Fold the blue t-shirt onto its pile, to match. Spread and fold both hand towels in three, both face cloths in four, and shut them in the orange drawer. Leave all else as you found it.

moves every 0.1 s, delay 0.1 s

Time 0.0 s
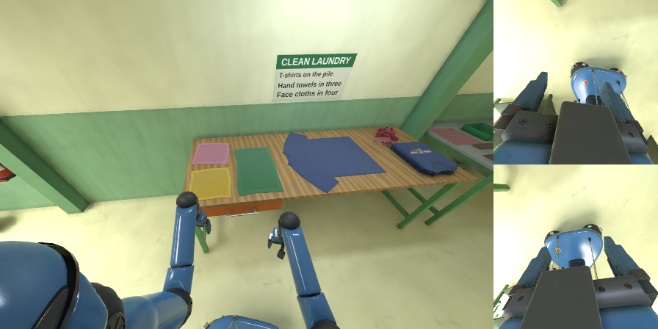C542 R542701328500600500599500483094e555656250 L445692344500600500599500483094e450656268 E510542

hold
E490499
E466497
E433494
E401491
E382489
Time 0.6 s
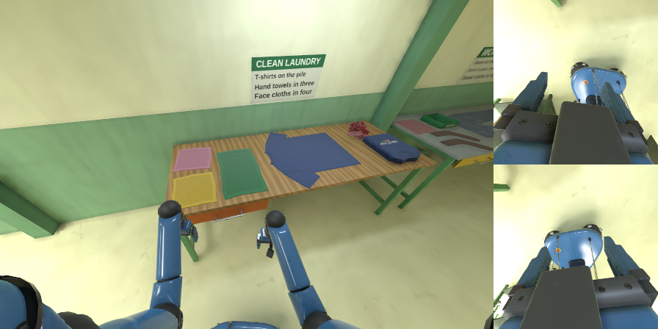C541 R524702333500600500600500501094e550656259 L426692332500600500600500501094e444656258 E500541

E379489
E393491
E422493
hold
hold
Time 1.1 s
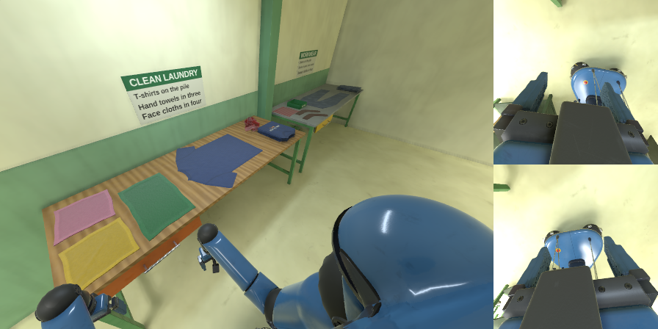C538 R464703328500600500584500554094e526657279 L382693274500600500584500554094e437657221 E467538

hold
hold
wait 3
E507505
E529520
E561542
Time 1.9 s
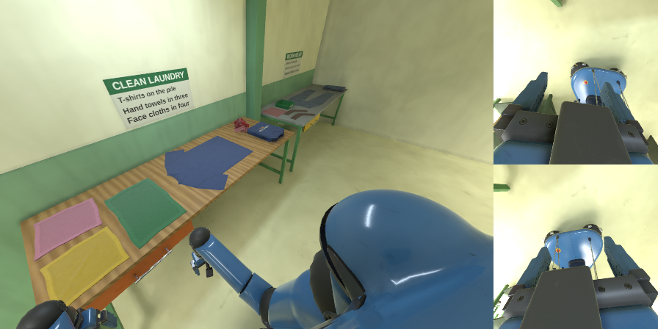C538 R461703326500600500582500557094e524657279 L380693270500600500582500557094e437657219 E465538

E591562
E607573
E603571
E579555
hold
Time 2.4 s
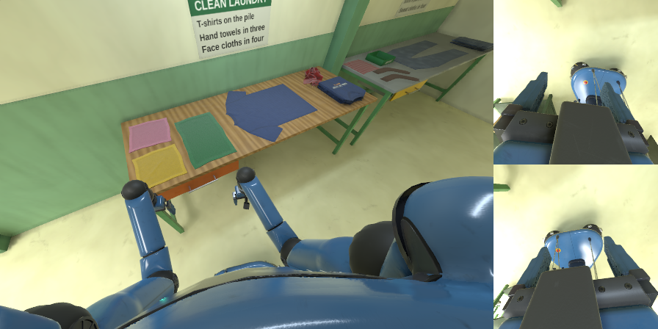C556 R508696339500600500599500516094e545651269 L411687323500600500599500516094e440651252 E491556

hold
hold
hold
hold
hold
hold
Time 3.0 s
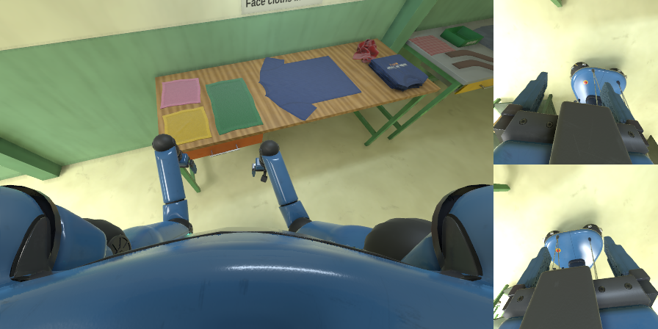C562 R525694338500600500600500500094e550649264 L426685338500600500600500500094e444649264 E500562

hold
B502497501
B504492501
B507487502
B510483503
B512479504
B514474505
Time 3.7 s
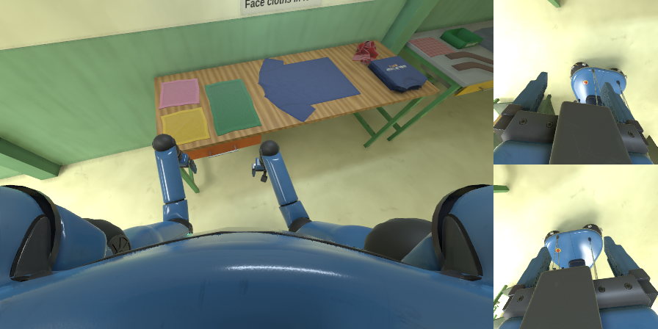C562 R525694339500600500600500500094e551649264 L427685338500600500600500500094e445649264 E500562

B517471505
B519467506
B521463507
B523459508
B525456508
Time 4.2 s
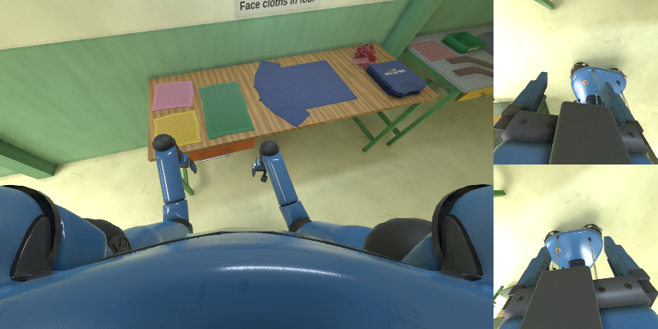C562 R525694339500600500600500500094e551649264 L427685338500600500600500500094e445649264 E500562

B526454508
B528451509
B530448510
B532445510
B533442510
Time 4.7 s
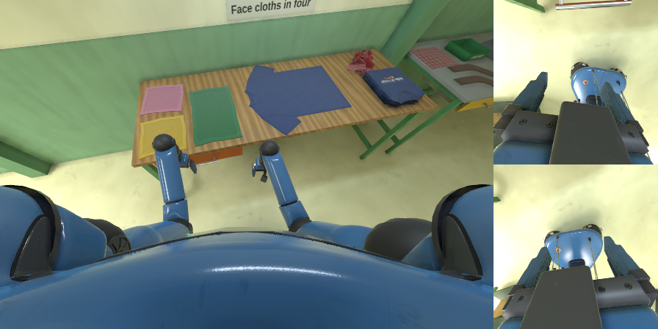C562 R525694339500600500600500500094e551649264 L427685338500600500600500500094e445649264 E500562

B533441511
B534440512
B535438511
B536437511
B536437512
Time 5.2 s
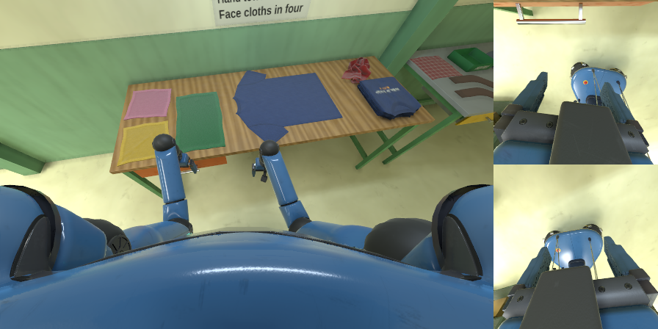C562 R525694339500600500600500500094e550649264 L426685338500600500600500500094e444649264 E500562

B537437512
B537436512
B536437512
B536437512
B535438511
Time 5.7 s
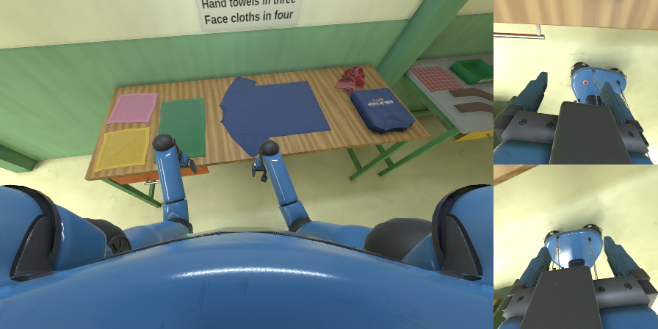C562 R525694338500600500600500500094e550649263 L426685338500600500600500500094e444649263 E500562

B535439511
B534441511
B533443510
B531445510
B530447510
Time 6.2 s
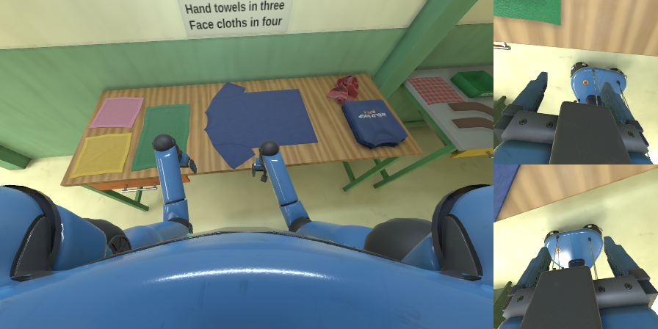C562 R524694338500600500600500500094e550649263 L426685338500600500600500500094e444649263 E500562

B528450510
B527452509
B525456508
B524459507
B521463507
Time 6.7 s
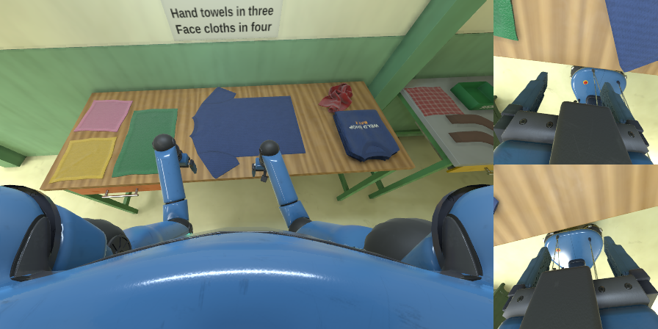C562 R524694338500600500600500500094e550649264 L426685338500600500600500500094e444649264 E500562

B519466506
B517470505
B515474505
B512479504
B509483503
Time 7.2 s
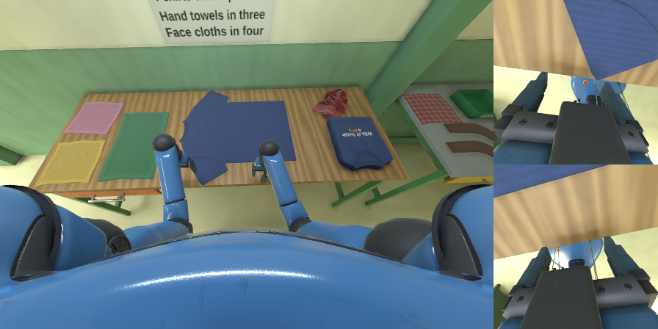C562 R524694338500600500600500500094e550649263 L426685338500600500600500500094e444649263 E500562

B507487502
B505492502
B502496501
hold
hold
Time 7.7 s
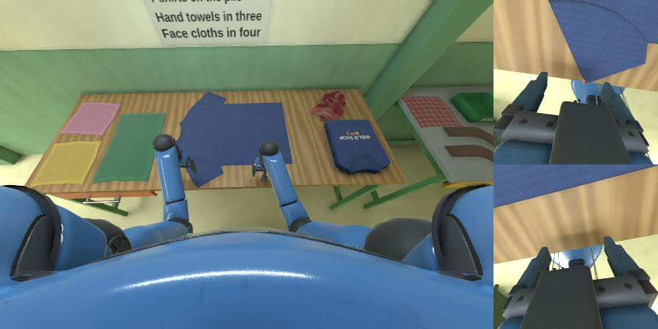C562 R524694338500600500600500500094e550649263 L426685338500600500600500500094e444649263 E500562

hold
hold
hold
R501500501500499500500 L501500500500501500500
R502500501500498500500 L501500500500502500500
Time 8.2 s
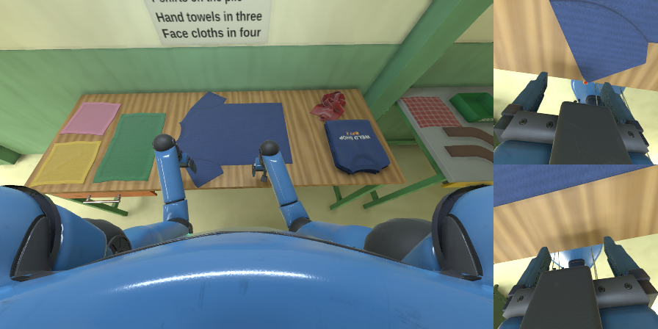C562 R525694338500600500600500500094e550649264 L426685338500600500600500500094e444649264 E500562

R503500502500496500500 L501501499500504500500
R504500503500495500496 L501502499500505500496
R506500505500493500500 L502502499500507500500
R507501506500491500492 L503502500500508500492
R509501507500490500500 L503503500500510500500
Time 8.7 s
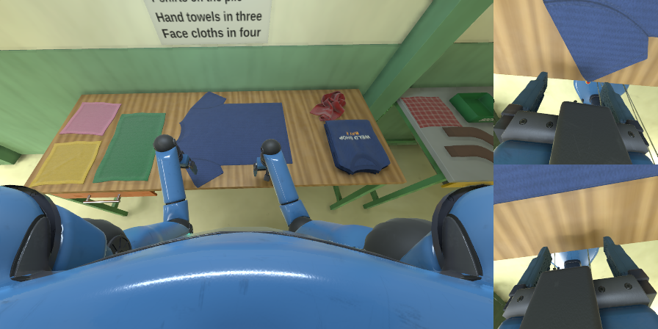C562 R527694340500600500600500508090e551648265 L427685338500600500600500491094e445649263 E500562

R510501508500489500497 L503504499500511500489
R510501508500487500500 L504504498500512500500
R511501509500486500496 L504504499500513500496
R513501510500485500500 L504504499500515500500
R513502511500484500495 L504505499500515500495
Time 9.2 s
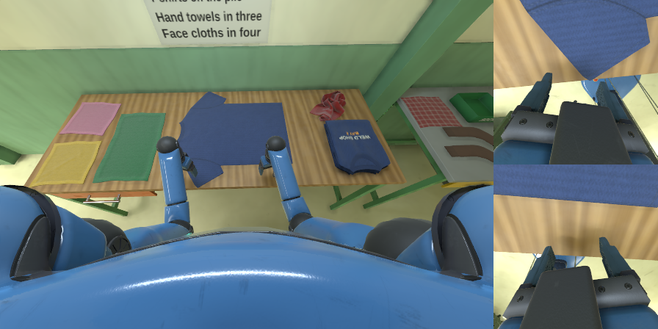C562 R532695345500600500595500531079e551648268 L429688338500600500595500470079e445649262 E500562

R514502511500484500500 L505505499500516500500
R514501512500483500495 L505505499500517500495
R514501512501482500500 L505505499500517500500
R514502512501482499496 L505505499500517500496
R515502512500482499500 L505505498500517500500
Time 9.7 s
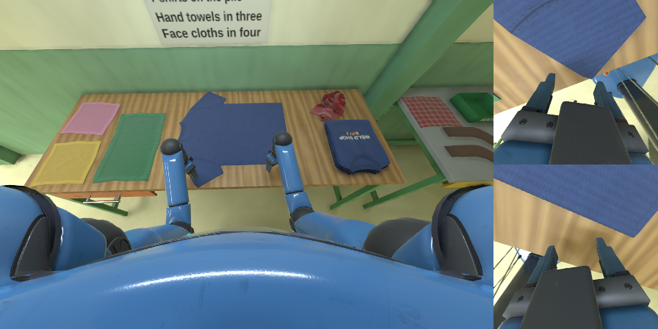C562 R540696351499600500580501560069e552646272 L432691337500600500581500442069e446649260 E500562

R515501512500482500495 L505506498500517500495
R515502512500482500500 L505506499500517500500
R515502512500482500495 L505505499500517500495
R514502512500483500500 L505505499500517500500
R514501512500483500496 L505505499500517500496
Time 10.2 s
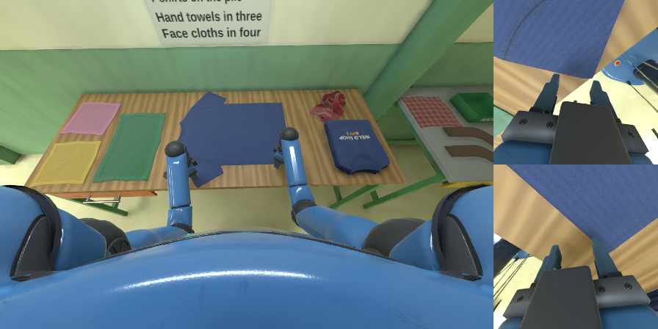C562 R548698358500600500555500584055e554644278 L434694336500600500558500419055e447650259 E500562

R514501511500483500500 L504505499500516500500
R513501511501484500496 L504505499500515500496
R512501510501485500500 L504505498500515500500
R512501509500486500497 L504504498500514500497
R511501509500487499500 L504503499500512500500
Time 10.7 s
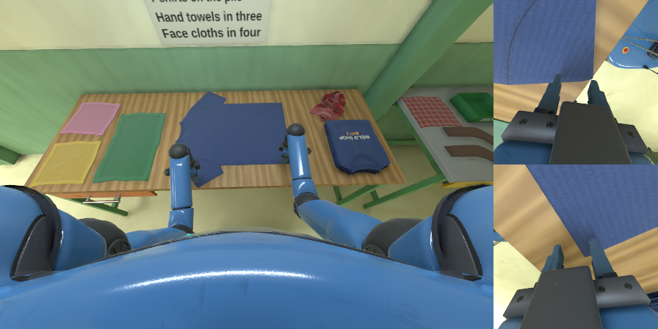C562 R555699364499600500526500596047e556642284 L437697336500600500531500405047e447650258 E500562

R510501508500488499500 L504503499500511500500
R509501507500489500500 L503504499500511500500
R508500506500491500496 L502503500500509500496
R506500505500493500500 L502502500500507500500
R505500505500494500500 L502501499500506500500
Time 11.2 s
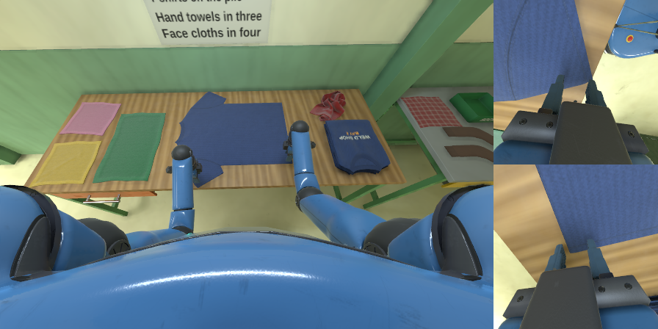C562 R561699368500600500505500600040e558640288 L439699335500600500510500400040e447650257 E500562

R503501503500496500500 L501501499500504500500
R502500501501497500500 L501501500500502500500
L500500500500501499500
R500500500500500500500
R500500500
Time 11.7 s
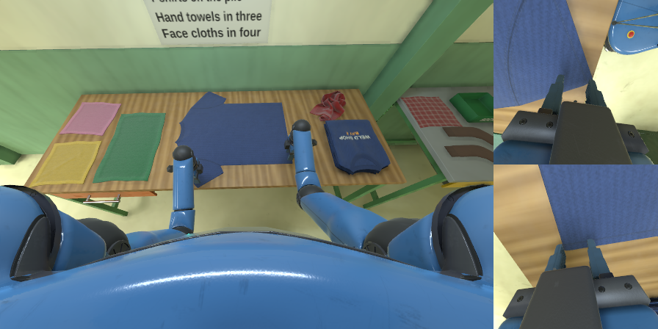C562 R562699370500600500497500600040e559639290 L439699335500600500503500400040e448650257 E500562

hold
hold
R500502500 L500502500
R500504500 L500505500
R501507500 L500508500
R501510500 L500510500
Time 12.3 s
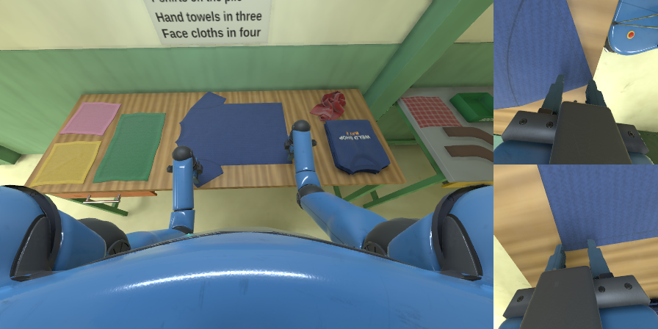C562 R562700370500600500497500600040e559639290 L439700335500600500503500400040e448650257 E500562

R501512501 L500512500
R501513501 L500513500
R501512501 L500512500
R501511501 L500511500
R501508501 L500508500
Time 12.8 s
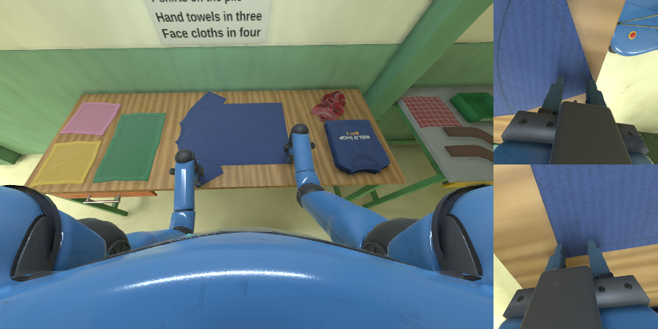C562 R563707370500600500497500600040e559638291 L439707335500600500503500400040e448650256 E500562

R500505500 L499505500
R500503500
L500502500
hold
hold
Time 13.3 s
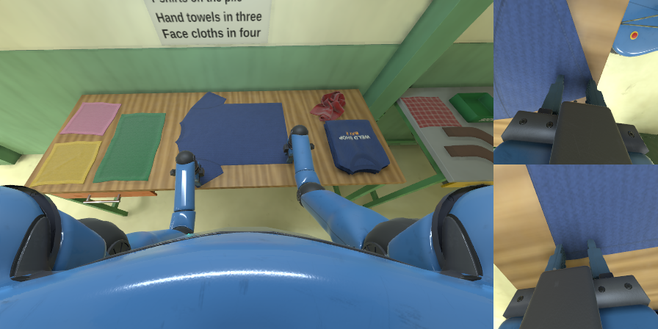C562 R563709371500600500497500600040e559638292 L439709336500600500503500400040e448650257 E500562

hold
R500503499499500500493 L500502500500500501493
hold
hold
R500503499500500500504
hold
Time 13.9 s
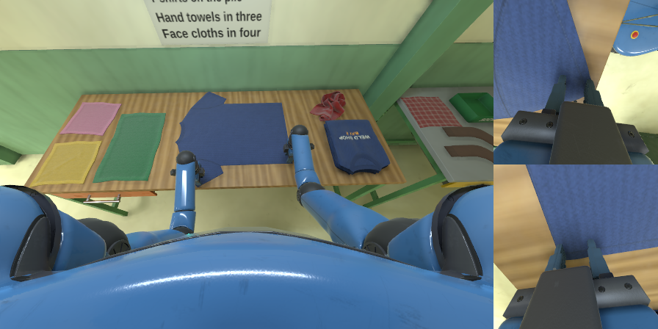C562 R563709371500600500497500600038e559638292 L439709336500600500503500400033e448650257 E500562

R500503499
R500503499499500500493 L500502500500500500493
hold
hold
hold
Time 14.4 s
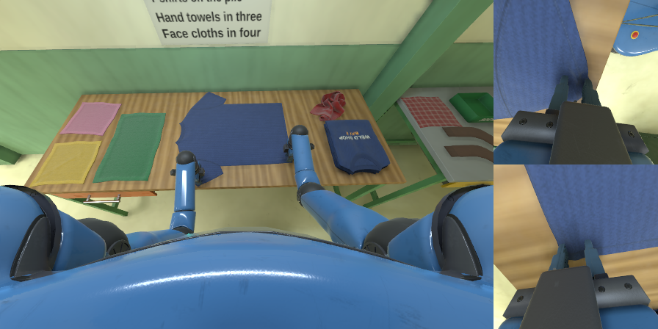C562 R563709371500600501497499600027e559638292 L439709336500600500503500400027e448650257 E500562

R500503499499500500493 L500502500500500500493
hold
hold
R500503499499500500493 L500502499499500500493
hold
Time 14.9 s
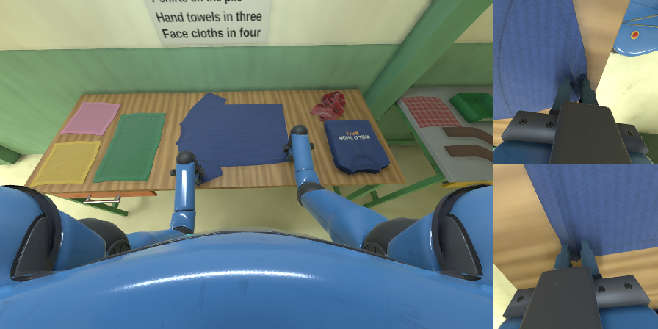C562 R563709371500600500497500600015e559638292 L439709336500600500503500400015e448650257 E500562

L500502500
R500503498500500500493 L500502500500500500493
R500503498500500500493 L500502500500500500493
hold
hold
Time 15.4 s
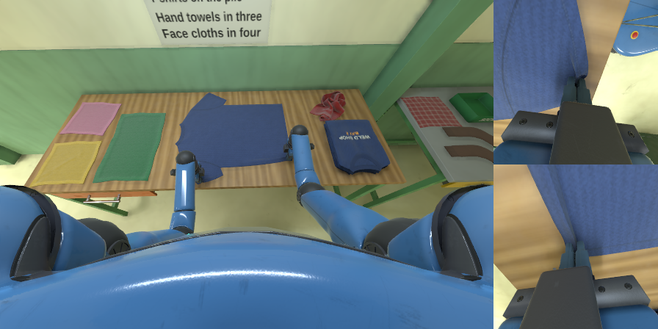C562 R563709371500600501497499600007e559638292 L439709336500600500503500400005e448650257 E500562

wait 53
R500501499 L500499499
R500497499 L500496499
R500493499 L500492500
R500489499 L500488500
R500489499 L500488500
R500491500 L500491499
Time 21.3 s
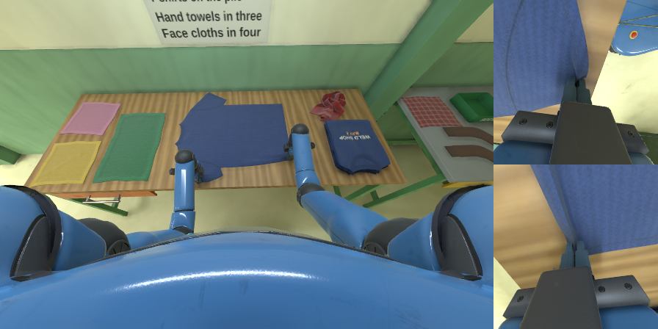C562 R563706370500600500497500600006e559638291 L439706335500600500503500400005e448650256 E500562

R500494500 L500495500
hold
hold
hold
hold
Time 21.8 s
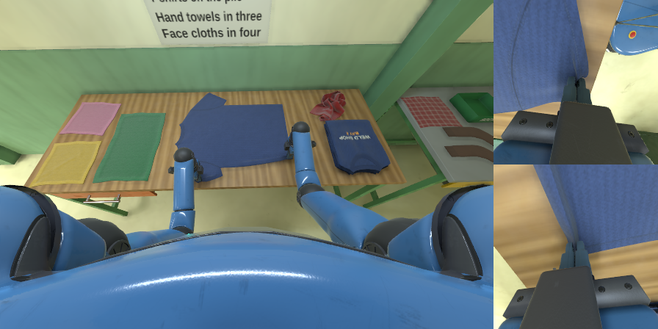C562 R563704370500600500497500600006e559638291 L439703336500600500503500400005e448650256 E500562

L500500499
hold
hold
R500500498 L500500498
R500500496 L500500496
R500500492 L500500492
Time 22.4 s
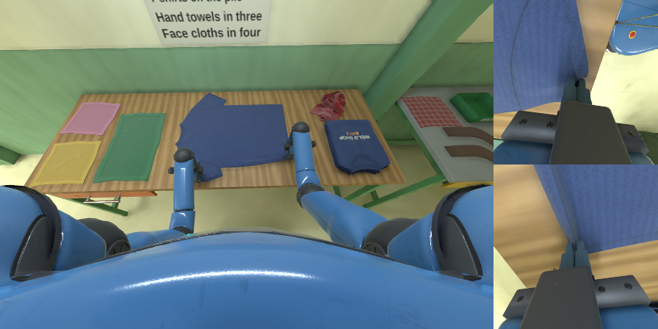C562 R563704370500600500497500600006e559639290 L439704335500600500503500400005e448650256 E500562

R500500488 L500500489
R501500485 L501500485
R501500484 L501500483
R501501481 L500500481
R500501479500500500490 L500500479
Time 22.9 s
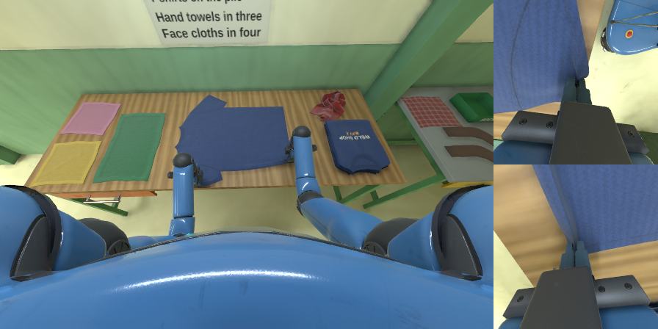C562 R563704364500600500497500600006e559642284 L439704329500600500503500400005e448651250 E500562

R500500477 L501501477
R501500476 L501501476
R501500475 L500500475
R500501475 L500500475
R500501475 L501501475
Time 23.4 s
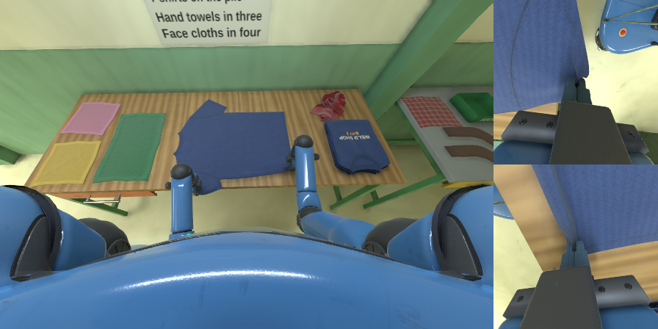C562 R564704351500600500497500600005e558647271 L439704316500600500503500400005e450650237 E500562

R501501475 L501501475
R501500476 L501500475
R501500477 L501500476
R501501477 L500501477
R501501479 L500501479
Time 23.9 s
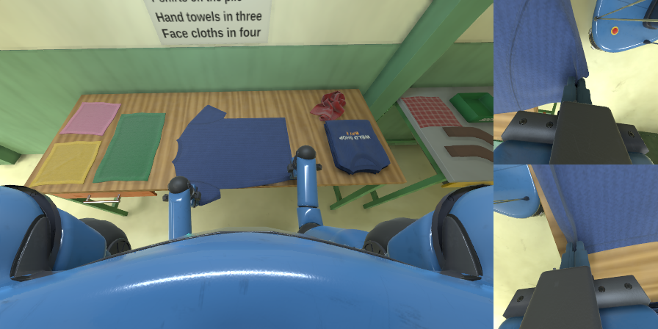C562 R564704338500600500497500600005e558650258 L440704303500600500503500400005e452648224 E500562

R500501481 L501500481
R500500483499500500500 L501500484
R501500486 L500500486
R501500489 L500500488
R500501492 L500501492
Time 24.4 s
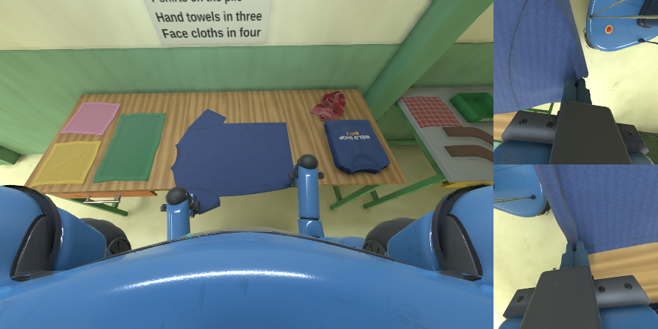C562 R564705328500600500497500600005e557651249 L440704293500600500503500400005e454645214 E500562

R500500495 L500500495
L500500498
hold
hold
hold
hold
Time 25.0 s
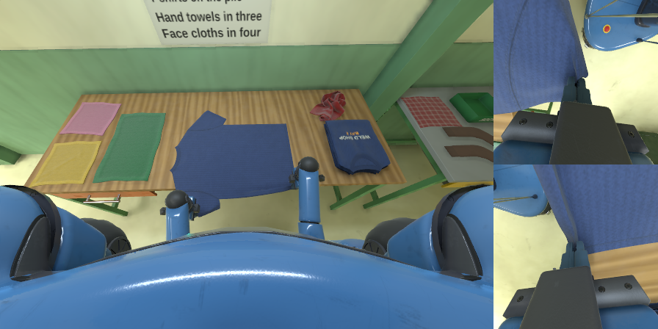C562 R564705326500600500497500600005e557651246 L440705291500600500503500400005e455644212 E500562

hold
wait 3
R500499500 L500496500
R500498500499500500500 L500492500
R500497500498500500500 L500490501
R500497501498500500500 L500489502499500500500
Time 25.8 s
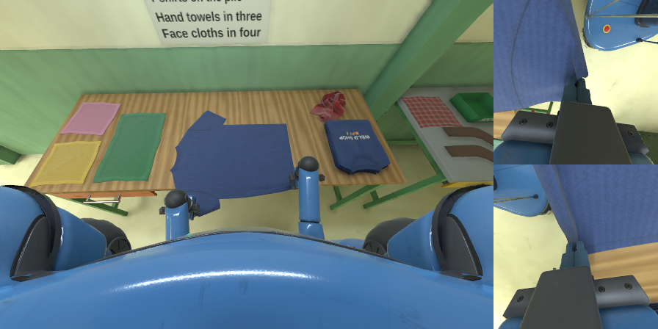C562 R564704326500600499497501600005e557651247 L440703291500600500503500400005e455644212 E500562

R500496501498500500500 L500487503
R500495501498500500500 L500485504
R500495502498500500500 L500484505499500500500
R500495502498500500500 L500483507
R500495503497500500500 L499481509
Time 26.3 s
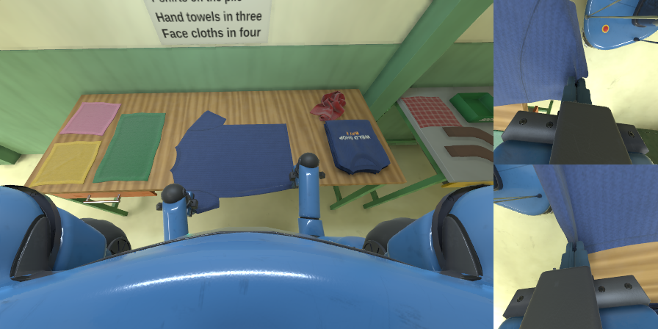C562 R564702326500600495497505600005e557651250 L440695293500600499503499400005e454645215 E500562

R500495504497500500500 L499481511
R500495504497500500500 L500481514499500500500
R500494504497500500500 L500481514
R500494505497500500500 L500486512
R500495505 L500494506
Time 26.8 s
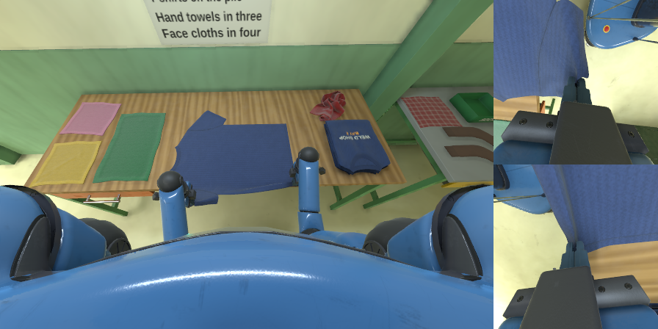C562 R564699328500599489497511599005e557650255 L440684300500600498503498400005e452648224 E500562

R500497503499500500500
hold
hold
hold
hold
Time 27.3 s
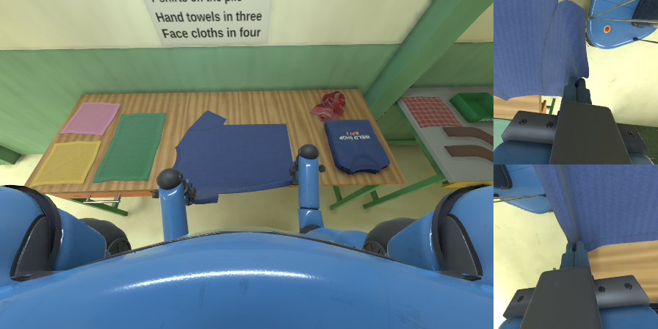C562 R564698330500599488497512599005e558650258 L440684301500600498503498400005e452649227 E500562

hold
hold
L500499500
R500499500
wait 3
R500499501 L500497503502500500500
R500499502 L500494507505500500500
R500498504 L499491511508500500500
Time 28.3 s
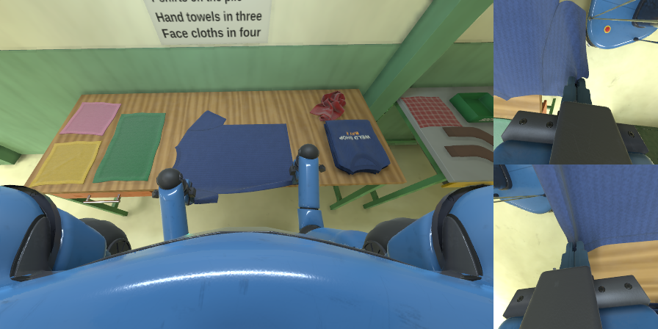C562 R564698330500599488497512599005e558650258 L440683301500600499503499400005e452649227 E500562

R500497505 L499488515511500500500
R500496507 L500485520512500500500
R500496508 L500485522512500501500
R500496507 L499486523510500501500
R500497507 L499488522507500500500
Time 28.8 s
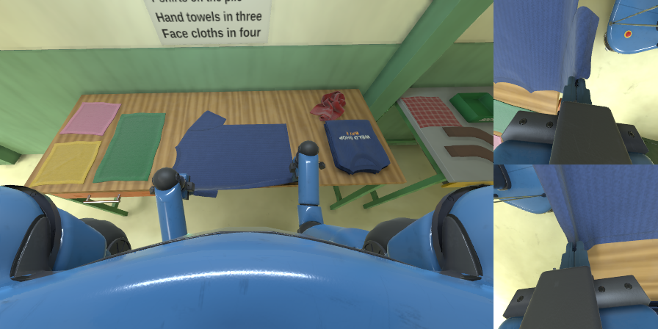C562 R564697333500599488497512599005e558649261 L440676311499598518503518402005e452649227 E500562

R500498508 L499491522504500500500
R500498507499500500500 L500493522
R500498507 L500493522501500500500
R500498508498501500500 L499493524
R499498507 L499494524
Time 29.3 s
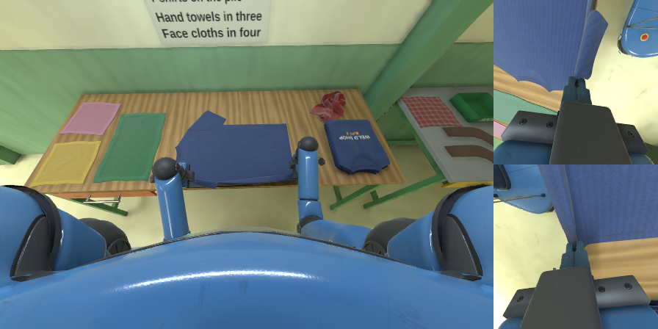C562 R564695337500599487497513599005e558648266 L439671323499597525503525403005e450650237 E500562

R499499507498500499500 L500495525501500500500
R500499507498500499500 L500496525
R500499507497500500500 L499498525
R500500508497500500500 L499501527499500500500
R500502509497500500500 L499505529497500500500
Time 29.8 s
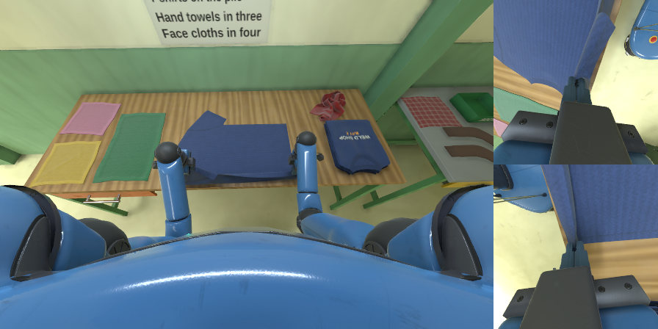C562 R564695341501598483498517598005e558647272 L439669337499597526503526404005e448651251 E500562

R500503510497500500500 L499509531495500500500
R500503510497500500500 L499512532494500500500
R500503509497500500500 L499513531494500500500
R500503508497500500500 L499513527494500500500
R500503505497500500500 L500510519495500500500
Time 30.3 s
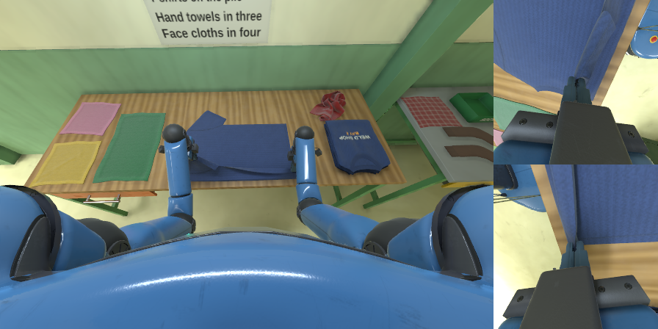C562 R564696346501597477498523597005e559644280 L439675353499599517503517401005e446647270 E500562

R500501503 L500506512497500500500
R500500501 L500503506
L500501501500500500500
hold
hold
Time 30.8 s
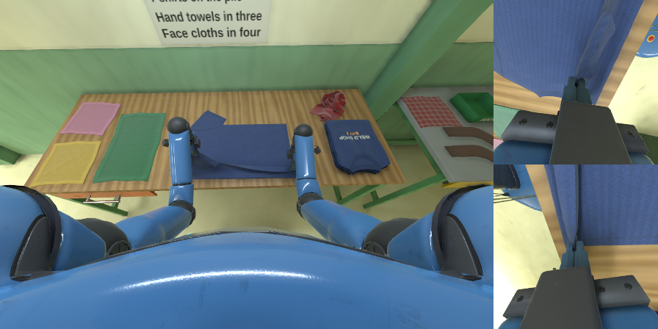C562 R564697348501597474498526597005e559642283 L438678360499599511503511401005e446645278 E500562

R500500500 L500499500
hold
hold
hold
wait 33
R500500501499500500500 L500503504498500500500
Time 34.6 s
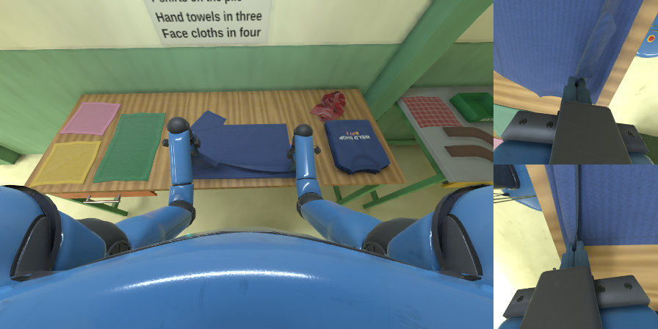C562 R564697348501597474498526597005e559642283 L438678360499599511503511401005e446645278 E500562

R500501502498500500500 L500507508496500500500
R500503503497500500500 L499512514494500500500
R500504504496500500500 L499517519493500499500
R500505505495500500500 L500520522492500499500
R500505505495500500500 L499521522492500500500
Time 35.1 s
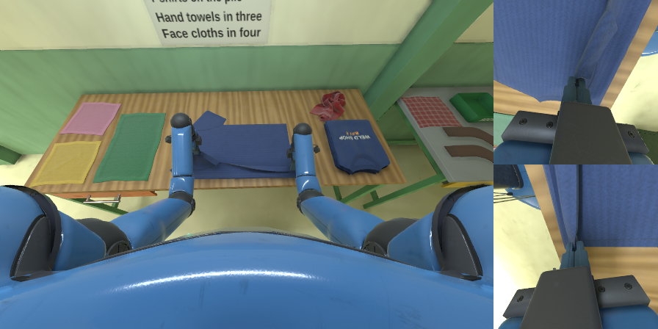C562 R564698349500595470498530595005e559641287 L438684366500600503503503400005e445641286 E500562

R500505504495500500500 L499520520493500500500
R500505503495500500500 L500518516495500500500
R500505503496500500500 L500516511
R500505502497500500500 L500516508499500500500
R500505501497500500500 L500516508
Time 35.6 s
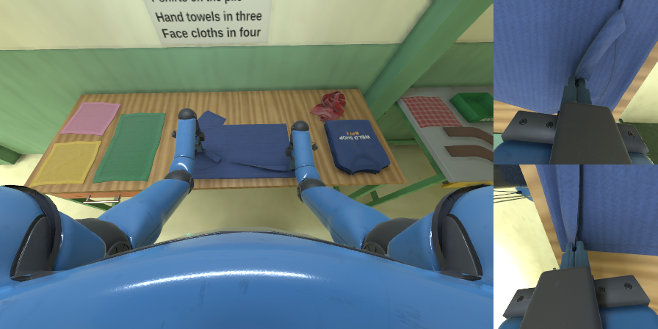C562 R564702352500592461498539592005e559636295 L438695375500600491503491400005e444631301 E500562

R500505502497500499500 L500515507
R500505502497500499500 L500514506
R500504502497500500500 L500512506500500500500
R500504501 L500509504
R500502500499500500500 L500505502
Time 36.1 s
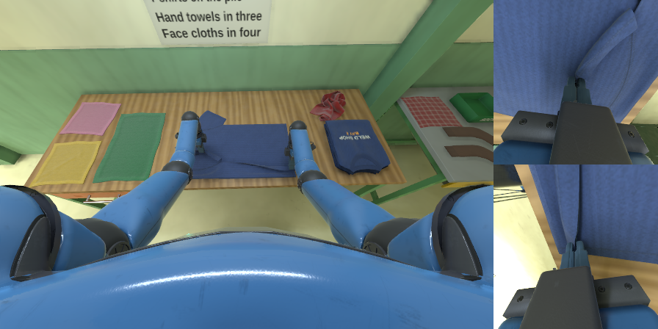C562 R564705353501590456498544590005e559631301 L438703379500599490503490401005e444626307 E500562

R500500499499500500500 L500503500
hold
hold
R500500500
hold
hold
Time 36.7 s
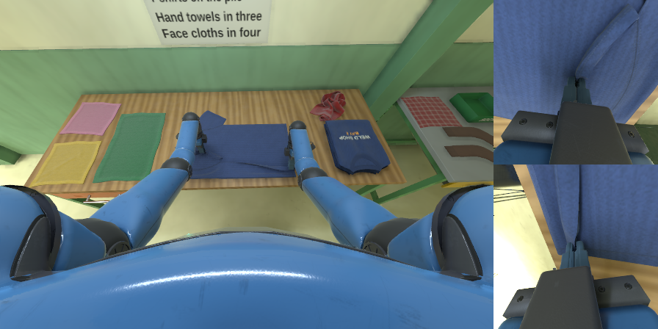C562 R564705353501589455498545589005e559630303 L438705380500600490503490401005e444625309 E500562

hold
R500499500500500500510 L500499501500500500503
R500499501501500500515 L500499502501500500515
R500498503 L499499503503500500500
R500498504502500500522 L499499503504500500529
R500497505503500500500 L500498504504500500500
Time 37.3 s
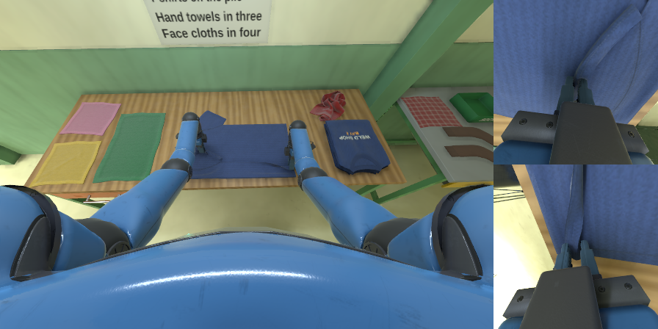C562 R564705354501590456498544590026e559630303 L438704381500600493503493400019e444625308 E500562

R499497505504500500507 L500498505504500501514
R499497506504500500500 L500498505504500501500
R500497505504500500500 L500498505504500500500
R500497506505500500500 L500497506504500500500
R500497507506500500500 L500497506503500500500
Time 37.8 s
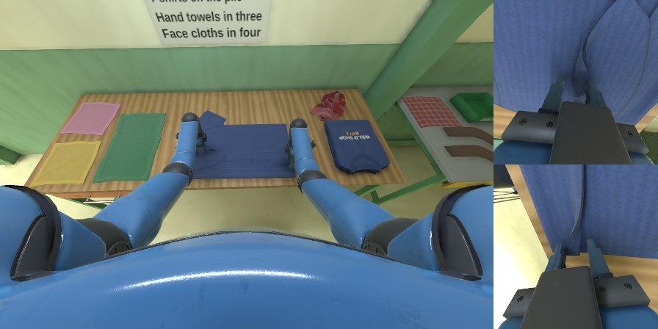C562 R564703357501593463498537593040e559632301 L438703384500600501503501400040e444627306 E500562

R500496508507500501500 L500496505502500500500
R500496508507500501500 L500494505502500500500
R500494508508500500500 L500492503502500500500
R500491509510500500500 L500490502502500500500
R500488510511500500500 L500488502502500500500
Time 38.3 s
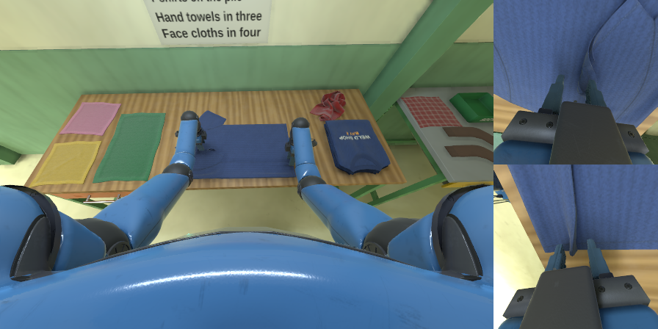C562 R564701361500597477498523597040e559635296 L438700386500600505503505400040e444628305 E500562

R500486511511500500500 L500486502502500500500
R500486510511500500500 L500486501502500500500
R500487509510500500500 L500487500502500500500
R499490506508500500500 L500490500
R499494504505500500500 L500493501501500500500
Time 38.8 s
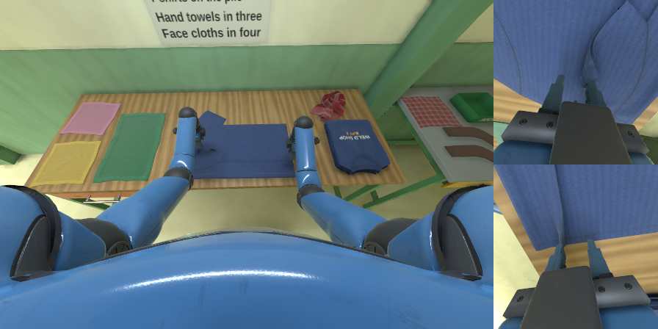C562 R564693367500600497498503600040e559639290 L438693387500600508503508400040e444630303 E500562

R500497502
hold
hold
hold
hold
B502500500
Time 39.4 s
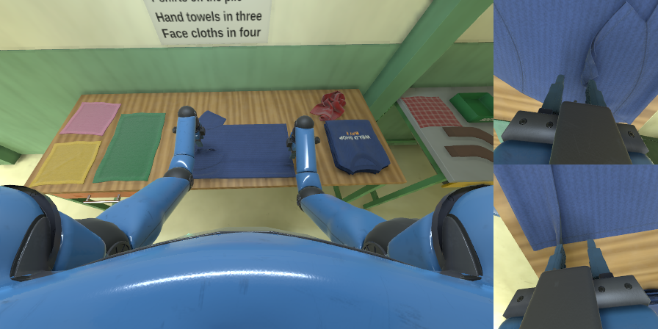C562 R563692368500600499498501600040e559640288 L438692387500600509503509400040e444630302 E500562

B505500500
B510500501
B514500501
B518500501
B521500501
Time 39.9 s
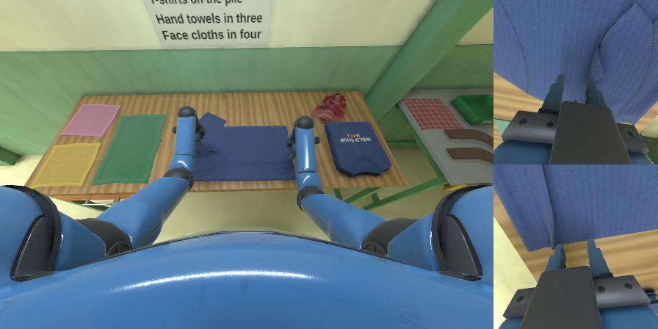C562 R563692368500600500498500600040e559640288 L438692388500600509503509400040e444630302 E500562

B524501501
B526501502
B529500502
B530500502
B532500501
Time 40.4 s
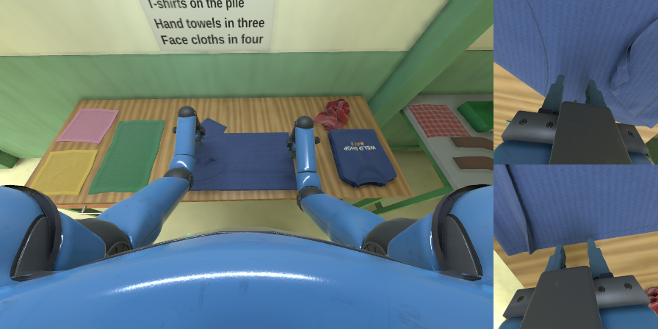C562 R564692368500600500498500600040e559640287 L438692388500600509503509400040e445630301 E500562

B532500502
B533500502
B532500502
B532500502
B531500502
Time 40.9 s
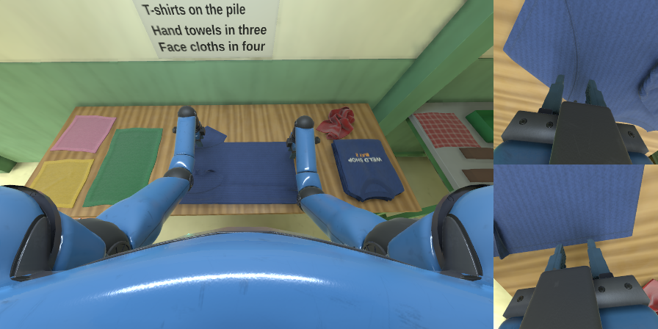C562 R563692368500600499498501600040e559640286 L438692387500600509503509400040e444630301 E500562

B529500501
B527500501
B524501502
B521501502
B517500501
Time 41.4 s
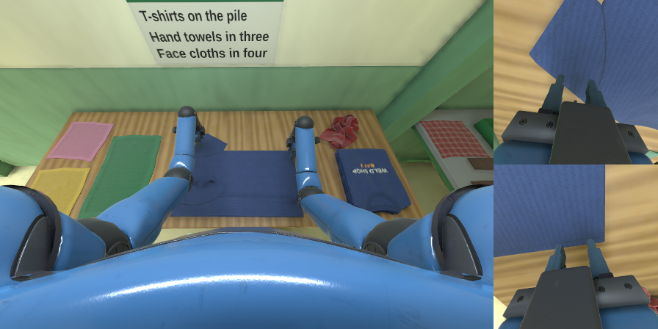C562 R563693368500600499498501600040e559640287 L438692387499600509503509400040e444630301 E500562

B514500500
B510500500
B507500501
hold
hold
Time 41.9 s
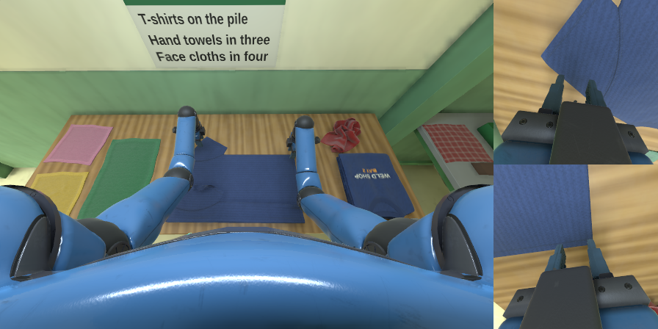C562 R563692368500600499498501600040e559640288 L438692387500600509503509400040e444630302 E500562

hold
hold
hold
hold
hold
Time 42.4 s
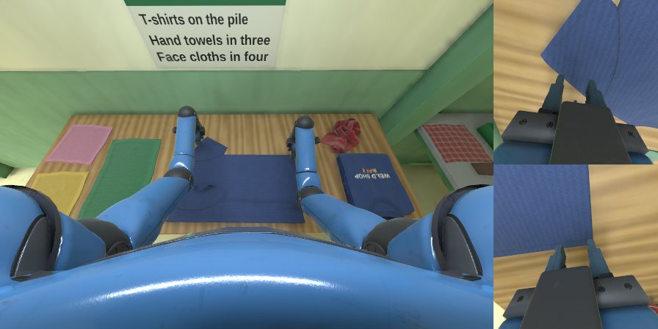C562 R563692368500600499498501600040e559640289 L438692388500600509503509400040e444630303 E500562

R500499500 L500499500
Re500506501 Le500506500
Re500511501 Le500511500
Re500514502 Le500515500
Re500515502 Le500516500
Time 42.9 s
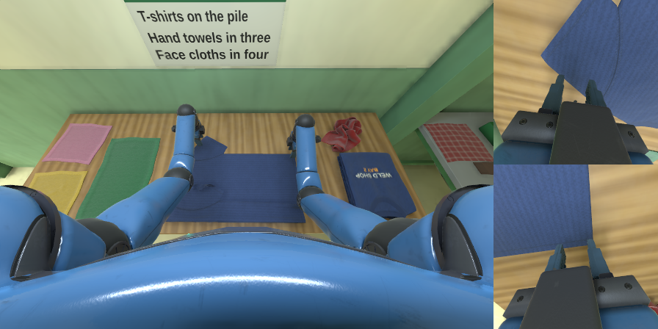C562 R563689368500600500498500600040e559639289 L438689388500600509503509400040e444630302 E500562

R500499500e500516503 L500499500e500517501
Re500517504 Le500518502
Re500517504 Le500518502
Re500516504 Le500516502
R500500500e500514504 L500500500e500514503
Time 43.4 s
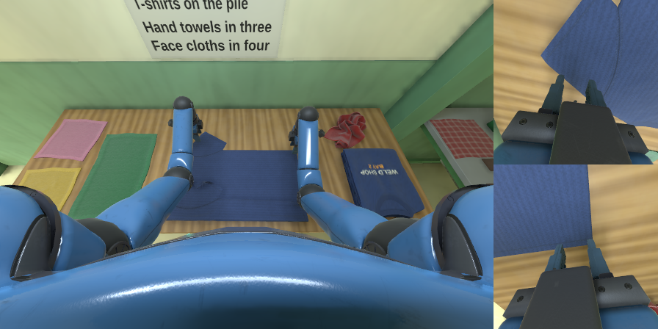C562 R563679368500600500498500600040e559638290 L438678387500600509503509400040e444629303 E500562

Re500511503 Le500511502
R500500500e500508503 Le500508502
Re500505502 L500500500
hold
hold
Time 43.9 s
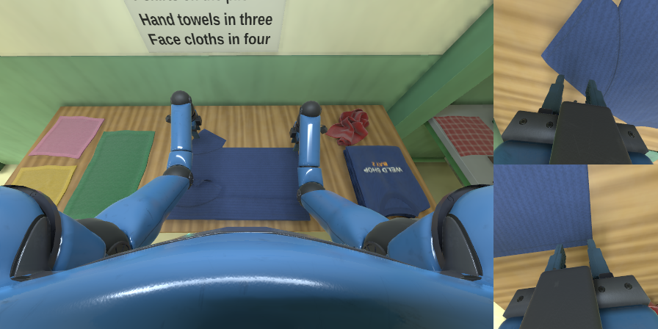C562 R563673368500600499498501600040e559638292 L438673387500600509503509400040e444629304 E500562

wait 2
R500502500 L500501500
R500507500e500506500 L500506500e500506500
R500513499e500514500 L500513500e500514500
R500515499e500517500 L500516499e500517500
R500512500e500513500 L500512500e500513500
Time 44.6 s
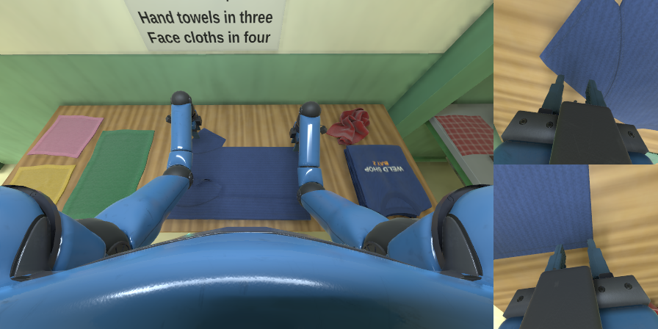C562 R563674368500600499498501600040e559638292 L438673388500600509503509400040e444629304 E500562

L500505500
R500500500
hold
hold
hold
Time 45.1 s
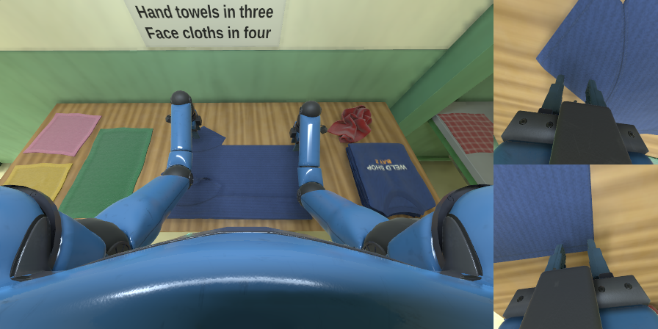C562 R563673368500600499498501600040e559638292 L438673388500600509503509400040e444629304 E500562

R501501500 L501501503
R502503501 L502502506499500500500
R503504502 L503504510498501500500
R504505502500501500497 L504505514497501500497
R504506502 L505506517497501500500
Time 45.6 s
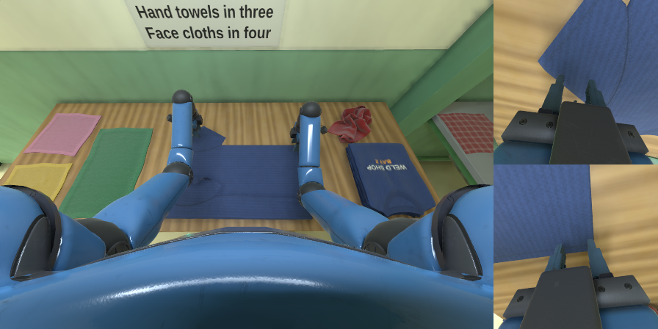C562 R564675368500600499498501600040e559638292 L439674390500600507502507400040e444627307 E500562

R504507503500501500500 L506506518497501500500
R504506503 L505506517497501500500
R504505502501501500496 L504505515497501500496
R503504502 L504504511
R502503501 L503502507499500500500
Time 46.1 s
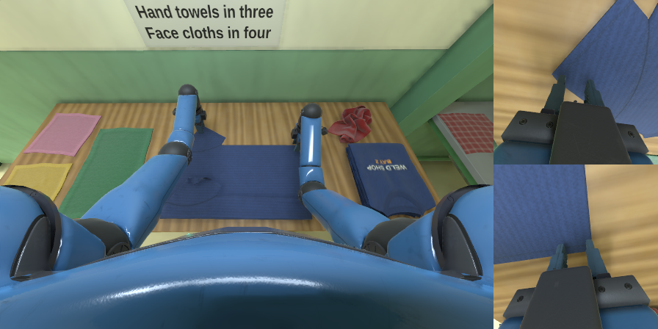C562 R566678370500600500500500600036e560638292 L441678399500600501500501400035e445613319 E500562

L501501503
hold
hold
hold
hold
R500502500 L500501500
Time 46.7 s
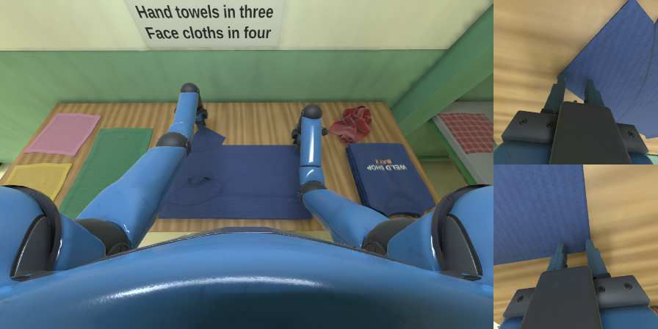C562 R567679370500600500500500600036e560638292 L442679401500600500500500400035e445608322 E500562

R500504500 L500503500
R500506500 L500506500
R500508501 L500509499
R500509501 L500509500
R500509500 L500509500
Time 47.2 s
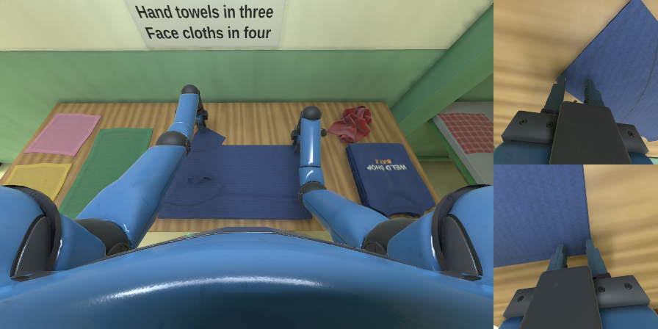C562 R567682370500600500500500600036e560638292 L442681401500600500500500400035e445607323 E500562

R500507500 L500506500
R500504500 L500504500
R500503500500500500497 L500503500
R500503500500500500496
R500503500500500500490
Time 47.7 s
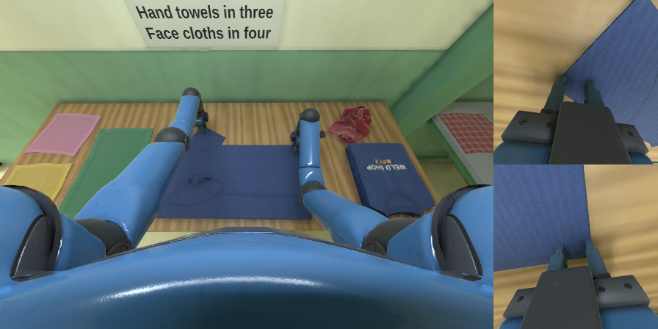C562 R567684371500600500500500600036e560638292 L442684402500600500500500400035e445605325 E500562

hold
R500503501500500501509
hold
R500503500500500500500
hold
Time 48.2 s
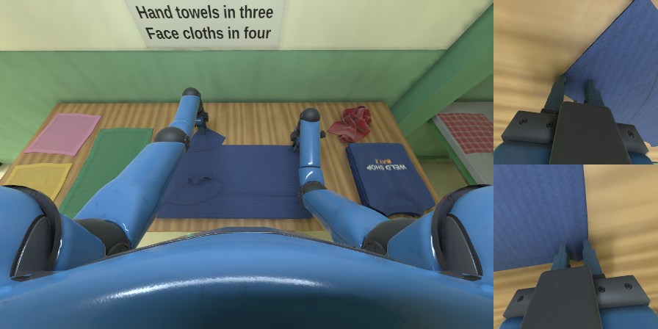C562 R567684371500600500500500600027e561638293 L442684402500600500500500400035e445605325 E500562

hold
hold
R500503499500500500496 L500502499500500500495
R500503498500500500490 L500502498500500500490
R500503498499500500490
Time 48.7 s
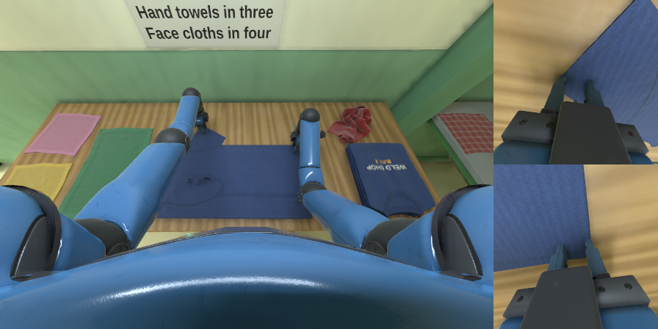C562 R567684371500600500500500600034e560638292 L442684401500600500500500400035e445605324 E500562

R500503498500500500494 L500502497499500500490
R500503498 L500502497500500500495
R500503498500500500496 L500502497500500500492
R500503497
R500503497500500500495 L500503498499500500490
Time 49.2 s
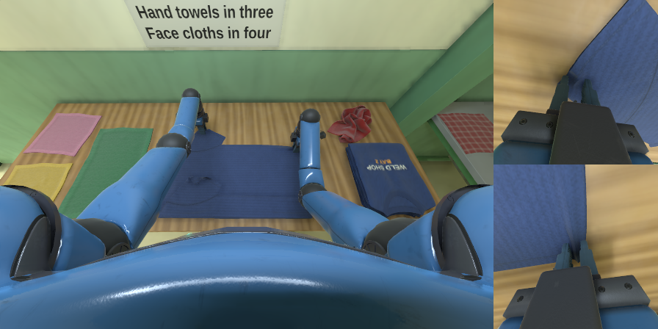C562 R567684370500600500500500600018e560638291 L442684400500600500500500400025e445609322 E500562

L500502497
R500503498499500500494 L500502497500500500492
R500503498499500500494 L500503498500500500492
R500503498 L500503498
R500503497 L500502497
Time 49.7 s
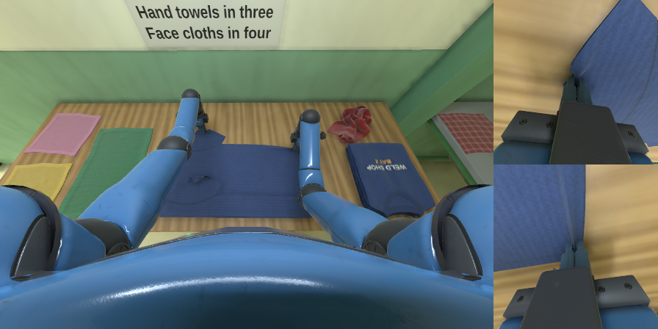C562 R567684369500600500500500600006e560639291 L442684400500600500500500400006e445611321 E500562

R500503497 L500502497
R500503497 L500503497
R501503497 L500503497499500500495
hold
L500502498
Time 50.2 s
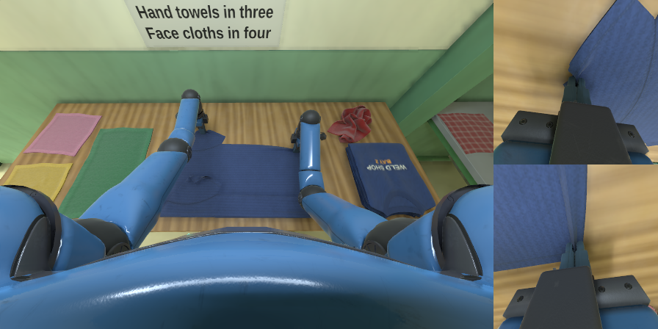C562 R567684368500600500500500600006e560639290 L442684399500600500500500400004e445612320 E500562

R500501499 L500500499
R500498499 L500497499
R500494499 L500493499
R500490499 L500491499
R500490500 L500491499
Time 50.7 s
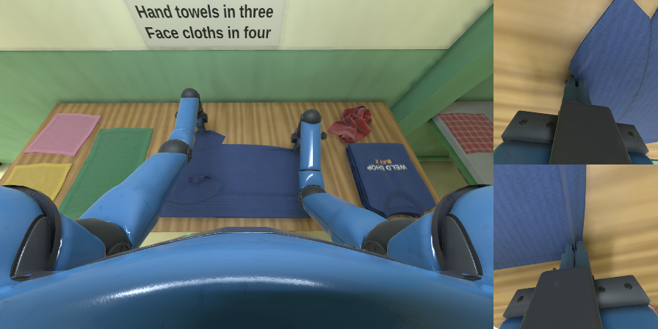C562 R567682367500600500500500600006e560639289 L442682398500600500500500400004e445613319 E500562

R500493500 L500493500
L500496500
R500499500
hold
hold
L500499500
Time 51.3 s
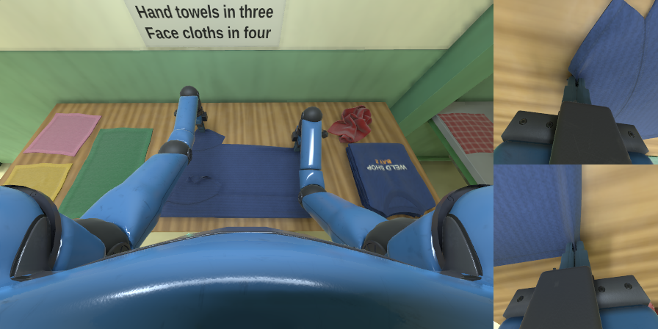C562 R567680367500600500500500600006e560639290 L442680398500600499500499400004e445614318 E500562

hold
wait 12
R500498499502500500500 L500496500502500500500
R500497499504500500500 L500492500505500500500
R500496499505500500500 L500490498506500500500
R500495499506500500500 L500489497505500500500
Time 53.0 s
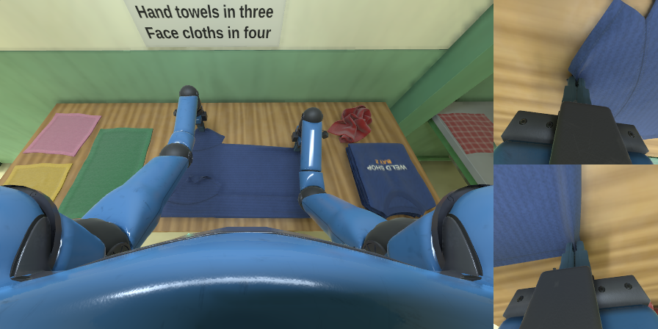C562 R567679367500600503500497600006e560640288 L442678398500600503500503400004e446617316 E500562

R500495499506500500500 L500487496505500500500
R500496499506500501500 L500485495506500500500
R500495498506500501500 L500484494507500500500
R500495497507500500500 L500483493507500500500
R500494497507500499500 L500482491506500500500
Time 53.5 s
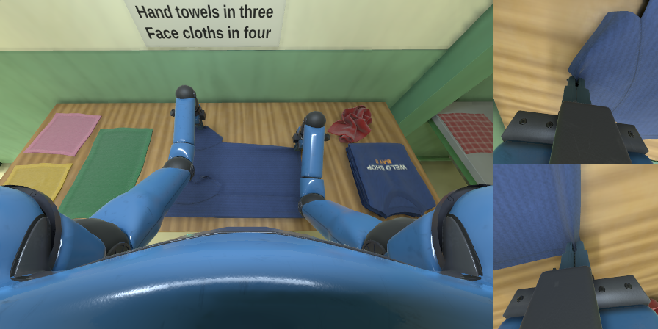C562 R567677366499599514500486599006e560643282 L442671395500599514500514401004e446625308 E500562

R500494495507500500500 L500482489506500500500
R500493495507500500500 L500481487507500500500
R500493495507500500500 L500481485507500500500
R500494494507500500500 L500481483507500500500
R500494493507500500500 L500481481507500500500
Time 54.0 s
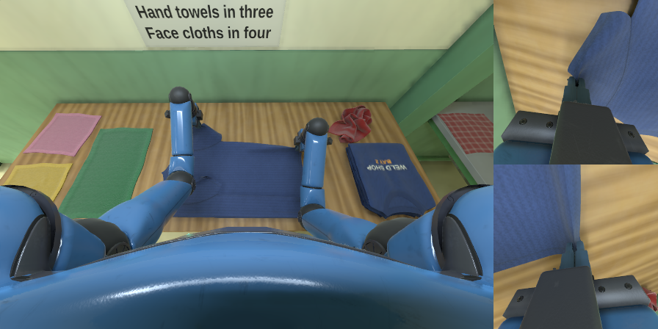C562 R567673364500596527500473596006e559646274 L442660389500596527500527404004e446633299 E500562

R500494492507500500500 L500481479507500500500
R500494492507500500500 L500482477507500500500
R501494491507500500500 L500484475507500500500
R501495490507500500500 L500485474506500500500
R500496490507500500500 L500486472506500500500
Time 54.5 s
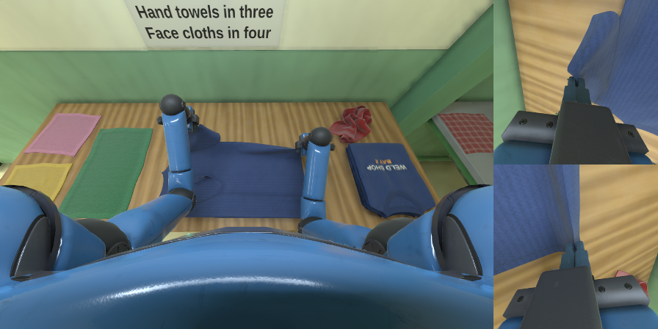C562 R567670360500592540500460592006e559649264 L442650377500591540500540409004e446641287 E500562

R500496489507500500500 L500488470506500500500
R500497488506500500500 L500490469506500500500
R500497489506500500500 L500492470506500500500
R500498494 L501495481
L500499494501500500500
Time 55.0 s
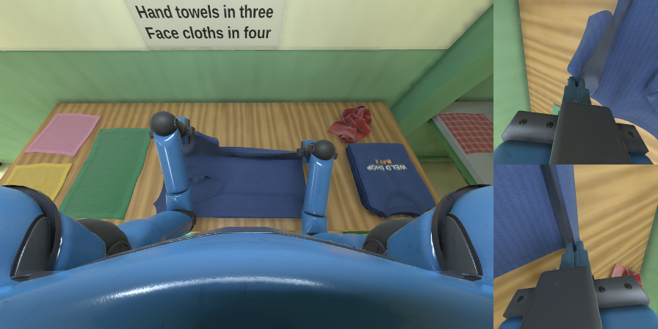C562 R567668354500586551500449586006e557650252 L442644361500586551500551414004e447647271 E500562

L500501501
hold
R500500500
hold
R500499498
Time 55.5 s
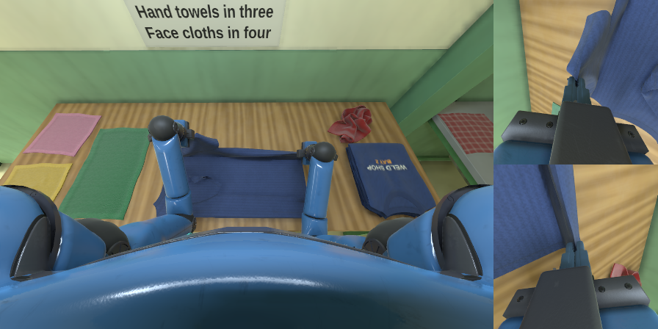C562 R567668354500586552500448586006e557650251 L442644359500586552500552414004e447647270 E500562

R500499498 L500499499
hold
hold
hold
L500499500
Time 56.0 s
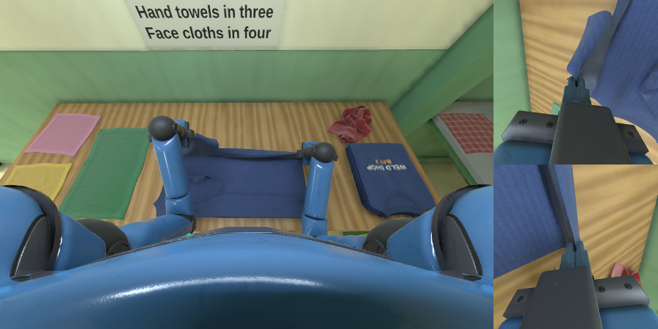C562 R567668353500586552500448586006e557651251 L442644359500586552500552414004e447647270 E500562

R500499502 L500499502 B498500500
R500500504 L500500504 B496500500
R500500505 L500500505 B494500500
R500499507 L500499507 B492500500
R500499509 L500499509 B491500500
R500499510 L500499510 B489500500
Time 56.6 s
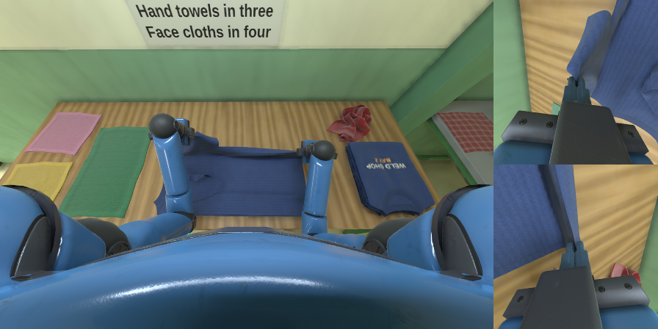C562 R567668356500586551500449586006e558650253 L442644362500586552500552414004e447647272 E500562

R500499512 L500499512 B488500500
R500500513 L500500513 B486500500
R500499514 L500499514 B485500500
R500500515 L500499515 B485500500
R500499515 L500499515 B485500500
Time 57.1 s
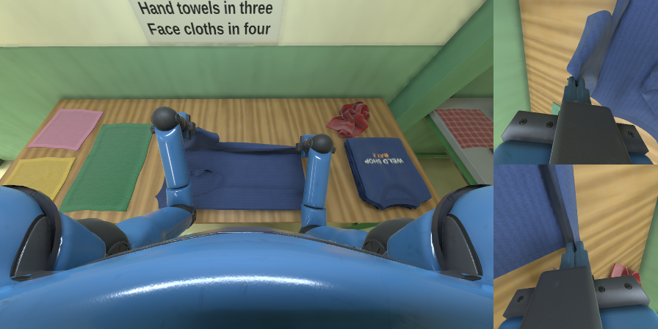C562 R567668363500586551500449586006e558650259 L442644369500586552500552414004e446645277 E500562

R500500515 L500499516 B485500500
R500500516 L500500516 B484500500
R500499515 L500500515 B485500500
R500499513 L500499513 B486500500
R500499513 L500499512 B487500500
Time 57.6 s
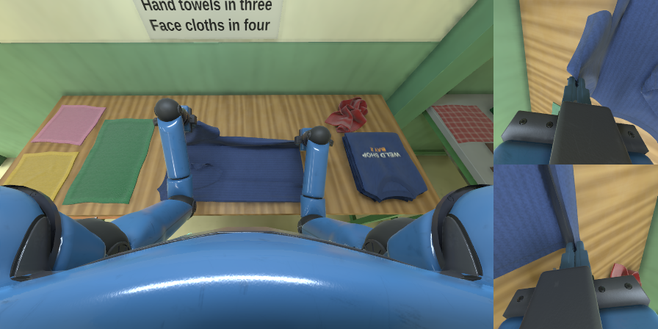C562 R567668371500586551500449586006e559648267 L442644377500586551500551414004e446642284 E500562

R500500512 L500500512 B488500500
R500500510 L500500511 B489500500
R500500508 L500499509 B491500500
R500499507 L500500506 B493500500
R500499505 L500499505 B495500500
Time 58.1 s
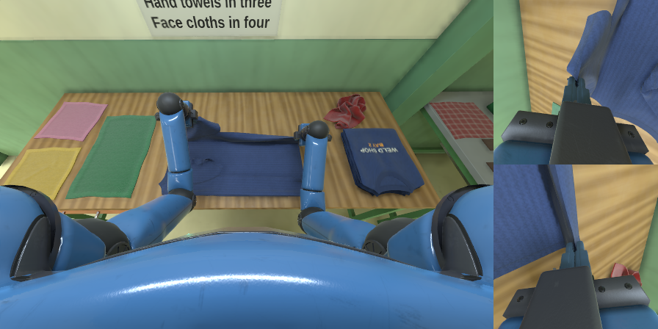C562 R567668378500586551500449586006e559646273 L442644384500586552500552414004e446640288 E500562

R500500503
hold
hold
hold
R501500500 L500500500
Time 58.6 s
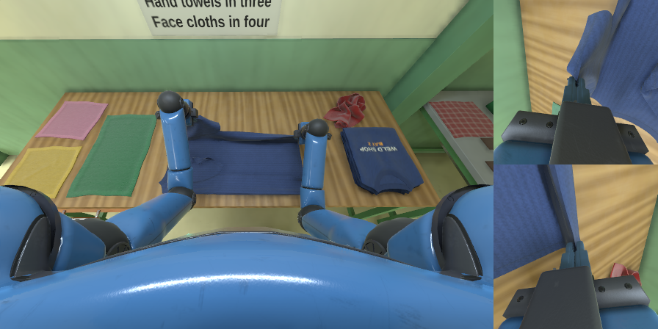C562 R567668379500586552500448586006e559646274 L442644385500586552500552414004e446639289 E500562

hold
hold
hold
hold
R500500495503500500500 L500499485503500500500
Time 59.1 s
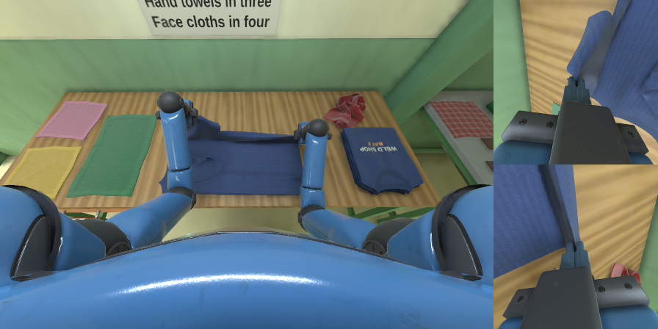C562 R567668379500586552500448586006e560646274 L442644385500586552500552414004e446639289 E500562

R500499490505500500500 L500498470505500500500
R500499486506500500500 L500498464506500500500
R500499486506500500500 L500500464505500500500
R500501488505500500500 L500504466504500500500
R500503489504500500500 L500507468504500500500
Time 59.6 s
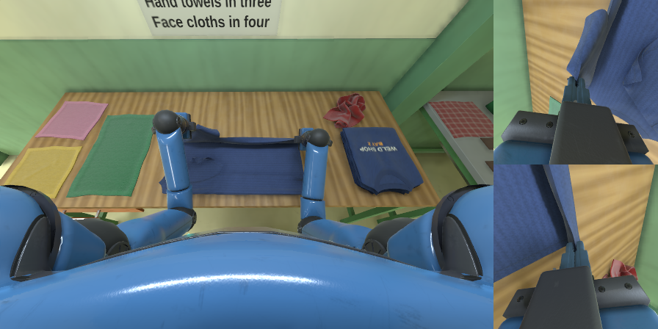C562 R567668374500581559500441581006e559648266 L442643369500581559500559419004e447646275 E500562

R500504489504500500500 L500509470504500500500
R500503489504500500500 L500511470504500500500
R500504489504500500500 L500513470504500500500
R500504490504500500500 L500514472504500500500
R500505491503500500500 L500516474503500500500
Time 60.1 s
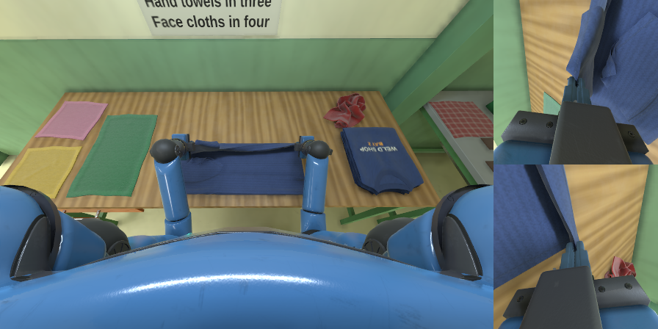C562 R567670368500576565500435576005e558650255 L442650352500576565500565424004e448651251 E500562

R500506492502500500500 L500517477502500500500
R500507492502500500500 L500518479502500500500
R500506493502500500500 L500518480503500500500
R500506493502500500500 L500519482
R500506494502500500500 L500519484502500500500
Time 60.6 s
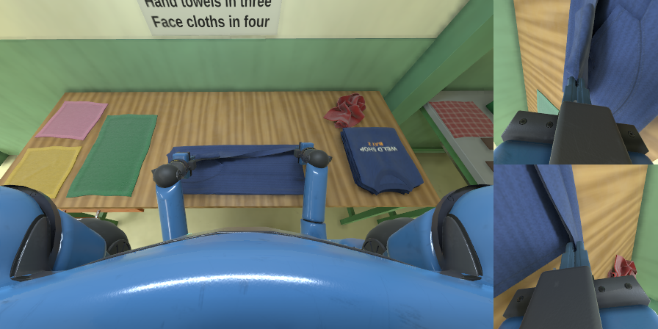C562 R567674363500573568500432573005e557651247 L442659340500573569500569427004e451649229 E500562

R500507495 L500519486
R500506497501500500500 L500519489501500500500
R500506497501500500500 L500518491501500500500
R500506497501500500500 L500517492
R500505497501500500500 L500515493501500500500
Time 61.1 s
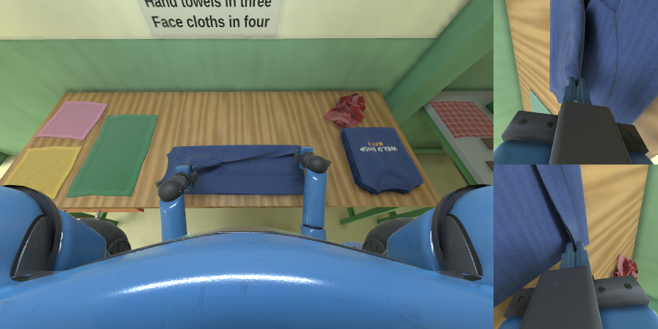C562 R567677361500571570500430571005e556651242 L442670333500571570500570429004e453646216 E500562

R500504498 L500515495
R500504499 L500513497
R500504499 L500512498
R500504499 L500510498
R500503500 L500508499
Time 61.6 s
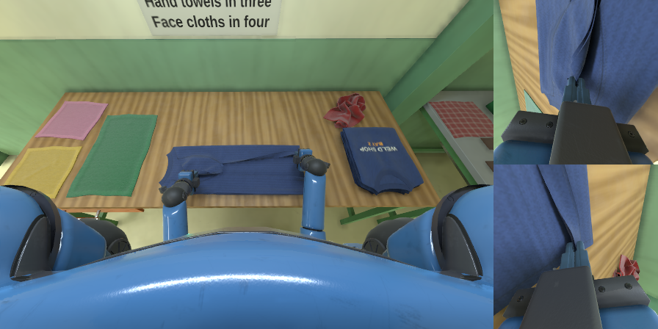C562 R567680360500571571500429571005e556651240 L442677331500571571500571429004e454644211 E500562

L500504500
R500500500 L500501500
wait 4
R500500501
L500500501
hold
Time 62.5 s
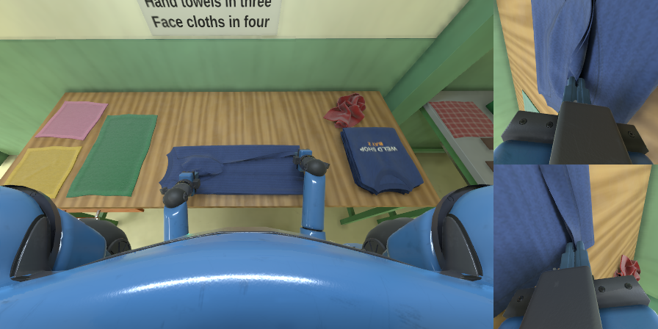C562 R567680360500571570500430571005e556651241 L442679331500571571500571429004e454644211 E500562

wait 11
R500500500500500500503 L500500500500500500510
L500499500500500500504
R500499500500500500515 L500499499500500500516
R500498499 L500498499
R500497499501500500526 L500497499501500500527
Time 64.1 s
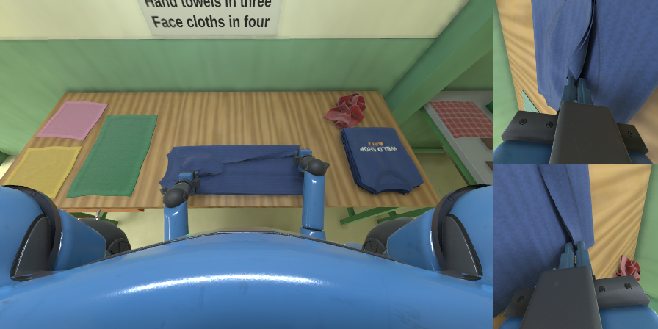C562 R567680360500571570500430571015e556651241 L442679331500571570500570429005e454644211 E500562

R500497499 L500497499
R500499497499500500507 L500497499500500500524
R501499498 L500497498
R501499498 L500497498
R500498495498500500500 L500498496498500500500
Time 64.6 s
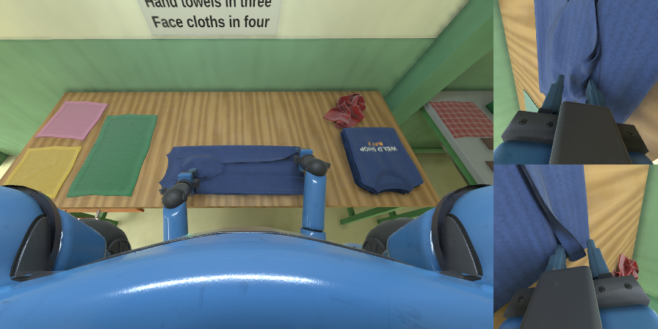C562 R567679360500571571500429571039e556651240 L442677331500571571500571429040e454644210 E500562

R500498492497500500500 L500498493497500500500
R500498489495500500500 L500498489495500500500
R500498487492500500500 L500498486492500500500
R500497487491500500500 L500497486490500500500
R500496489490500500500 L500496489490500500500
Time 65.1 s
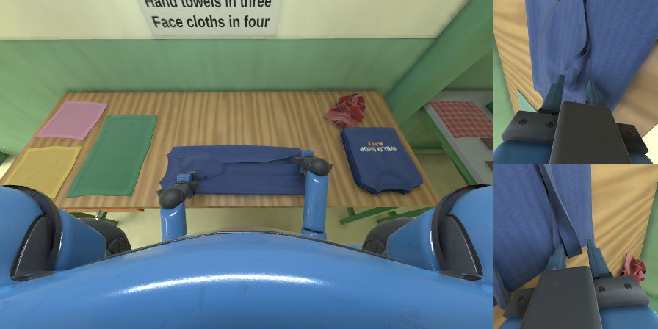C562 R567678354500577563500437577040e556651240 L442676325500577563500563423040e454643210 E500562

R500495492490500500500 L500495492490500500500
R500492494490500500500 L500493494490500500500
R500488496490500500500 L500490496490500500500
R500485497489500500500 L500488497489500500500
R500484497489500500500 L500486497489500500500
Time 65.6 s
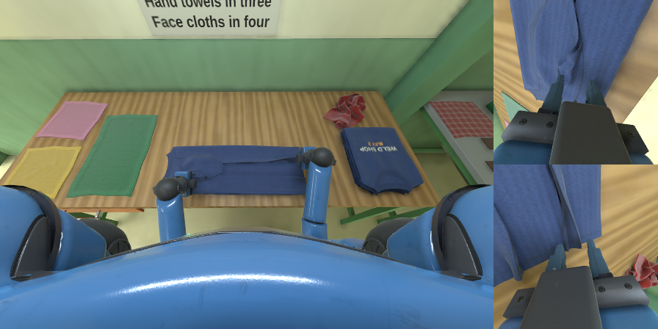C562 R567673350500588548500452588040e557651247 L442672321500588548500548412040e453646217 E500562

R500484497490500500500 L500486498490500500500
R500487498492500500500 L500489498492500500500
R500491499495500500500 L500493499495500500500
R500495499497500500500 L500496499
hold
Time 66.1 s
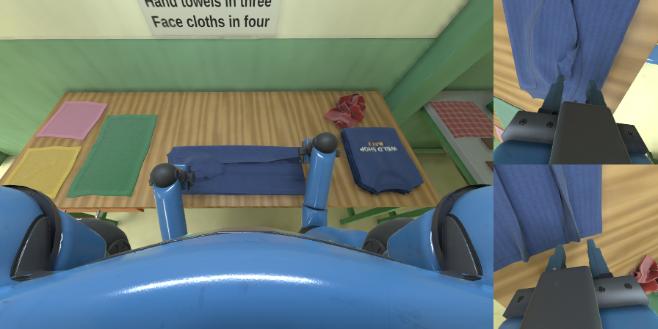C562 R567666349500594535500465594040e558650258 L442666320500594535500535406040e451649229 E500562

hold
hold
R500501504499500500496
R500502509498500500486
R500504514496500500500
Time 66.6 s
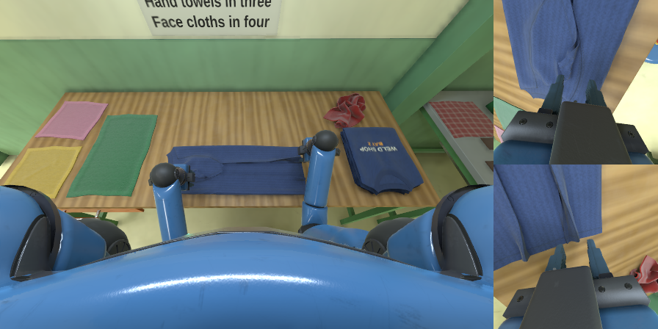C562 R567666350500594533500467594040e558649261 L442666320500594535500535406040e451649230 E500562

R500505519494500500475
R500506523492500500500
R500507524491500500481
R499507523491500500500
R499508520492500500495
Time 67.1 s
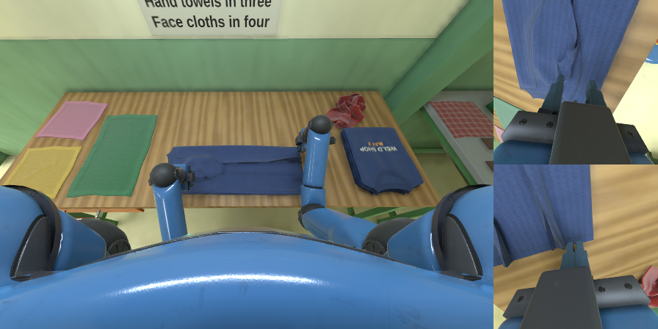C562 R567670362500598520500480598004e560645275 L442666320500594535500535406040e451649230 E500562

R500508516493500500500
R500509510493500500500
R500511505494500500500
R500513501495500500500
R500514499496500500500
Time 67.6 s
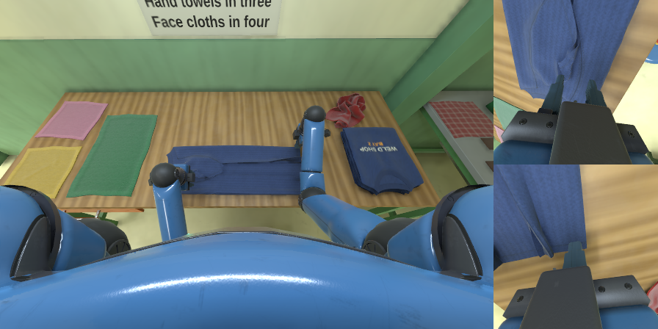C562 R567676368500600506500494600000e560640288 L442666320500594535500535406040e451649230 E500562

R500514499497500500500
R500512499497500500500
R500509498
R500505496499500500500
R500501493
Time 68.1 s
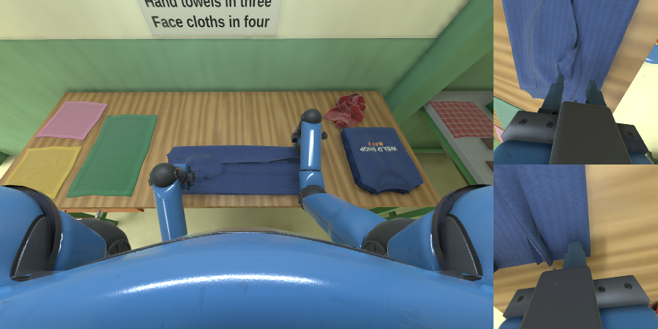C562 R567682367500600500500500600000e560639289 L442666320500594535500535406040e451649230 E500562

R501499489
R501499485
R500500482
R500499481
R500500481
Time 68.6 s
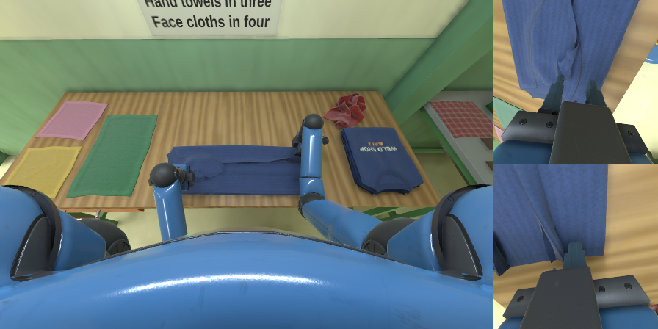C562 R567682360500600500500500600000e560642283 L442666320500594535500535406040e451649230 E500562

R500500483
R500499484
R500499484
R500500484500500500500
R500500485501500500500
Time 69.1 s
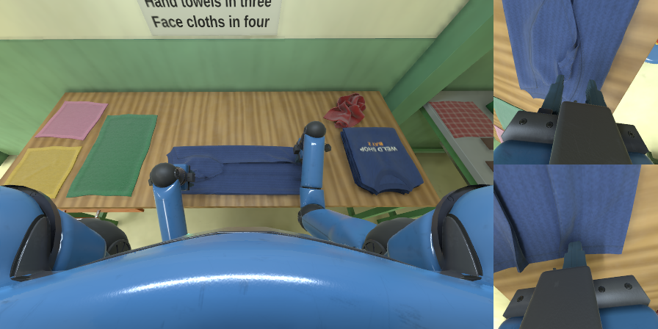C562 R567682350500600500500500600000e560646275 L442666320500594535500535406040e451649230 E500562

R500500485
R500499486501500500500
R500499487502500500500
R500499488502500500500
R500495489503500500500
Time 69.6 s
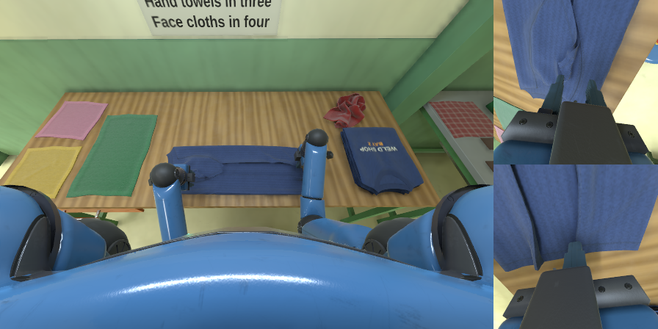C562 R567682343500600503500497600000e559648266 L442666320500594535500535406040e451649230 E500562

R500490490505500500500
R500485491508500500500
R500480491510500500500
R500478491510500500500
R500479493510500500500
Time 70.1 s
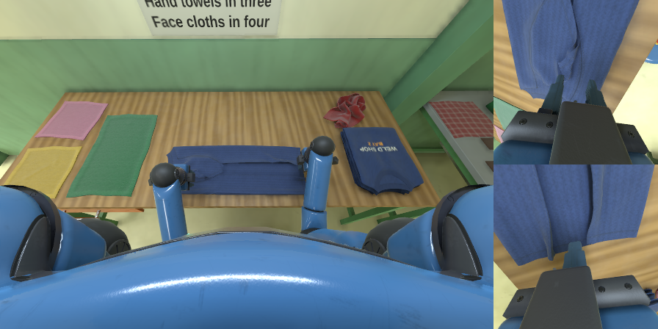C562 R567674337500599517500483599000e558650257 L442666320500594535500535406040e451649230 E500562

R500484495508500500500
R500489497505500500500
R500494499
R500498500501500500500
hold
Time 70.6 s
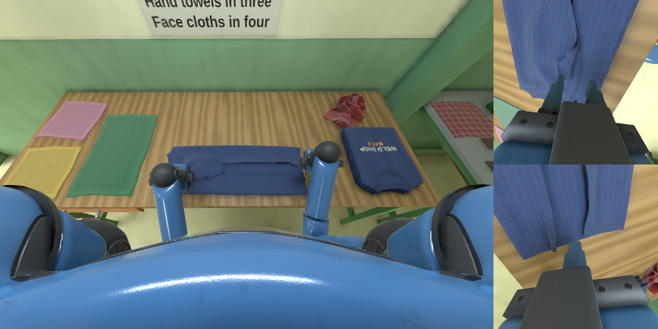C562 R567667335500596527500473596000e557651251 L442666320500594535500535406040e451649230 E500562

hold
L500499500
R500497500e500497501 L500496500e500497502
R500491500e500491500 L500491500e500491501
R500484500e500484500 L500485500e500484501
R500479500e500480501 L500479500e500481501
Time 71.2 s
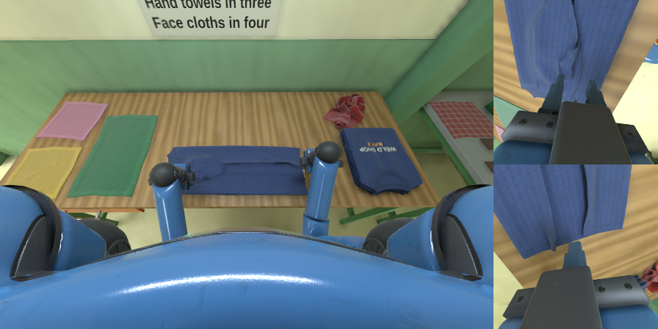C562 R567667335500596528500472596000e557651250 L442666320500594535500535406040e451649230 E500562

R500475500e500479503 L500475500e500480504
R500476500e500480502 L500476500e500480503
R500479500e500480501 L500479500e500480501
R500480500e500480500 L500480500e500480501
R500480500e500480500 L500480500e500480501
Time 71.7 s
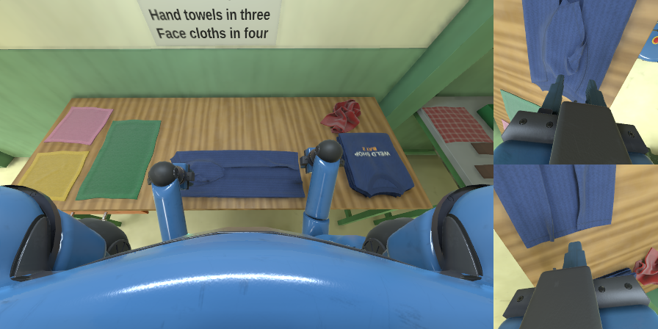C562 R567666335500596528500472596000e557650251 L442664320500594535500535406040e450650231 E500562

R500479500e500480500 L500480499e500480501
R500481499e500480499 L500481499e500480500
R500481499e500480499 L500481500e500480500
R500481500e500480500 L500481500e500480500
R500480501e500480501 L500480500e500480501
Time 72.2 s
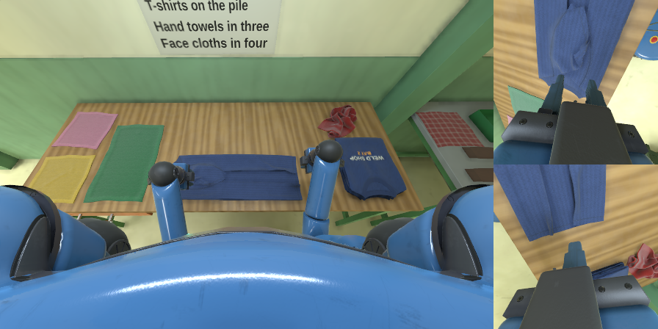C562 R567666335500596528500472596000e557650251 L442664320500594535500535406040e450650231 E500562

R500480500e500480500 L500480500e500480501
R500481500e500480499 L500481500e500480500
R500481500e500480499 L500481500e500480500
R500482499e500480499 L500482499e500480499
R500486499e499480496 L500486500e500480497
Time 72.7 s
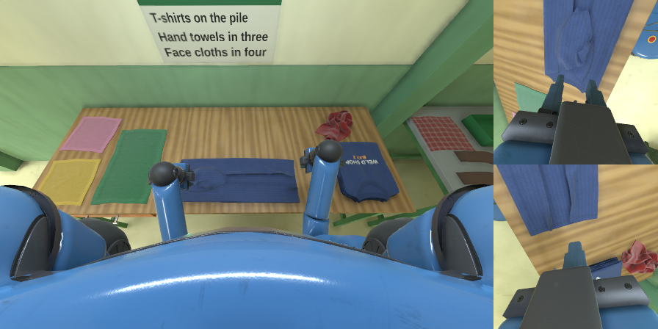C562 R567666335500596528500472596000e557650251 L442665320500594535500535406040e450650231 E500562

R500493500e500488497 L500493500e500487497
hold
hold
hold
hold
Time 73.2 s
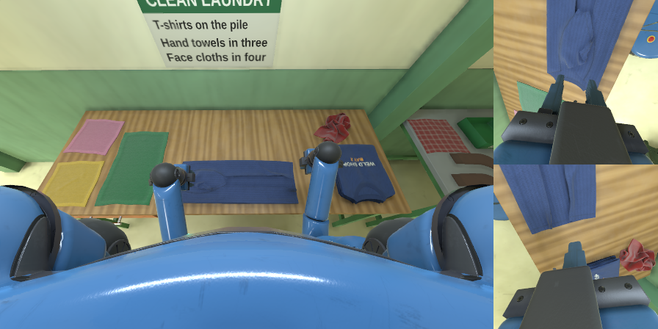C562 R567668335500596528500472596000e557651250 L442666320500594535500535406040e451649230 E500562

hold
B500498502
B499494508
B497488516
B495482523
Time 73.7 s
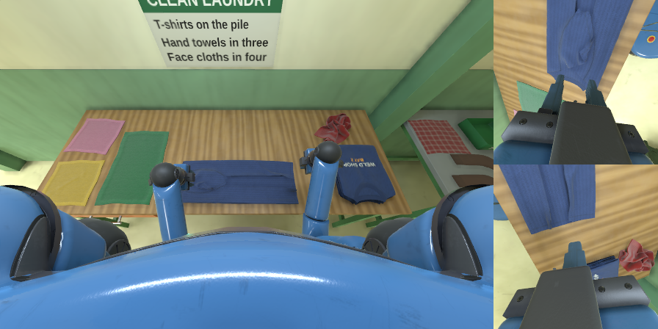C562 R567667335500596528500472596000e558651250 L442666320500594535500535406040e451649230 E500562

L503499499500500500500 B494477530
B493471537
B493466544
B492462549
B492459555
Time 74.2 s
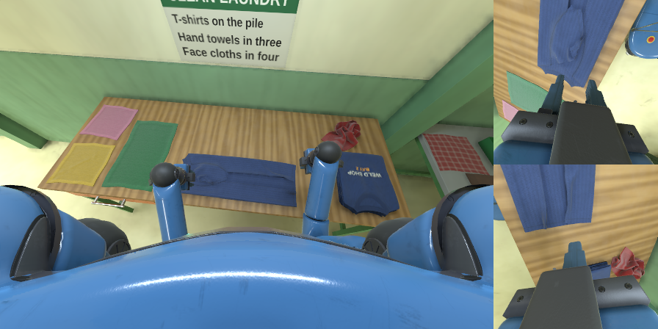C562 R567667336500596528500472596000e558651251 L442666320500594535500535406040e451649230 E500562

B491456559
B491453562
B490451564
B490449566
B490449567
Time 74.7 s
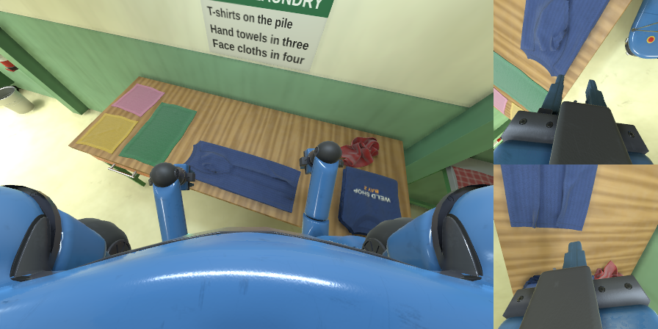C562 R567667336500596528500472596000e558651251 L442666320500594535500535406040e451649230 E500562

B490449567
B490450566
B490451564
B491454561
B491457558
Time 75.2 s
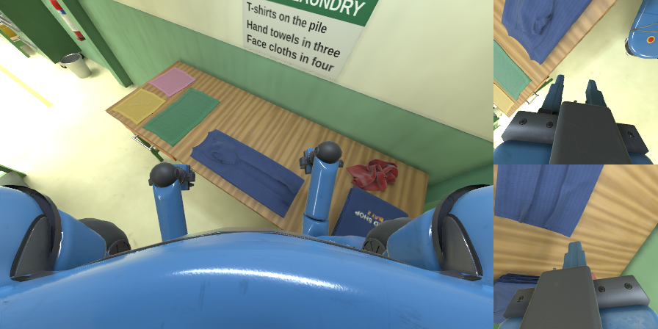C562 R567667336500596528500472596000e557651251 L442666320500594535500535406040e450649230 E500562

B491460553
B492463548
B493468542
B494473535
B495479529
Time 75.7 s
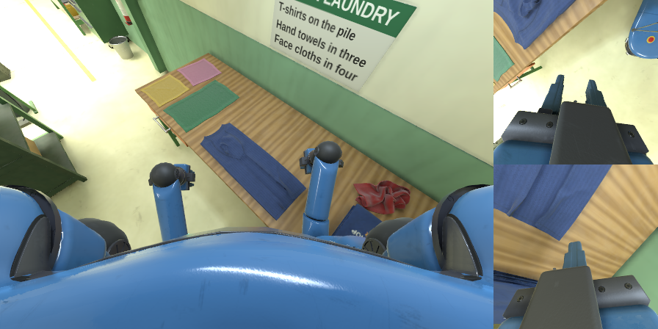C562 R567667336500596528500472596000e557651251 L442666320500594535500535406040e450649231 E500562

B496484522
B497490514
B498495506
hold
hold
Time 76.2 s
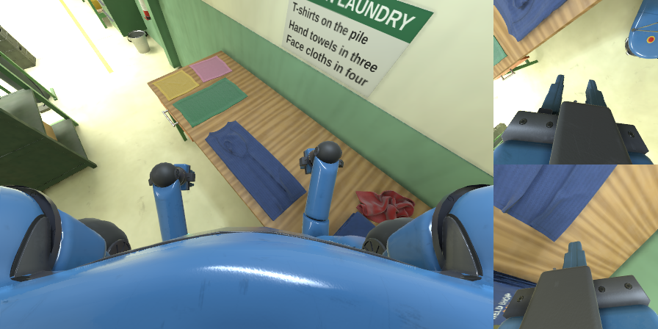C562 R567667335500596528500472596000e557651250 L442666320500594535500535406040e450649230 E500562

hold
hold
hold
hold
B495497500
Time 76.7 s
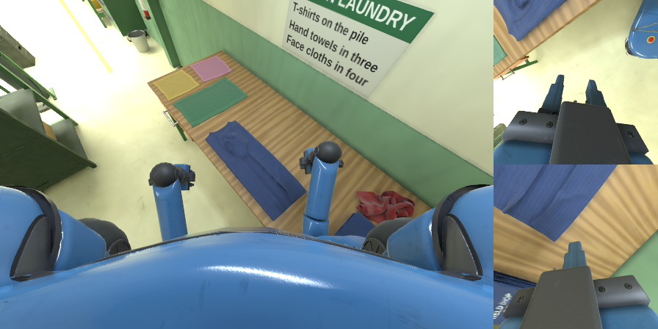C562 R567667335500596528500472596000e557651250 L442666320500594535500535406040e451649230 E500562

B487490500
B480484500
B479484500
B485489500
hold
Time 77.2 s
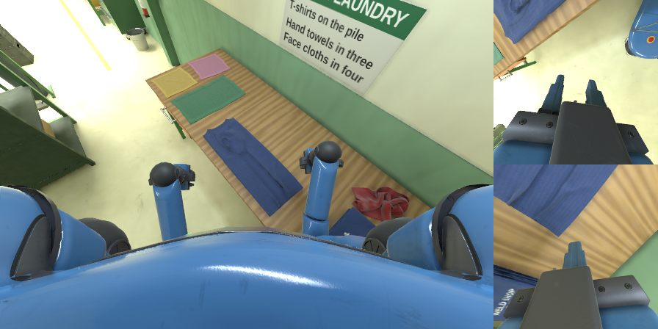C562 R567667335500596528500472596000e558651250 L442666320500594534500534406040e451649230 E500562

hold
hold
hold
hold
hold
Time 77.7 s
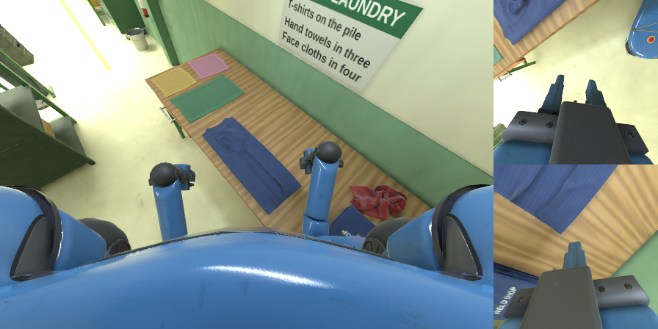C562 R568668335500596527500473596000e559650248 L443667319500594534500534406040e452649228 E500562

hold
hold
hold
hold
R499501502499499500500 L502502501499499500500
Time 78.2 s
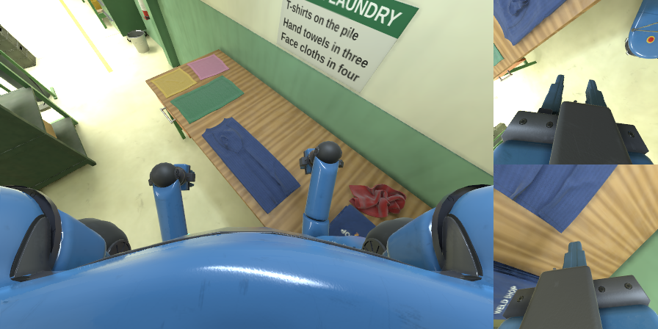C562 R567667336500596528500472596000e557651251 L442666320500594535500535406040e450649231 E500562

R501502500499498499510 L508502498499498499500
R502504498499497499507 L514503496499497499500
R502505498498495499509 L519505496498495498500
R501507500497493498500 L525508496496493498500
R501510502497492498514 L529510496495492497500
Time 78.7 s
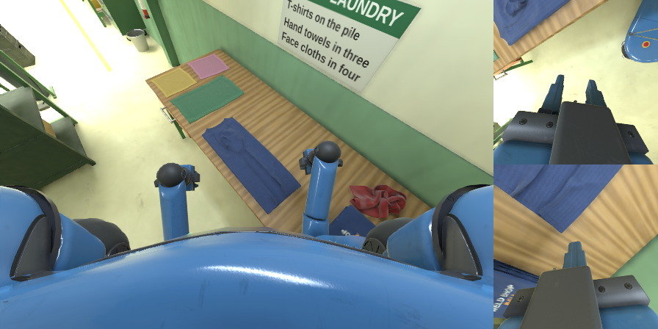C562 R567669336500597525495475597000e557651251 L447668319500595532506532406040e449649230 E500562

R501512502496491498500 L533512495495491497500
R502512501496490498516 L537513494495490497503
R502513501496489498500 L541514493494490497500
R503514501495489498506 L543515493494489497500
R503515501495488498500 L545516493494488497500
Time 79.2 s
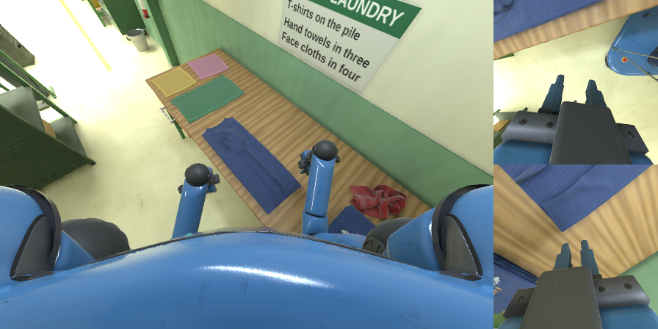C562 R568676336500598518476482595020e558650253 L467675316499597523524522405040e445650233 E500562

R502516501495488498506 L546517493494488497500
R502517501495488498500 L545517493493489497500
R502517501496489499505 L545517493493489497500
R503517501496489499500 L544518492494489497500
R503516500496490499504 L543518492495490498500
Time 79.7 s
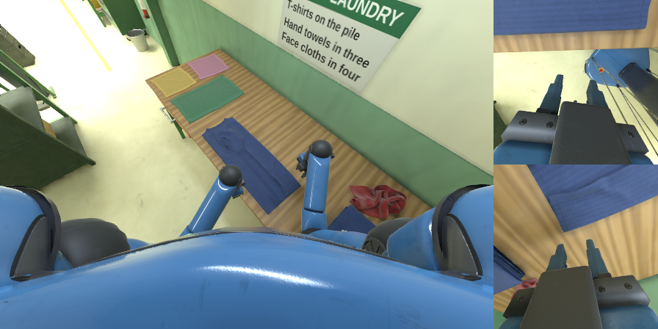C562 R570685337500600509455492589037e558650256 L492684312499599511545510411043e448651244 E500562

R502516500496491500500 L540517493495491499500
R501517501497492500503 L537517494495492499500
R501516501497493499500 L533517495496493498500
R501515500498494499500 L529516495497494498500
R500515500499496500500 L523515495498496499500
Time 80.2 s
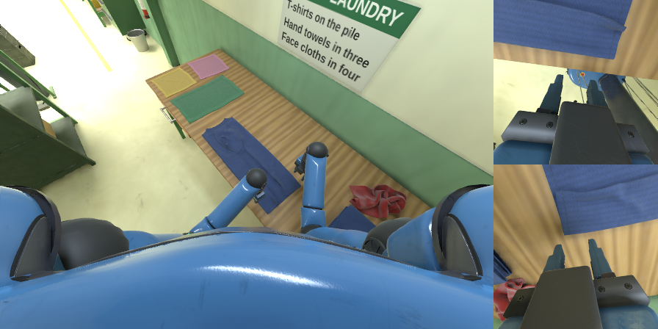C562 R571694337500600501440499580044e558650258 L513694308500600502560502420043e456650252 E500562

R500514500499498500500 L517514496498498500500
R500514500 L513514496
R500514500 L511515497
R500515500 L510516497500500499500
R500516500 L509516497
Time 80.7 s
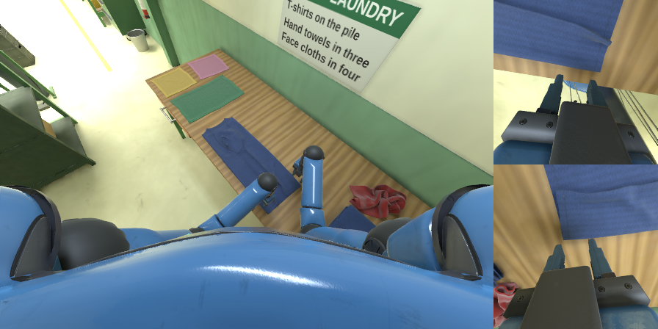C562 R571703337501600500437500578044e558650258 L522703306500600499563500422043e461649255 E500562

R500517499 L508516498
R500517499 L508516498
R500516500 L508516497
R500514500 L507515497
R500512500 L505512498
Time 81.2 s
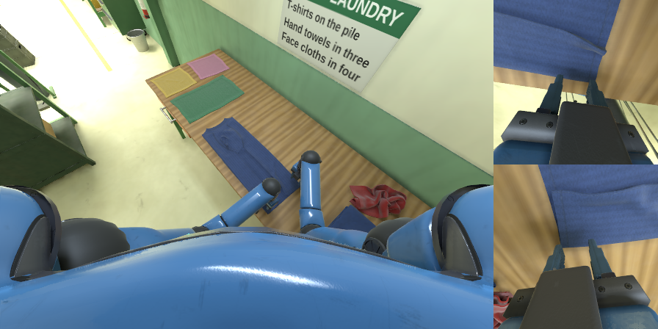C562 R571712337501600500437500578044e559650258 L527712305500600499563499422043e463649257 E500562

R500510500 L504510499
R500507500 L503507499
R500505500 L502504499
L501502500
hold
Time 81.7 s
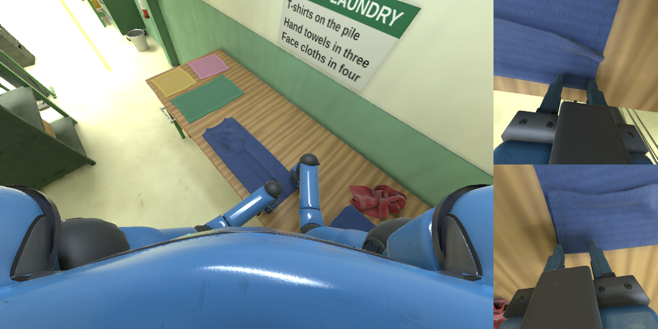C562 R571717337501600500437500578044e559650259 L529717304500600499563499422043e465648257 E500562

hold
hold
R500502499 L500502499
R500504499 L500504499
R501507499 L501507498
R501508498500499501500 L501509498
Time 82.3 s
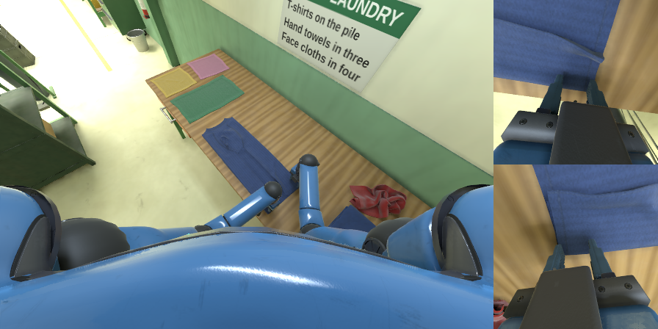C562 R571718337501600500437500578044e559650258 L529718304500600499563499422043e465648257 E500562

R501509498 L501510498501500500500
R501510498 L501509498
R501508499 L501507498
R500505499 L501505499
L500503499
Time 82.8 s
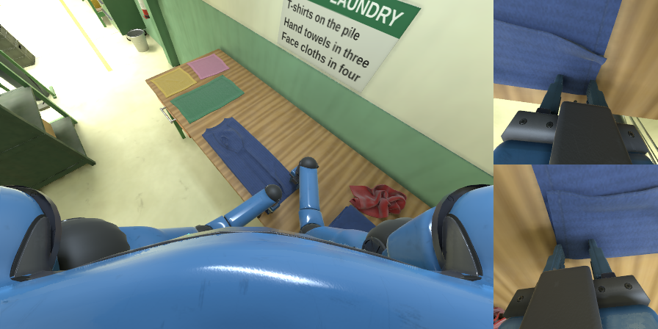C562 R572723336500600500437500577044e559650259 L530723303500600500563500422043e466648257 E500562

L500502499500500500503
L500502500500500500503
L500502500500500500503
hold
hold
hold
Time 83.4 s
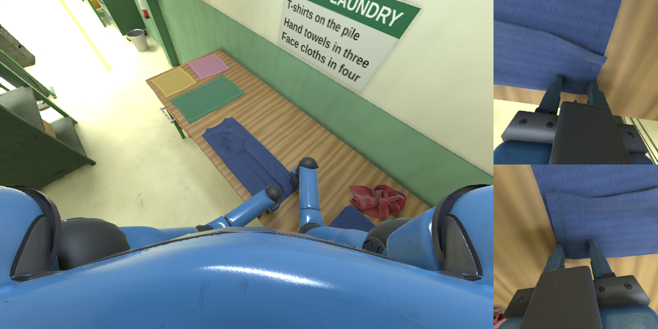C562 R572723337500600500437500577044e559650259 L530723303501600501563500422045e466648258 E500562

hold
R500502500499500500496 L499502500500500501494
R499502501499500500490 L499502501500500501490
L498502502
R499502501500500500490 L498502502500500500494
R498502501500500500496 L498502502
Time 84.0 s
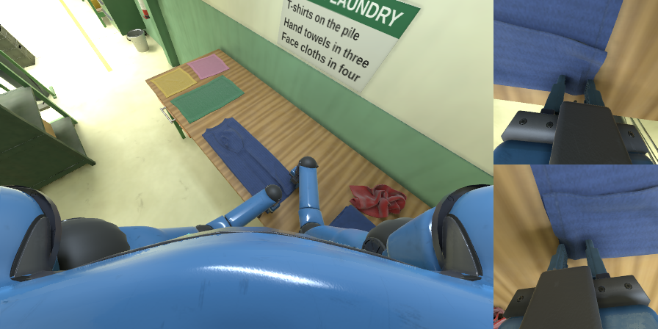C562 R571723337500600500437500577034e559650260 L530723303500600501563500422031e466648258 E500562

R498502502500500500490 L498502502500500500494
L498502502
R499502501500500501495 L498502502500500500495
R498502501 L498502502
R498502501500500500494 L498502502499500501495
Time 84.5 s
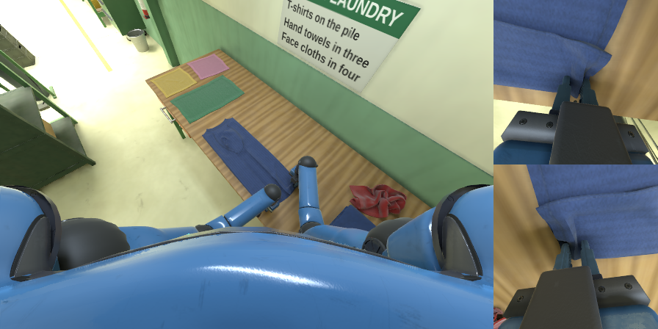C562 R571723338499600500437500577021e559649260 L529723304501600501563500422020e466648258 E500562

R498502501 L497502502
R498502501500500500492 L498502502500500500492
R498502501500500500492 L498502501500500500492
R499502501 L498502501500500500495
R499502501 L497502502500500500495
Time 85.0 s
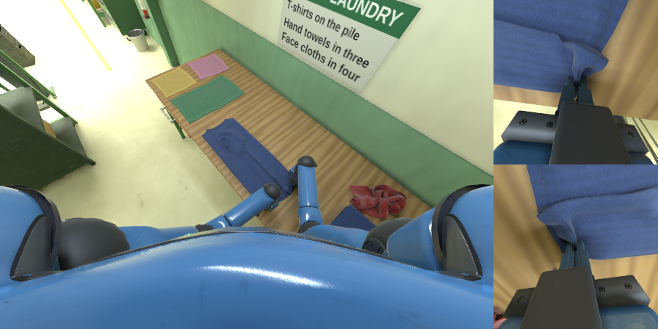C562 R570723339500600500437500577006e559649261 L529723305500600500563500422008e466648258 E500562

R498502502
R498502502 L498502502
R498502502 L498502502
hold
R499501501
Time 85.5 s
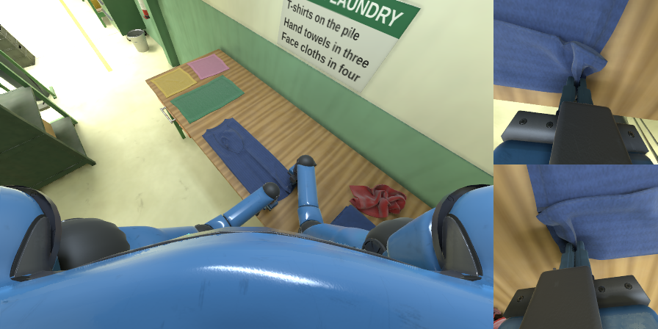C562 R569723339500600500437500577006e559649262 L528723306500600500563500422008e465648258 E500562

R500499500 L499499501
R500495500 L499495501
R500491500 L499491501
R499488500500500500495 L499488500
R499489500 L499489499
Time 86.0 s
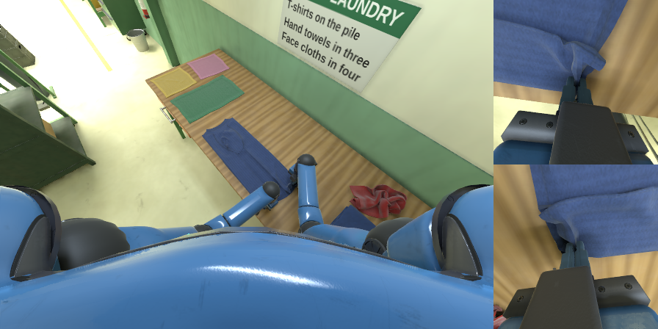C562 R569720339500600500437500577005e559649261 L528720305500600500563500422008e465648257 E500562

R500492499 L500492499
R500495500 L501495500
hold
R500500500
hold
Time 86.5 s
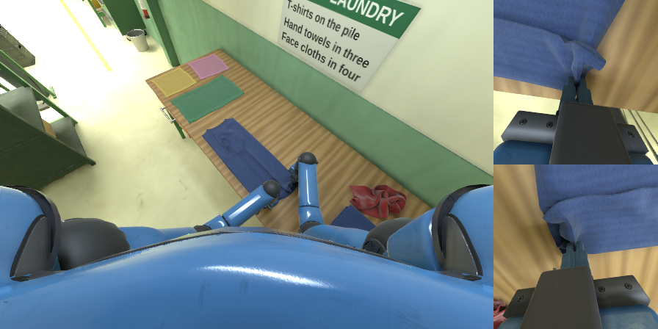C562 R569717339500600500437500577004e559649260 L528717305500600500563500422008e464649257 E500562

hold
hold
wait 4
R501502500 L500500499
R501504499
R501506498
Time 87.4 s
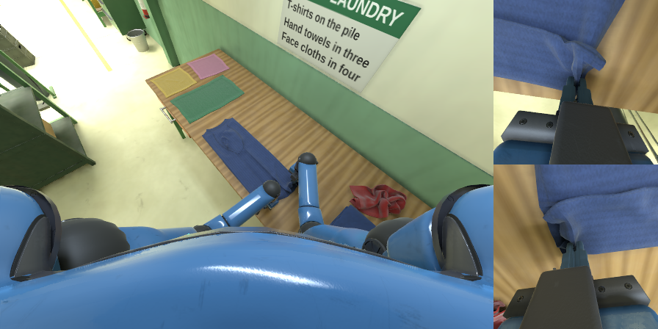C562 R570718339500600500437500577004e559649260 L528718305500600500563500422008e464649257 E500562

R502508497
R503507497
R503505497500500500510
R502502496500500500505
R502500496500500501521
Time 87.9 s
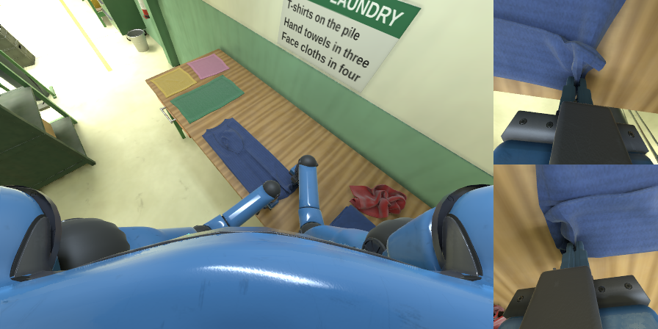C562 R571722338500600500437500577004e559649260 L528718305500600500563500422008e464649257 E500562

R502498497501500501500
R502497498502500501535
R502497497502500501500
R502497497502500502540
R502498497502500502540
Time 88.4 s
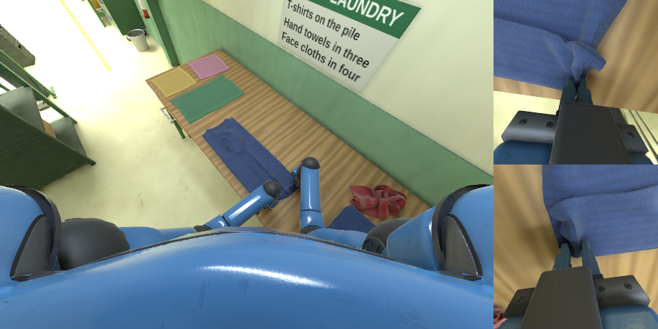C562 R572720336498600502437497577029e559650257 L528718305500600500563500422008e464649257 E500562

R502498498502500501534
R502498499501500501500
R501498499501500501500
hold
hold
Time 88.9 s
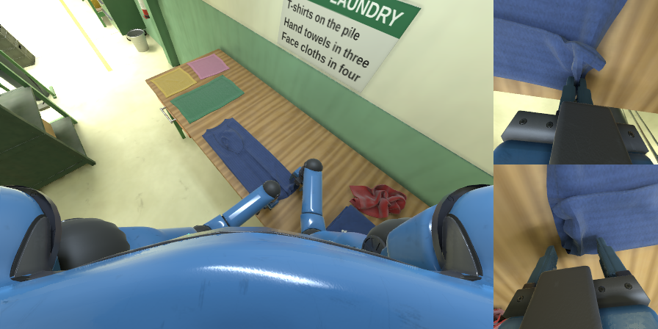C562 R573719335495600505437493577071e559650255 L528718305500600500563500422008e464649257 E500562

L500500500
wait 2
R500502500
R499503500
R499505500
R498506499500500500497
R498507499
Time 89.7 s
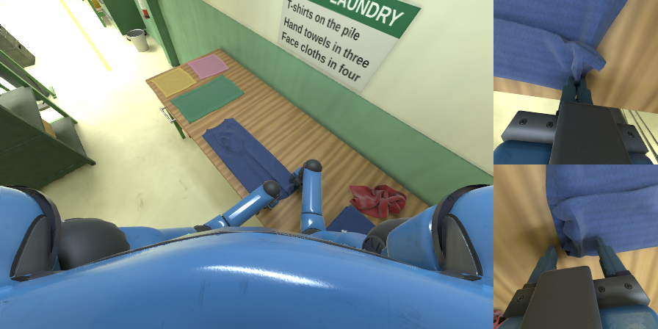C562 R572721335495600505437493577071e559650255 L528718305500600500563500422008e464649257 E500562

R498507499
R499505500
R499504500
hold
hold
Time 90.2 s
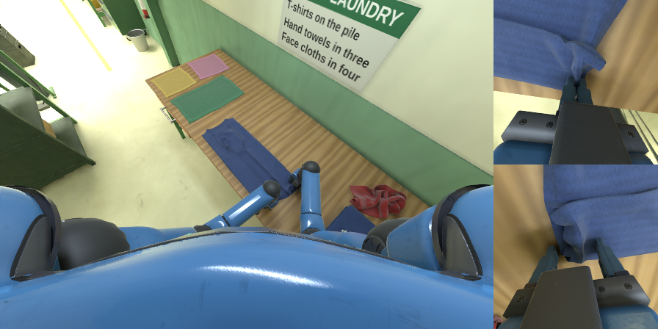C562 R572724335495600505437493577068e559650255 L528718305500600500563500422008e465649257 E500562

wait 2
R499503500500500501494
R499502501500500501488
R498503501501500501500
R498503502501500501482
R497502503
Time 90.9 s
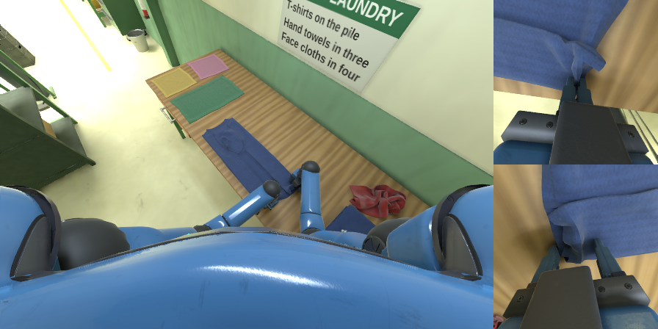C562 R571724335496600505437493577054e558650255 L528718306500600500563500422008e464649258 E500562

R498502503501500501492
R498502503502500502500
R498502502501500502494
R498503502501500501500
R498503502501500501493
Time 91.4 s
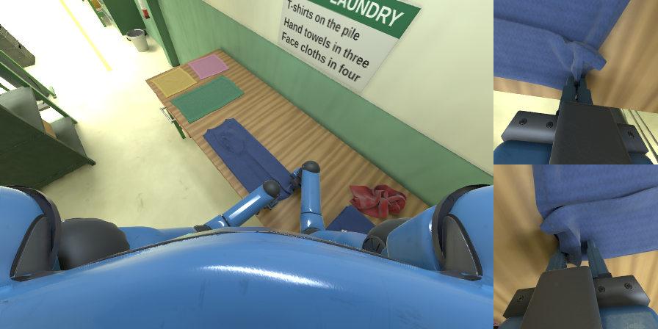C562 R571724336494600507437490577038e559650255 L528718305500600500563500422008e465649258 E500562

R498502502502500502500
R498502502502500502493
R498503502502500502500
R498503502502499502493
R498503502503499502500
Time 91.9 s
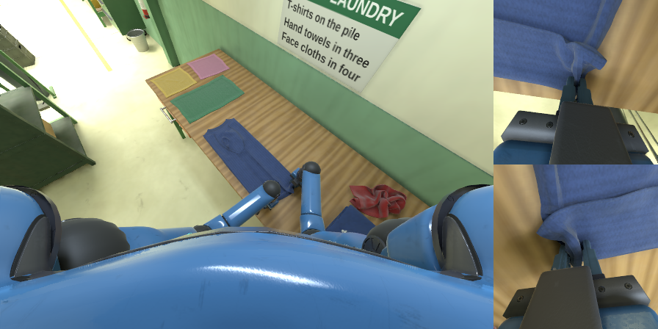C562 R570724337491599511438486577020e559650255 L528718305500600500563500422008e465649257 E500562

R499503501502500502490
R499503502501500502490
R498503501500500501494
R498503501500500500494
R499504500
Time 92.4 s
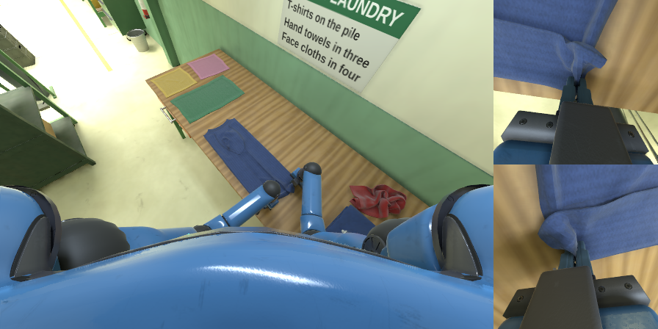C562 R569723338488598514438482576008e559650254 L528718305500600500563500422008e465649257 E500562

R499504501
hold
hold
hold
R500501500498500499500
R500499500497500498500
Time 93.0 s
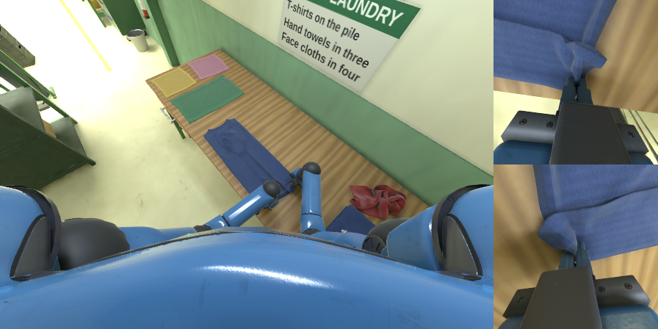C562 R569724339488598514438482576008e559650255 L528718305500600500563500422008e465649258 E500562

R500496501496500496500
R500492501494500495500
R501489501494500495500
R501489500494500495500
R500491500495500496500
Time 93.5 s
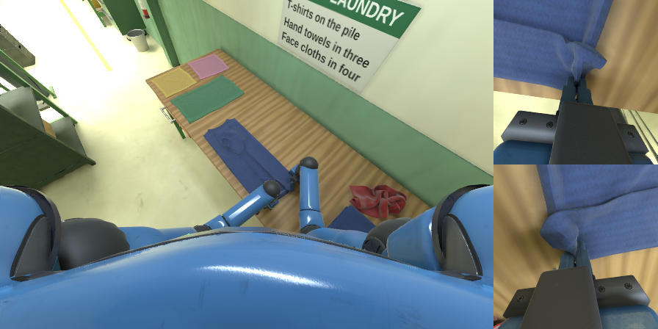C562 R569720339495600505437493577008e559650258 L528718305500600500563500422008e464649257 E500562

R500494501497500497500
R501497500
hold
hold
hold
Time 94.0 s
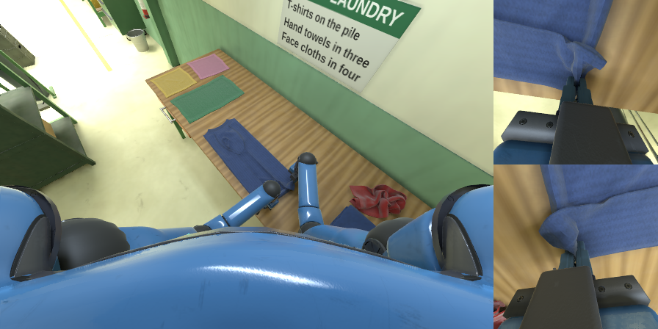C562 R569718339500600500437500577008e559649260 L528718305500600500563500422008e464649257 E500562

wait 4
R499496501 L499496501
R498492503 L498492503501500500500
R496486505 L496486505
R494480506501500499500 L494481507501500500500
R493475509 L493476508501500500500
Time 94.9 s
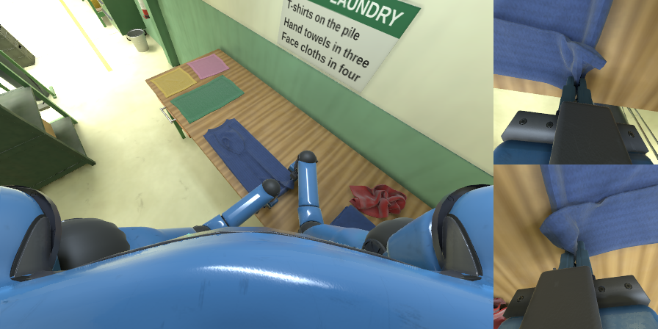C562 R568714340499600500437500577008e558649261 L527714307500600501563500422008e464649257 E500562

R492473510501500500500 L492472509501500500500
R491470511502500500500 L491470510502500500500
R491469510 L491470511502500500500
R492470510501500499500 L491471510
R492472510501500499500 L492471510501500500500
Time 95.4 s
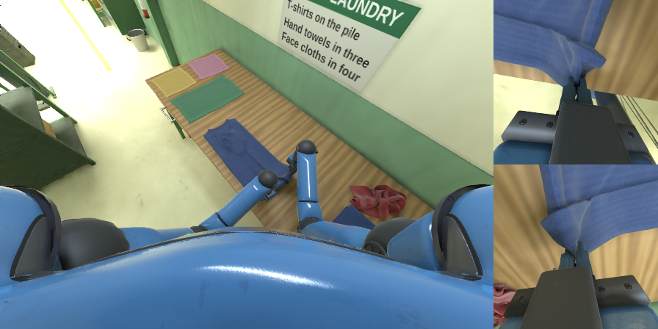C562 R563699345500600503437498577008e558649264 L522699312501600504563502422008e462649257 E500562

R493475509501500500500 L493475509502500500500
R494479508501500500500 L494479508
R496484506 L496484505501500500500
R498490503 L497490503
R499495501 L498495502
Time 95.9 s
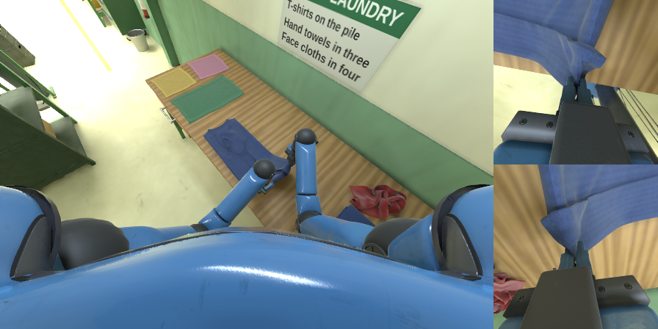C562 R560686350501600505437497577008e557647269 L519686316502600506563504423008e463649259 E500562

hold
hold
hold
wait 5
B503502500
B508506500
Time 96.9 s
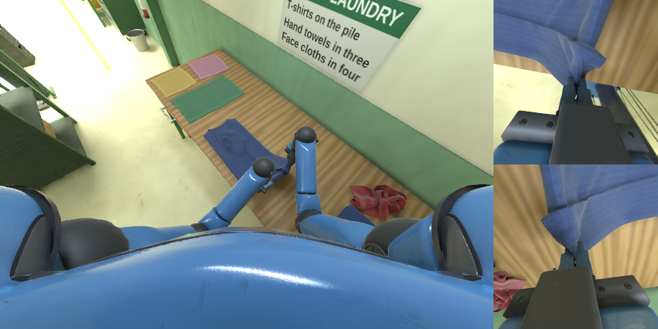C562 R560685350501600505437497577008e557647270 L518685317501600506563504423008e463649259 E500562

R500500500 B512510500
B516513500
R498500502500500499500 B520515500
L499500501 B523518500
B526520500
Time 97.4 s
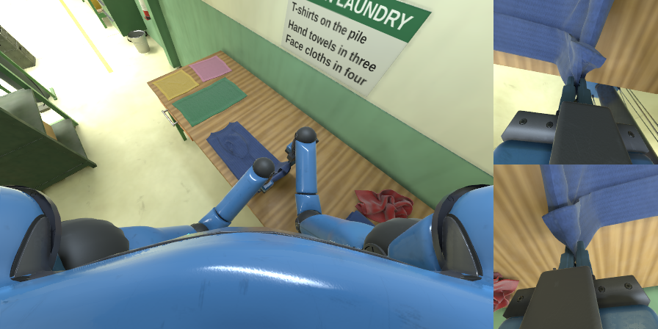C562 R560685350502600506437497577008e558647269 L518685317501600506563504423008e464649258 E500562

B529523500
B531525500
R499500501500500500500 B533526500
B535527500
B537529500
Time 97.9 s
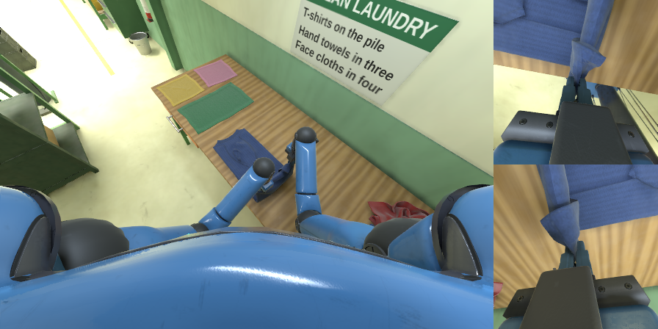C562 R560685350502600506437497577008e559647268 L518685317501600506563504423008e464649257 E500562

B538530500
B538530500
R500500500 B538530500
B538529500
B537529500
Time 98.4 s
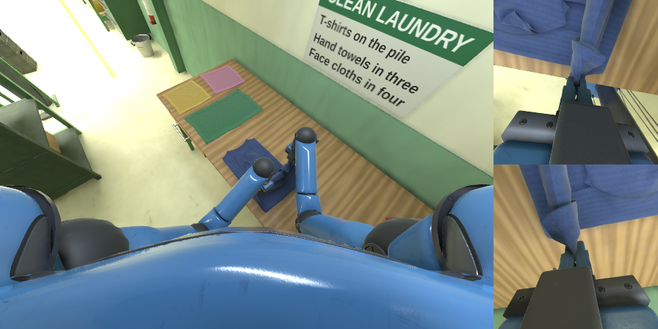C562 R560685350502600506437497577008e559647267 L518685317501600506563504423008e465648257 E500562

B536528500
B534527500
B532525500
B530523500
B528521500
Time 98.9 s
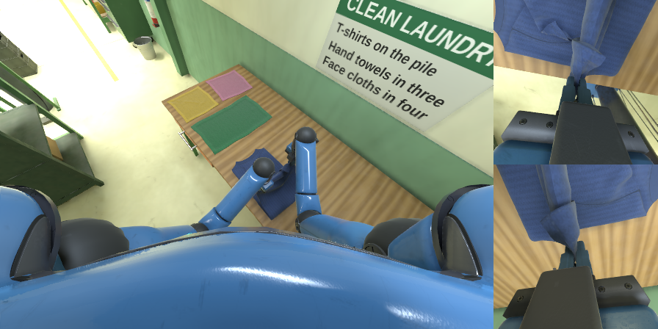C562 R560685350502600506437497577008e559647268 L518685317502600506563504423008e464648257 E500562

B524519500
B520517500
B517514500
B514511500
B510507500
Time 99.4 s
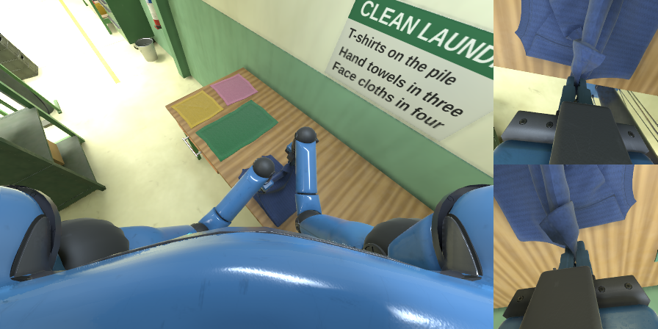C562 R560685350502600506437497577008e558647269 L519685317502600506563504423008e464648258 E500562

B505504500
hold
hold
hold
hold
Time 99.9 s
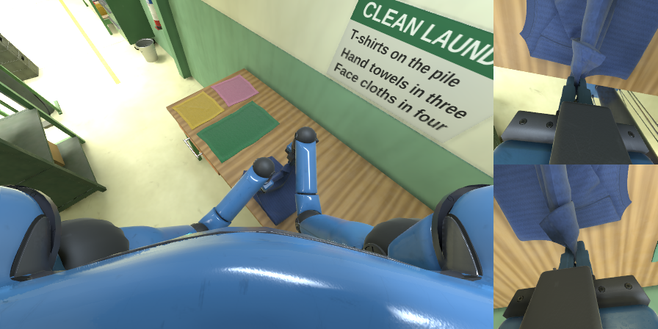C562 R560685350502600506437497577008e557647270 L518685317501600506563504423008e463649259 E500562

hold
hold
hold
hold
hold
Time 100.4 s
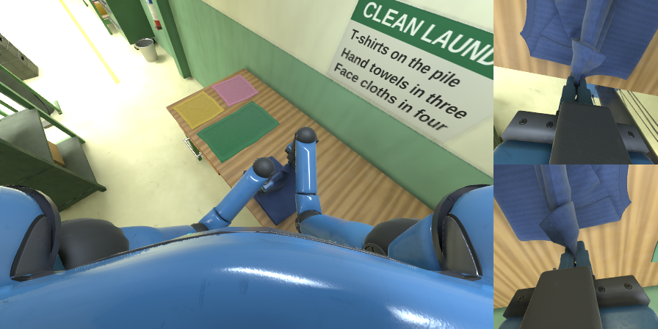C562 R560685350502600506437497577008e557647269 L518685317501600506563504423008e463648259 E500562

hold
hold
R498502503 L498502502
R496506506499500500500 L496506505499500500500
R493510509 L494511508498500500500
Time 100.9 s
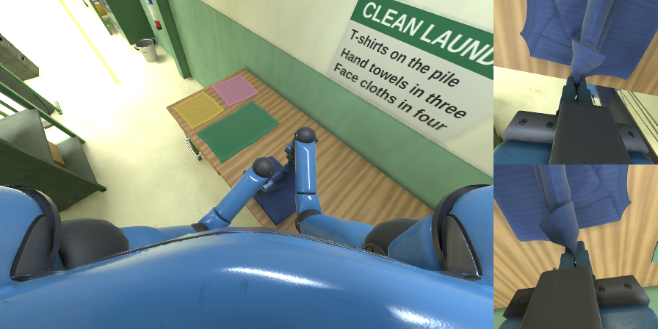C562 R559686351502600505437497577008e557647270 L518686317501600506563504423008e463649259 E500562

R491514512498500501500 L493514511498500500500
R489517515498500501500 L491517514498500500500
R488519518498500500500 L489519515498500500500
R488521518498500500500 L489520516497500500500
R488520517499500501500 L489521515497500500500
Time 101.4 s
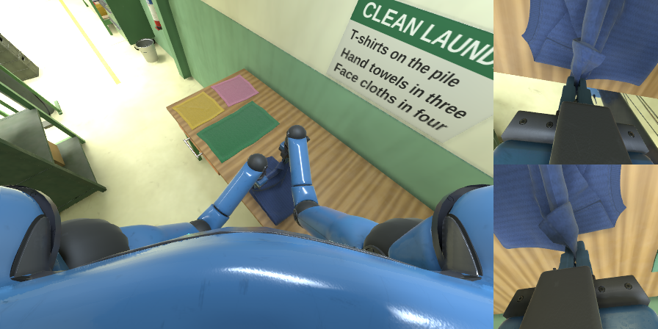C562 R554695359501600501437499578008e556645278 L513695324501600501563500423008e462648262 E500562

R489519514499500501500 L490520513498501500500
R491517512 L491518511498501499500
R492516510 L493516509498500498500
R492516509 L494515508498500498500
R493516508 L494516507498500498500
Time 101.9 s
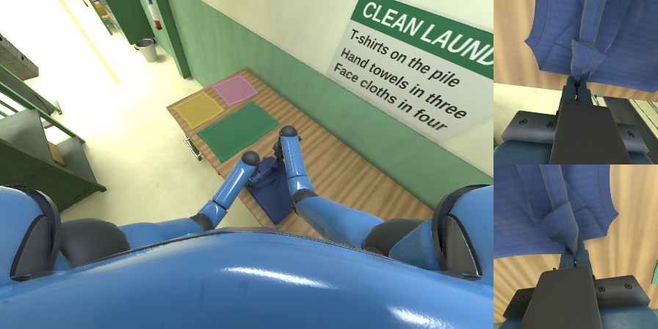C562 R548706366500600500437500578008e554641286 L508706331503600496563495422008e462647266 E500562

R494516508 L494517507498500498500
R494516508 L494517507498500498500
R494516507 L494515507498500498500
R495514506 L495513506498500498500
R496511504 L496511504498500498500
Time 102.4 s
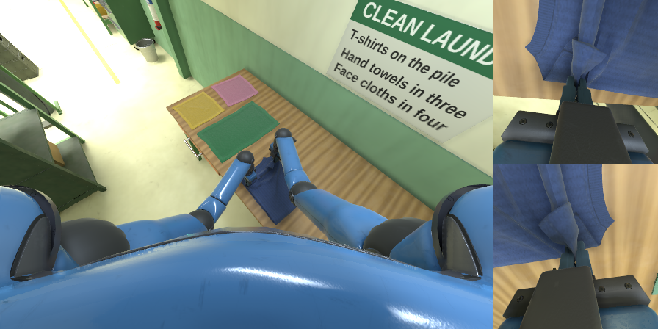C562 R545715370500600500437500578008e552637292 L505715335507599492562489423008e463646270 E500562

R497507503 L497508503498500499500
R498505502 L498505502
L500502501
hold
hold
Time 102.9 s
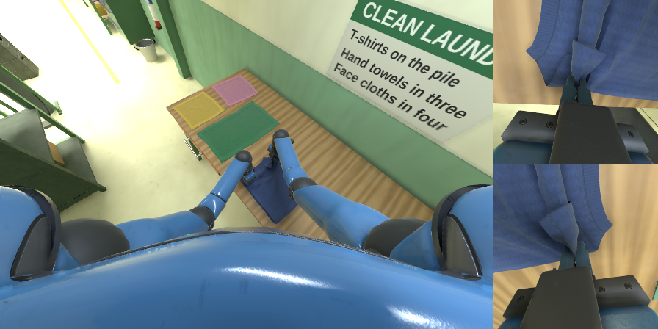C562 R544718372500600500437500578008e551635296 L504718336508599489562487423008e463645272 E500562

R500500500
hold
hold
hold
L499500500
R499499501
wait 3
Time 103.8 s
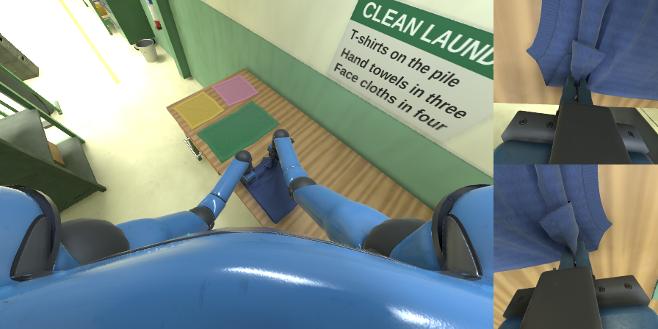C562 R544718372500600500437500578008e551635296 L504718336508599489562487423008e463645272 E500562

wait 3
R500500500
hold
L500500501500500500509
R499500501 L499500502
R498500502500500500513 L498500502500500500513
R497499504 L496500503501500501500
R496500505500500500527 L495500505502500502514
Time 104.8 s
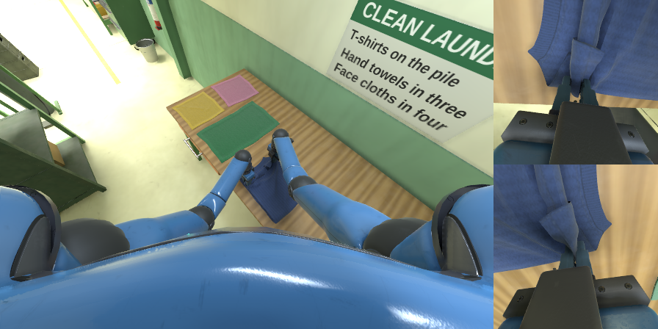C562 R543718373500600500437500578008e551635297 L503718337508599490562487423021e463645273 E500562

R496500505 L496500505502500502500
R497499504500500500532 L497499504502500501514
R498498502 L498498502503500502500
R499497499500500500517 L499496500503500502514
R501494498 L500494500503500502500
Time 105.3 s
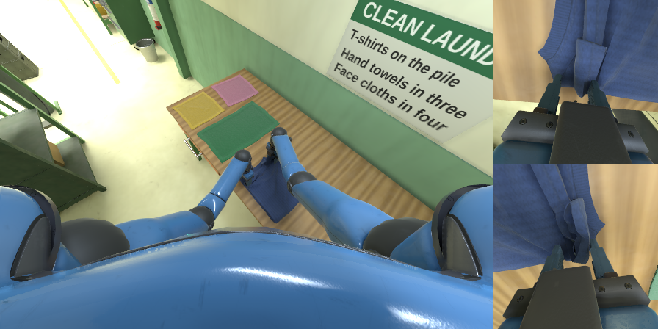C562 R542718375500600500437500578054e550632300 L502718339505600494563493423054e463645272 E500562

R502491498500500500512 L500492500503500502512
R502490498 L500490500503500502500
R501491498500500500505 L500491500502500502504
R501493498 L500493500501500502500
R501495499 L500494500501500502500
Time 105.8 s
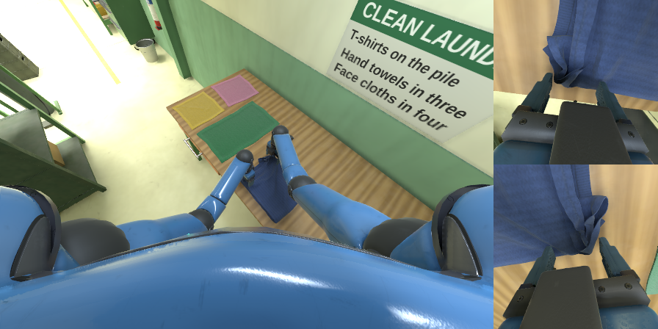C562 R542713374500600500437500578079e551635297 L501713339501600499563499422078e462646270 E500562

R501497499
R500498500
hold
hold
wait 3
R499500498501500501500 L502499501502500501500
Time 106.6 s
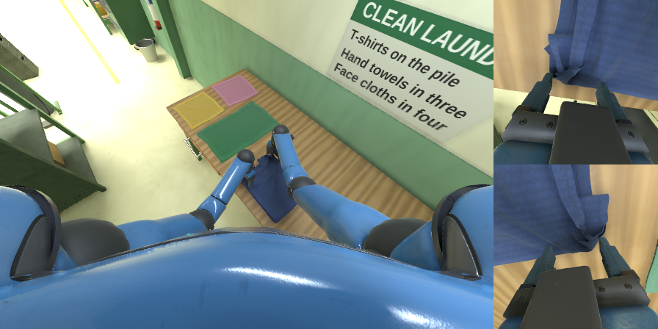C562 R542712374500600500437500578079e551635296 L502712339500600500563500422078e463646270 E500562

R498500496503500502500 L504500502503500502500
R496501493504500503500 L506501502504500503500
R495501491505500505500 L509500503505500504500
R494501491507500506500 L510501504507500505500
R495502491507500506500 L510501505507500506500
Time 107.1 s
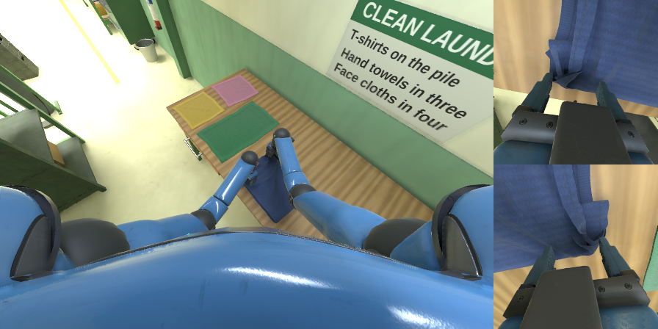C562 R541712371495600506437493577079e552639289 L504712340495600506563507423078e464646270 E500562

R496502492506500505500 L507501504506500505500
R497502495506500504500 L505502503506500504500
R497506498505500504500 L502506501505500504500
R498509500504500503500 L500509501504500503500
R499509501502500502500 L499509501503500502500
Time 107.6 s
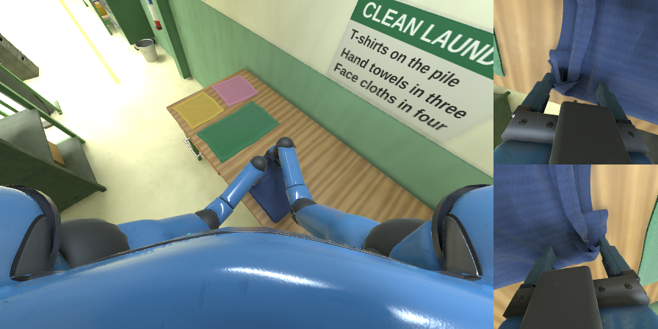C562 R539714368486597517439478576079e554644279 L508714342486597517561522424078e467645270 E500562

R499508502502500501500 L498508502
R497505504 L497505503
R495502505 L495501506
R493499508 L493500508
R491500510 L491500510
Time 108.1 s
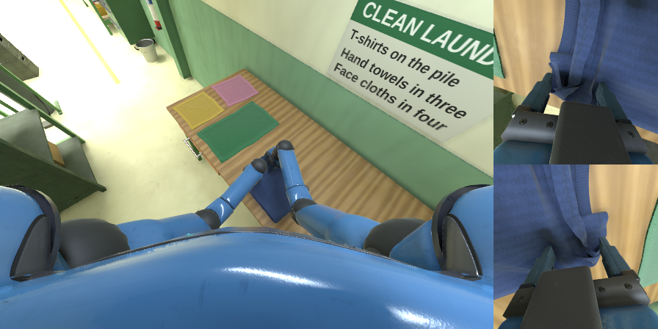C562 R537718369484597520439474575079e553644280 L506717344484597520561525425078e468645270 E500562

R489500513 L489500513
R488500515 L488500515
R488499516 L488500516
R487499516 L487500516
R487500515 L487500515
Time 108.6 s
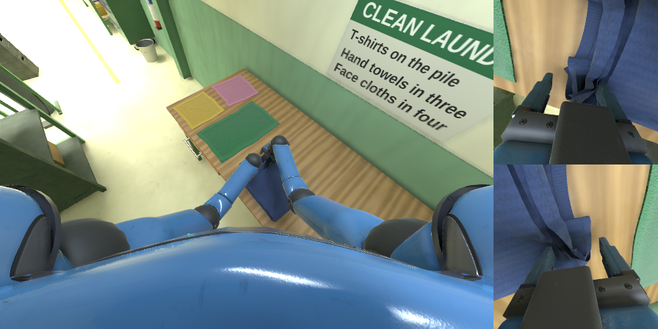C562 R531718377484597520439474575079e551640288 L500718351484597520561525425078e467644274 E500562

R488500514500500501500 L488500514
R490499513 L490499513501500501500
R491499511 L491499510
R493500508 L493500507
R496499505 L496499505
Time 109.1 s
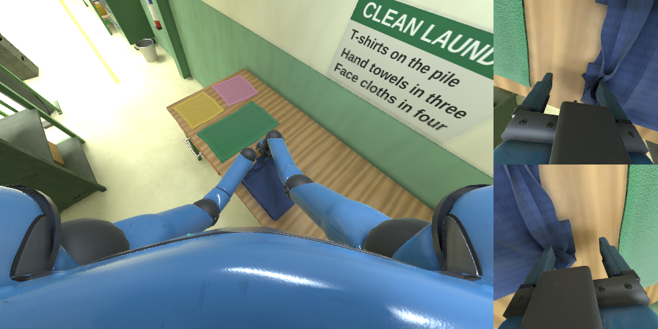C562 R525718384483597520439474575079e548633298 L494718359483597520561526425078e467642278 E500562

R499495501500500499500 L499495502499500499500
R501490499499500499500 L501490499
R501486498498500499500 L501486498498500499500
R502483498498500498500 L502483498498500498500
R501485498498500498500 L501485499498500498500
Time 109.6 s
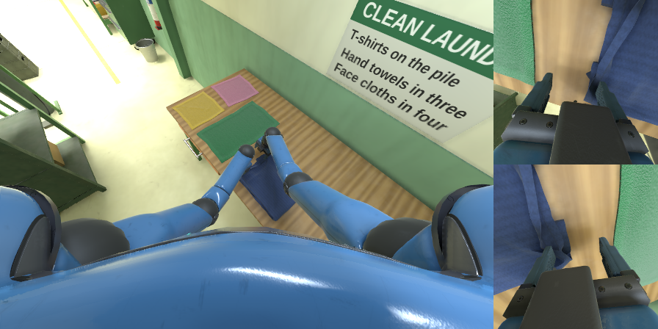C562 R525714385485597518439476575079e547633299 L493714360485597518561524425078e466642279 E500562

R501489498498500499500 L501489498
L500494499
hold
R500500500
hold
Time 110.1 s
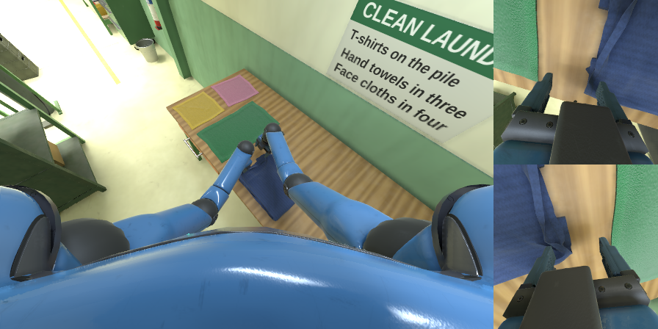C562 R525709384486598516439479576079e547633298 L494709359487598517561521424078e466643279 E500562

hold
R501499499 L501500499 B501501500
R502499497 L503500497 B502502500
R504500495 L504500495 B504504500
R505500494 L505500494 B506505500
R506500494 L506500493 B507507500
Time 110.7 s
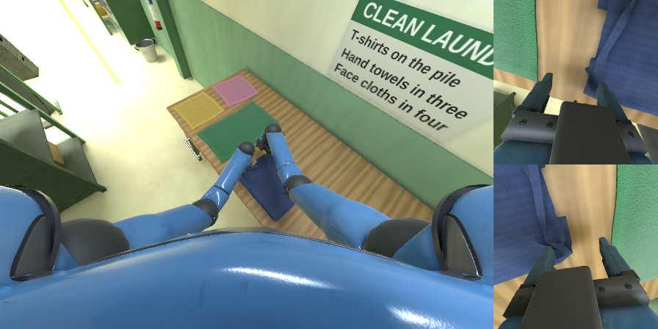C562 R526709383486598516439479576079e547634297 L495709358486598517562521424078e466643278 E500562

R507501492 L507500492 B508508500
R508500491 L508499491 B510509500
R509500489 L509499490 B511509500
R510500489 L510500489 B511510500
R511500489 L510500489 B511510500
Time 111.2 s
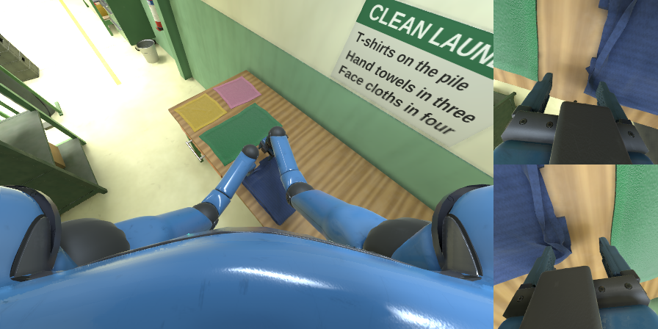C562 R530709379486598516439479576079e550638291 L499709353486598517561521424078e467644275 E500562

R510499489 L510500489 B511510500
R510500489 L510500488 B511510500
R510500489 L510500489 B510510500
R509499490 L510499490 B510509500
R508500490 L508499491 B509508500
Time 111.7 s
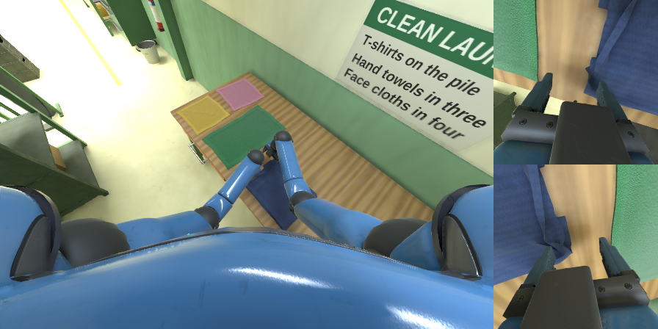C562 R536709372486598516438479576079e552642284 L505709347486598517561522424078e467645272 E500562

R507500492 L507500491 B508508500
R506500493 L506500493 B507507500
R505499494 L505500494 B506505500
R503500496 L504500496 B504503500
R502500497
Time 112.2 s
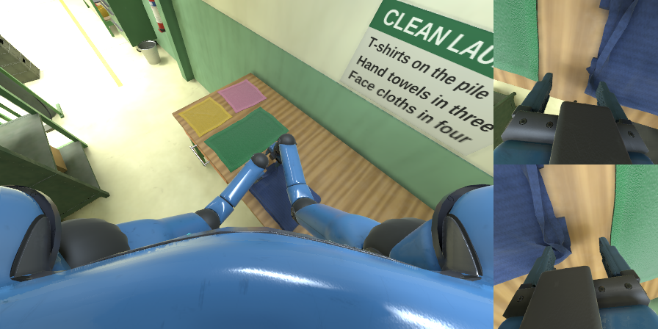C562 R540709368487598516438479576079e554644279 L509709343486598517562521424078e468645270 E500562

L501499499
hold
hold
R500500500
hold
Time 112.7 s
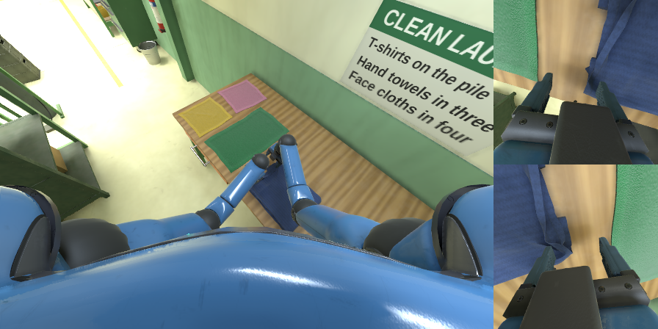C562 R540709368486598516438479576079e554644279 L509709343486598517561521424078e468645270 E500562

hold
hold
hold
R502500499499500499500 L501500498499500499500
R503501498498500498503 L502501496498500498503
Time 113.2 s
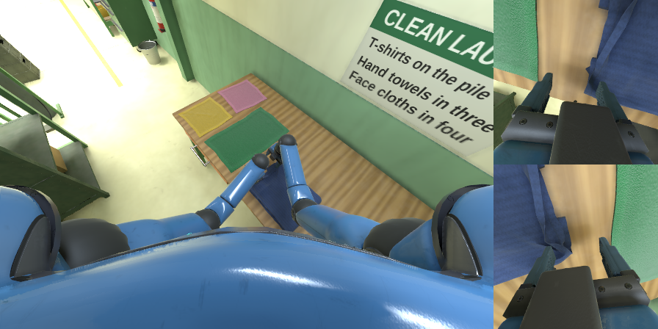C562 R540709368486598516438479576079e554644279 L509709343486598517562521424078e468645270 E500562

R505503497496500497500 L503503493496500497500
R508505496494500495506 L504504490494500496506
R510505495493500494500 L505505488493500494500
R511505494493500494508 L506506486493500493503
R511505494493500494500 L506506486492500494500
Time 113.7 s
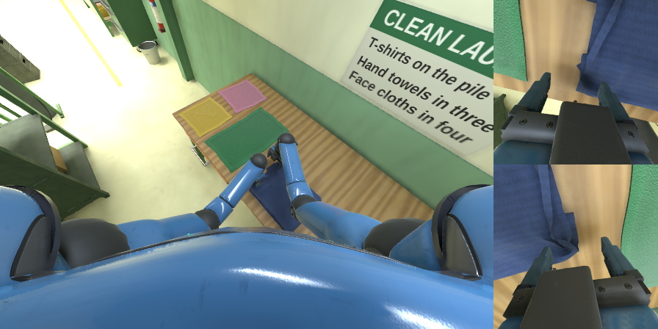C562 R544711366494600508437490577085e554643282 L511711338493599508563510423084e467645270 E500562

R511505494492500494503 L506505487492500494500
R510505495493500494500 L505505488493500494500
R509505496494500495500 L504505489494500495503
R506503497496500496500 L503503491495500496500
R504501498497500497500 L502502494497500497500
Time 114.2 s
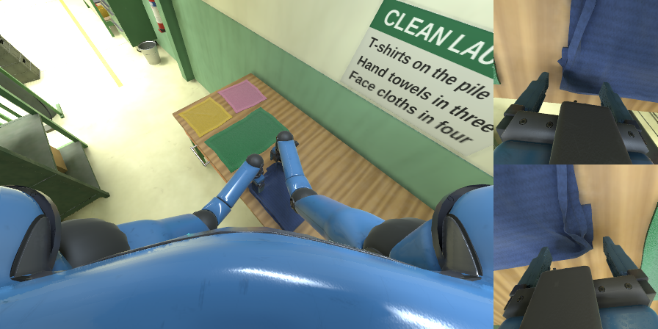C562 R549714363504600494437507577091e553640288 L514714331504600495563493423090e466646269 E500562

L501501497
hold
R500500499
hold
hold
hold
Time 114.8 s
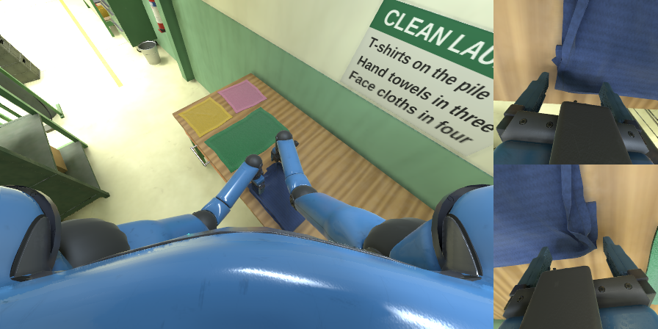C562 R550714363507599492437511577091e553639289 L515715330507599492563489423090e465646269 E500562

R500502500 L500502500
R500504499 L500504500
R501507499 L500506499
R501509499 L501509499
R501510499 L501511499
R500511499 L501511500
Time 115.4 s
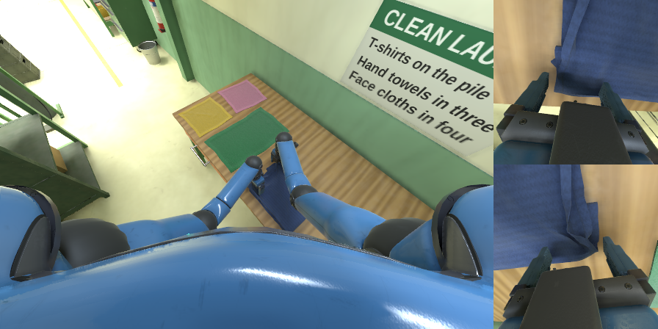C562 R551717362507599492437511577091e553639290 L515718330507599492563489423090e466646270 E500562

R500511499 L500511499
R501510499 L500510499
R501508499 L501507499
R500505500 L501505500
hold
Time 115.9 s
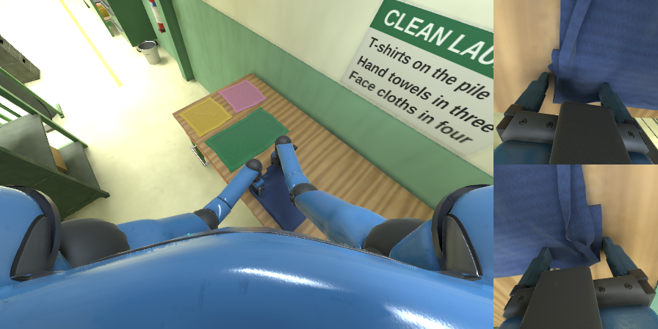C562 R551723362507599492437511577091e553638292 L515723329507599492563489423090e466645270 E500562

hold
hold
R501503499499500500495 L501502499499500500494
R502503498499500499490 L502502498499500499488
R503503497499500499490 L502502497
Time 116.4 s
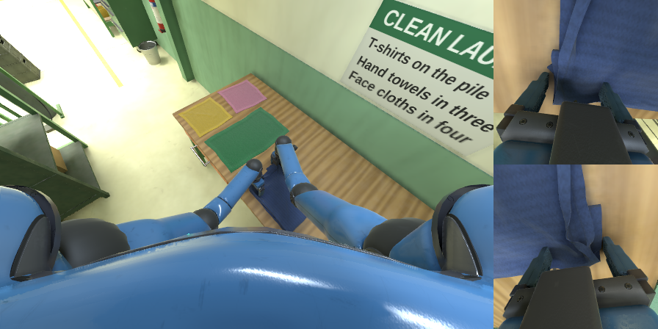C562 R551723362506599492437510577091e553638292 L515723330507599492563490423090e467645271 E500562

R503503496498500499490 L503503496498501499480
R504503495498500499490 L503503496
R504503494498500498490 L504502496498500498490
R504503494498500498490 L503502496498500498492
R504503494497500498490 L503502496498500498490
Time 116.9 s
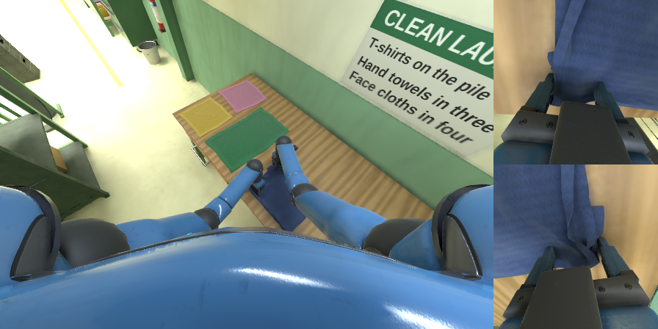C562 R552723361508599491438512577073e553638291 L516723328508599491562488423071e467645271 E500562

R504503494497500498490 L503502496497500498493
R504503494497500498490 L502502496497500498490
R504503495497500498490 L502503496
R505503494497500498490 L503503496498500499492
R505503494497500498490 L503503495497500498500
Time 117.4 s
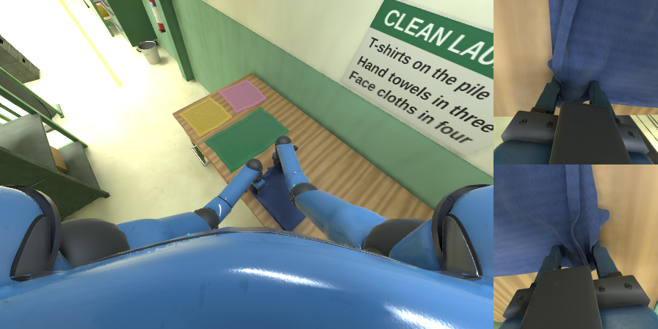C562 R553723360510599488438515577055e553638292 L517723327510599488562484423053e467645271 E500562

R504503495497500498490 L503502495497500497492
R503503496497500497500 L503503495497500497500
R503503496497500497490 L502503497497500498493
R504503495496500497500 L502503496497500498500
R504503495497500498492 L503502496498500498492
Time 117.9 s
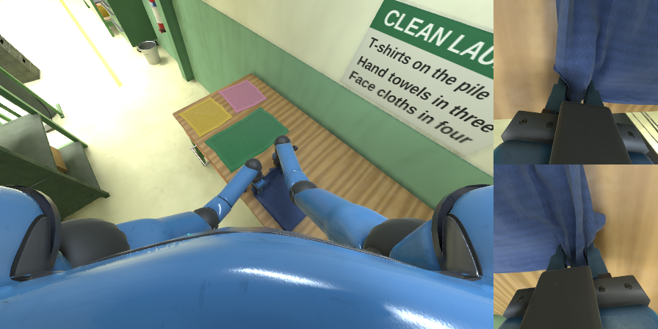C562 R554723359513598484439521576034e553637294 L518723326514598484562479424033e467645272 E500562

R504503495498500499500 L503503496
R504503495499500499492 L502502496499500500492
R503503496 L502502496
R502503497 L501503497
R502504497 L501503498
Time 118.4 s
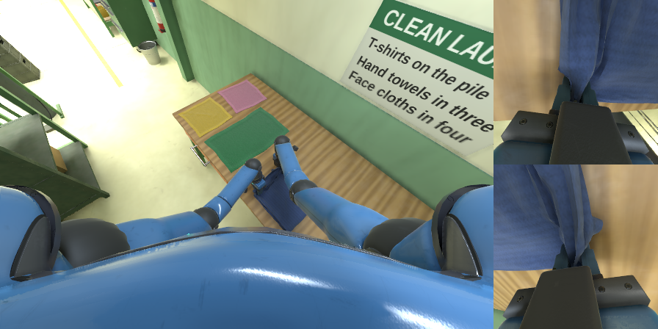C562 R555723357515597482439524576022e553637294 L519723325515597482561476425021e467645272 E500562

hold
R502503498500500500490 L500503498499501500492
hold
R501505498500500501492 L499503499500500501492
R501505499499500501492 L499503499500500501492
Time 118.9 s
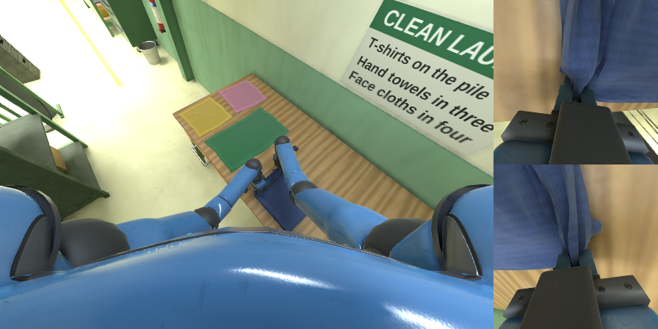C562 R556723357516597482439524576016e553637294 L520723325516597481561475424016e467645272 E500562

R501505499499500500493 L499504499500500500493
R501505499500500500493 L499504499499500500493
R500505499500500500493 L499504499499500501494
L499504499500500501494
R501505500 L499503499500500501494
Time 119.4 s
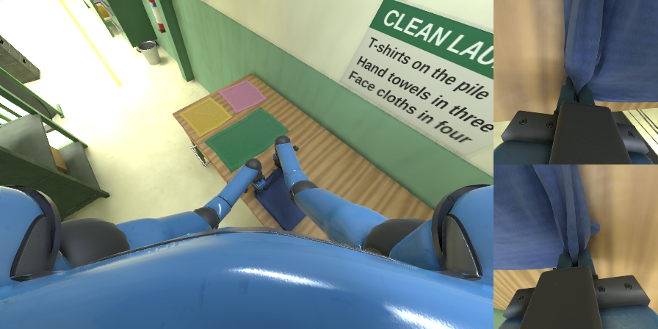C562 R556723357516597481439525575013e553637294 L520723325516597481561475425012e467645272 E500562

R501503500502500501500 L499502499501500502500
R500501500503500503500 L499500500502500503500
R500498499504500504500 L499496499504500504500
R501494499506500505500 L500493499505500505500
R500491500507500506500 L500490500506500506500
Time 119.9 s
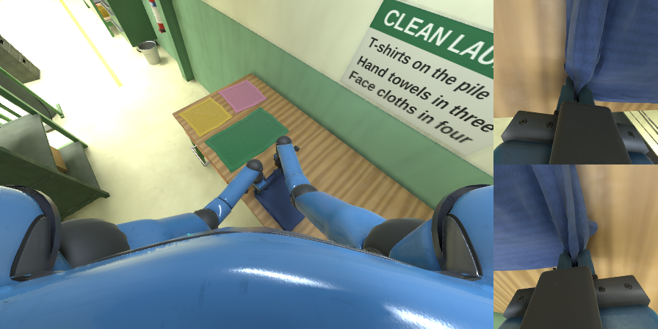C562 R556721356513598484438520576012e554639290 L519722324513598485562480424011e466646270 E500562

R500489500507500506500 L500488500507500506500
R500488500507500505500 L500488499507500506500
R500489500506501505500 L499489499507500505500
R500492500505500504500 L500492500505500504500
R500495500503500503500 L500495500503500503500
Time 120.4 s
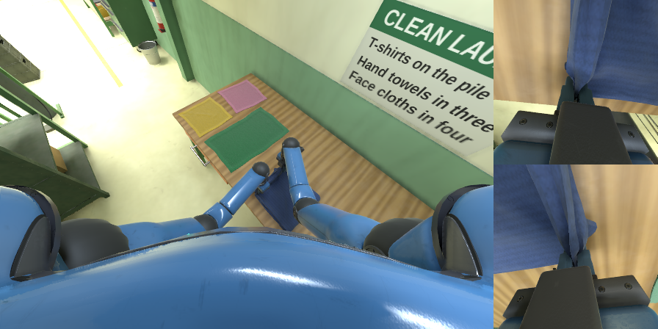C562 R556716356503600497437504578012e556644279 L519716324502600498563497422011e466647265 E500562

hold
R500499500
R499500500501500500500
hold
R500500499
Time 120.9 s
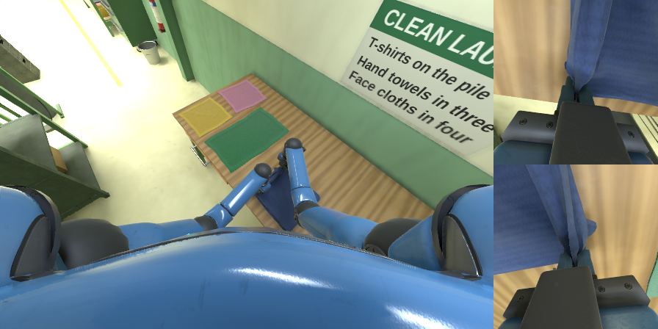C562 R556714356500600500437500578012e556645277 L519715324500600500563500422011e466647265 E500562

hold
hold
hold
hold
R500497500501500501500 L499497500501500501500
R500493500502500502500 L499493500502501502500
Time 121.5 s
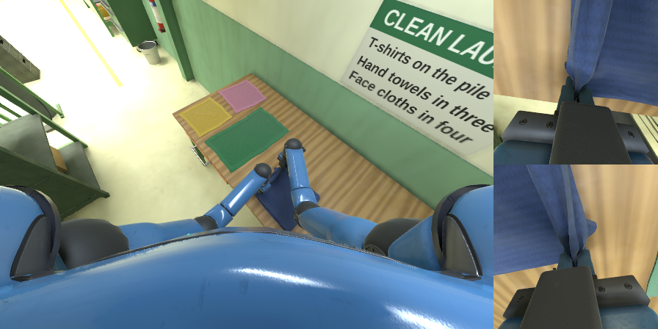C562 R556714356500600500437500578012e556645276 L519714324500600500563500422011e466647265 E500562

R500488499503501503500 L499488500504501503500
R500483499505501504500 L499484500505501504500
R500478499506502505500 L498479501506501505500
R500475498507502505500 L498476501507502506500
R500473498508502506500 L498473501508502506500
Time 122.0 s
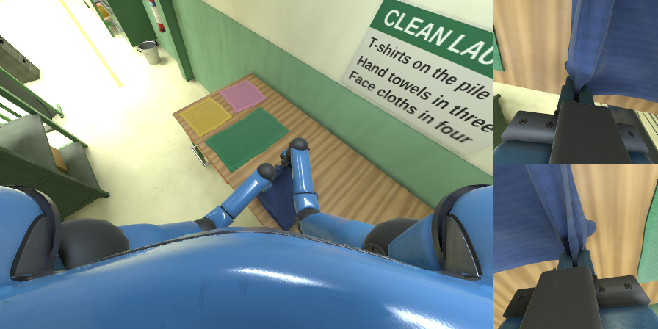C562 R556705356493599509439488579011e557647271 L519706324493599509561512422011e466647263 E500562

R500472499509502507500 L497472502508502507500
R500470499509502507500 L496471502509503507500
R500471498508503506500 L497471502509503507500
R500472498508503506500 L496472502508502506500
R499473498508503506500 L496473503508502506500
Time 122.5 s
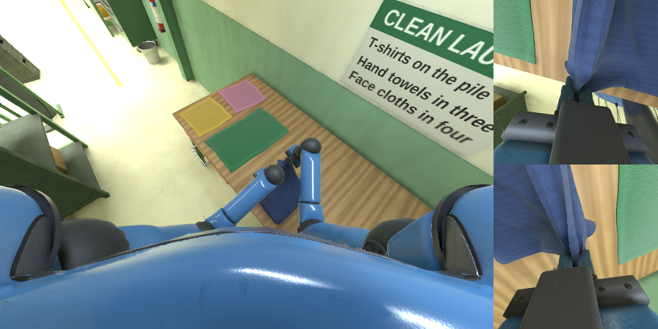C562 R556690355482595525445469578011e558649262 L517690325482595526555531422011e467648260 E500562

R499474499508503505500 L495474504508503505500
R498475499507504505500 L494475505507504505500
R496475500508504505500 L491475506507504505500
R494474500508505505500 L489473508508505505500
R493473500508506505500 L488473509509506505500
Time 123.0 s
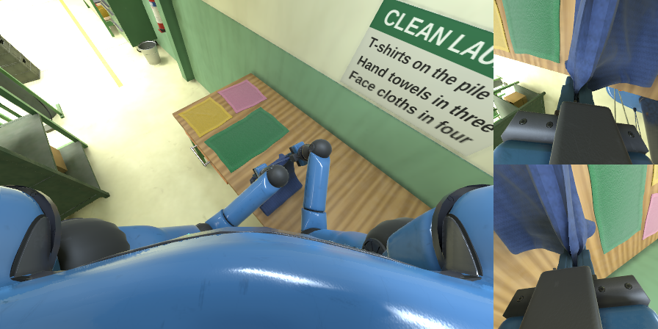C562 R554675354476588541454452575011e558650256 L513676328476588540546547424011e467648259 E500562

R492473501508506504500 L487473510508506505500
R491474501508506504500 L485473511508506505500
R490474501508506504500 L484474512508506504500
R490476501507506504500 L484475513508506504500
R490477501507506503500 L485476512507506504500
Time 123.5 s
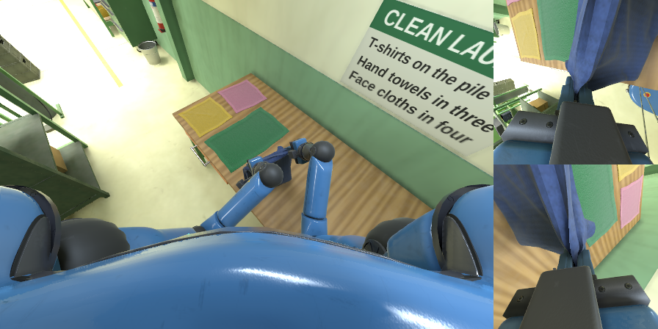C562 R550661354475579556467439572011e557651251 L506661334475579556533561428011e464649257 E500562

R490479501506506502500 L486478511506506503500
R490480500505507502500 L486480510505506502500
R489482499504507502500 L486482510504507501500
R489483499504507502500 L486482510504507501500
R489483499504507501500 L485483509504507501500
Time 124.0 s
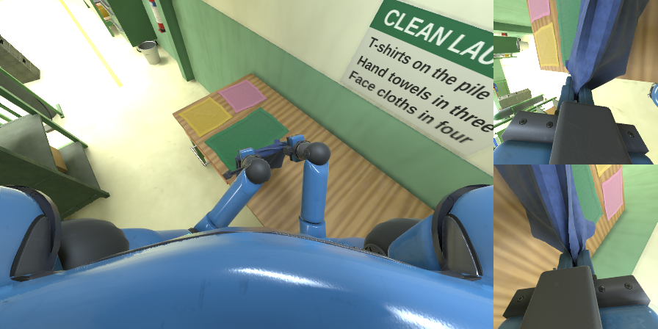C562 R544650355479572566479431569011e557651248 L498650340480572566521569431011e460649256 E500562

R488483498504507501500 L484483509504507502500
R486483497503508501500 L483483510504508501500
R486483497503508501500 L483484510503508501500
R486484497503508500500 L483485510503508501500
R486486497503508500500 L484485510503508501500
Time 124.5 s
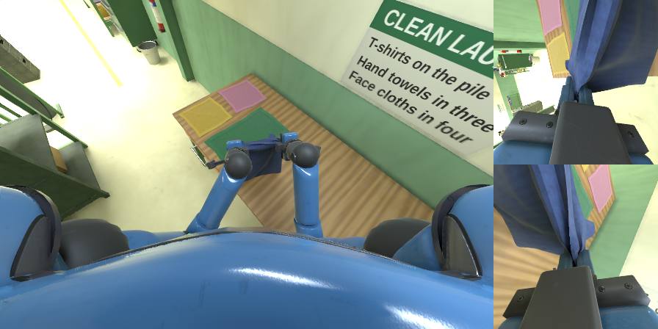C562 R537641353489567573490426567011e556651249 L489641346489568573510574433010e456650254 E500562

R486487497502507501500 L485487509503507500500
R488488497502506501500 L487488508503506500500
R490490497502506500500 L489490507502505500500
R492492498501505500500 L491491505501505500500
R494494499501503500500 L494494504501503501500
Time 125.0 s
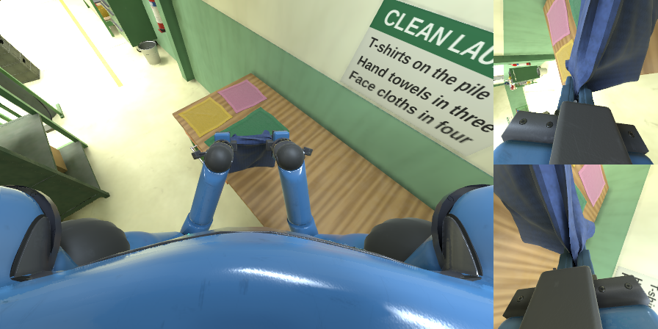C562 R530635352498565576498424565011e554650252 L482635350498565576502576435010e454650254 E500562

R496497499501502500500 L496497503501502501500
R498498499
hold
L500499499
hold
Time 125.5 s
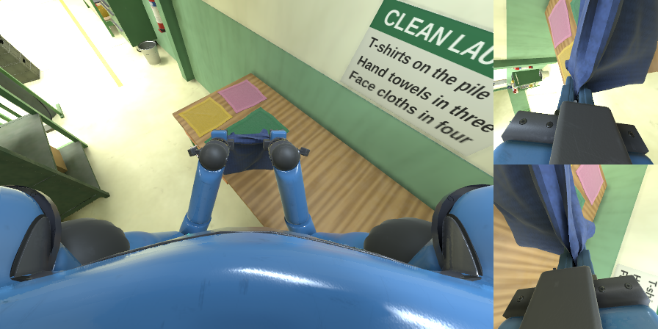C562 R529633351500564577500423564011e553650253 L480633351500564577500577436010e453650254 E500562

hold
hold
hold
hold
hold
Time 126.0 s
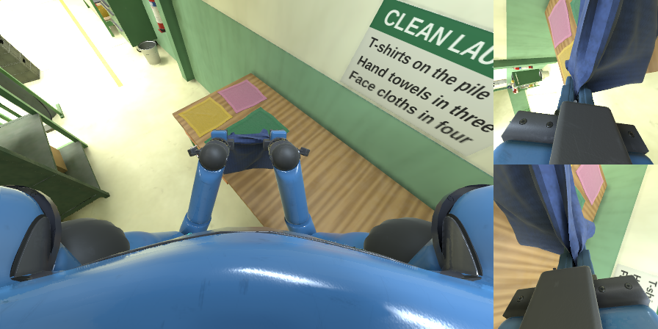C562 R529633351500564577500423564011e553650253 L480633351500564577500577436010e453650254 E500562

hold
hold
hold
hold
hold
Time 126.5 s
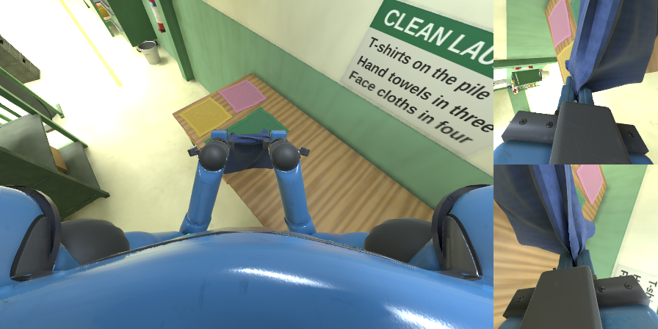C562 R529633351500564577500423564011e553650253 L480633351500564577500577436010e453650254 E500562

hold
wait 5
B499499499
B495496496
B490492491
R502499498 L502498498500500500500 B485487487
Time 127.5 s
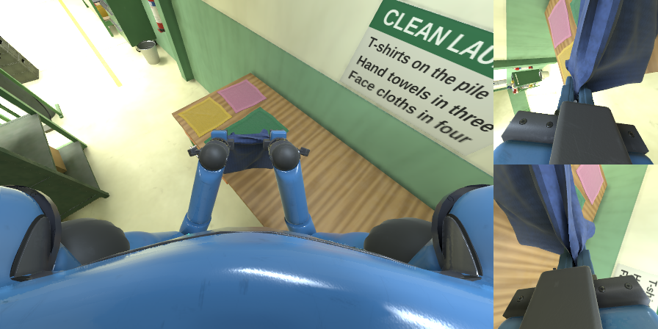C562 R529633351500564577500423564011e554650252 L480634351500564577500577436010e454650254 E500562

B480483482
L503498497 B476480478
B472477475
B468474472
B464471469
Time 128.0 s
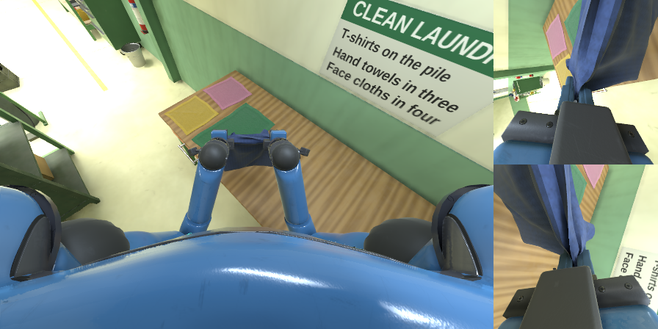C562 R529633351500564577500423564011e553650253 L480633351500564577500577436010e453650254 E500562

B462469467
B461468465
B460468464
B459467463
R499499500500501500500 B458467463
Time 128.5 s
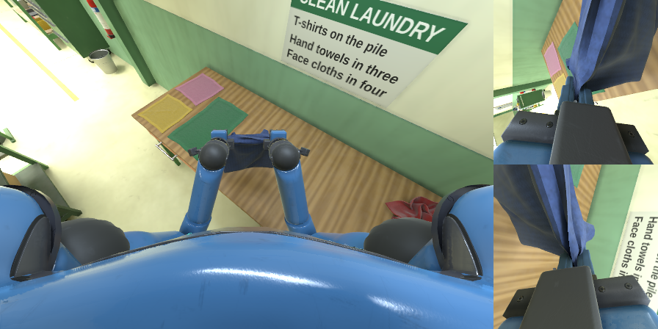C562 R528633351500564577500423564011e553650253 L480633351500564577500577436010e453650254 E500562

B459467464
B461468465
B463470467
B465472469
B469474472
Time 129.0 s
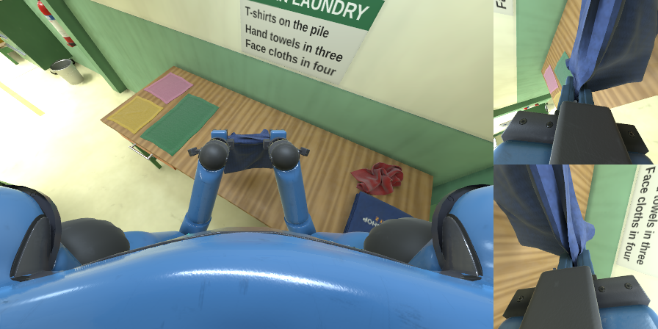C562 R528633352500564577500423564011e552650254 L480633352500564577500577436010e453650255 E500562

B473477475
B477481479
B481485483
B486488488
B491492492
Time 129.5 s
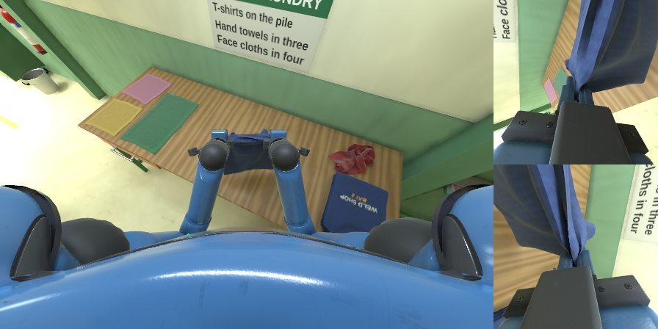C562 R528633352500564577500423564011e552650254 L480633352500564577500577436010e453650255 E500562

B496496496
B499497497
B498493495
B496487491
B493480486
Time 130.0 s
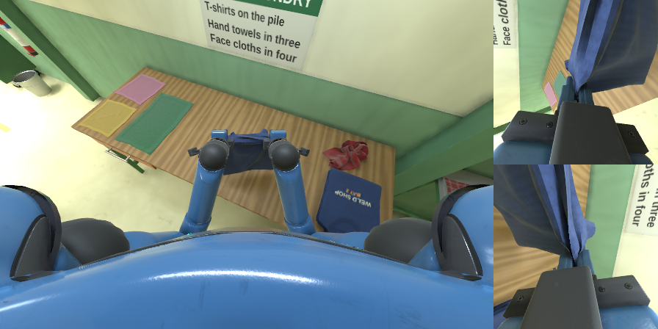C562 R529633351500564577500423564011e554650253 L481634351500564577500577436010e455650254 E500562

B491474482
B489469478
B488465475
B487462472
B486459470
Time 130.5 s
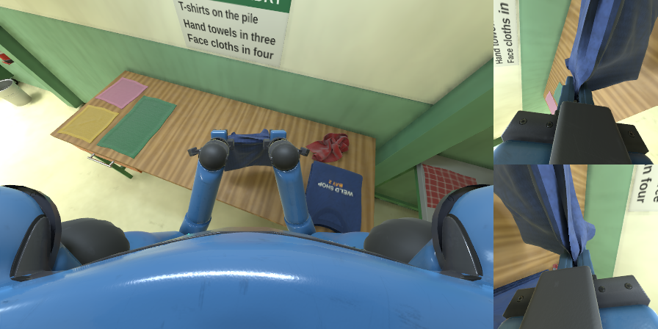C562 R528633352500564577500423564011e553650254 L480633352500564577500577436010e453650255 E500562

B485456468
B484454467
B483452465
B483451465
B483452465
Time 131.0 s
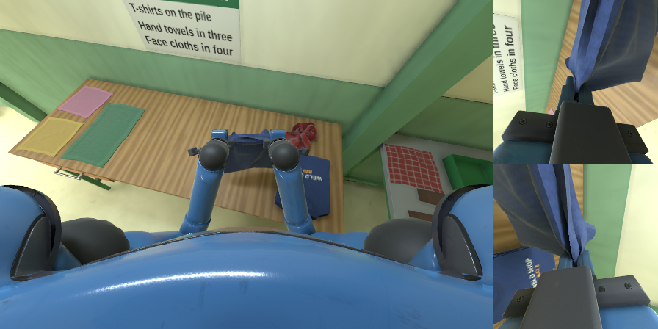C562 R529633351500564577500423564011e553650253 L480633351500564577500577436010e454650254 E500562

B483453466
B484455467
B485457469
R499500499 B487461471
B488464474
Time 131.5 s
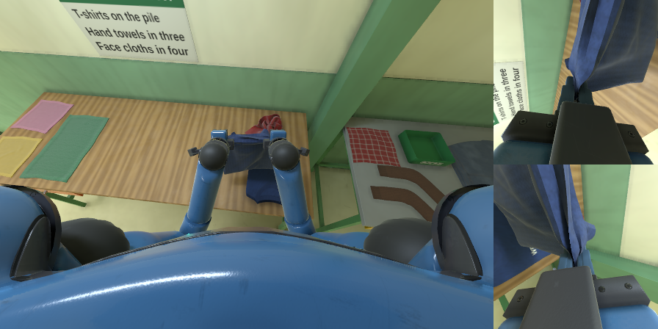C562 R528633352500564577500423564011e553650253 L480633351500564577500577436010e453650254 E500562

B490469477
B491474481
B493479485
B495484489
B497490493
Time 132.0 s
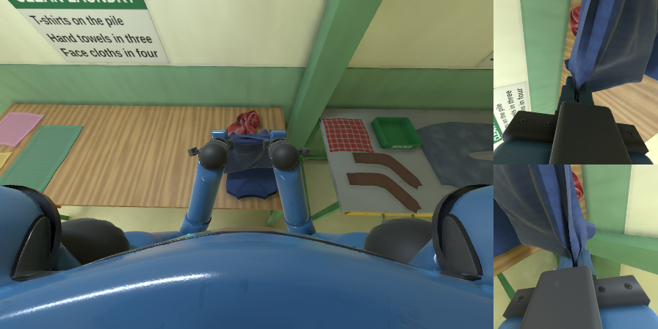C562 R528633351500564577500423564011e552650253 L480633352500564577500577436010e453650255 E500562

hold
hold
hold
hold
hold
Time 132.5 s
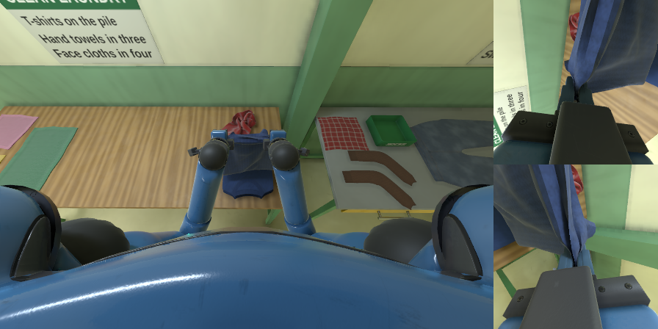C562 R529633351500564577500423564011e553650253 L480633351500564577500577436010e454650254 E500562

hold
hold
hold
hold
hold
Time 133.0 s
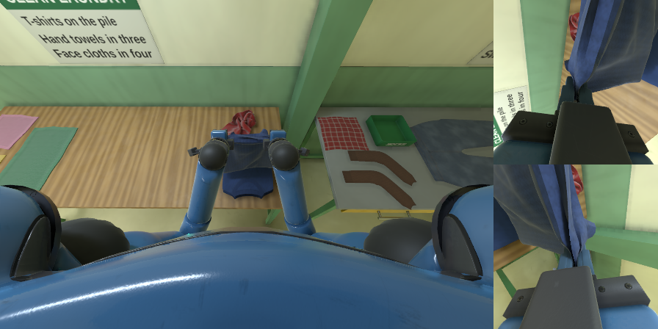C562 R528633351500564577500423564011e553650253 L480633352500564577500577436010e453650255 E500562

hold
hold
R501500504 L501500504
R501501509 L500501509
R501502517 L500501517
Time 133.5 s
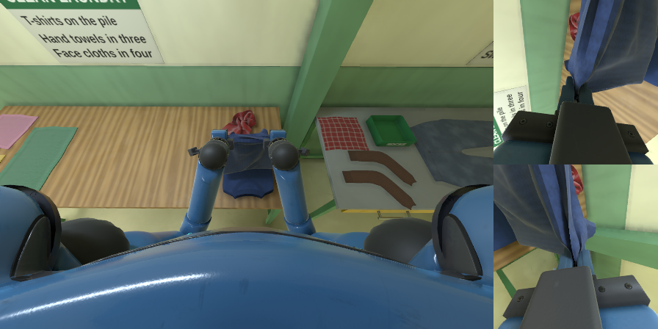C562 R529633352500564577500423564011e553650254 L480633352500564577500577436010e454650255 E500562

R500502524 L500502525
R500504531499500500500 L500503533499501500500
R500505536 L500504538
R501505540 L501504542
R501506543499501500500 L501505544500500500500
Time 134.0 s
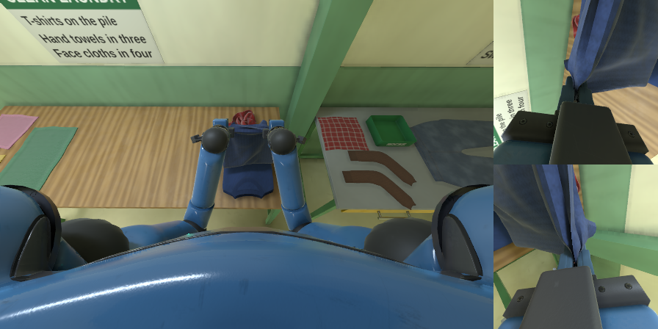C562 R529636366500565576500424565011e550649264 L480635367500565576500576435010e457648266 E500562

R501506545 L501505546
R501507545 L501505547499500500500
R500508545500500500500 L501506547
R500508544 L500507546
R501508541499500501500 L501507543500501500500
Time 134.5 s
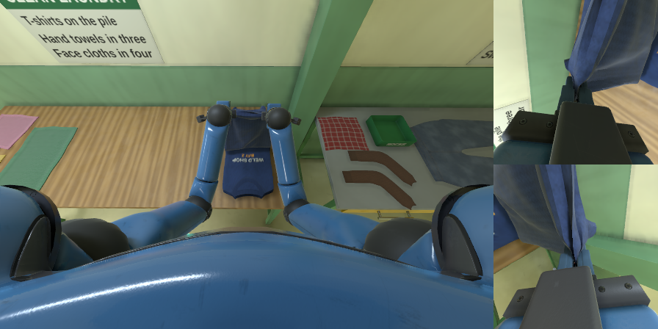C562 R529640391501566575500425566011e547643281 L481638393500566575500575434010e461641284 E500562

R501508537 L501507538
R500508531 L501507533
R500508525 L501507527500500500500
R500508518 L500507518
R500509510 L500508510
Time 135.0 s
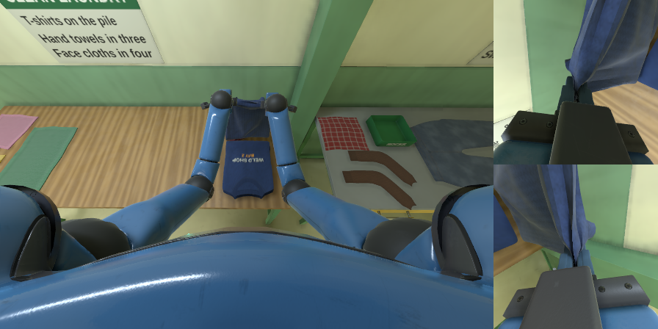C562 R530645410500567574500426567011e546635294 L481643413501567574500574433010e462633297 E500562

R500510503 L500510504
R500510499 L501510499
R500512497 L501512496
R500514495 L500513495
R500513494 L500513495
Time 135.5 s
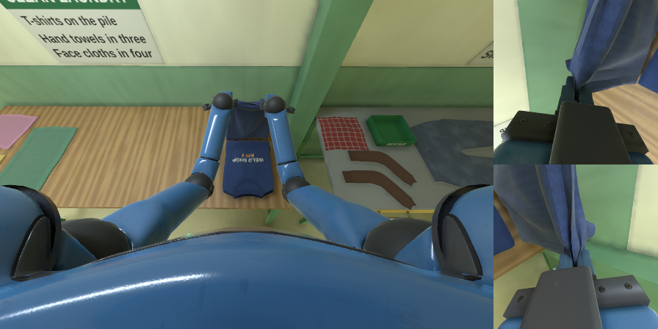C562 R530651413500567574501426567011e546635295 L481649416501567574500574433010e462633298 E500562

R500512493 L500512493
R500510490 L500511490
R500508486 L500509486
R500507481501500500500 L500506480501500501500
R500507477502500500500 L499506476502500501500
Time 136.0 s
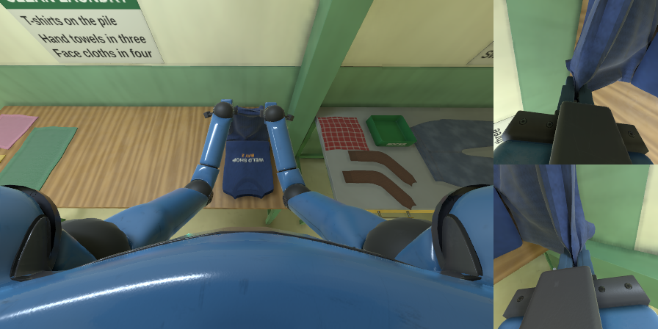C562 R530657408500567575500425567011e547639289 L481656411501567575500575433010e461637292 E500562

R500507476502501500500 L499507475502500500500
R500508477502501500500 L500508475502500500500
R500510479502500500500 L500511478502500500500
R500512480502500500500 L500513480502500500500
R500514482502500500500 L500514481502500500500
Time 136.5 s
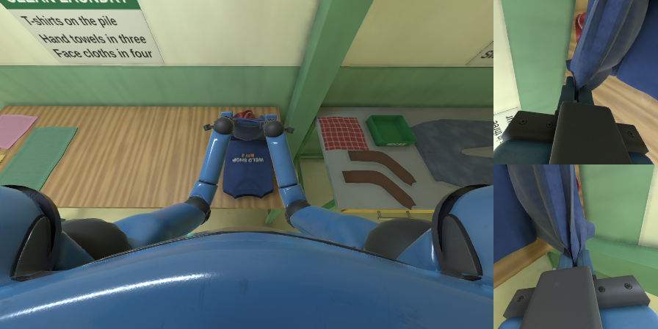C562 R530662396501564577500423564011e549645276 L481660398501564577500577436010e459644279 E500562

R500515482502500500500 L500516482502500500500
R500517482502500500500 L500517482502500500500
R500517482503500500500 L500518481502500501500
R500517482503500500500 L500518481503500501500
R500517482502500500500 L499518481503501500500
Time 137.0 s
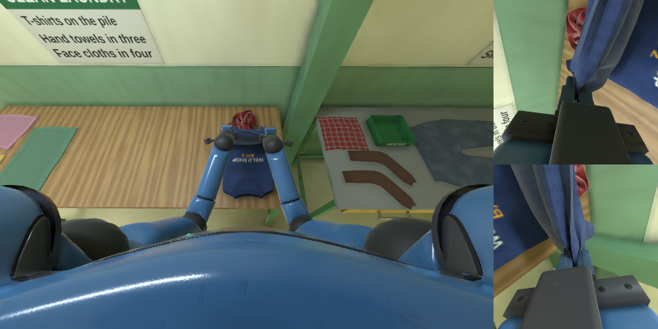C562 R529671386501561580500420561011e551649264 L481669388501561579500579439010e456648267 E500562

R500517482502500500500 L500518481502501500500
R500517482503500501500 L500518481502500500500
R500518482503500500500 L500518481503500500500
R500518481503500500500 L500519481503500500500
R500518482503500500500 L500519481503500500500
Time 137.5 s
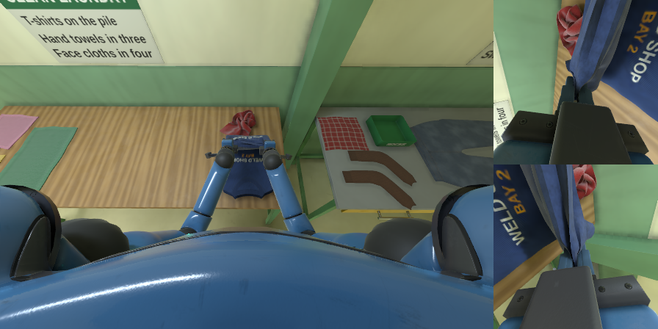C562 R529681376501557582500418557011e554650252 L481680377501557582500582443010e452650254 E500562

R500518482503500500500 L500519481503500500500
R500517482503500500500 L500518481503500500500
R500516482503500500500 L500518481503500500500
R500515483503500501500 L500516482503500500500
R500515483503500501500 L499515483503500500500
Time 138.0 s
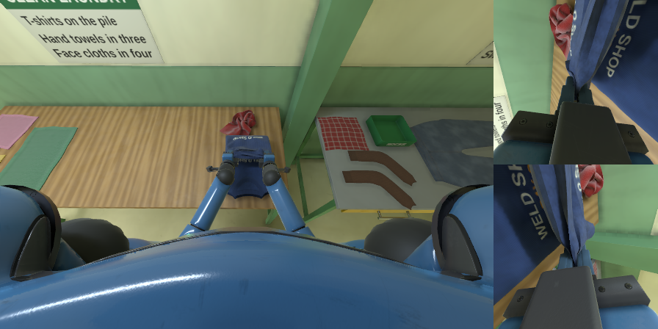C562 R529690367501552585500415552011e558651242 L481690367501552585500585448010e448651244 E500562

R500514482503500500500 L500515482503500500500
R500513481503500500500 L500514481503500500500
R500513480503500500500 L500513480503500500500
R500512480503501500500 L500513480503500500500
R500511481502500500500 L500512481503500500500
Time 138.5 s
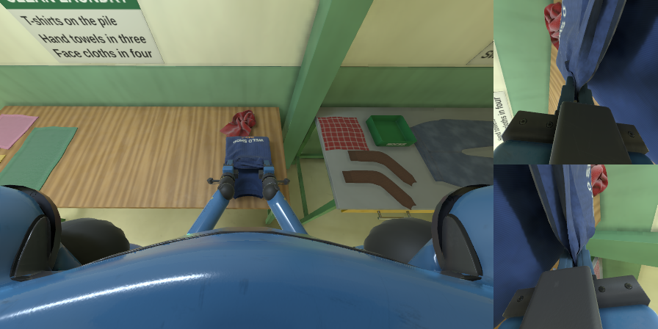C562 R529698356500547588500412547011e562650234 L481698357501547588500588453010e444650237 E500562

R500509484502500500500 L500511483
R500507487502500500500 L499508488501500500500
R501505492 L499504492501500501500
R501503496 L500502496
hold
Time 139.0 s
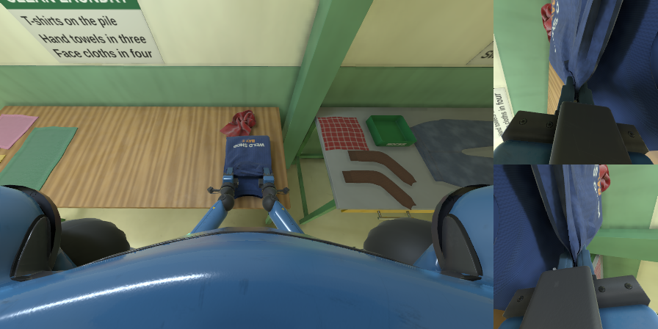C562 R529703349501544590500410544011e565649230 L481703349501544590500590456010e441649233 E500562

hold
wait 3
R500499499
R501499499 L501499499
hold
hold
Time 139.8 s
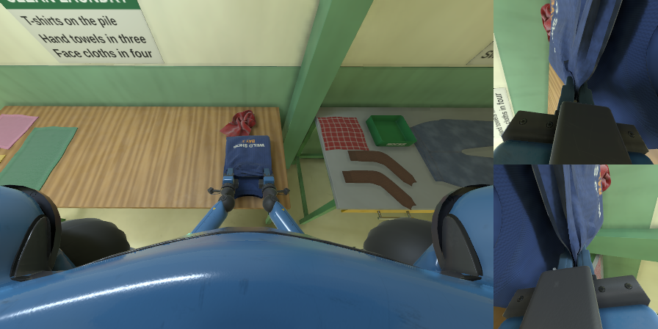C562 R529703348501544590500410544011e565649230 L481703349501544590500590456010e441649232 E500562

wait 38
R500500497 L500500498501500500500
R500501495 L500501497
R500502493501500500500 L500503494
R500503491 L499504492
R501504489 L499504490501500500500
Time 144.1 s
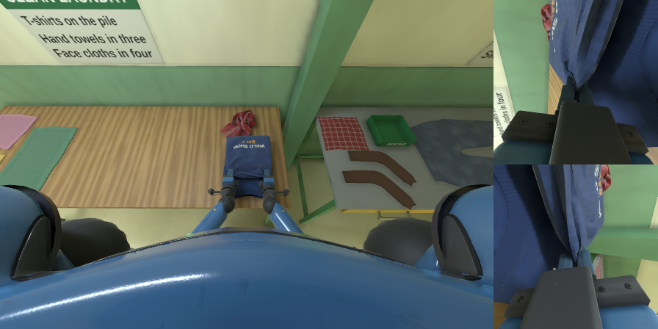C562 R529704347500544590500410544011e566649229 L481704347501544590500590456010e440649232 E500562

R500505488501500500500 L500504490
R500505489 L500504490
R500504490 L500504491
R500503492 L500503494501500500500
R500503494 L500502496
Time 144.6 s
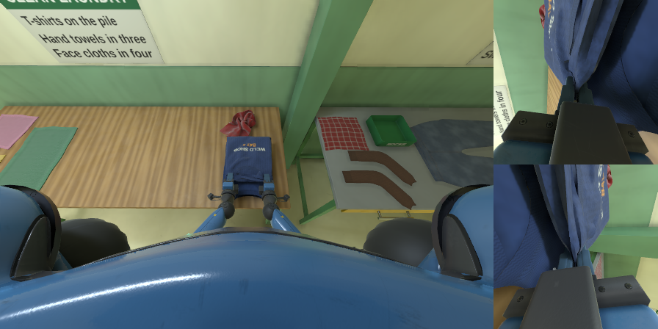C562 R529706341500543591500409543011e569648227 L481707342501543590500590457010e438649230 E500562

hold
R501501498500500500500
L500500499
hold
hold
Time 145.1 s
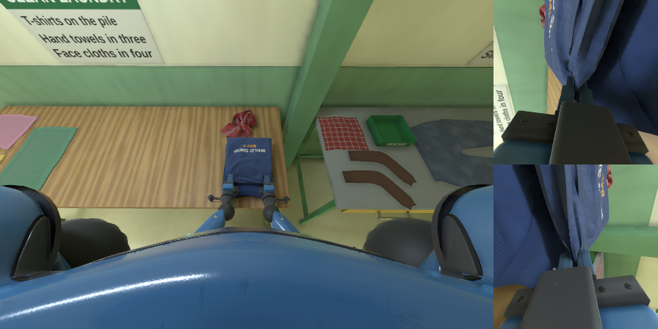C562 R529707340500542591500409542010e569648226 L481707341501542591500591458010e437649230 E500562

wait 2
R500499500500500500507 L500499500500500500507
R500498500500500500514 L500497501500500500514
R500496501 L500495502
R500493502500500500535 L500494502500500500535
R500492503 L500493502
R500492503500500500538 L500493502499500500533
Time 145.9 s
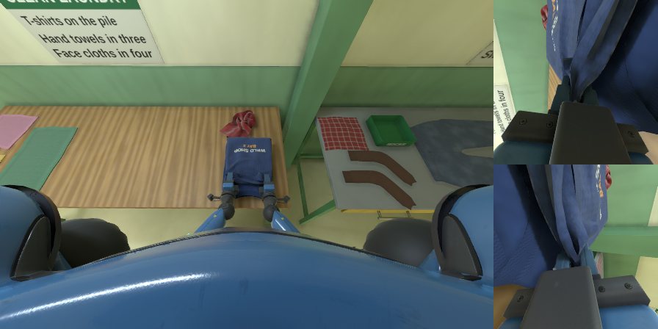C562 R529705340500542591500409542025e569648226 L481705342501542591500591458030e437649229 E500562

R500492503 L500494502
R500493502499500500517 L500495501499500500513
R500495501 L500494500
R500496500 L499496499
R500496498 L500496498
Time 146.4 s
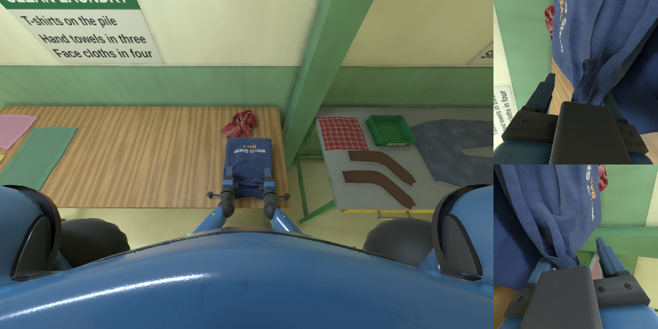C562 R529701342500543590500410543070e569648225 L481701343501542591500591458070e437648229 E500562

R500496495 L500496495
R500497491 L500496491
R500498487 L500498487499500500500
R500498483499500500500 L500498484
R500497481 L500498482
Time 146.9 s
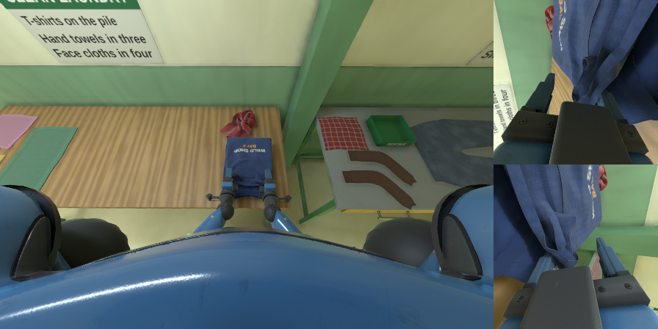C562 R529699338500543590500410543070e572647223 L481699339501543590500590457070e434648226 E500562

R500498480499500500500 L500498480499500500500
R500498480499500500500 L500498479
R500498480499500500500 L499498479498500500500
R500498480498500500500 L500498481
R500497482 L500497483498500500500
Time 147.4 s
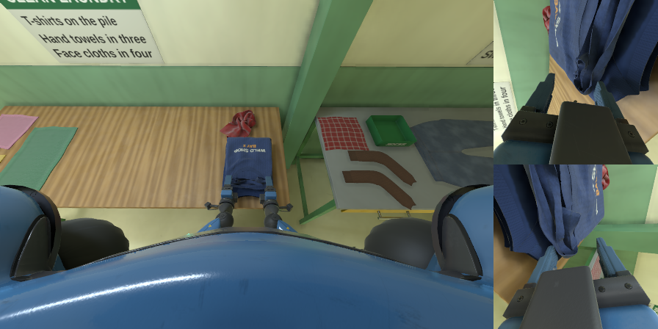C562 R529698327501545589500411545070e581644220 L481698328501545589500589455070e426645223 E500562

R500496484498500500500 L500496484497500500500
R499494486496500500500 L500494485496500500500
R500491487493500500500 L500491487494500500500
R500486488490501500500 L499486488490500500500
R500483488488501500500 L500483488488500500500
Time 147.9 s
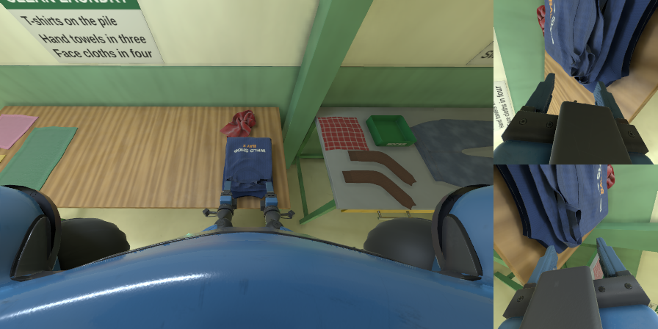C562 R529695318500551586500414551070e589641220 L481695320501551586500586449070e419643223 E500562

R500482489487500500500 L500482489487500500500
R500483490488500500500 L500483490488500500500
R500487493491500500500 L500487493491500500500
R500491496493500500500 L500491496493500500500
R500495498 L500495498
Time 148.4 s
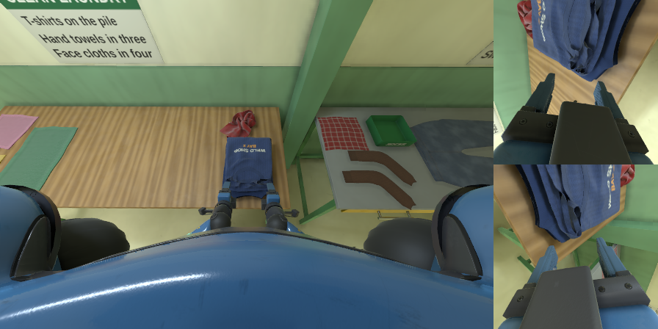C562 R529686312501568573500427568070e589640217 L481687314501569573500573431070e418642220 E500562

hold
hold
hold
R499500504499500500496 L500500504499500500496
R499501508497500500486 L500500508497500500486
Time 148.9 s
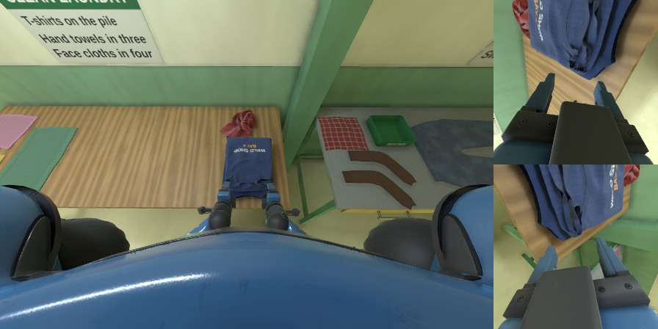C562 R529685312501571571500429571070e589640217 L481685313501571570500570429070e419642220 E500562

R500501514495500500500 L500501513495500500500
R500502519493500500477 L500502518493500500472
R499502524492500500500 L500502523492500500500
R499502527490500500485 L500502527490500500472
R499503530489500500500 L500503529489500501500
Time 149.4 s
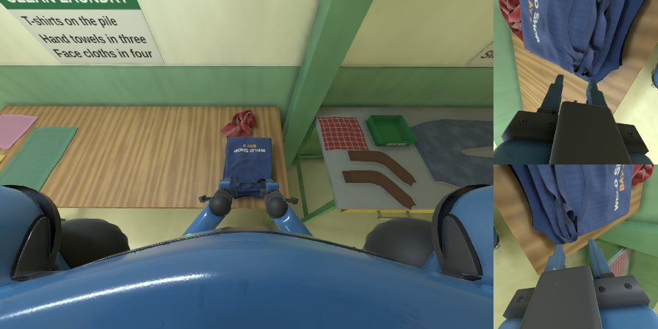C562 R529686322501579561500439579036e576645219 L481686323501579561500561421036e430646222 E500562

R498504532489500500485 L500504530489500501485
R498504531489500500500 L500504530489500500500
R499504529490500500493 L500504529490500500493
R499504527491500500500 L500504526491500500500
R499505523493500500495 L500504522493500500495
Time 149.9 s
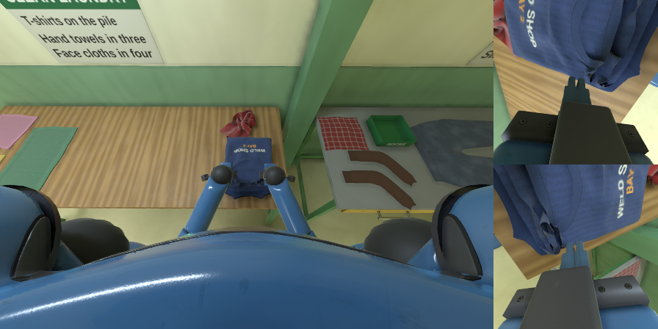C562 R528689338501590544500456590005e560650238 L481689339501590544499544410004e446650240 E500562

R500505518495500500500 L500505517495500500500
R500505512497500500500 L500506512496500500500
R500508507498500500500 L500509507
R500512505 L500512504
R500516504 L500516503
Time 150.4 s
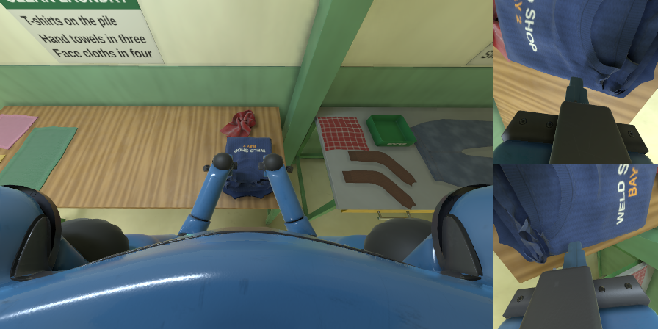C562 R528693346500593537500463593000e555651250 L481693347501593537499537407000e451650251 E500562

R500519503 L500519504
R500521503 L500521503
R500520502 L500520502
R500516501 L500516501
R500511500 L500511500
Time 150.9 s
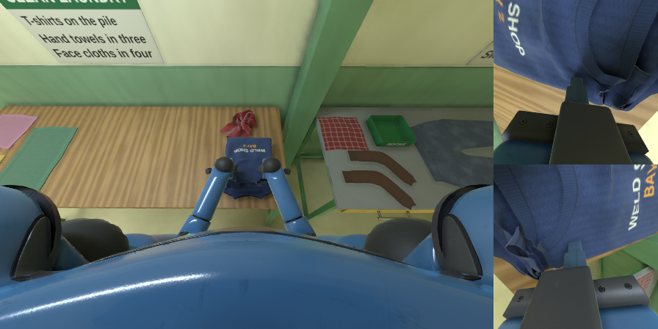C562 R528703348500593537500463593000e555650251 L481703348501593537499537407000e451650252 E500562

R500507498 L500507497
R500504494 L500504494
R500502489 L500502489
R500501485 L500501485
R500501482 L500501483
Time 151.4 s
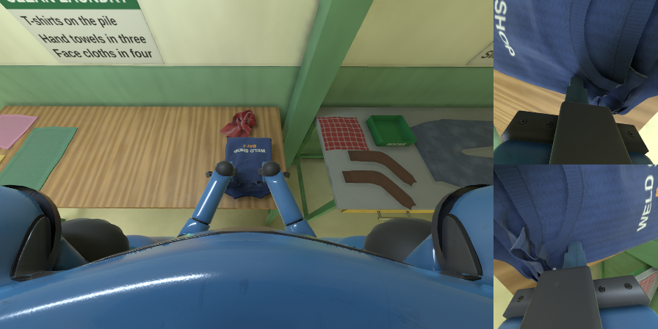C562 R528706345500593537500463593000e555651249 L481706345501593537499537407000e451651250 E500562

R500501481 L500501482
R500502482 L500502482
R500502484 L500502483
R500502485 L499502485
R500502486 L499502487
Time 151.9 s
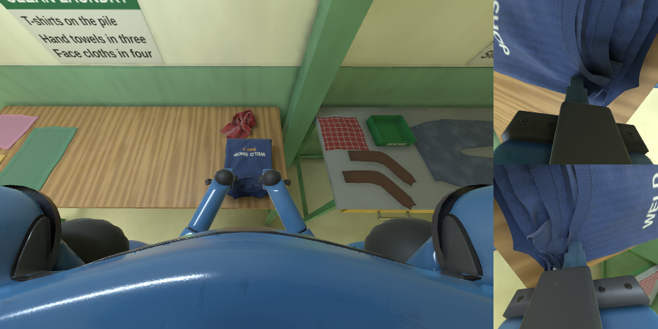C562 R528707336500593538500462593000e559651241 L481707336501593538499538407000e447651242 E500562

R500502488 L500503487
R500503488 L500503487
R500503488 L500503488
R500503487 L499503488
R501504487 L499503487
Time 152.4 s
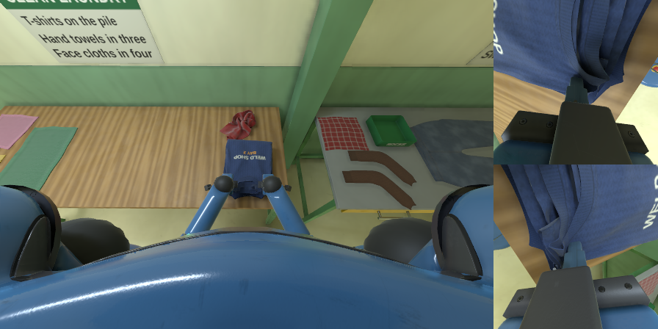C562 R528707330500593538500462593000e561650235 L481708330501593538499538407000e445650237 E500562

R501504487 L500504487
R501504487 L500504487
R500505486 L499505486
R500505486 L499505486
R501506485 L499505486
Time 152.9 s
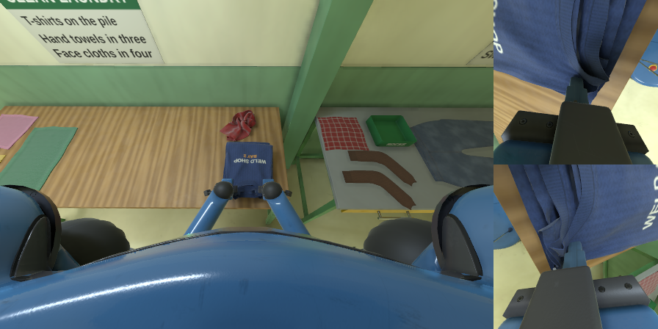C562 R528708324500592539500461592000e564649231 L481708324501592539499539408000e442649232 E500562

R501506485 L499506485
R501506485 L499506485
R501506485 L499506485
R501506485 L499505485
R501502485500500500500 L499501485499500501500
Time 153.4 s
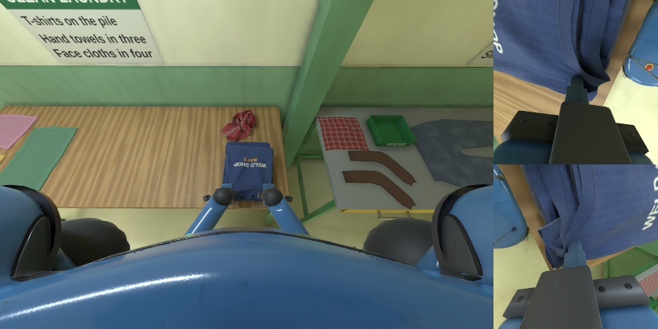C562 R528708318500592539500461592000e568648227 L481708318501592539499539408000e438648228 E500562

R501496484501500500500 L499496485501500501500
R500486486504500500500 L500487486504500500500
R499477487506500500500 L500477487507500499500
R499473487507500500500 L500473487508500500500
R500472488508500500500 L500471488508500500500
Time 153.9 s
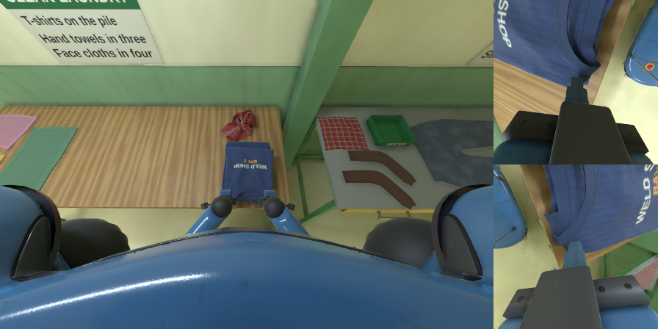C562 R528701310500589545500455589000e575645220 L480701310501589545499545411000e431646222 E500562

R500473490509500500500 L500472489508500500500
R500475492508500500500 L500476491507500500500
R500481494505500500500 L500482494505500500500
R500488496503500500500 L500488496504500500500
R500495498502500500500 L500495498
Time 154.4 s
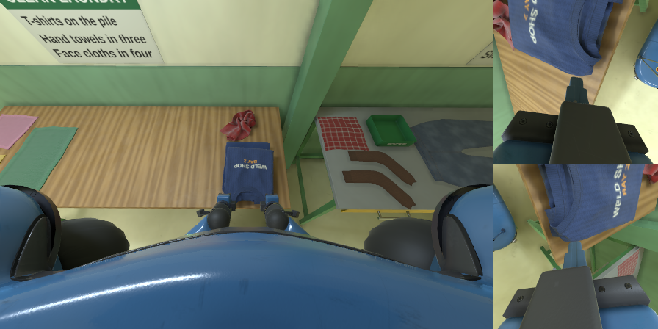C562 R528688305500583556500444583000e586641218 L480688305501583556499556417000e420642220 E500562

hold
R500500500
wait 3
R499501500 L500499500
hold
L500500500
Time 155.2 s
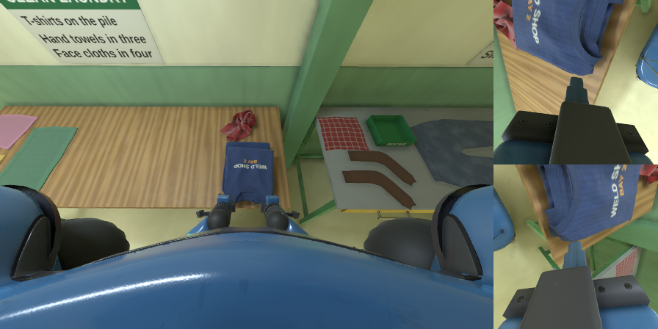C562 R527687305500582557500443582000e588641218 L480687305501582557499557418000e419642220 E500562

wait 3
B501503500
B506512499
B514525498
B521537498
B525545498
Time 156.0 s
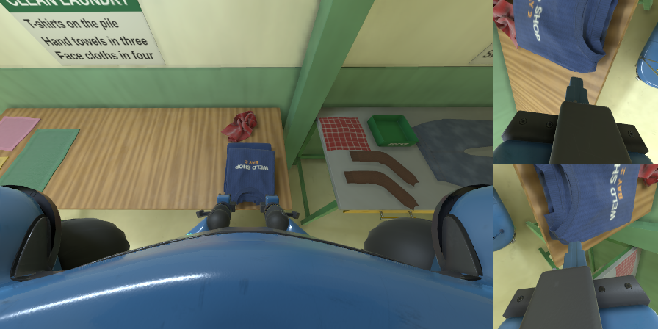C562 R526687305500582558501442582000e585641220 L479687306500582558499558418000e416642222 E500562

B528550498
B528551497
B526547497
B521539498
B515528499
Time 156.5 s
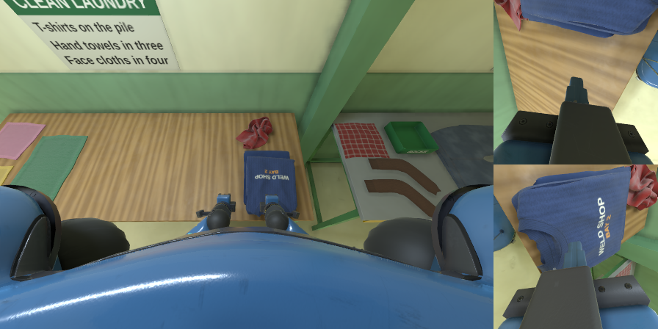C562 R528687304501582557500443582000e589641217 L481687305501582557499557418000e420642219 E500562

B509516499
hold
hold
hold
hold
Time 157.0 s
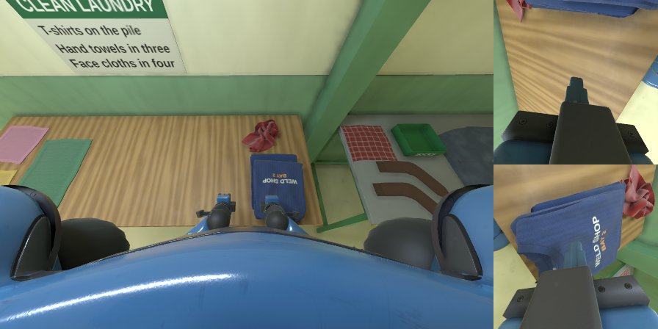C562 R528687304501582557500443582000e588641218 L481687305501582557499557418000e419642220 E500562

hold
hold
hold
hold
hold
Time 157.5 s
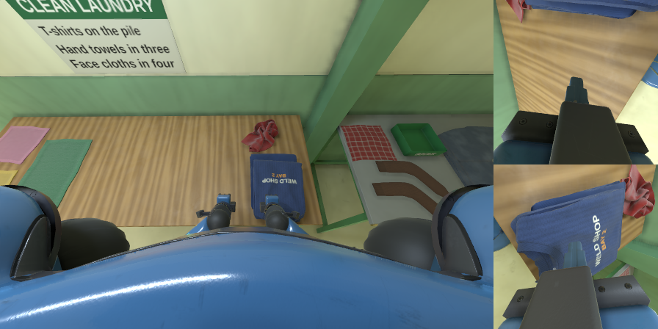C562 R528687304500582557500443582000e588641218 L481687305501582557499557418000e419642220 E500562

hold
R502500504499500500510
R504500511497500500512
R507500519495501500500
R510500527493501501524
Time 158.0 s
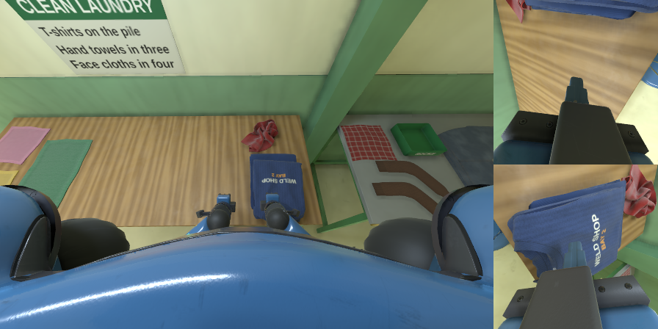C562 R528687307500583556500444583000e584642217 L480687305501582557499557418000e418642220 E500562

R513501533491501501500
R516501538490501501526
R517501542489502501500
R517501544488502500512
R517501544487501500500
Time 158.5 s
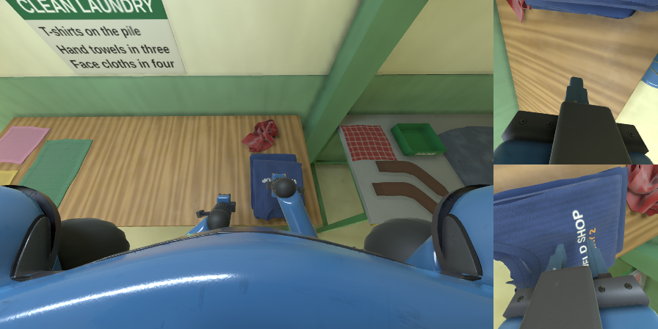C562 R536688326500591540504460591038e563649228 L480687305501582557499557418000e419642220 E500562

R516501542487501500509
R514502538488502500500
R512502534488502500503
R509501527489501500500
R506502520491500500500
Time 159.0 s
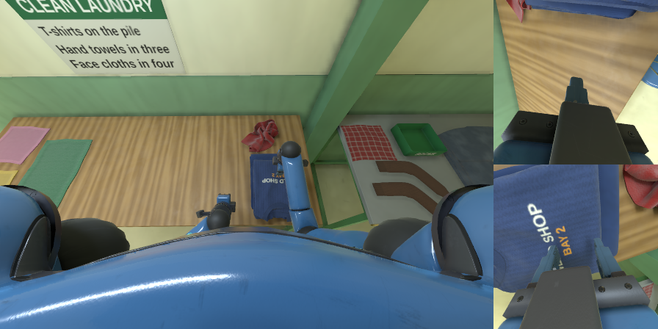C562 R544689347500599517506483598062e555649260 L480687305501582557499557418000e419642220 E500562

R503505514492500500500
R501506510492500500500
R499509507491500499500
R499512507491500499500
R500512506492500500500
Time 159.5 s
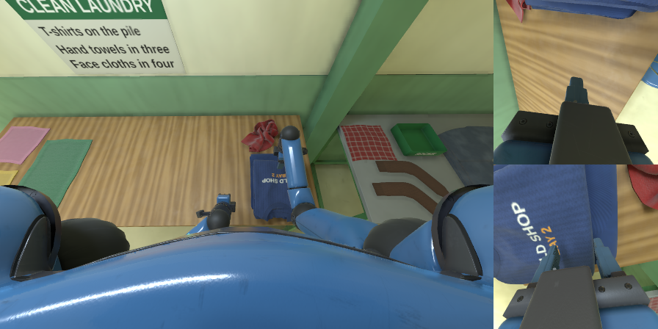C562 R546692355500600500506500600062e554645277 L480687305501582557499557418000e419642220 E500562

R500511505494500500500
R500509504495500500500
R500506502497500500500
hold
R500501500
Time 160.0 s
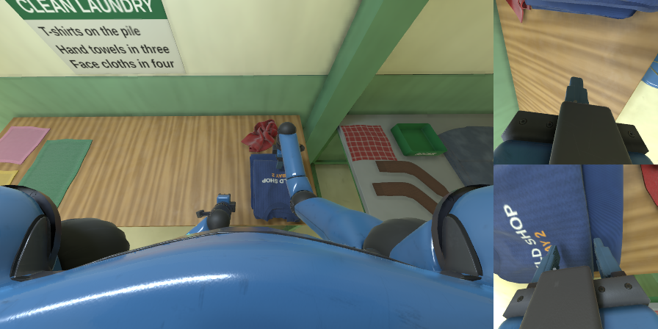C562 R546698358500599488506512599062e553641285 L480687305501582557499557418000e419642220 E500562

R500500500
hold
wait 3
R499499501
hold
hold
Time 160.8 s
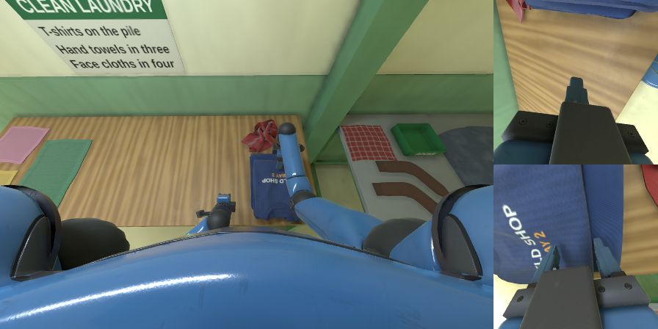C562 R546698358500599488506512599062e553641285 L480687305501582557499557418000e419642220 E500562

hold
R500502500
R500505499
R500508499
R500511499
R500513499
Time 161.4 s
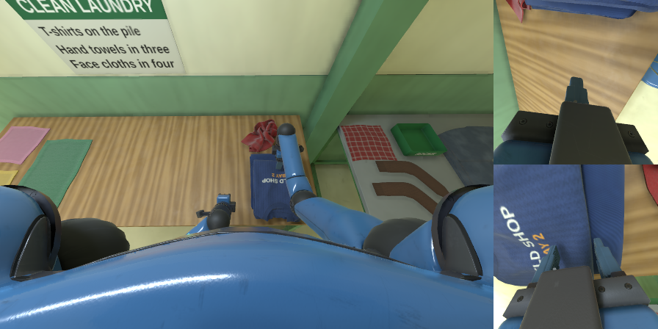C562 R546700358500599488506512599062e553641285 L480687305501582557499557418000e419642220 E500562

R500514499
R500513500
R500512499
R500509499
R500506500
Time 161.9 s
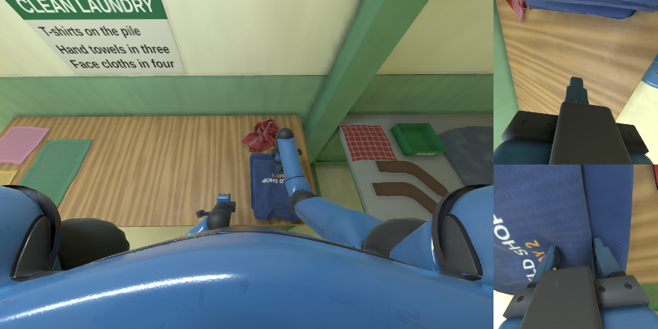C562 R546708358500599488506512599062e553641285 L480687305501582557499557418000e419642220 E500562

hold
hold
hold
hold
R500501498499500500494
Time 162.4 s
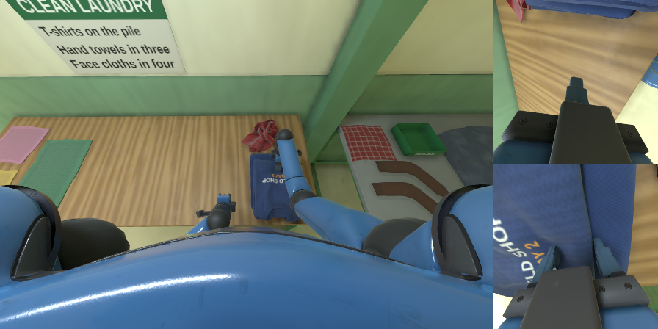C562 R546709358500599488506512599062e553641286 L480687305501582557499557418000e419642220 E500562

R500500497498500500488
R500500497498500500500
R500501497498500500482
R500501496498500500500
R500501496498500500490
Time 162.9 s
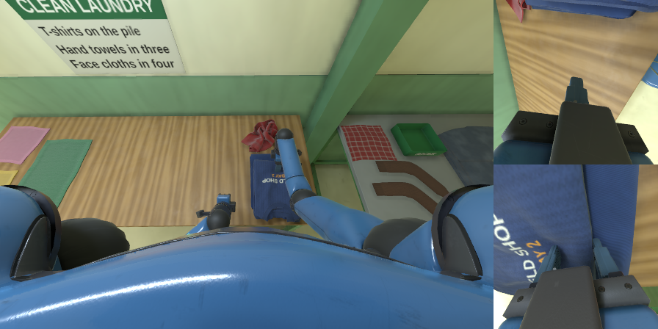C562 R546709357500599485506515599050e553641287 L480687305501582557499557418000e419642220 E500562

R501501497497500500493
R501501497497500500490
R500501498497500500500
R500501498498500500493
R500501497
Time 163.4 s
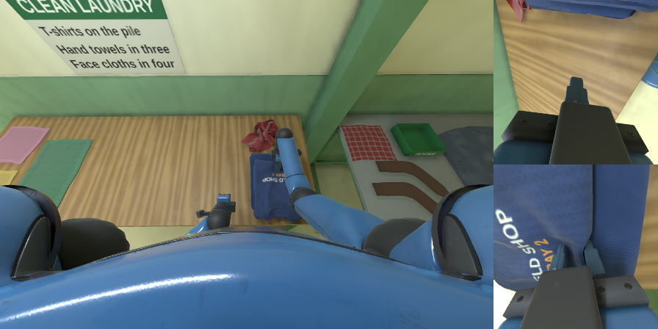C562 R546708356500598480506520598031e553640288 L480687305501582557499557418000e419642220 E500562

R501501497500500500493
R501502497
R501502498
hold
hold
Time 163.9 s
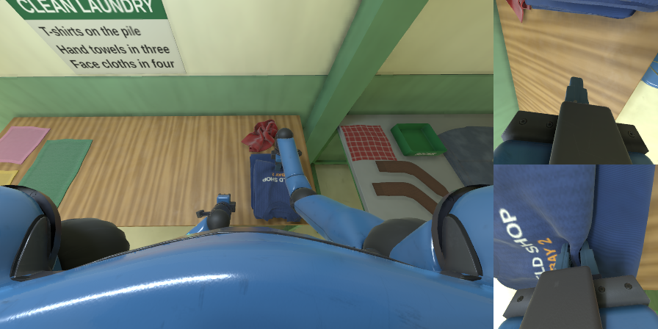C562 R546708355500598479506521598020e553640288 L480687305501582557499557418000e419642220 E500562

R500502499500500500490
R500502498500500500490
R501502498500500499494
R501503498500500499494
R500503499500500500494
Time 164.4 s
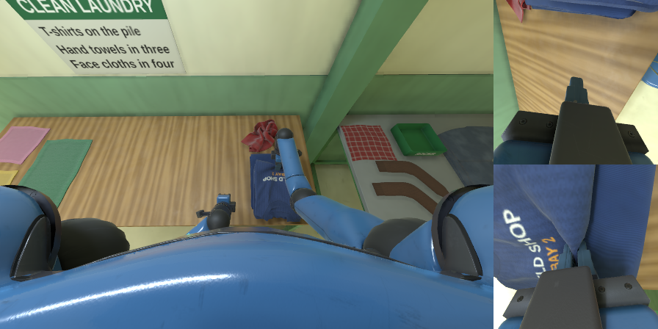C562 R546708354500598479506520598012e553640288 L480687305501582557499557418000e419642220 E500562

hold
R501503499500500500495
R501503499500500500495
hold
hold
hold
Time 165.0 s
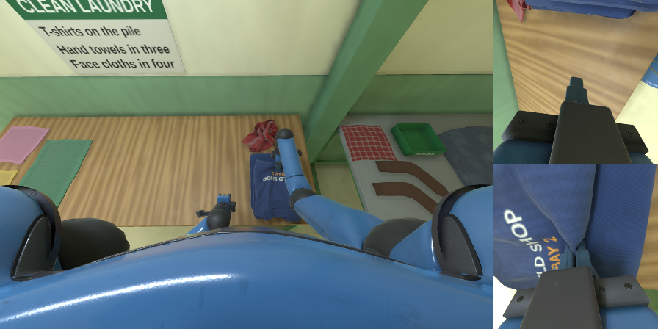C562 R546708354500598479506520598009e553640287 L480687305501582557499557418000e419642220 E500562

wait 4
R500502500
R500501500502500500500
R500499501504500500500
R501498501504500500500
R501497501503500500500
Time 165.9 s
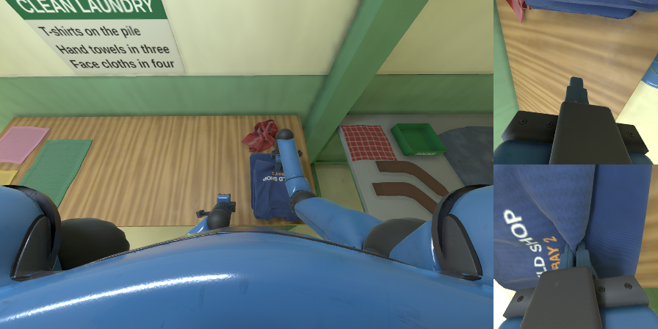C562 R546707354500599483506517598008e553641286 L480687305501582557499557418000e419642220 E500562

R500498502503501500500
hold
hold
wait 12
R500500501
R500500503500499500500
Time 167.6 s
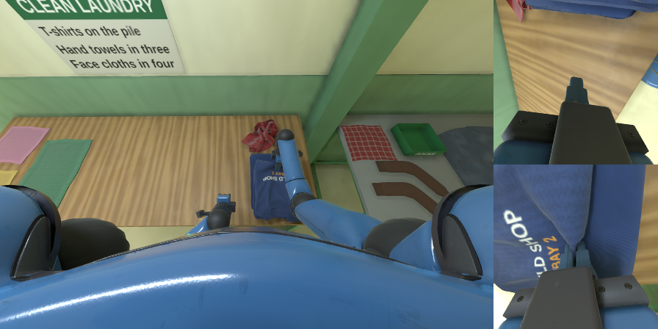C562 R546707355500599486507514599008e553642284 L480687305501582557499557418000e419642220 E500562

R499500505
R498500507501498500500
R498500509
R498499511500498500500
R497499512500498500500
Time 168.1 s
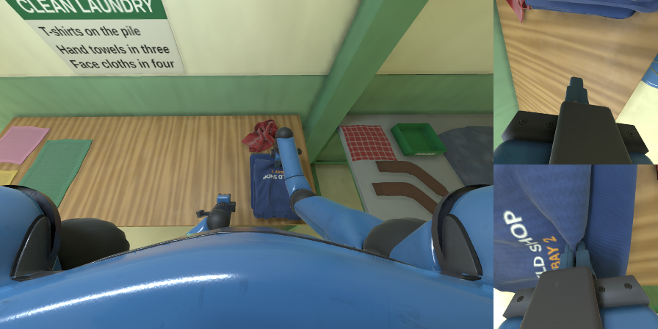C562 R545706358500599486504514599008e553641287 L480687305501582557499557418000e419642220 E500562

R497500512500498500500
R497500512500497501500
R497500512501497501500
R498500512501498500500
R498500511500498500500
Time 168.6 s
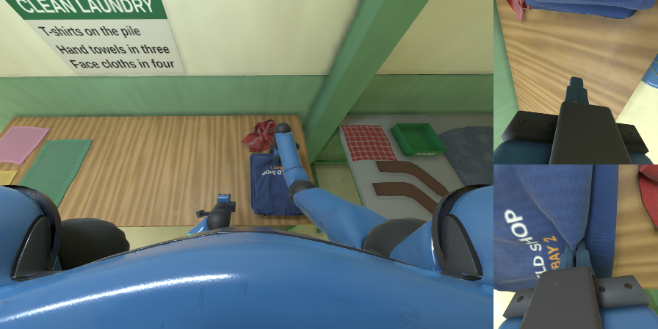C562 R543707365500599486499514599008e552637294 L480687305501582557499557418000e419642220 E500562

R498500510500498500500
R498500508
R499500506501499501500
R499499504501499501500
R500500502
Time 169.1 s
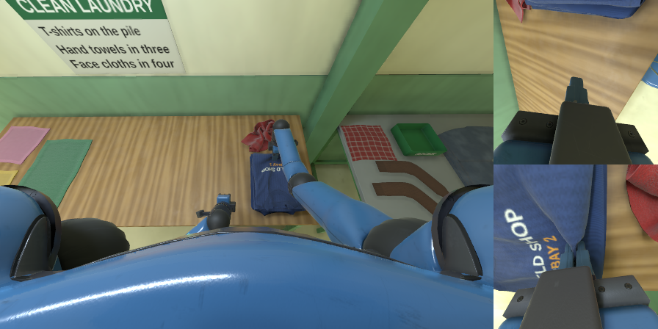C562 R542706369500599486496514599008e551633299 L480687305501582557499557418000e419642220 E500562

hold
R500500500
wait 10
R499500501
R499500502
R498499503
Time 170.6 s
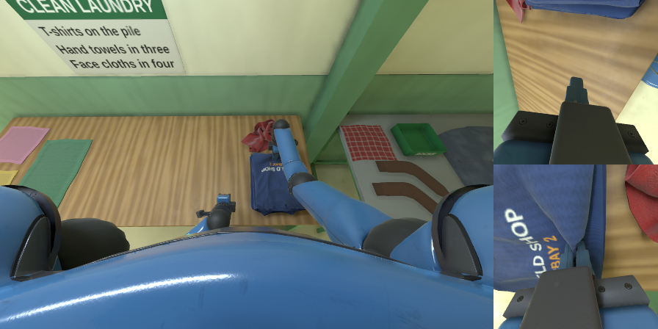C562 R542706369500599486496514599008e551633299 L480687305501582557499557418000e419642220 E500562

R498499504500500500507
R499499505
R500499506501500500511
R500499506503500500500
R500499506504500500519
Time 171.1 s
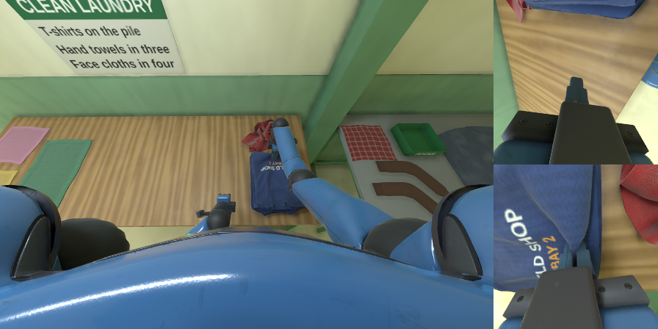C562 R542706371500599487496513599017e550631302 L480687305501582557499557418000e419642220 E500562

R500499506504500500500
R500499506504500500517
R500499505505500500500
R500498505505500500506
R500498504504500500500
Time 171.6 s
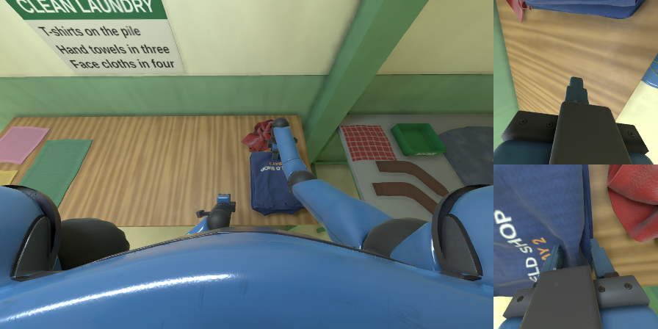C562 R542706375500600494496505600050e550632300 L480687305501582557499557418000e419642220 E500562

R500498503504500500500
R500495502505500500500
R500491501505500500500
R500486500504500500500
R500481500504500500500
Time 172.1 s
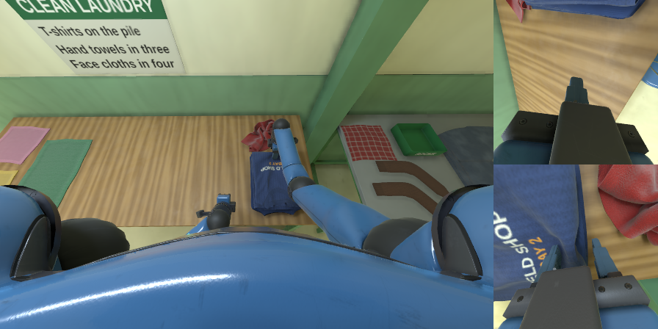C562 R542703376500600503496497600055e551635295 L480687305501582557499557418000e419642220 E500562

R501478500504500500500
R501477501505500500500
R501478501504500500500
R501481500503500500500
R501485500
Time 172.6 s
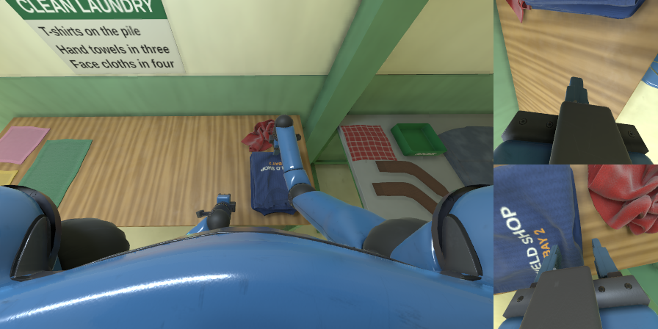C562 R542692377500599511496489599055e551638291 L480687305501582557499557418000e419642220 E500562

R501491500501500500500
R500496500
R500499500
hold
hold
R501499499501500500500 L500499502500501501500
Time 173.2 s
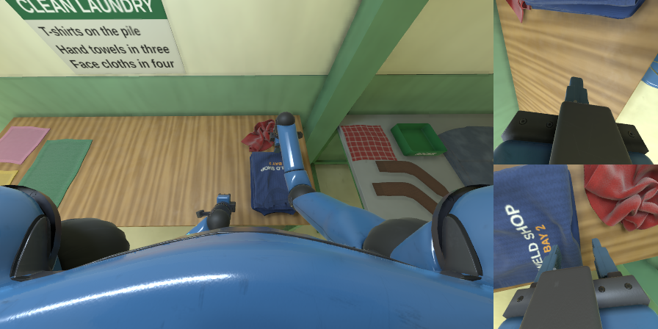C562 R542687377500599514496486599055e551639290 L480687305501582557499557418000e419642220 E500562

R501497498 L501499505500502501510
R502496497501501500500 L502498509500503502506
R504494496502502500500 L502497512499504503507
R505493494503503501500 L502497516499506505500
R506491492504504501500 L503496521499508506500
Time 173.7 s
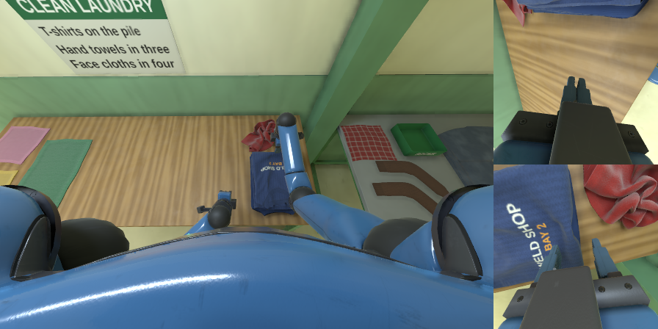C562 R543685375500599516498484599055e552640288 L481686309501582557493557418010e423643220 E500562

R507489491504504501500 L503496524499509506500
R507488491504504501500 L504495526499510506508
R507487490505505501500 L504494530499511508500
R508486489505505501497 L504494532498512509504
R509485488505506501500 L505493534498513508500
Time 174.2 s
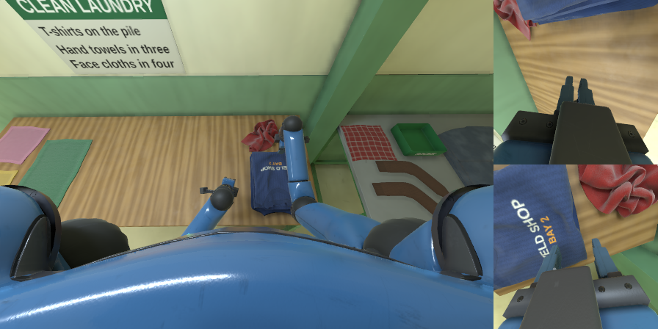C562 R547679371500597524506476597055e554644280 L483684323501584555472553420012e435648227 E500562

R510484488506506502497 L506493536498514509504
R510484487506506502500 L506493538499515509500
R510483487506506502500 L506492539499515509505
R510482486507506502500 L505492540498515510500
R511482486507506503500 L506492540498516510505
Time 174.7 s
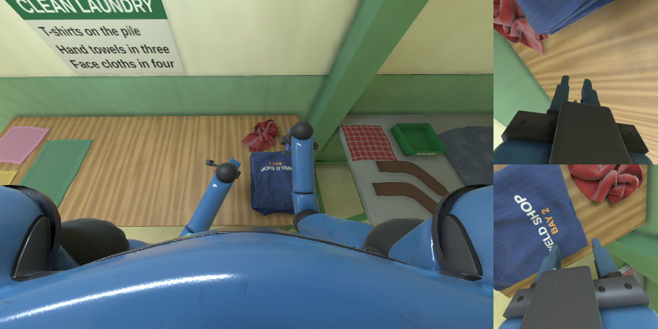C562 R552670364500594535518465592055e555647270 L486680343501586552443543430025e448651245 E500562

R511483486506506503500 L506492540498516509500
R510483486506506503500 L506492540498516509504
R510483487506506503500 L506492539498516509500
R510483487507506503500 L506492539499515509505
R510483487506506503500 L505492538499515508500
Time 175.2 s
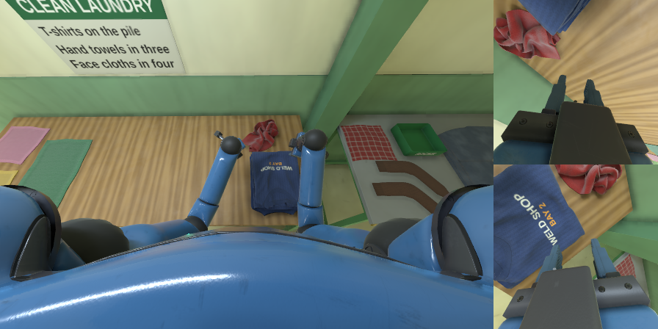C562 R558660356499588547530456584052e557650260 L489676365500588548418527450034e458647267 E500562

R509483487506505503500 L505492536498515507503
R509484488506505503500 L505493535498514507500
R509486489505505503500 L505493533499513507504
R508487490505504503500 L505494530499512506500
R507488490505504503500 L504494528499511506500
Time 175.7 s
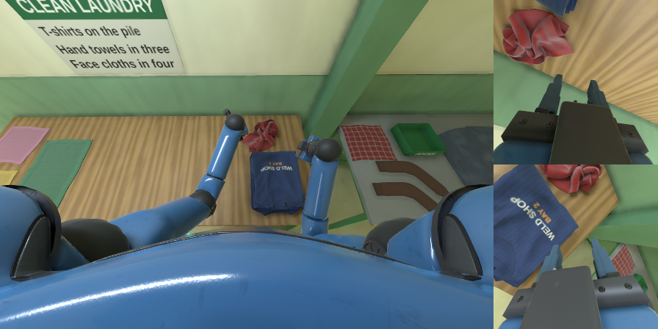C562 R563651349500582557542449575052e557650252 L492673385500590545404513474046e464639287 E500562

R507489491504503502500 L503495524499510505500
R506490492503503502497 L503495521499509504504
R504492494503503502500 L502496518499508503500
R503494495503502501500 L502497514500506503500
R503495496 L502498509500504502500
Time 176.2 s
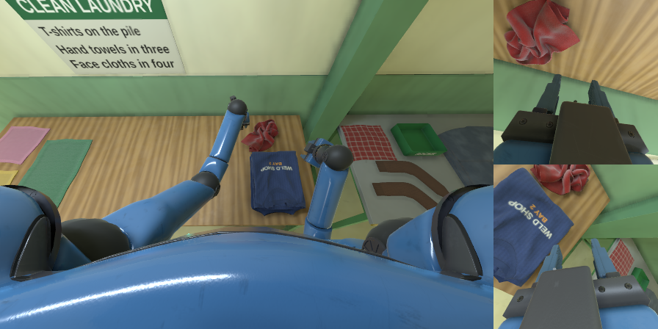C562 R567646344500578563549445568052e557651246 L494670399500591542400504492050e468630299 E500562

R502497497501501501500 L501498506500502501500
hold
R500500500500500500500
hold
hold
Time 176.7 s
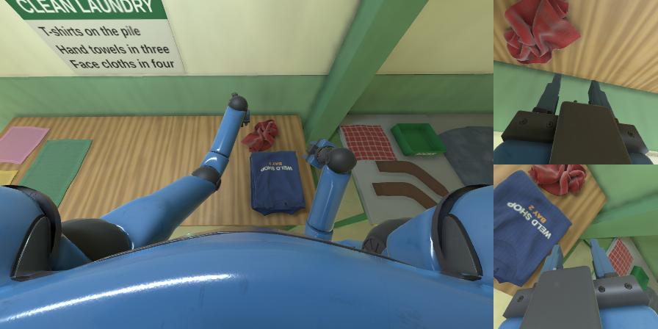C562 R568645343500576564550444566049e556651245 L494670402500591542400502496050e468628302 E500562

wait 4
L499500500500501500500
hold
hold
L500499500
R500501499 L500501500
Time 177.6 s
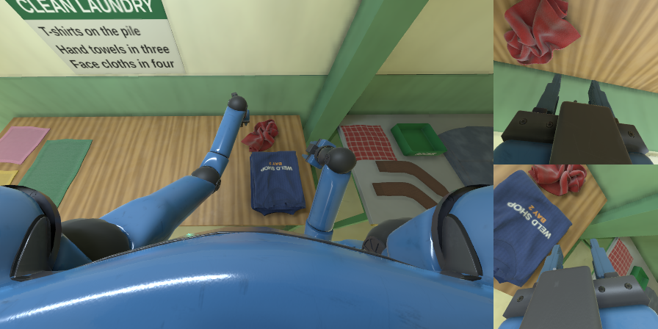C562 R568645343500577564550444567049e557651245 L494670402500591542400502497050e468628302 E500562

R500505499e500506500 L500505500e500506500
R500512500e500513501 L500512500e500513500
R500518500e500519501 L500518500e500518500
R500523501e500520498 L500523500e500520500
R500525500e499520497 L500525500e500521500
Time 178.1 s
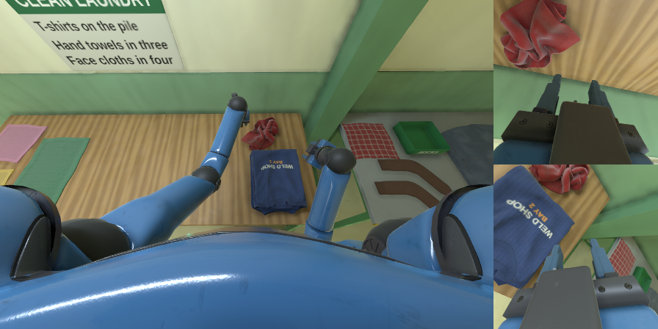C562 R568645343500577564550444567049e556650245 L494670402500591542400502497050e468627302 E500562

R500523500e500520498 L500523500e500520500
R500520499e500520499 L500520500e500520500
R500520499e500520500 L500519500e500520500
R500520500e500520500 L500519500e500520500
R500518500e500520502 L500518500e500520500
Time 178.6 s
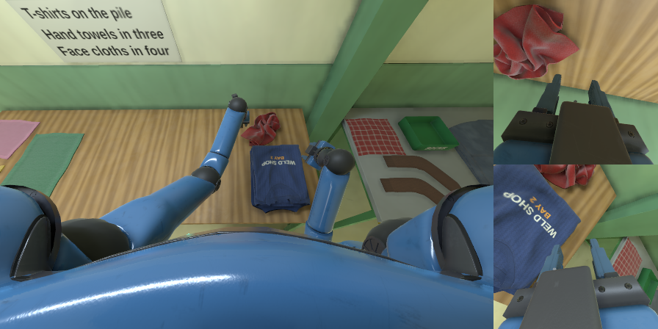C562 R568646343500577564550444566049e556650244 L494672402500591542400502497050e468627302 E500562

R500519500e500520501 L500520500e500520500
R500520500e500520500 L500520499e500520500
R500520500e500520500 L500519499e500520500
R500518499e500520501 L500518500e500520500
R500519499e500520501 L500519500e500520500
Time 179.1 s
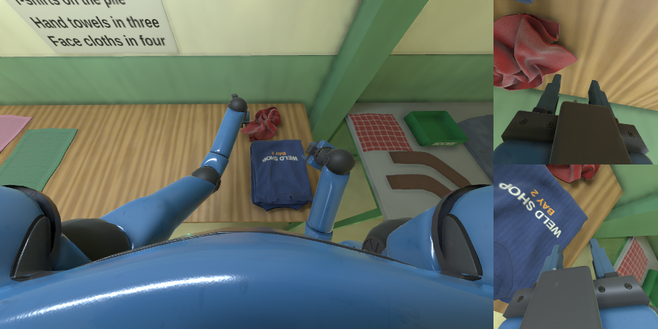C562 R568646343500577564550444567049e556650244 L494671402500591542400502497050e468627302 E500562

R500518500e500520502 L500518500e500520500
R500514500e501520505 L500514500e500520501
R500508500e501514505 L500508500e500513501
L500502500
hold
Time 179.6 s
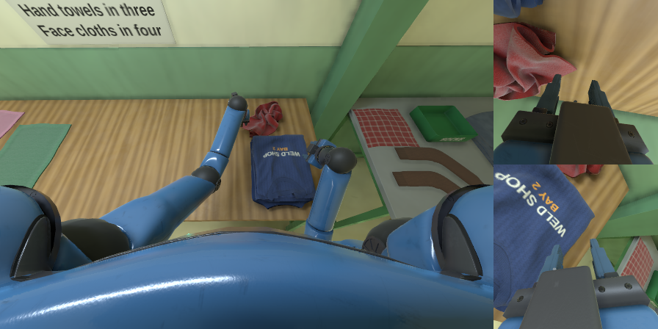C562 R568644343500577564550444567049e556651245 L494669402500591542400502497050e468628302 E500562

hold
hold
hold
L501502502
L501504504
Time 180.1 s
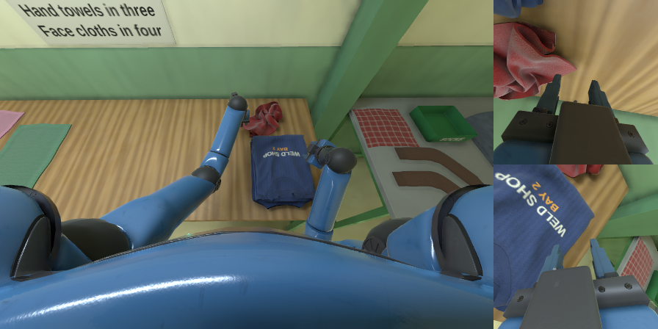C562 R568645343500577564550444566049e557651245 L494670402500591542400502497050e468628302 E500562

L502507507
L503509509
L503510512
L504511513
L504511512500499500500
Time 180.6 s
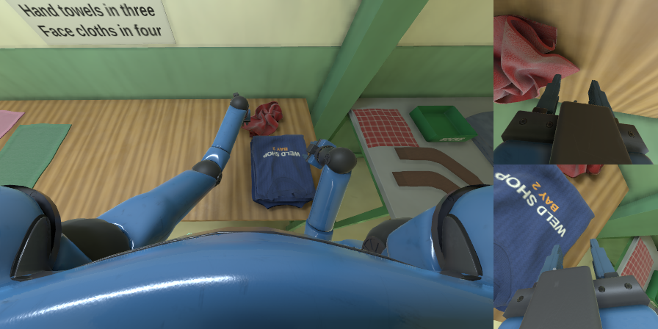C562 R568645343500577564550444566049e557651245 L496674407500591542400502497050e470624306 E500562

L503510510
L502507508
L501504505
L501502502
hold
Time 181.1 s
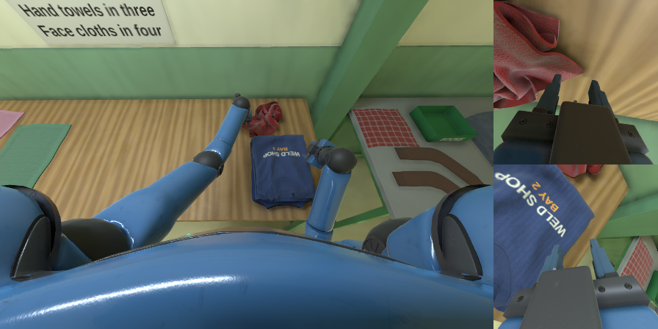C562 R568645343500577564550444567049e556651245 L497679411500591542400501496050e471618311 E500562

hold
hold
L500502500
L501505501500500499500
L502508502500500498500
L503510502500500497500
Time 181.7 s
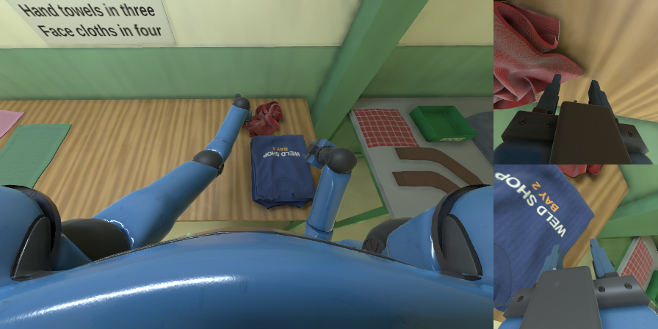C562 R568645343500577564550444566049e556651245 L497680412500591542400502496050e471617312 E500562

L503512502500500497500
L503512502500500497500
L502509502500500497500
L501506501
hold
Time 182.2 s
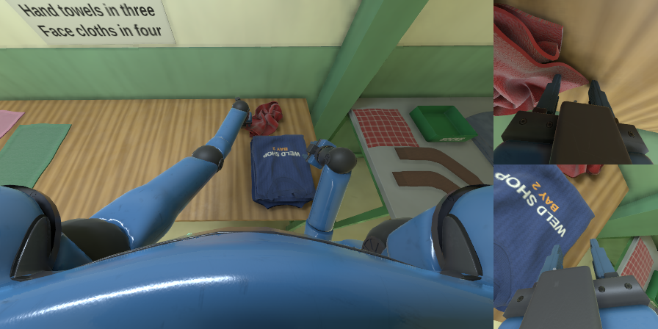C562 R568645343500576564550444566049e556651245 L499685413505591542400508496050e471614315 E500562

hold
hold
L501505500500500499494
L502505500500500499490
L503505500500501498500
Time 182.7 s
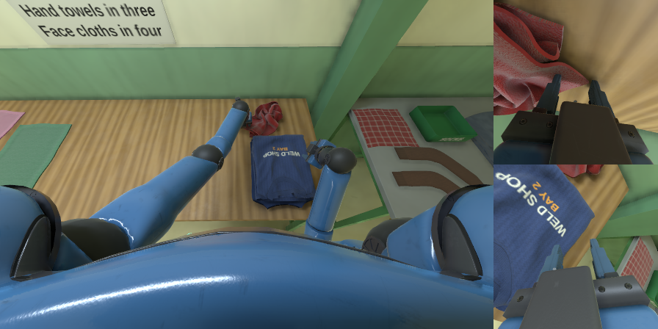C562 R568645344500576564550444566049e557651245 L499685414505590542400507495050e472614315 E500562

L504505500500501498490
L504505500500500498500
L506505500500500497490
L507505500500501496490
L507505500500501496490
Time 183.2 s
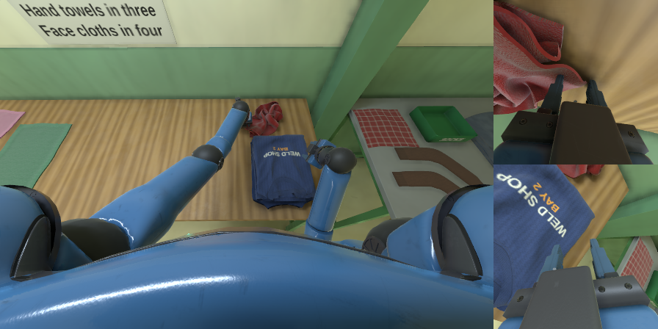C562 R568644344500576564550444566049e557651246 L500685414505590543400508495042e472614315 E500562

L507505500500501496500
L507505500500501496490
L507505500500500495490
L507506500500500495490
L506506500499501496490
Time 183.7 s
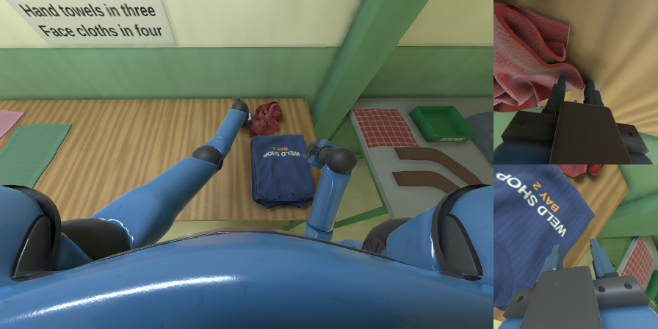C562 R568644344500576564550444566049e557651246 L501685414510590543401513495029e471615315 E500562

L506506500499501497490
L505505500500500497490
L504505501500500498492
R500500501 L503505501500501499494
hold
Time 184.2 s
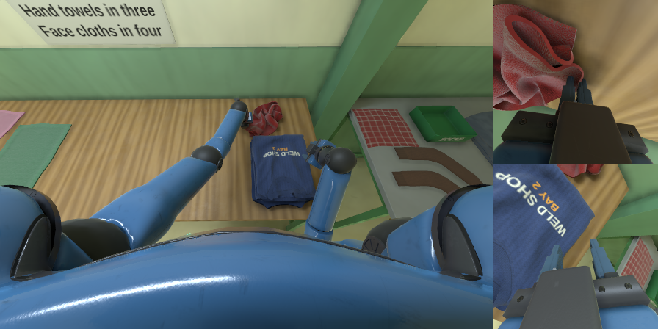C562 R568644344500576564550444566049e557651246 L502685414513590542401516495008e471615315 E500562

L500505499
L499504499
L498502499500500501500
L497499499500500502490
L496493499500500504500
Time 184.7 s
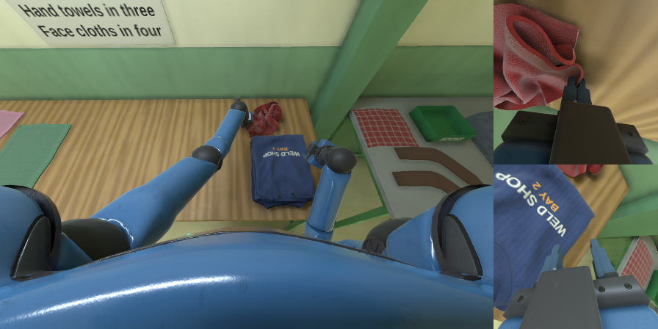C562 R567644343500577564550444566049e557651245 L502685414513589543401517496005e471615314 E500562

L494486500500500505500
L494482500500500505500
L494481499500500506500
L494482499500500506500
L494484500499500506500
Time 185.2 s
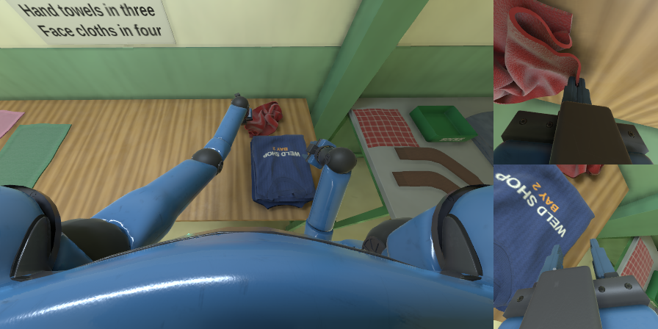C562 R568644343500577564550444566049e557651245 L500678413506590543400508496004e471617313 E500562

L495488500499500504500
L497492500500500503500
L498496500
hold
hold
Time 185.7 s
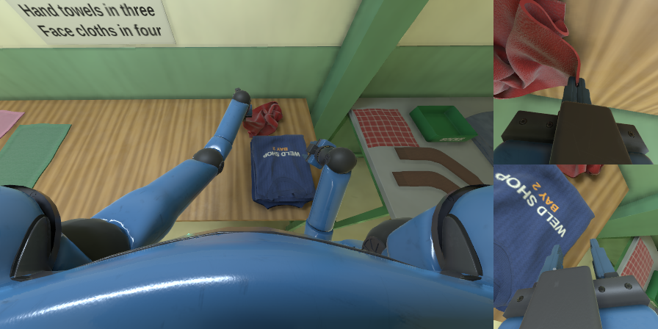C562 R567644343500577564550444567049e557651245 L497672413499591542400501496004e472616313 E500562

hold
L497500499
L492499499500499500500
L484498498500498499500
L478497497500498499500
L473496496500497499500
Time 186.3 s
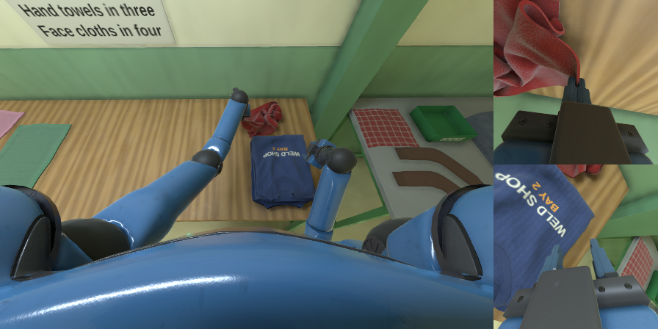C562 R567644343500577564550444567049e556651245 L494672413499591542400502495004e470618312 E500562

L468496496500496499500
L464495495500496498500
L461494495500496498500
L459494495500495498500
L459494495500495498500
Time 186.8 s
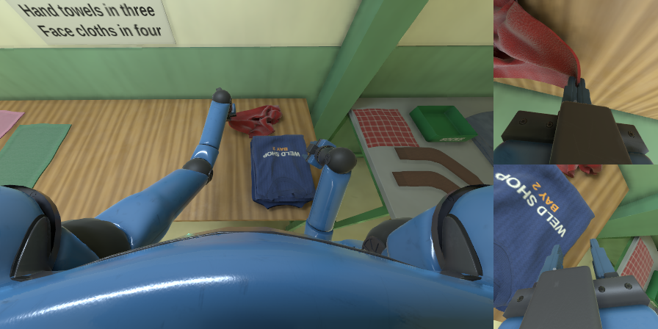C562 R567644343500577564550444567049e556651245 L476669410500591542401505488004e461625307 E500562

L459495495500496499500
L461495495500496499500
L463495495500495498500
L466495495500496498500
L471496496500497499500
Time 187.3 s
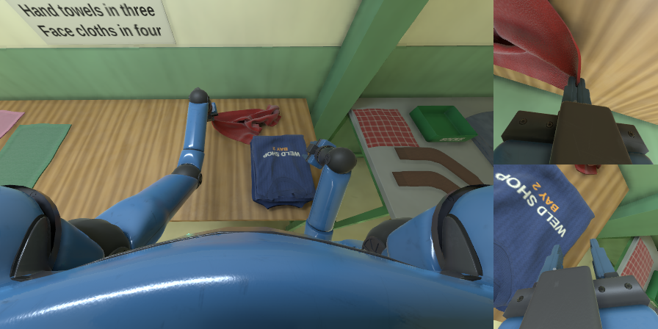C562 R567644343500577564550444567049e557651245 L454666408499590543402509480004e451629304 E500562

L476497497500497499500
L484497498
L490498498499498500500
L495499499
hold
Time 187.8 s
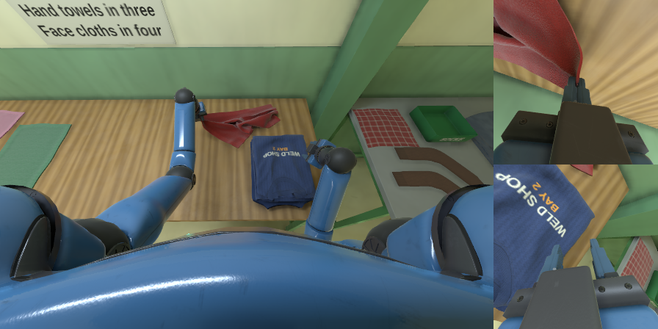C562 R568644343500577564550444567049e557651245 L442665406499591542404510476004e446630304 E500562

hold
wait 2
L500499500501500499500
hold
L500500500500500500500
hold
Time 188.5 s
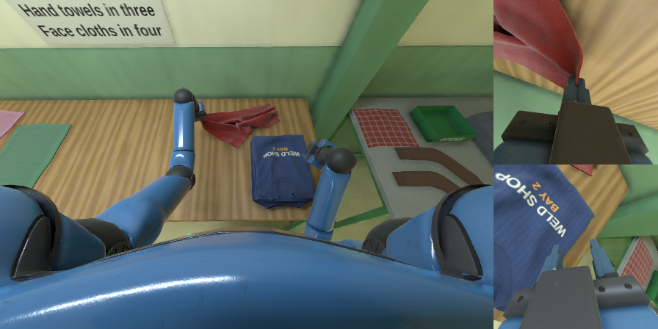C562 R567644343500577564550444567049e557651245 L442665406500591542404511476004e446630303 E500562

hold
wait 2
R497500501500499499500
R493500503499498499500
R487500507499497498500
R481500510499496496500
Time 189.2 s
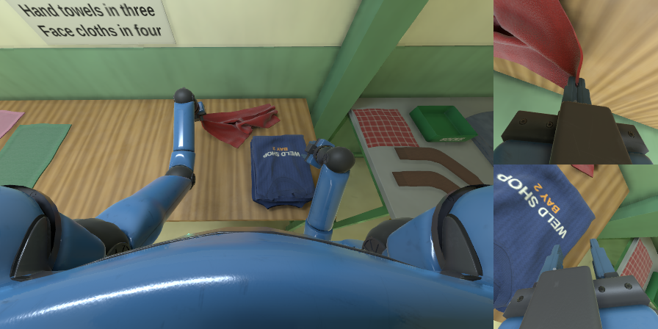C562 R566645344499577564548444568049e557651246 L442665406499591542404511476004e446629304 E500562

R476501512498494495500
R471501514497493495500
R467501515497492494500
R464500517497491494500
R461501519497490493500
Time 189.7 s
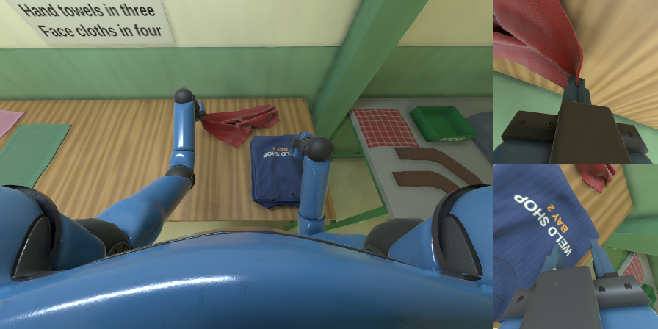C562 R552645351500580561535443575049e556650255 L442665406499591542404511476004e446630304 E500562

R459502520496490493500
R457502520496490493500
R456501520496489493500
R457501520496489494500
R458502520495489494500
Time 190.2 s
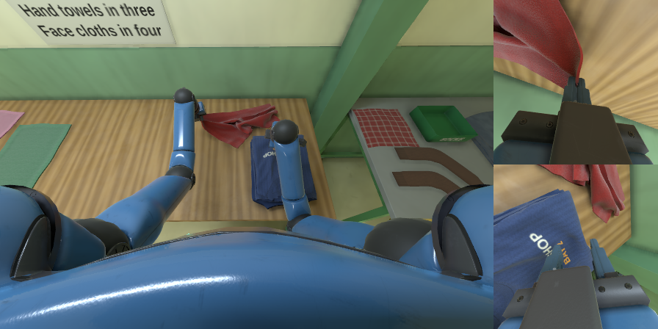C562 R529646362500584555512446583049e548647271 L442665406499591542404511476004e446630303 E500562

R459502519495489494500
R461502518495490495500
R464502516495491496500
R467502515496492496500
R472503512496493497500
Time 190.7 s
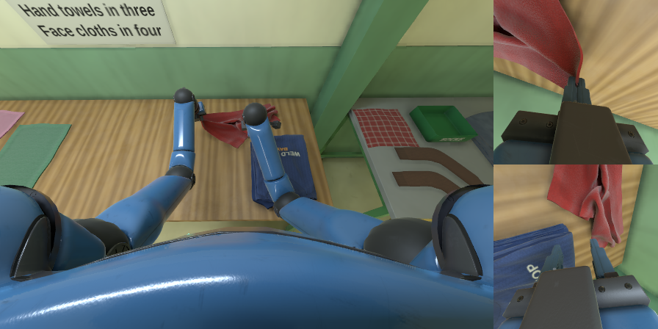C562 R507648372500589546490454588049e537639285 L442665406499591542404511476004e446630303 E500562

R476503509495494498500
R482503507495495498500
R487503504496497499500
R492504501496499500500
R495506500495500500500
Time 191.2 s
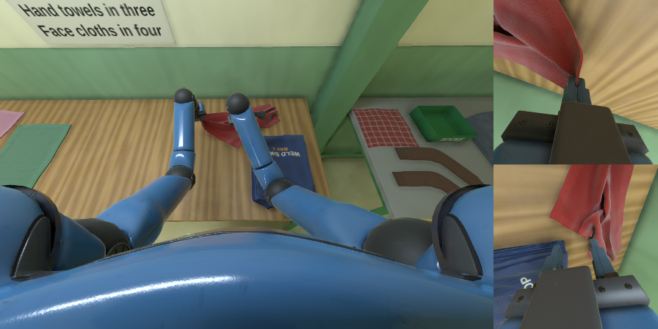C562 R495650377500593538479463590049e530632293 L442665406499591542404511476004e446630303 E500562

R496510500494500500500
R496513500494500500500
R497515500493500501500
R497517500493500501500
R497519500493500500500
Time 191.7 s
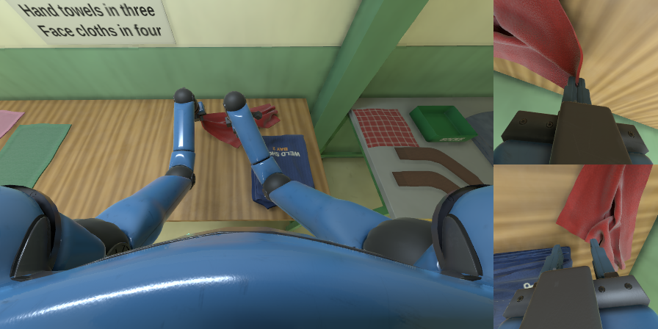C562 R492656378500596527478474594049e528629297 L442665406499591542404511476004e446630304 E500562

R496520499493500500500
R497520499493500500500
R498521499493500500500
R498520500493500500500
R498519500494500500500
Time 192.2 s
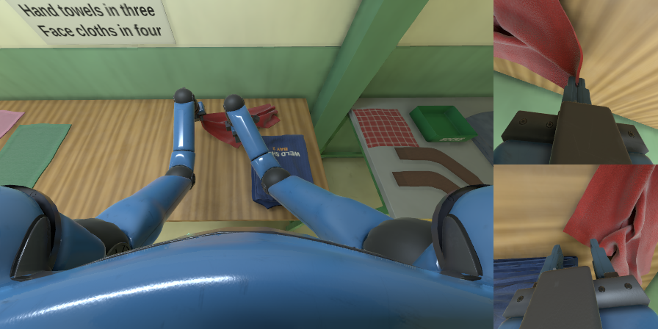C562 R491667378500599513479487597049e527626301 L442665406499591542404511476004e446630304 E500562

R498518500495500500500
R498516500495500500500
R499514500495500500500
R499511500496500500500
R499508499
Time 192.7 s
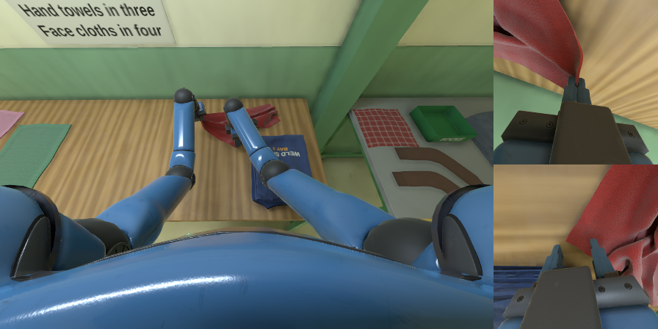C562 R490677378500600502479498598049e526621305 L442665406499591542404511476004e446630304 E500562

R499504499499500500500
R500502499
hold
hold
hold
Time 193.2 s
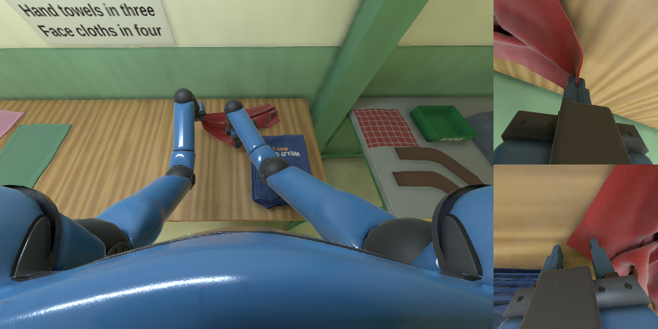C562 R490680378500600500479500598049e526620306 L442665406499591542404511476004e446630304 E500562

R500502500
R499504499501500500500
R499507499503500500500
R499510499503500500500
R500511498503500500500
R500511498503500500500
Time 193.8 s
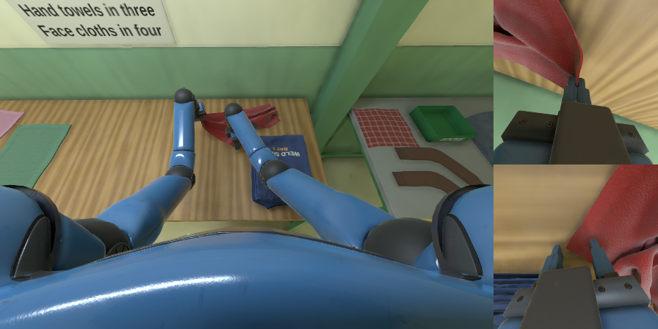C562 R489683377500600503479497598049e526621305 L442665406499591542404511476004e446630304 E500562

R500509499503500500500
R499506500
hold
hold
hold
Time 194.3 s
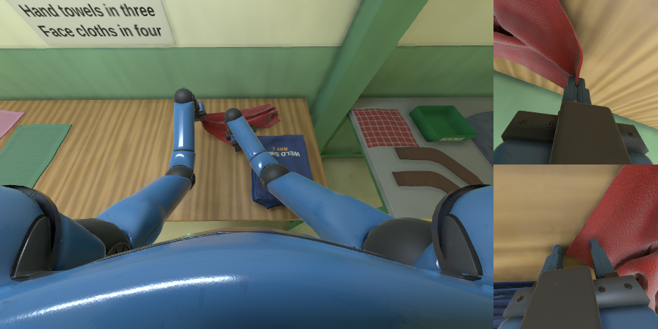C562 R489686377500600507479493597049e526624303 L442665406499591542404511476004e446630304 E500562

R500503500500500500495
R499503501501500500490
R499503502
R499503503501500501484
R499503503502500501500
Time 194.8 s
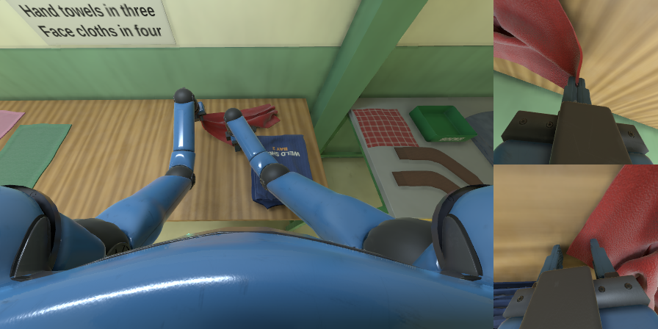C562 R489686378500600507478493597048e526624303 L442665406499591542404511476004e446630304 E500562

R499503504502500500490
R499503502502500500493
R499503503502501500490
R500503502502501500500
R500503503503500500493
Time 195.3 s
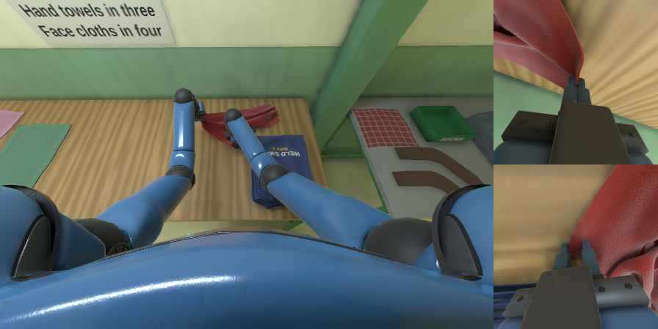C562 R488686379500599510479490597023e526624303 L442665406499591542404511476004e446630304 E500562

R500503504503500500500
R500503503503500500492
R500503504503500500491
hold
R500503500
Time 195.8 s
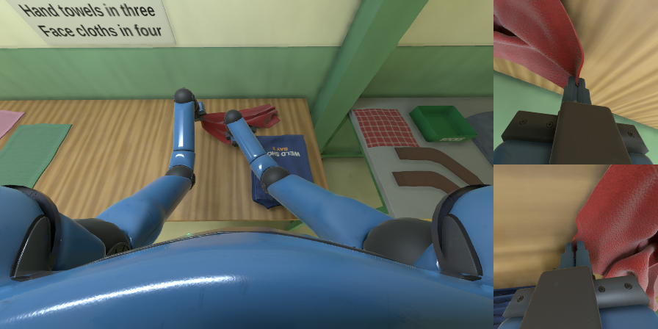C562 R488686380499599515478485596008e527625301 L442665406499591542404511476004e446630304 E500562

R500503500
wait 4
R500500499
R500496498501500499500
R499490497
R498483496501500500495
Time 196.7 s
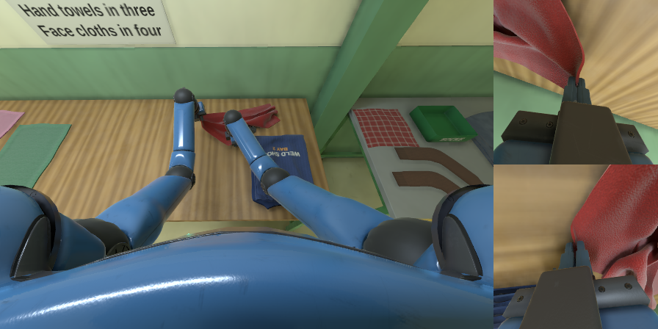C562 R488685379500599516478484596007e527626300 L442665406499591542404511476004e446629303 E500562

R498479495502500500500
R499478494502500500500 L500499499
R499479495502500500500
R499482496
R499487497501500500500
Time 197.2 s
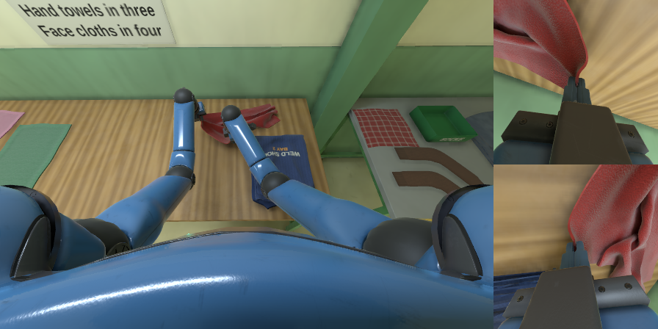C562 R487674377500598520478481596005e527629297 L442665406499591542404511476004e446630304 E500562

R499491498
R500495499
hold
hold
hold
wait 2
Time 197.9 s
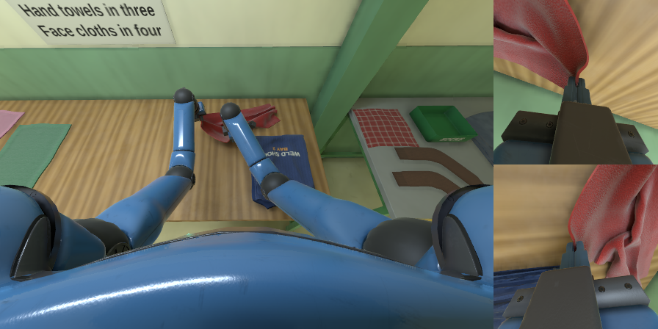C562 R487671376500598520478480596005e527629296 L442665406499591542404511476004e446630303 E500562

B500504500
B500511500
B499521500
B499530500
R496500499 B499538500
B499545500
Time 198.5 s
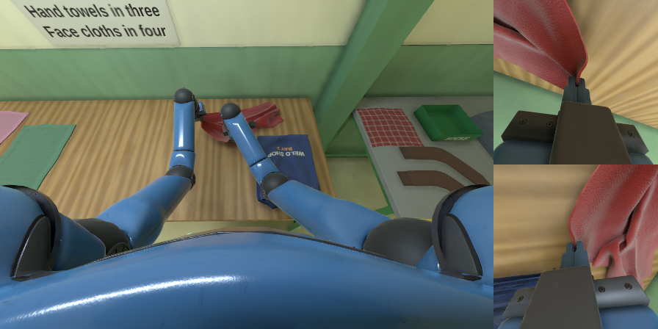C562 R487671376499598520478480596005e525629296 L441665406499591542404510476004e445630303 E500562

B498550500
B498553500
B498555500
B498557500
B498556500
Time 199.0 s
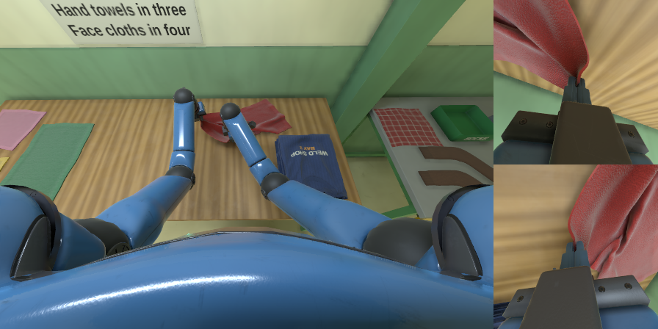C562 R487671376500598520478480596005e527629296 L442665406499591542404511476004e446630303 E500562

B498554500
B498550500
B498546500
B499540500
B499532500
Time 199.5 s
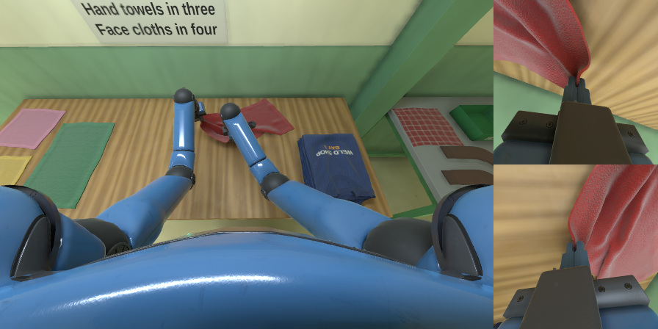C562 R487671376500598520478480596005e527629296 L442665406500591542404511476004e447630303 E500562

B499523500
B499514500
B500506500
B499504500
B497508500
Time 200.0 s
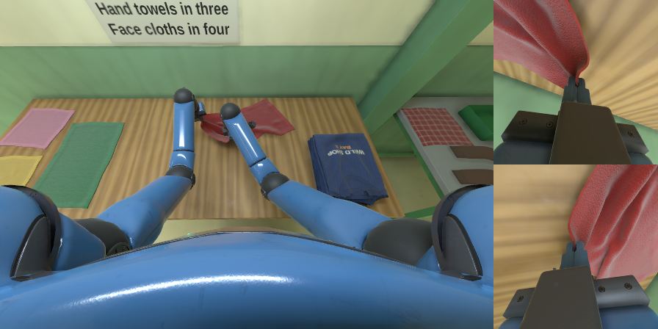C562 R488671376500598520478480596005e528629297 L442665406500591542404511476004e447630304 E500562

B494515500
B492521500
B490527500
B488532500
B487536500
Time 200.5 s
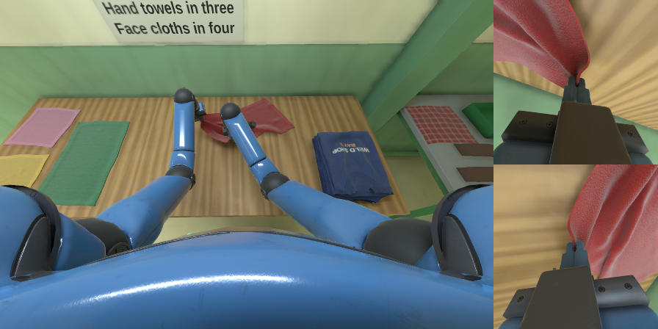C562 R487671376500598520478480596005e527629296 L442665406499591542404511476004e446630303 E500562

B485539500
B484542500
B482546500
B482548500
B481550500
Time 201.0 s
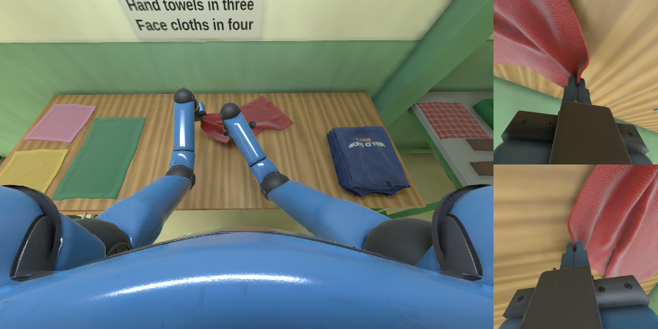C562 R487671376499598520478480596005e526629296 L442665406499591542404511476004e445630303 E500562

B481550500
B481549500
B482549500
B482548500
B483546499
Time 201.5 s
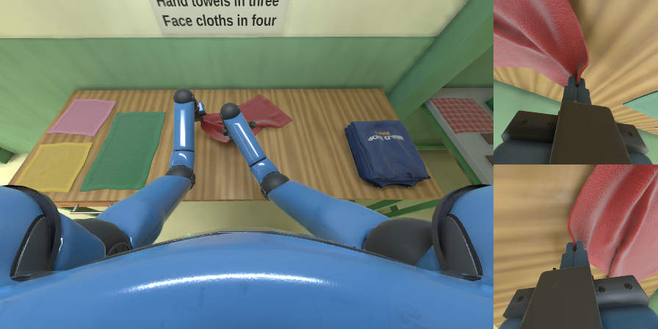C562 R487671376500598520478480596005e527629297 L442665406499591542404511476004e446630304 E500562

B484542500
B485539500
B486535500
B488531500
B490525500
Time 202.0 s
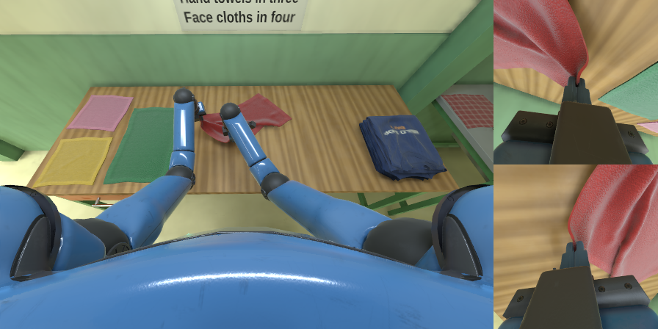C562 R487671376500598520478480596005e527629297 L442665406500591542404511476004e446630304 E500562

B493520500
B495514500
B497508500
hold
hold
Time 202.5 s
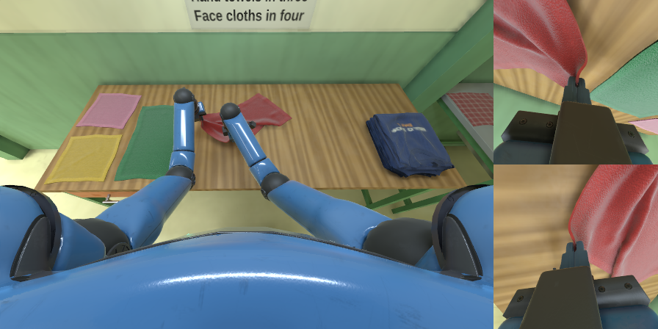C562 R488671376500598520478480596005e528629297 L442665406500591542404511476004e447630304 E500562

hold
hold
hold
hold
R500497500 L500497500
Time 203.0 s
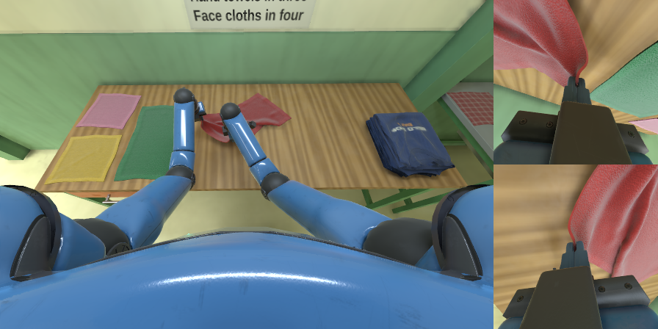C562 R487671376500598520478480596005e527629296 L442665406499591542404511476004e446630303 E500562

R501493500e500493500 L501493500e500493500
R501487500e500486500 L501487500e500486500
R500481499e500481500 L500481499e500481500
R500477499e500479500 L499476499e500480500
R499474499e499479501 L499474499e500479501
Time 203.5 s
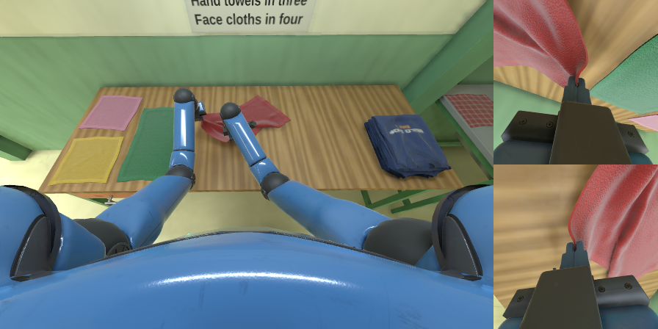C562 R487671376500598520478480596005e527629296 L442664406499591542404511476004e446629303 E500562

R500476500e500480501 L500477499e500480501
R500479500e500480500 L500480500e500480500
R500480500e500480500 L500480500e500480500
R500480500e500480500 L500479500e500480500
R500481499e500480500 L500481499e500480500
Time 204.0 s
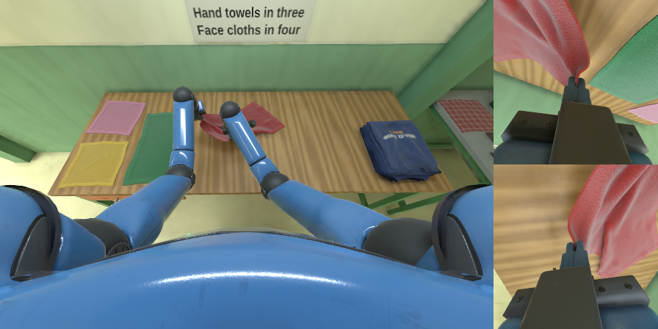C562 R487669376500598520478480596005e527629297 L442663406499591542404511476004e446629304 E500562

R500479499e500479500 L500479499e500479500
R500478500e500479500 L500478499e500479500
R500479500e500480500 L500479500e500480500
R500481500e500481500 L500481500e500480500
R500481500e500480500 L500480500e500480500
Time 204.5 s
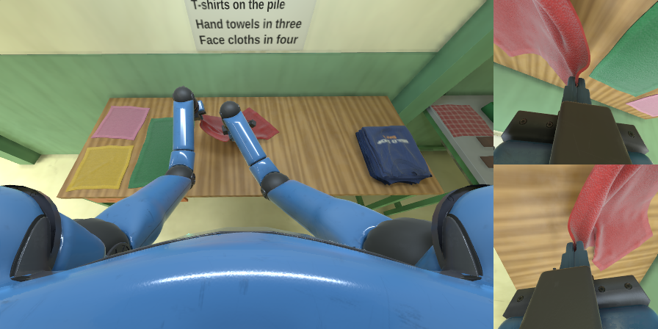C562 R487669376500598520478480596005e527629297 L442663406499591542404511476004e446629304 E500562

R500480500e500480500 L500479500e500480500
R500479499e500480500 L500479500e500480500
R500480499e500480500 L500481499e500480499
R500485499e501480499 L500485499e500481498
R500491500e501487499 L500491499e500487499
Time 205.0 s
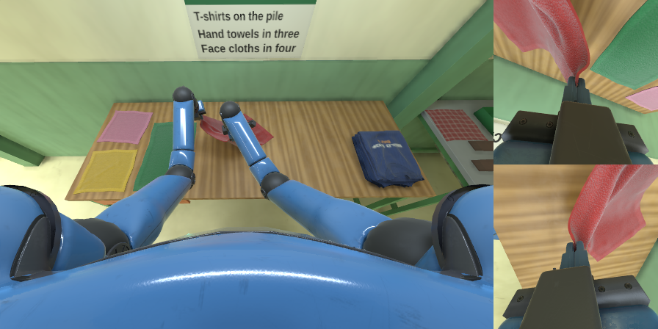C562 R487669376500598520478480596005e527629297 L442663406499591542404511476004e446629304 E500562

hold
hold
L500499501
hold
hold
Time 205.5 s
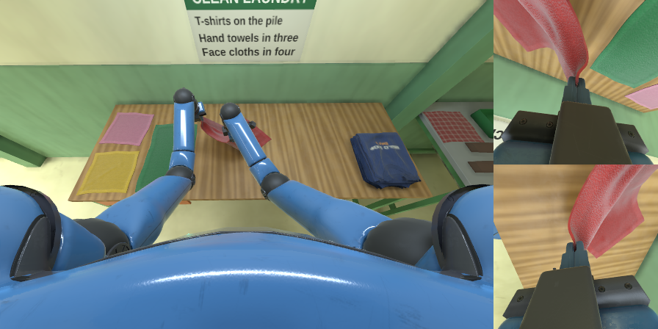C562 R487671376500598520478480596005e527629296 L442665406499591542404511476004e446630303 E500562

hold
hold
hold
hold
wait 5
R501498500 L501498500
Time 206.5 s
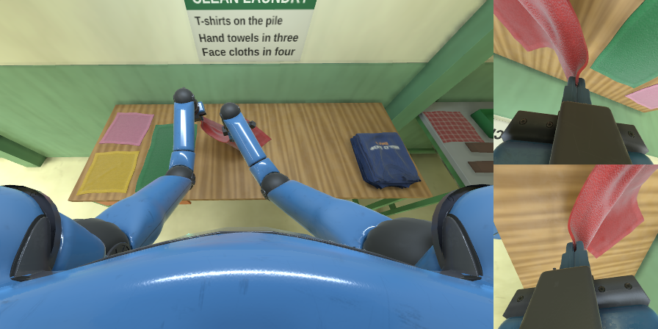C562 R487671376500598520478480596005e527629297 L442665406499591542404511476004e446630303 E500562

R502497502501500501500 L501497501501499499500
R503494504502500501500 L501494502501497498500
R504492505502499501500 L502493502502496498500
R505490507503499502500 L503490503502495498500
R506488509504499503500 L503489503502495497500
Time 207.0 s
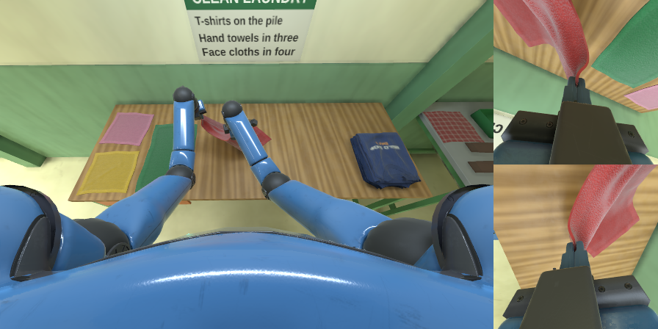C562 R489668378498597523478477595005e528629297 L443662407500590544405514472004e446629304 E500562

R507485511504499503500 L504486505503494496500
R508484513504499503500 L504485506504493495500
R509482514505499504500 L504483506504492494500
R509480515506498504500 L505482507504492494500
R509479516507498504500 L506481507504491494500
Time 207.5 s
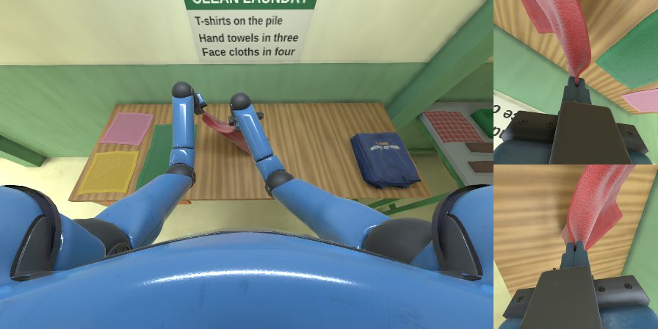C562 R493659385491595531477468592005e531629298 L445654410502587550411524461004e447628305 E500562

R510478517507499504500 L506479508505490493500
R511476518507499505500 L505478508505490492500
R512476519507499505500 L505478508505490492500
R512475520507499505500 L506478509505490491500
R512475520508499505500 L506477509505490491500
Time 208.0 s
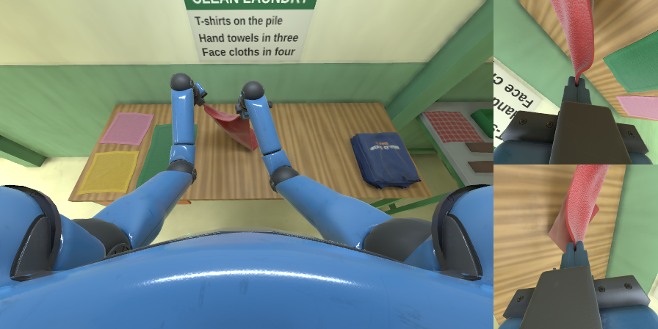C562 R499647395482589542478455587005e535628302 L448643415504582558424540449004e447626307 E500562

R512474520508500505500 L506476509505490491500
R512474520508500505500 L507476509505490490500
R513474521508500505500 L507476509505490490500
R513474521508500505500 L507476509505490490500
R512474520508500505500 L507476509505490490500
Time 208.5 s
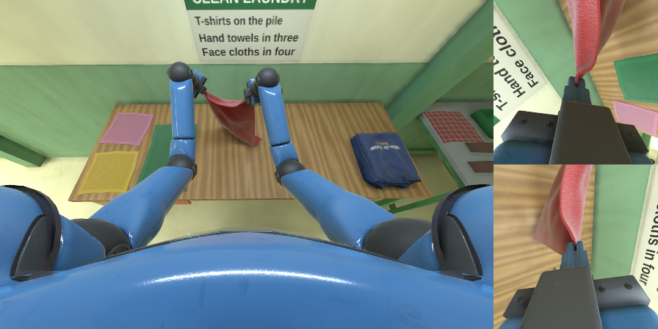C562 R506633407474580554483441579005e539625307 L451630420506575566444557440004e448623310 E500562

R512474520508501504500 L506476509505490490500
R511475519508501504500 L506477509505491490500
R512475519507501504500 L506478508505491490500
R511477518507501504500 L505478508505491490500
R511477517507501504500 L505478508504492490500
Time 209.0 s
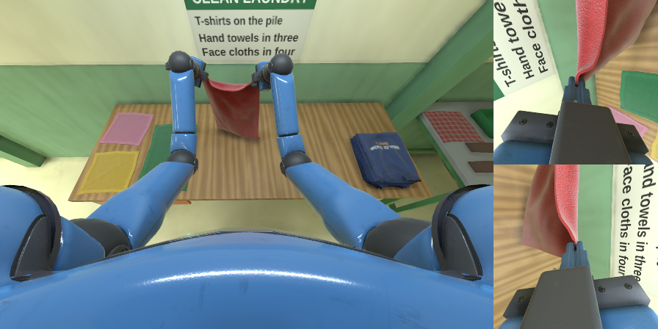C562 R512619418469570565489430570005e543620312 L455618425507567574467571438004e450620313 E500562

R510479516507501504500 L505480507504493491500
R510479516506502503500 L505482506504494492500
R509481514505502503500 L505483506503494492500
R507483512505501503500 L504484506503494492500
R507485511505501503500 L503487505503495493500
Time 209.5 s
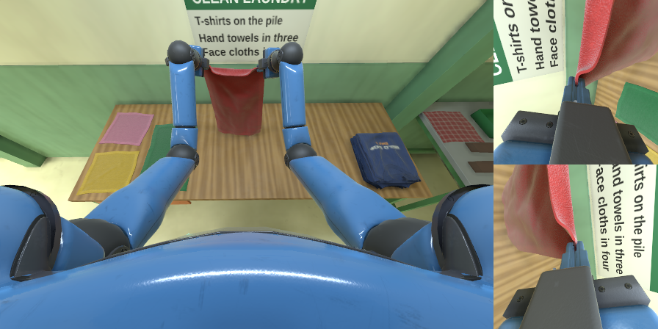C562 R517608427466560572495422562005e546616316 L458608429508561579488579440004e451616316 E500562

R507487510504501502500 L503488504502496494500
R505488508503501502500 L503489503502496495500
R504490506503501501500 L502492503502497496500
R503494504502501501500 L501495502501498498500
R502496502 L500496500501499499500
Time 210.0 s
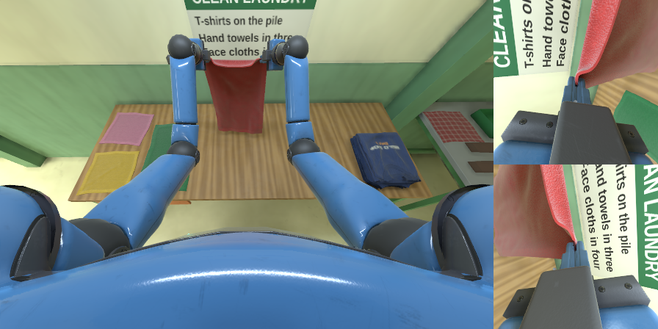C562 R520602431465554576499418558005e548613319 L459602432508557581499582442004e452614318 E500562

hold
L499499500500499499500
hold
L500499499500500500500
L500500499
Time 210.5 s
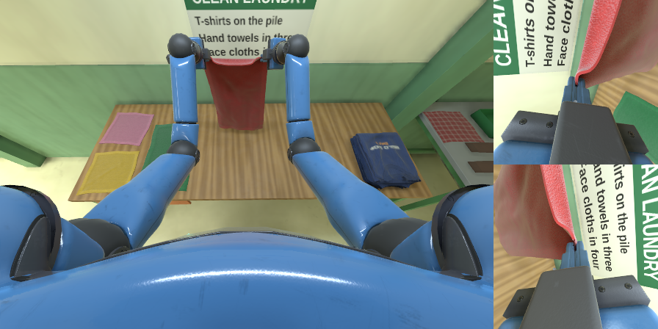C562 R520602432465554577500418558005e548612319 L459602432508557582501582443004e452614318 E500562

hold
hold
R501499499
hold
R501499499
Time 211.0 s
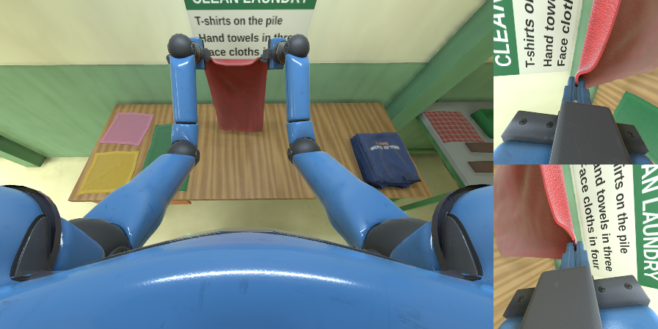C562 R521602432465554577500418558005e548612319 L459602432508557582500582443004e452614318 E500562

hold
hold
hold
hold
hold
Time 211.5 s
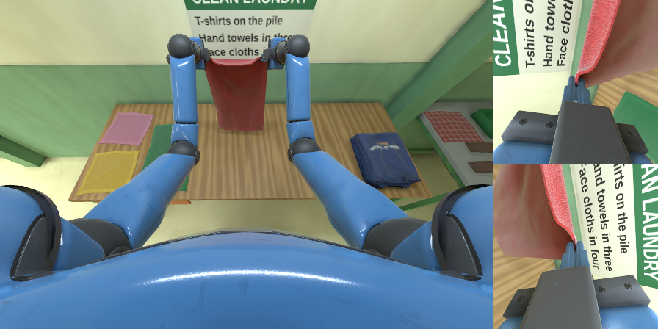C562 R521602432465554577500418558005e549612319 L459602432508557582500582443004e452614318 E500562

hold
hold
hold
hold
hold
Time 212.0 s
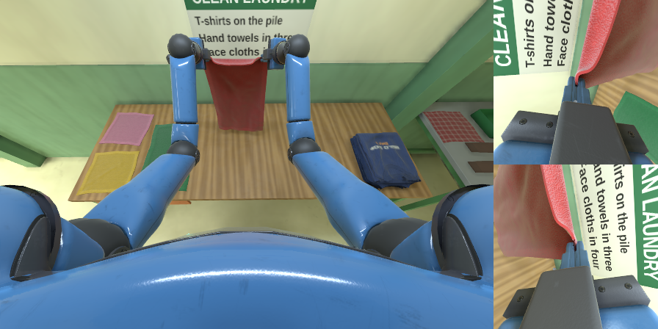C562 R521602432465554577500418558005e549612319 L459602432508557582500582443004e452614318 E500562

hold
R501503498 L499503498
R502507497 L498507497
R502513495 L498513495
R502517494 L498517494
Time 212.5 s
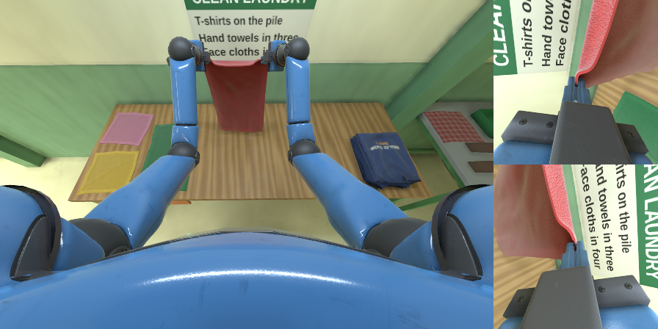C562 R521604431465554577500418558005e549613318 L459604431508557582500582443004e452615317 E500562

R503518493 L498518493
R503518491 L498518491
R502517487 L498517487
R501516484 L499515484
R501515479 L499515479
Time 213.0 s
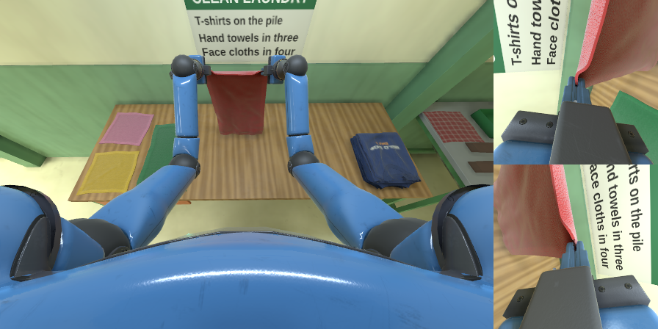C562 R522614426465554577500418557005e550621312 L458614426509557582500582443004e451623311 E500562

R501515475 L499515475499499500500
R501516474499501500500 L499515473
R501516473 L500516473498500500500
R501518474499500499500 L500519474
R501520475 L499520475
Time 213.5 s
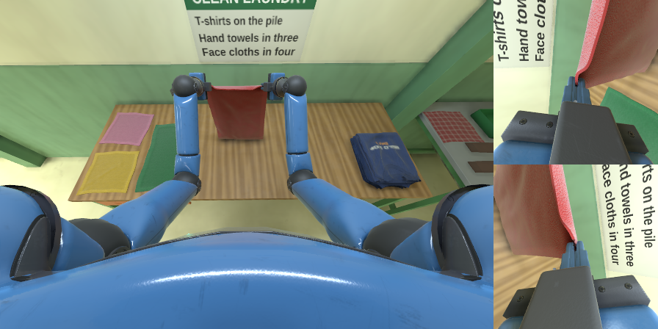C562 R522623412465555576500419558005e550631301 L458623413509558581501581441004e451632300 E500562

R501522475498500500500 L499521475499499500500
R501523475 L499522475498499500500
R501524474499501500500 L500524474
R500525473499501500500 L500525474498500501500
R500525473498500499500 L499525474
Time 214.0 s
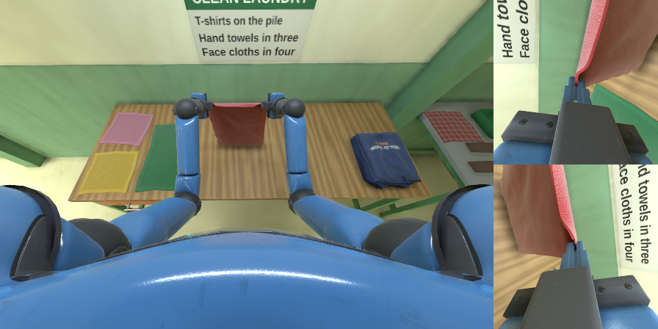C562 R522636399465557575500420560005e551640287 L459636399508560579501580440004e451641285 E500562

R501526473498500499500 L499526473498500500500
R501527473498501500500 L500527473
R501528473498501500500 L500528473498499500500
R501528473498500500500 L500529473497499500500
R501528473498500500500 L500528473
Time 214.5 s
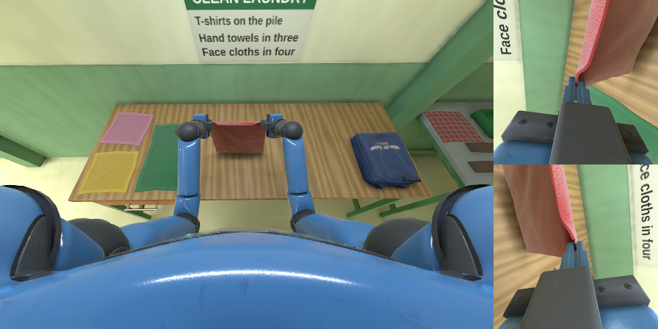C562 R522651384465559573500422563005e553647271 L459651384508563577501578437004e450648268 E500562

R501529473498500500500 L500529473498500500500
R501529473498500500500 L500529473497500500500
R501529474498501499500 L500528474
R500529474498501499500 L500529474498500500500
R500529474497500500500 L499529474497500500500
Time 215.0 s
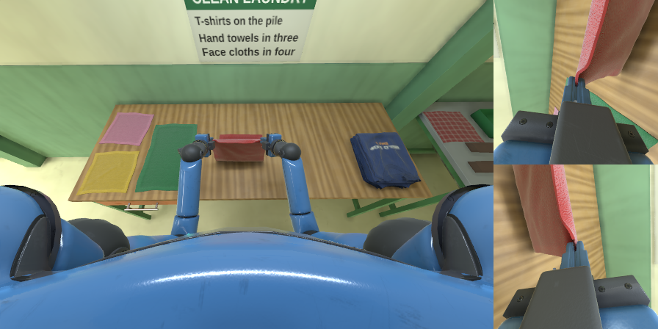C562 R522666370465562571499425566005e555650254 L459666370509566575501575434004e449651251 E500562

R501528474497500500500 L499528474497499501500
R501528475 L500528475497499501500
R501528475498500500500 L500527475
R501527476497500500500 L500526476498500500500
R501526476497500499500 L500526477497500500500
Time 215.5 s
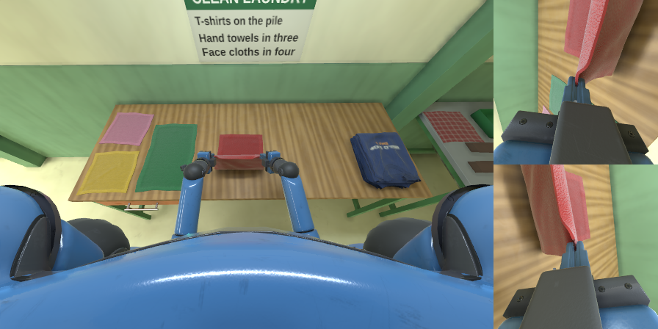C562 R522681356465565568500428569005e558651240 L459681356508569572501572431004e448650236 E500562

R500525477497501499500 L500526477497500500500
R500526478497501500500 L500526477497500500500
R501526477497500500500 L500526477497500500500
R501526477497500500500 L500525477497500500500
R501526477497500500500 L500526477497500500500
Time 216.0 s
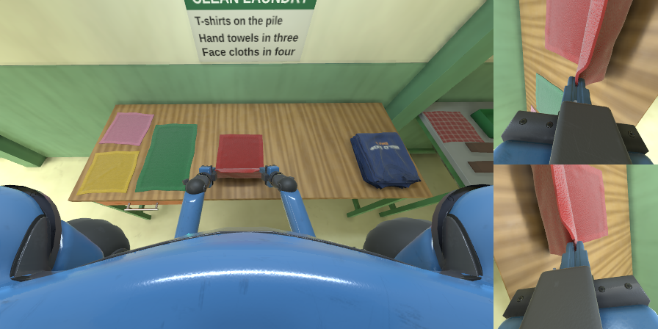C562 R522695344465568565500431572005e560649229 L459695344509572569501569427004e447648225 E500562

R501526478497500500500 L500526478497500500500
R500525478497500499500 L500525479497500500500
R500524479497500499500 L500524479497500500500
R501523480497500500500 L500523480497499500500
R501521481497500500500 L500521482497499500500
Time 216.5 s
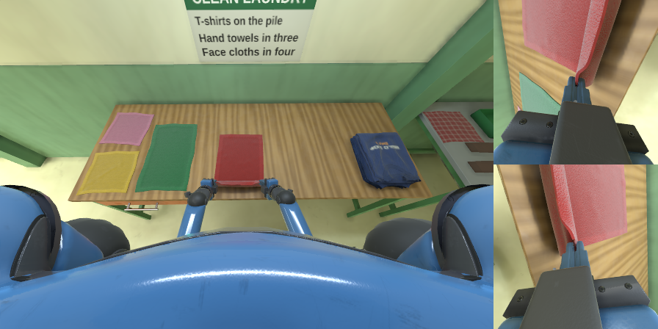C562 R522709333465571561499435576005e563647222 L459709332509576565501565424004e446646217 E500562

R500520482496500500500 L500519484497500500500
R500518484 L500517484497500501500
R501516486497500499500 L500516485497500501500
R501515486496500499500 L500514486497500500500
R500514486496500500500 L500513487496500500500
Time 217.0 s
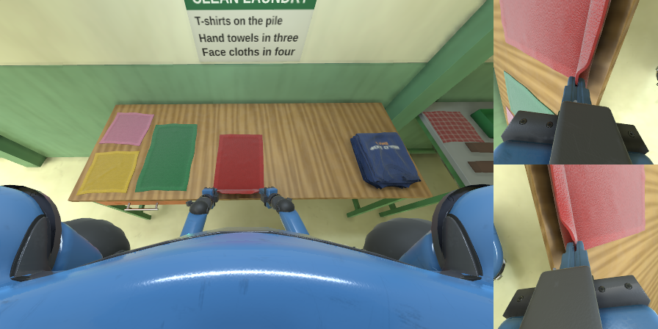C562 R523718324465574557499439579005e565646219 L459719324508579561501561421004e445645214 E500562

R500512488497500500500 L500512488497500500500
R501509491 L499510491498500500500
R501506494498500500500 L499506494498500500500
R500503497
L500501499
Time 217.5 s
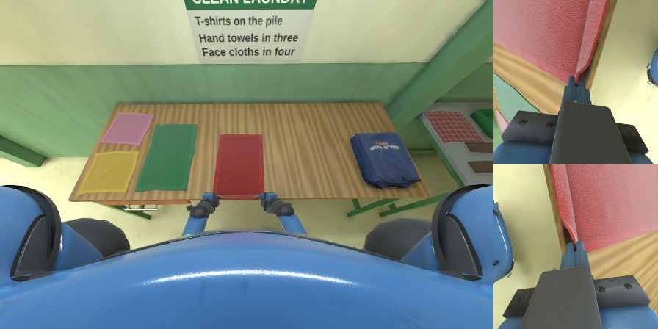C562 R523724319465577554499442582005e565646218 L459724319509581558501558418004e445644212 E500562

hold
hold
R501500498500500500500 L500499498
R501500495500500501500 L500499495500501499500
R501500491500499502500 L501500492500501498500
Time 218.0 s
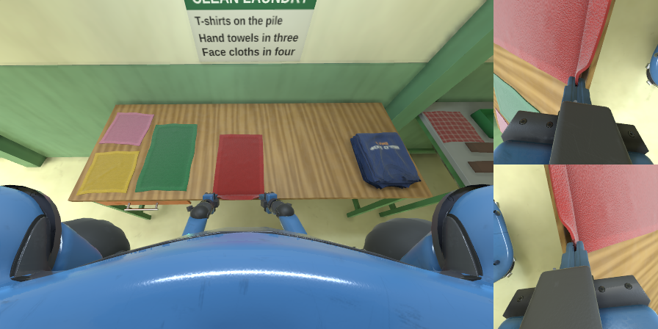C562 R523724318465577554499442582005e566646217 L459724318509581557501558418004e444644212 E500562

R502500487500498503500 L502500488500501497500
R503499485500498503500 L502500484500502497500
R502499483500497504500 L502499483500502497500
R502500481499497505500 L503500482499502497500
R503500481500497505500 L503500481499503497500
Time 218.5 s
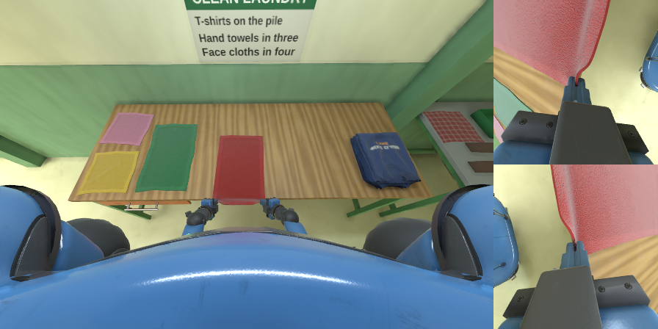C562 R524724310457574552500442582005e565644211 L460724311515581557501558418004e445642206 E500562

R503500481500496504500 L503500481500503496500
R502500482500497504500 L503500482500502496500
R502500484499497504500 L503500484500502497500
R501500486499497503500 L502500487500503497500
R500500490500498503500 L501500490500503497500
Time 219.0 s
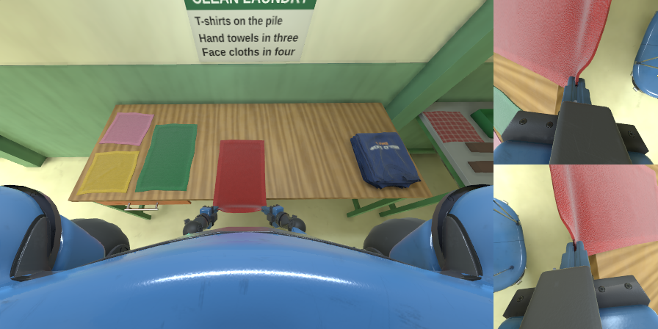C562 R525724301449570549499442582005e560641204 L462724301523579556501558418004e449638199 E500562

R500500494 L501500494500502497500
L501500497
hold
L500500500499500500500
L500500500
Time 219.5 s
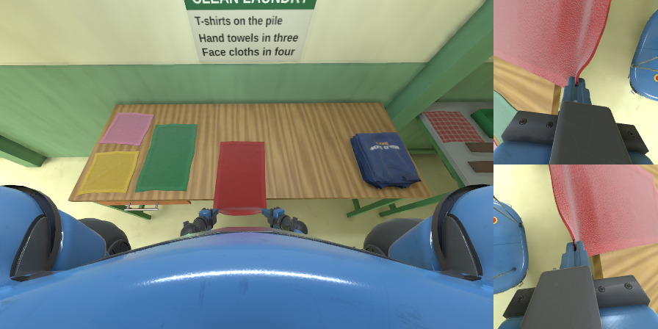C562 R525724299447569549499442582005e557640202 L462724298527579556501558418004e454637197 E500562

hold
hold
hold
R501500500
L501500500
R500501501499500500500
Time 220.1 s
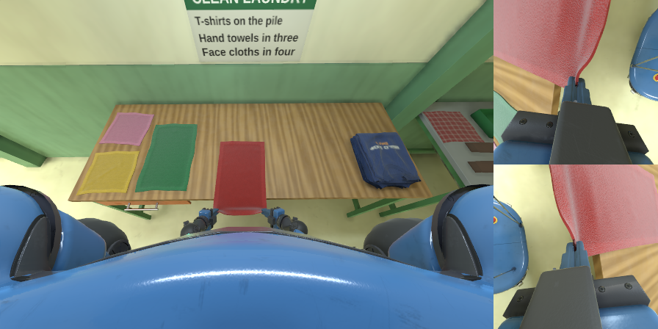C562 R525724299447569549499442582005e557640203 L462724299527579555501557418004e454637198 E500562

hold
R500500500
hold
hold
R500497501499500500500 L500497501499500500500
R500493503497500500500 L500494504497500500500
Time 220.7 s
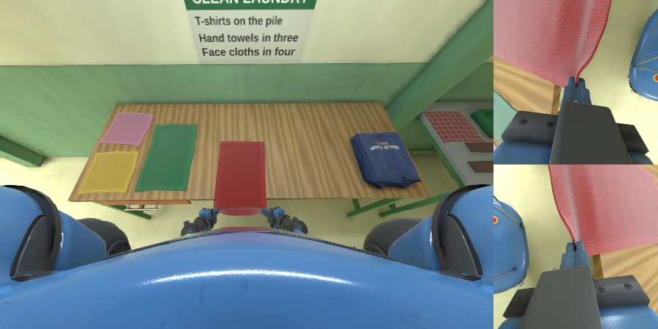C562 R525724299447570548499443582005e557640203 L463724299527579555501557418004e454637197 E500562

R500489506495500500500 L500489507495500500500
R500485510493500500500 L500485510493500500500
R500483512491500500500 L501483513491500500500
R500482513490500500500 L501482515490500500500
R500483515490500500500 L500483515490500500500
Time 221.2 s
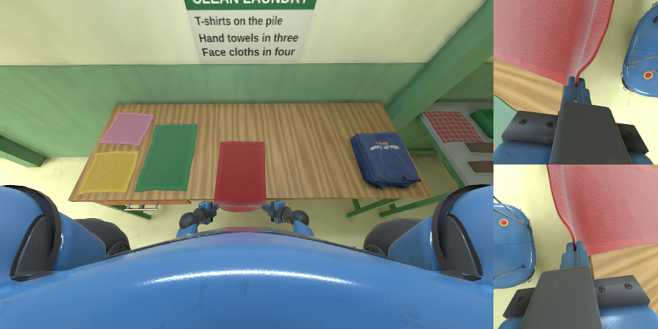C562 R525716303447575539500453588005e557642206 L463716304527585545501547412004e451639201 E500562

R500485515490500500500 L500484515490500499500
R500486516490500500500 L501486516490500499500
R500487518490500500500 L501487518490500500500
R500488520489500500500 L501488521489500500500
R500488523488500500500 L500488523488500500500
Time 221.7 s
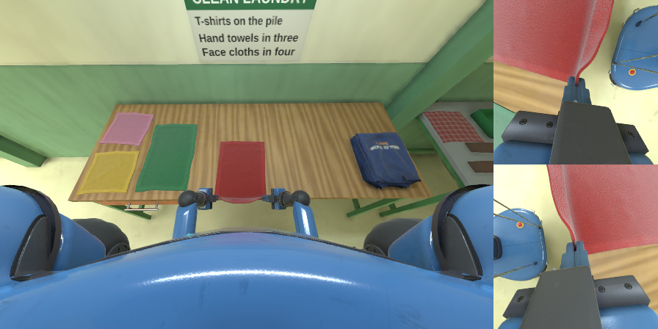C562 R525708313447581525500470596005e557646218 L463708313527592529501530405004e450645215 E500562

R501489525488499500500 L500489525487501500500
R501491525488499500500 L500491526487501500500
R500494524488500500500 L500494525488500500500
R500495523488500500500 L501496523489500500500
R500498521488500499500 L501499522489500500500
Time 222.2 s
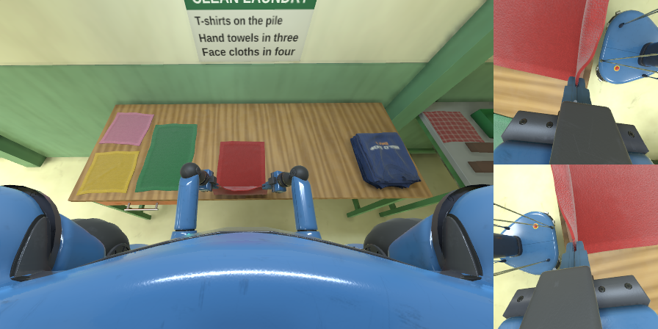C562 R525704326447584506499493600005e557651240 L463704326527596507501507400004e449651240 E500562

R501502521489500499500 L500502522489500500500
R501506521489500498500 L500505522489500501500
R501508521489500498500 L501507521489500501500
R500509521490500497500 L501509521489500501500
R500510520491500497500 L500510520491500501500
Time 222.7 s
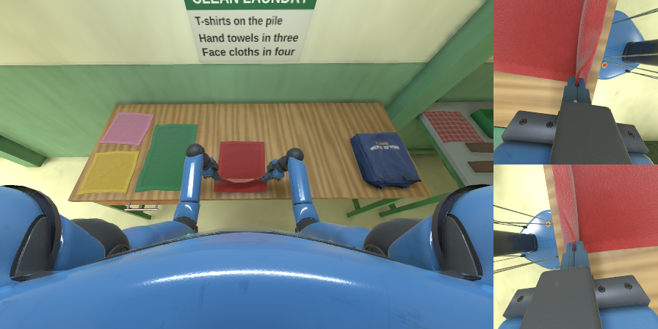C562 R526706338449585488499514599005e556649263 L464706338527595487500486401004e449649264 E500562

R501510517493499497500 L500510518493500502500
R501509516495499497500 L500510516495500502500
R500510515496499496500 L500510516496500502500
R500511514497499496500 L500511515497501502500
R501513514498499496500 L500512515498501502500
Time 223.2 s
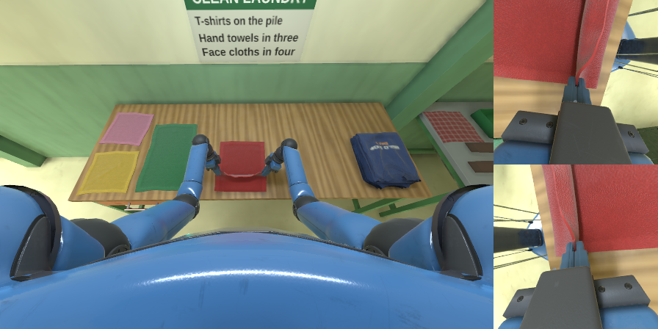C562 R526712347455586477499525597005e555643282 L464712348523594475501474403004e449643283 E500562

R501514515499499495500 L500513515499500502500
R500514514499499495500 L500514515499500502500
R500513513499499496500 L500513513499501502500
R500512511499499496500 L500512511499501502500
R500510509499499496500 L500510509499500502500
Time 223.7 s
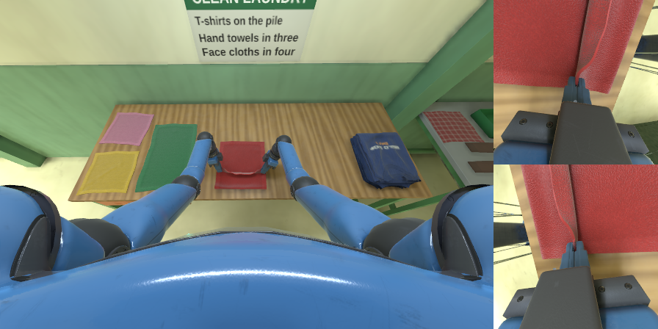C562 R526720355462589474499528596005e553635296 L464720356520594472500472404004e450634297 E500562

R501507506499499497500 L500507507499500502500
R501504503 L500504504
R500501501500500499500 L500502502
L500500500
hold
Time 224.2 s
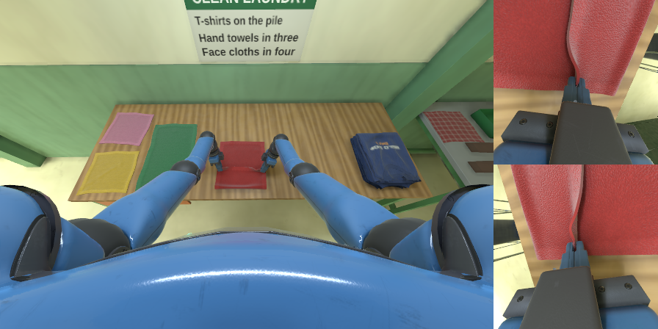C562 R526723357466590472499529596005e552628305 L464723359518594471501471404004e451626307 E500562

hold
hold
hold
R500500501501500499510 L500499500501500500510
R500499501502500499518 L500499501502500501518
R500499501503500498500 L500499501503500501500
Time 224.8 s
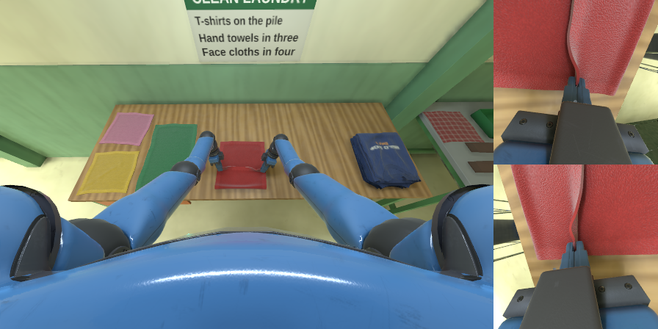C562 R526723357466590473499528596005e551628305 L464723359518594472501471404004e451627306 E500562

R500498502505500497534 L500498502505500501534
R500498503506500497500 L500498503506500502500
R500498504506500496519 L500498504506500503528
R500498504506500496500 L500498504506500502500
R500497504505499496500 L500497504505500502500
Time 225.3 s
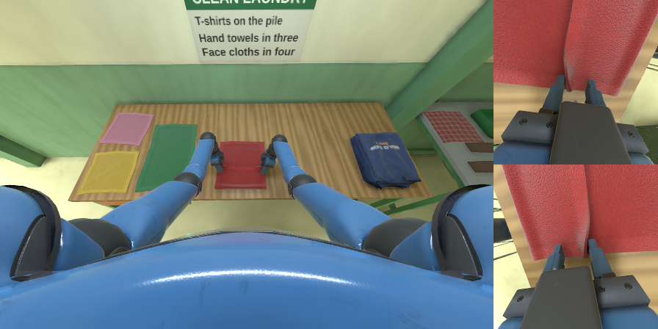C562 R526722359471594482501519598045e551634297 L464722361514597481502480402045e451633299 E500562

R500496504505499495500 L500495505505501503500
R500493506505499494500 L500494505505501503500
R500492506505500493500 L500492505505500503500
R500489507505500492500 L500490506505500504500
R500488506505499491500 L500488507505501505500
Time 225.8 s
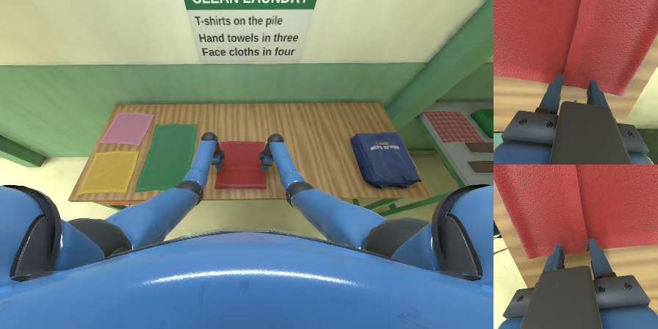C562 R526719362482598491501510600045e549637292 L464719363509599490502490400045e452637293 E500562

R500488506505498491500 L500488506505501504500
R500489506504499492500 L500489506504500504500
R500490505503499493500 L500490505503500504500
R499493504502499495500 L500493504502500502500
R500495502502499497500 L500495502502501501500
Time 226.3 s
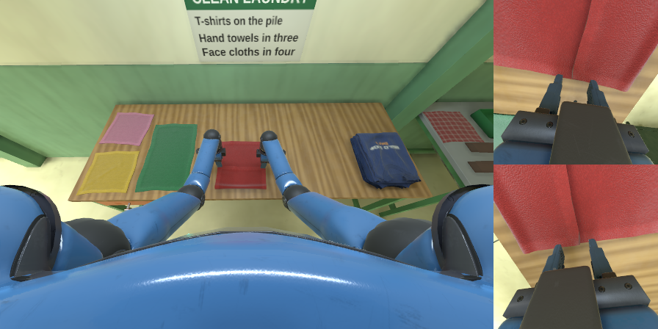C562 R526713365497600499500501600045e546638290 L464713367501600499501499400045e454639290 E500562

hold
R500499500
hold
hold
hold
B503500500
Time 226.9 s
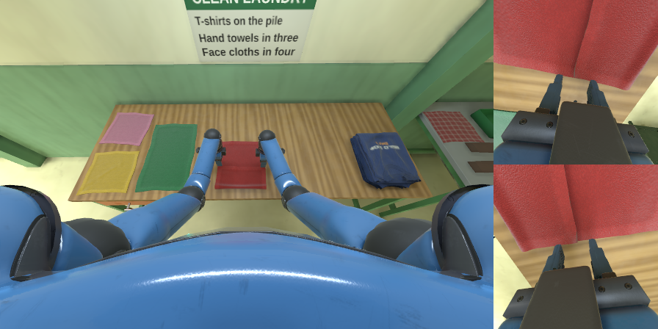C562 R526712366500600500499500600045e545639289 L464712367500600500500500400045e454639289 E500562

B508500500
L500500501 B513501500
B517502500
B522503501
B526504501
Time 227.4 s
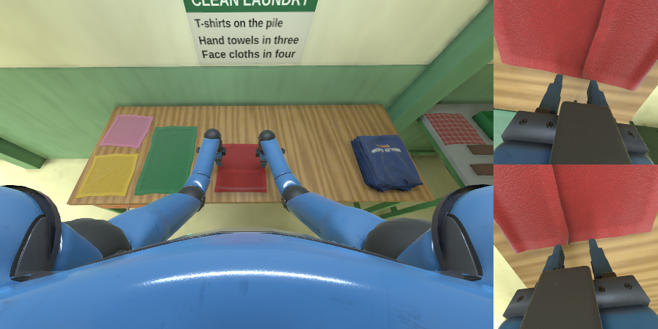C562 R526712366500600501499499600045e545639289 L464712368500600500500500400045e454639288 E500562

B528504501
B530504500
B532504500
B532504501
B531504501
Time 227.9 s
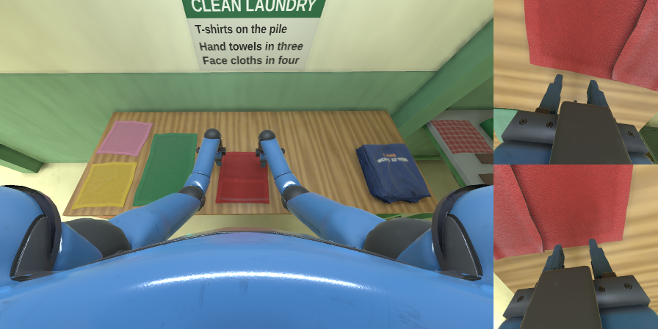C562 R526712366500600500499500600045e546639288 L464712368500600500500500400045e454639288 E500562

B530504501
B528503500
B524503501
B520503501
B516502500
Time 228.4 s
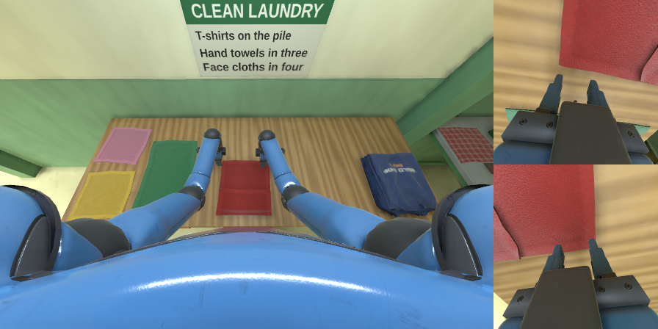C562 R526712365500600500499500600045e546639287 L464712367500600500500500400045e454639287 E500562

B512501500
B507501500
hold
hold
hold
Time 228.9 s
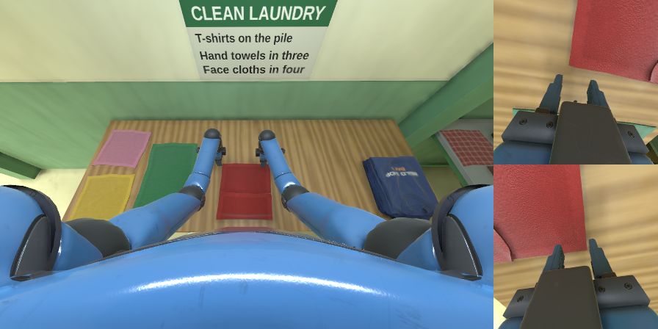C562 R526712365500600500499500600045e545639289 L464712367500600500500500400045e454639289 E500562

hold
hold
hold
hold
R500504500e500504500 L500504500e500504500
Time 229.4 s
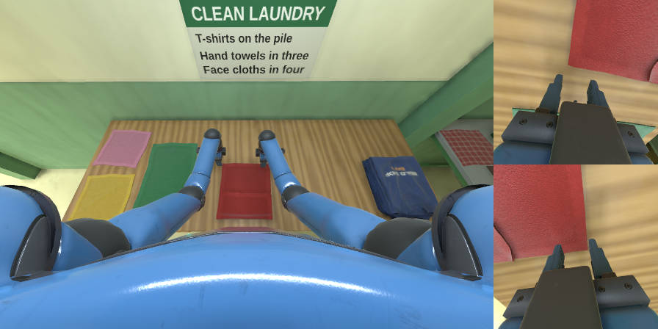C562 R526712366500600500499500600045e545639289 L464712367500600500500500400045e454639289 E500562

R500511499e500512500 L500511499e500512500
R500517499e500519500 L500517499e500519500
R500520500e500521500 L500520500e500521500
R500518501e500519500 L500518501e500519500
R500510500e500512500 L500511500e500512500
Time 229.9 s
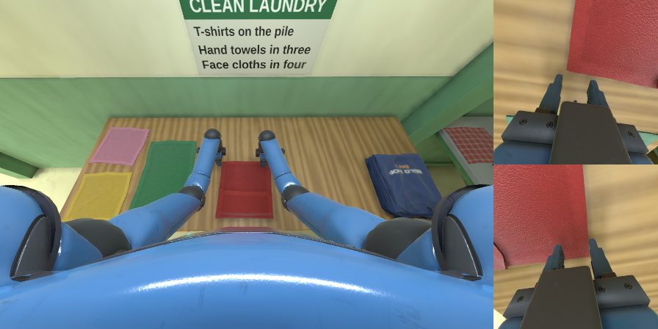C562 R526712366500600500499500600045e545638289 L464712368500600500500500400045e454638289 E500562

R500502500
L500499499
R500500499
hold
hold
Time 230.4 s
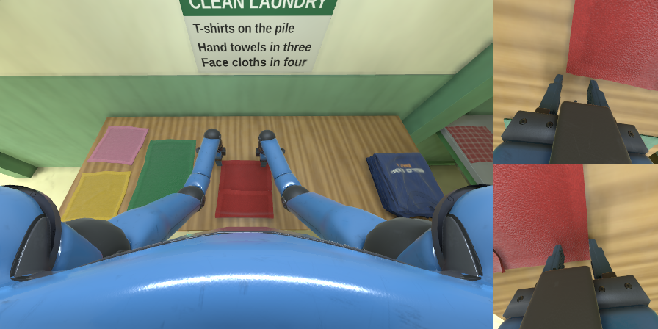C562 R526712366500600501499499600045e545639289 L464712368500600500500500400045e454639289 E500562

R502500500 L501500501
R504500500499500500500 L503500500499500500500
R506501500498501500500 L505500500498501500500
R508501501498502500500 L507501500498501500500
R510501502498502500500 L508501500498501500500
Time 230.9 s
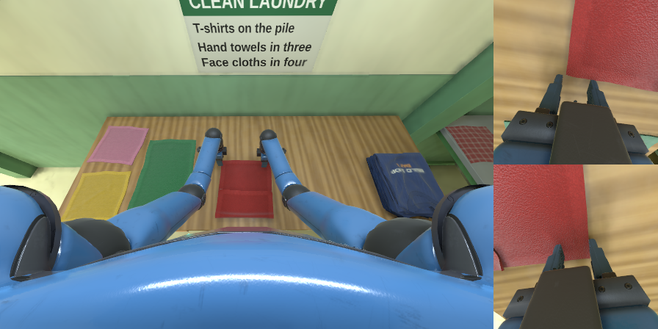C562 R528712366500600498500502600045e546638290 L465712368500600498499498400045e455639290 E500562

R511501501497501500500 L508501501497501500500
R510501500497501500500 L508502500497501500500
R509502501497501500500 L507502500498501500500
R507502501 L506502500498501500500
R505502500499501499500 L504503500
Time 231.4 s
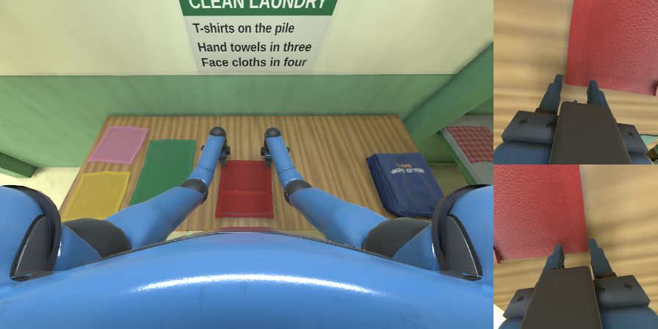C562 R533713367500600493502507600045e547636293 L469713368500600494498494400045e457636294 E500562

R503505499 L501505500
R501508500500500500500 L500507500
R500510500 L500510500
R500511500 L500511500
R500509500 L500510500
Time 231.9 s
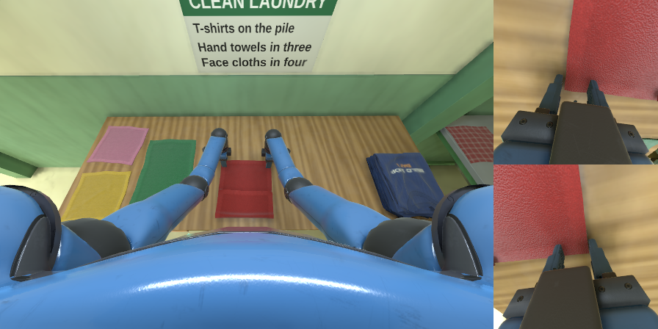C562 R534717367500600493503507600045e548635295 L470717368500600493497493400045e457634297 E500562

R500507500 L500507500
L500503500
hold
hold
R500503499499500500496 L500502499499500500496
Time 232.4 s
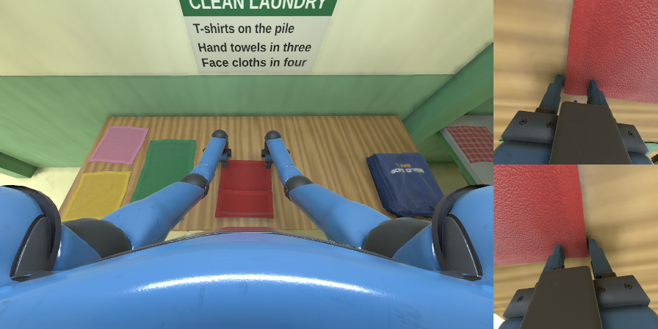C562 R534719367500600493503507600045e547634297 L470719369500600493497493400045e458633299 E500562

R500503498499500500490 L500502498499500500491
R500503497498500500500 L500502497
R500503496498500500490 L500503496498500500486
R500503495498500500500 L500502497
R500503495498500500490 L500502496498500500493
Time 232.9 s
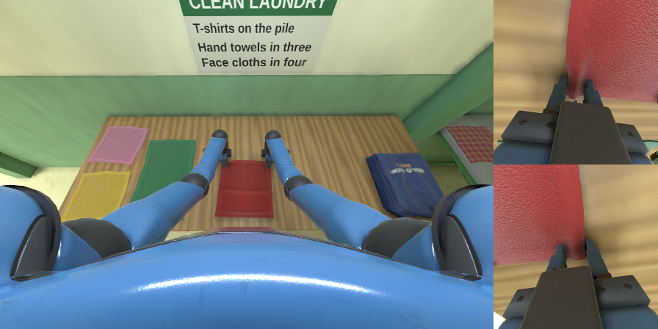C562 R534719367500600492503508600036e547634297 L470719368500600491497491400032e458633299 E500562

R500503494497500500500
R500503493496500499490 L500502496498500500496
R500503494496500499490 L500502496497500500500
R500503494496499500490 L500502496497500500495
R500503495496499500500 L499503496497500500500
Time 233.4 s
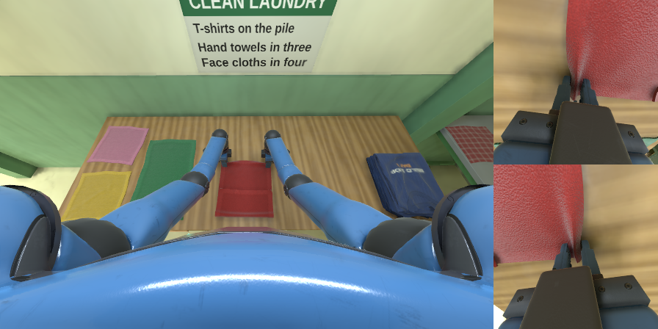C562 R534719365500599488503512599018e547634298 L470719366500599488497488401017e458632300 E500562

R500503495496500500492 L499502496497500500492
R500503494496500500492 L499502496497500500492
R500503496497500500495 L500503497497500500500
R500503497498500500495
R500503497499500500495
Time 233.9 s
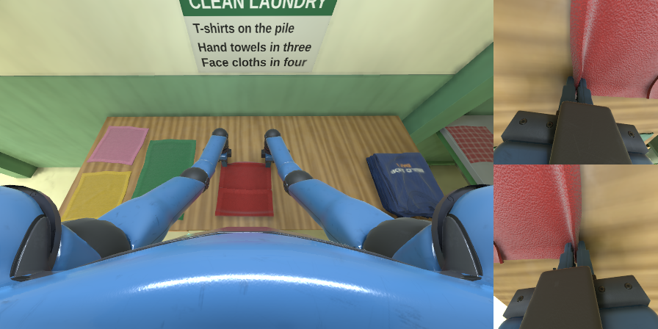C562 R534719364500599484503516599010e547632301 L470719365500599483497483401008e458630303 E500562

hold
hold
hold
L500502498
R501501498502500500500 L500500498502500500500
R501497498504500500500 L500497498505500500500
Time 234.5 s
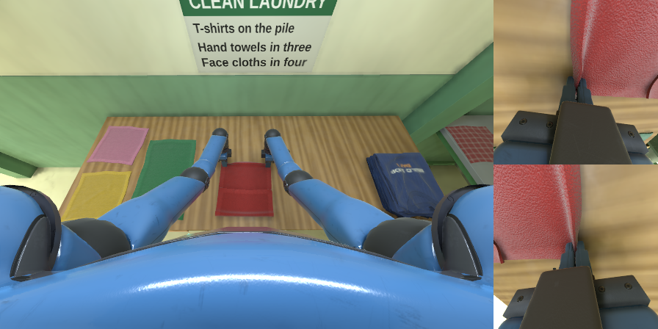C562 R534719364500599484503516599006e547631301 L470719365500599483497483401008e458630303 E500562

R500493497508500500500 L500493498508500500500
R500490497510500500500 L500489498510500500500
R500490497509500500500 L500490497509500500500
R500492498507500500500 L500492498506500500500
L500496500503500500500
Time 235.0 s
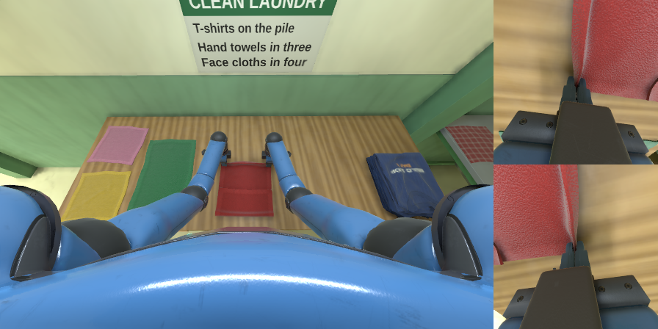C562 R534715363500600498503502600005e549640288 L470715364500600498497498400007e457639290 E500562

R500500501
hold
hold
hold
hold
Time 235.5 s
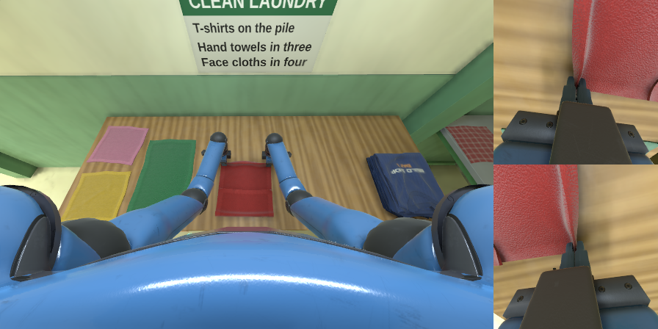C562 R534714363500600499503501600005e549641285 L470714364500600500497500400007e456640287 E500562

R499499499 L500499498
R499499499 L499499498
R499500499
hold
hold
hold
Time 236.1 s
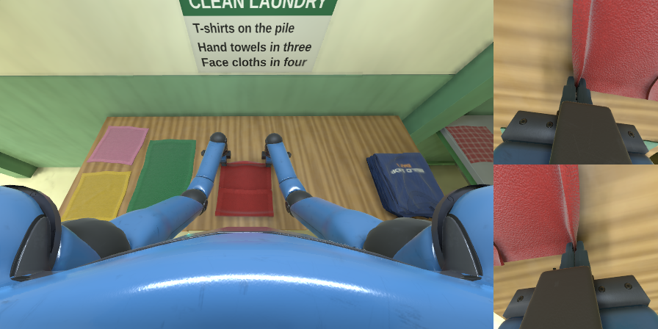C562 R534714362500600500503500600005e549641285 L470714364500600500497500400007e456640286 E500562

R500496498502500500500 L500496498502500500500
R500491496503500500500 L500492496503500500500
R500487492504500500500 L500487493504500500500
R500482489505500499500 L500483490506500500500
R500480487507500499500 L500480487507500500500
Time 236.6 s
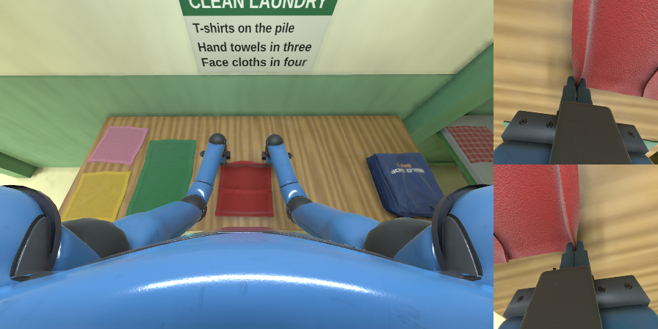C562 R534710360500600504503496600005e550643280 L470710361500600505497505400007e456643282 E500562

R500479486508500500500 L499478486507500500500
R500479485508500500500 L499479485507500500500
R499481484507500500500 L500481484507500500500
R499484483507500500500 L500484483507500500500
R500486482507500500500 L499486482507500500500
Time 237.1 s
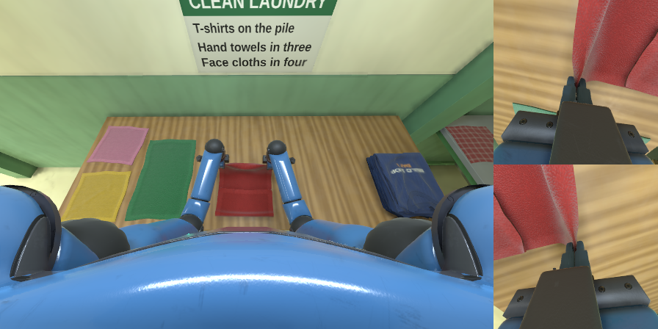C562 R533699352500598519503481598005e552648265 L470699353500598519497519402006e453648266 E500562

R500486479507500500500 L499486479507500500500
R499486476507500500500 L499486477507500500500
R499487475507500500500 L499488475507500500500
R499489475507500500500 L500489474507500500500
R499493475507500500500 L500492475507500500500
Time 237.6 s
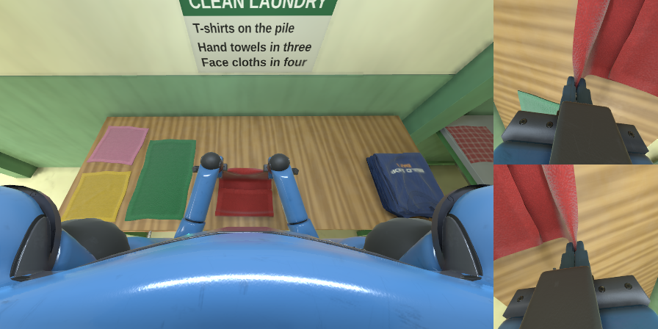C562 R533691340500595532503468595005e556651248 L469691341500595532497532405006e450651249 E500562

R500496475507500500500 L499496476507500500500
R500499477508500500500 L499500477508500500500
R499503478508500500500 L499503478508500500500
R499507478508500500500 L500506478508500500500
R500509477508500500500 L500509478508500500500
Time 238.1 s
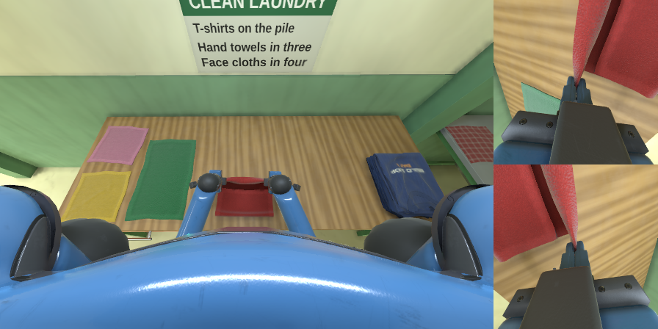C562 R533690327501589545503455589005e563649229 L469691328500589545498545411006e443649229 E500562

R500510478508499500500 L499511478508501500500
R500511480508499501500 L499512479507501500500
R499512481507500501490 L500512481506500500500
R499513483506500500500 L500512483506500500500
R500513484505500500500 L500513485505500500500
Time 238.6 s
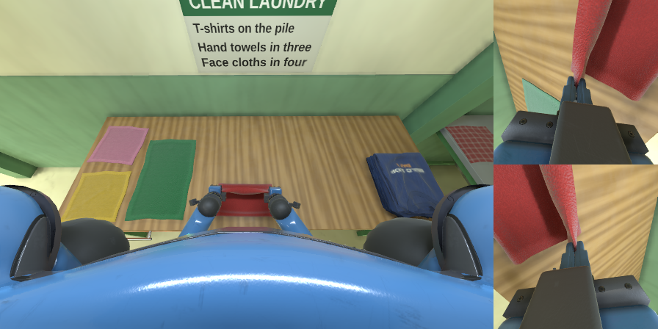C562 R532697315500582557503443582005e576644216 L469697317500582557497557418006e433643214 E500562

R500514485504500500500 L499514485504500500500
R500515485504500500500 L499515485504500500500
R500516485504500500500 L500516485504500500500
R499516486504500500500 L500517486504500500500
R499516488503500500500 L499517487503500500500
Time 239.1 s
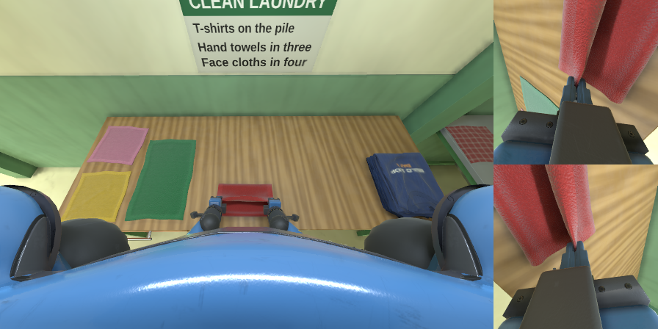C562 R532705307500577564503437577005e587640214 L469705308500577564497563423006e423639210 E500562

R500515489502500500500 L500515489503500500500
R500513491502500500500 L500512491
R500509494502500500500 L500509494501500499500
R500505496 L500506496501500499500
R500503497
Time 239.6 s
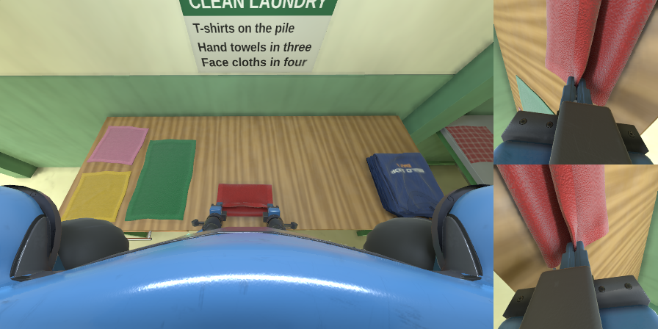C562 R532712302500575567503434575005e593639219 L468712303500575567497567425006e416638212 E500562

R500501499 L500500499
hold
L500500500
R500499500501500500500
hold
R500500500
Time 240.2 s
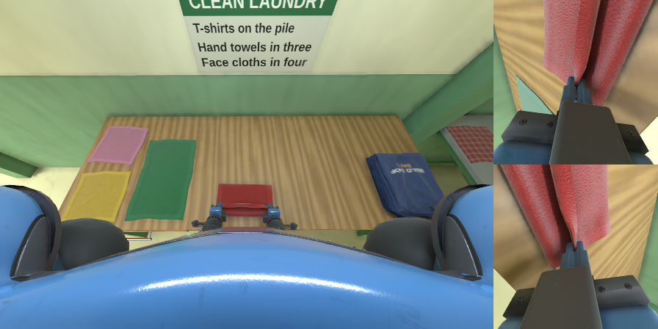C562 R532712301500574567503433574005e594639220 L468712303500574567497567426006e415638213 E500562

L500500501
hold
hold
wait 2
R500499500500500500510
R500499499500500500518 L500499499500500501517
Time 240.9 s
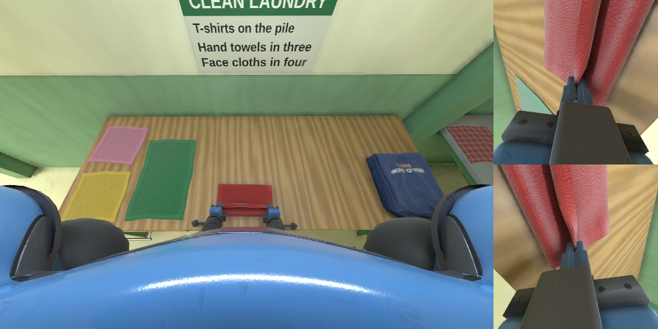C562 R532712301500574567503433574005e594639220 L468713303500574567497567426006e415638213 E500562

R500498499 L500498499
R500497498500500500534 L500497498500500500532
R500496497 L500497497
R501496497500500500521 L500496497500500500539
R501497497 L500496497
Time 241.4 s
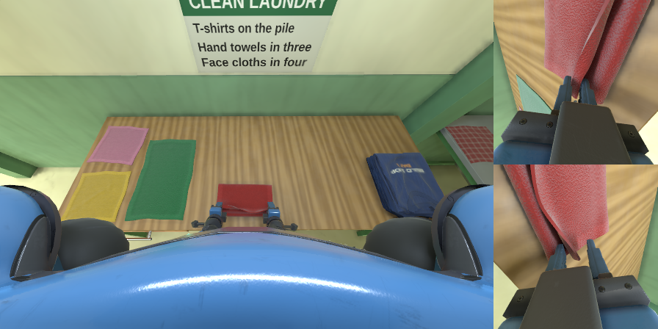C562 R532711300500575567503433574045e595638221 L468711302500574567497567426024e414637213 E500562

R500497497 L500496496
R500496495498500500500 L500496495498500500500
R500496493496500500500 L500497494496500500500
R500497492494500500500 L500497492494500500500
R500497491492500500500 L500496490492500500500
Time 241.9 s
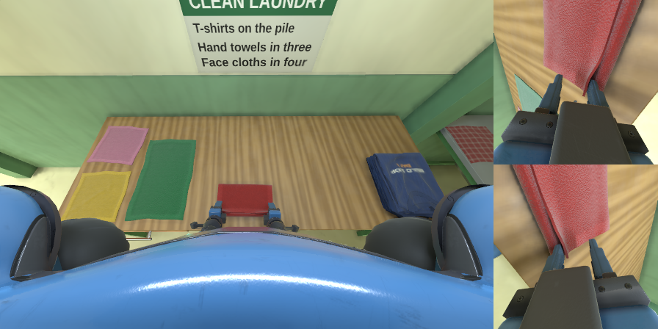C562 R532709297500577564503436577046e597637221 L468709300500577564497564423045e412636213 E500562

R500496491491500500500 L500496491491500500500
R499495492491500500500 L500495492491500500500
R499493494490500500500 L501493494490500500500
R500491495489500500500 L501491496489500500500
R501489496488500500500 L500489497488500500500
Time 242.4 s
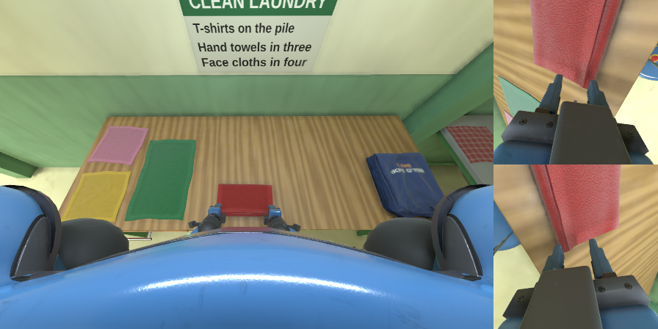C562 R532706293500587549503451587046e594637217 L469706295500587549497549413045e415636210 E500562

R500487497488500500500 L499488496488500500500
R499487497488500500500 L500487497488500500500
R500488497489500500500 L501487498489500500500
R500490499492500500500 L500490498492500500500
R500494499495500499500 L500494499495500500500
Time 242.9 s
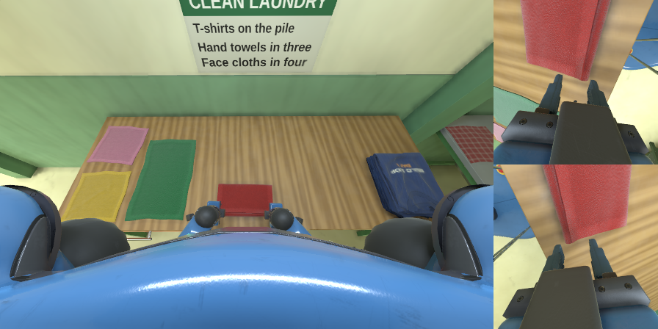C562 R532699291499596529503471596046e584640213 L469700294500596529497529404045e425640209 E500562

R500497499497500500500 L500497499497500500500
hold
hold
R500500500
hold
hold
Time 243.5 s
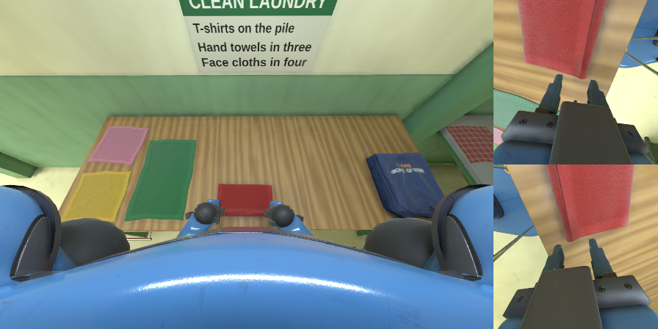C562 R532698291499597526502474597046e582641213 L469698293500597526497526403045e427641210 E500562

R500500501
R500501501
hold
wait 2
B499501500
B498504500
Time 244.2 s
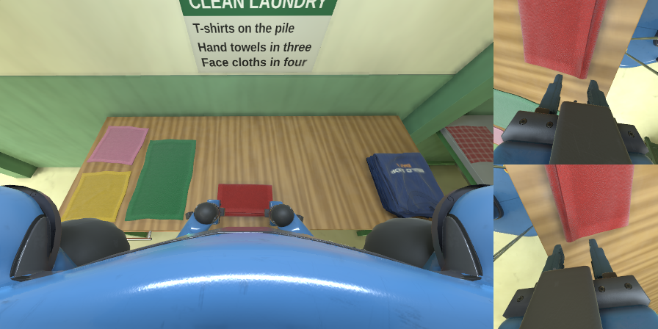C562 R532698292500597526503474597046e582641213 L469698293500597526497526403045e427641210 E500562

B497508500
B496513500
L498500500 B495518500
B493522500
B492526500
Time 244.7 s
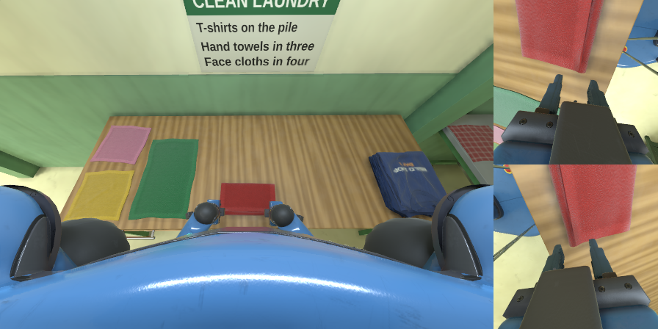C562 R532699292499597526503474597046e581641213 L468698293500597526497526403045e427641209 E500562

B490529500
B489533499
B488536499
B488539500
B487541500
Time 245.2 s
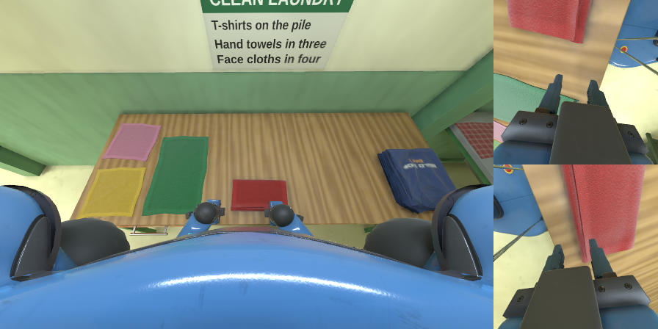C562 R532699292499597526503474597046e581641213 L468698293500597526497526403045e427641210 E500562

B486543500
B485545500
B485547500
B485548499
B485549499
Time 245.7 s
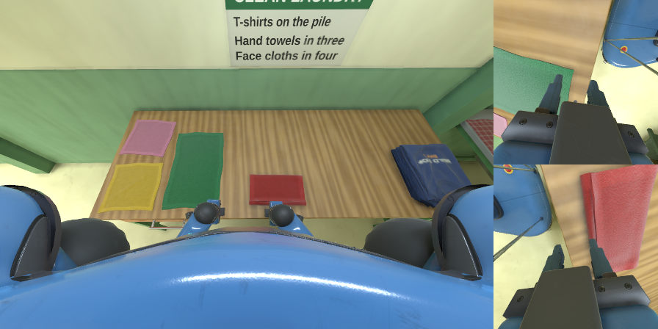C562 R532698292499597526503474597046e581641213 L468698293500597526497526403045e427641209 E500562

B484549500
B484548500
B485548499
B485547499
B485546500
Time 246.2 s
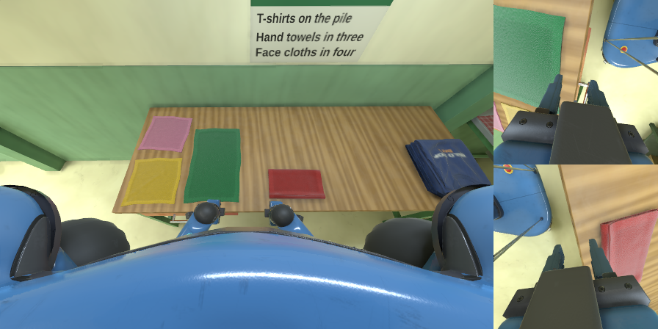C562 R532698292500597526503474597046e582641213 L469698293500597526497526403045e428641210 E500562

B486544500
B487542500
B487539500
R501500501 B488536500
B489533499
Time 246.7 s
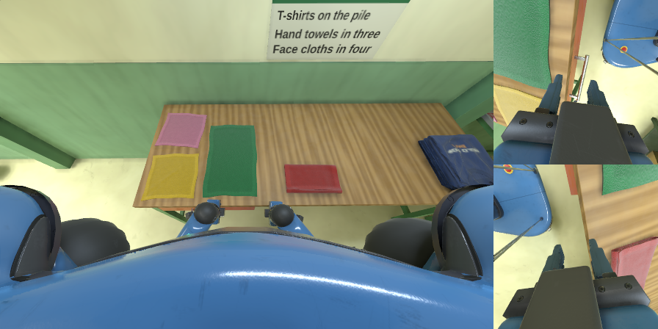C562 R532698292500597526502474597046e582641213 L469699293500597526497526403045e428641210 E500562

B491530499
B492526500
B493522500
B494519500
B495515500
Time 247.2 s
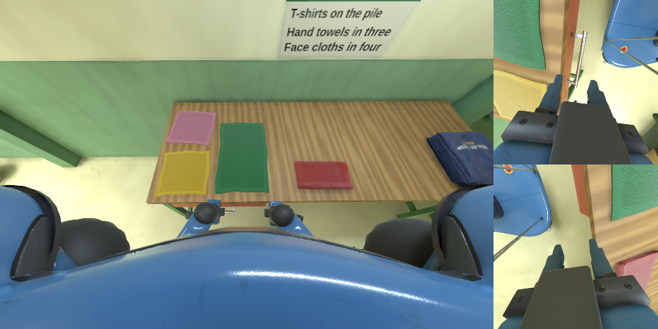C562 R533698292500597526502474597046e582641213 L469699293500597526497526403045e428641210 E500562

B497510500
B498505500
hold
hold
hold
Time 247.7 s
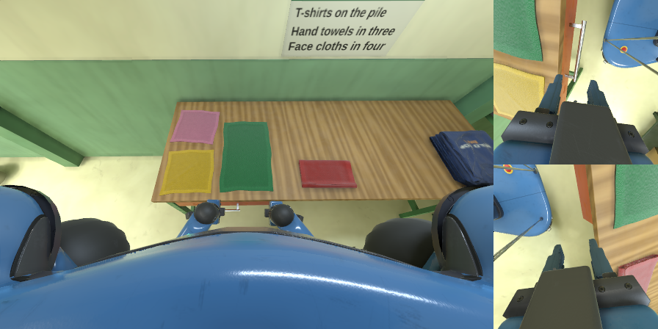C562 R532698292500597526502474597046e582641214 L469699294500597526497526403045e428641210 E500562

hold
hold
hold
R500501504 L500501503
R501503509499500500500 L501503508499500500500
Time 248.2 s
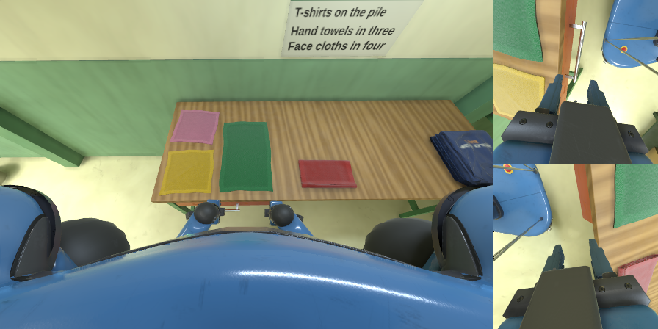C562 R532698292500597526503474597046e582641213 L469698293500597526497526403045e428641210 E500562

R501506516497500500500 L501506515497499500500
R500508522496499500500 L501508520496499500500
R500510527496499500500 L501510525496499500500
R500511531496499499500 L501511528495499500500
R500512534495499499500 L501512530495499500500
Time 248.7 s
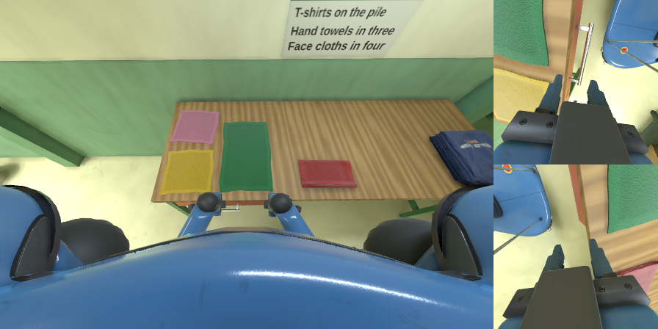C562 R532702301499598521502479598046e571646219 L469702302500598521498521402045e436645217 E500562

R501512534495499500500 L501512531495499500500
R501512533495500500500 L502512530495499500500
R501511532495500499500 L502512529495499500500
R501510529496499499500 L501510525496499500500
R500508524497499500500 L501508521497499500500
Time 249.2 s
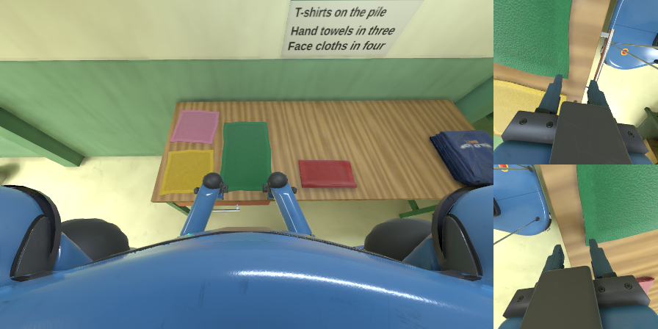C562 R533709320500599511500489599046e559650238 L470709319500599511500511401045e446650236 E500562

R500506516498500500500 L501506515498500500500
R500503510499500500500 L500504509498500500500
L500501504
R500500501
hold
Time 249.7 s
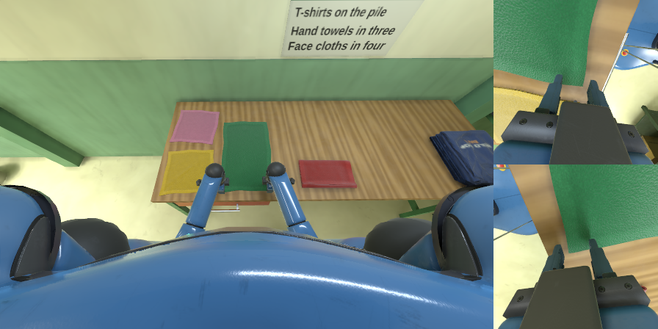C562 R533712328500600507499493600046e556651247 L470712326500600506501506400045e449651245 E500562

hold
R500502500 L500502500
R501505500 L500505501
R501508501 L501508501
R501510501 L501510501
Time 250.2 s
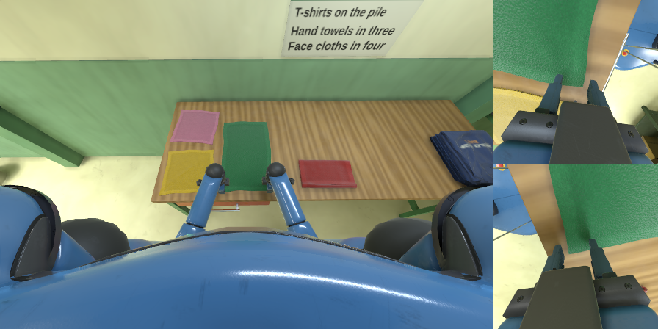C562 R533713328500600507499493600046e556651247 L470713326500600506501506400045e449651246 E500562

R500511501 L500512501501500499500
R500511501 L500511502
R500508501 L500509501
R501506500 L500505501
R501503500 L500503500
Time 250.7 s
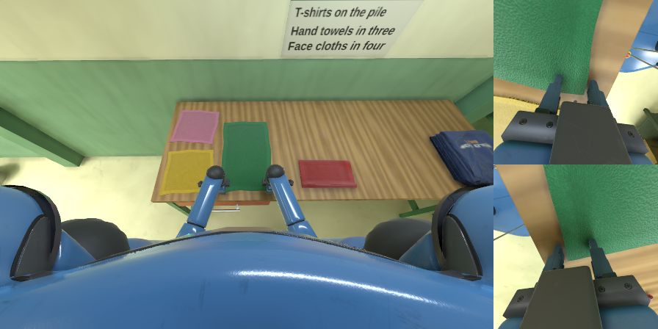C562 R533719329500600507499493600046e556651248 L470719327501600507501507400045e449651246 E500562

hold
hold
R500503501500500499495 L500503501500500500495
R500503502500500499490 L500503502501500500490
R500503502501500500500 L500502503
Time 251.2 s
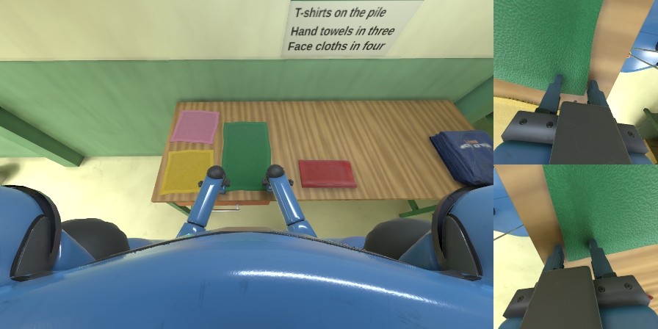C562 R533719329500600507499493600046e556651249 L470719328500600507501507400045e449651247 E500562

R501503503501500500484 L500503504502500500490
R501503504502500500500 L500503505
R500503505502500500490 L500502505502500500490
R500502503502500500495 L500503505
R500503503502500500492 L500503506503500500490
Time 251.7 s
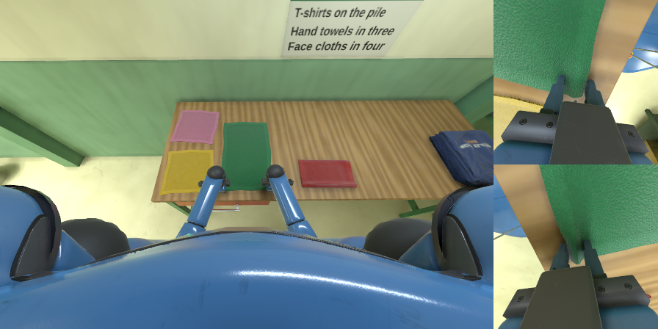C562 R533719331500600510499490600029e556651249 L470719329500600509501509400037e449651247 E500562

R500503503502500500500 L500503505503500500500
R500503504502500500495 L500503503503500500490
R500503504503500500500 L500503504504500500500
R500502503503500499492 L500503505504500500490
R500503504503500499492 L500503505504500500490
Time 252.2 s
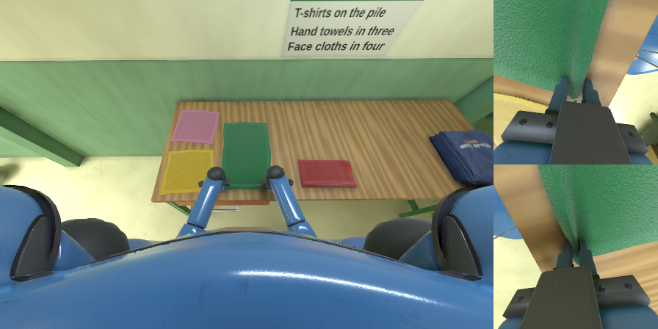C562 R533719332500599514499486599016e556651248 L470719330500599514501514401028e449651246 E500562

R500503503502500500500 L500503505503500500492
L500503503502500500492
L500503502501500500491
L500503503501500500491
L500503503501500500491
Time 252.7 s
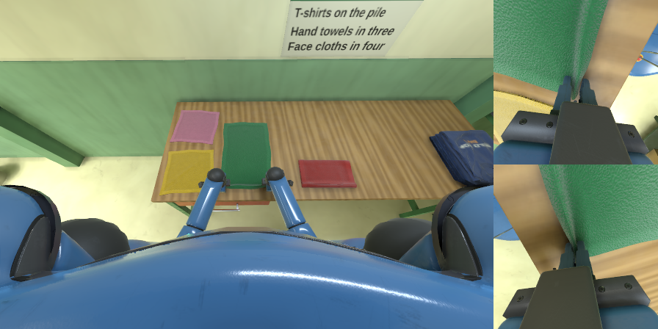C562 R533719333500598517499483598008e556651247 L470719331500598517501517402018e448651245 E500562

L500503503500500500495
L500502502500500500495
R501500501497500500500 L500500501498500500500
R501497501495500500500 L500496500495501500500
R500493501492500500500 L499492500492501500500
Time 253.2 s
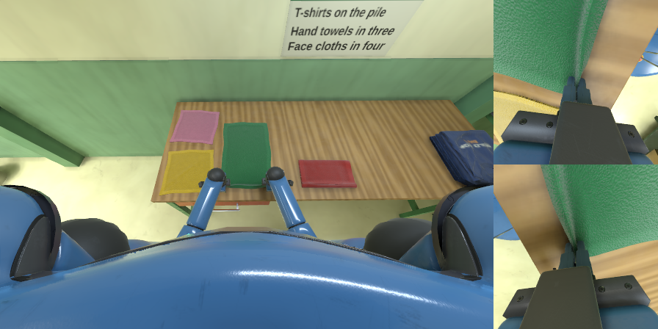C562 R533719332500599516499484599008e556651247 L470719331500599517501517401006e449651246 E500562

R500489501490500500500 L499490500490500500490
R500490500491501500500 L500491500490499500500
R500493500493500500500 L500492500493500500500
R500496500
L500498499499500500500
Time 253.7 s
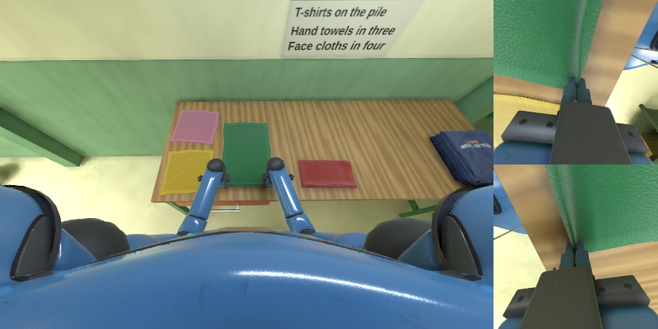C562 R533714332500600501499499600007e554650254 L470714331500600501501501400005e451650252 E500562

hold
hold
hold
hold
hold
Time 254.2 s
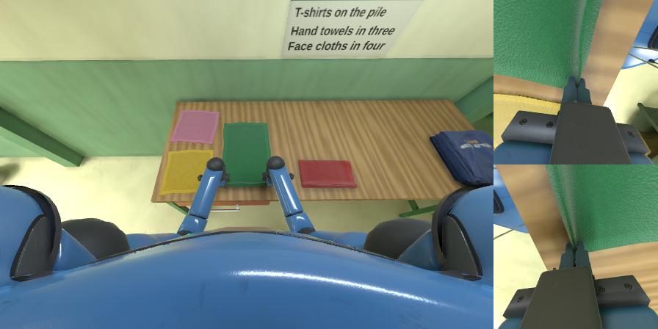C562 R533714332500600500499500600007e554650255 L470714331500600501501501400005e451650253 E500562

R500500497 L500500498
R500500495 L500500495
R500500491501500499500 L500500491501500500500
R500500488502500499500 L500500487
R500499484502500500500 L500500484502500500500
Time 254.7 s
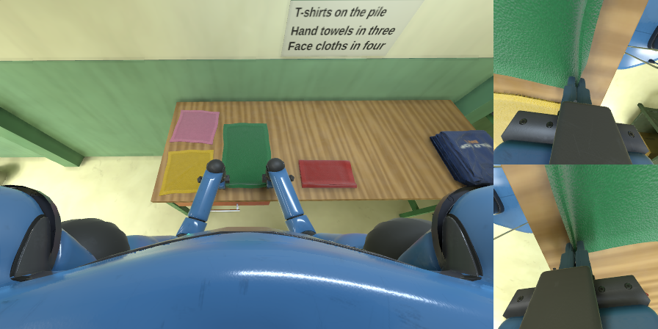C562 R533714329501600501499499600007e554650253 L470714328500600502501502400005e450651250 E500562

R500500481502500500500 L500500482503500500500
R500500479503500500500 L500500479503500500500
R501500478503500500500 L500500477502500500500
R501500476503500500500 L500500476503500500500
R500500475503500500500 L500500475503500500500
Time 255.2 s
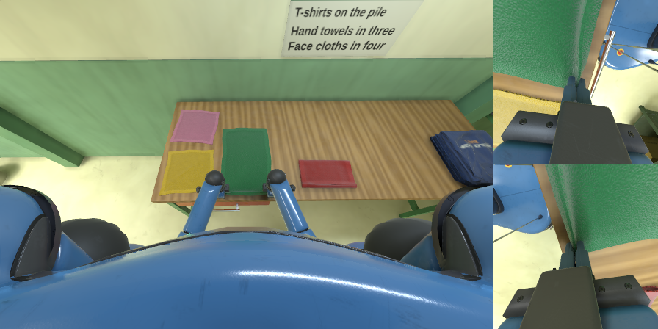C562 R533714319501600506499494600007e558651241 L470714317500600507501507400005e447650239 E500562

R500500475503500500500 L500500475503500500500
R500500475504500501500 L500500475503500500500
R500500476503500501500 L500501476503500500500
R501500477503500500500 L500501477503500500500
R501500479503500500500 L500500479503500500500
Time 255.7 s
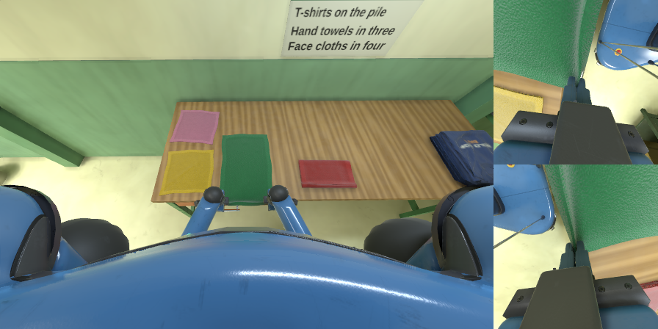C562 R533714305500599512499488599007e565648226 L470714304500599513501513401005e440648224 E500562

R500500480502500500500 L500500480503500500500
R500500484502500500500 L500500483502500500500
R500500487502500500500 L500500487502500500500
R500500491 L500500491
R500500494 L500500494501500500500
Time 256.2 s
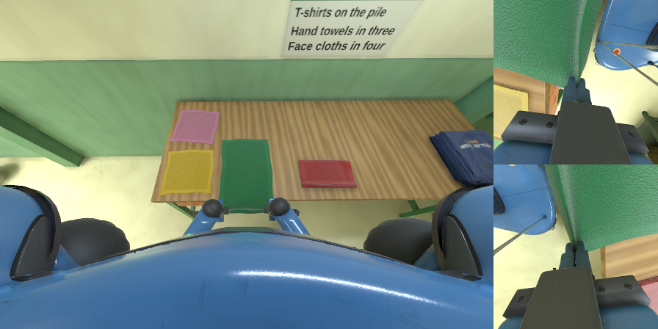C562 R534714296500599517499483599007e572645218 L470714294500599517501517401005e433644216 E500562

hold
hold
R500500500
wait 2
R500497501 L500497501
R500493503499500500500 L500493503499500500500
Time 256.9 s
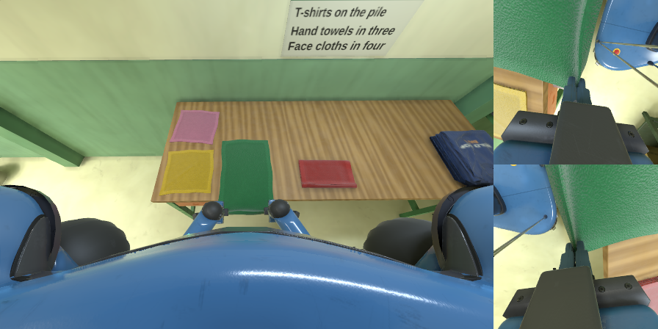C562 R534714295500599517499483599007e573644217 L470714293500598517501517402005e431644215 E500562

R500487506497500500500 L500488506497500500500
R500484509495500500500 L500484509495500500500
R500481512494500500500 L500481512494500500500
R500480513494500499500 L500480513494500500500
R500481514494500499500 L500481514494500500500
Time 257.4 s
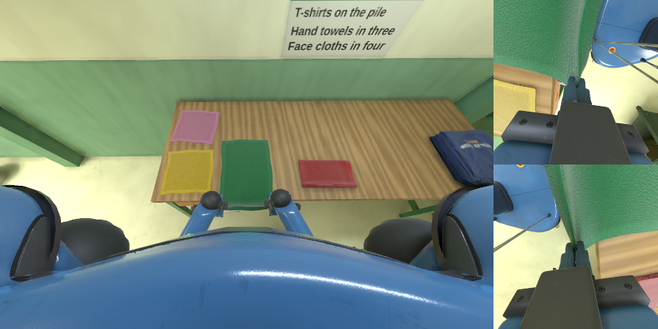C562 R534706299500600509499491600007e569646221 L471706298500600510501510400005e436646219 E500562

R500483514494500500500 L500483515494500500500
R500485516494500500500 L499485516494500500500
R500487517494500500500 L499487517494500500500
R500488520496501500500 L500487519495500500500
R500488522497500500500 L500487522497500500500
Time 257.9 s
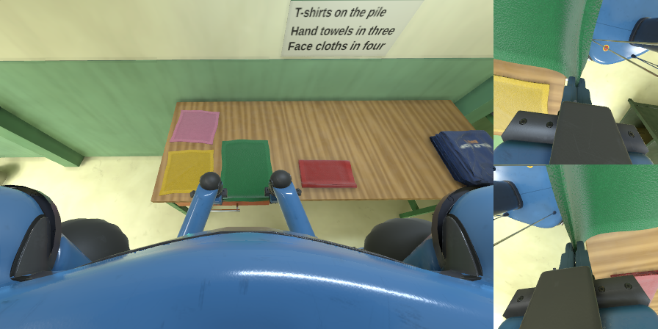C562 R534697308500600498499502600007e561650233 L470698307501600499501499400005e444649231 E500562

R499488523 L500489523498500501500
R500490523499500499500 L500491523
R500493522 L500492523
R500496522 L499495523
R500499521 L499499522
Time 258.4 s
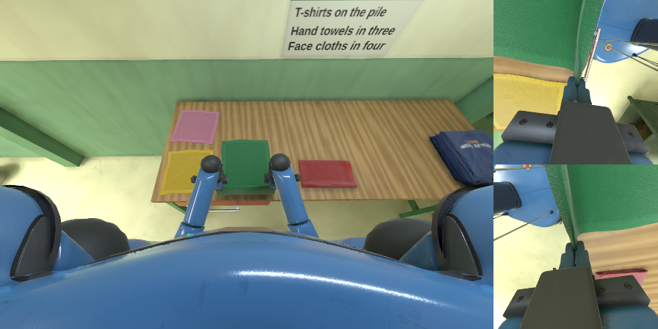C562 R533692321501600496499504600007e556651247 L470692320500600497501497400005e449651245 E500562

R500503521 L500503521499500500500
R500506521497500500500 L500506521497500500500
R500508520494500500500 L500508521495500500500
R500510520494500500500 L500510520494500500500
R500512519494500500500 L500511519493500500500
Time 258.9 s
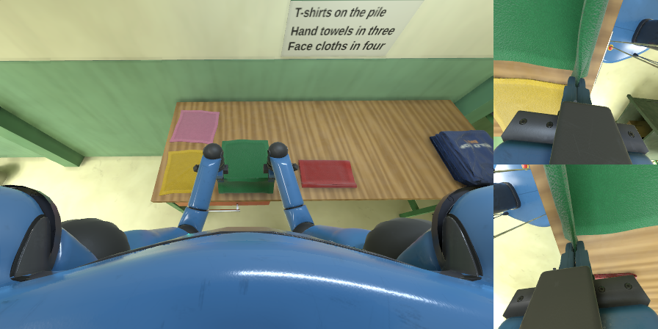C562 R533695332501599490499510599007e553649260 L470695331500600491501491400005e452650258 E500562

R500512517493500500500 L500511518492500500500
R500511516491500500500 L500511516491500500500
R500511515491500500500 L500512514491500499500
R500512514491500500500 L500513514491500499500
R500514513491500500500 L500513514491500500500
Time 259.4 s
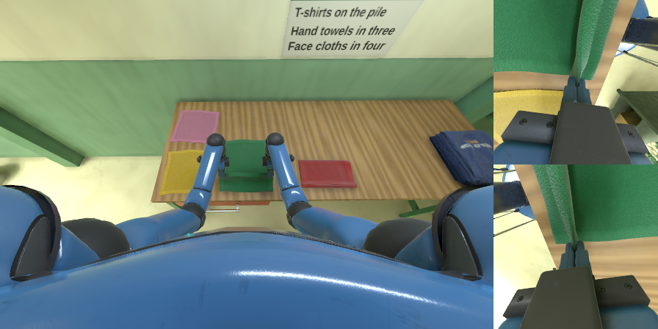C562 R533702341501597474499526597007e550645276 L470702340501597475501475403005e455645275 E500562

R500515513492501500500 L500514514492500500500
R500515513493501500500 L500515513493500500500
R500514512494500500500 L500515512494500500500
R500513509496499500500 L500513510496500500500
R500511507498500500500 L499511507498500500500
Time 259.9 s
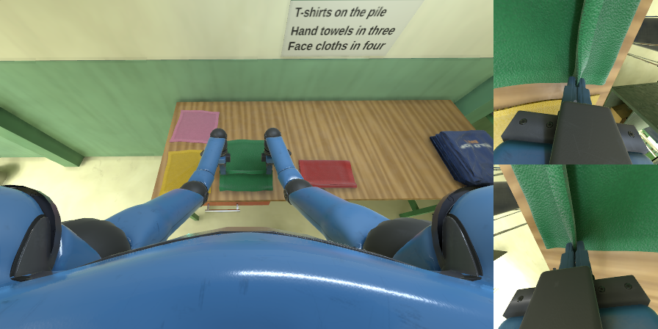C562 R533710348500592461500539592007e547636294 L470710348501592461500461408004e457637293 E500562

R500508505 L499508505499500500500
R500505503500500500500 L500505503
R500502501
L500500500
hold
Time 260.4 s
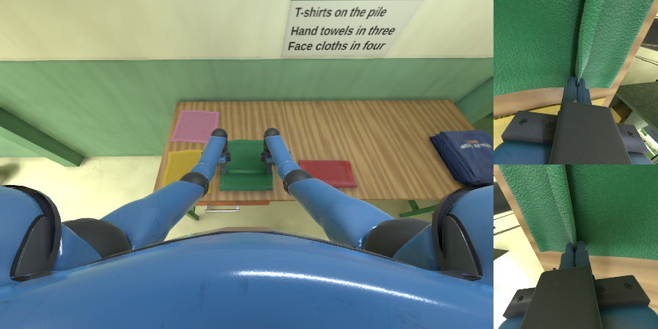C562 R533714351500591459500541591007e546631301 L470714350501592460500460408004e458632299 E500562

L500499500499500500500
hold
hold
R500500501501500500505 L500500500501500500510
R500499501502500500517 L500499501502500500518
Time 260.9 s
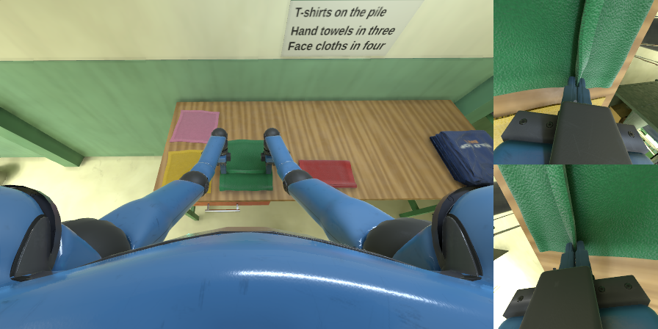C562 R533714350500592460500540592007e546631301 L470714350501592460500460408004e458632300 E500562

R500498502504500500500 L500498501504500500500
R500498502505500500532 L500498502505500500534
R500497503506500500500 L500498503506500500500
R500497504507500500517 L500497504507500500527
R500497504508500500500 L500496504508500500500
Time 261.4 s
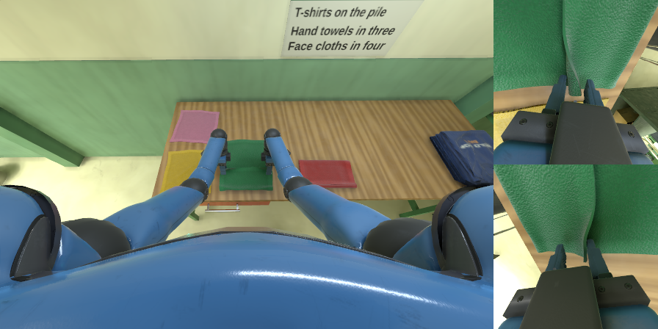C562 R533713352500595468500532595045e547635296 L470713352501595469500469405041e457636295 E500562

R500497505507500500500 L500496504507500500500
R500496506506500500500 L500496506506500500500
R500495507506500500500 L500496508506500501500
R500495509507500500500 L500495509507500501500
R500494511507500500500 L500495510507500500500
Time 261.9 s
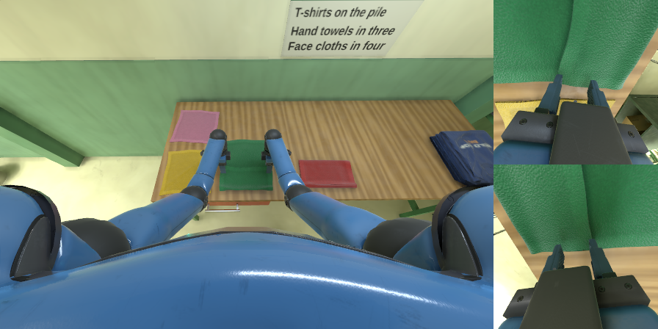C562 R533711355500598481500519598046e548639290 L470711355500598481501481402046e456639289 E500562

R499494511506500500500 L500494511506500500500
R499494512505500500500 L499493513505500500500
R500494515505500500500 L500493515505500500500
R501493518505500500500 L500493518505500500500
R500493520504500500500 L500493520505500500500
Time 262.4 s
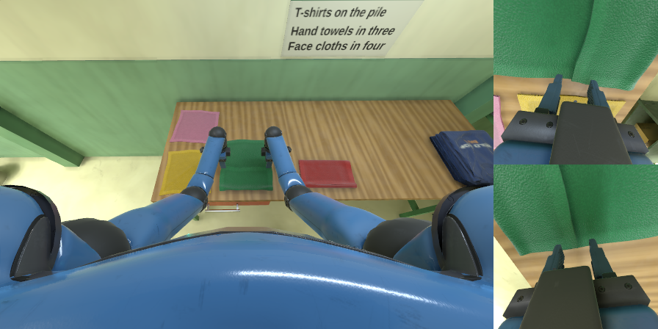C562 R533707363500600491500509600046e548639290 L470707363500600492501492400046e456639289 E500562

R500492522504500500500 L500492521504500500500
R500492520504500500500 L500492520504500500500
R500492519504500500500 L499493519504500500500
R500495514503500500500 L499494514
R499496509 L500496509501500500500
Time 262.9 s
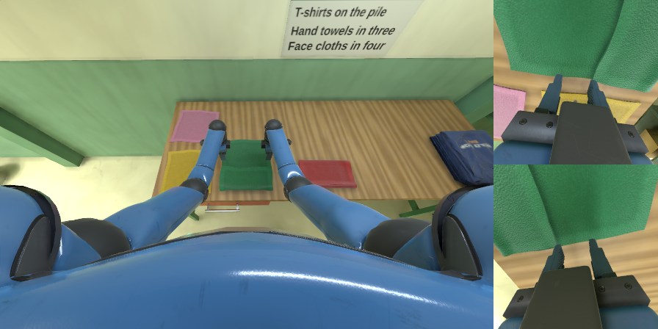C562 R533703374500600499500501600046e547635296 L470703373500600500501500400046e457636295 E500562

R500498504501500500500 L500498505
L500499501
hold
hold
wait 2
B502500500
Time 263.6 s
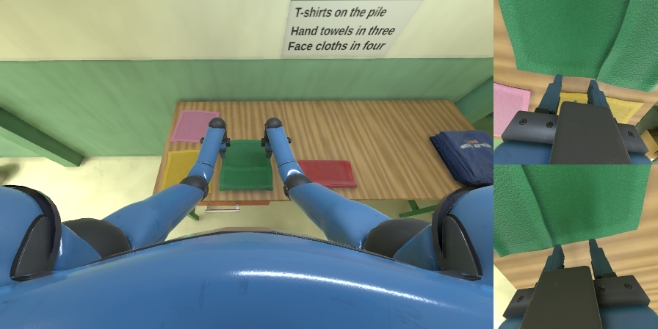C562 R533703376500600500500500600046e547634297 L470703375500600500501500400046e457634297 E500562

B506500500
B512500500
B518500501
L500501502500500500500 B524501501
B527501501
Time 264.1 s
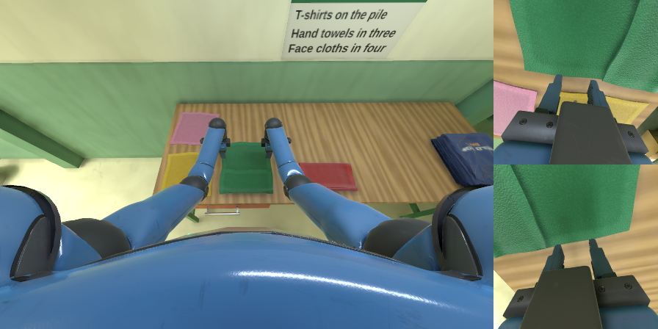C562 R533702376500600500500500600046e547634297 L470702376500600500501500400046e457634296 E500562

B528501501
B528501501
L500499499 B527501501
B523500500
B518500500
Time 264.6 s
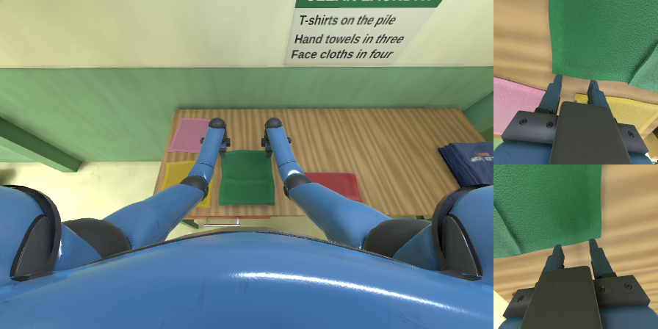C562 R533703375500600500500500600046e547634296 L470703375500600500501500400046e457634295 E500562

R500499499 B513500500
B507500501
hold
hold
hold
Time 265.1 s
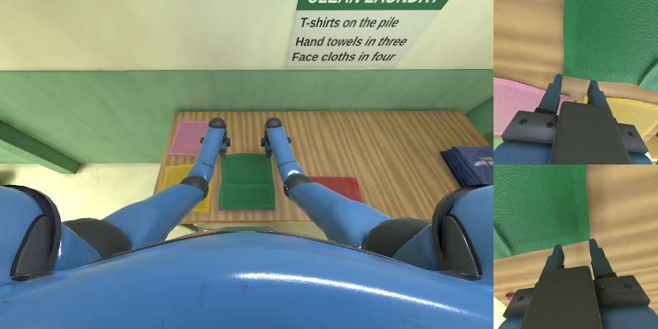C562 R533703375500600500500500600046e547634297 L470703375500600500501500400046e457634296 E500562

hold
hold
hold
R500503500 L500503500
R500508499e500509500 L500508499e500509500
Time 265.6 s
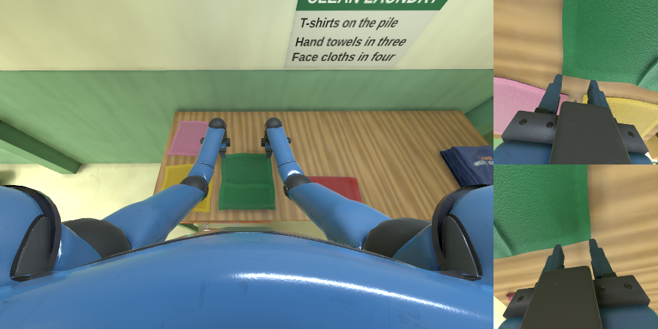C562 R533703375500600500500500600046e547634297 L470703375500600500501500400046e457634296 E500562

R500515499e500518500 L500515499e500518500
R500519500e500522500 L500519499e500522500
R500516501e500518500 L500516501e500518500
R500510501e500510500 L500510501e500510500
R500503500
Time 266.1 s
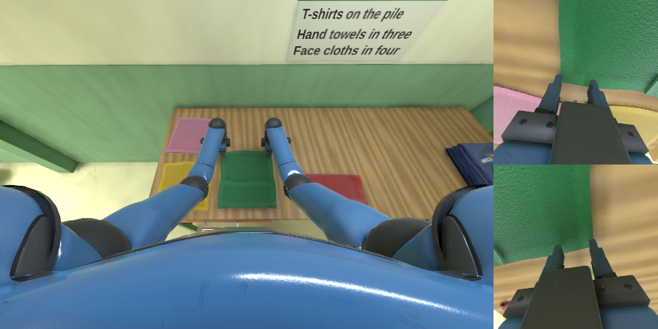C562 R533703376500600500500500600046e547633297 L470702375500600500501500400046e457634296 E500562

hold
hold
hold
hold
R500501502499500500500 L500501501499500500500
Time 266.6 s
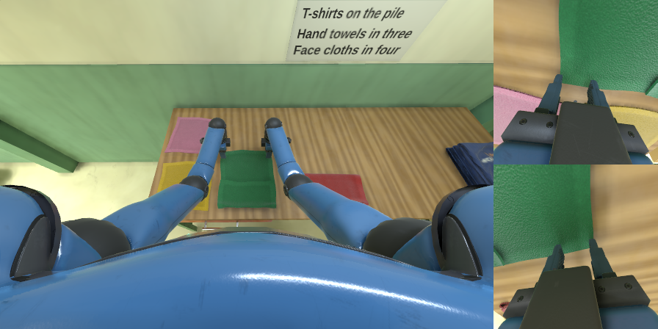C562 R533703376500600500500500600046e547634298 L470703375500600500501500400046e457634297 E500562

R500501503498500500500 L500501503498500500500
R500502506497500500500 L500502505497500500500
R500503507496500500500 L500503506496500500500
R500503506496500500500 L500503505496500500500
R500504504 L500504504497501500500
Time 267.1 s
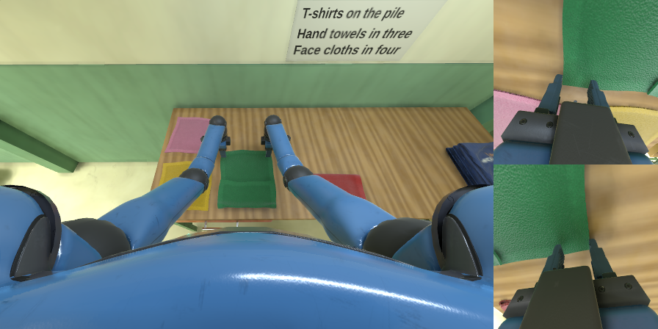C562 R533704378500600495500505600046e546629304 L470704377500600495501495400046e458630302 E500562

R500506502499500500500 L500506502
R500507500 L501508500
R500509500 L501510499
R500511500 L500510499
R500510500 L500509500
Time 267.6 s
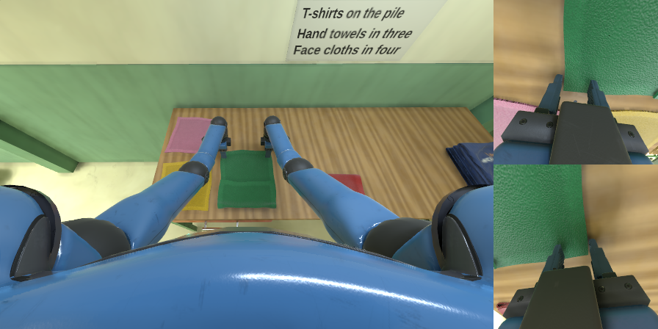C562 R533708379500600493500507600046e546624309 L470708378500600493500493400046e458626307 E500562

R500507500 L500507501
R500504499
L500502500
hold
hold
R500503498499500500495 L500502499499500500495
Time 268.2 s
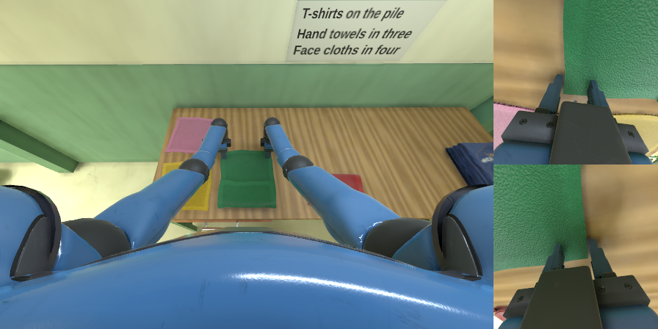C562 R533710380500600493500507600045e545623310 L470710379500600493500493400046e458625308 E500562

R500503498499500500490 L500502498499500500490
R500503497498500500500 L500502498499500500500
R500503496498500500490 L500502497498500500490
R500503495498500500494 L500502496498500500490
R500503494498500500490 L500502496498500500490
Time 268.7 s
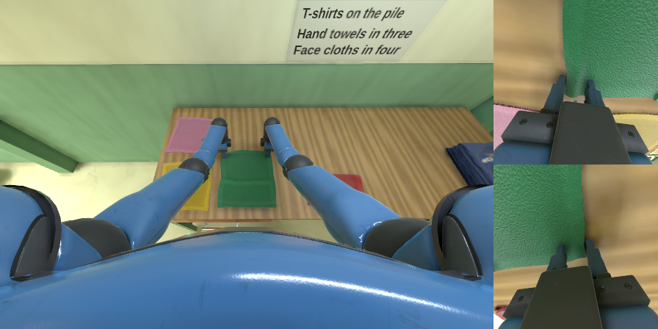C562 R533710379500600492500508600032e545622310 L470710378500600491500491400036e459624309 E500562

R501503494497500500500 L500502495
R501503495497500500494 L500502495497500500490
R501503495497500500500 L500502495497500500490
R500503495497500500495 L500502496497500500490
R500503495496500500500 L499502495496500500500
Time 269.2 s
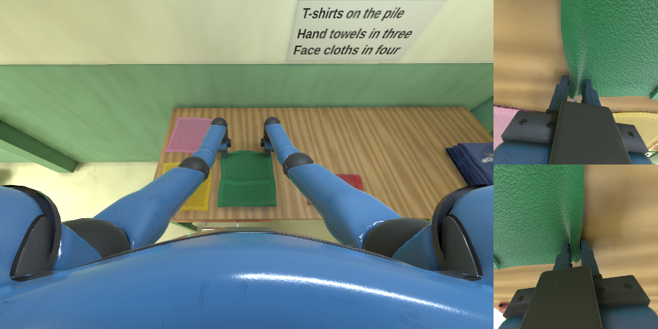C562 R533710378500599488500512599016e545621312 L470710377500599489500489401027e459624309 E500562

R500503495496500500492 L499502494495500500490
R501503495496500500492 L500502495496499500490
R501503496 L500502496497500500492
L500503497498500500491
L500503497499500500492
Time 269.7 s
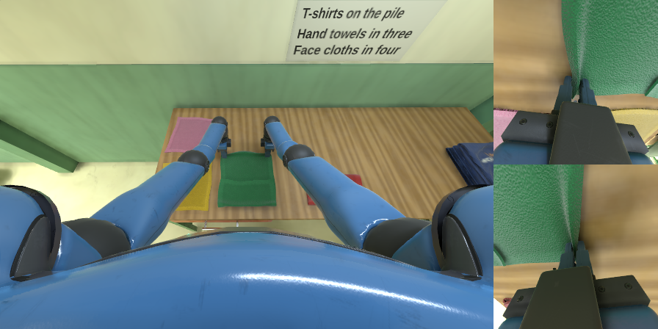C562 R533710377500599484500516599008e545616316 L470710376500599483500483401010e459620313 E500562

R500503497 L500502498499500500495
hold
hold
L500502499501500500500
R500501498501500500500 L500500499503500500500
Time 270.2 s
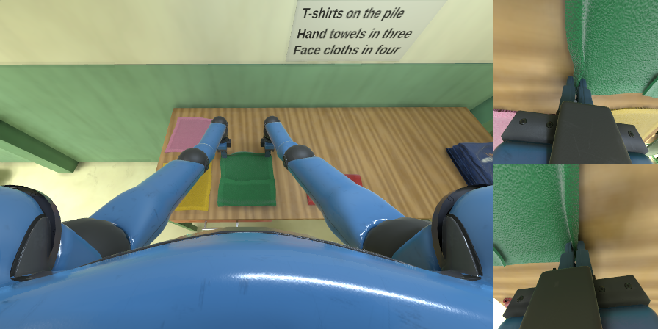C562 R533710377500599484500516599008e545616316 L470710375500598483500483402006e459618314 E500562

R500498498504500500500 L500497498505500500500
R500493497508500500500 L500492498508500500500
R500489497510500500500 L500489498510500500500
R500490497509500500500 L500490498509500500500
R500492498507500500500 L500492499507500500500
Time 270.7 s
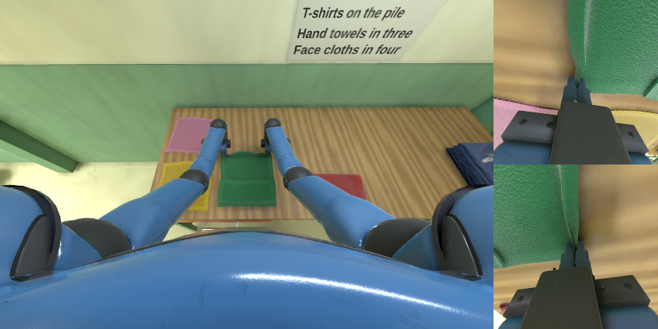C562 R533707376500600495500505600007e546629303 L470707374500600495500495400005e458631301 E500562

L500496500
hold
hold
hold
R500499499
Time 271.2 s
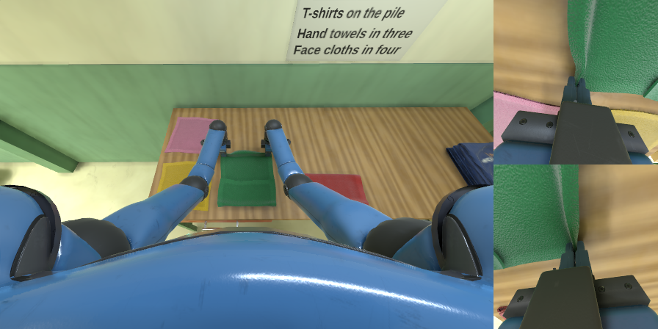C562 R533706375500600500500500600007e547633297 L470706374500600500500500400005e457634296 E500562

hold
L500499499
L499499499
hold
hold
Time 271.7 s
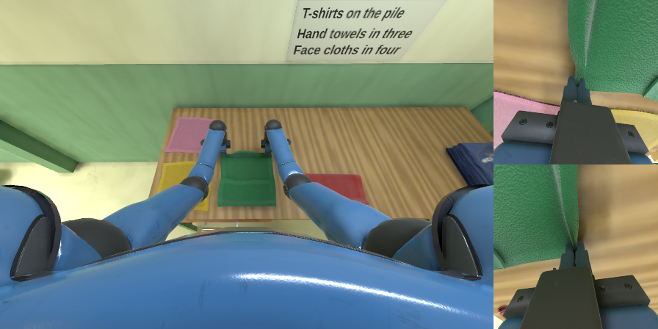C562 R533705375500600500500500600007e547633298 L470705374500600500500500400005e457635296 E500562

hold
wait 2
R500496498502500500500 L500496498502500500500
R500492496503500500500 L500492496503500500500
R500486492504500500500 L501486492504500500500
R500482489506500500500 L501482489505500500500
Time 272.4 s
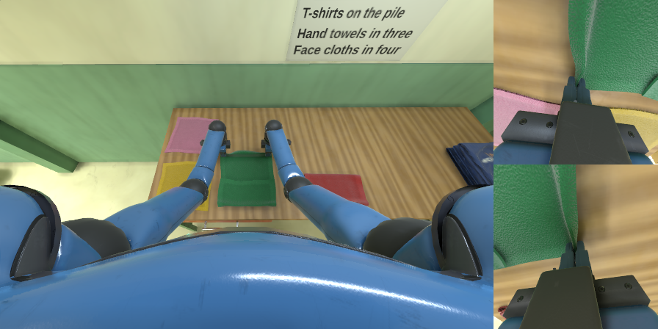C562 R533704374500600502500498600007e547635295 L470704373500600502500502400005e457636293 E500562

R501479486507500500500 L500479486507500500500
R501477485507500500500 L500477485508500500500
R500479484507500500500 L500479484508500500500
R500481483507500500500 L500481484507500500500
R501484482507500500500 L500483482507500500500
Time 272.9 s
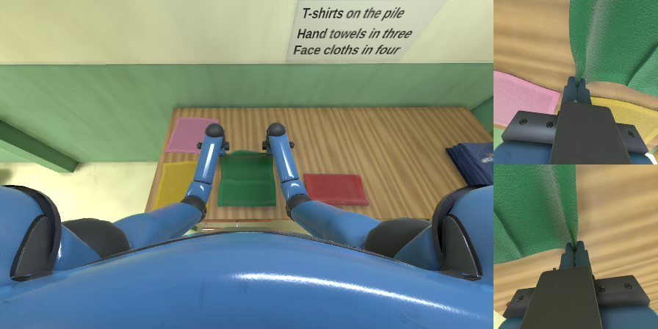C562 R533693367500599515500485599007e549643281 L470692366500599515500515401005e455644279 E500562

R501485480507500500500 L500485481507500500500
R500486477507500500500 L500486478507500500500
R500486475507500499500 L501486475507500501500
R501487473507500499500 L501487473507500501500
R500489472507500500500 L500489473507500500500
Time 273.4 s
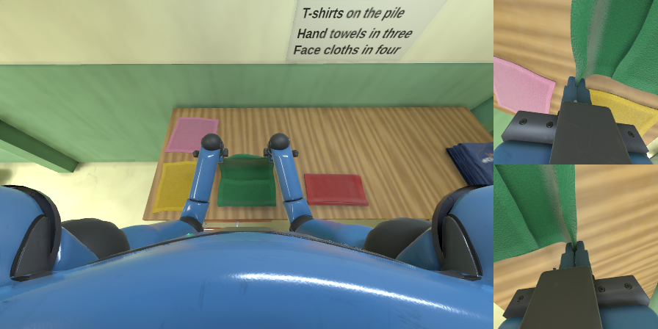C562 R533684355500596528500472596007e552649264 L470684354500596528500528404005e453649263 E500562

R500492473507500500500 L500492474507500500500
R501495474507500500500 L501495475507500500500
R501500475507500500500 L500500475507500500500
R501504476508500500500 L500504476508500500500
R500507476508500500500 L500507477508500500500
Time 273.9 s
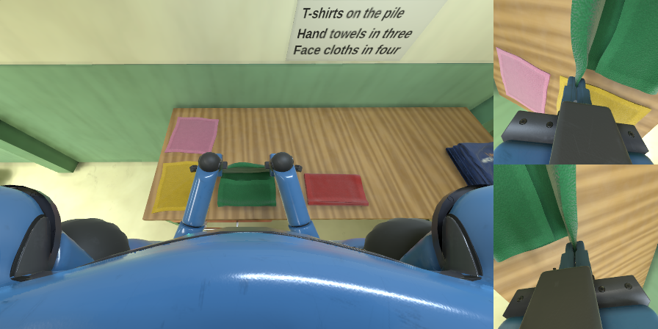C562 R534680341500591541500459591006e557651244 L470680340500591541500541409005e448651243 E500562

R500509476508500500500 L500509477508500500500
R500511477508500500500 L501511477508500500500
R501512478507500500500 L500512478508500500500
R501513479506500500500 L500512480507500500500
R500513481506500500500 L500512482506500499500
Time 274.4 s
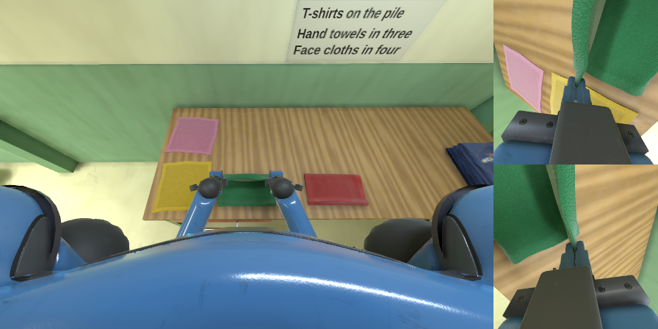C562 R534686328500584554500446584006e566648224 L471685327499584554500554416005e439647223 E500562

R500513483505500500500 L500513483505500500500
R501514484504500500500 L500515484504500500500
R500516484504500501500 L500516485504500500500
R500517484504500501500 L500516485504500500500
R501517485504500500500 L500517485504500500500
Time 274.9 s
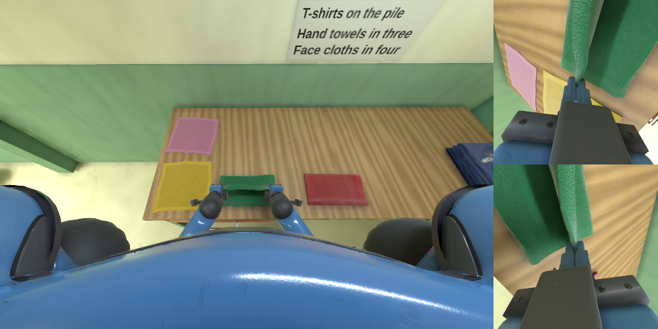C562 R534693318500579562500438579006e576643214 L471693318500579562500562421005e430643214 E500562

R501516486503500500500 L500517486504501500500
R500515488503500500500 L500515488503500500500
R500513490 L500513491502500500500
R500510493501500500500 L500510493
R500506496501500500500 L500506495501500500500
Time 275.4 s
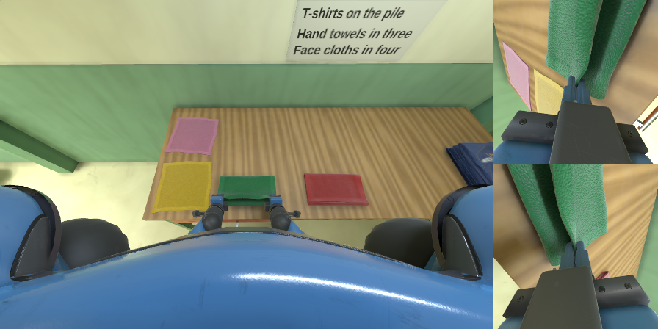C562 R534702311500575566500434575006e584640213 L471702311500575566500566425005e422640212 E500562

R500503498 L500503498
hold
hold
L500499500
hold
hold
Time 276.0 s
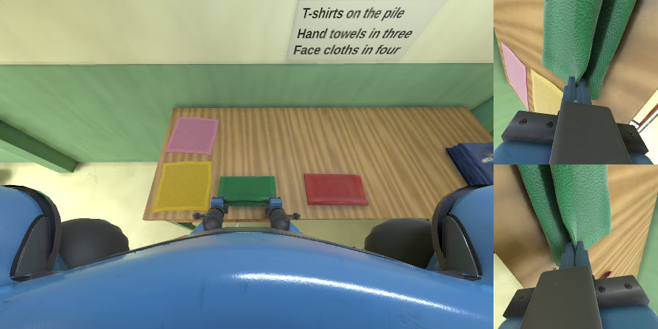C562 R534704310500574567500433574006e586640213 L471703310500574567500567426005e420639212 E500562

hold
L500500501
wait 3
R500499499500500500505 L500499500500500500510
R500499499500500500517 L500499499500500500518
R501498499 L500498498
R501497498500500500533 L500497498500500500534
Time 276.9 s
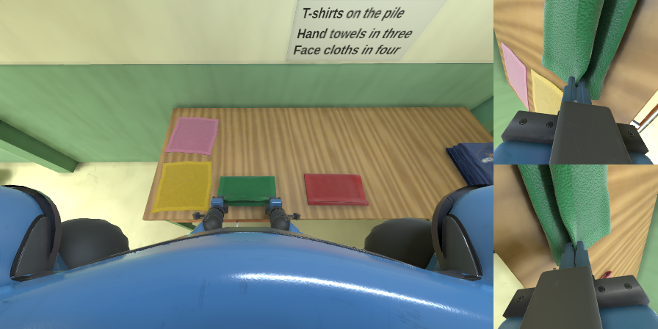C562 R534704310500574567500433574006e586639213 L471703310500575567500567425005e420640212 E500562

R500496497 L500496498
R499496497500500500515 L500496498501500500524
R500496497 L500496497
R500497497 L500497496500500500500
R500497495499500500500 L500497495498500500500
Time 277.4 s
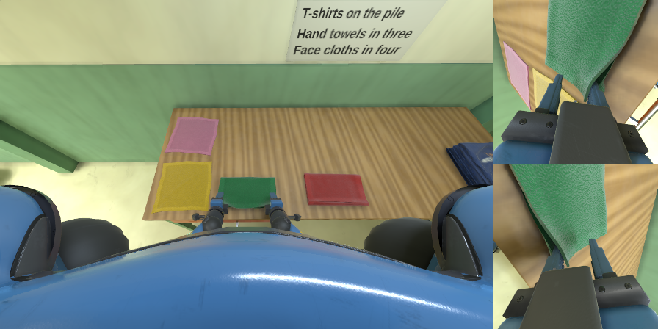C562 R534702308500574567500433574046e588639213 L471701309500574567500567426046e418639212 E500562

R500497493497500500500 L500497493496500500500
R500496492494500500500 L500496492494500500500
R500496491491500500500 L500496491492500500500
R500496491490500500500 L500496491490500500500
R500495492490500500500 L500495492490500500500
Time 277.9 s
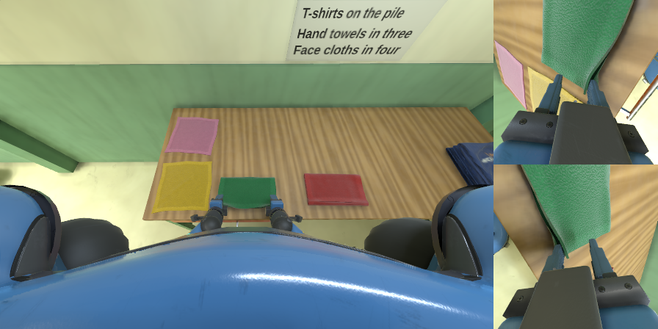C562 R534700304500580560500440580046e588638212 L471700305500580560500560420046e418638211 E500562

R500493494490500500500 L500493494490500500500
R500491495490500500500 L500491495489500500500
R500489496489500500500 L500489496488500500500
R500488497487500500500 L501487497488500500500
R500487497488500500500 L500487498488500500500
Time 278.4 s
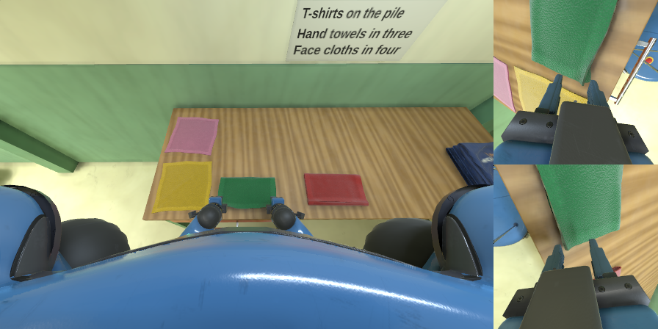C562 R534696301500590543500457590046e582640211 L471695301500590543500543410046e424640211 E500562

R500487498489500500500 L499488498489500500500
R500490499492500500500 L500491498492500500500
R500494499495500499500 L500494499495500500500
R500497499497500499500 L500497499
hold
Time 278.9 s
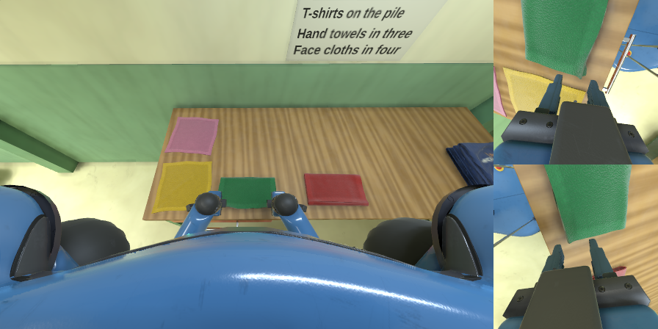C562 R534690300500596527500473596046e574644215 L471690300500596527500527404046e432644215 E500562

hold
hold
B499502500
B498506500
B498513500
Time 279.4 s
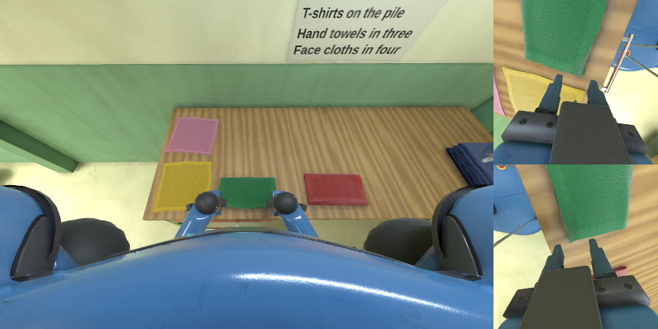C562 R534690300500597526500474597046e573644216 L471690300500596526500526404046e432644215 E500562

B497520500
B495526500
L497500500 B494531500
B494537500
B493541499
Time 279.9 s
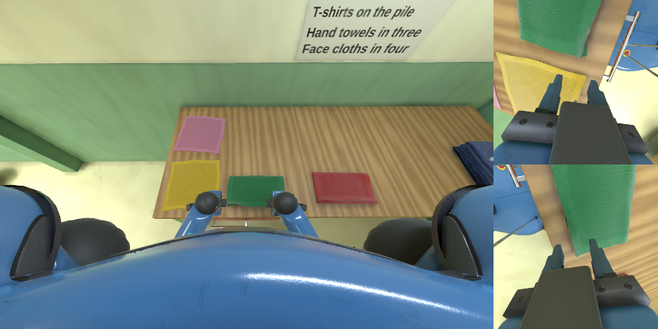C562 R534690300500597526500474597046e575644216 L471690300500596526500526404046e434644216 E500562

R499500500 L499500500499500500500 B492544499
B491547500
B491550500
B491551500
B492551499
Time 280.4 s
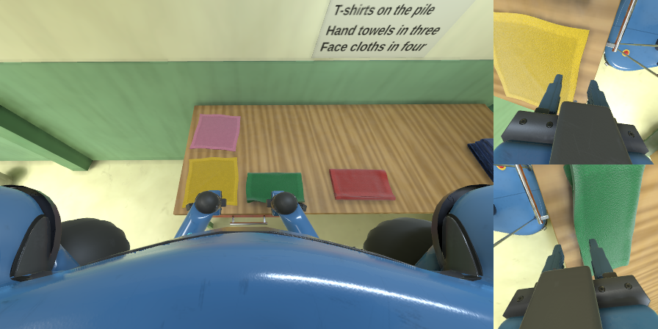C562 R534690300500597526500474597046e576644216 L470690300500597525500525403046e435644216 E500562

B491550499
B491548500
B492546500
L501499500 B493543500
B493539500
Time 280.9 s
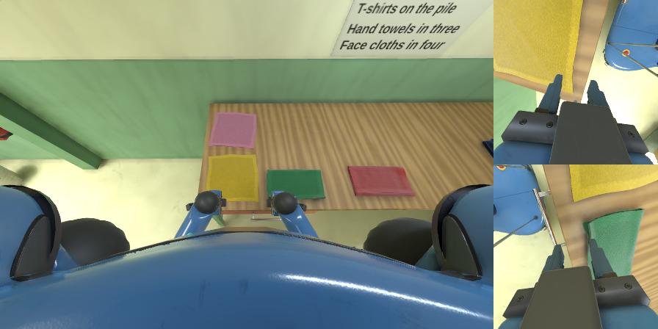C562 R534690300500597526500474597046e576644217 L471690300500597526500526403046e435644216 E500562

B494535500
B495529499
B496523499
B497517500
B498511500
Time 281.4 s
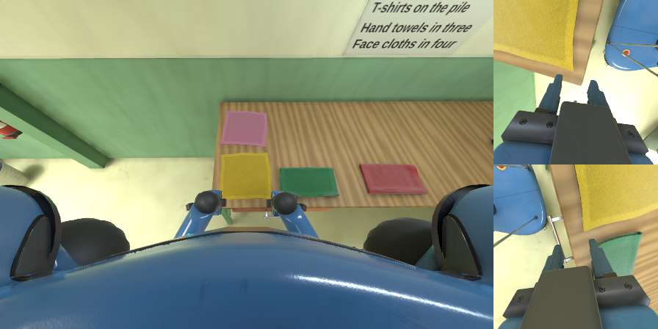C562 R535690300500597526500474597046e576644216 L471690300500597526500526403046e434644216 E500562

hold
hold
hold
hold
hold
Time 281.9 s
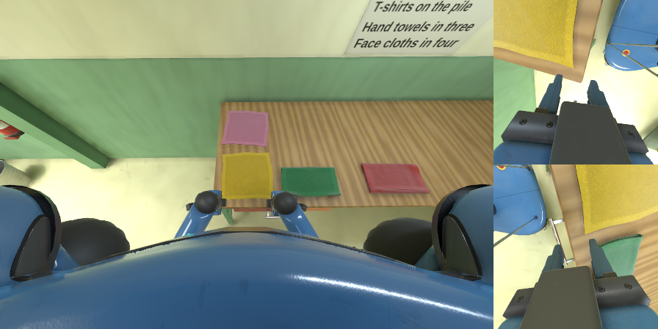C562 R534690300500597526500474597046e573644216 L470689300500597525500525403046e432644216 E500562

hold
R499500504 L499500503
R500500509499500500500 L500500508499500500500
R500501515497500500500 L501501515497500500500
R499501522496499500500 L501501521496499500500
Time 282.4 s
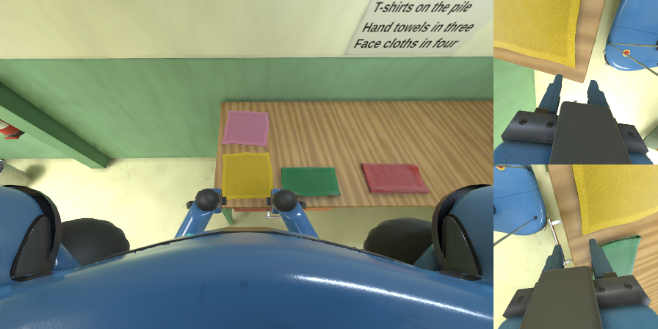C562 R534690303500597525500475597046e572645218 L471690303500597524500524403046e434645218 E500562

R498502529495499500500 L501502527495499500500
R498502533494500500500 L500502532494499500500
R498502538494500500500 L500502536494499500500
R497502541494499499500 L501502539494499500500
R497502543493499499500 L501503541493499500500
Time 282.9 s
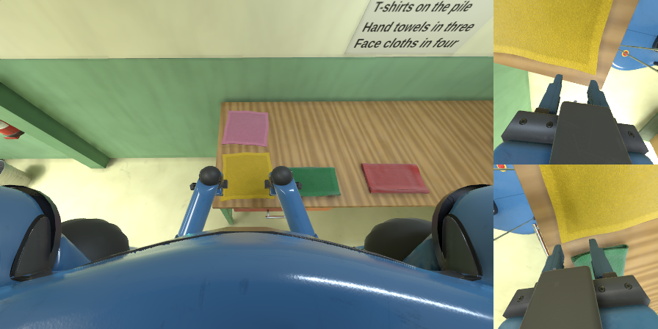C562 R533691320500599515499485599046e560650235 L471691319500599514501514401046e445650235 E500562

R498503545493499500500 L500503542493499500500
R498503546493499500500 L501503543493499500500
R497503545493499500500 L501503543494500500500
R497503543494500500500 L500504542495499500500
R498503541495500500500 L501504539495499500500
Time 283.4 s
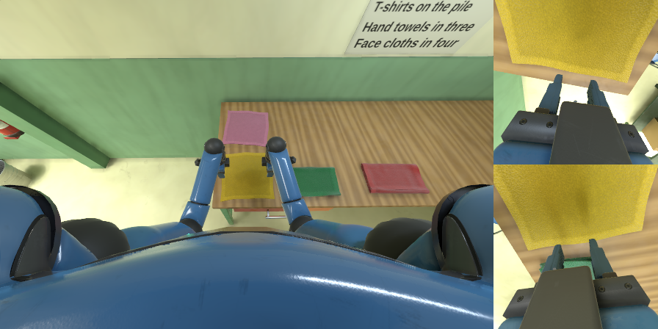C562 R532693345500600500497500600046e551648265 L471693343500600501503501400046e453649263 E500562

R498504538496499500500 L501503536495499500500
R499504534497499500500 L501504533496500500500
R499504529498500500500 L500504528498500500500
R499504523498500500500 L500504523
R499505519 L500506518500500500500
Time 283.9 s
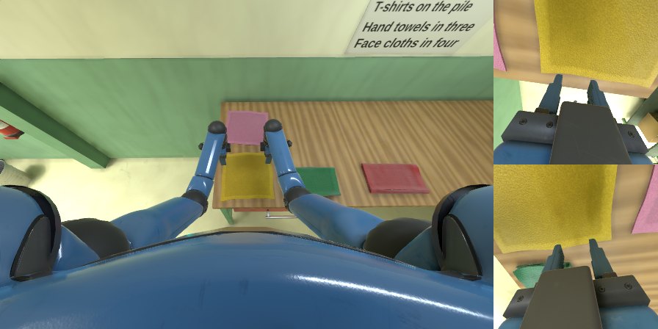C562 R531696364500600493496507600046e547639288 L472696361500600493504493400046e456641285 E500562

R500507516 L500508515
R500509515 L500509515
R500511514 L500510514
R500511513 L500511513
R500510511 L500510511
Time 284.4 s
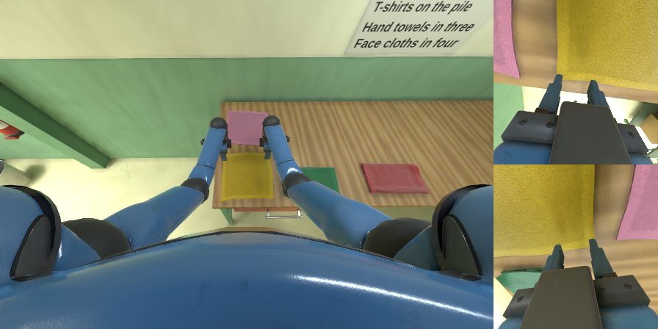C562 R531701373500600492496508600046e546633298 L472701370500600493504493400046e458635295 E500562

R500507508 L500507508
R500505504 L500505504
R500502502 L500502502
hold
hold
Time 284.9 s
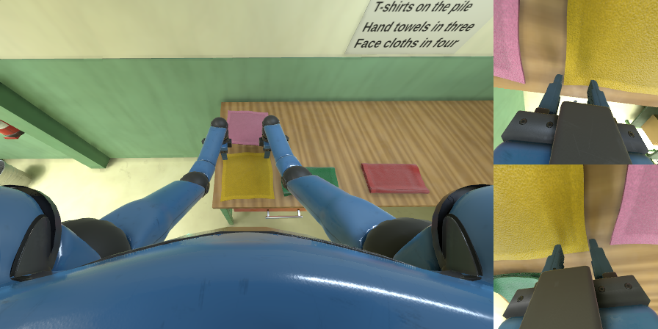C562 R531704376500600493496507600046e545629303 L472704373500600493504493400046e458632299 E500562

L500500499
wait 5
R500502499 L501502501
R500505500 L501504501
R501507500 L500507500
R501509500 L500509500
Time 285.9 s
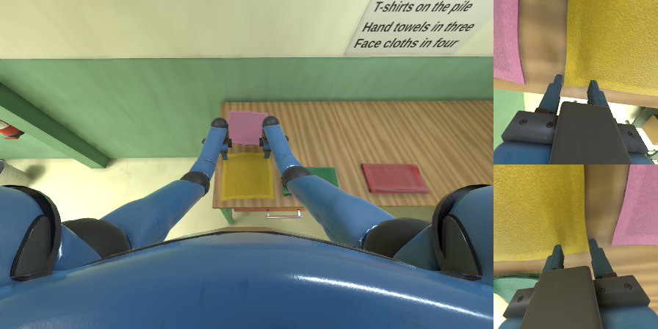C562 R531705376500600493496507600046e545629304 L472705373500600493504493400046e458632300 E500562

R501510500 L500510500500499500500
R501510500501500501500 L500510501
R500508500 L500508500
R500506499 L500505500
hold
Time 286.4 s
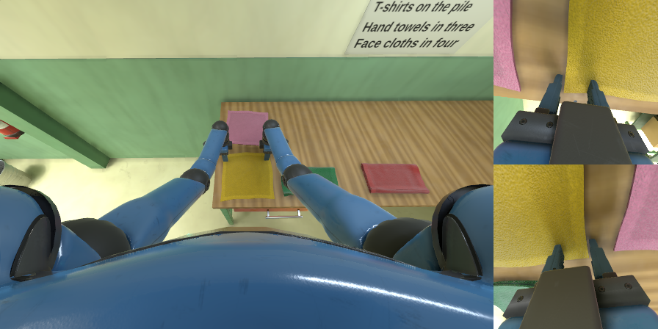C562 R531710376499600493496507600046e545628305 L472710373500600493505493400046e459631301 E500562

hold
hold
R500503499499500500495 L500502499499500500495
R500503498499500500490 L500502498499500500490
R500503497499500500500 L500502498499500500500
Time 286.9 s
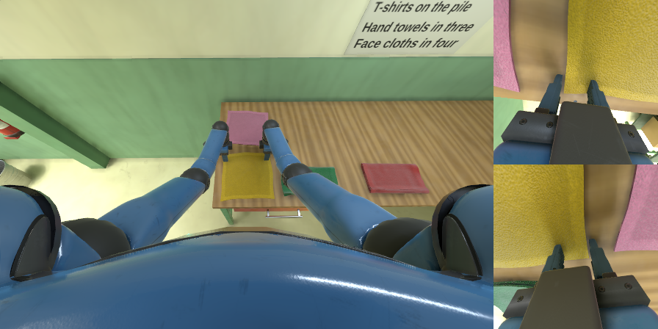C562 R531710376500600493496507600046e545627306 L472710374500600493505493400046e459630302 E500562

R500503496498500500490 L500502497498500500485
R500503495498500500494 L500502496
R500503495498500500490 L500502496498500500492
R500503495498500500500 L500502496498500500500
R500503496497500500494 L500502497498500500495
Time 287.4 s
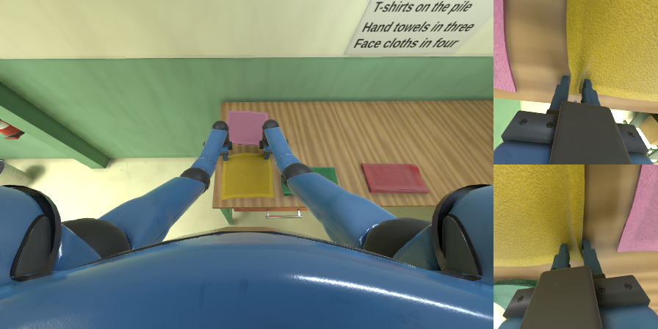C562 R531710375500600491496509600026e545627306 L472710372500600490505490401025e459630303 E500562

R501503496497500500500 L500502497497500500500
R501503496497500500494 L500502497497500500495
R501503495496500500500 L500502497497500500500
R500503495496500500492 L500502497497500500492
R500503495496500500492 L500502496497500500492
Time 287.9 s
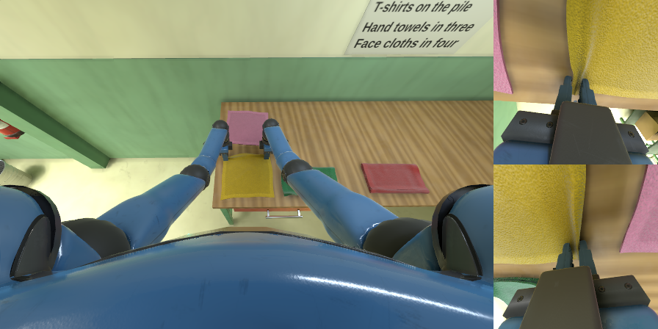C562 R531710374500599486496514599010e545625308 L472710371501599486505486401014e459628304 E500562

R500503497 L500502496497500500494
L500502498498500500495
R500503498499500500500 L500502499499500500495
L500502499499500500495
hold
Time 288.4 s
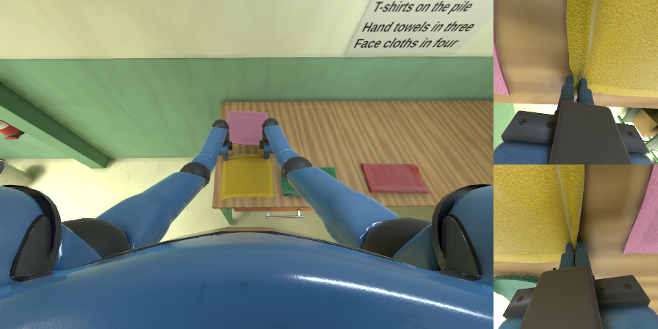C562 R531710373500599483496517599006e545623309 L472710371501598483505483402009e459627306 E500562

hold
L500502499501500500500
R500501498502500500500 L500500499503500500500
R501497498505500500500 L500497499505500500500
R501493498508500500500 L500492499508500501500
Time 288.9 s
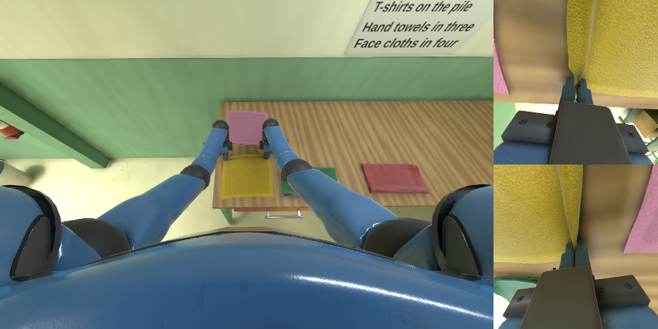C562 R531710373500599486496514599007e545625308 L472710370501599485505485401009e459628304 E500562

R500490498510500500500 L500489498510500501500
R500490497508500500500 L500490498509500500500
R500492498506500500500 L500492498506500500500
R500496500504500500500 L500496500503500500500
hold
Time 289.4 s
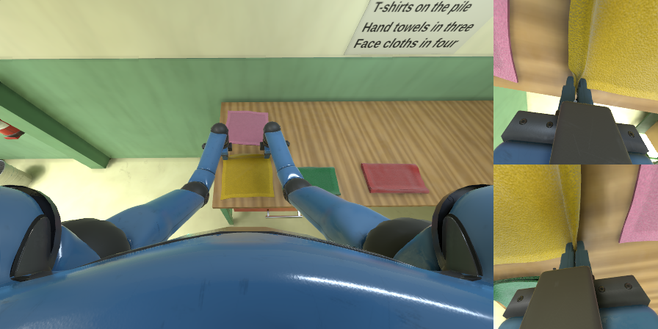C562 R531705372500600500496500600007e547636295 L472705370500600500505500400009e458637293 E500562

hold
hold
hold
hold
R500499499
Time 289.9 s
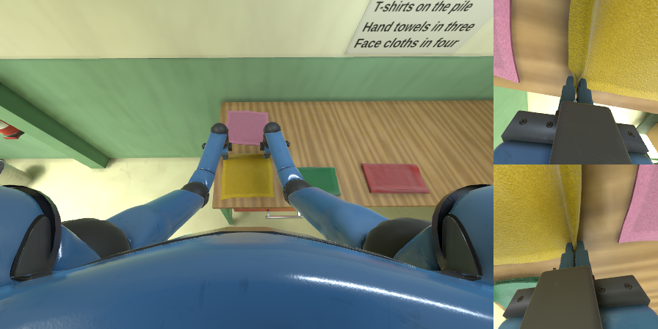C562 R531706372500600500496500600007e547636294 L472705370500600500505500400009e458637292 E500562

hold
hold
R501497498501500500500 L500497498501500500500
R501493496502500500500 L500493496503500500500
R501489493504500500500 L500489493504500500500
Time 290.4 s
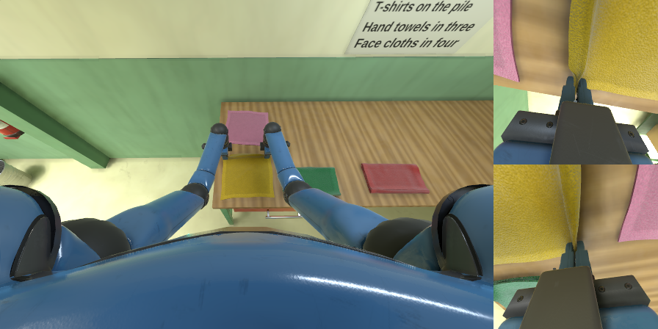C562 R532705371500600501496499600007e547637292 L472705369500600501505501400009e457638291 E500562

R500485492506500500500 L500485491506500500500
R500483490507500500500 L500483490507500500500
R501482489507500500500 L500483489507500500500
R501484488507500500500 L500484488507500500500
R500486487507500500500 L501485487507500500500
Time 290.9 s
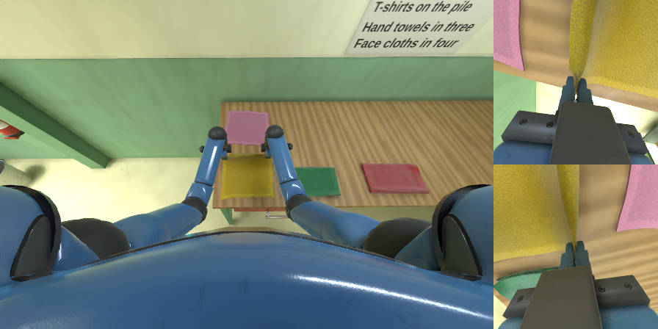C562 R532696366499599513496487599007e549643282 L472696364500599513504513401009e456644280 E500562

R500488486507500500500 L501487486507500501500
R501488484507500500500 L501489485507500501500
R501489482507500500500 L500489483507500500500
R501490481507500500500 L501489481507500500500
R501490479507500500500 L501491479507500500500
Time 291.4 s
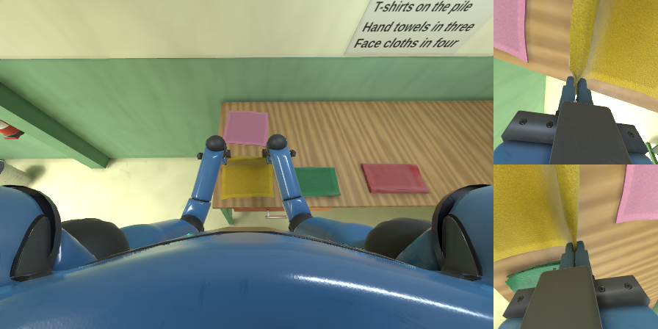C562 R532689357499596527496473596006e551648267 L473689356500596526504526404008e454648266 E500562

R501492479507500500500 L501492479507500500500
R501494480508500500500 L501494479507500500500
R501496480508500500500 L501496480507500500500
R500500480507500500500 L500500481508500500500
R501503481507500500500 L501503482508500500500
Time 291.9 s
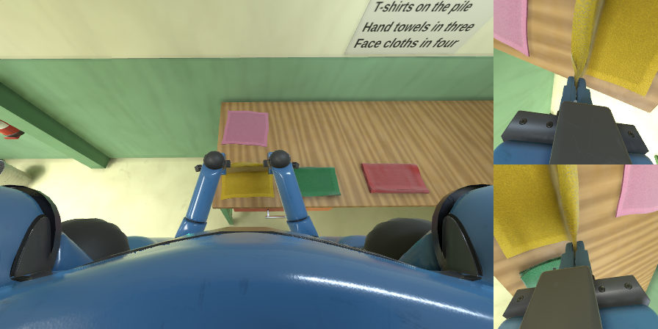C562 R532686346499592540496460591006e555651250 L473686344500592540504540408006e450651249 E500562

R501506482508500500500 L501506482508500500500
R500508482508500500500 L501508482508500500500
R501510482508500500500 L501509482508500500500
R501510483508500500500 L501510483507500500500
R501510484507500500500 L500511484506500500500
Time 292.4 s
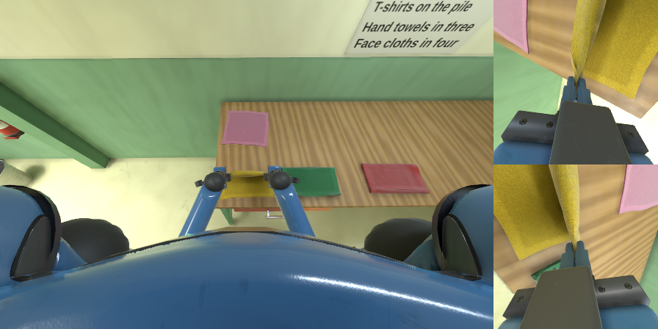C562 R533690336499585553496447585006e562650232 L474690334500585553504553415006e443650232 E500562

R500511486506500500500 L500511486506500500500
R500512487505500500500 L501511487505500500500
R501512487504500500500 L501512487505500500500
R501513488504500500500 L500513488504500500500
R500514488504500500500 L500514488504500500500
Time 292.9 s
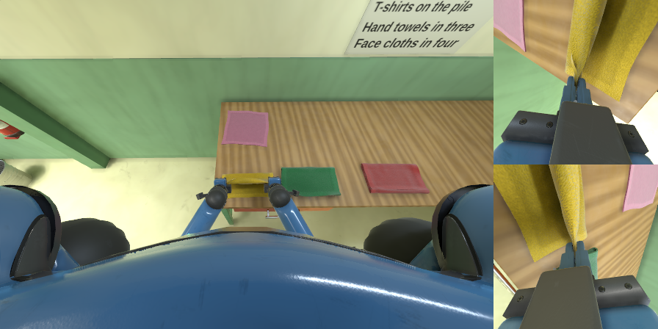C562 R533696328500579562496439579006e568647221 L474696327499579561504561421006e436647222 E500562

R500513488503500500500 L501513489504500500500
R501513489503500500500 L501513489503500500500
R500512491503500500500 L500512491503500500500
R500511492502500500500 L500511492503500500500
R500508494502500500500 L500508494
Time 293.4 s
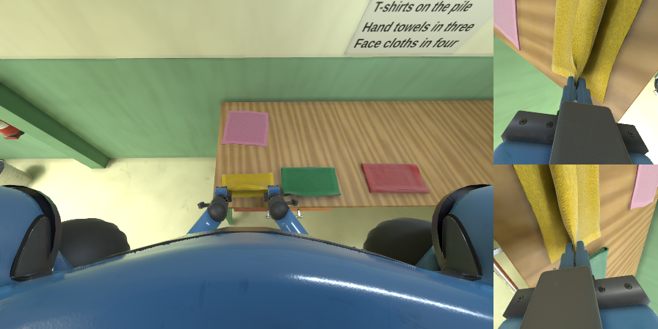C562 R533703323500575566496434575006e574644217 L474703321499575566504566425006e430645218 E500562

R501505497 L500505497
R500502499 L500502499
hold
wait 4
R500500501
hold
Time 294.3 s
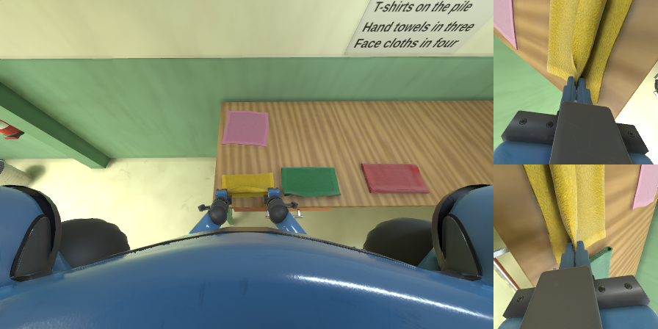C562 R533705321500574567496433574006e575644216 L474705320499575566504566425006e429644218 E500562

hold
hold
R500499499500500500505 L500499500500500500505
R500498499500500500517 L500499499500500500517
R500498499 L500498498
R500498498500500500533 L500497498501500500533
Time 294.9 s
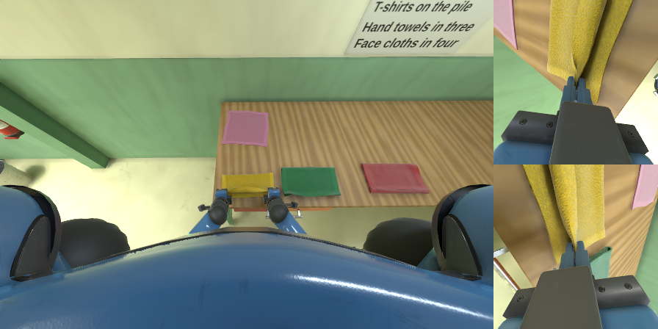C562 R533705321500574567496433574006e575644216 L474705320499575566504566425006e428644218 E500562

R500497497 L500496498
R500496497500500500529 L500497497500500500520
R501496497 L500497496
R501496497 L500496496
R500496495498500500500 L500496495498500500500
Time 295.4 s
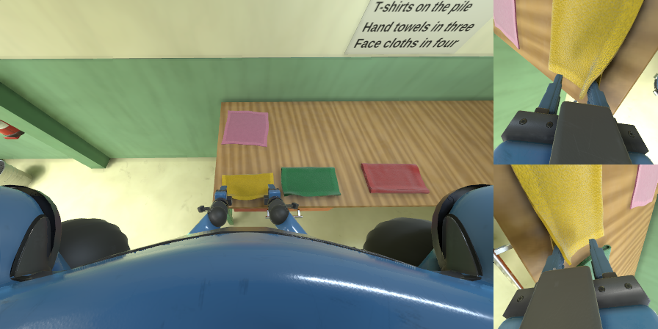C562 R534703320500574567496433574046e576643215 L474703318499574567504567426046e427643217 E500562

R500497493496500500500 L500497494496500500500
R500497492494500500500 L500497492494500500500
R500496491492500500500 L500496491492500500500
R500496491491500500500 L500496491491500500500
R500495492490500500500 L501495492490500500500
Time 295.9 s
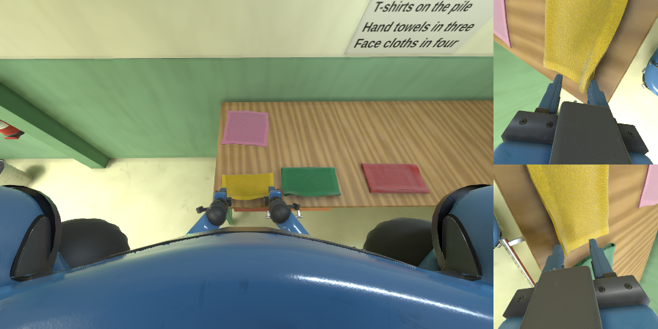C562 R534701316500581559496441581046e577643214 L474701314499581559504559419046e426643216 E500562

R499493494490500500500 L501492494490500500500
R500490496489500500500 L500490496489500500500
R501487497488500500500 L499487497488500500500
R500485497488500500500 L500485497488500500500
R499484496488500500500 L500484497488500500500
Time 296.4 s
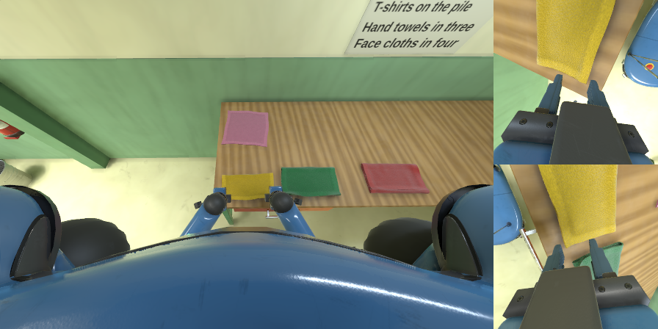C562 R534696313499591541496459591046e572645217 L474696311500591541504541409046e432645219 E500562

R500485497489500500500 L500485497489500500500
R500489498492500500500 L500489498492500500500
R500492499495500500500 L500493499495500500500
R500496499497500500500 L500496499497500500500
hold
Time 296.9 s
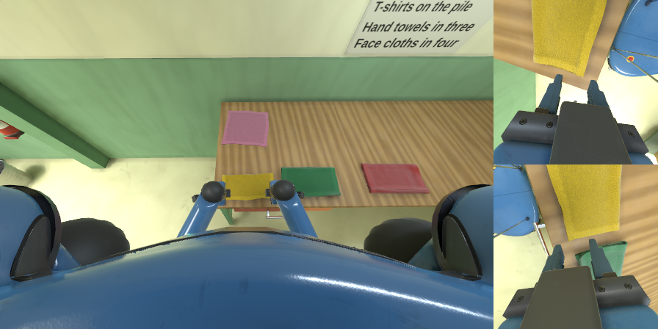C562 R533690311499596527496473596046e566648224 L474690310500597526504526404046e438648224 E500562

hold
hold
R499500501500501500500 L499500501
R497500502500502500500 L497500502
R494500502499504500500 L494499502
R491501502499506501500 L491499502
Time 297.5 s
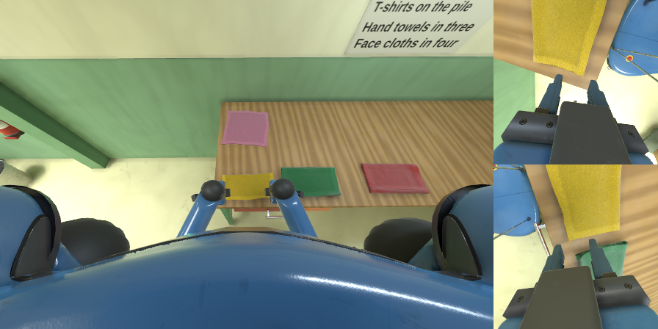C562 R533690312500597526498474597046e566648225 L474690310500597526504526403046e438648225 E500562

R488501503498508501500 L489499503
R486500504498510501500 L487499504
R484500505498511502500 L484499505499500500500
R482501505497512502503 L483499506
R481501506497514502500 L481498507
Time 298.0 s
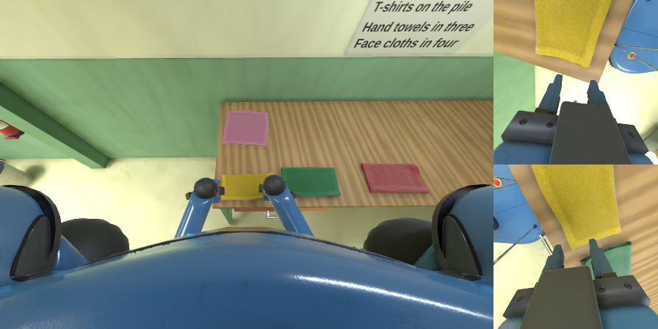C562 R526690314502597523514477596046e564649232 L467689312500597525504525403046e441648223 E500562

R479501506497515502500 L479498507
R477501506497516501500 L478498507499500500500
R477501507498516501500 L478498507
R476502507498517502500 L477498507
R475502507497518502500 L476498508
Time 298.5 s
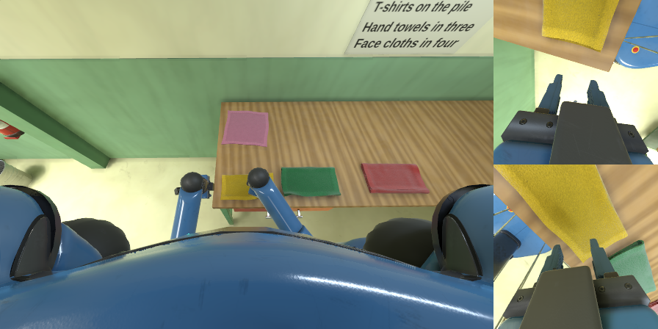C562 R514691317505598517542483589049e557651244 L456688316501597524504524403046e446648224 E500562

R475502507497518501500 L475498508499499501500
R475502507498518500503 L476498508
R475502507498518500500 L476498508499500500500
R475502507498519501500 L476498508
R476502507498518501500 L477498508
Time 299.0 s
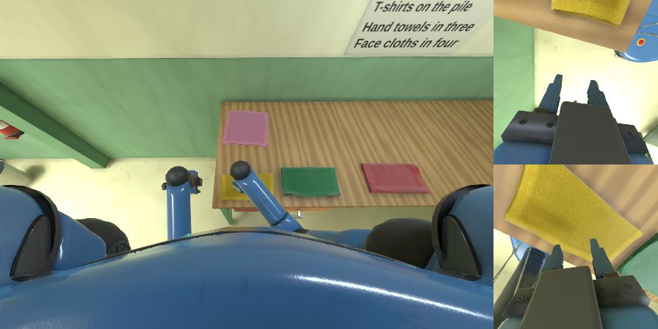C562 R500692321508599510570487570049e547650256 L442687320500597522505522403046e450649230 E500562

R477501506498517500504 L478498508499500501500
R478502506499517500500 L479499507
R479502505499516500500 L481499507
R480502505499515500500 L482499507
R482503504500514500500 L484498506499500500500
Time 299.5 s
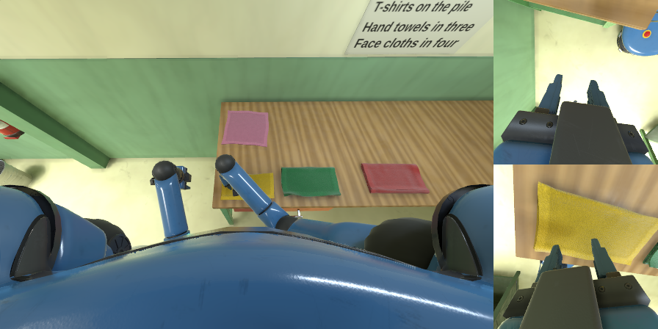C562 R488694325511599504589489544053e537646265 L431687324500598521504521402046e451650237 E500562

R484503503500513500500 L486498505
R487503503500512500500 L488499505
R489502502500510500500 L491499505
R491503501500508500500 L493499504
R493504500501506500500 L495500503
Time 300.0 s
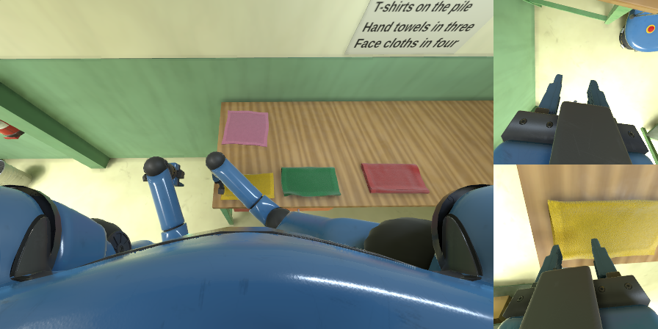C562 R480695326512599501597488521053e530643271 L423686328500598521504521402046e450651243 E500562

R495505500501505500500 L496500503
R495507500501505500500 L497499503
R496509500500506500500 L497499503
R496509500500505500500 L497500503
R496509500501505500500 L498500502
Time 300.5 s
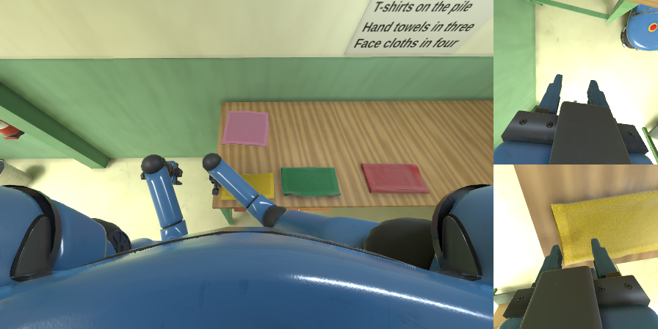C562 R476699327512599500599488510053e528642272 L421686330500598521504521402046e449651246 E500562

R497508500501504500500 L498500502
R498507500501503501500 L498500502
R499506500500502501500
R499504500500501500500
L500499500
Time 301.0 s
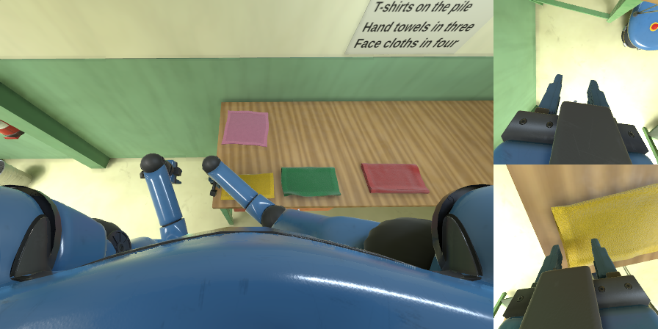C562 R475703327512599500599488503053e527641272 L420686331500598521504521402046e448651247 E500562

hold
hold
R500502500
R500504500
R500506500
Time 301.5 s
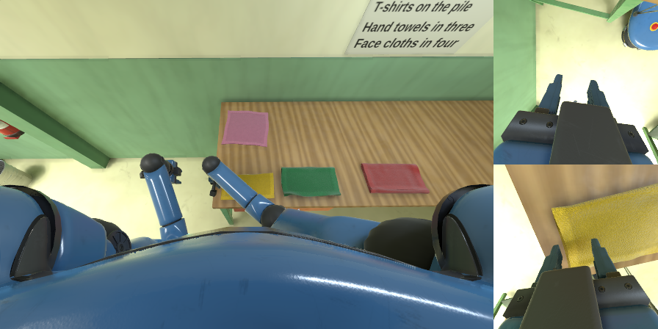C562 R475705327512599500599488503053e527641273 L420686331500598521504521402046e448651247 E500562

R500509500
R500510500
R500509499
R500508500
R500505500 L500500500
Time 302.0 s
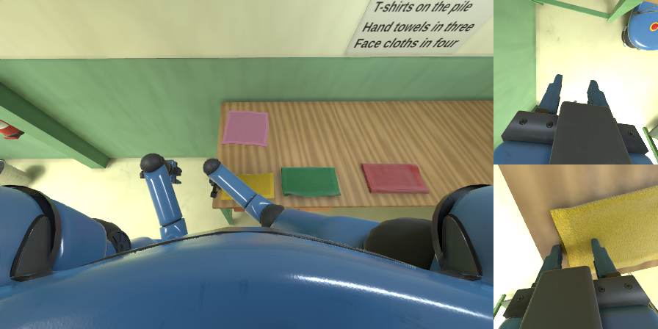C562 R475709327512599500599488503053e526641273 L420686331500598521504521402046e448651247 E500562

R500503500
hold
hold
R502503500500501499496
R503503500500501499491
R503503500500500498500
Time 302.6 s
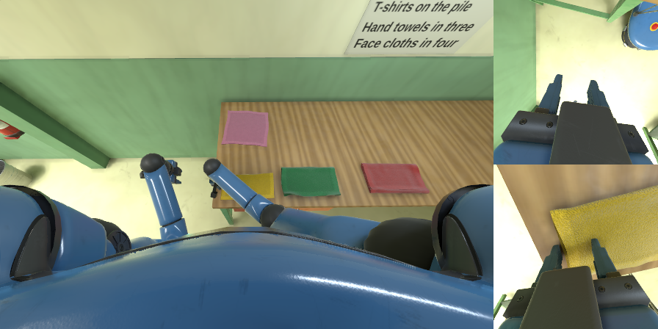C562 R474710327512599500599488502053e526641273 L420686331500598521504521402046e448651247 E500562

R504503500500500498485
R505503500500500497500
R505502500500500497493
R506503500500501497500
R505502500500501497495
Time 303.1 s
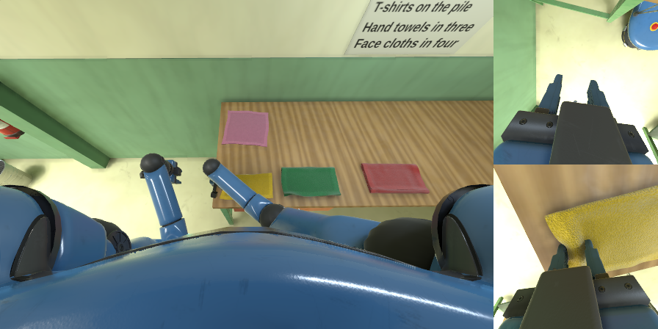C562 R476710327515599500599485502032e526641274 L420686331500598521504521402046e448651247 E500562

R506503500
R505503499500500499494
R505503499
R505502499500500500493
hold
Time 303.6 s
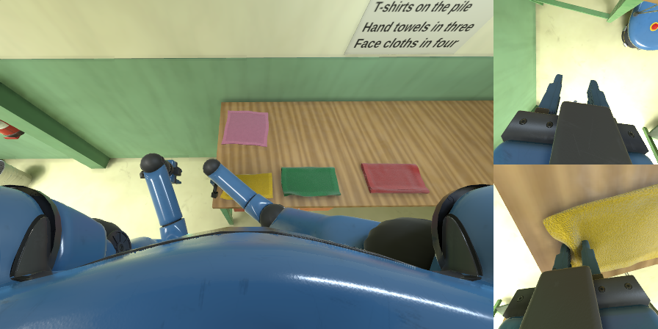C562 R477710327517599501599483502019e526641273 L420686331500598521504521402046e448651247 E500562

hold
R502503500
R502503500500500499491
R502502499500500499491
R502503499499500500492
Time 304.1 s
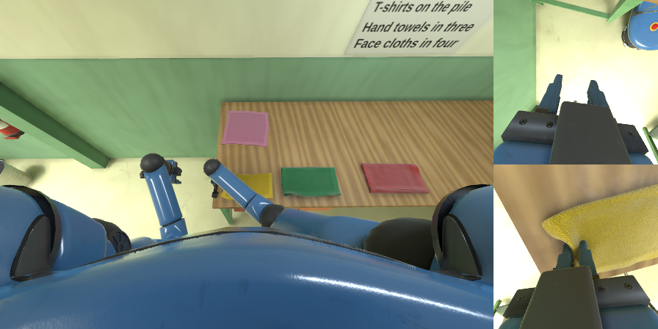C562 R478710327517599501598483502015e526641273 L420686331500598521504521402046e448651247 E500562

R502503500499500500493
R502503500500500500493
hold
hold
R502503499500500499493
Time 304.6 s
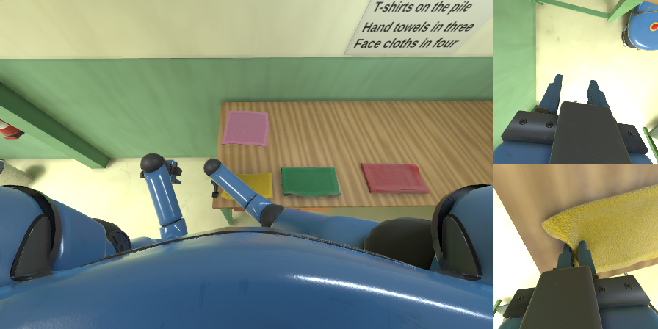C562 R478710327517599501599483502014e526641273 L420686331500598521504521402046e448651248 E500562

R501503499500500500494
R500504500499500500495
R501502500499500501495
R501499499500500504495
R501494499500500507495
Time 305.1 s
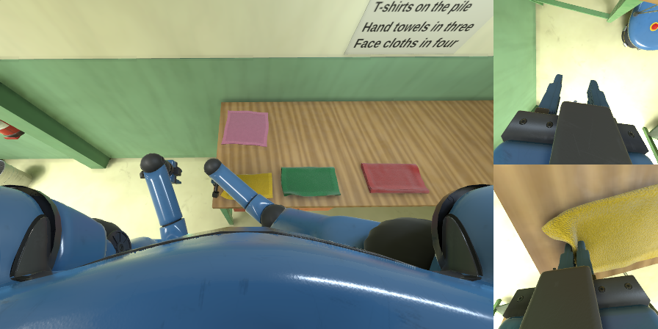C562 R478709327516599500599484502009e526641273 L420686331500598521504521402046e448651247 E500562

R501489500500500509495
R501488500500500510500
R502490499500500508500
R501493499500500505500
R500497500
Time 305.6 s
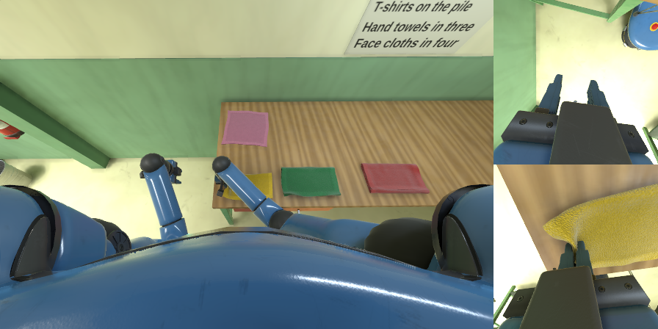C562 R478704327501600501600499502008e533644269 L420686331500598521504521402046e448651247 E500562

hold
hold
hold
hold
hold
hold
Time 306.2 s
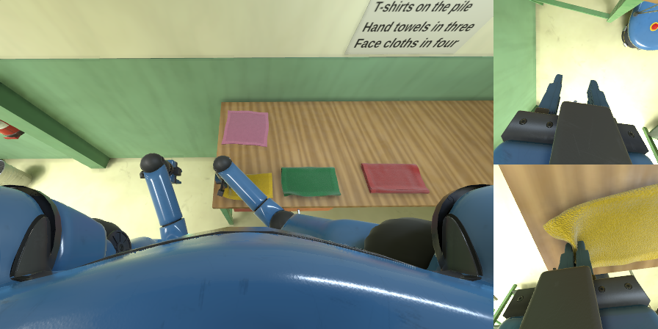C562 R479704327500600500600500502008e534645269 L420686331500598521504521402046e448651247 E500562

R501497500500500501500
R503494500500500503500
R506491500500500505500
R508488500500500506500
R509485500500500507500
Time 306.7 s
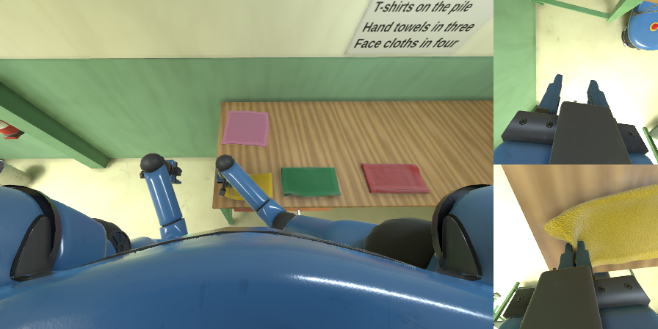C562 R480701327496600501600504502008e537646267 L420686331500598521504521402046e448651247 E500562

R510484500500500508500
R511485500500500508500
R512487500499500508500
R513488501499500508500
R515489501500500508500
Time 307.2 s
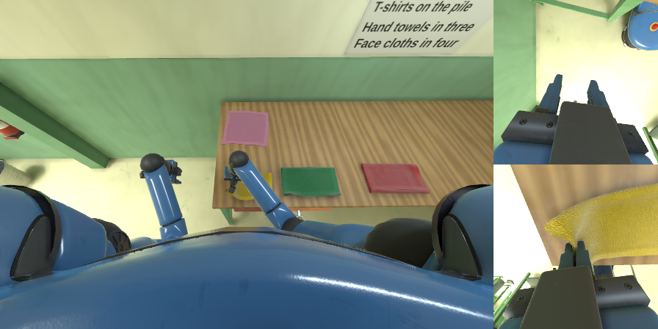C562 R486693327481598500598519502008e544648263 L420686331500598521504521402046e448651247 E500562

R517490501500500508500
R518491501500500508500
R519491500500500507500
R519492501500500507500
R519495501500500508500
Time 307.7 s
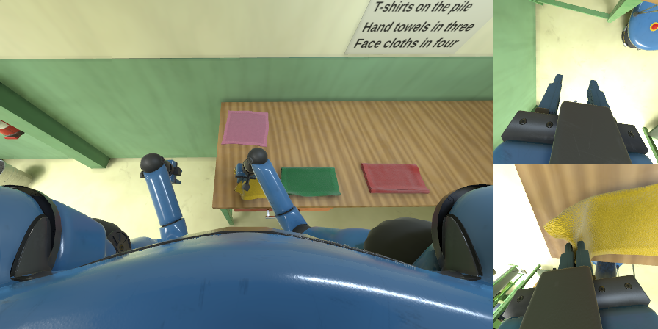C562 R495688327467594500594533502008e550650258 L420686331500598521504521402046e448651247 E500562

R519497501500500508500
R518499501500500508500
R518502501500500508500
R518505500500500509500
R517507501500500509500
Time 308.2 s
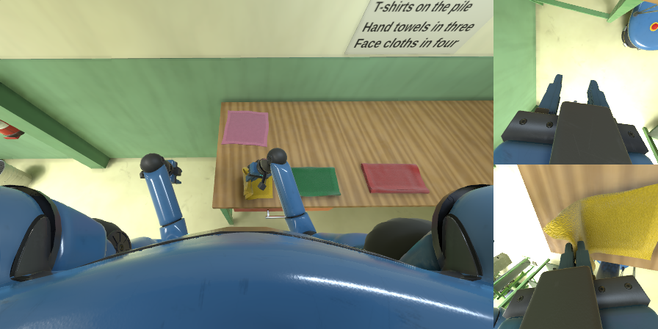C562 R506687328453588500588547502008e555650253 L420686331500598521504521402046e448651247 E500562

R516508501500500508500
R515509501500500508500
R514509500500500507500
R514509500500500506500
R513510500500500505500
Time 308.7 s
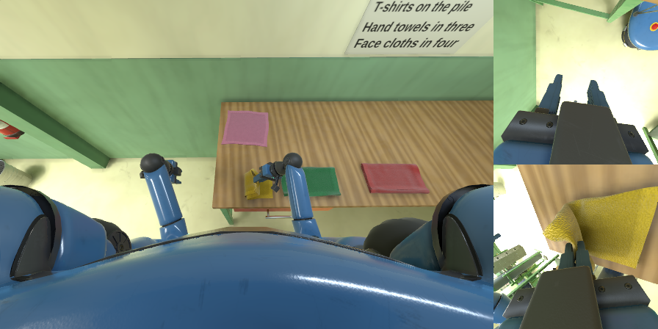C562 R514691328440580500580560502008e556651249 L420686331500598521504521402046e448651247 E500562

R512510500500500505500
R511511500500500505500
R511512501500500504500
R511512501500500504500
R510512500500500504500
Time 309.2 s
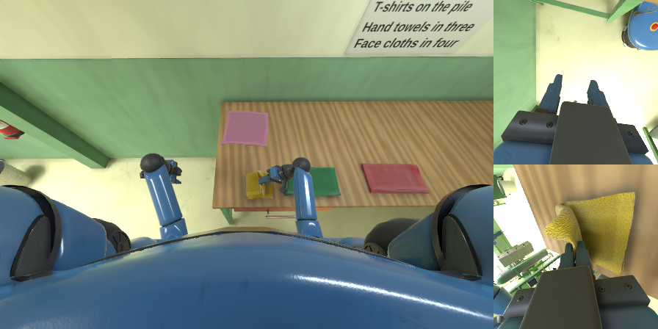C562 R521697329433574500574567502008e557651249 L420686331500598521504521402046e448651247 E500562

R508511500500500503500
R507509501500500502500
R505506500
R503504500500500501500
hold
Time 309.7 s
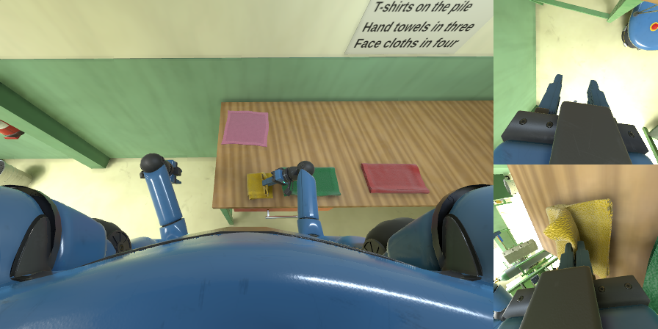C562 R525703329430571500571570502008e557651250 L420686331500598521504521402046e448651247 E500562

hold
R500500500
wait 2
R500499499
R500498499500500500517
R501497499
R501497499500500501534
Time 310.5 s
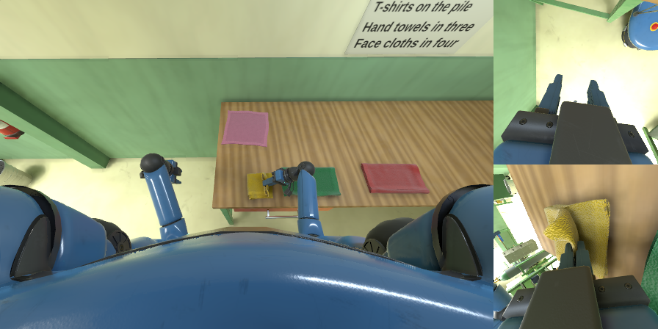C562 R526703329430571500571570502008e557651250 L420686331500598521504521402046e448651247 E500562

R501496499
R501495499500500500540
R502495499500500500531
R502496499
R504496499500500499500
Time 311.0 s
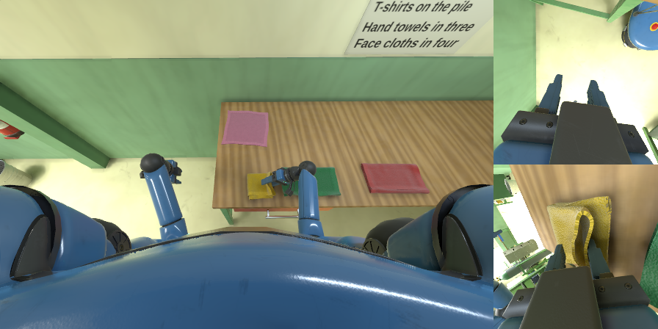C562 R527701328429571500571571502048e557651250 L420686331500598521504521402046e448651247 E500562

R507496500500500497500
R510496500500500494500
R511495500500501493500
R511495500500500492500
R510495500500500491500
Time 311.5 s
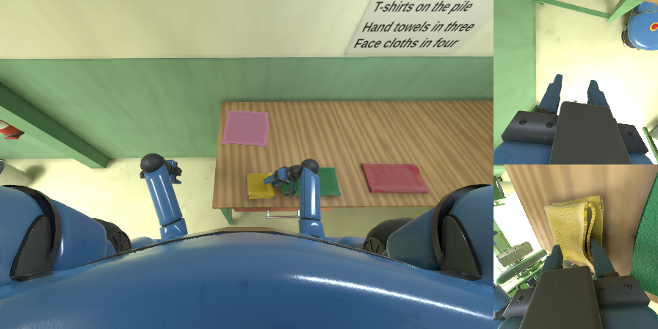C562 R531698328435576500576565502050e557651249 L420686331500598521504521402046e448651247 E500562

R508492501501500490500
R506490502501501489500
R505487503502502488500
R506486504503502487500
R505486505504501488500
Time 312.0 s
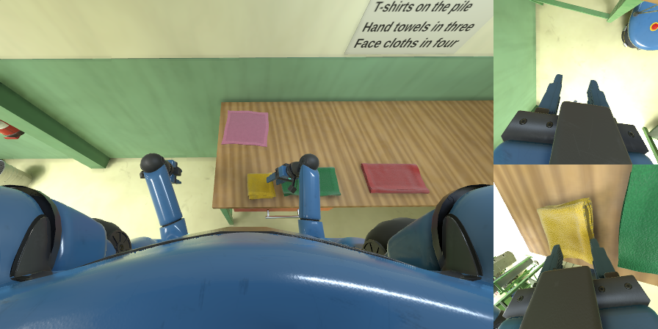C562 R535694329451587503587549502050e557651248 L420686331500598521504521402046e448651247 E500562

R504486505504501489500
R503489504503501491500
R502493503502501494500
hold
R500499500
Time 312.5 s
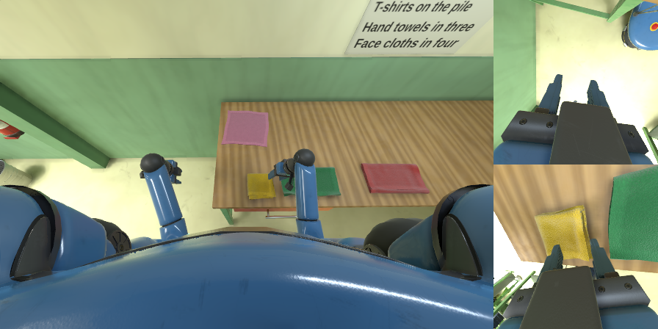C562 R537687331468594509595532502050e557651248 L420686331500598521504521402046e448651247 E500562

hold
hold
R500499501500499499500 L501499501
R500499503501498499500 L502499503
R499498506501496499500 L504498506
R499498508502495498500 L507497509
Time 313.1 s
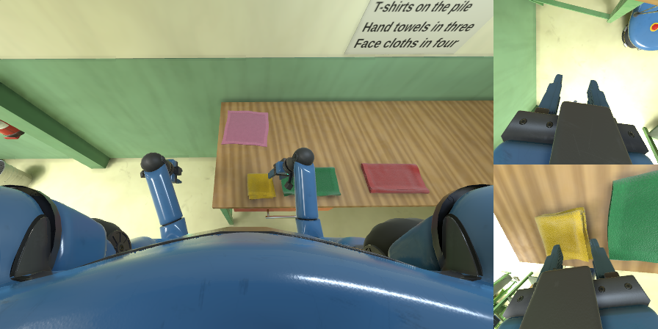C562 R537687332469595509595530504050e557651249 L420686332500598521504521402046e448651248 E500562

R498497511503493498500 L509497512
R498496513503491498500 L511497514500501500500
R498495515503490497500 L513495516
R498494517504489496500 L514494518500501500500
R498493518504488496500 L515495520
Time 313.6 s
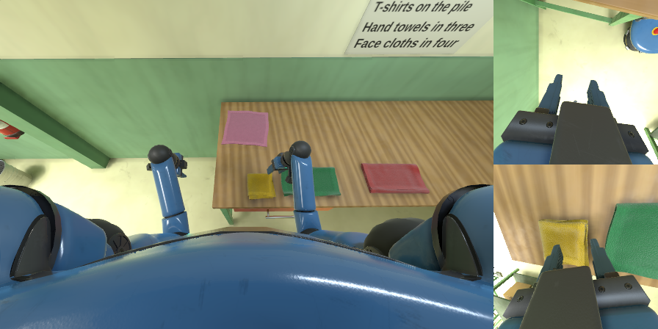C562 R536685339473596510595525521050e556650256 L426684339500598520503520402046e447650253 E500562

R497493519505487495500 L517494522499501500500
R497493521505486495500 L518493523
R497493522504485495500 L519493524500501500500
R497492523504484495500 L520493525500501500500
R497492524505484495497 L520493526500501500500
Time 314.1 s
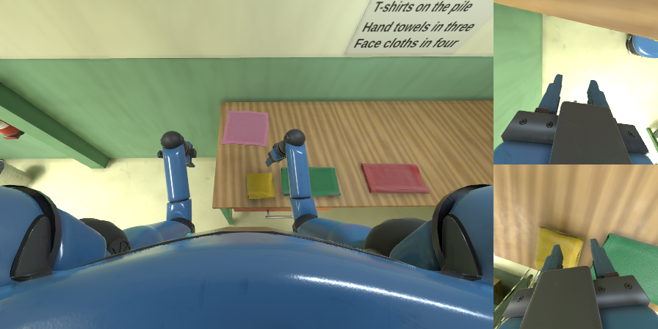C562 R534681351479597511587513548050e555648267 L436680352500598519502519402046e446649264 E500562

R497492525505483494500 L520493527500501500500
R497492525504483494500 L521492527500501500500
R497492525504483494500 L521492527500501500500
R496492524504483494500 L521492527500501500500
R497491524504483494500 L521492527500501500500
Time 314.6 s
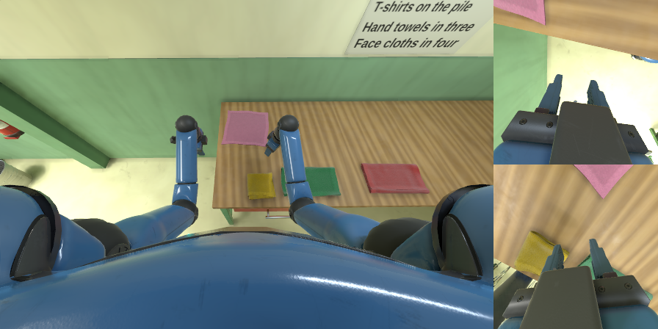C562 R533677364486598513568500574047e552644280 L448676367500598519500519402046e448644278 E500562

R497491524504484494500 L521492526500501500500
R497492523503484494500 L520492525500501500500
R496492522502484494500 L519493524499501500500
R497492522502485494500 L518493524
R498493521503486495500 L517493523500501500500
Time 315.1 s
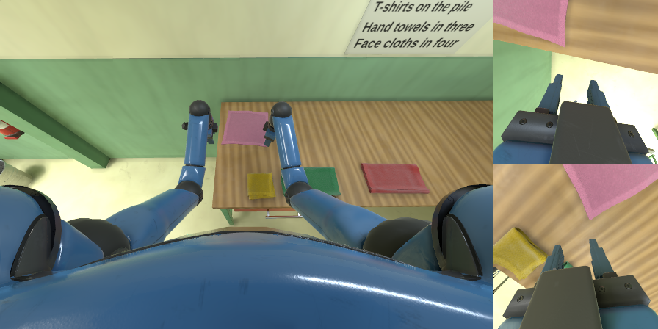C562 R531672378493599515541489591047e549638292 L459672381500598517498517402046e452637293 E500562

R498494519502487495500 L516494520
R497494517502488495500 L515495518500501500500
R498494514501490496500 L513495516
R498495513501491497500 L511495514
R498496511501492497500 L509496512
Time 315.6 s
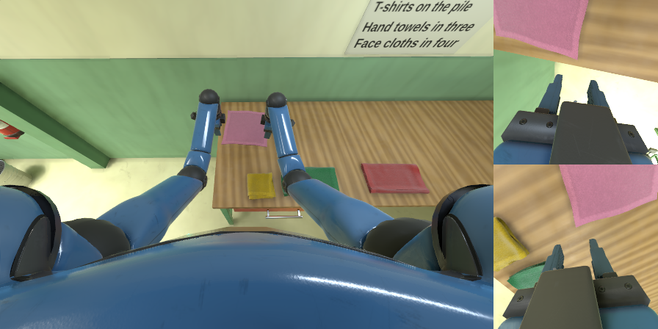C562 R530669387498599517518484597047e546631300 L467670392500599517497517402046e456629303 E500562

R499497508501494497500 L508496510500501500500
R499497506501496498500 L505497506
R499498504500497499500 L503498504
hold
hold
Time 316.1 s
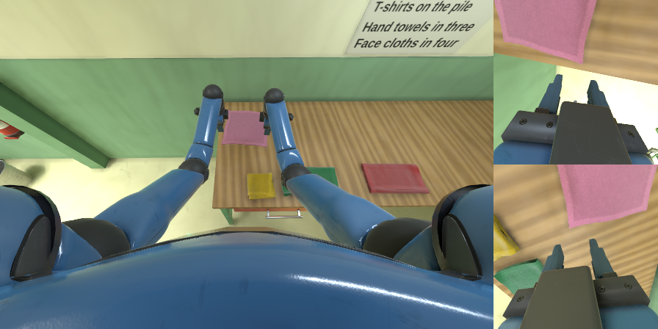C562 R529668391500598517508483598047e545628304 L470668396500599517496517402046e458625308 E500562

hold
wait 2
R500504500e500505499 L500504500e500505499
R500510500e500511499 L500510500e500511499
R500517499e500518499 L500517499e500518499
R500523500e500521499 L500523500e500521499
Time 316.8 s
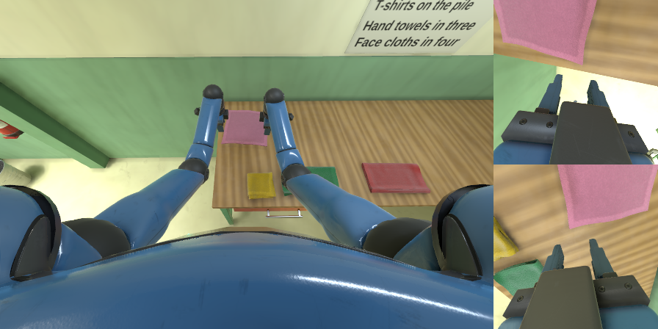C562 R529668391500598517508483598047e545628304 L470669396500599517496517402046e458625308 E500562

R500526500e500522499 L500526500e500522499
R500524500e500521499 L500524500e500521499
R500521500e500521499 L500521499e500521499
R500518500e500521500 L500519499e500521500
R500519500e500521500 L500519500e500521500
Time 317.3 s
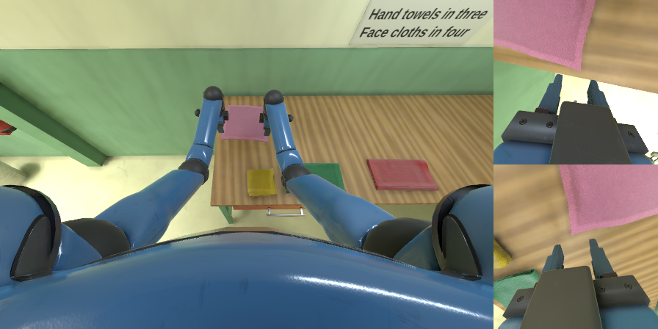C562 R529670391500598517508483598047e545628304 L470670396500599517496517402046e458625308 E500562

R500521500e500522499 L500521500e500521500
R500522499e500522499 L500522500e500522499
R500521499e500522499 L500521500e500521499
R500517500e500520500 L500517500e500520500
R500510500e500517501 L500511499e500518501
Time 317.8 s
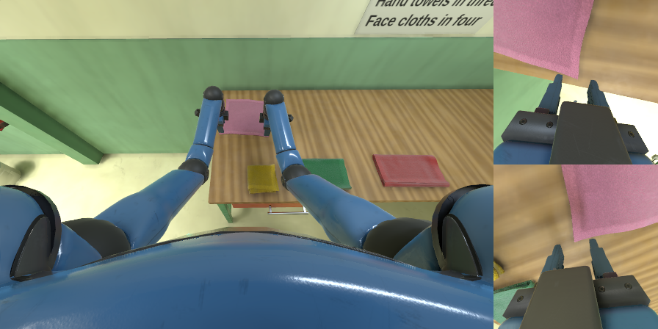C562 R529670391500598517508483598047e545628304 L470670396500599517496517402046e458625308 E500562

R500503500
hold
hold
hold
hold
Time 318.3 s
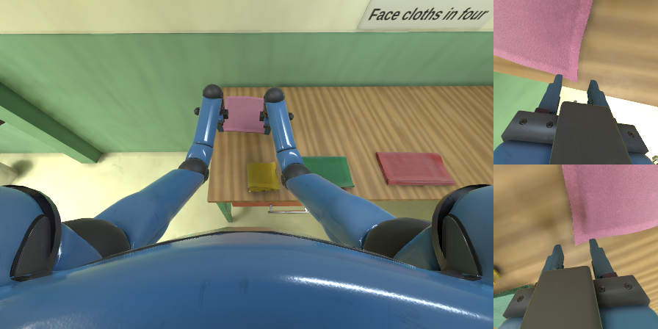C562 R529668391500598517508483598047e545628304 L470668396500599517496517402046e458625308 E500562

R500503501 L500502502
R500504503498500500500 L500504504498500500500
R500506506497500500500 L500505506497500500500
R500508508496500500500 L501507507496500500500
R500509508495500500500 L501509507495500500500
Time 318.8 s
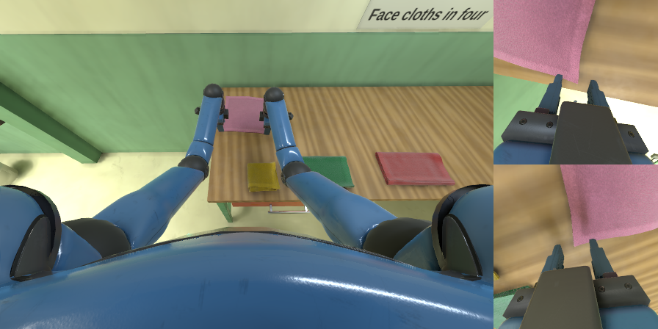C562 R529670393500599515508485599047e544626307 L470670397500599515496515401046e458623310 E500562

R500508507495500500500 L500508507496500500500
R500507505497500500500 L499506505497501500500
R500504503498500500500 L500503503498501500500
L500501501
R500500500
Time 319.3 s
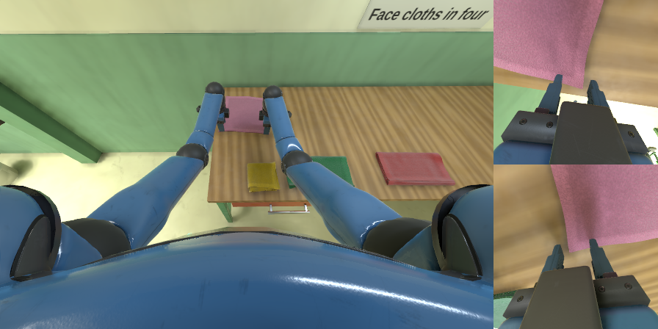C562 R529674396500600507508493599047e544619313 L470674400500600507495507400046e459615317 E500562

hold
hold
R499502500 L500502500
R499504501 L500505501
R500507501 L500507501
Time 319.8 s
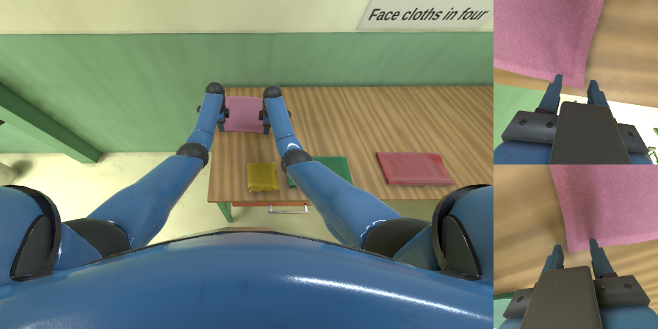C562 R529675396500600507508493599047e544619313 L470675401500600507495507400046e459615317 E500562

R500509501 L500509501
R500510501 L500510502
R500510501 L500510502
R500508501 L500508501
R500505501 L500505500
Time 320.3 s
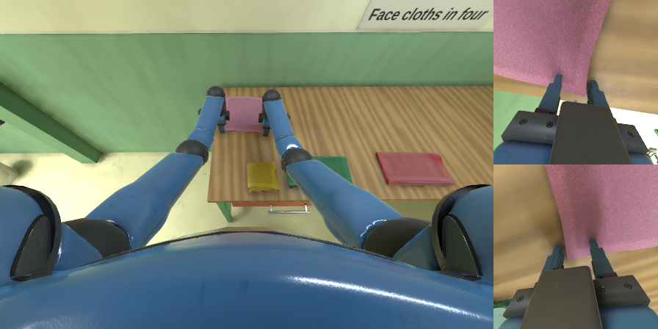C562 R529680397500600507508493599047e544618314 L470680402500600507495507400046e459613318 E500562

R500504501 L500503500
hold
hold
R500504502501500500494 L500503501500500500495
R500504503501500500488 L500502502500500500490
R500504504502500500500 L500503503501500500500
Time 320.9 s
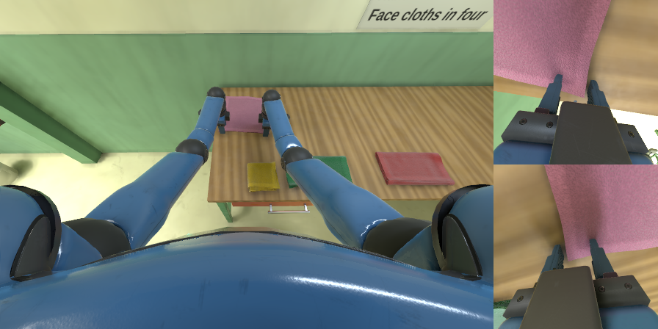C562 R529680398500600507508493599048e544617315 L470680402500600508495508400046e459612319 E500562

R501504504502500500486 L500503504501500500490
R501504503 L500503505502499500500
R501504503501500500494 L500502504502499500490
R501504504502500500500 L500502505502500500500
R500504503502500500495 L500503505502500500490
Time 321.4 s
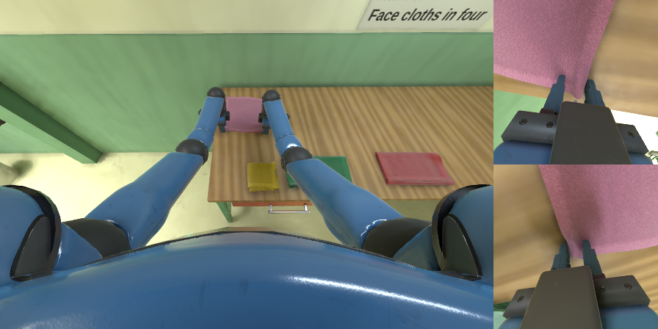C562 R529680399500600510508490599025e544617315 L470680403500600510495510401036e459612319 E500562

R501504504502500500500 L500503504503500500490
R500504503502500500495 L500503505503500500500
R501504504503500500500 L500503504503500500490
R500504503503500500492 L500503505504500500490
R501504504503500500492 L500503504504500500490
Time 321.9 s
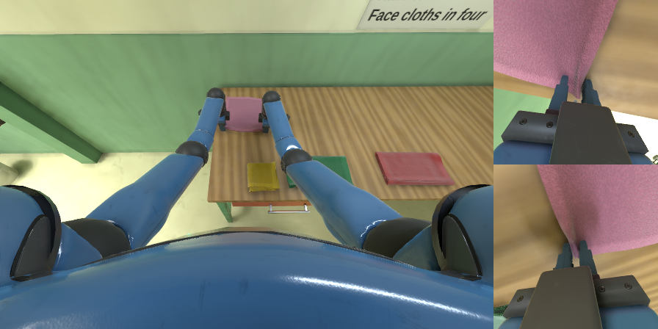C562 R529680400500599514508486599016e544619314 L470680405501599514495514401024e459614318 E500562

R500504502502500500500 L500503503502500501492
L500503503501500501491
L500503502501500500491
L500503501500500500495
R501504500 L500503501500500500495
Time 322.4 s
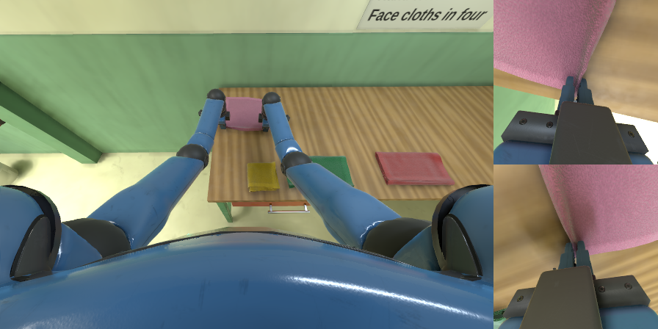C562 R529680401500598518508482598008e544620313 L470680406500598518495518402010e459616317 E500562

L500503501500500500495
hold
R500502500497500500500 L500503498496500500500
R500498500494500500500 L500500498493500500500
R501494501492500500500 L499495499491500500500
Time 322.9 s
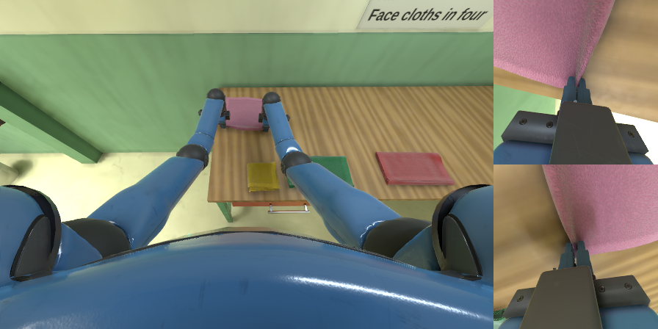C562 R529680401500599517508484598009e544620313 L470679406500599517495517402005e459615317 E500562

R500490501490500500500 L499491500490500500490
R500490499491500500500 L500490500491500500500
R500491499494500500500 L500490499493500500500
R501495499497500500500 L500494498496500500500
hold
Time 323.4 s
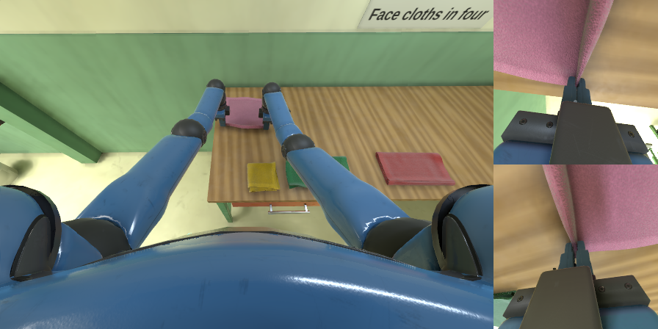C562 R529676400500600501508499600008e543608321 L470676405500600501495501400005e460596328 E500562

R500500499
hold
hold
hold
R500500498 L500500498
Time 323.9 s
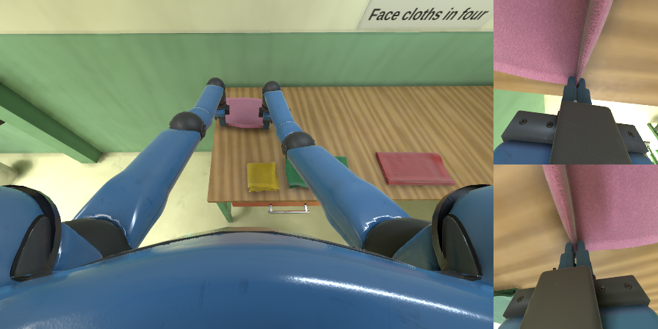C562 R529676400500600501508499600008e543607322 L470676405501600500495500400005e460594329 E500562

R500500496 L500499495501500500500
R500500492502499500500 L500500490502499500500
R501499488503499500500 L500500485503499500500
R501499484503499500500 L500499482503499500500
R501499482504499500500 L501499479504499500500
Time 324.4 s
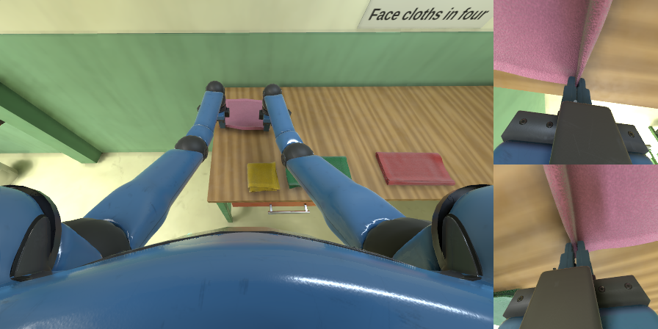C562 R529675396500600504507496600008e544615316 L470675400501600504496504400005e459610320 E500562

R501500479505498500500 L501500476505498500500
R501499477505498500500 L501500474505498500500
R501499476506499499500 L501499472505498500500
R501499475506499499500 L501499471506499500500
R502499473506498500500 L501499470506499500500
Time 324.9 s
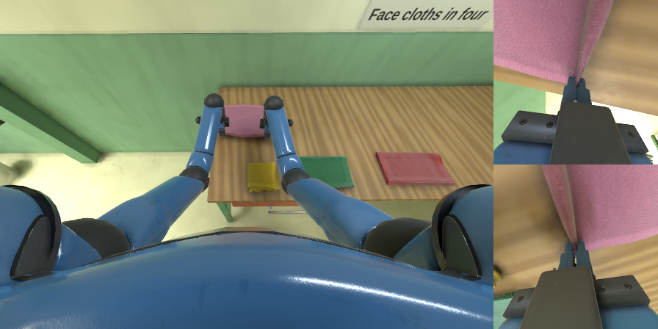C562 R530675384500599514504486599008e545631301 L471675387501599514499514401005e458630303 E500562

R502499473506498500500 L501498470506498500500
R501499473506499500500 L501498470506498500500
R501498474507499500500 L501499471507498500500
R501498475507499499500 L501499472507499500500
R501499475506499499500 L501499473506499500500
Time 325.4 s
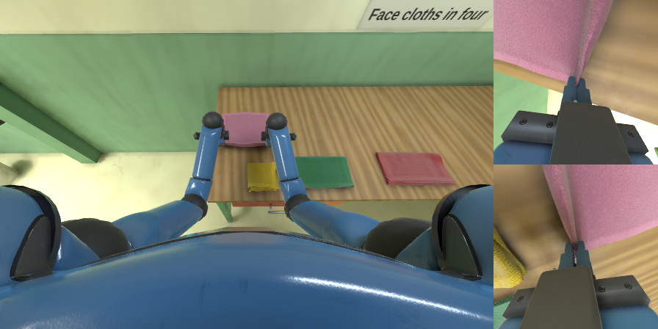C562 R530674370500596527502473596008e548642282 L471674370500596526502526404005e456642283 E500562

R501499477505499500500 L501498476506499500500
R501498479505499500500 L500498477506500500500
R501497480506500500500 L500497478505500500500
R501496479506500500500 L501496479505500500500
R501494478506500500500 L501494478506500500500
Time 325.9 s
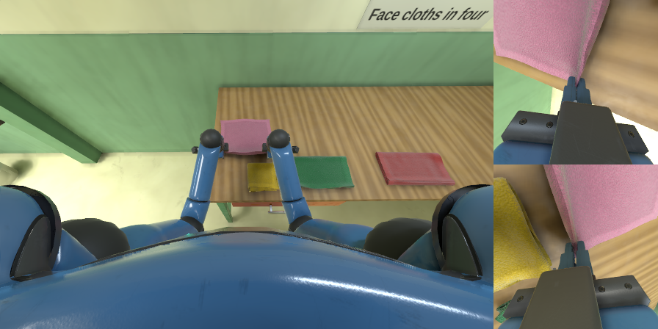C562 R531673357500593537501463593008e551648266 L472673357500593537503537407005e454648265 E500562

R500492477506500500500 L500492477507500500500
R501490477506500500500 L500490477507500500500
R501489478506500500500 L501489478506500500500
R500489479506500500500 L501489479506500500500
R501490480505500500500 L500489481506500500500
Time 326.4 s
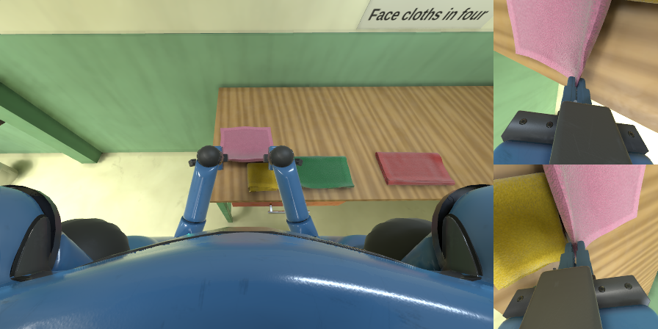C562 R531668345500588548501452588008e555651250 L472668345500588547503547412005e450651250 E500562

R501491483505500500500 L500490484505500500500
R500492486504500500500 L500492486504500500500
R500494490503500500500 L500495490503500500500
R500496494 L500496494502500500500
hold
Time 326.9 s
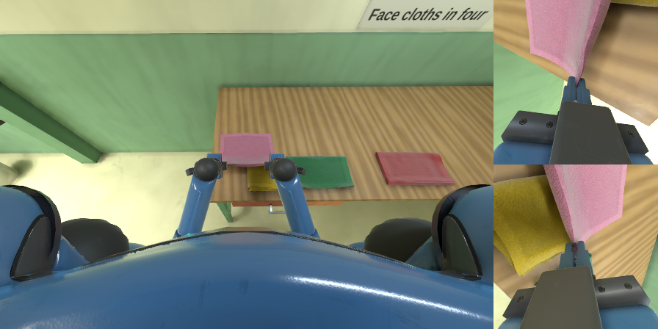C562 R531664337499584554500446584008e559650240 L472663337500584554503554416005e446650239 E500562

R500499500
hold
hold
R500498504499500500500 L500498503499500500500
R500496509496500500500 L500496508497500500500
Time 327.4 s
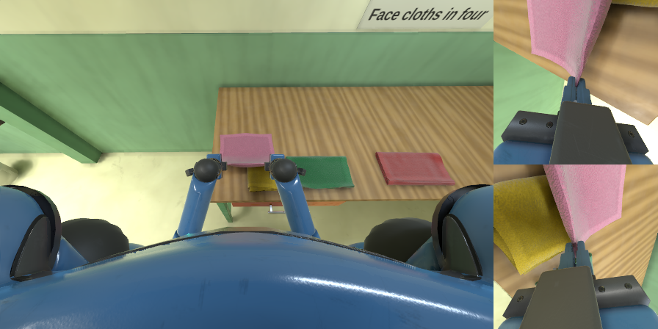C562 R531663337499584554501446584008e559650239 L472663337500584554503554416005e446650239 E500562

R500494515493500499500 L500493516494500500500
R500492521491500499500 L500492522492500500500
R500490525490500500500 L500491526492500500500
R500490526490500500500 L500491526493500500500
R500492525492500500500 L500492524494500500500
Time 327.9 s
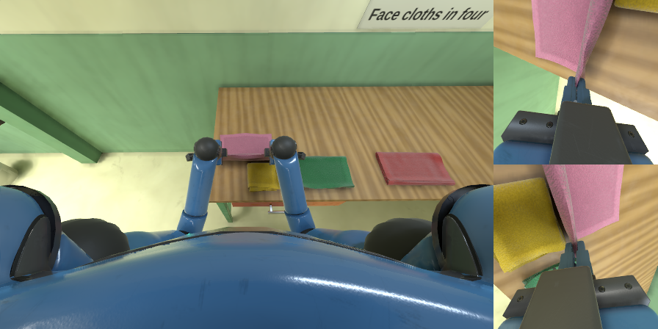C562 R531659347500591541500459591008e553650257 L472659347500590543503543410005e452650255 E500562

R500495523494500500500 L500494523494500500500
R500498521496500500500 L500498521493500500500
R500501519496500500500 L499501519493500500500
R500505518496500500500 L499505518494500500500
R500507518496500500500 L500507518495500500500
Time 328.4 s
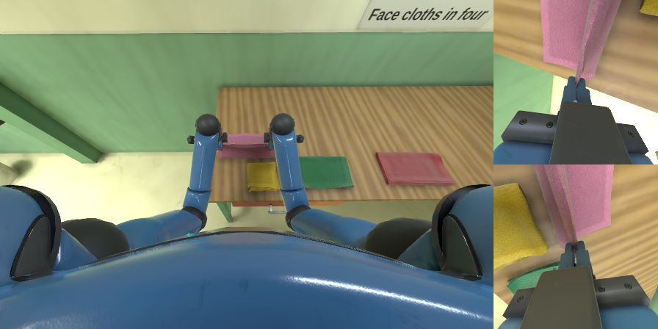C562 R531658360500595531500469595008e549645275 L472658359500595532503532405005e456646274 E500562

R500508517495500500500 L500508517494500500500
R500509516493500500500 L500509516492500500500
R500510515492500500500 L500510515492500500500
R500510514491500500500 L500510514492500500500
R500510513491500500500 L500510513491500500500
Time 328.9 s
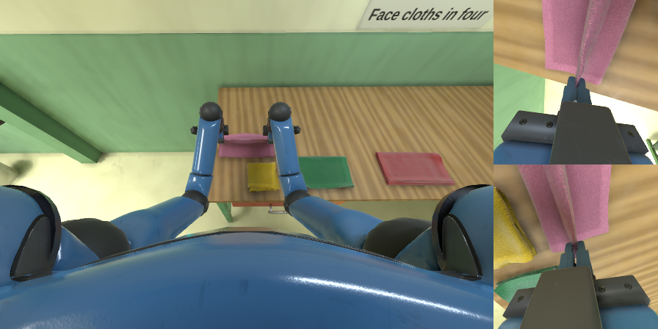C562 R531663369500598519500481598008e547641286 L472663369500598519503519402005e457641286 E500562

R500510513491500500500 L500510513491500500500
R500511513491500500500 L500511512491500500500
R500513513490500500500 L500513512490500500500
R500513513488500500500 L500513512487500500500
R500513512486500500500 L500512511486500500500
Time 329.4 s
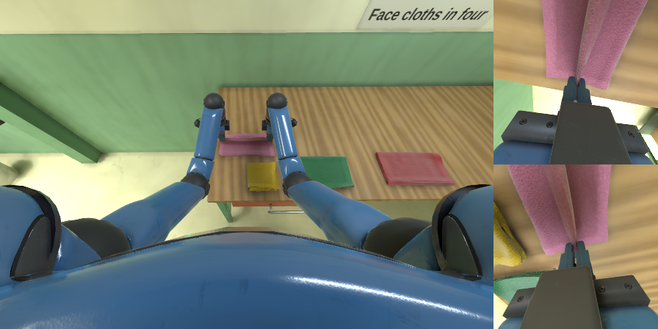C562 R531670376500600499500501600008e546633299 L472670376500600500503500400005e458633298 E500562

R500511510487500499500 L500511510487500500500
R500510508488500499500 L500510508487500500500
R500507505489500500500 L500507505489500500500
R500504502492500500500 L500504502492500500500
R500501500496501500500 L500502500495500500500
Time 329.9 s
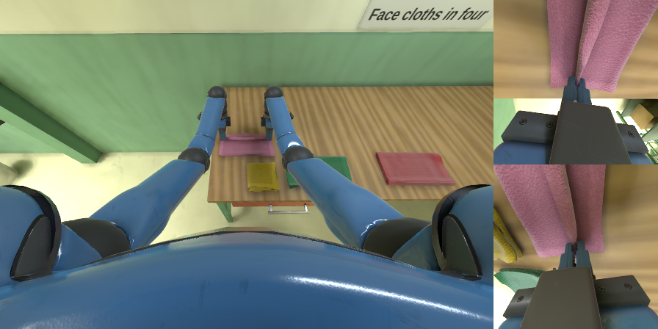C562 R531676381500597476500524597008e545617315 L472676380500597476503476403005e460618314 E500562

hold
R501499500500500500500
hold
R500500500
hold
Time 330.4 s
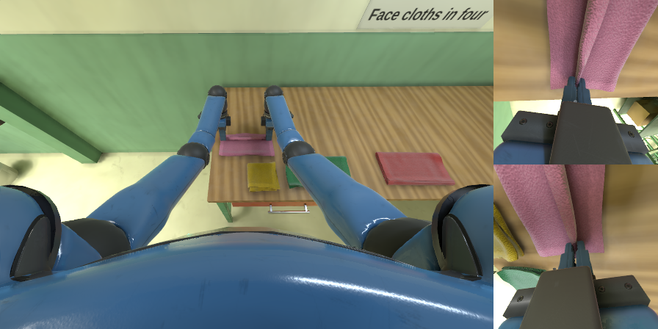C562 R531676381500596474500526596008e544614318 L472676380500596473503473404005e460615317 E500562

hold
R500499500 L500499500501500500510
R500499501501500500515 L500499500501500500518
R500498502502500500500 L500498501502500500500
R500498502503500500531 L500497503503500500534
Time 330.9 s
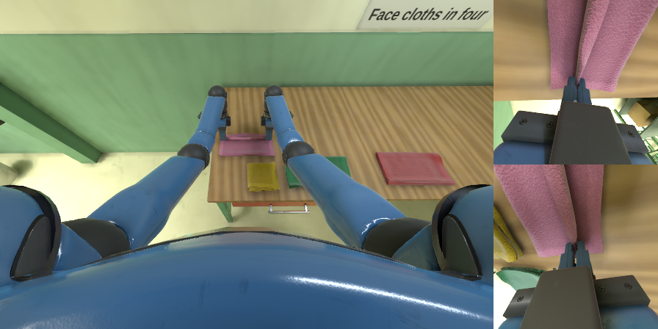C562 R531676381500597475500525597008e544614318 L472676380500597475503475403006e460615316 E500562

R500497503503500500500 L500497503503500500500
R500497503504500500538 L500497504503500500519
R500496504504500500500 L500497504504500500500
R500496505504500500500 L500496505505500500500
R500496507505500500500 L500496506505500500500
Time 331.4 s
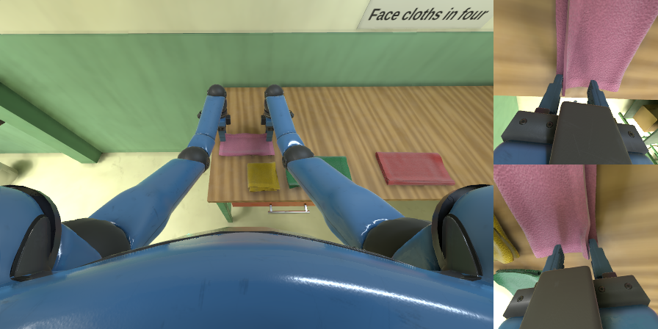C562 R531674383500598481501519598046e544616315 L472674383500598481503481402045e460617315 E500562

R500496508505500500500 L500496508505500500500
R500495510506500500500 L500495511505500500500
R500495511506500500500 L500494512506500500500
R500495511506500500500 L499493511507500500500
R500492511507500500500 L499493510507500500500
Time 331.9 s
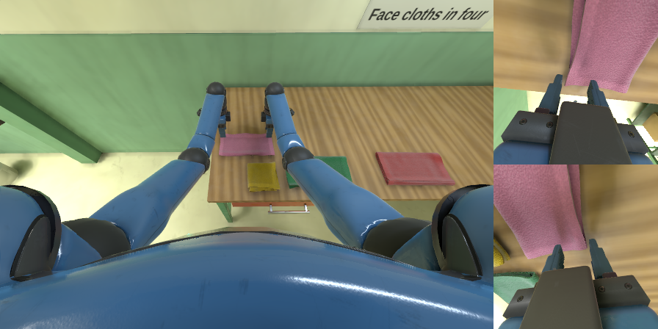C562 R531672389500600492501508600046e545617315 L472671388500600492503492400045e460618314 E500562

R500491509508500500500 L500491509508500500500
R500489507509500500500 L500489508509500500500
R500487507509500500500 L500488506509500500500
R500487506509500500500 L500486506509500500500
R500488505507500500500 L500489504507500500500
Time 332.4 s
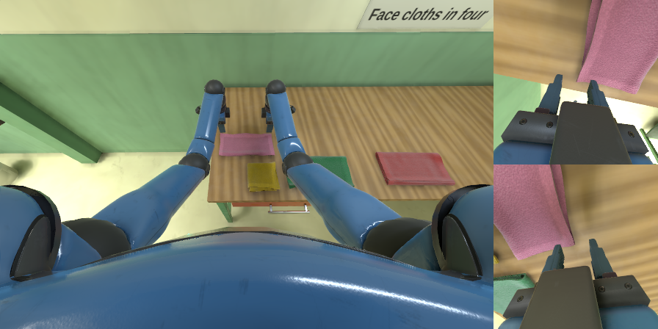C562 R531666394500600508501492600046e545621312 L472666393500600508503508400045e459622311 E500562

R500492502505500500500 L500492503505500500500
R499496501 L500496502
hold
hold
hold
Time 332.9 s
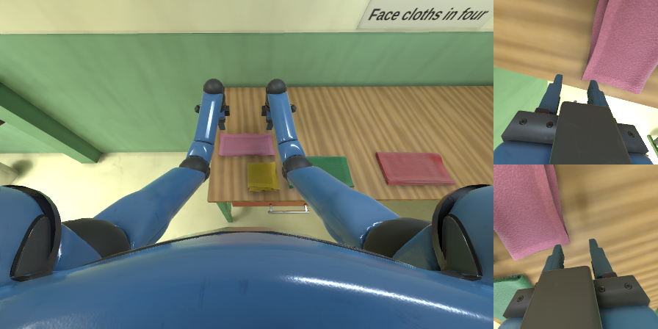C562 R531663394500599514501486599046e545623310 L472663394500599514503514401045e459624309 E500562

R499499499500501500500 L499499498
R497499499500502500500 L497499497501500500500
R495500497500504501500 L494499496
R492500496500505501500 L491499494502500500500
R489500495499507501500 L489498492502500500500
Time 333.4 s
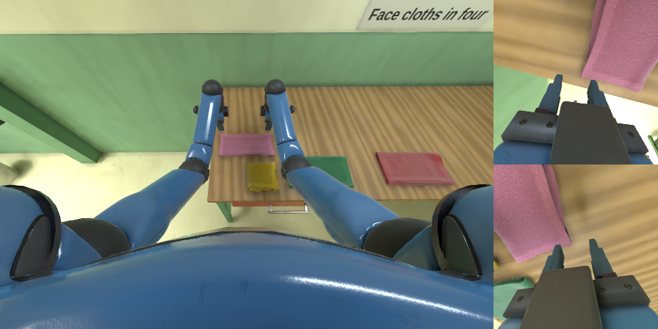C562 R529663394500599514505486599046e544623309 L470662393500599515503515401045e458625308 E500562

R487500494499509501500 L487498490502500500500
R485500493499511501500 L484498488503500500500
R483500492498512502503 L482498487503500500500
R482500492498513502500 L481497486503500500500
R481500491498514501500 L479497485504500500500
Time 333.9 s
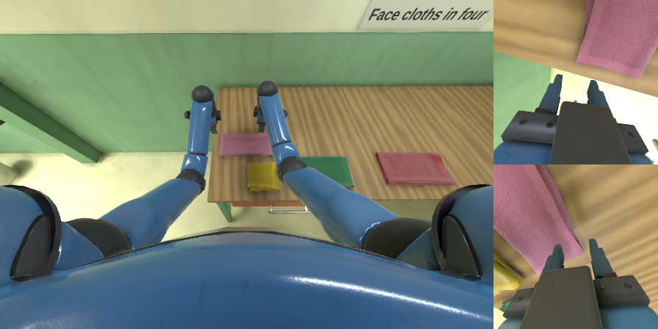C562 R521663390500599511525489596046e541624308 L462661387501598521503521402045e455631301 E500562

R479500490498515501500 L478497484504500500500
R478500490499516502500 L477497483504500500500
R477501490499517502500 L476496482504500501500
R477501490498517502500 L476496481504500501500
R477500490498518501500 L476497481504500500500
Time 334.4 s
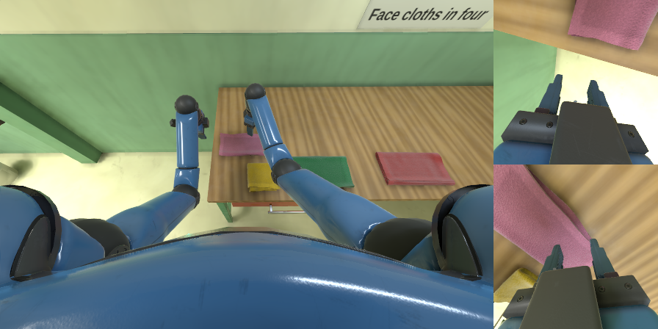C562 R509664385500600508553493585049e536624307 L449660377500596528503528404045e449639290 E500562

R477501489498518501503 L475497482504499500500
R476501490498518501500 L474497482504499500500
R476501490498517501500 L475497481504500500500
R477500491498517501500 L476497481504500500500
R478501491498517501500 L477497481504500500500
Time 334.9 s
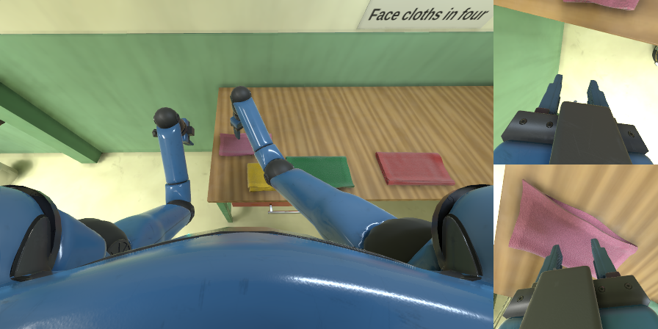C562 R496665379501600504578497562052e529622306 L435658367500593536503536407045e445644279 E500562

R479501492499516501500 L478497482504500500500
R480501492499516501500 L479497483504500500500
R481501493499515501500 L480498484504500501500
R483501494499513500500 L482498485503500501500
R484501495499512500500 L484498485503500500500
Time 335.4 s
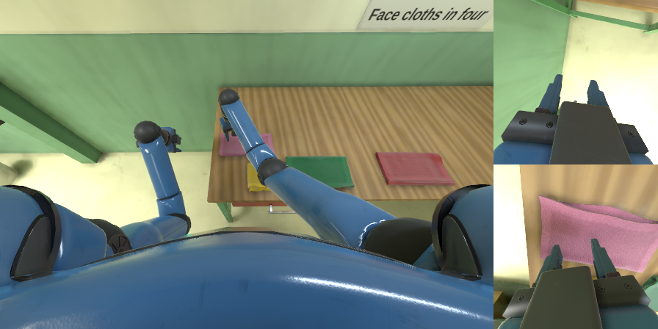C562 R485665375500600502593499536052e524620305 L424657358500590543503543410045e442647269 E500562

R486501496499511500503 L486499486503500500500
R489501497499510500500 L488499488502500500500
R491502498500509500500 L490499490501500500500
R492503499500507500500 L492500491501500500500
R493505499500506499500 L494500491502500500500
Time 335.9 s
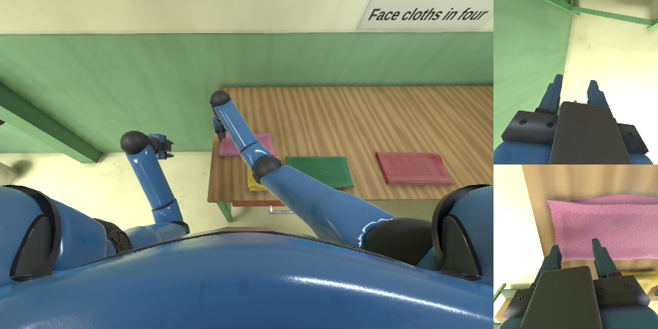C562 R478666374501600500598499517055e520617306 L417656351500588547503547412045e442649262 E500562

R494506500500506498500 L494500490
R494508500501506496500 L494500490
R494509500501506496500 L494500491501500500500
R495510500500505496500 L495500492
R496508500500504496500 L496500493501500500500
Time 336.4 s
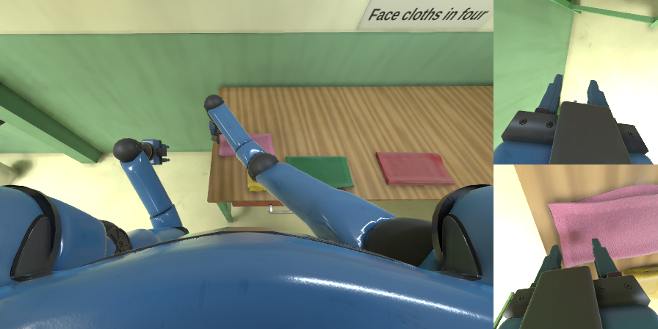C562 R475671374506600500600494506055e516614307 L413656346500587549503549413045e443650258 E500562

R496507500501504496500 L496499494
R497505500501503497500 L498499496
R499504499500501498500 L499500497
hold
hold
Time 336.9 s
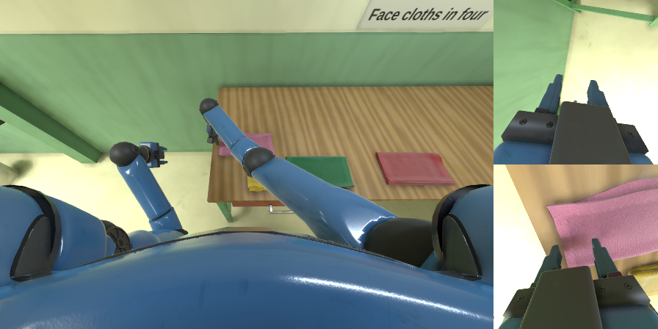C562 R474674373512599500599488501055e512608308 L412656343500587550503550413045e443650256 E500562

hold
hold
R500502500
R500504500
R500507500
R499509500
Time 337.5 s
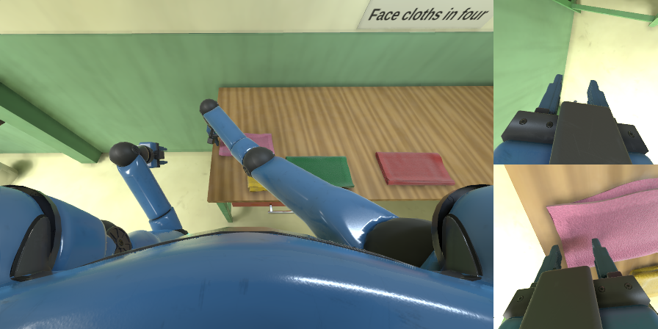C562 R474676374512599500599488501055e512608308 L412656343500587550503550413045e443650256 E500562

R499509500
R499509500
R500507500
R500505500
hold
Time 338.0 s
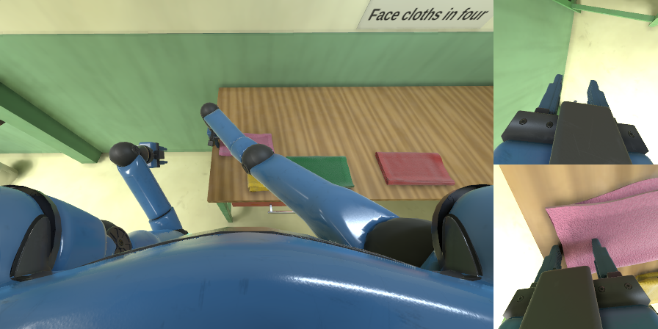C562 R473680374512599500599488501055e511606310 L412656344500587550503550413045e443650256 E500562

hold
hold
R501504500500500499494
R502504500500501499489
R503504500500501498500
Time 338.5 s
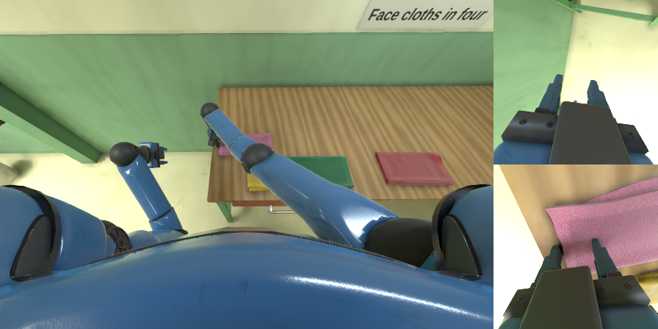C562 R473680374512599500599488501055e511605310 L412656344500587550503550413045e443650256 E500562

R504504500500500497483
R505504500500500497500
R506504499500500497493
R507504499500500497500
R506504499500500497494
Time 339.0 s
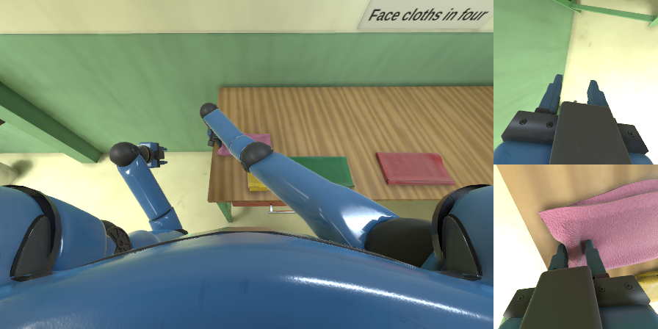C562 R474680374515599501599485501033e511604310 L412656344500587550503550413045e443650256 E500562

R506504499
R506504500500500498493
R507504500
R506503499500500499494
hold
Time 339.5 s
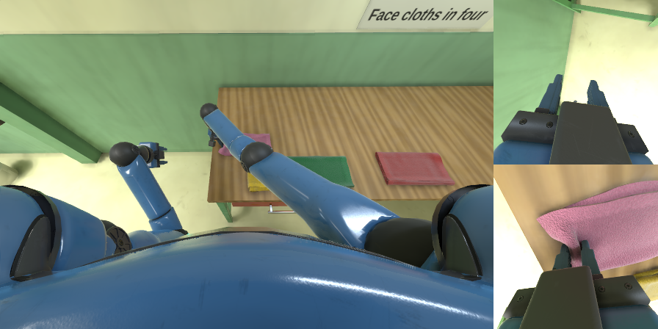C562 R476680374517598501598483501019e511604310 L412656344500587550503550413045e443650256 E500562

R503504499500500500491
R503504499500500500491
R503505499499500500493
R502505499499501500493
R502505500499501500494
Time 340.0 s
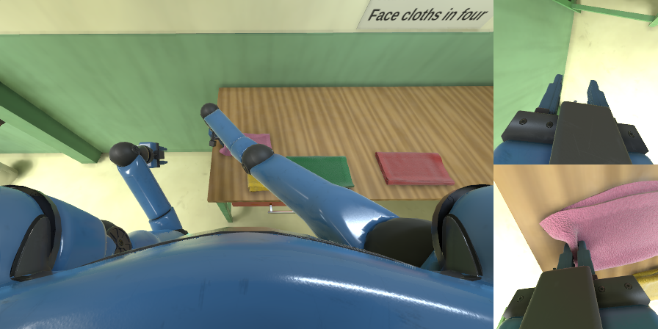C562 R476679374517599501599483501012e511606310 L412656344500587550503550413045e443650256 E500562

R502505500500500500494
R503505499500500500494
hold
hold
hold
R502505500
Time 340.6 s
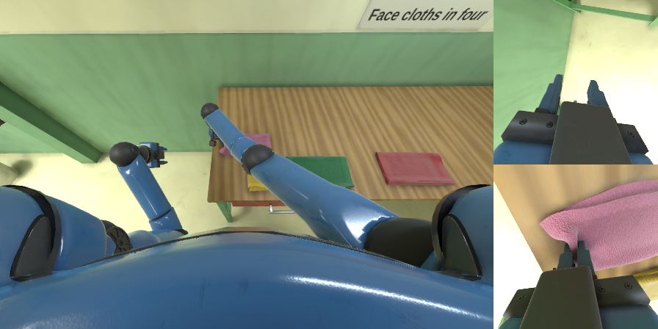C562 R476679374517599501599483500011e512606310 L412656344500587550503550413045e443650256 E500562

R502502500499500502500
R503499499500500505500
R503495499500500508500 L500500501
R503491499499500510500
R501490499499500509500
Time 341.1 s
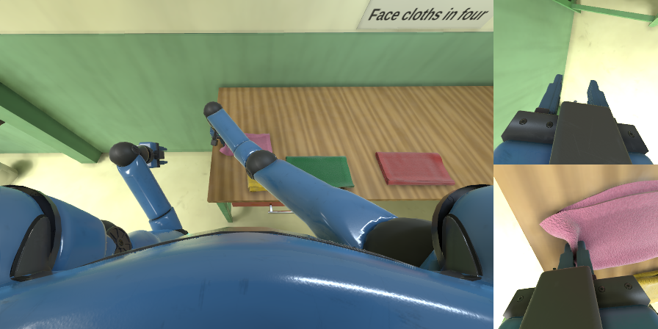C562 R477678374510599501599490500009e515612307 L412656343500587550503550413045e443650256 E500562

R501491500500500506500
R500495499500500503500
hold
R500500500
hold
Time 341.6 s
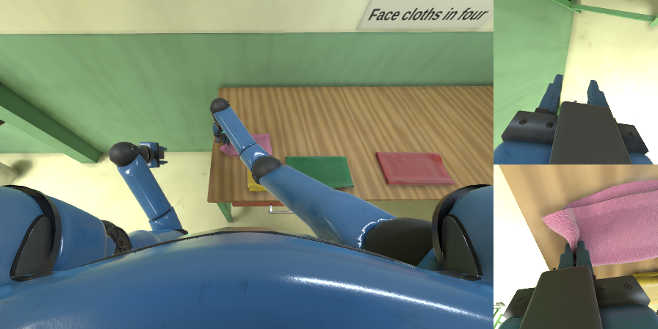C562 R477674373501600500600499501009e519617305 L412656343500587550503550413045e443650256 E500562

R500499500
hold
R500499500500500501500
R502497500500500502500
R504493500500500503500
R506489499500500505500
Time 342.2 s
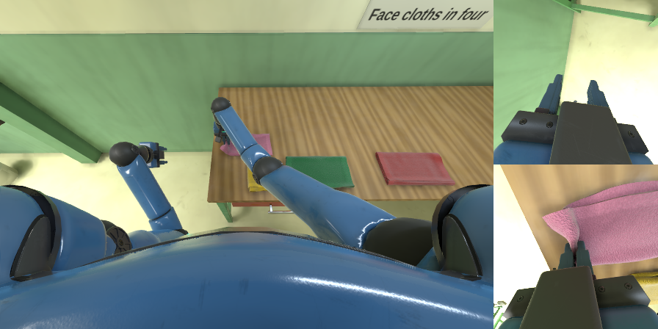C562 R478673374499600500600501501009e520617305 L412656343500587550503550413045e443650256 E500562

R508486500500500507500
R509485500500500508500
R510484500500500508500
R511486499499500508500
R512487500499500508500
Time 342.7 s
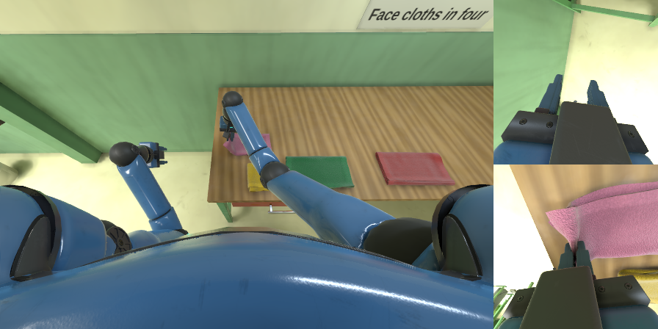C562 R482665374485599501599515501009e526623304 L412656343500587550503550413045e443650256 E500562

R513488500500500508500
R514489500500500507500
R516490500500500507500
R518491500500500508500
R519491500500500508500
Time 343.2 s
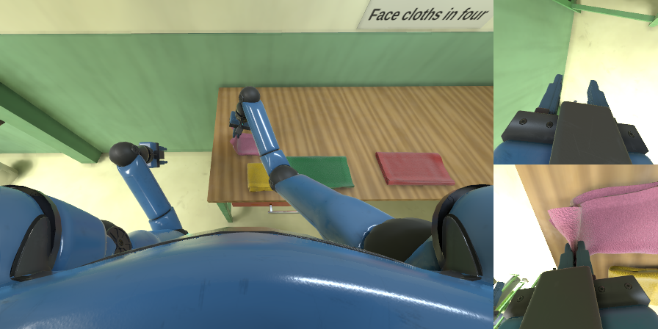C562 R490659374471596500596529501009e534627302 L412656343500587550503550413045e443650256 E500562

R519493500499500508500
R518495500500500508500
R517497500500500508500
R517500500500500508500
R517503500500500509500
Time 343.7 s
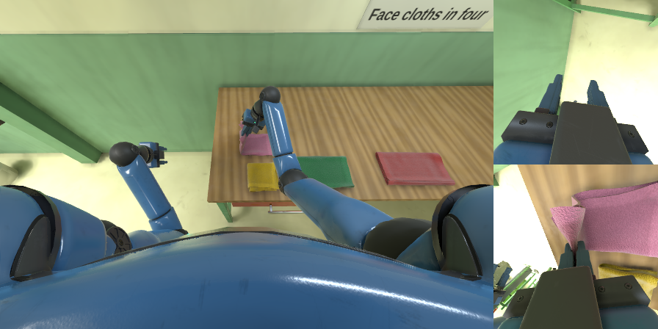C562 R500656374457590500590543500009e542631301 L412656343500587550503550413045e443650256 E500562

R516506500500500509500
R516507500500500509500
R516508500500500508500
R515509500500500508500
R513509500500500507500
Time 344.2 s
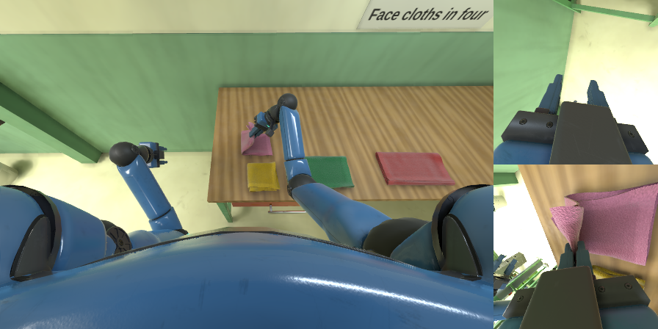C562 R509660374443582500582557501009e550634297 L412656343500587550503550413045e443650256 E500562

R512509500500500506500
R512509500500500505500
R511511500500500505500
R511511500500500505500
R511512499500500504500
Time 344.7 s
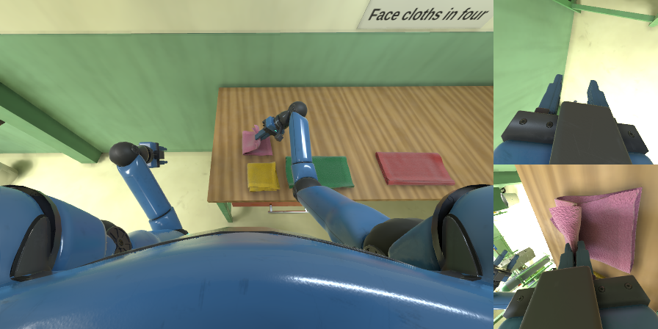C562 R516666374435576500576565501009e555636295 L412656343500587550503550413045e443650256 E500562

R510512499500500503500
R509512500500500503500
R508510500500500503500
R506509500500500503500
R504506500
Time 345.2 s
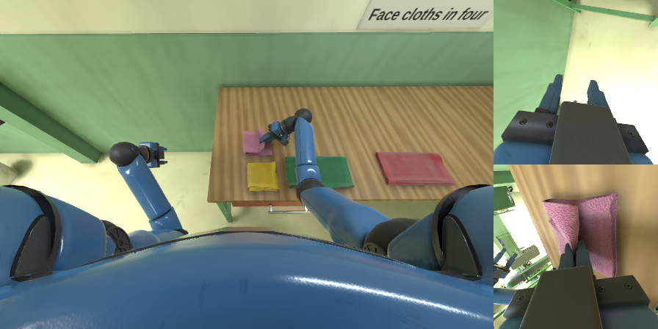C562 R521672374430572500572570501009e558636294 L412656343500587550503550413045e443650256 E500562

R503503500500500501500
hold
hold
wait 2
R500499500
R500498500500500500516
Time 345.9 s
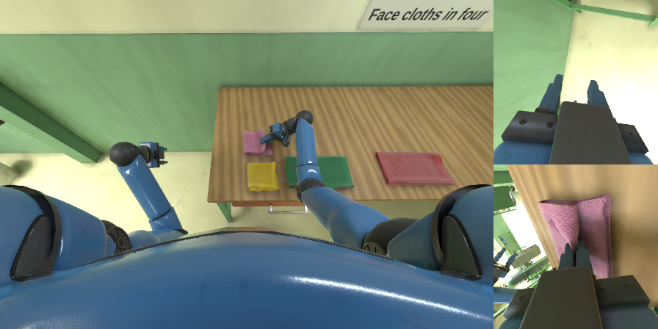C562 R522673374429571500571571501009e559636294 L412656343500587550503550413045e443650256 E500562

R500497500
R501497500500500500534
R501496500
R502495499500500500528
R502495499
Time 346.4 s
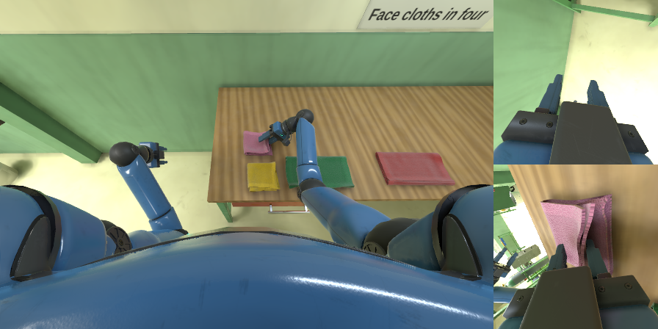C562 R522672374430571500571570501044e559636294 L412656343500587550503550413045e443650256 E500562

R502496500
R504496500500500499500
R506495500500500497500
R509495500500500495500
R511495500500500493500
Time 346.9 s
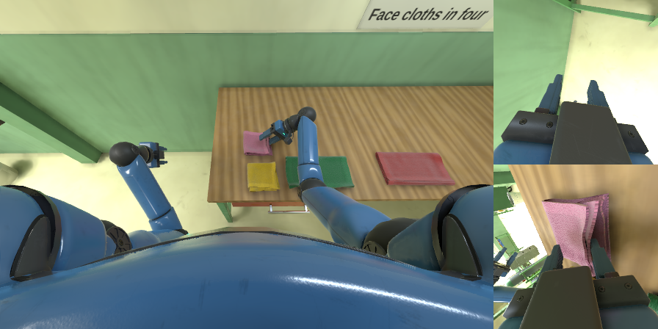C562 R525669374432573500573568501050e560636294 L412656343500587550503550413045e443650256 E500562

R511495500500500491500
R510494500500500491500
R509494500500500491500
R508494500501500490505
R508493500502501489500
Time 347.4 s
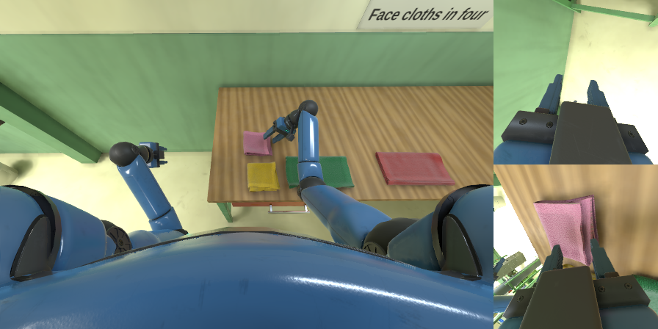C562 R530667374445583500583555501050e559635296 L412656343500587550503550413045e443650256 E500562

R507492500502501488509
R506493499502501489500
R505494500502501490500
R504495500501501492500
R503496500501500495500
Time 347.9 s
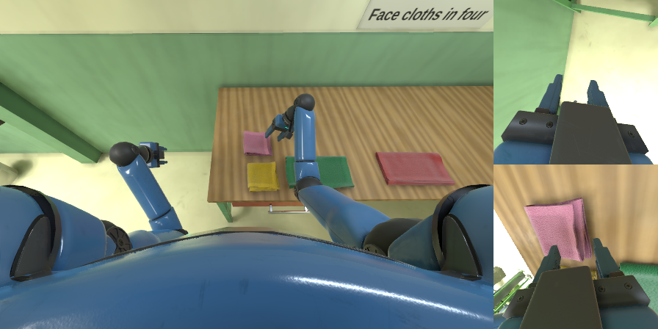C562 R534663374463593505593537501059e557635296 L412656343500587550503550413045e443650256 E500562

hold
hold
hold
R498502500500500499500
R497504500500500498500
R495506500500500496500
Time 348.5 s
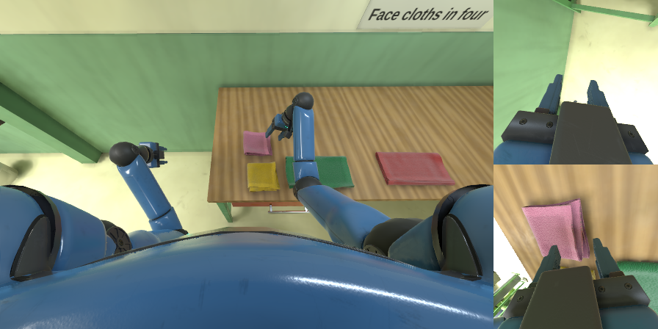C562 R534663374466594505594534501059e555635296 L412656343500587550503550413045e443650256 E500562

R494508501500500495503
R493510501500500494500
R492511501500500494500
R492512501500500494500
R493512501500500494500
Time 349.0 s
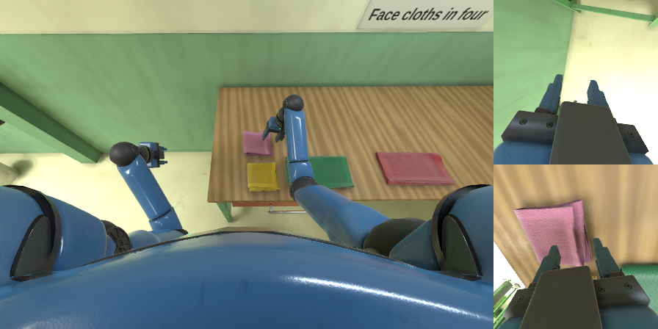C562 R531668374475597505597525501059e552635296 L412656343500587550503550413045e443650256 E500562

R495511501500500496500
R497510501501500498500
R499510500
R500510499500500499500
R500509499
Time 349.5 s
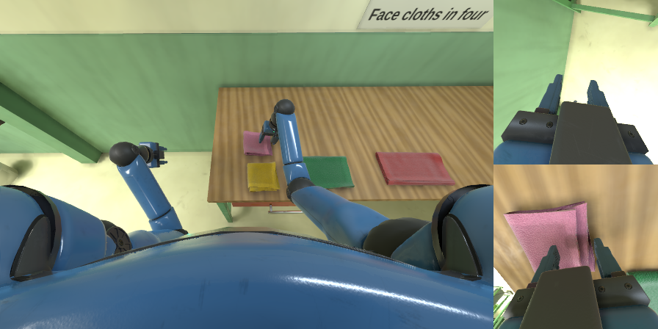C562 R528674375482598506598518501062e550636295 L412656343500587550503550413045e443650256 E500562

R500509500
R500509500
R500508500
R500506500
R500505500
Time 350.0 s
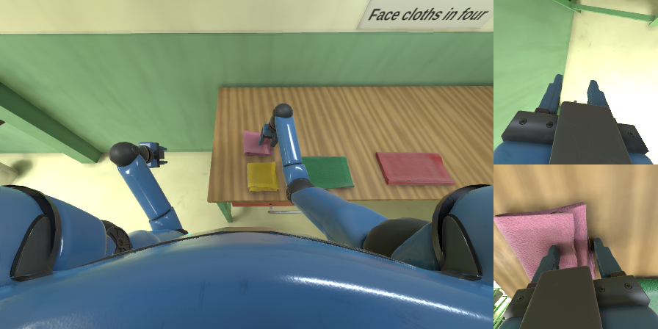C562 R528679375482598505598518501062e550636294 L412656343500587550503550413045e443650256 E500562

hold
hold
R500505500500500503500
R500505500500500505495
R499506500500500505500
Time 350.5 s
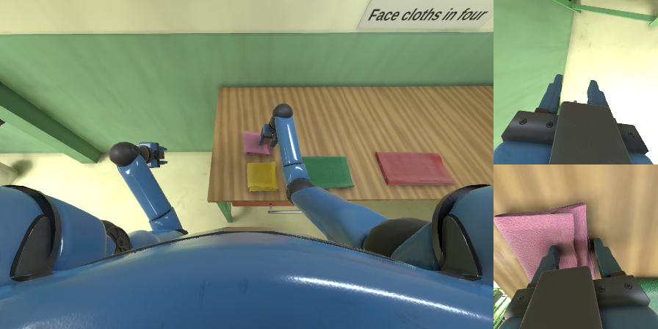C562 R528679375481598506598519501062e550636294 L412656344500587550503550413045e443650256 E500562

R498506500500500504489
R497507500500500504500
R494506500500500505492
R493506500500500505500
R493506500500500505493
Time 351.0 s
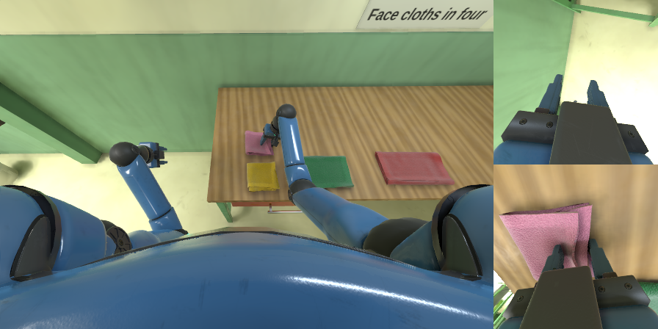C562 R528679375476597506597524501046e551637294 L412656344500587550503550413045e443650256 E500562

R492506500
R493506500500500503493
R492506500
R493506500500500502493
R493506500
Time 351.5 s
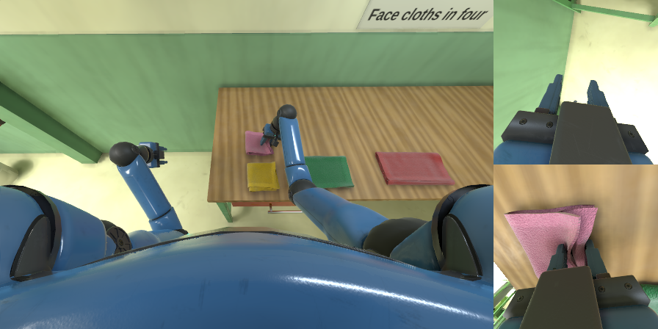C562 R527679375472596505596528501035e551637294 L412656344500587550503550413045e443650256 E500562

R494505500500500501493
hold
R497505500500500501490
hold
R499506499499500500490
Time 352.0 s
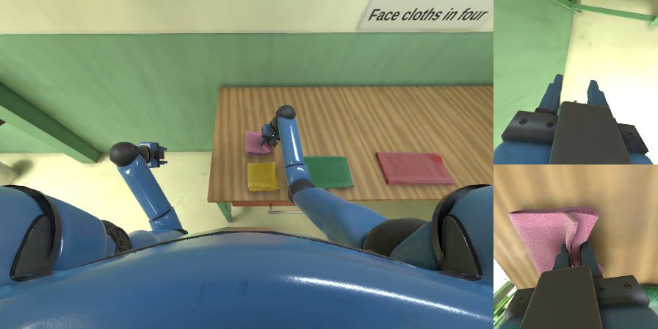C562 R525679376471596506596529501021e551637294 L412656344500587550503550413045e443650256 E500562

R499506499499500500490
R499506499499500500491
R499506499499500500491
R500507498499500500492
R500507498499500500492
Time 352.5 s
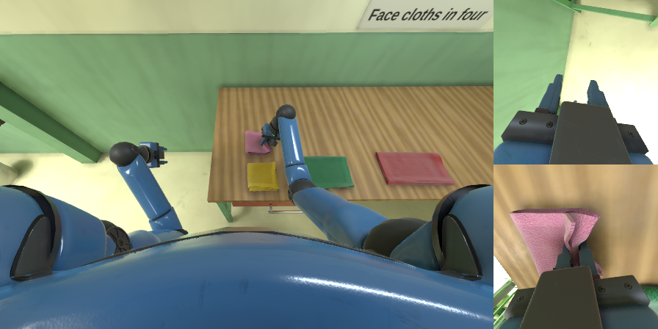C562 R525678376470595506596530501017e551637294 L412656344500587550503550413045e443650256 E500562

R500506499499501499492
hold
hold
R500504498
R499501498
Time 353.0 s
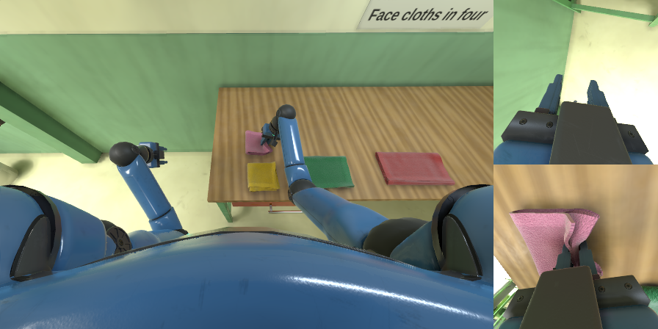C562 R525678376471595506596529501016e551637294 L412656344500587550503550413045e443650256 E500562

R499496499
R499491499
R499488499
R499486500
R499488500
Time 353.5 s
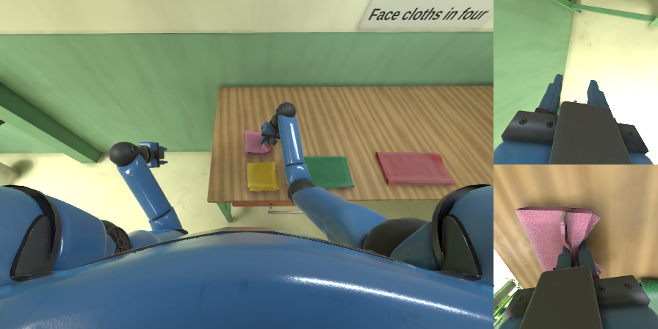C562 R525675375471596505596529500015e551636294 L412656343500587550503550413045e443650256 E500562

R499492500
hold
hold
R500499500
hold
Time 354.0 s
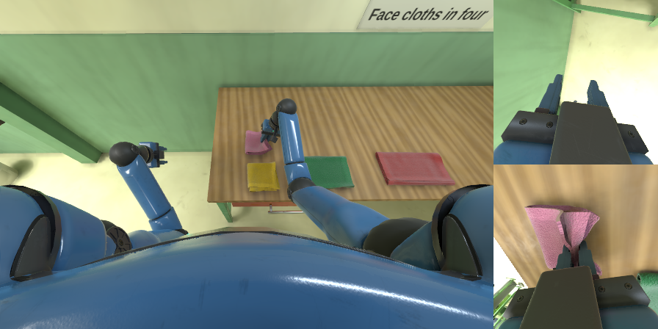C562 R524671375471596505596529500015e551636295 L412656343500587550503550413045e443650256 E500562

hold
R499498500501500500500
R498496500
R497492500502500500500
R496488500503501499500
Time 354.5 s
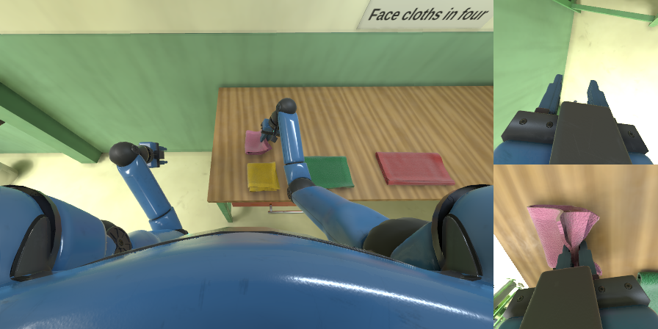C562 R524670375471596506596529501015e550636295 L412656343500587550503550413045e443650256 E500562

R496486499504501499500
R495484499504501499500
R494483500504502499500
R494482500504502499500
R494483500504501499500
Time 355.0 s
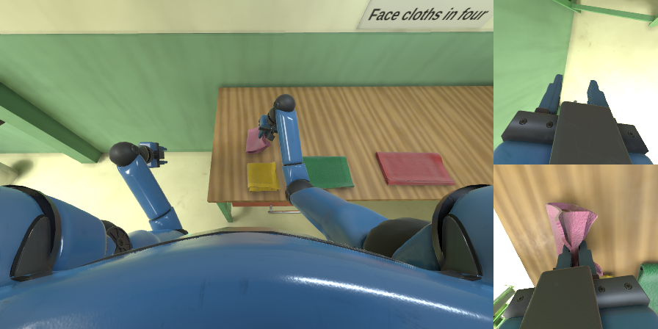C562 R521661375473595514596527500015e549636294 L412656343500587550503550413045e443650256 E500562

R495483500505501499500
R495483499505501499500
R495483499505501499500
R494481499505502499500
R494480498506502499500
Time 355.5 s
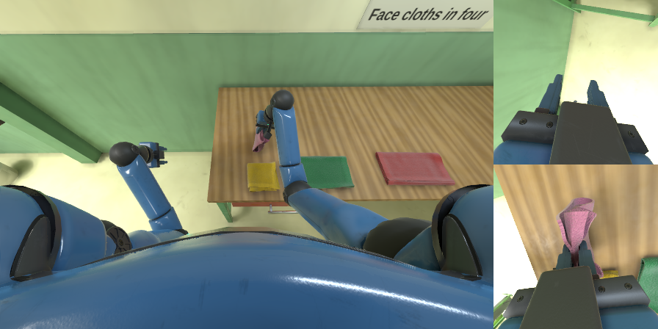C562 R518652375476594524597525501015e547637293 L412656343500587550503550413045e443650256 E500562

R494479497506501499500
R494479497506501498500
R494479497506502498500
R494481497506502499500
R495484498505501499500
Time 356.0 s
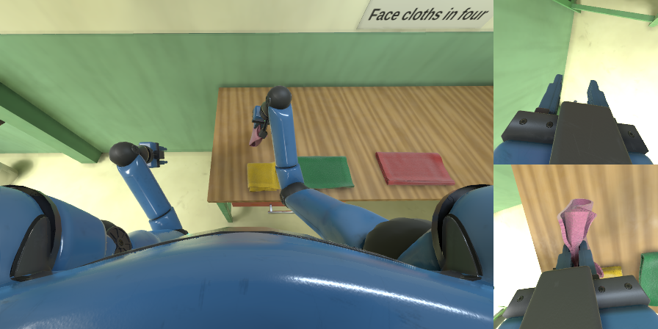C562 R515641373479591535598522500015e544637292 L412656343500587550503550413045e443650256 E500562

R496487498504501499500
R497490498503501499500
R499493499
R500496500501500500500
hold
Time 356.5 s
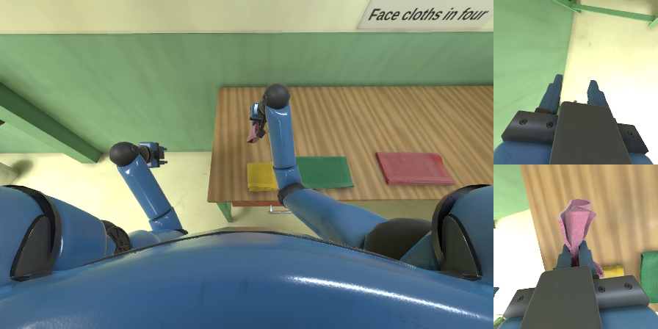C562 R513635372481589540598521500015e542636292 L412656343500587550503550413045e443650256 E500562

hold
hold
hold
hold
hold
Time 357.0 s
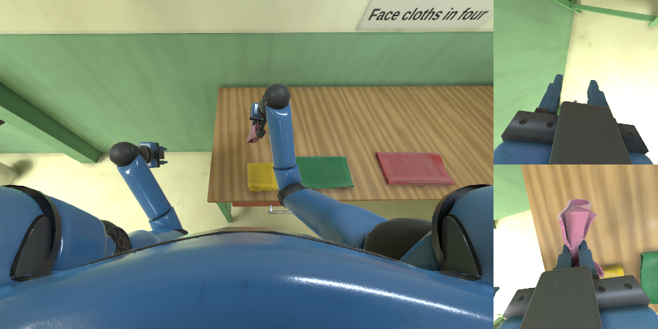C562 R513635372481589541598521501015e542636292 L412656343500587550503550413045e443650256 E500562

hold
hold
B499498500
B496494500
B491488500
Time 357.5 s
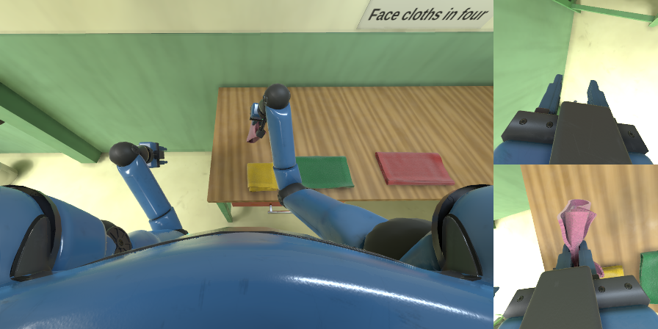C562 R513635372481589541598521501015e542636292 L412656343500587550503550413045e443650256 E500562

B487482500
B483476500
B479471500
B476467501
B474463501
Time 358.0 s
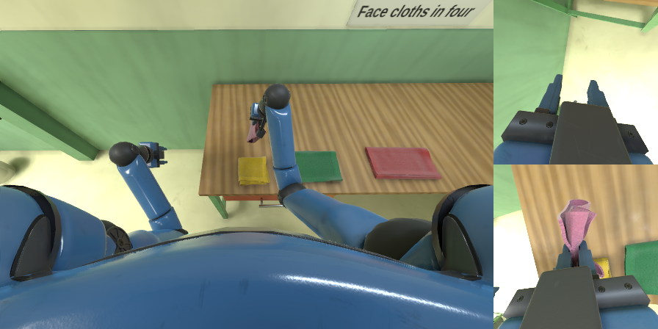C562 R513635372481589541598521501015e540636293 L412656343500587550503550413045e441650257 E500562

B472460500
B469457500
B468456501
B467454501
B467454500
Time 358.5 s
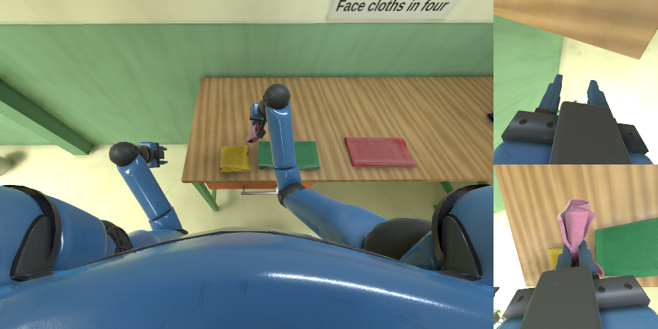C562 R513635372481589541598521501015e539636294 L412656343500587550503550413045e440650258 E500562

B467454500
R500500500 B468456501
B469457501
B471460500
B473463500
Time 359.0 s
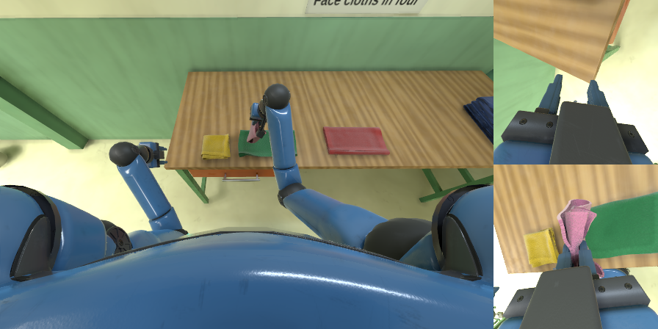C562 R513635372480589541598521501015e539637294 L412656343500587550503550413045e441650258 E500562

B476467501
B480472501
B484477500
B487482500
B491488500
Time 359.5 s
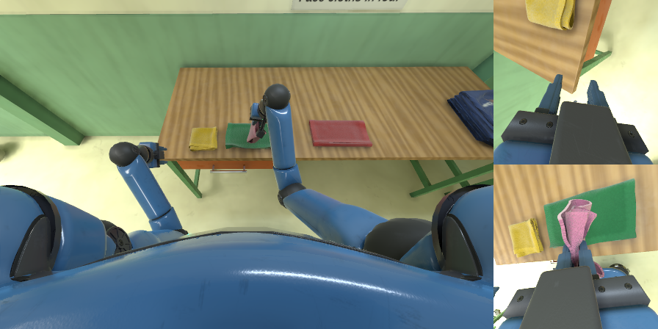C562 R513635372480589541598521501015e540637293 L412656344500587550503550413045e442650257 E500562

B495494500
hold
hold
hold
hold
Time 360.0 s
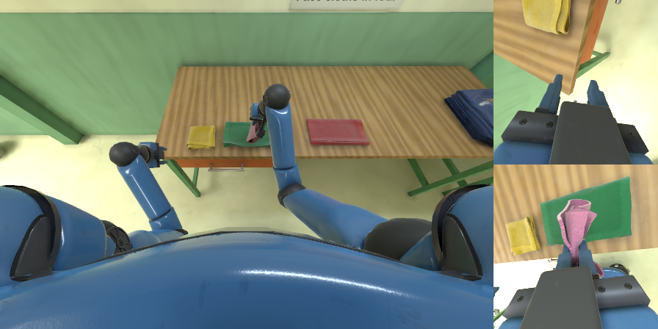C562 R513635372481589541598521501015e542636292 L412656343500587550503550413045e443650256 E500562

hold
hold
hold
hold
hold
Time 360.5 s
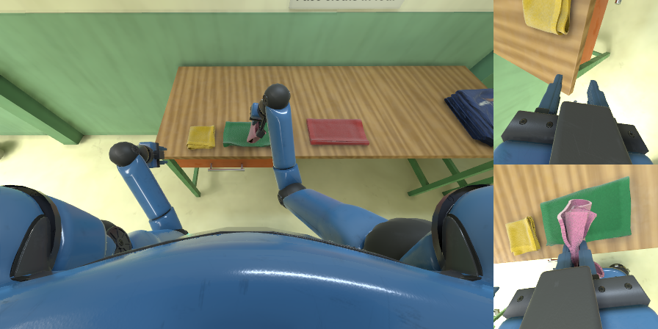C562 R513635372481589541598521501015e542636292 L412656343500587550503550413045e443650256 E500562

hold
L506503498
L513507497501500500496
L521512495502501501500
L529517493503501501493
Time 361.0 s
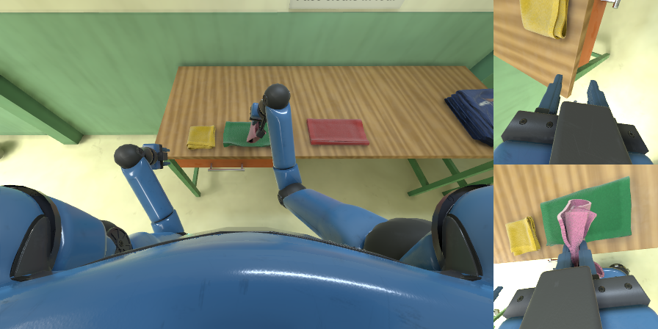C562 R513635372481589541598521501015e542636292 L416658343500586551503551414045e445650253 E500562

L536521492504501500500
L539523492504501500497
L540525492503501500500
L540525493503501500500
L535524495
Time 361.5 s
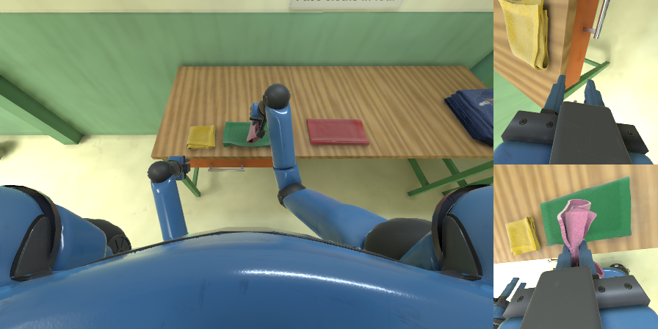C562 R513635372481589541598521501015e542636292 L436671339500583555501555417035e451650234 E500562

L530523497502500500500
L525521500
L522520502
L520520505
L520521507
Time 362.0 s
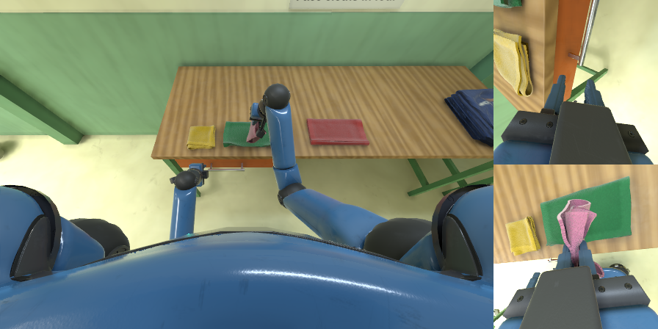C562 R513635372481589541598521501015e542636292 L451683338500582557501557418035e448649226 E500562

L519520509
L517519509
L515517509
L512514508500501500500
L508510506
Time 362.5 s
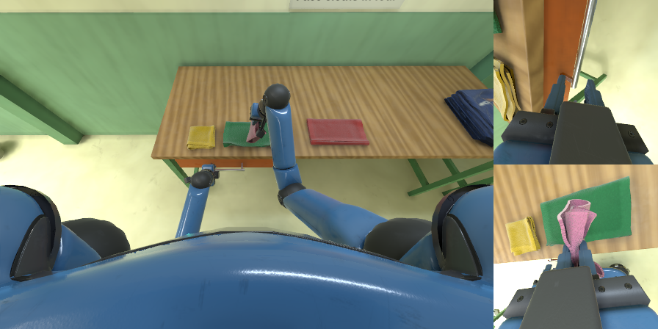C562 R513635372481589541598521501015e542636292 L460694343500582557500557418035e446649230 E500562

L506506504
L503503502
hold
hold
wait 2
L500503501
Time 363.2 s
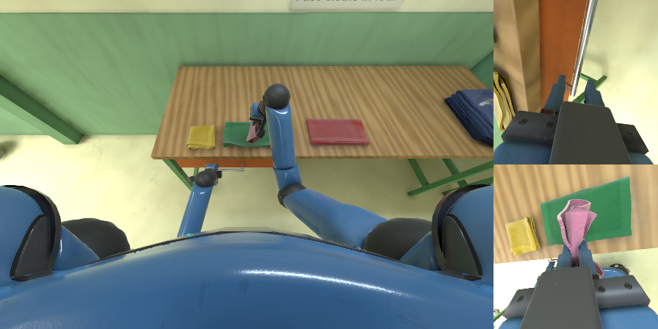C562 R513635372481589541598521501015e542636292 L462696345500582557500557418035e446650233 E500562

L500507504
L500511508
L500513510
L500515510
L500515509
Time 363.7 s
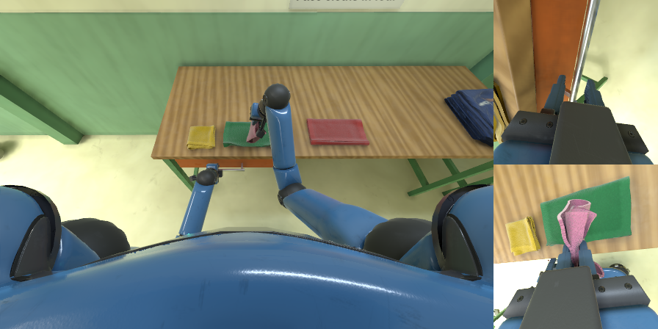C562 R513635372481589541598521501015e542636292 L462702348500582557500557418035e447650236 E500562

L500511508
L500508505
hold
hold
L500499500500500500464
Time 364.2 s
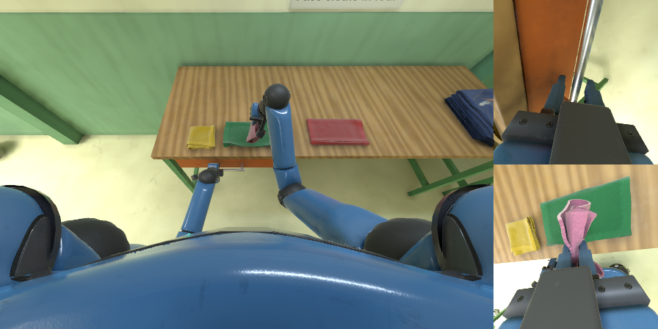C562 R513635372481589541598521501015e542636292 L462707351500582557500557418035e448650239 E500562

L500500500
hold
hold
hold
hold
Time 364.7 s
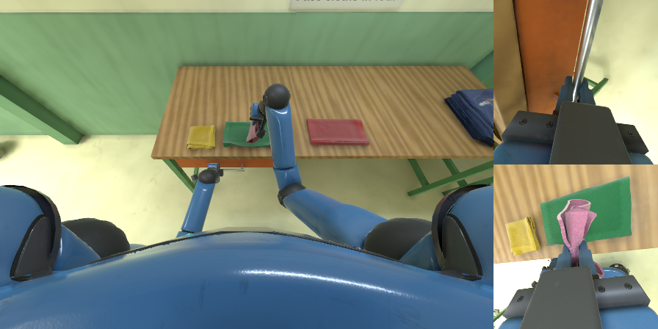C562 R513635372481589541598521501015e542636292 L462707351500582557500557418014e448650239 E500562

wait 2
L500499499
L500499497
L500499493
L500499489
L500499484
L500499480
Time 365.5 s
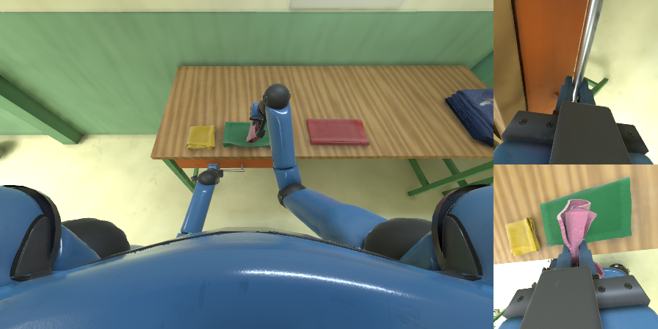C562 R513635372481589540598521501015e542636291 L462707349500582558500558418014e447650237 E500562

L500499477
L500499476
L500499475
L500499474
L500499472
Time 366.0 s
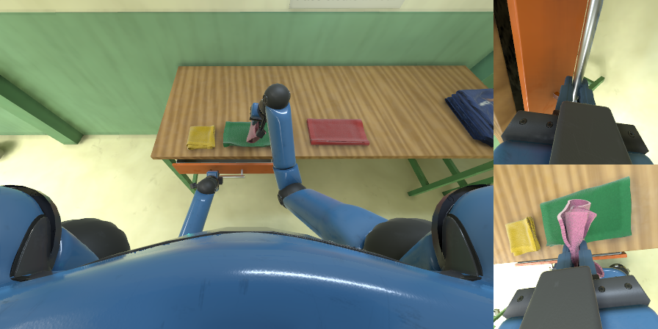C562 R513635372481589541598521501015e542636291 L462707340500581558500558419014e445649229 E500562

L500499471
L500499470
L500499470
L500499470
L500499470
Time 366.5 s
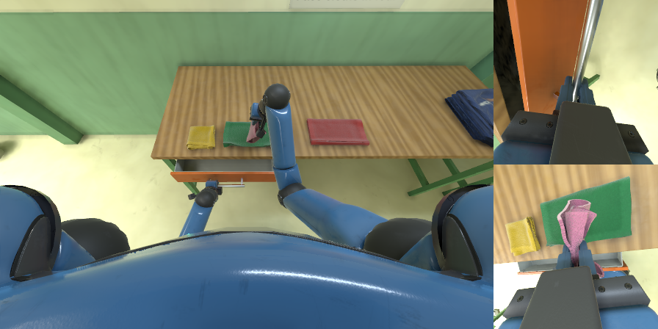C562 R513635372481589541598521501015e542636291 L462707327500581558500558419014e441646218 E500562

L500499470
L500499471
L500499472
L500499473
L500499475
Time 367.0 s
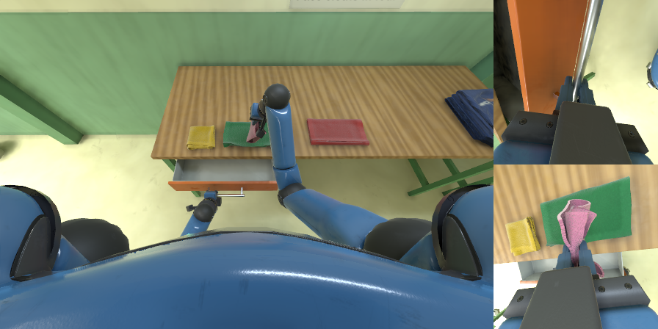C562 R513635372481589541598521501015e542636291 L462707314500581558500558419014e435642208 E500562

L500499476
L500500478
L500500479
L499500482
L499499485
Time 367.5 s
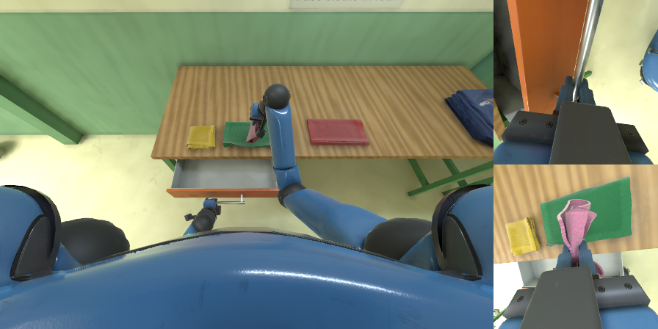C562 R513635372481589541598521501015e542636291 L463707305500581558500558419014e427637203 E500562

L499500488
L500500490
hold
hold
hold
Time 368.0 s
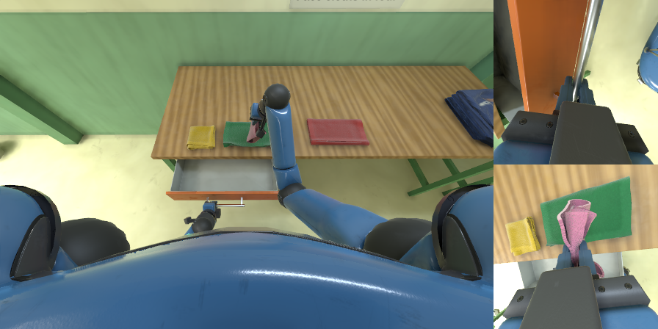C562 R513635372481589541598521501015e542636292 L463707302500581558500558419014e424636202 E500562

hold
L499500491
L499500487
L499500485
L499500485
L499500486
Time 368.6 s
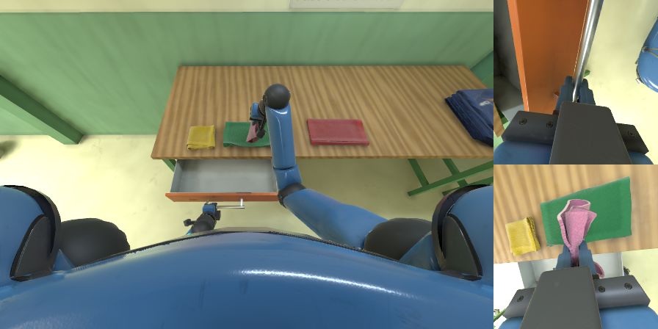C562 R513635372481589541598521501015e542636291 L462707300500581558500558419014e420635202 E500562

L499500486
L500500486
L500500486
L500500486
L500500486
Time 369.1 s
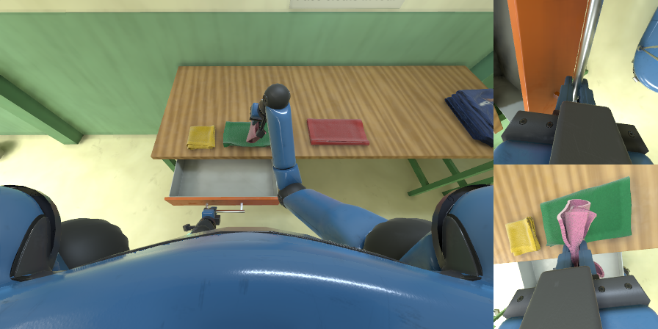C562 R513635372481589541598521501015e542636291 L463707295500581558500558419014e413632204 E500562

L500500486
L499500487
L500500487
L500500487
L500500487
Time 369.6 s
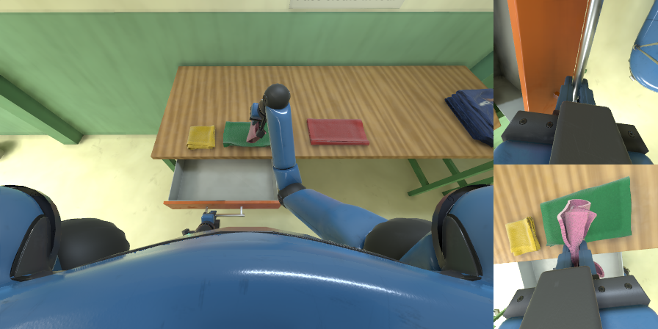C562 R513635372481589541598521501015e542636291 L462707290500581558500558419014e404630209 E500562

L500500488
L500500488
L500500488
L500500487
L500500487
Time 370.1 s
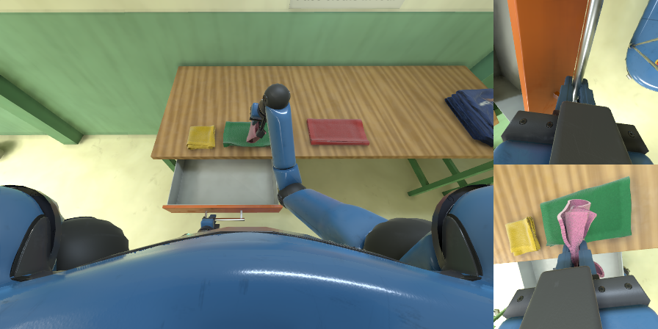C562 R513635372481589541598521501015e542636292 L462707285500581558500558419014e395629220 E500562

L500500488
L500500489
L500500488
L500500489
L500500492
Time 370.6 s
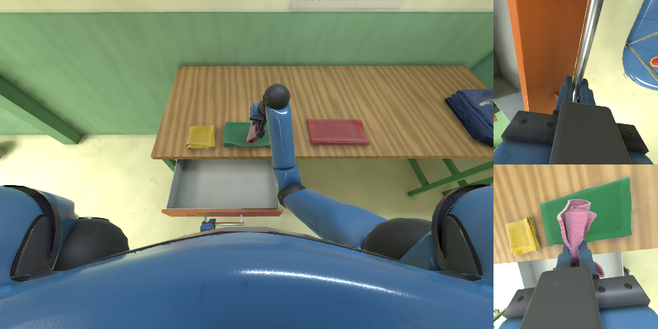C562 R513635372481589541598521501015e542636292 L462707281500581558500558419014e389628239 E500562

hold
hold
hold
L499500498499500500510
R500499498 L499500499499500500520
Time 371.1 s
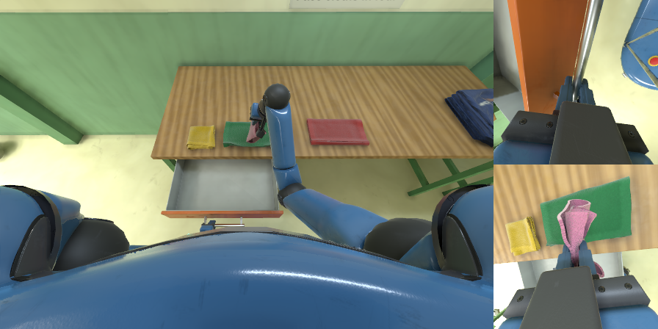C562 R513635372481589541598521501015e542636292 L462707279500581558500558419014e389628244 E500562

R500499497
R500499497 L499499500
R499500497 L499497498498500500500
R498500496 L500494496497500500500
R498499495500500501500 L501491494495500500500
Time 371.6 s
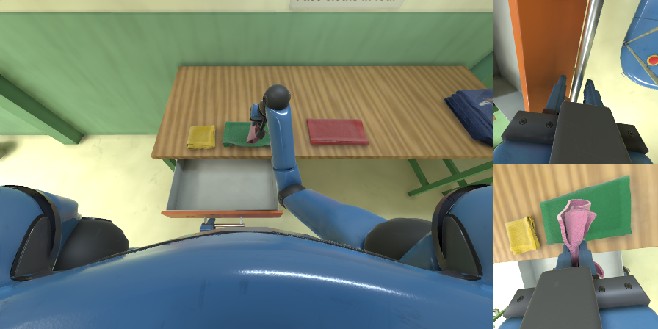C562 R513635371481589541598521501015e542637291 L462706279500582557500557418034e388628241 E500562

R497499493500500502500 L501488493494500500500
R497500492 L500486494493500500500
R496501491500500501500 L499486495492500500500
R494501489500500502500 L499486498491499500500
R493500487500500502500 L499486500491499499500
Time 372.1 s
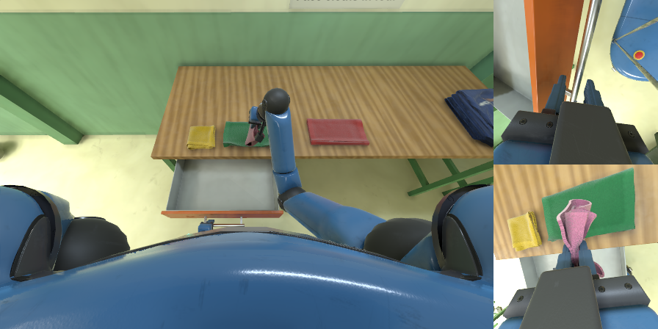C562 R511635367479589541597523501015e542638289 L462700276500589546500546411034e388626228 E500562

R493501485500500502500 L499485502490498499500
R491502484500500502500 L499485503489497499500
R489502482500500502500 L498485504489496499500
R487503480500500502500 L497485505488496499500
R485504479500500503500 L496485506489495498500
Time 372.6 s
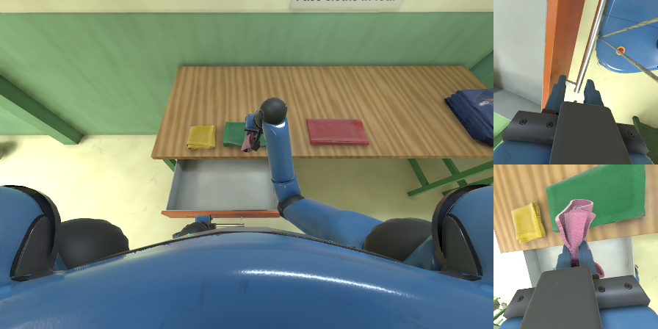C562 R506636359475588541596527501015e542641283 L461692278500596528506528404034e411629199 E500562

R484504478499500503500 L495485507490495499503
R483504478499500503500 L494487507492494499500
R482505480500500503500 L494489508494494499504
R480506481500500503500 L491491510497494500500
R478506482499500503500 L487492514500494500504
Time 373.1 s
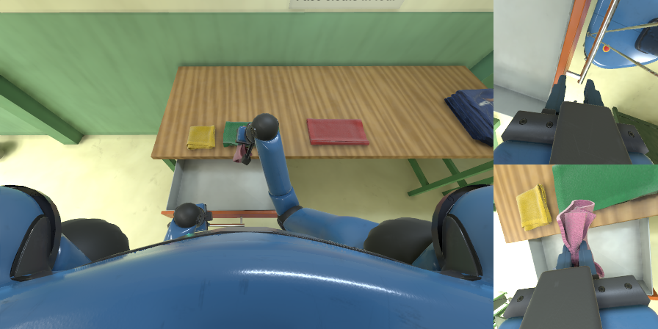C562 R497639347471587540595532501015e541645274 L459684281501599511516511402037e434637199 E500562

R475508481498500503500 L481493519501493500500
R473510481498499504500 L475494524502493499503
R470511482497499504500 L468495528503493499500
R468512482496499504500 L464495531503492500503
R467513484497498504500 L461495532503492500500
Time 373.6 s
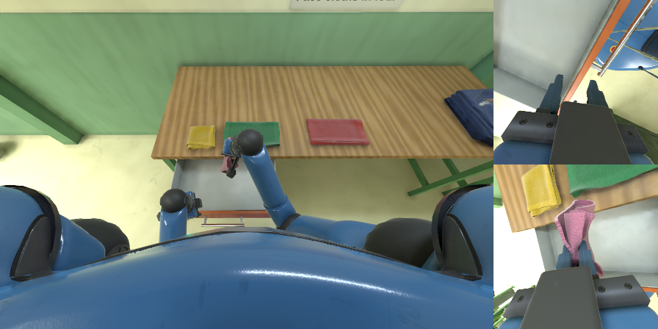C562 R483644337465586537593537500015e539646268 L447680293501599513528513405044e451643208 E500562

R468514486496498504500 L460495532504493499503
R469513489496498503500 L462495529504494499500
R470513492497498503500 L464494527504494500500
R471515496497498503500 L465493525503494500500
R473517499497498503500 L465493523503495499505
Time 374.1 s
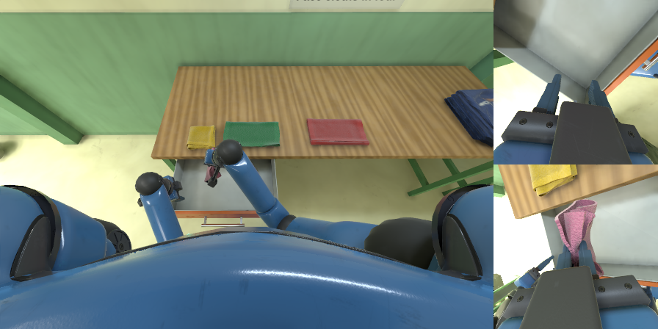C562 R465651330459586530591542501015e536646266 L426678309501598520541518411050e456649229 E500562

R472519500496498503500 L464493522503495499500
R471522499496498503500 L462492522503495499500
R471523500496498502500 L461491522504495499500
R471524500496498502500 L461491522504495500504
R473524499497498503500 L463491520503495500500
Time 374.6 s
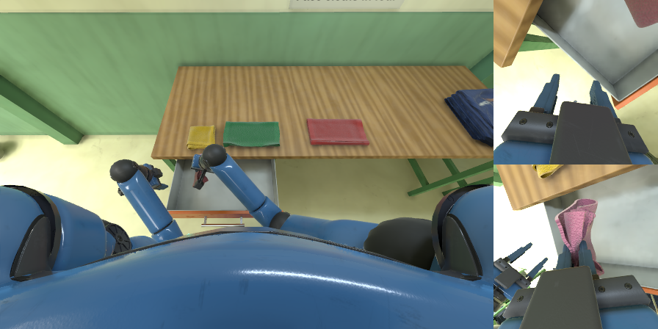C562 R449663330455586522589546501015e531644268 L405673322501597526550522416055e447651248 E500562

R475522500497498503500 L465491519503496499500
R478520500497498502500 L469492516503496499500
R481517500498499501500 L474494513503497500500
R487513499498499501500 L481496510502498500500
R492507499 L487496507
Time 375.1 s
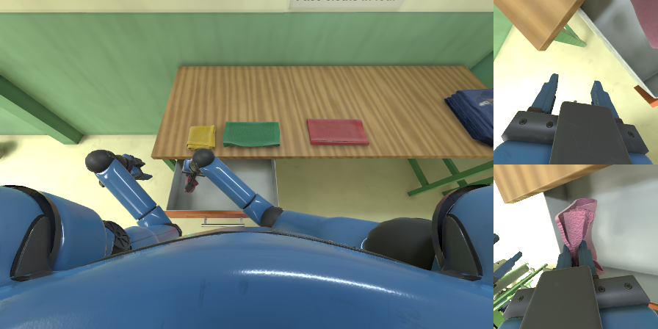C562 R436675330452586515587549501015e525641271 L387669331500595531556526421059e435648260 E500562

R496503500 L493497503501499500500
R499501500
hold
L501500500
hold
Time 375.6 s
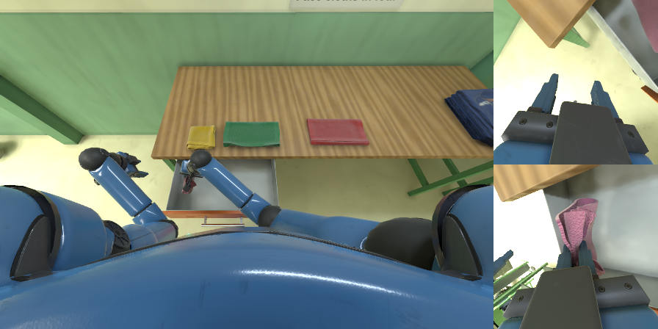C562 R433677330451586514587549501015e524640272 L383668333500594533557527423059e433648262 E500562

hold
hold
hold
hold
R498502501500500501500
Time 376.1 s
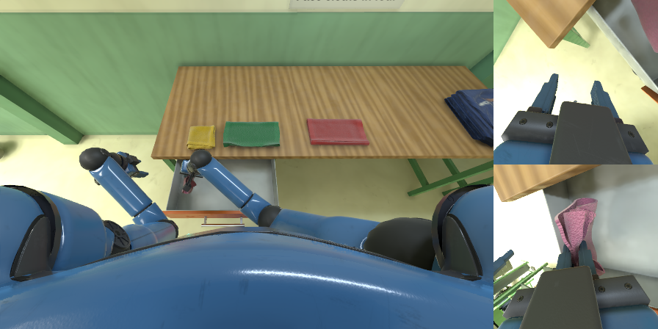C562 R434677330451586514587549501015e524640272 L384669334500594533557527423059e433648262 E500562

R497505501
R495509502500500501500
R493512503500500502500
R492514504
R493515505500500502500
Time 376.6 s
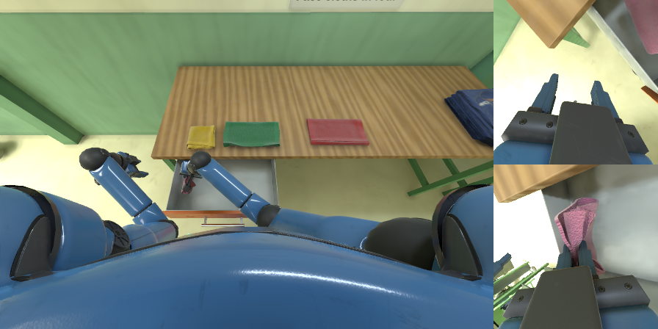C562 R431681331450585514586551500015e523640272 L384669334500594533557527423059e433648262 E500562

R494515505
R496515504500500501500
R499513504
R502512504501500500500
R504511504501500499500
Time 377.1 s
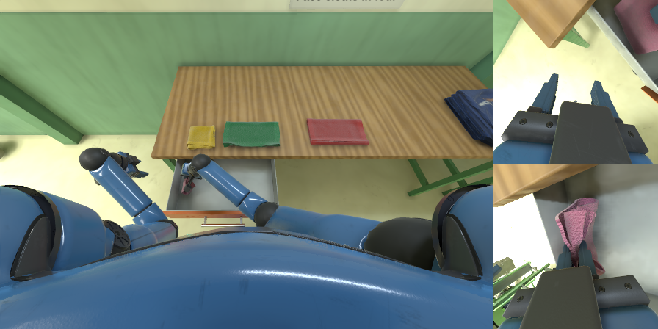C562 R429690333448584514585552500015e521638274 L384669334500594533557527423059e433648262 E500562

R505511504502501498500
R505511504502501498500
R506512504502501497500
R506511505502501497500
R506510506502501497500
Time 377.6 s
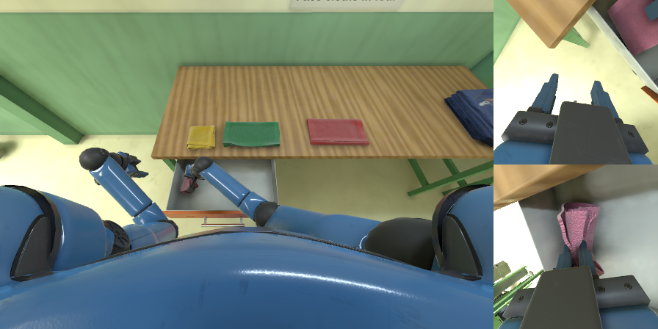C562 R431696336451586517587549501015e521638275 L384668334500594533557527423059e433648262 E500562

R507511507502501497500
R507511509502501496500
R507512510501501495500
R507512511501501495500
R507512512502501495500
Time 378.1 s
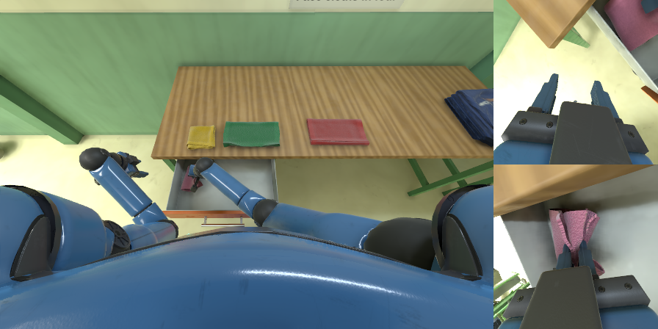C562 R435703340458588521590543501015e520637277 L383668334500594533557527423059e433648262 E500562

R508511512502501495500
R507509511502501496500
R506508509501500496500
R504506507501500497500
R503505504500500498500
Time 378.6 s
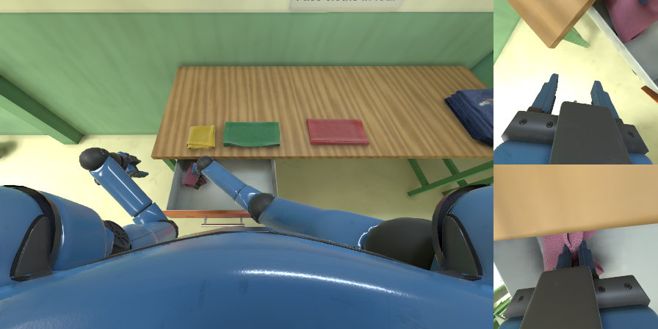C562 R438708346465591524593536501015e516633281 L383668334500594533557527423059e433648262 E500562

hold
hold
R501503500
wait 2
R502502500500501498510
R503502500500501497524
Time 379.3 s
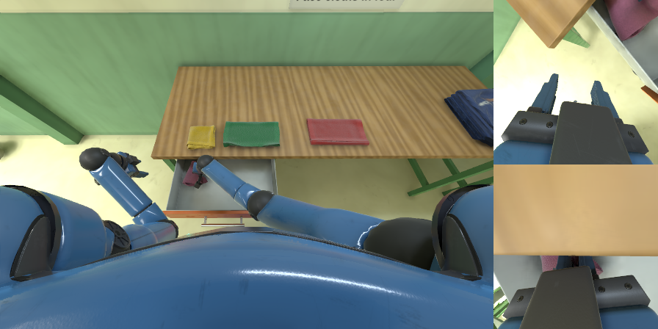C562 R439709348466591524594535501015e516632283 L383668334500594533557527423059e433648262 E500562

R505501499500500496500
R505499499500500496530
R505497499500500496500
R506495500500500496510
R507495500500500497500
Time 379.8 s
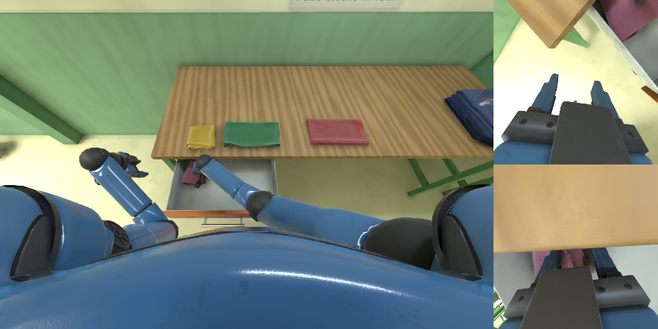C562 R442708347472593524596528501061e515632282 L384668334500594533557527423059e433648262 E500562

R507494499500500498500
R507490498
R508486496
R508481493
R509477491
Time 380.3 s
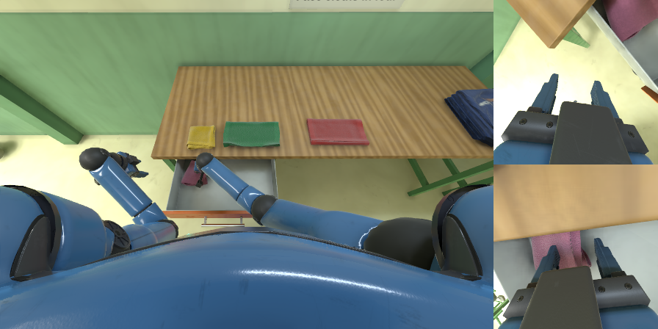C562 R446702346475594524597526501062e519635279 L384669333500594533557527423059e433648262 E500562

R508475490
R508476490
R506482492
R504488495
R501494498
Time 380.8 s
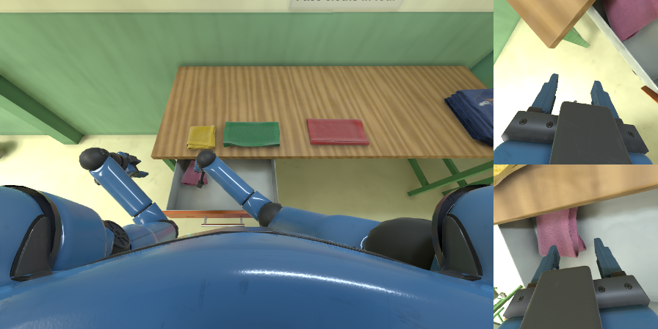C562 R450691341474594524597526501062e524640274 L383668334500594533557527423059e433648262 E500562

R500498499
hold
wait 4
R499500500
hold
hold
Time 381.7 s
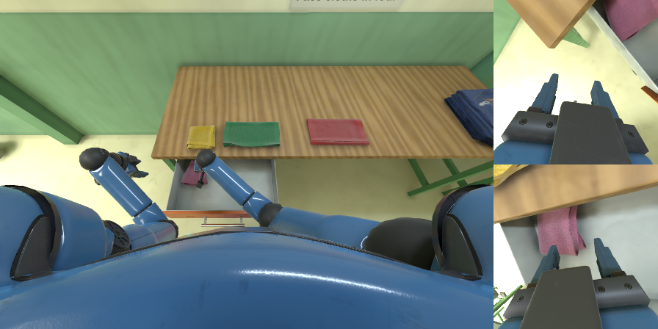C562 R450690341475594524597526501062e524640274 L384668334500594533557527423059e433648262 E500562

hold
R502500500500500501500
R504501500499500504496
R508502500499500507500
R511503500499500510493
R514505500498499513500
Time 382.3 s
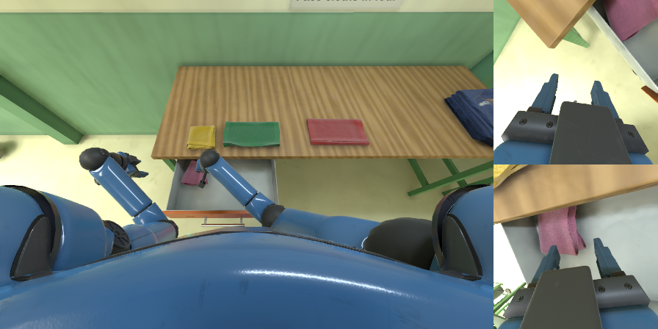C562 R452690341469592523595531501058e528642272 L384669334500594533557527423059e433648262 E500562

R516506500498499515496
R517506500498499517500
R518506500498498518496
R519506500498498518500
R518505499498499518496
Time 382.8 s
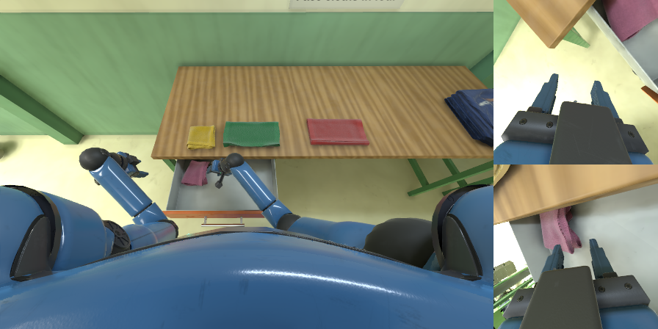C562 R460693341443580519582557501047e541647266 L383668334500594533557527423059e433648262 E500562

R517505499498499517500
R516505500499498515500
R514505501499499514500
R512504500499499512497
R509503500499499508500
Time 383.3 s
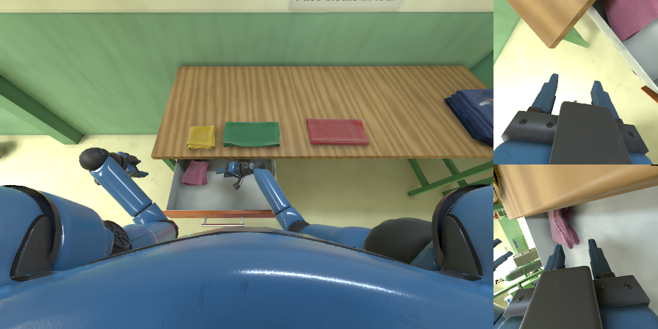C562 R469696341421560515560580501043e549649261 L383668334500594533557527423059e433648262 E500562

R505501500499499505500
R502500500
hold
hold
R496501500500500501503
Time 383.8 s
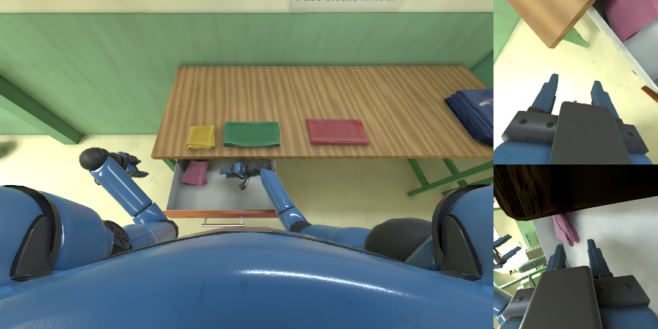C562 R472697341416553513553585501040e551649261 L384668334500594533557527423059e433648262 E500562

R492502501501501502509
R486503503501501504500
R480505504500500505517
R476506504500500506500
R474505505500501506506
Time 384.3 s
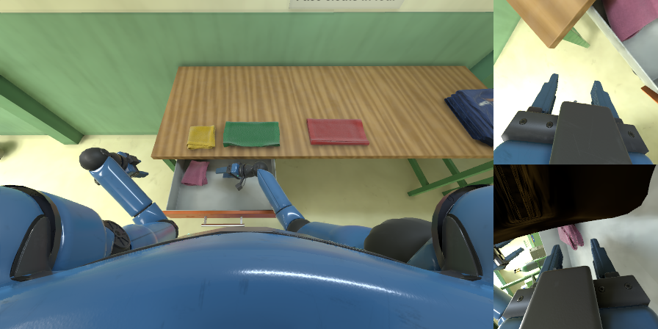C562 R466699342413548514549587501057e548648264 L383668334500594533557527423059e433648262 E500562

R473505505500501506500
R473505506500501506503
R475505505500500504500
R478503504500500503500
R481502503
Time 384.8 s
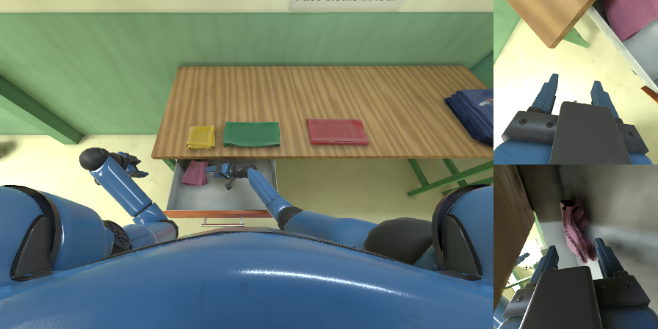C562 R451702345409538515539592500066e541645274 L384668334500594533557527423059e433648262 E500562

R483502502
R484501502
R484500502
R485500502
R487500502
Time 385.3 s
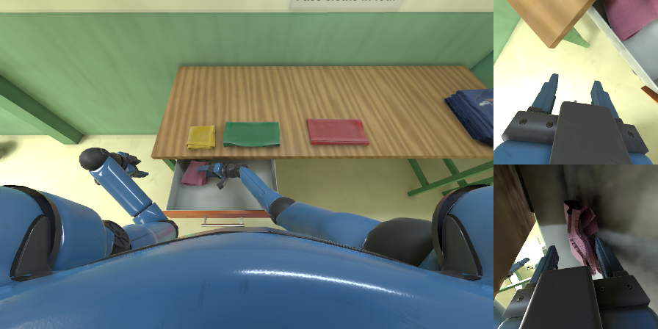C562 R442703347408537515537593500066e534641280 L383668334500594533557527423059e433648262 E500562

R491501501
R494500501
hold
hold
hold
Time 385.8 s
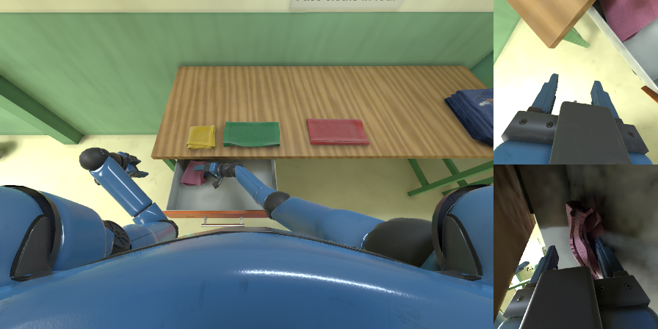C562 R437703347408537515537593500066e530638283 L384669334500594533557527423059e433648262 E500562

R500500500
hold
hold
R500500500501500500479
hold
R500500500500500500500
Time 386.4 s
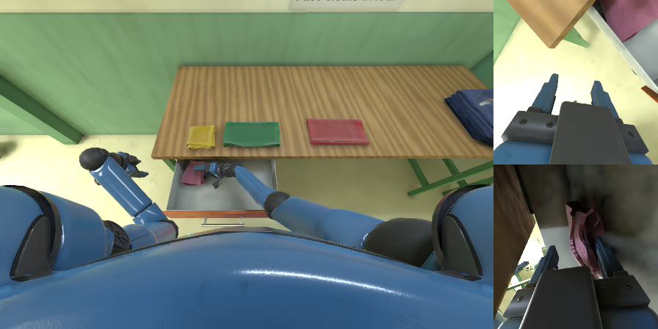C562 R437703347408537516538593501066e530638284 L384668334500594533557527423059e433648262 E500562

hold
R500499500
hold
hold
R500500499500500500480
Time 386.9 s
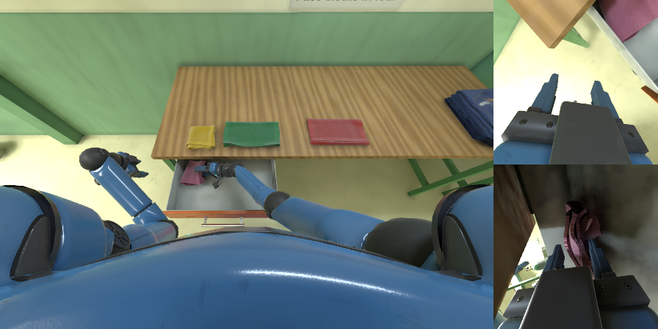C562 R437703347408537516538593501045e530638284 L384668334500594533557527423059e433648262 E500562

hold
hold
hold
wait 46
R500499500500500500490
R500499500500500500490
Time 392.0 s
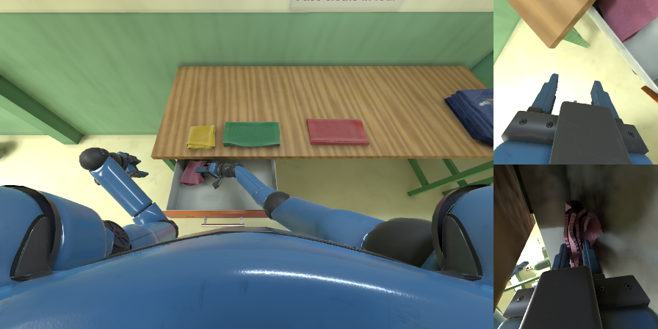C562 R437703347408537516538593501025e530638283 L384668334500594533557527423059e433648262 E500562

R500500500500500500490
R500500500500500500491
R500500500500500500491
R500500500500500500491
hold
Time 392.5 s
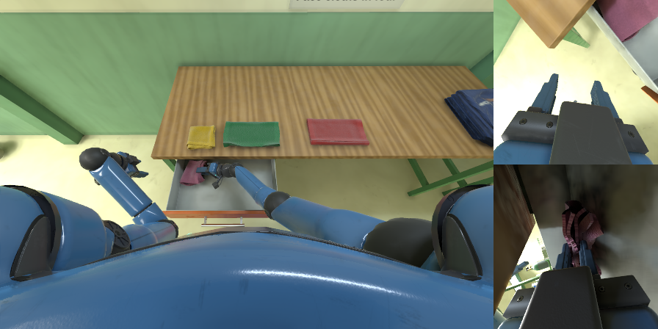C562 R437703347408537516538593501017e529638283 L384669334500594533557527423059e433648262 E500562

hold
R500499500500500500493
R500497500500500499493
R499496499500500498493
R497493498500500496495
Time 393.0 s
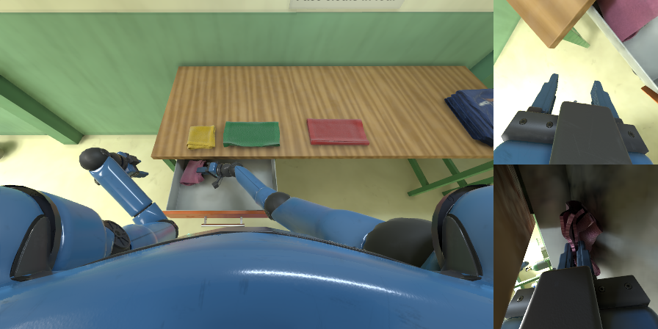C562 R437702347409538516539592501011e530638283 L384669334500594533557527423059e433648262 E500562

R496490499500500493495
R495489499500500492495
R495489499500500493500
R495490499500500493500
R495492499500500492500
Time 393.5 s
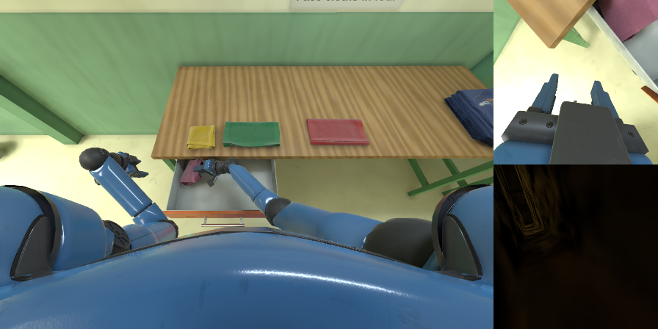C562 R434697347414549515550587501010e531640279 L384668334500594533557527423059e433648262 E500562

R494492500500500491500
R493492500500500491500
R493492499500500491500
R494493499500500492500
R495494500500500494500
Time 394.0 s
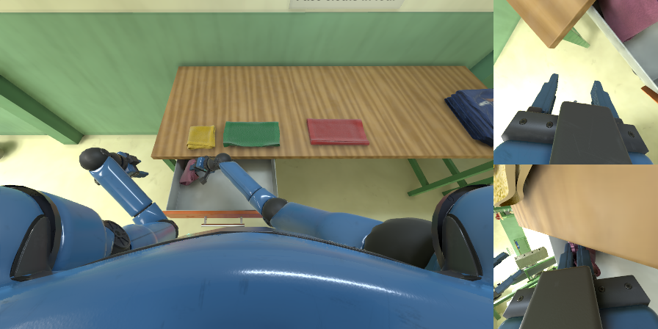C562 R431693346423562516563578501010e528639278 L384669334500594533557527423059e433648262 E500562

R497496500500500496500
R499498500500500497500
hold
hold
hold
R501499497
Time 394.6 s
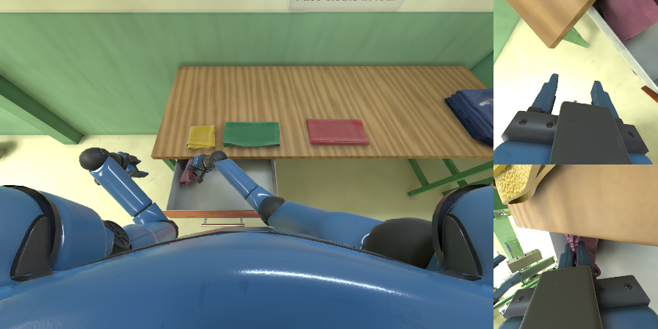C562 R430692346427566516567574500010e526638279 L384668334500594533557527423059e433648262 E500562

R502498493500500498500
R504497488500500496500
R506495485500500495500
R507494484500500494500
R509494485500500493500
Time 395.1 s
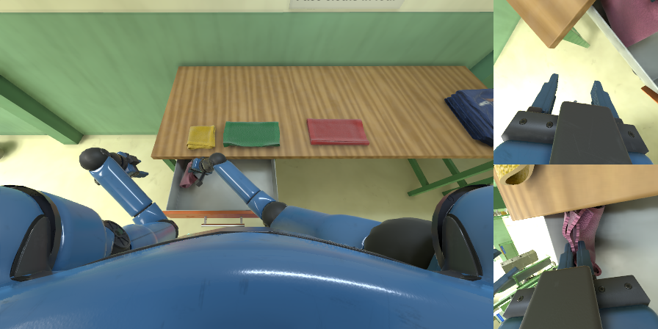C562 R432690341431571516572570500010e528641275 L384669334500594533557527423059e433648262 E500562

R513493487500499493500
R518492489499499492500
R524490490498499490500
R530489490498499488500
R534488491498498487500
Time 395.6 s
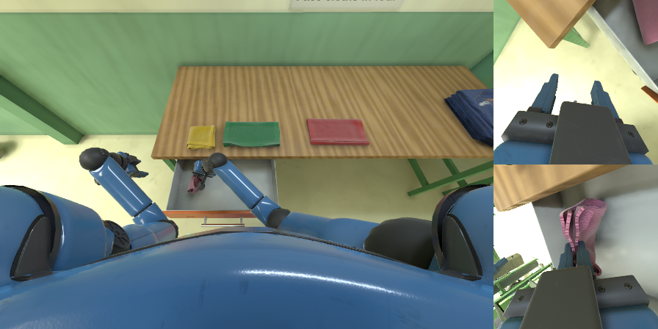C562 R442686334443581514582558500010e532644270 L384669334500594533557527423059e433648262 E500562

R536489492498498487500
R537492494498499487500
R536495497499500487500
R536497499499500487500
R536499499499500487500
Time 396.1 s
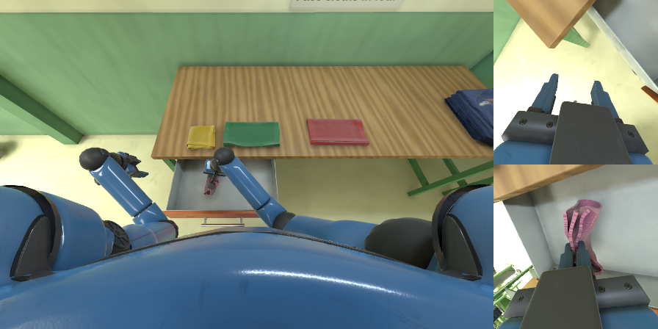C562 R461681331463592511593537501009e536645268 L383668334500594533557527423059e433648262 E500562

R538501500500501486500
R541501500500501485500
R543500500500502485500
R544501500500502485500
R544501500500502485500
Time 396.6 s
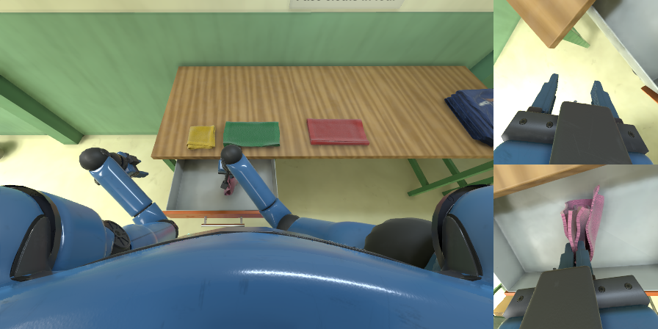C562 R484681331489599511599511498008e539647266 L384669334500594533557527423059e433648262 E500562

R543501500500503485500
R542501500500503485500
R540501501500502486500
R536501500501502487500
R533501500501502488500
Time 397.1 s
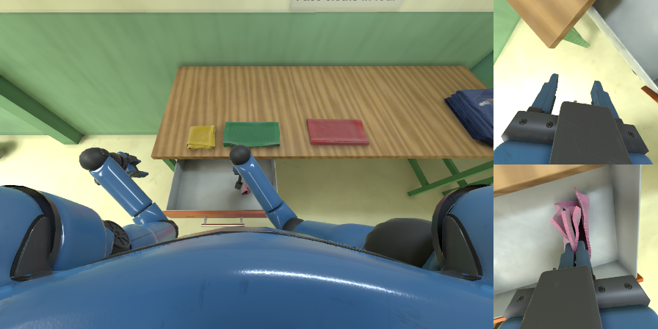C562 R507682331515598511599485493008e543648263 L384669334500594533557527423059e433648262 E500562

R528501501501502490500
R523502500501502492500
R515501500501501494500
R509500500
R505500500500500498500
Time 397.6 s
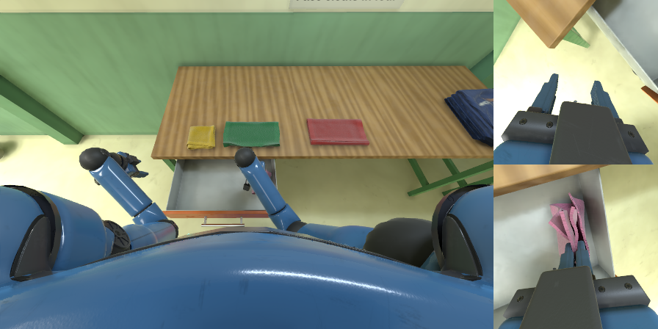C562 R519682331530595512595471490008e546649261 L383668334500594533557527423059e433648262 E500562

hold
hold
hold
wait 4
R501497500502500501500
R501493499503500501500
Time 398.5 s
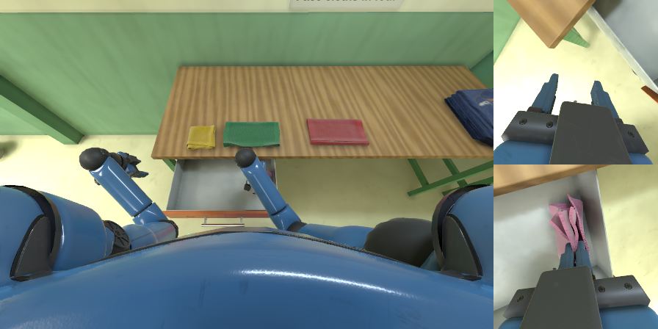C562 R520682331531594513595471490008e546649261 L384669334500594533557527423059e433648262 E500562

R503489497504499502500
R504486496505498502500
R504486496505498502500
R504487496505499503500
R503490497505499502500
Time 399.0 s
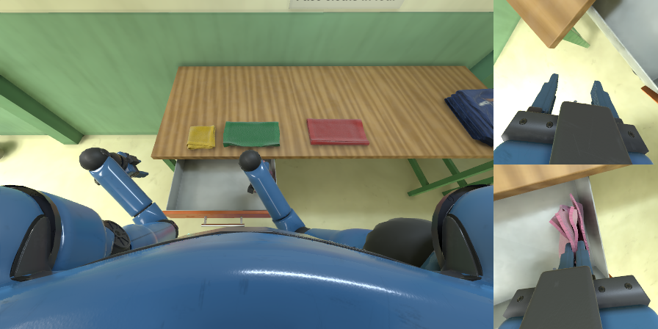C562 R521676330526594522597476490008e549650257 L383668334500594533557527423059e433648262 E500562

R502493498503499501500
R501496499
hold
hold
hold
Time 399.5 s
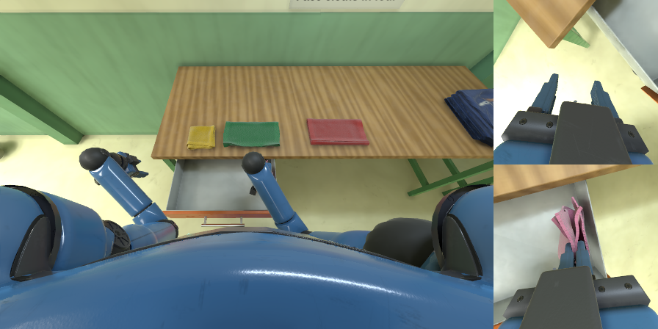C562 R522673329524594525597478490008e551650254 L383668334500594533557527423059e433648262 E500562

hold
hold
R500499500501500501500
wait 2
R500500500
hold
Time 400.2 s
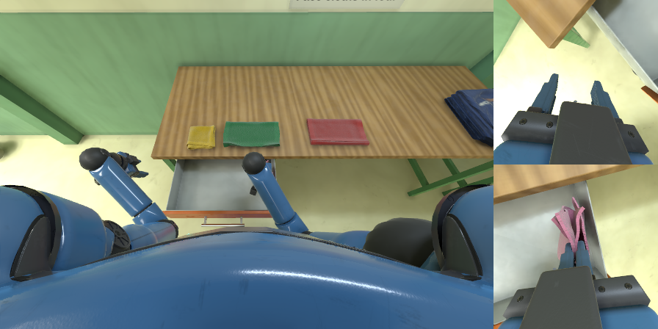C562 R522673329523594526597479490008e551650254 L383668334500594533557527423059e433648262 E500562

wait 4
R500500500500499499500
R499500500500497499500
R498499501500495500500
R498499501500492500500
R498500501500490499500
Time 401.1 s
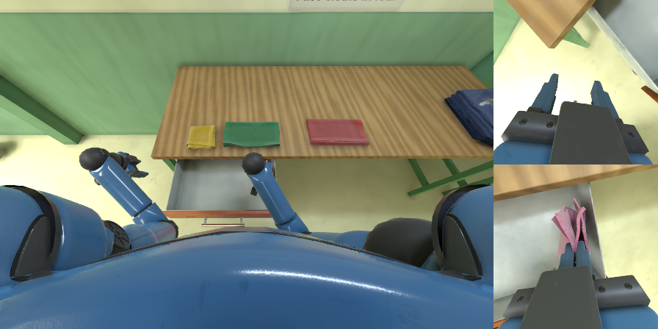C562 R522673329522594527597478496008e551650253 L384669334500594533557527423059e433648262 E500562

R498500500500488498500
R497500501501486498500
R497500501501484498500
R496499501501483497500
R496499502502483497500
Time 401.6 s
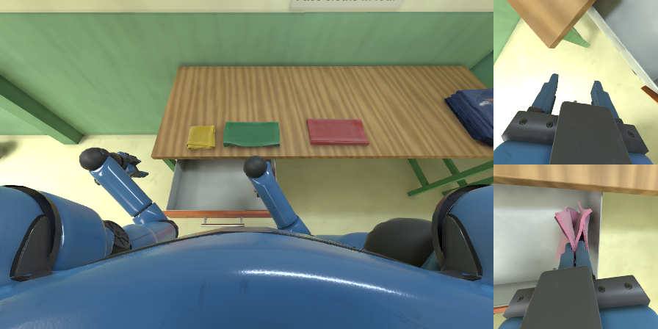C562 R520673330518593533594474521008e553650251 L384668334500594533557527423059e433648262 E500562

R497500502502483497500
R497500502502483496500
R496500502503483496500
R497500501503483496500
R497499501503485495500
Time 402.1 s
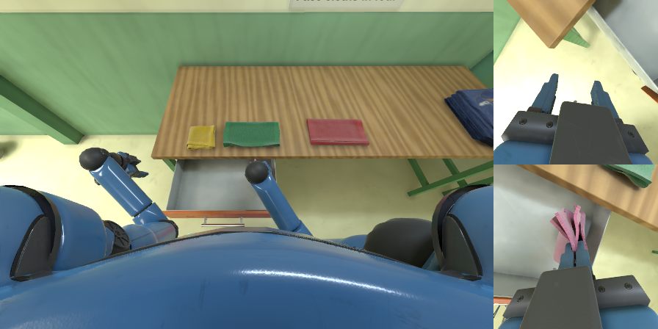C562 R518673331512590542581467548008e555651247 L384669334500594533557527423059e433648262 E500562

R497499502503486495500
R497500502504486495500
R497501502504486495500
R498501502505485494500
R498501503506485493500
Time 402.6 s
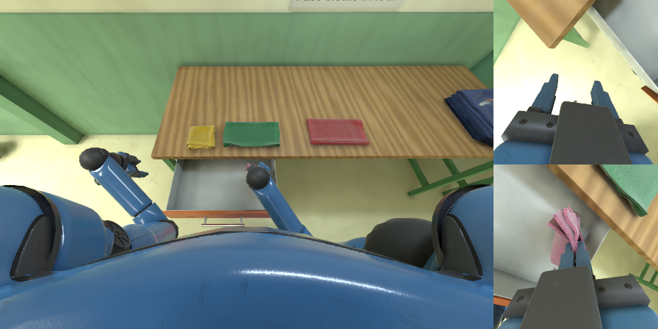C562 R516674332508586551561456565008e558651243 L384669334500594533557527423059e433648262 E500562

R497502503507485493500
R497503503507485492500
R497503503508485491500
R498502503508486491500
R498502503508487491500
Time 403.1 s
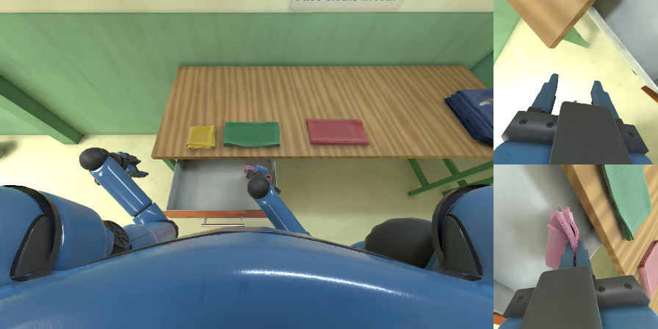C562 R515675334504577564533439572008e563650238 L384669334500594533557527423059e433648262 E500562

R497503503507487491500
R498503503507489492500
R498502503507491493500
R498502502506492493500
R499502502505493494500
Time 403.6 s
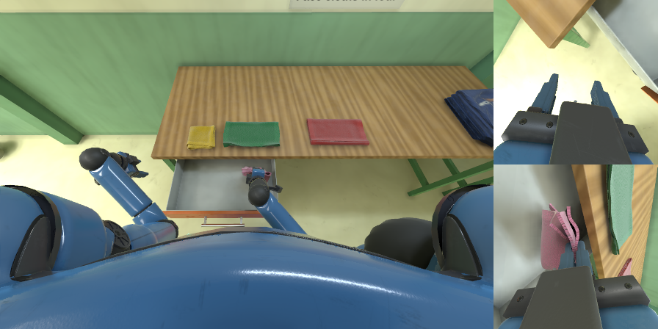C562 R514677335501568574508426567008e567649234 L383668334500594533557527423059e433648262 E500562

R499501501503496496500
R500500500502498497500
R500500500
hold
hold
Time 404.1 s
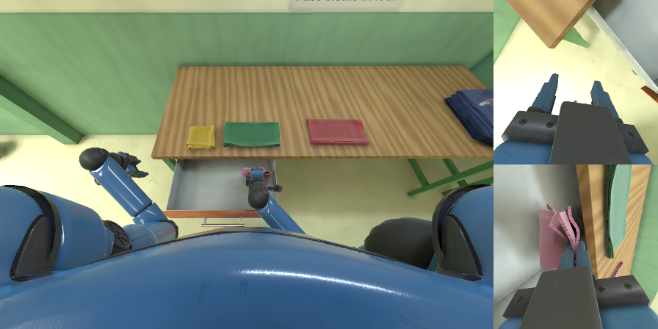C562 R513677336500564577500423564008e568649233 L383668334500594533557527423059e433648262 E500562

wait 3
R500504503501499500500
R500510506502499500500
R500515510504500500500
R500518512504500500500
R500518511504500500500
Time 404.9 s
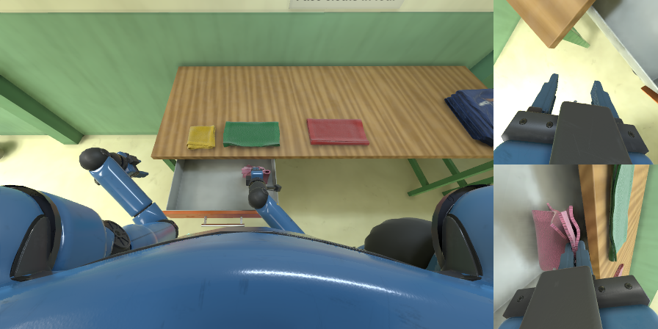C562 R513682339500561579500421561008e567649234 L383668334500594533557527423059e433648262 E500562

R500515507
R500510498
R500507490
R500505484
R500504480499500500500
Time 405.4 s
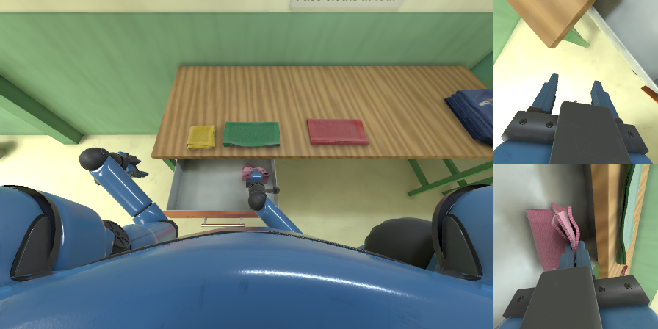C562 R513689339500559581500419559008e567649234 L384669334500594533557527423059e433648262 E500562

R500505478498500500500
R500505478498499500500
R501505477497499500500
R501505478497500500500
R500504482498500500500
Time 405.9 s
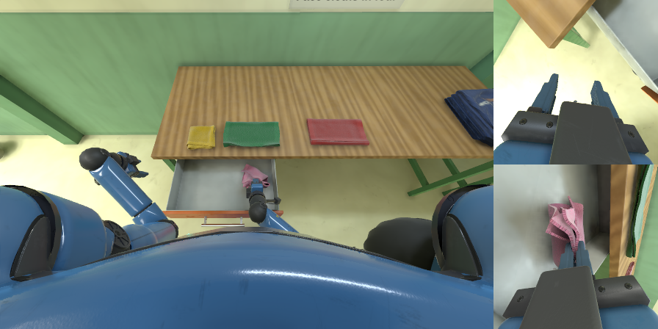C562 R514692327500563578500422563008e574648230 L384669334500594533557527423059e433648262 E500562

R500503488498500499500
R500501494
R499500498500500500500
hold
R500500500
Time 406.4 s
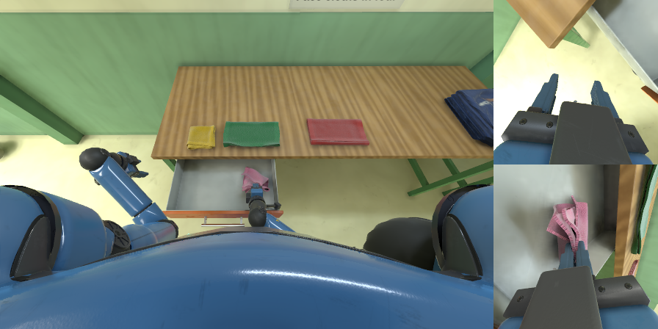C562 R513693322500564577500423564008e578647230 L384669334500594533557527423059e433648262 E500562

hold
hold
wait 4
R500501500496500500500
R500504500492500500500
R500506500488500500500
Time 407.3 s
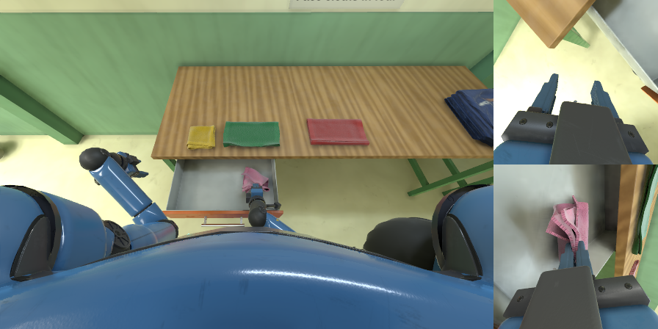C562 R513693322500566575500425566008e577647230 L383668334500594533557527423059e433648262 E500562

R500508500485500500500
R500509500484500500500
R500509499484500500500
R500510499485500500500
R500512498486500500500
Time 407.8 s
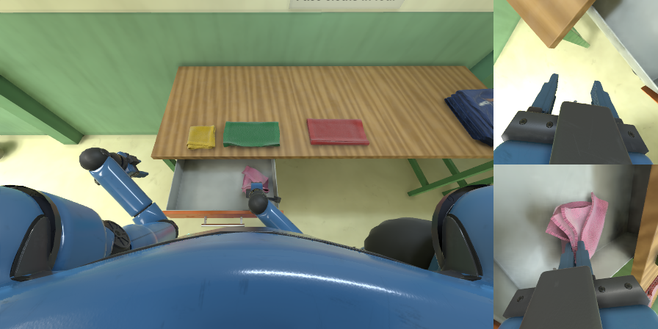C562 R513698322500583555500445583008e569649232 L384668334500594533557527423059e433648262 E500562

R500513496486500500500
R500513496486500499500
R500513496488500499500
R500513496489500500500
R501510496492500500500
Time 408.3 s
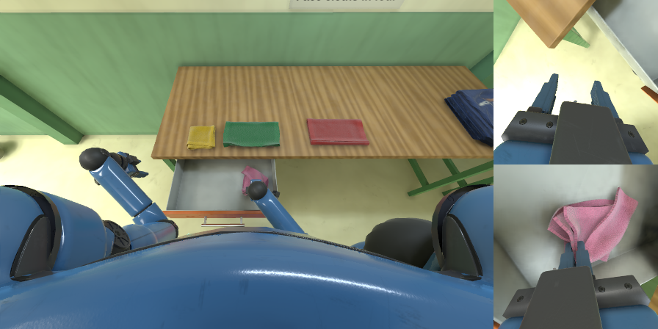C562 R513705321500594533500467594008e562650238 L384668334500594533557527423059e433648262 E500562

R501506497495500500508
R500502498497500500500
R500499498498500500524
R500497497497500500500
R500496497497500500518
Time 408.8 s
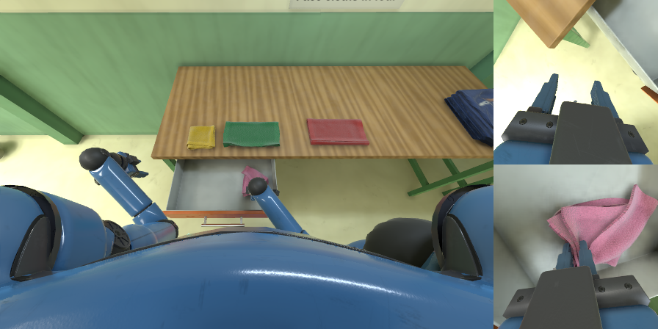C562 R513708319500597524500476597022e560650240 L383668334500594533557527423059e433648262 E500562

R500495497497500500500
R500493496498501500500
R498488496499503501500
R497483495499506501500
R495476494499511502500
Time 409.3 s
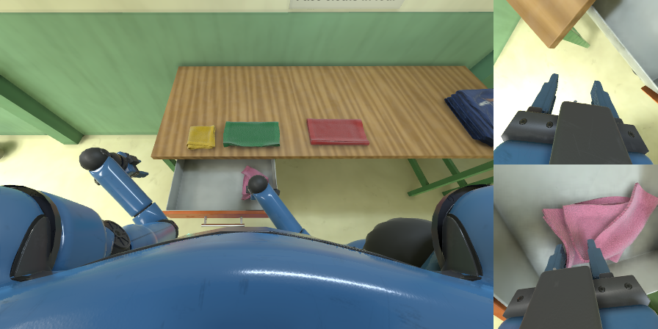C562 R513704317500598519502481598040e560651241 L383668334500594533557527423059e433648262 E500562

R493471494499514503500
R492470495499515503500
R492471495499515502500
R494477496499512502500
R496484498500508501500
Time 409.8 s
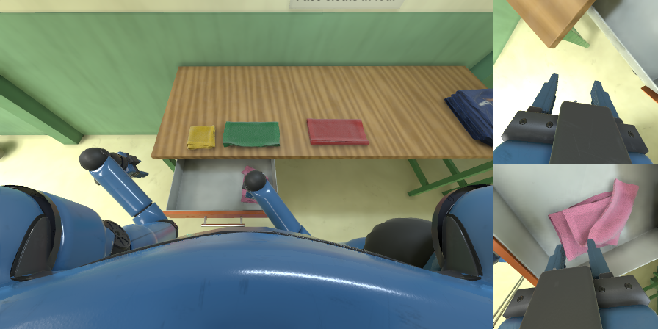C562 R509689314500598518527483595040e558651243 L383668334500594533557527423059e433648262 E500562

R498492499500504501500
hold
hold
hold
R501499501500501500500 L502500500500499499500
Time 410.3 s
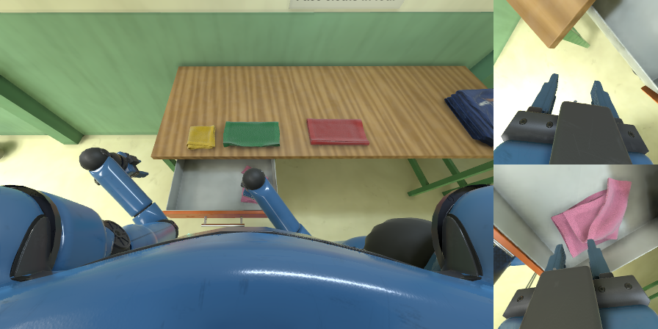C562 R508685313500598517534484593040e557651245 L383668334500594533557527423059e433648262 E500562

R503498501500502500500 L506501500500498498500
R506497502501503501500 L511502500500497497500
R509496503501505502503 L515503501501495495497
R511494504501506502500 L520504501501493493500
R513494505502507503504 L524505501500493492500
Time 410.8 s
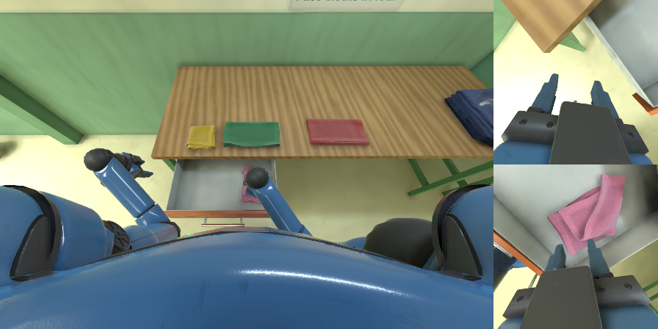C562 R511683315499598518540484590040e558651244 L389670334504594534564523427059e435648261 E500562

R515493506502509503500 L526506501500492491500
R516492506502510503500 L529506501501491490500
R517492506502510504500 L531507501500490489495
R518492506502511504503 L532507502500490488493
R519491507502511504500 L533508502499490487500
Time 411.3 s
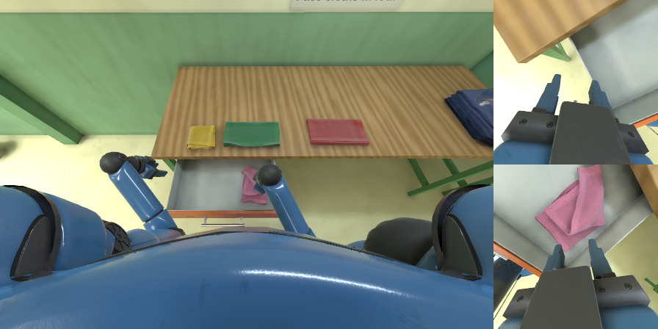C562 R520679318496597522557484581048e560651240 L405673335515592535579510439049e440650256 E500562

R519491508502511504500 L534508502499489487500
R518492508502511504500 L533508502499490488500
R517493507501510504503 L532508501498491488496
R517493507501510504500 L530508502498491488500
R516494507501510504500 L529509502497492488500
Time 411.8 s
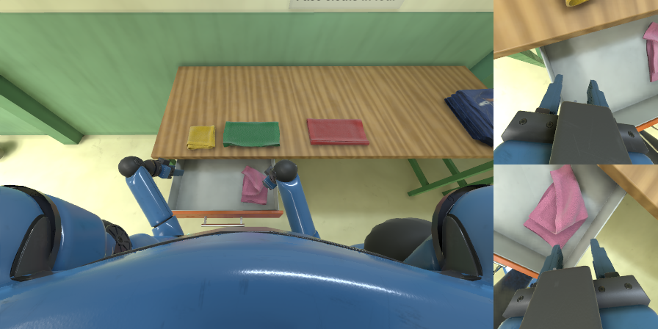C562 R530675322493596526573487567050e559650238 L423678336530588537589489456045e446651250 E500562

R515494507501509504500 L528509502497493488500
R515494507501509504500 L528509502496494488500
R517494508501510504500 L529510503495494487500
R518495508500510505503 L531512504493494485497
R518494509500510505500 L533514505492495484500
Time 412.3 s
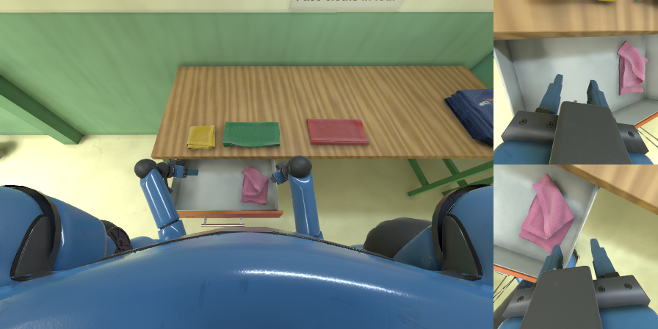C562 R539671326490595529585493552050e558650238 L439684337545582535588464470045e448651247 E500562

R518494510501511505500 L533514505491495485500
R518494510500511505500 L533514504491496485500
R518495509500510505504 L532514504491497484500
R518495508500510505500 L531514504490498485500
R516495508500510505500 L530514505491498486500
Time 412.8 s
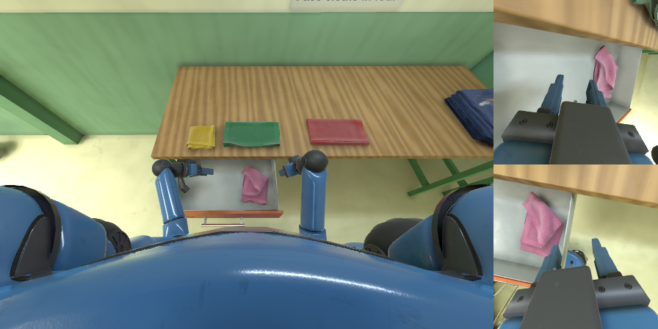C562 R549668331486594532594502534055e557651242 L457692340566571525575435485042e447651249 E500562

R515495508500509504500 L527513505491499487500
R514496507500508503500 L524511503492500489500
R511497506500506503500 L520509503493500491500
R509497505500505503500 L516508502494500492497
R507498503500504502500 L511505502496500494497
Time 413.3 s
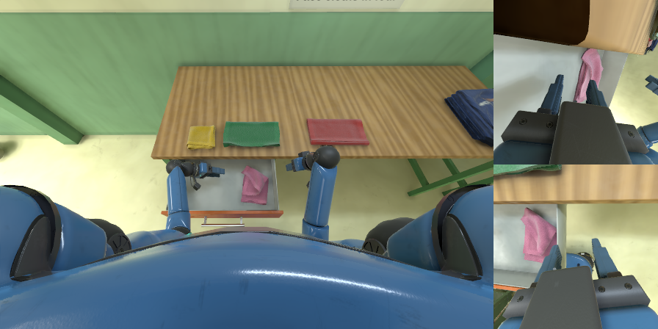C562 R557666335484593534598510520055e557651246 L471698342580558516559420498042e446650256 E500562

R504499502500503501500 L507503501498500497497
L503501500499500499497
L501500500
hold
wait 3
L503500501501500502500
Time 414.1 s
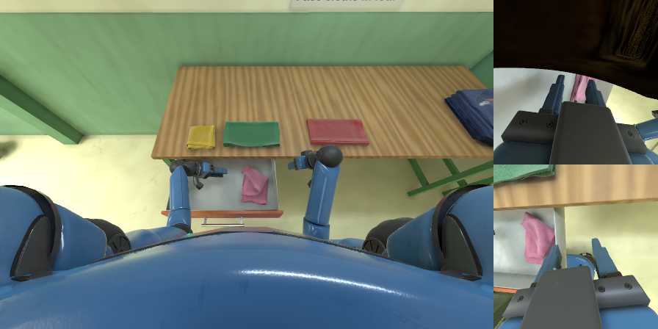C562 R558666336484593534598511516055e557651247 L474700342582555514556417500039e445650259 E500562

L507500502501499505497
L512501502501498509500
L516502503502498512500
L520503505503497515500
L522503506503497517496
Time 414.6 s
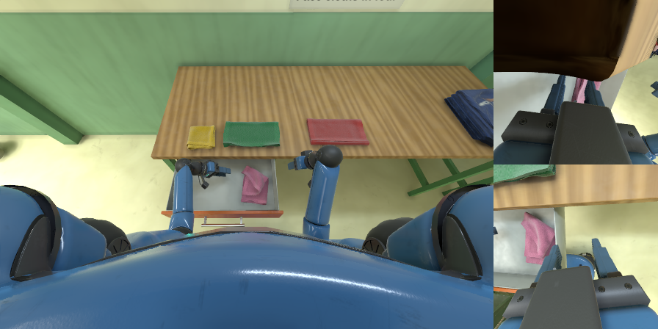C562 R558666336484593534598511516055e557651247 L479700343574565517566425500036e447650255 E500562

L522503505503497518500
L521503506503498518500
L519503506502499517500
L516504505502499516500
L513505504501499515500
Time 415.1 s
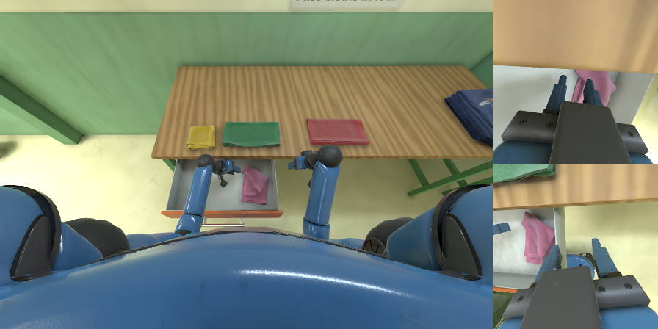C562 R558666336484593534598511516055e557651247 L490702347548585523587451500032e450650254 E500562

L510506504500500515500
L509508504500500515500
L508509503500500514500
L506508503500500511500
L504508502500500507500
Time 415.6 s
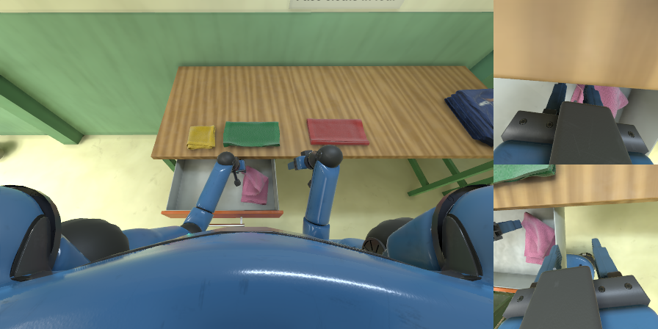C562 R558666336484593534598511516055e557651247 L496706349522595524597478500032e454649260 E500562

L502508502
L500508501500500501500
L499507501
L500507500
L500505500
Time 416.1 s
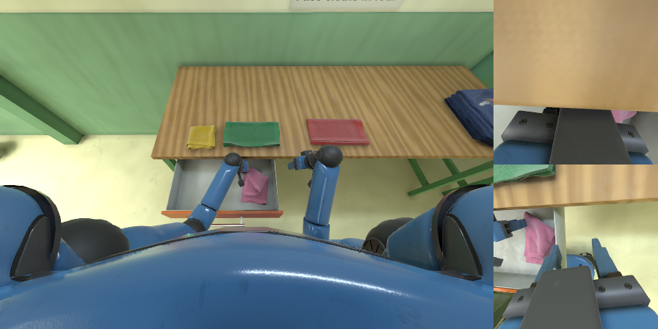C562 R558666336484593534598511516055e557651247 L497711350515596524599484500032e456649262 E500562

L500503500
L500502500
hold
hold
L500501500500500500494
L501501500500500500489
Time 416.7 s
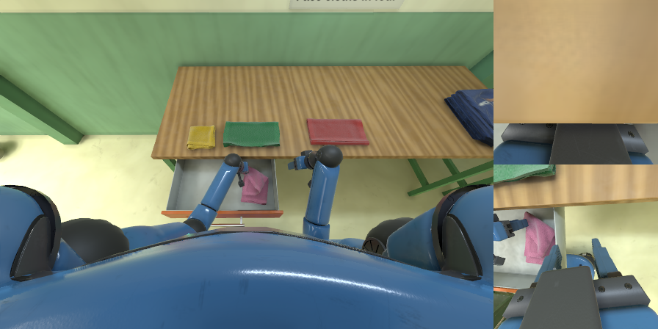C562 R558666336484593534598511516055e557651247 L497712350515596524599484500032e456649263 E500562

L501501500500500499500
L501501500500500498490
L501501500500500497500
L501501500500500497497
L500501500500500498492
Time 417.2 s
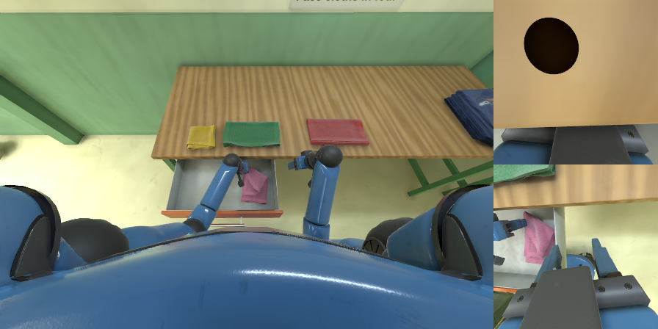C562 R558666336484593534598511516055e557651247 L498712350519595525598480500013e456649262 E500562

hold
L500502499500500500509
L500502499500500500495
hold
L500501499499501500493
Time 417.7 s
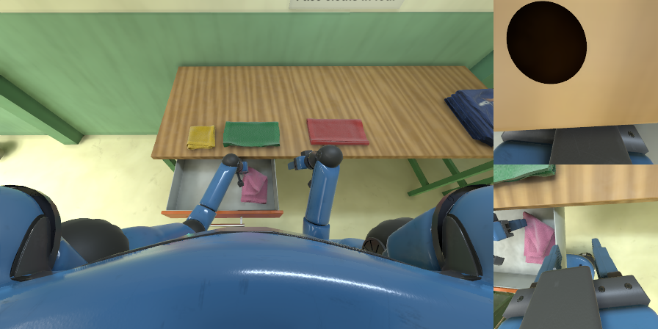C562 R558666336484593534598511516055e557651247 L498712350521595525598479500016e456649262 E500562

L501501499499501501492
L500501500500500501495
hold
hold
hold
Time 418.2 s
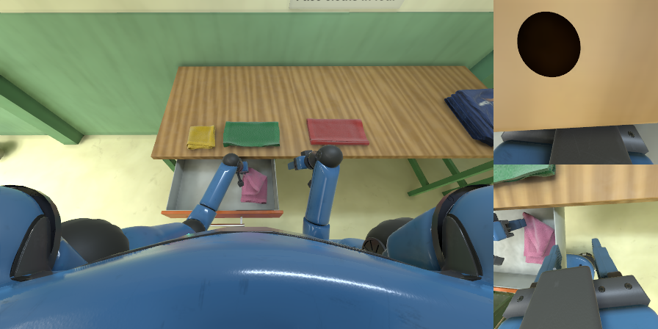C562 R558666336484592534598511516055e557651247 L498712350520595524598479500006e456649262 E500562

hold
hold
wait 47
L500498498499500499500
L501494496499500498500
L501489495499500498500
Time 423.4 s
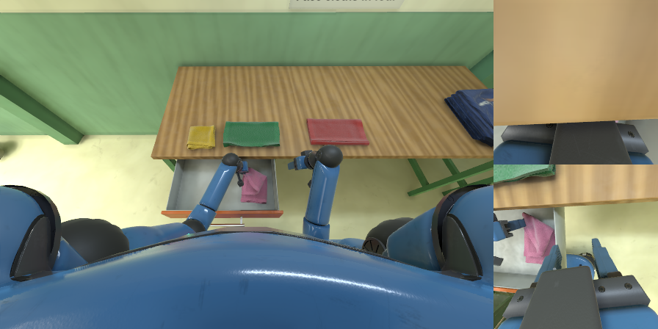C562 R558666336484593534598511516055e557651247 L498711350522595523598478500003e456649262 E500562

L502484494498500498500
L502485495498501497500
L501490496
L501495498499500499500
hold
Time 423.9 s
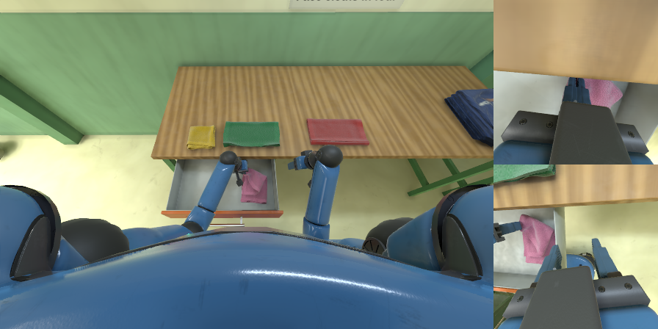C562 R558666336484593534598511516055e557651247 L499705347525594521597474500003e455649260 E500562

hold
hold
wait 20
L498496497499499498500
L495491495498498496500
L492488491497496493500
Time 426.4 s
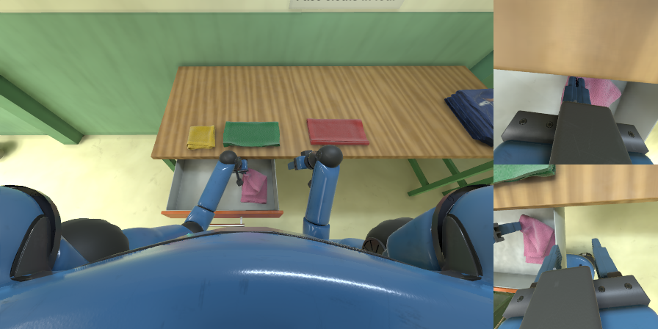C562 R558666336484593534598511516055e557651247 L499704346526594520596473501003e454649260 E500562

L491486488495495492500
L493487486494495493500
L495490486493494494500
L497494485493493496500
L499498485493493498500
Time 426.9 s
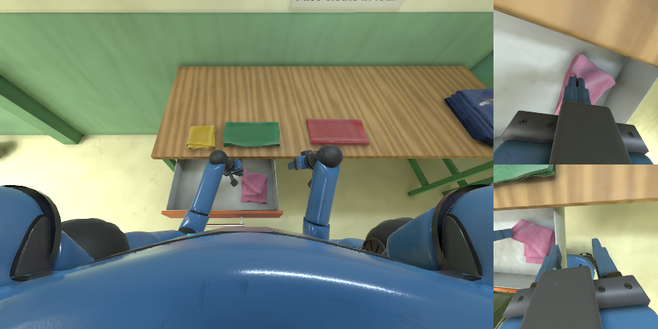C562 R558666336484593534598511516055e557651247 L495697340537592514591462513003e452650255 E500562

L501500484493493499500
L501499482492492499500
L501499482492491499500
L501500482492491499500
L501499483493492499500
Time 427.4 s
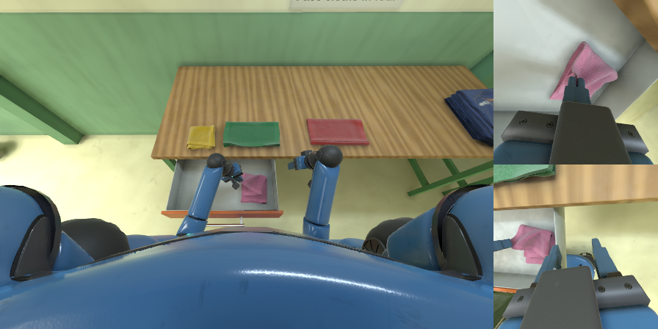C562 R558666336484593534598511516055e557651247 L495697331537592507587462532003e450651251 E500562

L501499483494492500500
L502502483495492500500
L503504484495492500500
L503507484495492501500
L504509484495492502500
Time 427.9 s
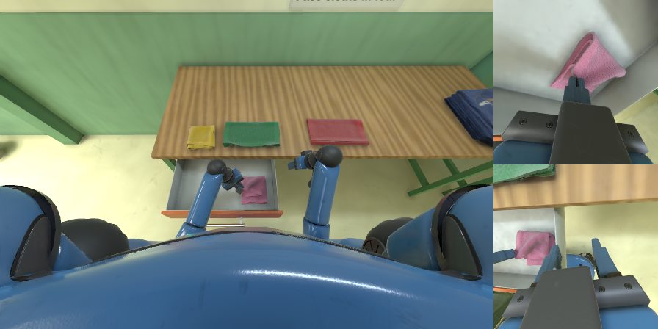C562 R558666336484593534598511516055e557651247 L496697322537593502580466549003e449651245 E500562

L505511484496492502500
L504512485496492503500
L504511487496493503500
L503510489497494502500
L502508492498496501500
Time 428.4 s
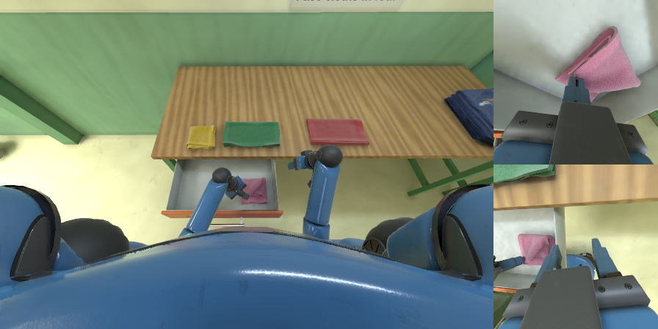C562 R558666336484593534598511516055e557651247 L498703314533595500573475563003e447651241 E500562

L502505495499497501500
hold
L500500499
hold
hold
R499500499500498499500 L500500500500501499500
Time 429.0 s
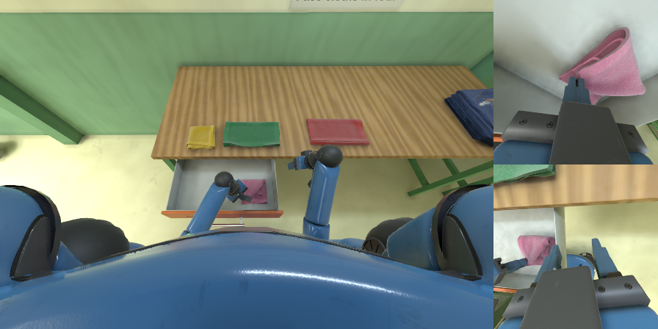C562 R558666336484593534598511516055e557651247 L499706311531595500570477567003e446650239 E500562

R498501499500497499497 L500500500500502499500
R495502498500495498500 L500500500501503498500
R493504496500492497500 L500500500502503497500
R491505495500490495500 L499501500502504496500
R490505494499489495490 L499501500502506496500
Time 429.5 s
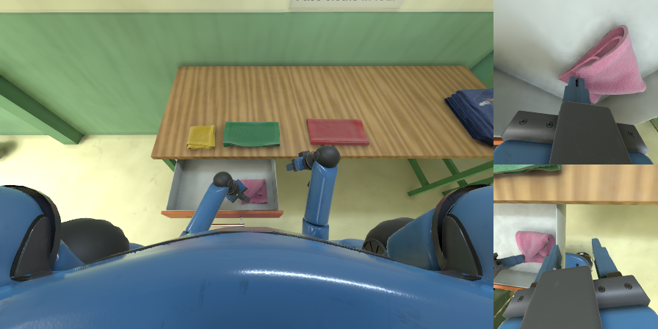C562 R556667335484593533597508524054e557651246 L499706311534594500572474564003e445650238 E500562

R488506494499487494500 L500502501502506496500
R487507494500485494495 L500502501503506495500
R486508493500484494500 L499501500503506495500
R486508492499484494494 L499501500503506495500
R486509492499484494500 L500502500503506495500
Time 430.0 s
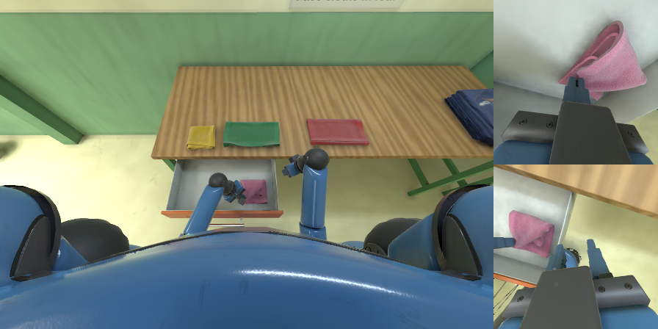C562 R549671332487595529587498548039e557651243 L499707311542591500576465554003e445650236 E500562

R485509493499484494496 L500502500503506495500
R485509493499484494500 L500502500503505495500
R486509493499485495496 L500502501502504496500
R487509493499486495500 L500501500501503497500
R488509493498487495496 L500501500501502498500
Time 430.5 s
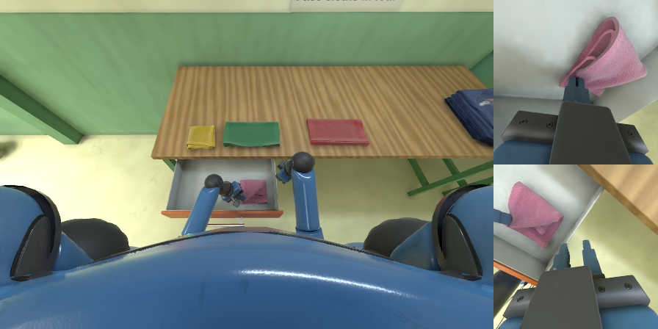C562 R542676328490597523568490572026e557651241 L499708311550587500578455544003e446650235 E500562

R488510494498487496500
R488510494498488497496 L499501500500500499500
R488510494498488496500 L500502500
R487511494498487496496 L500502500500500499500
R487512494498487496500
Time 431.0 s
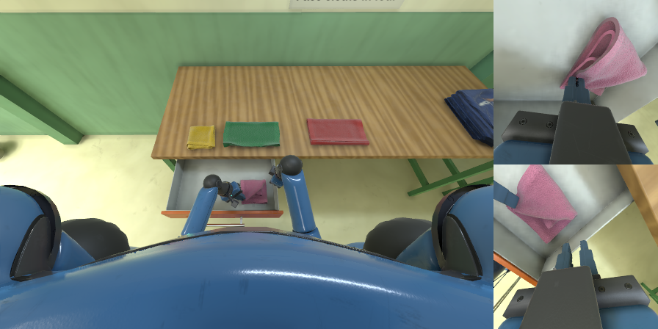C562 R535681324493598518548487587018e558651241 L498709312552585500577453543003e446650235 E500562

R487513493497487497496 L500501500500500499500
R487513493497487497500
R487513494497487497500 L500501500
R487513494497488497500 L500502499
R488513494497489497500 L500502500500500499500
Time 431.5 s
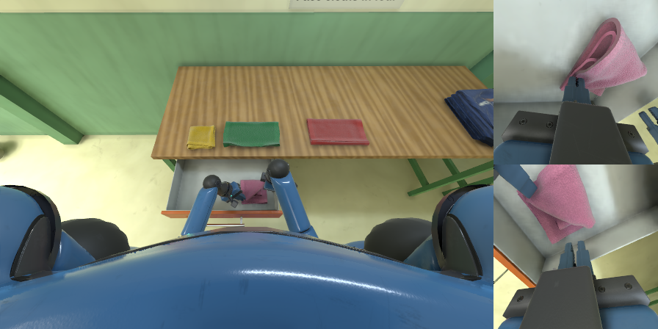C562 R527689321497599511523490597009e558651242 L499709312554584500577452542003e446650235 E500562

R489513495498490498500
R490514496498491498491 L500501500
R491513496498492498500
R493512496498494499500 L500501500
R494512497499496500500 L500501500
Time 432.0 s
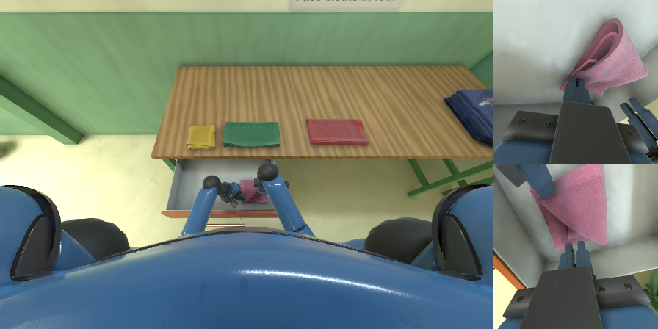C562 R522696318500600507505493600009e557651244 L499710312554584500576451542003e446650235 E500562

R496512499499497500500 L500501500
R497512499 L500501500
R498511500 L500501500
R498512501 L500501500
R498512501
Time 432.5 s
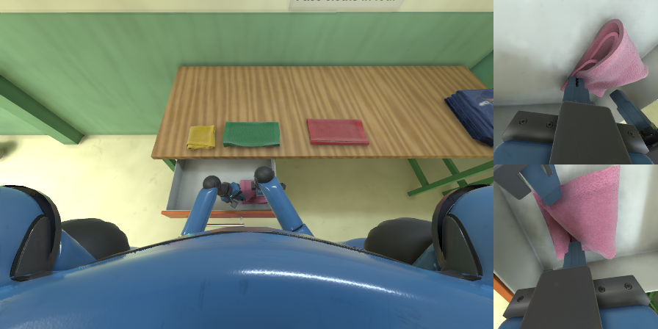C562 R519703317500600505500495600000e557651244 L499710312554584500576451542003e446650235 E500562

R499511501 L500501500
R499510501
R499507501 L500501500
R500505501
hold
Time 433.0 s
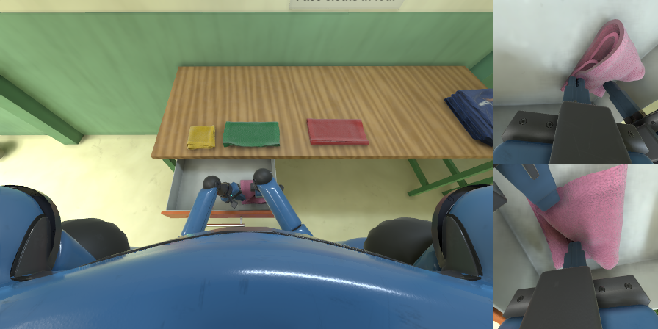C562 R519709318500600505500495600000e557651245 L499710312554584500576451542003e446650235 E500562

hold
hold
R502501500
R504501499
R506502497
R509502496 L500501500500500500500
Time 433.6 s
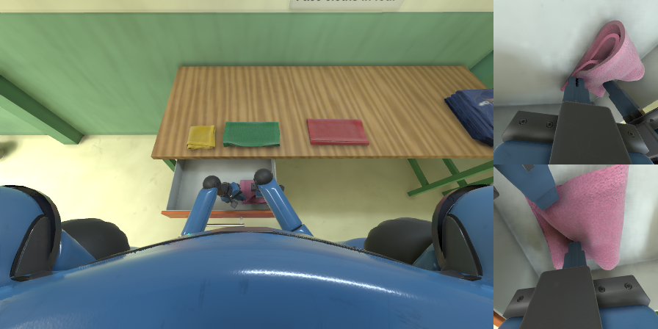C562 R519709318500600505500495600000e557651244 L499710312554584500576451542003e446650235 E500562

R511502496
R511502496
R510501497500500499500
R510500497500500498500
R511500496500500497500
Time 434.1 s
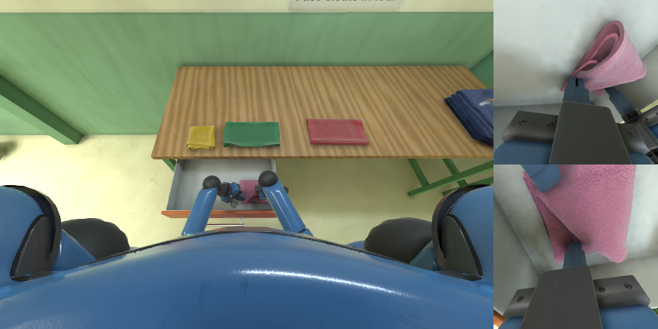C562 R524710316500600505500495600000e559651241 L499711312555584500576451542003e446650235 E500562

R512500497500500496500
R511500498500500496500
R510500498500500496500
R508500498500500497500
R505499498500500498500
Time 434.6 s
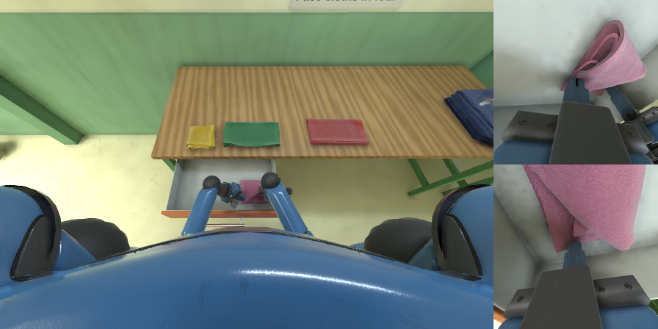C562 R530710314507600505500495600000e560650239 L498711312555584500576451542003e446650235 E500562

R502495500
R500489501500500499500
R499482503
R498477504
R498474504
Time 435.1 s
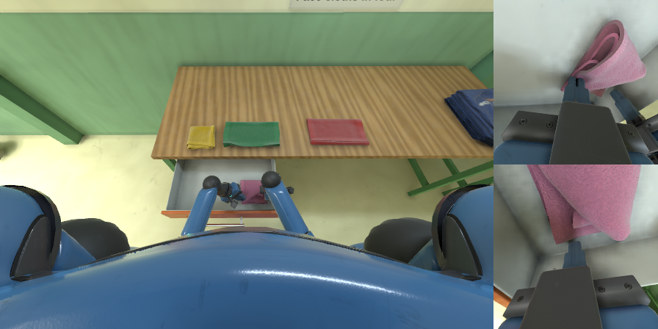C562 R531705314509599505499495600000e560650239 L499711312555584500576451542003e446650235 E500562

R498475504
R499480503
R499486502
R500493501
R500498501
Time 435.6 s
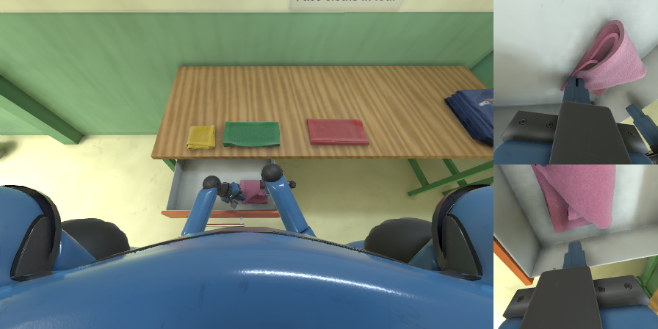C562 R531694316509599505499495600000e558651242 L499711312555584500576451542003e446650235 E500562

hold
hold
R499500499501500501510 L499497500501501500500
R498499498502500503513 L499492501501502499500
R497498496503500504500 L498485503502504498500
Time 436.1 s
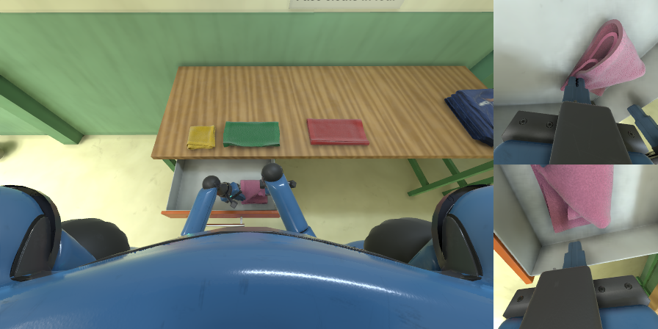C562 R530693316508600506499494600000e558651241 L498710312555584500576450541003e446650235 E500562

R497498495504500505520 L497480505503505498500
R496498495505500505500 L497479506504505499500
R495497495505500504505 L497480506504505499500
R494497495504500502500 L496482507505506498500
R493498496504500500506 L495484509506506498500
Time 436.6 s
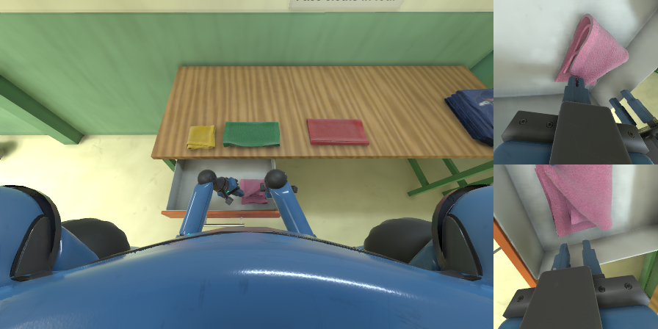C562 R528692313500599514500486599025e561650235 L497699315557582500578445531003e447650236 E500562

R492499497504500500500 L494485512507506498500
R492498496504500500504 L494486513507506498500
R491498497504499500500 L494487513508505498500
R492499497504500500500 L494489512507505498500
R494499498503500500500 L496492510506504499500
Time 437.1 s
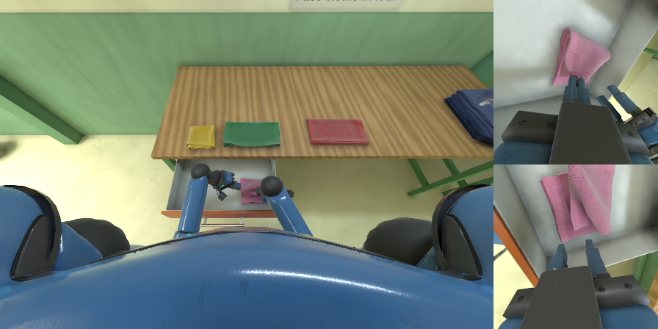C562 R524691311500598522500478598035e565649232 L493691321561579505578439514003e448650239 E500562

R496499499502500500500 L497495507504502500500
R498500499 L498497503502501500500
hold
hold
hold
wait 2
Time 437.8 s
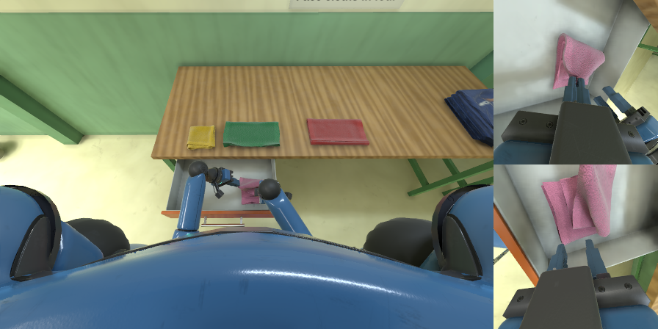C562 R522691311500597524500476597035e566649232 L492689323561579507578438509003e448651240 E500562

R498501501499501501500 L500500501500500499500
R496502502498502502497
R493504503497503504500 L499501501500500499500
R490507504497505505500 L498501501500500498500
R489508506496506505500 L498501501500500497500
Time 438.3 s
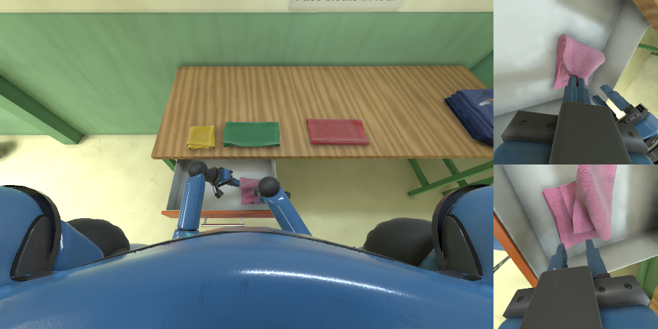C562 R520692312497598521505479598035e565649233 L492690324563578507577437509003e448651240 E500562

R488510506495506506495 L498501502500500497500
R487511506495506506500 L497501502500500498500
R488511506495505505500 L498501501500500498500
R490510505496504503500 L499501501500500498500
R492510503496502502500 L499501501
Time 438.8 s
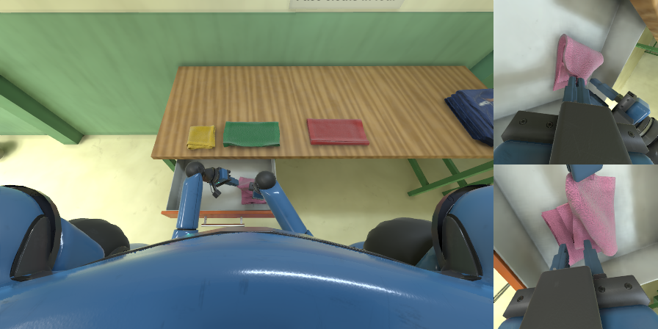C562 R513698315489599513517489598028e560650239 L491691325566575507574433509003e449651241 E500562

R493510503497501502500 L499501500
R495511503498500501500
R496513502498500500500 L500501500
R497513502498500500500
R497513502498499500500 L500501500
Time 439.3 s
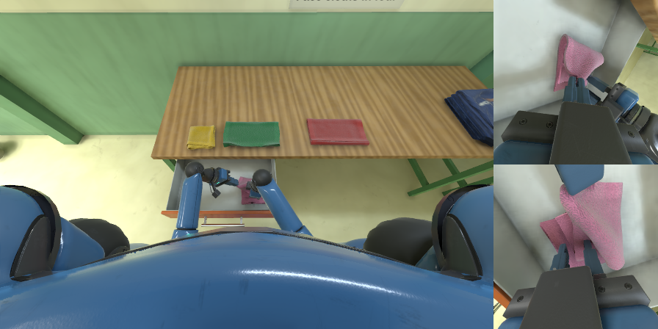C562 R510705317488599508519495598028e558651243 L490691325567574507574433509003e449651241 E500562

R497511501498499500500
R498508501
R499505501 L500500499
R500503500
R500501500500500500497
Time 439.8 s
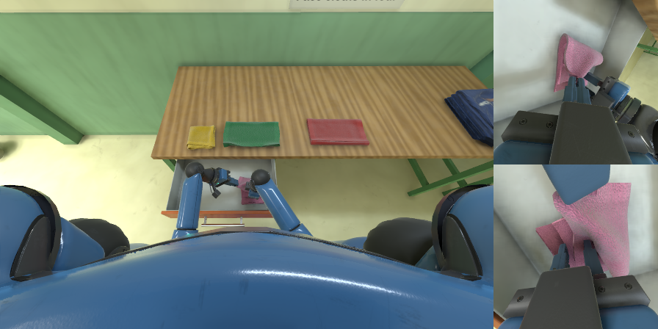C562 R509710317488599505518497598028e557651245 L490692325567574507574433509003e449651241 E500562

hold
hold
R500501500500500500509
hold
hold
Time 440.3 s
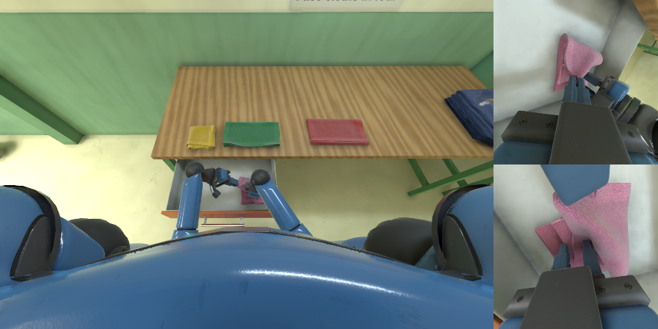C562 R509710318488599506518497598026e557651245 L490692325567574507574433509003e449651241 E500562

hold
hold
R500500500495500500500
R500500499491499500500
R500500500490499500500
R501500500490499500495
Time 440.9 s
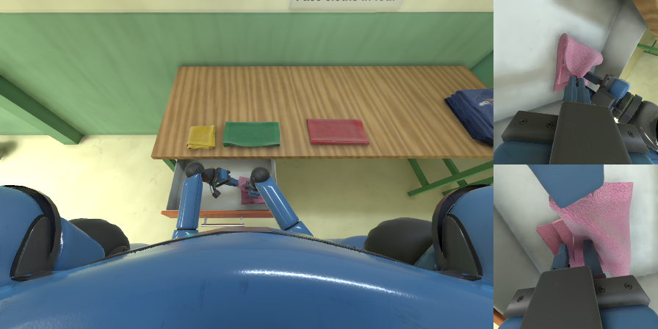C562 R509710317488599499517503599027e555651248 L490692325567574507574433509003e449651241 E500562

R500500500
R500501501498500500490
R501501502
R501501502500500500490
R500501501500500499495
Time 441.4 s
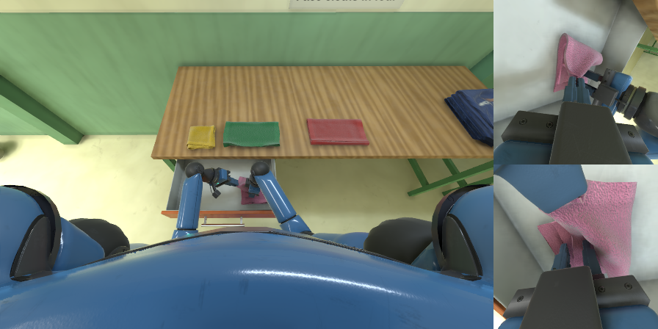C562 R509710318487599490516512598018e553650253 L490692325567574507574433509003e449651241 E500562

R500501501500500499492
R500501502500500500493
R501501502
hold
R500500501
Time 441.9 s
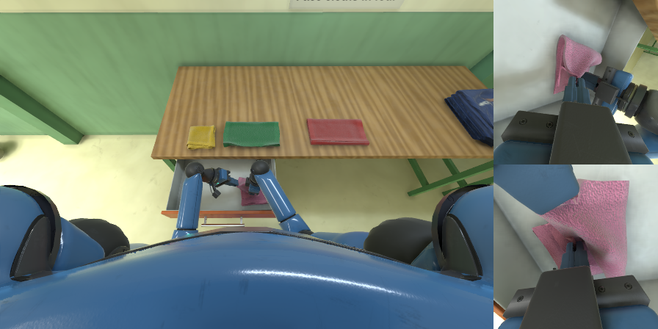C562 R509710319488599489516512598004e552650254 L490692325567574507574433509003e449651241 E500562

R501498500501500500500
R502495498503500500500
R503492496505501500500
R504490496506501500500
R504491497506500500500
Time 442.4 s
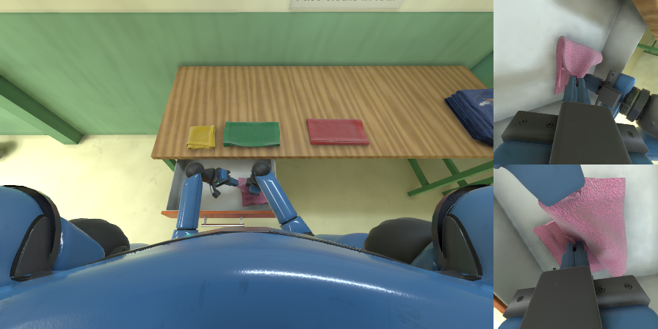C562 R510708318488599493517509598004e554650251 L490692325567574507574433509003e449651241 E500562

R502493498504500500500
R501496498
hold
hold
R502499500501500500500 L502500499499499500500
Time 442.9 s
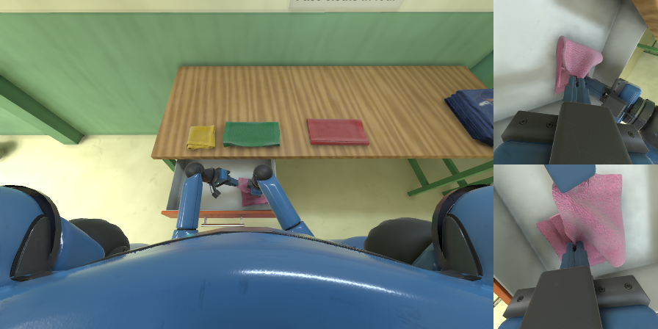C562 R511705317488599499517503599004e556651247 L490692325567574507574433509003e449651241 E500562

R505498498501499500500 L504500497499498499500
R508497496500497500500 L507500495498497499500
R511496494500496500500 L509500493496496500500
R513495493501496500500 L510500493496495500500
R514496493501496500500 L511500492496495499500
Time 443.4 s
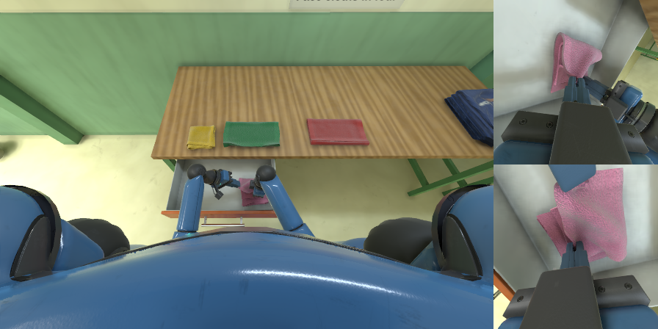C562 R515703315488599500513502599004e557651244 L493692323567574507573433515003e448650239 E500562

R513497493500496500500 L510500491495495499500
R511498493500496500500 L509501492495495499500
R510499493501497499500 L508502492495495500500
R510501493501497499500 L507503492496495500500
R510502492500497499500 L506505492496495500500
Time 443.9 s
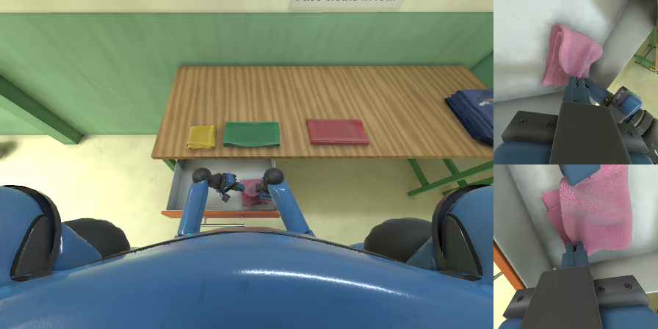C562 R521702312488599500506501600004e560650238 L499692318567574507570434528003e447650235 E500562

R510503491500497498500 L506507491495495501500
R509503492500497498500 L506507492495495501500
R507503493500498499500 L505507493496495501500
R505502495500499499500 L504506495497497501500
R503501496500499499500 L502504496498498501500
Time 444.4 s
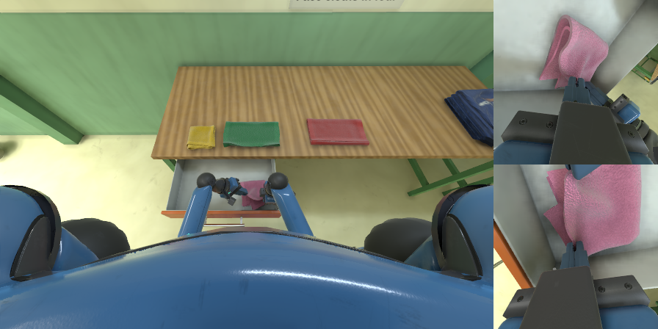C562 R526703307490600500501500600004e561650233 L502696314565576507568438540003e446650232 E500562

hold
L501500499
R500500500
L500500500
hold
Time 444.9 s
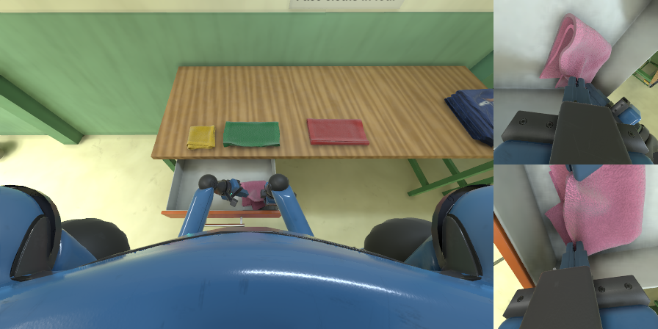C562 R527704306491600500500500600004e562650232 L502697313564576507568440542003e445650231 E500562

hold
hold
L499500500
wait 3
R498500501 L499499500
R496500501500501501500 L497499500
R492500502500502502500 L495500500
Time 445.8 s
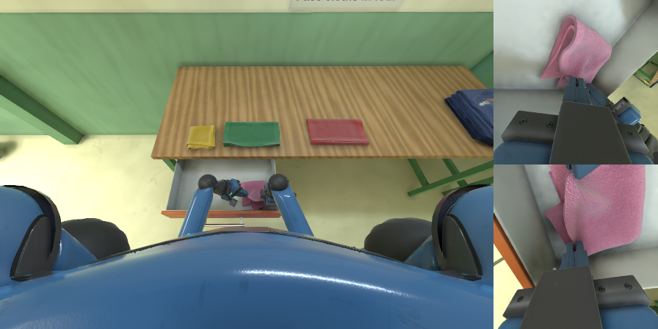C562 R527704307491600500500500600004e562650233 L502697313564576507568440542003e445650231 E500562

R488500503500502503500 L493500500501501501500
R485499504500503503500 L491500500
R484499504500503504500 L490500500501501501500
R484500504499503504500 L490500500501502501500
R484500504499503504500 L490500500501502502500
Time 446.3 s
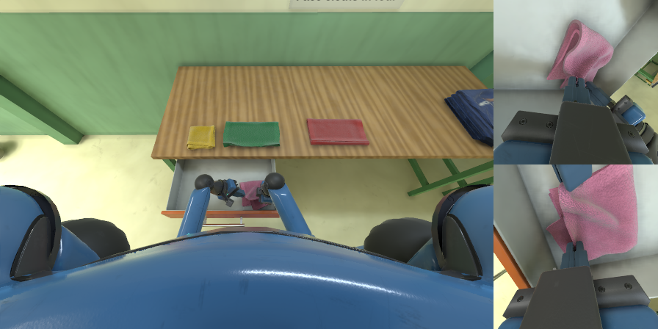C562 R520704308486599500505500600004e561650235 L498697313563577507569440540003e446649230 E500562

R485500504500503504500 L491500500
R487499504500503503500 L492500500501500501500
R490499502500502502500 L494500500501501501500
R494500501500501502500 L496500500
L498500500
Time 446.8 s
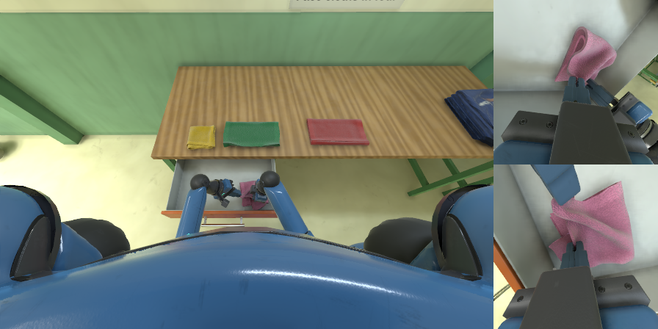C562 R513704310480598500510502599004e560650239 L493697313562578507571441537003e447649230 E500562

hold
hold
R502500500 L501501499
R504500499500499499500 L502502498499499501500
R508501497500498498500 L504503497
R511502496500497497500 L505505497499499501500
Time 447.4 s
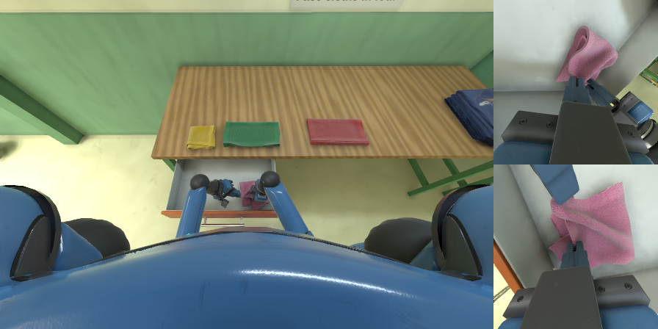C562 R513704310480598500510502600004e560650238 L493698313561579507572441538003e447649230 E500562

R513502496500497497500 L506506497499498502500
R514501497501497497500 L507507496499498502500
R512501497501498497500 L506507496499498502500
R511502497500498497500 L504506497499498502500
R510502498500498498500 L503506498498499502500
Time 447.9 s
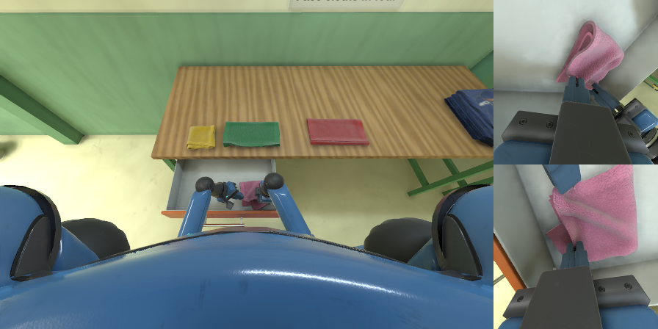C562 R520705308485599500505501600004e561650235 L496701311558581507572444541003e445649229 E500562

R508502498500498498500 L503507498498499502500
R507501498 L503508498497500502500
R507501499501499499500 L502508497496500502500
R507501499501499498500 L502507498496500502500
R506501499500499498500 L501507498497500502500
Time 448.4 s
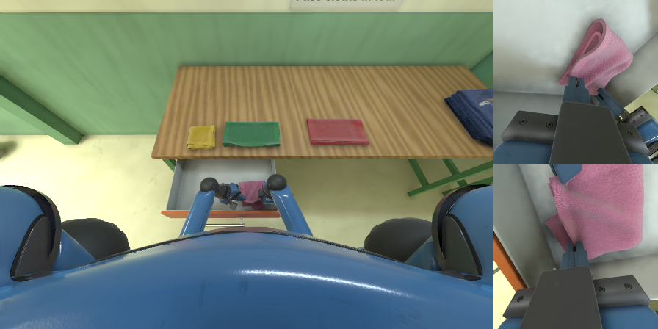C562 R524706307488599500502500600004e562650233 L498705310555583504574449545003e445649231 E500562

R504501499500499499500 L501505499498500501500
R502501499500499500500 L501503499498500501514
R501500500 L499501499
L498499499499500500527
L497496498
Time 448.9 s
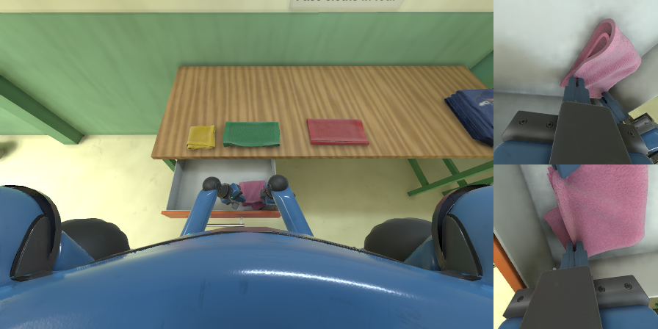C562 R526706307490599500500500600004e562650232 L498708309553585500575453547003e445650232 E500562

L496495498
L496493498501502500500
L496490498502505500500
L496487499502508500500
L496485499502510500500
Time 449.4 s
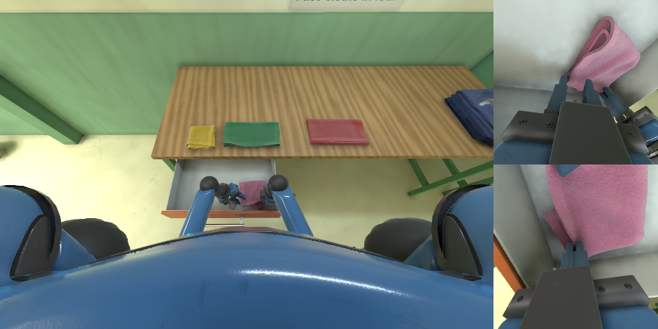C562 R526706307490599500500500600004e562650233 L496704308553585499576452544030e445650231 E500562

L497484499502511500500
L498486499502511499500
L498489499502509499500
L498492499501506500500
L499496500500503500500
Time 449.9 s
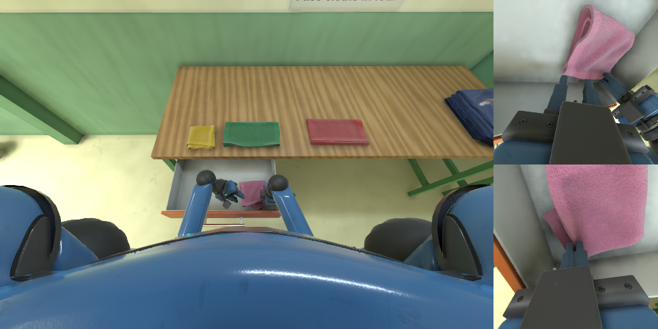C562 R526706307490599500500500600004e562650232 L495697307553584492583450527030e446650234 E500562

L500499500500501500500
hold
hold
R500498500500500502500 L502500499500502501500
R500496501500500505500 L505501498501504503500
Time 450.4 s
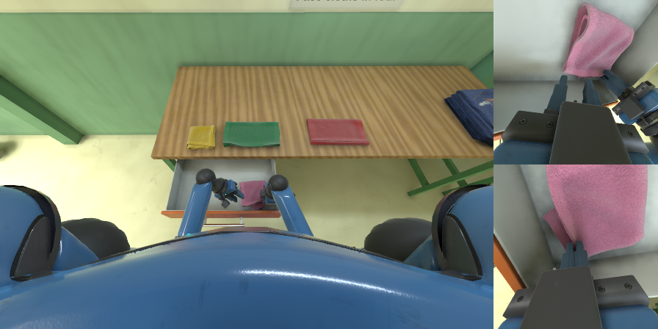C562 R526706307489599500500500600004e562650233 L495696307553585491584451524030e446650234 E500562

R500495502500500508500 L508501496501505505500
R500493503500500511500 L510502494501507507497
R501491504500500513500 L512503493500509508500
R501491504500500514500 L514503492500510508500
R500491504500500514500 L515503492500510508500
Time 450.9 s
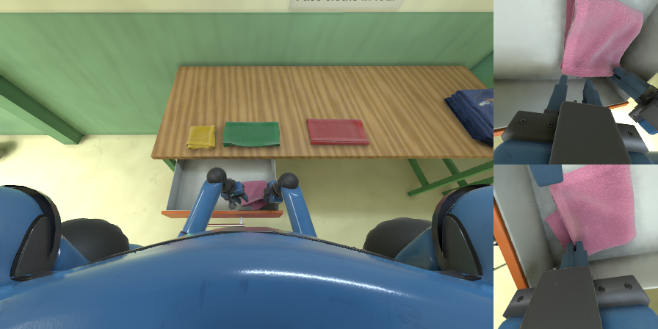C562 R527703309470595500500500600004e560649230 L500697304541590486591461512030e446650238 E500562

R500492503500500513500 L515504492500508508500
R500493502500500511500 L513505492499506508500
R500495502500500508500 L512505493499504506500
R500497501500500505500 L511506495500502505500
R500498500500500503500 L510508496500501504500
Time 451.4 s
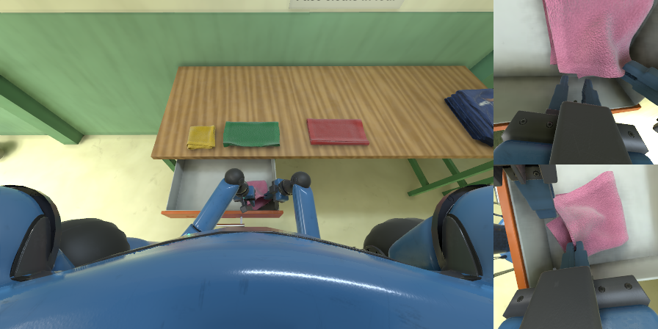C562 R527699310452587500500500600004e557649230 L507700300526595481597474500027e448651244 E500562

R500499499500500502500 L509510496500500503500
L509512496500500503500
R500500500500500501500 L507512497500500503500
L504511498
L502511500500500501500
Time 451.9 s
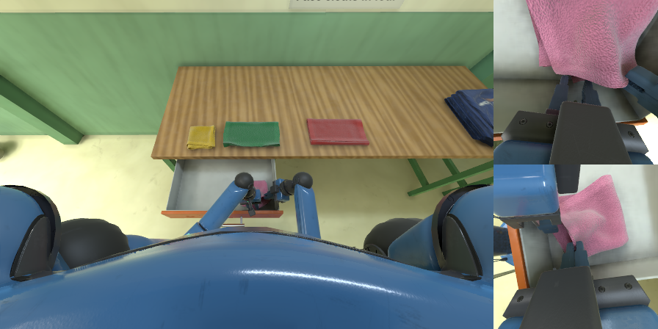C562 R527699310449586500500500600004e557649230 L512706298519596481598480500027e450651247 E500562

R499499500 L501511500
L500510500500500501500
L500509500500500501497
L500508500
L500505500
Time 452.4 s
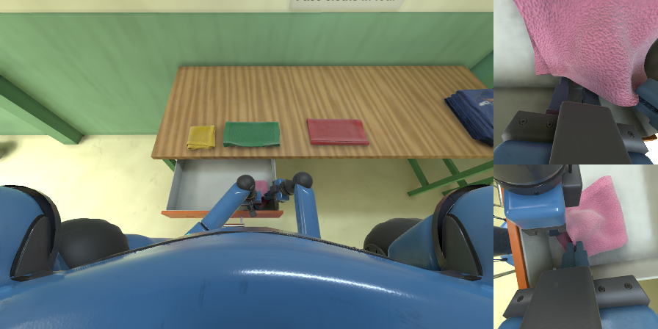C562 R527699310449586500500500600004e557649230 L512712298517597481598482500027e451651248 E500562

L500502500500500500496
hold
L500501500500500500503
hold
hold
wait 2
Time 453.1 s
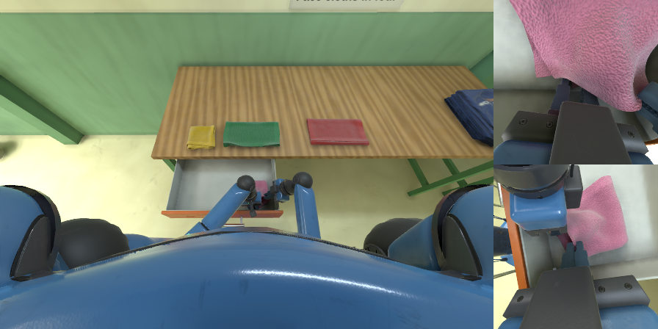C562 R527699310449586500500500600004e557649230 L512713298518597481598482500025e451651248 E500562

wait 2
L499501500500500500495
L500502500500500500490
hold
L500502500500500498490
L501501500500500497490
L501501500500500498492
L502501500500500498492
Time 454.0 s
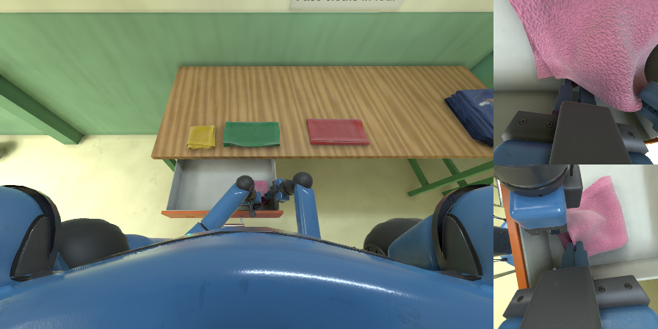C562 R527699310449586500500500600004e557649230 L513713298519596481598480500016e451651248 E500562

L502501500500500497492
hold
L501501500500500499495
L499499500
L497497501
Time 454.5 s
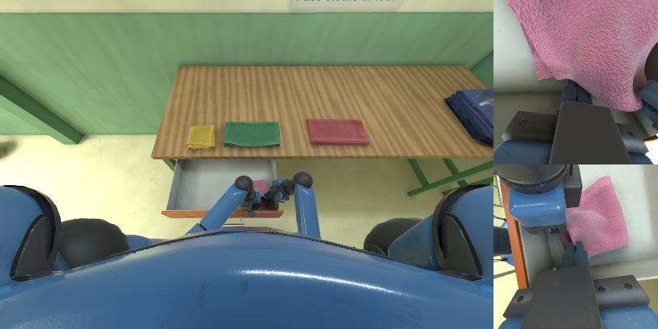C562 R527699310449586500500500600004e557649230 L513713298522596481597477500007e450651247 E500562

L495495502
L494494502
L495495501
L496497501
L498498501
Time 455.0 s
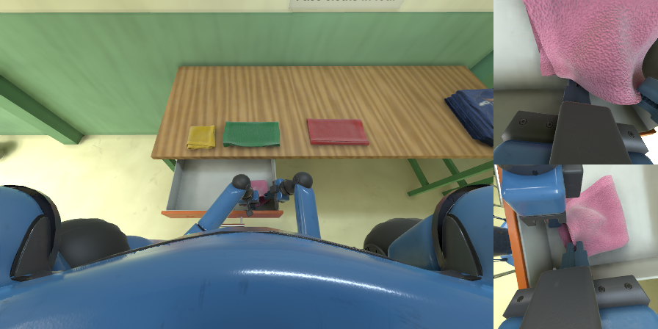C562 R527699310449586500500500600004e557649230 L511710299523596481597477500002e449651246 E500562

hold
hold
hold
R500501500500500499500 L498500500
R500501499500500498500 L496499501501501499500
R500502499500500497500 L494499501
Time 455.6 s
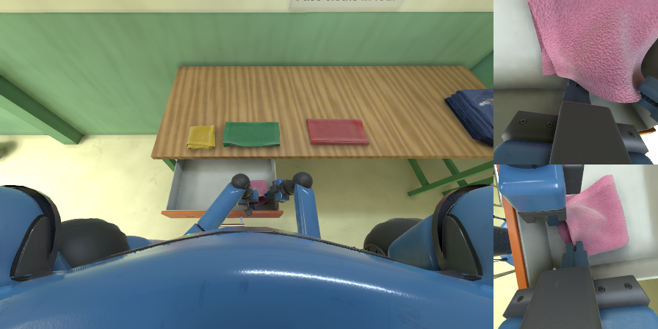C562 R527699310449586500500500600004e557649230 L510710299522596481597477500002e449651246 E500562

R500503498500500496500 L493499502502501499500
R500504498500500494500 L491499503503502498500
R500505498500500493500 L490498503503503498500
R500505498500500493500 L491499502503503498500
R500505498500500494500 L492500502503502499500
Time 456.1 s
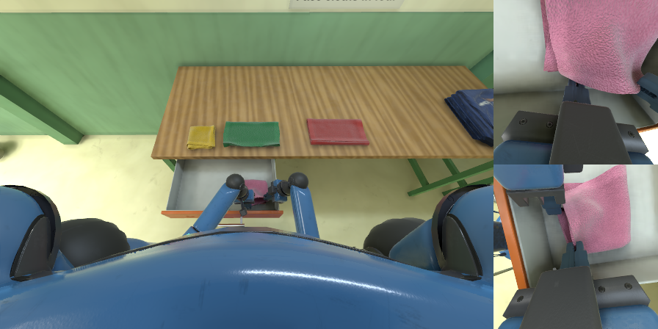C562 R526701309457590500500500600004e558649229 L505709301525596484596474495002e447651243 E500562

R499505497500500493500 L493500503503502499500
R500505497500500491500 L493500504503502500500
R500506497500500490500 L493500504503502500500
R500506497500500490500 L494500504503502500500
R499506497500500490500 L495500503503501500500
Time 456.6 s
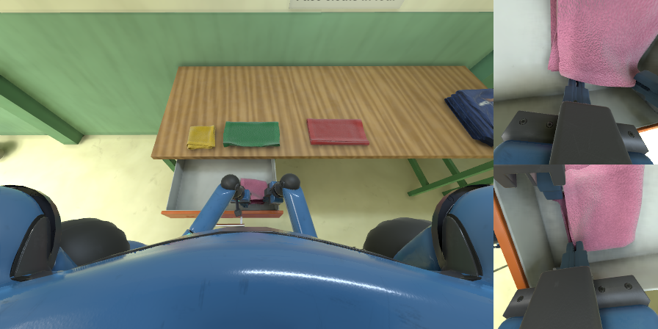C562 R526704308472596500500500600004e560649230 L502709302526596489596473490002e446650240 E500562

R499505498500500491500 L495499503503501500500
R500504498500500493500 L496499503503501500500
R500502499500500496500 L498500502502501500500
R500501499500500498500
hold
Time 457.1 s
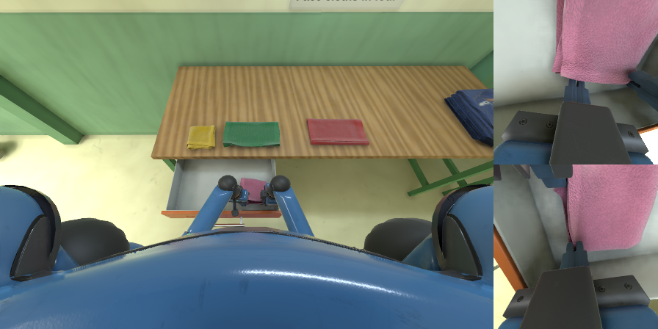C562 R526706307485599500500500600004e562649231 L500709304526596493595473486002e445650239 E500562

R501500500 L499500500
hold
hold
hold
R500500499500500500505 L499500499500500500510
R500499499500500500516 L498499499500500500519
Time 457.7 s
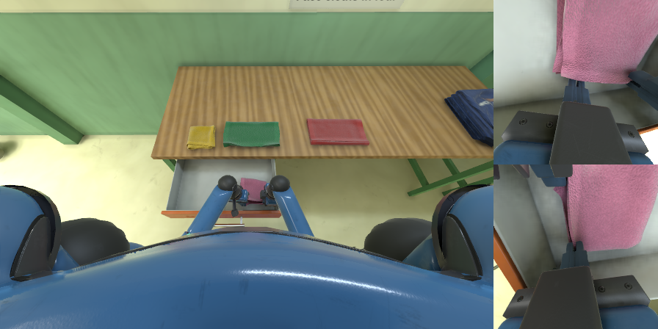C562 R526707306486599500500500600004e562649231 L499709304526596493595473486002e445650239 E500562

R500498498 L497498499
R501497498500500499524 L496498499500500501527
R500497498 L497497499
R500496499500500500503 L497496499
R500495499 L497495499
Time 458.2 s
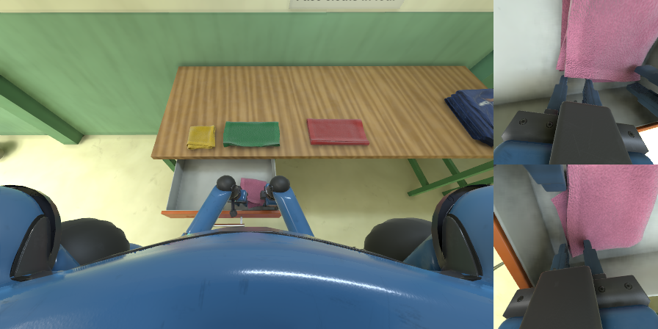C562 R526705305487599500500500600029e562649231 L498708303526596493595474486029e445650238 E500562

R500493500 L497494499
R500491500 L497491500501500500500
R501489500 L497488500501499500503
R501487500 L497486499501499500503
R501486500 L497485499501500500500
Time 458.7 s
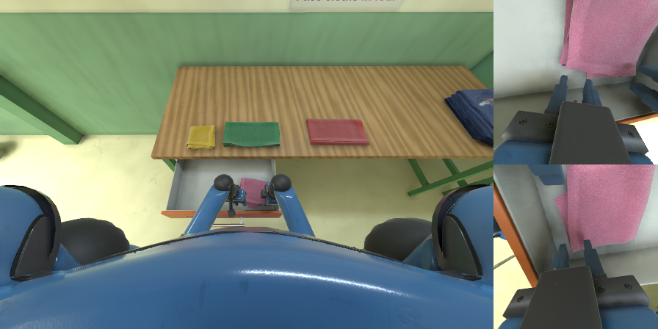C562 R526701305486599500500500600029e562649231 L496703303526596494595474486029e444650236 E500562

R501485500 L496485500502500500500
R502485500500500500503 L495485501
R503485502501501500500 L494485502502499500500
R506485503501503500505 L492485504503498501504
R511483505502507501500 L489484507504497502500
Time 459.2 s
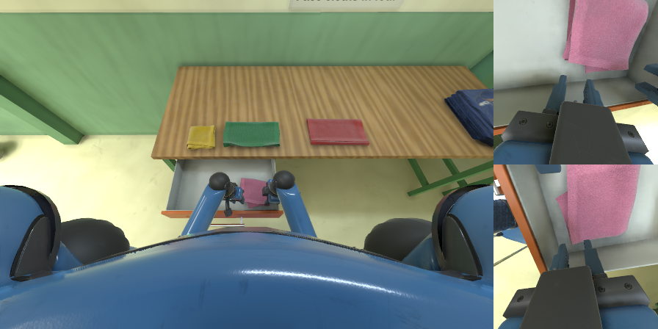C562 R528692306486599501502499600034e562649231 L493695304526597498596474487037e443650234 E500562

R515481508504510501503 L486483510505496503503
R518481510505512501500 L483483513506496503500
R520481511506513502503 L482483515507495504504
R522480511506515502500 L482483516507495504500
R522480512506516503500 L482483517507495504503
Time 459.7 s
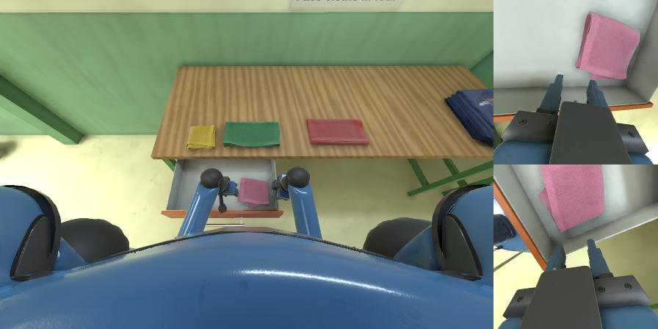C562 R537682311484598513523491597040e560649229 L484686310520597511598481492043e444650233 E500562

R522482512506515503500 L482484517507495504500
R521484512506514503504 L483485516507495504500
R518486510505512503500 L485487514507496503500
R515488509504510503500 L488489512506497503503
R511491507503508502500 L491493509504497502500
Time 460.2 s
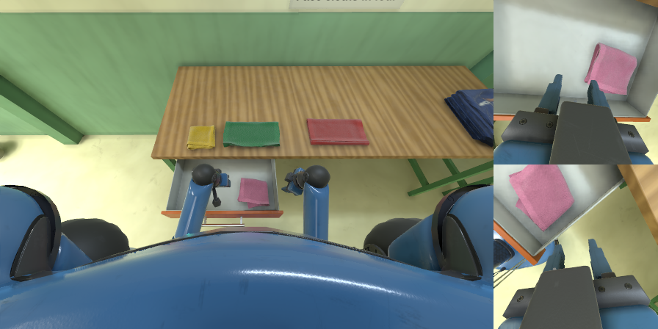C562 R548673317483595527548484586044e556649227 L475678319512596524599488498050e445650234 E500562

R507494504503505501500 L494495506
hold
R501500500
L500500500
hold
L501500500
L504502498499499500500
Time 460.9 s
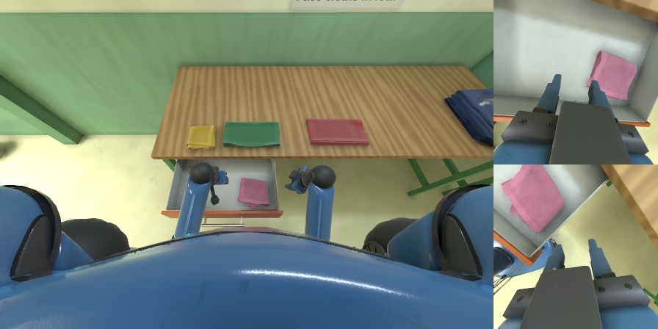C562 R551671318484594531554482582044e555649228 L473676321511596527599489500049e445650234 E500562

L508505495498499500494
L514510490496499499500
L519514487493498498488
L524518484491497498500
L528520483491497498483
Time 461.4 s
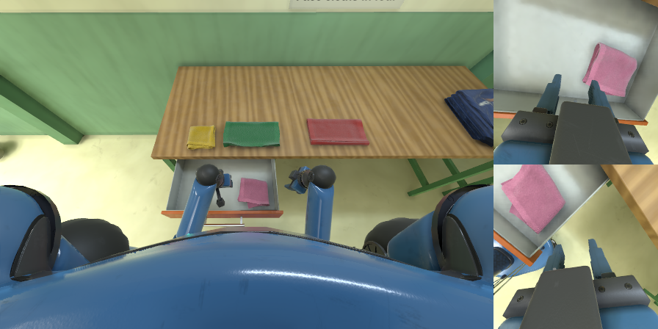C562 R551671318484594531553482583044e555649228 L479680317511597521599488503049e445650235 E500562

L530522481491497498500
L530522481490497498496
L528522482490497499500
L525522484491498499500
L521520487493499499500
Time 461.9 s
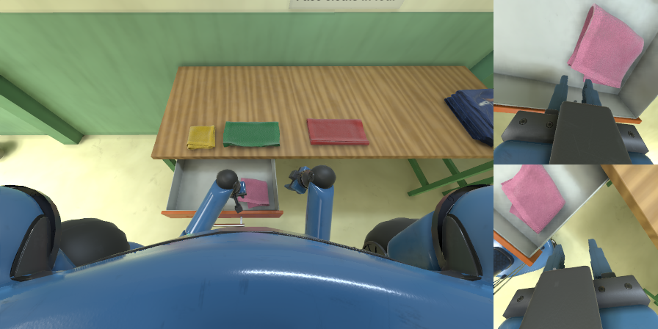C562 R551671318484594531553482583044e555649228 L495692307513599504598487512028e445650239 E500562

L517518491495499499500
L513516494496500499500
L509515495497500499497
L507514496498500499497
L507513498
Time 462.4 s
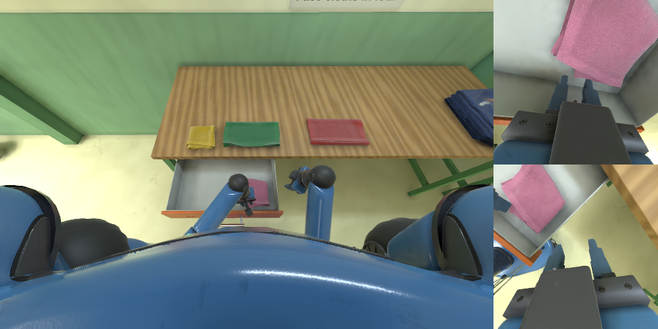C562 R551671318484594531553482583044e555649228 L504702302514599495598487514028e447651242 E500562

L505512499499500500497
L503511499
L501510499
L500509499
L500509499
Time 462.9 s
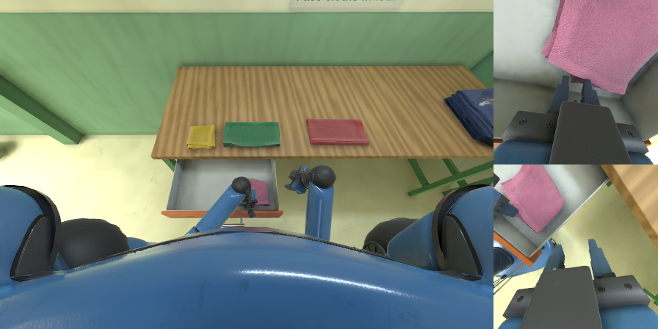C562 R551671318484594531553482583044e555649227 L506709302514599493598487514025e447651243 E500562

L500508500
L500506500
L500504500
hold
hold
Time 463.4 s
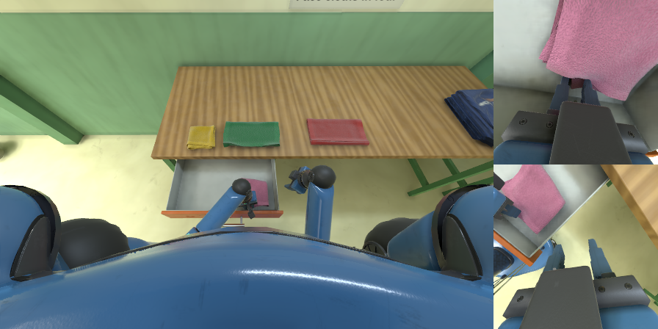C562 R551671318484594531553482583044e555649228 L506713302514599493598487514025e447651244 E500562

L500502500500500499496
L501502500500500498492
hold
L500502499499500499495
L500502499499500498500
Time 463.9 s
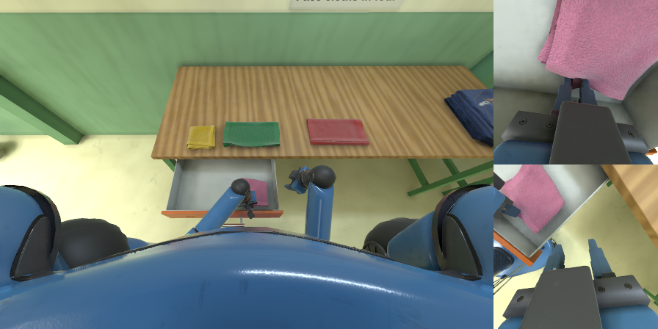C562 R551671318484594531553482583044e555649228 L507713302517598494598484514014e447651243 E500562

L500502500500500498493
L501502500500500498493
L501501500499500498500
L501501500499500499495
hold
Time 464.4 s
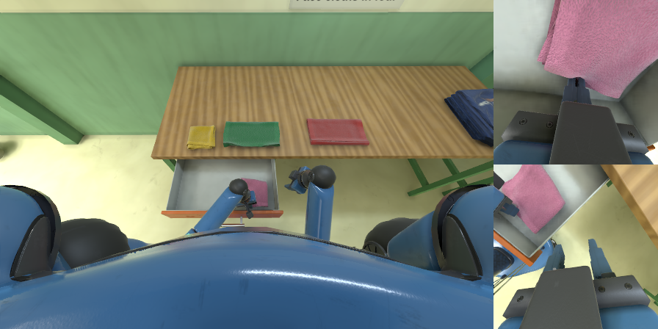C562 R551671318484594531553482583044e555649228 L507713302521597493597480514003e446651242 E500562

L499498501501501500500
L498493502503501500500
L497488504505502500500
R500499500 L496483506506503500500
L495481507507502500500
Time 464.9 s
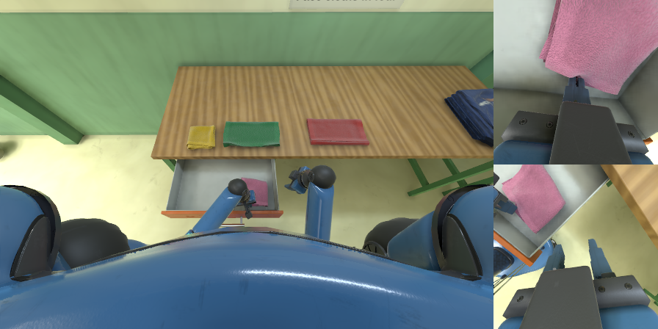C562 R551671318484594531553482583044e555649227 L506709303521598498597479511002e445651241 E500562

L495482507507502500500
L496486506505502500500
L497491504504501500500
L499495502502501500500
hold
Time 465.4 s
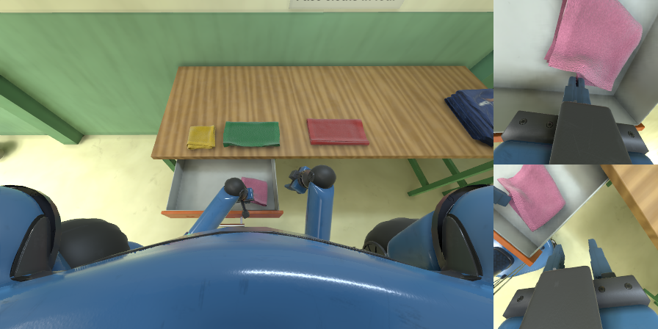C562 R551671318484594531553482583044e555649228 L504701306521598507597479506002e444650238 E500562

hold
hold
hold
hold
hold
L498500501501502500500
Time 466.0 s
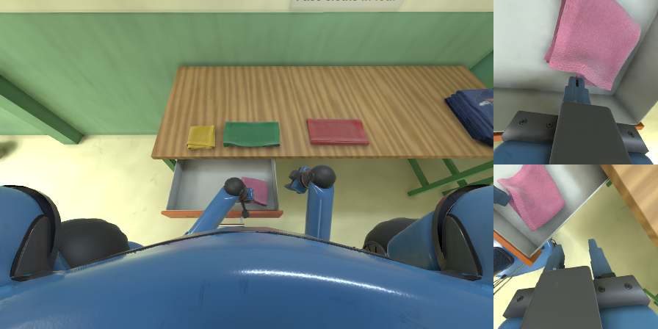C562 R551671318484594531553482583044e555649228 L504701306521598507598478505002e444650238 E500562

L496501503501505499500
L493502505501507499500
L491502506501509499500
L492502505501508499500
L494503503501506499500
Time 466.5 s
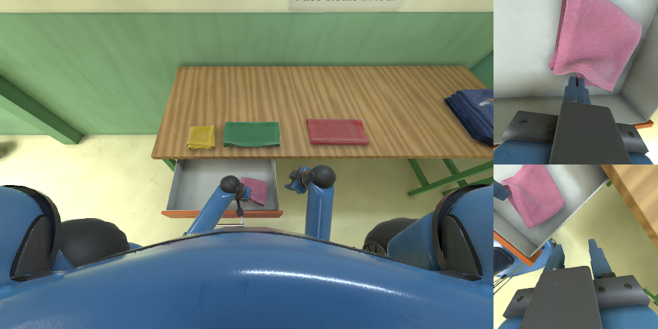C562 R551671318484594531553482583044e555649228 L501702308524597506597477494002e444650238 E500562

L496505501500503500500
L497507500499501500500
L498509500498501500500
L499511500498501500500
L499511499498501500500
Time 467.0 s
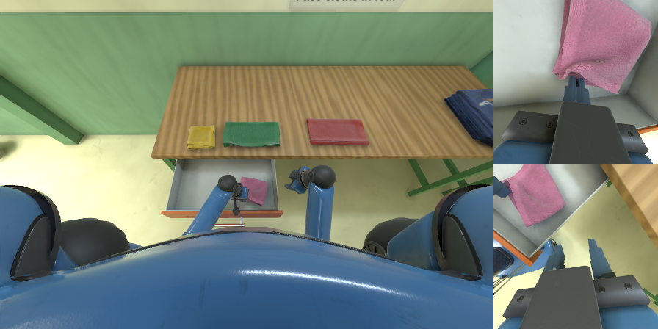C562 R551671318484594531553482583044e555649228 L499706309524597503597476489002e444650238 E500562

L499510499498500500500
L499508499
L499505499499500500513
L497502499
L496500500500501500525
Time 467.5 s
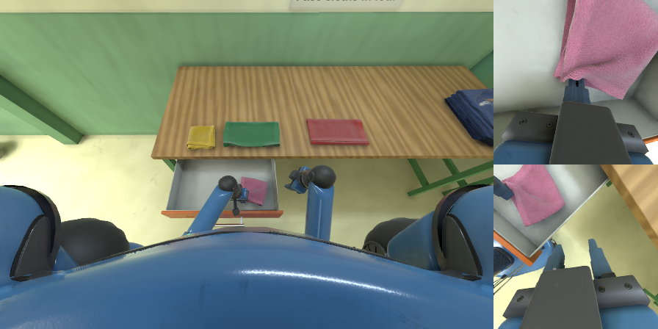C562 R551671318484594531553482583044e555649228 L498710308524597500597476490002e445650239 E500562

L494498500
L493497500500500500519
L494494499
L495491498
L496487497
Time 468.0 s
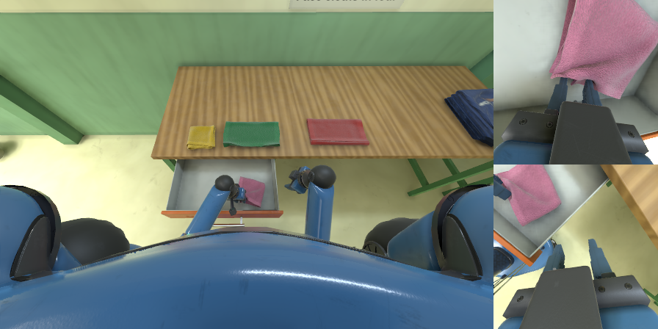C562 R551671318484594531553482583044e555649228 L495708308524597500596476489029e445650237 E500562

L497484496
L496482496
L495482498500500500503
L491480502501499501500
L486478506503498502508
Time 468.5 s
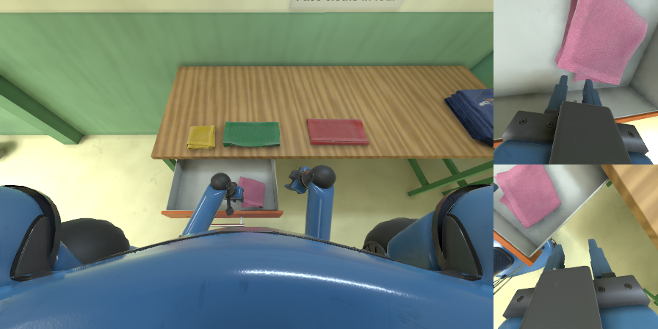C562 R551671318484594531553482583044e555649228 L493699307524597500597476490029e444650235 E500562

L481475511505496503500
L477473515507495504514
L474473518509495505500
L472474519509495505505
L474476518509495504500
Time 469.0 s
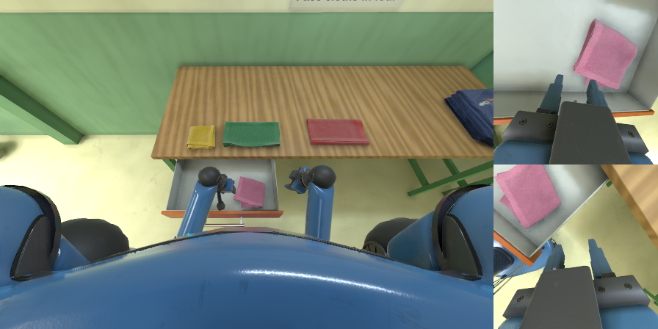C562 R551671318484594531553482583044e555649228 L481685314517597514598483495048e444650233 E500562

L477479516509495504500
L483484512507496504500
L489490508504498502500
L495495504502499501500
hold
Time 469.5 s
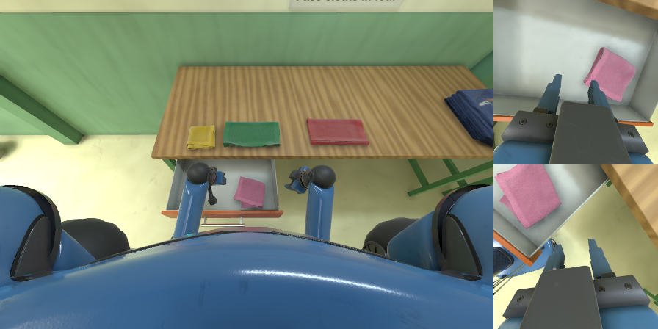C562 R551671318484594531553482583044e555649228 L471676321511596527599489500048e446650233 E500562

hold
L500500500
hold
R497501499499502501500 L499501500500500498500
R494501498498503501497 L497503500500500496500
R489502497497505501500 L494505499499500494500
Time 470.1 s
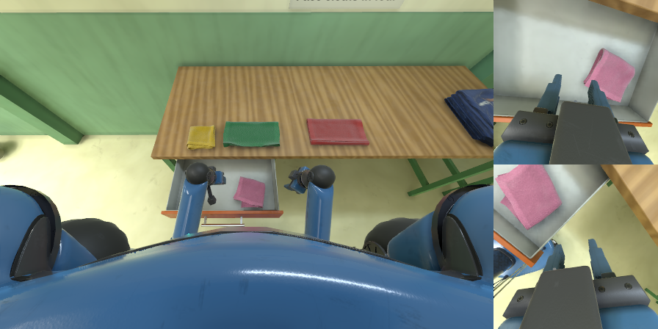C562 R550671318484594530555483582044e555649228 L470676321512595527599487500048e446650233 E500562

R485504496496508501500 L493506498499500491497
R481506494496510501500 L491508497499500488500
R477506493495512502500 L489510497498501486500
R474507493494514502494 L488511497498501485500
R472508493493515502490 L487511497498501484497
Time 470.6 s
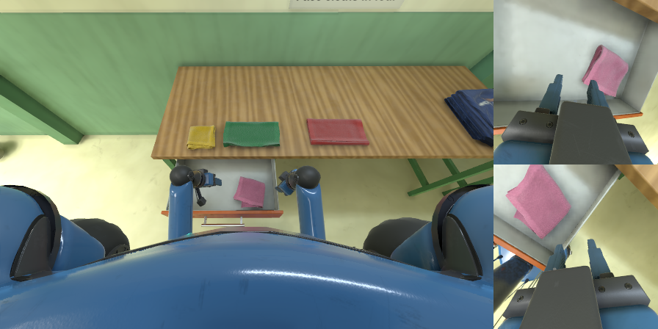C562 R540674315487596525570491571036e559649228 L465681320532591524594467500045e449649229 E500562

R471509492493515501500 L487512497498501484500
R470510491493516501500 L488512497498501484500
R471511491493516501500 L489511497498501485500
R472511492493516500497 L491510497497501486500
R474512492494515499500 L493509498498502488500
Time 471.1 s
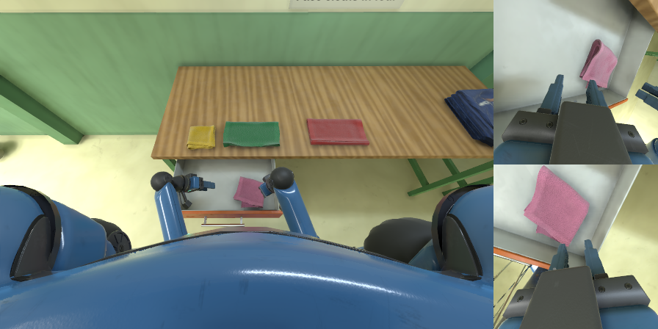C562 R524680311492598516588500548028e562650234 L459687318559578520580440500042e454650232 E500562

R475513493494514499500 L494508497498502489497
R476515493494513498500 L496507497497502491500
R477518493494513496500 L497506497497502493500
R477524492494514495500 L498506496497503493500
R477528492494515494500 L498505496497503493500
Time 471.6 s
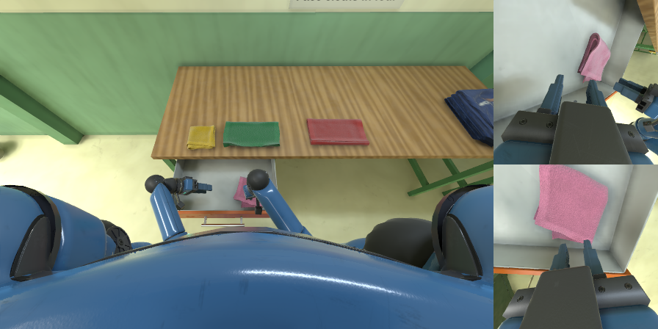C562 R510689307500600506597498523028e559651242 L456691317573567514567426500040e453650238 E500562

R478529493494514494500 L498505496498503494500
R480528494495512494500 L499504497498503495500
R484525494497509495500 L500504498498503496500
R489522496498506497500 L500503498498502497500
R494519497 L499502499
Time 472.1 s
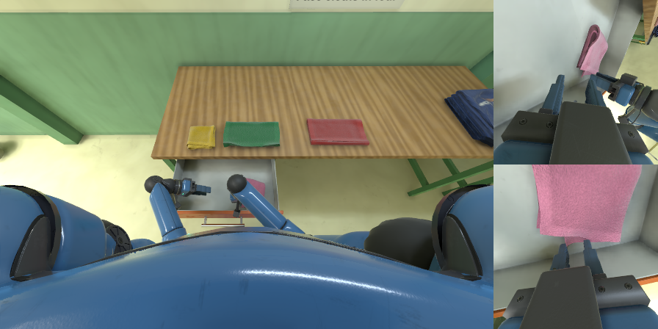C562 R500704303512599496599488501028e551650250 L456694315580559507559419500039e451651242 E500562

R496515498 L500501500500500499500
R498513499500500500500 L500501500
R499512499 L500501500500500499500
R499509500 L500501500
R499506500
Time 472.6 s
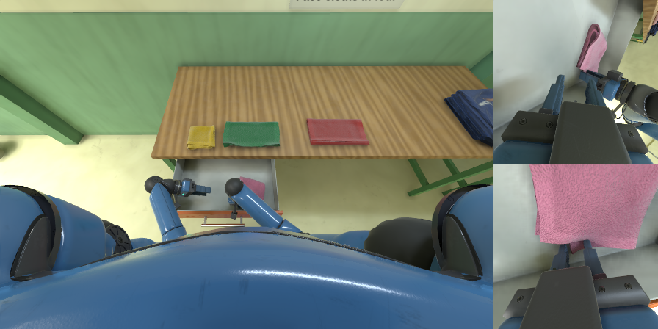C562 R498712302513599495599487500028e550650252 L456694315582557507557418500039e450651244 E500562

hold
hold
R501502499500500500495
R501502500500500499490
R502502500500500498500 L500500500
R502502499499500498485
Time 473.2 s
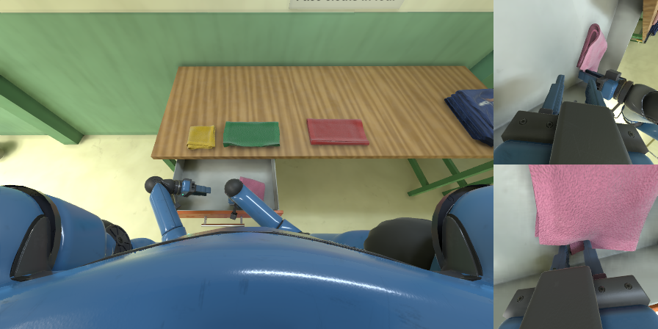C562 R498713303514599495599486500028e549650252 L456695315582557507557418500039e450651244 E500562

R501501499499500497500
R501501500500500496493
R502501500500500497493
R503501500500500498500
hold
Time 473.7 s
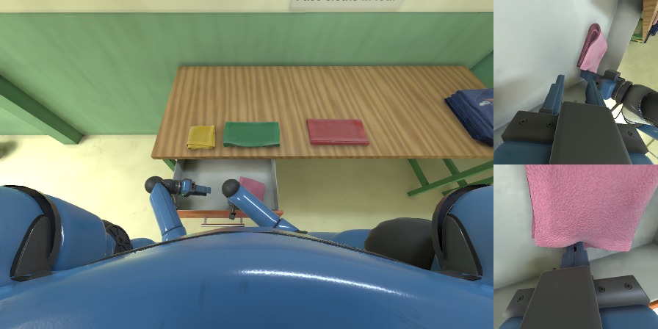C562 R499713302520598495598480500005e548650253 L456695315582557507557418500039e450651244 E500562

R501500500
R501499500500500501500
R501497501500500504500
R501495502501500507500
R501492504502499510500
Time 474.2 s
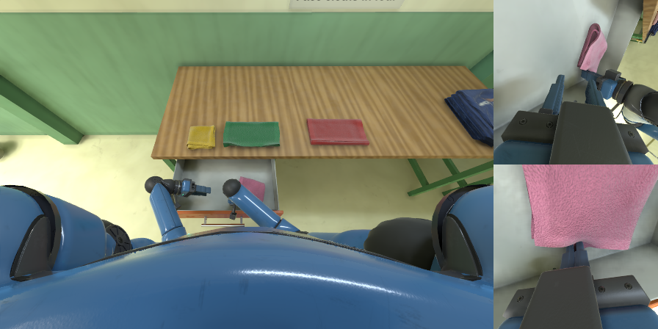C562 R500713303518598495598482500004e549650252 L456695315582557507557418500039e450651244 E500562

R501490505503499513500
R501489505503500515500
R502489505503500516500
R501488505503500516500
R501488505503501515500
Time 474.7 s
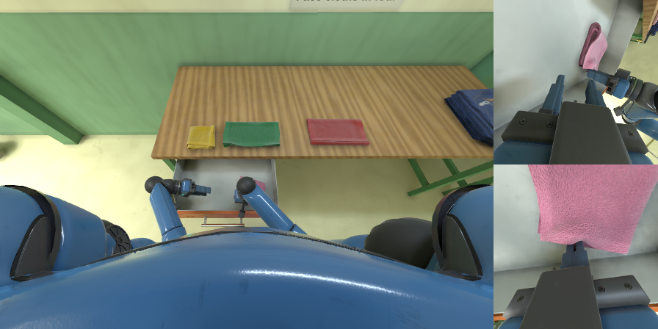C562 R500707305493600500600507500004e557651245 L456695315582557507557418500039e450651244 E500562

R501489506503501515500
R501490505503501514500
R501491504503501511500
R501494503502501508500
R500496502501500505495
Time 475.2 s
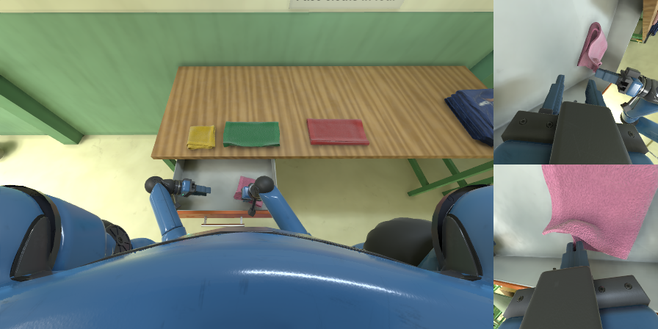C562 R501701308467594506594533500004e562650237 L456695315582557507557418500039e450651244 E500562

R500498500501500502500
hold
R500500500
hold
hold
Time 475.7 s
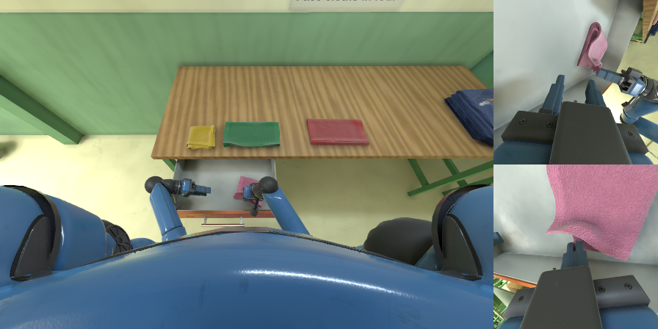C562 R501700308463593507593537500003e563650235 L456695315582557507557418500039e450651244 E500562

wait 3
L501499501502501500500
L502499501503502501500
L504498502505503503500
L505497504508504503500
L507496505510506504500
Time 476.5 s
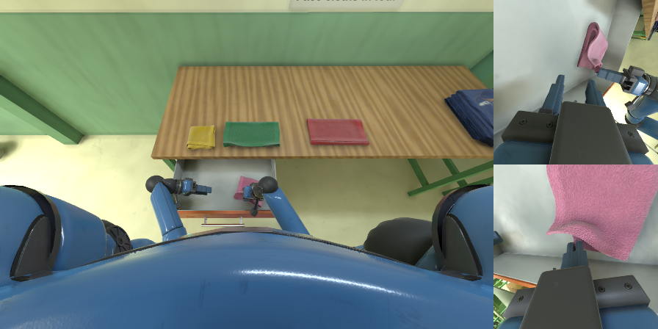C562 R501700308463593507593537500003e563650235 L457694316580559507559420493039e450651243 E500562

L508495505511508505500
L509495505512509505500
L509495506513510505497
L510495506514510506500
L511495505514510506500
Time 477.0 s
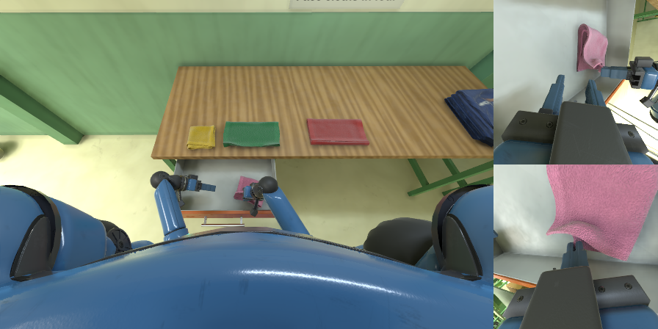C562 R501700308463593507593537500003e563650235 L462691319576565509563431465039e451651241 E500562

L511496505514511505500
L510496504513512504500
L509497503512511504500
L509498502512510503500
L509499500511510502500
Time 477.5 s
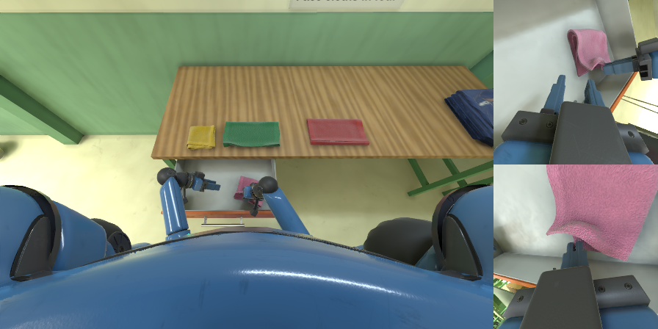C562 R501700308463593507593537500003e563650235 L467690321572569510558449437036e451650239 E500562

L509500499511510501497
L509501499512511501500
L509502498512512501500
L509502497512512501500
L509502496513512501500
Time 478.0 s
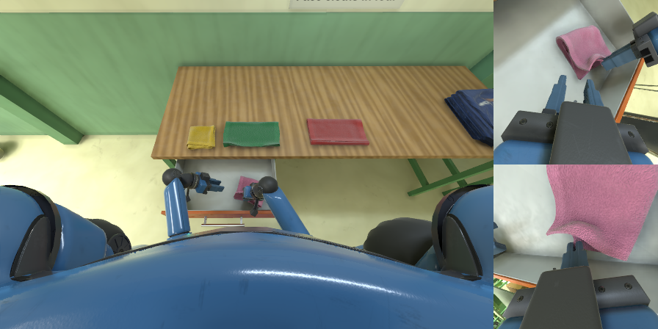C562 R501700308463593507593537500003e563650235 L472690320572569510544466417033e451650237 E500562

L509502496513512501500
L509503497513511501500
L509503496512511501497
L509503496511511501500
L509504497511510501500
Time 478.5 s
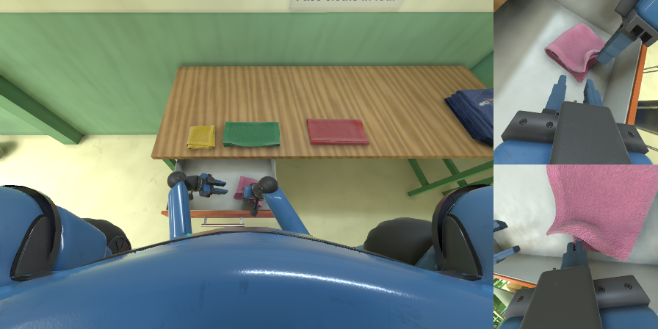C562 R501700308463593507593537500003e563650235 L477692318573568510524489403033e451650234 E500562

L509504497510509500500
L508504497508507500500
L508504497506506500500
L509504498505504500500
L509504499503502500500
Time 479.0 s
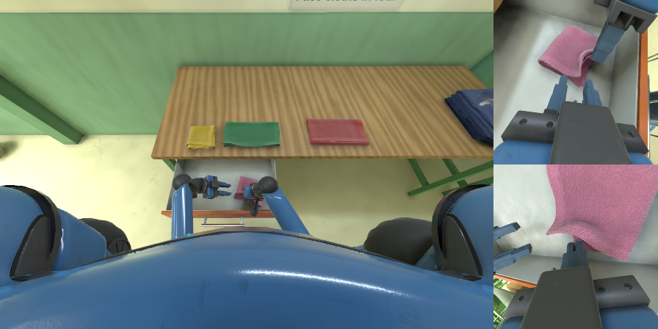C562 R501700308463593507593537500003e563650235 L482694317574566510509505401030e451650232 E500562

L508505499501501500500
L508506500
L509507500
L510508500
L510508501
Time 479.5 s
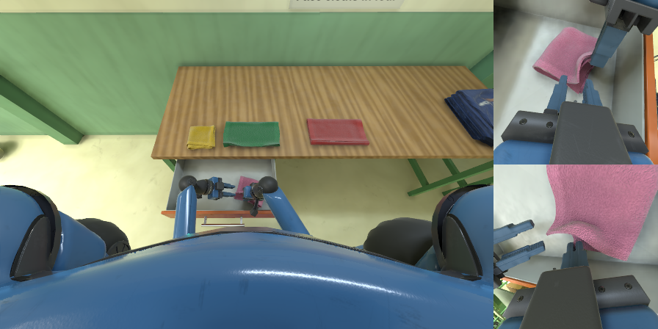C562 R501700308463593507593537500003e563650235 L487698316574566510508507401030e450650231 E500562

L509508501
L508508500
L507507500
L504505500
L503502501
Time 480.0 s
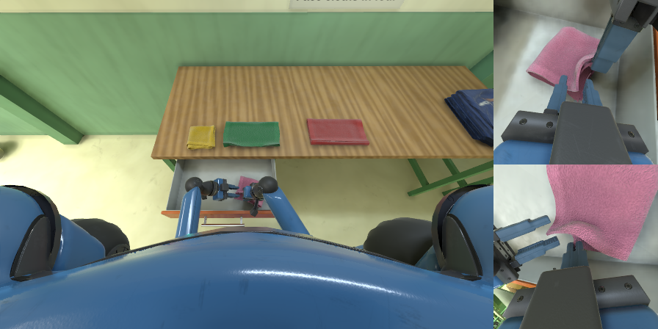C562 R501700308463593507593537500003e563650235 L492702317574566510508506401030e449650232 E500562

L502501500
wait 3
L500499500500500500485
hold
L500500500
hold
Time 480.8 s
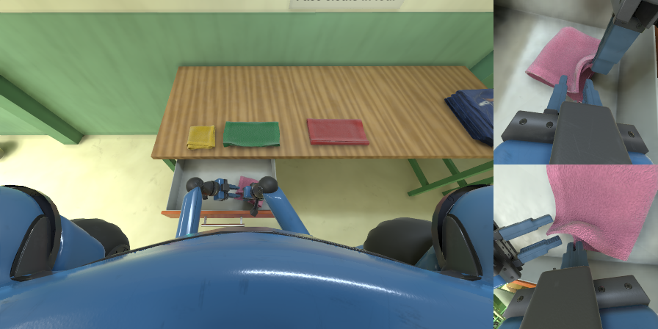C562 R501700308463593507593537500003e563650235 L492702317574566510508507401030e449650232 E500562

hold
hold
L500500500500500500485
hold
hold
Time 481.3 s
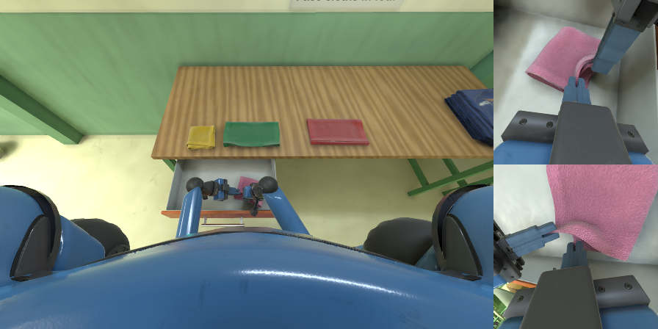C562 R501700308463593507593537500003e563650235 L492703317574566510508507401003e449650232 E500562

hold
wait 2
R502498501499502501500 L498497500500500501500
R503495502499504501500 L497494500501500502500
R505491503499508501500 L495490500501499503500
R507488504498511501500 L493487500500499504500
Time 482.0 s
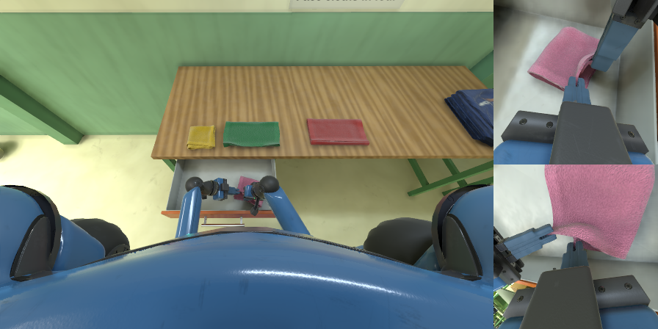C562 R502699309463592508592538495003e563650235 L491701317573568511508507401003e449650231 E500562

R508485505497513501500 L492484501501499505500
R508484505497514501500 L491483501501499506500
R509485505497514501500 L491483500501499506500
R509486505498514502500 L491484500501499506500
R509487505498514502500 L491486501502499506500
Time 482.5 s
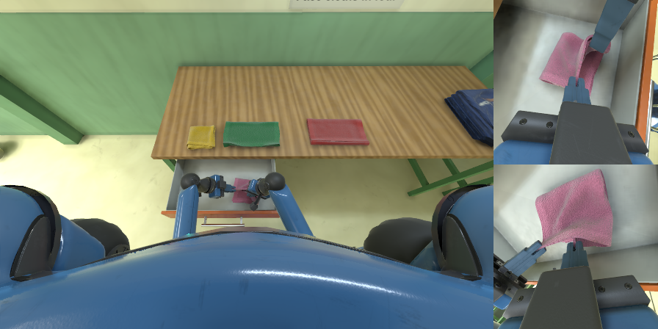C562 R506691312463592513587539471003e562650233 L487692317565575514509510401003e449649229 E500562

R510488504498515501500 L490486501502499507500
R511487504498516500500 L489486501502498508500
R511486505498517500500 L488485501503498508500
R512486505498517500500 L488485501504498508500
R512487505499517500500 L488486502504497509500
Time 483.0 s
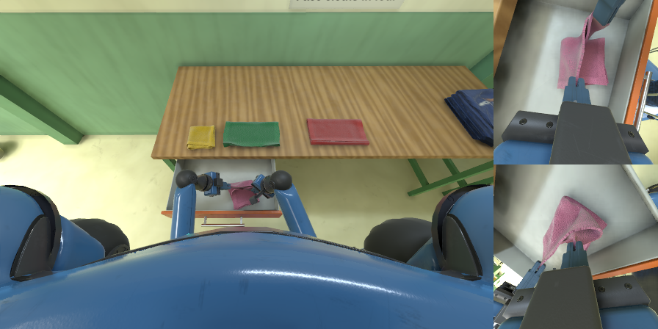C562 R512684314466592520574539444003e563649232 L480684318554582519511516402003e449649228 E500562

R512487505499517500500 L488487501504498509500
R511488504499516500500 L489487501504498508500
R509490504500514500500 L491489501504498507500
R508492503500511499500 L492491501503499506500
R506494502500508499500 L494494501502499505500
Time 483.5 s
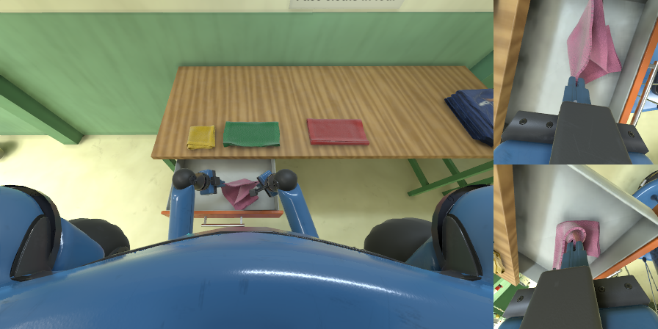C562 R518677317473592528554538425003e563649231 L475677318540588527511525404003e448649226 E500562

R504496502500505500500 L496496501502499503500
hold
R500500500500501500500 L500499500
R500500500
hold
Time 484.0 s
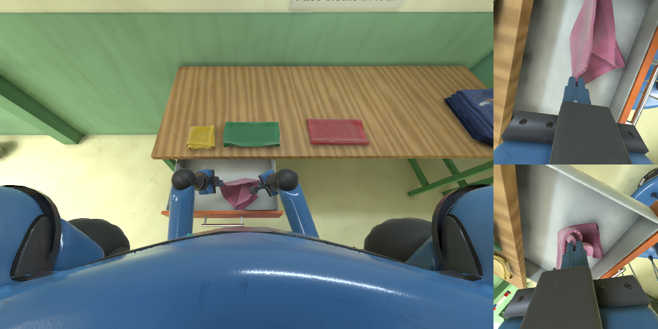C562 R519676317475592529549538422003e563649231 L473676319536588529511527404003e448648225 E500562

hold
R500499500 L500499500
R500495500e500495500 L500495500e500495500
R500488500e500488500 L500488500e500488500
R500482500e500482500 L500482500e500482500
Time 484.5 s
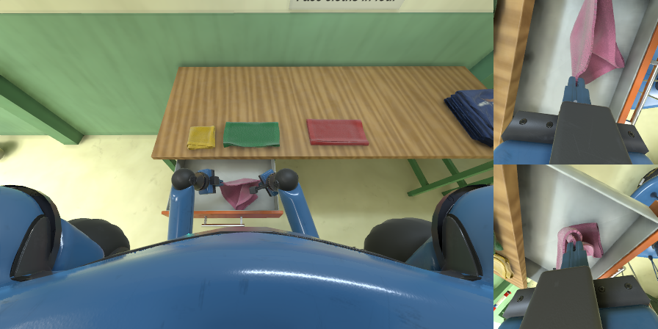C562 R520676317475592529549538422003e563650231 L473676319536588529511527404003e448649225 E500562

R500477499e500480500 L500478500e500480501
R500474499e499480501 L500475500e500480502
R500476500e499480502 L500475500e500480502
R500479500e499480501 L500478500e500480501
R500481500e500480500 L500481499e500480499
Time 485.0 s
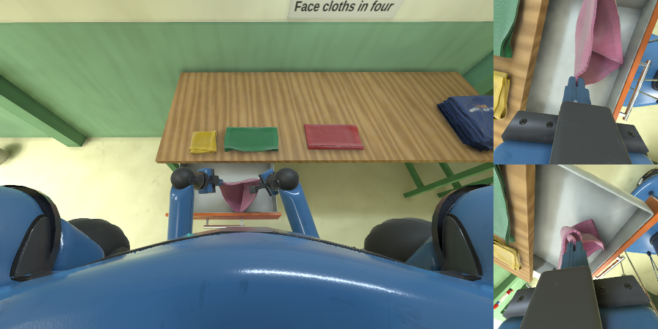C562 R520674317475592529549538422003e562651231 L473674319536588529511527404003e448650226 E500562

R500481500e500480500 L500482499e500480499
R500480500e500480500 L500481500e500480500
R500480500e500480500 L500480500e500480501
R500481500e500480500 L500480500e500480500
R500480500e500480500 L500480500e500480500
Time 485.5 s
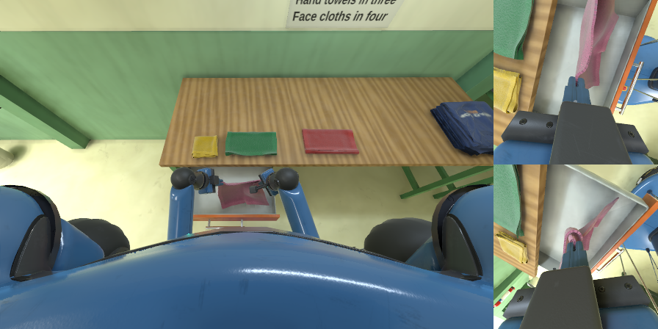C562 R520674317475592529549538422003e562651231 L473674319536588529511527404003e448650226 E500562

R500480500e500480500 L500480500e500480500
R500481500e500480500 L500481500e500480500
R500481500e500480499 L500481500e500480500
R500483500e501480498 L500484499e500480499
R500489500e501483497 L500489499e500483498
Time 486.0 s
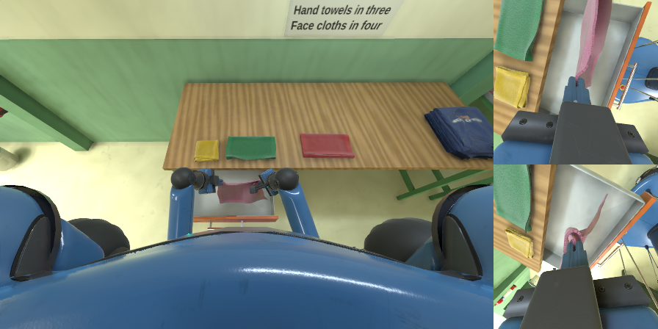C562 R519674317475592529549538422003e562651231 L473674319536588529511527404003e448650226 E500562

hold
hold
hold
hold
hold
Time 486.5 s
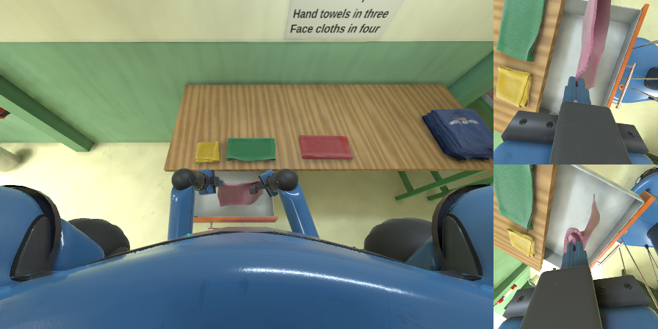C562 R520676317475592529549538422003e563649231 L473676318536588529511527404003e448648225 E500562

hold
hold
hold
hold
hold
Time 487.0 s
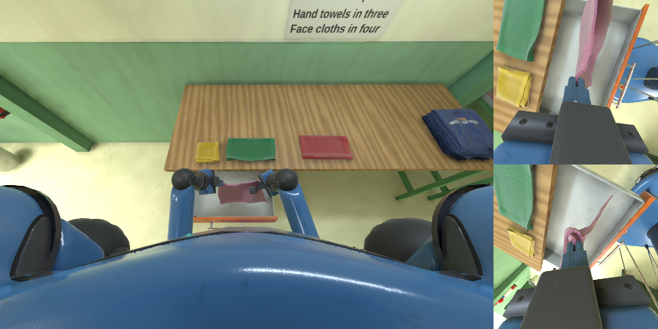C562 R519676317475592529549538422003e563649231 L473676318536588529511527404003e448648225 E500562

hold
hold
hold
hold
hold
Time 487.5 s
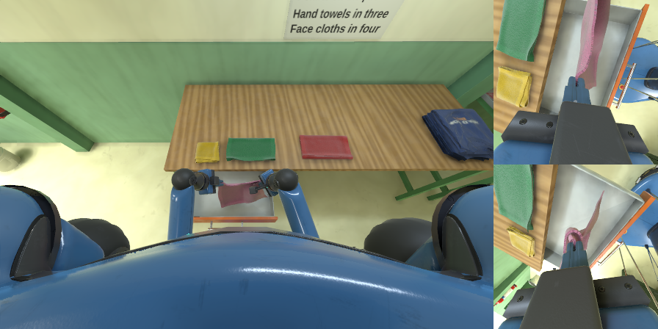C562 R519676317475592529549538422003e563649231 L473676318536588529511527404003e448648225 E500562

hold
hold
hold
hold
hold
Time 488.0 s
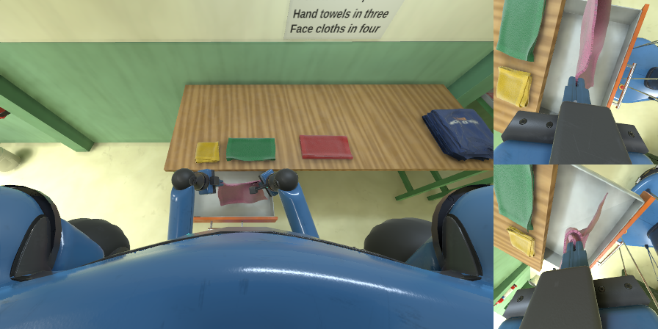C562 R519676317475592529549538422003e563649231 L473676318536588529511527404003e448648225 E500562

hold
hold
hold
hold
hold
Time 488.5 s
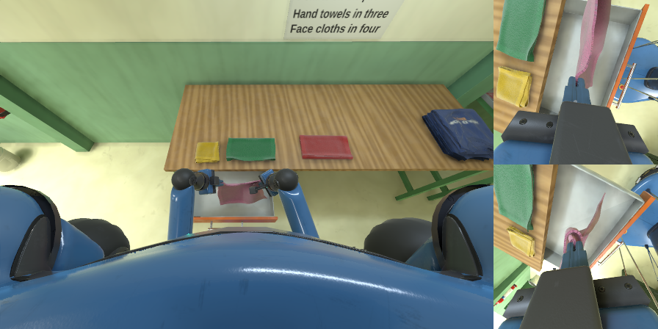C562 R519676317475592529549538422003e563649231 L473676318536588529511527404003e448648225 E500562

hold
hold
hold
hold
hold
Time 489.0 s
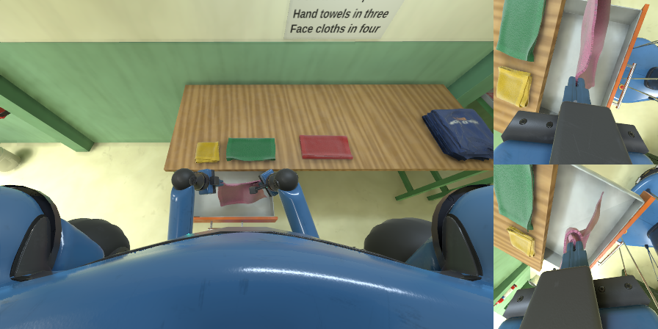C562 R519676317475592529549538422003e563649231 L473676318536588529511527404003e448648225 E500562

hold
hold
hold
hold
hold
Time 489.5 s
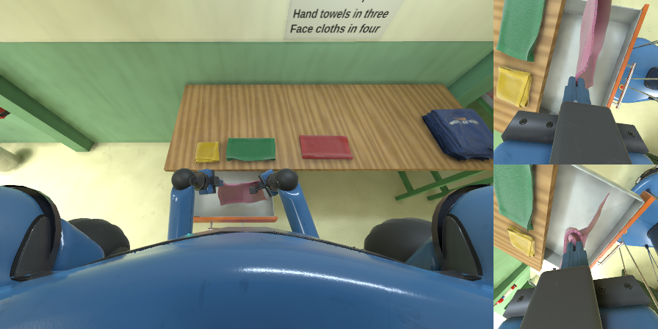C562 R519676317475592529549538422003e563649231 L473676318536588529511527404003e448648225 E500562

hold
hold
hold
hold
hold
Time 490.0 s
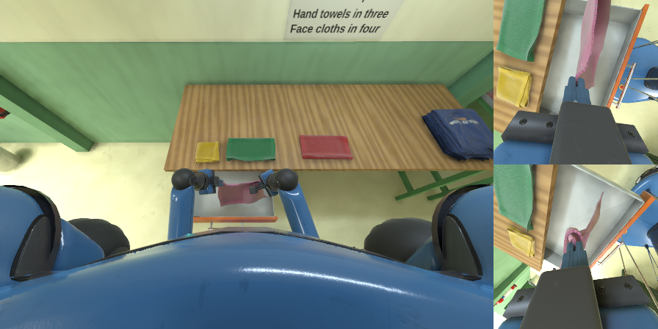C562 R519676317475592529549538422003e563649231 L473676318536588529511527404003e448648225 E500562

hold
hold
hold
hold
hold
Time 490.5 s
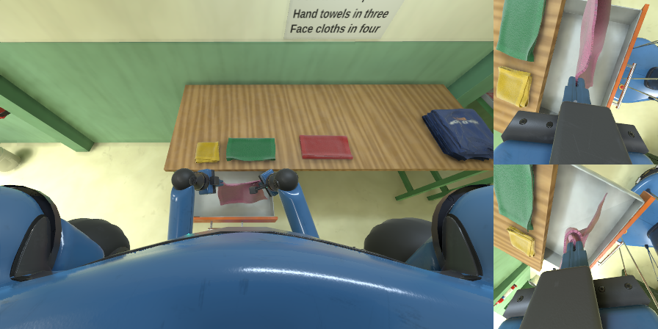C562 R519676317475592529549538422003e563649231 L473676318536588529511527404003e448648225 E500562

hold
hold
hold
hold
R502499500500499500500 L498500500500500501500
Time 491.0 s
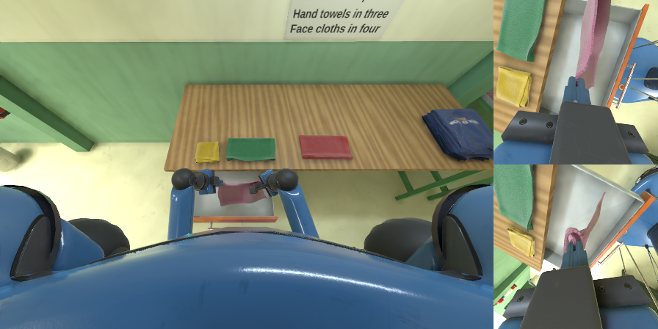C562 R519676317475592529549538422003e563649231 L473676318536588529511527404003e448648225 E500562

R503499499500497499500 L497499499
R504499499500495497500 L496499499
R506499499501493496500 L494499498499501500500
R507498499501491496500 L493498498498501500500
R508498498501490496500 L492498498
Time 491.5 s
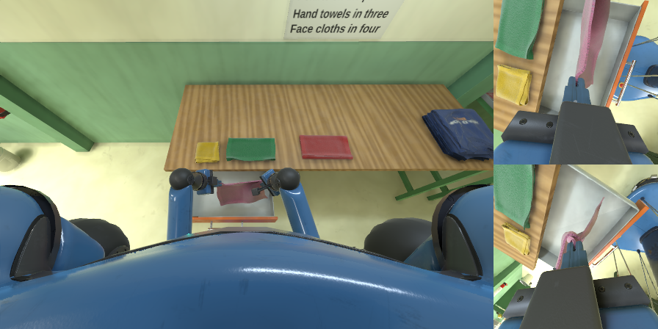C562 R522675317477593528558536427003e562649231 L471675318536589528510526404003e448649226 E500562

R509498499501490496500 L491498497499500500500
R509499499500490495500 L491499497498501500500
R507498499500490495500 L492499497
R506499499500491496500 L494499498499501501500
R505499499501494497500 L495499499
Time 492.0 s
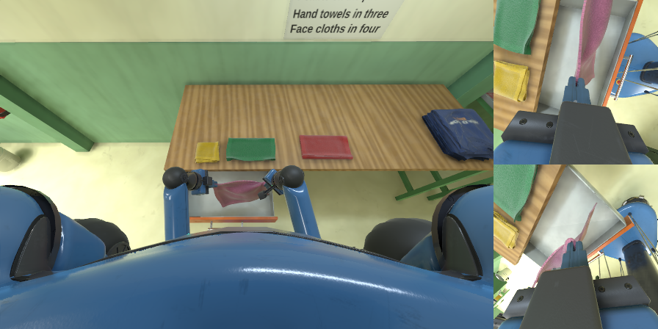C562 R526674316479595525574532440003e561649231 L467675316536590525509523403003e450649227 E500562

R503499499501496498500 L497499499
R502499499 L498499499
hold
hold
hold
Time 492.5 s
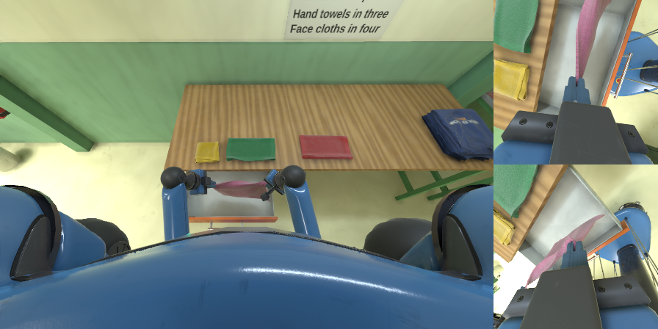C562 R527674316480595524577531444003e561649231 L466674316536590524509523403003e450649227 E500562

hold
hold
hold
hold
hold
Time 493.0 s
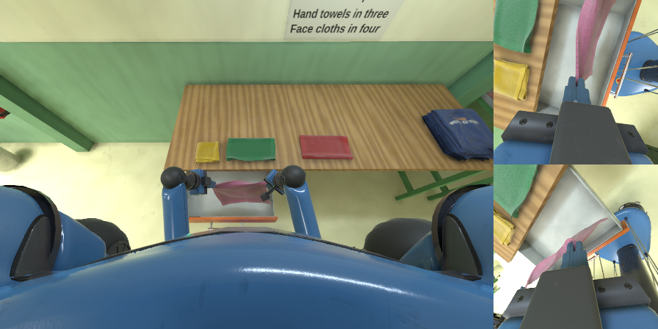C562 R527674316480595524577531444003e561649231 L466674316536590524509523403003e450649227 E500562

hold
hold
hold
hold
hold
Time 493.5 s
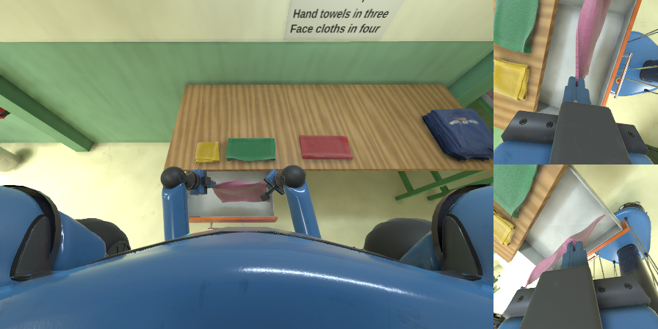C562 R527674316480595524577531444003e561649231 L466674316536590524509523403003e450649227 E500562

hold
hold
hold
hold
hold
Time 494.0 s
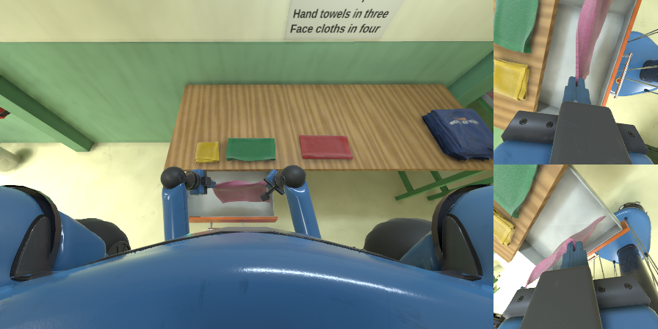C562 R527674316480595524577531444003e561649231 L466674316536590524509523403003e450649227 E500562

hold
hold
hold
hold
hold
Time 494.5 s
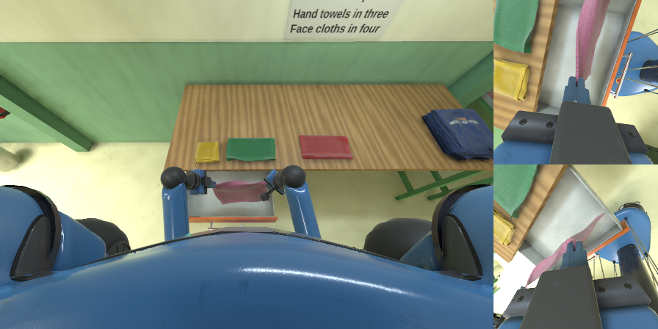C562 R527674316480595524577531444003e561649231 L466674316536590524509523403003e450649227 E500562

hold
hold
hold
hold
hold
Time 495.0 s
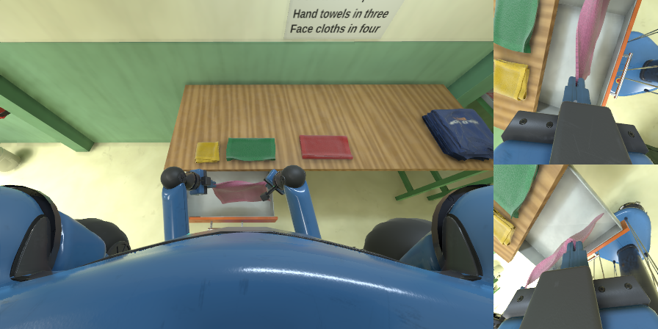C562 R527674316480595524577531444003e561649231 L466674316536590524509523403003e450649227 E500562

hold
hold
hold
hold
hold
hold
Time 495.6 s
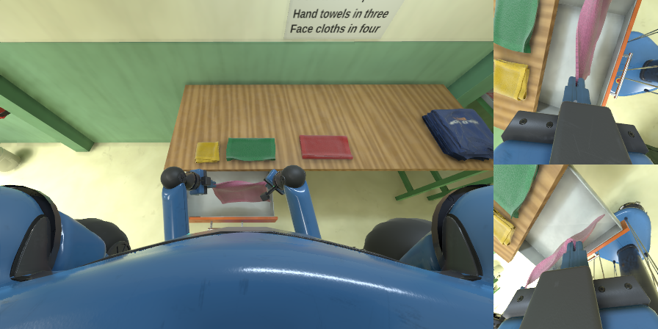C562 R527674316480595524577531444003e561649231 L466674316536590524509523403003e450649227 E500562

hold
R500501499500499499500 L499500498
R499501497500497499500 L498501496499500501500
R498501493500494498500 L497502494
R498502491500492497500 L496502492499500501500
R497503489501490496500 L495503489499500501500
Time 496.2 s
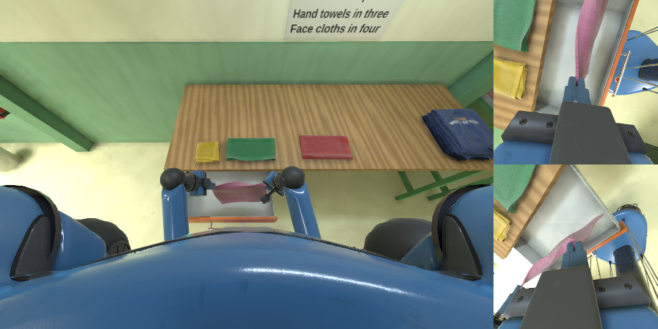C562 R526675314480595523581529449003e562649230 L465675314536590523509522403003e450649226 E500562

R497504488501489496500 L495504488498501501500
R497505487500488496500 L495504488498501502500
R496505488500487496500 L495504488
R496505489500487497500 L495505489498500501500
R497506490500488497500 L496506490498501501500
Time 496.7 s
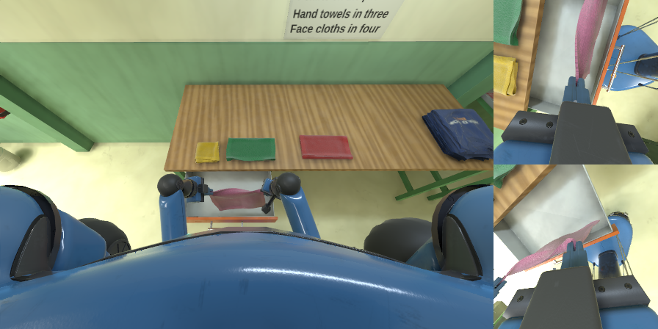C562 R524677308482596520592523469003e564649227 L462677308534592521507519402003e452647220 E500562

R498506492500490497500 L497506493498501501500
R499506496500492498500 L497506496498501501500
R500507500499494499500 L498507500
R500508505499495499500 L499508505499500501500
R500509510499495499500 L500509509498500500500
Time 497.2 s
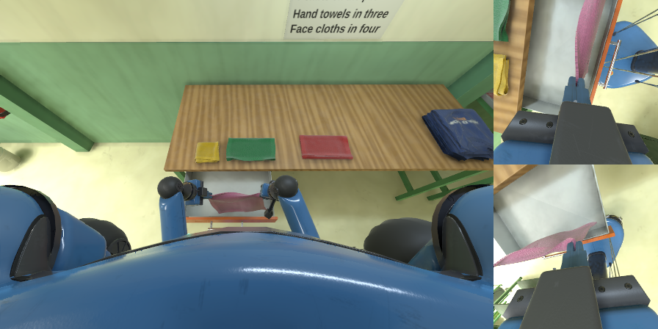C562 R524681305483597516597520484003e565648226 L461681306533593517506516401003e453647219 E500562

R500510513499496499500 L500510513498501500500
R501510514500497499500 L499511514
R501511514500497499500 L499511514499501500500
R501512513499496499500 L500511514498500500500
R500511513499496499500 L500511514498500501500
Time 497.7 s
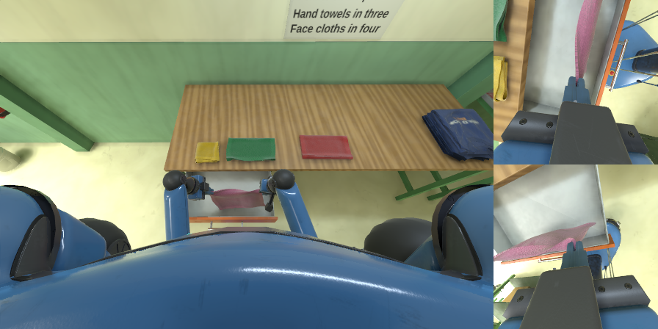C562 R524687312483598514598518491003e562649231 L461687313534593514505513401003e451649226 E500562

R500512514499496499500 L500513514
R500513515499496500500 L499513514499501500500
R500513514499497500500 L499513514498501500500
R500513514499497499500 L500513514
R501513514499497499500 L500513514499501500500
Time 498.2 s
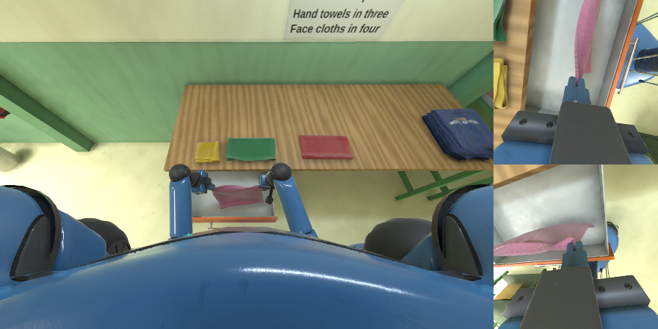C562 R523695320483598510598518498003e559650239 L461694321534594510504510401003e450650235 E500562

R501513514499498500500 L500513514499501500500
R500513513 L500513513498500501500
R500513513499500500500 L499513513
R500514515 L499514514499501500500
R501515515499500500500 L500515515
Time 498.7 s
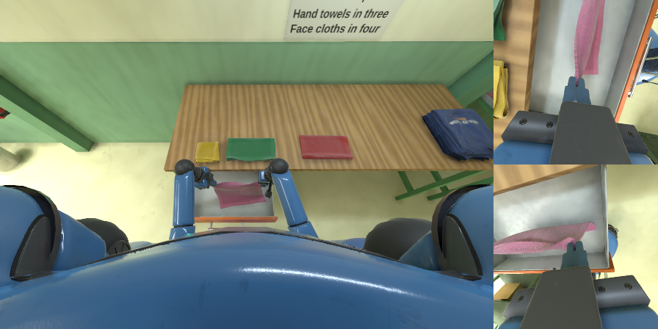C562 R523702328483598507598518500003e556651246 L461702328533594508503507400003e449651243 E500562

R501515514499500500500 L500515515499500500500
R500514513 L500514513
R500512512499499499500 L499512512499500500500
R500510510 L499510510
R500507507500500500500 L499507507
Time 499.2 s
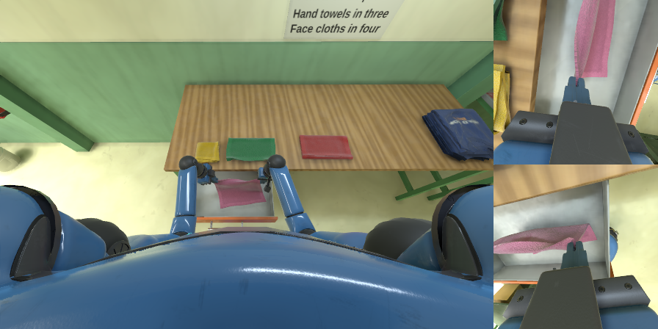C562 R524710335483598505599517500003e554650254 L461710336534594506502505400003e448650252 E500562

R501504504 L500504504
R501502502 L500502501
R500500500
hold
hold
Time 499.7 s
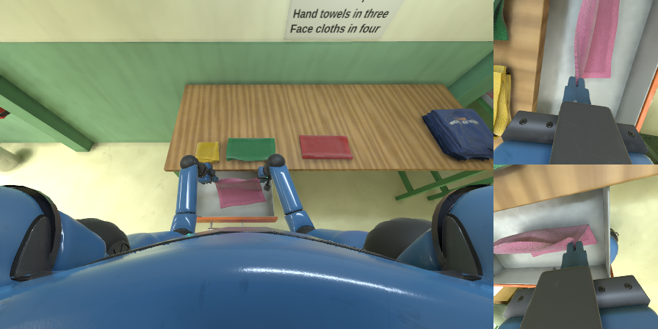C562 R524712337483598505598517500003e554650257 L461712337534594506502505400003e448650255 E500562

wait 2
R501500500500499500500
R501500500500498500500 L500499500500501501500
R500500501501496499500 L500500500
R500500501501494499500
R501500501501493499500 L500500499500501500500
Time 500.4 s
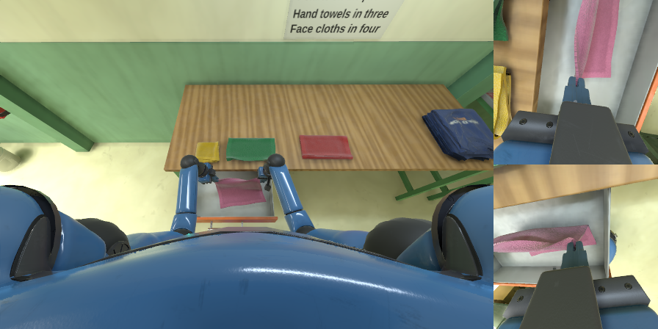C562 R524712337483598505598517504003e554650257 L461712337533594506502505400003e448650255 E500562

R501500501502491498500 L500500499
R501501501502489498500 L500501499500501501500
R502501501502488498500 L501501499500501501500
R502500502502487498500 L501501499500502500500
R501500502502486498500 L500501499501502500500
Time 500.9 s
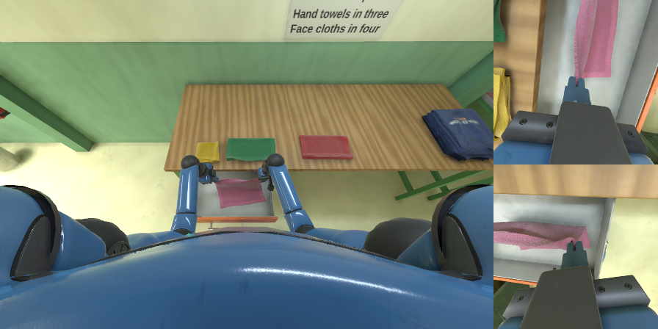C562 R524712338485599505596513524003e553650258 L461712337533594505500506400003e448650254 E500562

R501501502502485498500 L500500499501502501500
R502501502503484497500 L501501498
R502501502503484497500 L501501499500502501500
R501501502502483497500 L501501499
R501501503502482497500 L501501499501502501500
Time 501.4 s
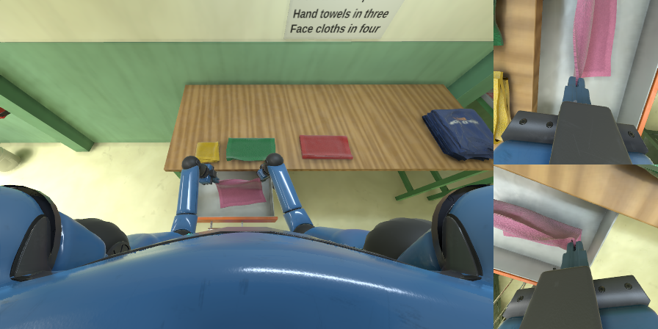C562 R525713339488599506585508552003e553650259 L462713337532594505496507400003e448650254 E500562

R502501502502482498500 L500501498501502501500
R502501501502482498500 L500501498501502501500
R502501501502482497500 L500501498500502501500
R502502501502483497500 L501501498500502501500
R502502502502483497500 L501501499501502501500
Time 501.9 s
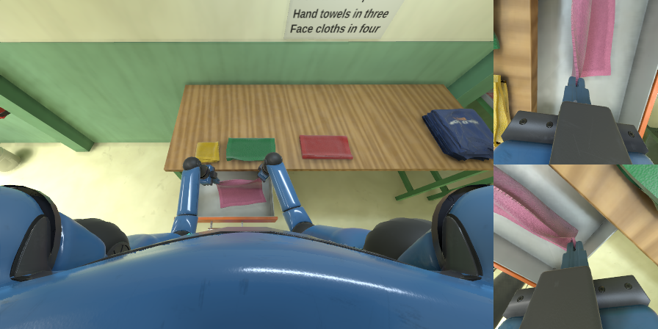C562 R525714340490599506563502578003e553649260 L462714336531595505493508401003e448650253 E500562

R501501502502483497500 L500502499501502501500
R501501501502484497500 L500502498501502500500
R501502500502484498500 L500502498500502500500
R501502500502485498500 L500501498500502501500
R501502500501486498500 L500501498501502501500
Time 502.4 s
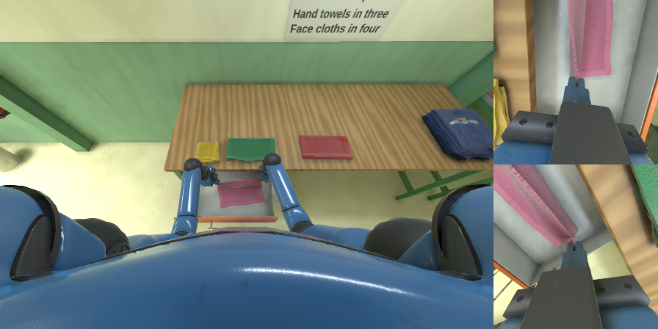C562 R526715341493599507536496593003e552649260 L463715335531595505489509401003e448650252 E500562

R501502499501485498500 L501502497501502501500
R501502499501484498500 L501503497501503501500
R501503498502484497500 L500504497501503501500
R501504497502484497500 L500504496501503501500
R501505496501483498500 L500504495501503501500
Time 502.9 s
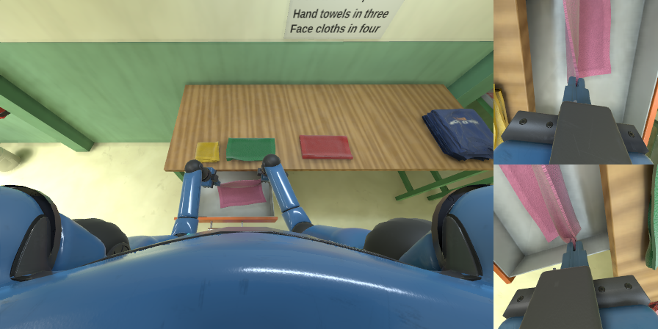C562 R526717340495600508507493600003e552649260 L463717333530595506485511402003e449650251 E500562

R502505496501482498500 L501505495501502501500
R502505496501482497500 L501505495501503501500
R501505496501482497500 L500506494501503502500
R500506496501482498500 L500506494501503502500
R500506495501482498500 L500506495501503501500
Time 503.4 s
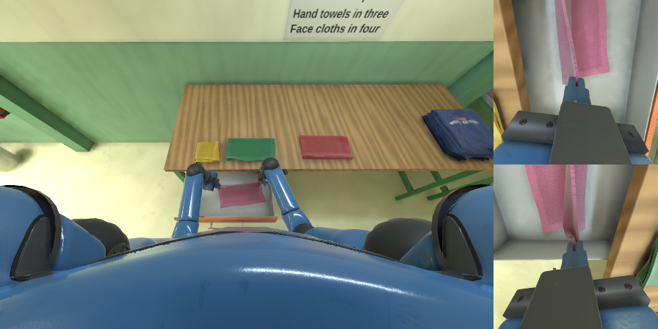C562 R527720338497600508472492596003e553650258 L463720330528596506479512403003e449651248 E500562

R501506495502482497500 L500505495501503501500
R501506495502483497500 L501505494501503501500
R501506494501484498500 L501506494501503501500
R501505495500484498500 L500506495501502501500
R501505496500485498500 L500505495501502501500
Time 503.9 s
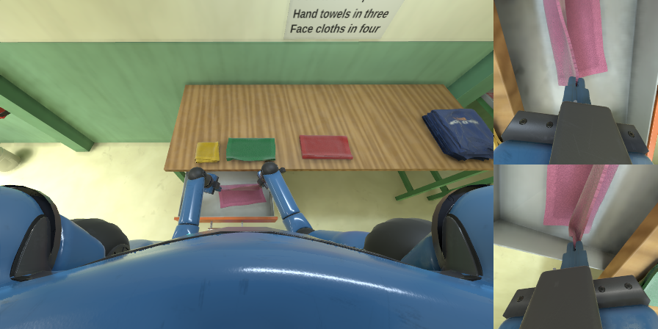C562 R527723335498600509443491581003e553650255 L464723328527596506474514404003e449651246 E500562

R501505496501486498500 L500505495501503501500
R500504496501487498500 L501505496
R500504496501489498500 L501504496501502501500
R501504496500490498500 L500503496
R501503497500492499500 L500502497501501500500
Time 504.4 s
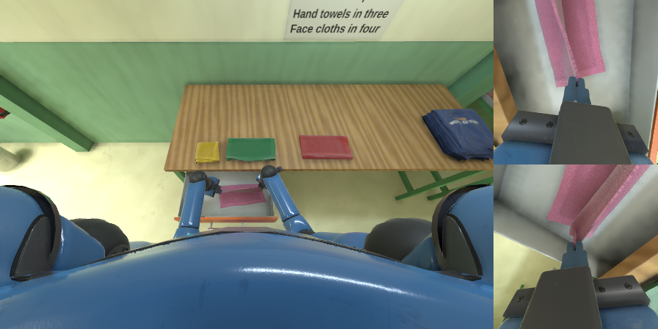C562 R527726333500599510424493565003e554650254 L464726325526596507470515406003e449651244 E500562

R500502498500494499500 L500502498500501500500
R500501498500495499500 L500502498500501501500
R500501499
R500500500500499500500 L500500499500501500500
R500500500
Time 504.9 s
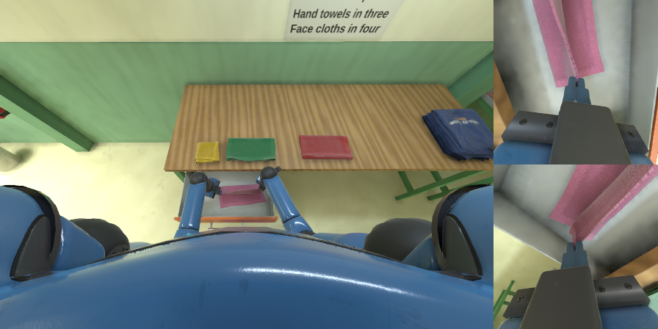C562 R527727332500599510418494558003e554650253 L464727324525597507469515406003e449651242 E500562

hold
hold
hold
R500499500499500502500
R500499500498501505500
R500499500497502508500
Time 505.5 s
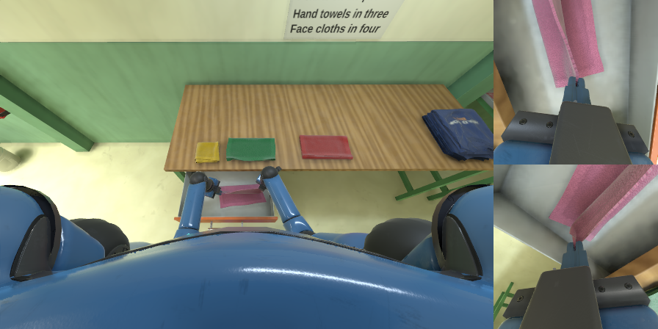C562 R527727332498600509419493558003e554650253 L464727324525596507468515406003e449651243 E500562

R500499500495503511500
R500499500494504514500
R501499500493504516500
R501499500492504517500
R500499500492503516500
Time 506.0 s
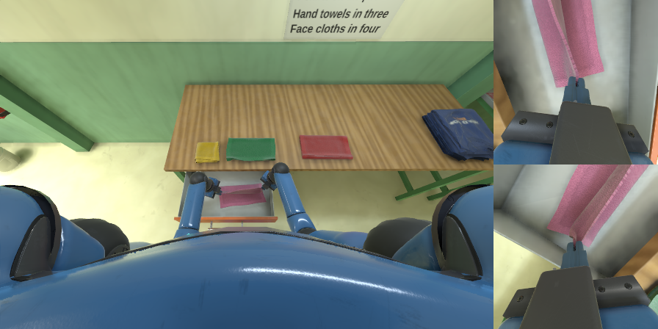C562 R528726332473596499426480565003e555650255 L464727324525596507468515406003e449651243 E500562

R500499500493503514500
R500499500494502513500
R500499500496501510500
R500499499497501506500
hold
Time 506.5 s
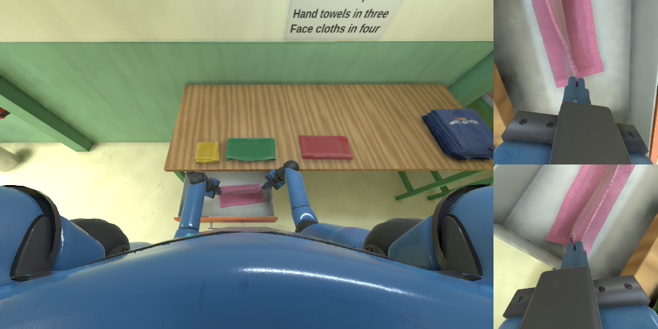C562 R527726332451587490435471570003e556649262 L464727324525596507468515406003e449651243 E500562

hold
R500500500
hold
L500500500
R500502499501500498500 L500502498500501500500
R500505498502499495500 L500505496500502500500
R500508496504498492500 L501509493500503501500
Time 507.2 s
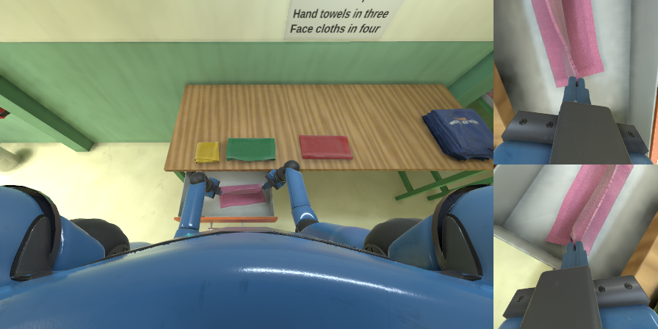C562 R527727332451587490435472570003e556649262 L464727324525596507468515406003e449651242 E500562

R500510495505497489500 L501512490500504501500
R500513494506497487500 L501515489500504501500
R500514495506496486500 L502516488500504501500
R500513496506496486500 L502515489500505501500
R500513496505496487500 L501515490500504501500
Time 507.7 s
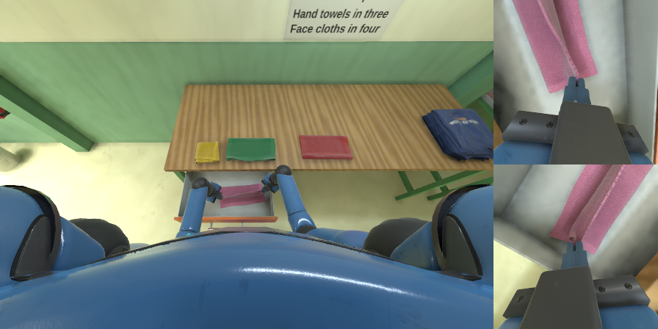C562 R527733330471596496426480564003e555650257 L465734319524597505462514409003e449651241 E500562

R500512497504495489500 L501514492500504501500
R500511498504495490500 L501514493499504501500
R500511499504495490500 L500514495499503502500
R500512499503495489500 L500514495499503502500
R501511499503496490500 L501513495499503501500
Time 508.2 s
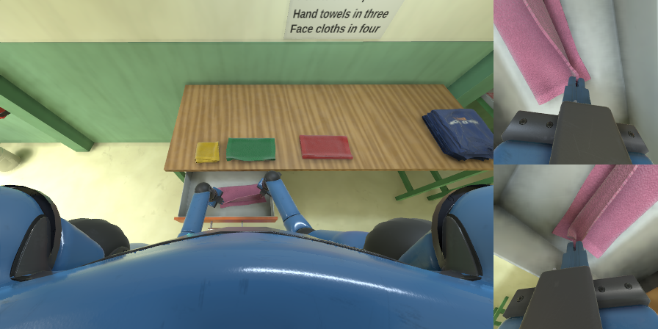C562 R527740328493600503417492556003e553650256 L465742315522597502455512412003e449651241 E500562

R501509499502496492500 L501511495500503501500
R501507499501497494500 L500508497500502501500
R500504499501498496517 L500506497499501501500
hold
R500499500500499499532
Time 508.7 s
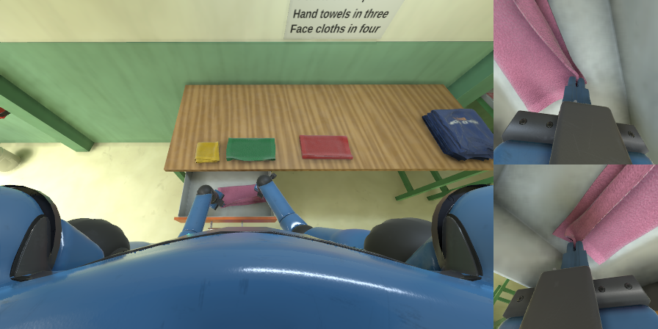C562 R527744328506600507414502550003e551650258 L466748313521598500451511413003e449651243 E500562

R500497500
R500496500500501500500
R501492499500503502500
R501487499500505504500
R503482497500508507500
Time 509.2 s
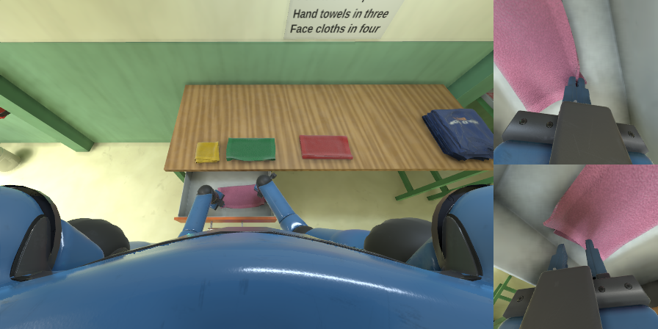C562 R527742328506600507414502552035e552650257 L466748313521598500451510414003e449651243 E500562

R504477496500510509500
R504475496500511510500
R503476496500511510500
R502482497499509508500
R502488498499506505500
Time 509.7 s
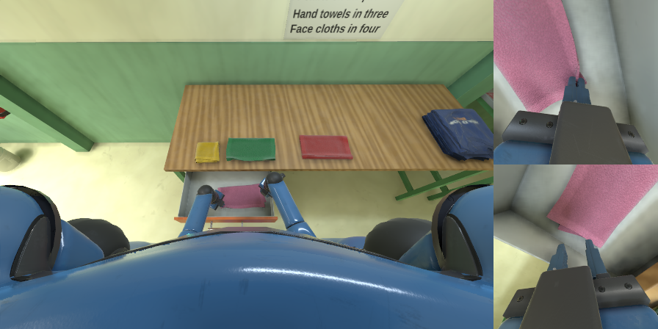C562 R529730326491599507426488566035e556651247 L466748313521598500451510414003e449651243 E500562

R501494499499503502500
hold
R500500501500500500500
R500500500
hold
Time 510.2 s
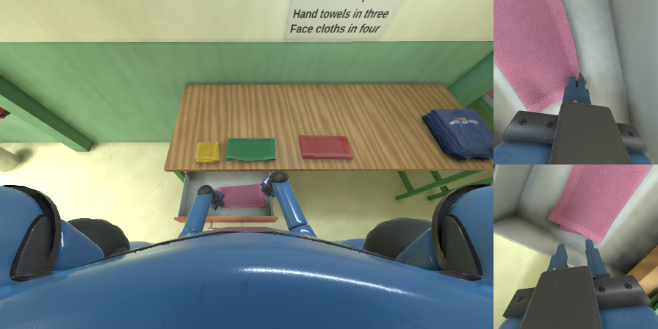C562 R530727325486599507431486571035e556651246 L466748313521598500451510414003e449651243 E500562

R500501499500502500500
R499502498500504500500
R499504496499508499500
R499505494499511499497
R498507492499513499500
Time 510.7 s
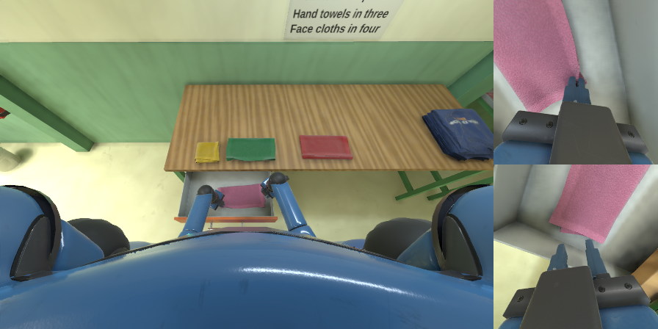C562 R529728324488599507437487577035e557651245 L466748313521598500451510414003e449651243 E500562

R497508491499515498500
R497509490499517498500
R498510489499518498497
R498511489499519498500
R497512490499519498500
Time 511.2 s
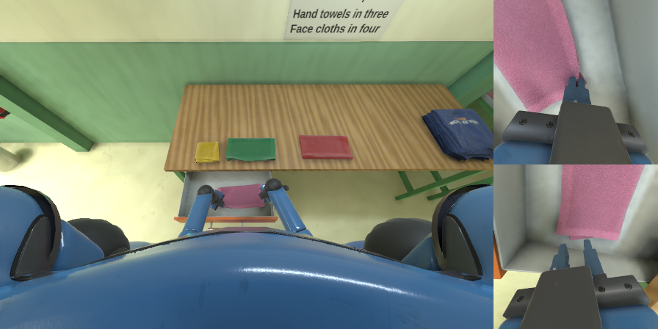C562 R528733319493599508464490593029e558651242 L466748313521598500451510414003e449651243 E500562

R497512490499517499500
R498512490500516499500
R498511490500514499500
R498511492500512499497
R499511494500509499497
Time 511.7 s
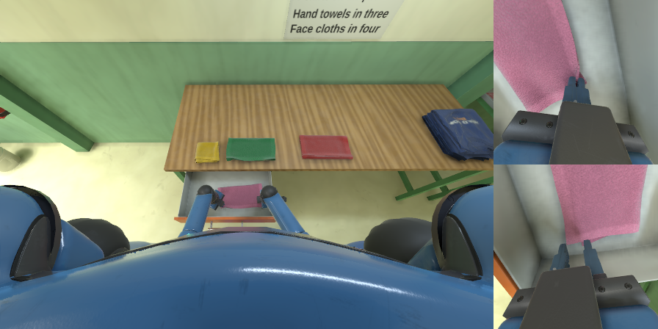C562 R527740313498600509493491599029e559651241 L466748313521598500451510414003e449651243 E500562

R499510496500505499500
R500509497500502500500
R500509498500501500500
R500510499
R500511499
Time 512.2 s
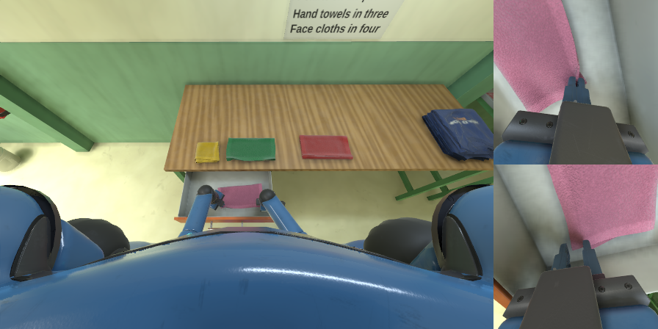C562 R527746311500600509500491600026e558651242 L466748313521598500451510414003e449651243 E500562

R500510499
R500508499
R500506499
R500504499
R500502500
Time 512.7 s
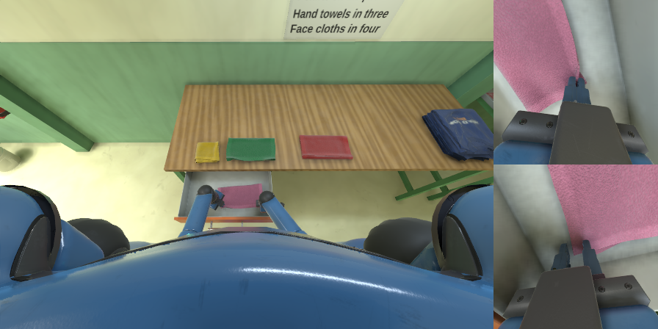C562 R527750311500600509500491600026e557651244 L466748313521598500451510414003e449651243 E500562

hold
hold
R500501501501500500495
R500501501502500500492
R500501501502500500500
R500500501502500500489
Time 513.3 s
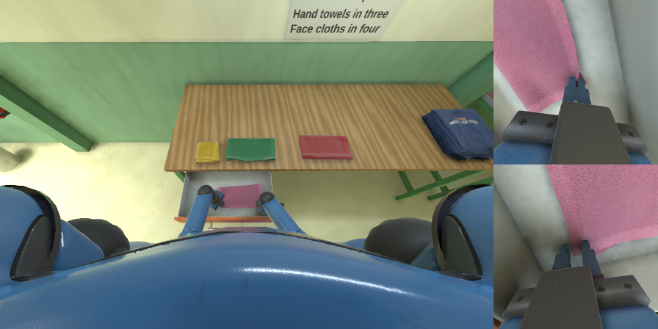C562 R527751311500599511500489599018e557651244 L466748313521598500451510414003e449651243 E500562

R500500501502500500500
R500501501502500500493
R500501502502500500493
R500501502502500500500
hold
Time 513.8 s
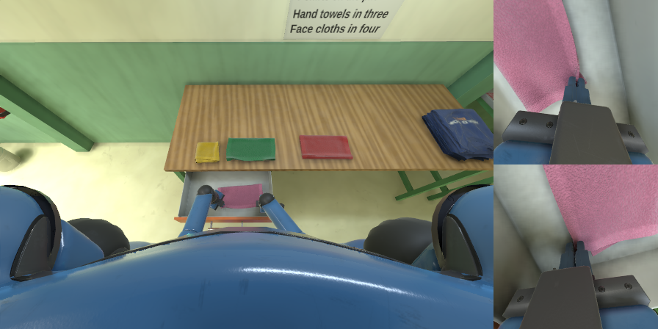C562 R527750312500599515500485599007e558651243 L466748313521598500451510414003e449651244 E500562

R500501501 L500501500
R500498502501500500500
R500493504
R500488506502500500500
R499483508503500500500
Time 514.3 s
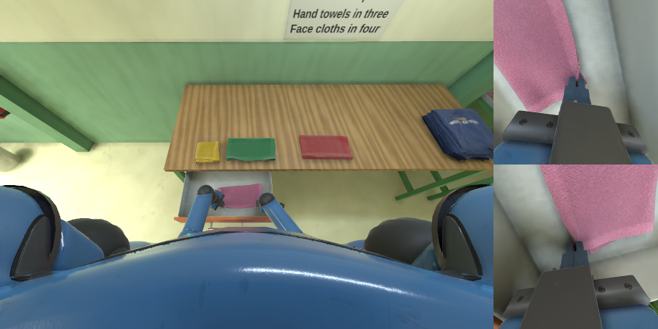C562 R526748313500599517500483599004e558651242 L466748313521598500451510414003e449651244 E500562

R499482509503500500500
R499482511502500500500
R498482513
R497482517
R497482520
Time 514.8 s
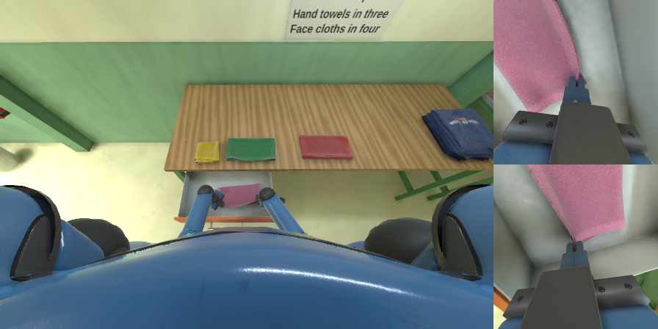C562 R526738319500598520500480598004e559651241 L466748313521598500451510414003e449651244 E500562

R496482521
R496483521
R497485520
R497489516
R499493510
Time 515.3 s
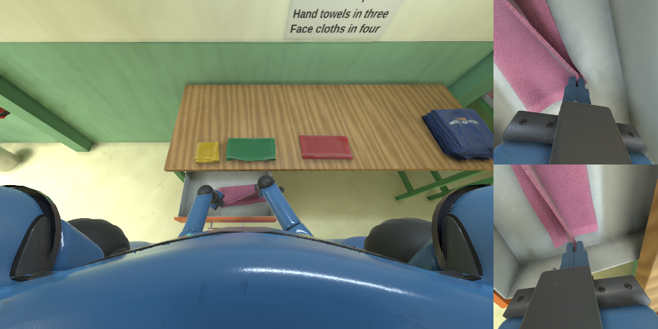C562 R524729330500598520500480598004e556651247 L466748313521598500451510414003e449651244 E500562

R501499504501499499500 L499501499
R503504498
R504509493501497499495
R505512491502496499500
R506515489502495499500
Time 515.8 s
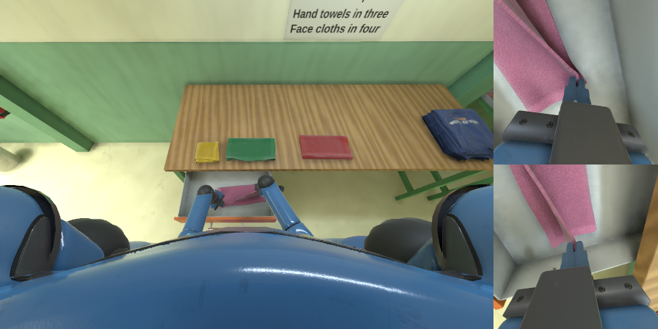C562 R525731330500598522496478598004e555651248 L466748313521598500451511414003e449651244 E500562

R506516489502495499500
R505516489501496499500
R503515491501496499500
R502514492501497499500
R502514493500497499500
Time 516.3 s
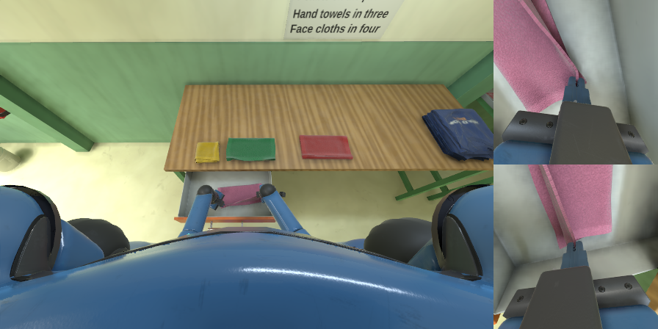C562 R527740325500597524488476596003e557651244 L466748313521598500451510414003e449651244 E500562

R502515493
R501515494500498500500
R501511496
R500507497
R500504498
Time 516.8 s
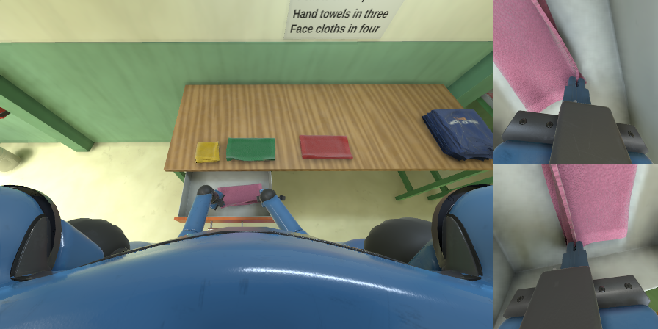C562 R528747322500597524485476596003e557651244 L466748313521598500451510414003e449651243 E500562

hold
hold
R500500500499500499510 L500501499500500500510
R500500500499500499512 L499500499500500500512
R500500499498500500500 L499499498
R500499498497500500522 L499499498500500501522
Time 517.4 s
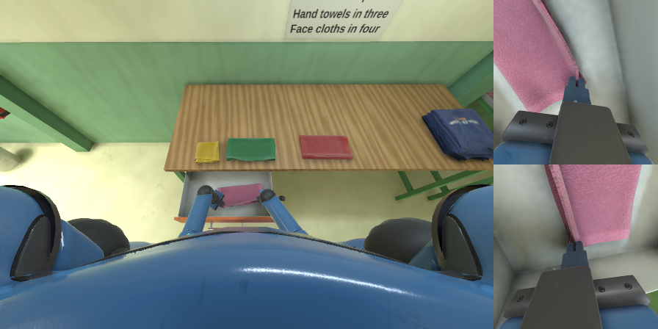C562 R528747321500597524485477596003e557651244 L466748313521598500451511414003e449651243 E500562

R500497498497500500500 L499498498
R500496499497500500506 L498497499500500500509
R500497499497500500500 L498497499
R500496499 L499497499
R500495499499500500500 L499496500
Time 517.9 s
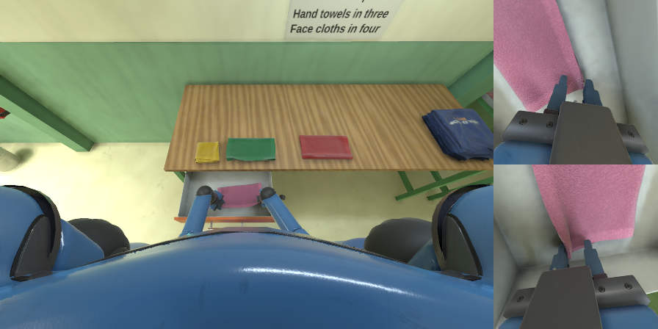C562 R528746320500598518485482597030e557651245 L465747312520598500451510414030e449651242 E500562

R500494500498500500500 L499494501500499500500
R500492500 L499492501
R500489500 L498491501499498500500
R500488499499501500500 L498490501499497500500
R500487500 L499490501499497500500
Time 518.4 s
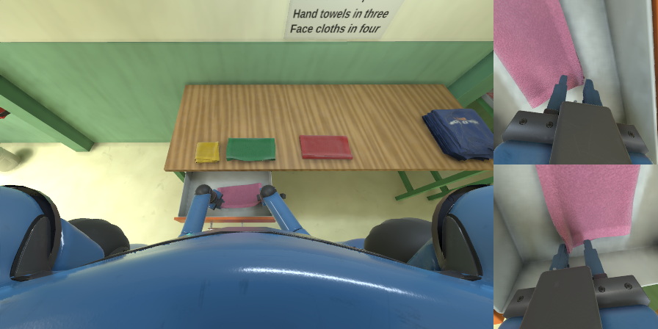C562 R528742320500599516485484598030e557651244 L464743312520598500452510413030e449651240 E500562

R500487500499501500500 L499490502499497500500
R500487500499501500503 L498489503500497500500
R500486500 L498490503499496500500
R500487500499501500500 L498491503499496500500
R500488500 L499493502499496500500
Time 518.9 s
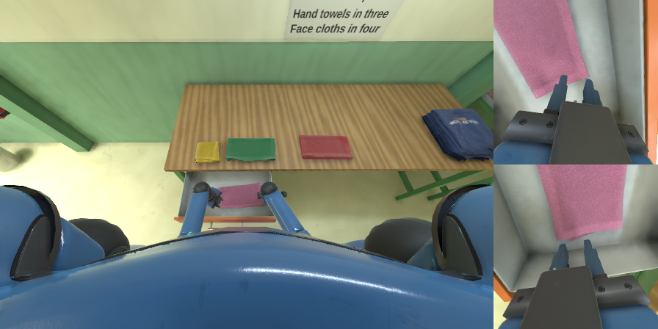C562 R528735320500599515487486598030e558651242 L463738313520598500458509410030e449650239 E500562

R500490501500501500500 L499495502499496500503
R500491500500501501500 L499497502499495500500
R501492500500501501500 L498498502499494500500
R502492500500501500500 L498498502499493500500
R502492500500502500500 L499498503498492500500
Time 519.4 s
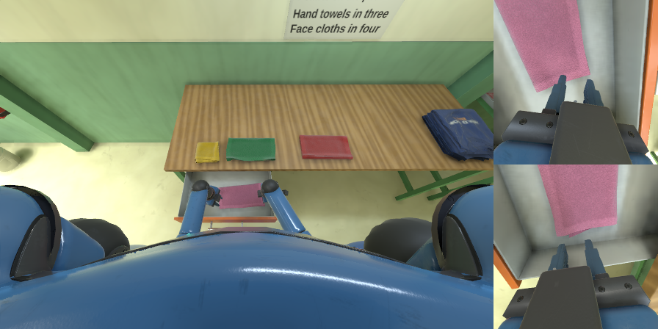C562 R528729320499599514489486598033e559651241 L462735314520598500467507406033e449650239 E500562

R503493500500502501500 L499498503498491500500
R503493500501502501500 L499498502498490500500
R504492500 L499498502498489500500
R505491500501502501500 L498498503498488500500
R505492500 L498499503497487500500
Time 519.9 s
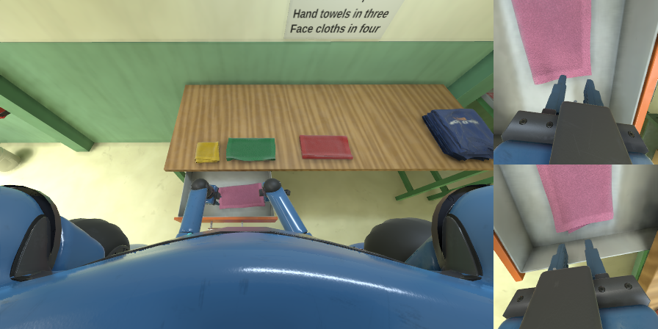C562 R530725320499599515492485599033e559650239 L462734316520598500484503401033e449651240 E500562

R505493500500502501503 L499499502497486501500
R506493500501502502500 L499499502497486501500
R506493500501502502500 L499499502497487500500
R503495500 L499499502498491500500
hold
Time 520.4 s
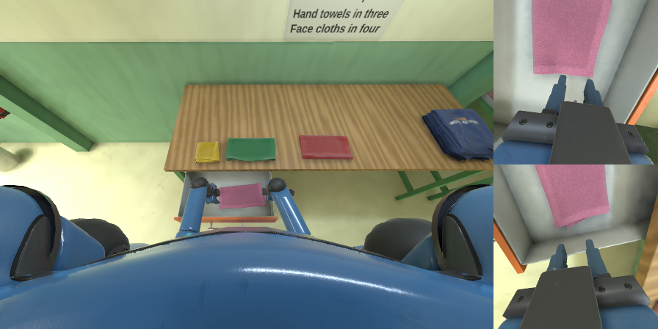C562 R533721320497599516496484599036e560650236 L461734317520598500510498401033e449651241 E500562

hold
hold
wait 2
R504497500500501501500 L499499501499493500500
R507494500501502502500 L499498502497486500500
R507493500501503502500 L499498503497483500500
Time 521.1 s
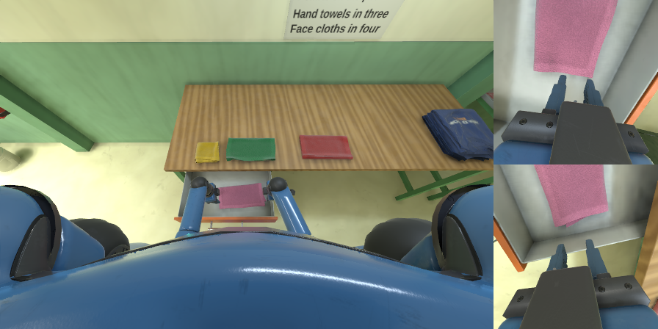C562 R534720320496599516497484599036e560650235 L461734317520598500517497402033e449651242 E500562

R507493500501503502500 L498499503497483500500
R507493500501503502500 L498499502496483500500
R508493500501503502500 L499499502496482501500
R508493500501502501500 L499499503497482501500
R508493500501502502500 L499499503497482500500
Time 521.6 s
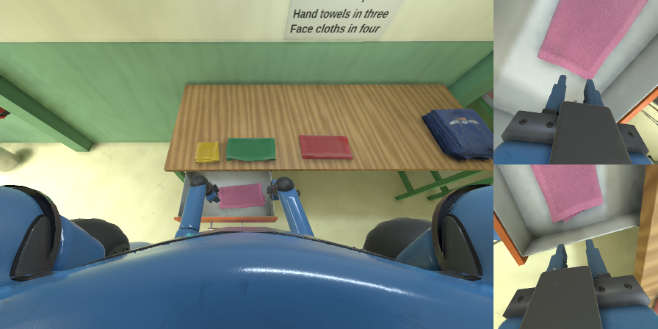C562 R538716320493598518503482598036e560650232 L460733319519598500549490413033e449651243 E500562

R508494500501503502500 L499499503497482500500
R509494501501503502503 L499499502496482500500
R508494501501502502500 L499499502496483500500
R508494500501502502500 L498499503497483501500
R508494500501503502500 L498499503497483501500
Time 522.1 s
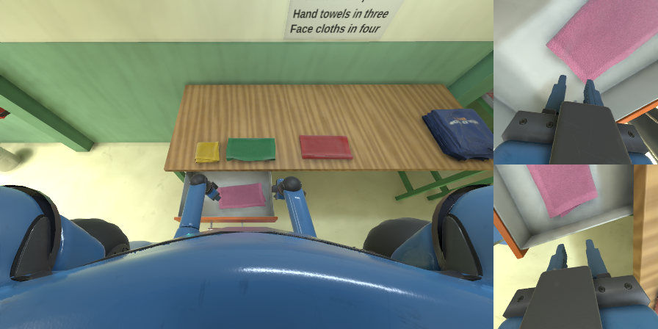C562 R542713321490597521508480598036e559649229 L459733320519598500575485435033e449651244 E500562

R508495500501503502500 L499499502497483500503
R508495500501502502500 L499499502497483500500
R508495500501502502500 L499499502497484500500
R507495500500502501500 L499499502497485500500
R507495500500502501500 L499499502497485500500
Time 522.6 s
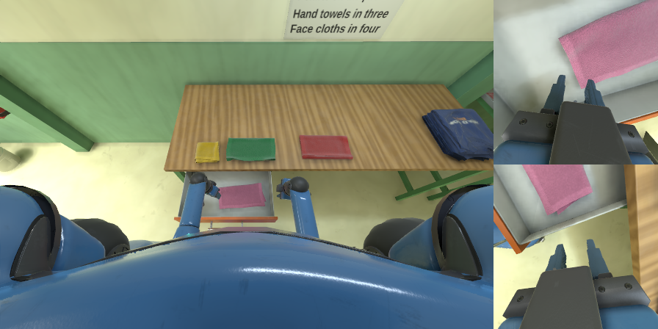C562 R547710321487596523514479597039e557649227 L459732322518598500592483464036e449651245 E500562

R507496501501502502500 L499500502498486501500
R507496501501502502500 L499500502498487501500
R506496500500502501500 L500499501498488500500
R505497500500502501500 L499499501498488500500
R505497500501501502500 L499500501498489500500
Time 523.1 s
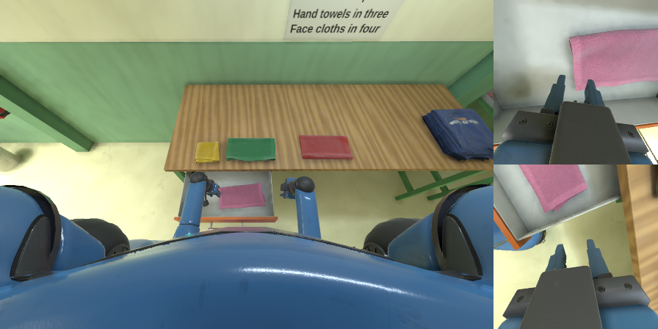C562 R550707321486596524518479596039e556649227 L458732323517598500598483490036e449651246 E500562

R505497500501501502500 L499500502498491500500
R504498500 L500499501498492500500
R503498500500501500500 L500499501499492500500
R503498500500501501500 L500500501499494500500
R502499500500501501500 L499500500499496500500
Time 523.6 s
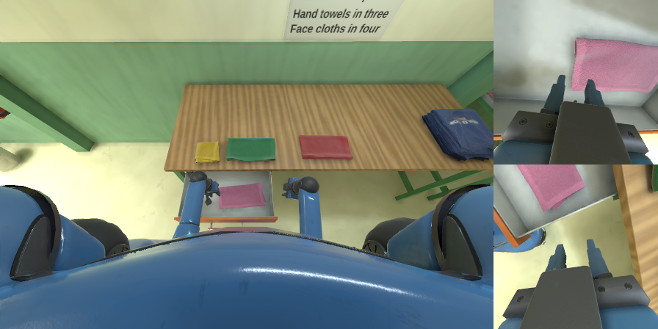C562 R553706321484595525520478595039e555649226 L458732323517598500598483508036e449651247 E500562

R501499500 L499500500500497500500
R501499500 L500500500500498500500
hold
hold
L502504500500500501497
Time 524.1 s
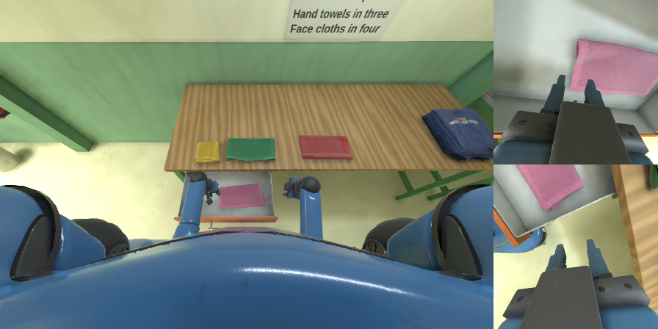C562 R554706321483595526521478595039e554649226 L458732324517598500598483513036e449651247 E500562

L504510500
L506516499500500501500
L507520499500500501493
L507521499
L505519499
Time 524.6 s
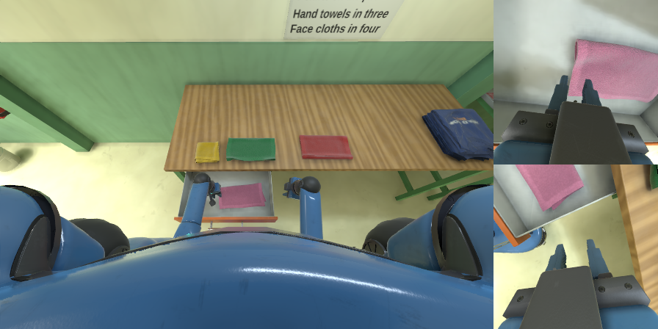C562 R554706321483595526521478595039e554649226 L460739323516599500598485514027e449651249 E500562

L503516500
L502514500
L501512499
L501510500
L501508500
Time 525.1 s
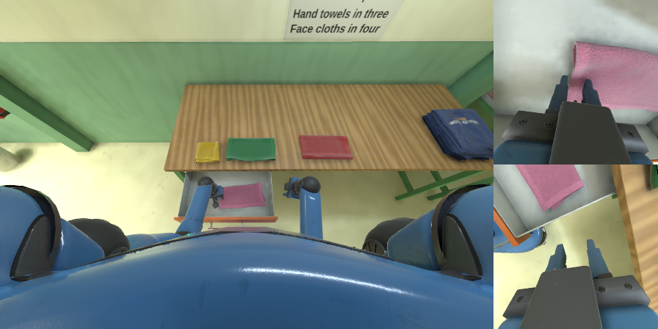C562 R554706321483595526521478595039e554649226 L462748323516599500598485514027e449650254 E500562

L500505500
L500503500
L500501500
hold
hold
L500500500500500499497
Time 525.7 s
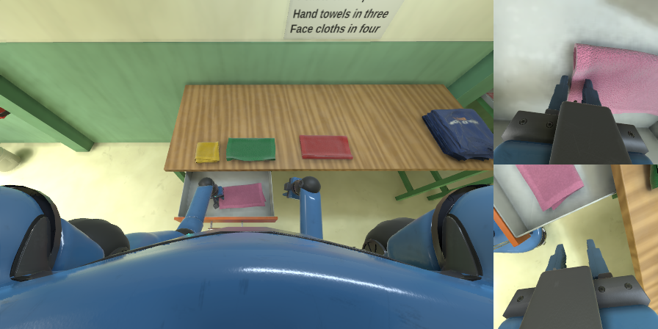C562 R554706321483595526521478595039e554649226 L462750323516599500598485514027e449650255 E500562

L501500500500500498500
L502500500500500497493
L502500500500500497490
hold
L501501500500500499500
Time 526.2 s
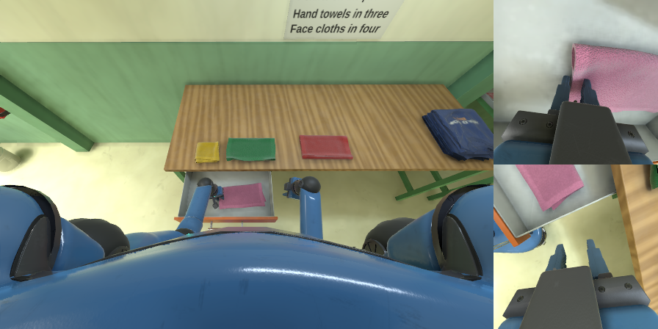C562 R554706321483595526521478595039e554649226 L463750323520598500597481514018e449650255 E500562

L501501500500500499496
hold
hold
L500500500500500500492
L500500500500500500492
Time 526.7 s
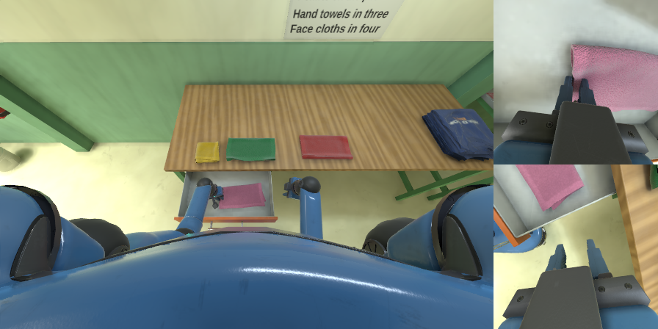C562 R554706321483595526521478595039e554649226 L463750323521598500597479514015e449650256 E500562

L500501500
hold
hold
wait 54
L501498500500500501500
L503494500
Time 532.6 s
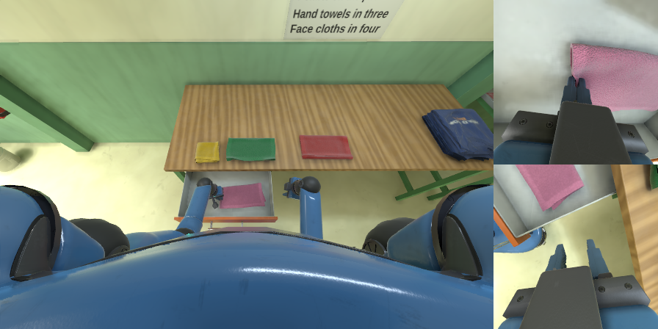C562 R554706321483595526521478595039e554649226 L463750323521598500597479514005e449650256 E500562

L505488500500500501495
L507484501500500502500
L507483501500500502500
L507484501
L506487500500500501500
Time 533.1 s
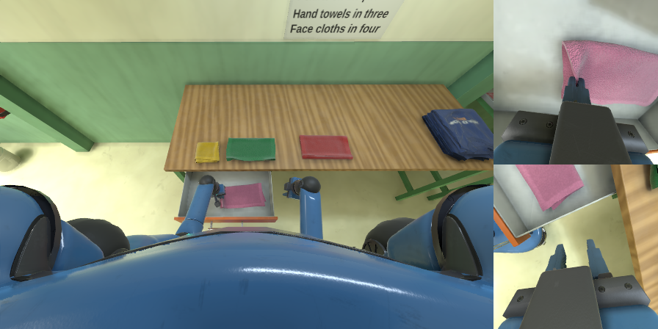C562 R554706321483595526521478595039e554649226 L466743324518598500597482514003e449650252 E500562

L504491500
hold
L500498500
L500499500
hold
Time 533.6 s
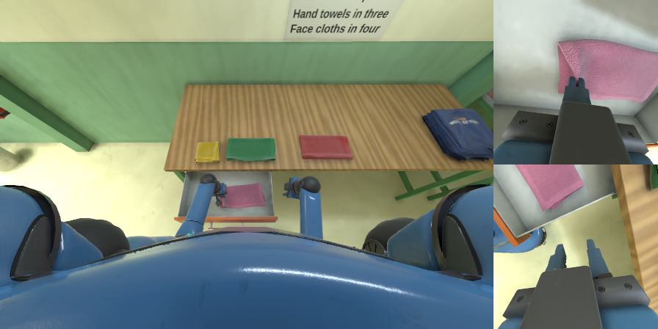C562 R554706321483595526521478595039e554649226 L468739324517599500598483514003e449651250 E500562

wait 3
L499503500
L498506500
L497508500500500499500
L496511500500500498500
L495512499
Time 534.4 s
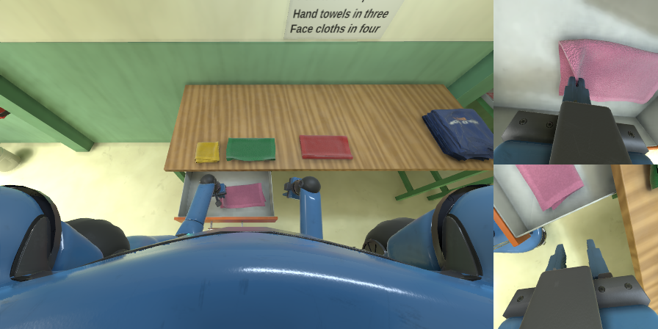C562 R554706321483595526521478595039e554649226 L467742324518598500598482513003e449650251 E500562

L495512499500500499500
L496510499500500499500
L497506500500500499511
L498502500
L497499499500500500529
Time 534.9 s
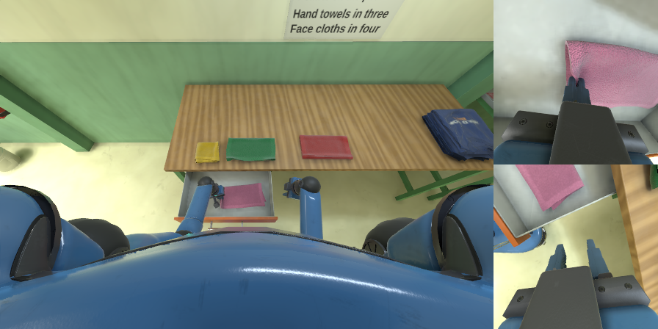C562 R554706321483595526521478595039e554649226 L465747323520598500597480513003e449650254 E500562

L494496498
L493495498500500499522
L494496499
L495498499
L498501499
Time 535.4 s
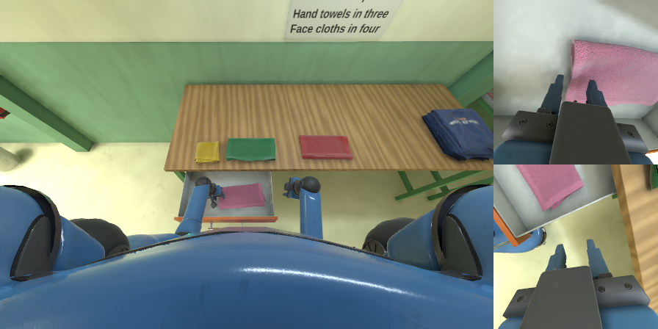C562 R554706321483595526521478595039e554649226 L462746323521598500597479513042e449650253 E500562

L501504499500500500494
L503507500
L503509500500500500492
L502508500
L501505501
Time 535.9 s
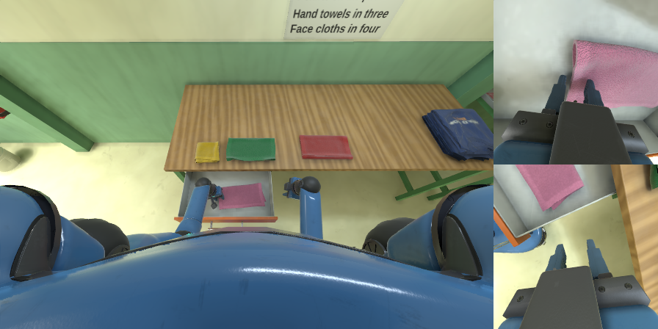C562 R554706321483595526521478595039e554649226 L462749322521598500597479513034e449650254 E500562

L501503500
hold
hold
L500502499
L500503499
hold
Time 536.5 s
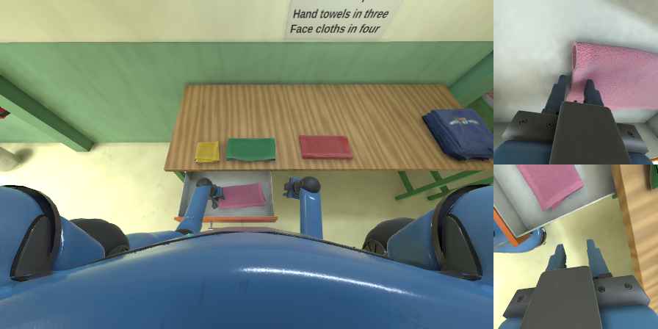C562 R554706321483595526521478595039e554649227 L462750323521598500597479513033e449650255 E500562

R500500500
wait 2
L501503500500500499497
L502503500500500499493
L503503500499500498500
L503503500499500497488
L504503500
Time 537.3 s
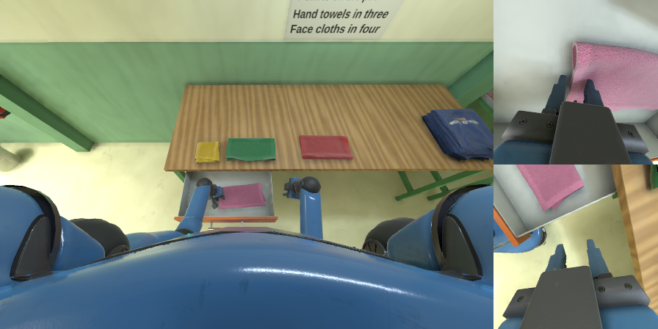C562 R554706321483595526521478595039e555649227 L463750323522598500597478514026e449650256 E500562

L503502500500500498497
L503502500
L503502501500500499495
hold
L502502501500500500492
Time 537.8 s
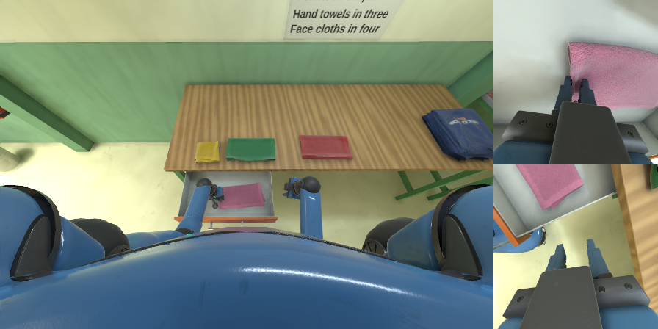C562 R554706321483595526521478595039e554649227 L464750323524597500596477514016e449650256 E500562

L501502500500500500492
L500501500500500500495
L500502500500500500495
L500502500500500500495
hold
hold
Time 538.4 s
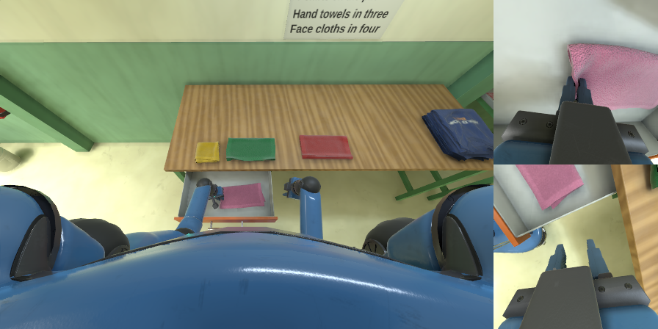C562 R554706321483595526521478595039e554649227 L464750323524597500596476514007e449650256 E500562

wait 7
L500502500
L501499500
L503495500500500501500
L505490501500500503500
L507485501500500503500
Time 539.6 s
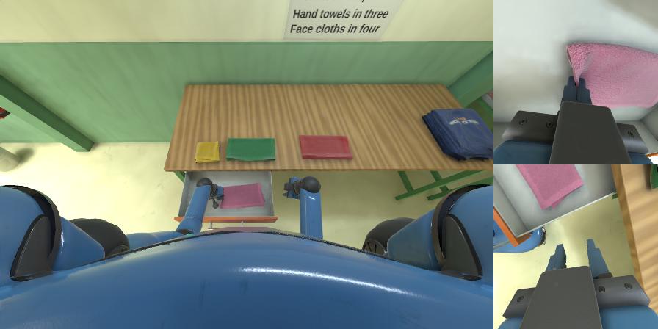C562 R554706321483595526521478595039e554649226 L465749323523597500596477514005e449650255 E500562

L507482501500500503500
L507482500500500503500
L505486500500500503490
L503491501
L502495501
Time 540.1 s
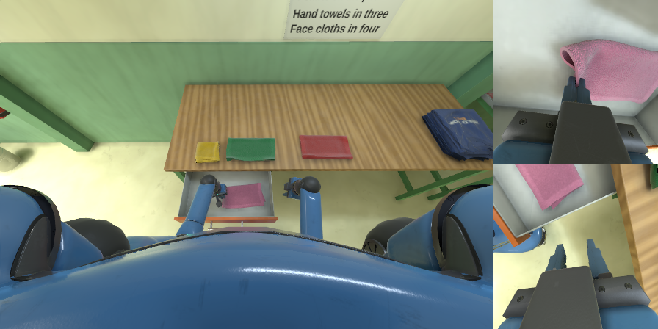C562 R554706321483595526521478595039e554649226 L468740323517598500598483514005e449651250 E500562

hold
hold
hold
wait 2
L502498500
L505496501
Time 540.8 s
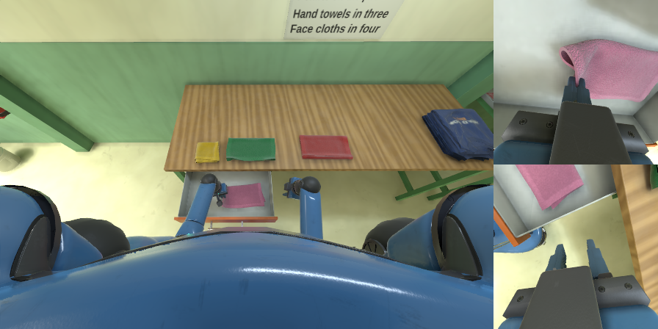C562 R554706321483595526521478595039e554649226 L469739323517599500598483514004e449651250 E500562

L508493501
L511489501
L514488501
L516488501
L516489502
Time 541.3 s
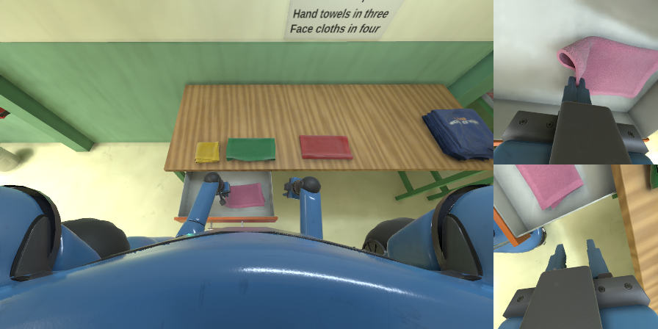C562 R554706321483595526521478595039e554649226 L474735324517599500598483514004e450651250 E500562

L516491502
L517493502
L518494502
L520495503
L521496503
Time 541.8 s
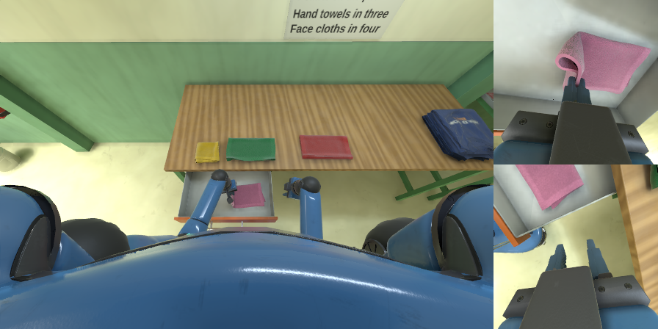C562 R554706321483595526521478595039e554649226 L483730325517599500598483514004e451650251 E500562

L521496502
L519496502
L514498501
L509499501
L505499501
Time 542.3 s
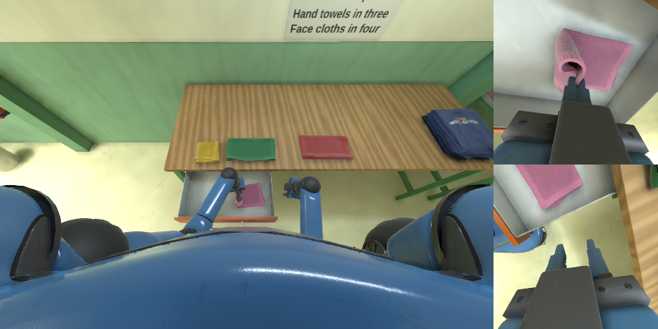C562 R554706321483595526521478595039e554649226 L493728326517599500598483514004e453650255 E500562

hold
hold
hold
hold
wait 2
L503501500
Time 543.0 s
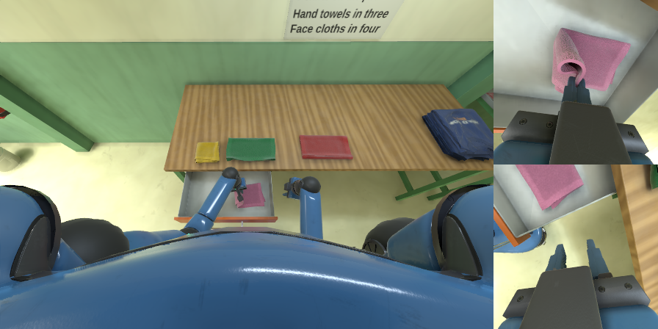C562 R554706321483595526521478595039e554649226 L495728326517599500598483514004e453650256 E500562

L508502500
L513503501
L517505502500501501500
L521507503
L522507503
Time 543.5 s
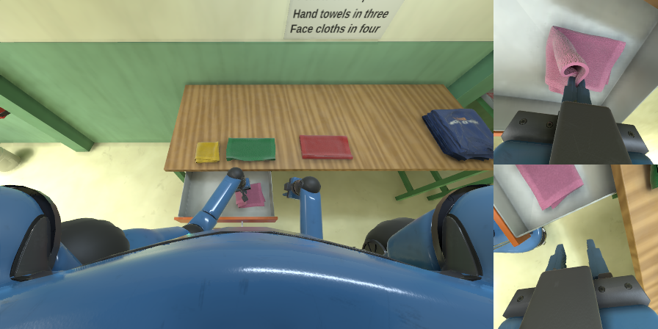C562 R554706321483595526521478595039e554649226 L501730327516599500598484513004e456649259 E500562

L520507502
L518508502500500501500
L516509502
L514511502
L514513501500500501500
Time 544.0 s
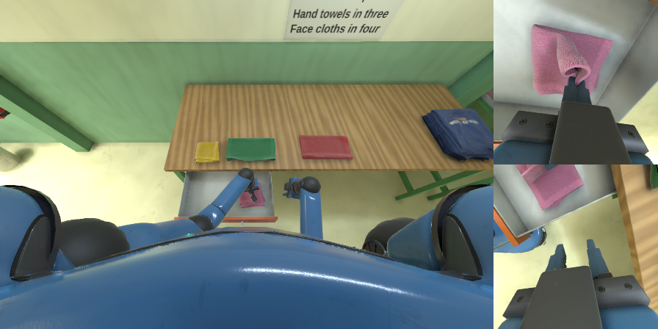C562 R554706321483595526521478595039e554649226 L511735328515599500598485513004e462647266 E500562

L514513502
L512513502
L510512501
L507509501
L505506501
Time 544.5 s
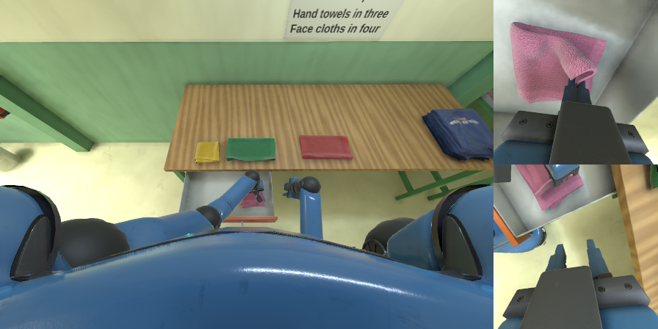C562 R554706321483595526521478595039e554649226 L518743329514599500598486513004e469644273 E500562

L502503500
hold
hold
hold
L501501499500500501500
L503503498
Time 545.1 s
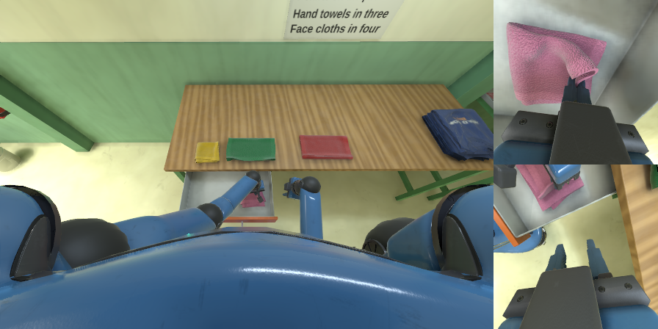C562 R554706321483595526521478595039e554649226 L519744329514599500598486513004e470643275 E500562

L504505498
L505505497
L505504497
L504503498
hold
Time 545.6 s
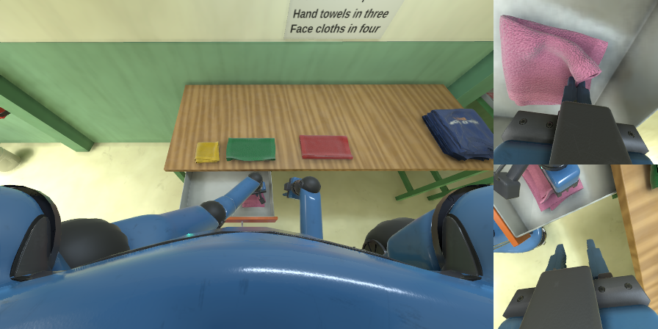C562 R554706321483595526521478595039e554649226 L521746328513599500598487513004e473642276 E500562

L500501499
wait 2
L500500500500500500510
L500500500500500500503
L500500500500500500510
hold
L500499500500500500508
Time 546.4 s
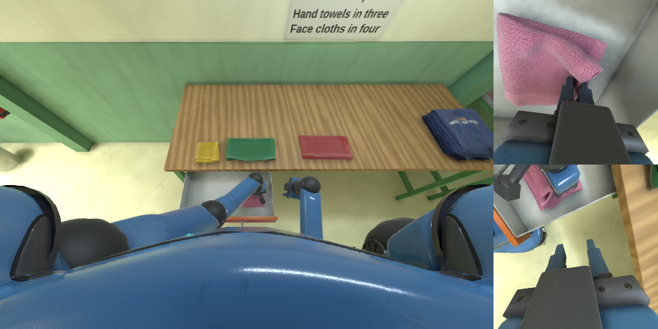C562 R554706321483595526521478595039e554649226 L521746328513599500598487513014e473641277 E500562

hold
L500498500500500500520
L499496500
L499493499
L499488500
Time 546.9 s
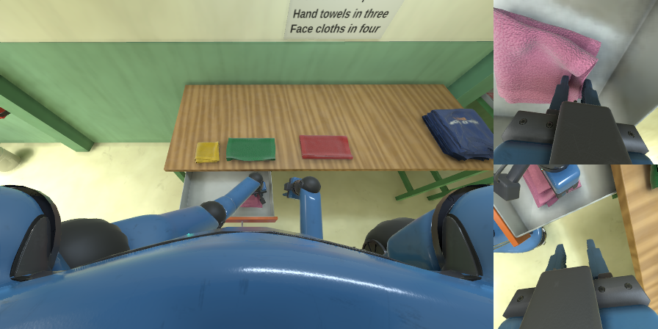C562 R554706321483595526521478595039e554649226 L521745328513599500598487513025e473642276 E500562

L499485500500500500504
L498484500
L497483500
L496483499
L495482499501499501503
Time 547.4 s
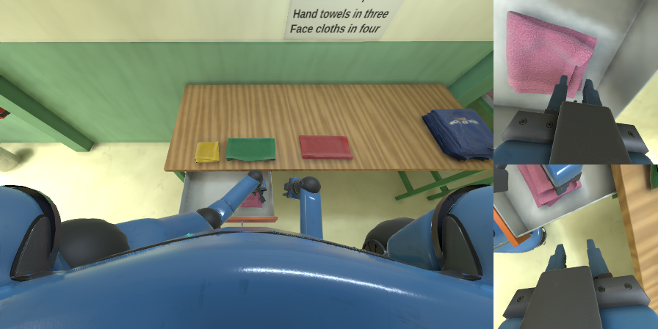C562 R554706321483595526521478595039e554649226 L520738328513599500598487513029e468645271 E500562

L492480499502499502500
L490479498503500502500
L489478498503500503500
L488479498503500504500
L489481498503500503500
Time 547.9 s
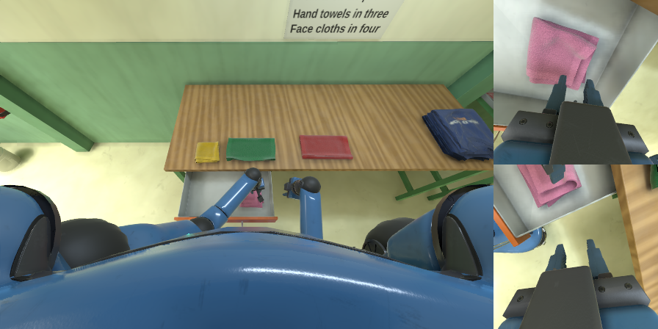C562 R554706321483595526521478595039e554649226 L515726327510599504599490514032e463648263 E500562

L491484498503500503503
L493488498
L495493499501500501500
L497497500501500501500
hold
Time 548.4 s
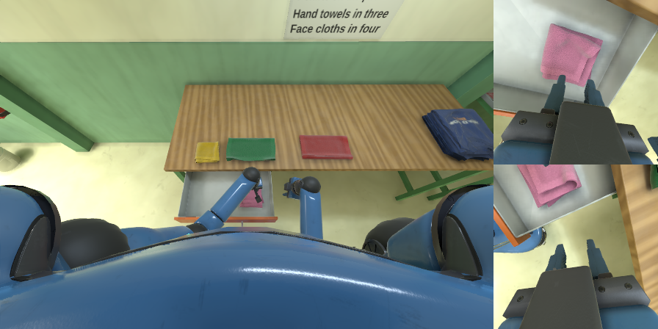C562 R554706321483595526521478595039e554649226 L511719326505599508599493513035e459649259 E500562

hold
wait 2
L500499500
R500499500
Re500505500 Le500505500
Re500510500 Le499510499
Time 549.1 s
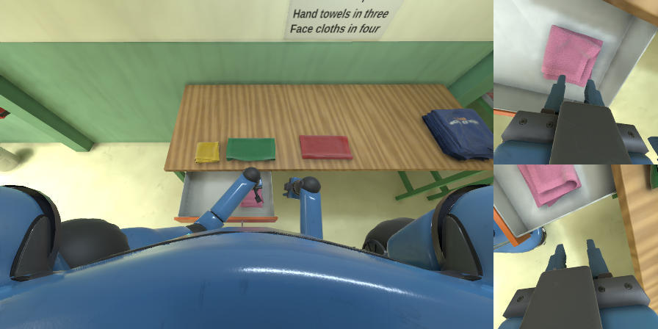C562 R554705321483595526521478595039e554649226 L511718326505599509599494513035e459649258 E500562

Re500513500 Le499513499
Re500514500 Le500514499
R500499500e500516501 L500499500e500516500
Re500518501 Le500518500
Re500520502 Le500519500
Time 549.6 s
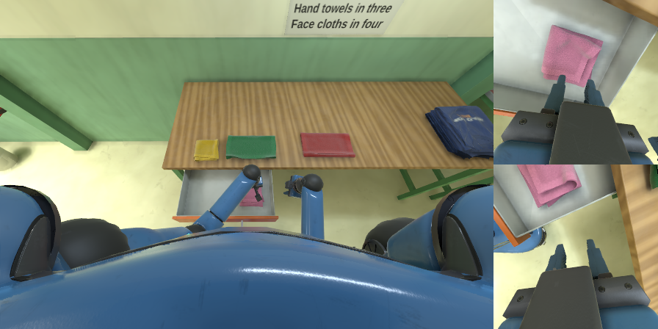C562 R554699321483595526521478595039e554649226 L511711326505599509599494513035e459649258 E500562

Re500521503 Le500520501
Re500521504 Le501520501
Re500521504 L500499500e501520502
Re501521505 Le502520502
Re501521506 Le502520503
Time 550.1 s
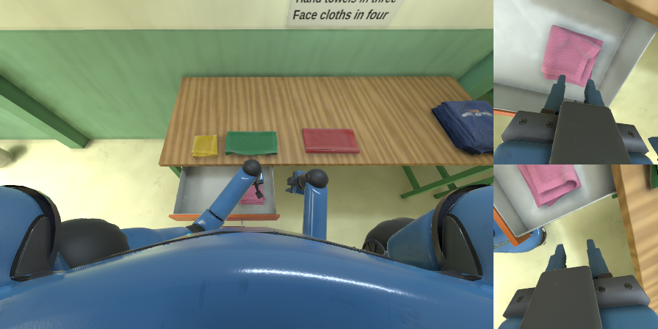C562 R554687321483595526521478595039e555649228 L511700326505599509599494513035e459649258 E500562

Re501521506 Le502519503
R500500500e501521507 Le503519503
Re501519507 L500500500e503517503
Re501516506 Le502514503
Re501513505 Le502512503
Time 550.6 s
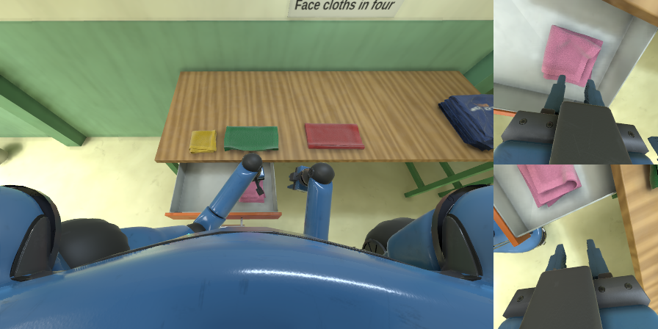C562 R554677321483595526521478595039e555650232 L511689326505599509599494513035e460649259 E500562

R500501500e500511504 L500501500e502509502
Re500507503 Le501506502
hold
hold
hold
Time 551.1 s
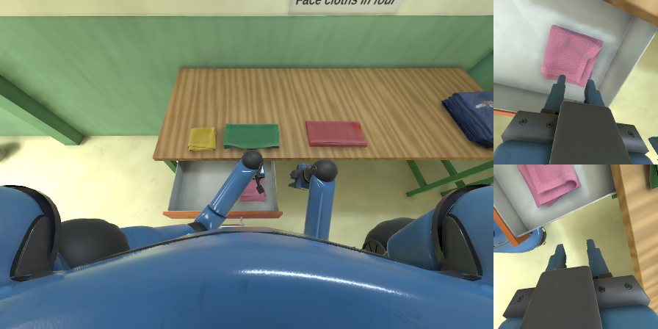C562 R554672321483595526521478595039e555650234 L511685326505599509599494513035e461649260 E500562

hold
L498498501500501500500
L495495502501503501497
L490490505502506502500
L486487507502509502500
L483484510502511502494
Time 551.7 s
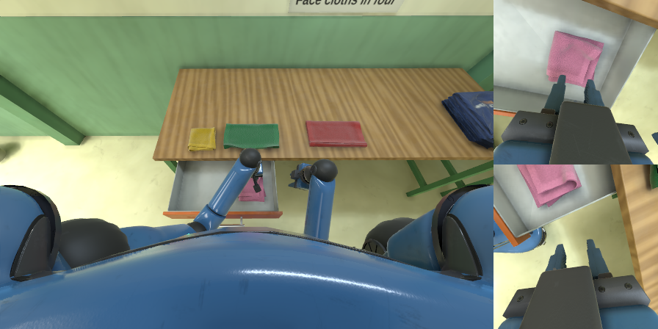C562 R554672321483595526521478595039e555650234 L507682328504599510600496506032e460649260 E500562

L480483511503513503494
L478482513504514504500
L477482514504515504496
L476483514504516504500
L476485514504516505500
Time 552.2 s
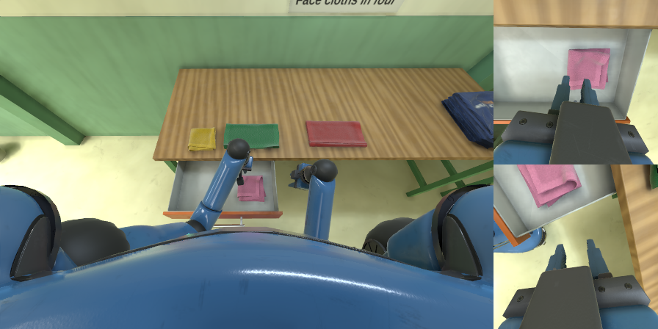C562 R554672321483595526521478595039e555650234 L496672335502599516598502480022e459649262 E500562

L476489515503515504500
L477492515503515504495
L478495515503515504500
L479498516503514504497
L478499518503514504500
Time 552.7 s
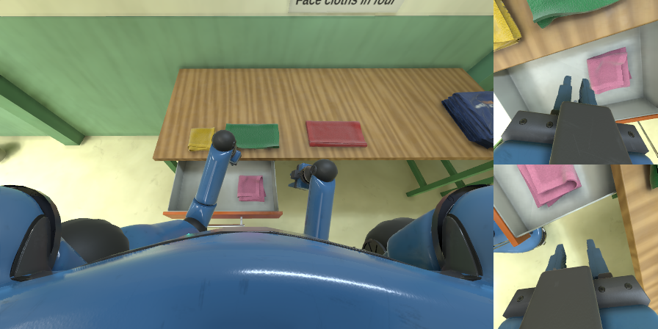C562 R554673321483595526521478595039e555650234 L483667343500598522588510453014e457648265 E500562

L476499520503516504496
L475499522503516504500
L475499523504516504500
L475499523504517505500
L475499523503517506497
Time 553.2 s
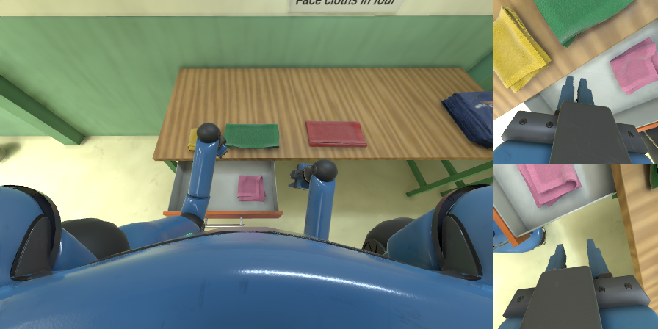C562 R554673321483595526521478595039e555650233 L470667355500596528569520430010e454647269 E500562

L475498524503516506500
L476499523503516505500
L477499522504515505500
L479499521504514505495
L481499519503513505500
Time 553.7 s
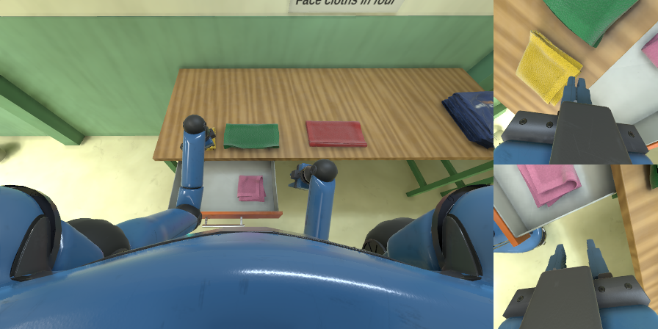C562 R554673321483595526521478595039e555650233 L456667367500594533542530414000e451646275 E500562

L483499517502512505500
L486500514502511504500
L488500512503510504500
L490501510503508504500
L492503509502507503500
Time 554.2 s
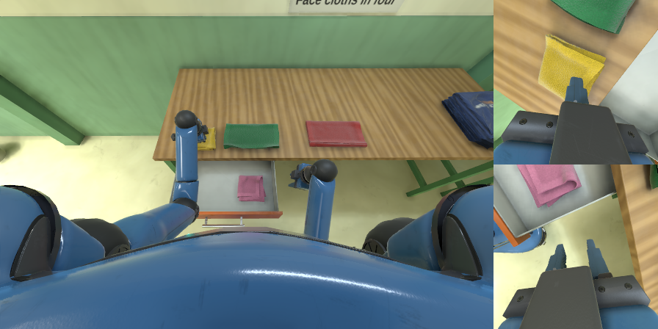C562 R554673321483595526521478595039e555650233 L448667376500593537520537409000e449644280 E500562

L493506508502507503500
L494509507502507503500
L494510507502506503500
L494511506502505502500
L495510505501504502500
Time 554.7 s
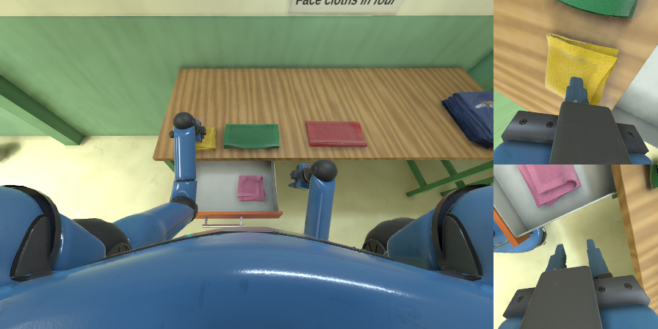C562 R554673321483595526521478595039e555650233 L445671380500591541506541409000e448643281 E500562

L496509504501504502500
L497507503501503502500
L499505501501502501500
L500502501
hold
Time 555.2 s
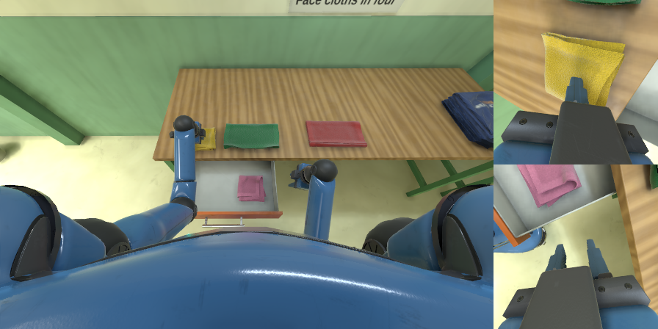C562 R554673321483595526521478595039e555650233 L443675382500591542500542409000e447644280 E500562

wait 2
L500502500
L500506500
L500510499
L500511499
L500510500
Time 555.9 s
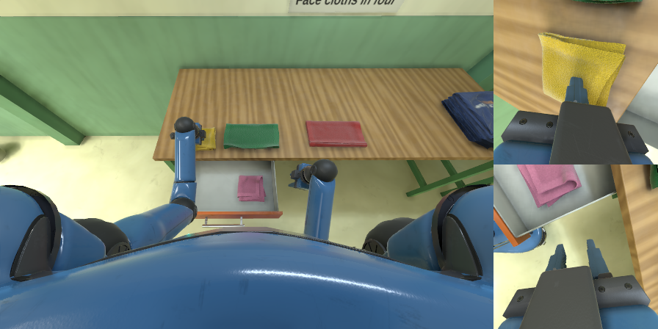C562 R554673321483595526521478595039e555650234 L443678382500591542500542409000e447644280 E500562

L500508500
L500505499
L500502497
L500502495
L500502493
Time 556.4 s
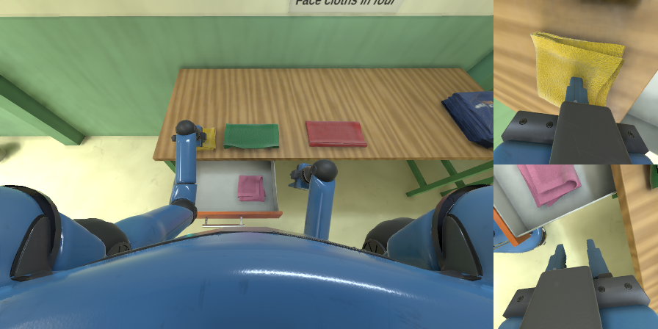C562 R554673321483595526521478595039e555650234 L443681382500590543500543410000e447644279 E500562

L500502489
L500502486
L499502483
L499502482
L500502482
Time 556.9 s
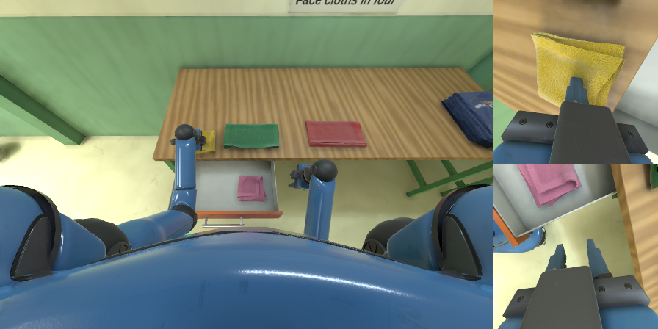C562 R554673321483595526521478595039e555650234 L443681376500590543500543410000e447646273 E500562

L500502481
L500502481
L500502482
L500502484
L500502487
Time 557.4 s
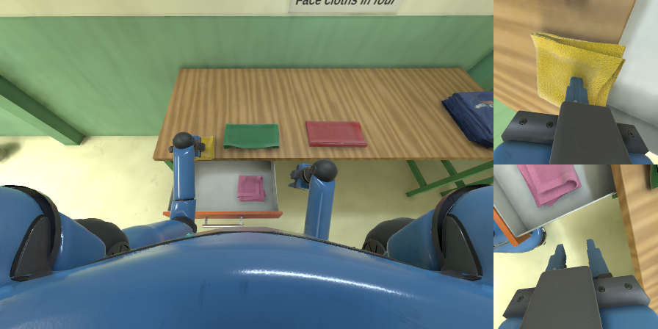C562 R554673321483595526521478595039e555650234 L443681366500590543500543410000e448649264 E500562

L500502490
L500502493
hold
hold
hold
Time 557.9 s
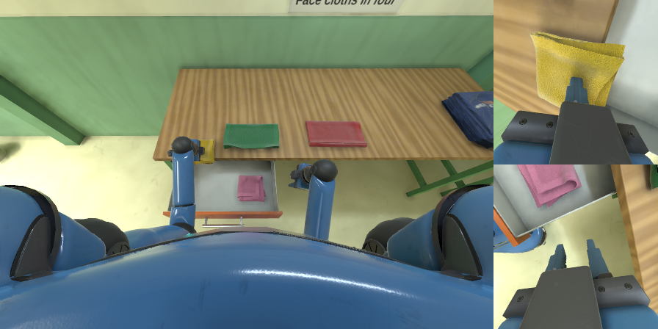C562 R554673321483595526521478595039e555650234 L443681362500590543500543410000e448649260 E500562

hold
L500497499
L500492498500500500500
L500488497502500500500
L500486497503500500510
L500487496505500500506
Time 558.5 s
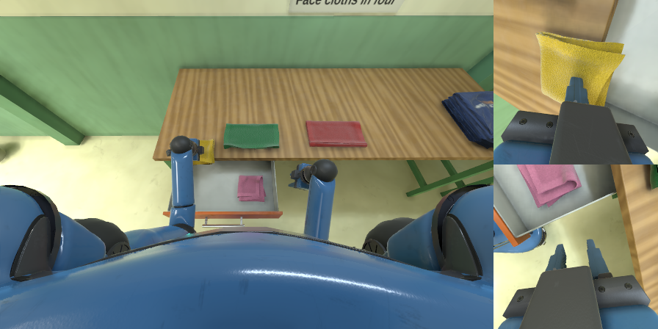C562 R554673321483595526521478595039e555650233 L443677361500590544500544410000e448650259 E500562

L500490493507500500509
L500492490509500500500
L500493487511500500507
L500494485513500500500
L500494484514500500521
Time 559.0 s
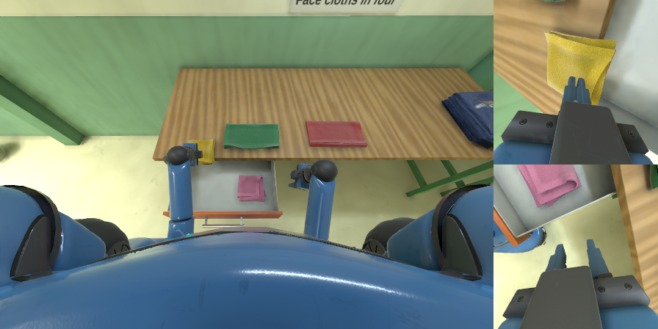C562 R554673321483595526521478595039e555650233 L443673356500581558500558419011e449651248 E500562

L500495484515500500500
L500498485515500500511
L501501485515500500500
L501504485515500500512
L501507485516500500500
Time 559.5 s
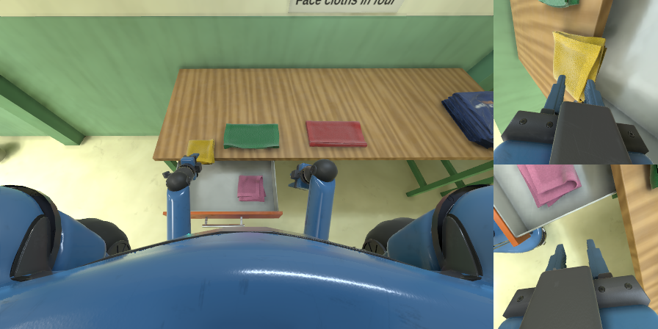C562 R554673321483595526521478595039e555650234 L443671347500562579500579438042e451648225 E500562

L502510486516500500507
L502510488515500500500
L502509492512500500500
L501509498509500500500
L500510502507500500504
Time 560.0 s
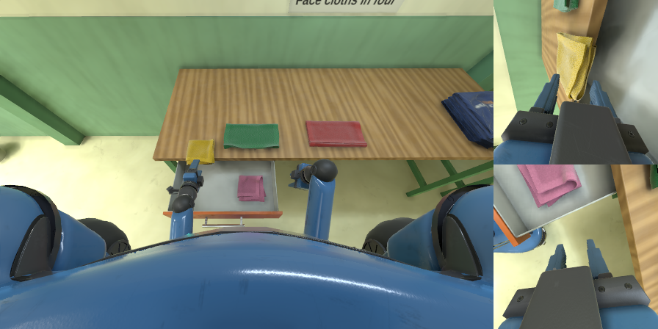C562 R554672321483595526521478595039e555650234 L444677341500540592500592460055e453643209 E500562

L500509504505500500500
L500508505504500500500
L500507504503500500500
L499505503502500500500
hold
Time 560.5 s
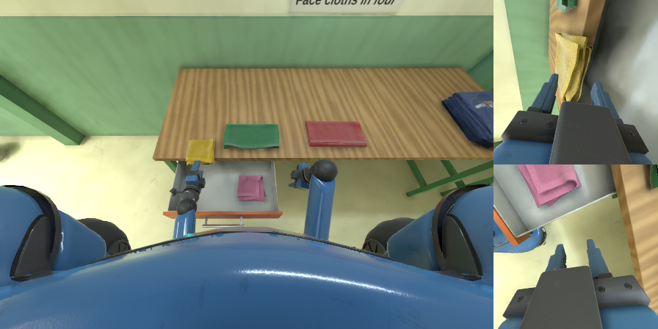C562 R554673321483595526521478595039e555650234 L444681343500532595500595468059e453644210 E500562

hold
hold
L500501503
L501501507
L501502511
L500503514
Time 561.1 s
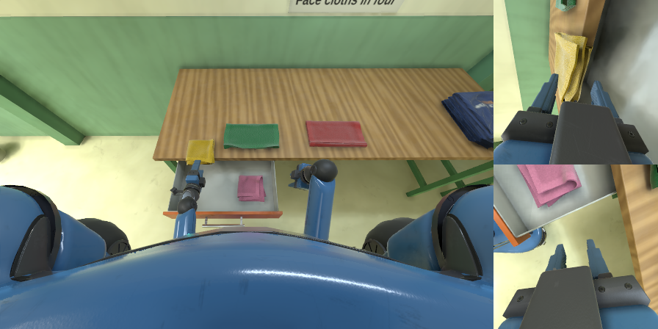C562 R554673321483595526521478595039e555650234 L444682345500531595500595469059e452644212 E500562

L500503515
L500501515500500500496
L500501513
L499500512500500500491
L499500510
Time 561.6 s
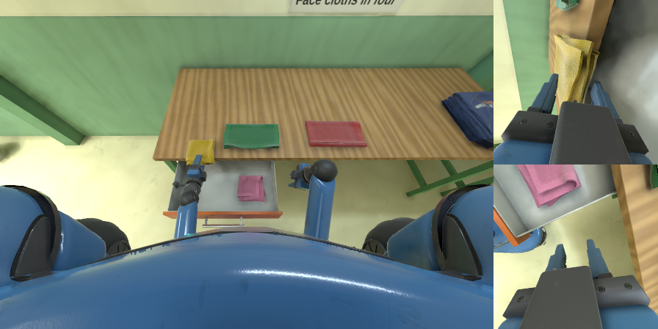C562 R554673321483595526521478595039e555650234 L444683353500531595500595469059e451647219 E500562

L500500507
hold
L500499501
hold
L500500500500500500489
L500500500
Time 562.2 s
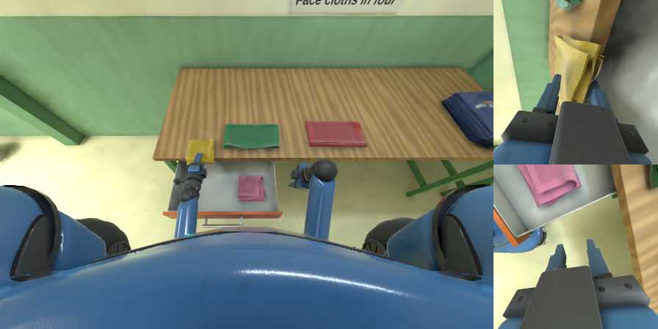C562 R554673321483595526521478595039e555650234 L444683356500531595500595469050e451648223 E500562

hold
hold
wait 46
L500500500500500500490
L500500500500500500490
L500500500500500500490
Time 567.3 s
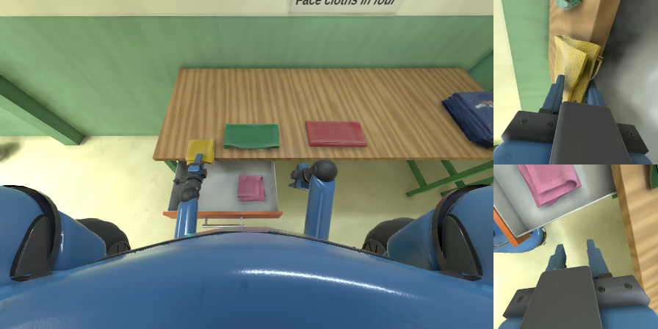C562 R554673321483595526521478595039e555650234 L444683356500531595500595469039e451648222 E500562

hold
L500499500500500500490
L500499500500500500492
hold
hold
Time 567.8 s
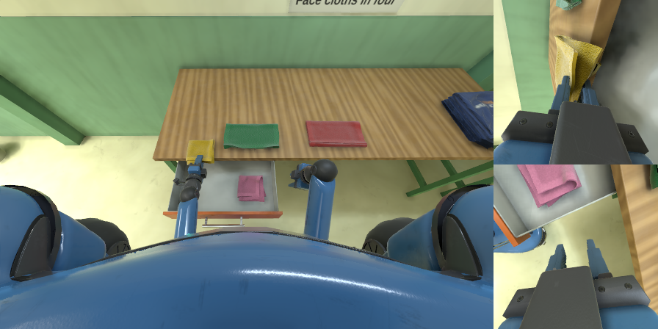C562 R554673321483595526521478595039e555650234 L444683356500531595500595469022e451648223 E500562

L500500500500500500490
L500500500500500500490
L500500500500500500492
hold
hold
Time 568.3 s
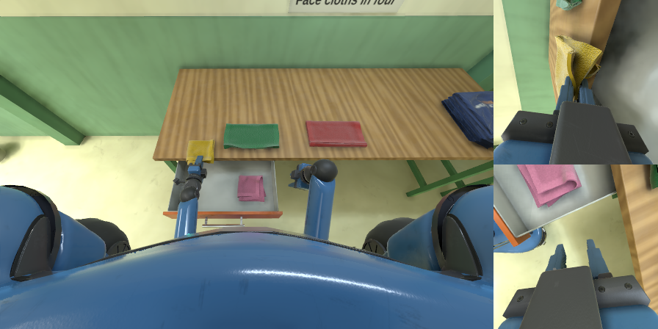C562 R554673321483595526521478595039e555650234 L444683356500531595500595469013e451648223 E500562

hold
L500501500500500500493
hold
L500500500
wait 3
L500497498499500500500
L500494495497500500500
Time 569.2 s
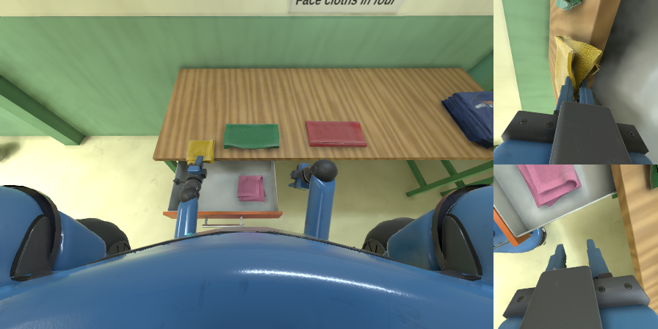C562 R554673321483595526521478595039e555650234 L444683356500531595500595469012e451648222 E500562

L500491492495500500500
L500487489494500500500
L500486487493500500500
L500486487492500500500
L500487486491500500500
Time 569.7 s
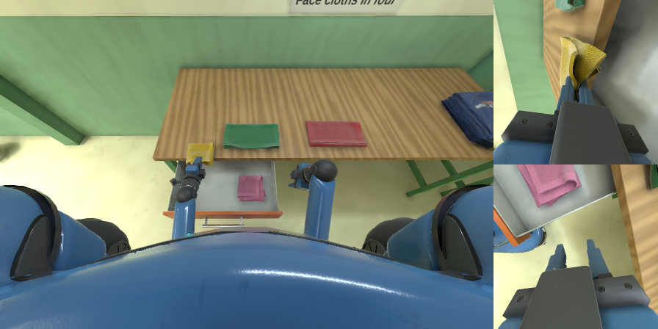C562 R554673321483595526521478595039e555650234 L444678351500540592500592460011e451647218 E500562

L501488485491500500500
L503488483490500500500
L505488481489500500500
L506488481488500500500
L506490482488500500500
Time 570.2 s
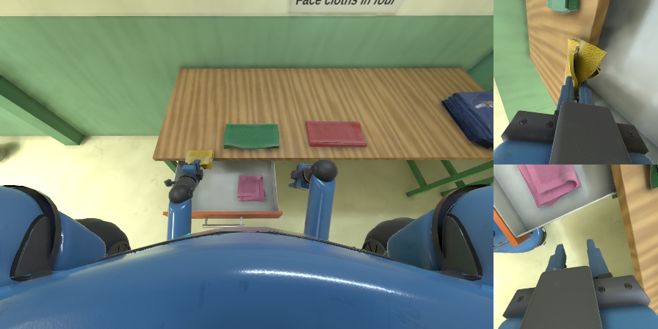C562 R554673321483595526521478595039e555650234 L445671342500556583500583444011e451645214 E500562

L507493484489500500500
L509495486491500499500
L512497489492500499500
L518499490493500500500
L525500491493500500500
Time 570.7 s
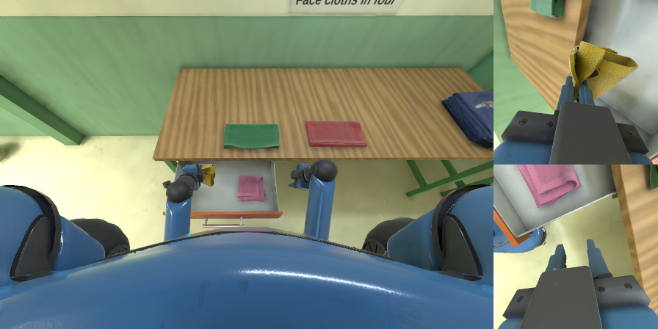C562 R554673321483595526521478595039e555650234 L450667334500570571500571430011e448645214 E500562

L531500492494500500500
L535500493494500500500
L537500494494500500500
L536500496495500499500
L536500498496501499500
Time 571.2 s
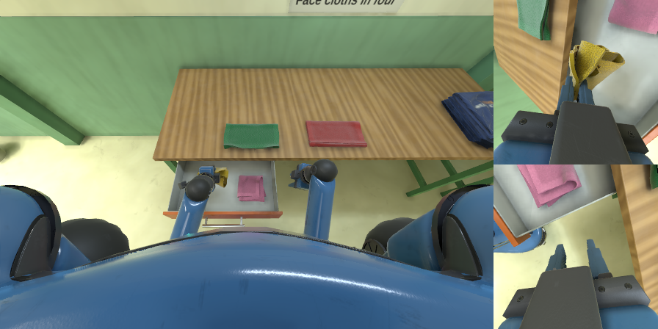C562 R554673321483595526521478595039e555650234 L467667329499578563500563422011e440647222 E500562

L535501499496501500500
L535503500496500500500
L536504500496500500500
L538505501496500499500
L538507501496500499500
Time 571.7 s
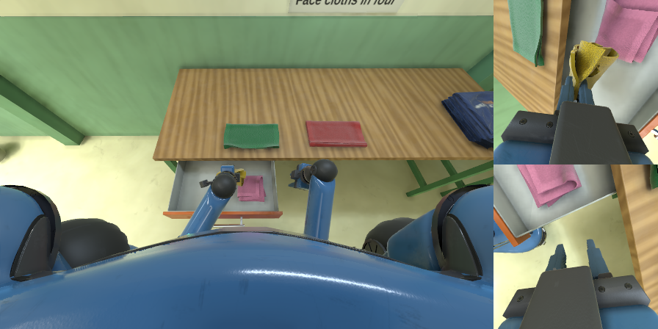C562 R554673321483595526521478595039e555650234 L487668329499581558500558419011e442650236 E500562

L536507501
L532506501498501500500
L527506500497501500500
L520504500
L512502500
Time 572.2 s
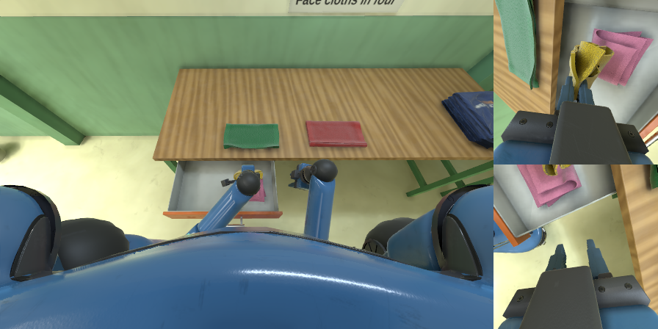C562 R554673321483595526521478595039e555650234 L505672329499584554500554416011e450651247 E500562

L506501500499500499500
hold
hold
hold
hold
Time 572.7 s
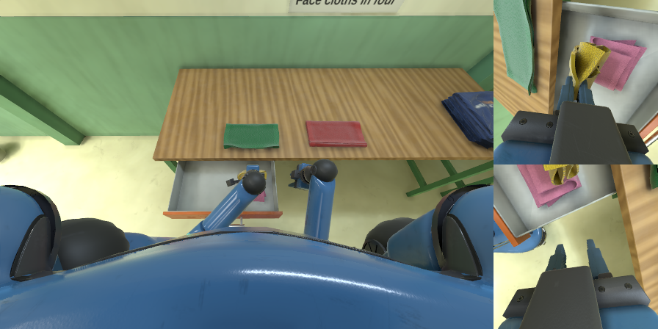C562 R554673321483595526521478595039e555650234 L509673330500585553500553415011e452651249 E500562

hold
hold
hold
hold
L500500500499500500500
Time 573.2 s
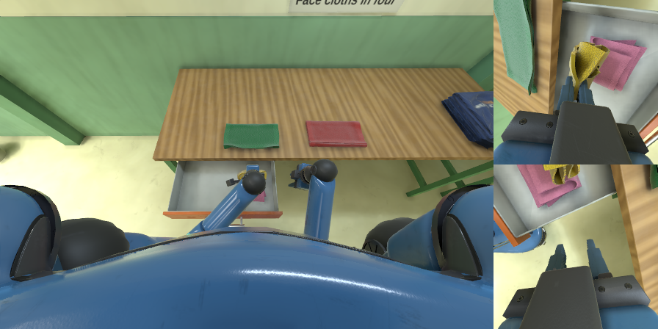C562 R554673321483595526521478595039e555650234 L509673330500585553500553415011e452651248 E500562

hold
hold
hold
hold
hold
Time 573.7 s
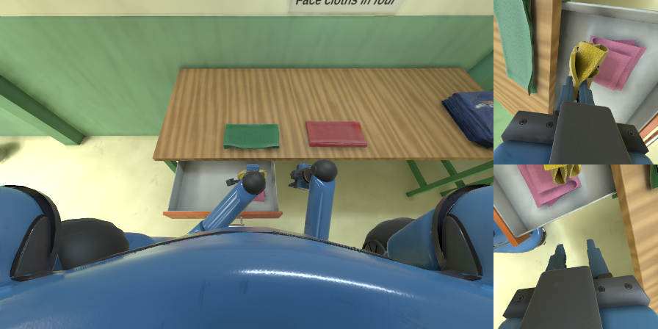C562 R554673321483595526521478595039e555650234 L509673330500585553500553415011e453651249 E500562

hold
hold
L500500504500500500500
L500501510501500500500
L500503517502500500500
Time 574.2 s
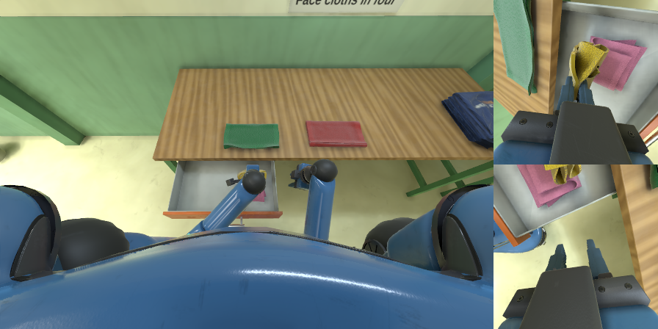C562 R554673321483595526521478595039e555650234 L509673330500585553500553415011e453651249 E500562

L499505521502500500500
L499505523503500500500
L500505522503500500500
L500506518502500500500
L500508512502499500500
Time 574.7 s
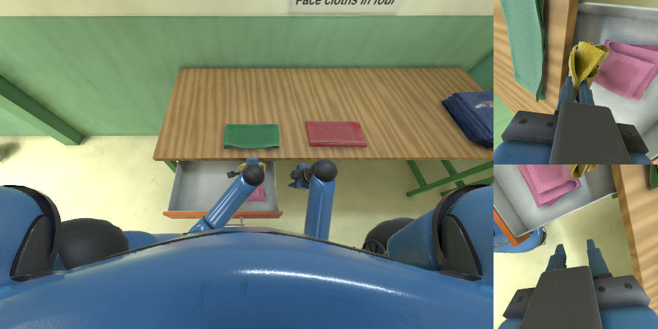C562 R554673321483595526521478595039e555650233 L509675341500582557500557418011e456650252 E500562

L500509505
L500511500
L500513497
L500513496
L500511494
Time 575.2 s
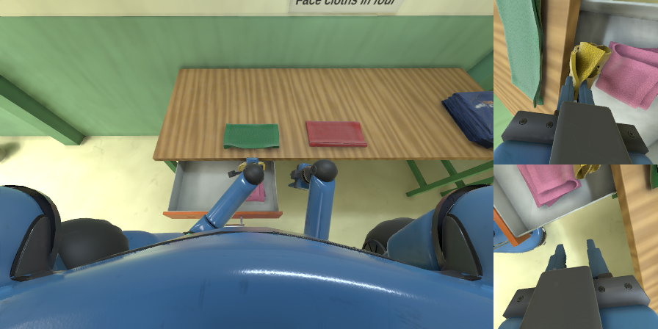C562 R554673321483595526521478595039e555650234 L509681344500581559500559419011e456650253 E500562

L500509492
L500507490499500500500
L500506487498500500500
L500507486497500500500
L500508485497500500500
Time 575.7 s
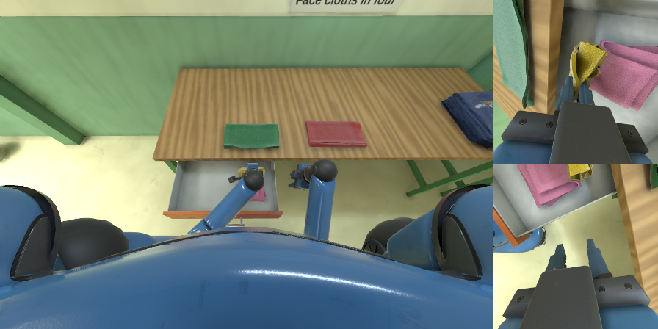C562 R554673321483595526521478595039e555650234 L509686340500582558500558418011e453650250 E500562

L500510485497500500500
L500513484496500500500
L500515484494500500500
L500515485493500499500
L500512488494500499500
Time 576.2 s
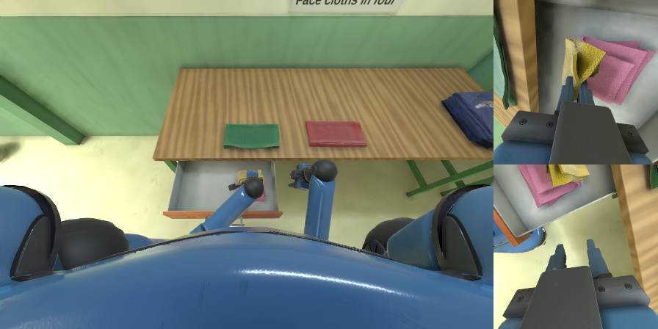C562 R554673321483595526521478595039e555650234 L509693331499585552500552415011e450651247 E500562

L500508491496500500500
L500504495
hold
hold
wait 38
L500504496498500500500
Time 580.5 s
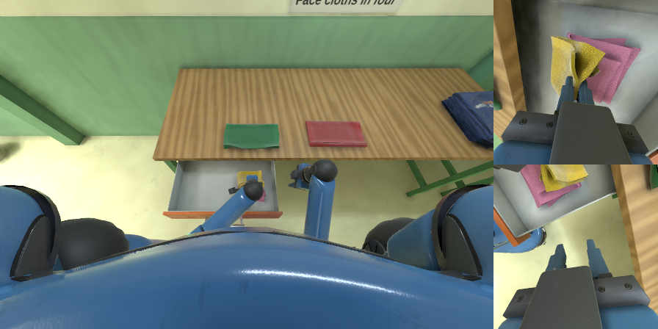C562 R554673321483595526521478595039e555650234 L509697327500588547500547412011e450651246 E500562

L500509492496500500500
L500514489495500500500
L500516488494500500500
L500516489494500500500
L500515490495500500500
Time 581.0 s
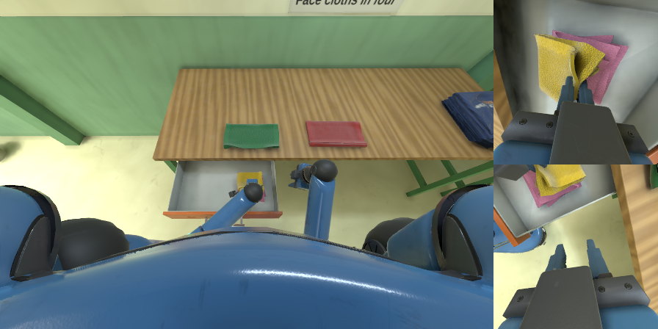C562 R554673321483595526521478595039e555650234 L509703322500591540500540409011e449651246 E500562

L500512492496500500500
L500509494497500500500
L500504497
L500501499
hold
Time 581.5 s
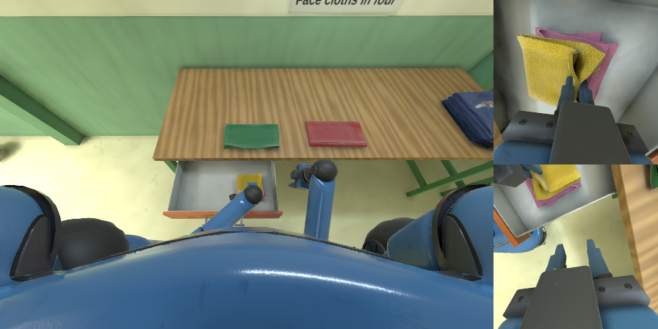C562 R554673321483595526521478595039e555650234 L509708319500593536500536407011e449651245 E500562

hold
L500500500499500500507
L500500499499500500515
L500499499
L500498498498500500529
L500498498497500500500
L500498498497500500521
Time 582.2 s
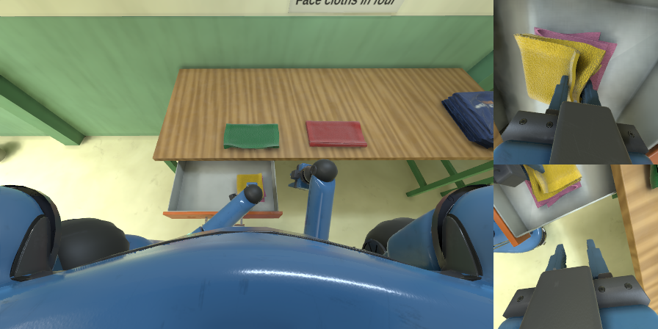C562 R554673321483595526521478595039e555650234 L509708319500594534500534406034e449651245 E500562

L500497495496500500500
L500495492496500500504
L500493491496500500500
L500492491496500500500
L500489494
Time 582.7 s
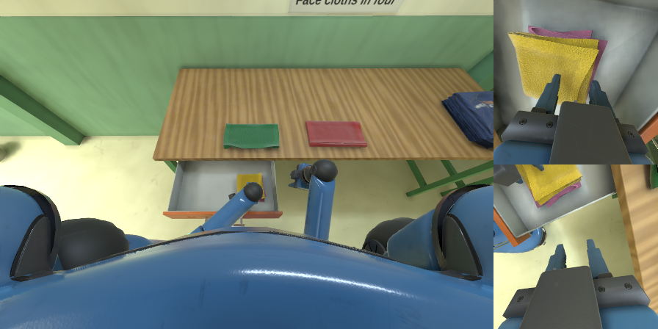C562 R554673321483595526521478595039e555650234 L509705315500596527500527404052e449651246 E500562

L500487496
L500485498501500500500
L500483498501500500497
L500481498502500500500
L500479500
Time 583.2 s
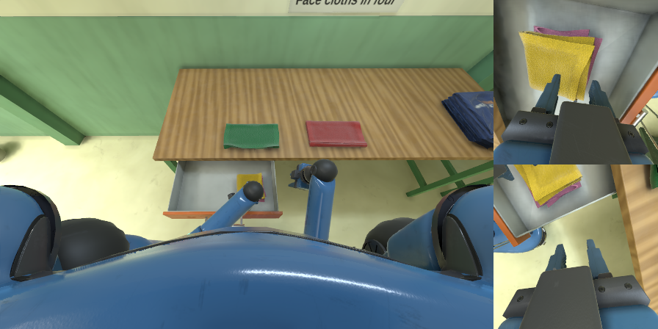C562 R554673321483595526521478595039e555650234 L509697313500596528500528404052e449651245 E500562

L497477504503500500496
L494475508504500500491
L489474513505499500500
L486472518506500500493
L484473519506500500500
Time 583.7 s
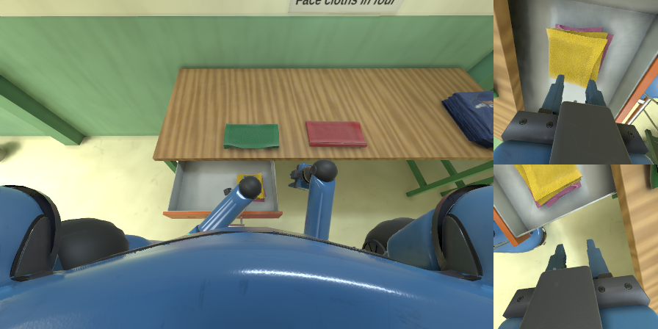C562 R554673321483595526521478595039e555650234 L505683318500594535500535406034e449651245 E500562

L485475519506500500497
L488481515504500501500
L492487510503500501500
L496494505
L499498502
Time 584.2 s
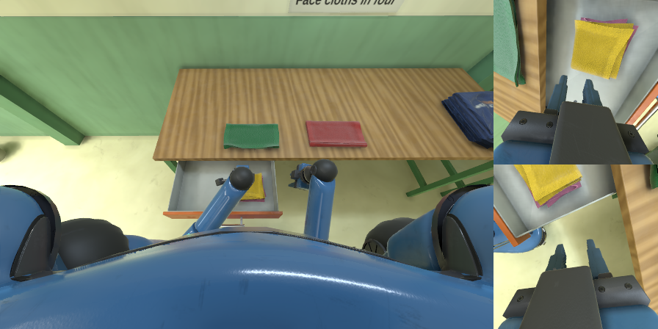C562 R554673321483595526521478595039e555650233 L499673326500591542500542409030e449651246 E500562

hold
hold
L495504500499500500503
L489509502497500500509
L482516503494500500500
L477521504492500500514
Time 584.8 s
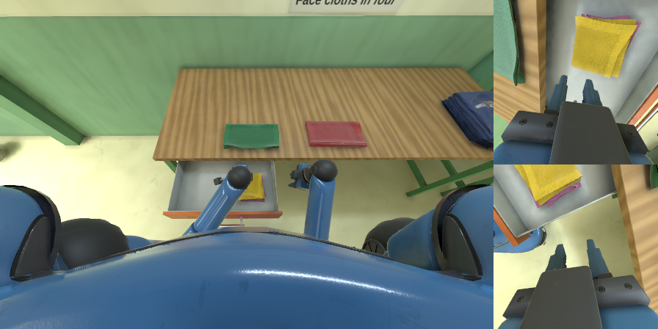C562 R554673321483595526521478595039e555650234 L496675326500592540500540408031e449651246 E500562

L475526504491500500500
L475528504491500500504
L480528503492500500500
L487527502492500500503
L493528502493500500500
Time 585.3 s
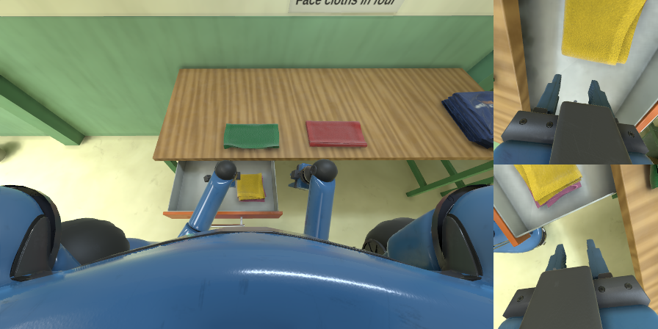C562 R554673321483595526521478595039e555650234 L484689328500597525500525403049e448651245 E500562

L498530501493499500500
L500532499493500500500
L500533500494500500503
L500532500495500500500
L500528500495500500500
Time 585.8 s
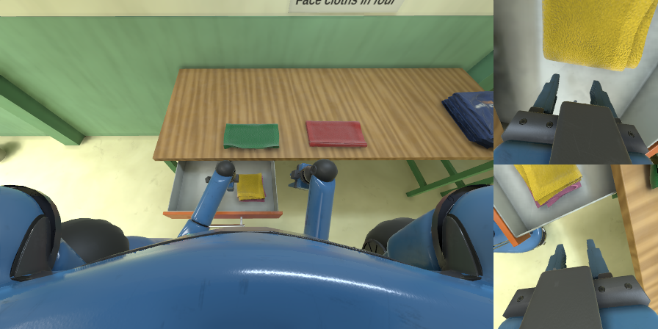C562 R554673321483595526521478595039e555650234 L482706329500599511500511401055e450651249 E500562

L500521500496500500500
L501513500498500500500
L503506499499500500500
L507501499
L512500500
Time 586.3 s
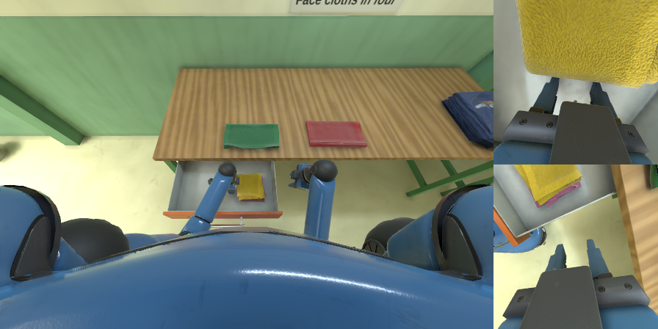C562 R554673321483595526521478595039e555650233 L483717329500600505500505400055e452650252 E500562

L515500501
L516499501
L516499500
L513500499
L509500500
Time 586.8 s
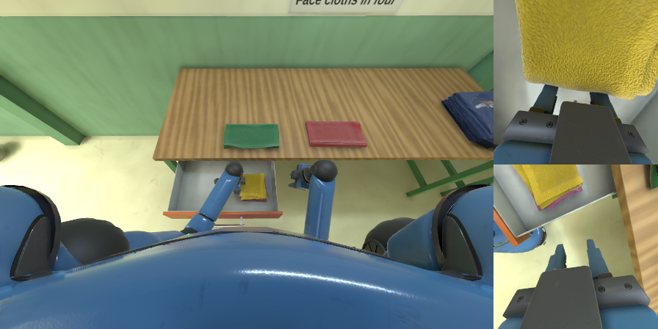C562 R554673321483595526521478595039e555650233 L490717329500600505500505400055e454650255 E500562

L505500500
hold
hold
hold
hold
R500499500501501500500 L496497500
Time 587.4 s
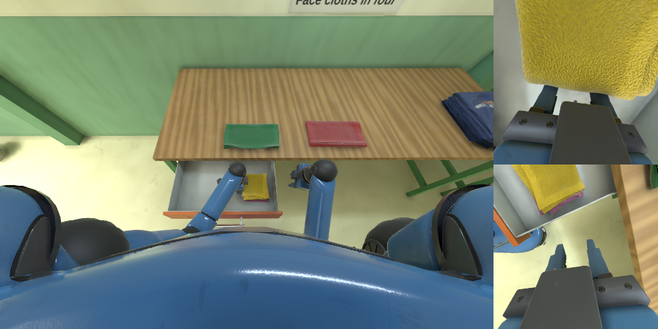C562 R554673321483595526521478595039e555650234 L493717329500600505500505400055e455650256 E500562

R500498500502501500500 L492493500500500500497
R499497501503500499500 L493487499501500500500
R497496504503499499500 L496482500503500500493
R495496506504499498500 L498475500504500500500
R493496509504498497495 L498470500505500500493
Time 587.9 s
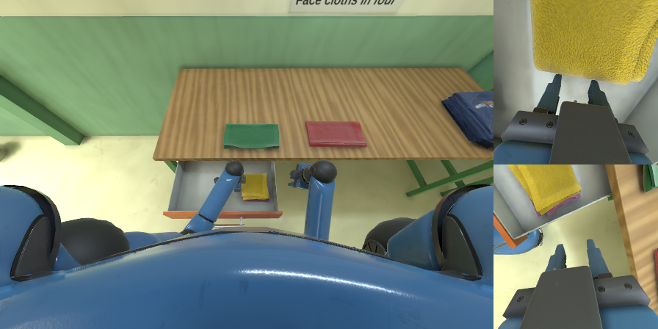C562 R553671322484594530521474594039e555650232 L490710329500600508500508400048e453650254 E500562

R492496512504497496500 L498466500507500500500
R491497514504497495491 L498464500508500501493
R491497516504497495500 L499465500508500501500
R490496517504497495487 L499465501508500500494
R489497519504497495500 L497465506508500500500
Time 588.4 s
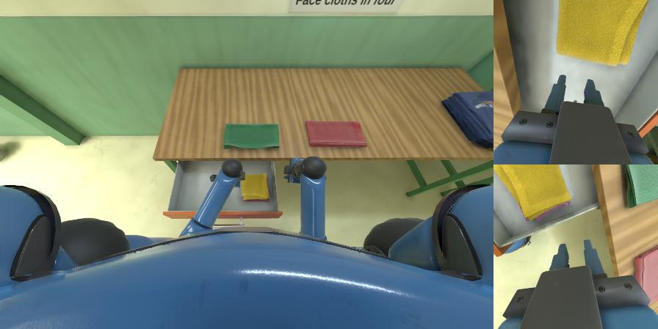C562 R548669330491593536513465593025e557650236 L489691329500598522500522402029e451651249 E500562

R488497523504497494493 L497465512508500500492
R487497528504496494500 L497465521508500500500
R486498532503496494494 L497466528508500500495
R486498533503497495500 L497473532507500500500
R487498533503497496497 L498482533506500500494
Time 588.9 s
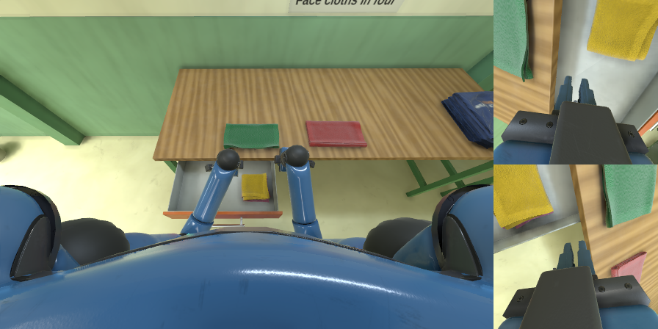C562 R541668344499591542503458591012e556651248 L488672339500593537500537407015e453650252 E500562

R489499533 L499491534505500500500
R490499533502500500500 L500497536504500500500
R491500533 L500499539503500500500
R492500534502500500492 L500500541503500500491
R493500534 L500500541503500500500
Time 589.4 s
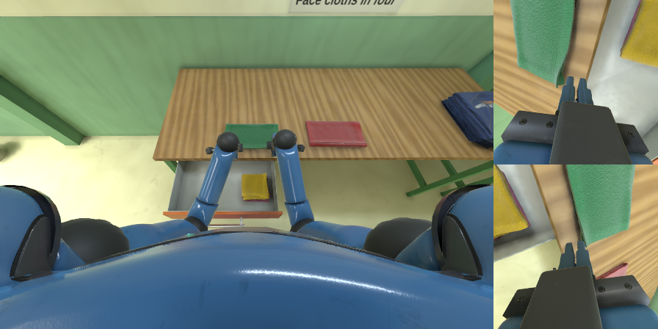C562 R535668363500589545501455589002e552649264 L487668360500590544500544410003e458648265 E500562

R493500531502500500500 L500500539503500500500
R495500528 L499499534
R497501524 L500500529
R499507521 L500506524501500500500
R500513518 L500512519
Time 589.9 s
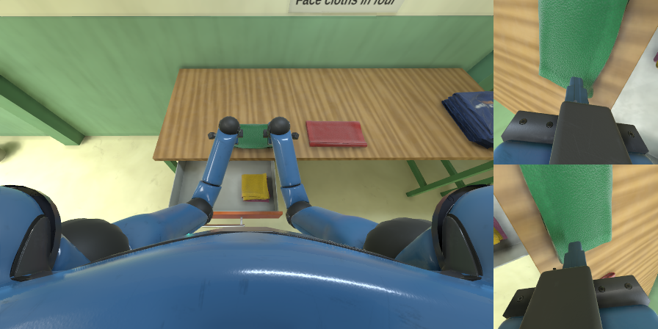C562 R532669379500588547500453588000e549645277 L487669379500589546500546411000e461643279 E500562

R500515514 L500515513
R500513510 L500514510
R500508505 L500509505
hold
hold
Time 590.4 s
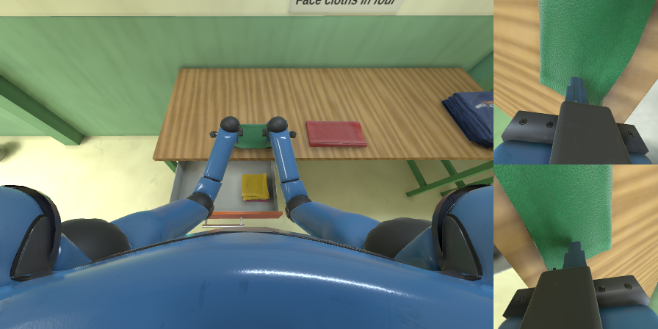C562 R533675385500588547500453588000e549643281 L487676385500589547500547411000e462641283 E500562

hold
hold
hold
R500503500 L500503500
R500507500 L500507500
R500511499 L500511499
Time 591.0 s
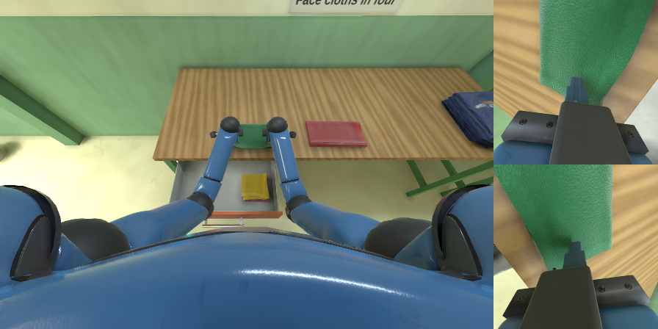C562 R533676385500588547500453588000e549643281 L487676385500588547500547412000e462641283 E500562

R500512499 L500512499
R500511500 L500511499
R500509500 L500509500
R500505499 L500506499
R500503498 L500503498
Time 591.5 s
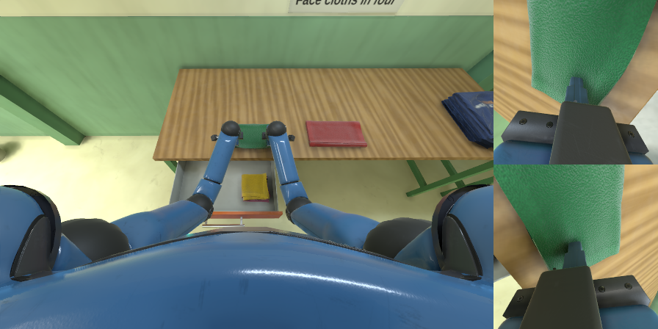C562 R533682385500588547500453588000e549644280 L487682385500588547500547412000e461642282 E500562

R500503496 L500503496
R500503493 L500502493
R500503489 L500502489
R500503486 L500502486
R500503484 L500502484
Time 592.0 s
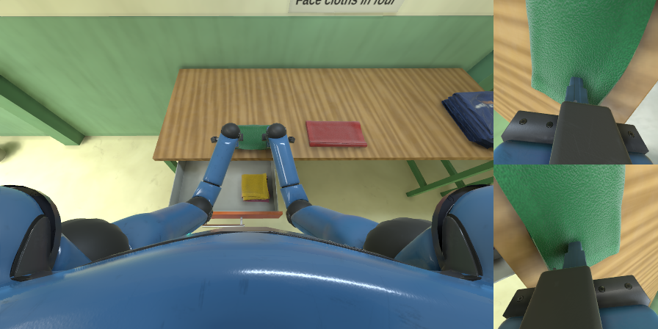C562 R532682382500588548501452588000e549645277 L487682382500588547500547412000e461643280 E500562

R500503483 L500502484
R500503482 L500502483
R500503481 L500502482
R501503481 L499502481
R501503481 L499502481
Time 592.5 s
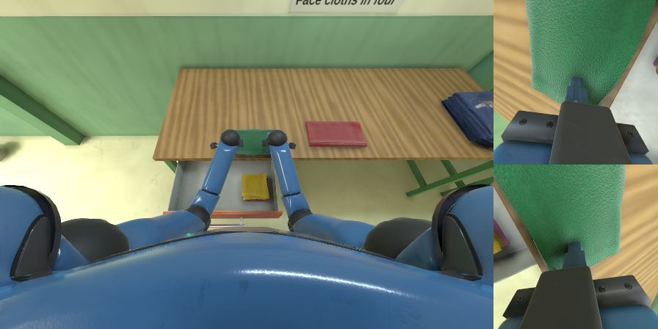C562 R532682374500588548501452588000e551647270 L487682374500588547500547412000e459646273 E500562

R500503482 L500502482
R500503483 L500503484
R500503485 L500502486
R500503488 L500502488
R500503491 L500502491
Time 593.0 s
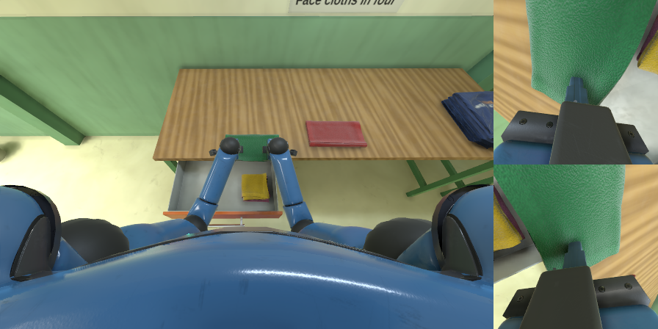C562 R532682365500588548501452588000e552649262 L487682365500588547500547412000e457648265 E500562

R500503494 L500502494
R500503496 L500502497
hold
hold
hold
R500498498 L500497498500500500500
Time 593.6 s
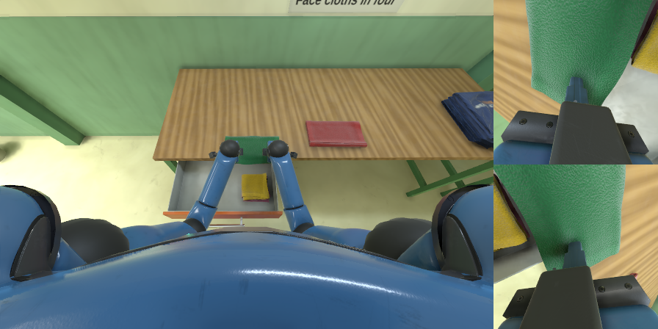C562 R532682363500588548501452588000e553649260 L487682363500588547500547412000e456649263 E500562

R500492498500500500500 L500492498
R500488498502500500500 L500488498502500500500
R500486497503500500510 L500485498503500500510
R500487495504500500506 L500487494504500500506
R500489492506500500509 L500489492506500500509
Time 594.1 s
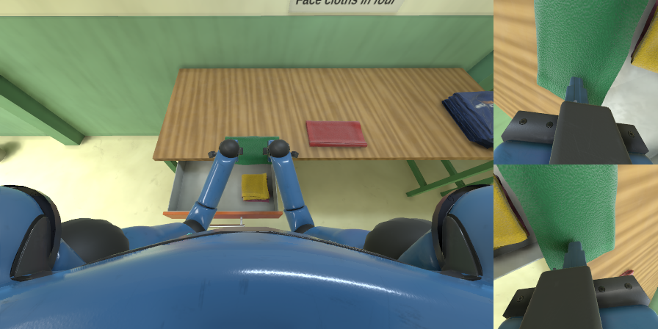C562 R532677361500587550501450587000e553650258 L487677361500587550500550413000e456649262 E500562

R500491488509500500500 L500491488509500500500
R500492485511500500508 L500491485511500500515
R500492483512500500500 L500493483512499500500
R500493482512500500508 L500494482513500500517
R501496483513500500500 L500496483513500500500
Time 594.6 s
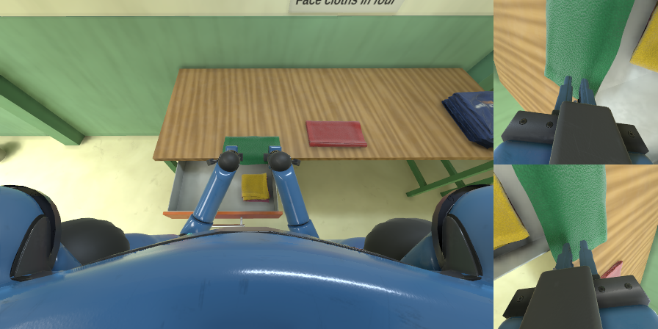C562 R532672355500577564501436577017e557651245 L487672355500577564501564423017e451651250 E500562

R500498484513500500511 L500498484513500500510
R500501485513500500500 L500501485513500500500
R500504485514500500512 L500504485514500500512
R500507485515500500500 L500507485514500500500
R500510486515500500507 L500510486514500500507
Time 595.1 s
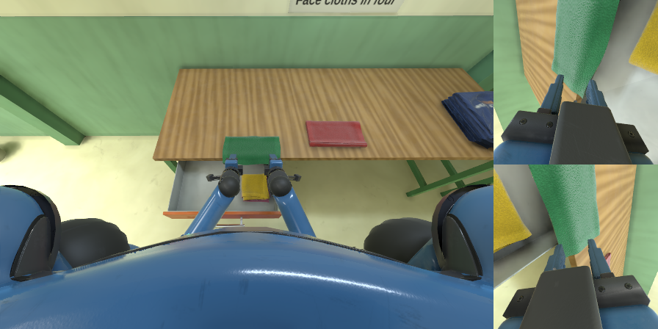C562 R532672346501559581501419559048e565648226 L487672346500558581500581442048e441650234 E500562

R500511489513500500500 L500511489513500500500
R500511493510500500500 L500511493510500500503
R500510498507500500500 L500510498508500500500
R500510501505500500504 L500510502506500500500
R500510504504500500500 L500510504504500500500
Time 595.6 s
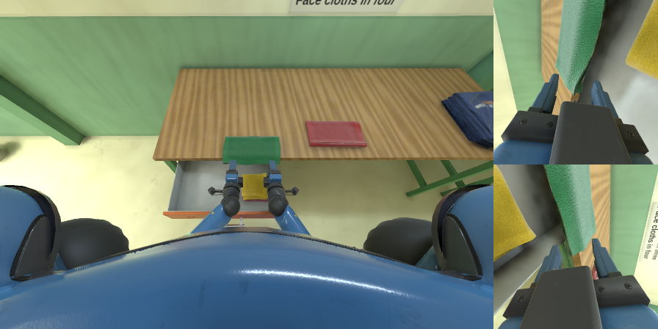C562 R532677341501540592501408540055e573645219 L487677341500540592500592460058e433648229 E500562

R500510505504500500500 L500510505503500500500
R500508504 L500508504502500500500
R500505503501500500500 L500505503501500500503
R500502502
hold
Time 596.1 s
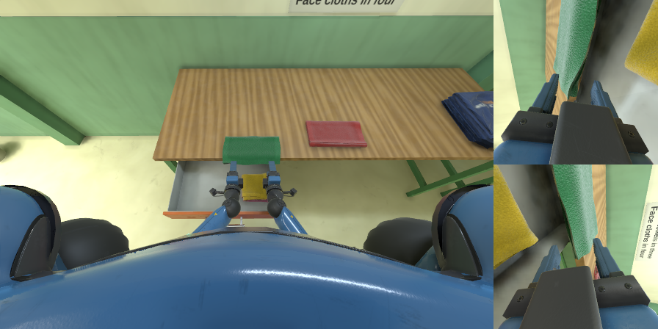C562 R532682343500534594501406534059e571646220 L487682343500535594500594465058e434648229 E500562

hold
hold
hold
hold
R500502503501500500500 L500502503501500500500
R500504507 L500504507
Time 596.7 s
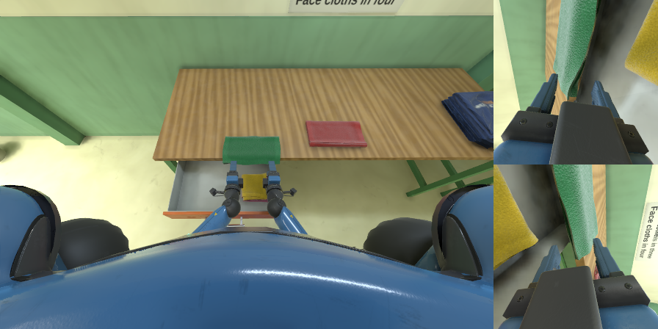C562 R532682343501534594500406534059e571646220 L487682343500535594500594465061e434648229 E500562

R500504511501500500500 L499505511501500500500
R500504514 L500504514
R500504514 L500503515
R500501514 L500501514
R501501514 L500500514
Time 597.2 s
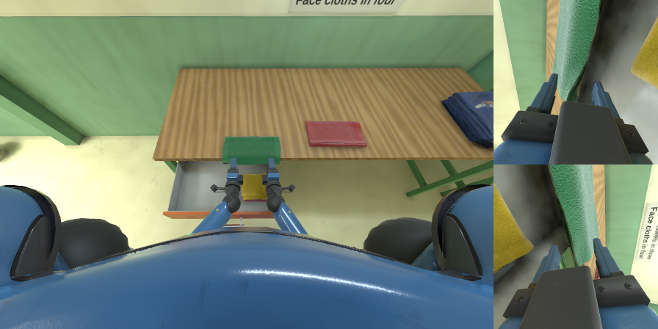C562 R532684349501533594500406533059e568647224 L487684349500533594500594467061e438649232 E500562

R500500514 L500500514500500500497
R500500511 L500500511
R500500508 L500500507
R500500504 L500500504
hold
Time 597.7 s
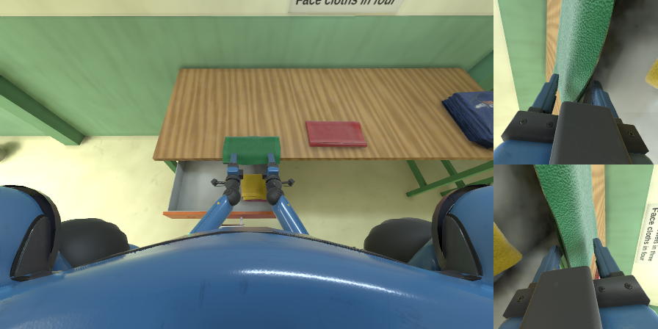C562 R532685356501533594500406533059e564649229 L487684355500533594500594467058e442650236 E500562

hold
R500500499501500500489 L500499499500500500490
R500500500 L500499500
hold
hold
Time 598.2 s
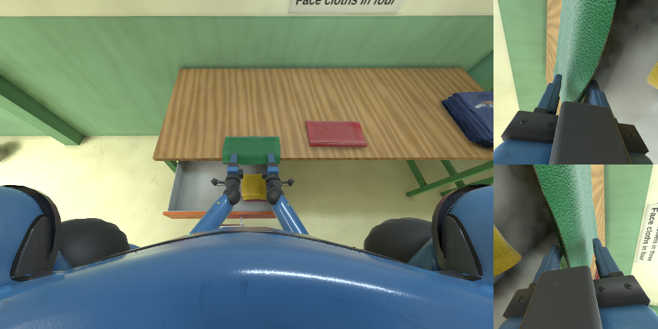C562 R532685356501532595500405532051e564649229 L487684356500533594500594467048e442650236 E500562

R500499500500500500480 L500500500500500500481
hold
R500498500500500500475 L500499501500500500475
L500498501
R500499500
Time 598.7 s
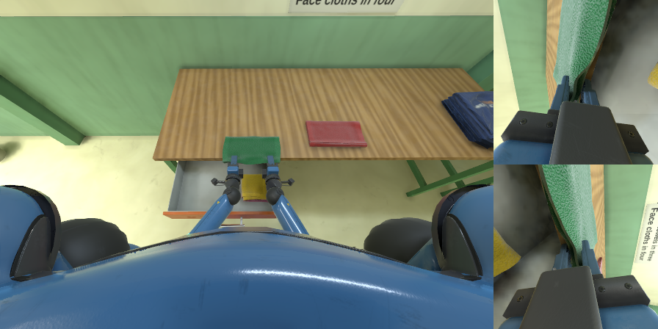C562 R532684356501532595500405532018e564649229 L487684356500533594500594467020e442650236 E500562

hold
hold
R500500500499500500492 L500500500500500500491
hold
R500500500500500500500
hold
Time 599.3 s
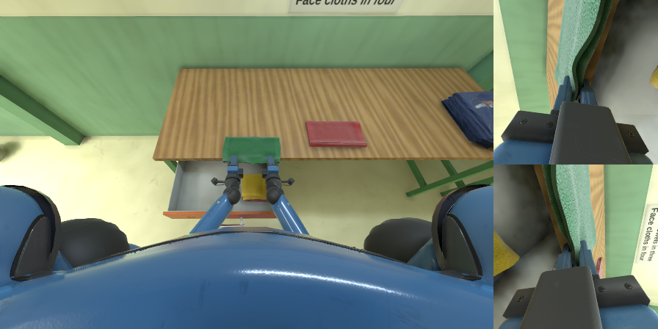C562 R532684356501533595500405533016e564649229 L487684356500533595500595467018e442650236 E500562

hold
hold
R500497498499500500500 L500496498499500500500
R500492496497500500500 L500492496497500500500
R501487493495500500500 L500487493496500500500
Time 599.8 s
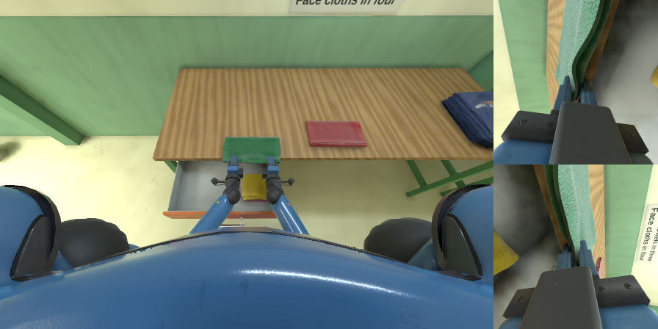C562 R532683356501533594500406533016e564649229 L487683356500534594500594466018e442650236 E500562

R500484491494500500500 L500483491495500500500
R500482490494500500500 L500482490493500500500
R500482490494500500500 L500482489493500500500
R499482490493500500500 L500482490493500500500
R499482490493500500500 L499482490493500500500
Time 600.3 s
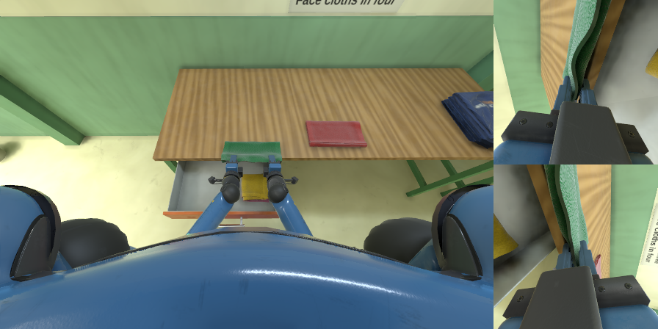C562 R532674351500544590501410544016e566648226 L487674350500544590500590456018e440649233 E500562

R498481490493500500500 L498481490493499500500
R497480489493500500500 L497480489493500500500
R496480488493500500500 L496480488493500500500
R496482488493500500500 L495482488493500500500
R495485489493500500500 L495485489493500500500
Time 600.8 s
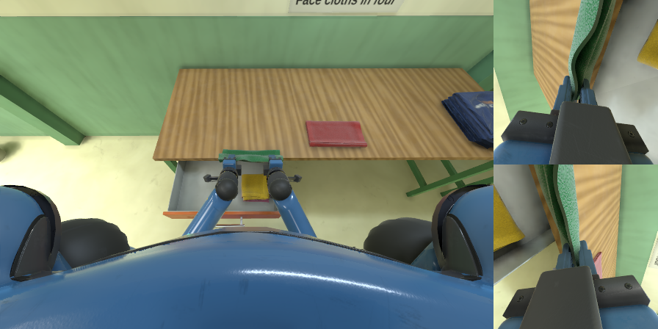C562 R531663344500556583501417556016e566648226 L486663344500556583500583444018e440649233 E500562

R494487489494500500500 L494487489494500500500
R492490489495500500500 L492490489495500500500
R489492488495500500500 L489492488495499500500
R484493487495500500500 L484493487495499500500
R480494487495500500500 L480494487495500500500
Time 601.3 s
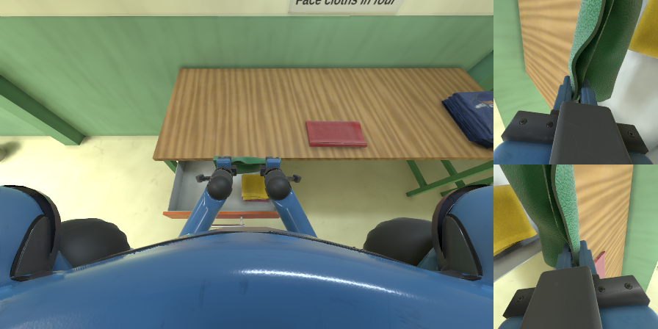C562 R526657338500564576500424564015e566649230 L481657338500565576501576435018e440649232 E500562

R478494488495500500500 L478494487495500500500
R478495488495500500500 L478495488496500501500
R480496489496500500500 L479496489497500501500
R482496491497500500500 L482496491497500500500
R486497494498500500500 L486497493497499500500
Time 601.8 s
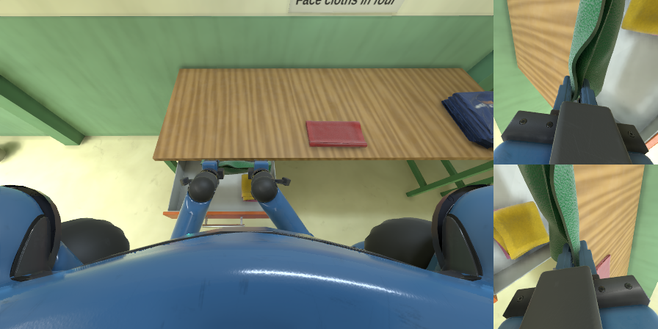C562 R514655331500570571500429570015e564650238 L469655331500571571500571429018e439648225 E500562

R491498496498500500500 L491498496
R496500498 L496499498
hold
L500500500
hold
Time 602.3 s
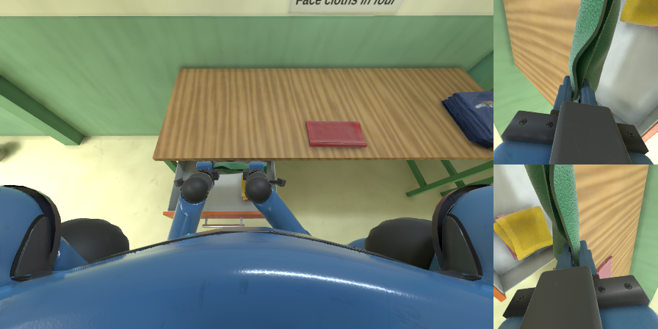C562 R511654330500572569500431572015e562650241 L466654329500572569500569428018e439647222 E500562

hold
hold
hold
hold
hold
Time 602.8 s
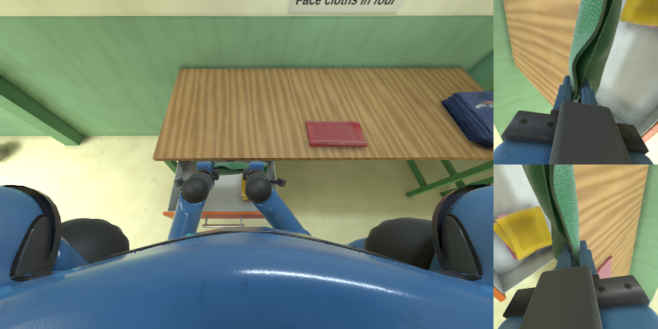C562 R511654330500572569500431572015e562650241 L466654330500572569500569428018e440647222 E500562

hold
hold
hold
hold
hold
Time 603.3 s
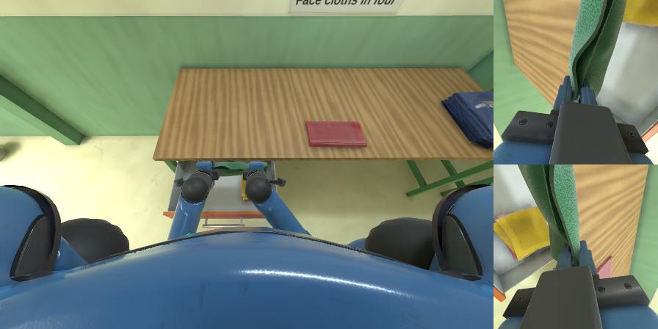C562 R511654330500572569500431572015e562650241 L466654330500572569500569428018e439647222 E500562

hold
hold
hold
hold
hold
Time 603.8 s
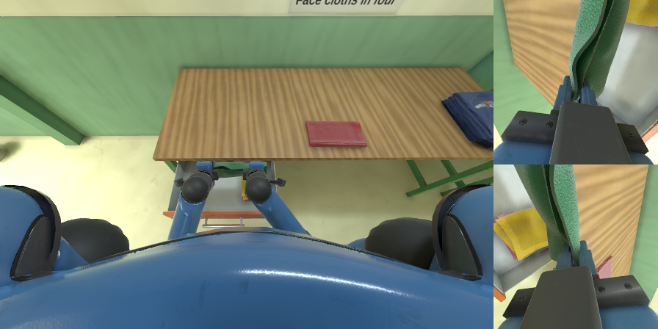C562 R511654330500572569500431572015e562650241 L466654330500572569500569428018e439647222 E500562

hold
hold
hold
hold
hold
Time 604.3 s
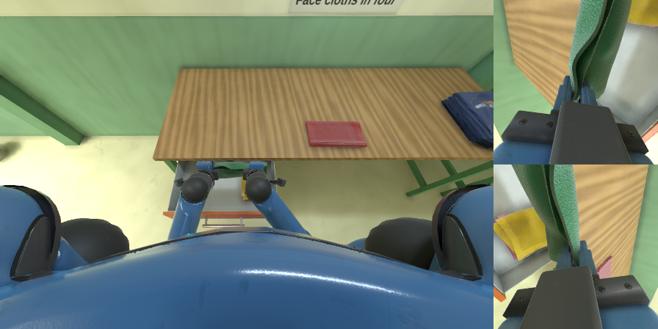C562 R511654330500572569500431572015e562650241 L466654330500572569500569428018e439647222 E500562

hold
hold
B500502500
B500511500
B500524500
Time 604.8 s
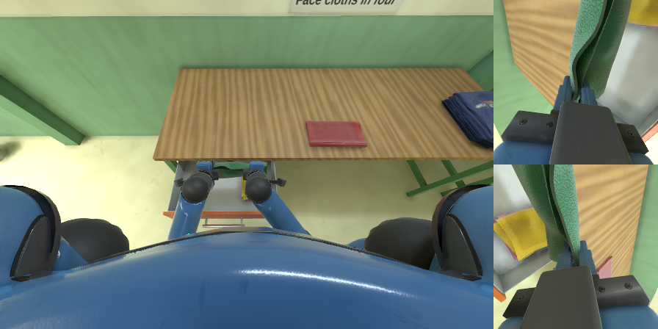C562 R511654330500572569500431572015e561650241 L466654330499572569500569428018e439647222 E500562

B500536499
B500543499
B500547500
B500547500
B500542500
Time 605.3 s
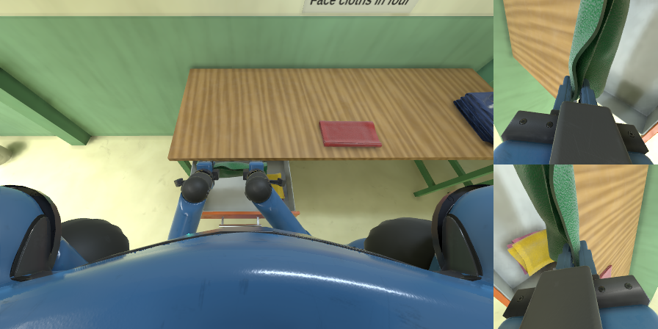C562 R511654330500572569500431572015e565650241 L467654330500572569501569428018e443647222 E500562

B500532500
B500521500
B500509499
hold
hold
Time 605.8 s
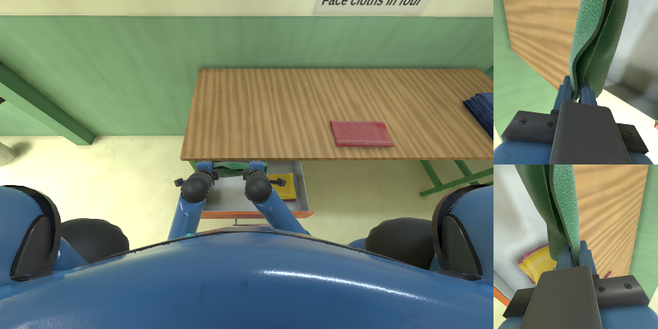C562 R512654330501572569500431572015e563650241 L467654330500572569501569428018e441647222 E500562

hold
hold
hold
hold
hold
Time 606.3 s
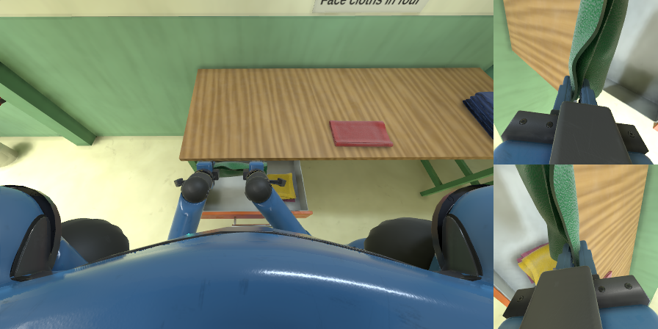C562 R511654330500572569500431572015e562650241 L466654330500572569500569428018e440647222 E500562

hold
hold
hold
hold
R500503503 L500503503
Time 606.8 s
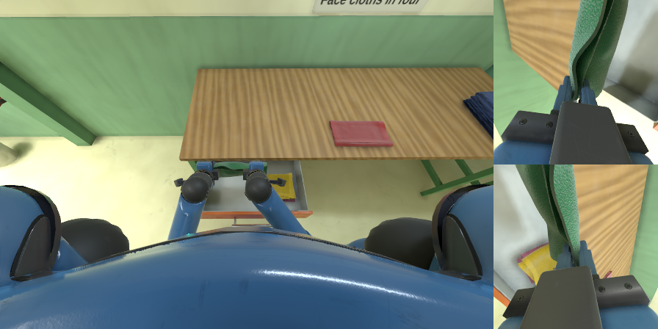C562 R511654330500572569500431572015e562650241 L466654330500572569500569428018e439647222 E500562

R500508506499500500500 L500508507499500500500
R501513511497500500500 L500513511498500500500
R501518515497500500500 L500518515497500500500
R500523518496500500500 L500523518496500500500
R500526519496500500500 L500526519496500500500
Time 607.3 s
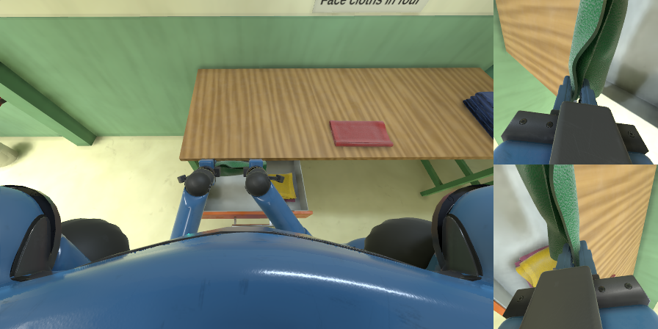C562 R511661335500575567500433575015e560651242 L466661335500575567500567425018e442648226 E500562

R500527518496499500500 L500527518496500500500
R500527515496499500500 L500527516496500500500
R500525511497500500500 L500525512496500500500
R500522508497500500500 L500522507497500500500
R500519503 L500519503498500500500
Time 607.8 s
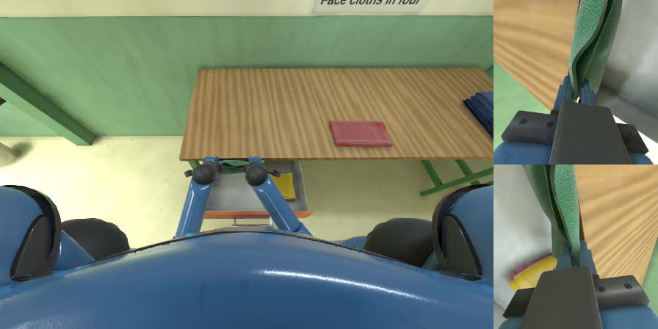C562 R511676344500579561500439579015e557651245 L466676344500580561500561420018e445650233 E500562

R500518500498500500500 L500518500499500500500
R500517498498500500500 L500517498499500500500
R501516498 L500516498498500500500
R501514497499500500500 L500514498
R500513497498500500500 L500512497499500500500
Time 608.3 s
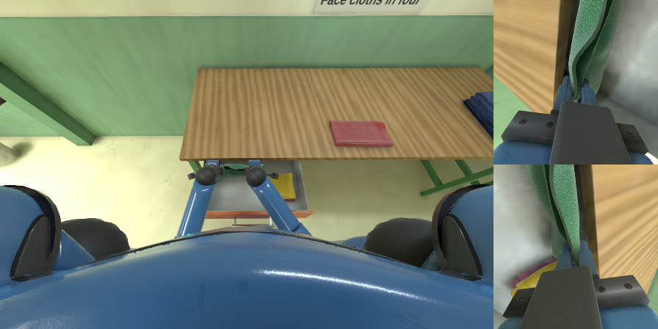C562 R511686344500581558500442581015e557651245 L466686344500581558500558419018e446650234 E500562

R499510495 L500510495499500500500
R500507492499500500500 L500508492499500500500
R500506488498500500500 L500506488499500500500
R500505486 L500505486498500500500
R500506485498500500500 L500505485
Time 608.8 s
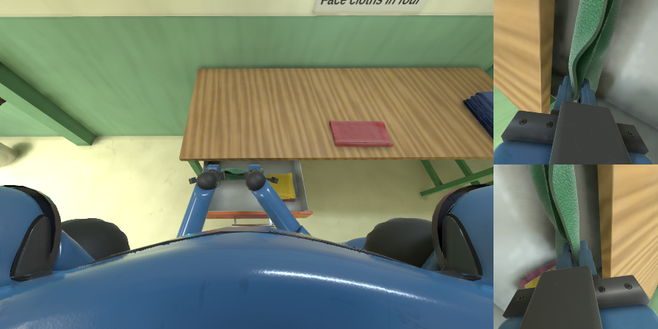C562 R511691340500583556500444583015e558651243 L466691339500583556500556417018e445649230 E500562

R500507485498500500500 L500507484498500500500
R500510484497500500500 L500510485497500500500
R501512484496500500500 L500513485496500500500
R501514485494500500500 L500515484495500500500
R500516485494500500500 L500515485494500500500
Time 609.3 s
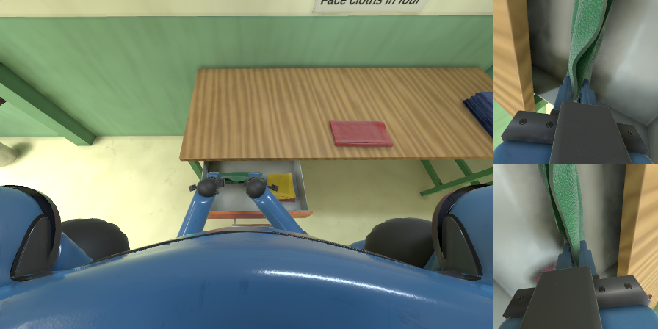C562 R511696331500586551500449586015e562650239 L466696331500586551500551414018e442648225 E500562

R500513488495500500500 L500512488495500500500
R500508492496500500500 L500509492497500500500
R500504496 L500505496498500500500
hold
R500500499
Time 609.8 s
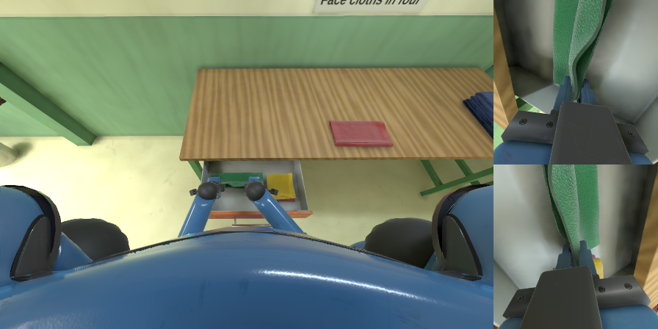C562 R511701327500589545500455589015e562650238 L466701326500589545500545411018e442648224 E500562

hold
hold
hold
R500505496497500500500 L500504495497500500500
R500510490494500500500 L500510489494500500500
R500514486491500500500 L500514486492500500500
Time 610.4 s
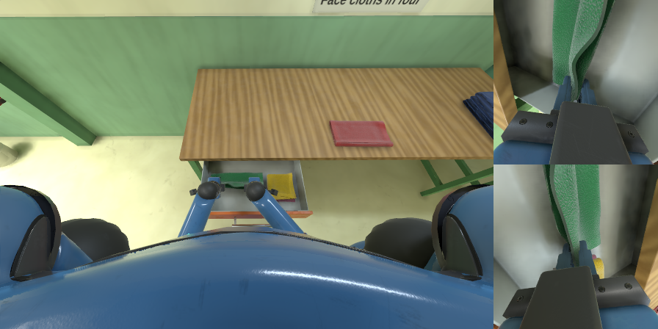C562 R511702326500590544500456590015e562650238 L466702326500590544500544410018e442648224 E500562

R500516484489500500500 L500516485490500500500
R500514486490500500500 L500515486490500500500
R500512488491500500500 L500512488491500500500
R500511490492500500500 L500511490492500500492
R501510491493500500500 L500509492493500500492
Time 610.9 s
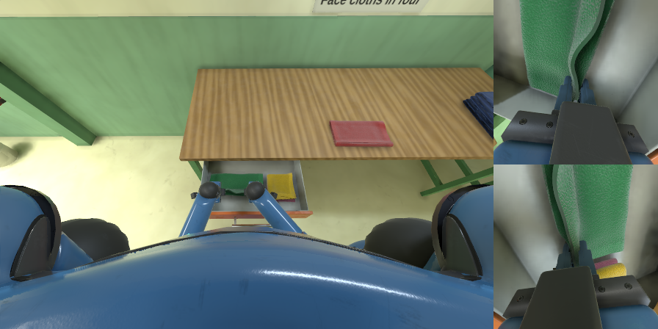C562 R511710318500596528500472596015e561650240 L466710318500596528500528404016e443648226 E500562

R500507494494500500500 L499507494495500500492
R500505496496500500500 L500505495497500500493
L500503497498500500493
L500501499499500500494
L500500500500500500494
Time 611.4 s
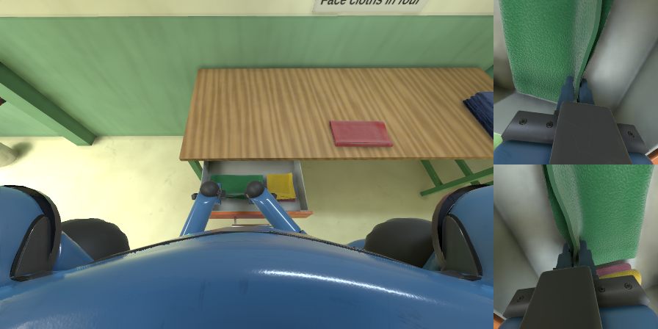C562 R511713315500598519500481598015e560651241 L466713315500598519500519402012e443649227 E500562

L500500500500500500494
hold
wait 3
R500500499499500500504 L500500500499500500508
R500500499499500500512 L500500499499500500516
R500500499498500500500 L500500499499500500500
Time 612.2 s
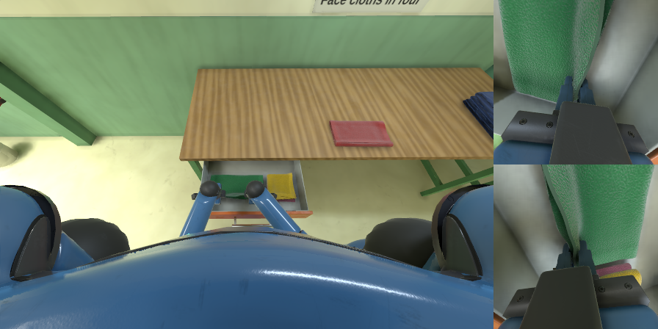C562 R511713315500598519500481598015e560651241 L466713315500598519500519402014e444649228 E500562

R500499499498500500527 L500500499498500500515
R500499498497500500500 L500499498497500500500
R500499497496500500514 L500498497496500500511
R500497495494500500500 L500497496494500500500
R500495493492500500505 L500495493492500500504
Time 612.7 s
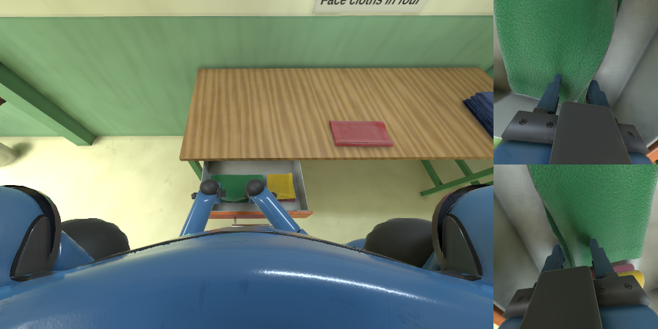C562 R511713314500599514500486599051e559651242 L466713314500599514500514401052e444649229 E500562

R500492492492500500500 L500492491492500500500
R500490492494500500500 L500490492494500500500
R500487495 L500488495
R500485498500500500500 L500485498500500500500
R500482499503500500500 L500482499503500500500
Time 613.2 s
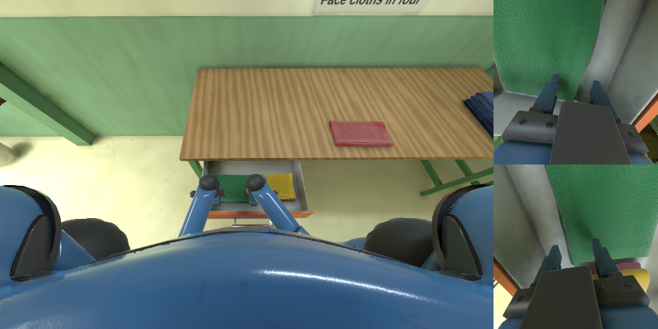C562 R511708310500600503499497600056e558651244 L466708310500600503500503400056e445650231 E500562

R500479499505500500496 L500479500505500500496
R500478500506500500500 L500478499505500500500
R500478501506500500493 L500477500506500500493
R500476503507500500500 L500476503507500500500
R500474505508500500494 L500475506508500500494
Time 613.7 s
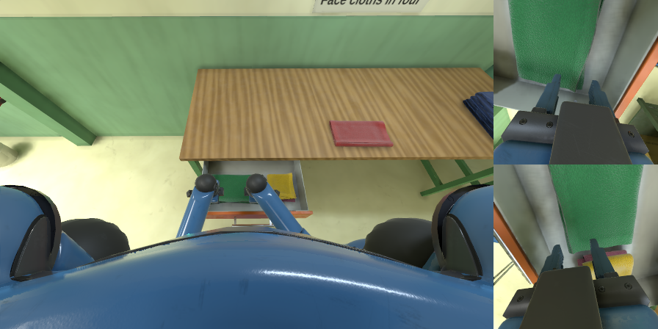C562 R511697310500599512499488599049e560651241 L466697310500599512500512401049e443649227 E500562

R500472510509500500500 L500472510509500500500
R500470514510500500494 L500470514511500500494
R500470516511500500500 L500470516511500500500
R500471517511500500495 L500471517511500500495
R500473517510500500500 L500473517511500500500
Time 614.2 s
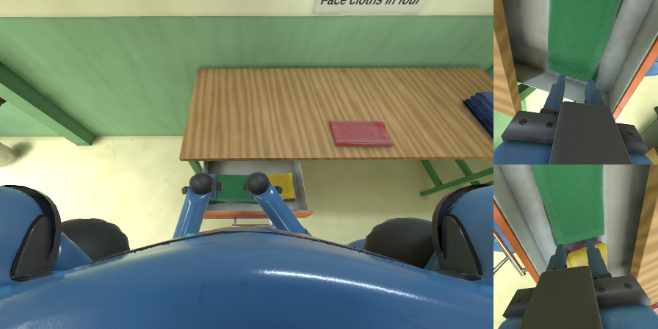C562 R511681316500596529500471596037e560651241 L466682316500596529500529404037e443648226 E500562

R500477515509500500500 L500477515509500500500
R500484511507500500500 L500483511506500500500
R499489507505500500500 L500489507504500500500
R500495504 L500495503
R500498501501500500497 L500498501501500500497
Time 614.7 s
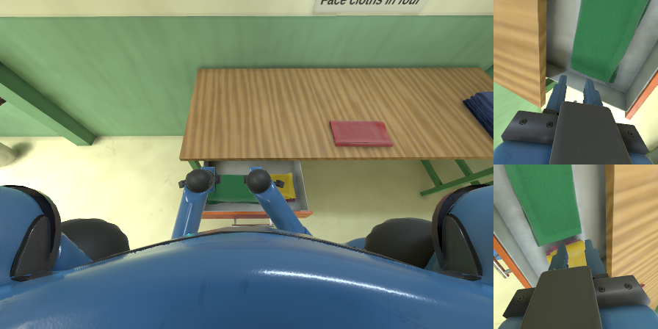C562 R511670323499590543500457590032e559651242 L466671323500590543500543410032e443649228 E500562

R500500500500500500497 L500500500501500500497
L500500500
hold
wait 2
B500499500
B500495500
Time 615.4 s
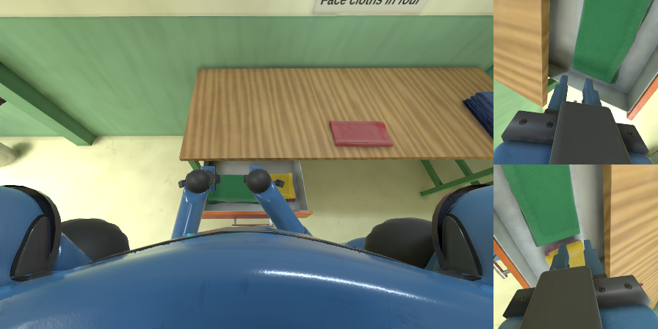C562 R511670323499590544500456590029e559651243 L466670323500590544500544410029e443649228 E500562

B500489500
B500482500
B500476500
B500471500
B500466500
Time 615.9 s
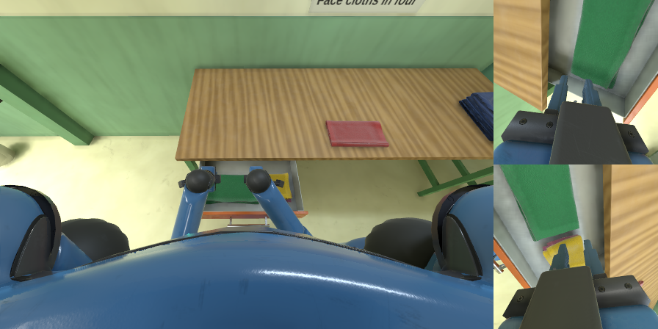C562 R512670323500590544499456590029e560651243 L467670323501590544500544410029e444649228 E500562

B500462500
B500458500
B500453500
B500449500
B500446500
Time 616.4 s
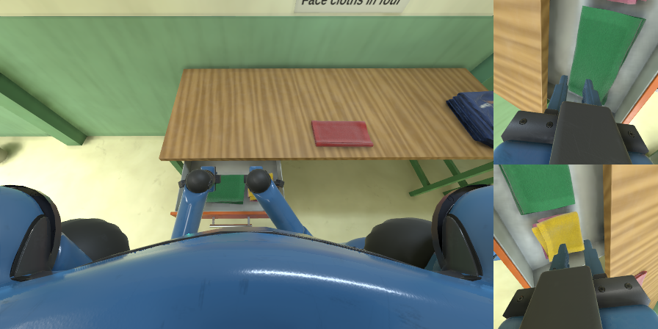C562 R512670323500590544499456590029e560651243 L467670323501590544500544410029e444649228 E500562

B500443500
B501441500
B501439500
B500438500
B500438500
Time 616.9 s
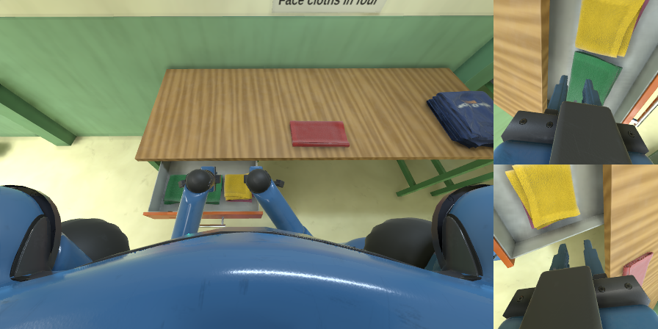C562 R511670323499590544500456590029e559651243 L466670323500590544500544410029e443649228 E500562

B500438500
B500438500
B500439500
B500441500
B500443500
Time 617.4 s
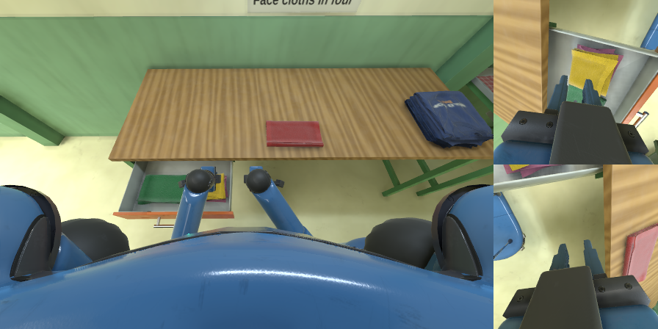C562 R511670323499590544500456590029e559651243 L466670323500590544500544410029e443649228 E500562

B500446500
B500448500
B500452500
B500457500
B500461500
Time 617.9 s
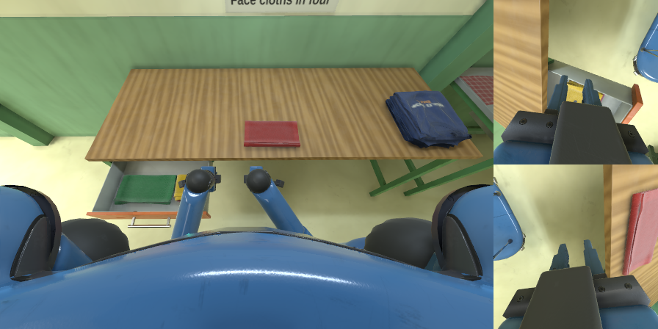C562 R511670323499590544500456590029e559651243 L466670323500590544500544410029e442649228 E500562

B500466500
B500471500
B500477500
B500482500
B500488500
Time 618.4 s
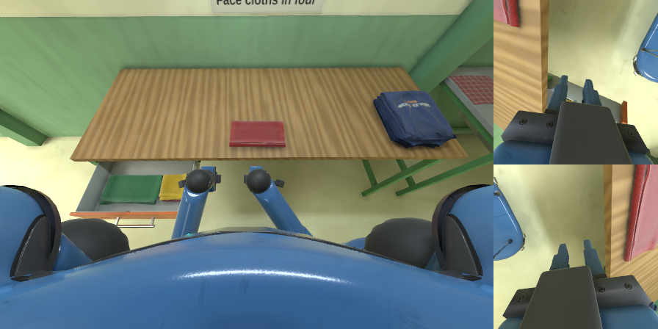C562 R511670323499590544500456590029e558651243 L466670323500590544500544410029e442649228 E500562

B500493500
hold
hold
hold
hold
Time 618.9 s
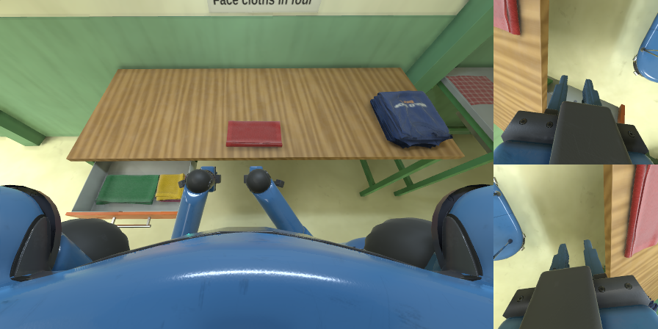C562 R511670323499590544500456590029e559651243 L466670323500590544500544410029e443649228 E500562

hold
hold
R503499506 L503499506
R506498513501500500494 L506498513501500500494
R510497523 L510497523
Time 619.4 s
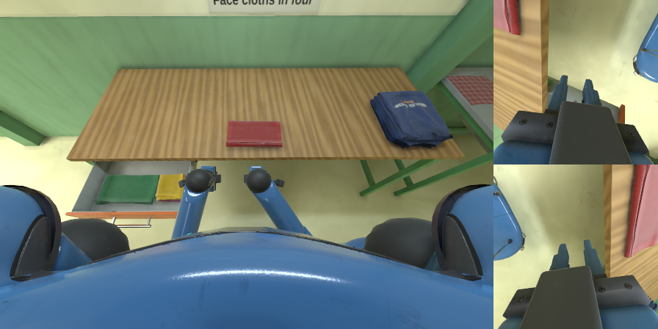C562 R512670325499590544499456590029e559651243 L467670324500590544500544410029e443649229 E500562

R513496531501500500488 L513496531501500500488
R516495537502500500500 L516495537
R518495539502500500495 L518495539501500500495
R517496538 L518496538
R515497537501501499497 L516497537501500500500
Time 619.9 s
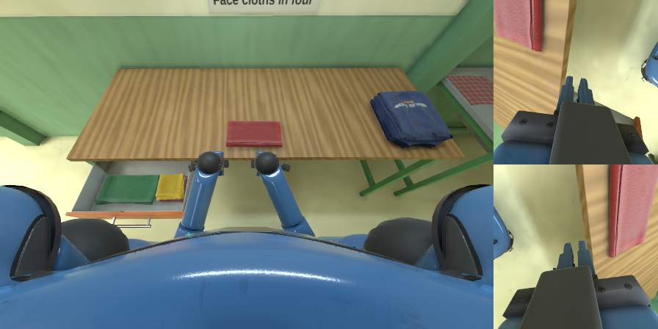C562 R519668341499589546500454589012e554650251 L474668341500589546500546411012e449651247 E500562

R515498534 L514498534
R514499531501500500500 L514499532501500500496
R514500531 L514500532
R514500532 L514500532
R514500532 L514500532
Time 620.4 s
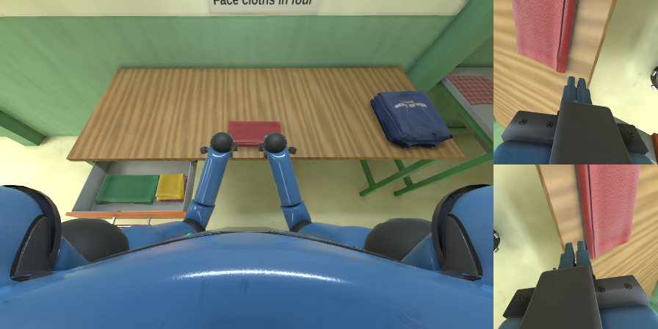C562 R528667360500588547500453588008e551649264 L483667361500588547500547412006e456648265 E500562

R513501531500500500492 L513501531500500500494
R511501528 L512501529
R510501526 L510501527
R507501523 L507501524
R504503521 L504502521
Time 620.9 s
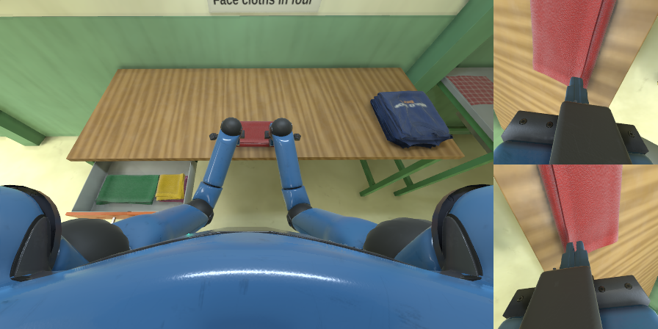C562 R534668377500588547500453588000e550645276 L489668377500589546500546411000e462643280 E500562

R502507519 L502507518
R501512516 L500512516
R500514512 L499514513
R500513509 L500513509
R500507504 L500508504
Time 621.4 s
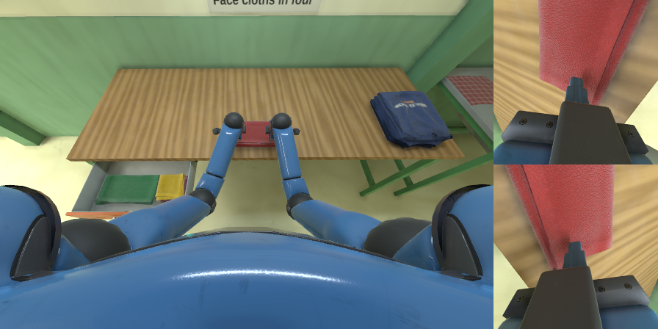C562 R536673387500589547500453589000e550642283 L490673387500589546500546411000e464639287 E500562

hold
hold
hold
R500500500
hold
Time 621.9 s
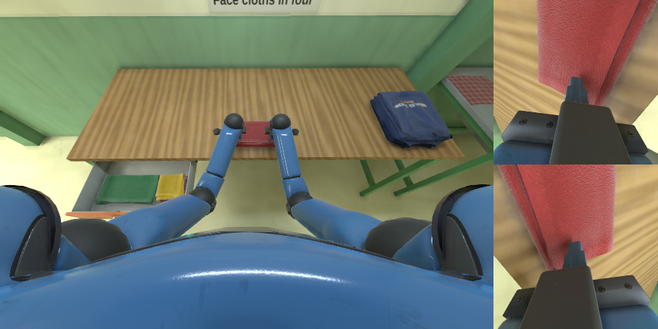C562 R536675388500588547500453588000e550642284 L490675388500588547500547412000e464639287 E500562

R500502500 L500501500
R500504500 L500504500
R500508499 L500508500
R500512499 L500512500
R500513500 L500512500
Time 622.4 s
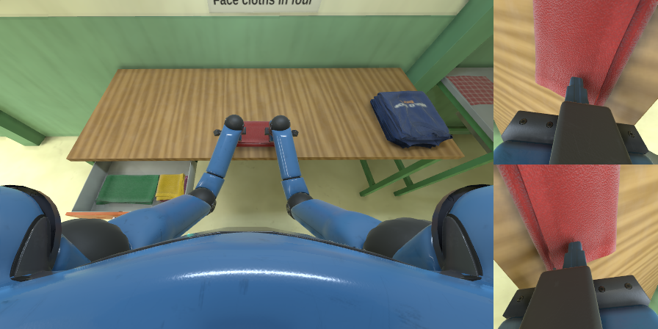C562 R536678388500588547500453588000e550642284 L490678389500588547500547412000e464639287 E500562

R500510500 L500510499
R500506499 L500507499
R500503498 L500503498
R500502497 L500502496
R500502494 L500502494
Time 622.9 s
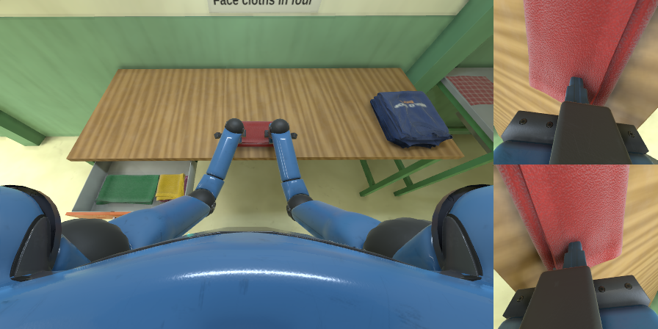C562 R536682388500588547500453588000e550643283 L491682388500588547500547412000e464640286 E500562

R500502490 L500501491
R500502487 L500501487
R500502484 L500501484
R500502481 L500502482
R500502480 L500502480
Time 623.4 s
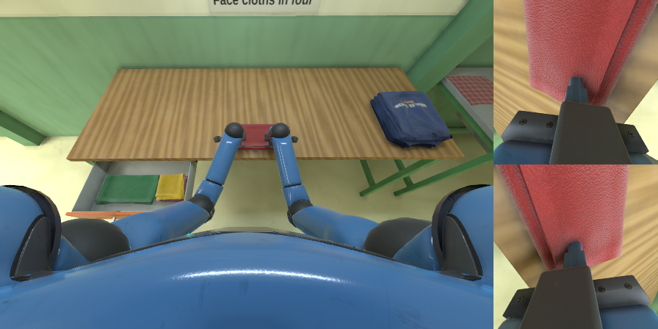C562 R536682382500588547500453588000e550645278 L491682382500588547500547412000e463642282 E500562

R500502479 L500501478
R500502478 L500501478
R500502478 L500502479
R500502479 L500502479
R500502481 L500501480
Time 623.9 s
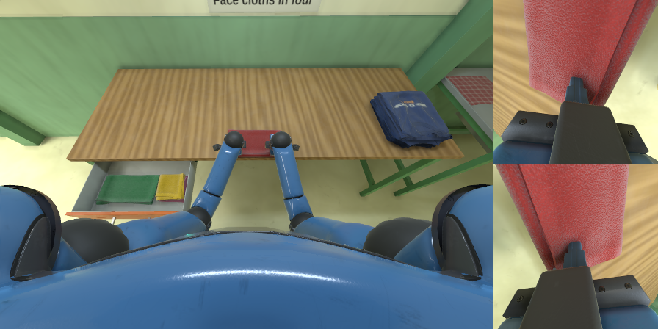C562 R536681371500588548500452588000e552648268 L491682371500588547500547412000e460646272 E500562

R500502483 L500501482
R500502485 L500502485
R500502488 L500501488
R500502491 L500502491
R500502494 L500502495
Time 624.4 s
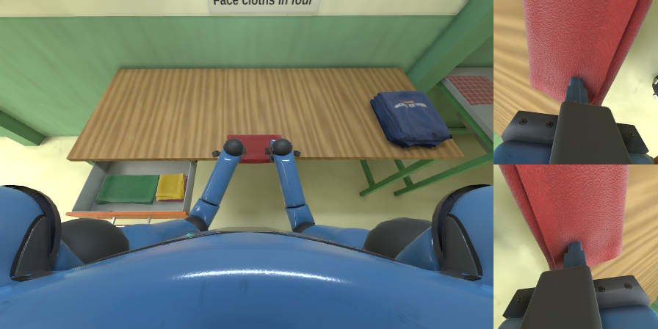C562 R535681363500588547500453588000e553649261 L491682363500588547500547412000e458648265 E500562

hold
hold
hold
hold
L500501499
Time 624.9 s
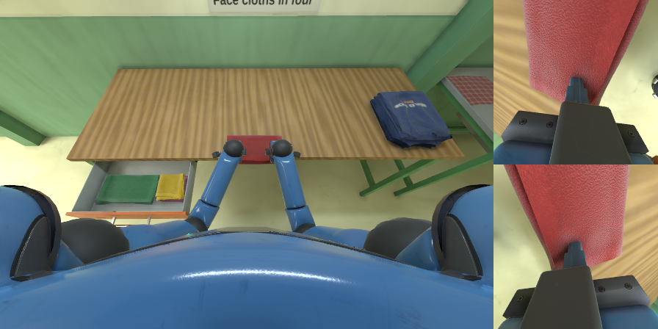C562 R535682363500588547500453588000e553650259 L491682363500588547500547412000e458648264 E500562

hold
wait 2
L500501498
R501502498 L500501496
L500501495
R500501497 L500500495500500500500
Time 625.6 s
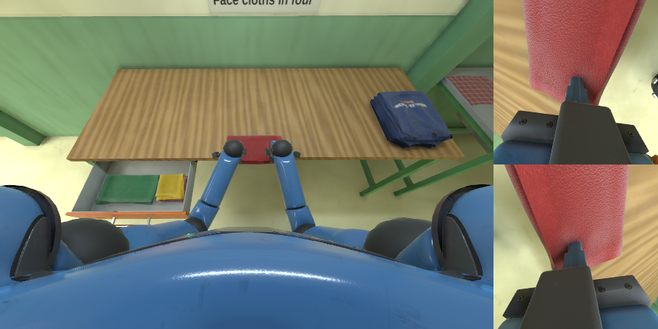C562 R535682362500588547500453588000e553650259 L491682362500588547500547412000e458648264 E500562

R500496497500500500500 L500496497
R500491498501500500500 L500491498501500500500
R500487499502500500500 L500487499502500500500
R500485498503500500510 L500484498503500500510
R500486496504500500506 L500486496505500500506
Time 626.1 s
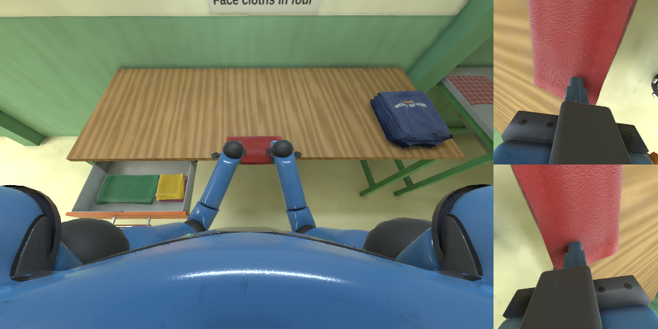C562 R535678361500587549500451587000e554650258 L491678360500587548500548413000e457649262 E500562

R500489493506500500509 L500489493506500500509
R500490488509500500500 L500490489508500500500
R500491484510500500514 L500490486510500500507
R500492482512500500500 L500492483512500500500
R500493481513500500523 L500494482513500500508
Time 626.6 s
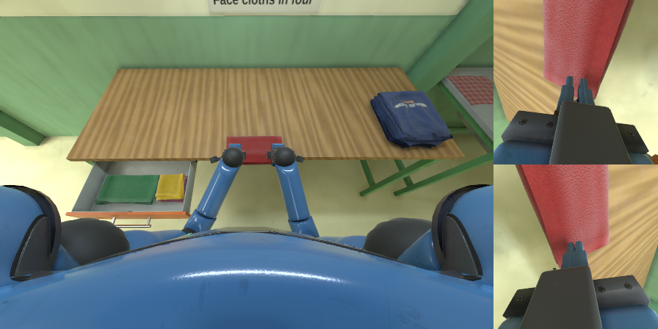C562 R536672356500580560500440580002e556651248 L491672355500580560500560420017e454650254 E500562

R500495481513500500500 L500496483513500500500
R501498483513500500534 L500497484513500500510
R500501485513500500500 L500501485514500500500
R500505485514500500540 L500505486514500500512
R501508485515500500526 L500509486514500500500
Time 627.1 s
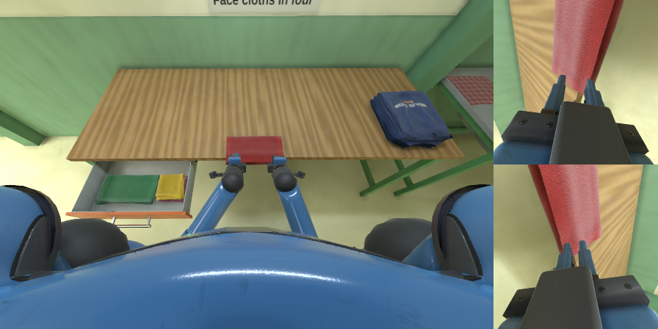C562 R536670347500563578500422563021e563649228 L491670346500563578500578437035e444650238 E500562

R500511486515500500519 L500511486514500500507
R499512489513500500500 L500512488513500500500
R500512493510500500503 L500512493511500500503
R500511498507500500500 L500512498508500500500
R500511501505500500500 L500511502505500500500
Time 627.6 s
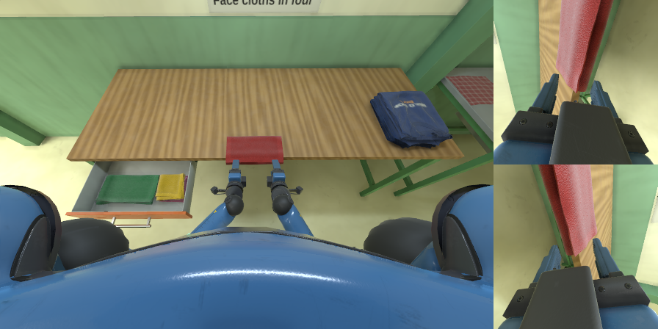C562 R536676340500542591500409542058e572644216 L491676340500542591500591458057e434648231 E500562

R500511504504500500500 L500511504504500500500
R500511505504500500500 L500510505503500500500
R500508504 L500508504502500500500
R500505503501500500503 L500505503501500500503
R500502502 L500503502
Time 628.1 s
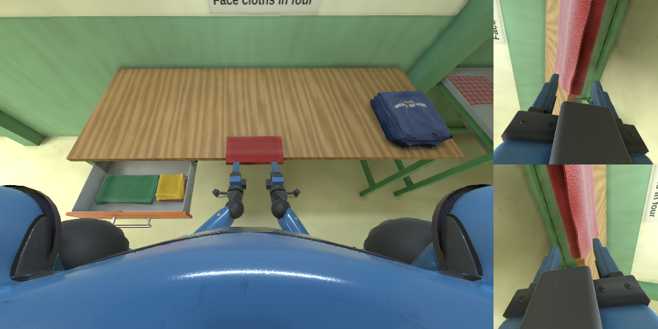C562 R536682342500535594500406535058e571645217 L491681341500535594500594465057e434648231 E500562

hold
R500500500
hold
hold
hold
R500503502502500500505 L500503501502500500505
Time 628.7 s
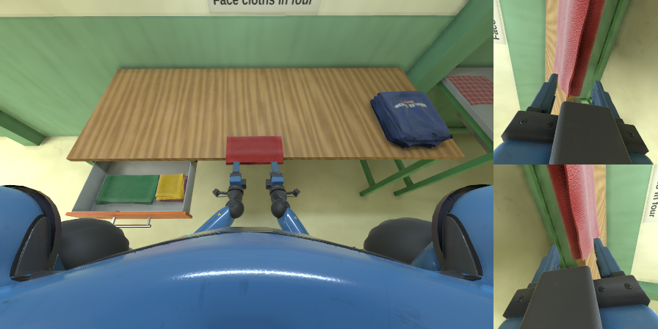C562 R536682342500534594500406534061e571645217 L491682342500535594500594465060e435649232 E500562

R500507504503500500511 L500506504503500500511
R500508506503500500500 L500508507503500500500
R500508509503500500500 L500508509503500500500
R500506513 L500506512
R500502516501500500500 L500502516
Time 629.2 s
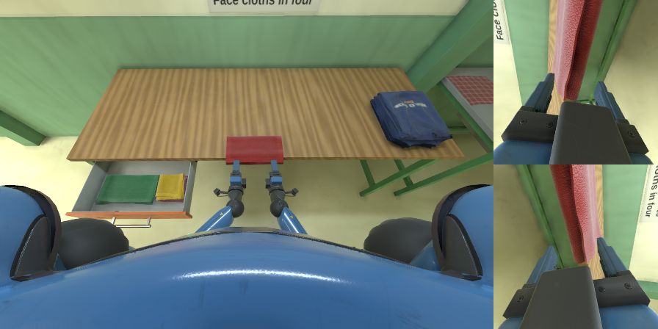C562 R535686346500530595500405530072e569646220 L491686345500530595500595470071e437649233 E500562

R500501519 L499501520
R500500521 L500500521
R500500518 L500500517
R500499512500500500495 L500499512501500500495
R500497505 L500497505
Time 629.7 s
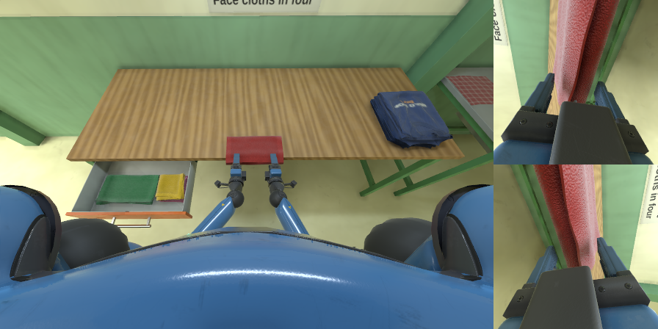C562 R536686356500529596500404529072e564648227 L490686355500530596500596470071e443650237 E500562

R500494499500500500485 L500494500500500500486
R500490496 L500490496
R500489495500500500480 L500488495500500500481
R500490496 L500490496
R500492498 L500493498
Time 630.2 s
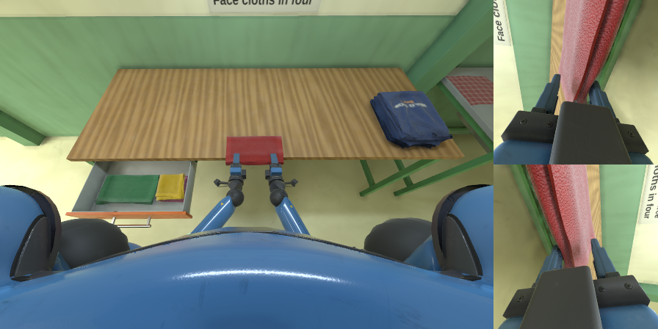C562 R536682355500529596500404529052e564648226 L491682355500529596500596471052e442650237 E500562

R500496499 L500496499
R500498500
hold
hold
R500501501500500500492 L500500501500500500492
R500502501500500500474 L500501501500500500474
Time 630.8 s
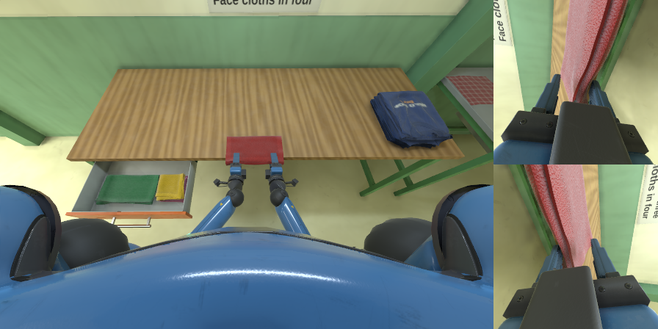C562 R536680355500529596500404529052e565648225 L491681354500529596500596471052e442650236 E500562

R500503502 L500503502
R500503503500500500464 L500504503500500500460
R500504503 L500504503500500500468
R500504503500500500492 L500504503500500500473
R500503502500500500494 L500503502
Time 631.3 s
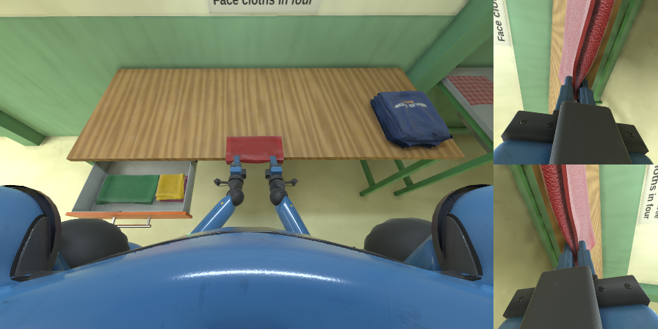C562 R536683356500529596500404529012e564648227 L491682356500529596500596471010e443650237 E500562

R500502502500500500494 L500502502
R500502502500500500495 L500502501
R500502502499500500495
R500501502499500500495
R500501502
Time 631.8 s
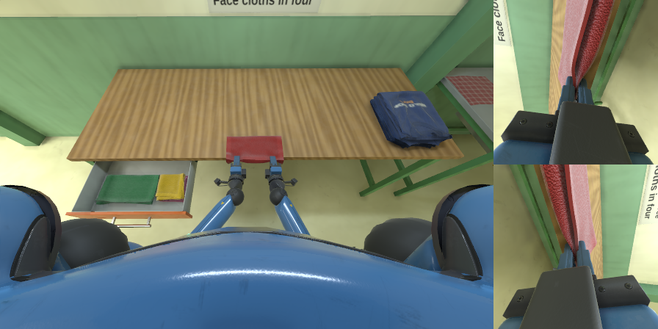C562 R536683356500529596500404529010e564649228 L491683357500529596500596471010e443650238 E500562

hold
hold
R500498500499500500500 L500498499498500500500
R500494497497500500500 L500494497496500500500
R500488494495500500500 L500489493494500500500
R500484490493500500500 L500484489493500500500
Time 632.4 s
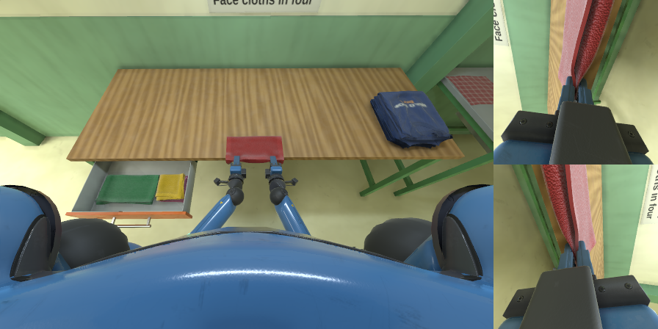C562 R536681355500532595500405532010e564648226 L491681355500532595500595468010e443650237 E500562

R500483488493500500500 L500482488493500500500
R500482488493500500500 L500482488492500500500
R500482489492500500500 L499482489492500500500
R499482490492500500500 L499482490492500500500
R498481490492500500500 L498481490492500500500
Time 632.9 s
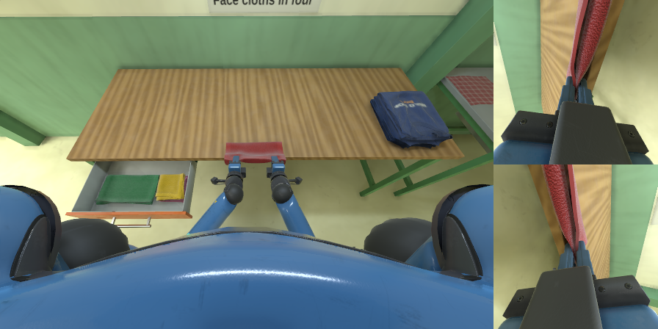C562 R535672349500545589500411545010e566647223 L490671349500545589500589455010e440650235 E500562

R497481490492500500500 L497481490492500500500
R496481489492500500500 L496481490492500500500
R495482489492500500500 L495482489492500500500
R495484490492500500500 L495485489492500500500
R494487490493500500500 L494487490493500500500
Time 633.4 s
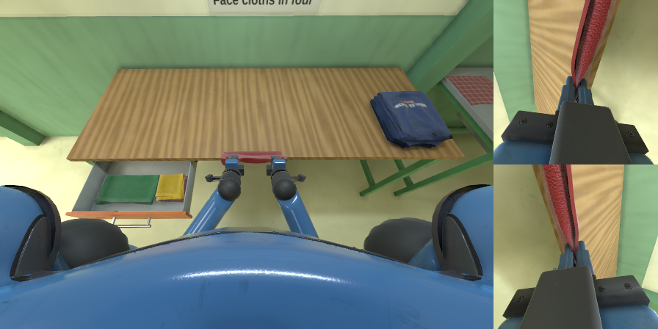C562 R533661343499558582500418558009e566648224 L488661343500558582500582442010e440650235 E500562

R491490489494501500500 L490490490494499500500
R487492489495501500500 L487492489495499500500
R482493488495500500500 L482493487495500500500
R479494487495500500500 L478494487495500500500
R477495487495500500500 L476495487495500500500
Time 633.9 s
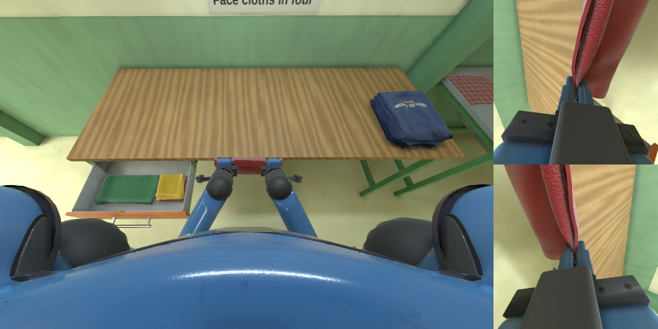C562 R526657337500566575500425566009e566649230 L481656336500566575500575434010e440649232 E500562

R475495488495500500500 L476495487495500501500
R477495489496500500500 L477496489496500501500
R480496490497500500500 L480497491496500500500
R485498493498500500500 L485498493497499500500
R490499496498500500500 L490498495
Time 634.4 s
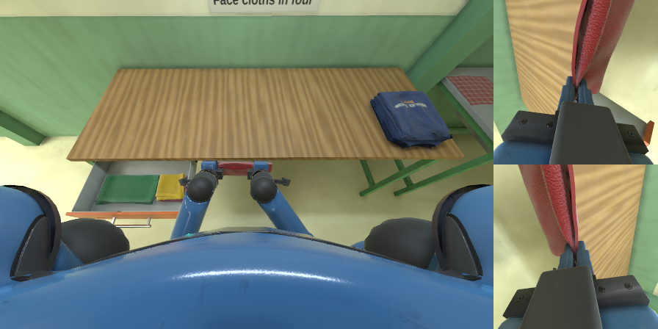C562 R514654330500571571500429571009e564650238 L469654330500571570500570429010e439648225 E500562

R495499498 L495499498499500500500
L499499500499500500500
hold
hold
hold
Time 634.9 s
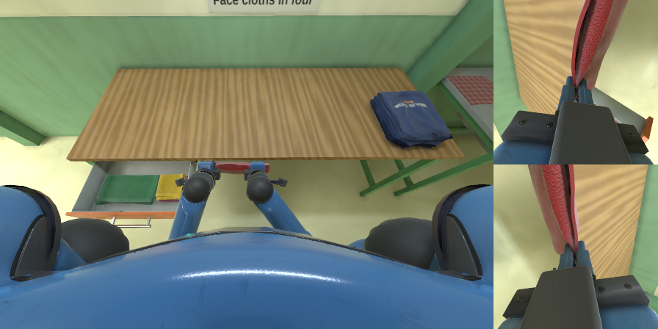C562 R512654330500572570500430572009e562650240 L467654330500572569500569428010e439647223 E500562

R500500500
hold
hold
hold
hold
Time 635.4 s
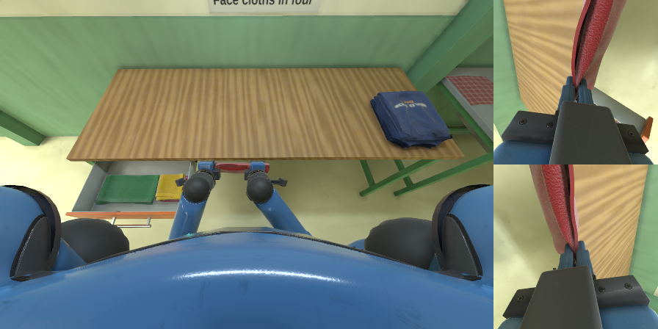C562 R512654330500572570500430572009e562650240 L467654330500572570500570428010e439647223 E500562

hold
hold
hold
hold
hold
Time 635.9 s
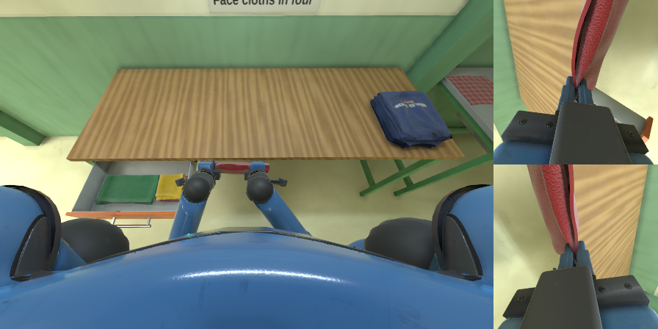C562 R512654330500572570500430572009e562650240 L467654330500572570500570428010e439647223 E500562

hold
hold
hold
hold
hold
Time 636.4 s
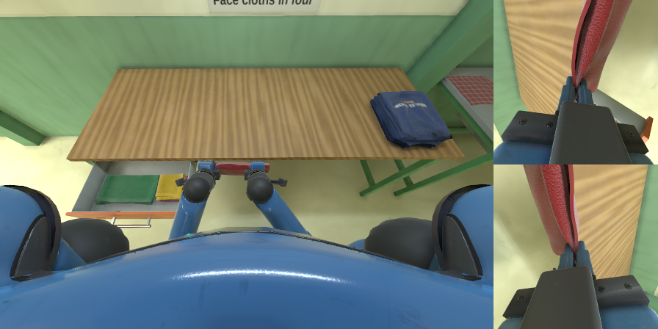C562 R512654330500572570500430572009e562650240 L467654330500572570500570428010e439647223 E500562

hold
hold
hold
hold
hold
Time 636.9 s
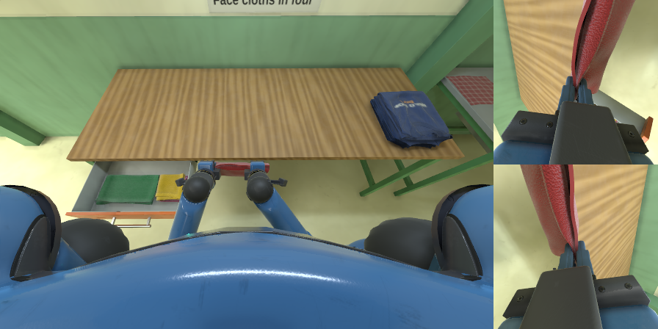C562 R512654330500572570500430572009e562650240 L467654330500572570500570428010e439647223 E500562

hold
hold
hold
hold
hold
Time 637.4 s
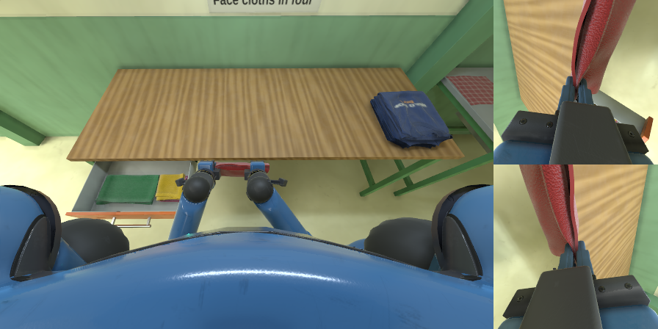C562 R512654330500572570500430572009e562650240 L467654330500572570500570428010e439647223 E500562

hold
hold
B500501500
B500504500
B500509500
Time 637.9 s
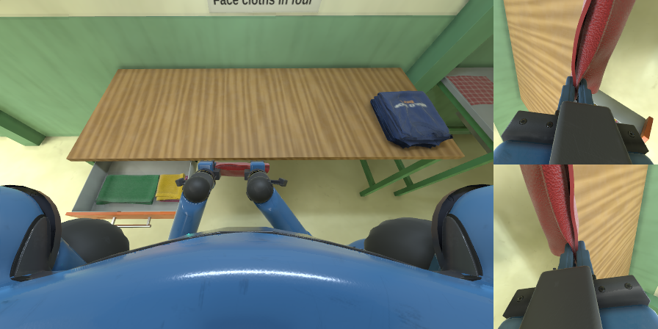C562 R512654330500572570500430572009e562650240 L467654330500572570500570428010e439648223 E500562

B500515500
B500520500
B500525500
B500530500
B500535500
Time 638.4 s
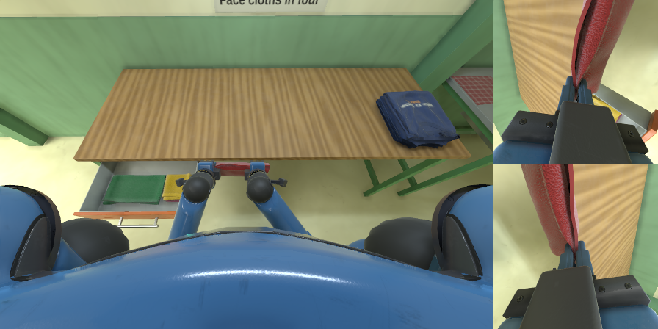C562 R512654330500572570500430572009e564650240 L467654330500572570500570428010e441647223 E500562

B500539501
B500543501
B500547500
B500550500
B500552500
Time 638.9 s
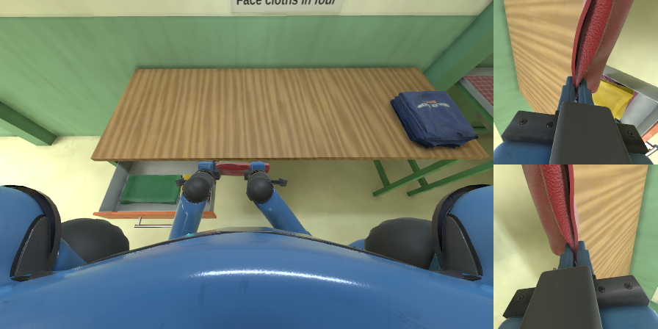C562 R512654330500572570500430572009e565650240 L467654330500572570500570428010e442647223 E500562

B500555501
B500557501
B500559500
B500560500
B500560500
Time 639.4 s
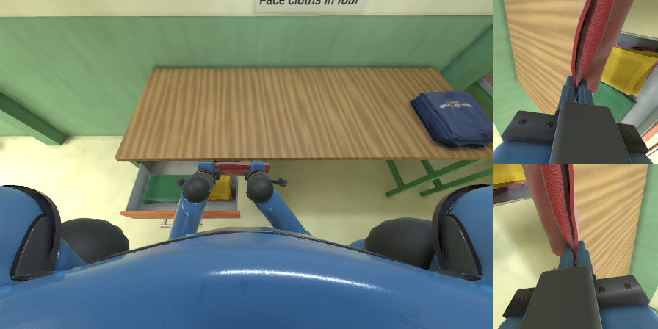C562 R512654330500572570500430572009e565650240 L467654330500572570500570428010e443647223 E500562

B500560501
B500559501
B500558500
B500557500
L500500499 B500556500
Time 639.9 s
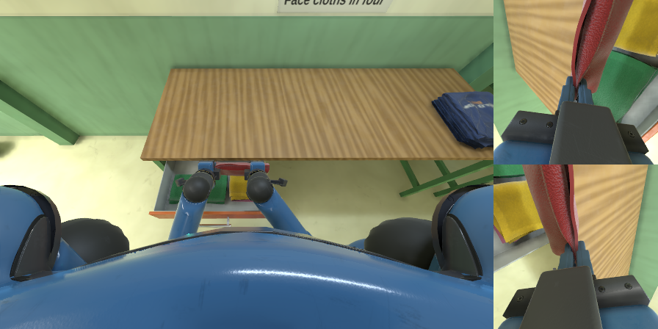C562 R512654330500572570500430572009e565650240 L467654330500572570500570428010e443647223 E500562

B500553501
L500500500 B500549501
B500546500
B500543500
B500539500
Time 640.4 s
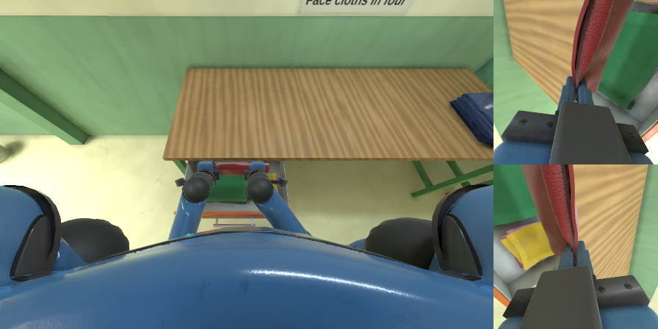C562 R512654330500572570500430572009e565650240 L467654330500572570500570428010e442647223 E500562

B500534500
B500529500
B500524500
B500519500
B500514500
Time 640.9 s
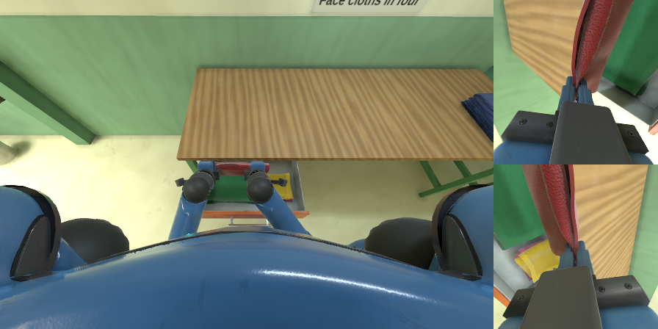C562 R512654330500572570500430572009e564650240 L467654330500572570500570428010e441647223 E500562

B500509501
hold
hold
hold
hold
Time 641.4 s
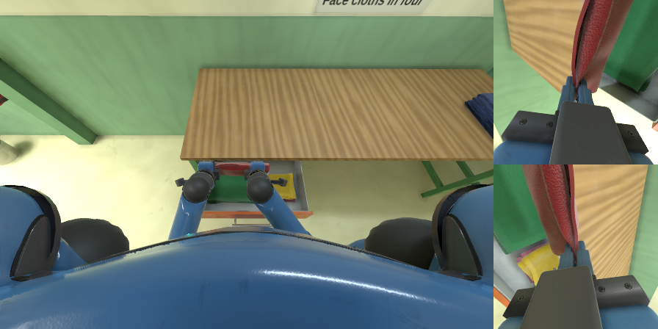C562 R512654330500572570500430572009e562650240 L467654330500572570500570428010e439647223 E500562

hold
hold
R499502503 L499503503499500500500
R500506507499500500500 L500506507
R501511512498500500500 L500510512498500500500
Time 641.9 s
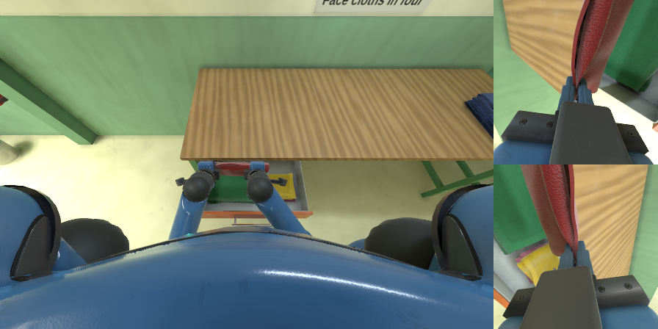C562 R512655331500572569500431572009e562650240 L467655331500572569500569428010e440648224 E500562

R500515516497500500500 L500515516497500500500
R499518519496500500500 L499519519496500500500
R499521520496500500500 L499521521496500500500
R499522519497500500500 L499522520496500500500
R499522517497500500500 L499522517496501500500
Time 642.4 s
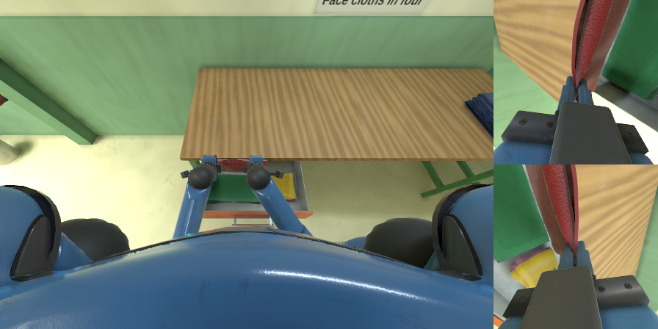C562 R512665340500576565500435576009e558651244 L467665340500576565500565424010e444649231 E500562

R500520512497501500500 L500520512497501500500
R500518508497500500500 L500519508497500500500
R500516503497500500500 L500516503
R500515499 L500515499498500500500
R500514498499500500500 L500514497498500500500
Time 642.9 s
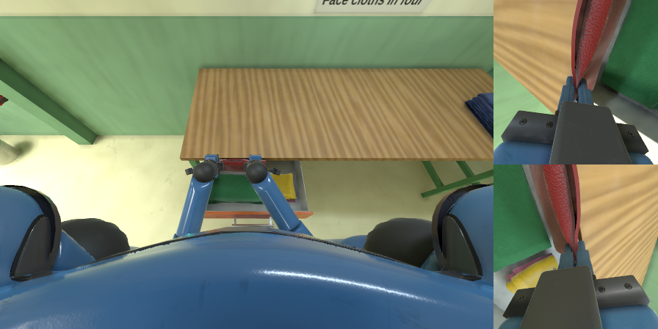C562 R512675345501579561500439579009e556651247 L467675345500579561500561421010e446650235 E500562

R500513497498500500500 L500513497498500500500
R501513496 L500513496498500500500
R500511495498500500500 L500512496498500500500
R500510493498500500500 L500510494498500500500
R500509491498500500500 L500508491498500500500
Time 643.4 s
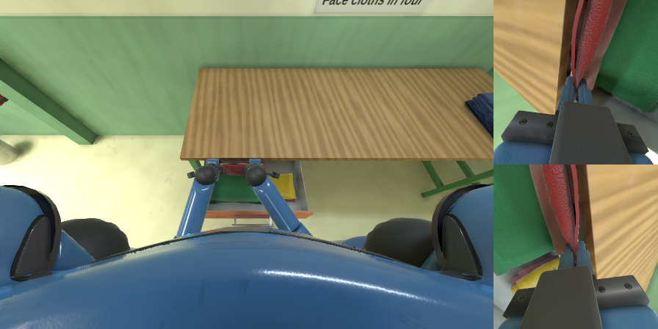C562 R512682343501581559500441581009e557651245 L467682344500581559500559419009e446650234 E500562

R500508489498500500500 L500508488497500500500
R500508486498500500500 L500508486497500500500
R501508485497500500500 L500508485497500500500
R500509485497500500500 L500509485497500500500
R500511485496500500500 L499511485496500500500
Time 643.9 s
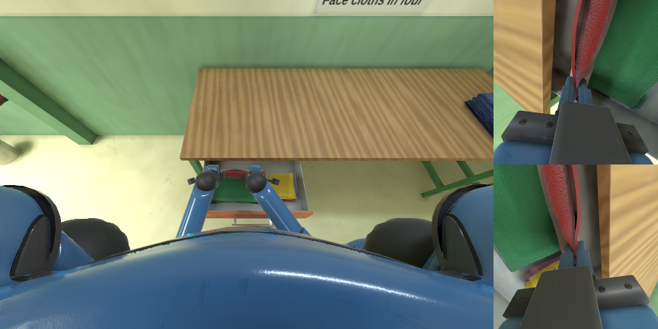C562 R512687337501583555500445583009e559651242 L467687337500583555500555417009e444649229 E500562

R500514484495500500500 L499514485495500500500
R500516485494500500500 L500516484494500500500
R500516485494500500500 L500516484494500500500
R500513488495500500500 L500513487495500500500
R500509491496500500500 L500510491496500500500
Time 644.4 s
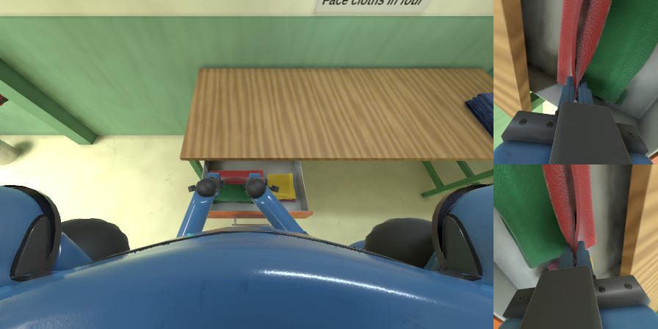C562 R512695328501588548500452588009e562650239 L467695328500588548500548412009e442648225 E500562

R500505495
L500501499
hold
hold
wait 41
R500501496499500500500 L500501496498500500500
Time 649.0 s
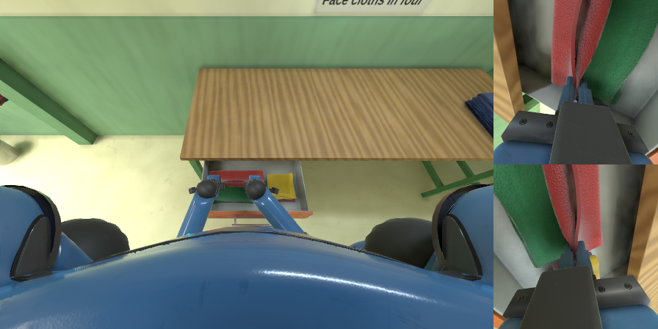C562 R511697327500589545500455589009e562650239 L467697327500589546500546411009e442648224 E500562

R500503492497500500500 L500503492496500500500
R500505487495500500500 L500505487495500500500
R500507484494500500500 L500507484494500500500
R500508484493500500500 L500508484493500500500
R501509486493501500500 L500509486493500500500
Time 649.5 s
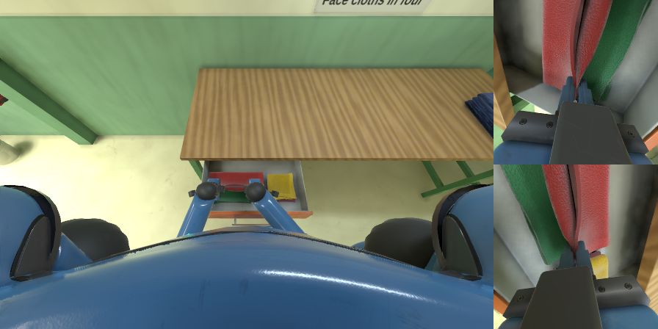C562 R511700321500592539500461592009e563650238 L467700321500592539500539408009e441647223 E500562

R500511490493501500500 L500511490493500500500
R500513493493500500500 L500513493493500500500
R500515495493500500500 L499515494493500501500
R500515496494500500500 L500515495493500500500
R500512496495500500500 L500512496494500500500
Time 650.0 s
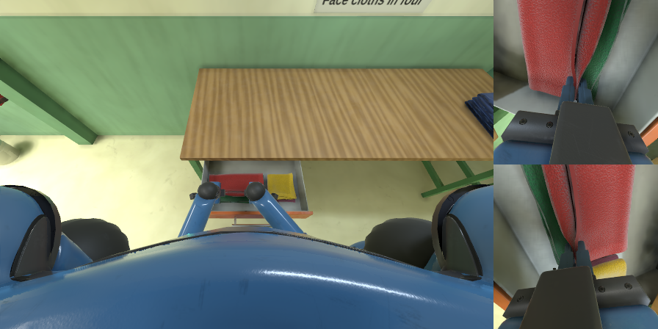C562 R511707316501596527501473596009e562650238 L467707316500596527499527404009e442648224 E500562

R501509497496500500500 L499509497496500500500
L500505499498500500500
hold
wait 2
R500501500499500500500 L500500500499500500509
R500501500499500500518 L500500500498500500517
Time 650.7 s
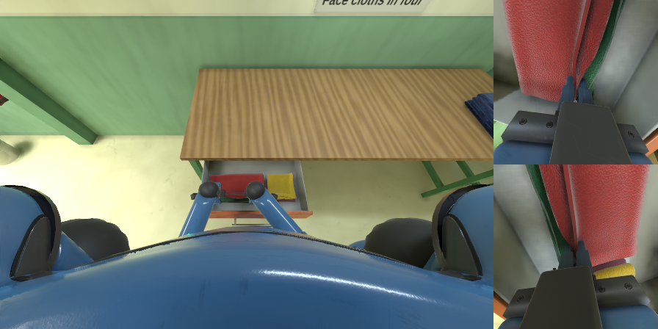C562 R512710315500597523501477597009e561650240 L467710315500597523500523403009e443648226 E500562

R500500499498500500500 L500500499497500500500
R500499498496500500533 L500500498497500500532
R501499498495500500500 L499500498496500500500
R500499498495500500540 L499499498495500500530
R500497495494500500540 L500497494493500500500
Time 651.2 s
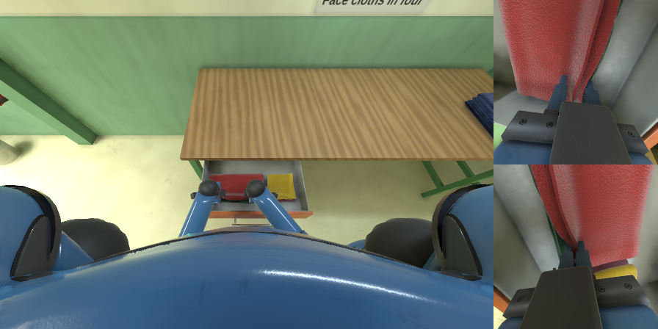C562 R512709315500598518500482598009e560650241 L467710315500598518500518402037e443649227 E500562

R500495491492500500540 L500494491492500500507
R500492490492500500540 L500491491492500500500
R500490491493500500500 L501490492493500500500
R500487495 L500488494
R499485498500500500507 L500485498501500501500
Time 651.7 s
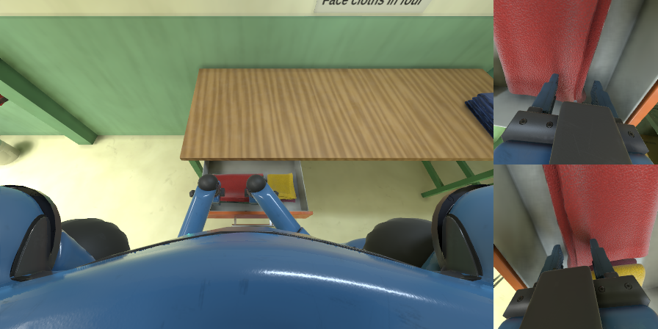C562 R512706310500600505500495600049e559651243 L467706311500600505500505400058e445649231 E500562

R499482499503500500500 L500482499503500501500
R500480499505500500496 L500480499505500500496
R500479500506500500500 L500479499506500500500
R500479500506500499497 L500479500506500500492
R500478502507500500500 L500478502506500500500
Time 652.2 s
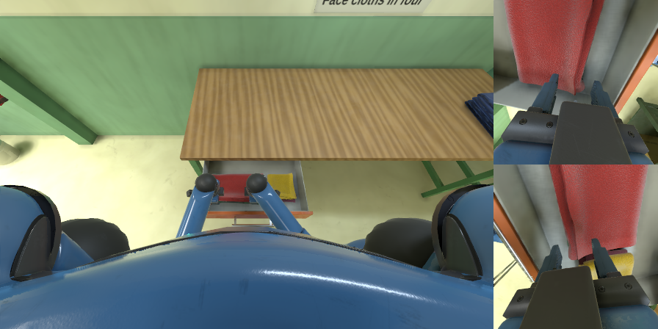C562 R511696310500599511500489599054e560651241 L466696310500599511500511401058e443649228 E500562

R500477504508500500495 L500477504507500500495
R500475507509500500500 L500475507509500500500
R500474509510500500494 L500474509510500500495
R500474510510500500500 L500474511511500500500
R500474511510500500496 L500474512511500500496
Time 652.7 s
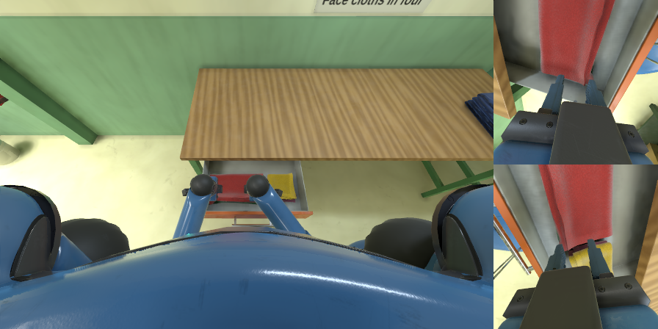C562 R511683313500596527500473596040e562650239 L466683313500596526500526404040e442648225 E500562

R500477512510500500500 L500477511510500500500
R500481511509500499500 L500481510508500500500
R500486508506500499500 L500486508506500500500
R500490505504500500500 L500490506504500500500
R500495502 L500495502502500500500
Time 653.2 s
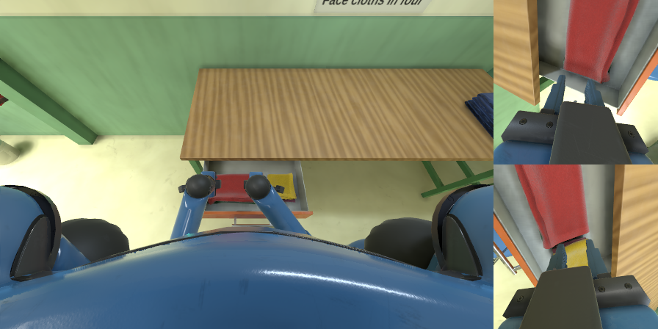C562 R511671318501591542500458591036e562650240 L466671318500591542499542409036e441648224 E500562

R500499501501500500497 L500498500501500500497
R500500500500500500497 L500500500
hold
hold
hold
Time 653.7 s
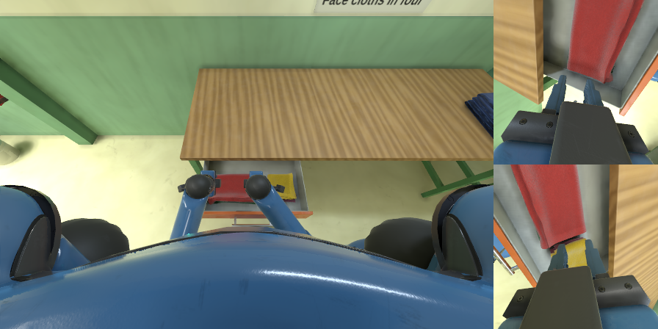C562 R512670319500590544500456590033e562650240 L466670319500590544499544410033e441648224 E500562

hold
R500504500499500500500 L501504499498500500500
R499509500497500500500 L501510499496500500500
R499517499494500500500 L502517499494500500500
R498524499491500500500 L502523499492500500500
R498529499489500500500 L502529499490500500500
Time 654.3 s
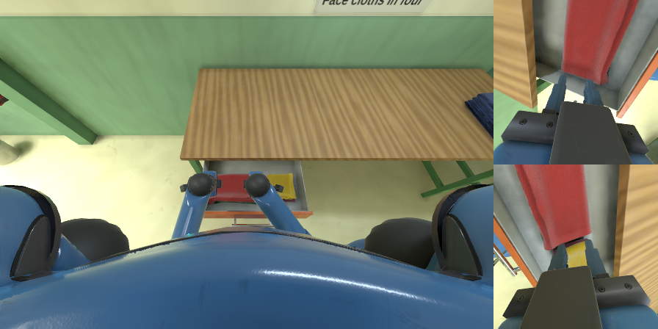C562 R511676318501593538500462593033e561650241 L467676319500593537499537407033e442648225 E500562

R498532498489500500497 L503532499488500500497
R498533497488500501500 L503533498488500500500
R498532497488500501500 L503532497489500500500
R499530497490500500500 L502530497490500500500
R499526497491500500500 L501526497491500500500
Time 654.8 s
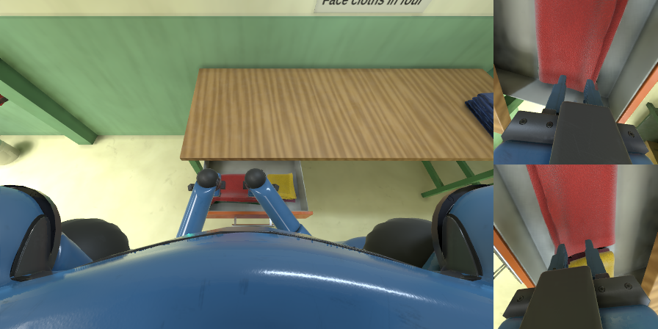C562 R510694317500599516500484599030e557651244 L469694317500599517500517401033e444650232 E500562

R500523496493500500500 L500523496492500500500
R500520495494500500500 L500520495494500500500
R500519494494500500500 L500519494494500500500
R500517495495500500500 L500517494495500500500
R500514495496500500500 L500514495496500500500
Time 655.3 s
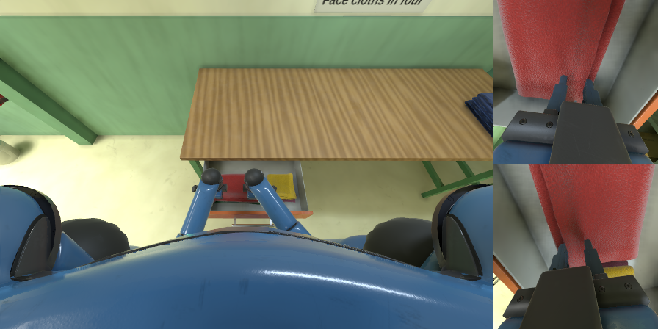C562 R510706315500600503500497600030e555651247 L469706315500600503500503400030e446650236 E500562

R500511496 L500512496
R500509497499500500500 L500509498499500500500
R500507498 L500506498
R500504499 L500504499
R500503499 L500504499
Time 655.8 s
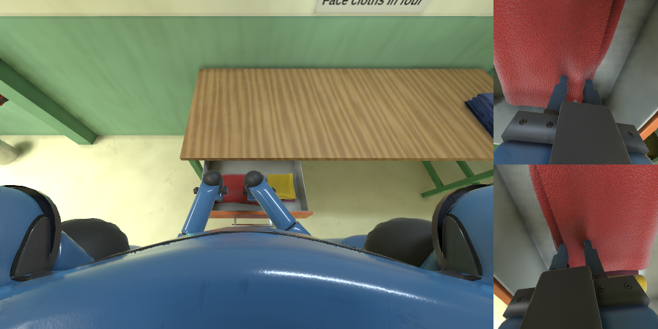C562 R510711313500600500500500600030e555651248 L469711313500600500499500400030e446650237 E500562

hold
hold
hold
R501496500501500500500 L500497499501500500500
R501490499502500500500 L500491499502500500500
R500483499503500500500 L500483499504500500500
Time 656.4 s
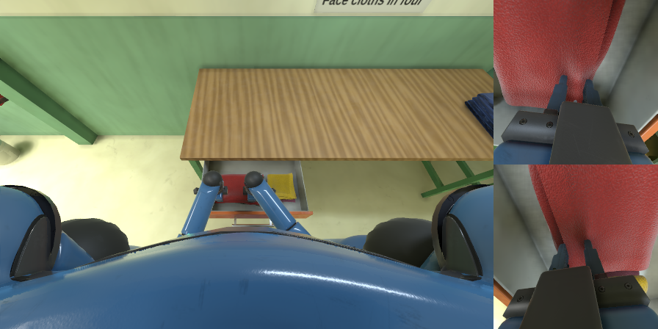C562 R510711313500600501500499600030e556651247 L469711313500600501499501400030e446650236 E500562

R500477500505500500500 L500477499505500500500
R500474499506500500500 L500474499505500500500
R500472499506500500500 L500472500506500500500
R500470501507500500500 L500470501508500500500
R500468503508500500503 L500467502509500500500
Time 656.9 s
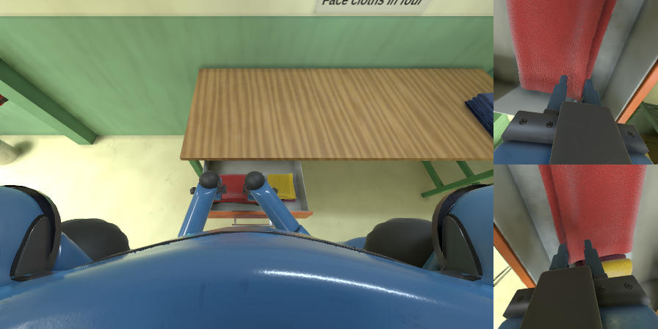C562 R510698313500599510500490599030e558651244 L469698313500600510500510400030e444650232 E500562

R500464504510500500500 L500464504510500500500
R500461505512500500500 L500461505511500500503
R499462505512500499500 L500462506511500500500
R500465505510500499500 L500466505510500500504
R500474505508500500500 L500474504508500500500
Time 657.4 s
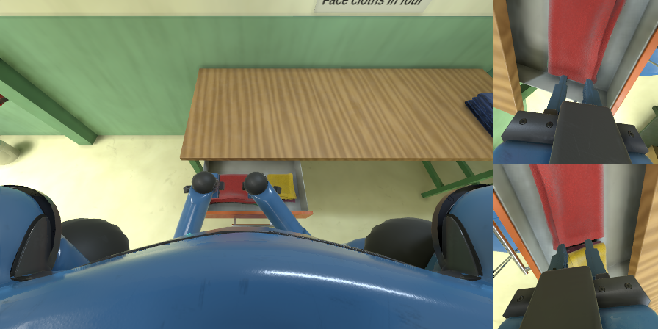C562 R510679315500596529500471596033e560651242 L469678315500596529500529404030e442649227 E500562

R500483504505500500500 L501483503505500500500
R500492501502500500500 L500492502503500500500
L500497501
R500500500
hold
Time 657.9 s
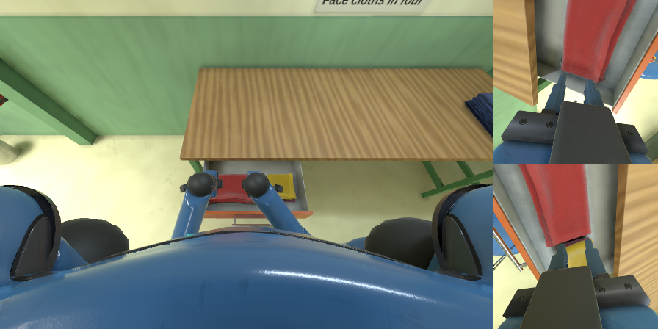C562 R510670316500593537500463593033e560651242 L469670316500593538500538407034e441648227 E500562

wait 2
B497502500
B490507499
B481515499
B472522498
B467526498
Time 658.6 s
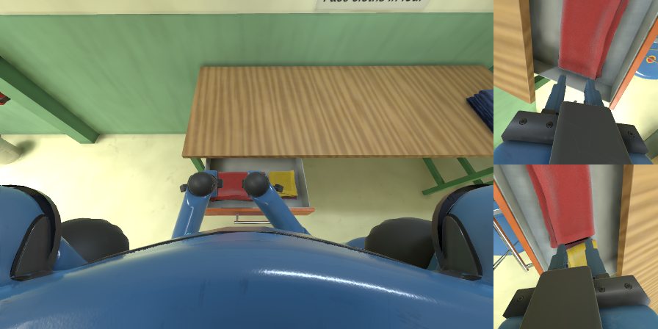C562 R509670315500593537500463593033e559650242 L468670316500593537499537407034e441648227 E500562

B468525498
B473521499
B481515499
B491507499
hold
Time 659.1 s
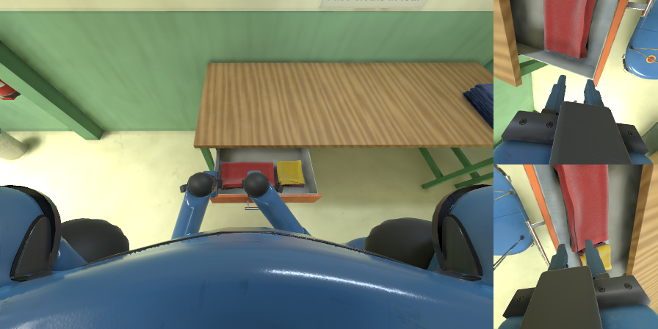C562 R510670317501593538500462593033e561651244 L469670317500592538500538408034e442649228 E500562

hold
hold
hold
hold
R502501493 B500500500
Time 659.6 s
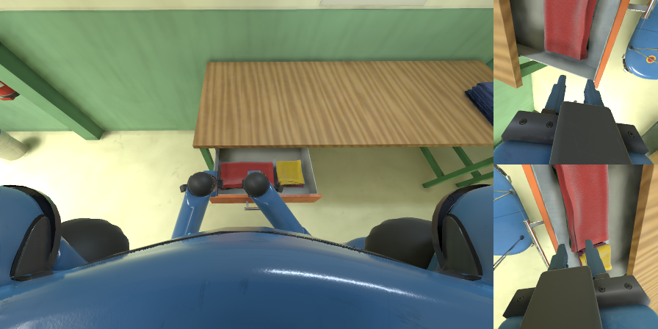C562 R510670316500593537500463593033e559651242 L469670316500593538500538407034e441648227 E500562

R507504486499500500500
R512507478498500500500
R515509471497500500500
R517511467497499500500
R517513467497499500500
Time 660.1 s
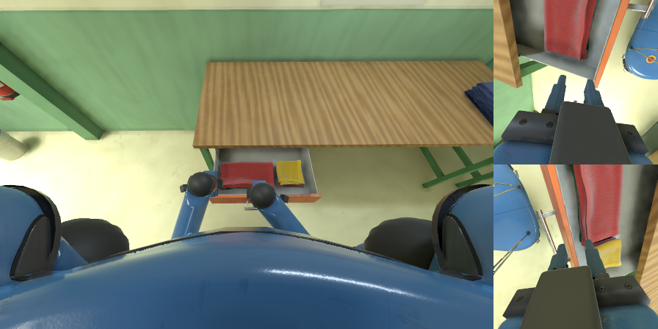C562 R515674305500594534500466594033e567650235 L469670316500593538500538407034e441648226 E500562

R515515473
R513516482498500500500
R511521490500500500500
R509526495502500500500
R507530497504500500500
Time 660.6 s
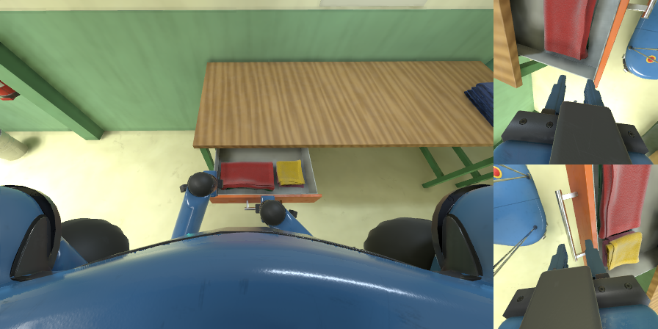C562 R523684294500595533500467595033e581645224 L469670316500593538500538407034e441648227 E500562

R506532498506500500500
R505531499506500500500
R504528500504500500500
R502523502503500500500
R500519503
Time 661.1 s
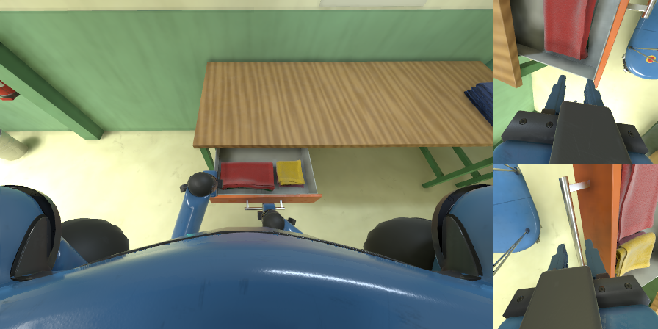C562 R526700294500591541500459591033e588641221 L469670316500593538500538407034e441648227 E500562

R499517505502500500500
R500516508
R500513509501500500500
R500511508501500500500
R500508506
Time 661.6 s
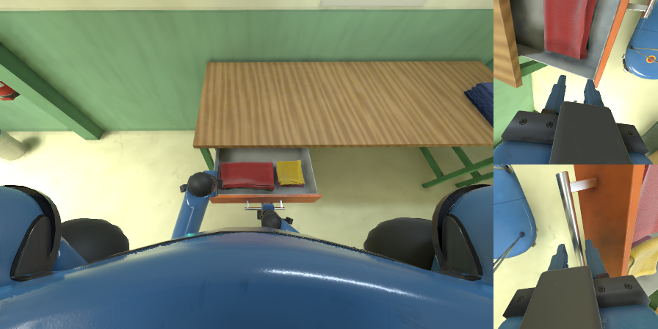C562 R525709298501590543500457590033e586642221 L469670316500593538500538407034e441648227 E500562

R500505505501500501500
hold
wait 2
R500500500500500500492
hold
hold
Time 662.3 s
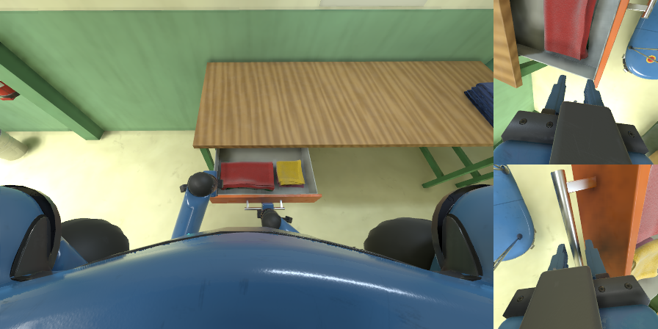C562 R526711299500590544500456590033e584643221 L469670316500593538500538407034e441648227 E500562

hold
hold
hold
R500500500500500500484
hold
hold
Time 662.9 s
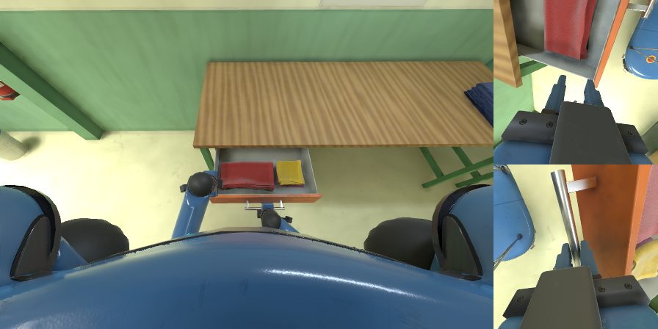C562 R525711299500590544500456590014e584643221 L469670316500593538500538407034e441648227 E500562

hold
R500500499500500500493
hold
R500500500
R500500501
R500500504
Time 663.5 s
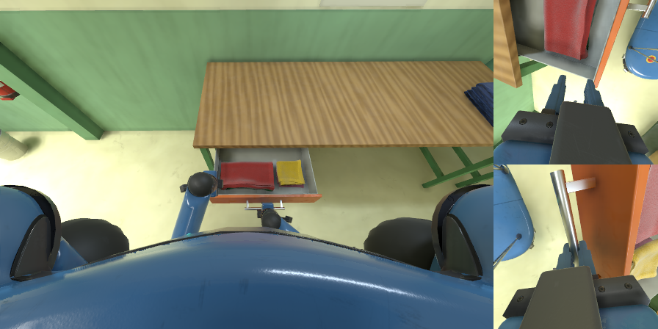C562 R526711299500590544500456590014e584643221 L469670316500593538500538407034e441648227 E500562

R500500508
R500500512501500500500
R500500515
R500500517
R500500518502500500500
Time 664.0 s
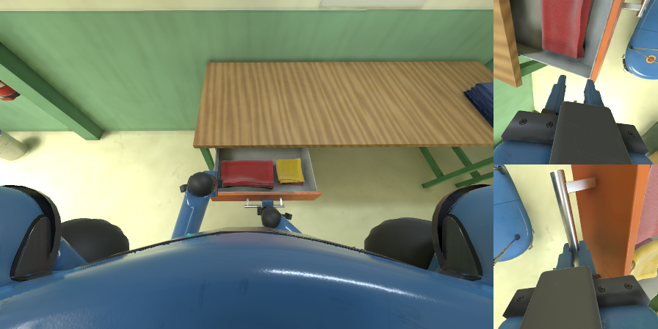C562 R526711303500590544499456590014e581644221 L469670317500593538500538407034e441648227 E500562

R500500520
R500500523502500500500
R500500526503500500500
R500500528
R500500530503500500500
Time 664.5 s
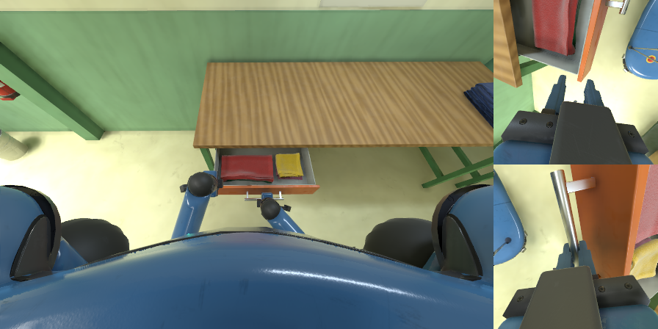C562 R526711313499589546499454589014e575646223 L469670317500593538500538407034e441649227 E500562

R500499532
R500499533503500499500
R500499534504500499500
R500499535504500500500
R500499535503500500500
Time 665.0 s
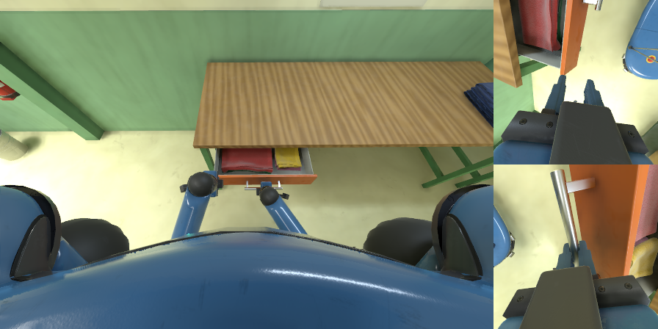C562 R525711328500587549499451587014e566649230 L469670317500593538500538407034e441648227 E500562

R500499535503500500500
R500499535504500500500
R500499535504500500500
R500499534503500500500
R500499533503500500500
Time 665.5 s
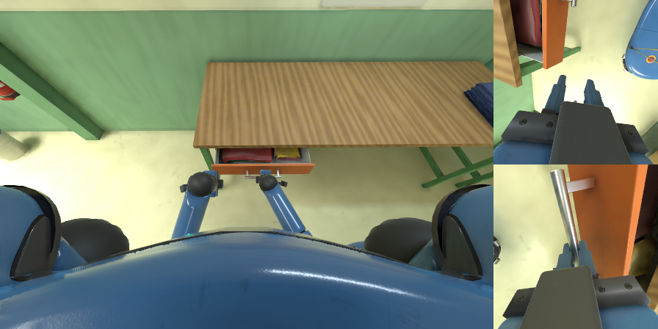C562 R525711344500586552499448586014e559651241 L469670317500593538500538407034e441648227 E500562

R500499531503500500500
R500499530503500500500
R500499528503500500500
R500499525503500500500
R500499522503500500500
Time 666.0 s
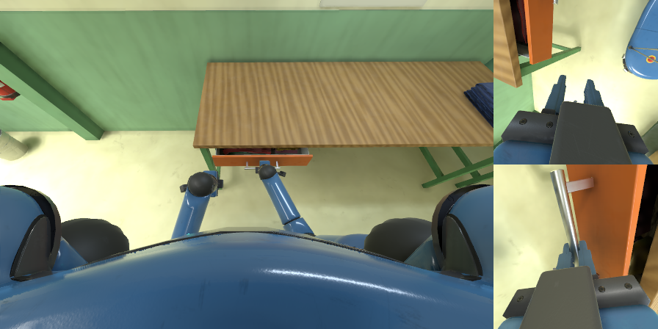C562 R525711358500584554500446584014e554651252 L469670317500593538500538407034e441648227 E500562

R500499520
R500499519502500500500
R500499518503500500500
R500499517
R500499516
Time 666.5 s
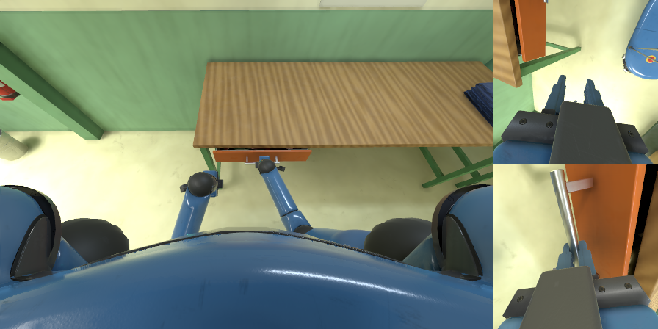C562 R525711365500583556500444583014e552650258 L469670317500593538500538407034e441648227 E500562

R500499515
R500499513502500500500
R500499511
hold
R500499507
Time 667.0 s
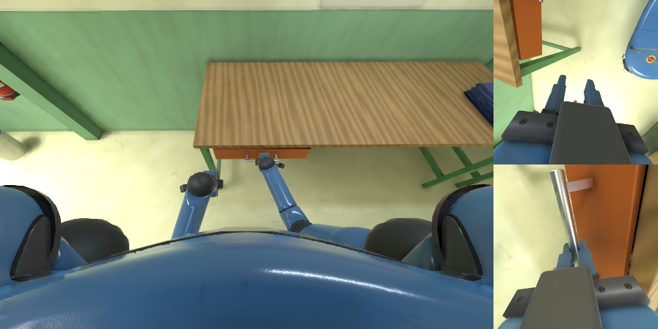C562 R525711369500583556500444583014e551649262 L469670317500593538500538407034e441648227 E500562

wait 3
R500499507
R500499509
R500499511
R500499510
R500499508
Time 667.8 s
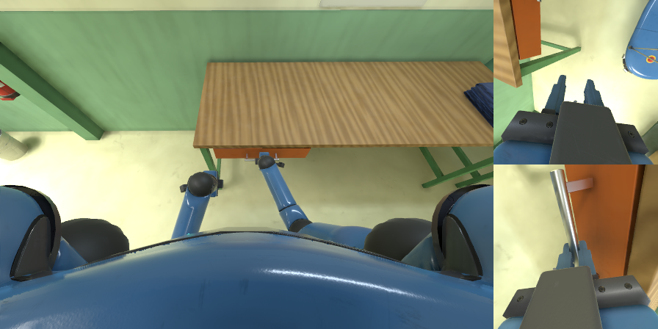C562 R525711371500582557500443582014e551649263 L469670317500593538500538407034e441648227 E500562

hold
hold
R500499507
R500499508
R500499509
R500499509
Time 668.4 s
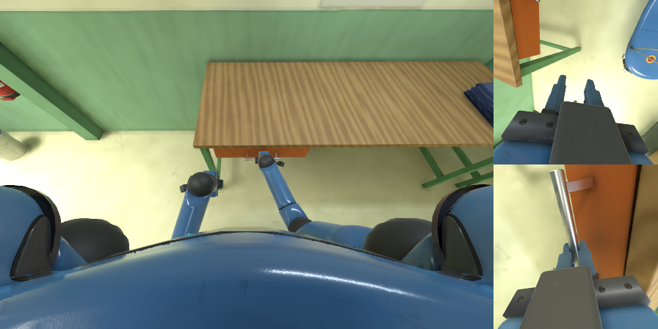C562 R525711372500582557500443582014e550649264 L469670317500593538500538407034e441648227 E500562

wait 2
R500499508
hold
R500498509
R500498510
hold
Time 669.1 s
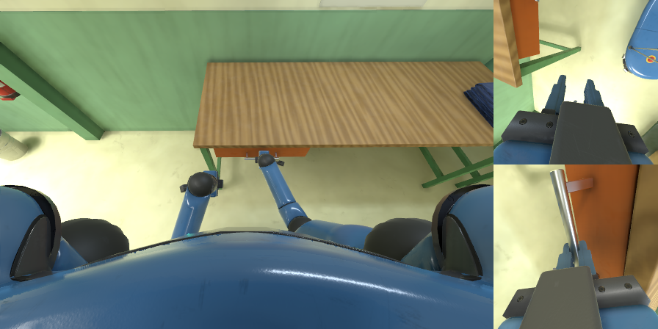C562 R525711373500583556500444583014e550648265 L469670317500593538500538407034e441648227 E500562

hold
R500498508
R500498506
R500498503
R500498501502500500505
hold
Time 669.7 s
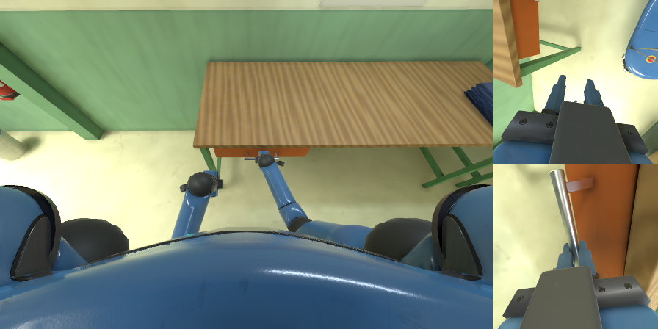C562 R525711372500582557500443582014e550649264 L469670316500593538500538407034e441648227 E500562

R500499501501500500513
hold
hold
hold
R501499500500500500509
hold
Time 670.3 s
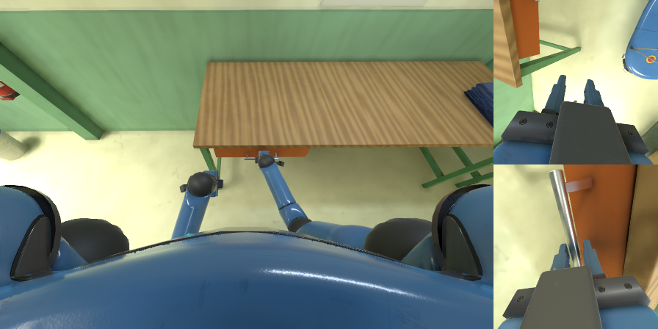C562 R525711372500582557500443582027e550649264 L469670316500593538500538407034e441648227 E500562

R500499499
R500498497
R500495496 L500500500500500500506
R500490494
R500487491 L500499500500500500511
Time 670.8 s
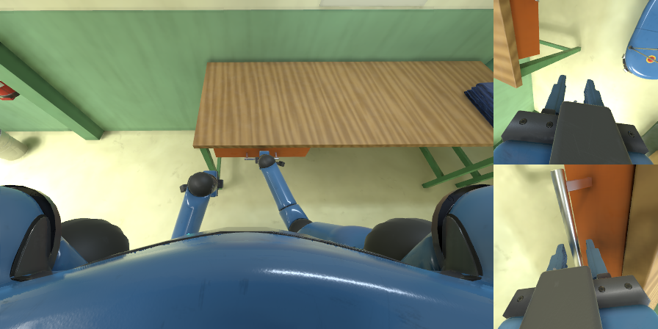C562 R525709371500582557500443582036e551649262 L469670316500593538500538407034e441648227 E500562

R500485488
R500483487 L500500500500500500505
R500482486
R500482486500500500503 L500500500500500500505
R502482484
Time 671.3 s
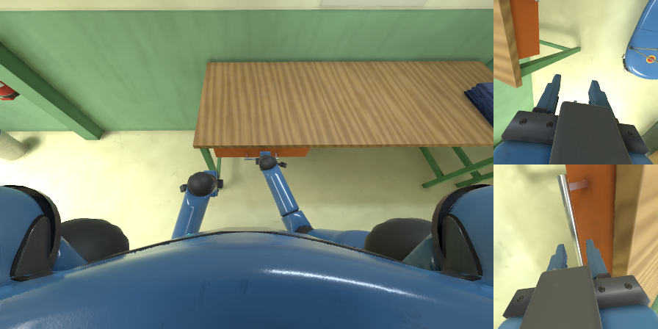C562 R525701365500582557500443582036e553650256 L469670316500593538500538407050e441648227 E500562

R506481482500500500509 L500499500500500500507
R512480479499500500500
R517479475498500500514 L500500499500500500507
R521477472498500500500
R524476470498500500510 L500500500500500500507
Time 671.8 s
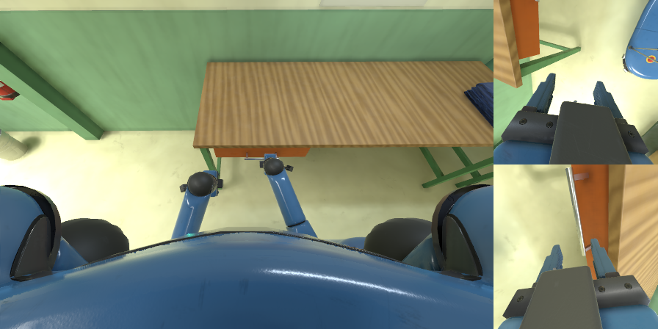C562 R530690354500583556500444583055e557651245 L469670316500593538500538407069e441648227 E500562

R527475469497500500500
R529475469497500500511 L500499500500500500507
R529476469497500500500
R529478470497500500509 L500500500500500500506
R528479472497500499500
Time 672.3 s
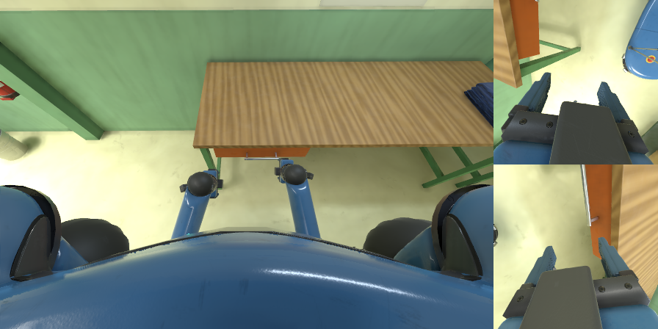C562 R545676336499585552500448585076e559649230 L469670316500593537500537407083e441648227 E500562

R526481474497500499506 L500500500500500500504
R522484478497501500500
R519487482498501500503
R514491487498500500500
R509495493
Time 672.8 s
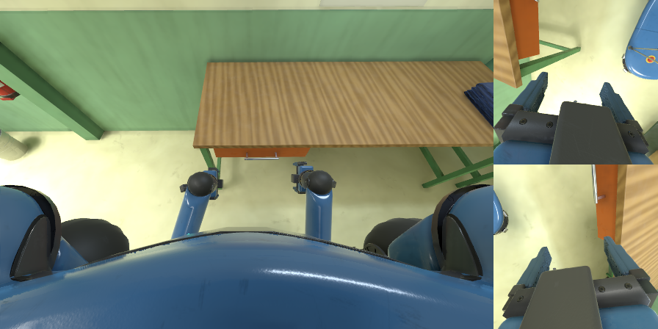C562 R558666323500588548500452588094e556648222 L469670316500593537500537407093e441649227 E500562

R504497497
R501499499
hold
hold
hold
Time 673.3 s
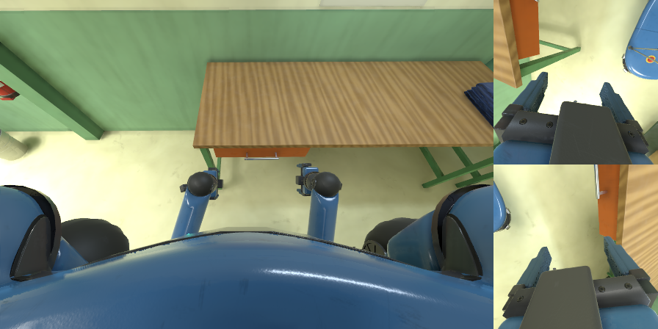C562 R560665321500588547500453588094e555647221 L469670316500593537500537407093e441648227 E500562

hold
hold
hold
hold
hold
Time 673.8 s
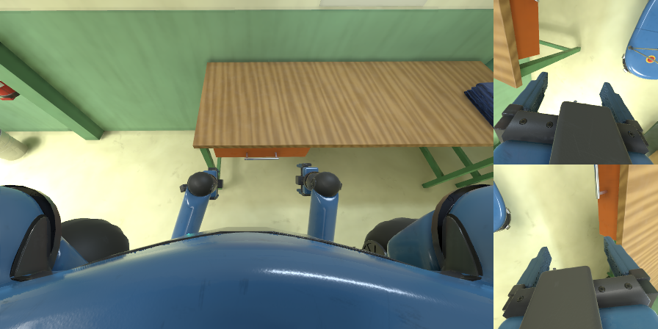C562 R560665321500588547500453588094e555647221 L469670316500593537500537407093e441648227 E500562

done
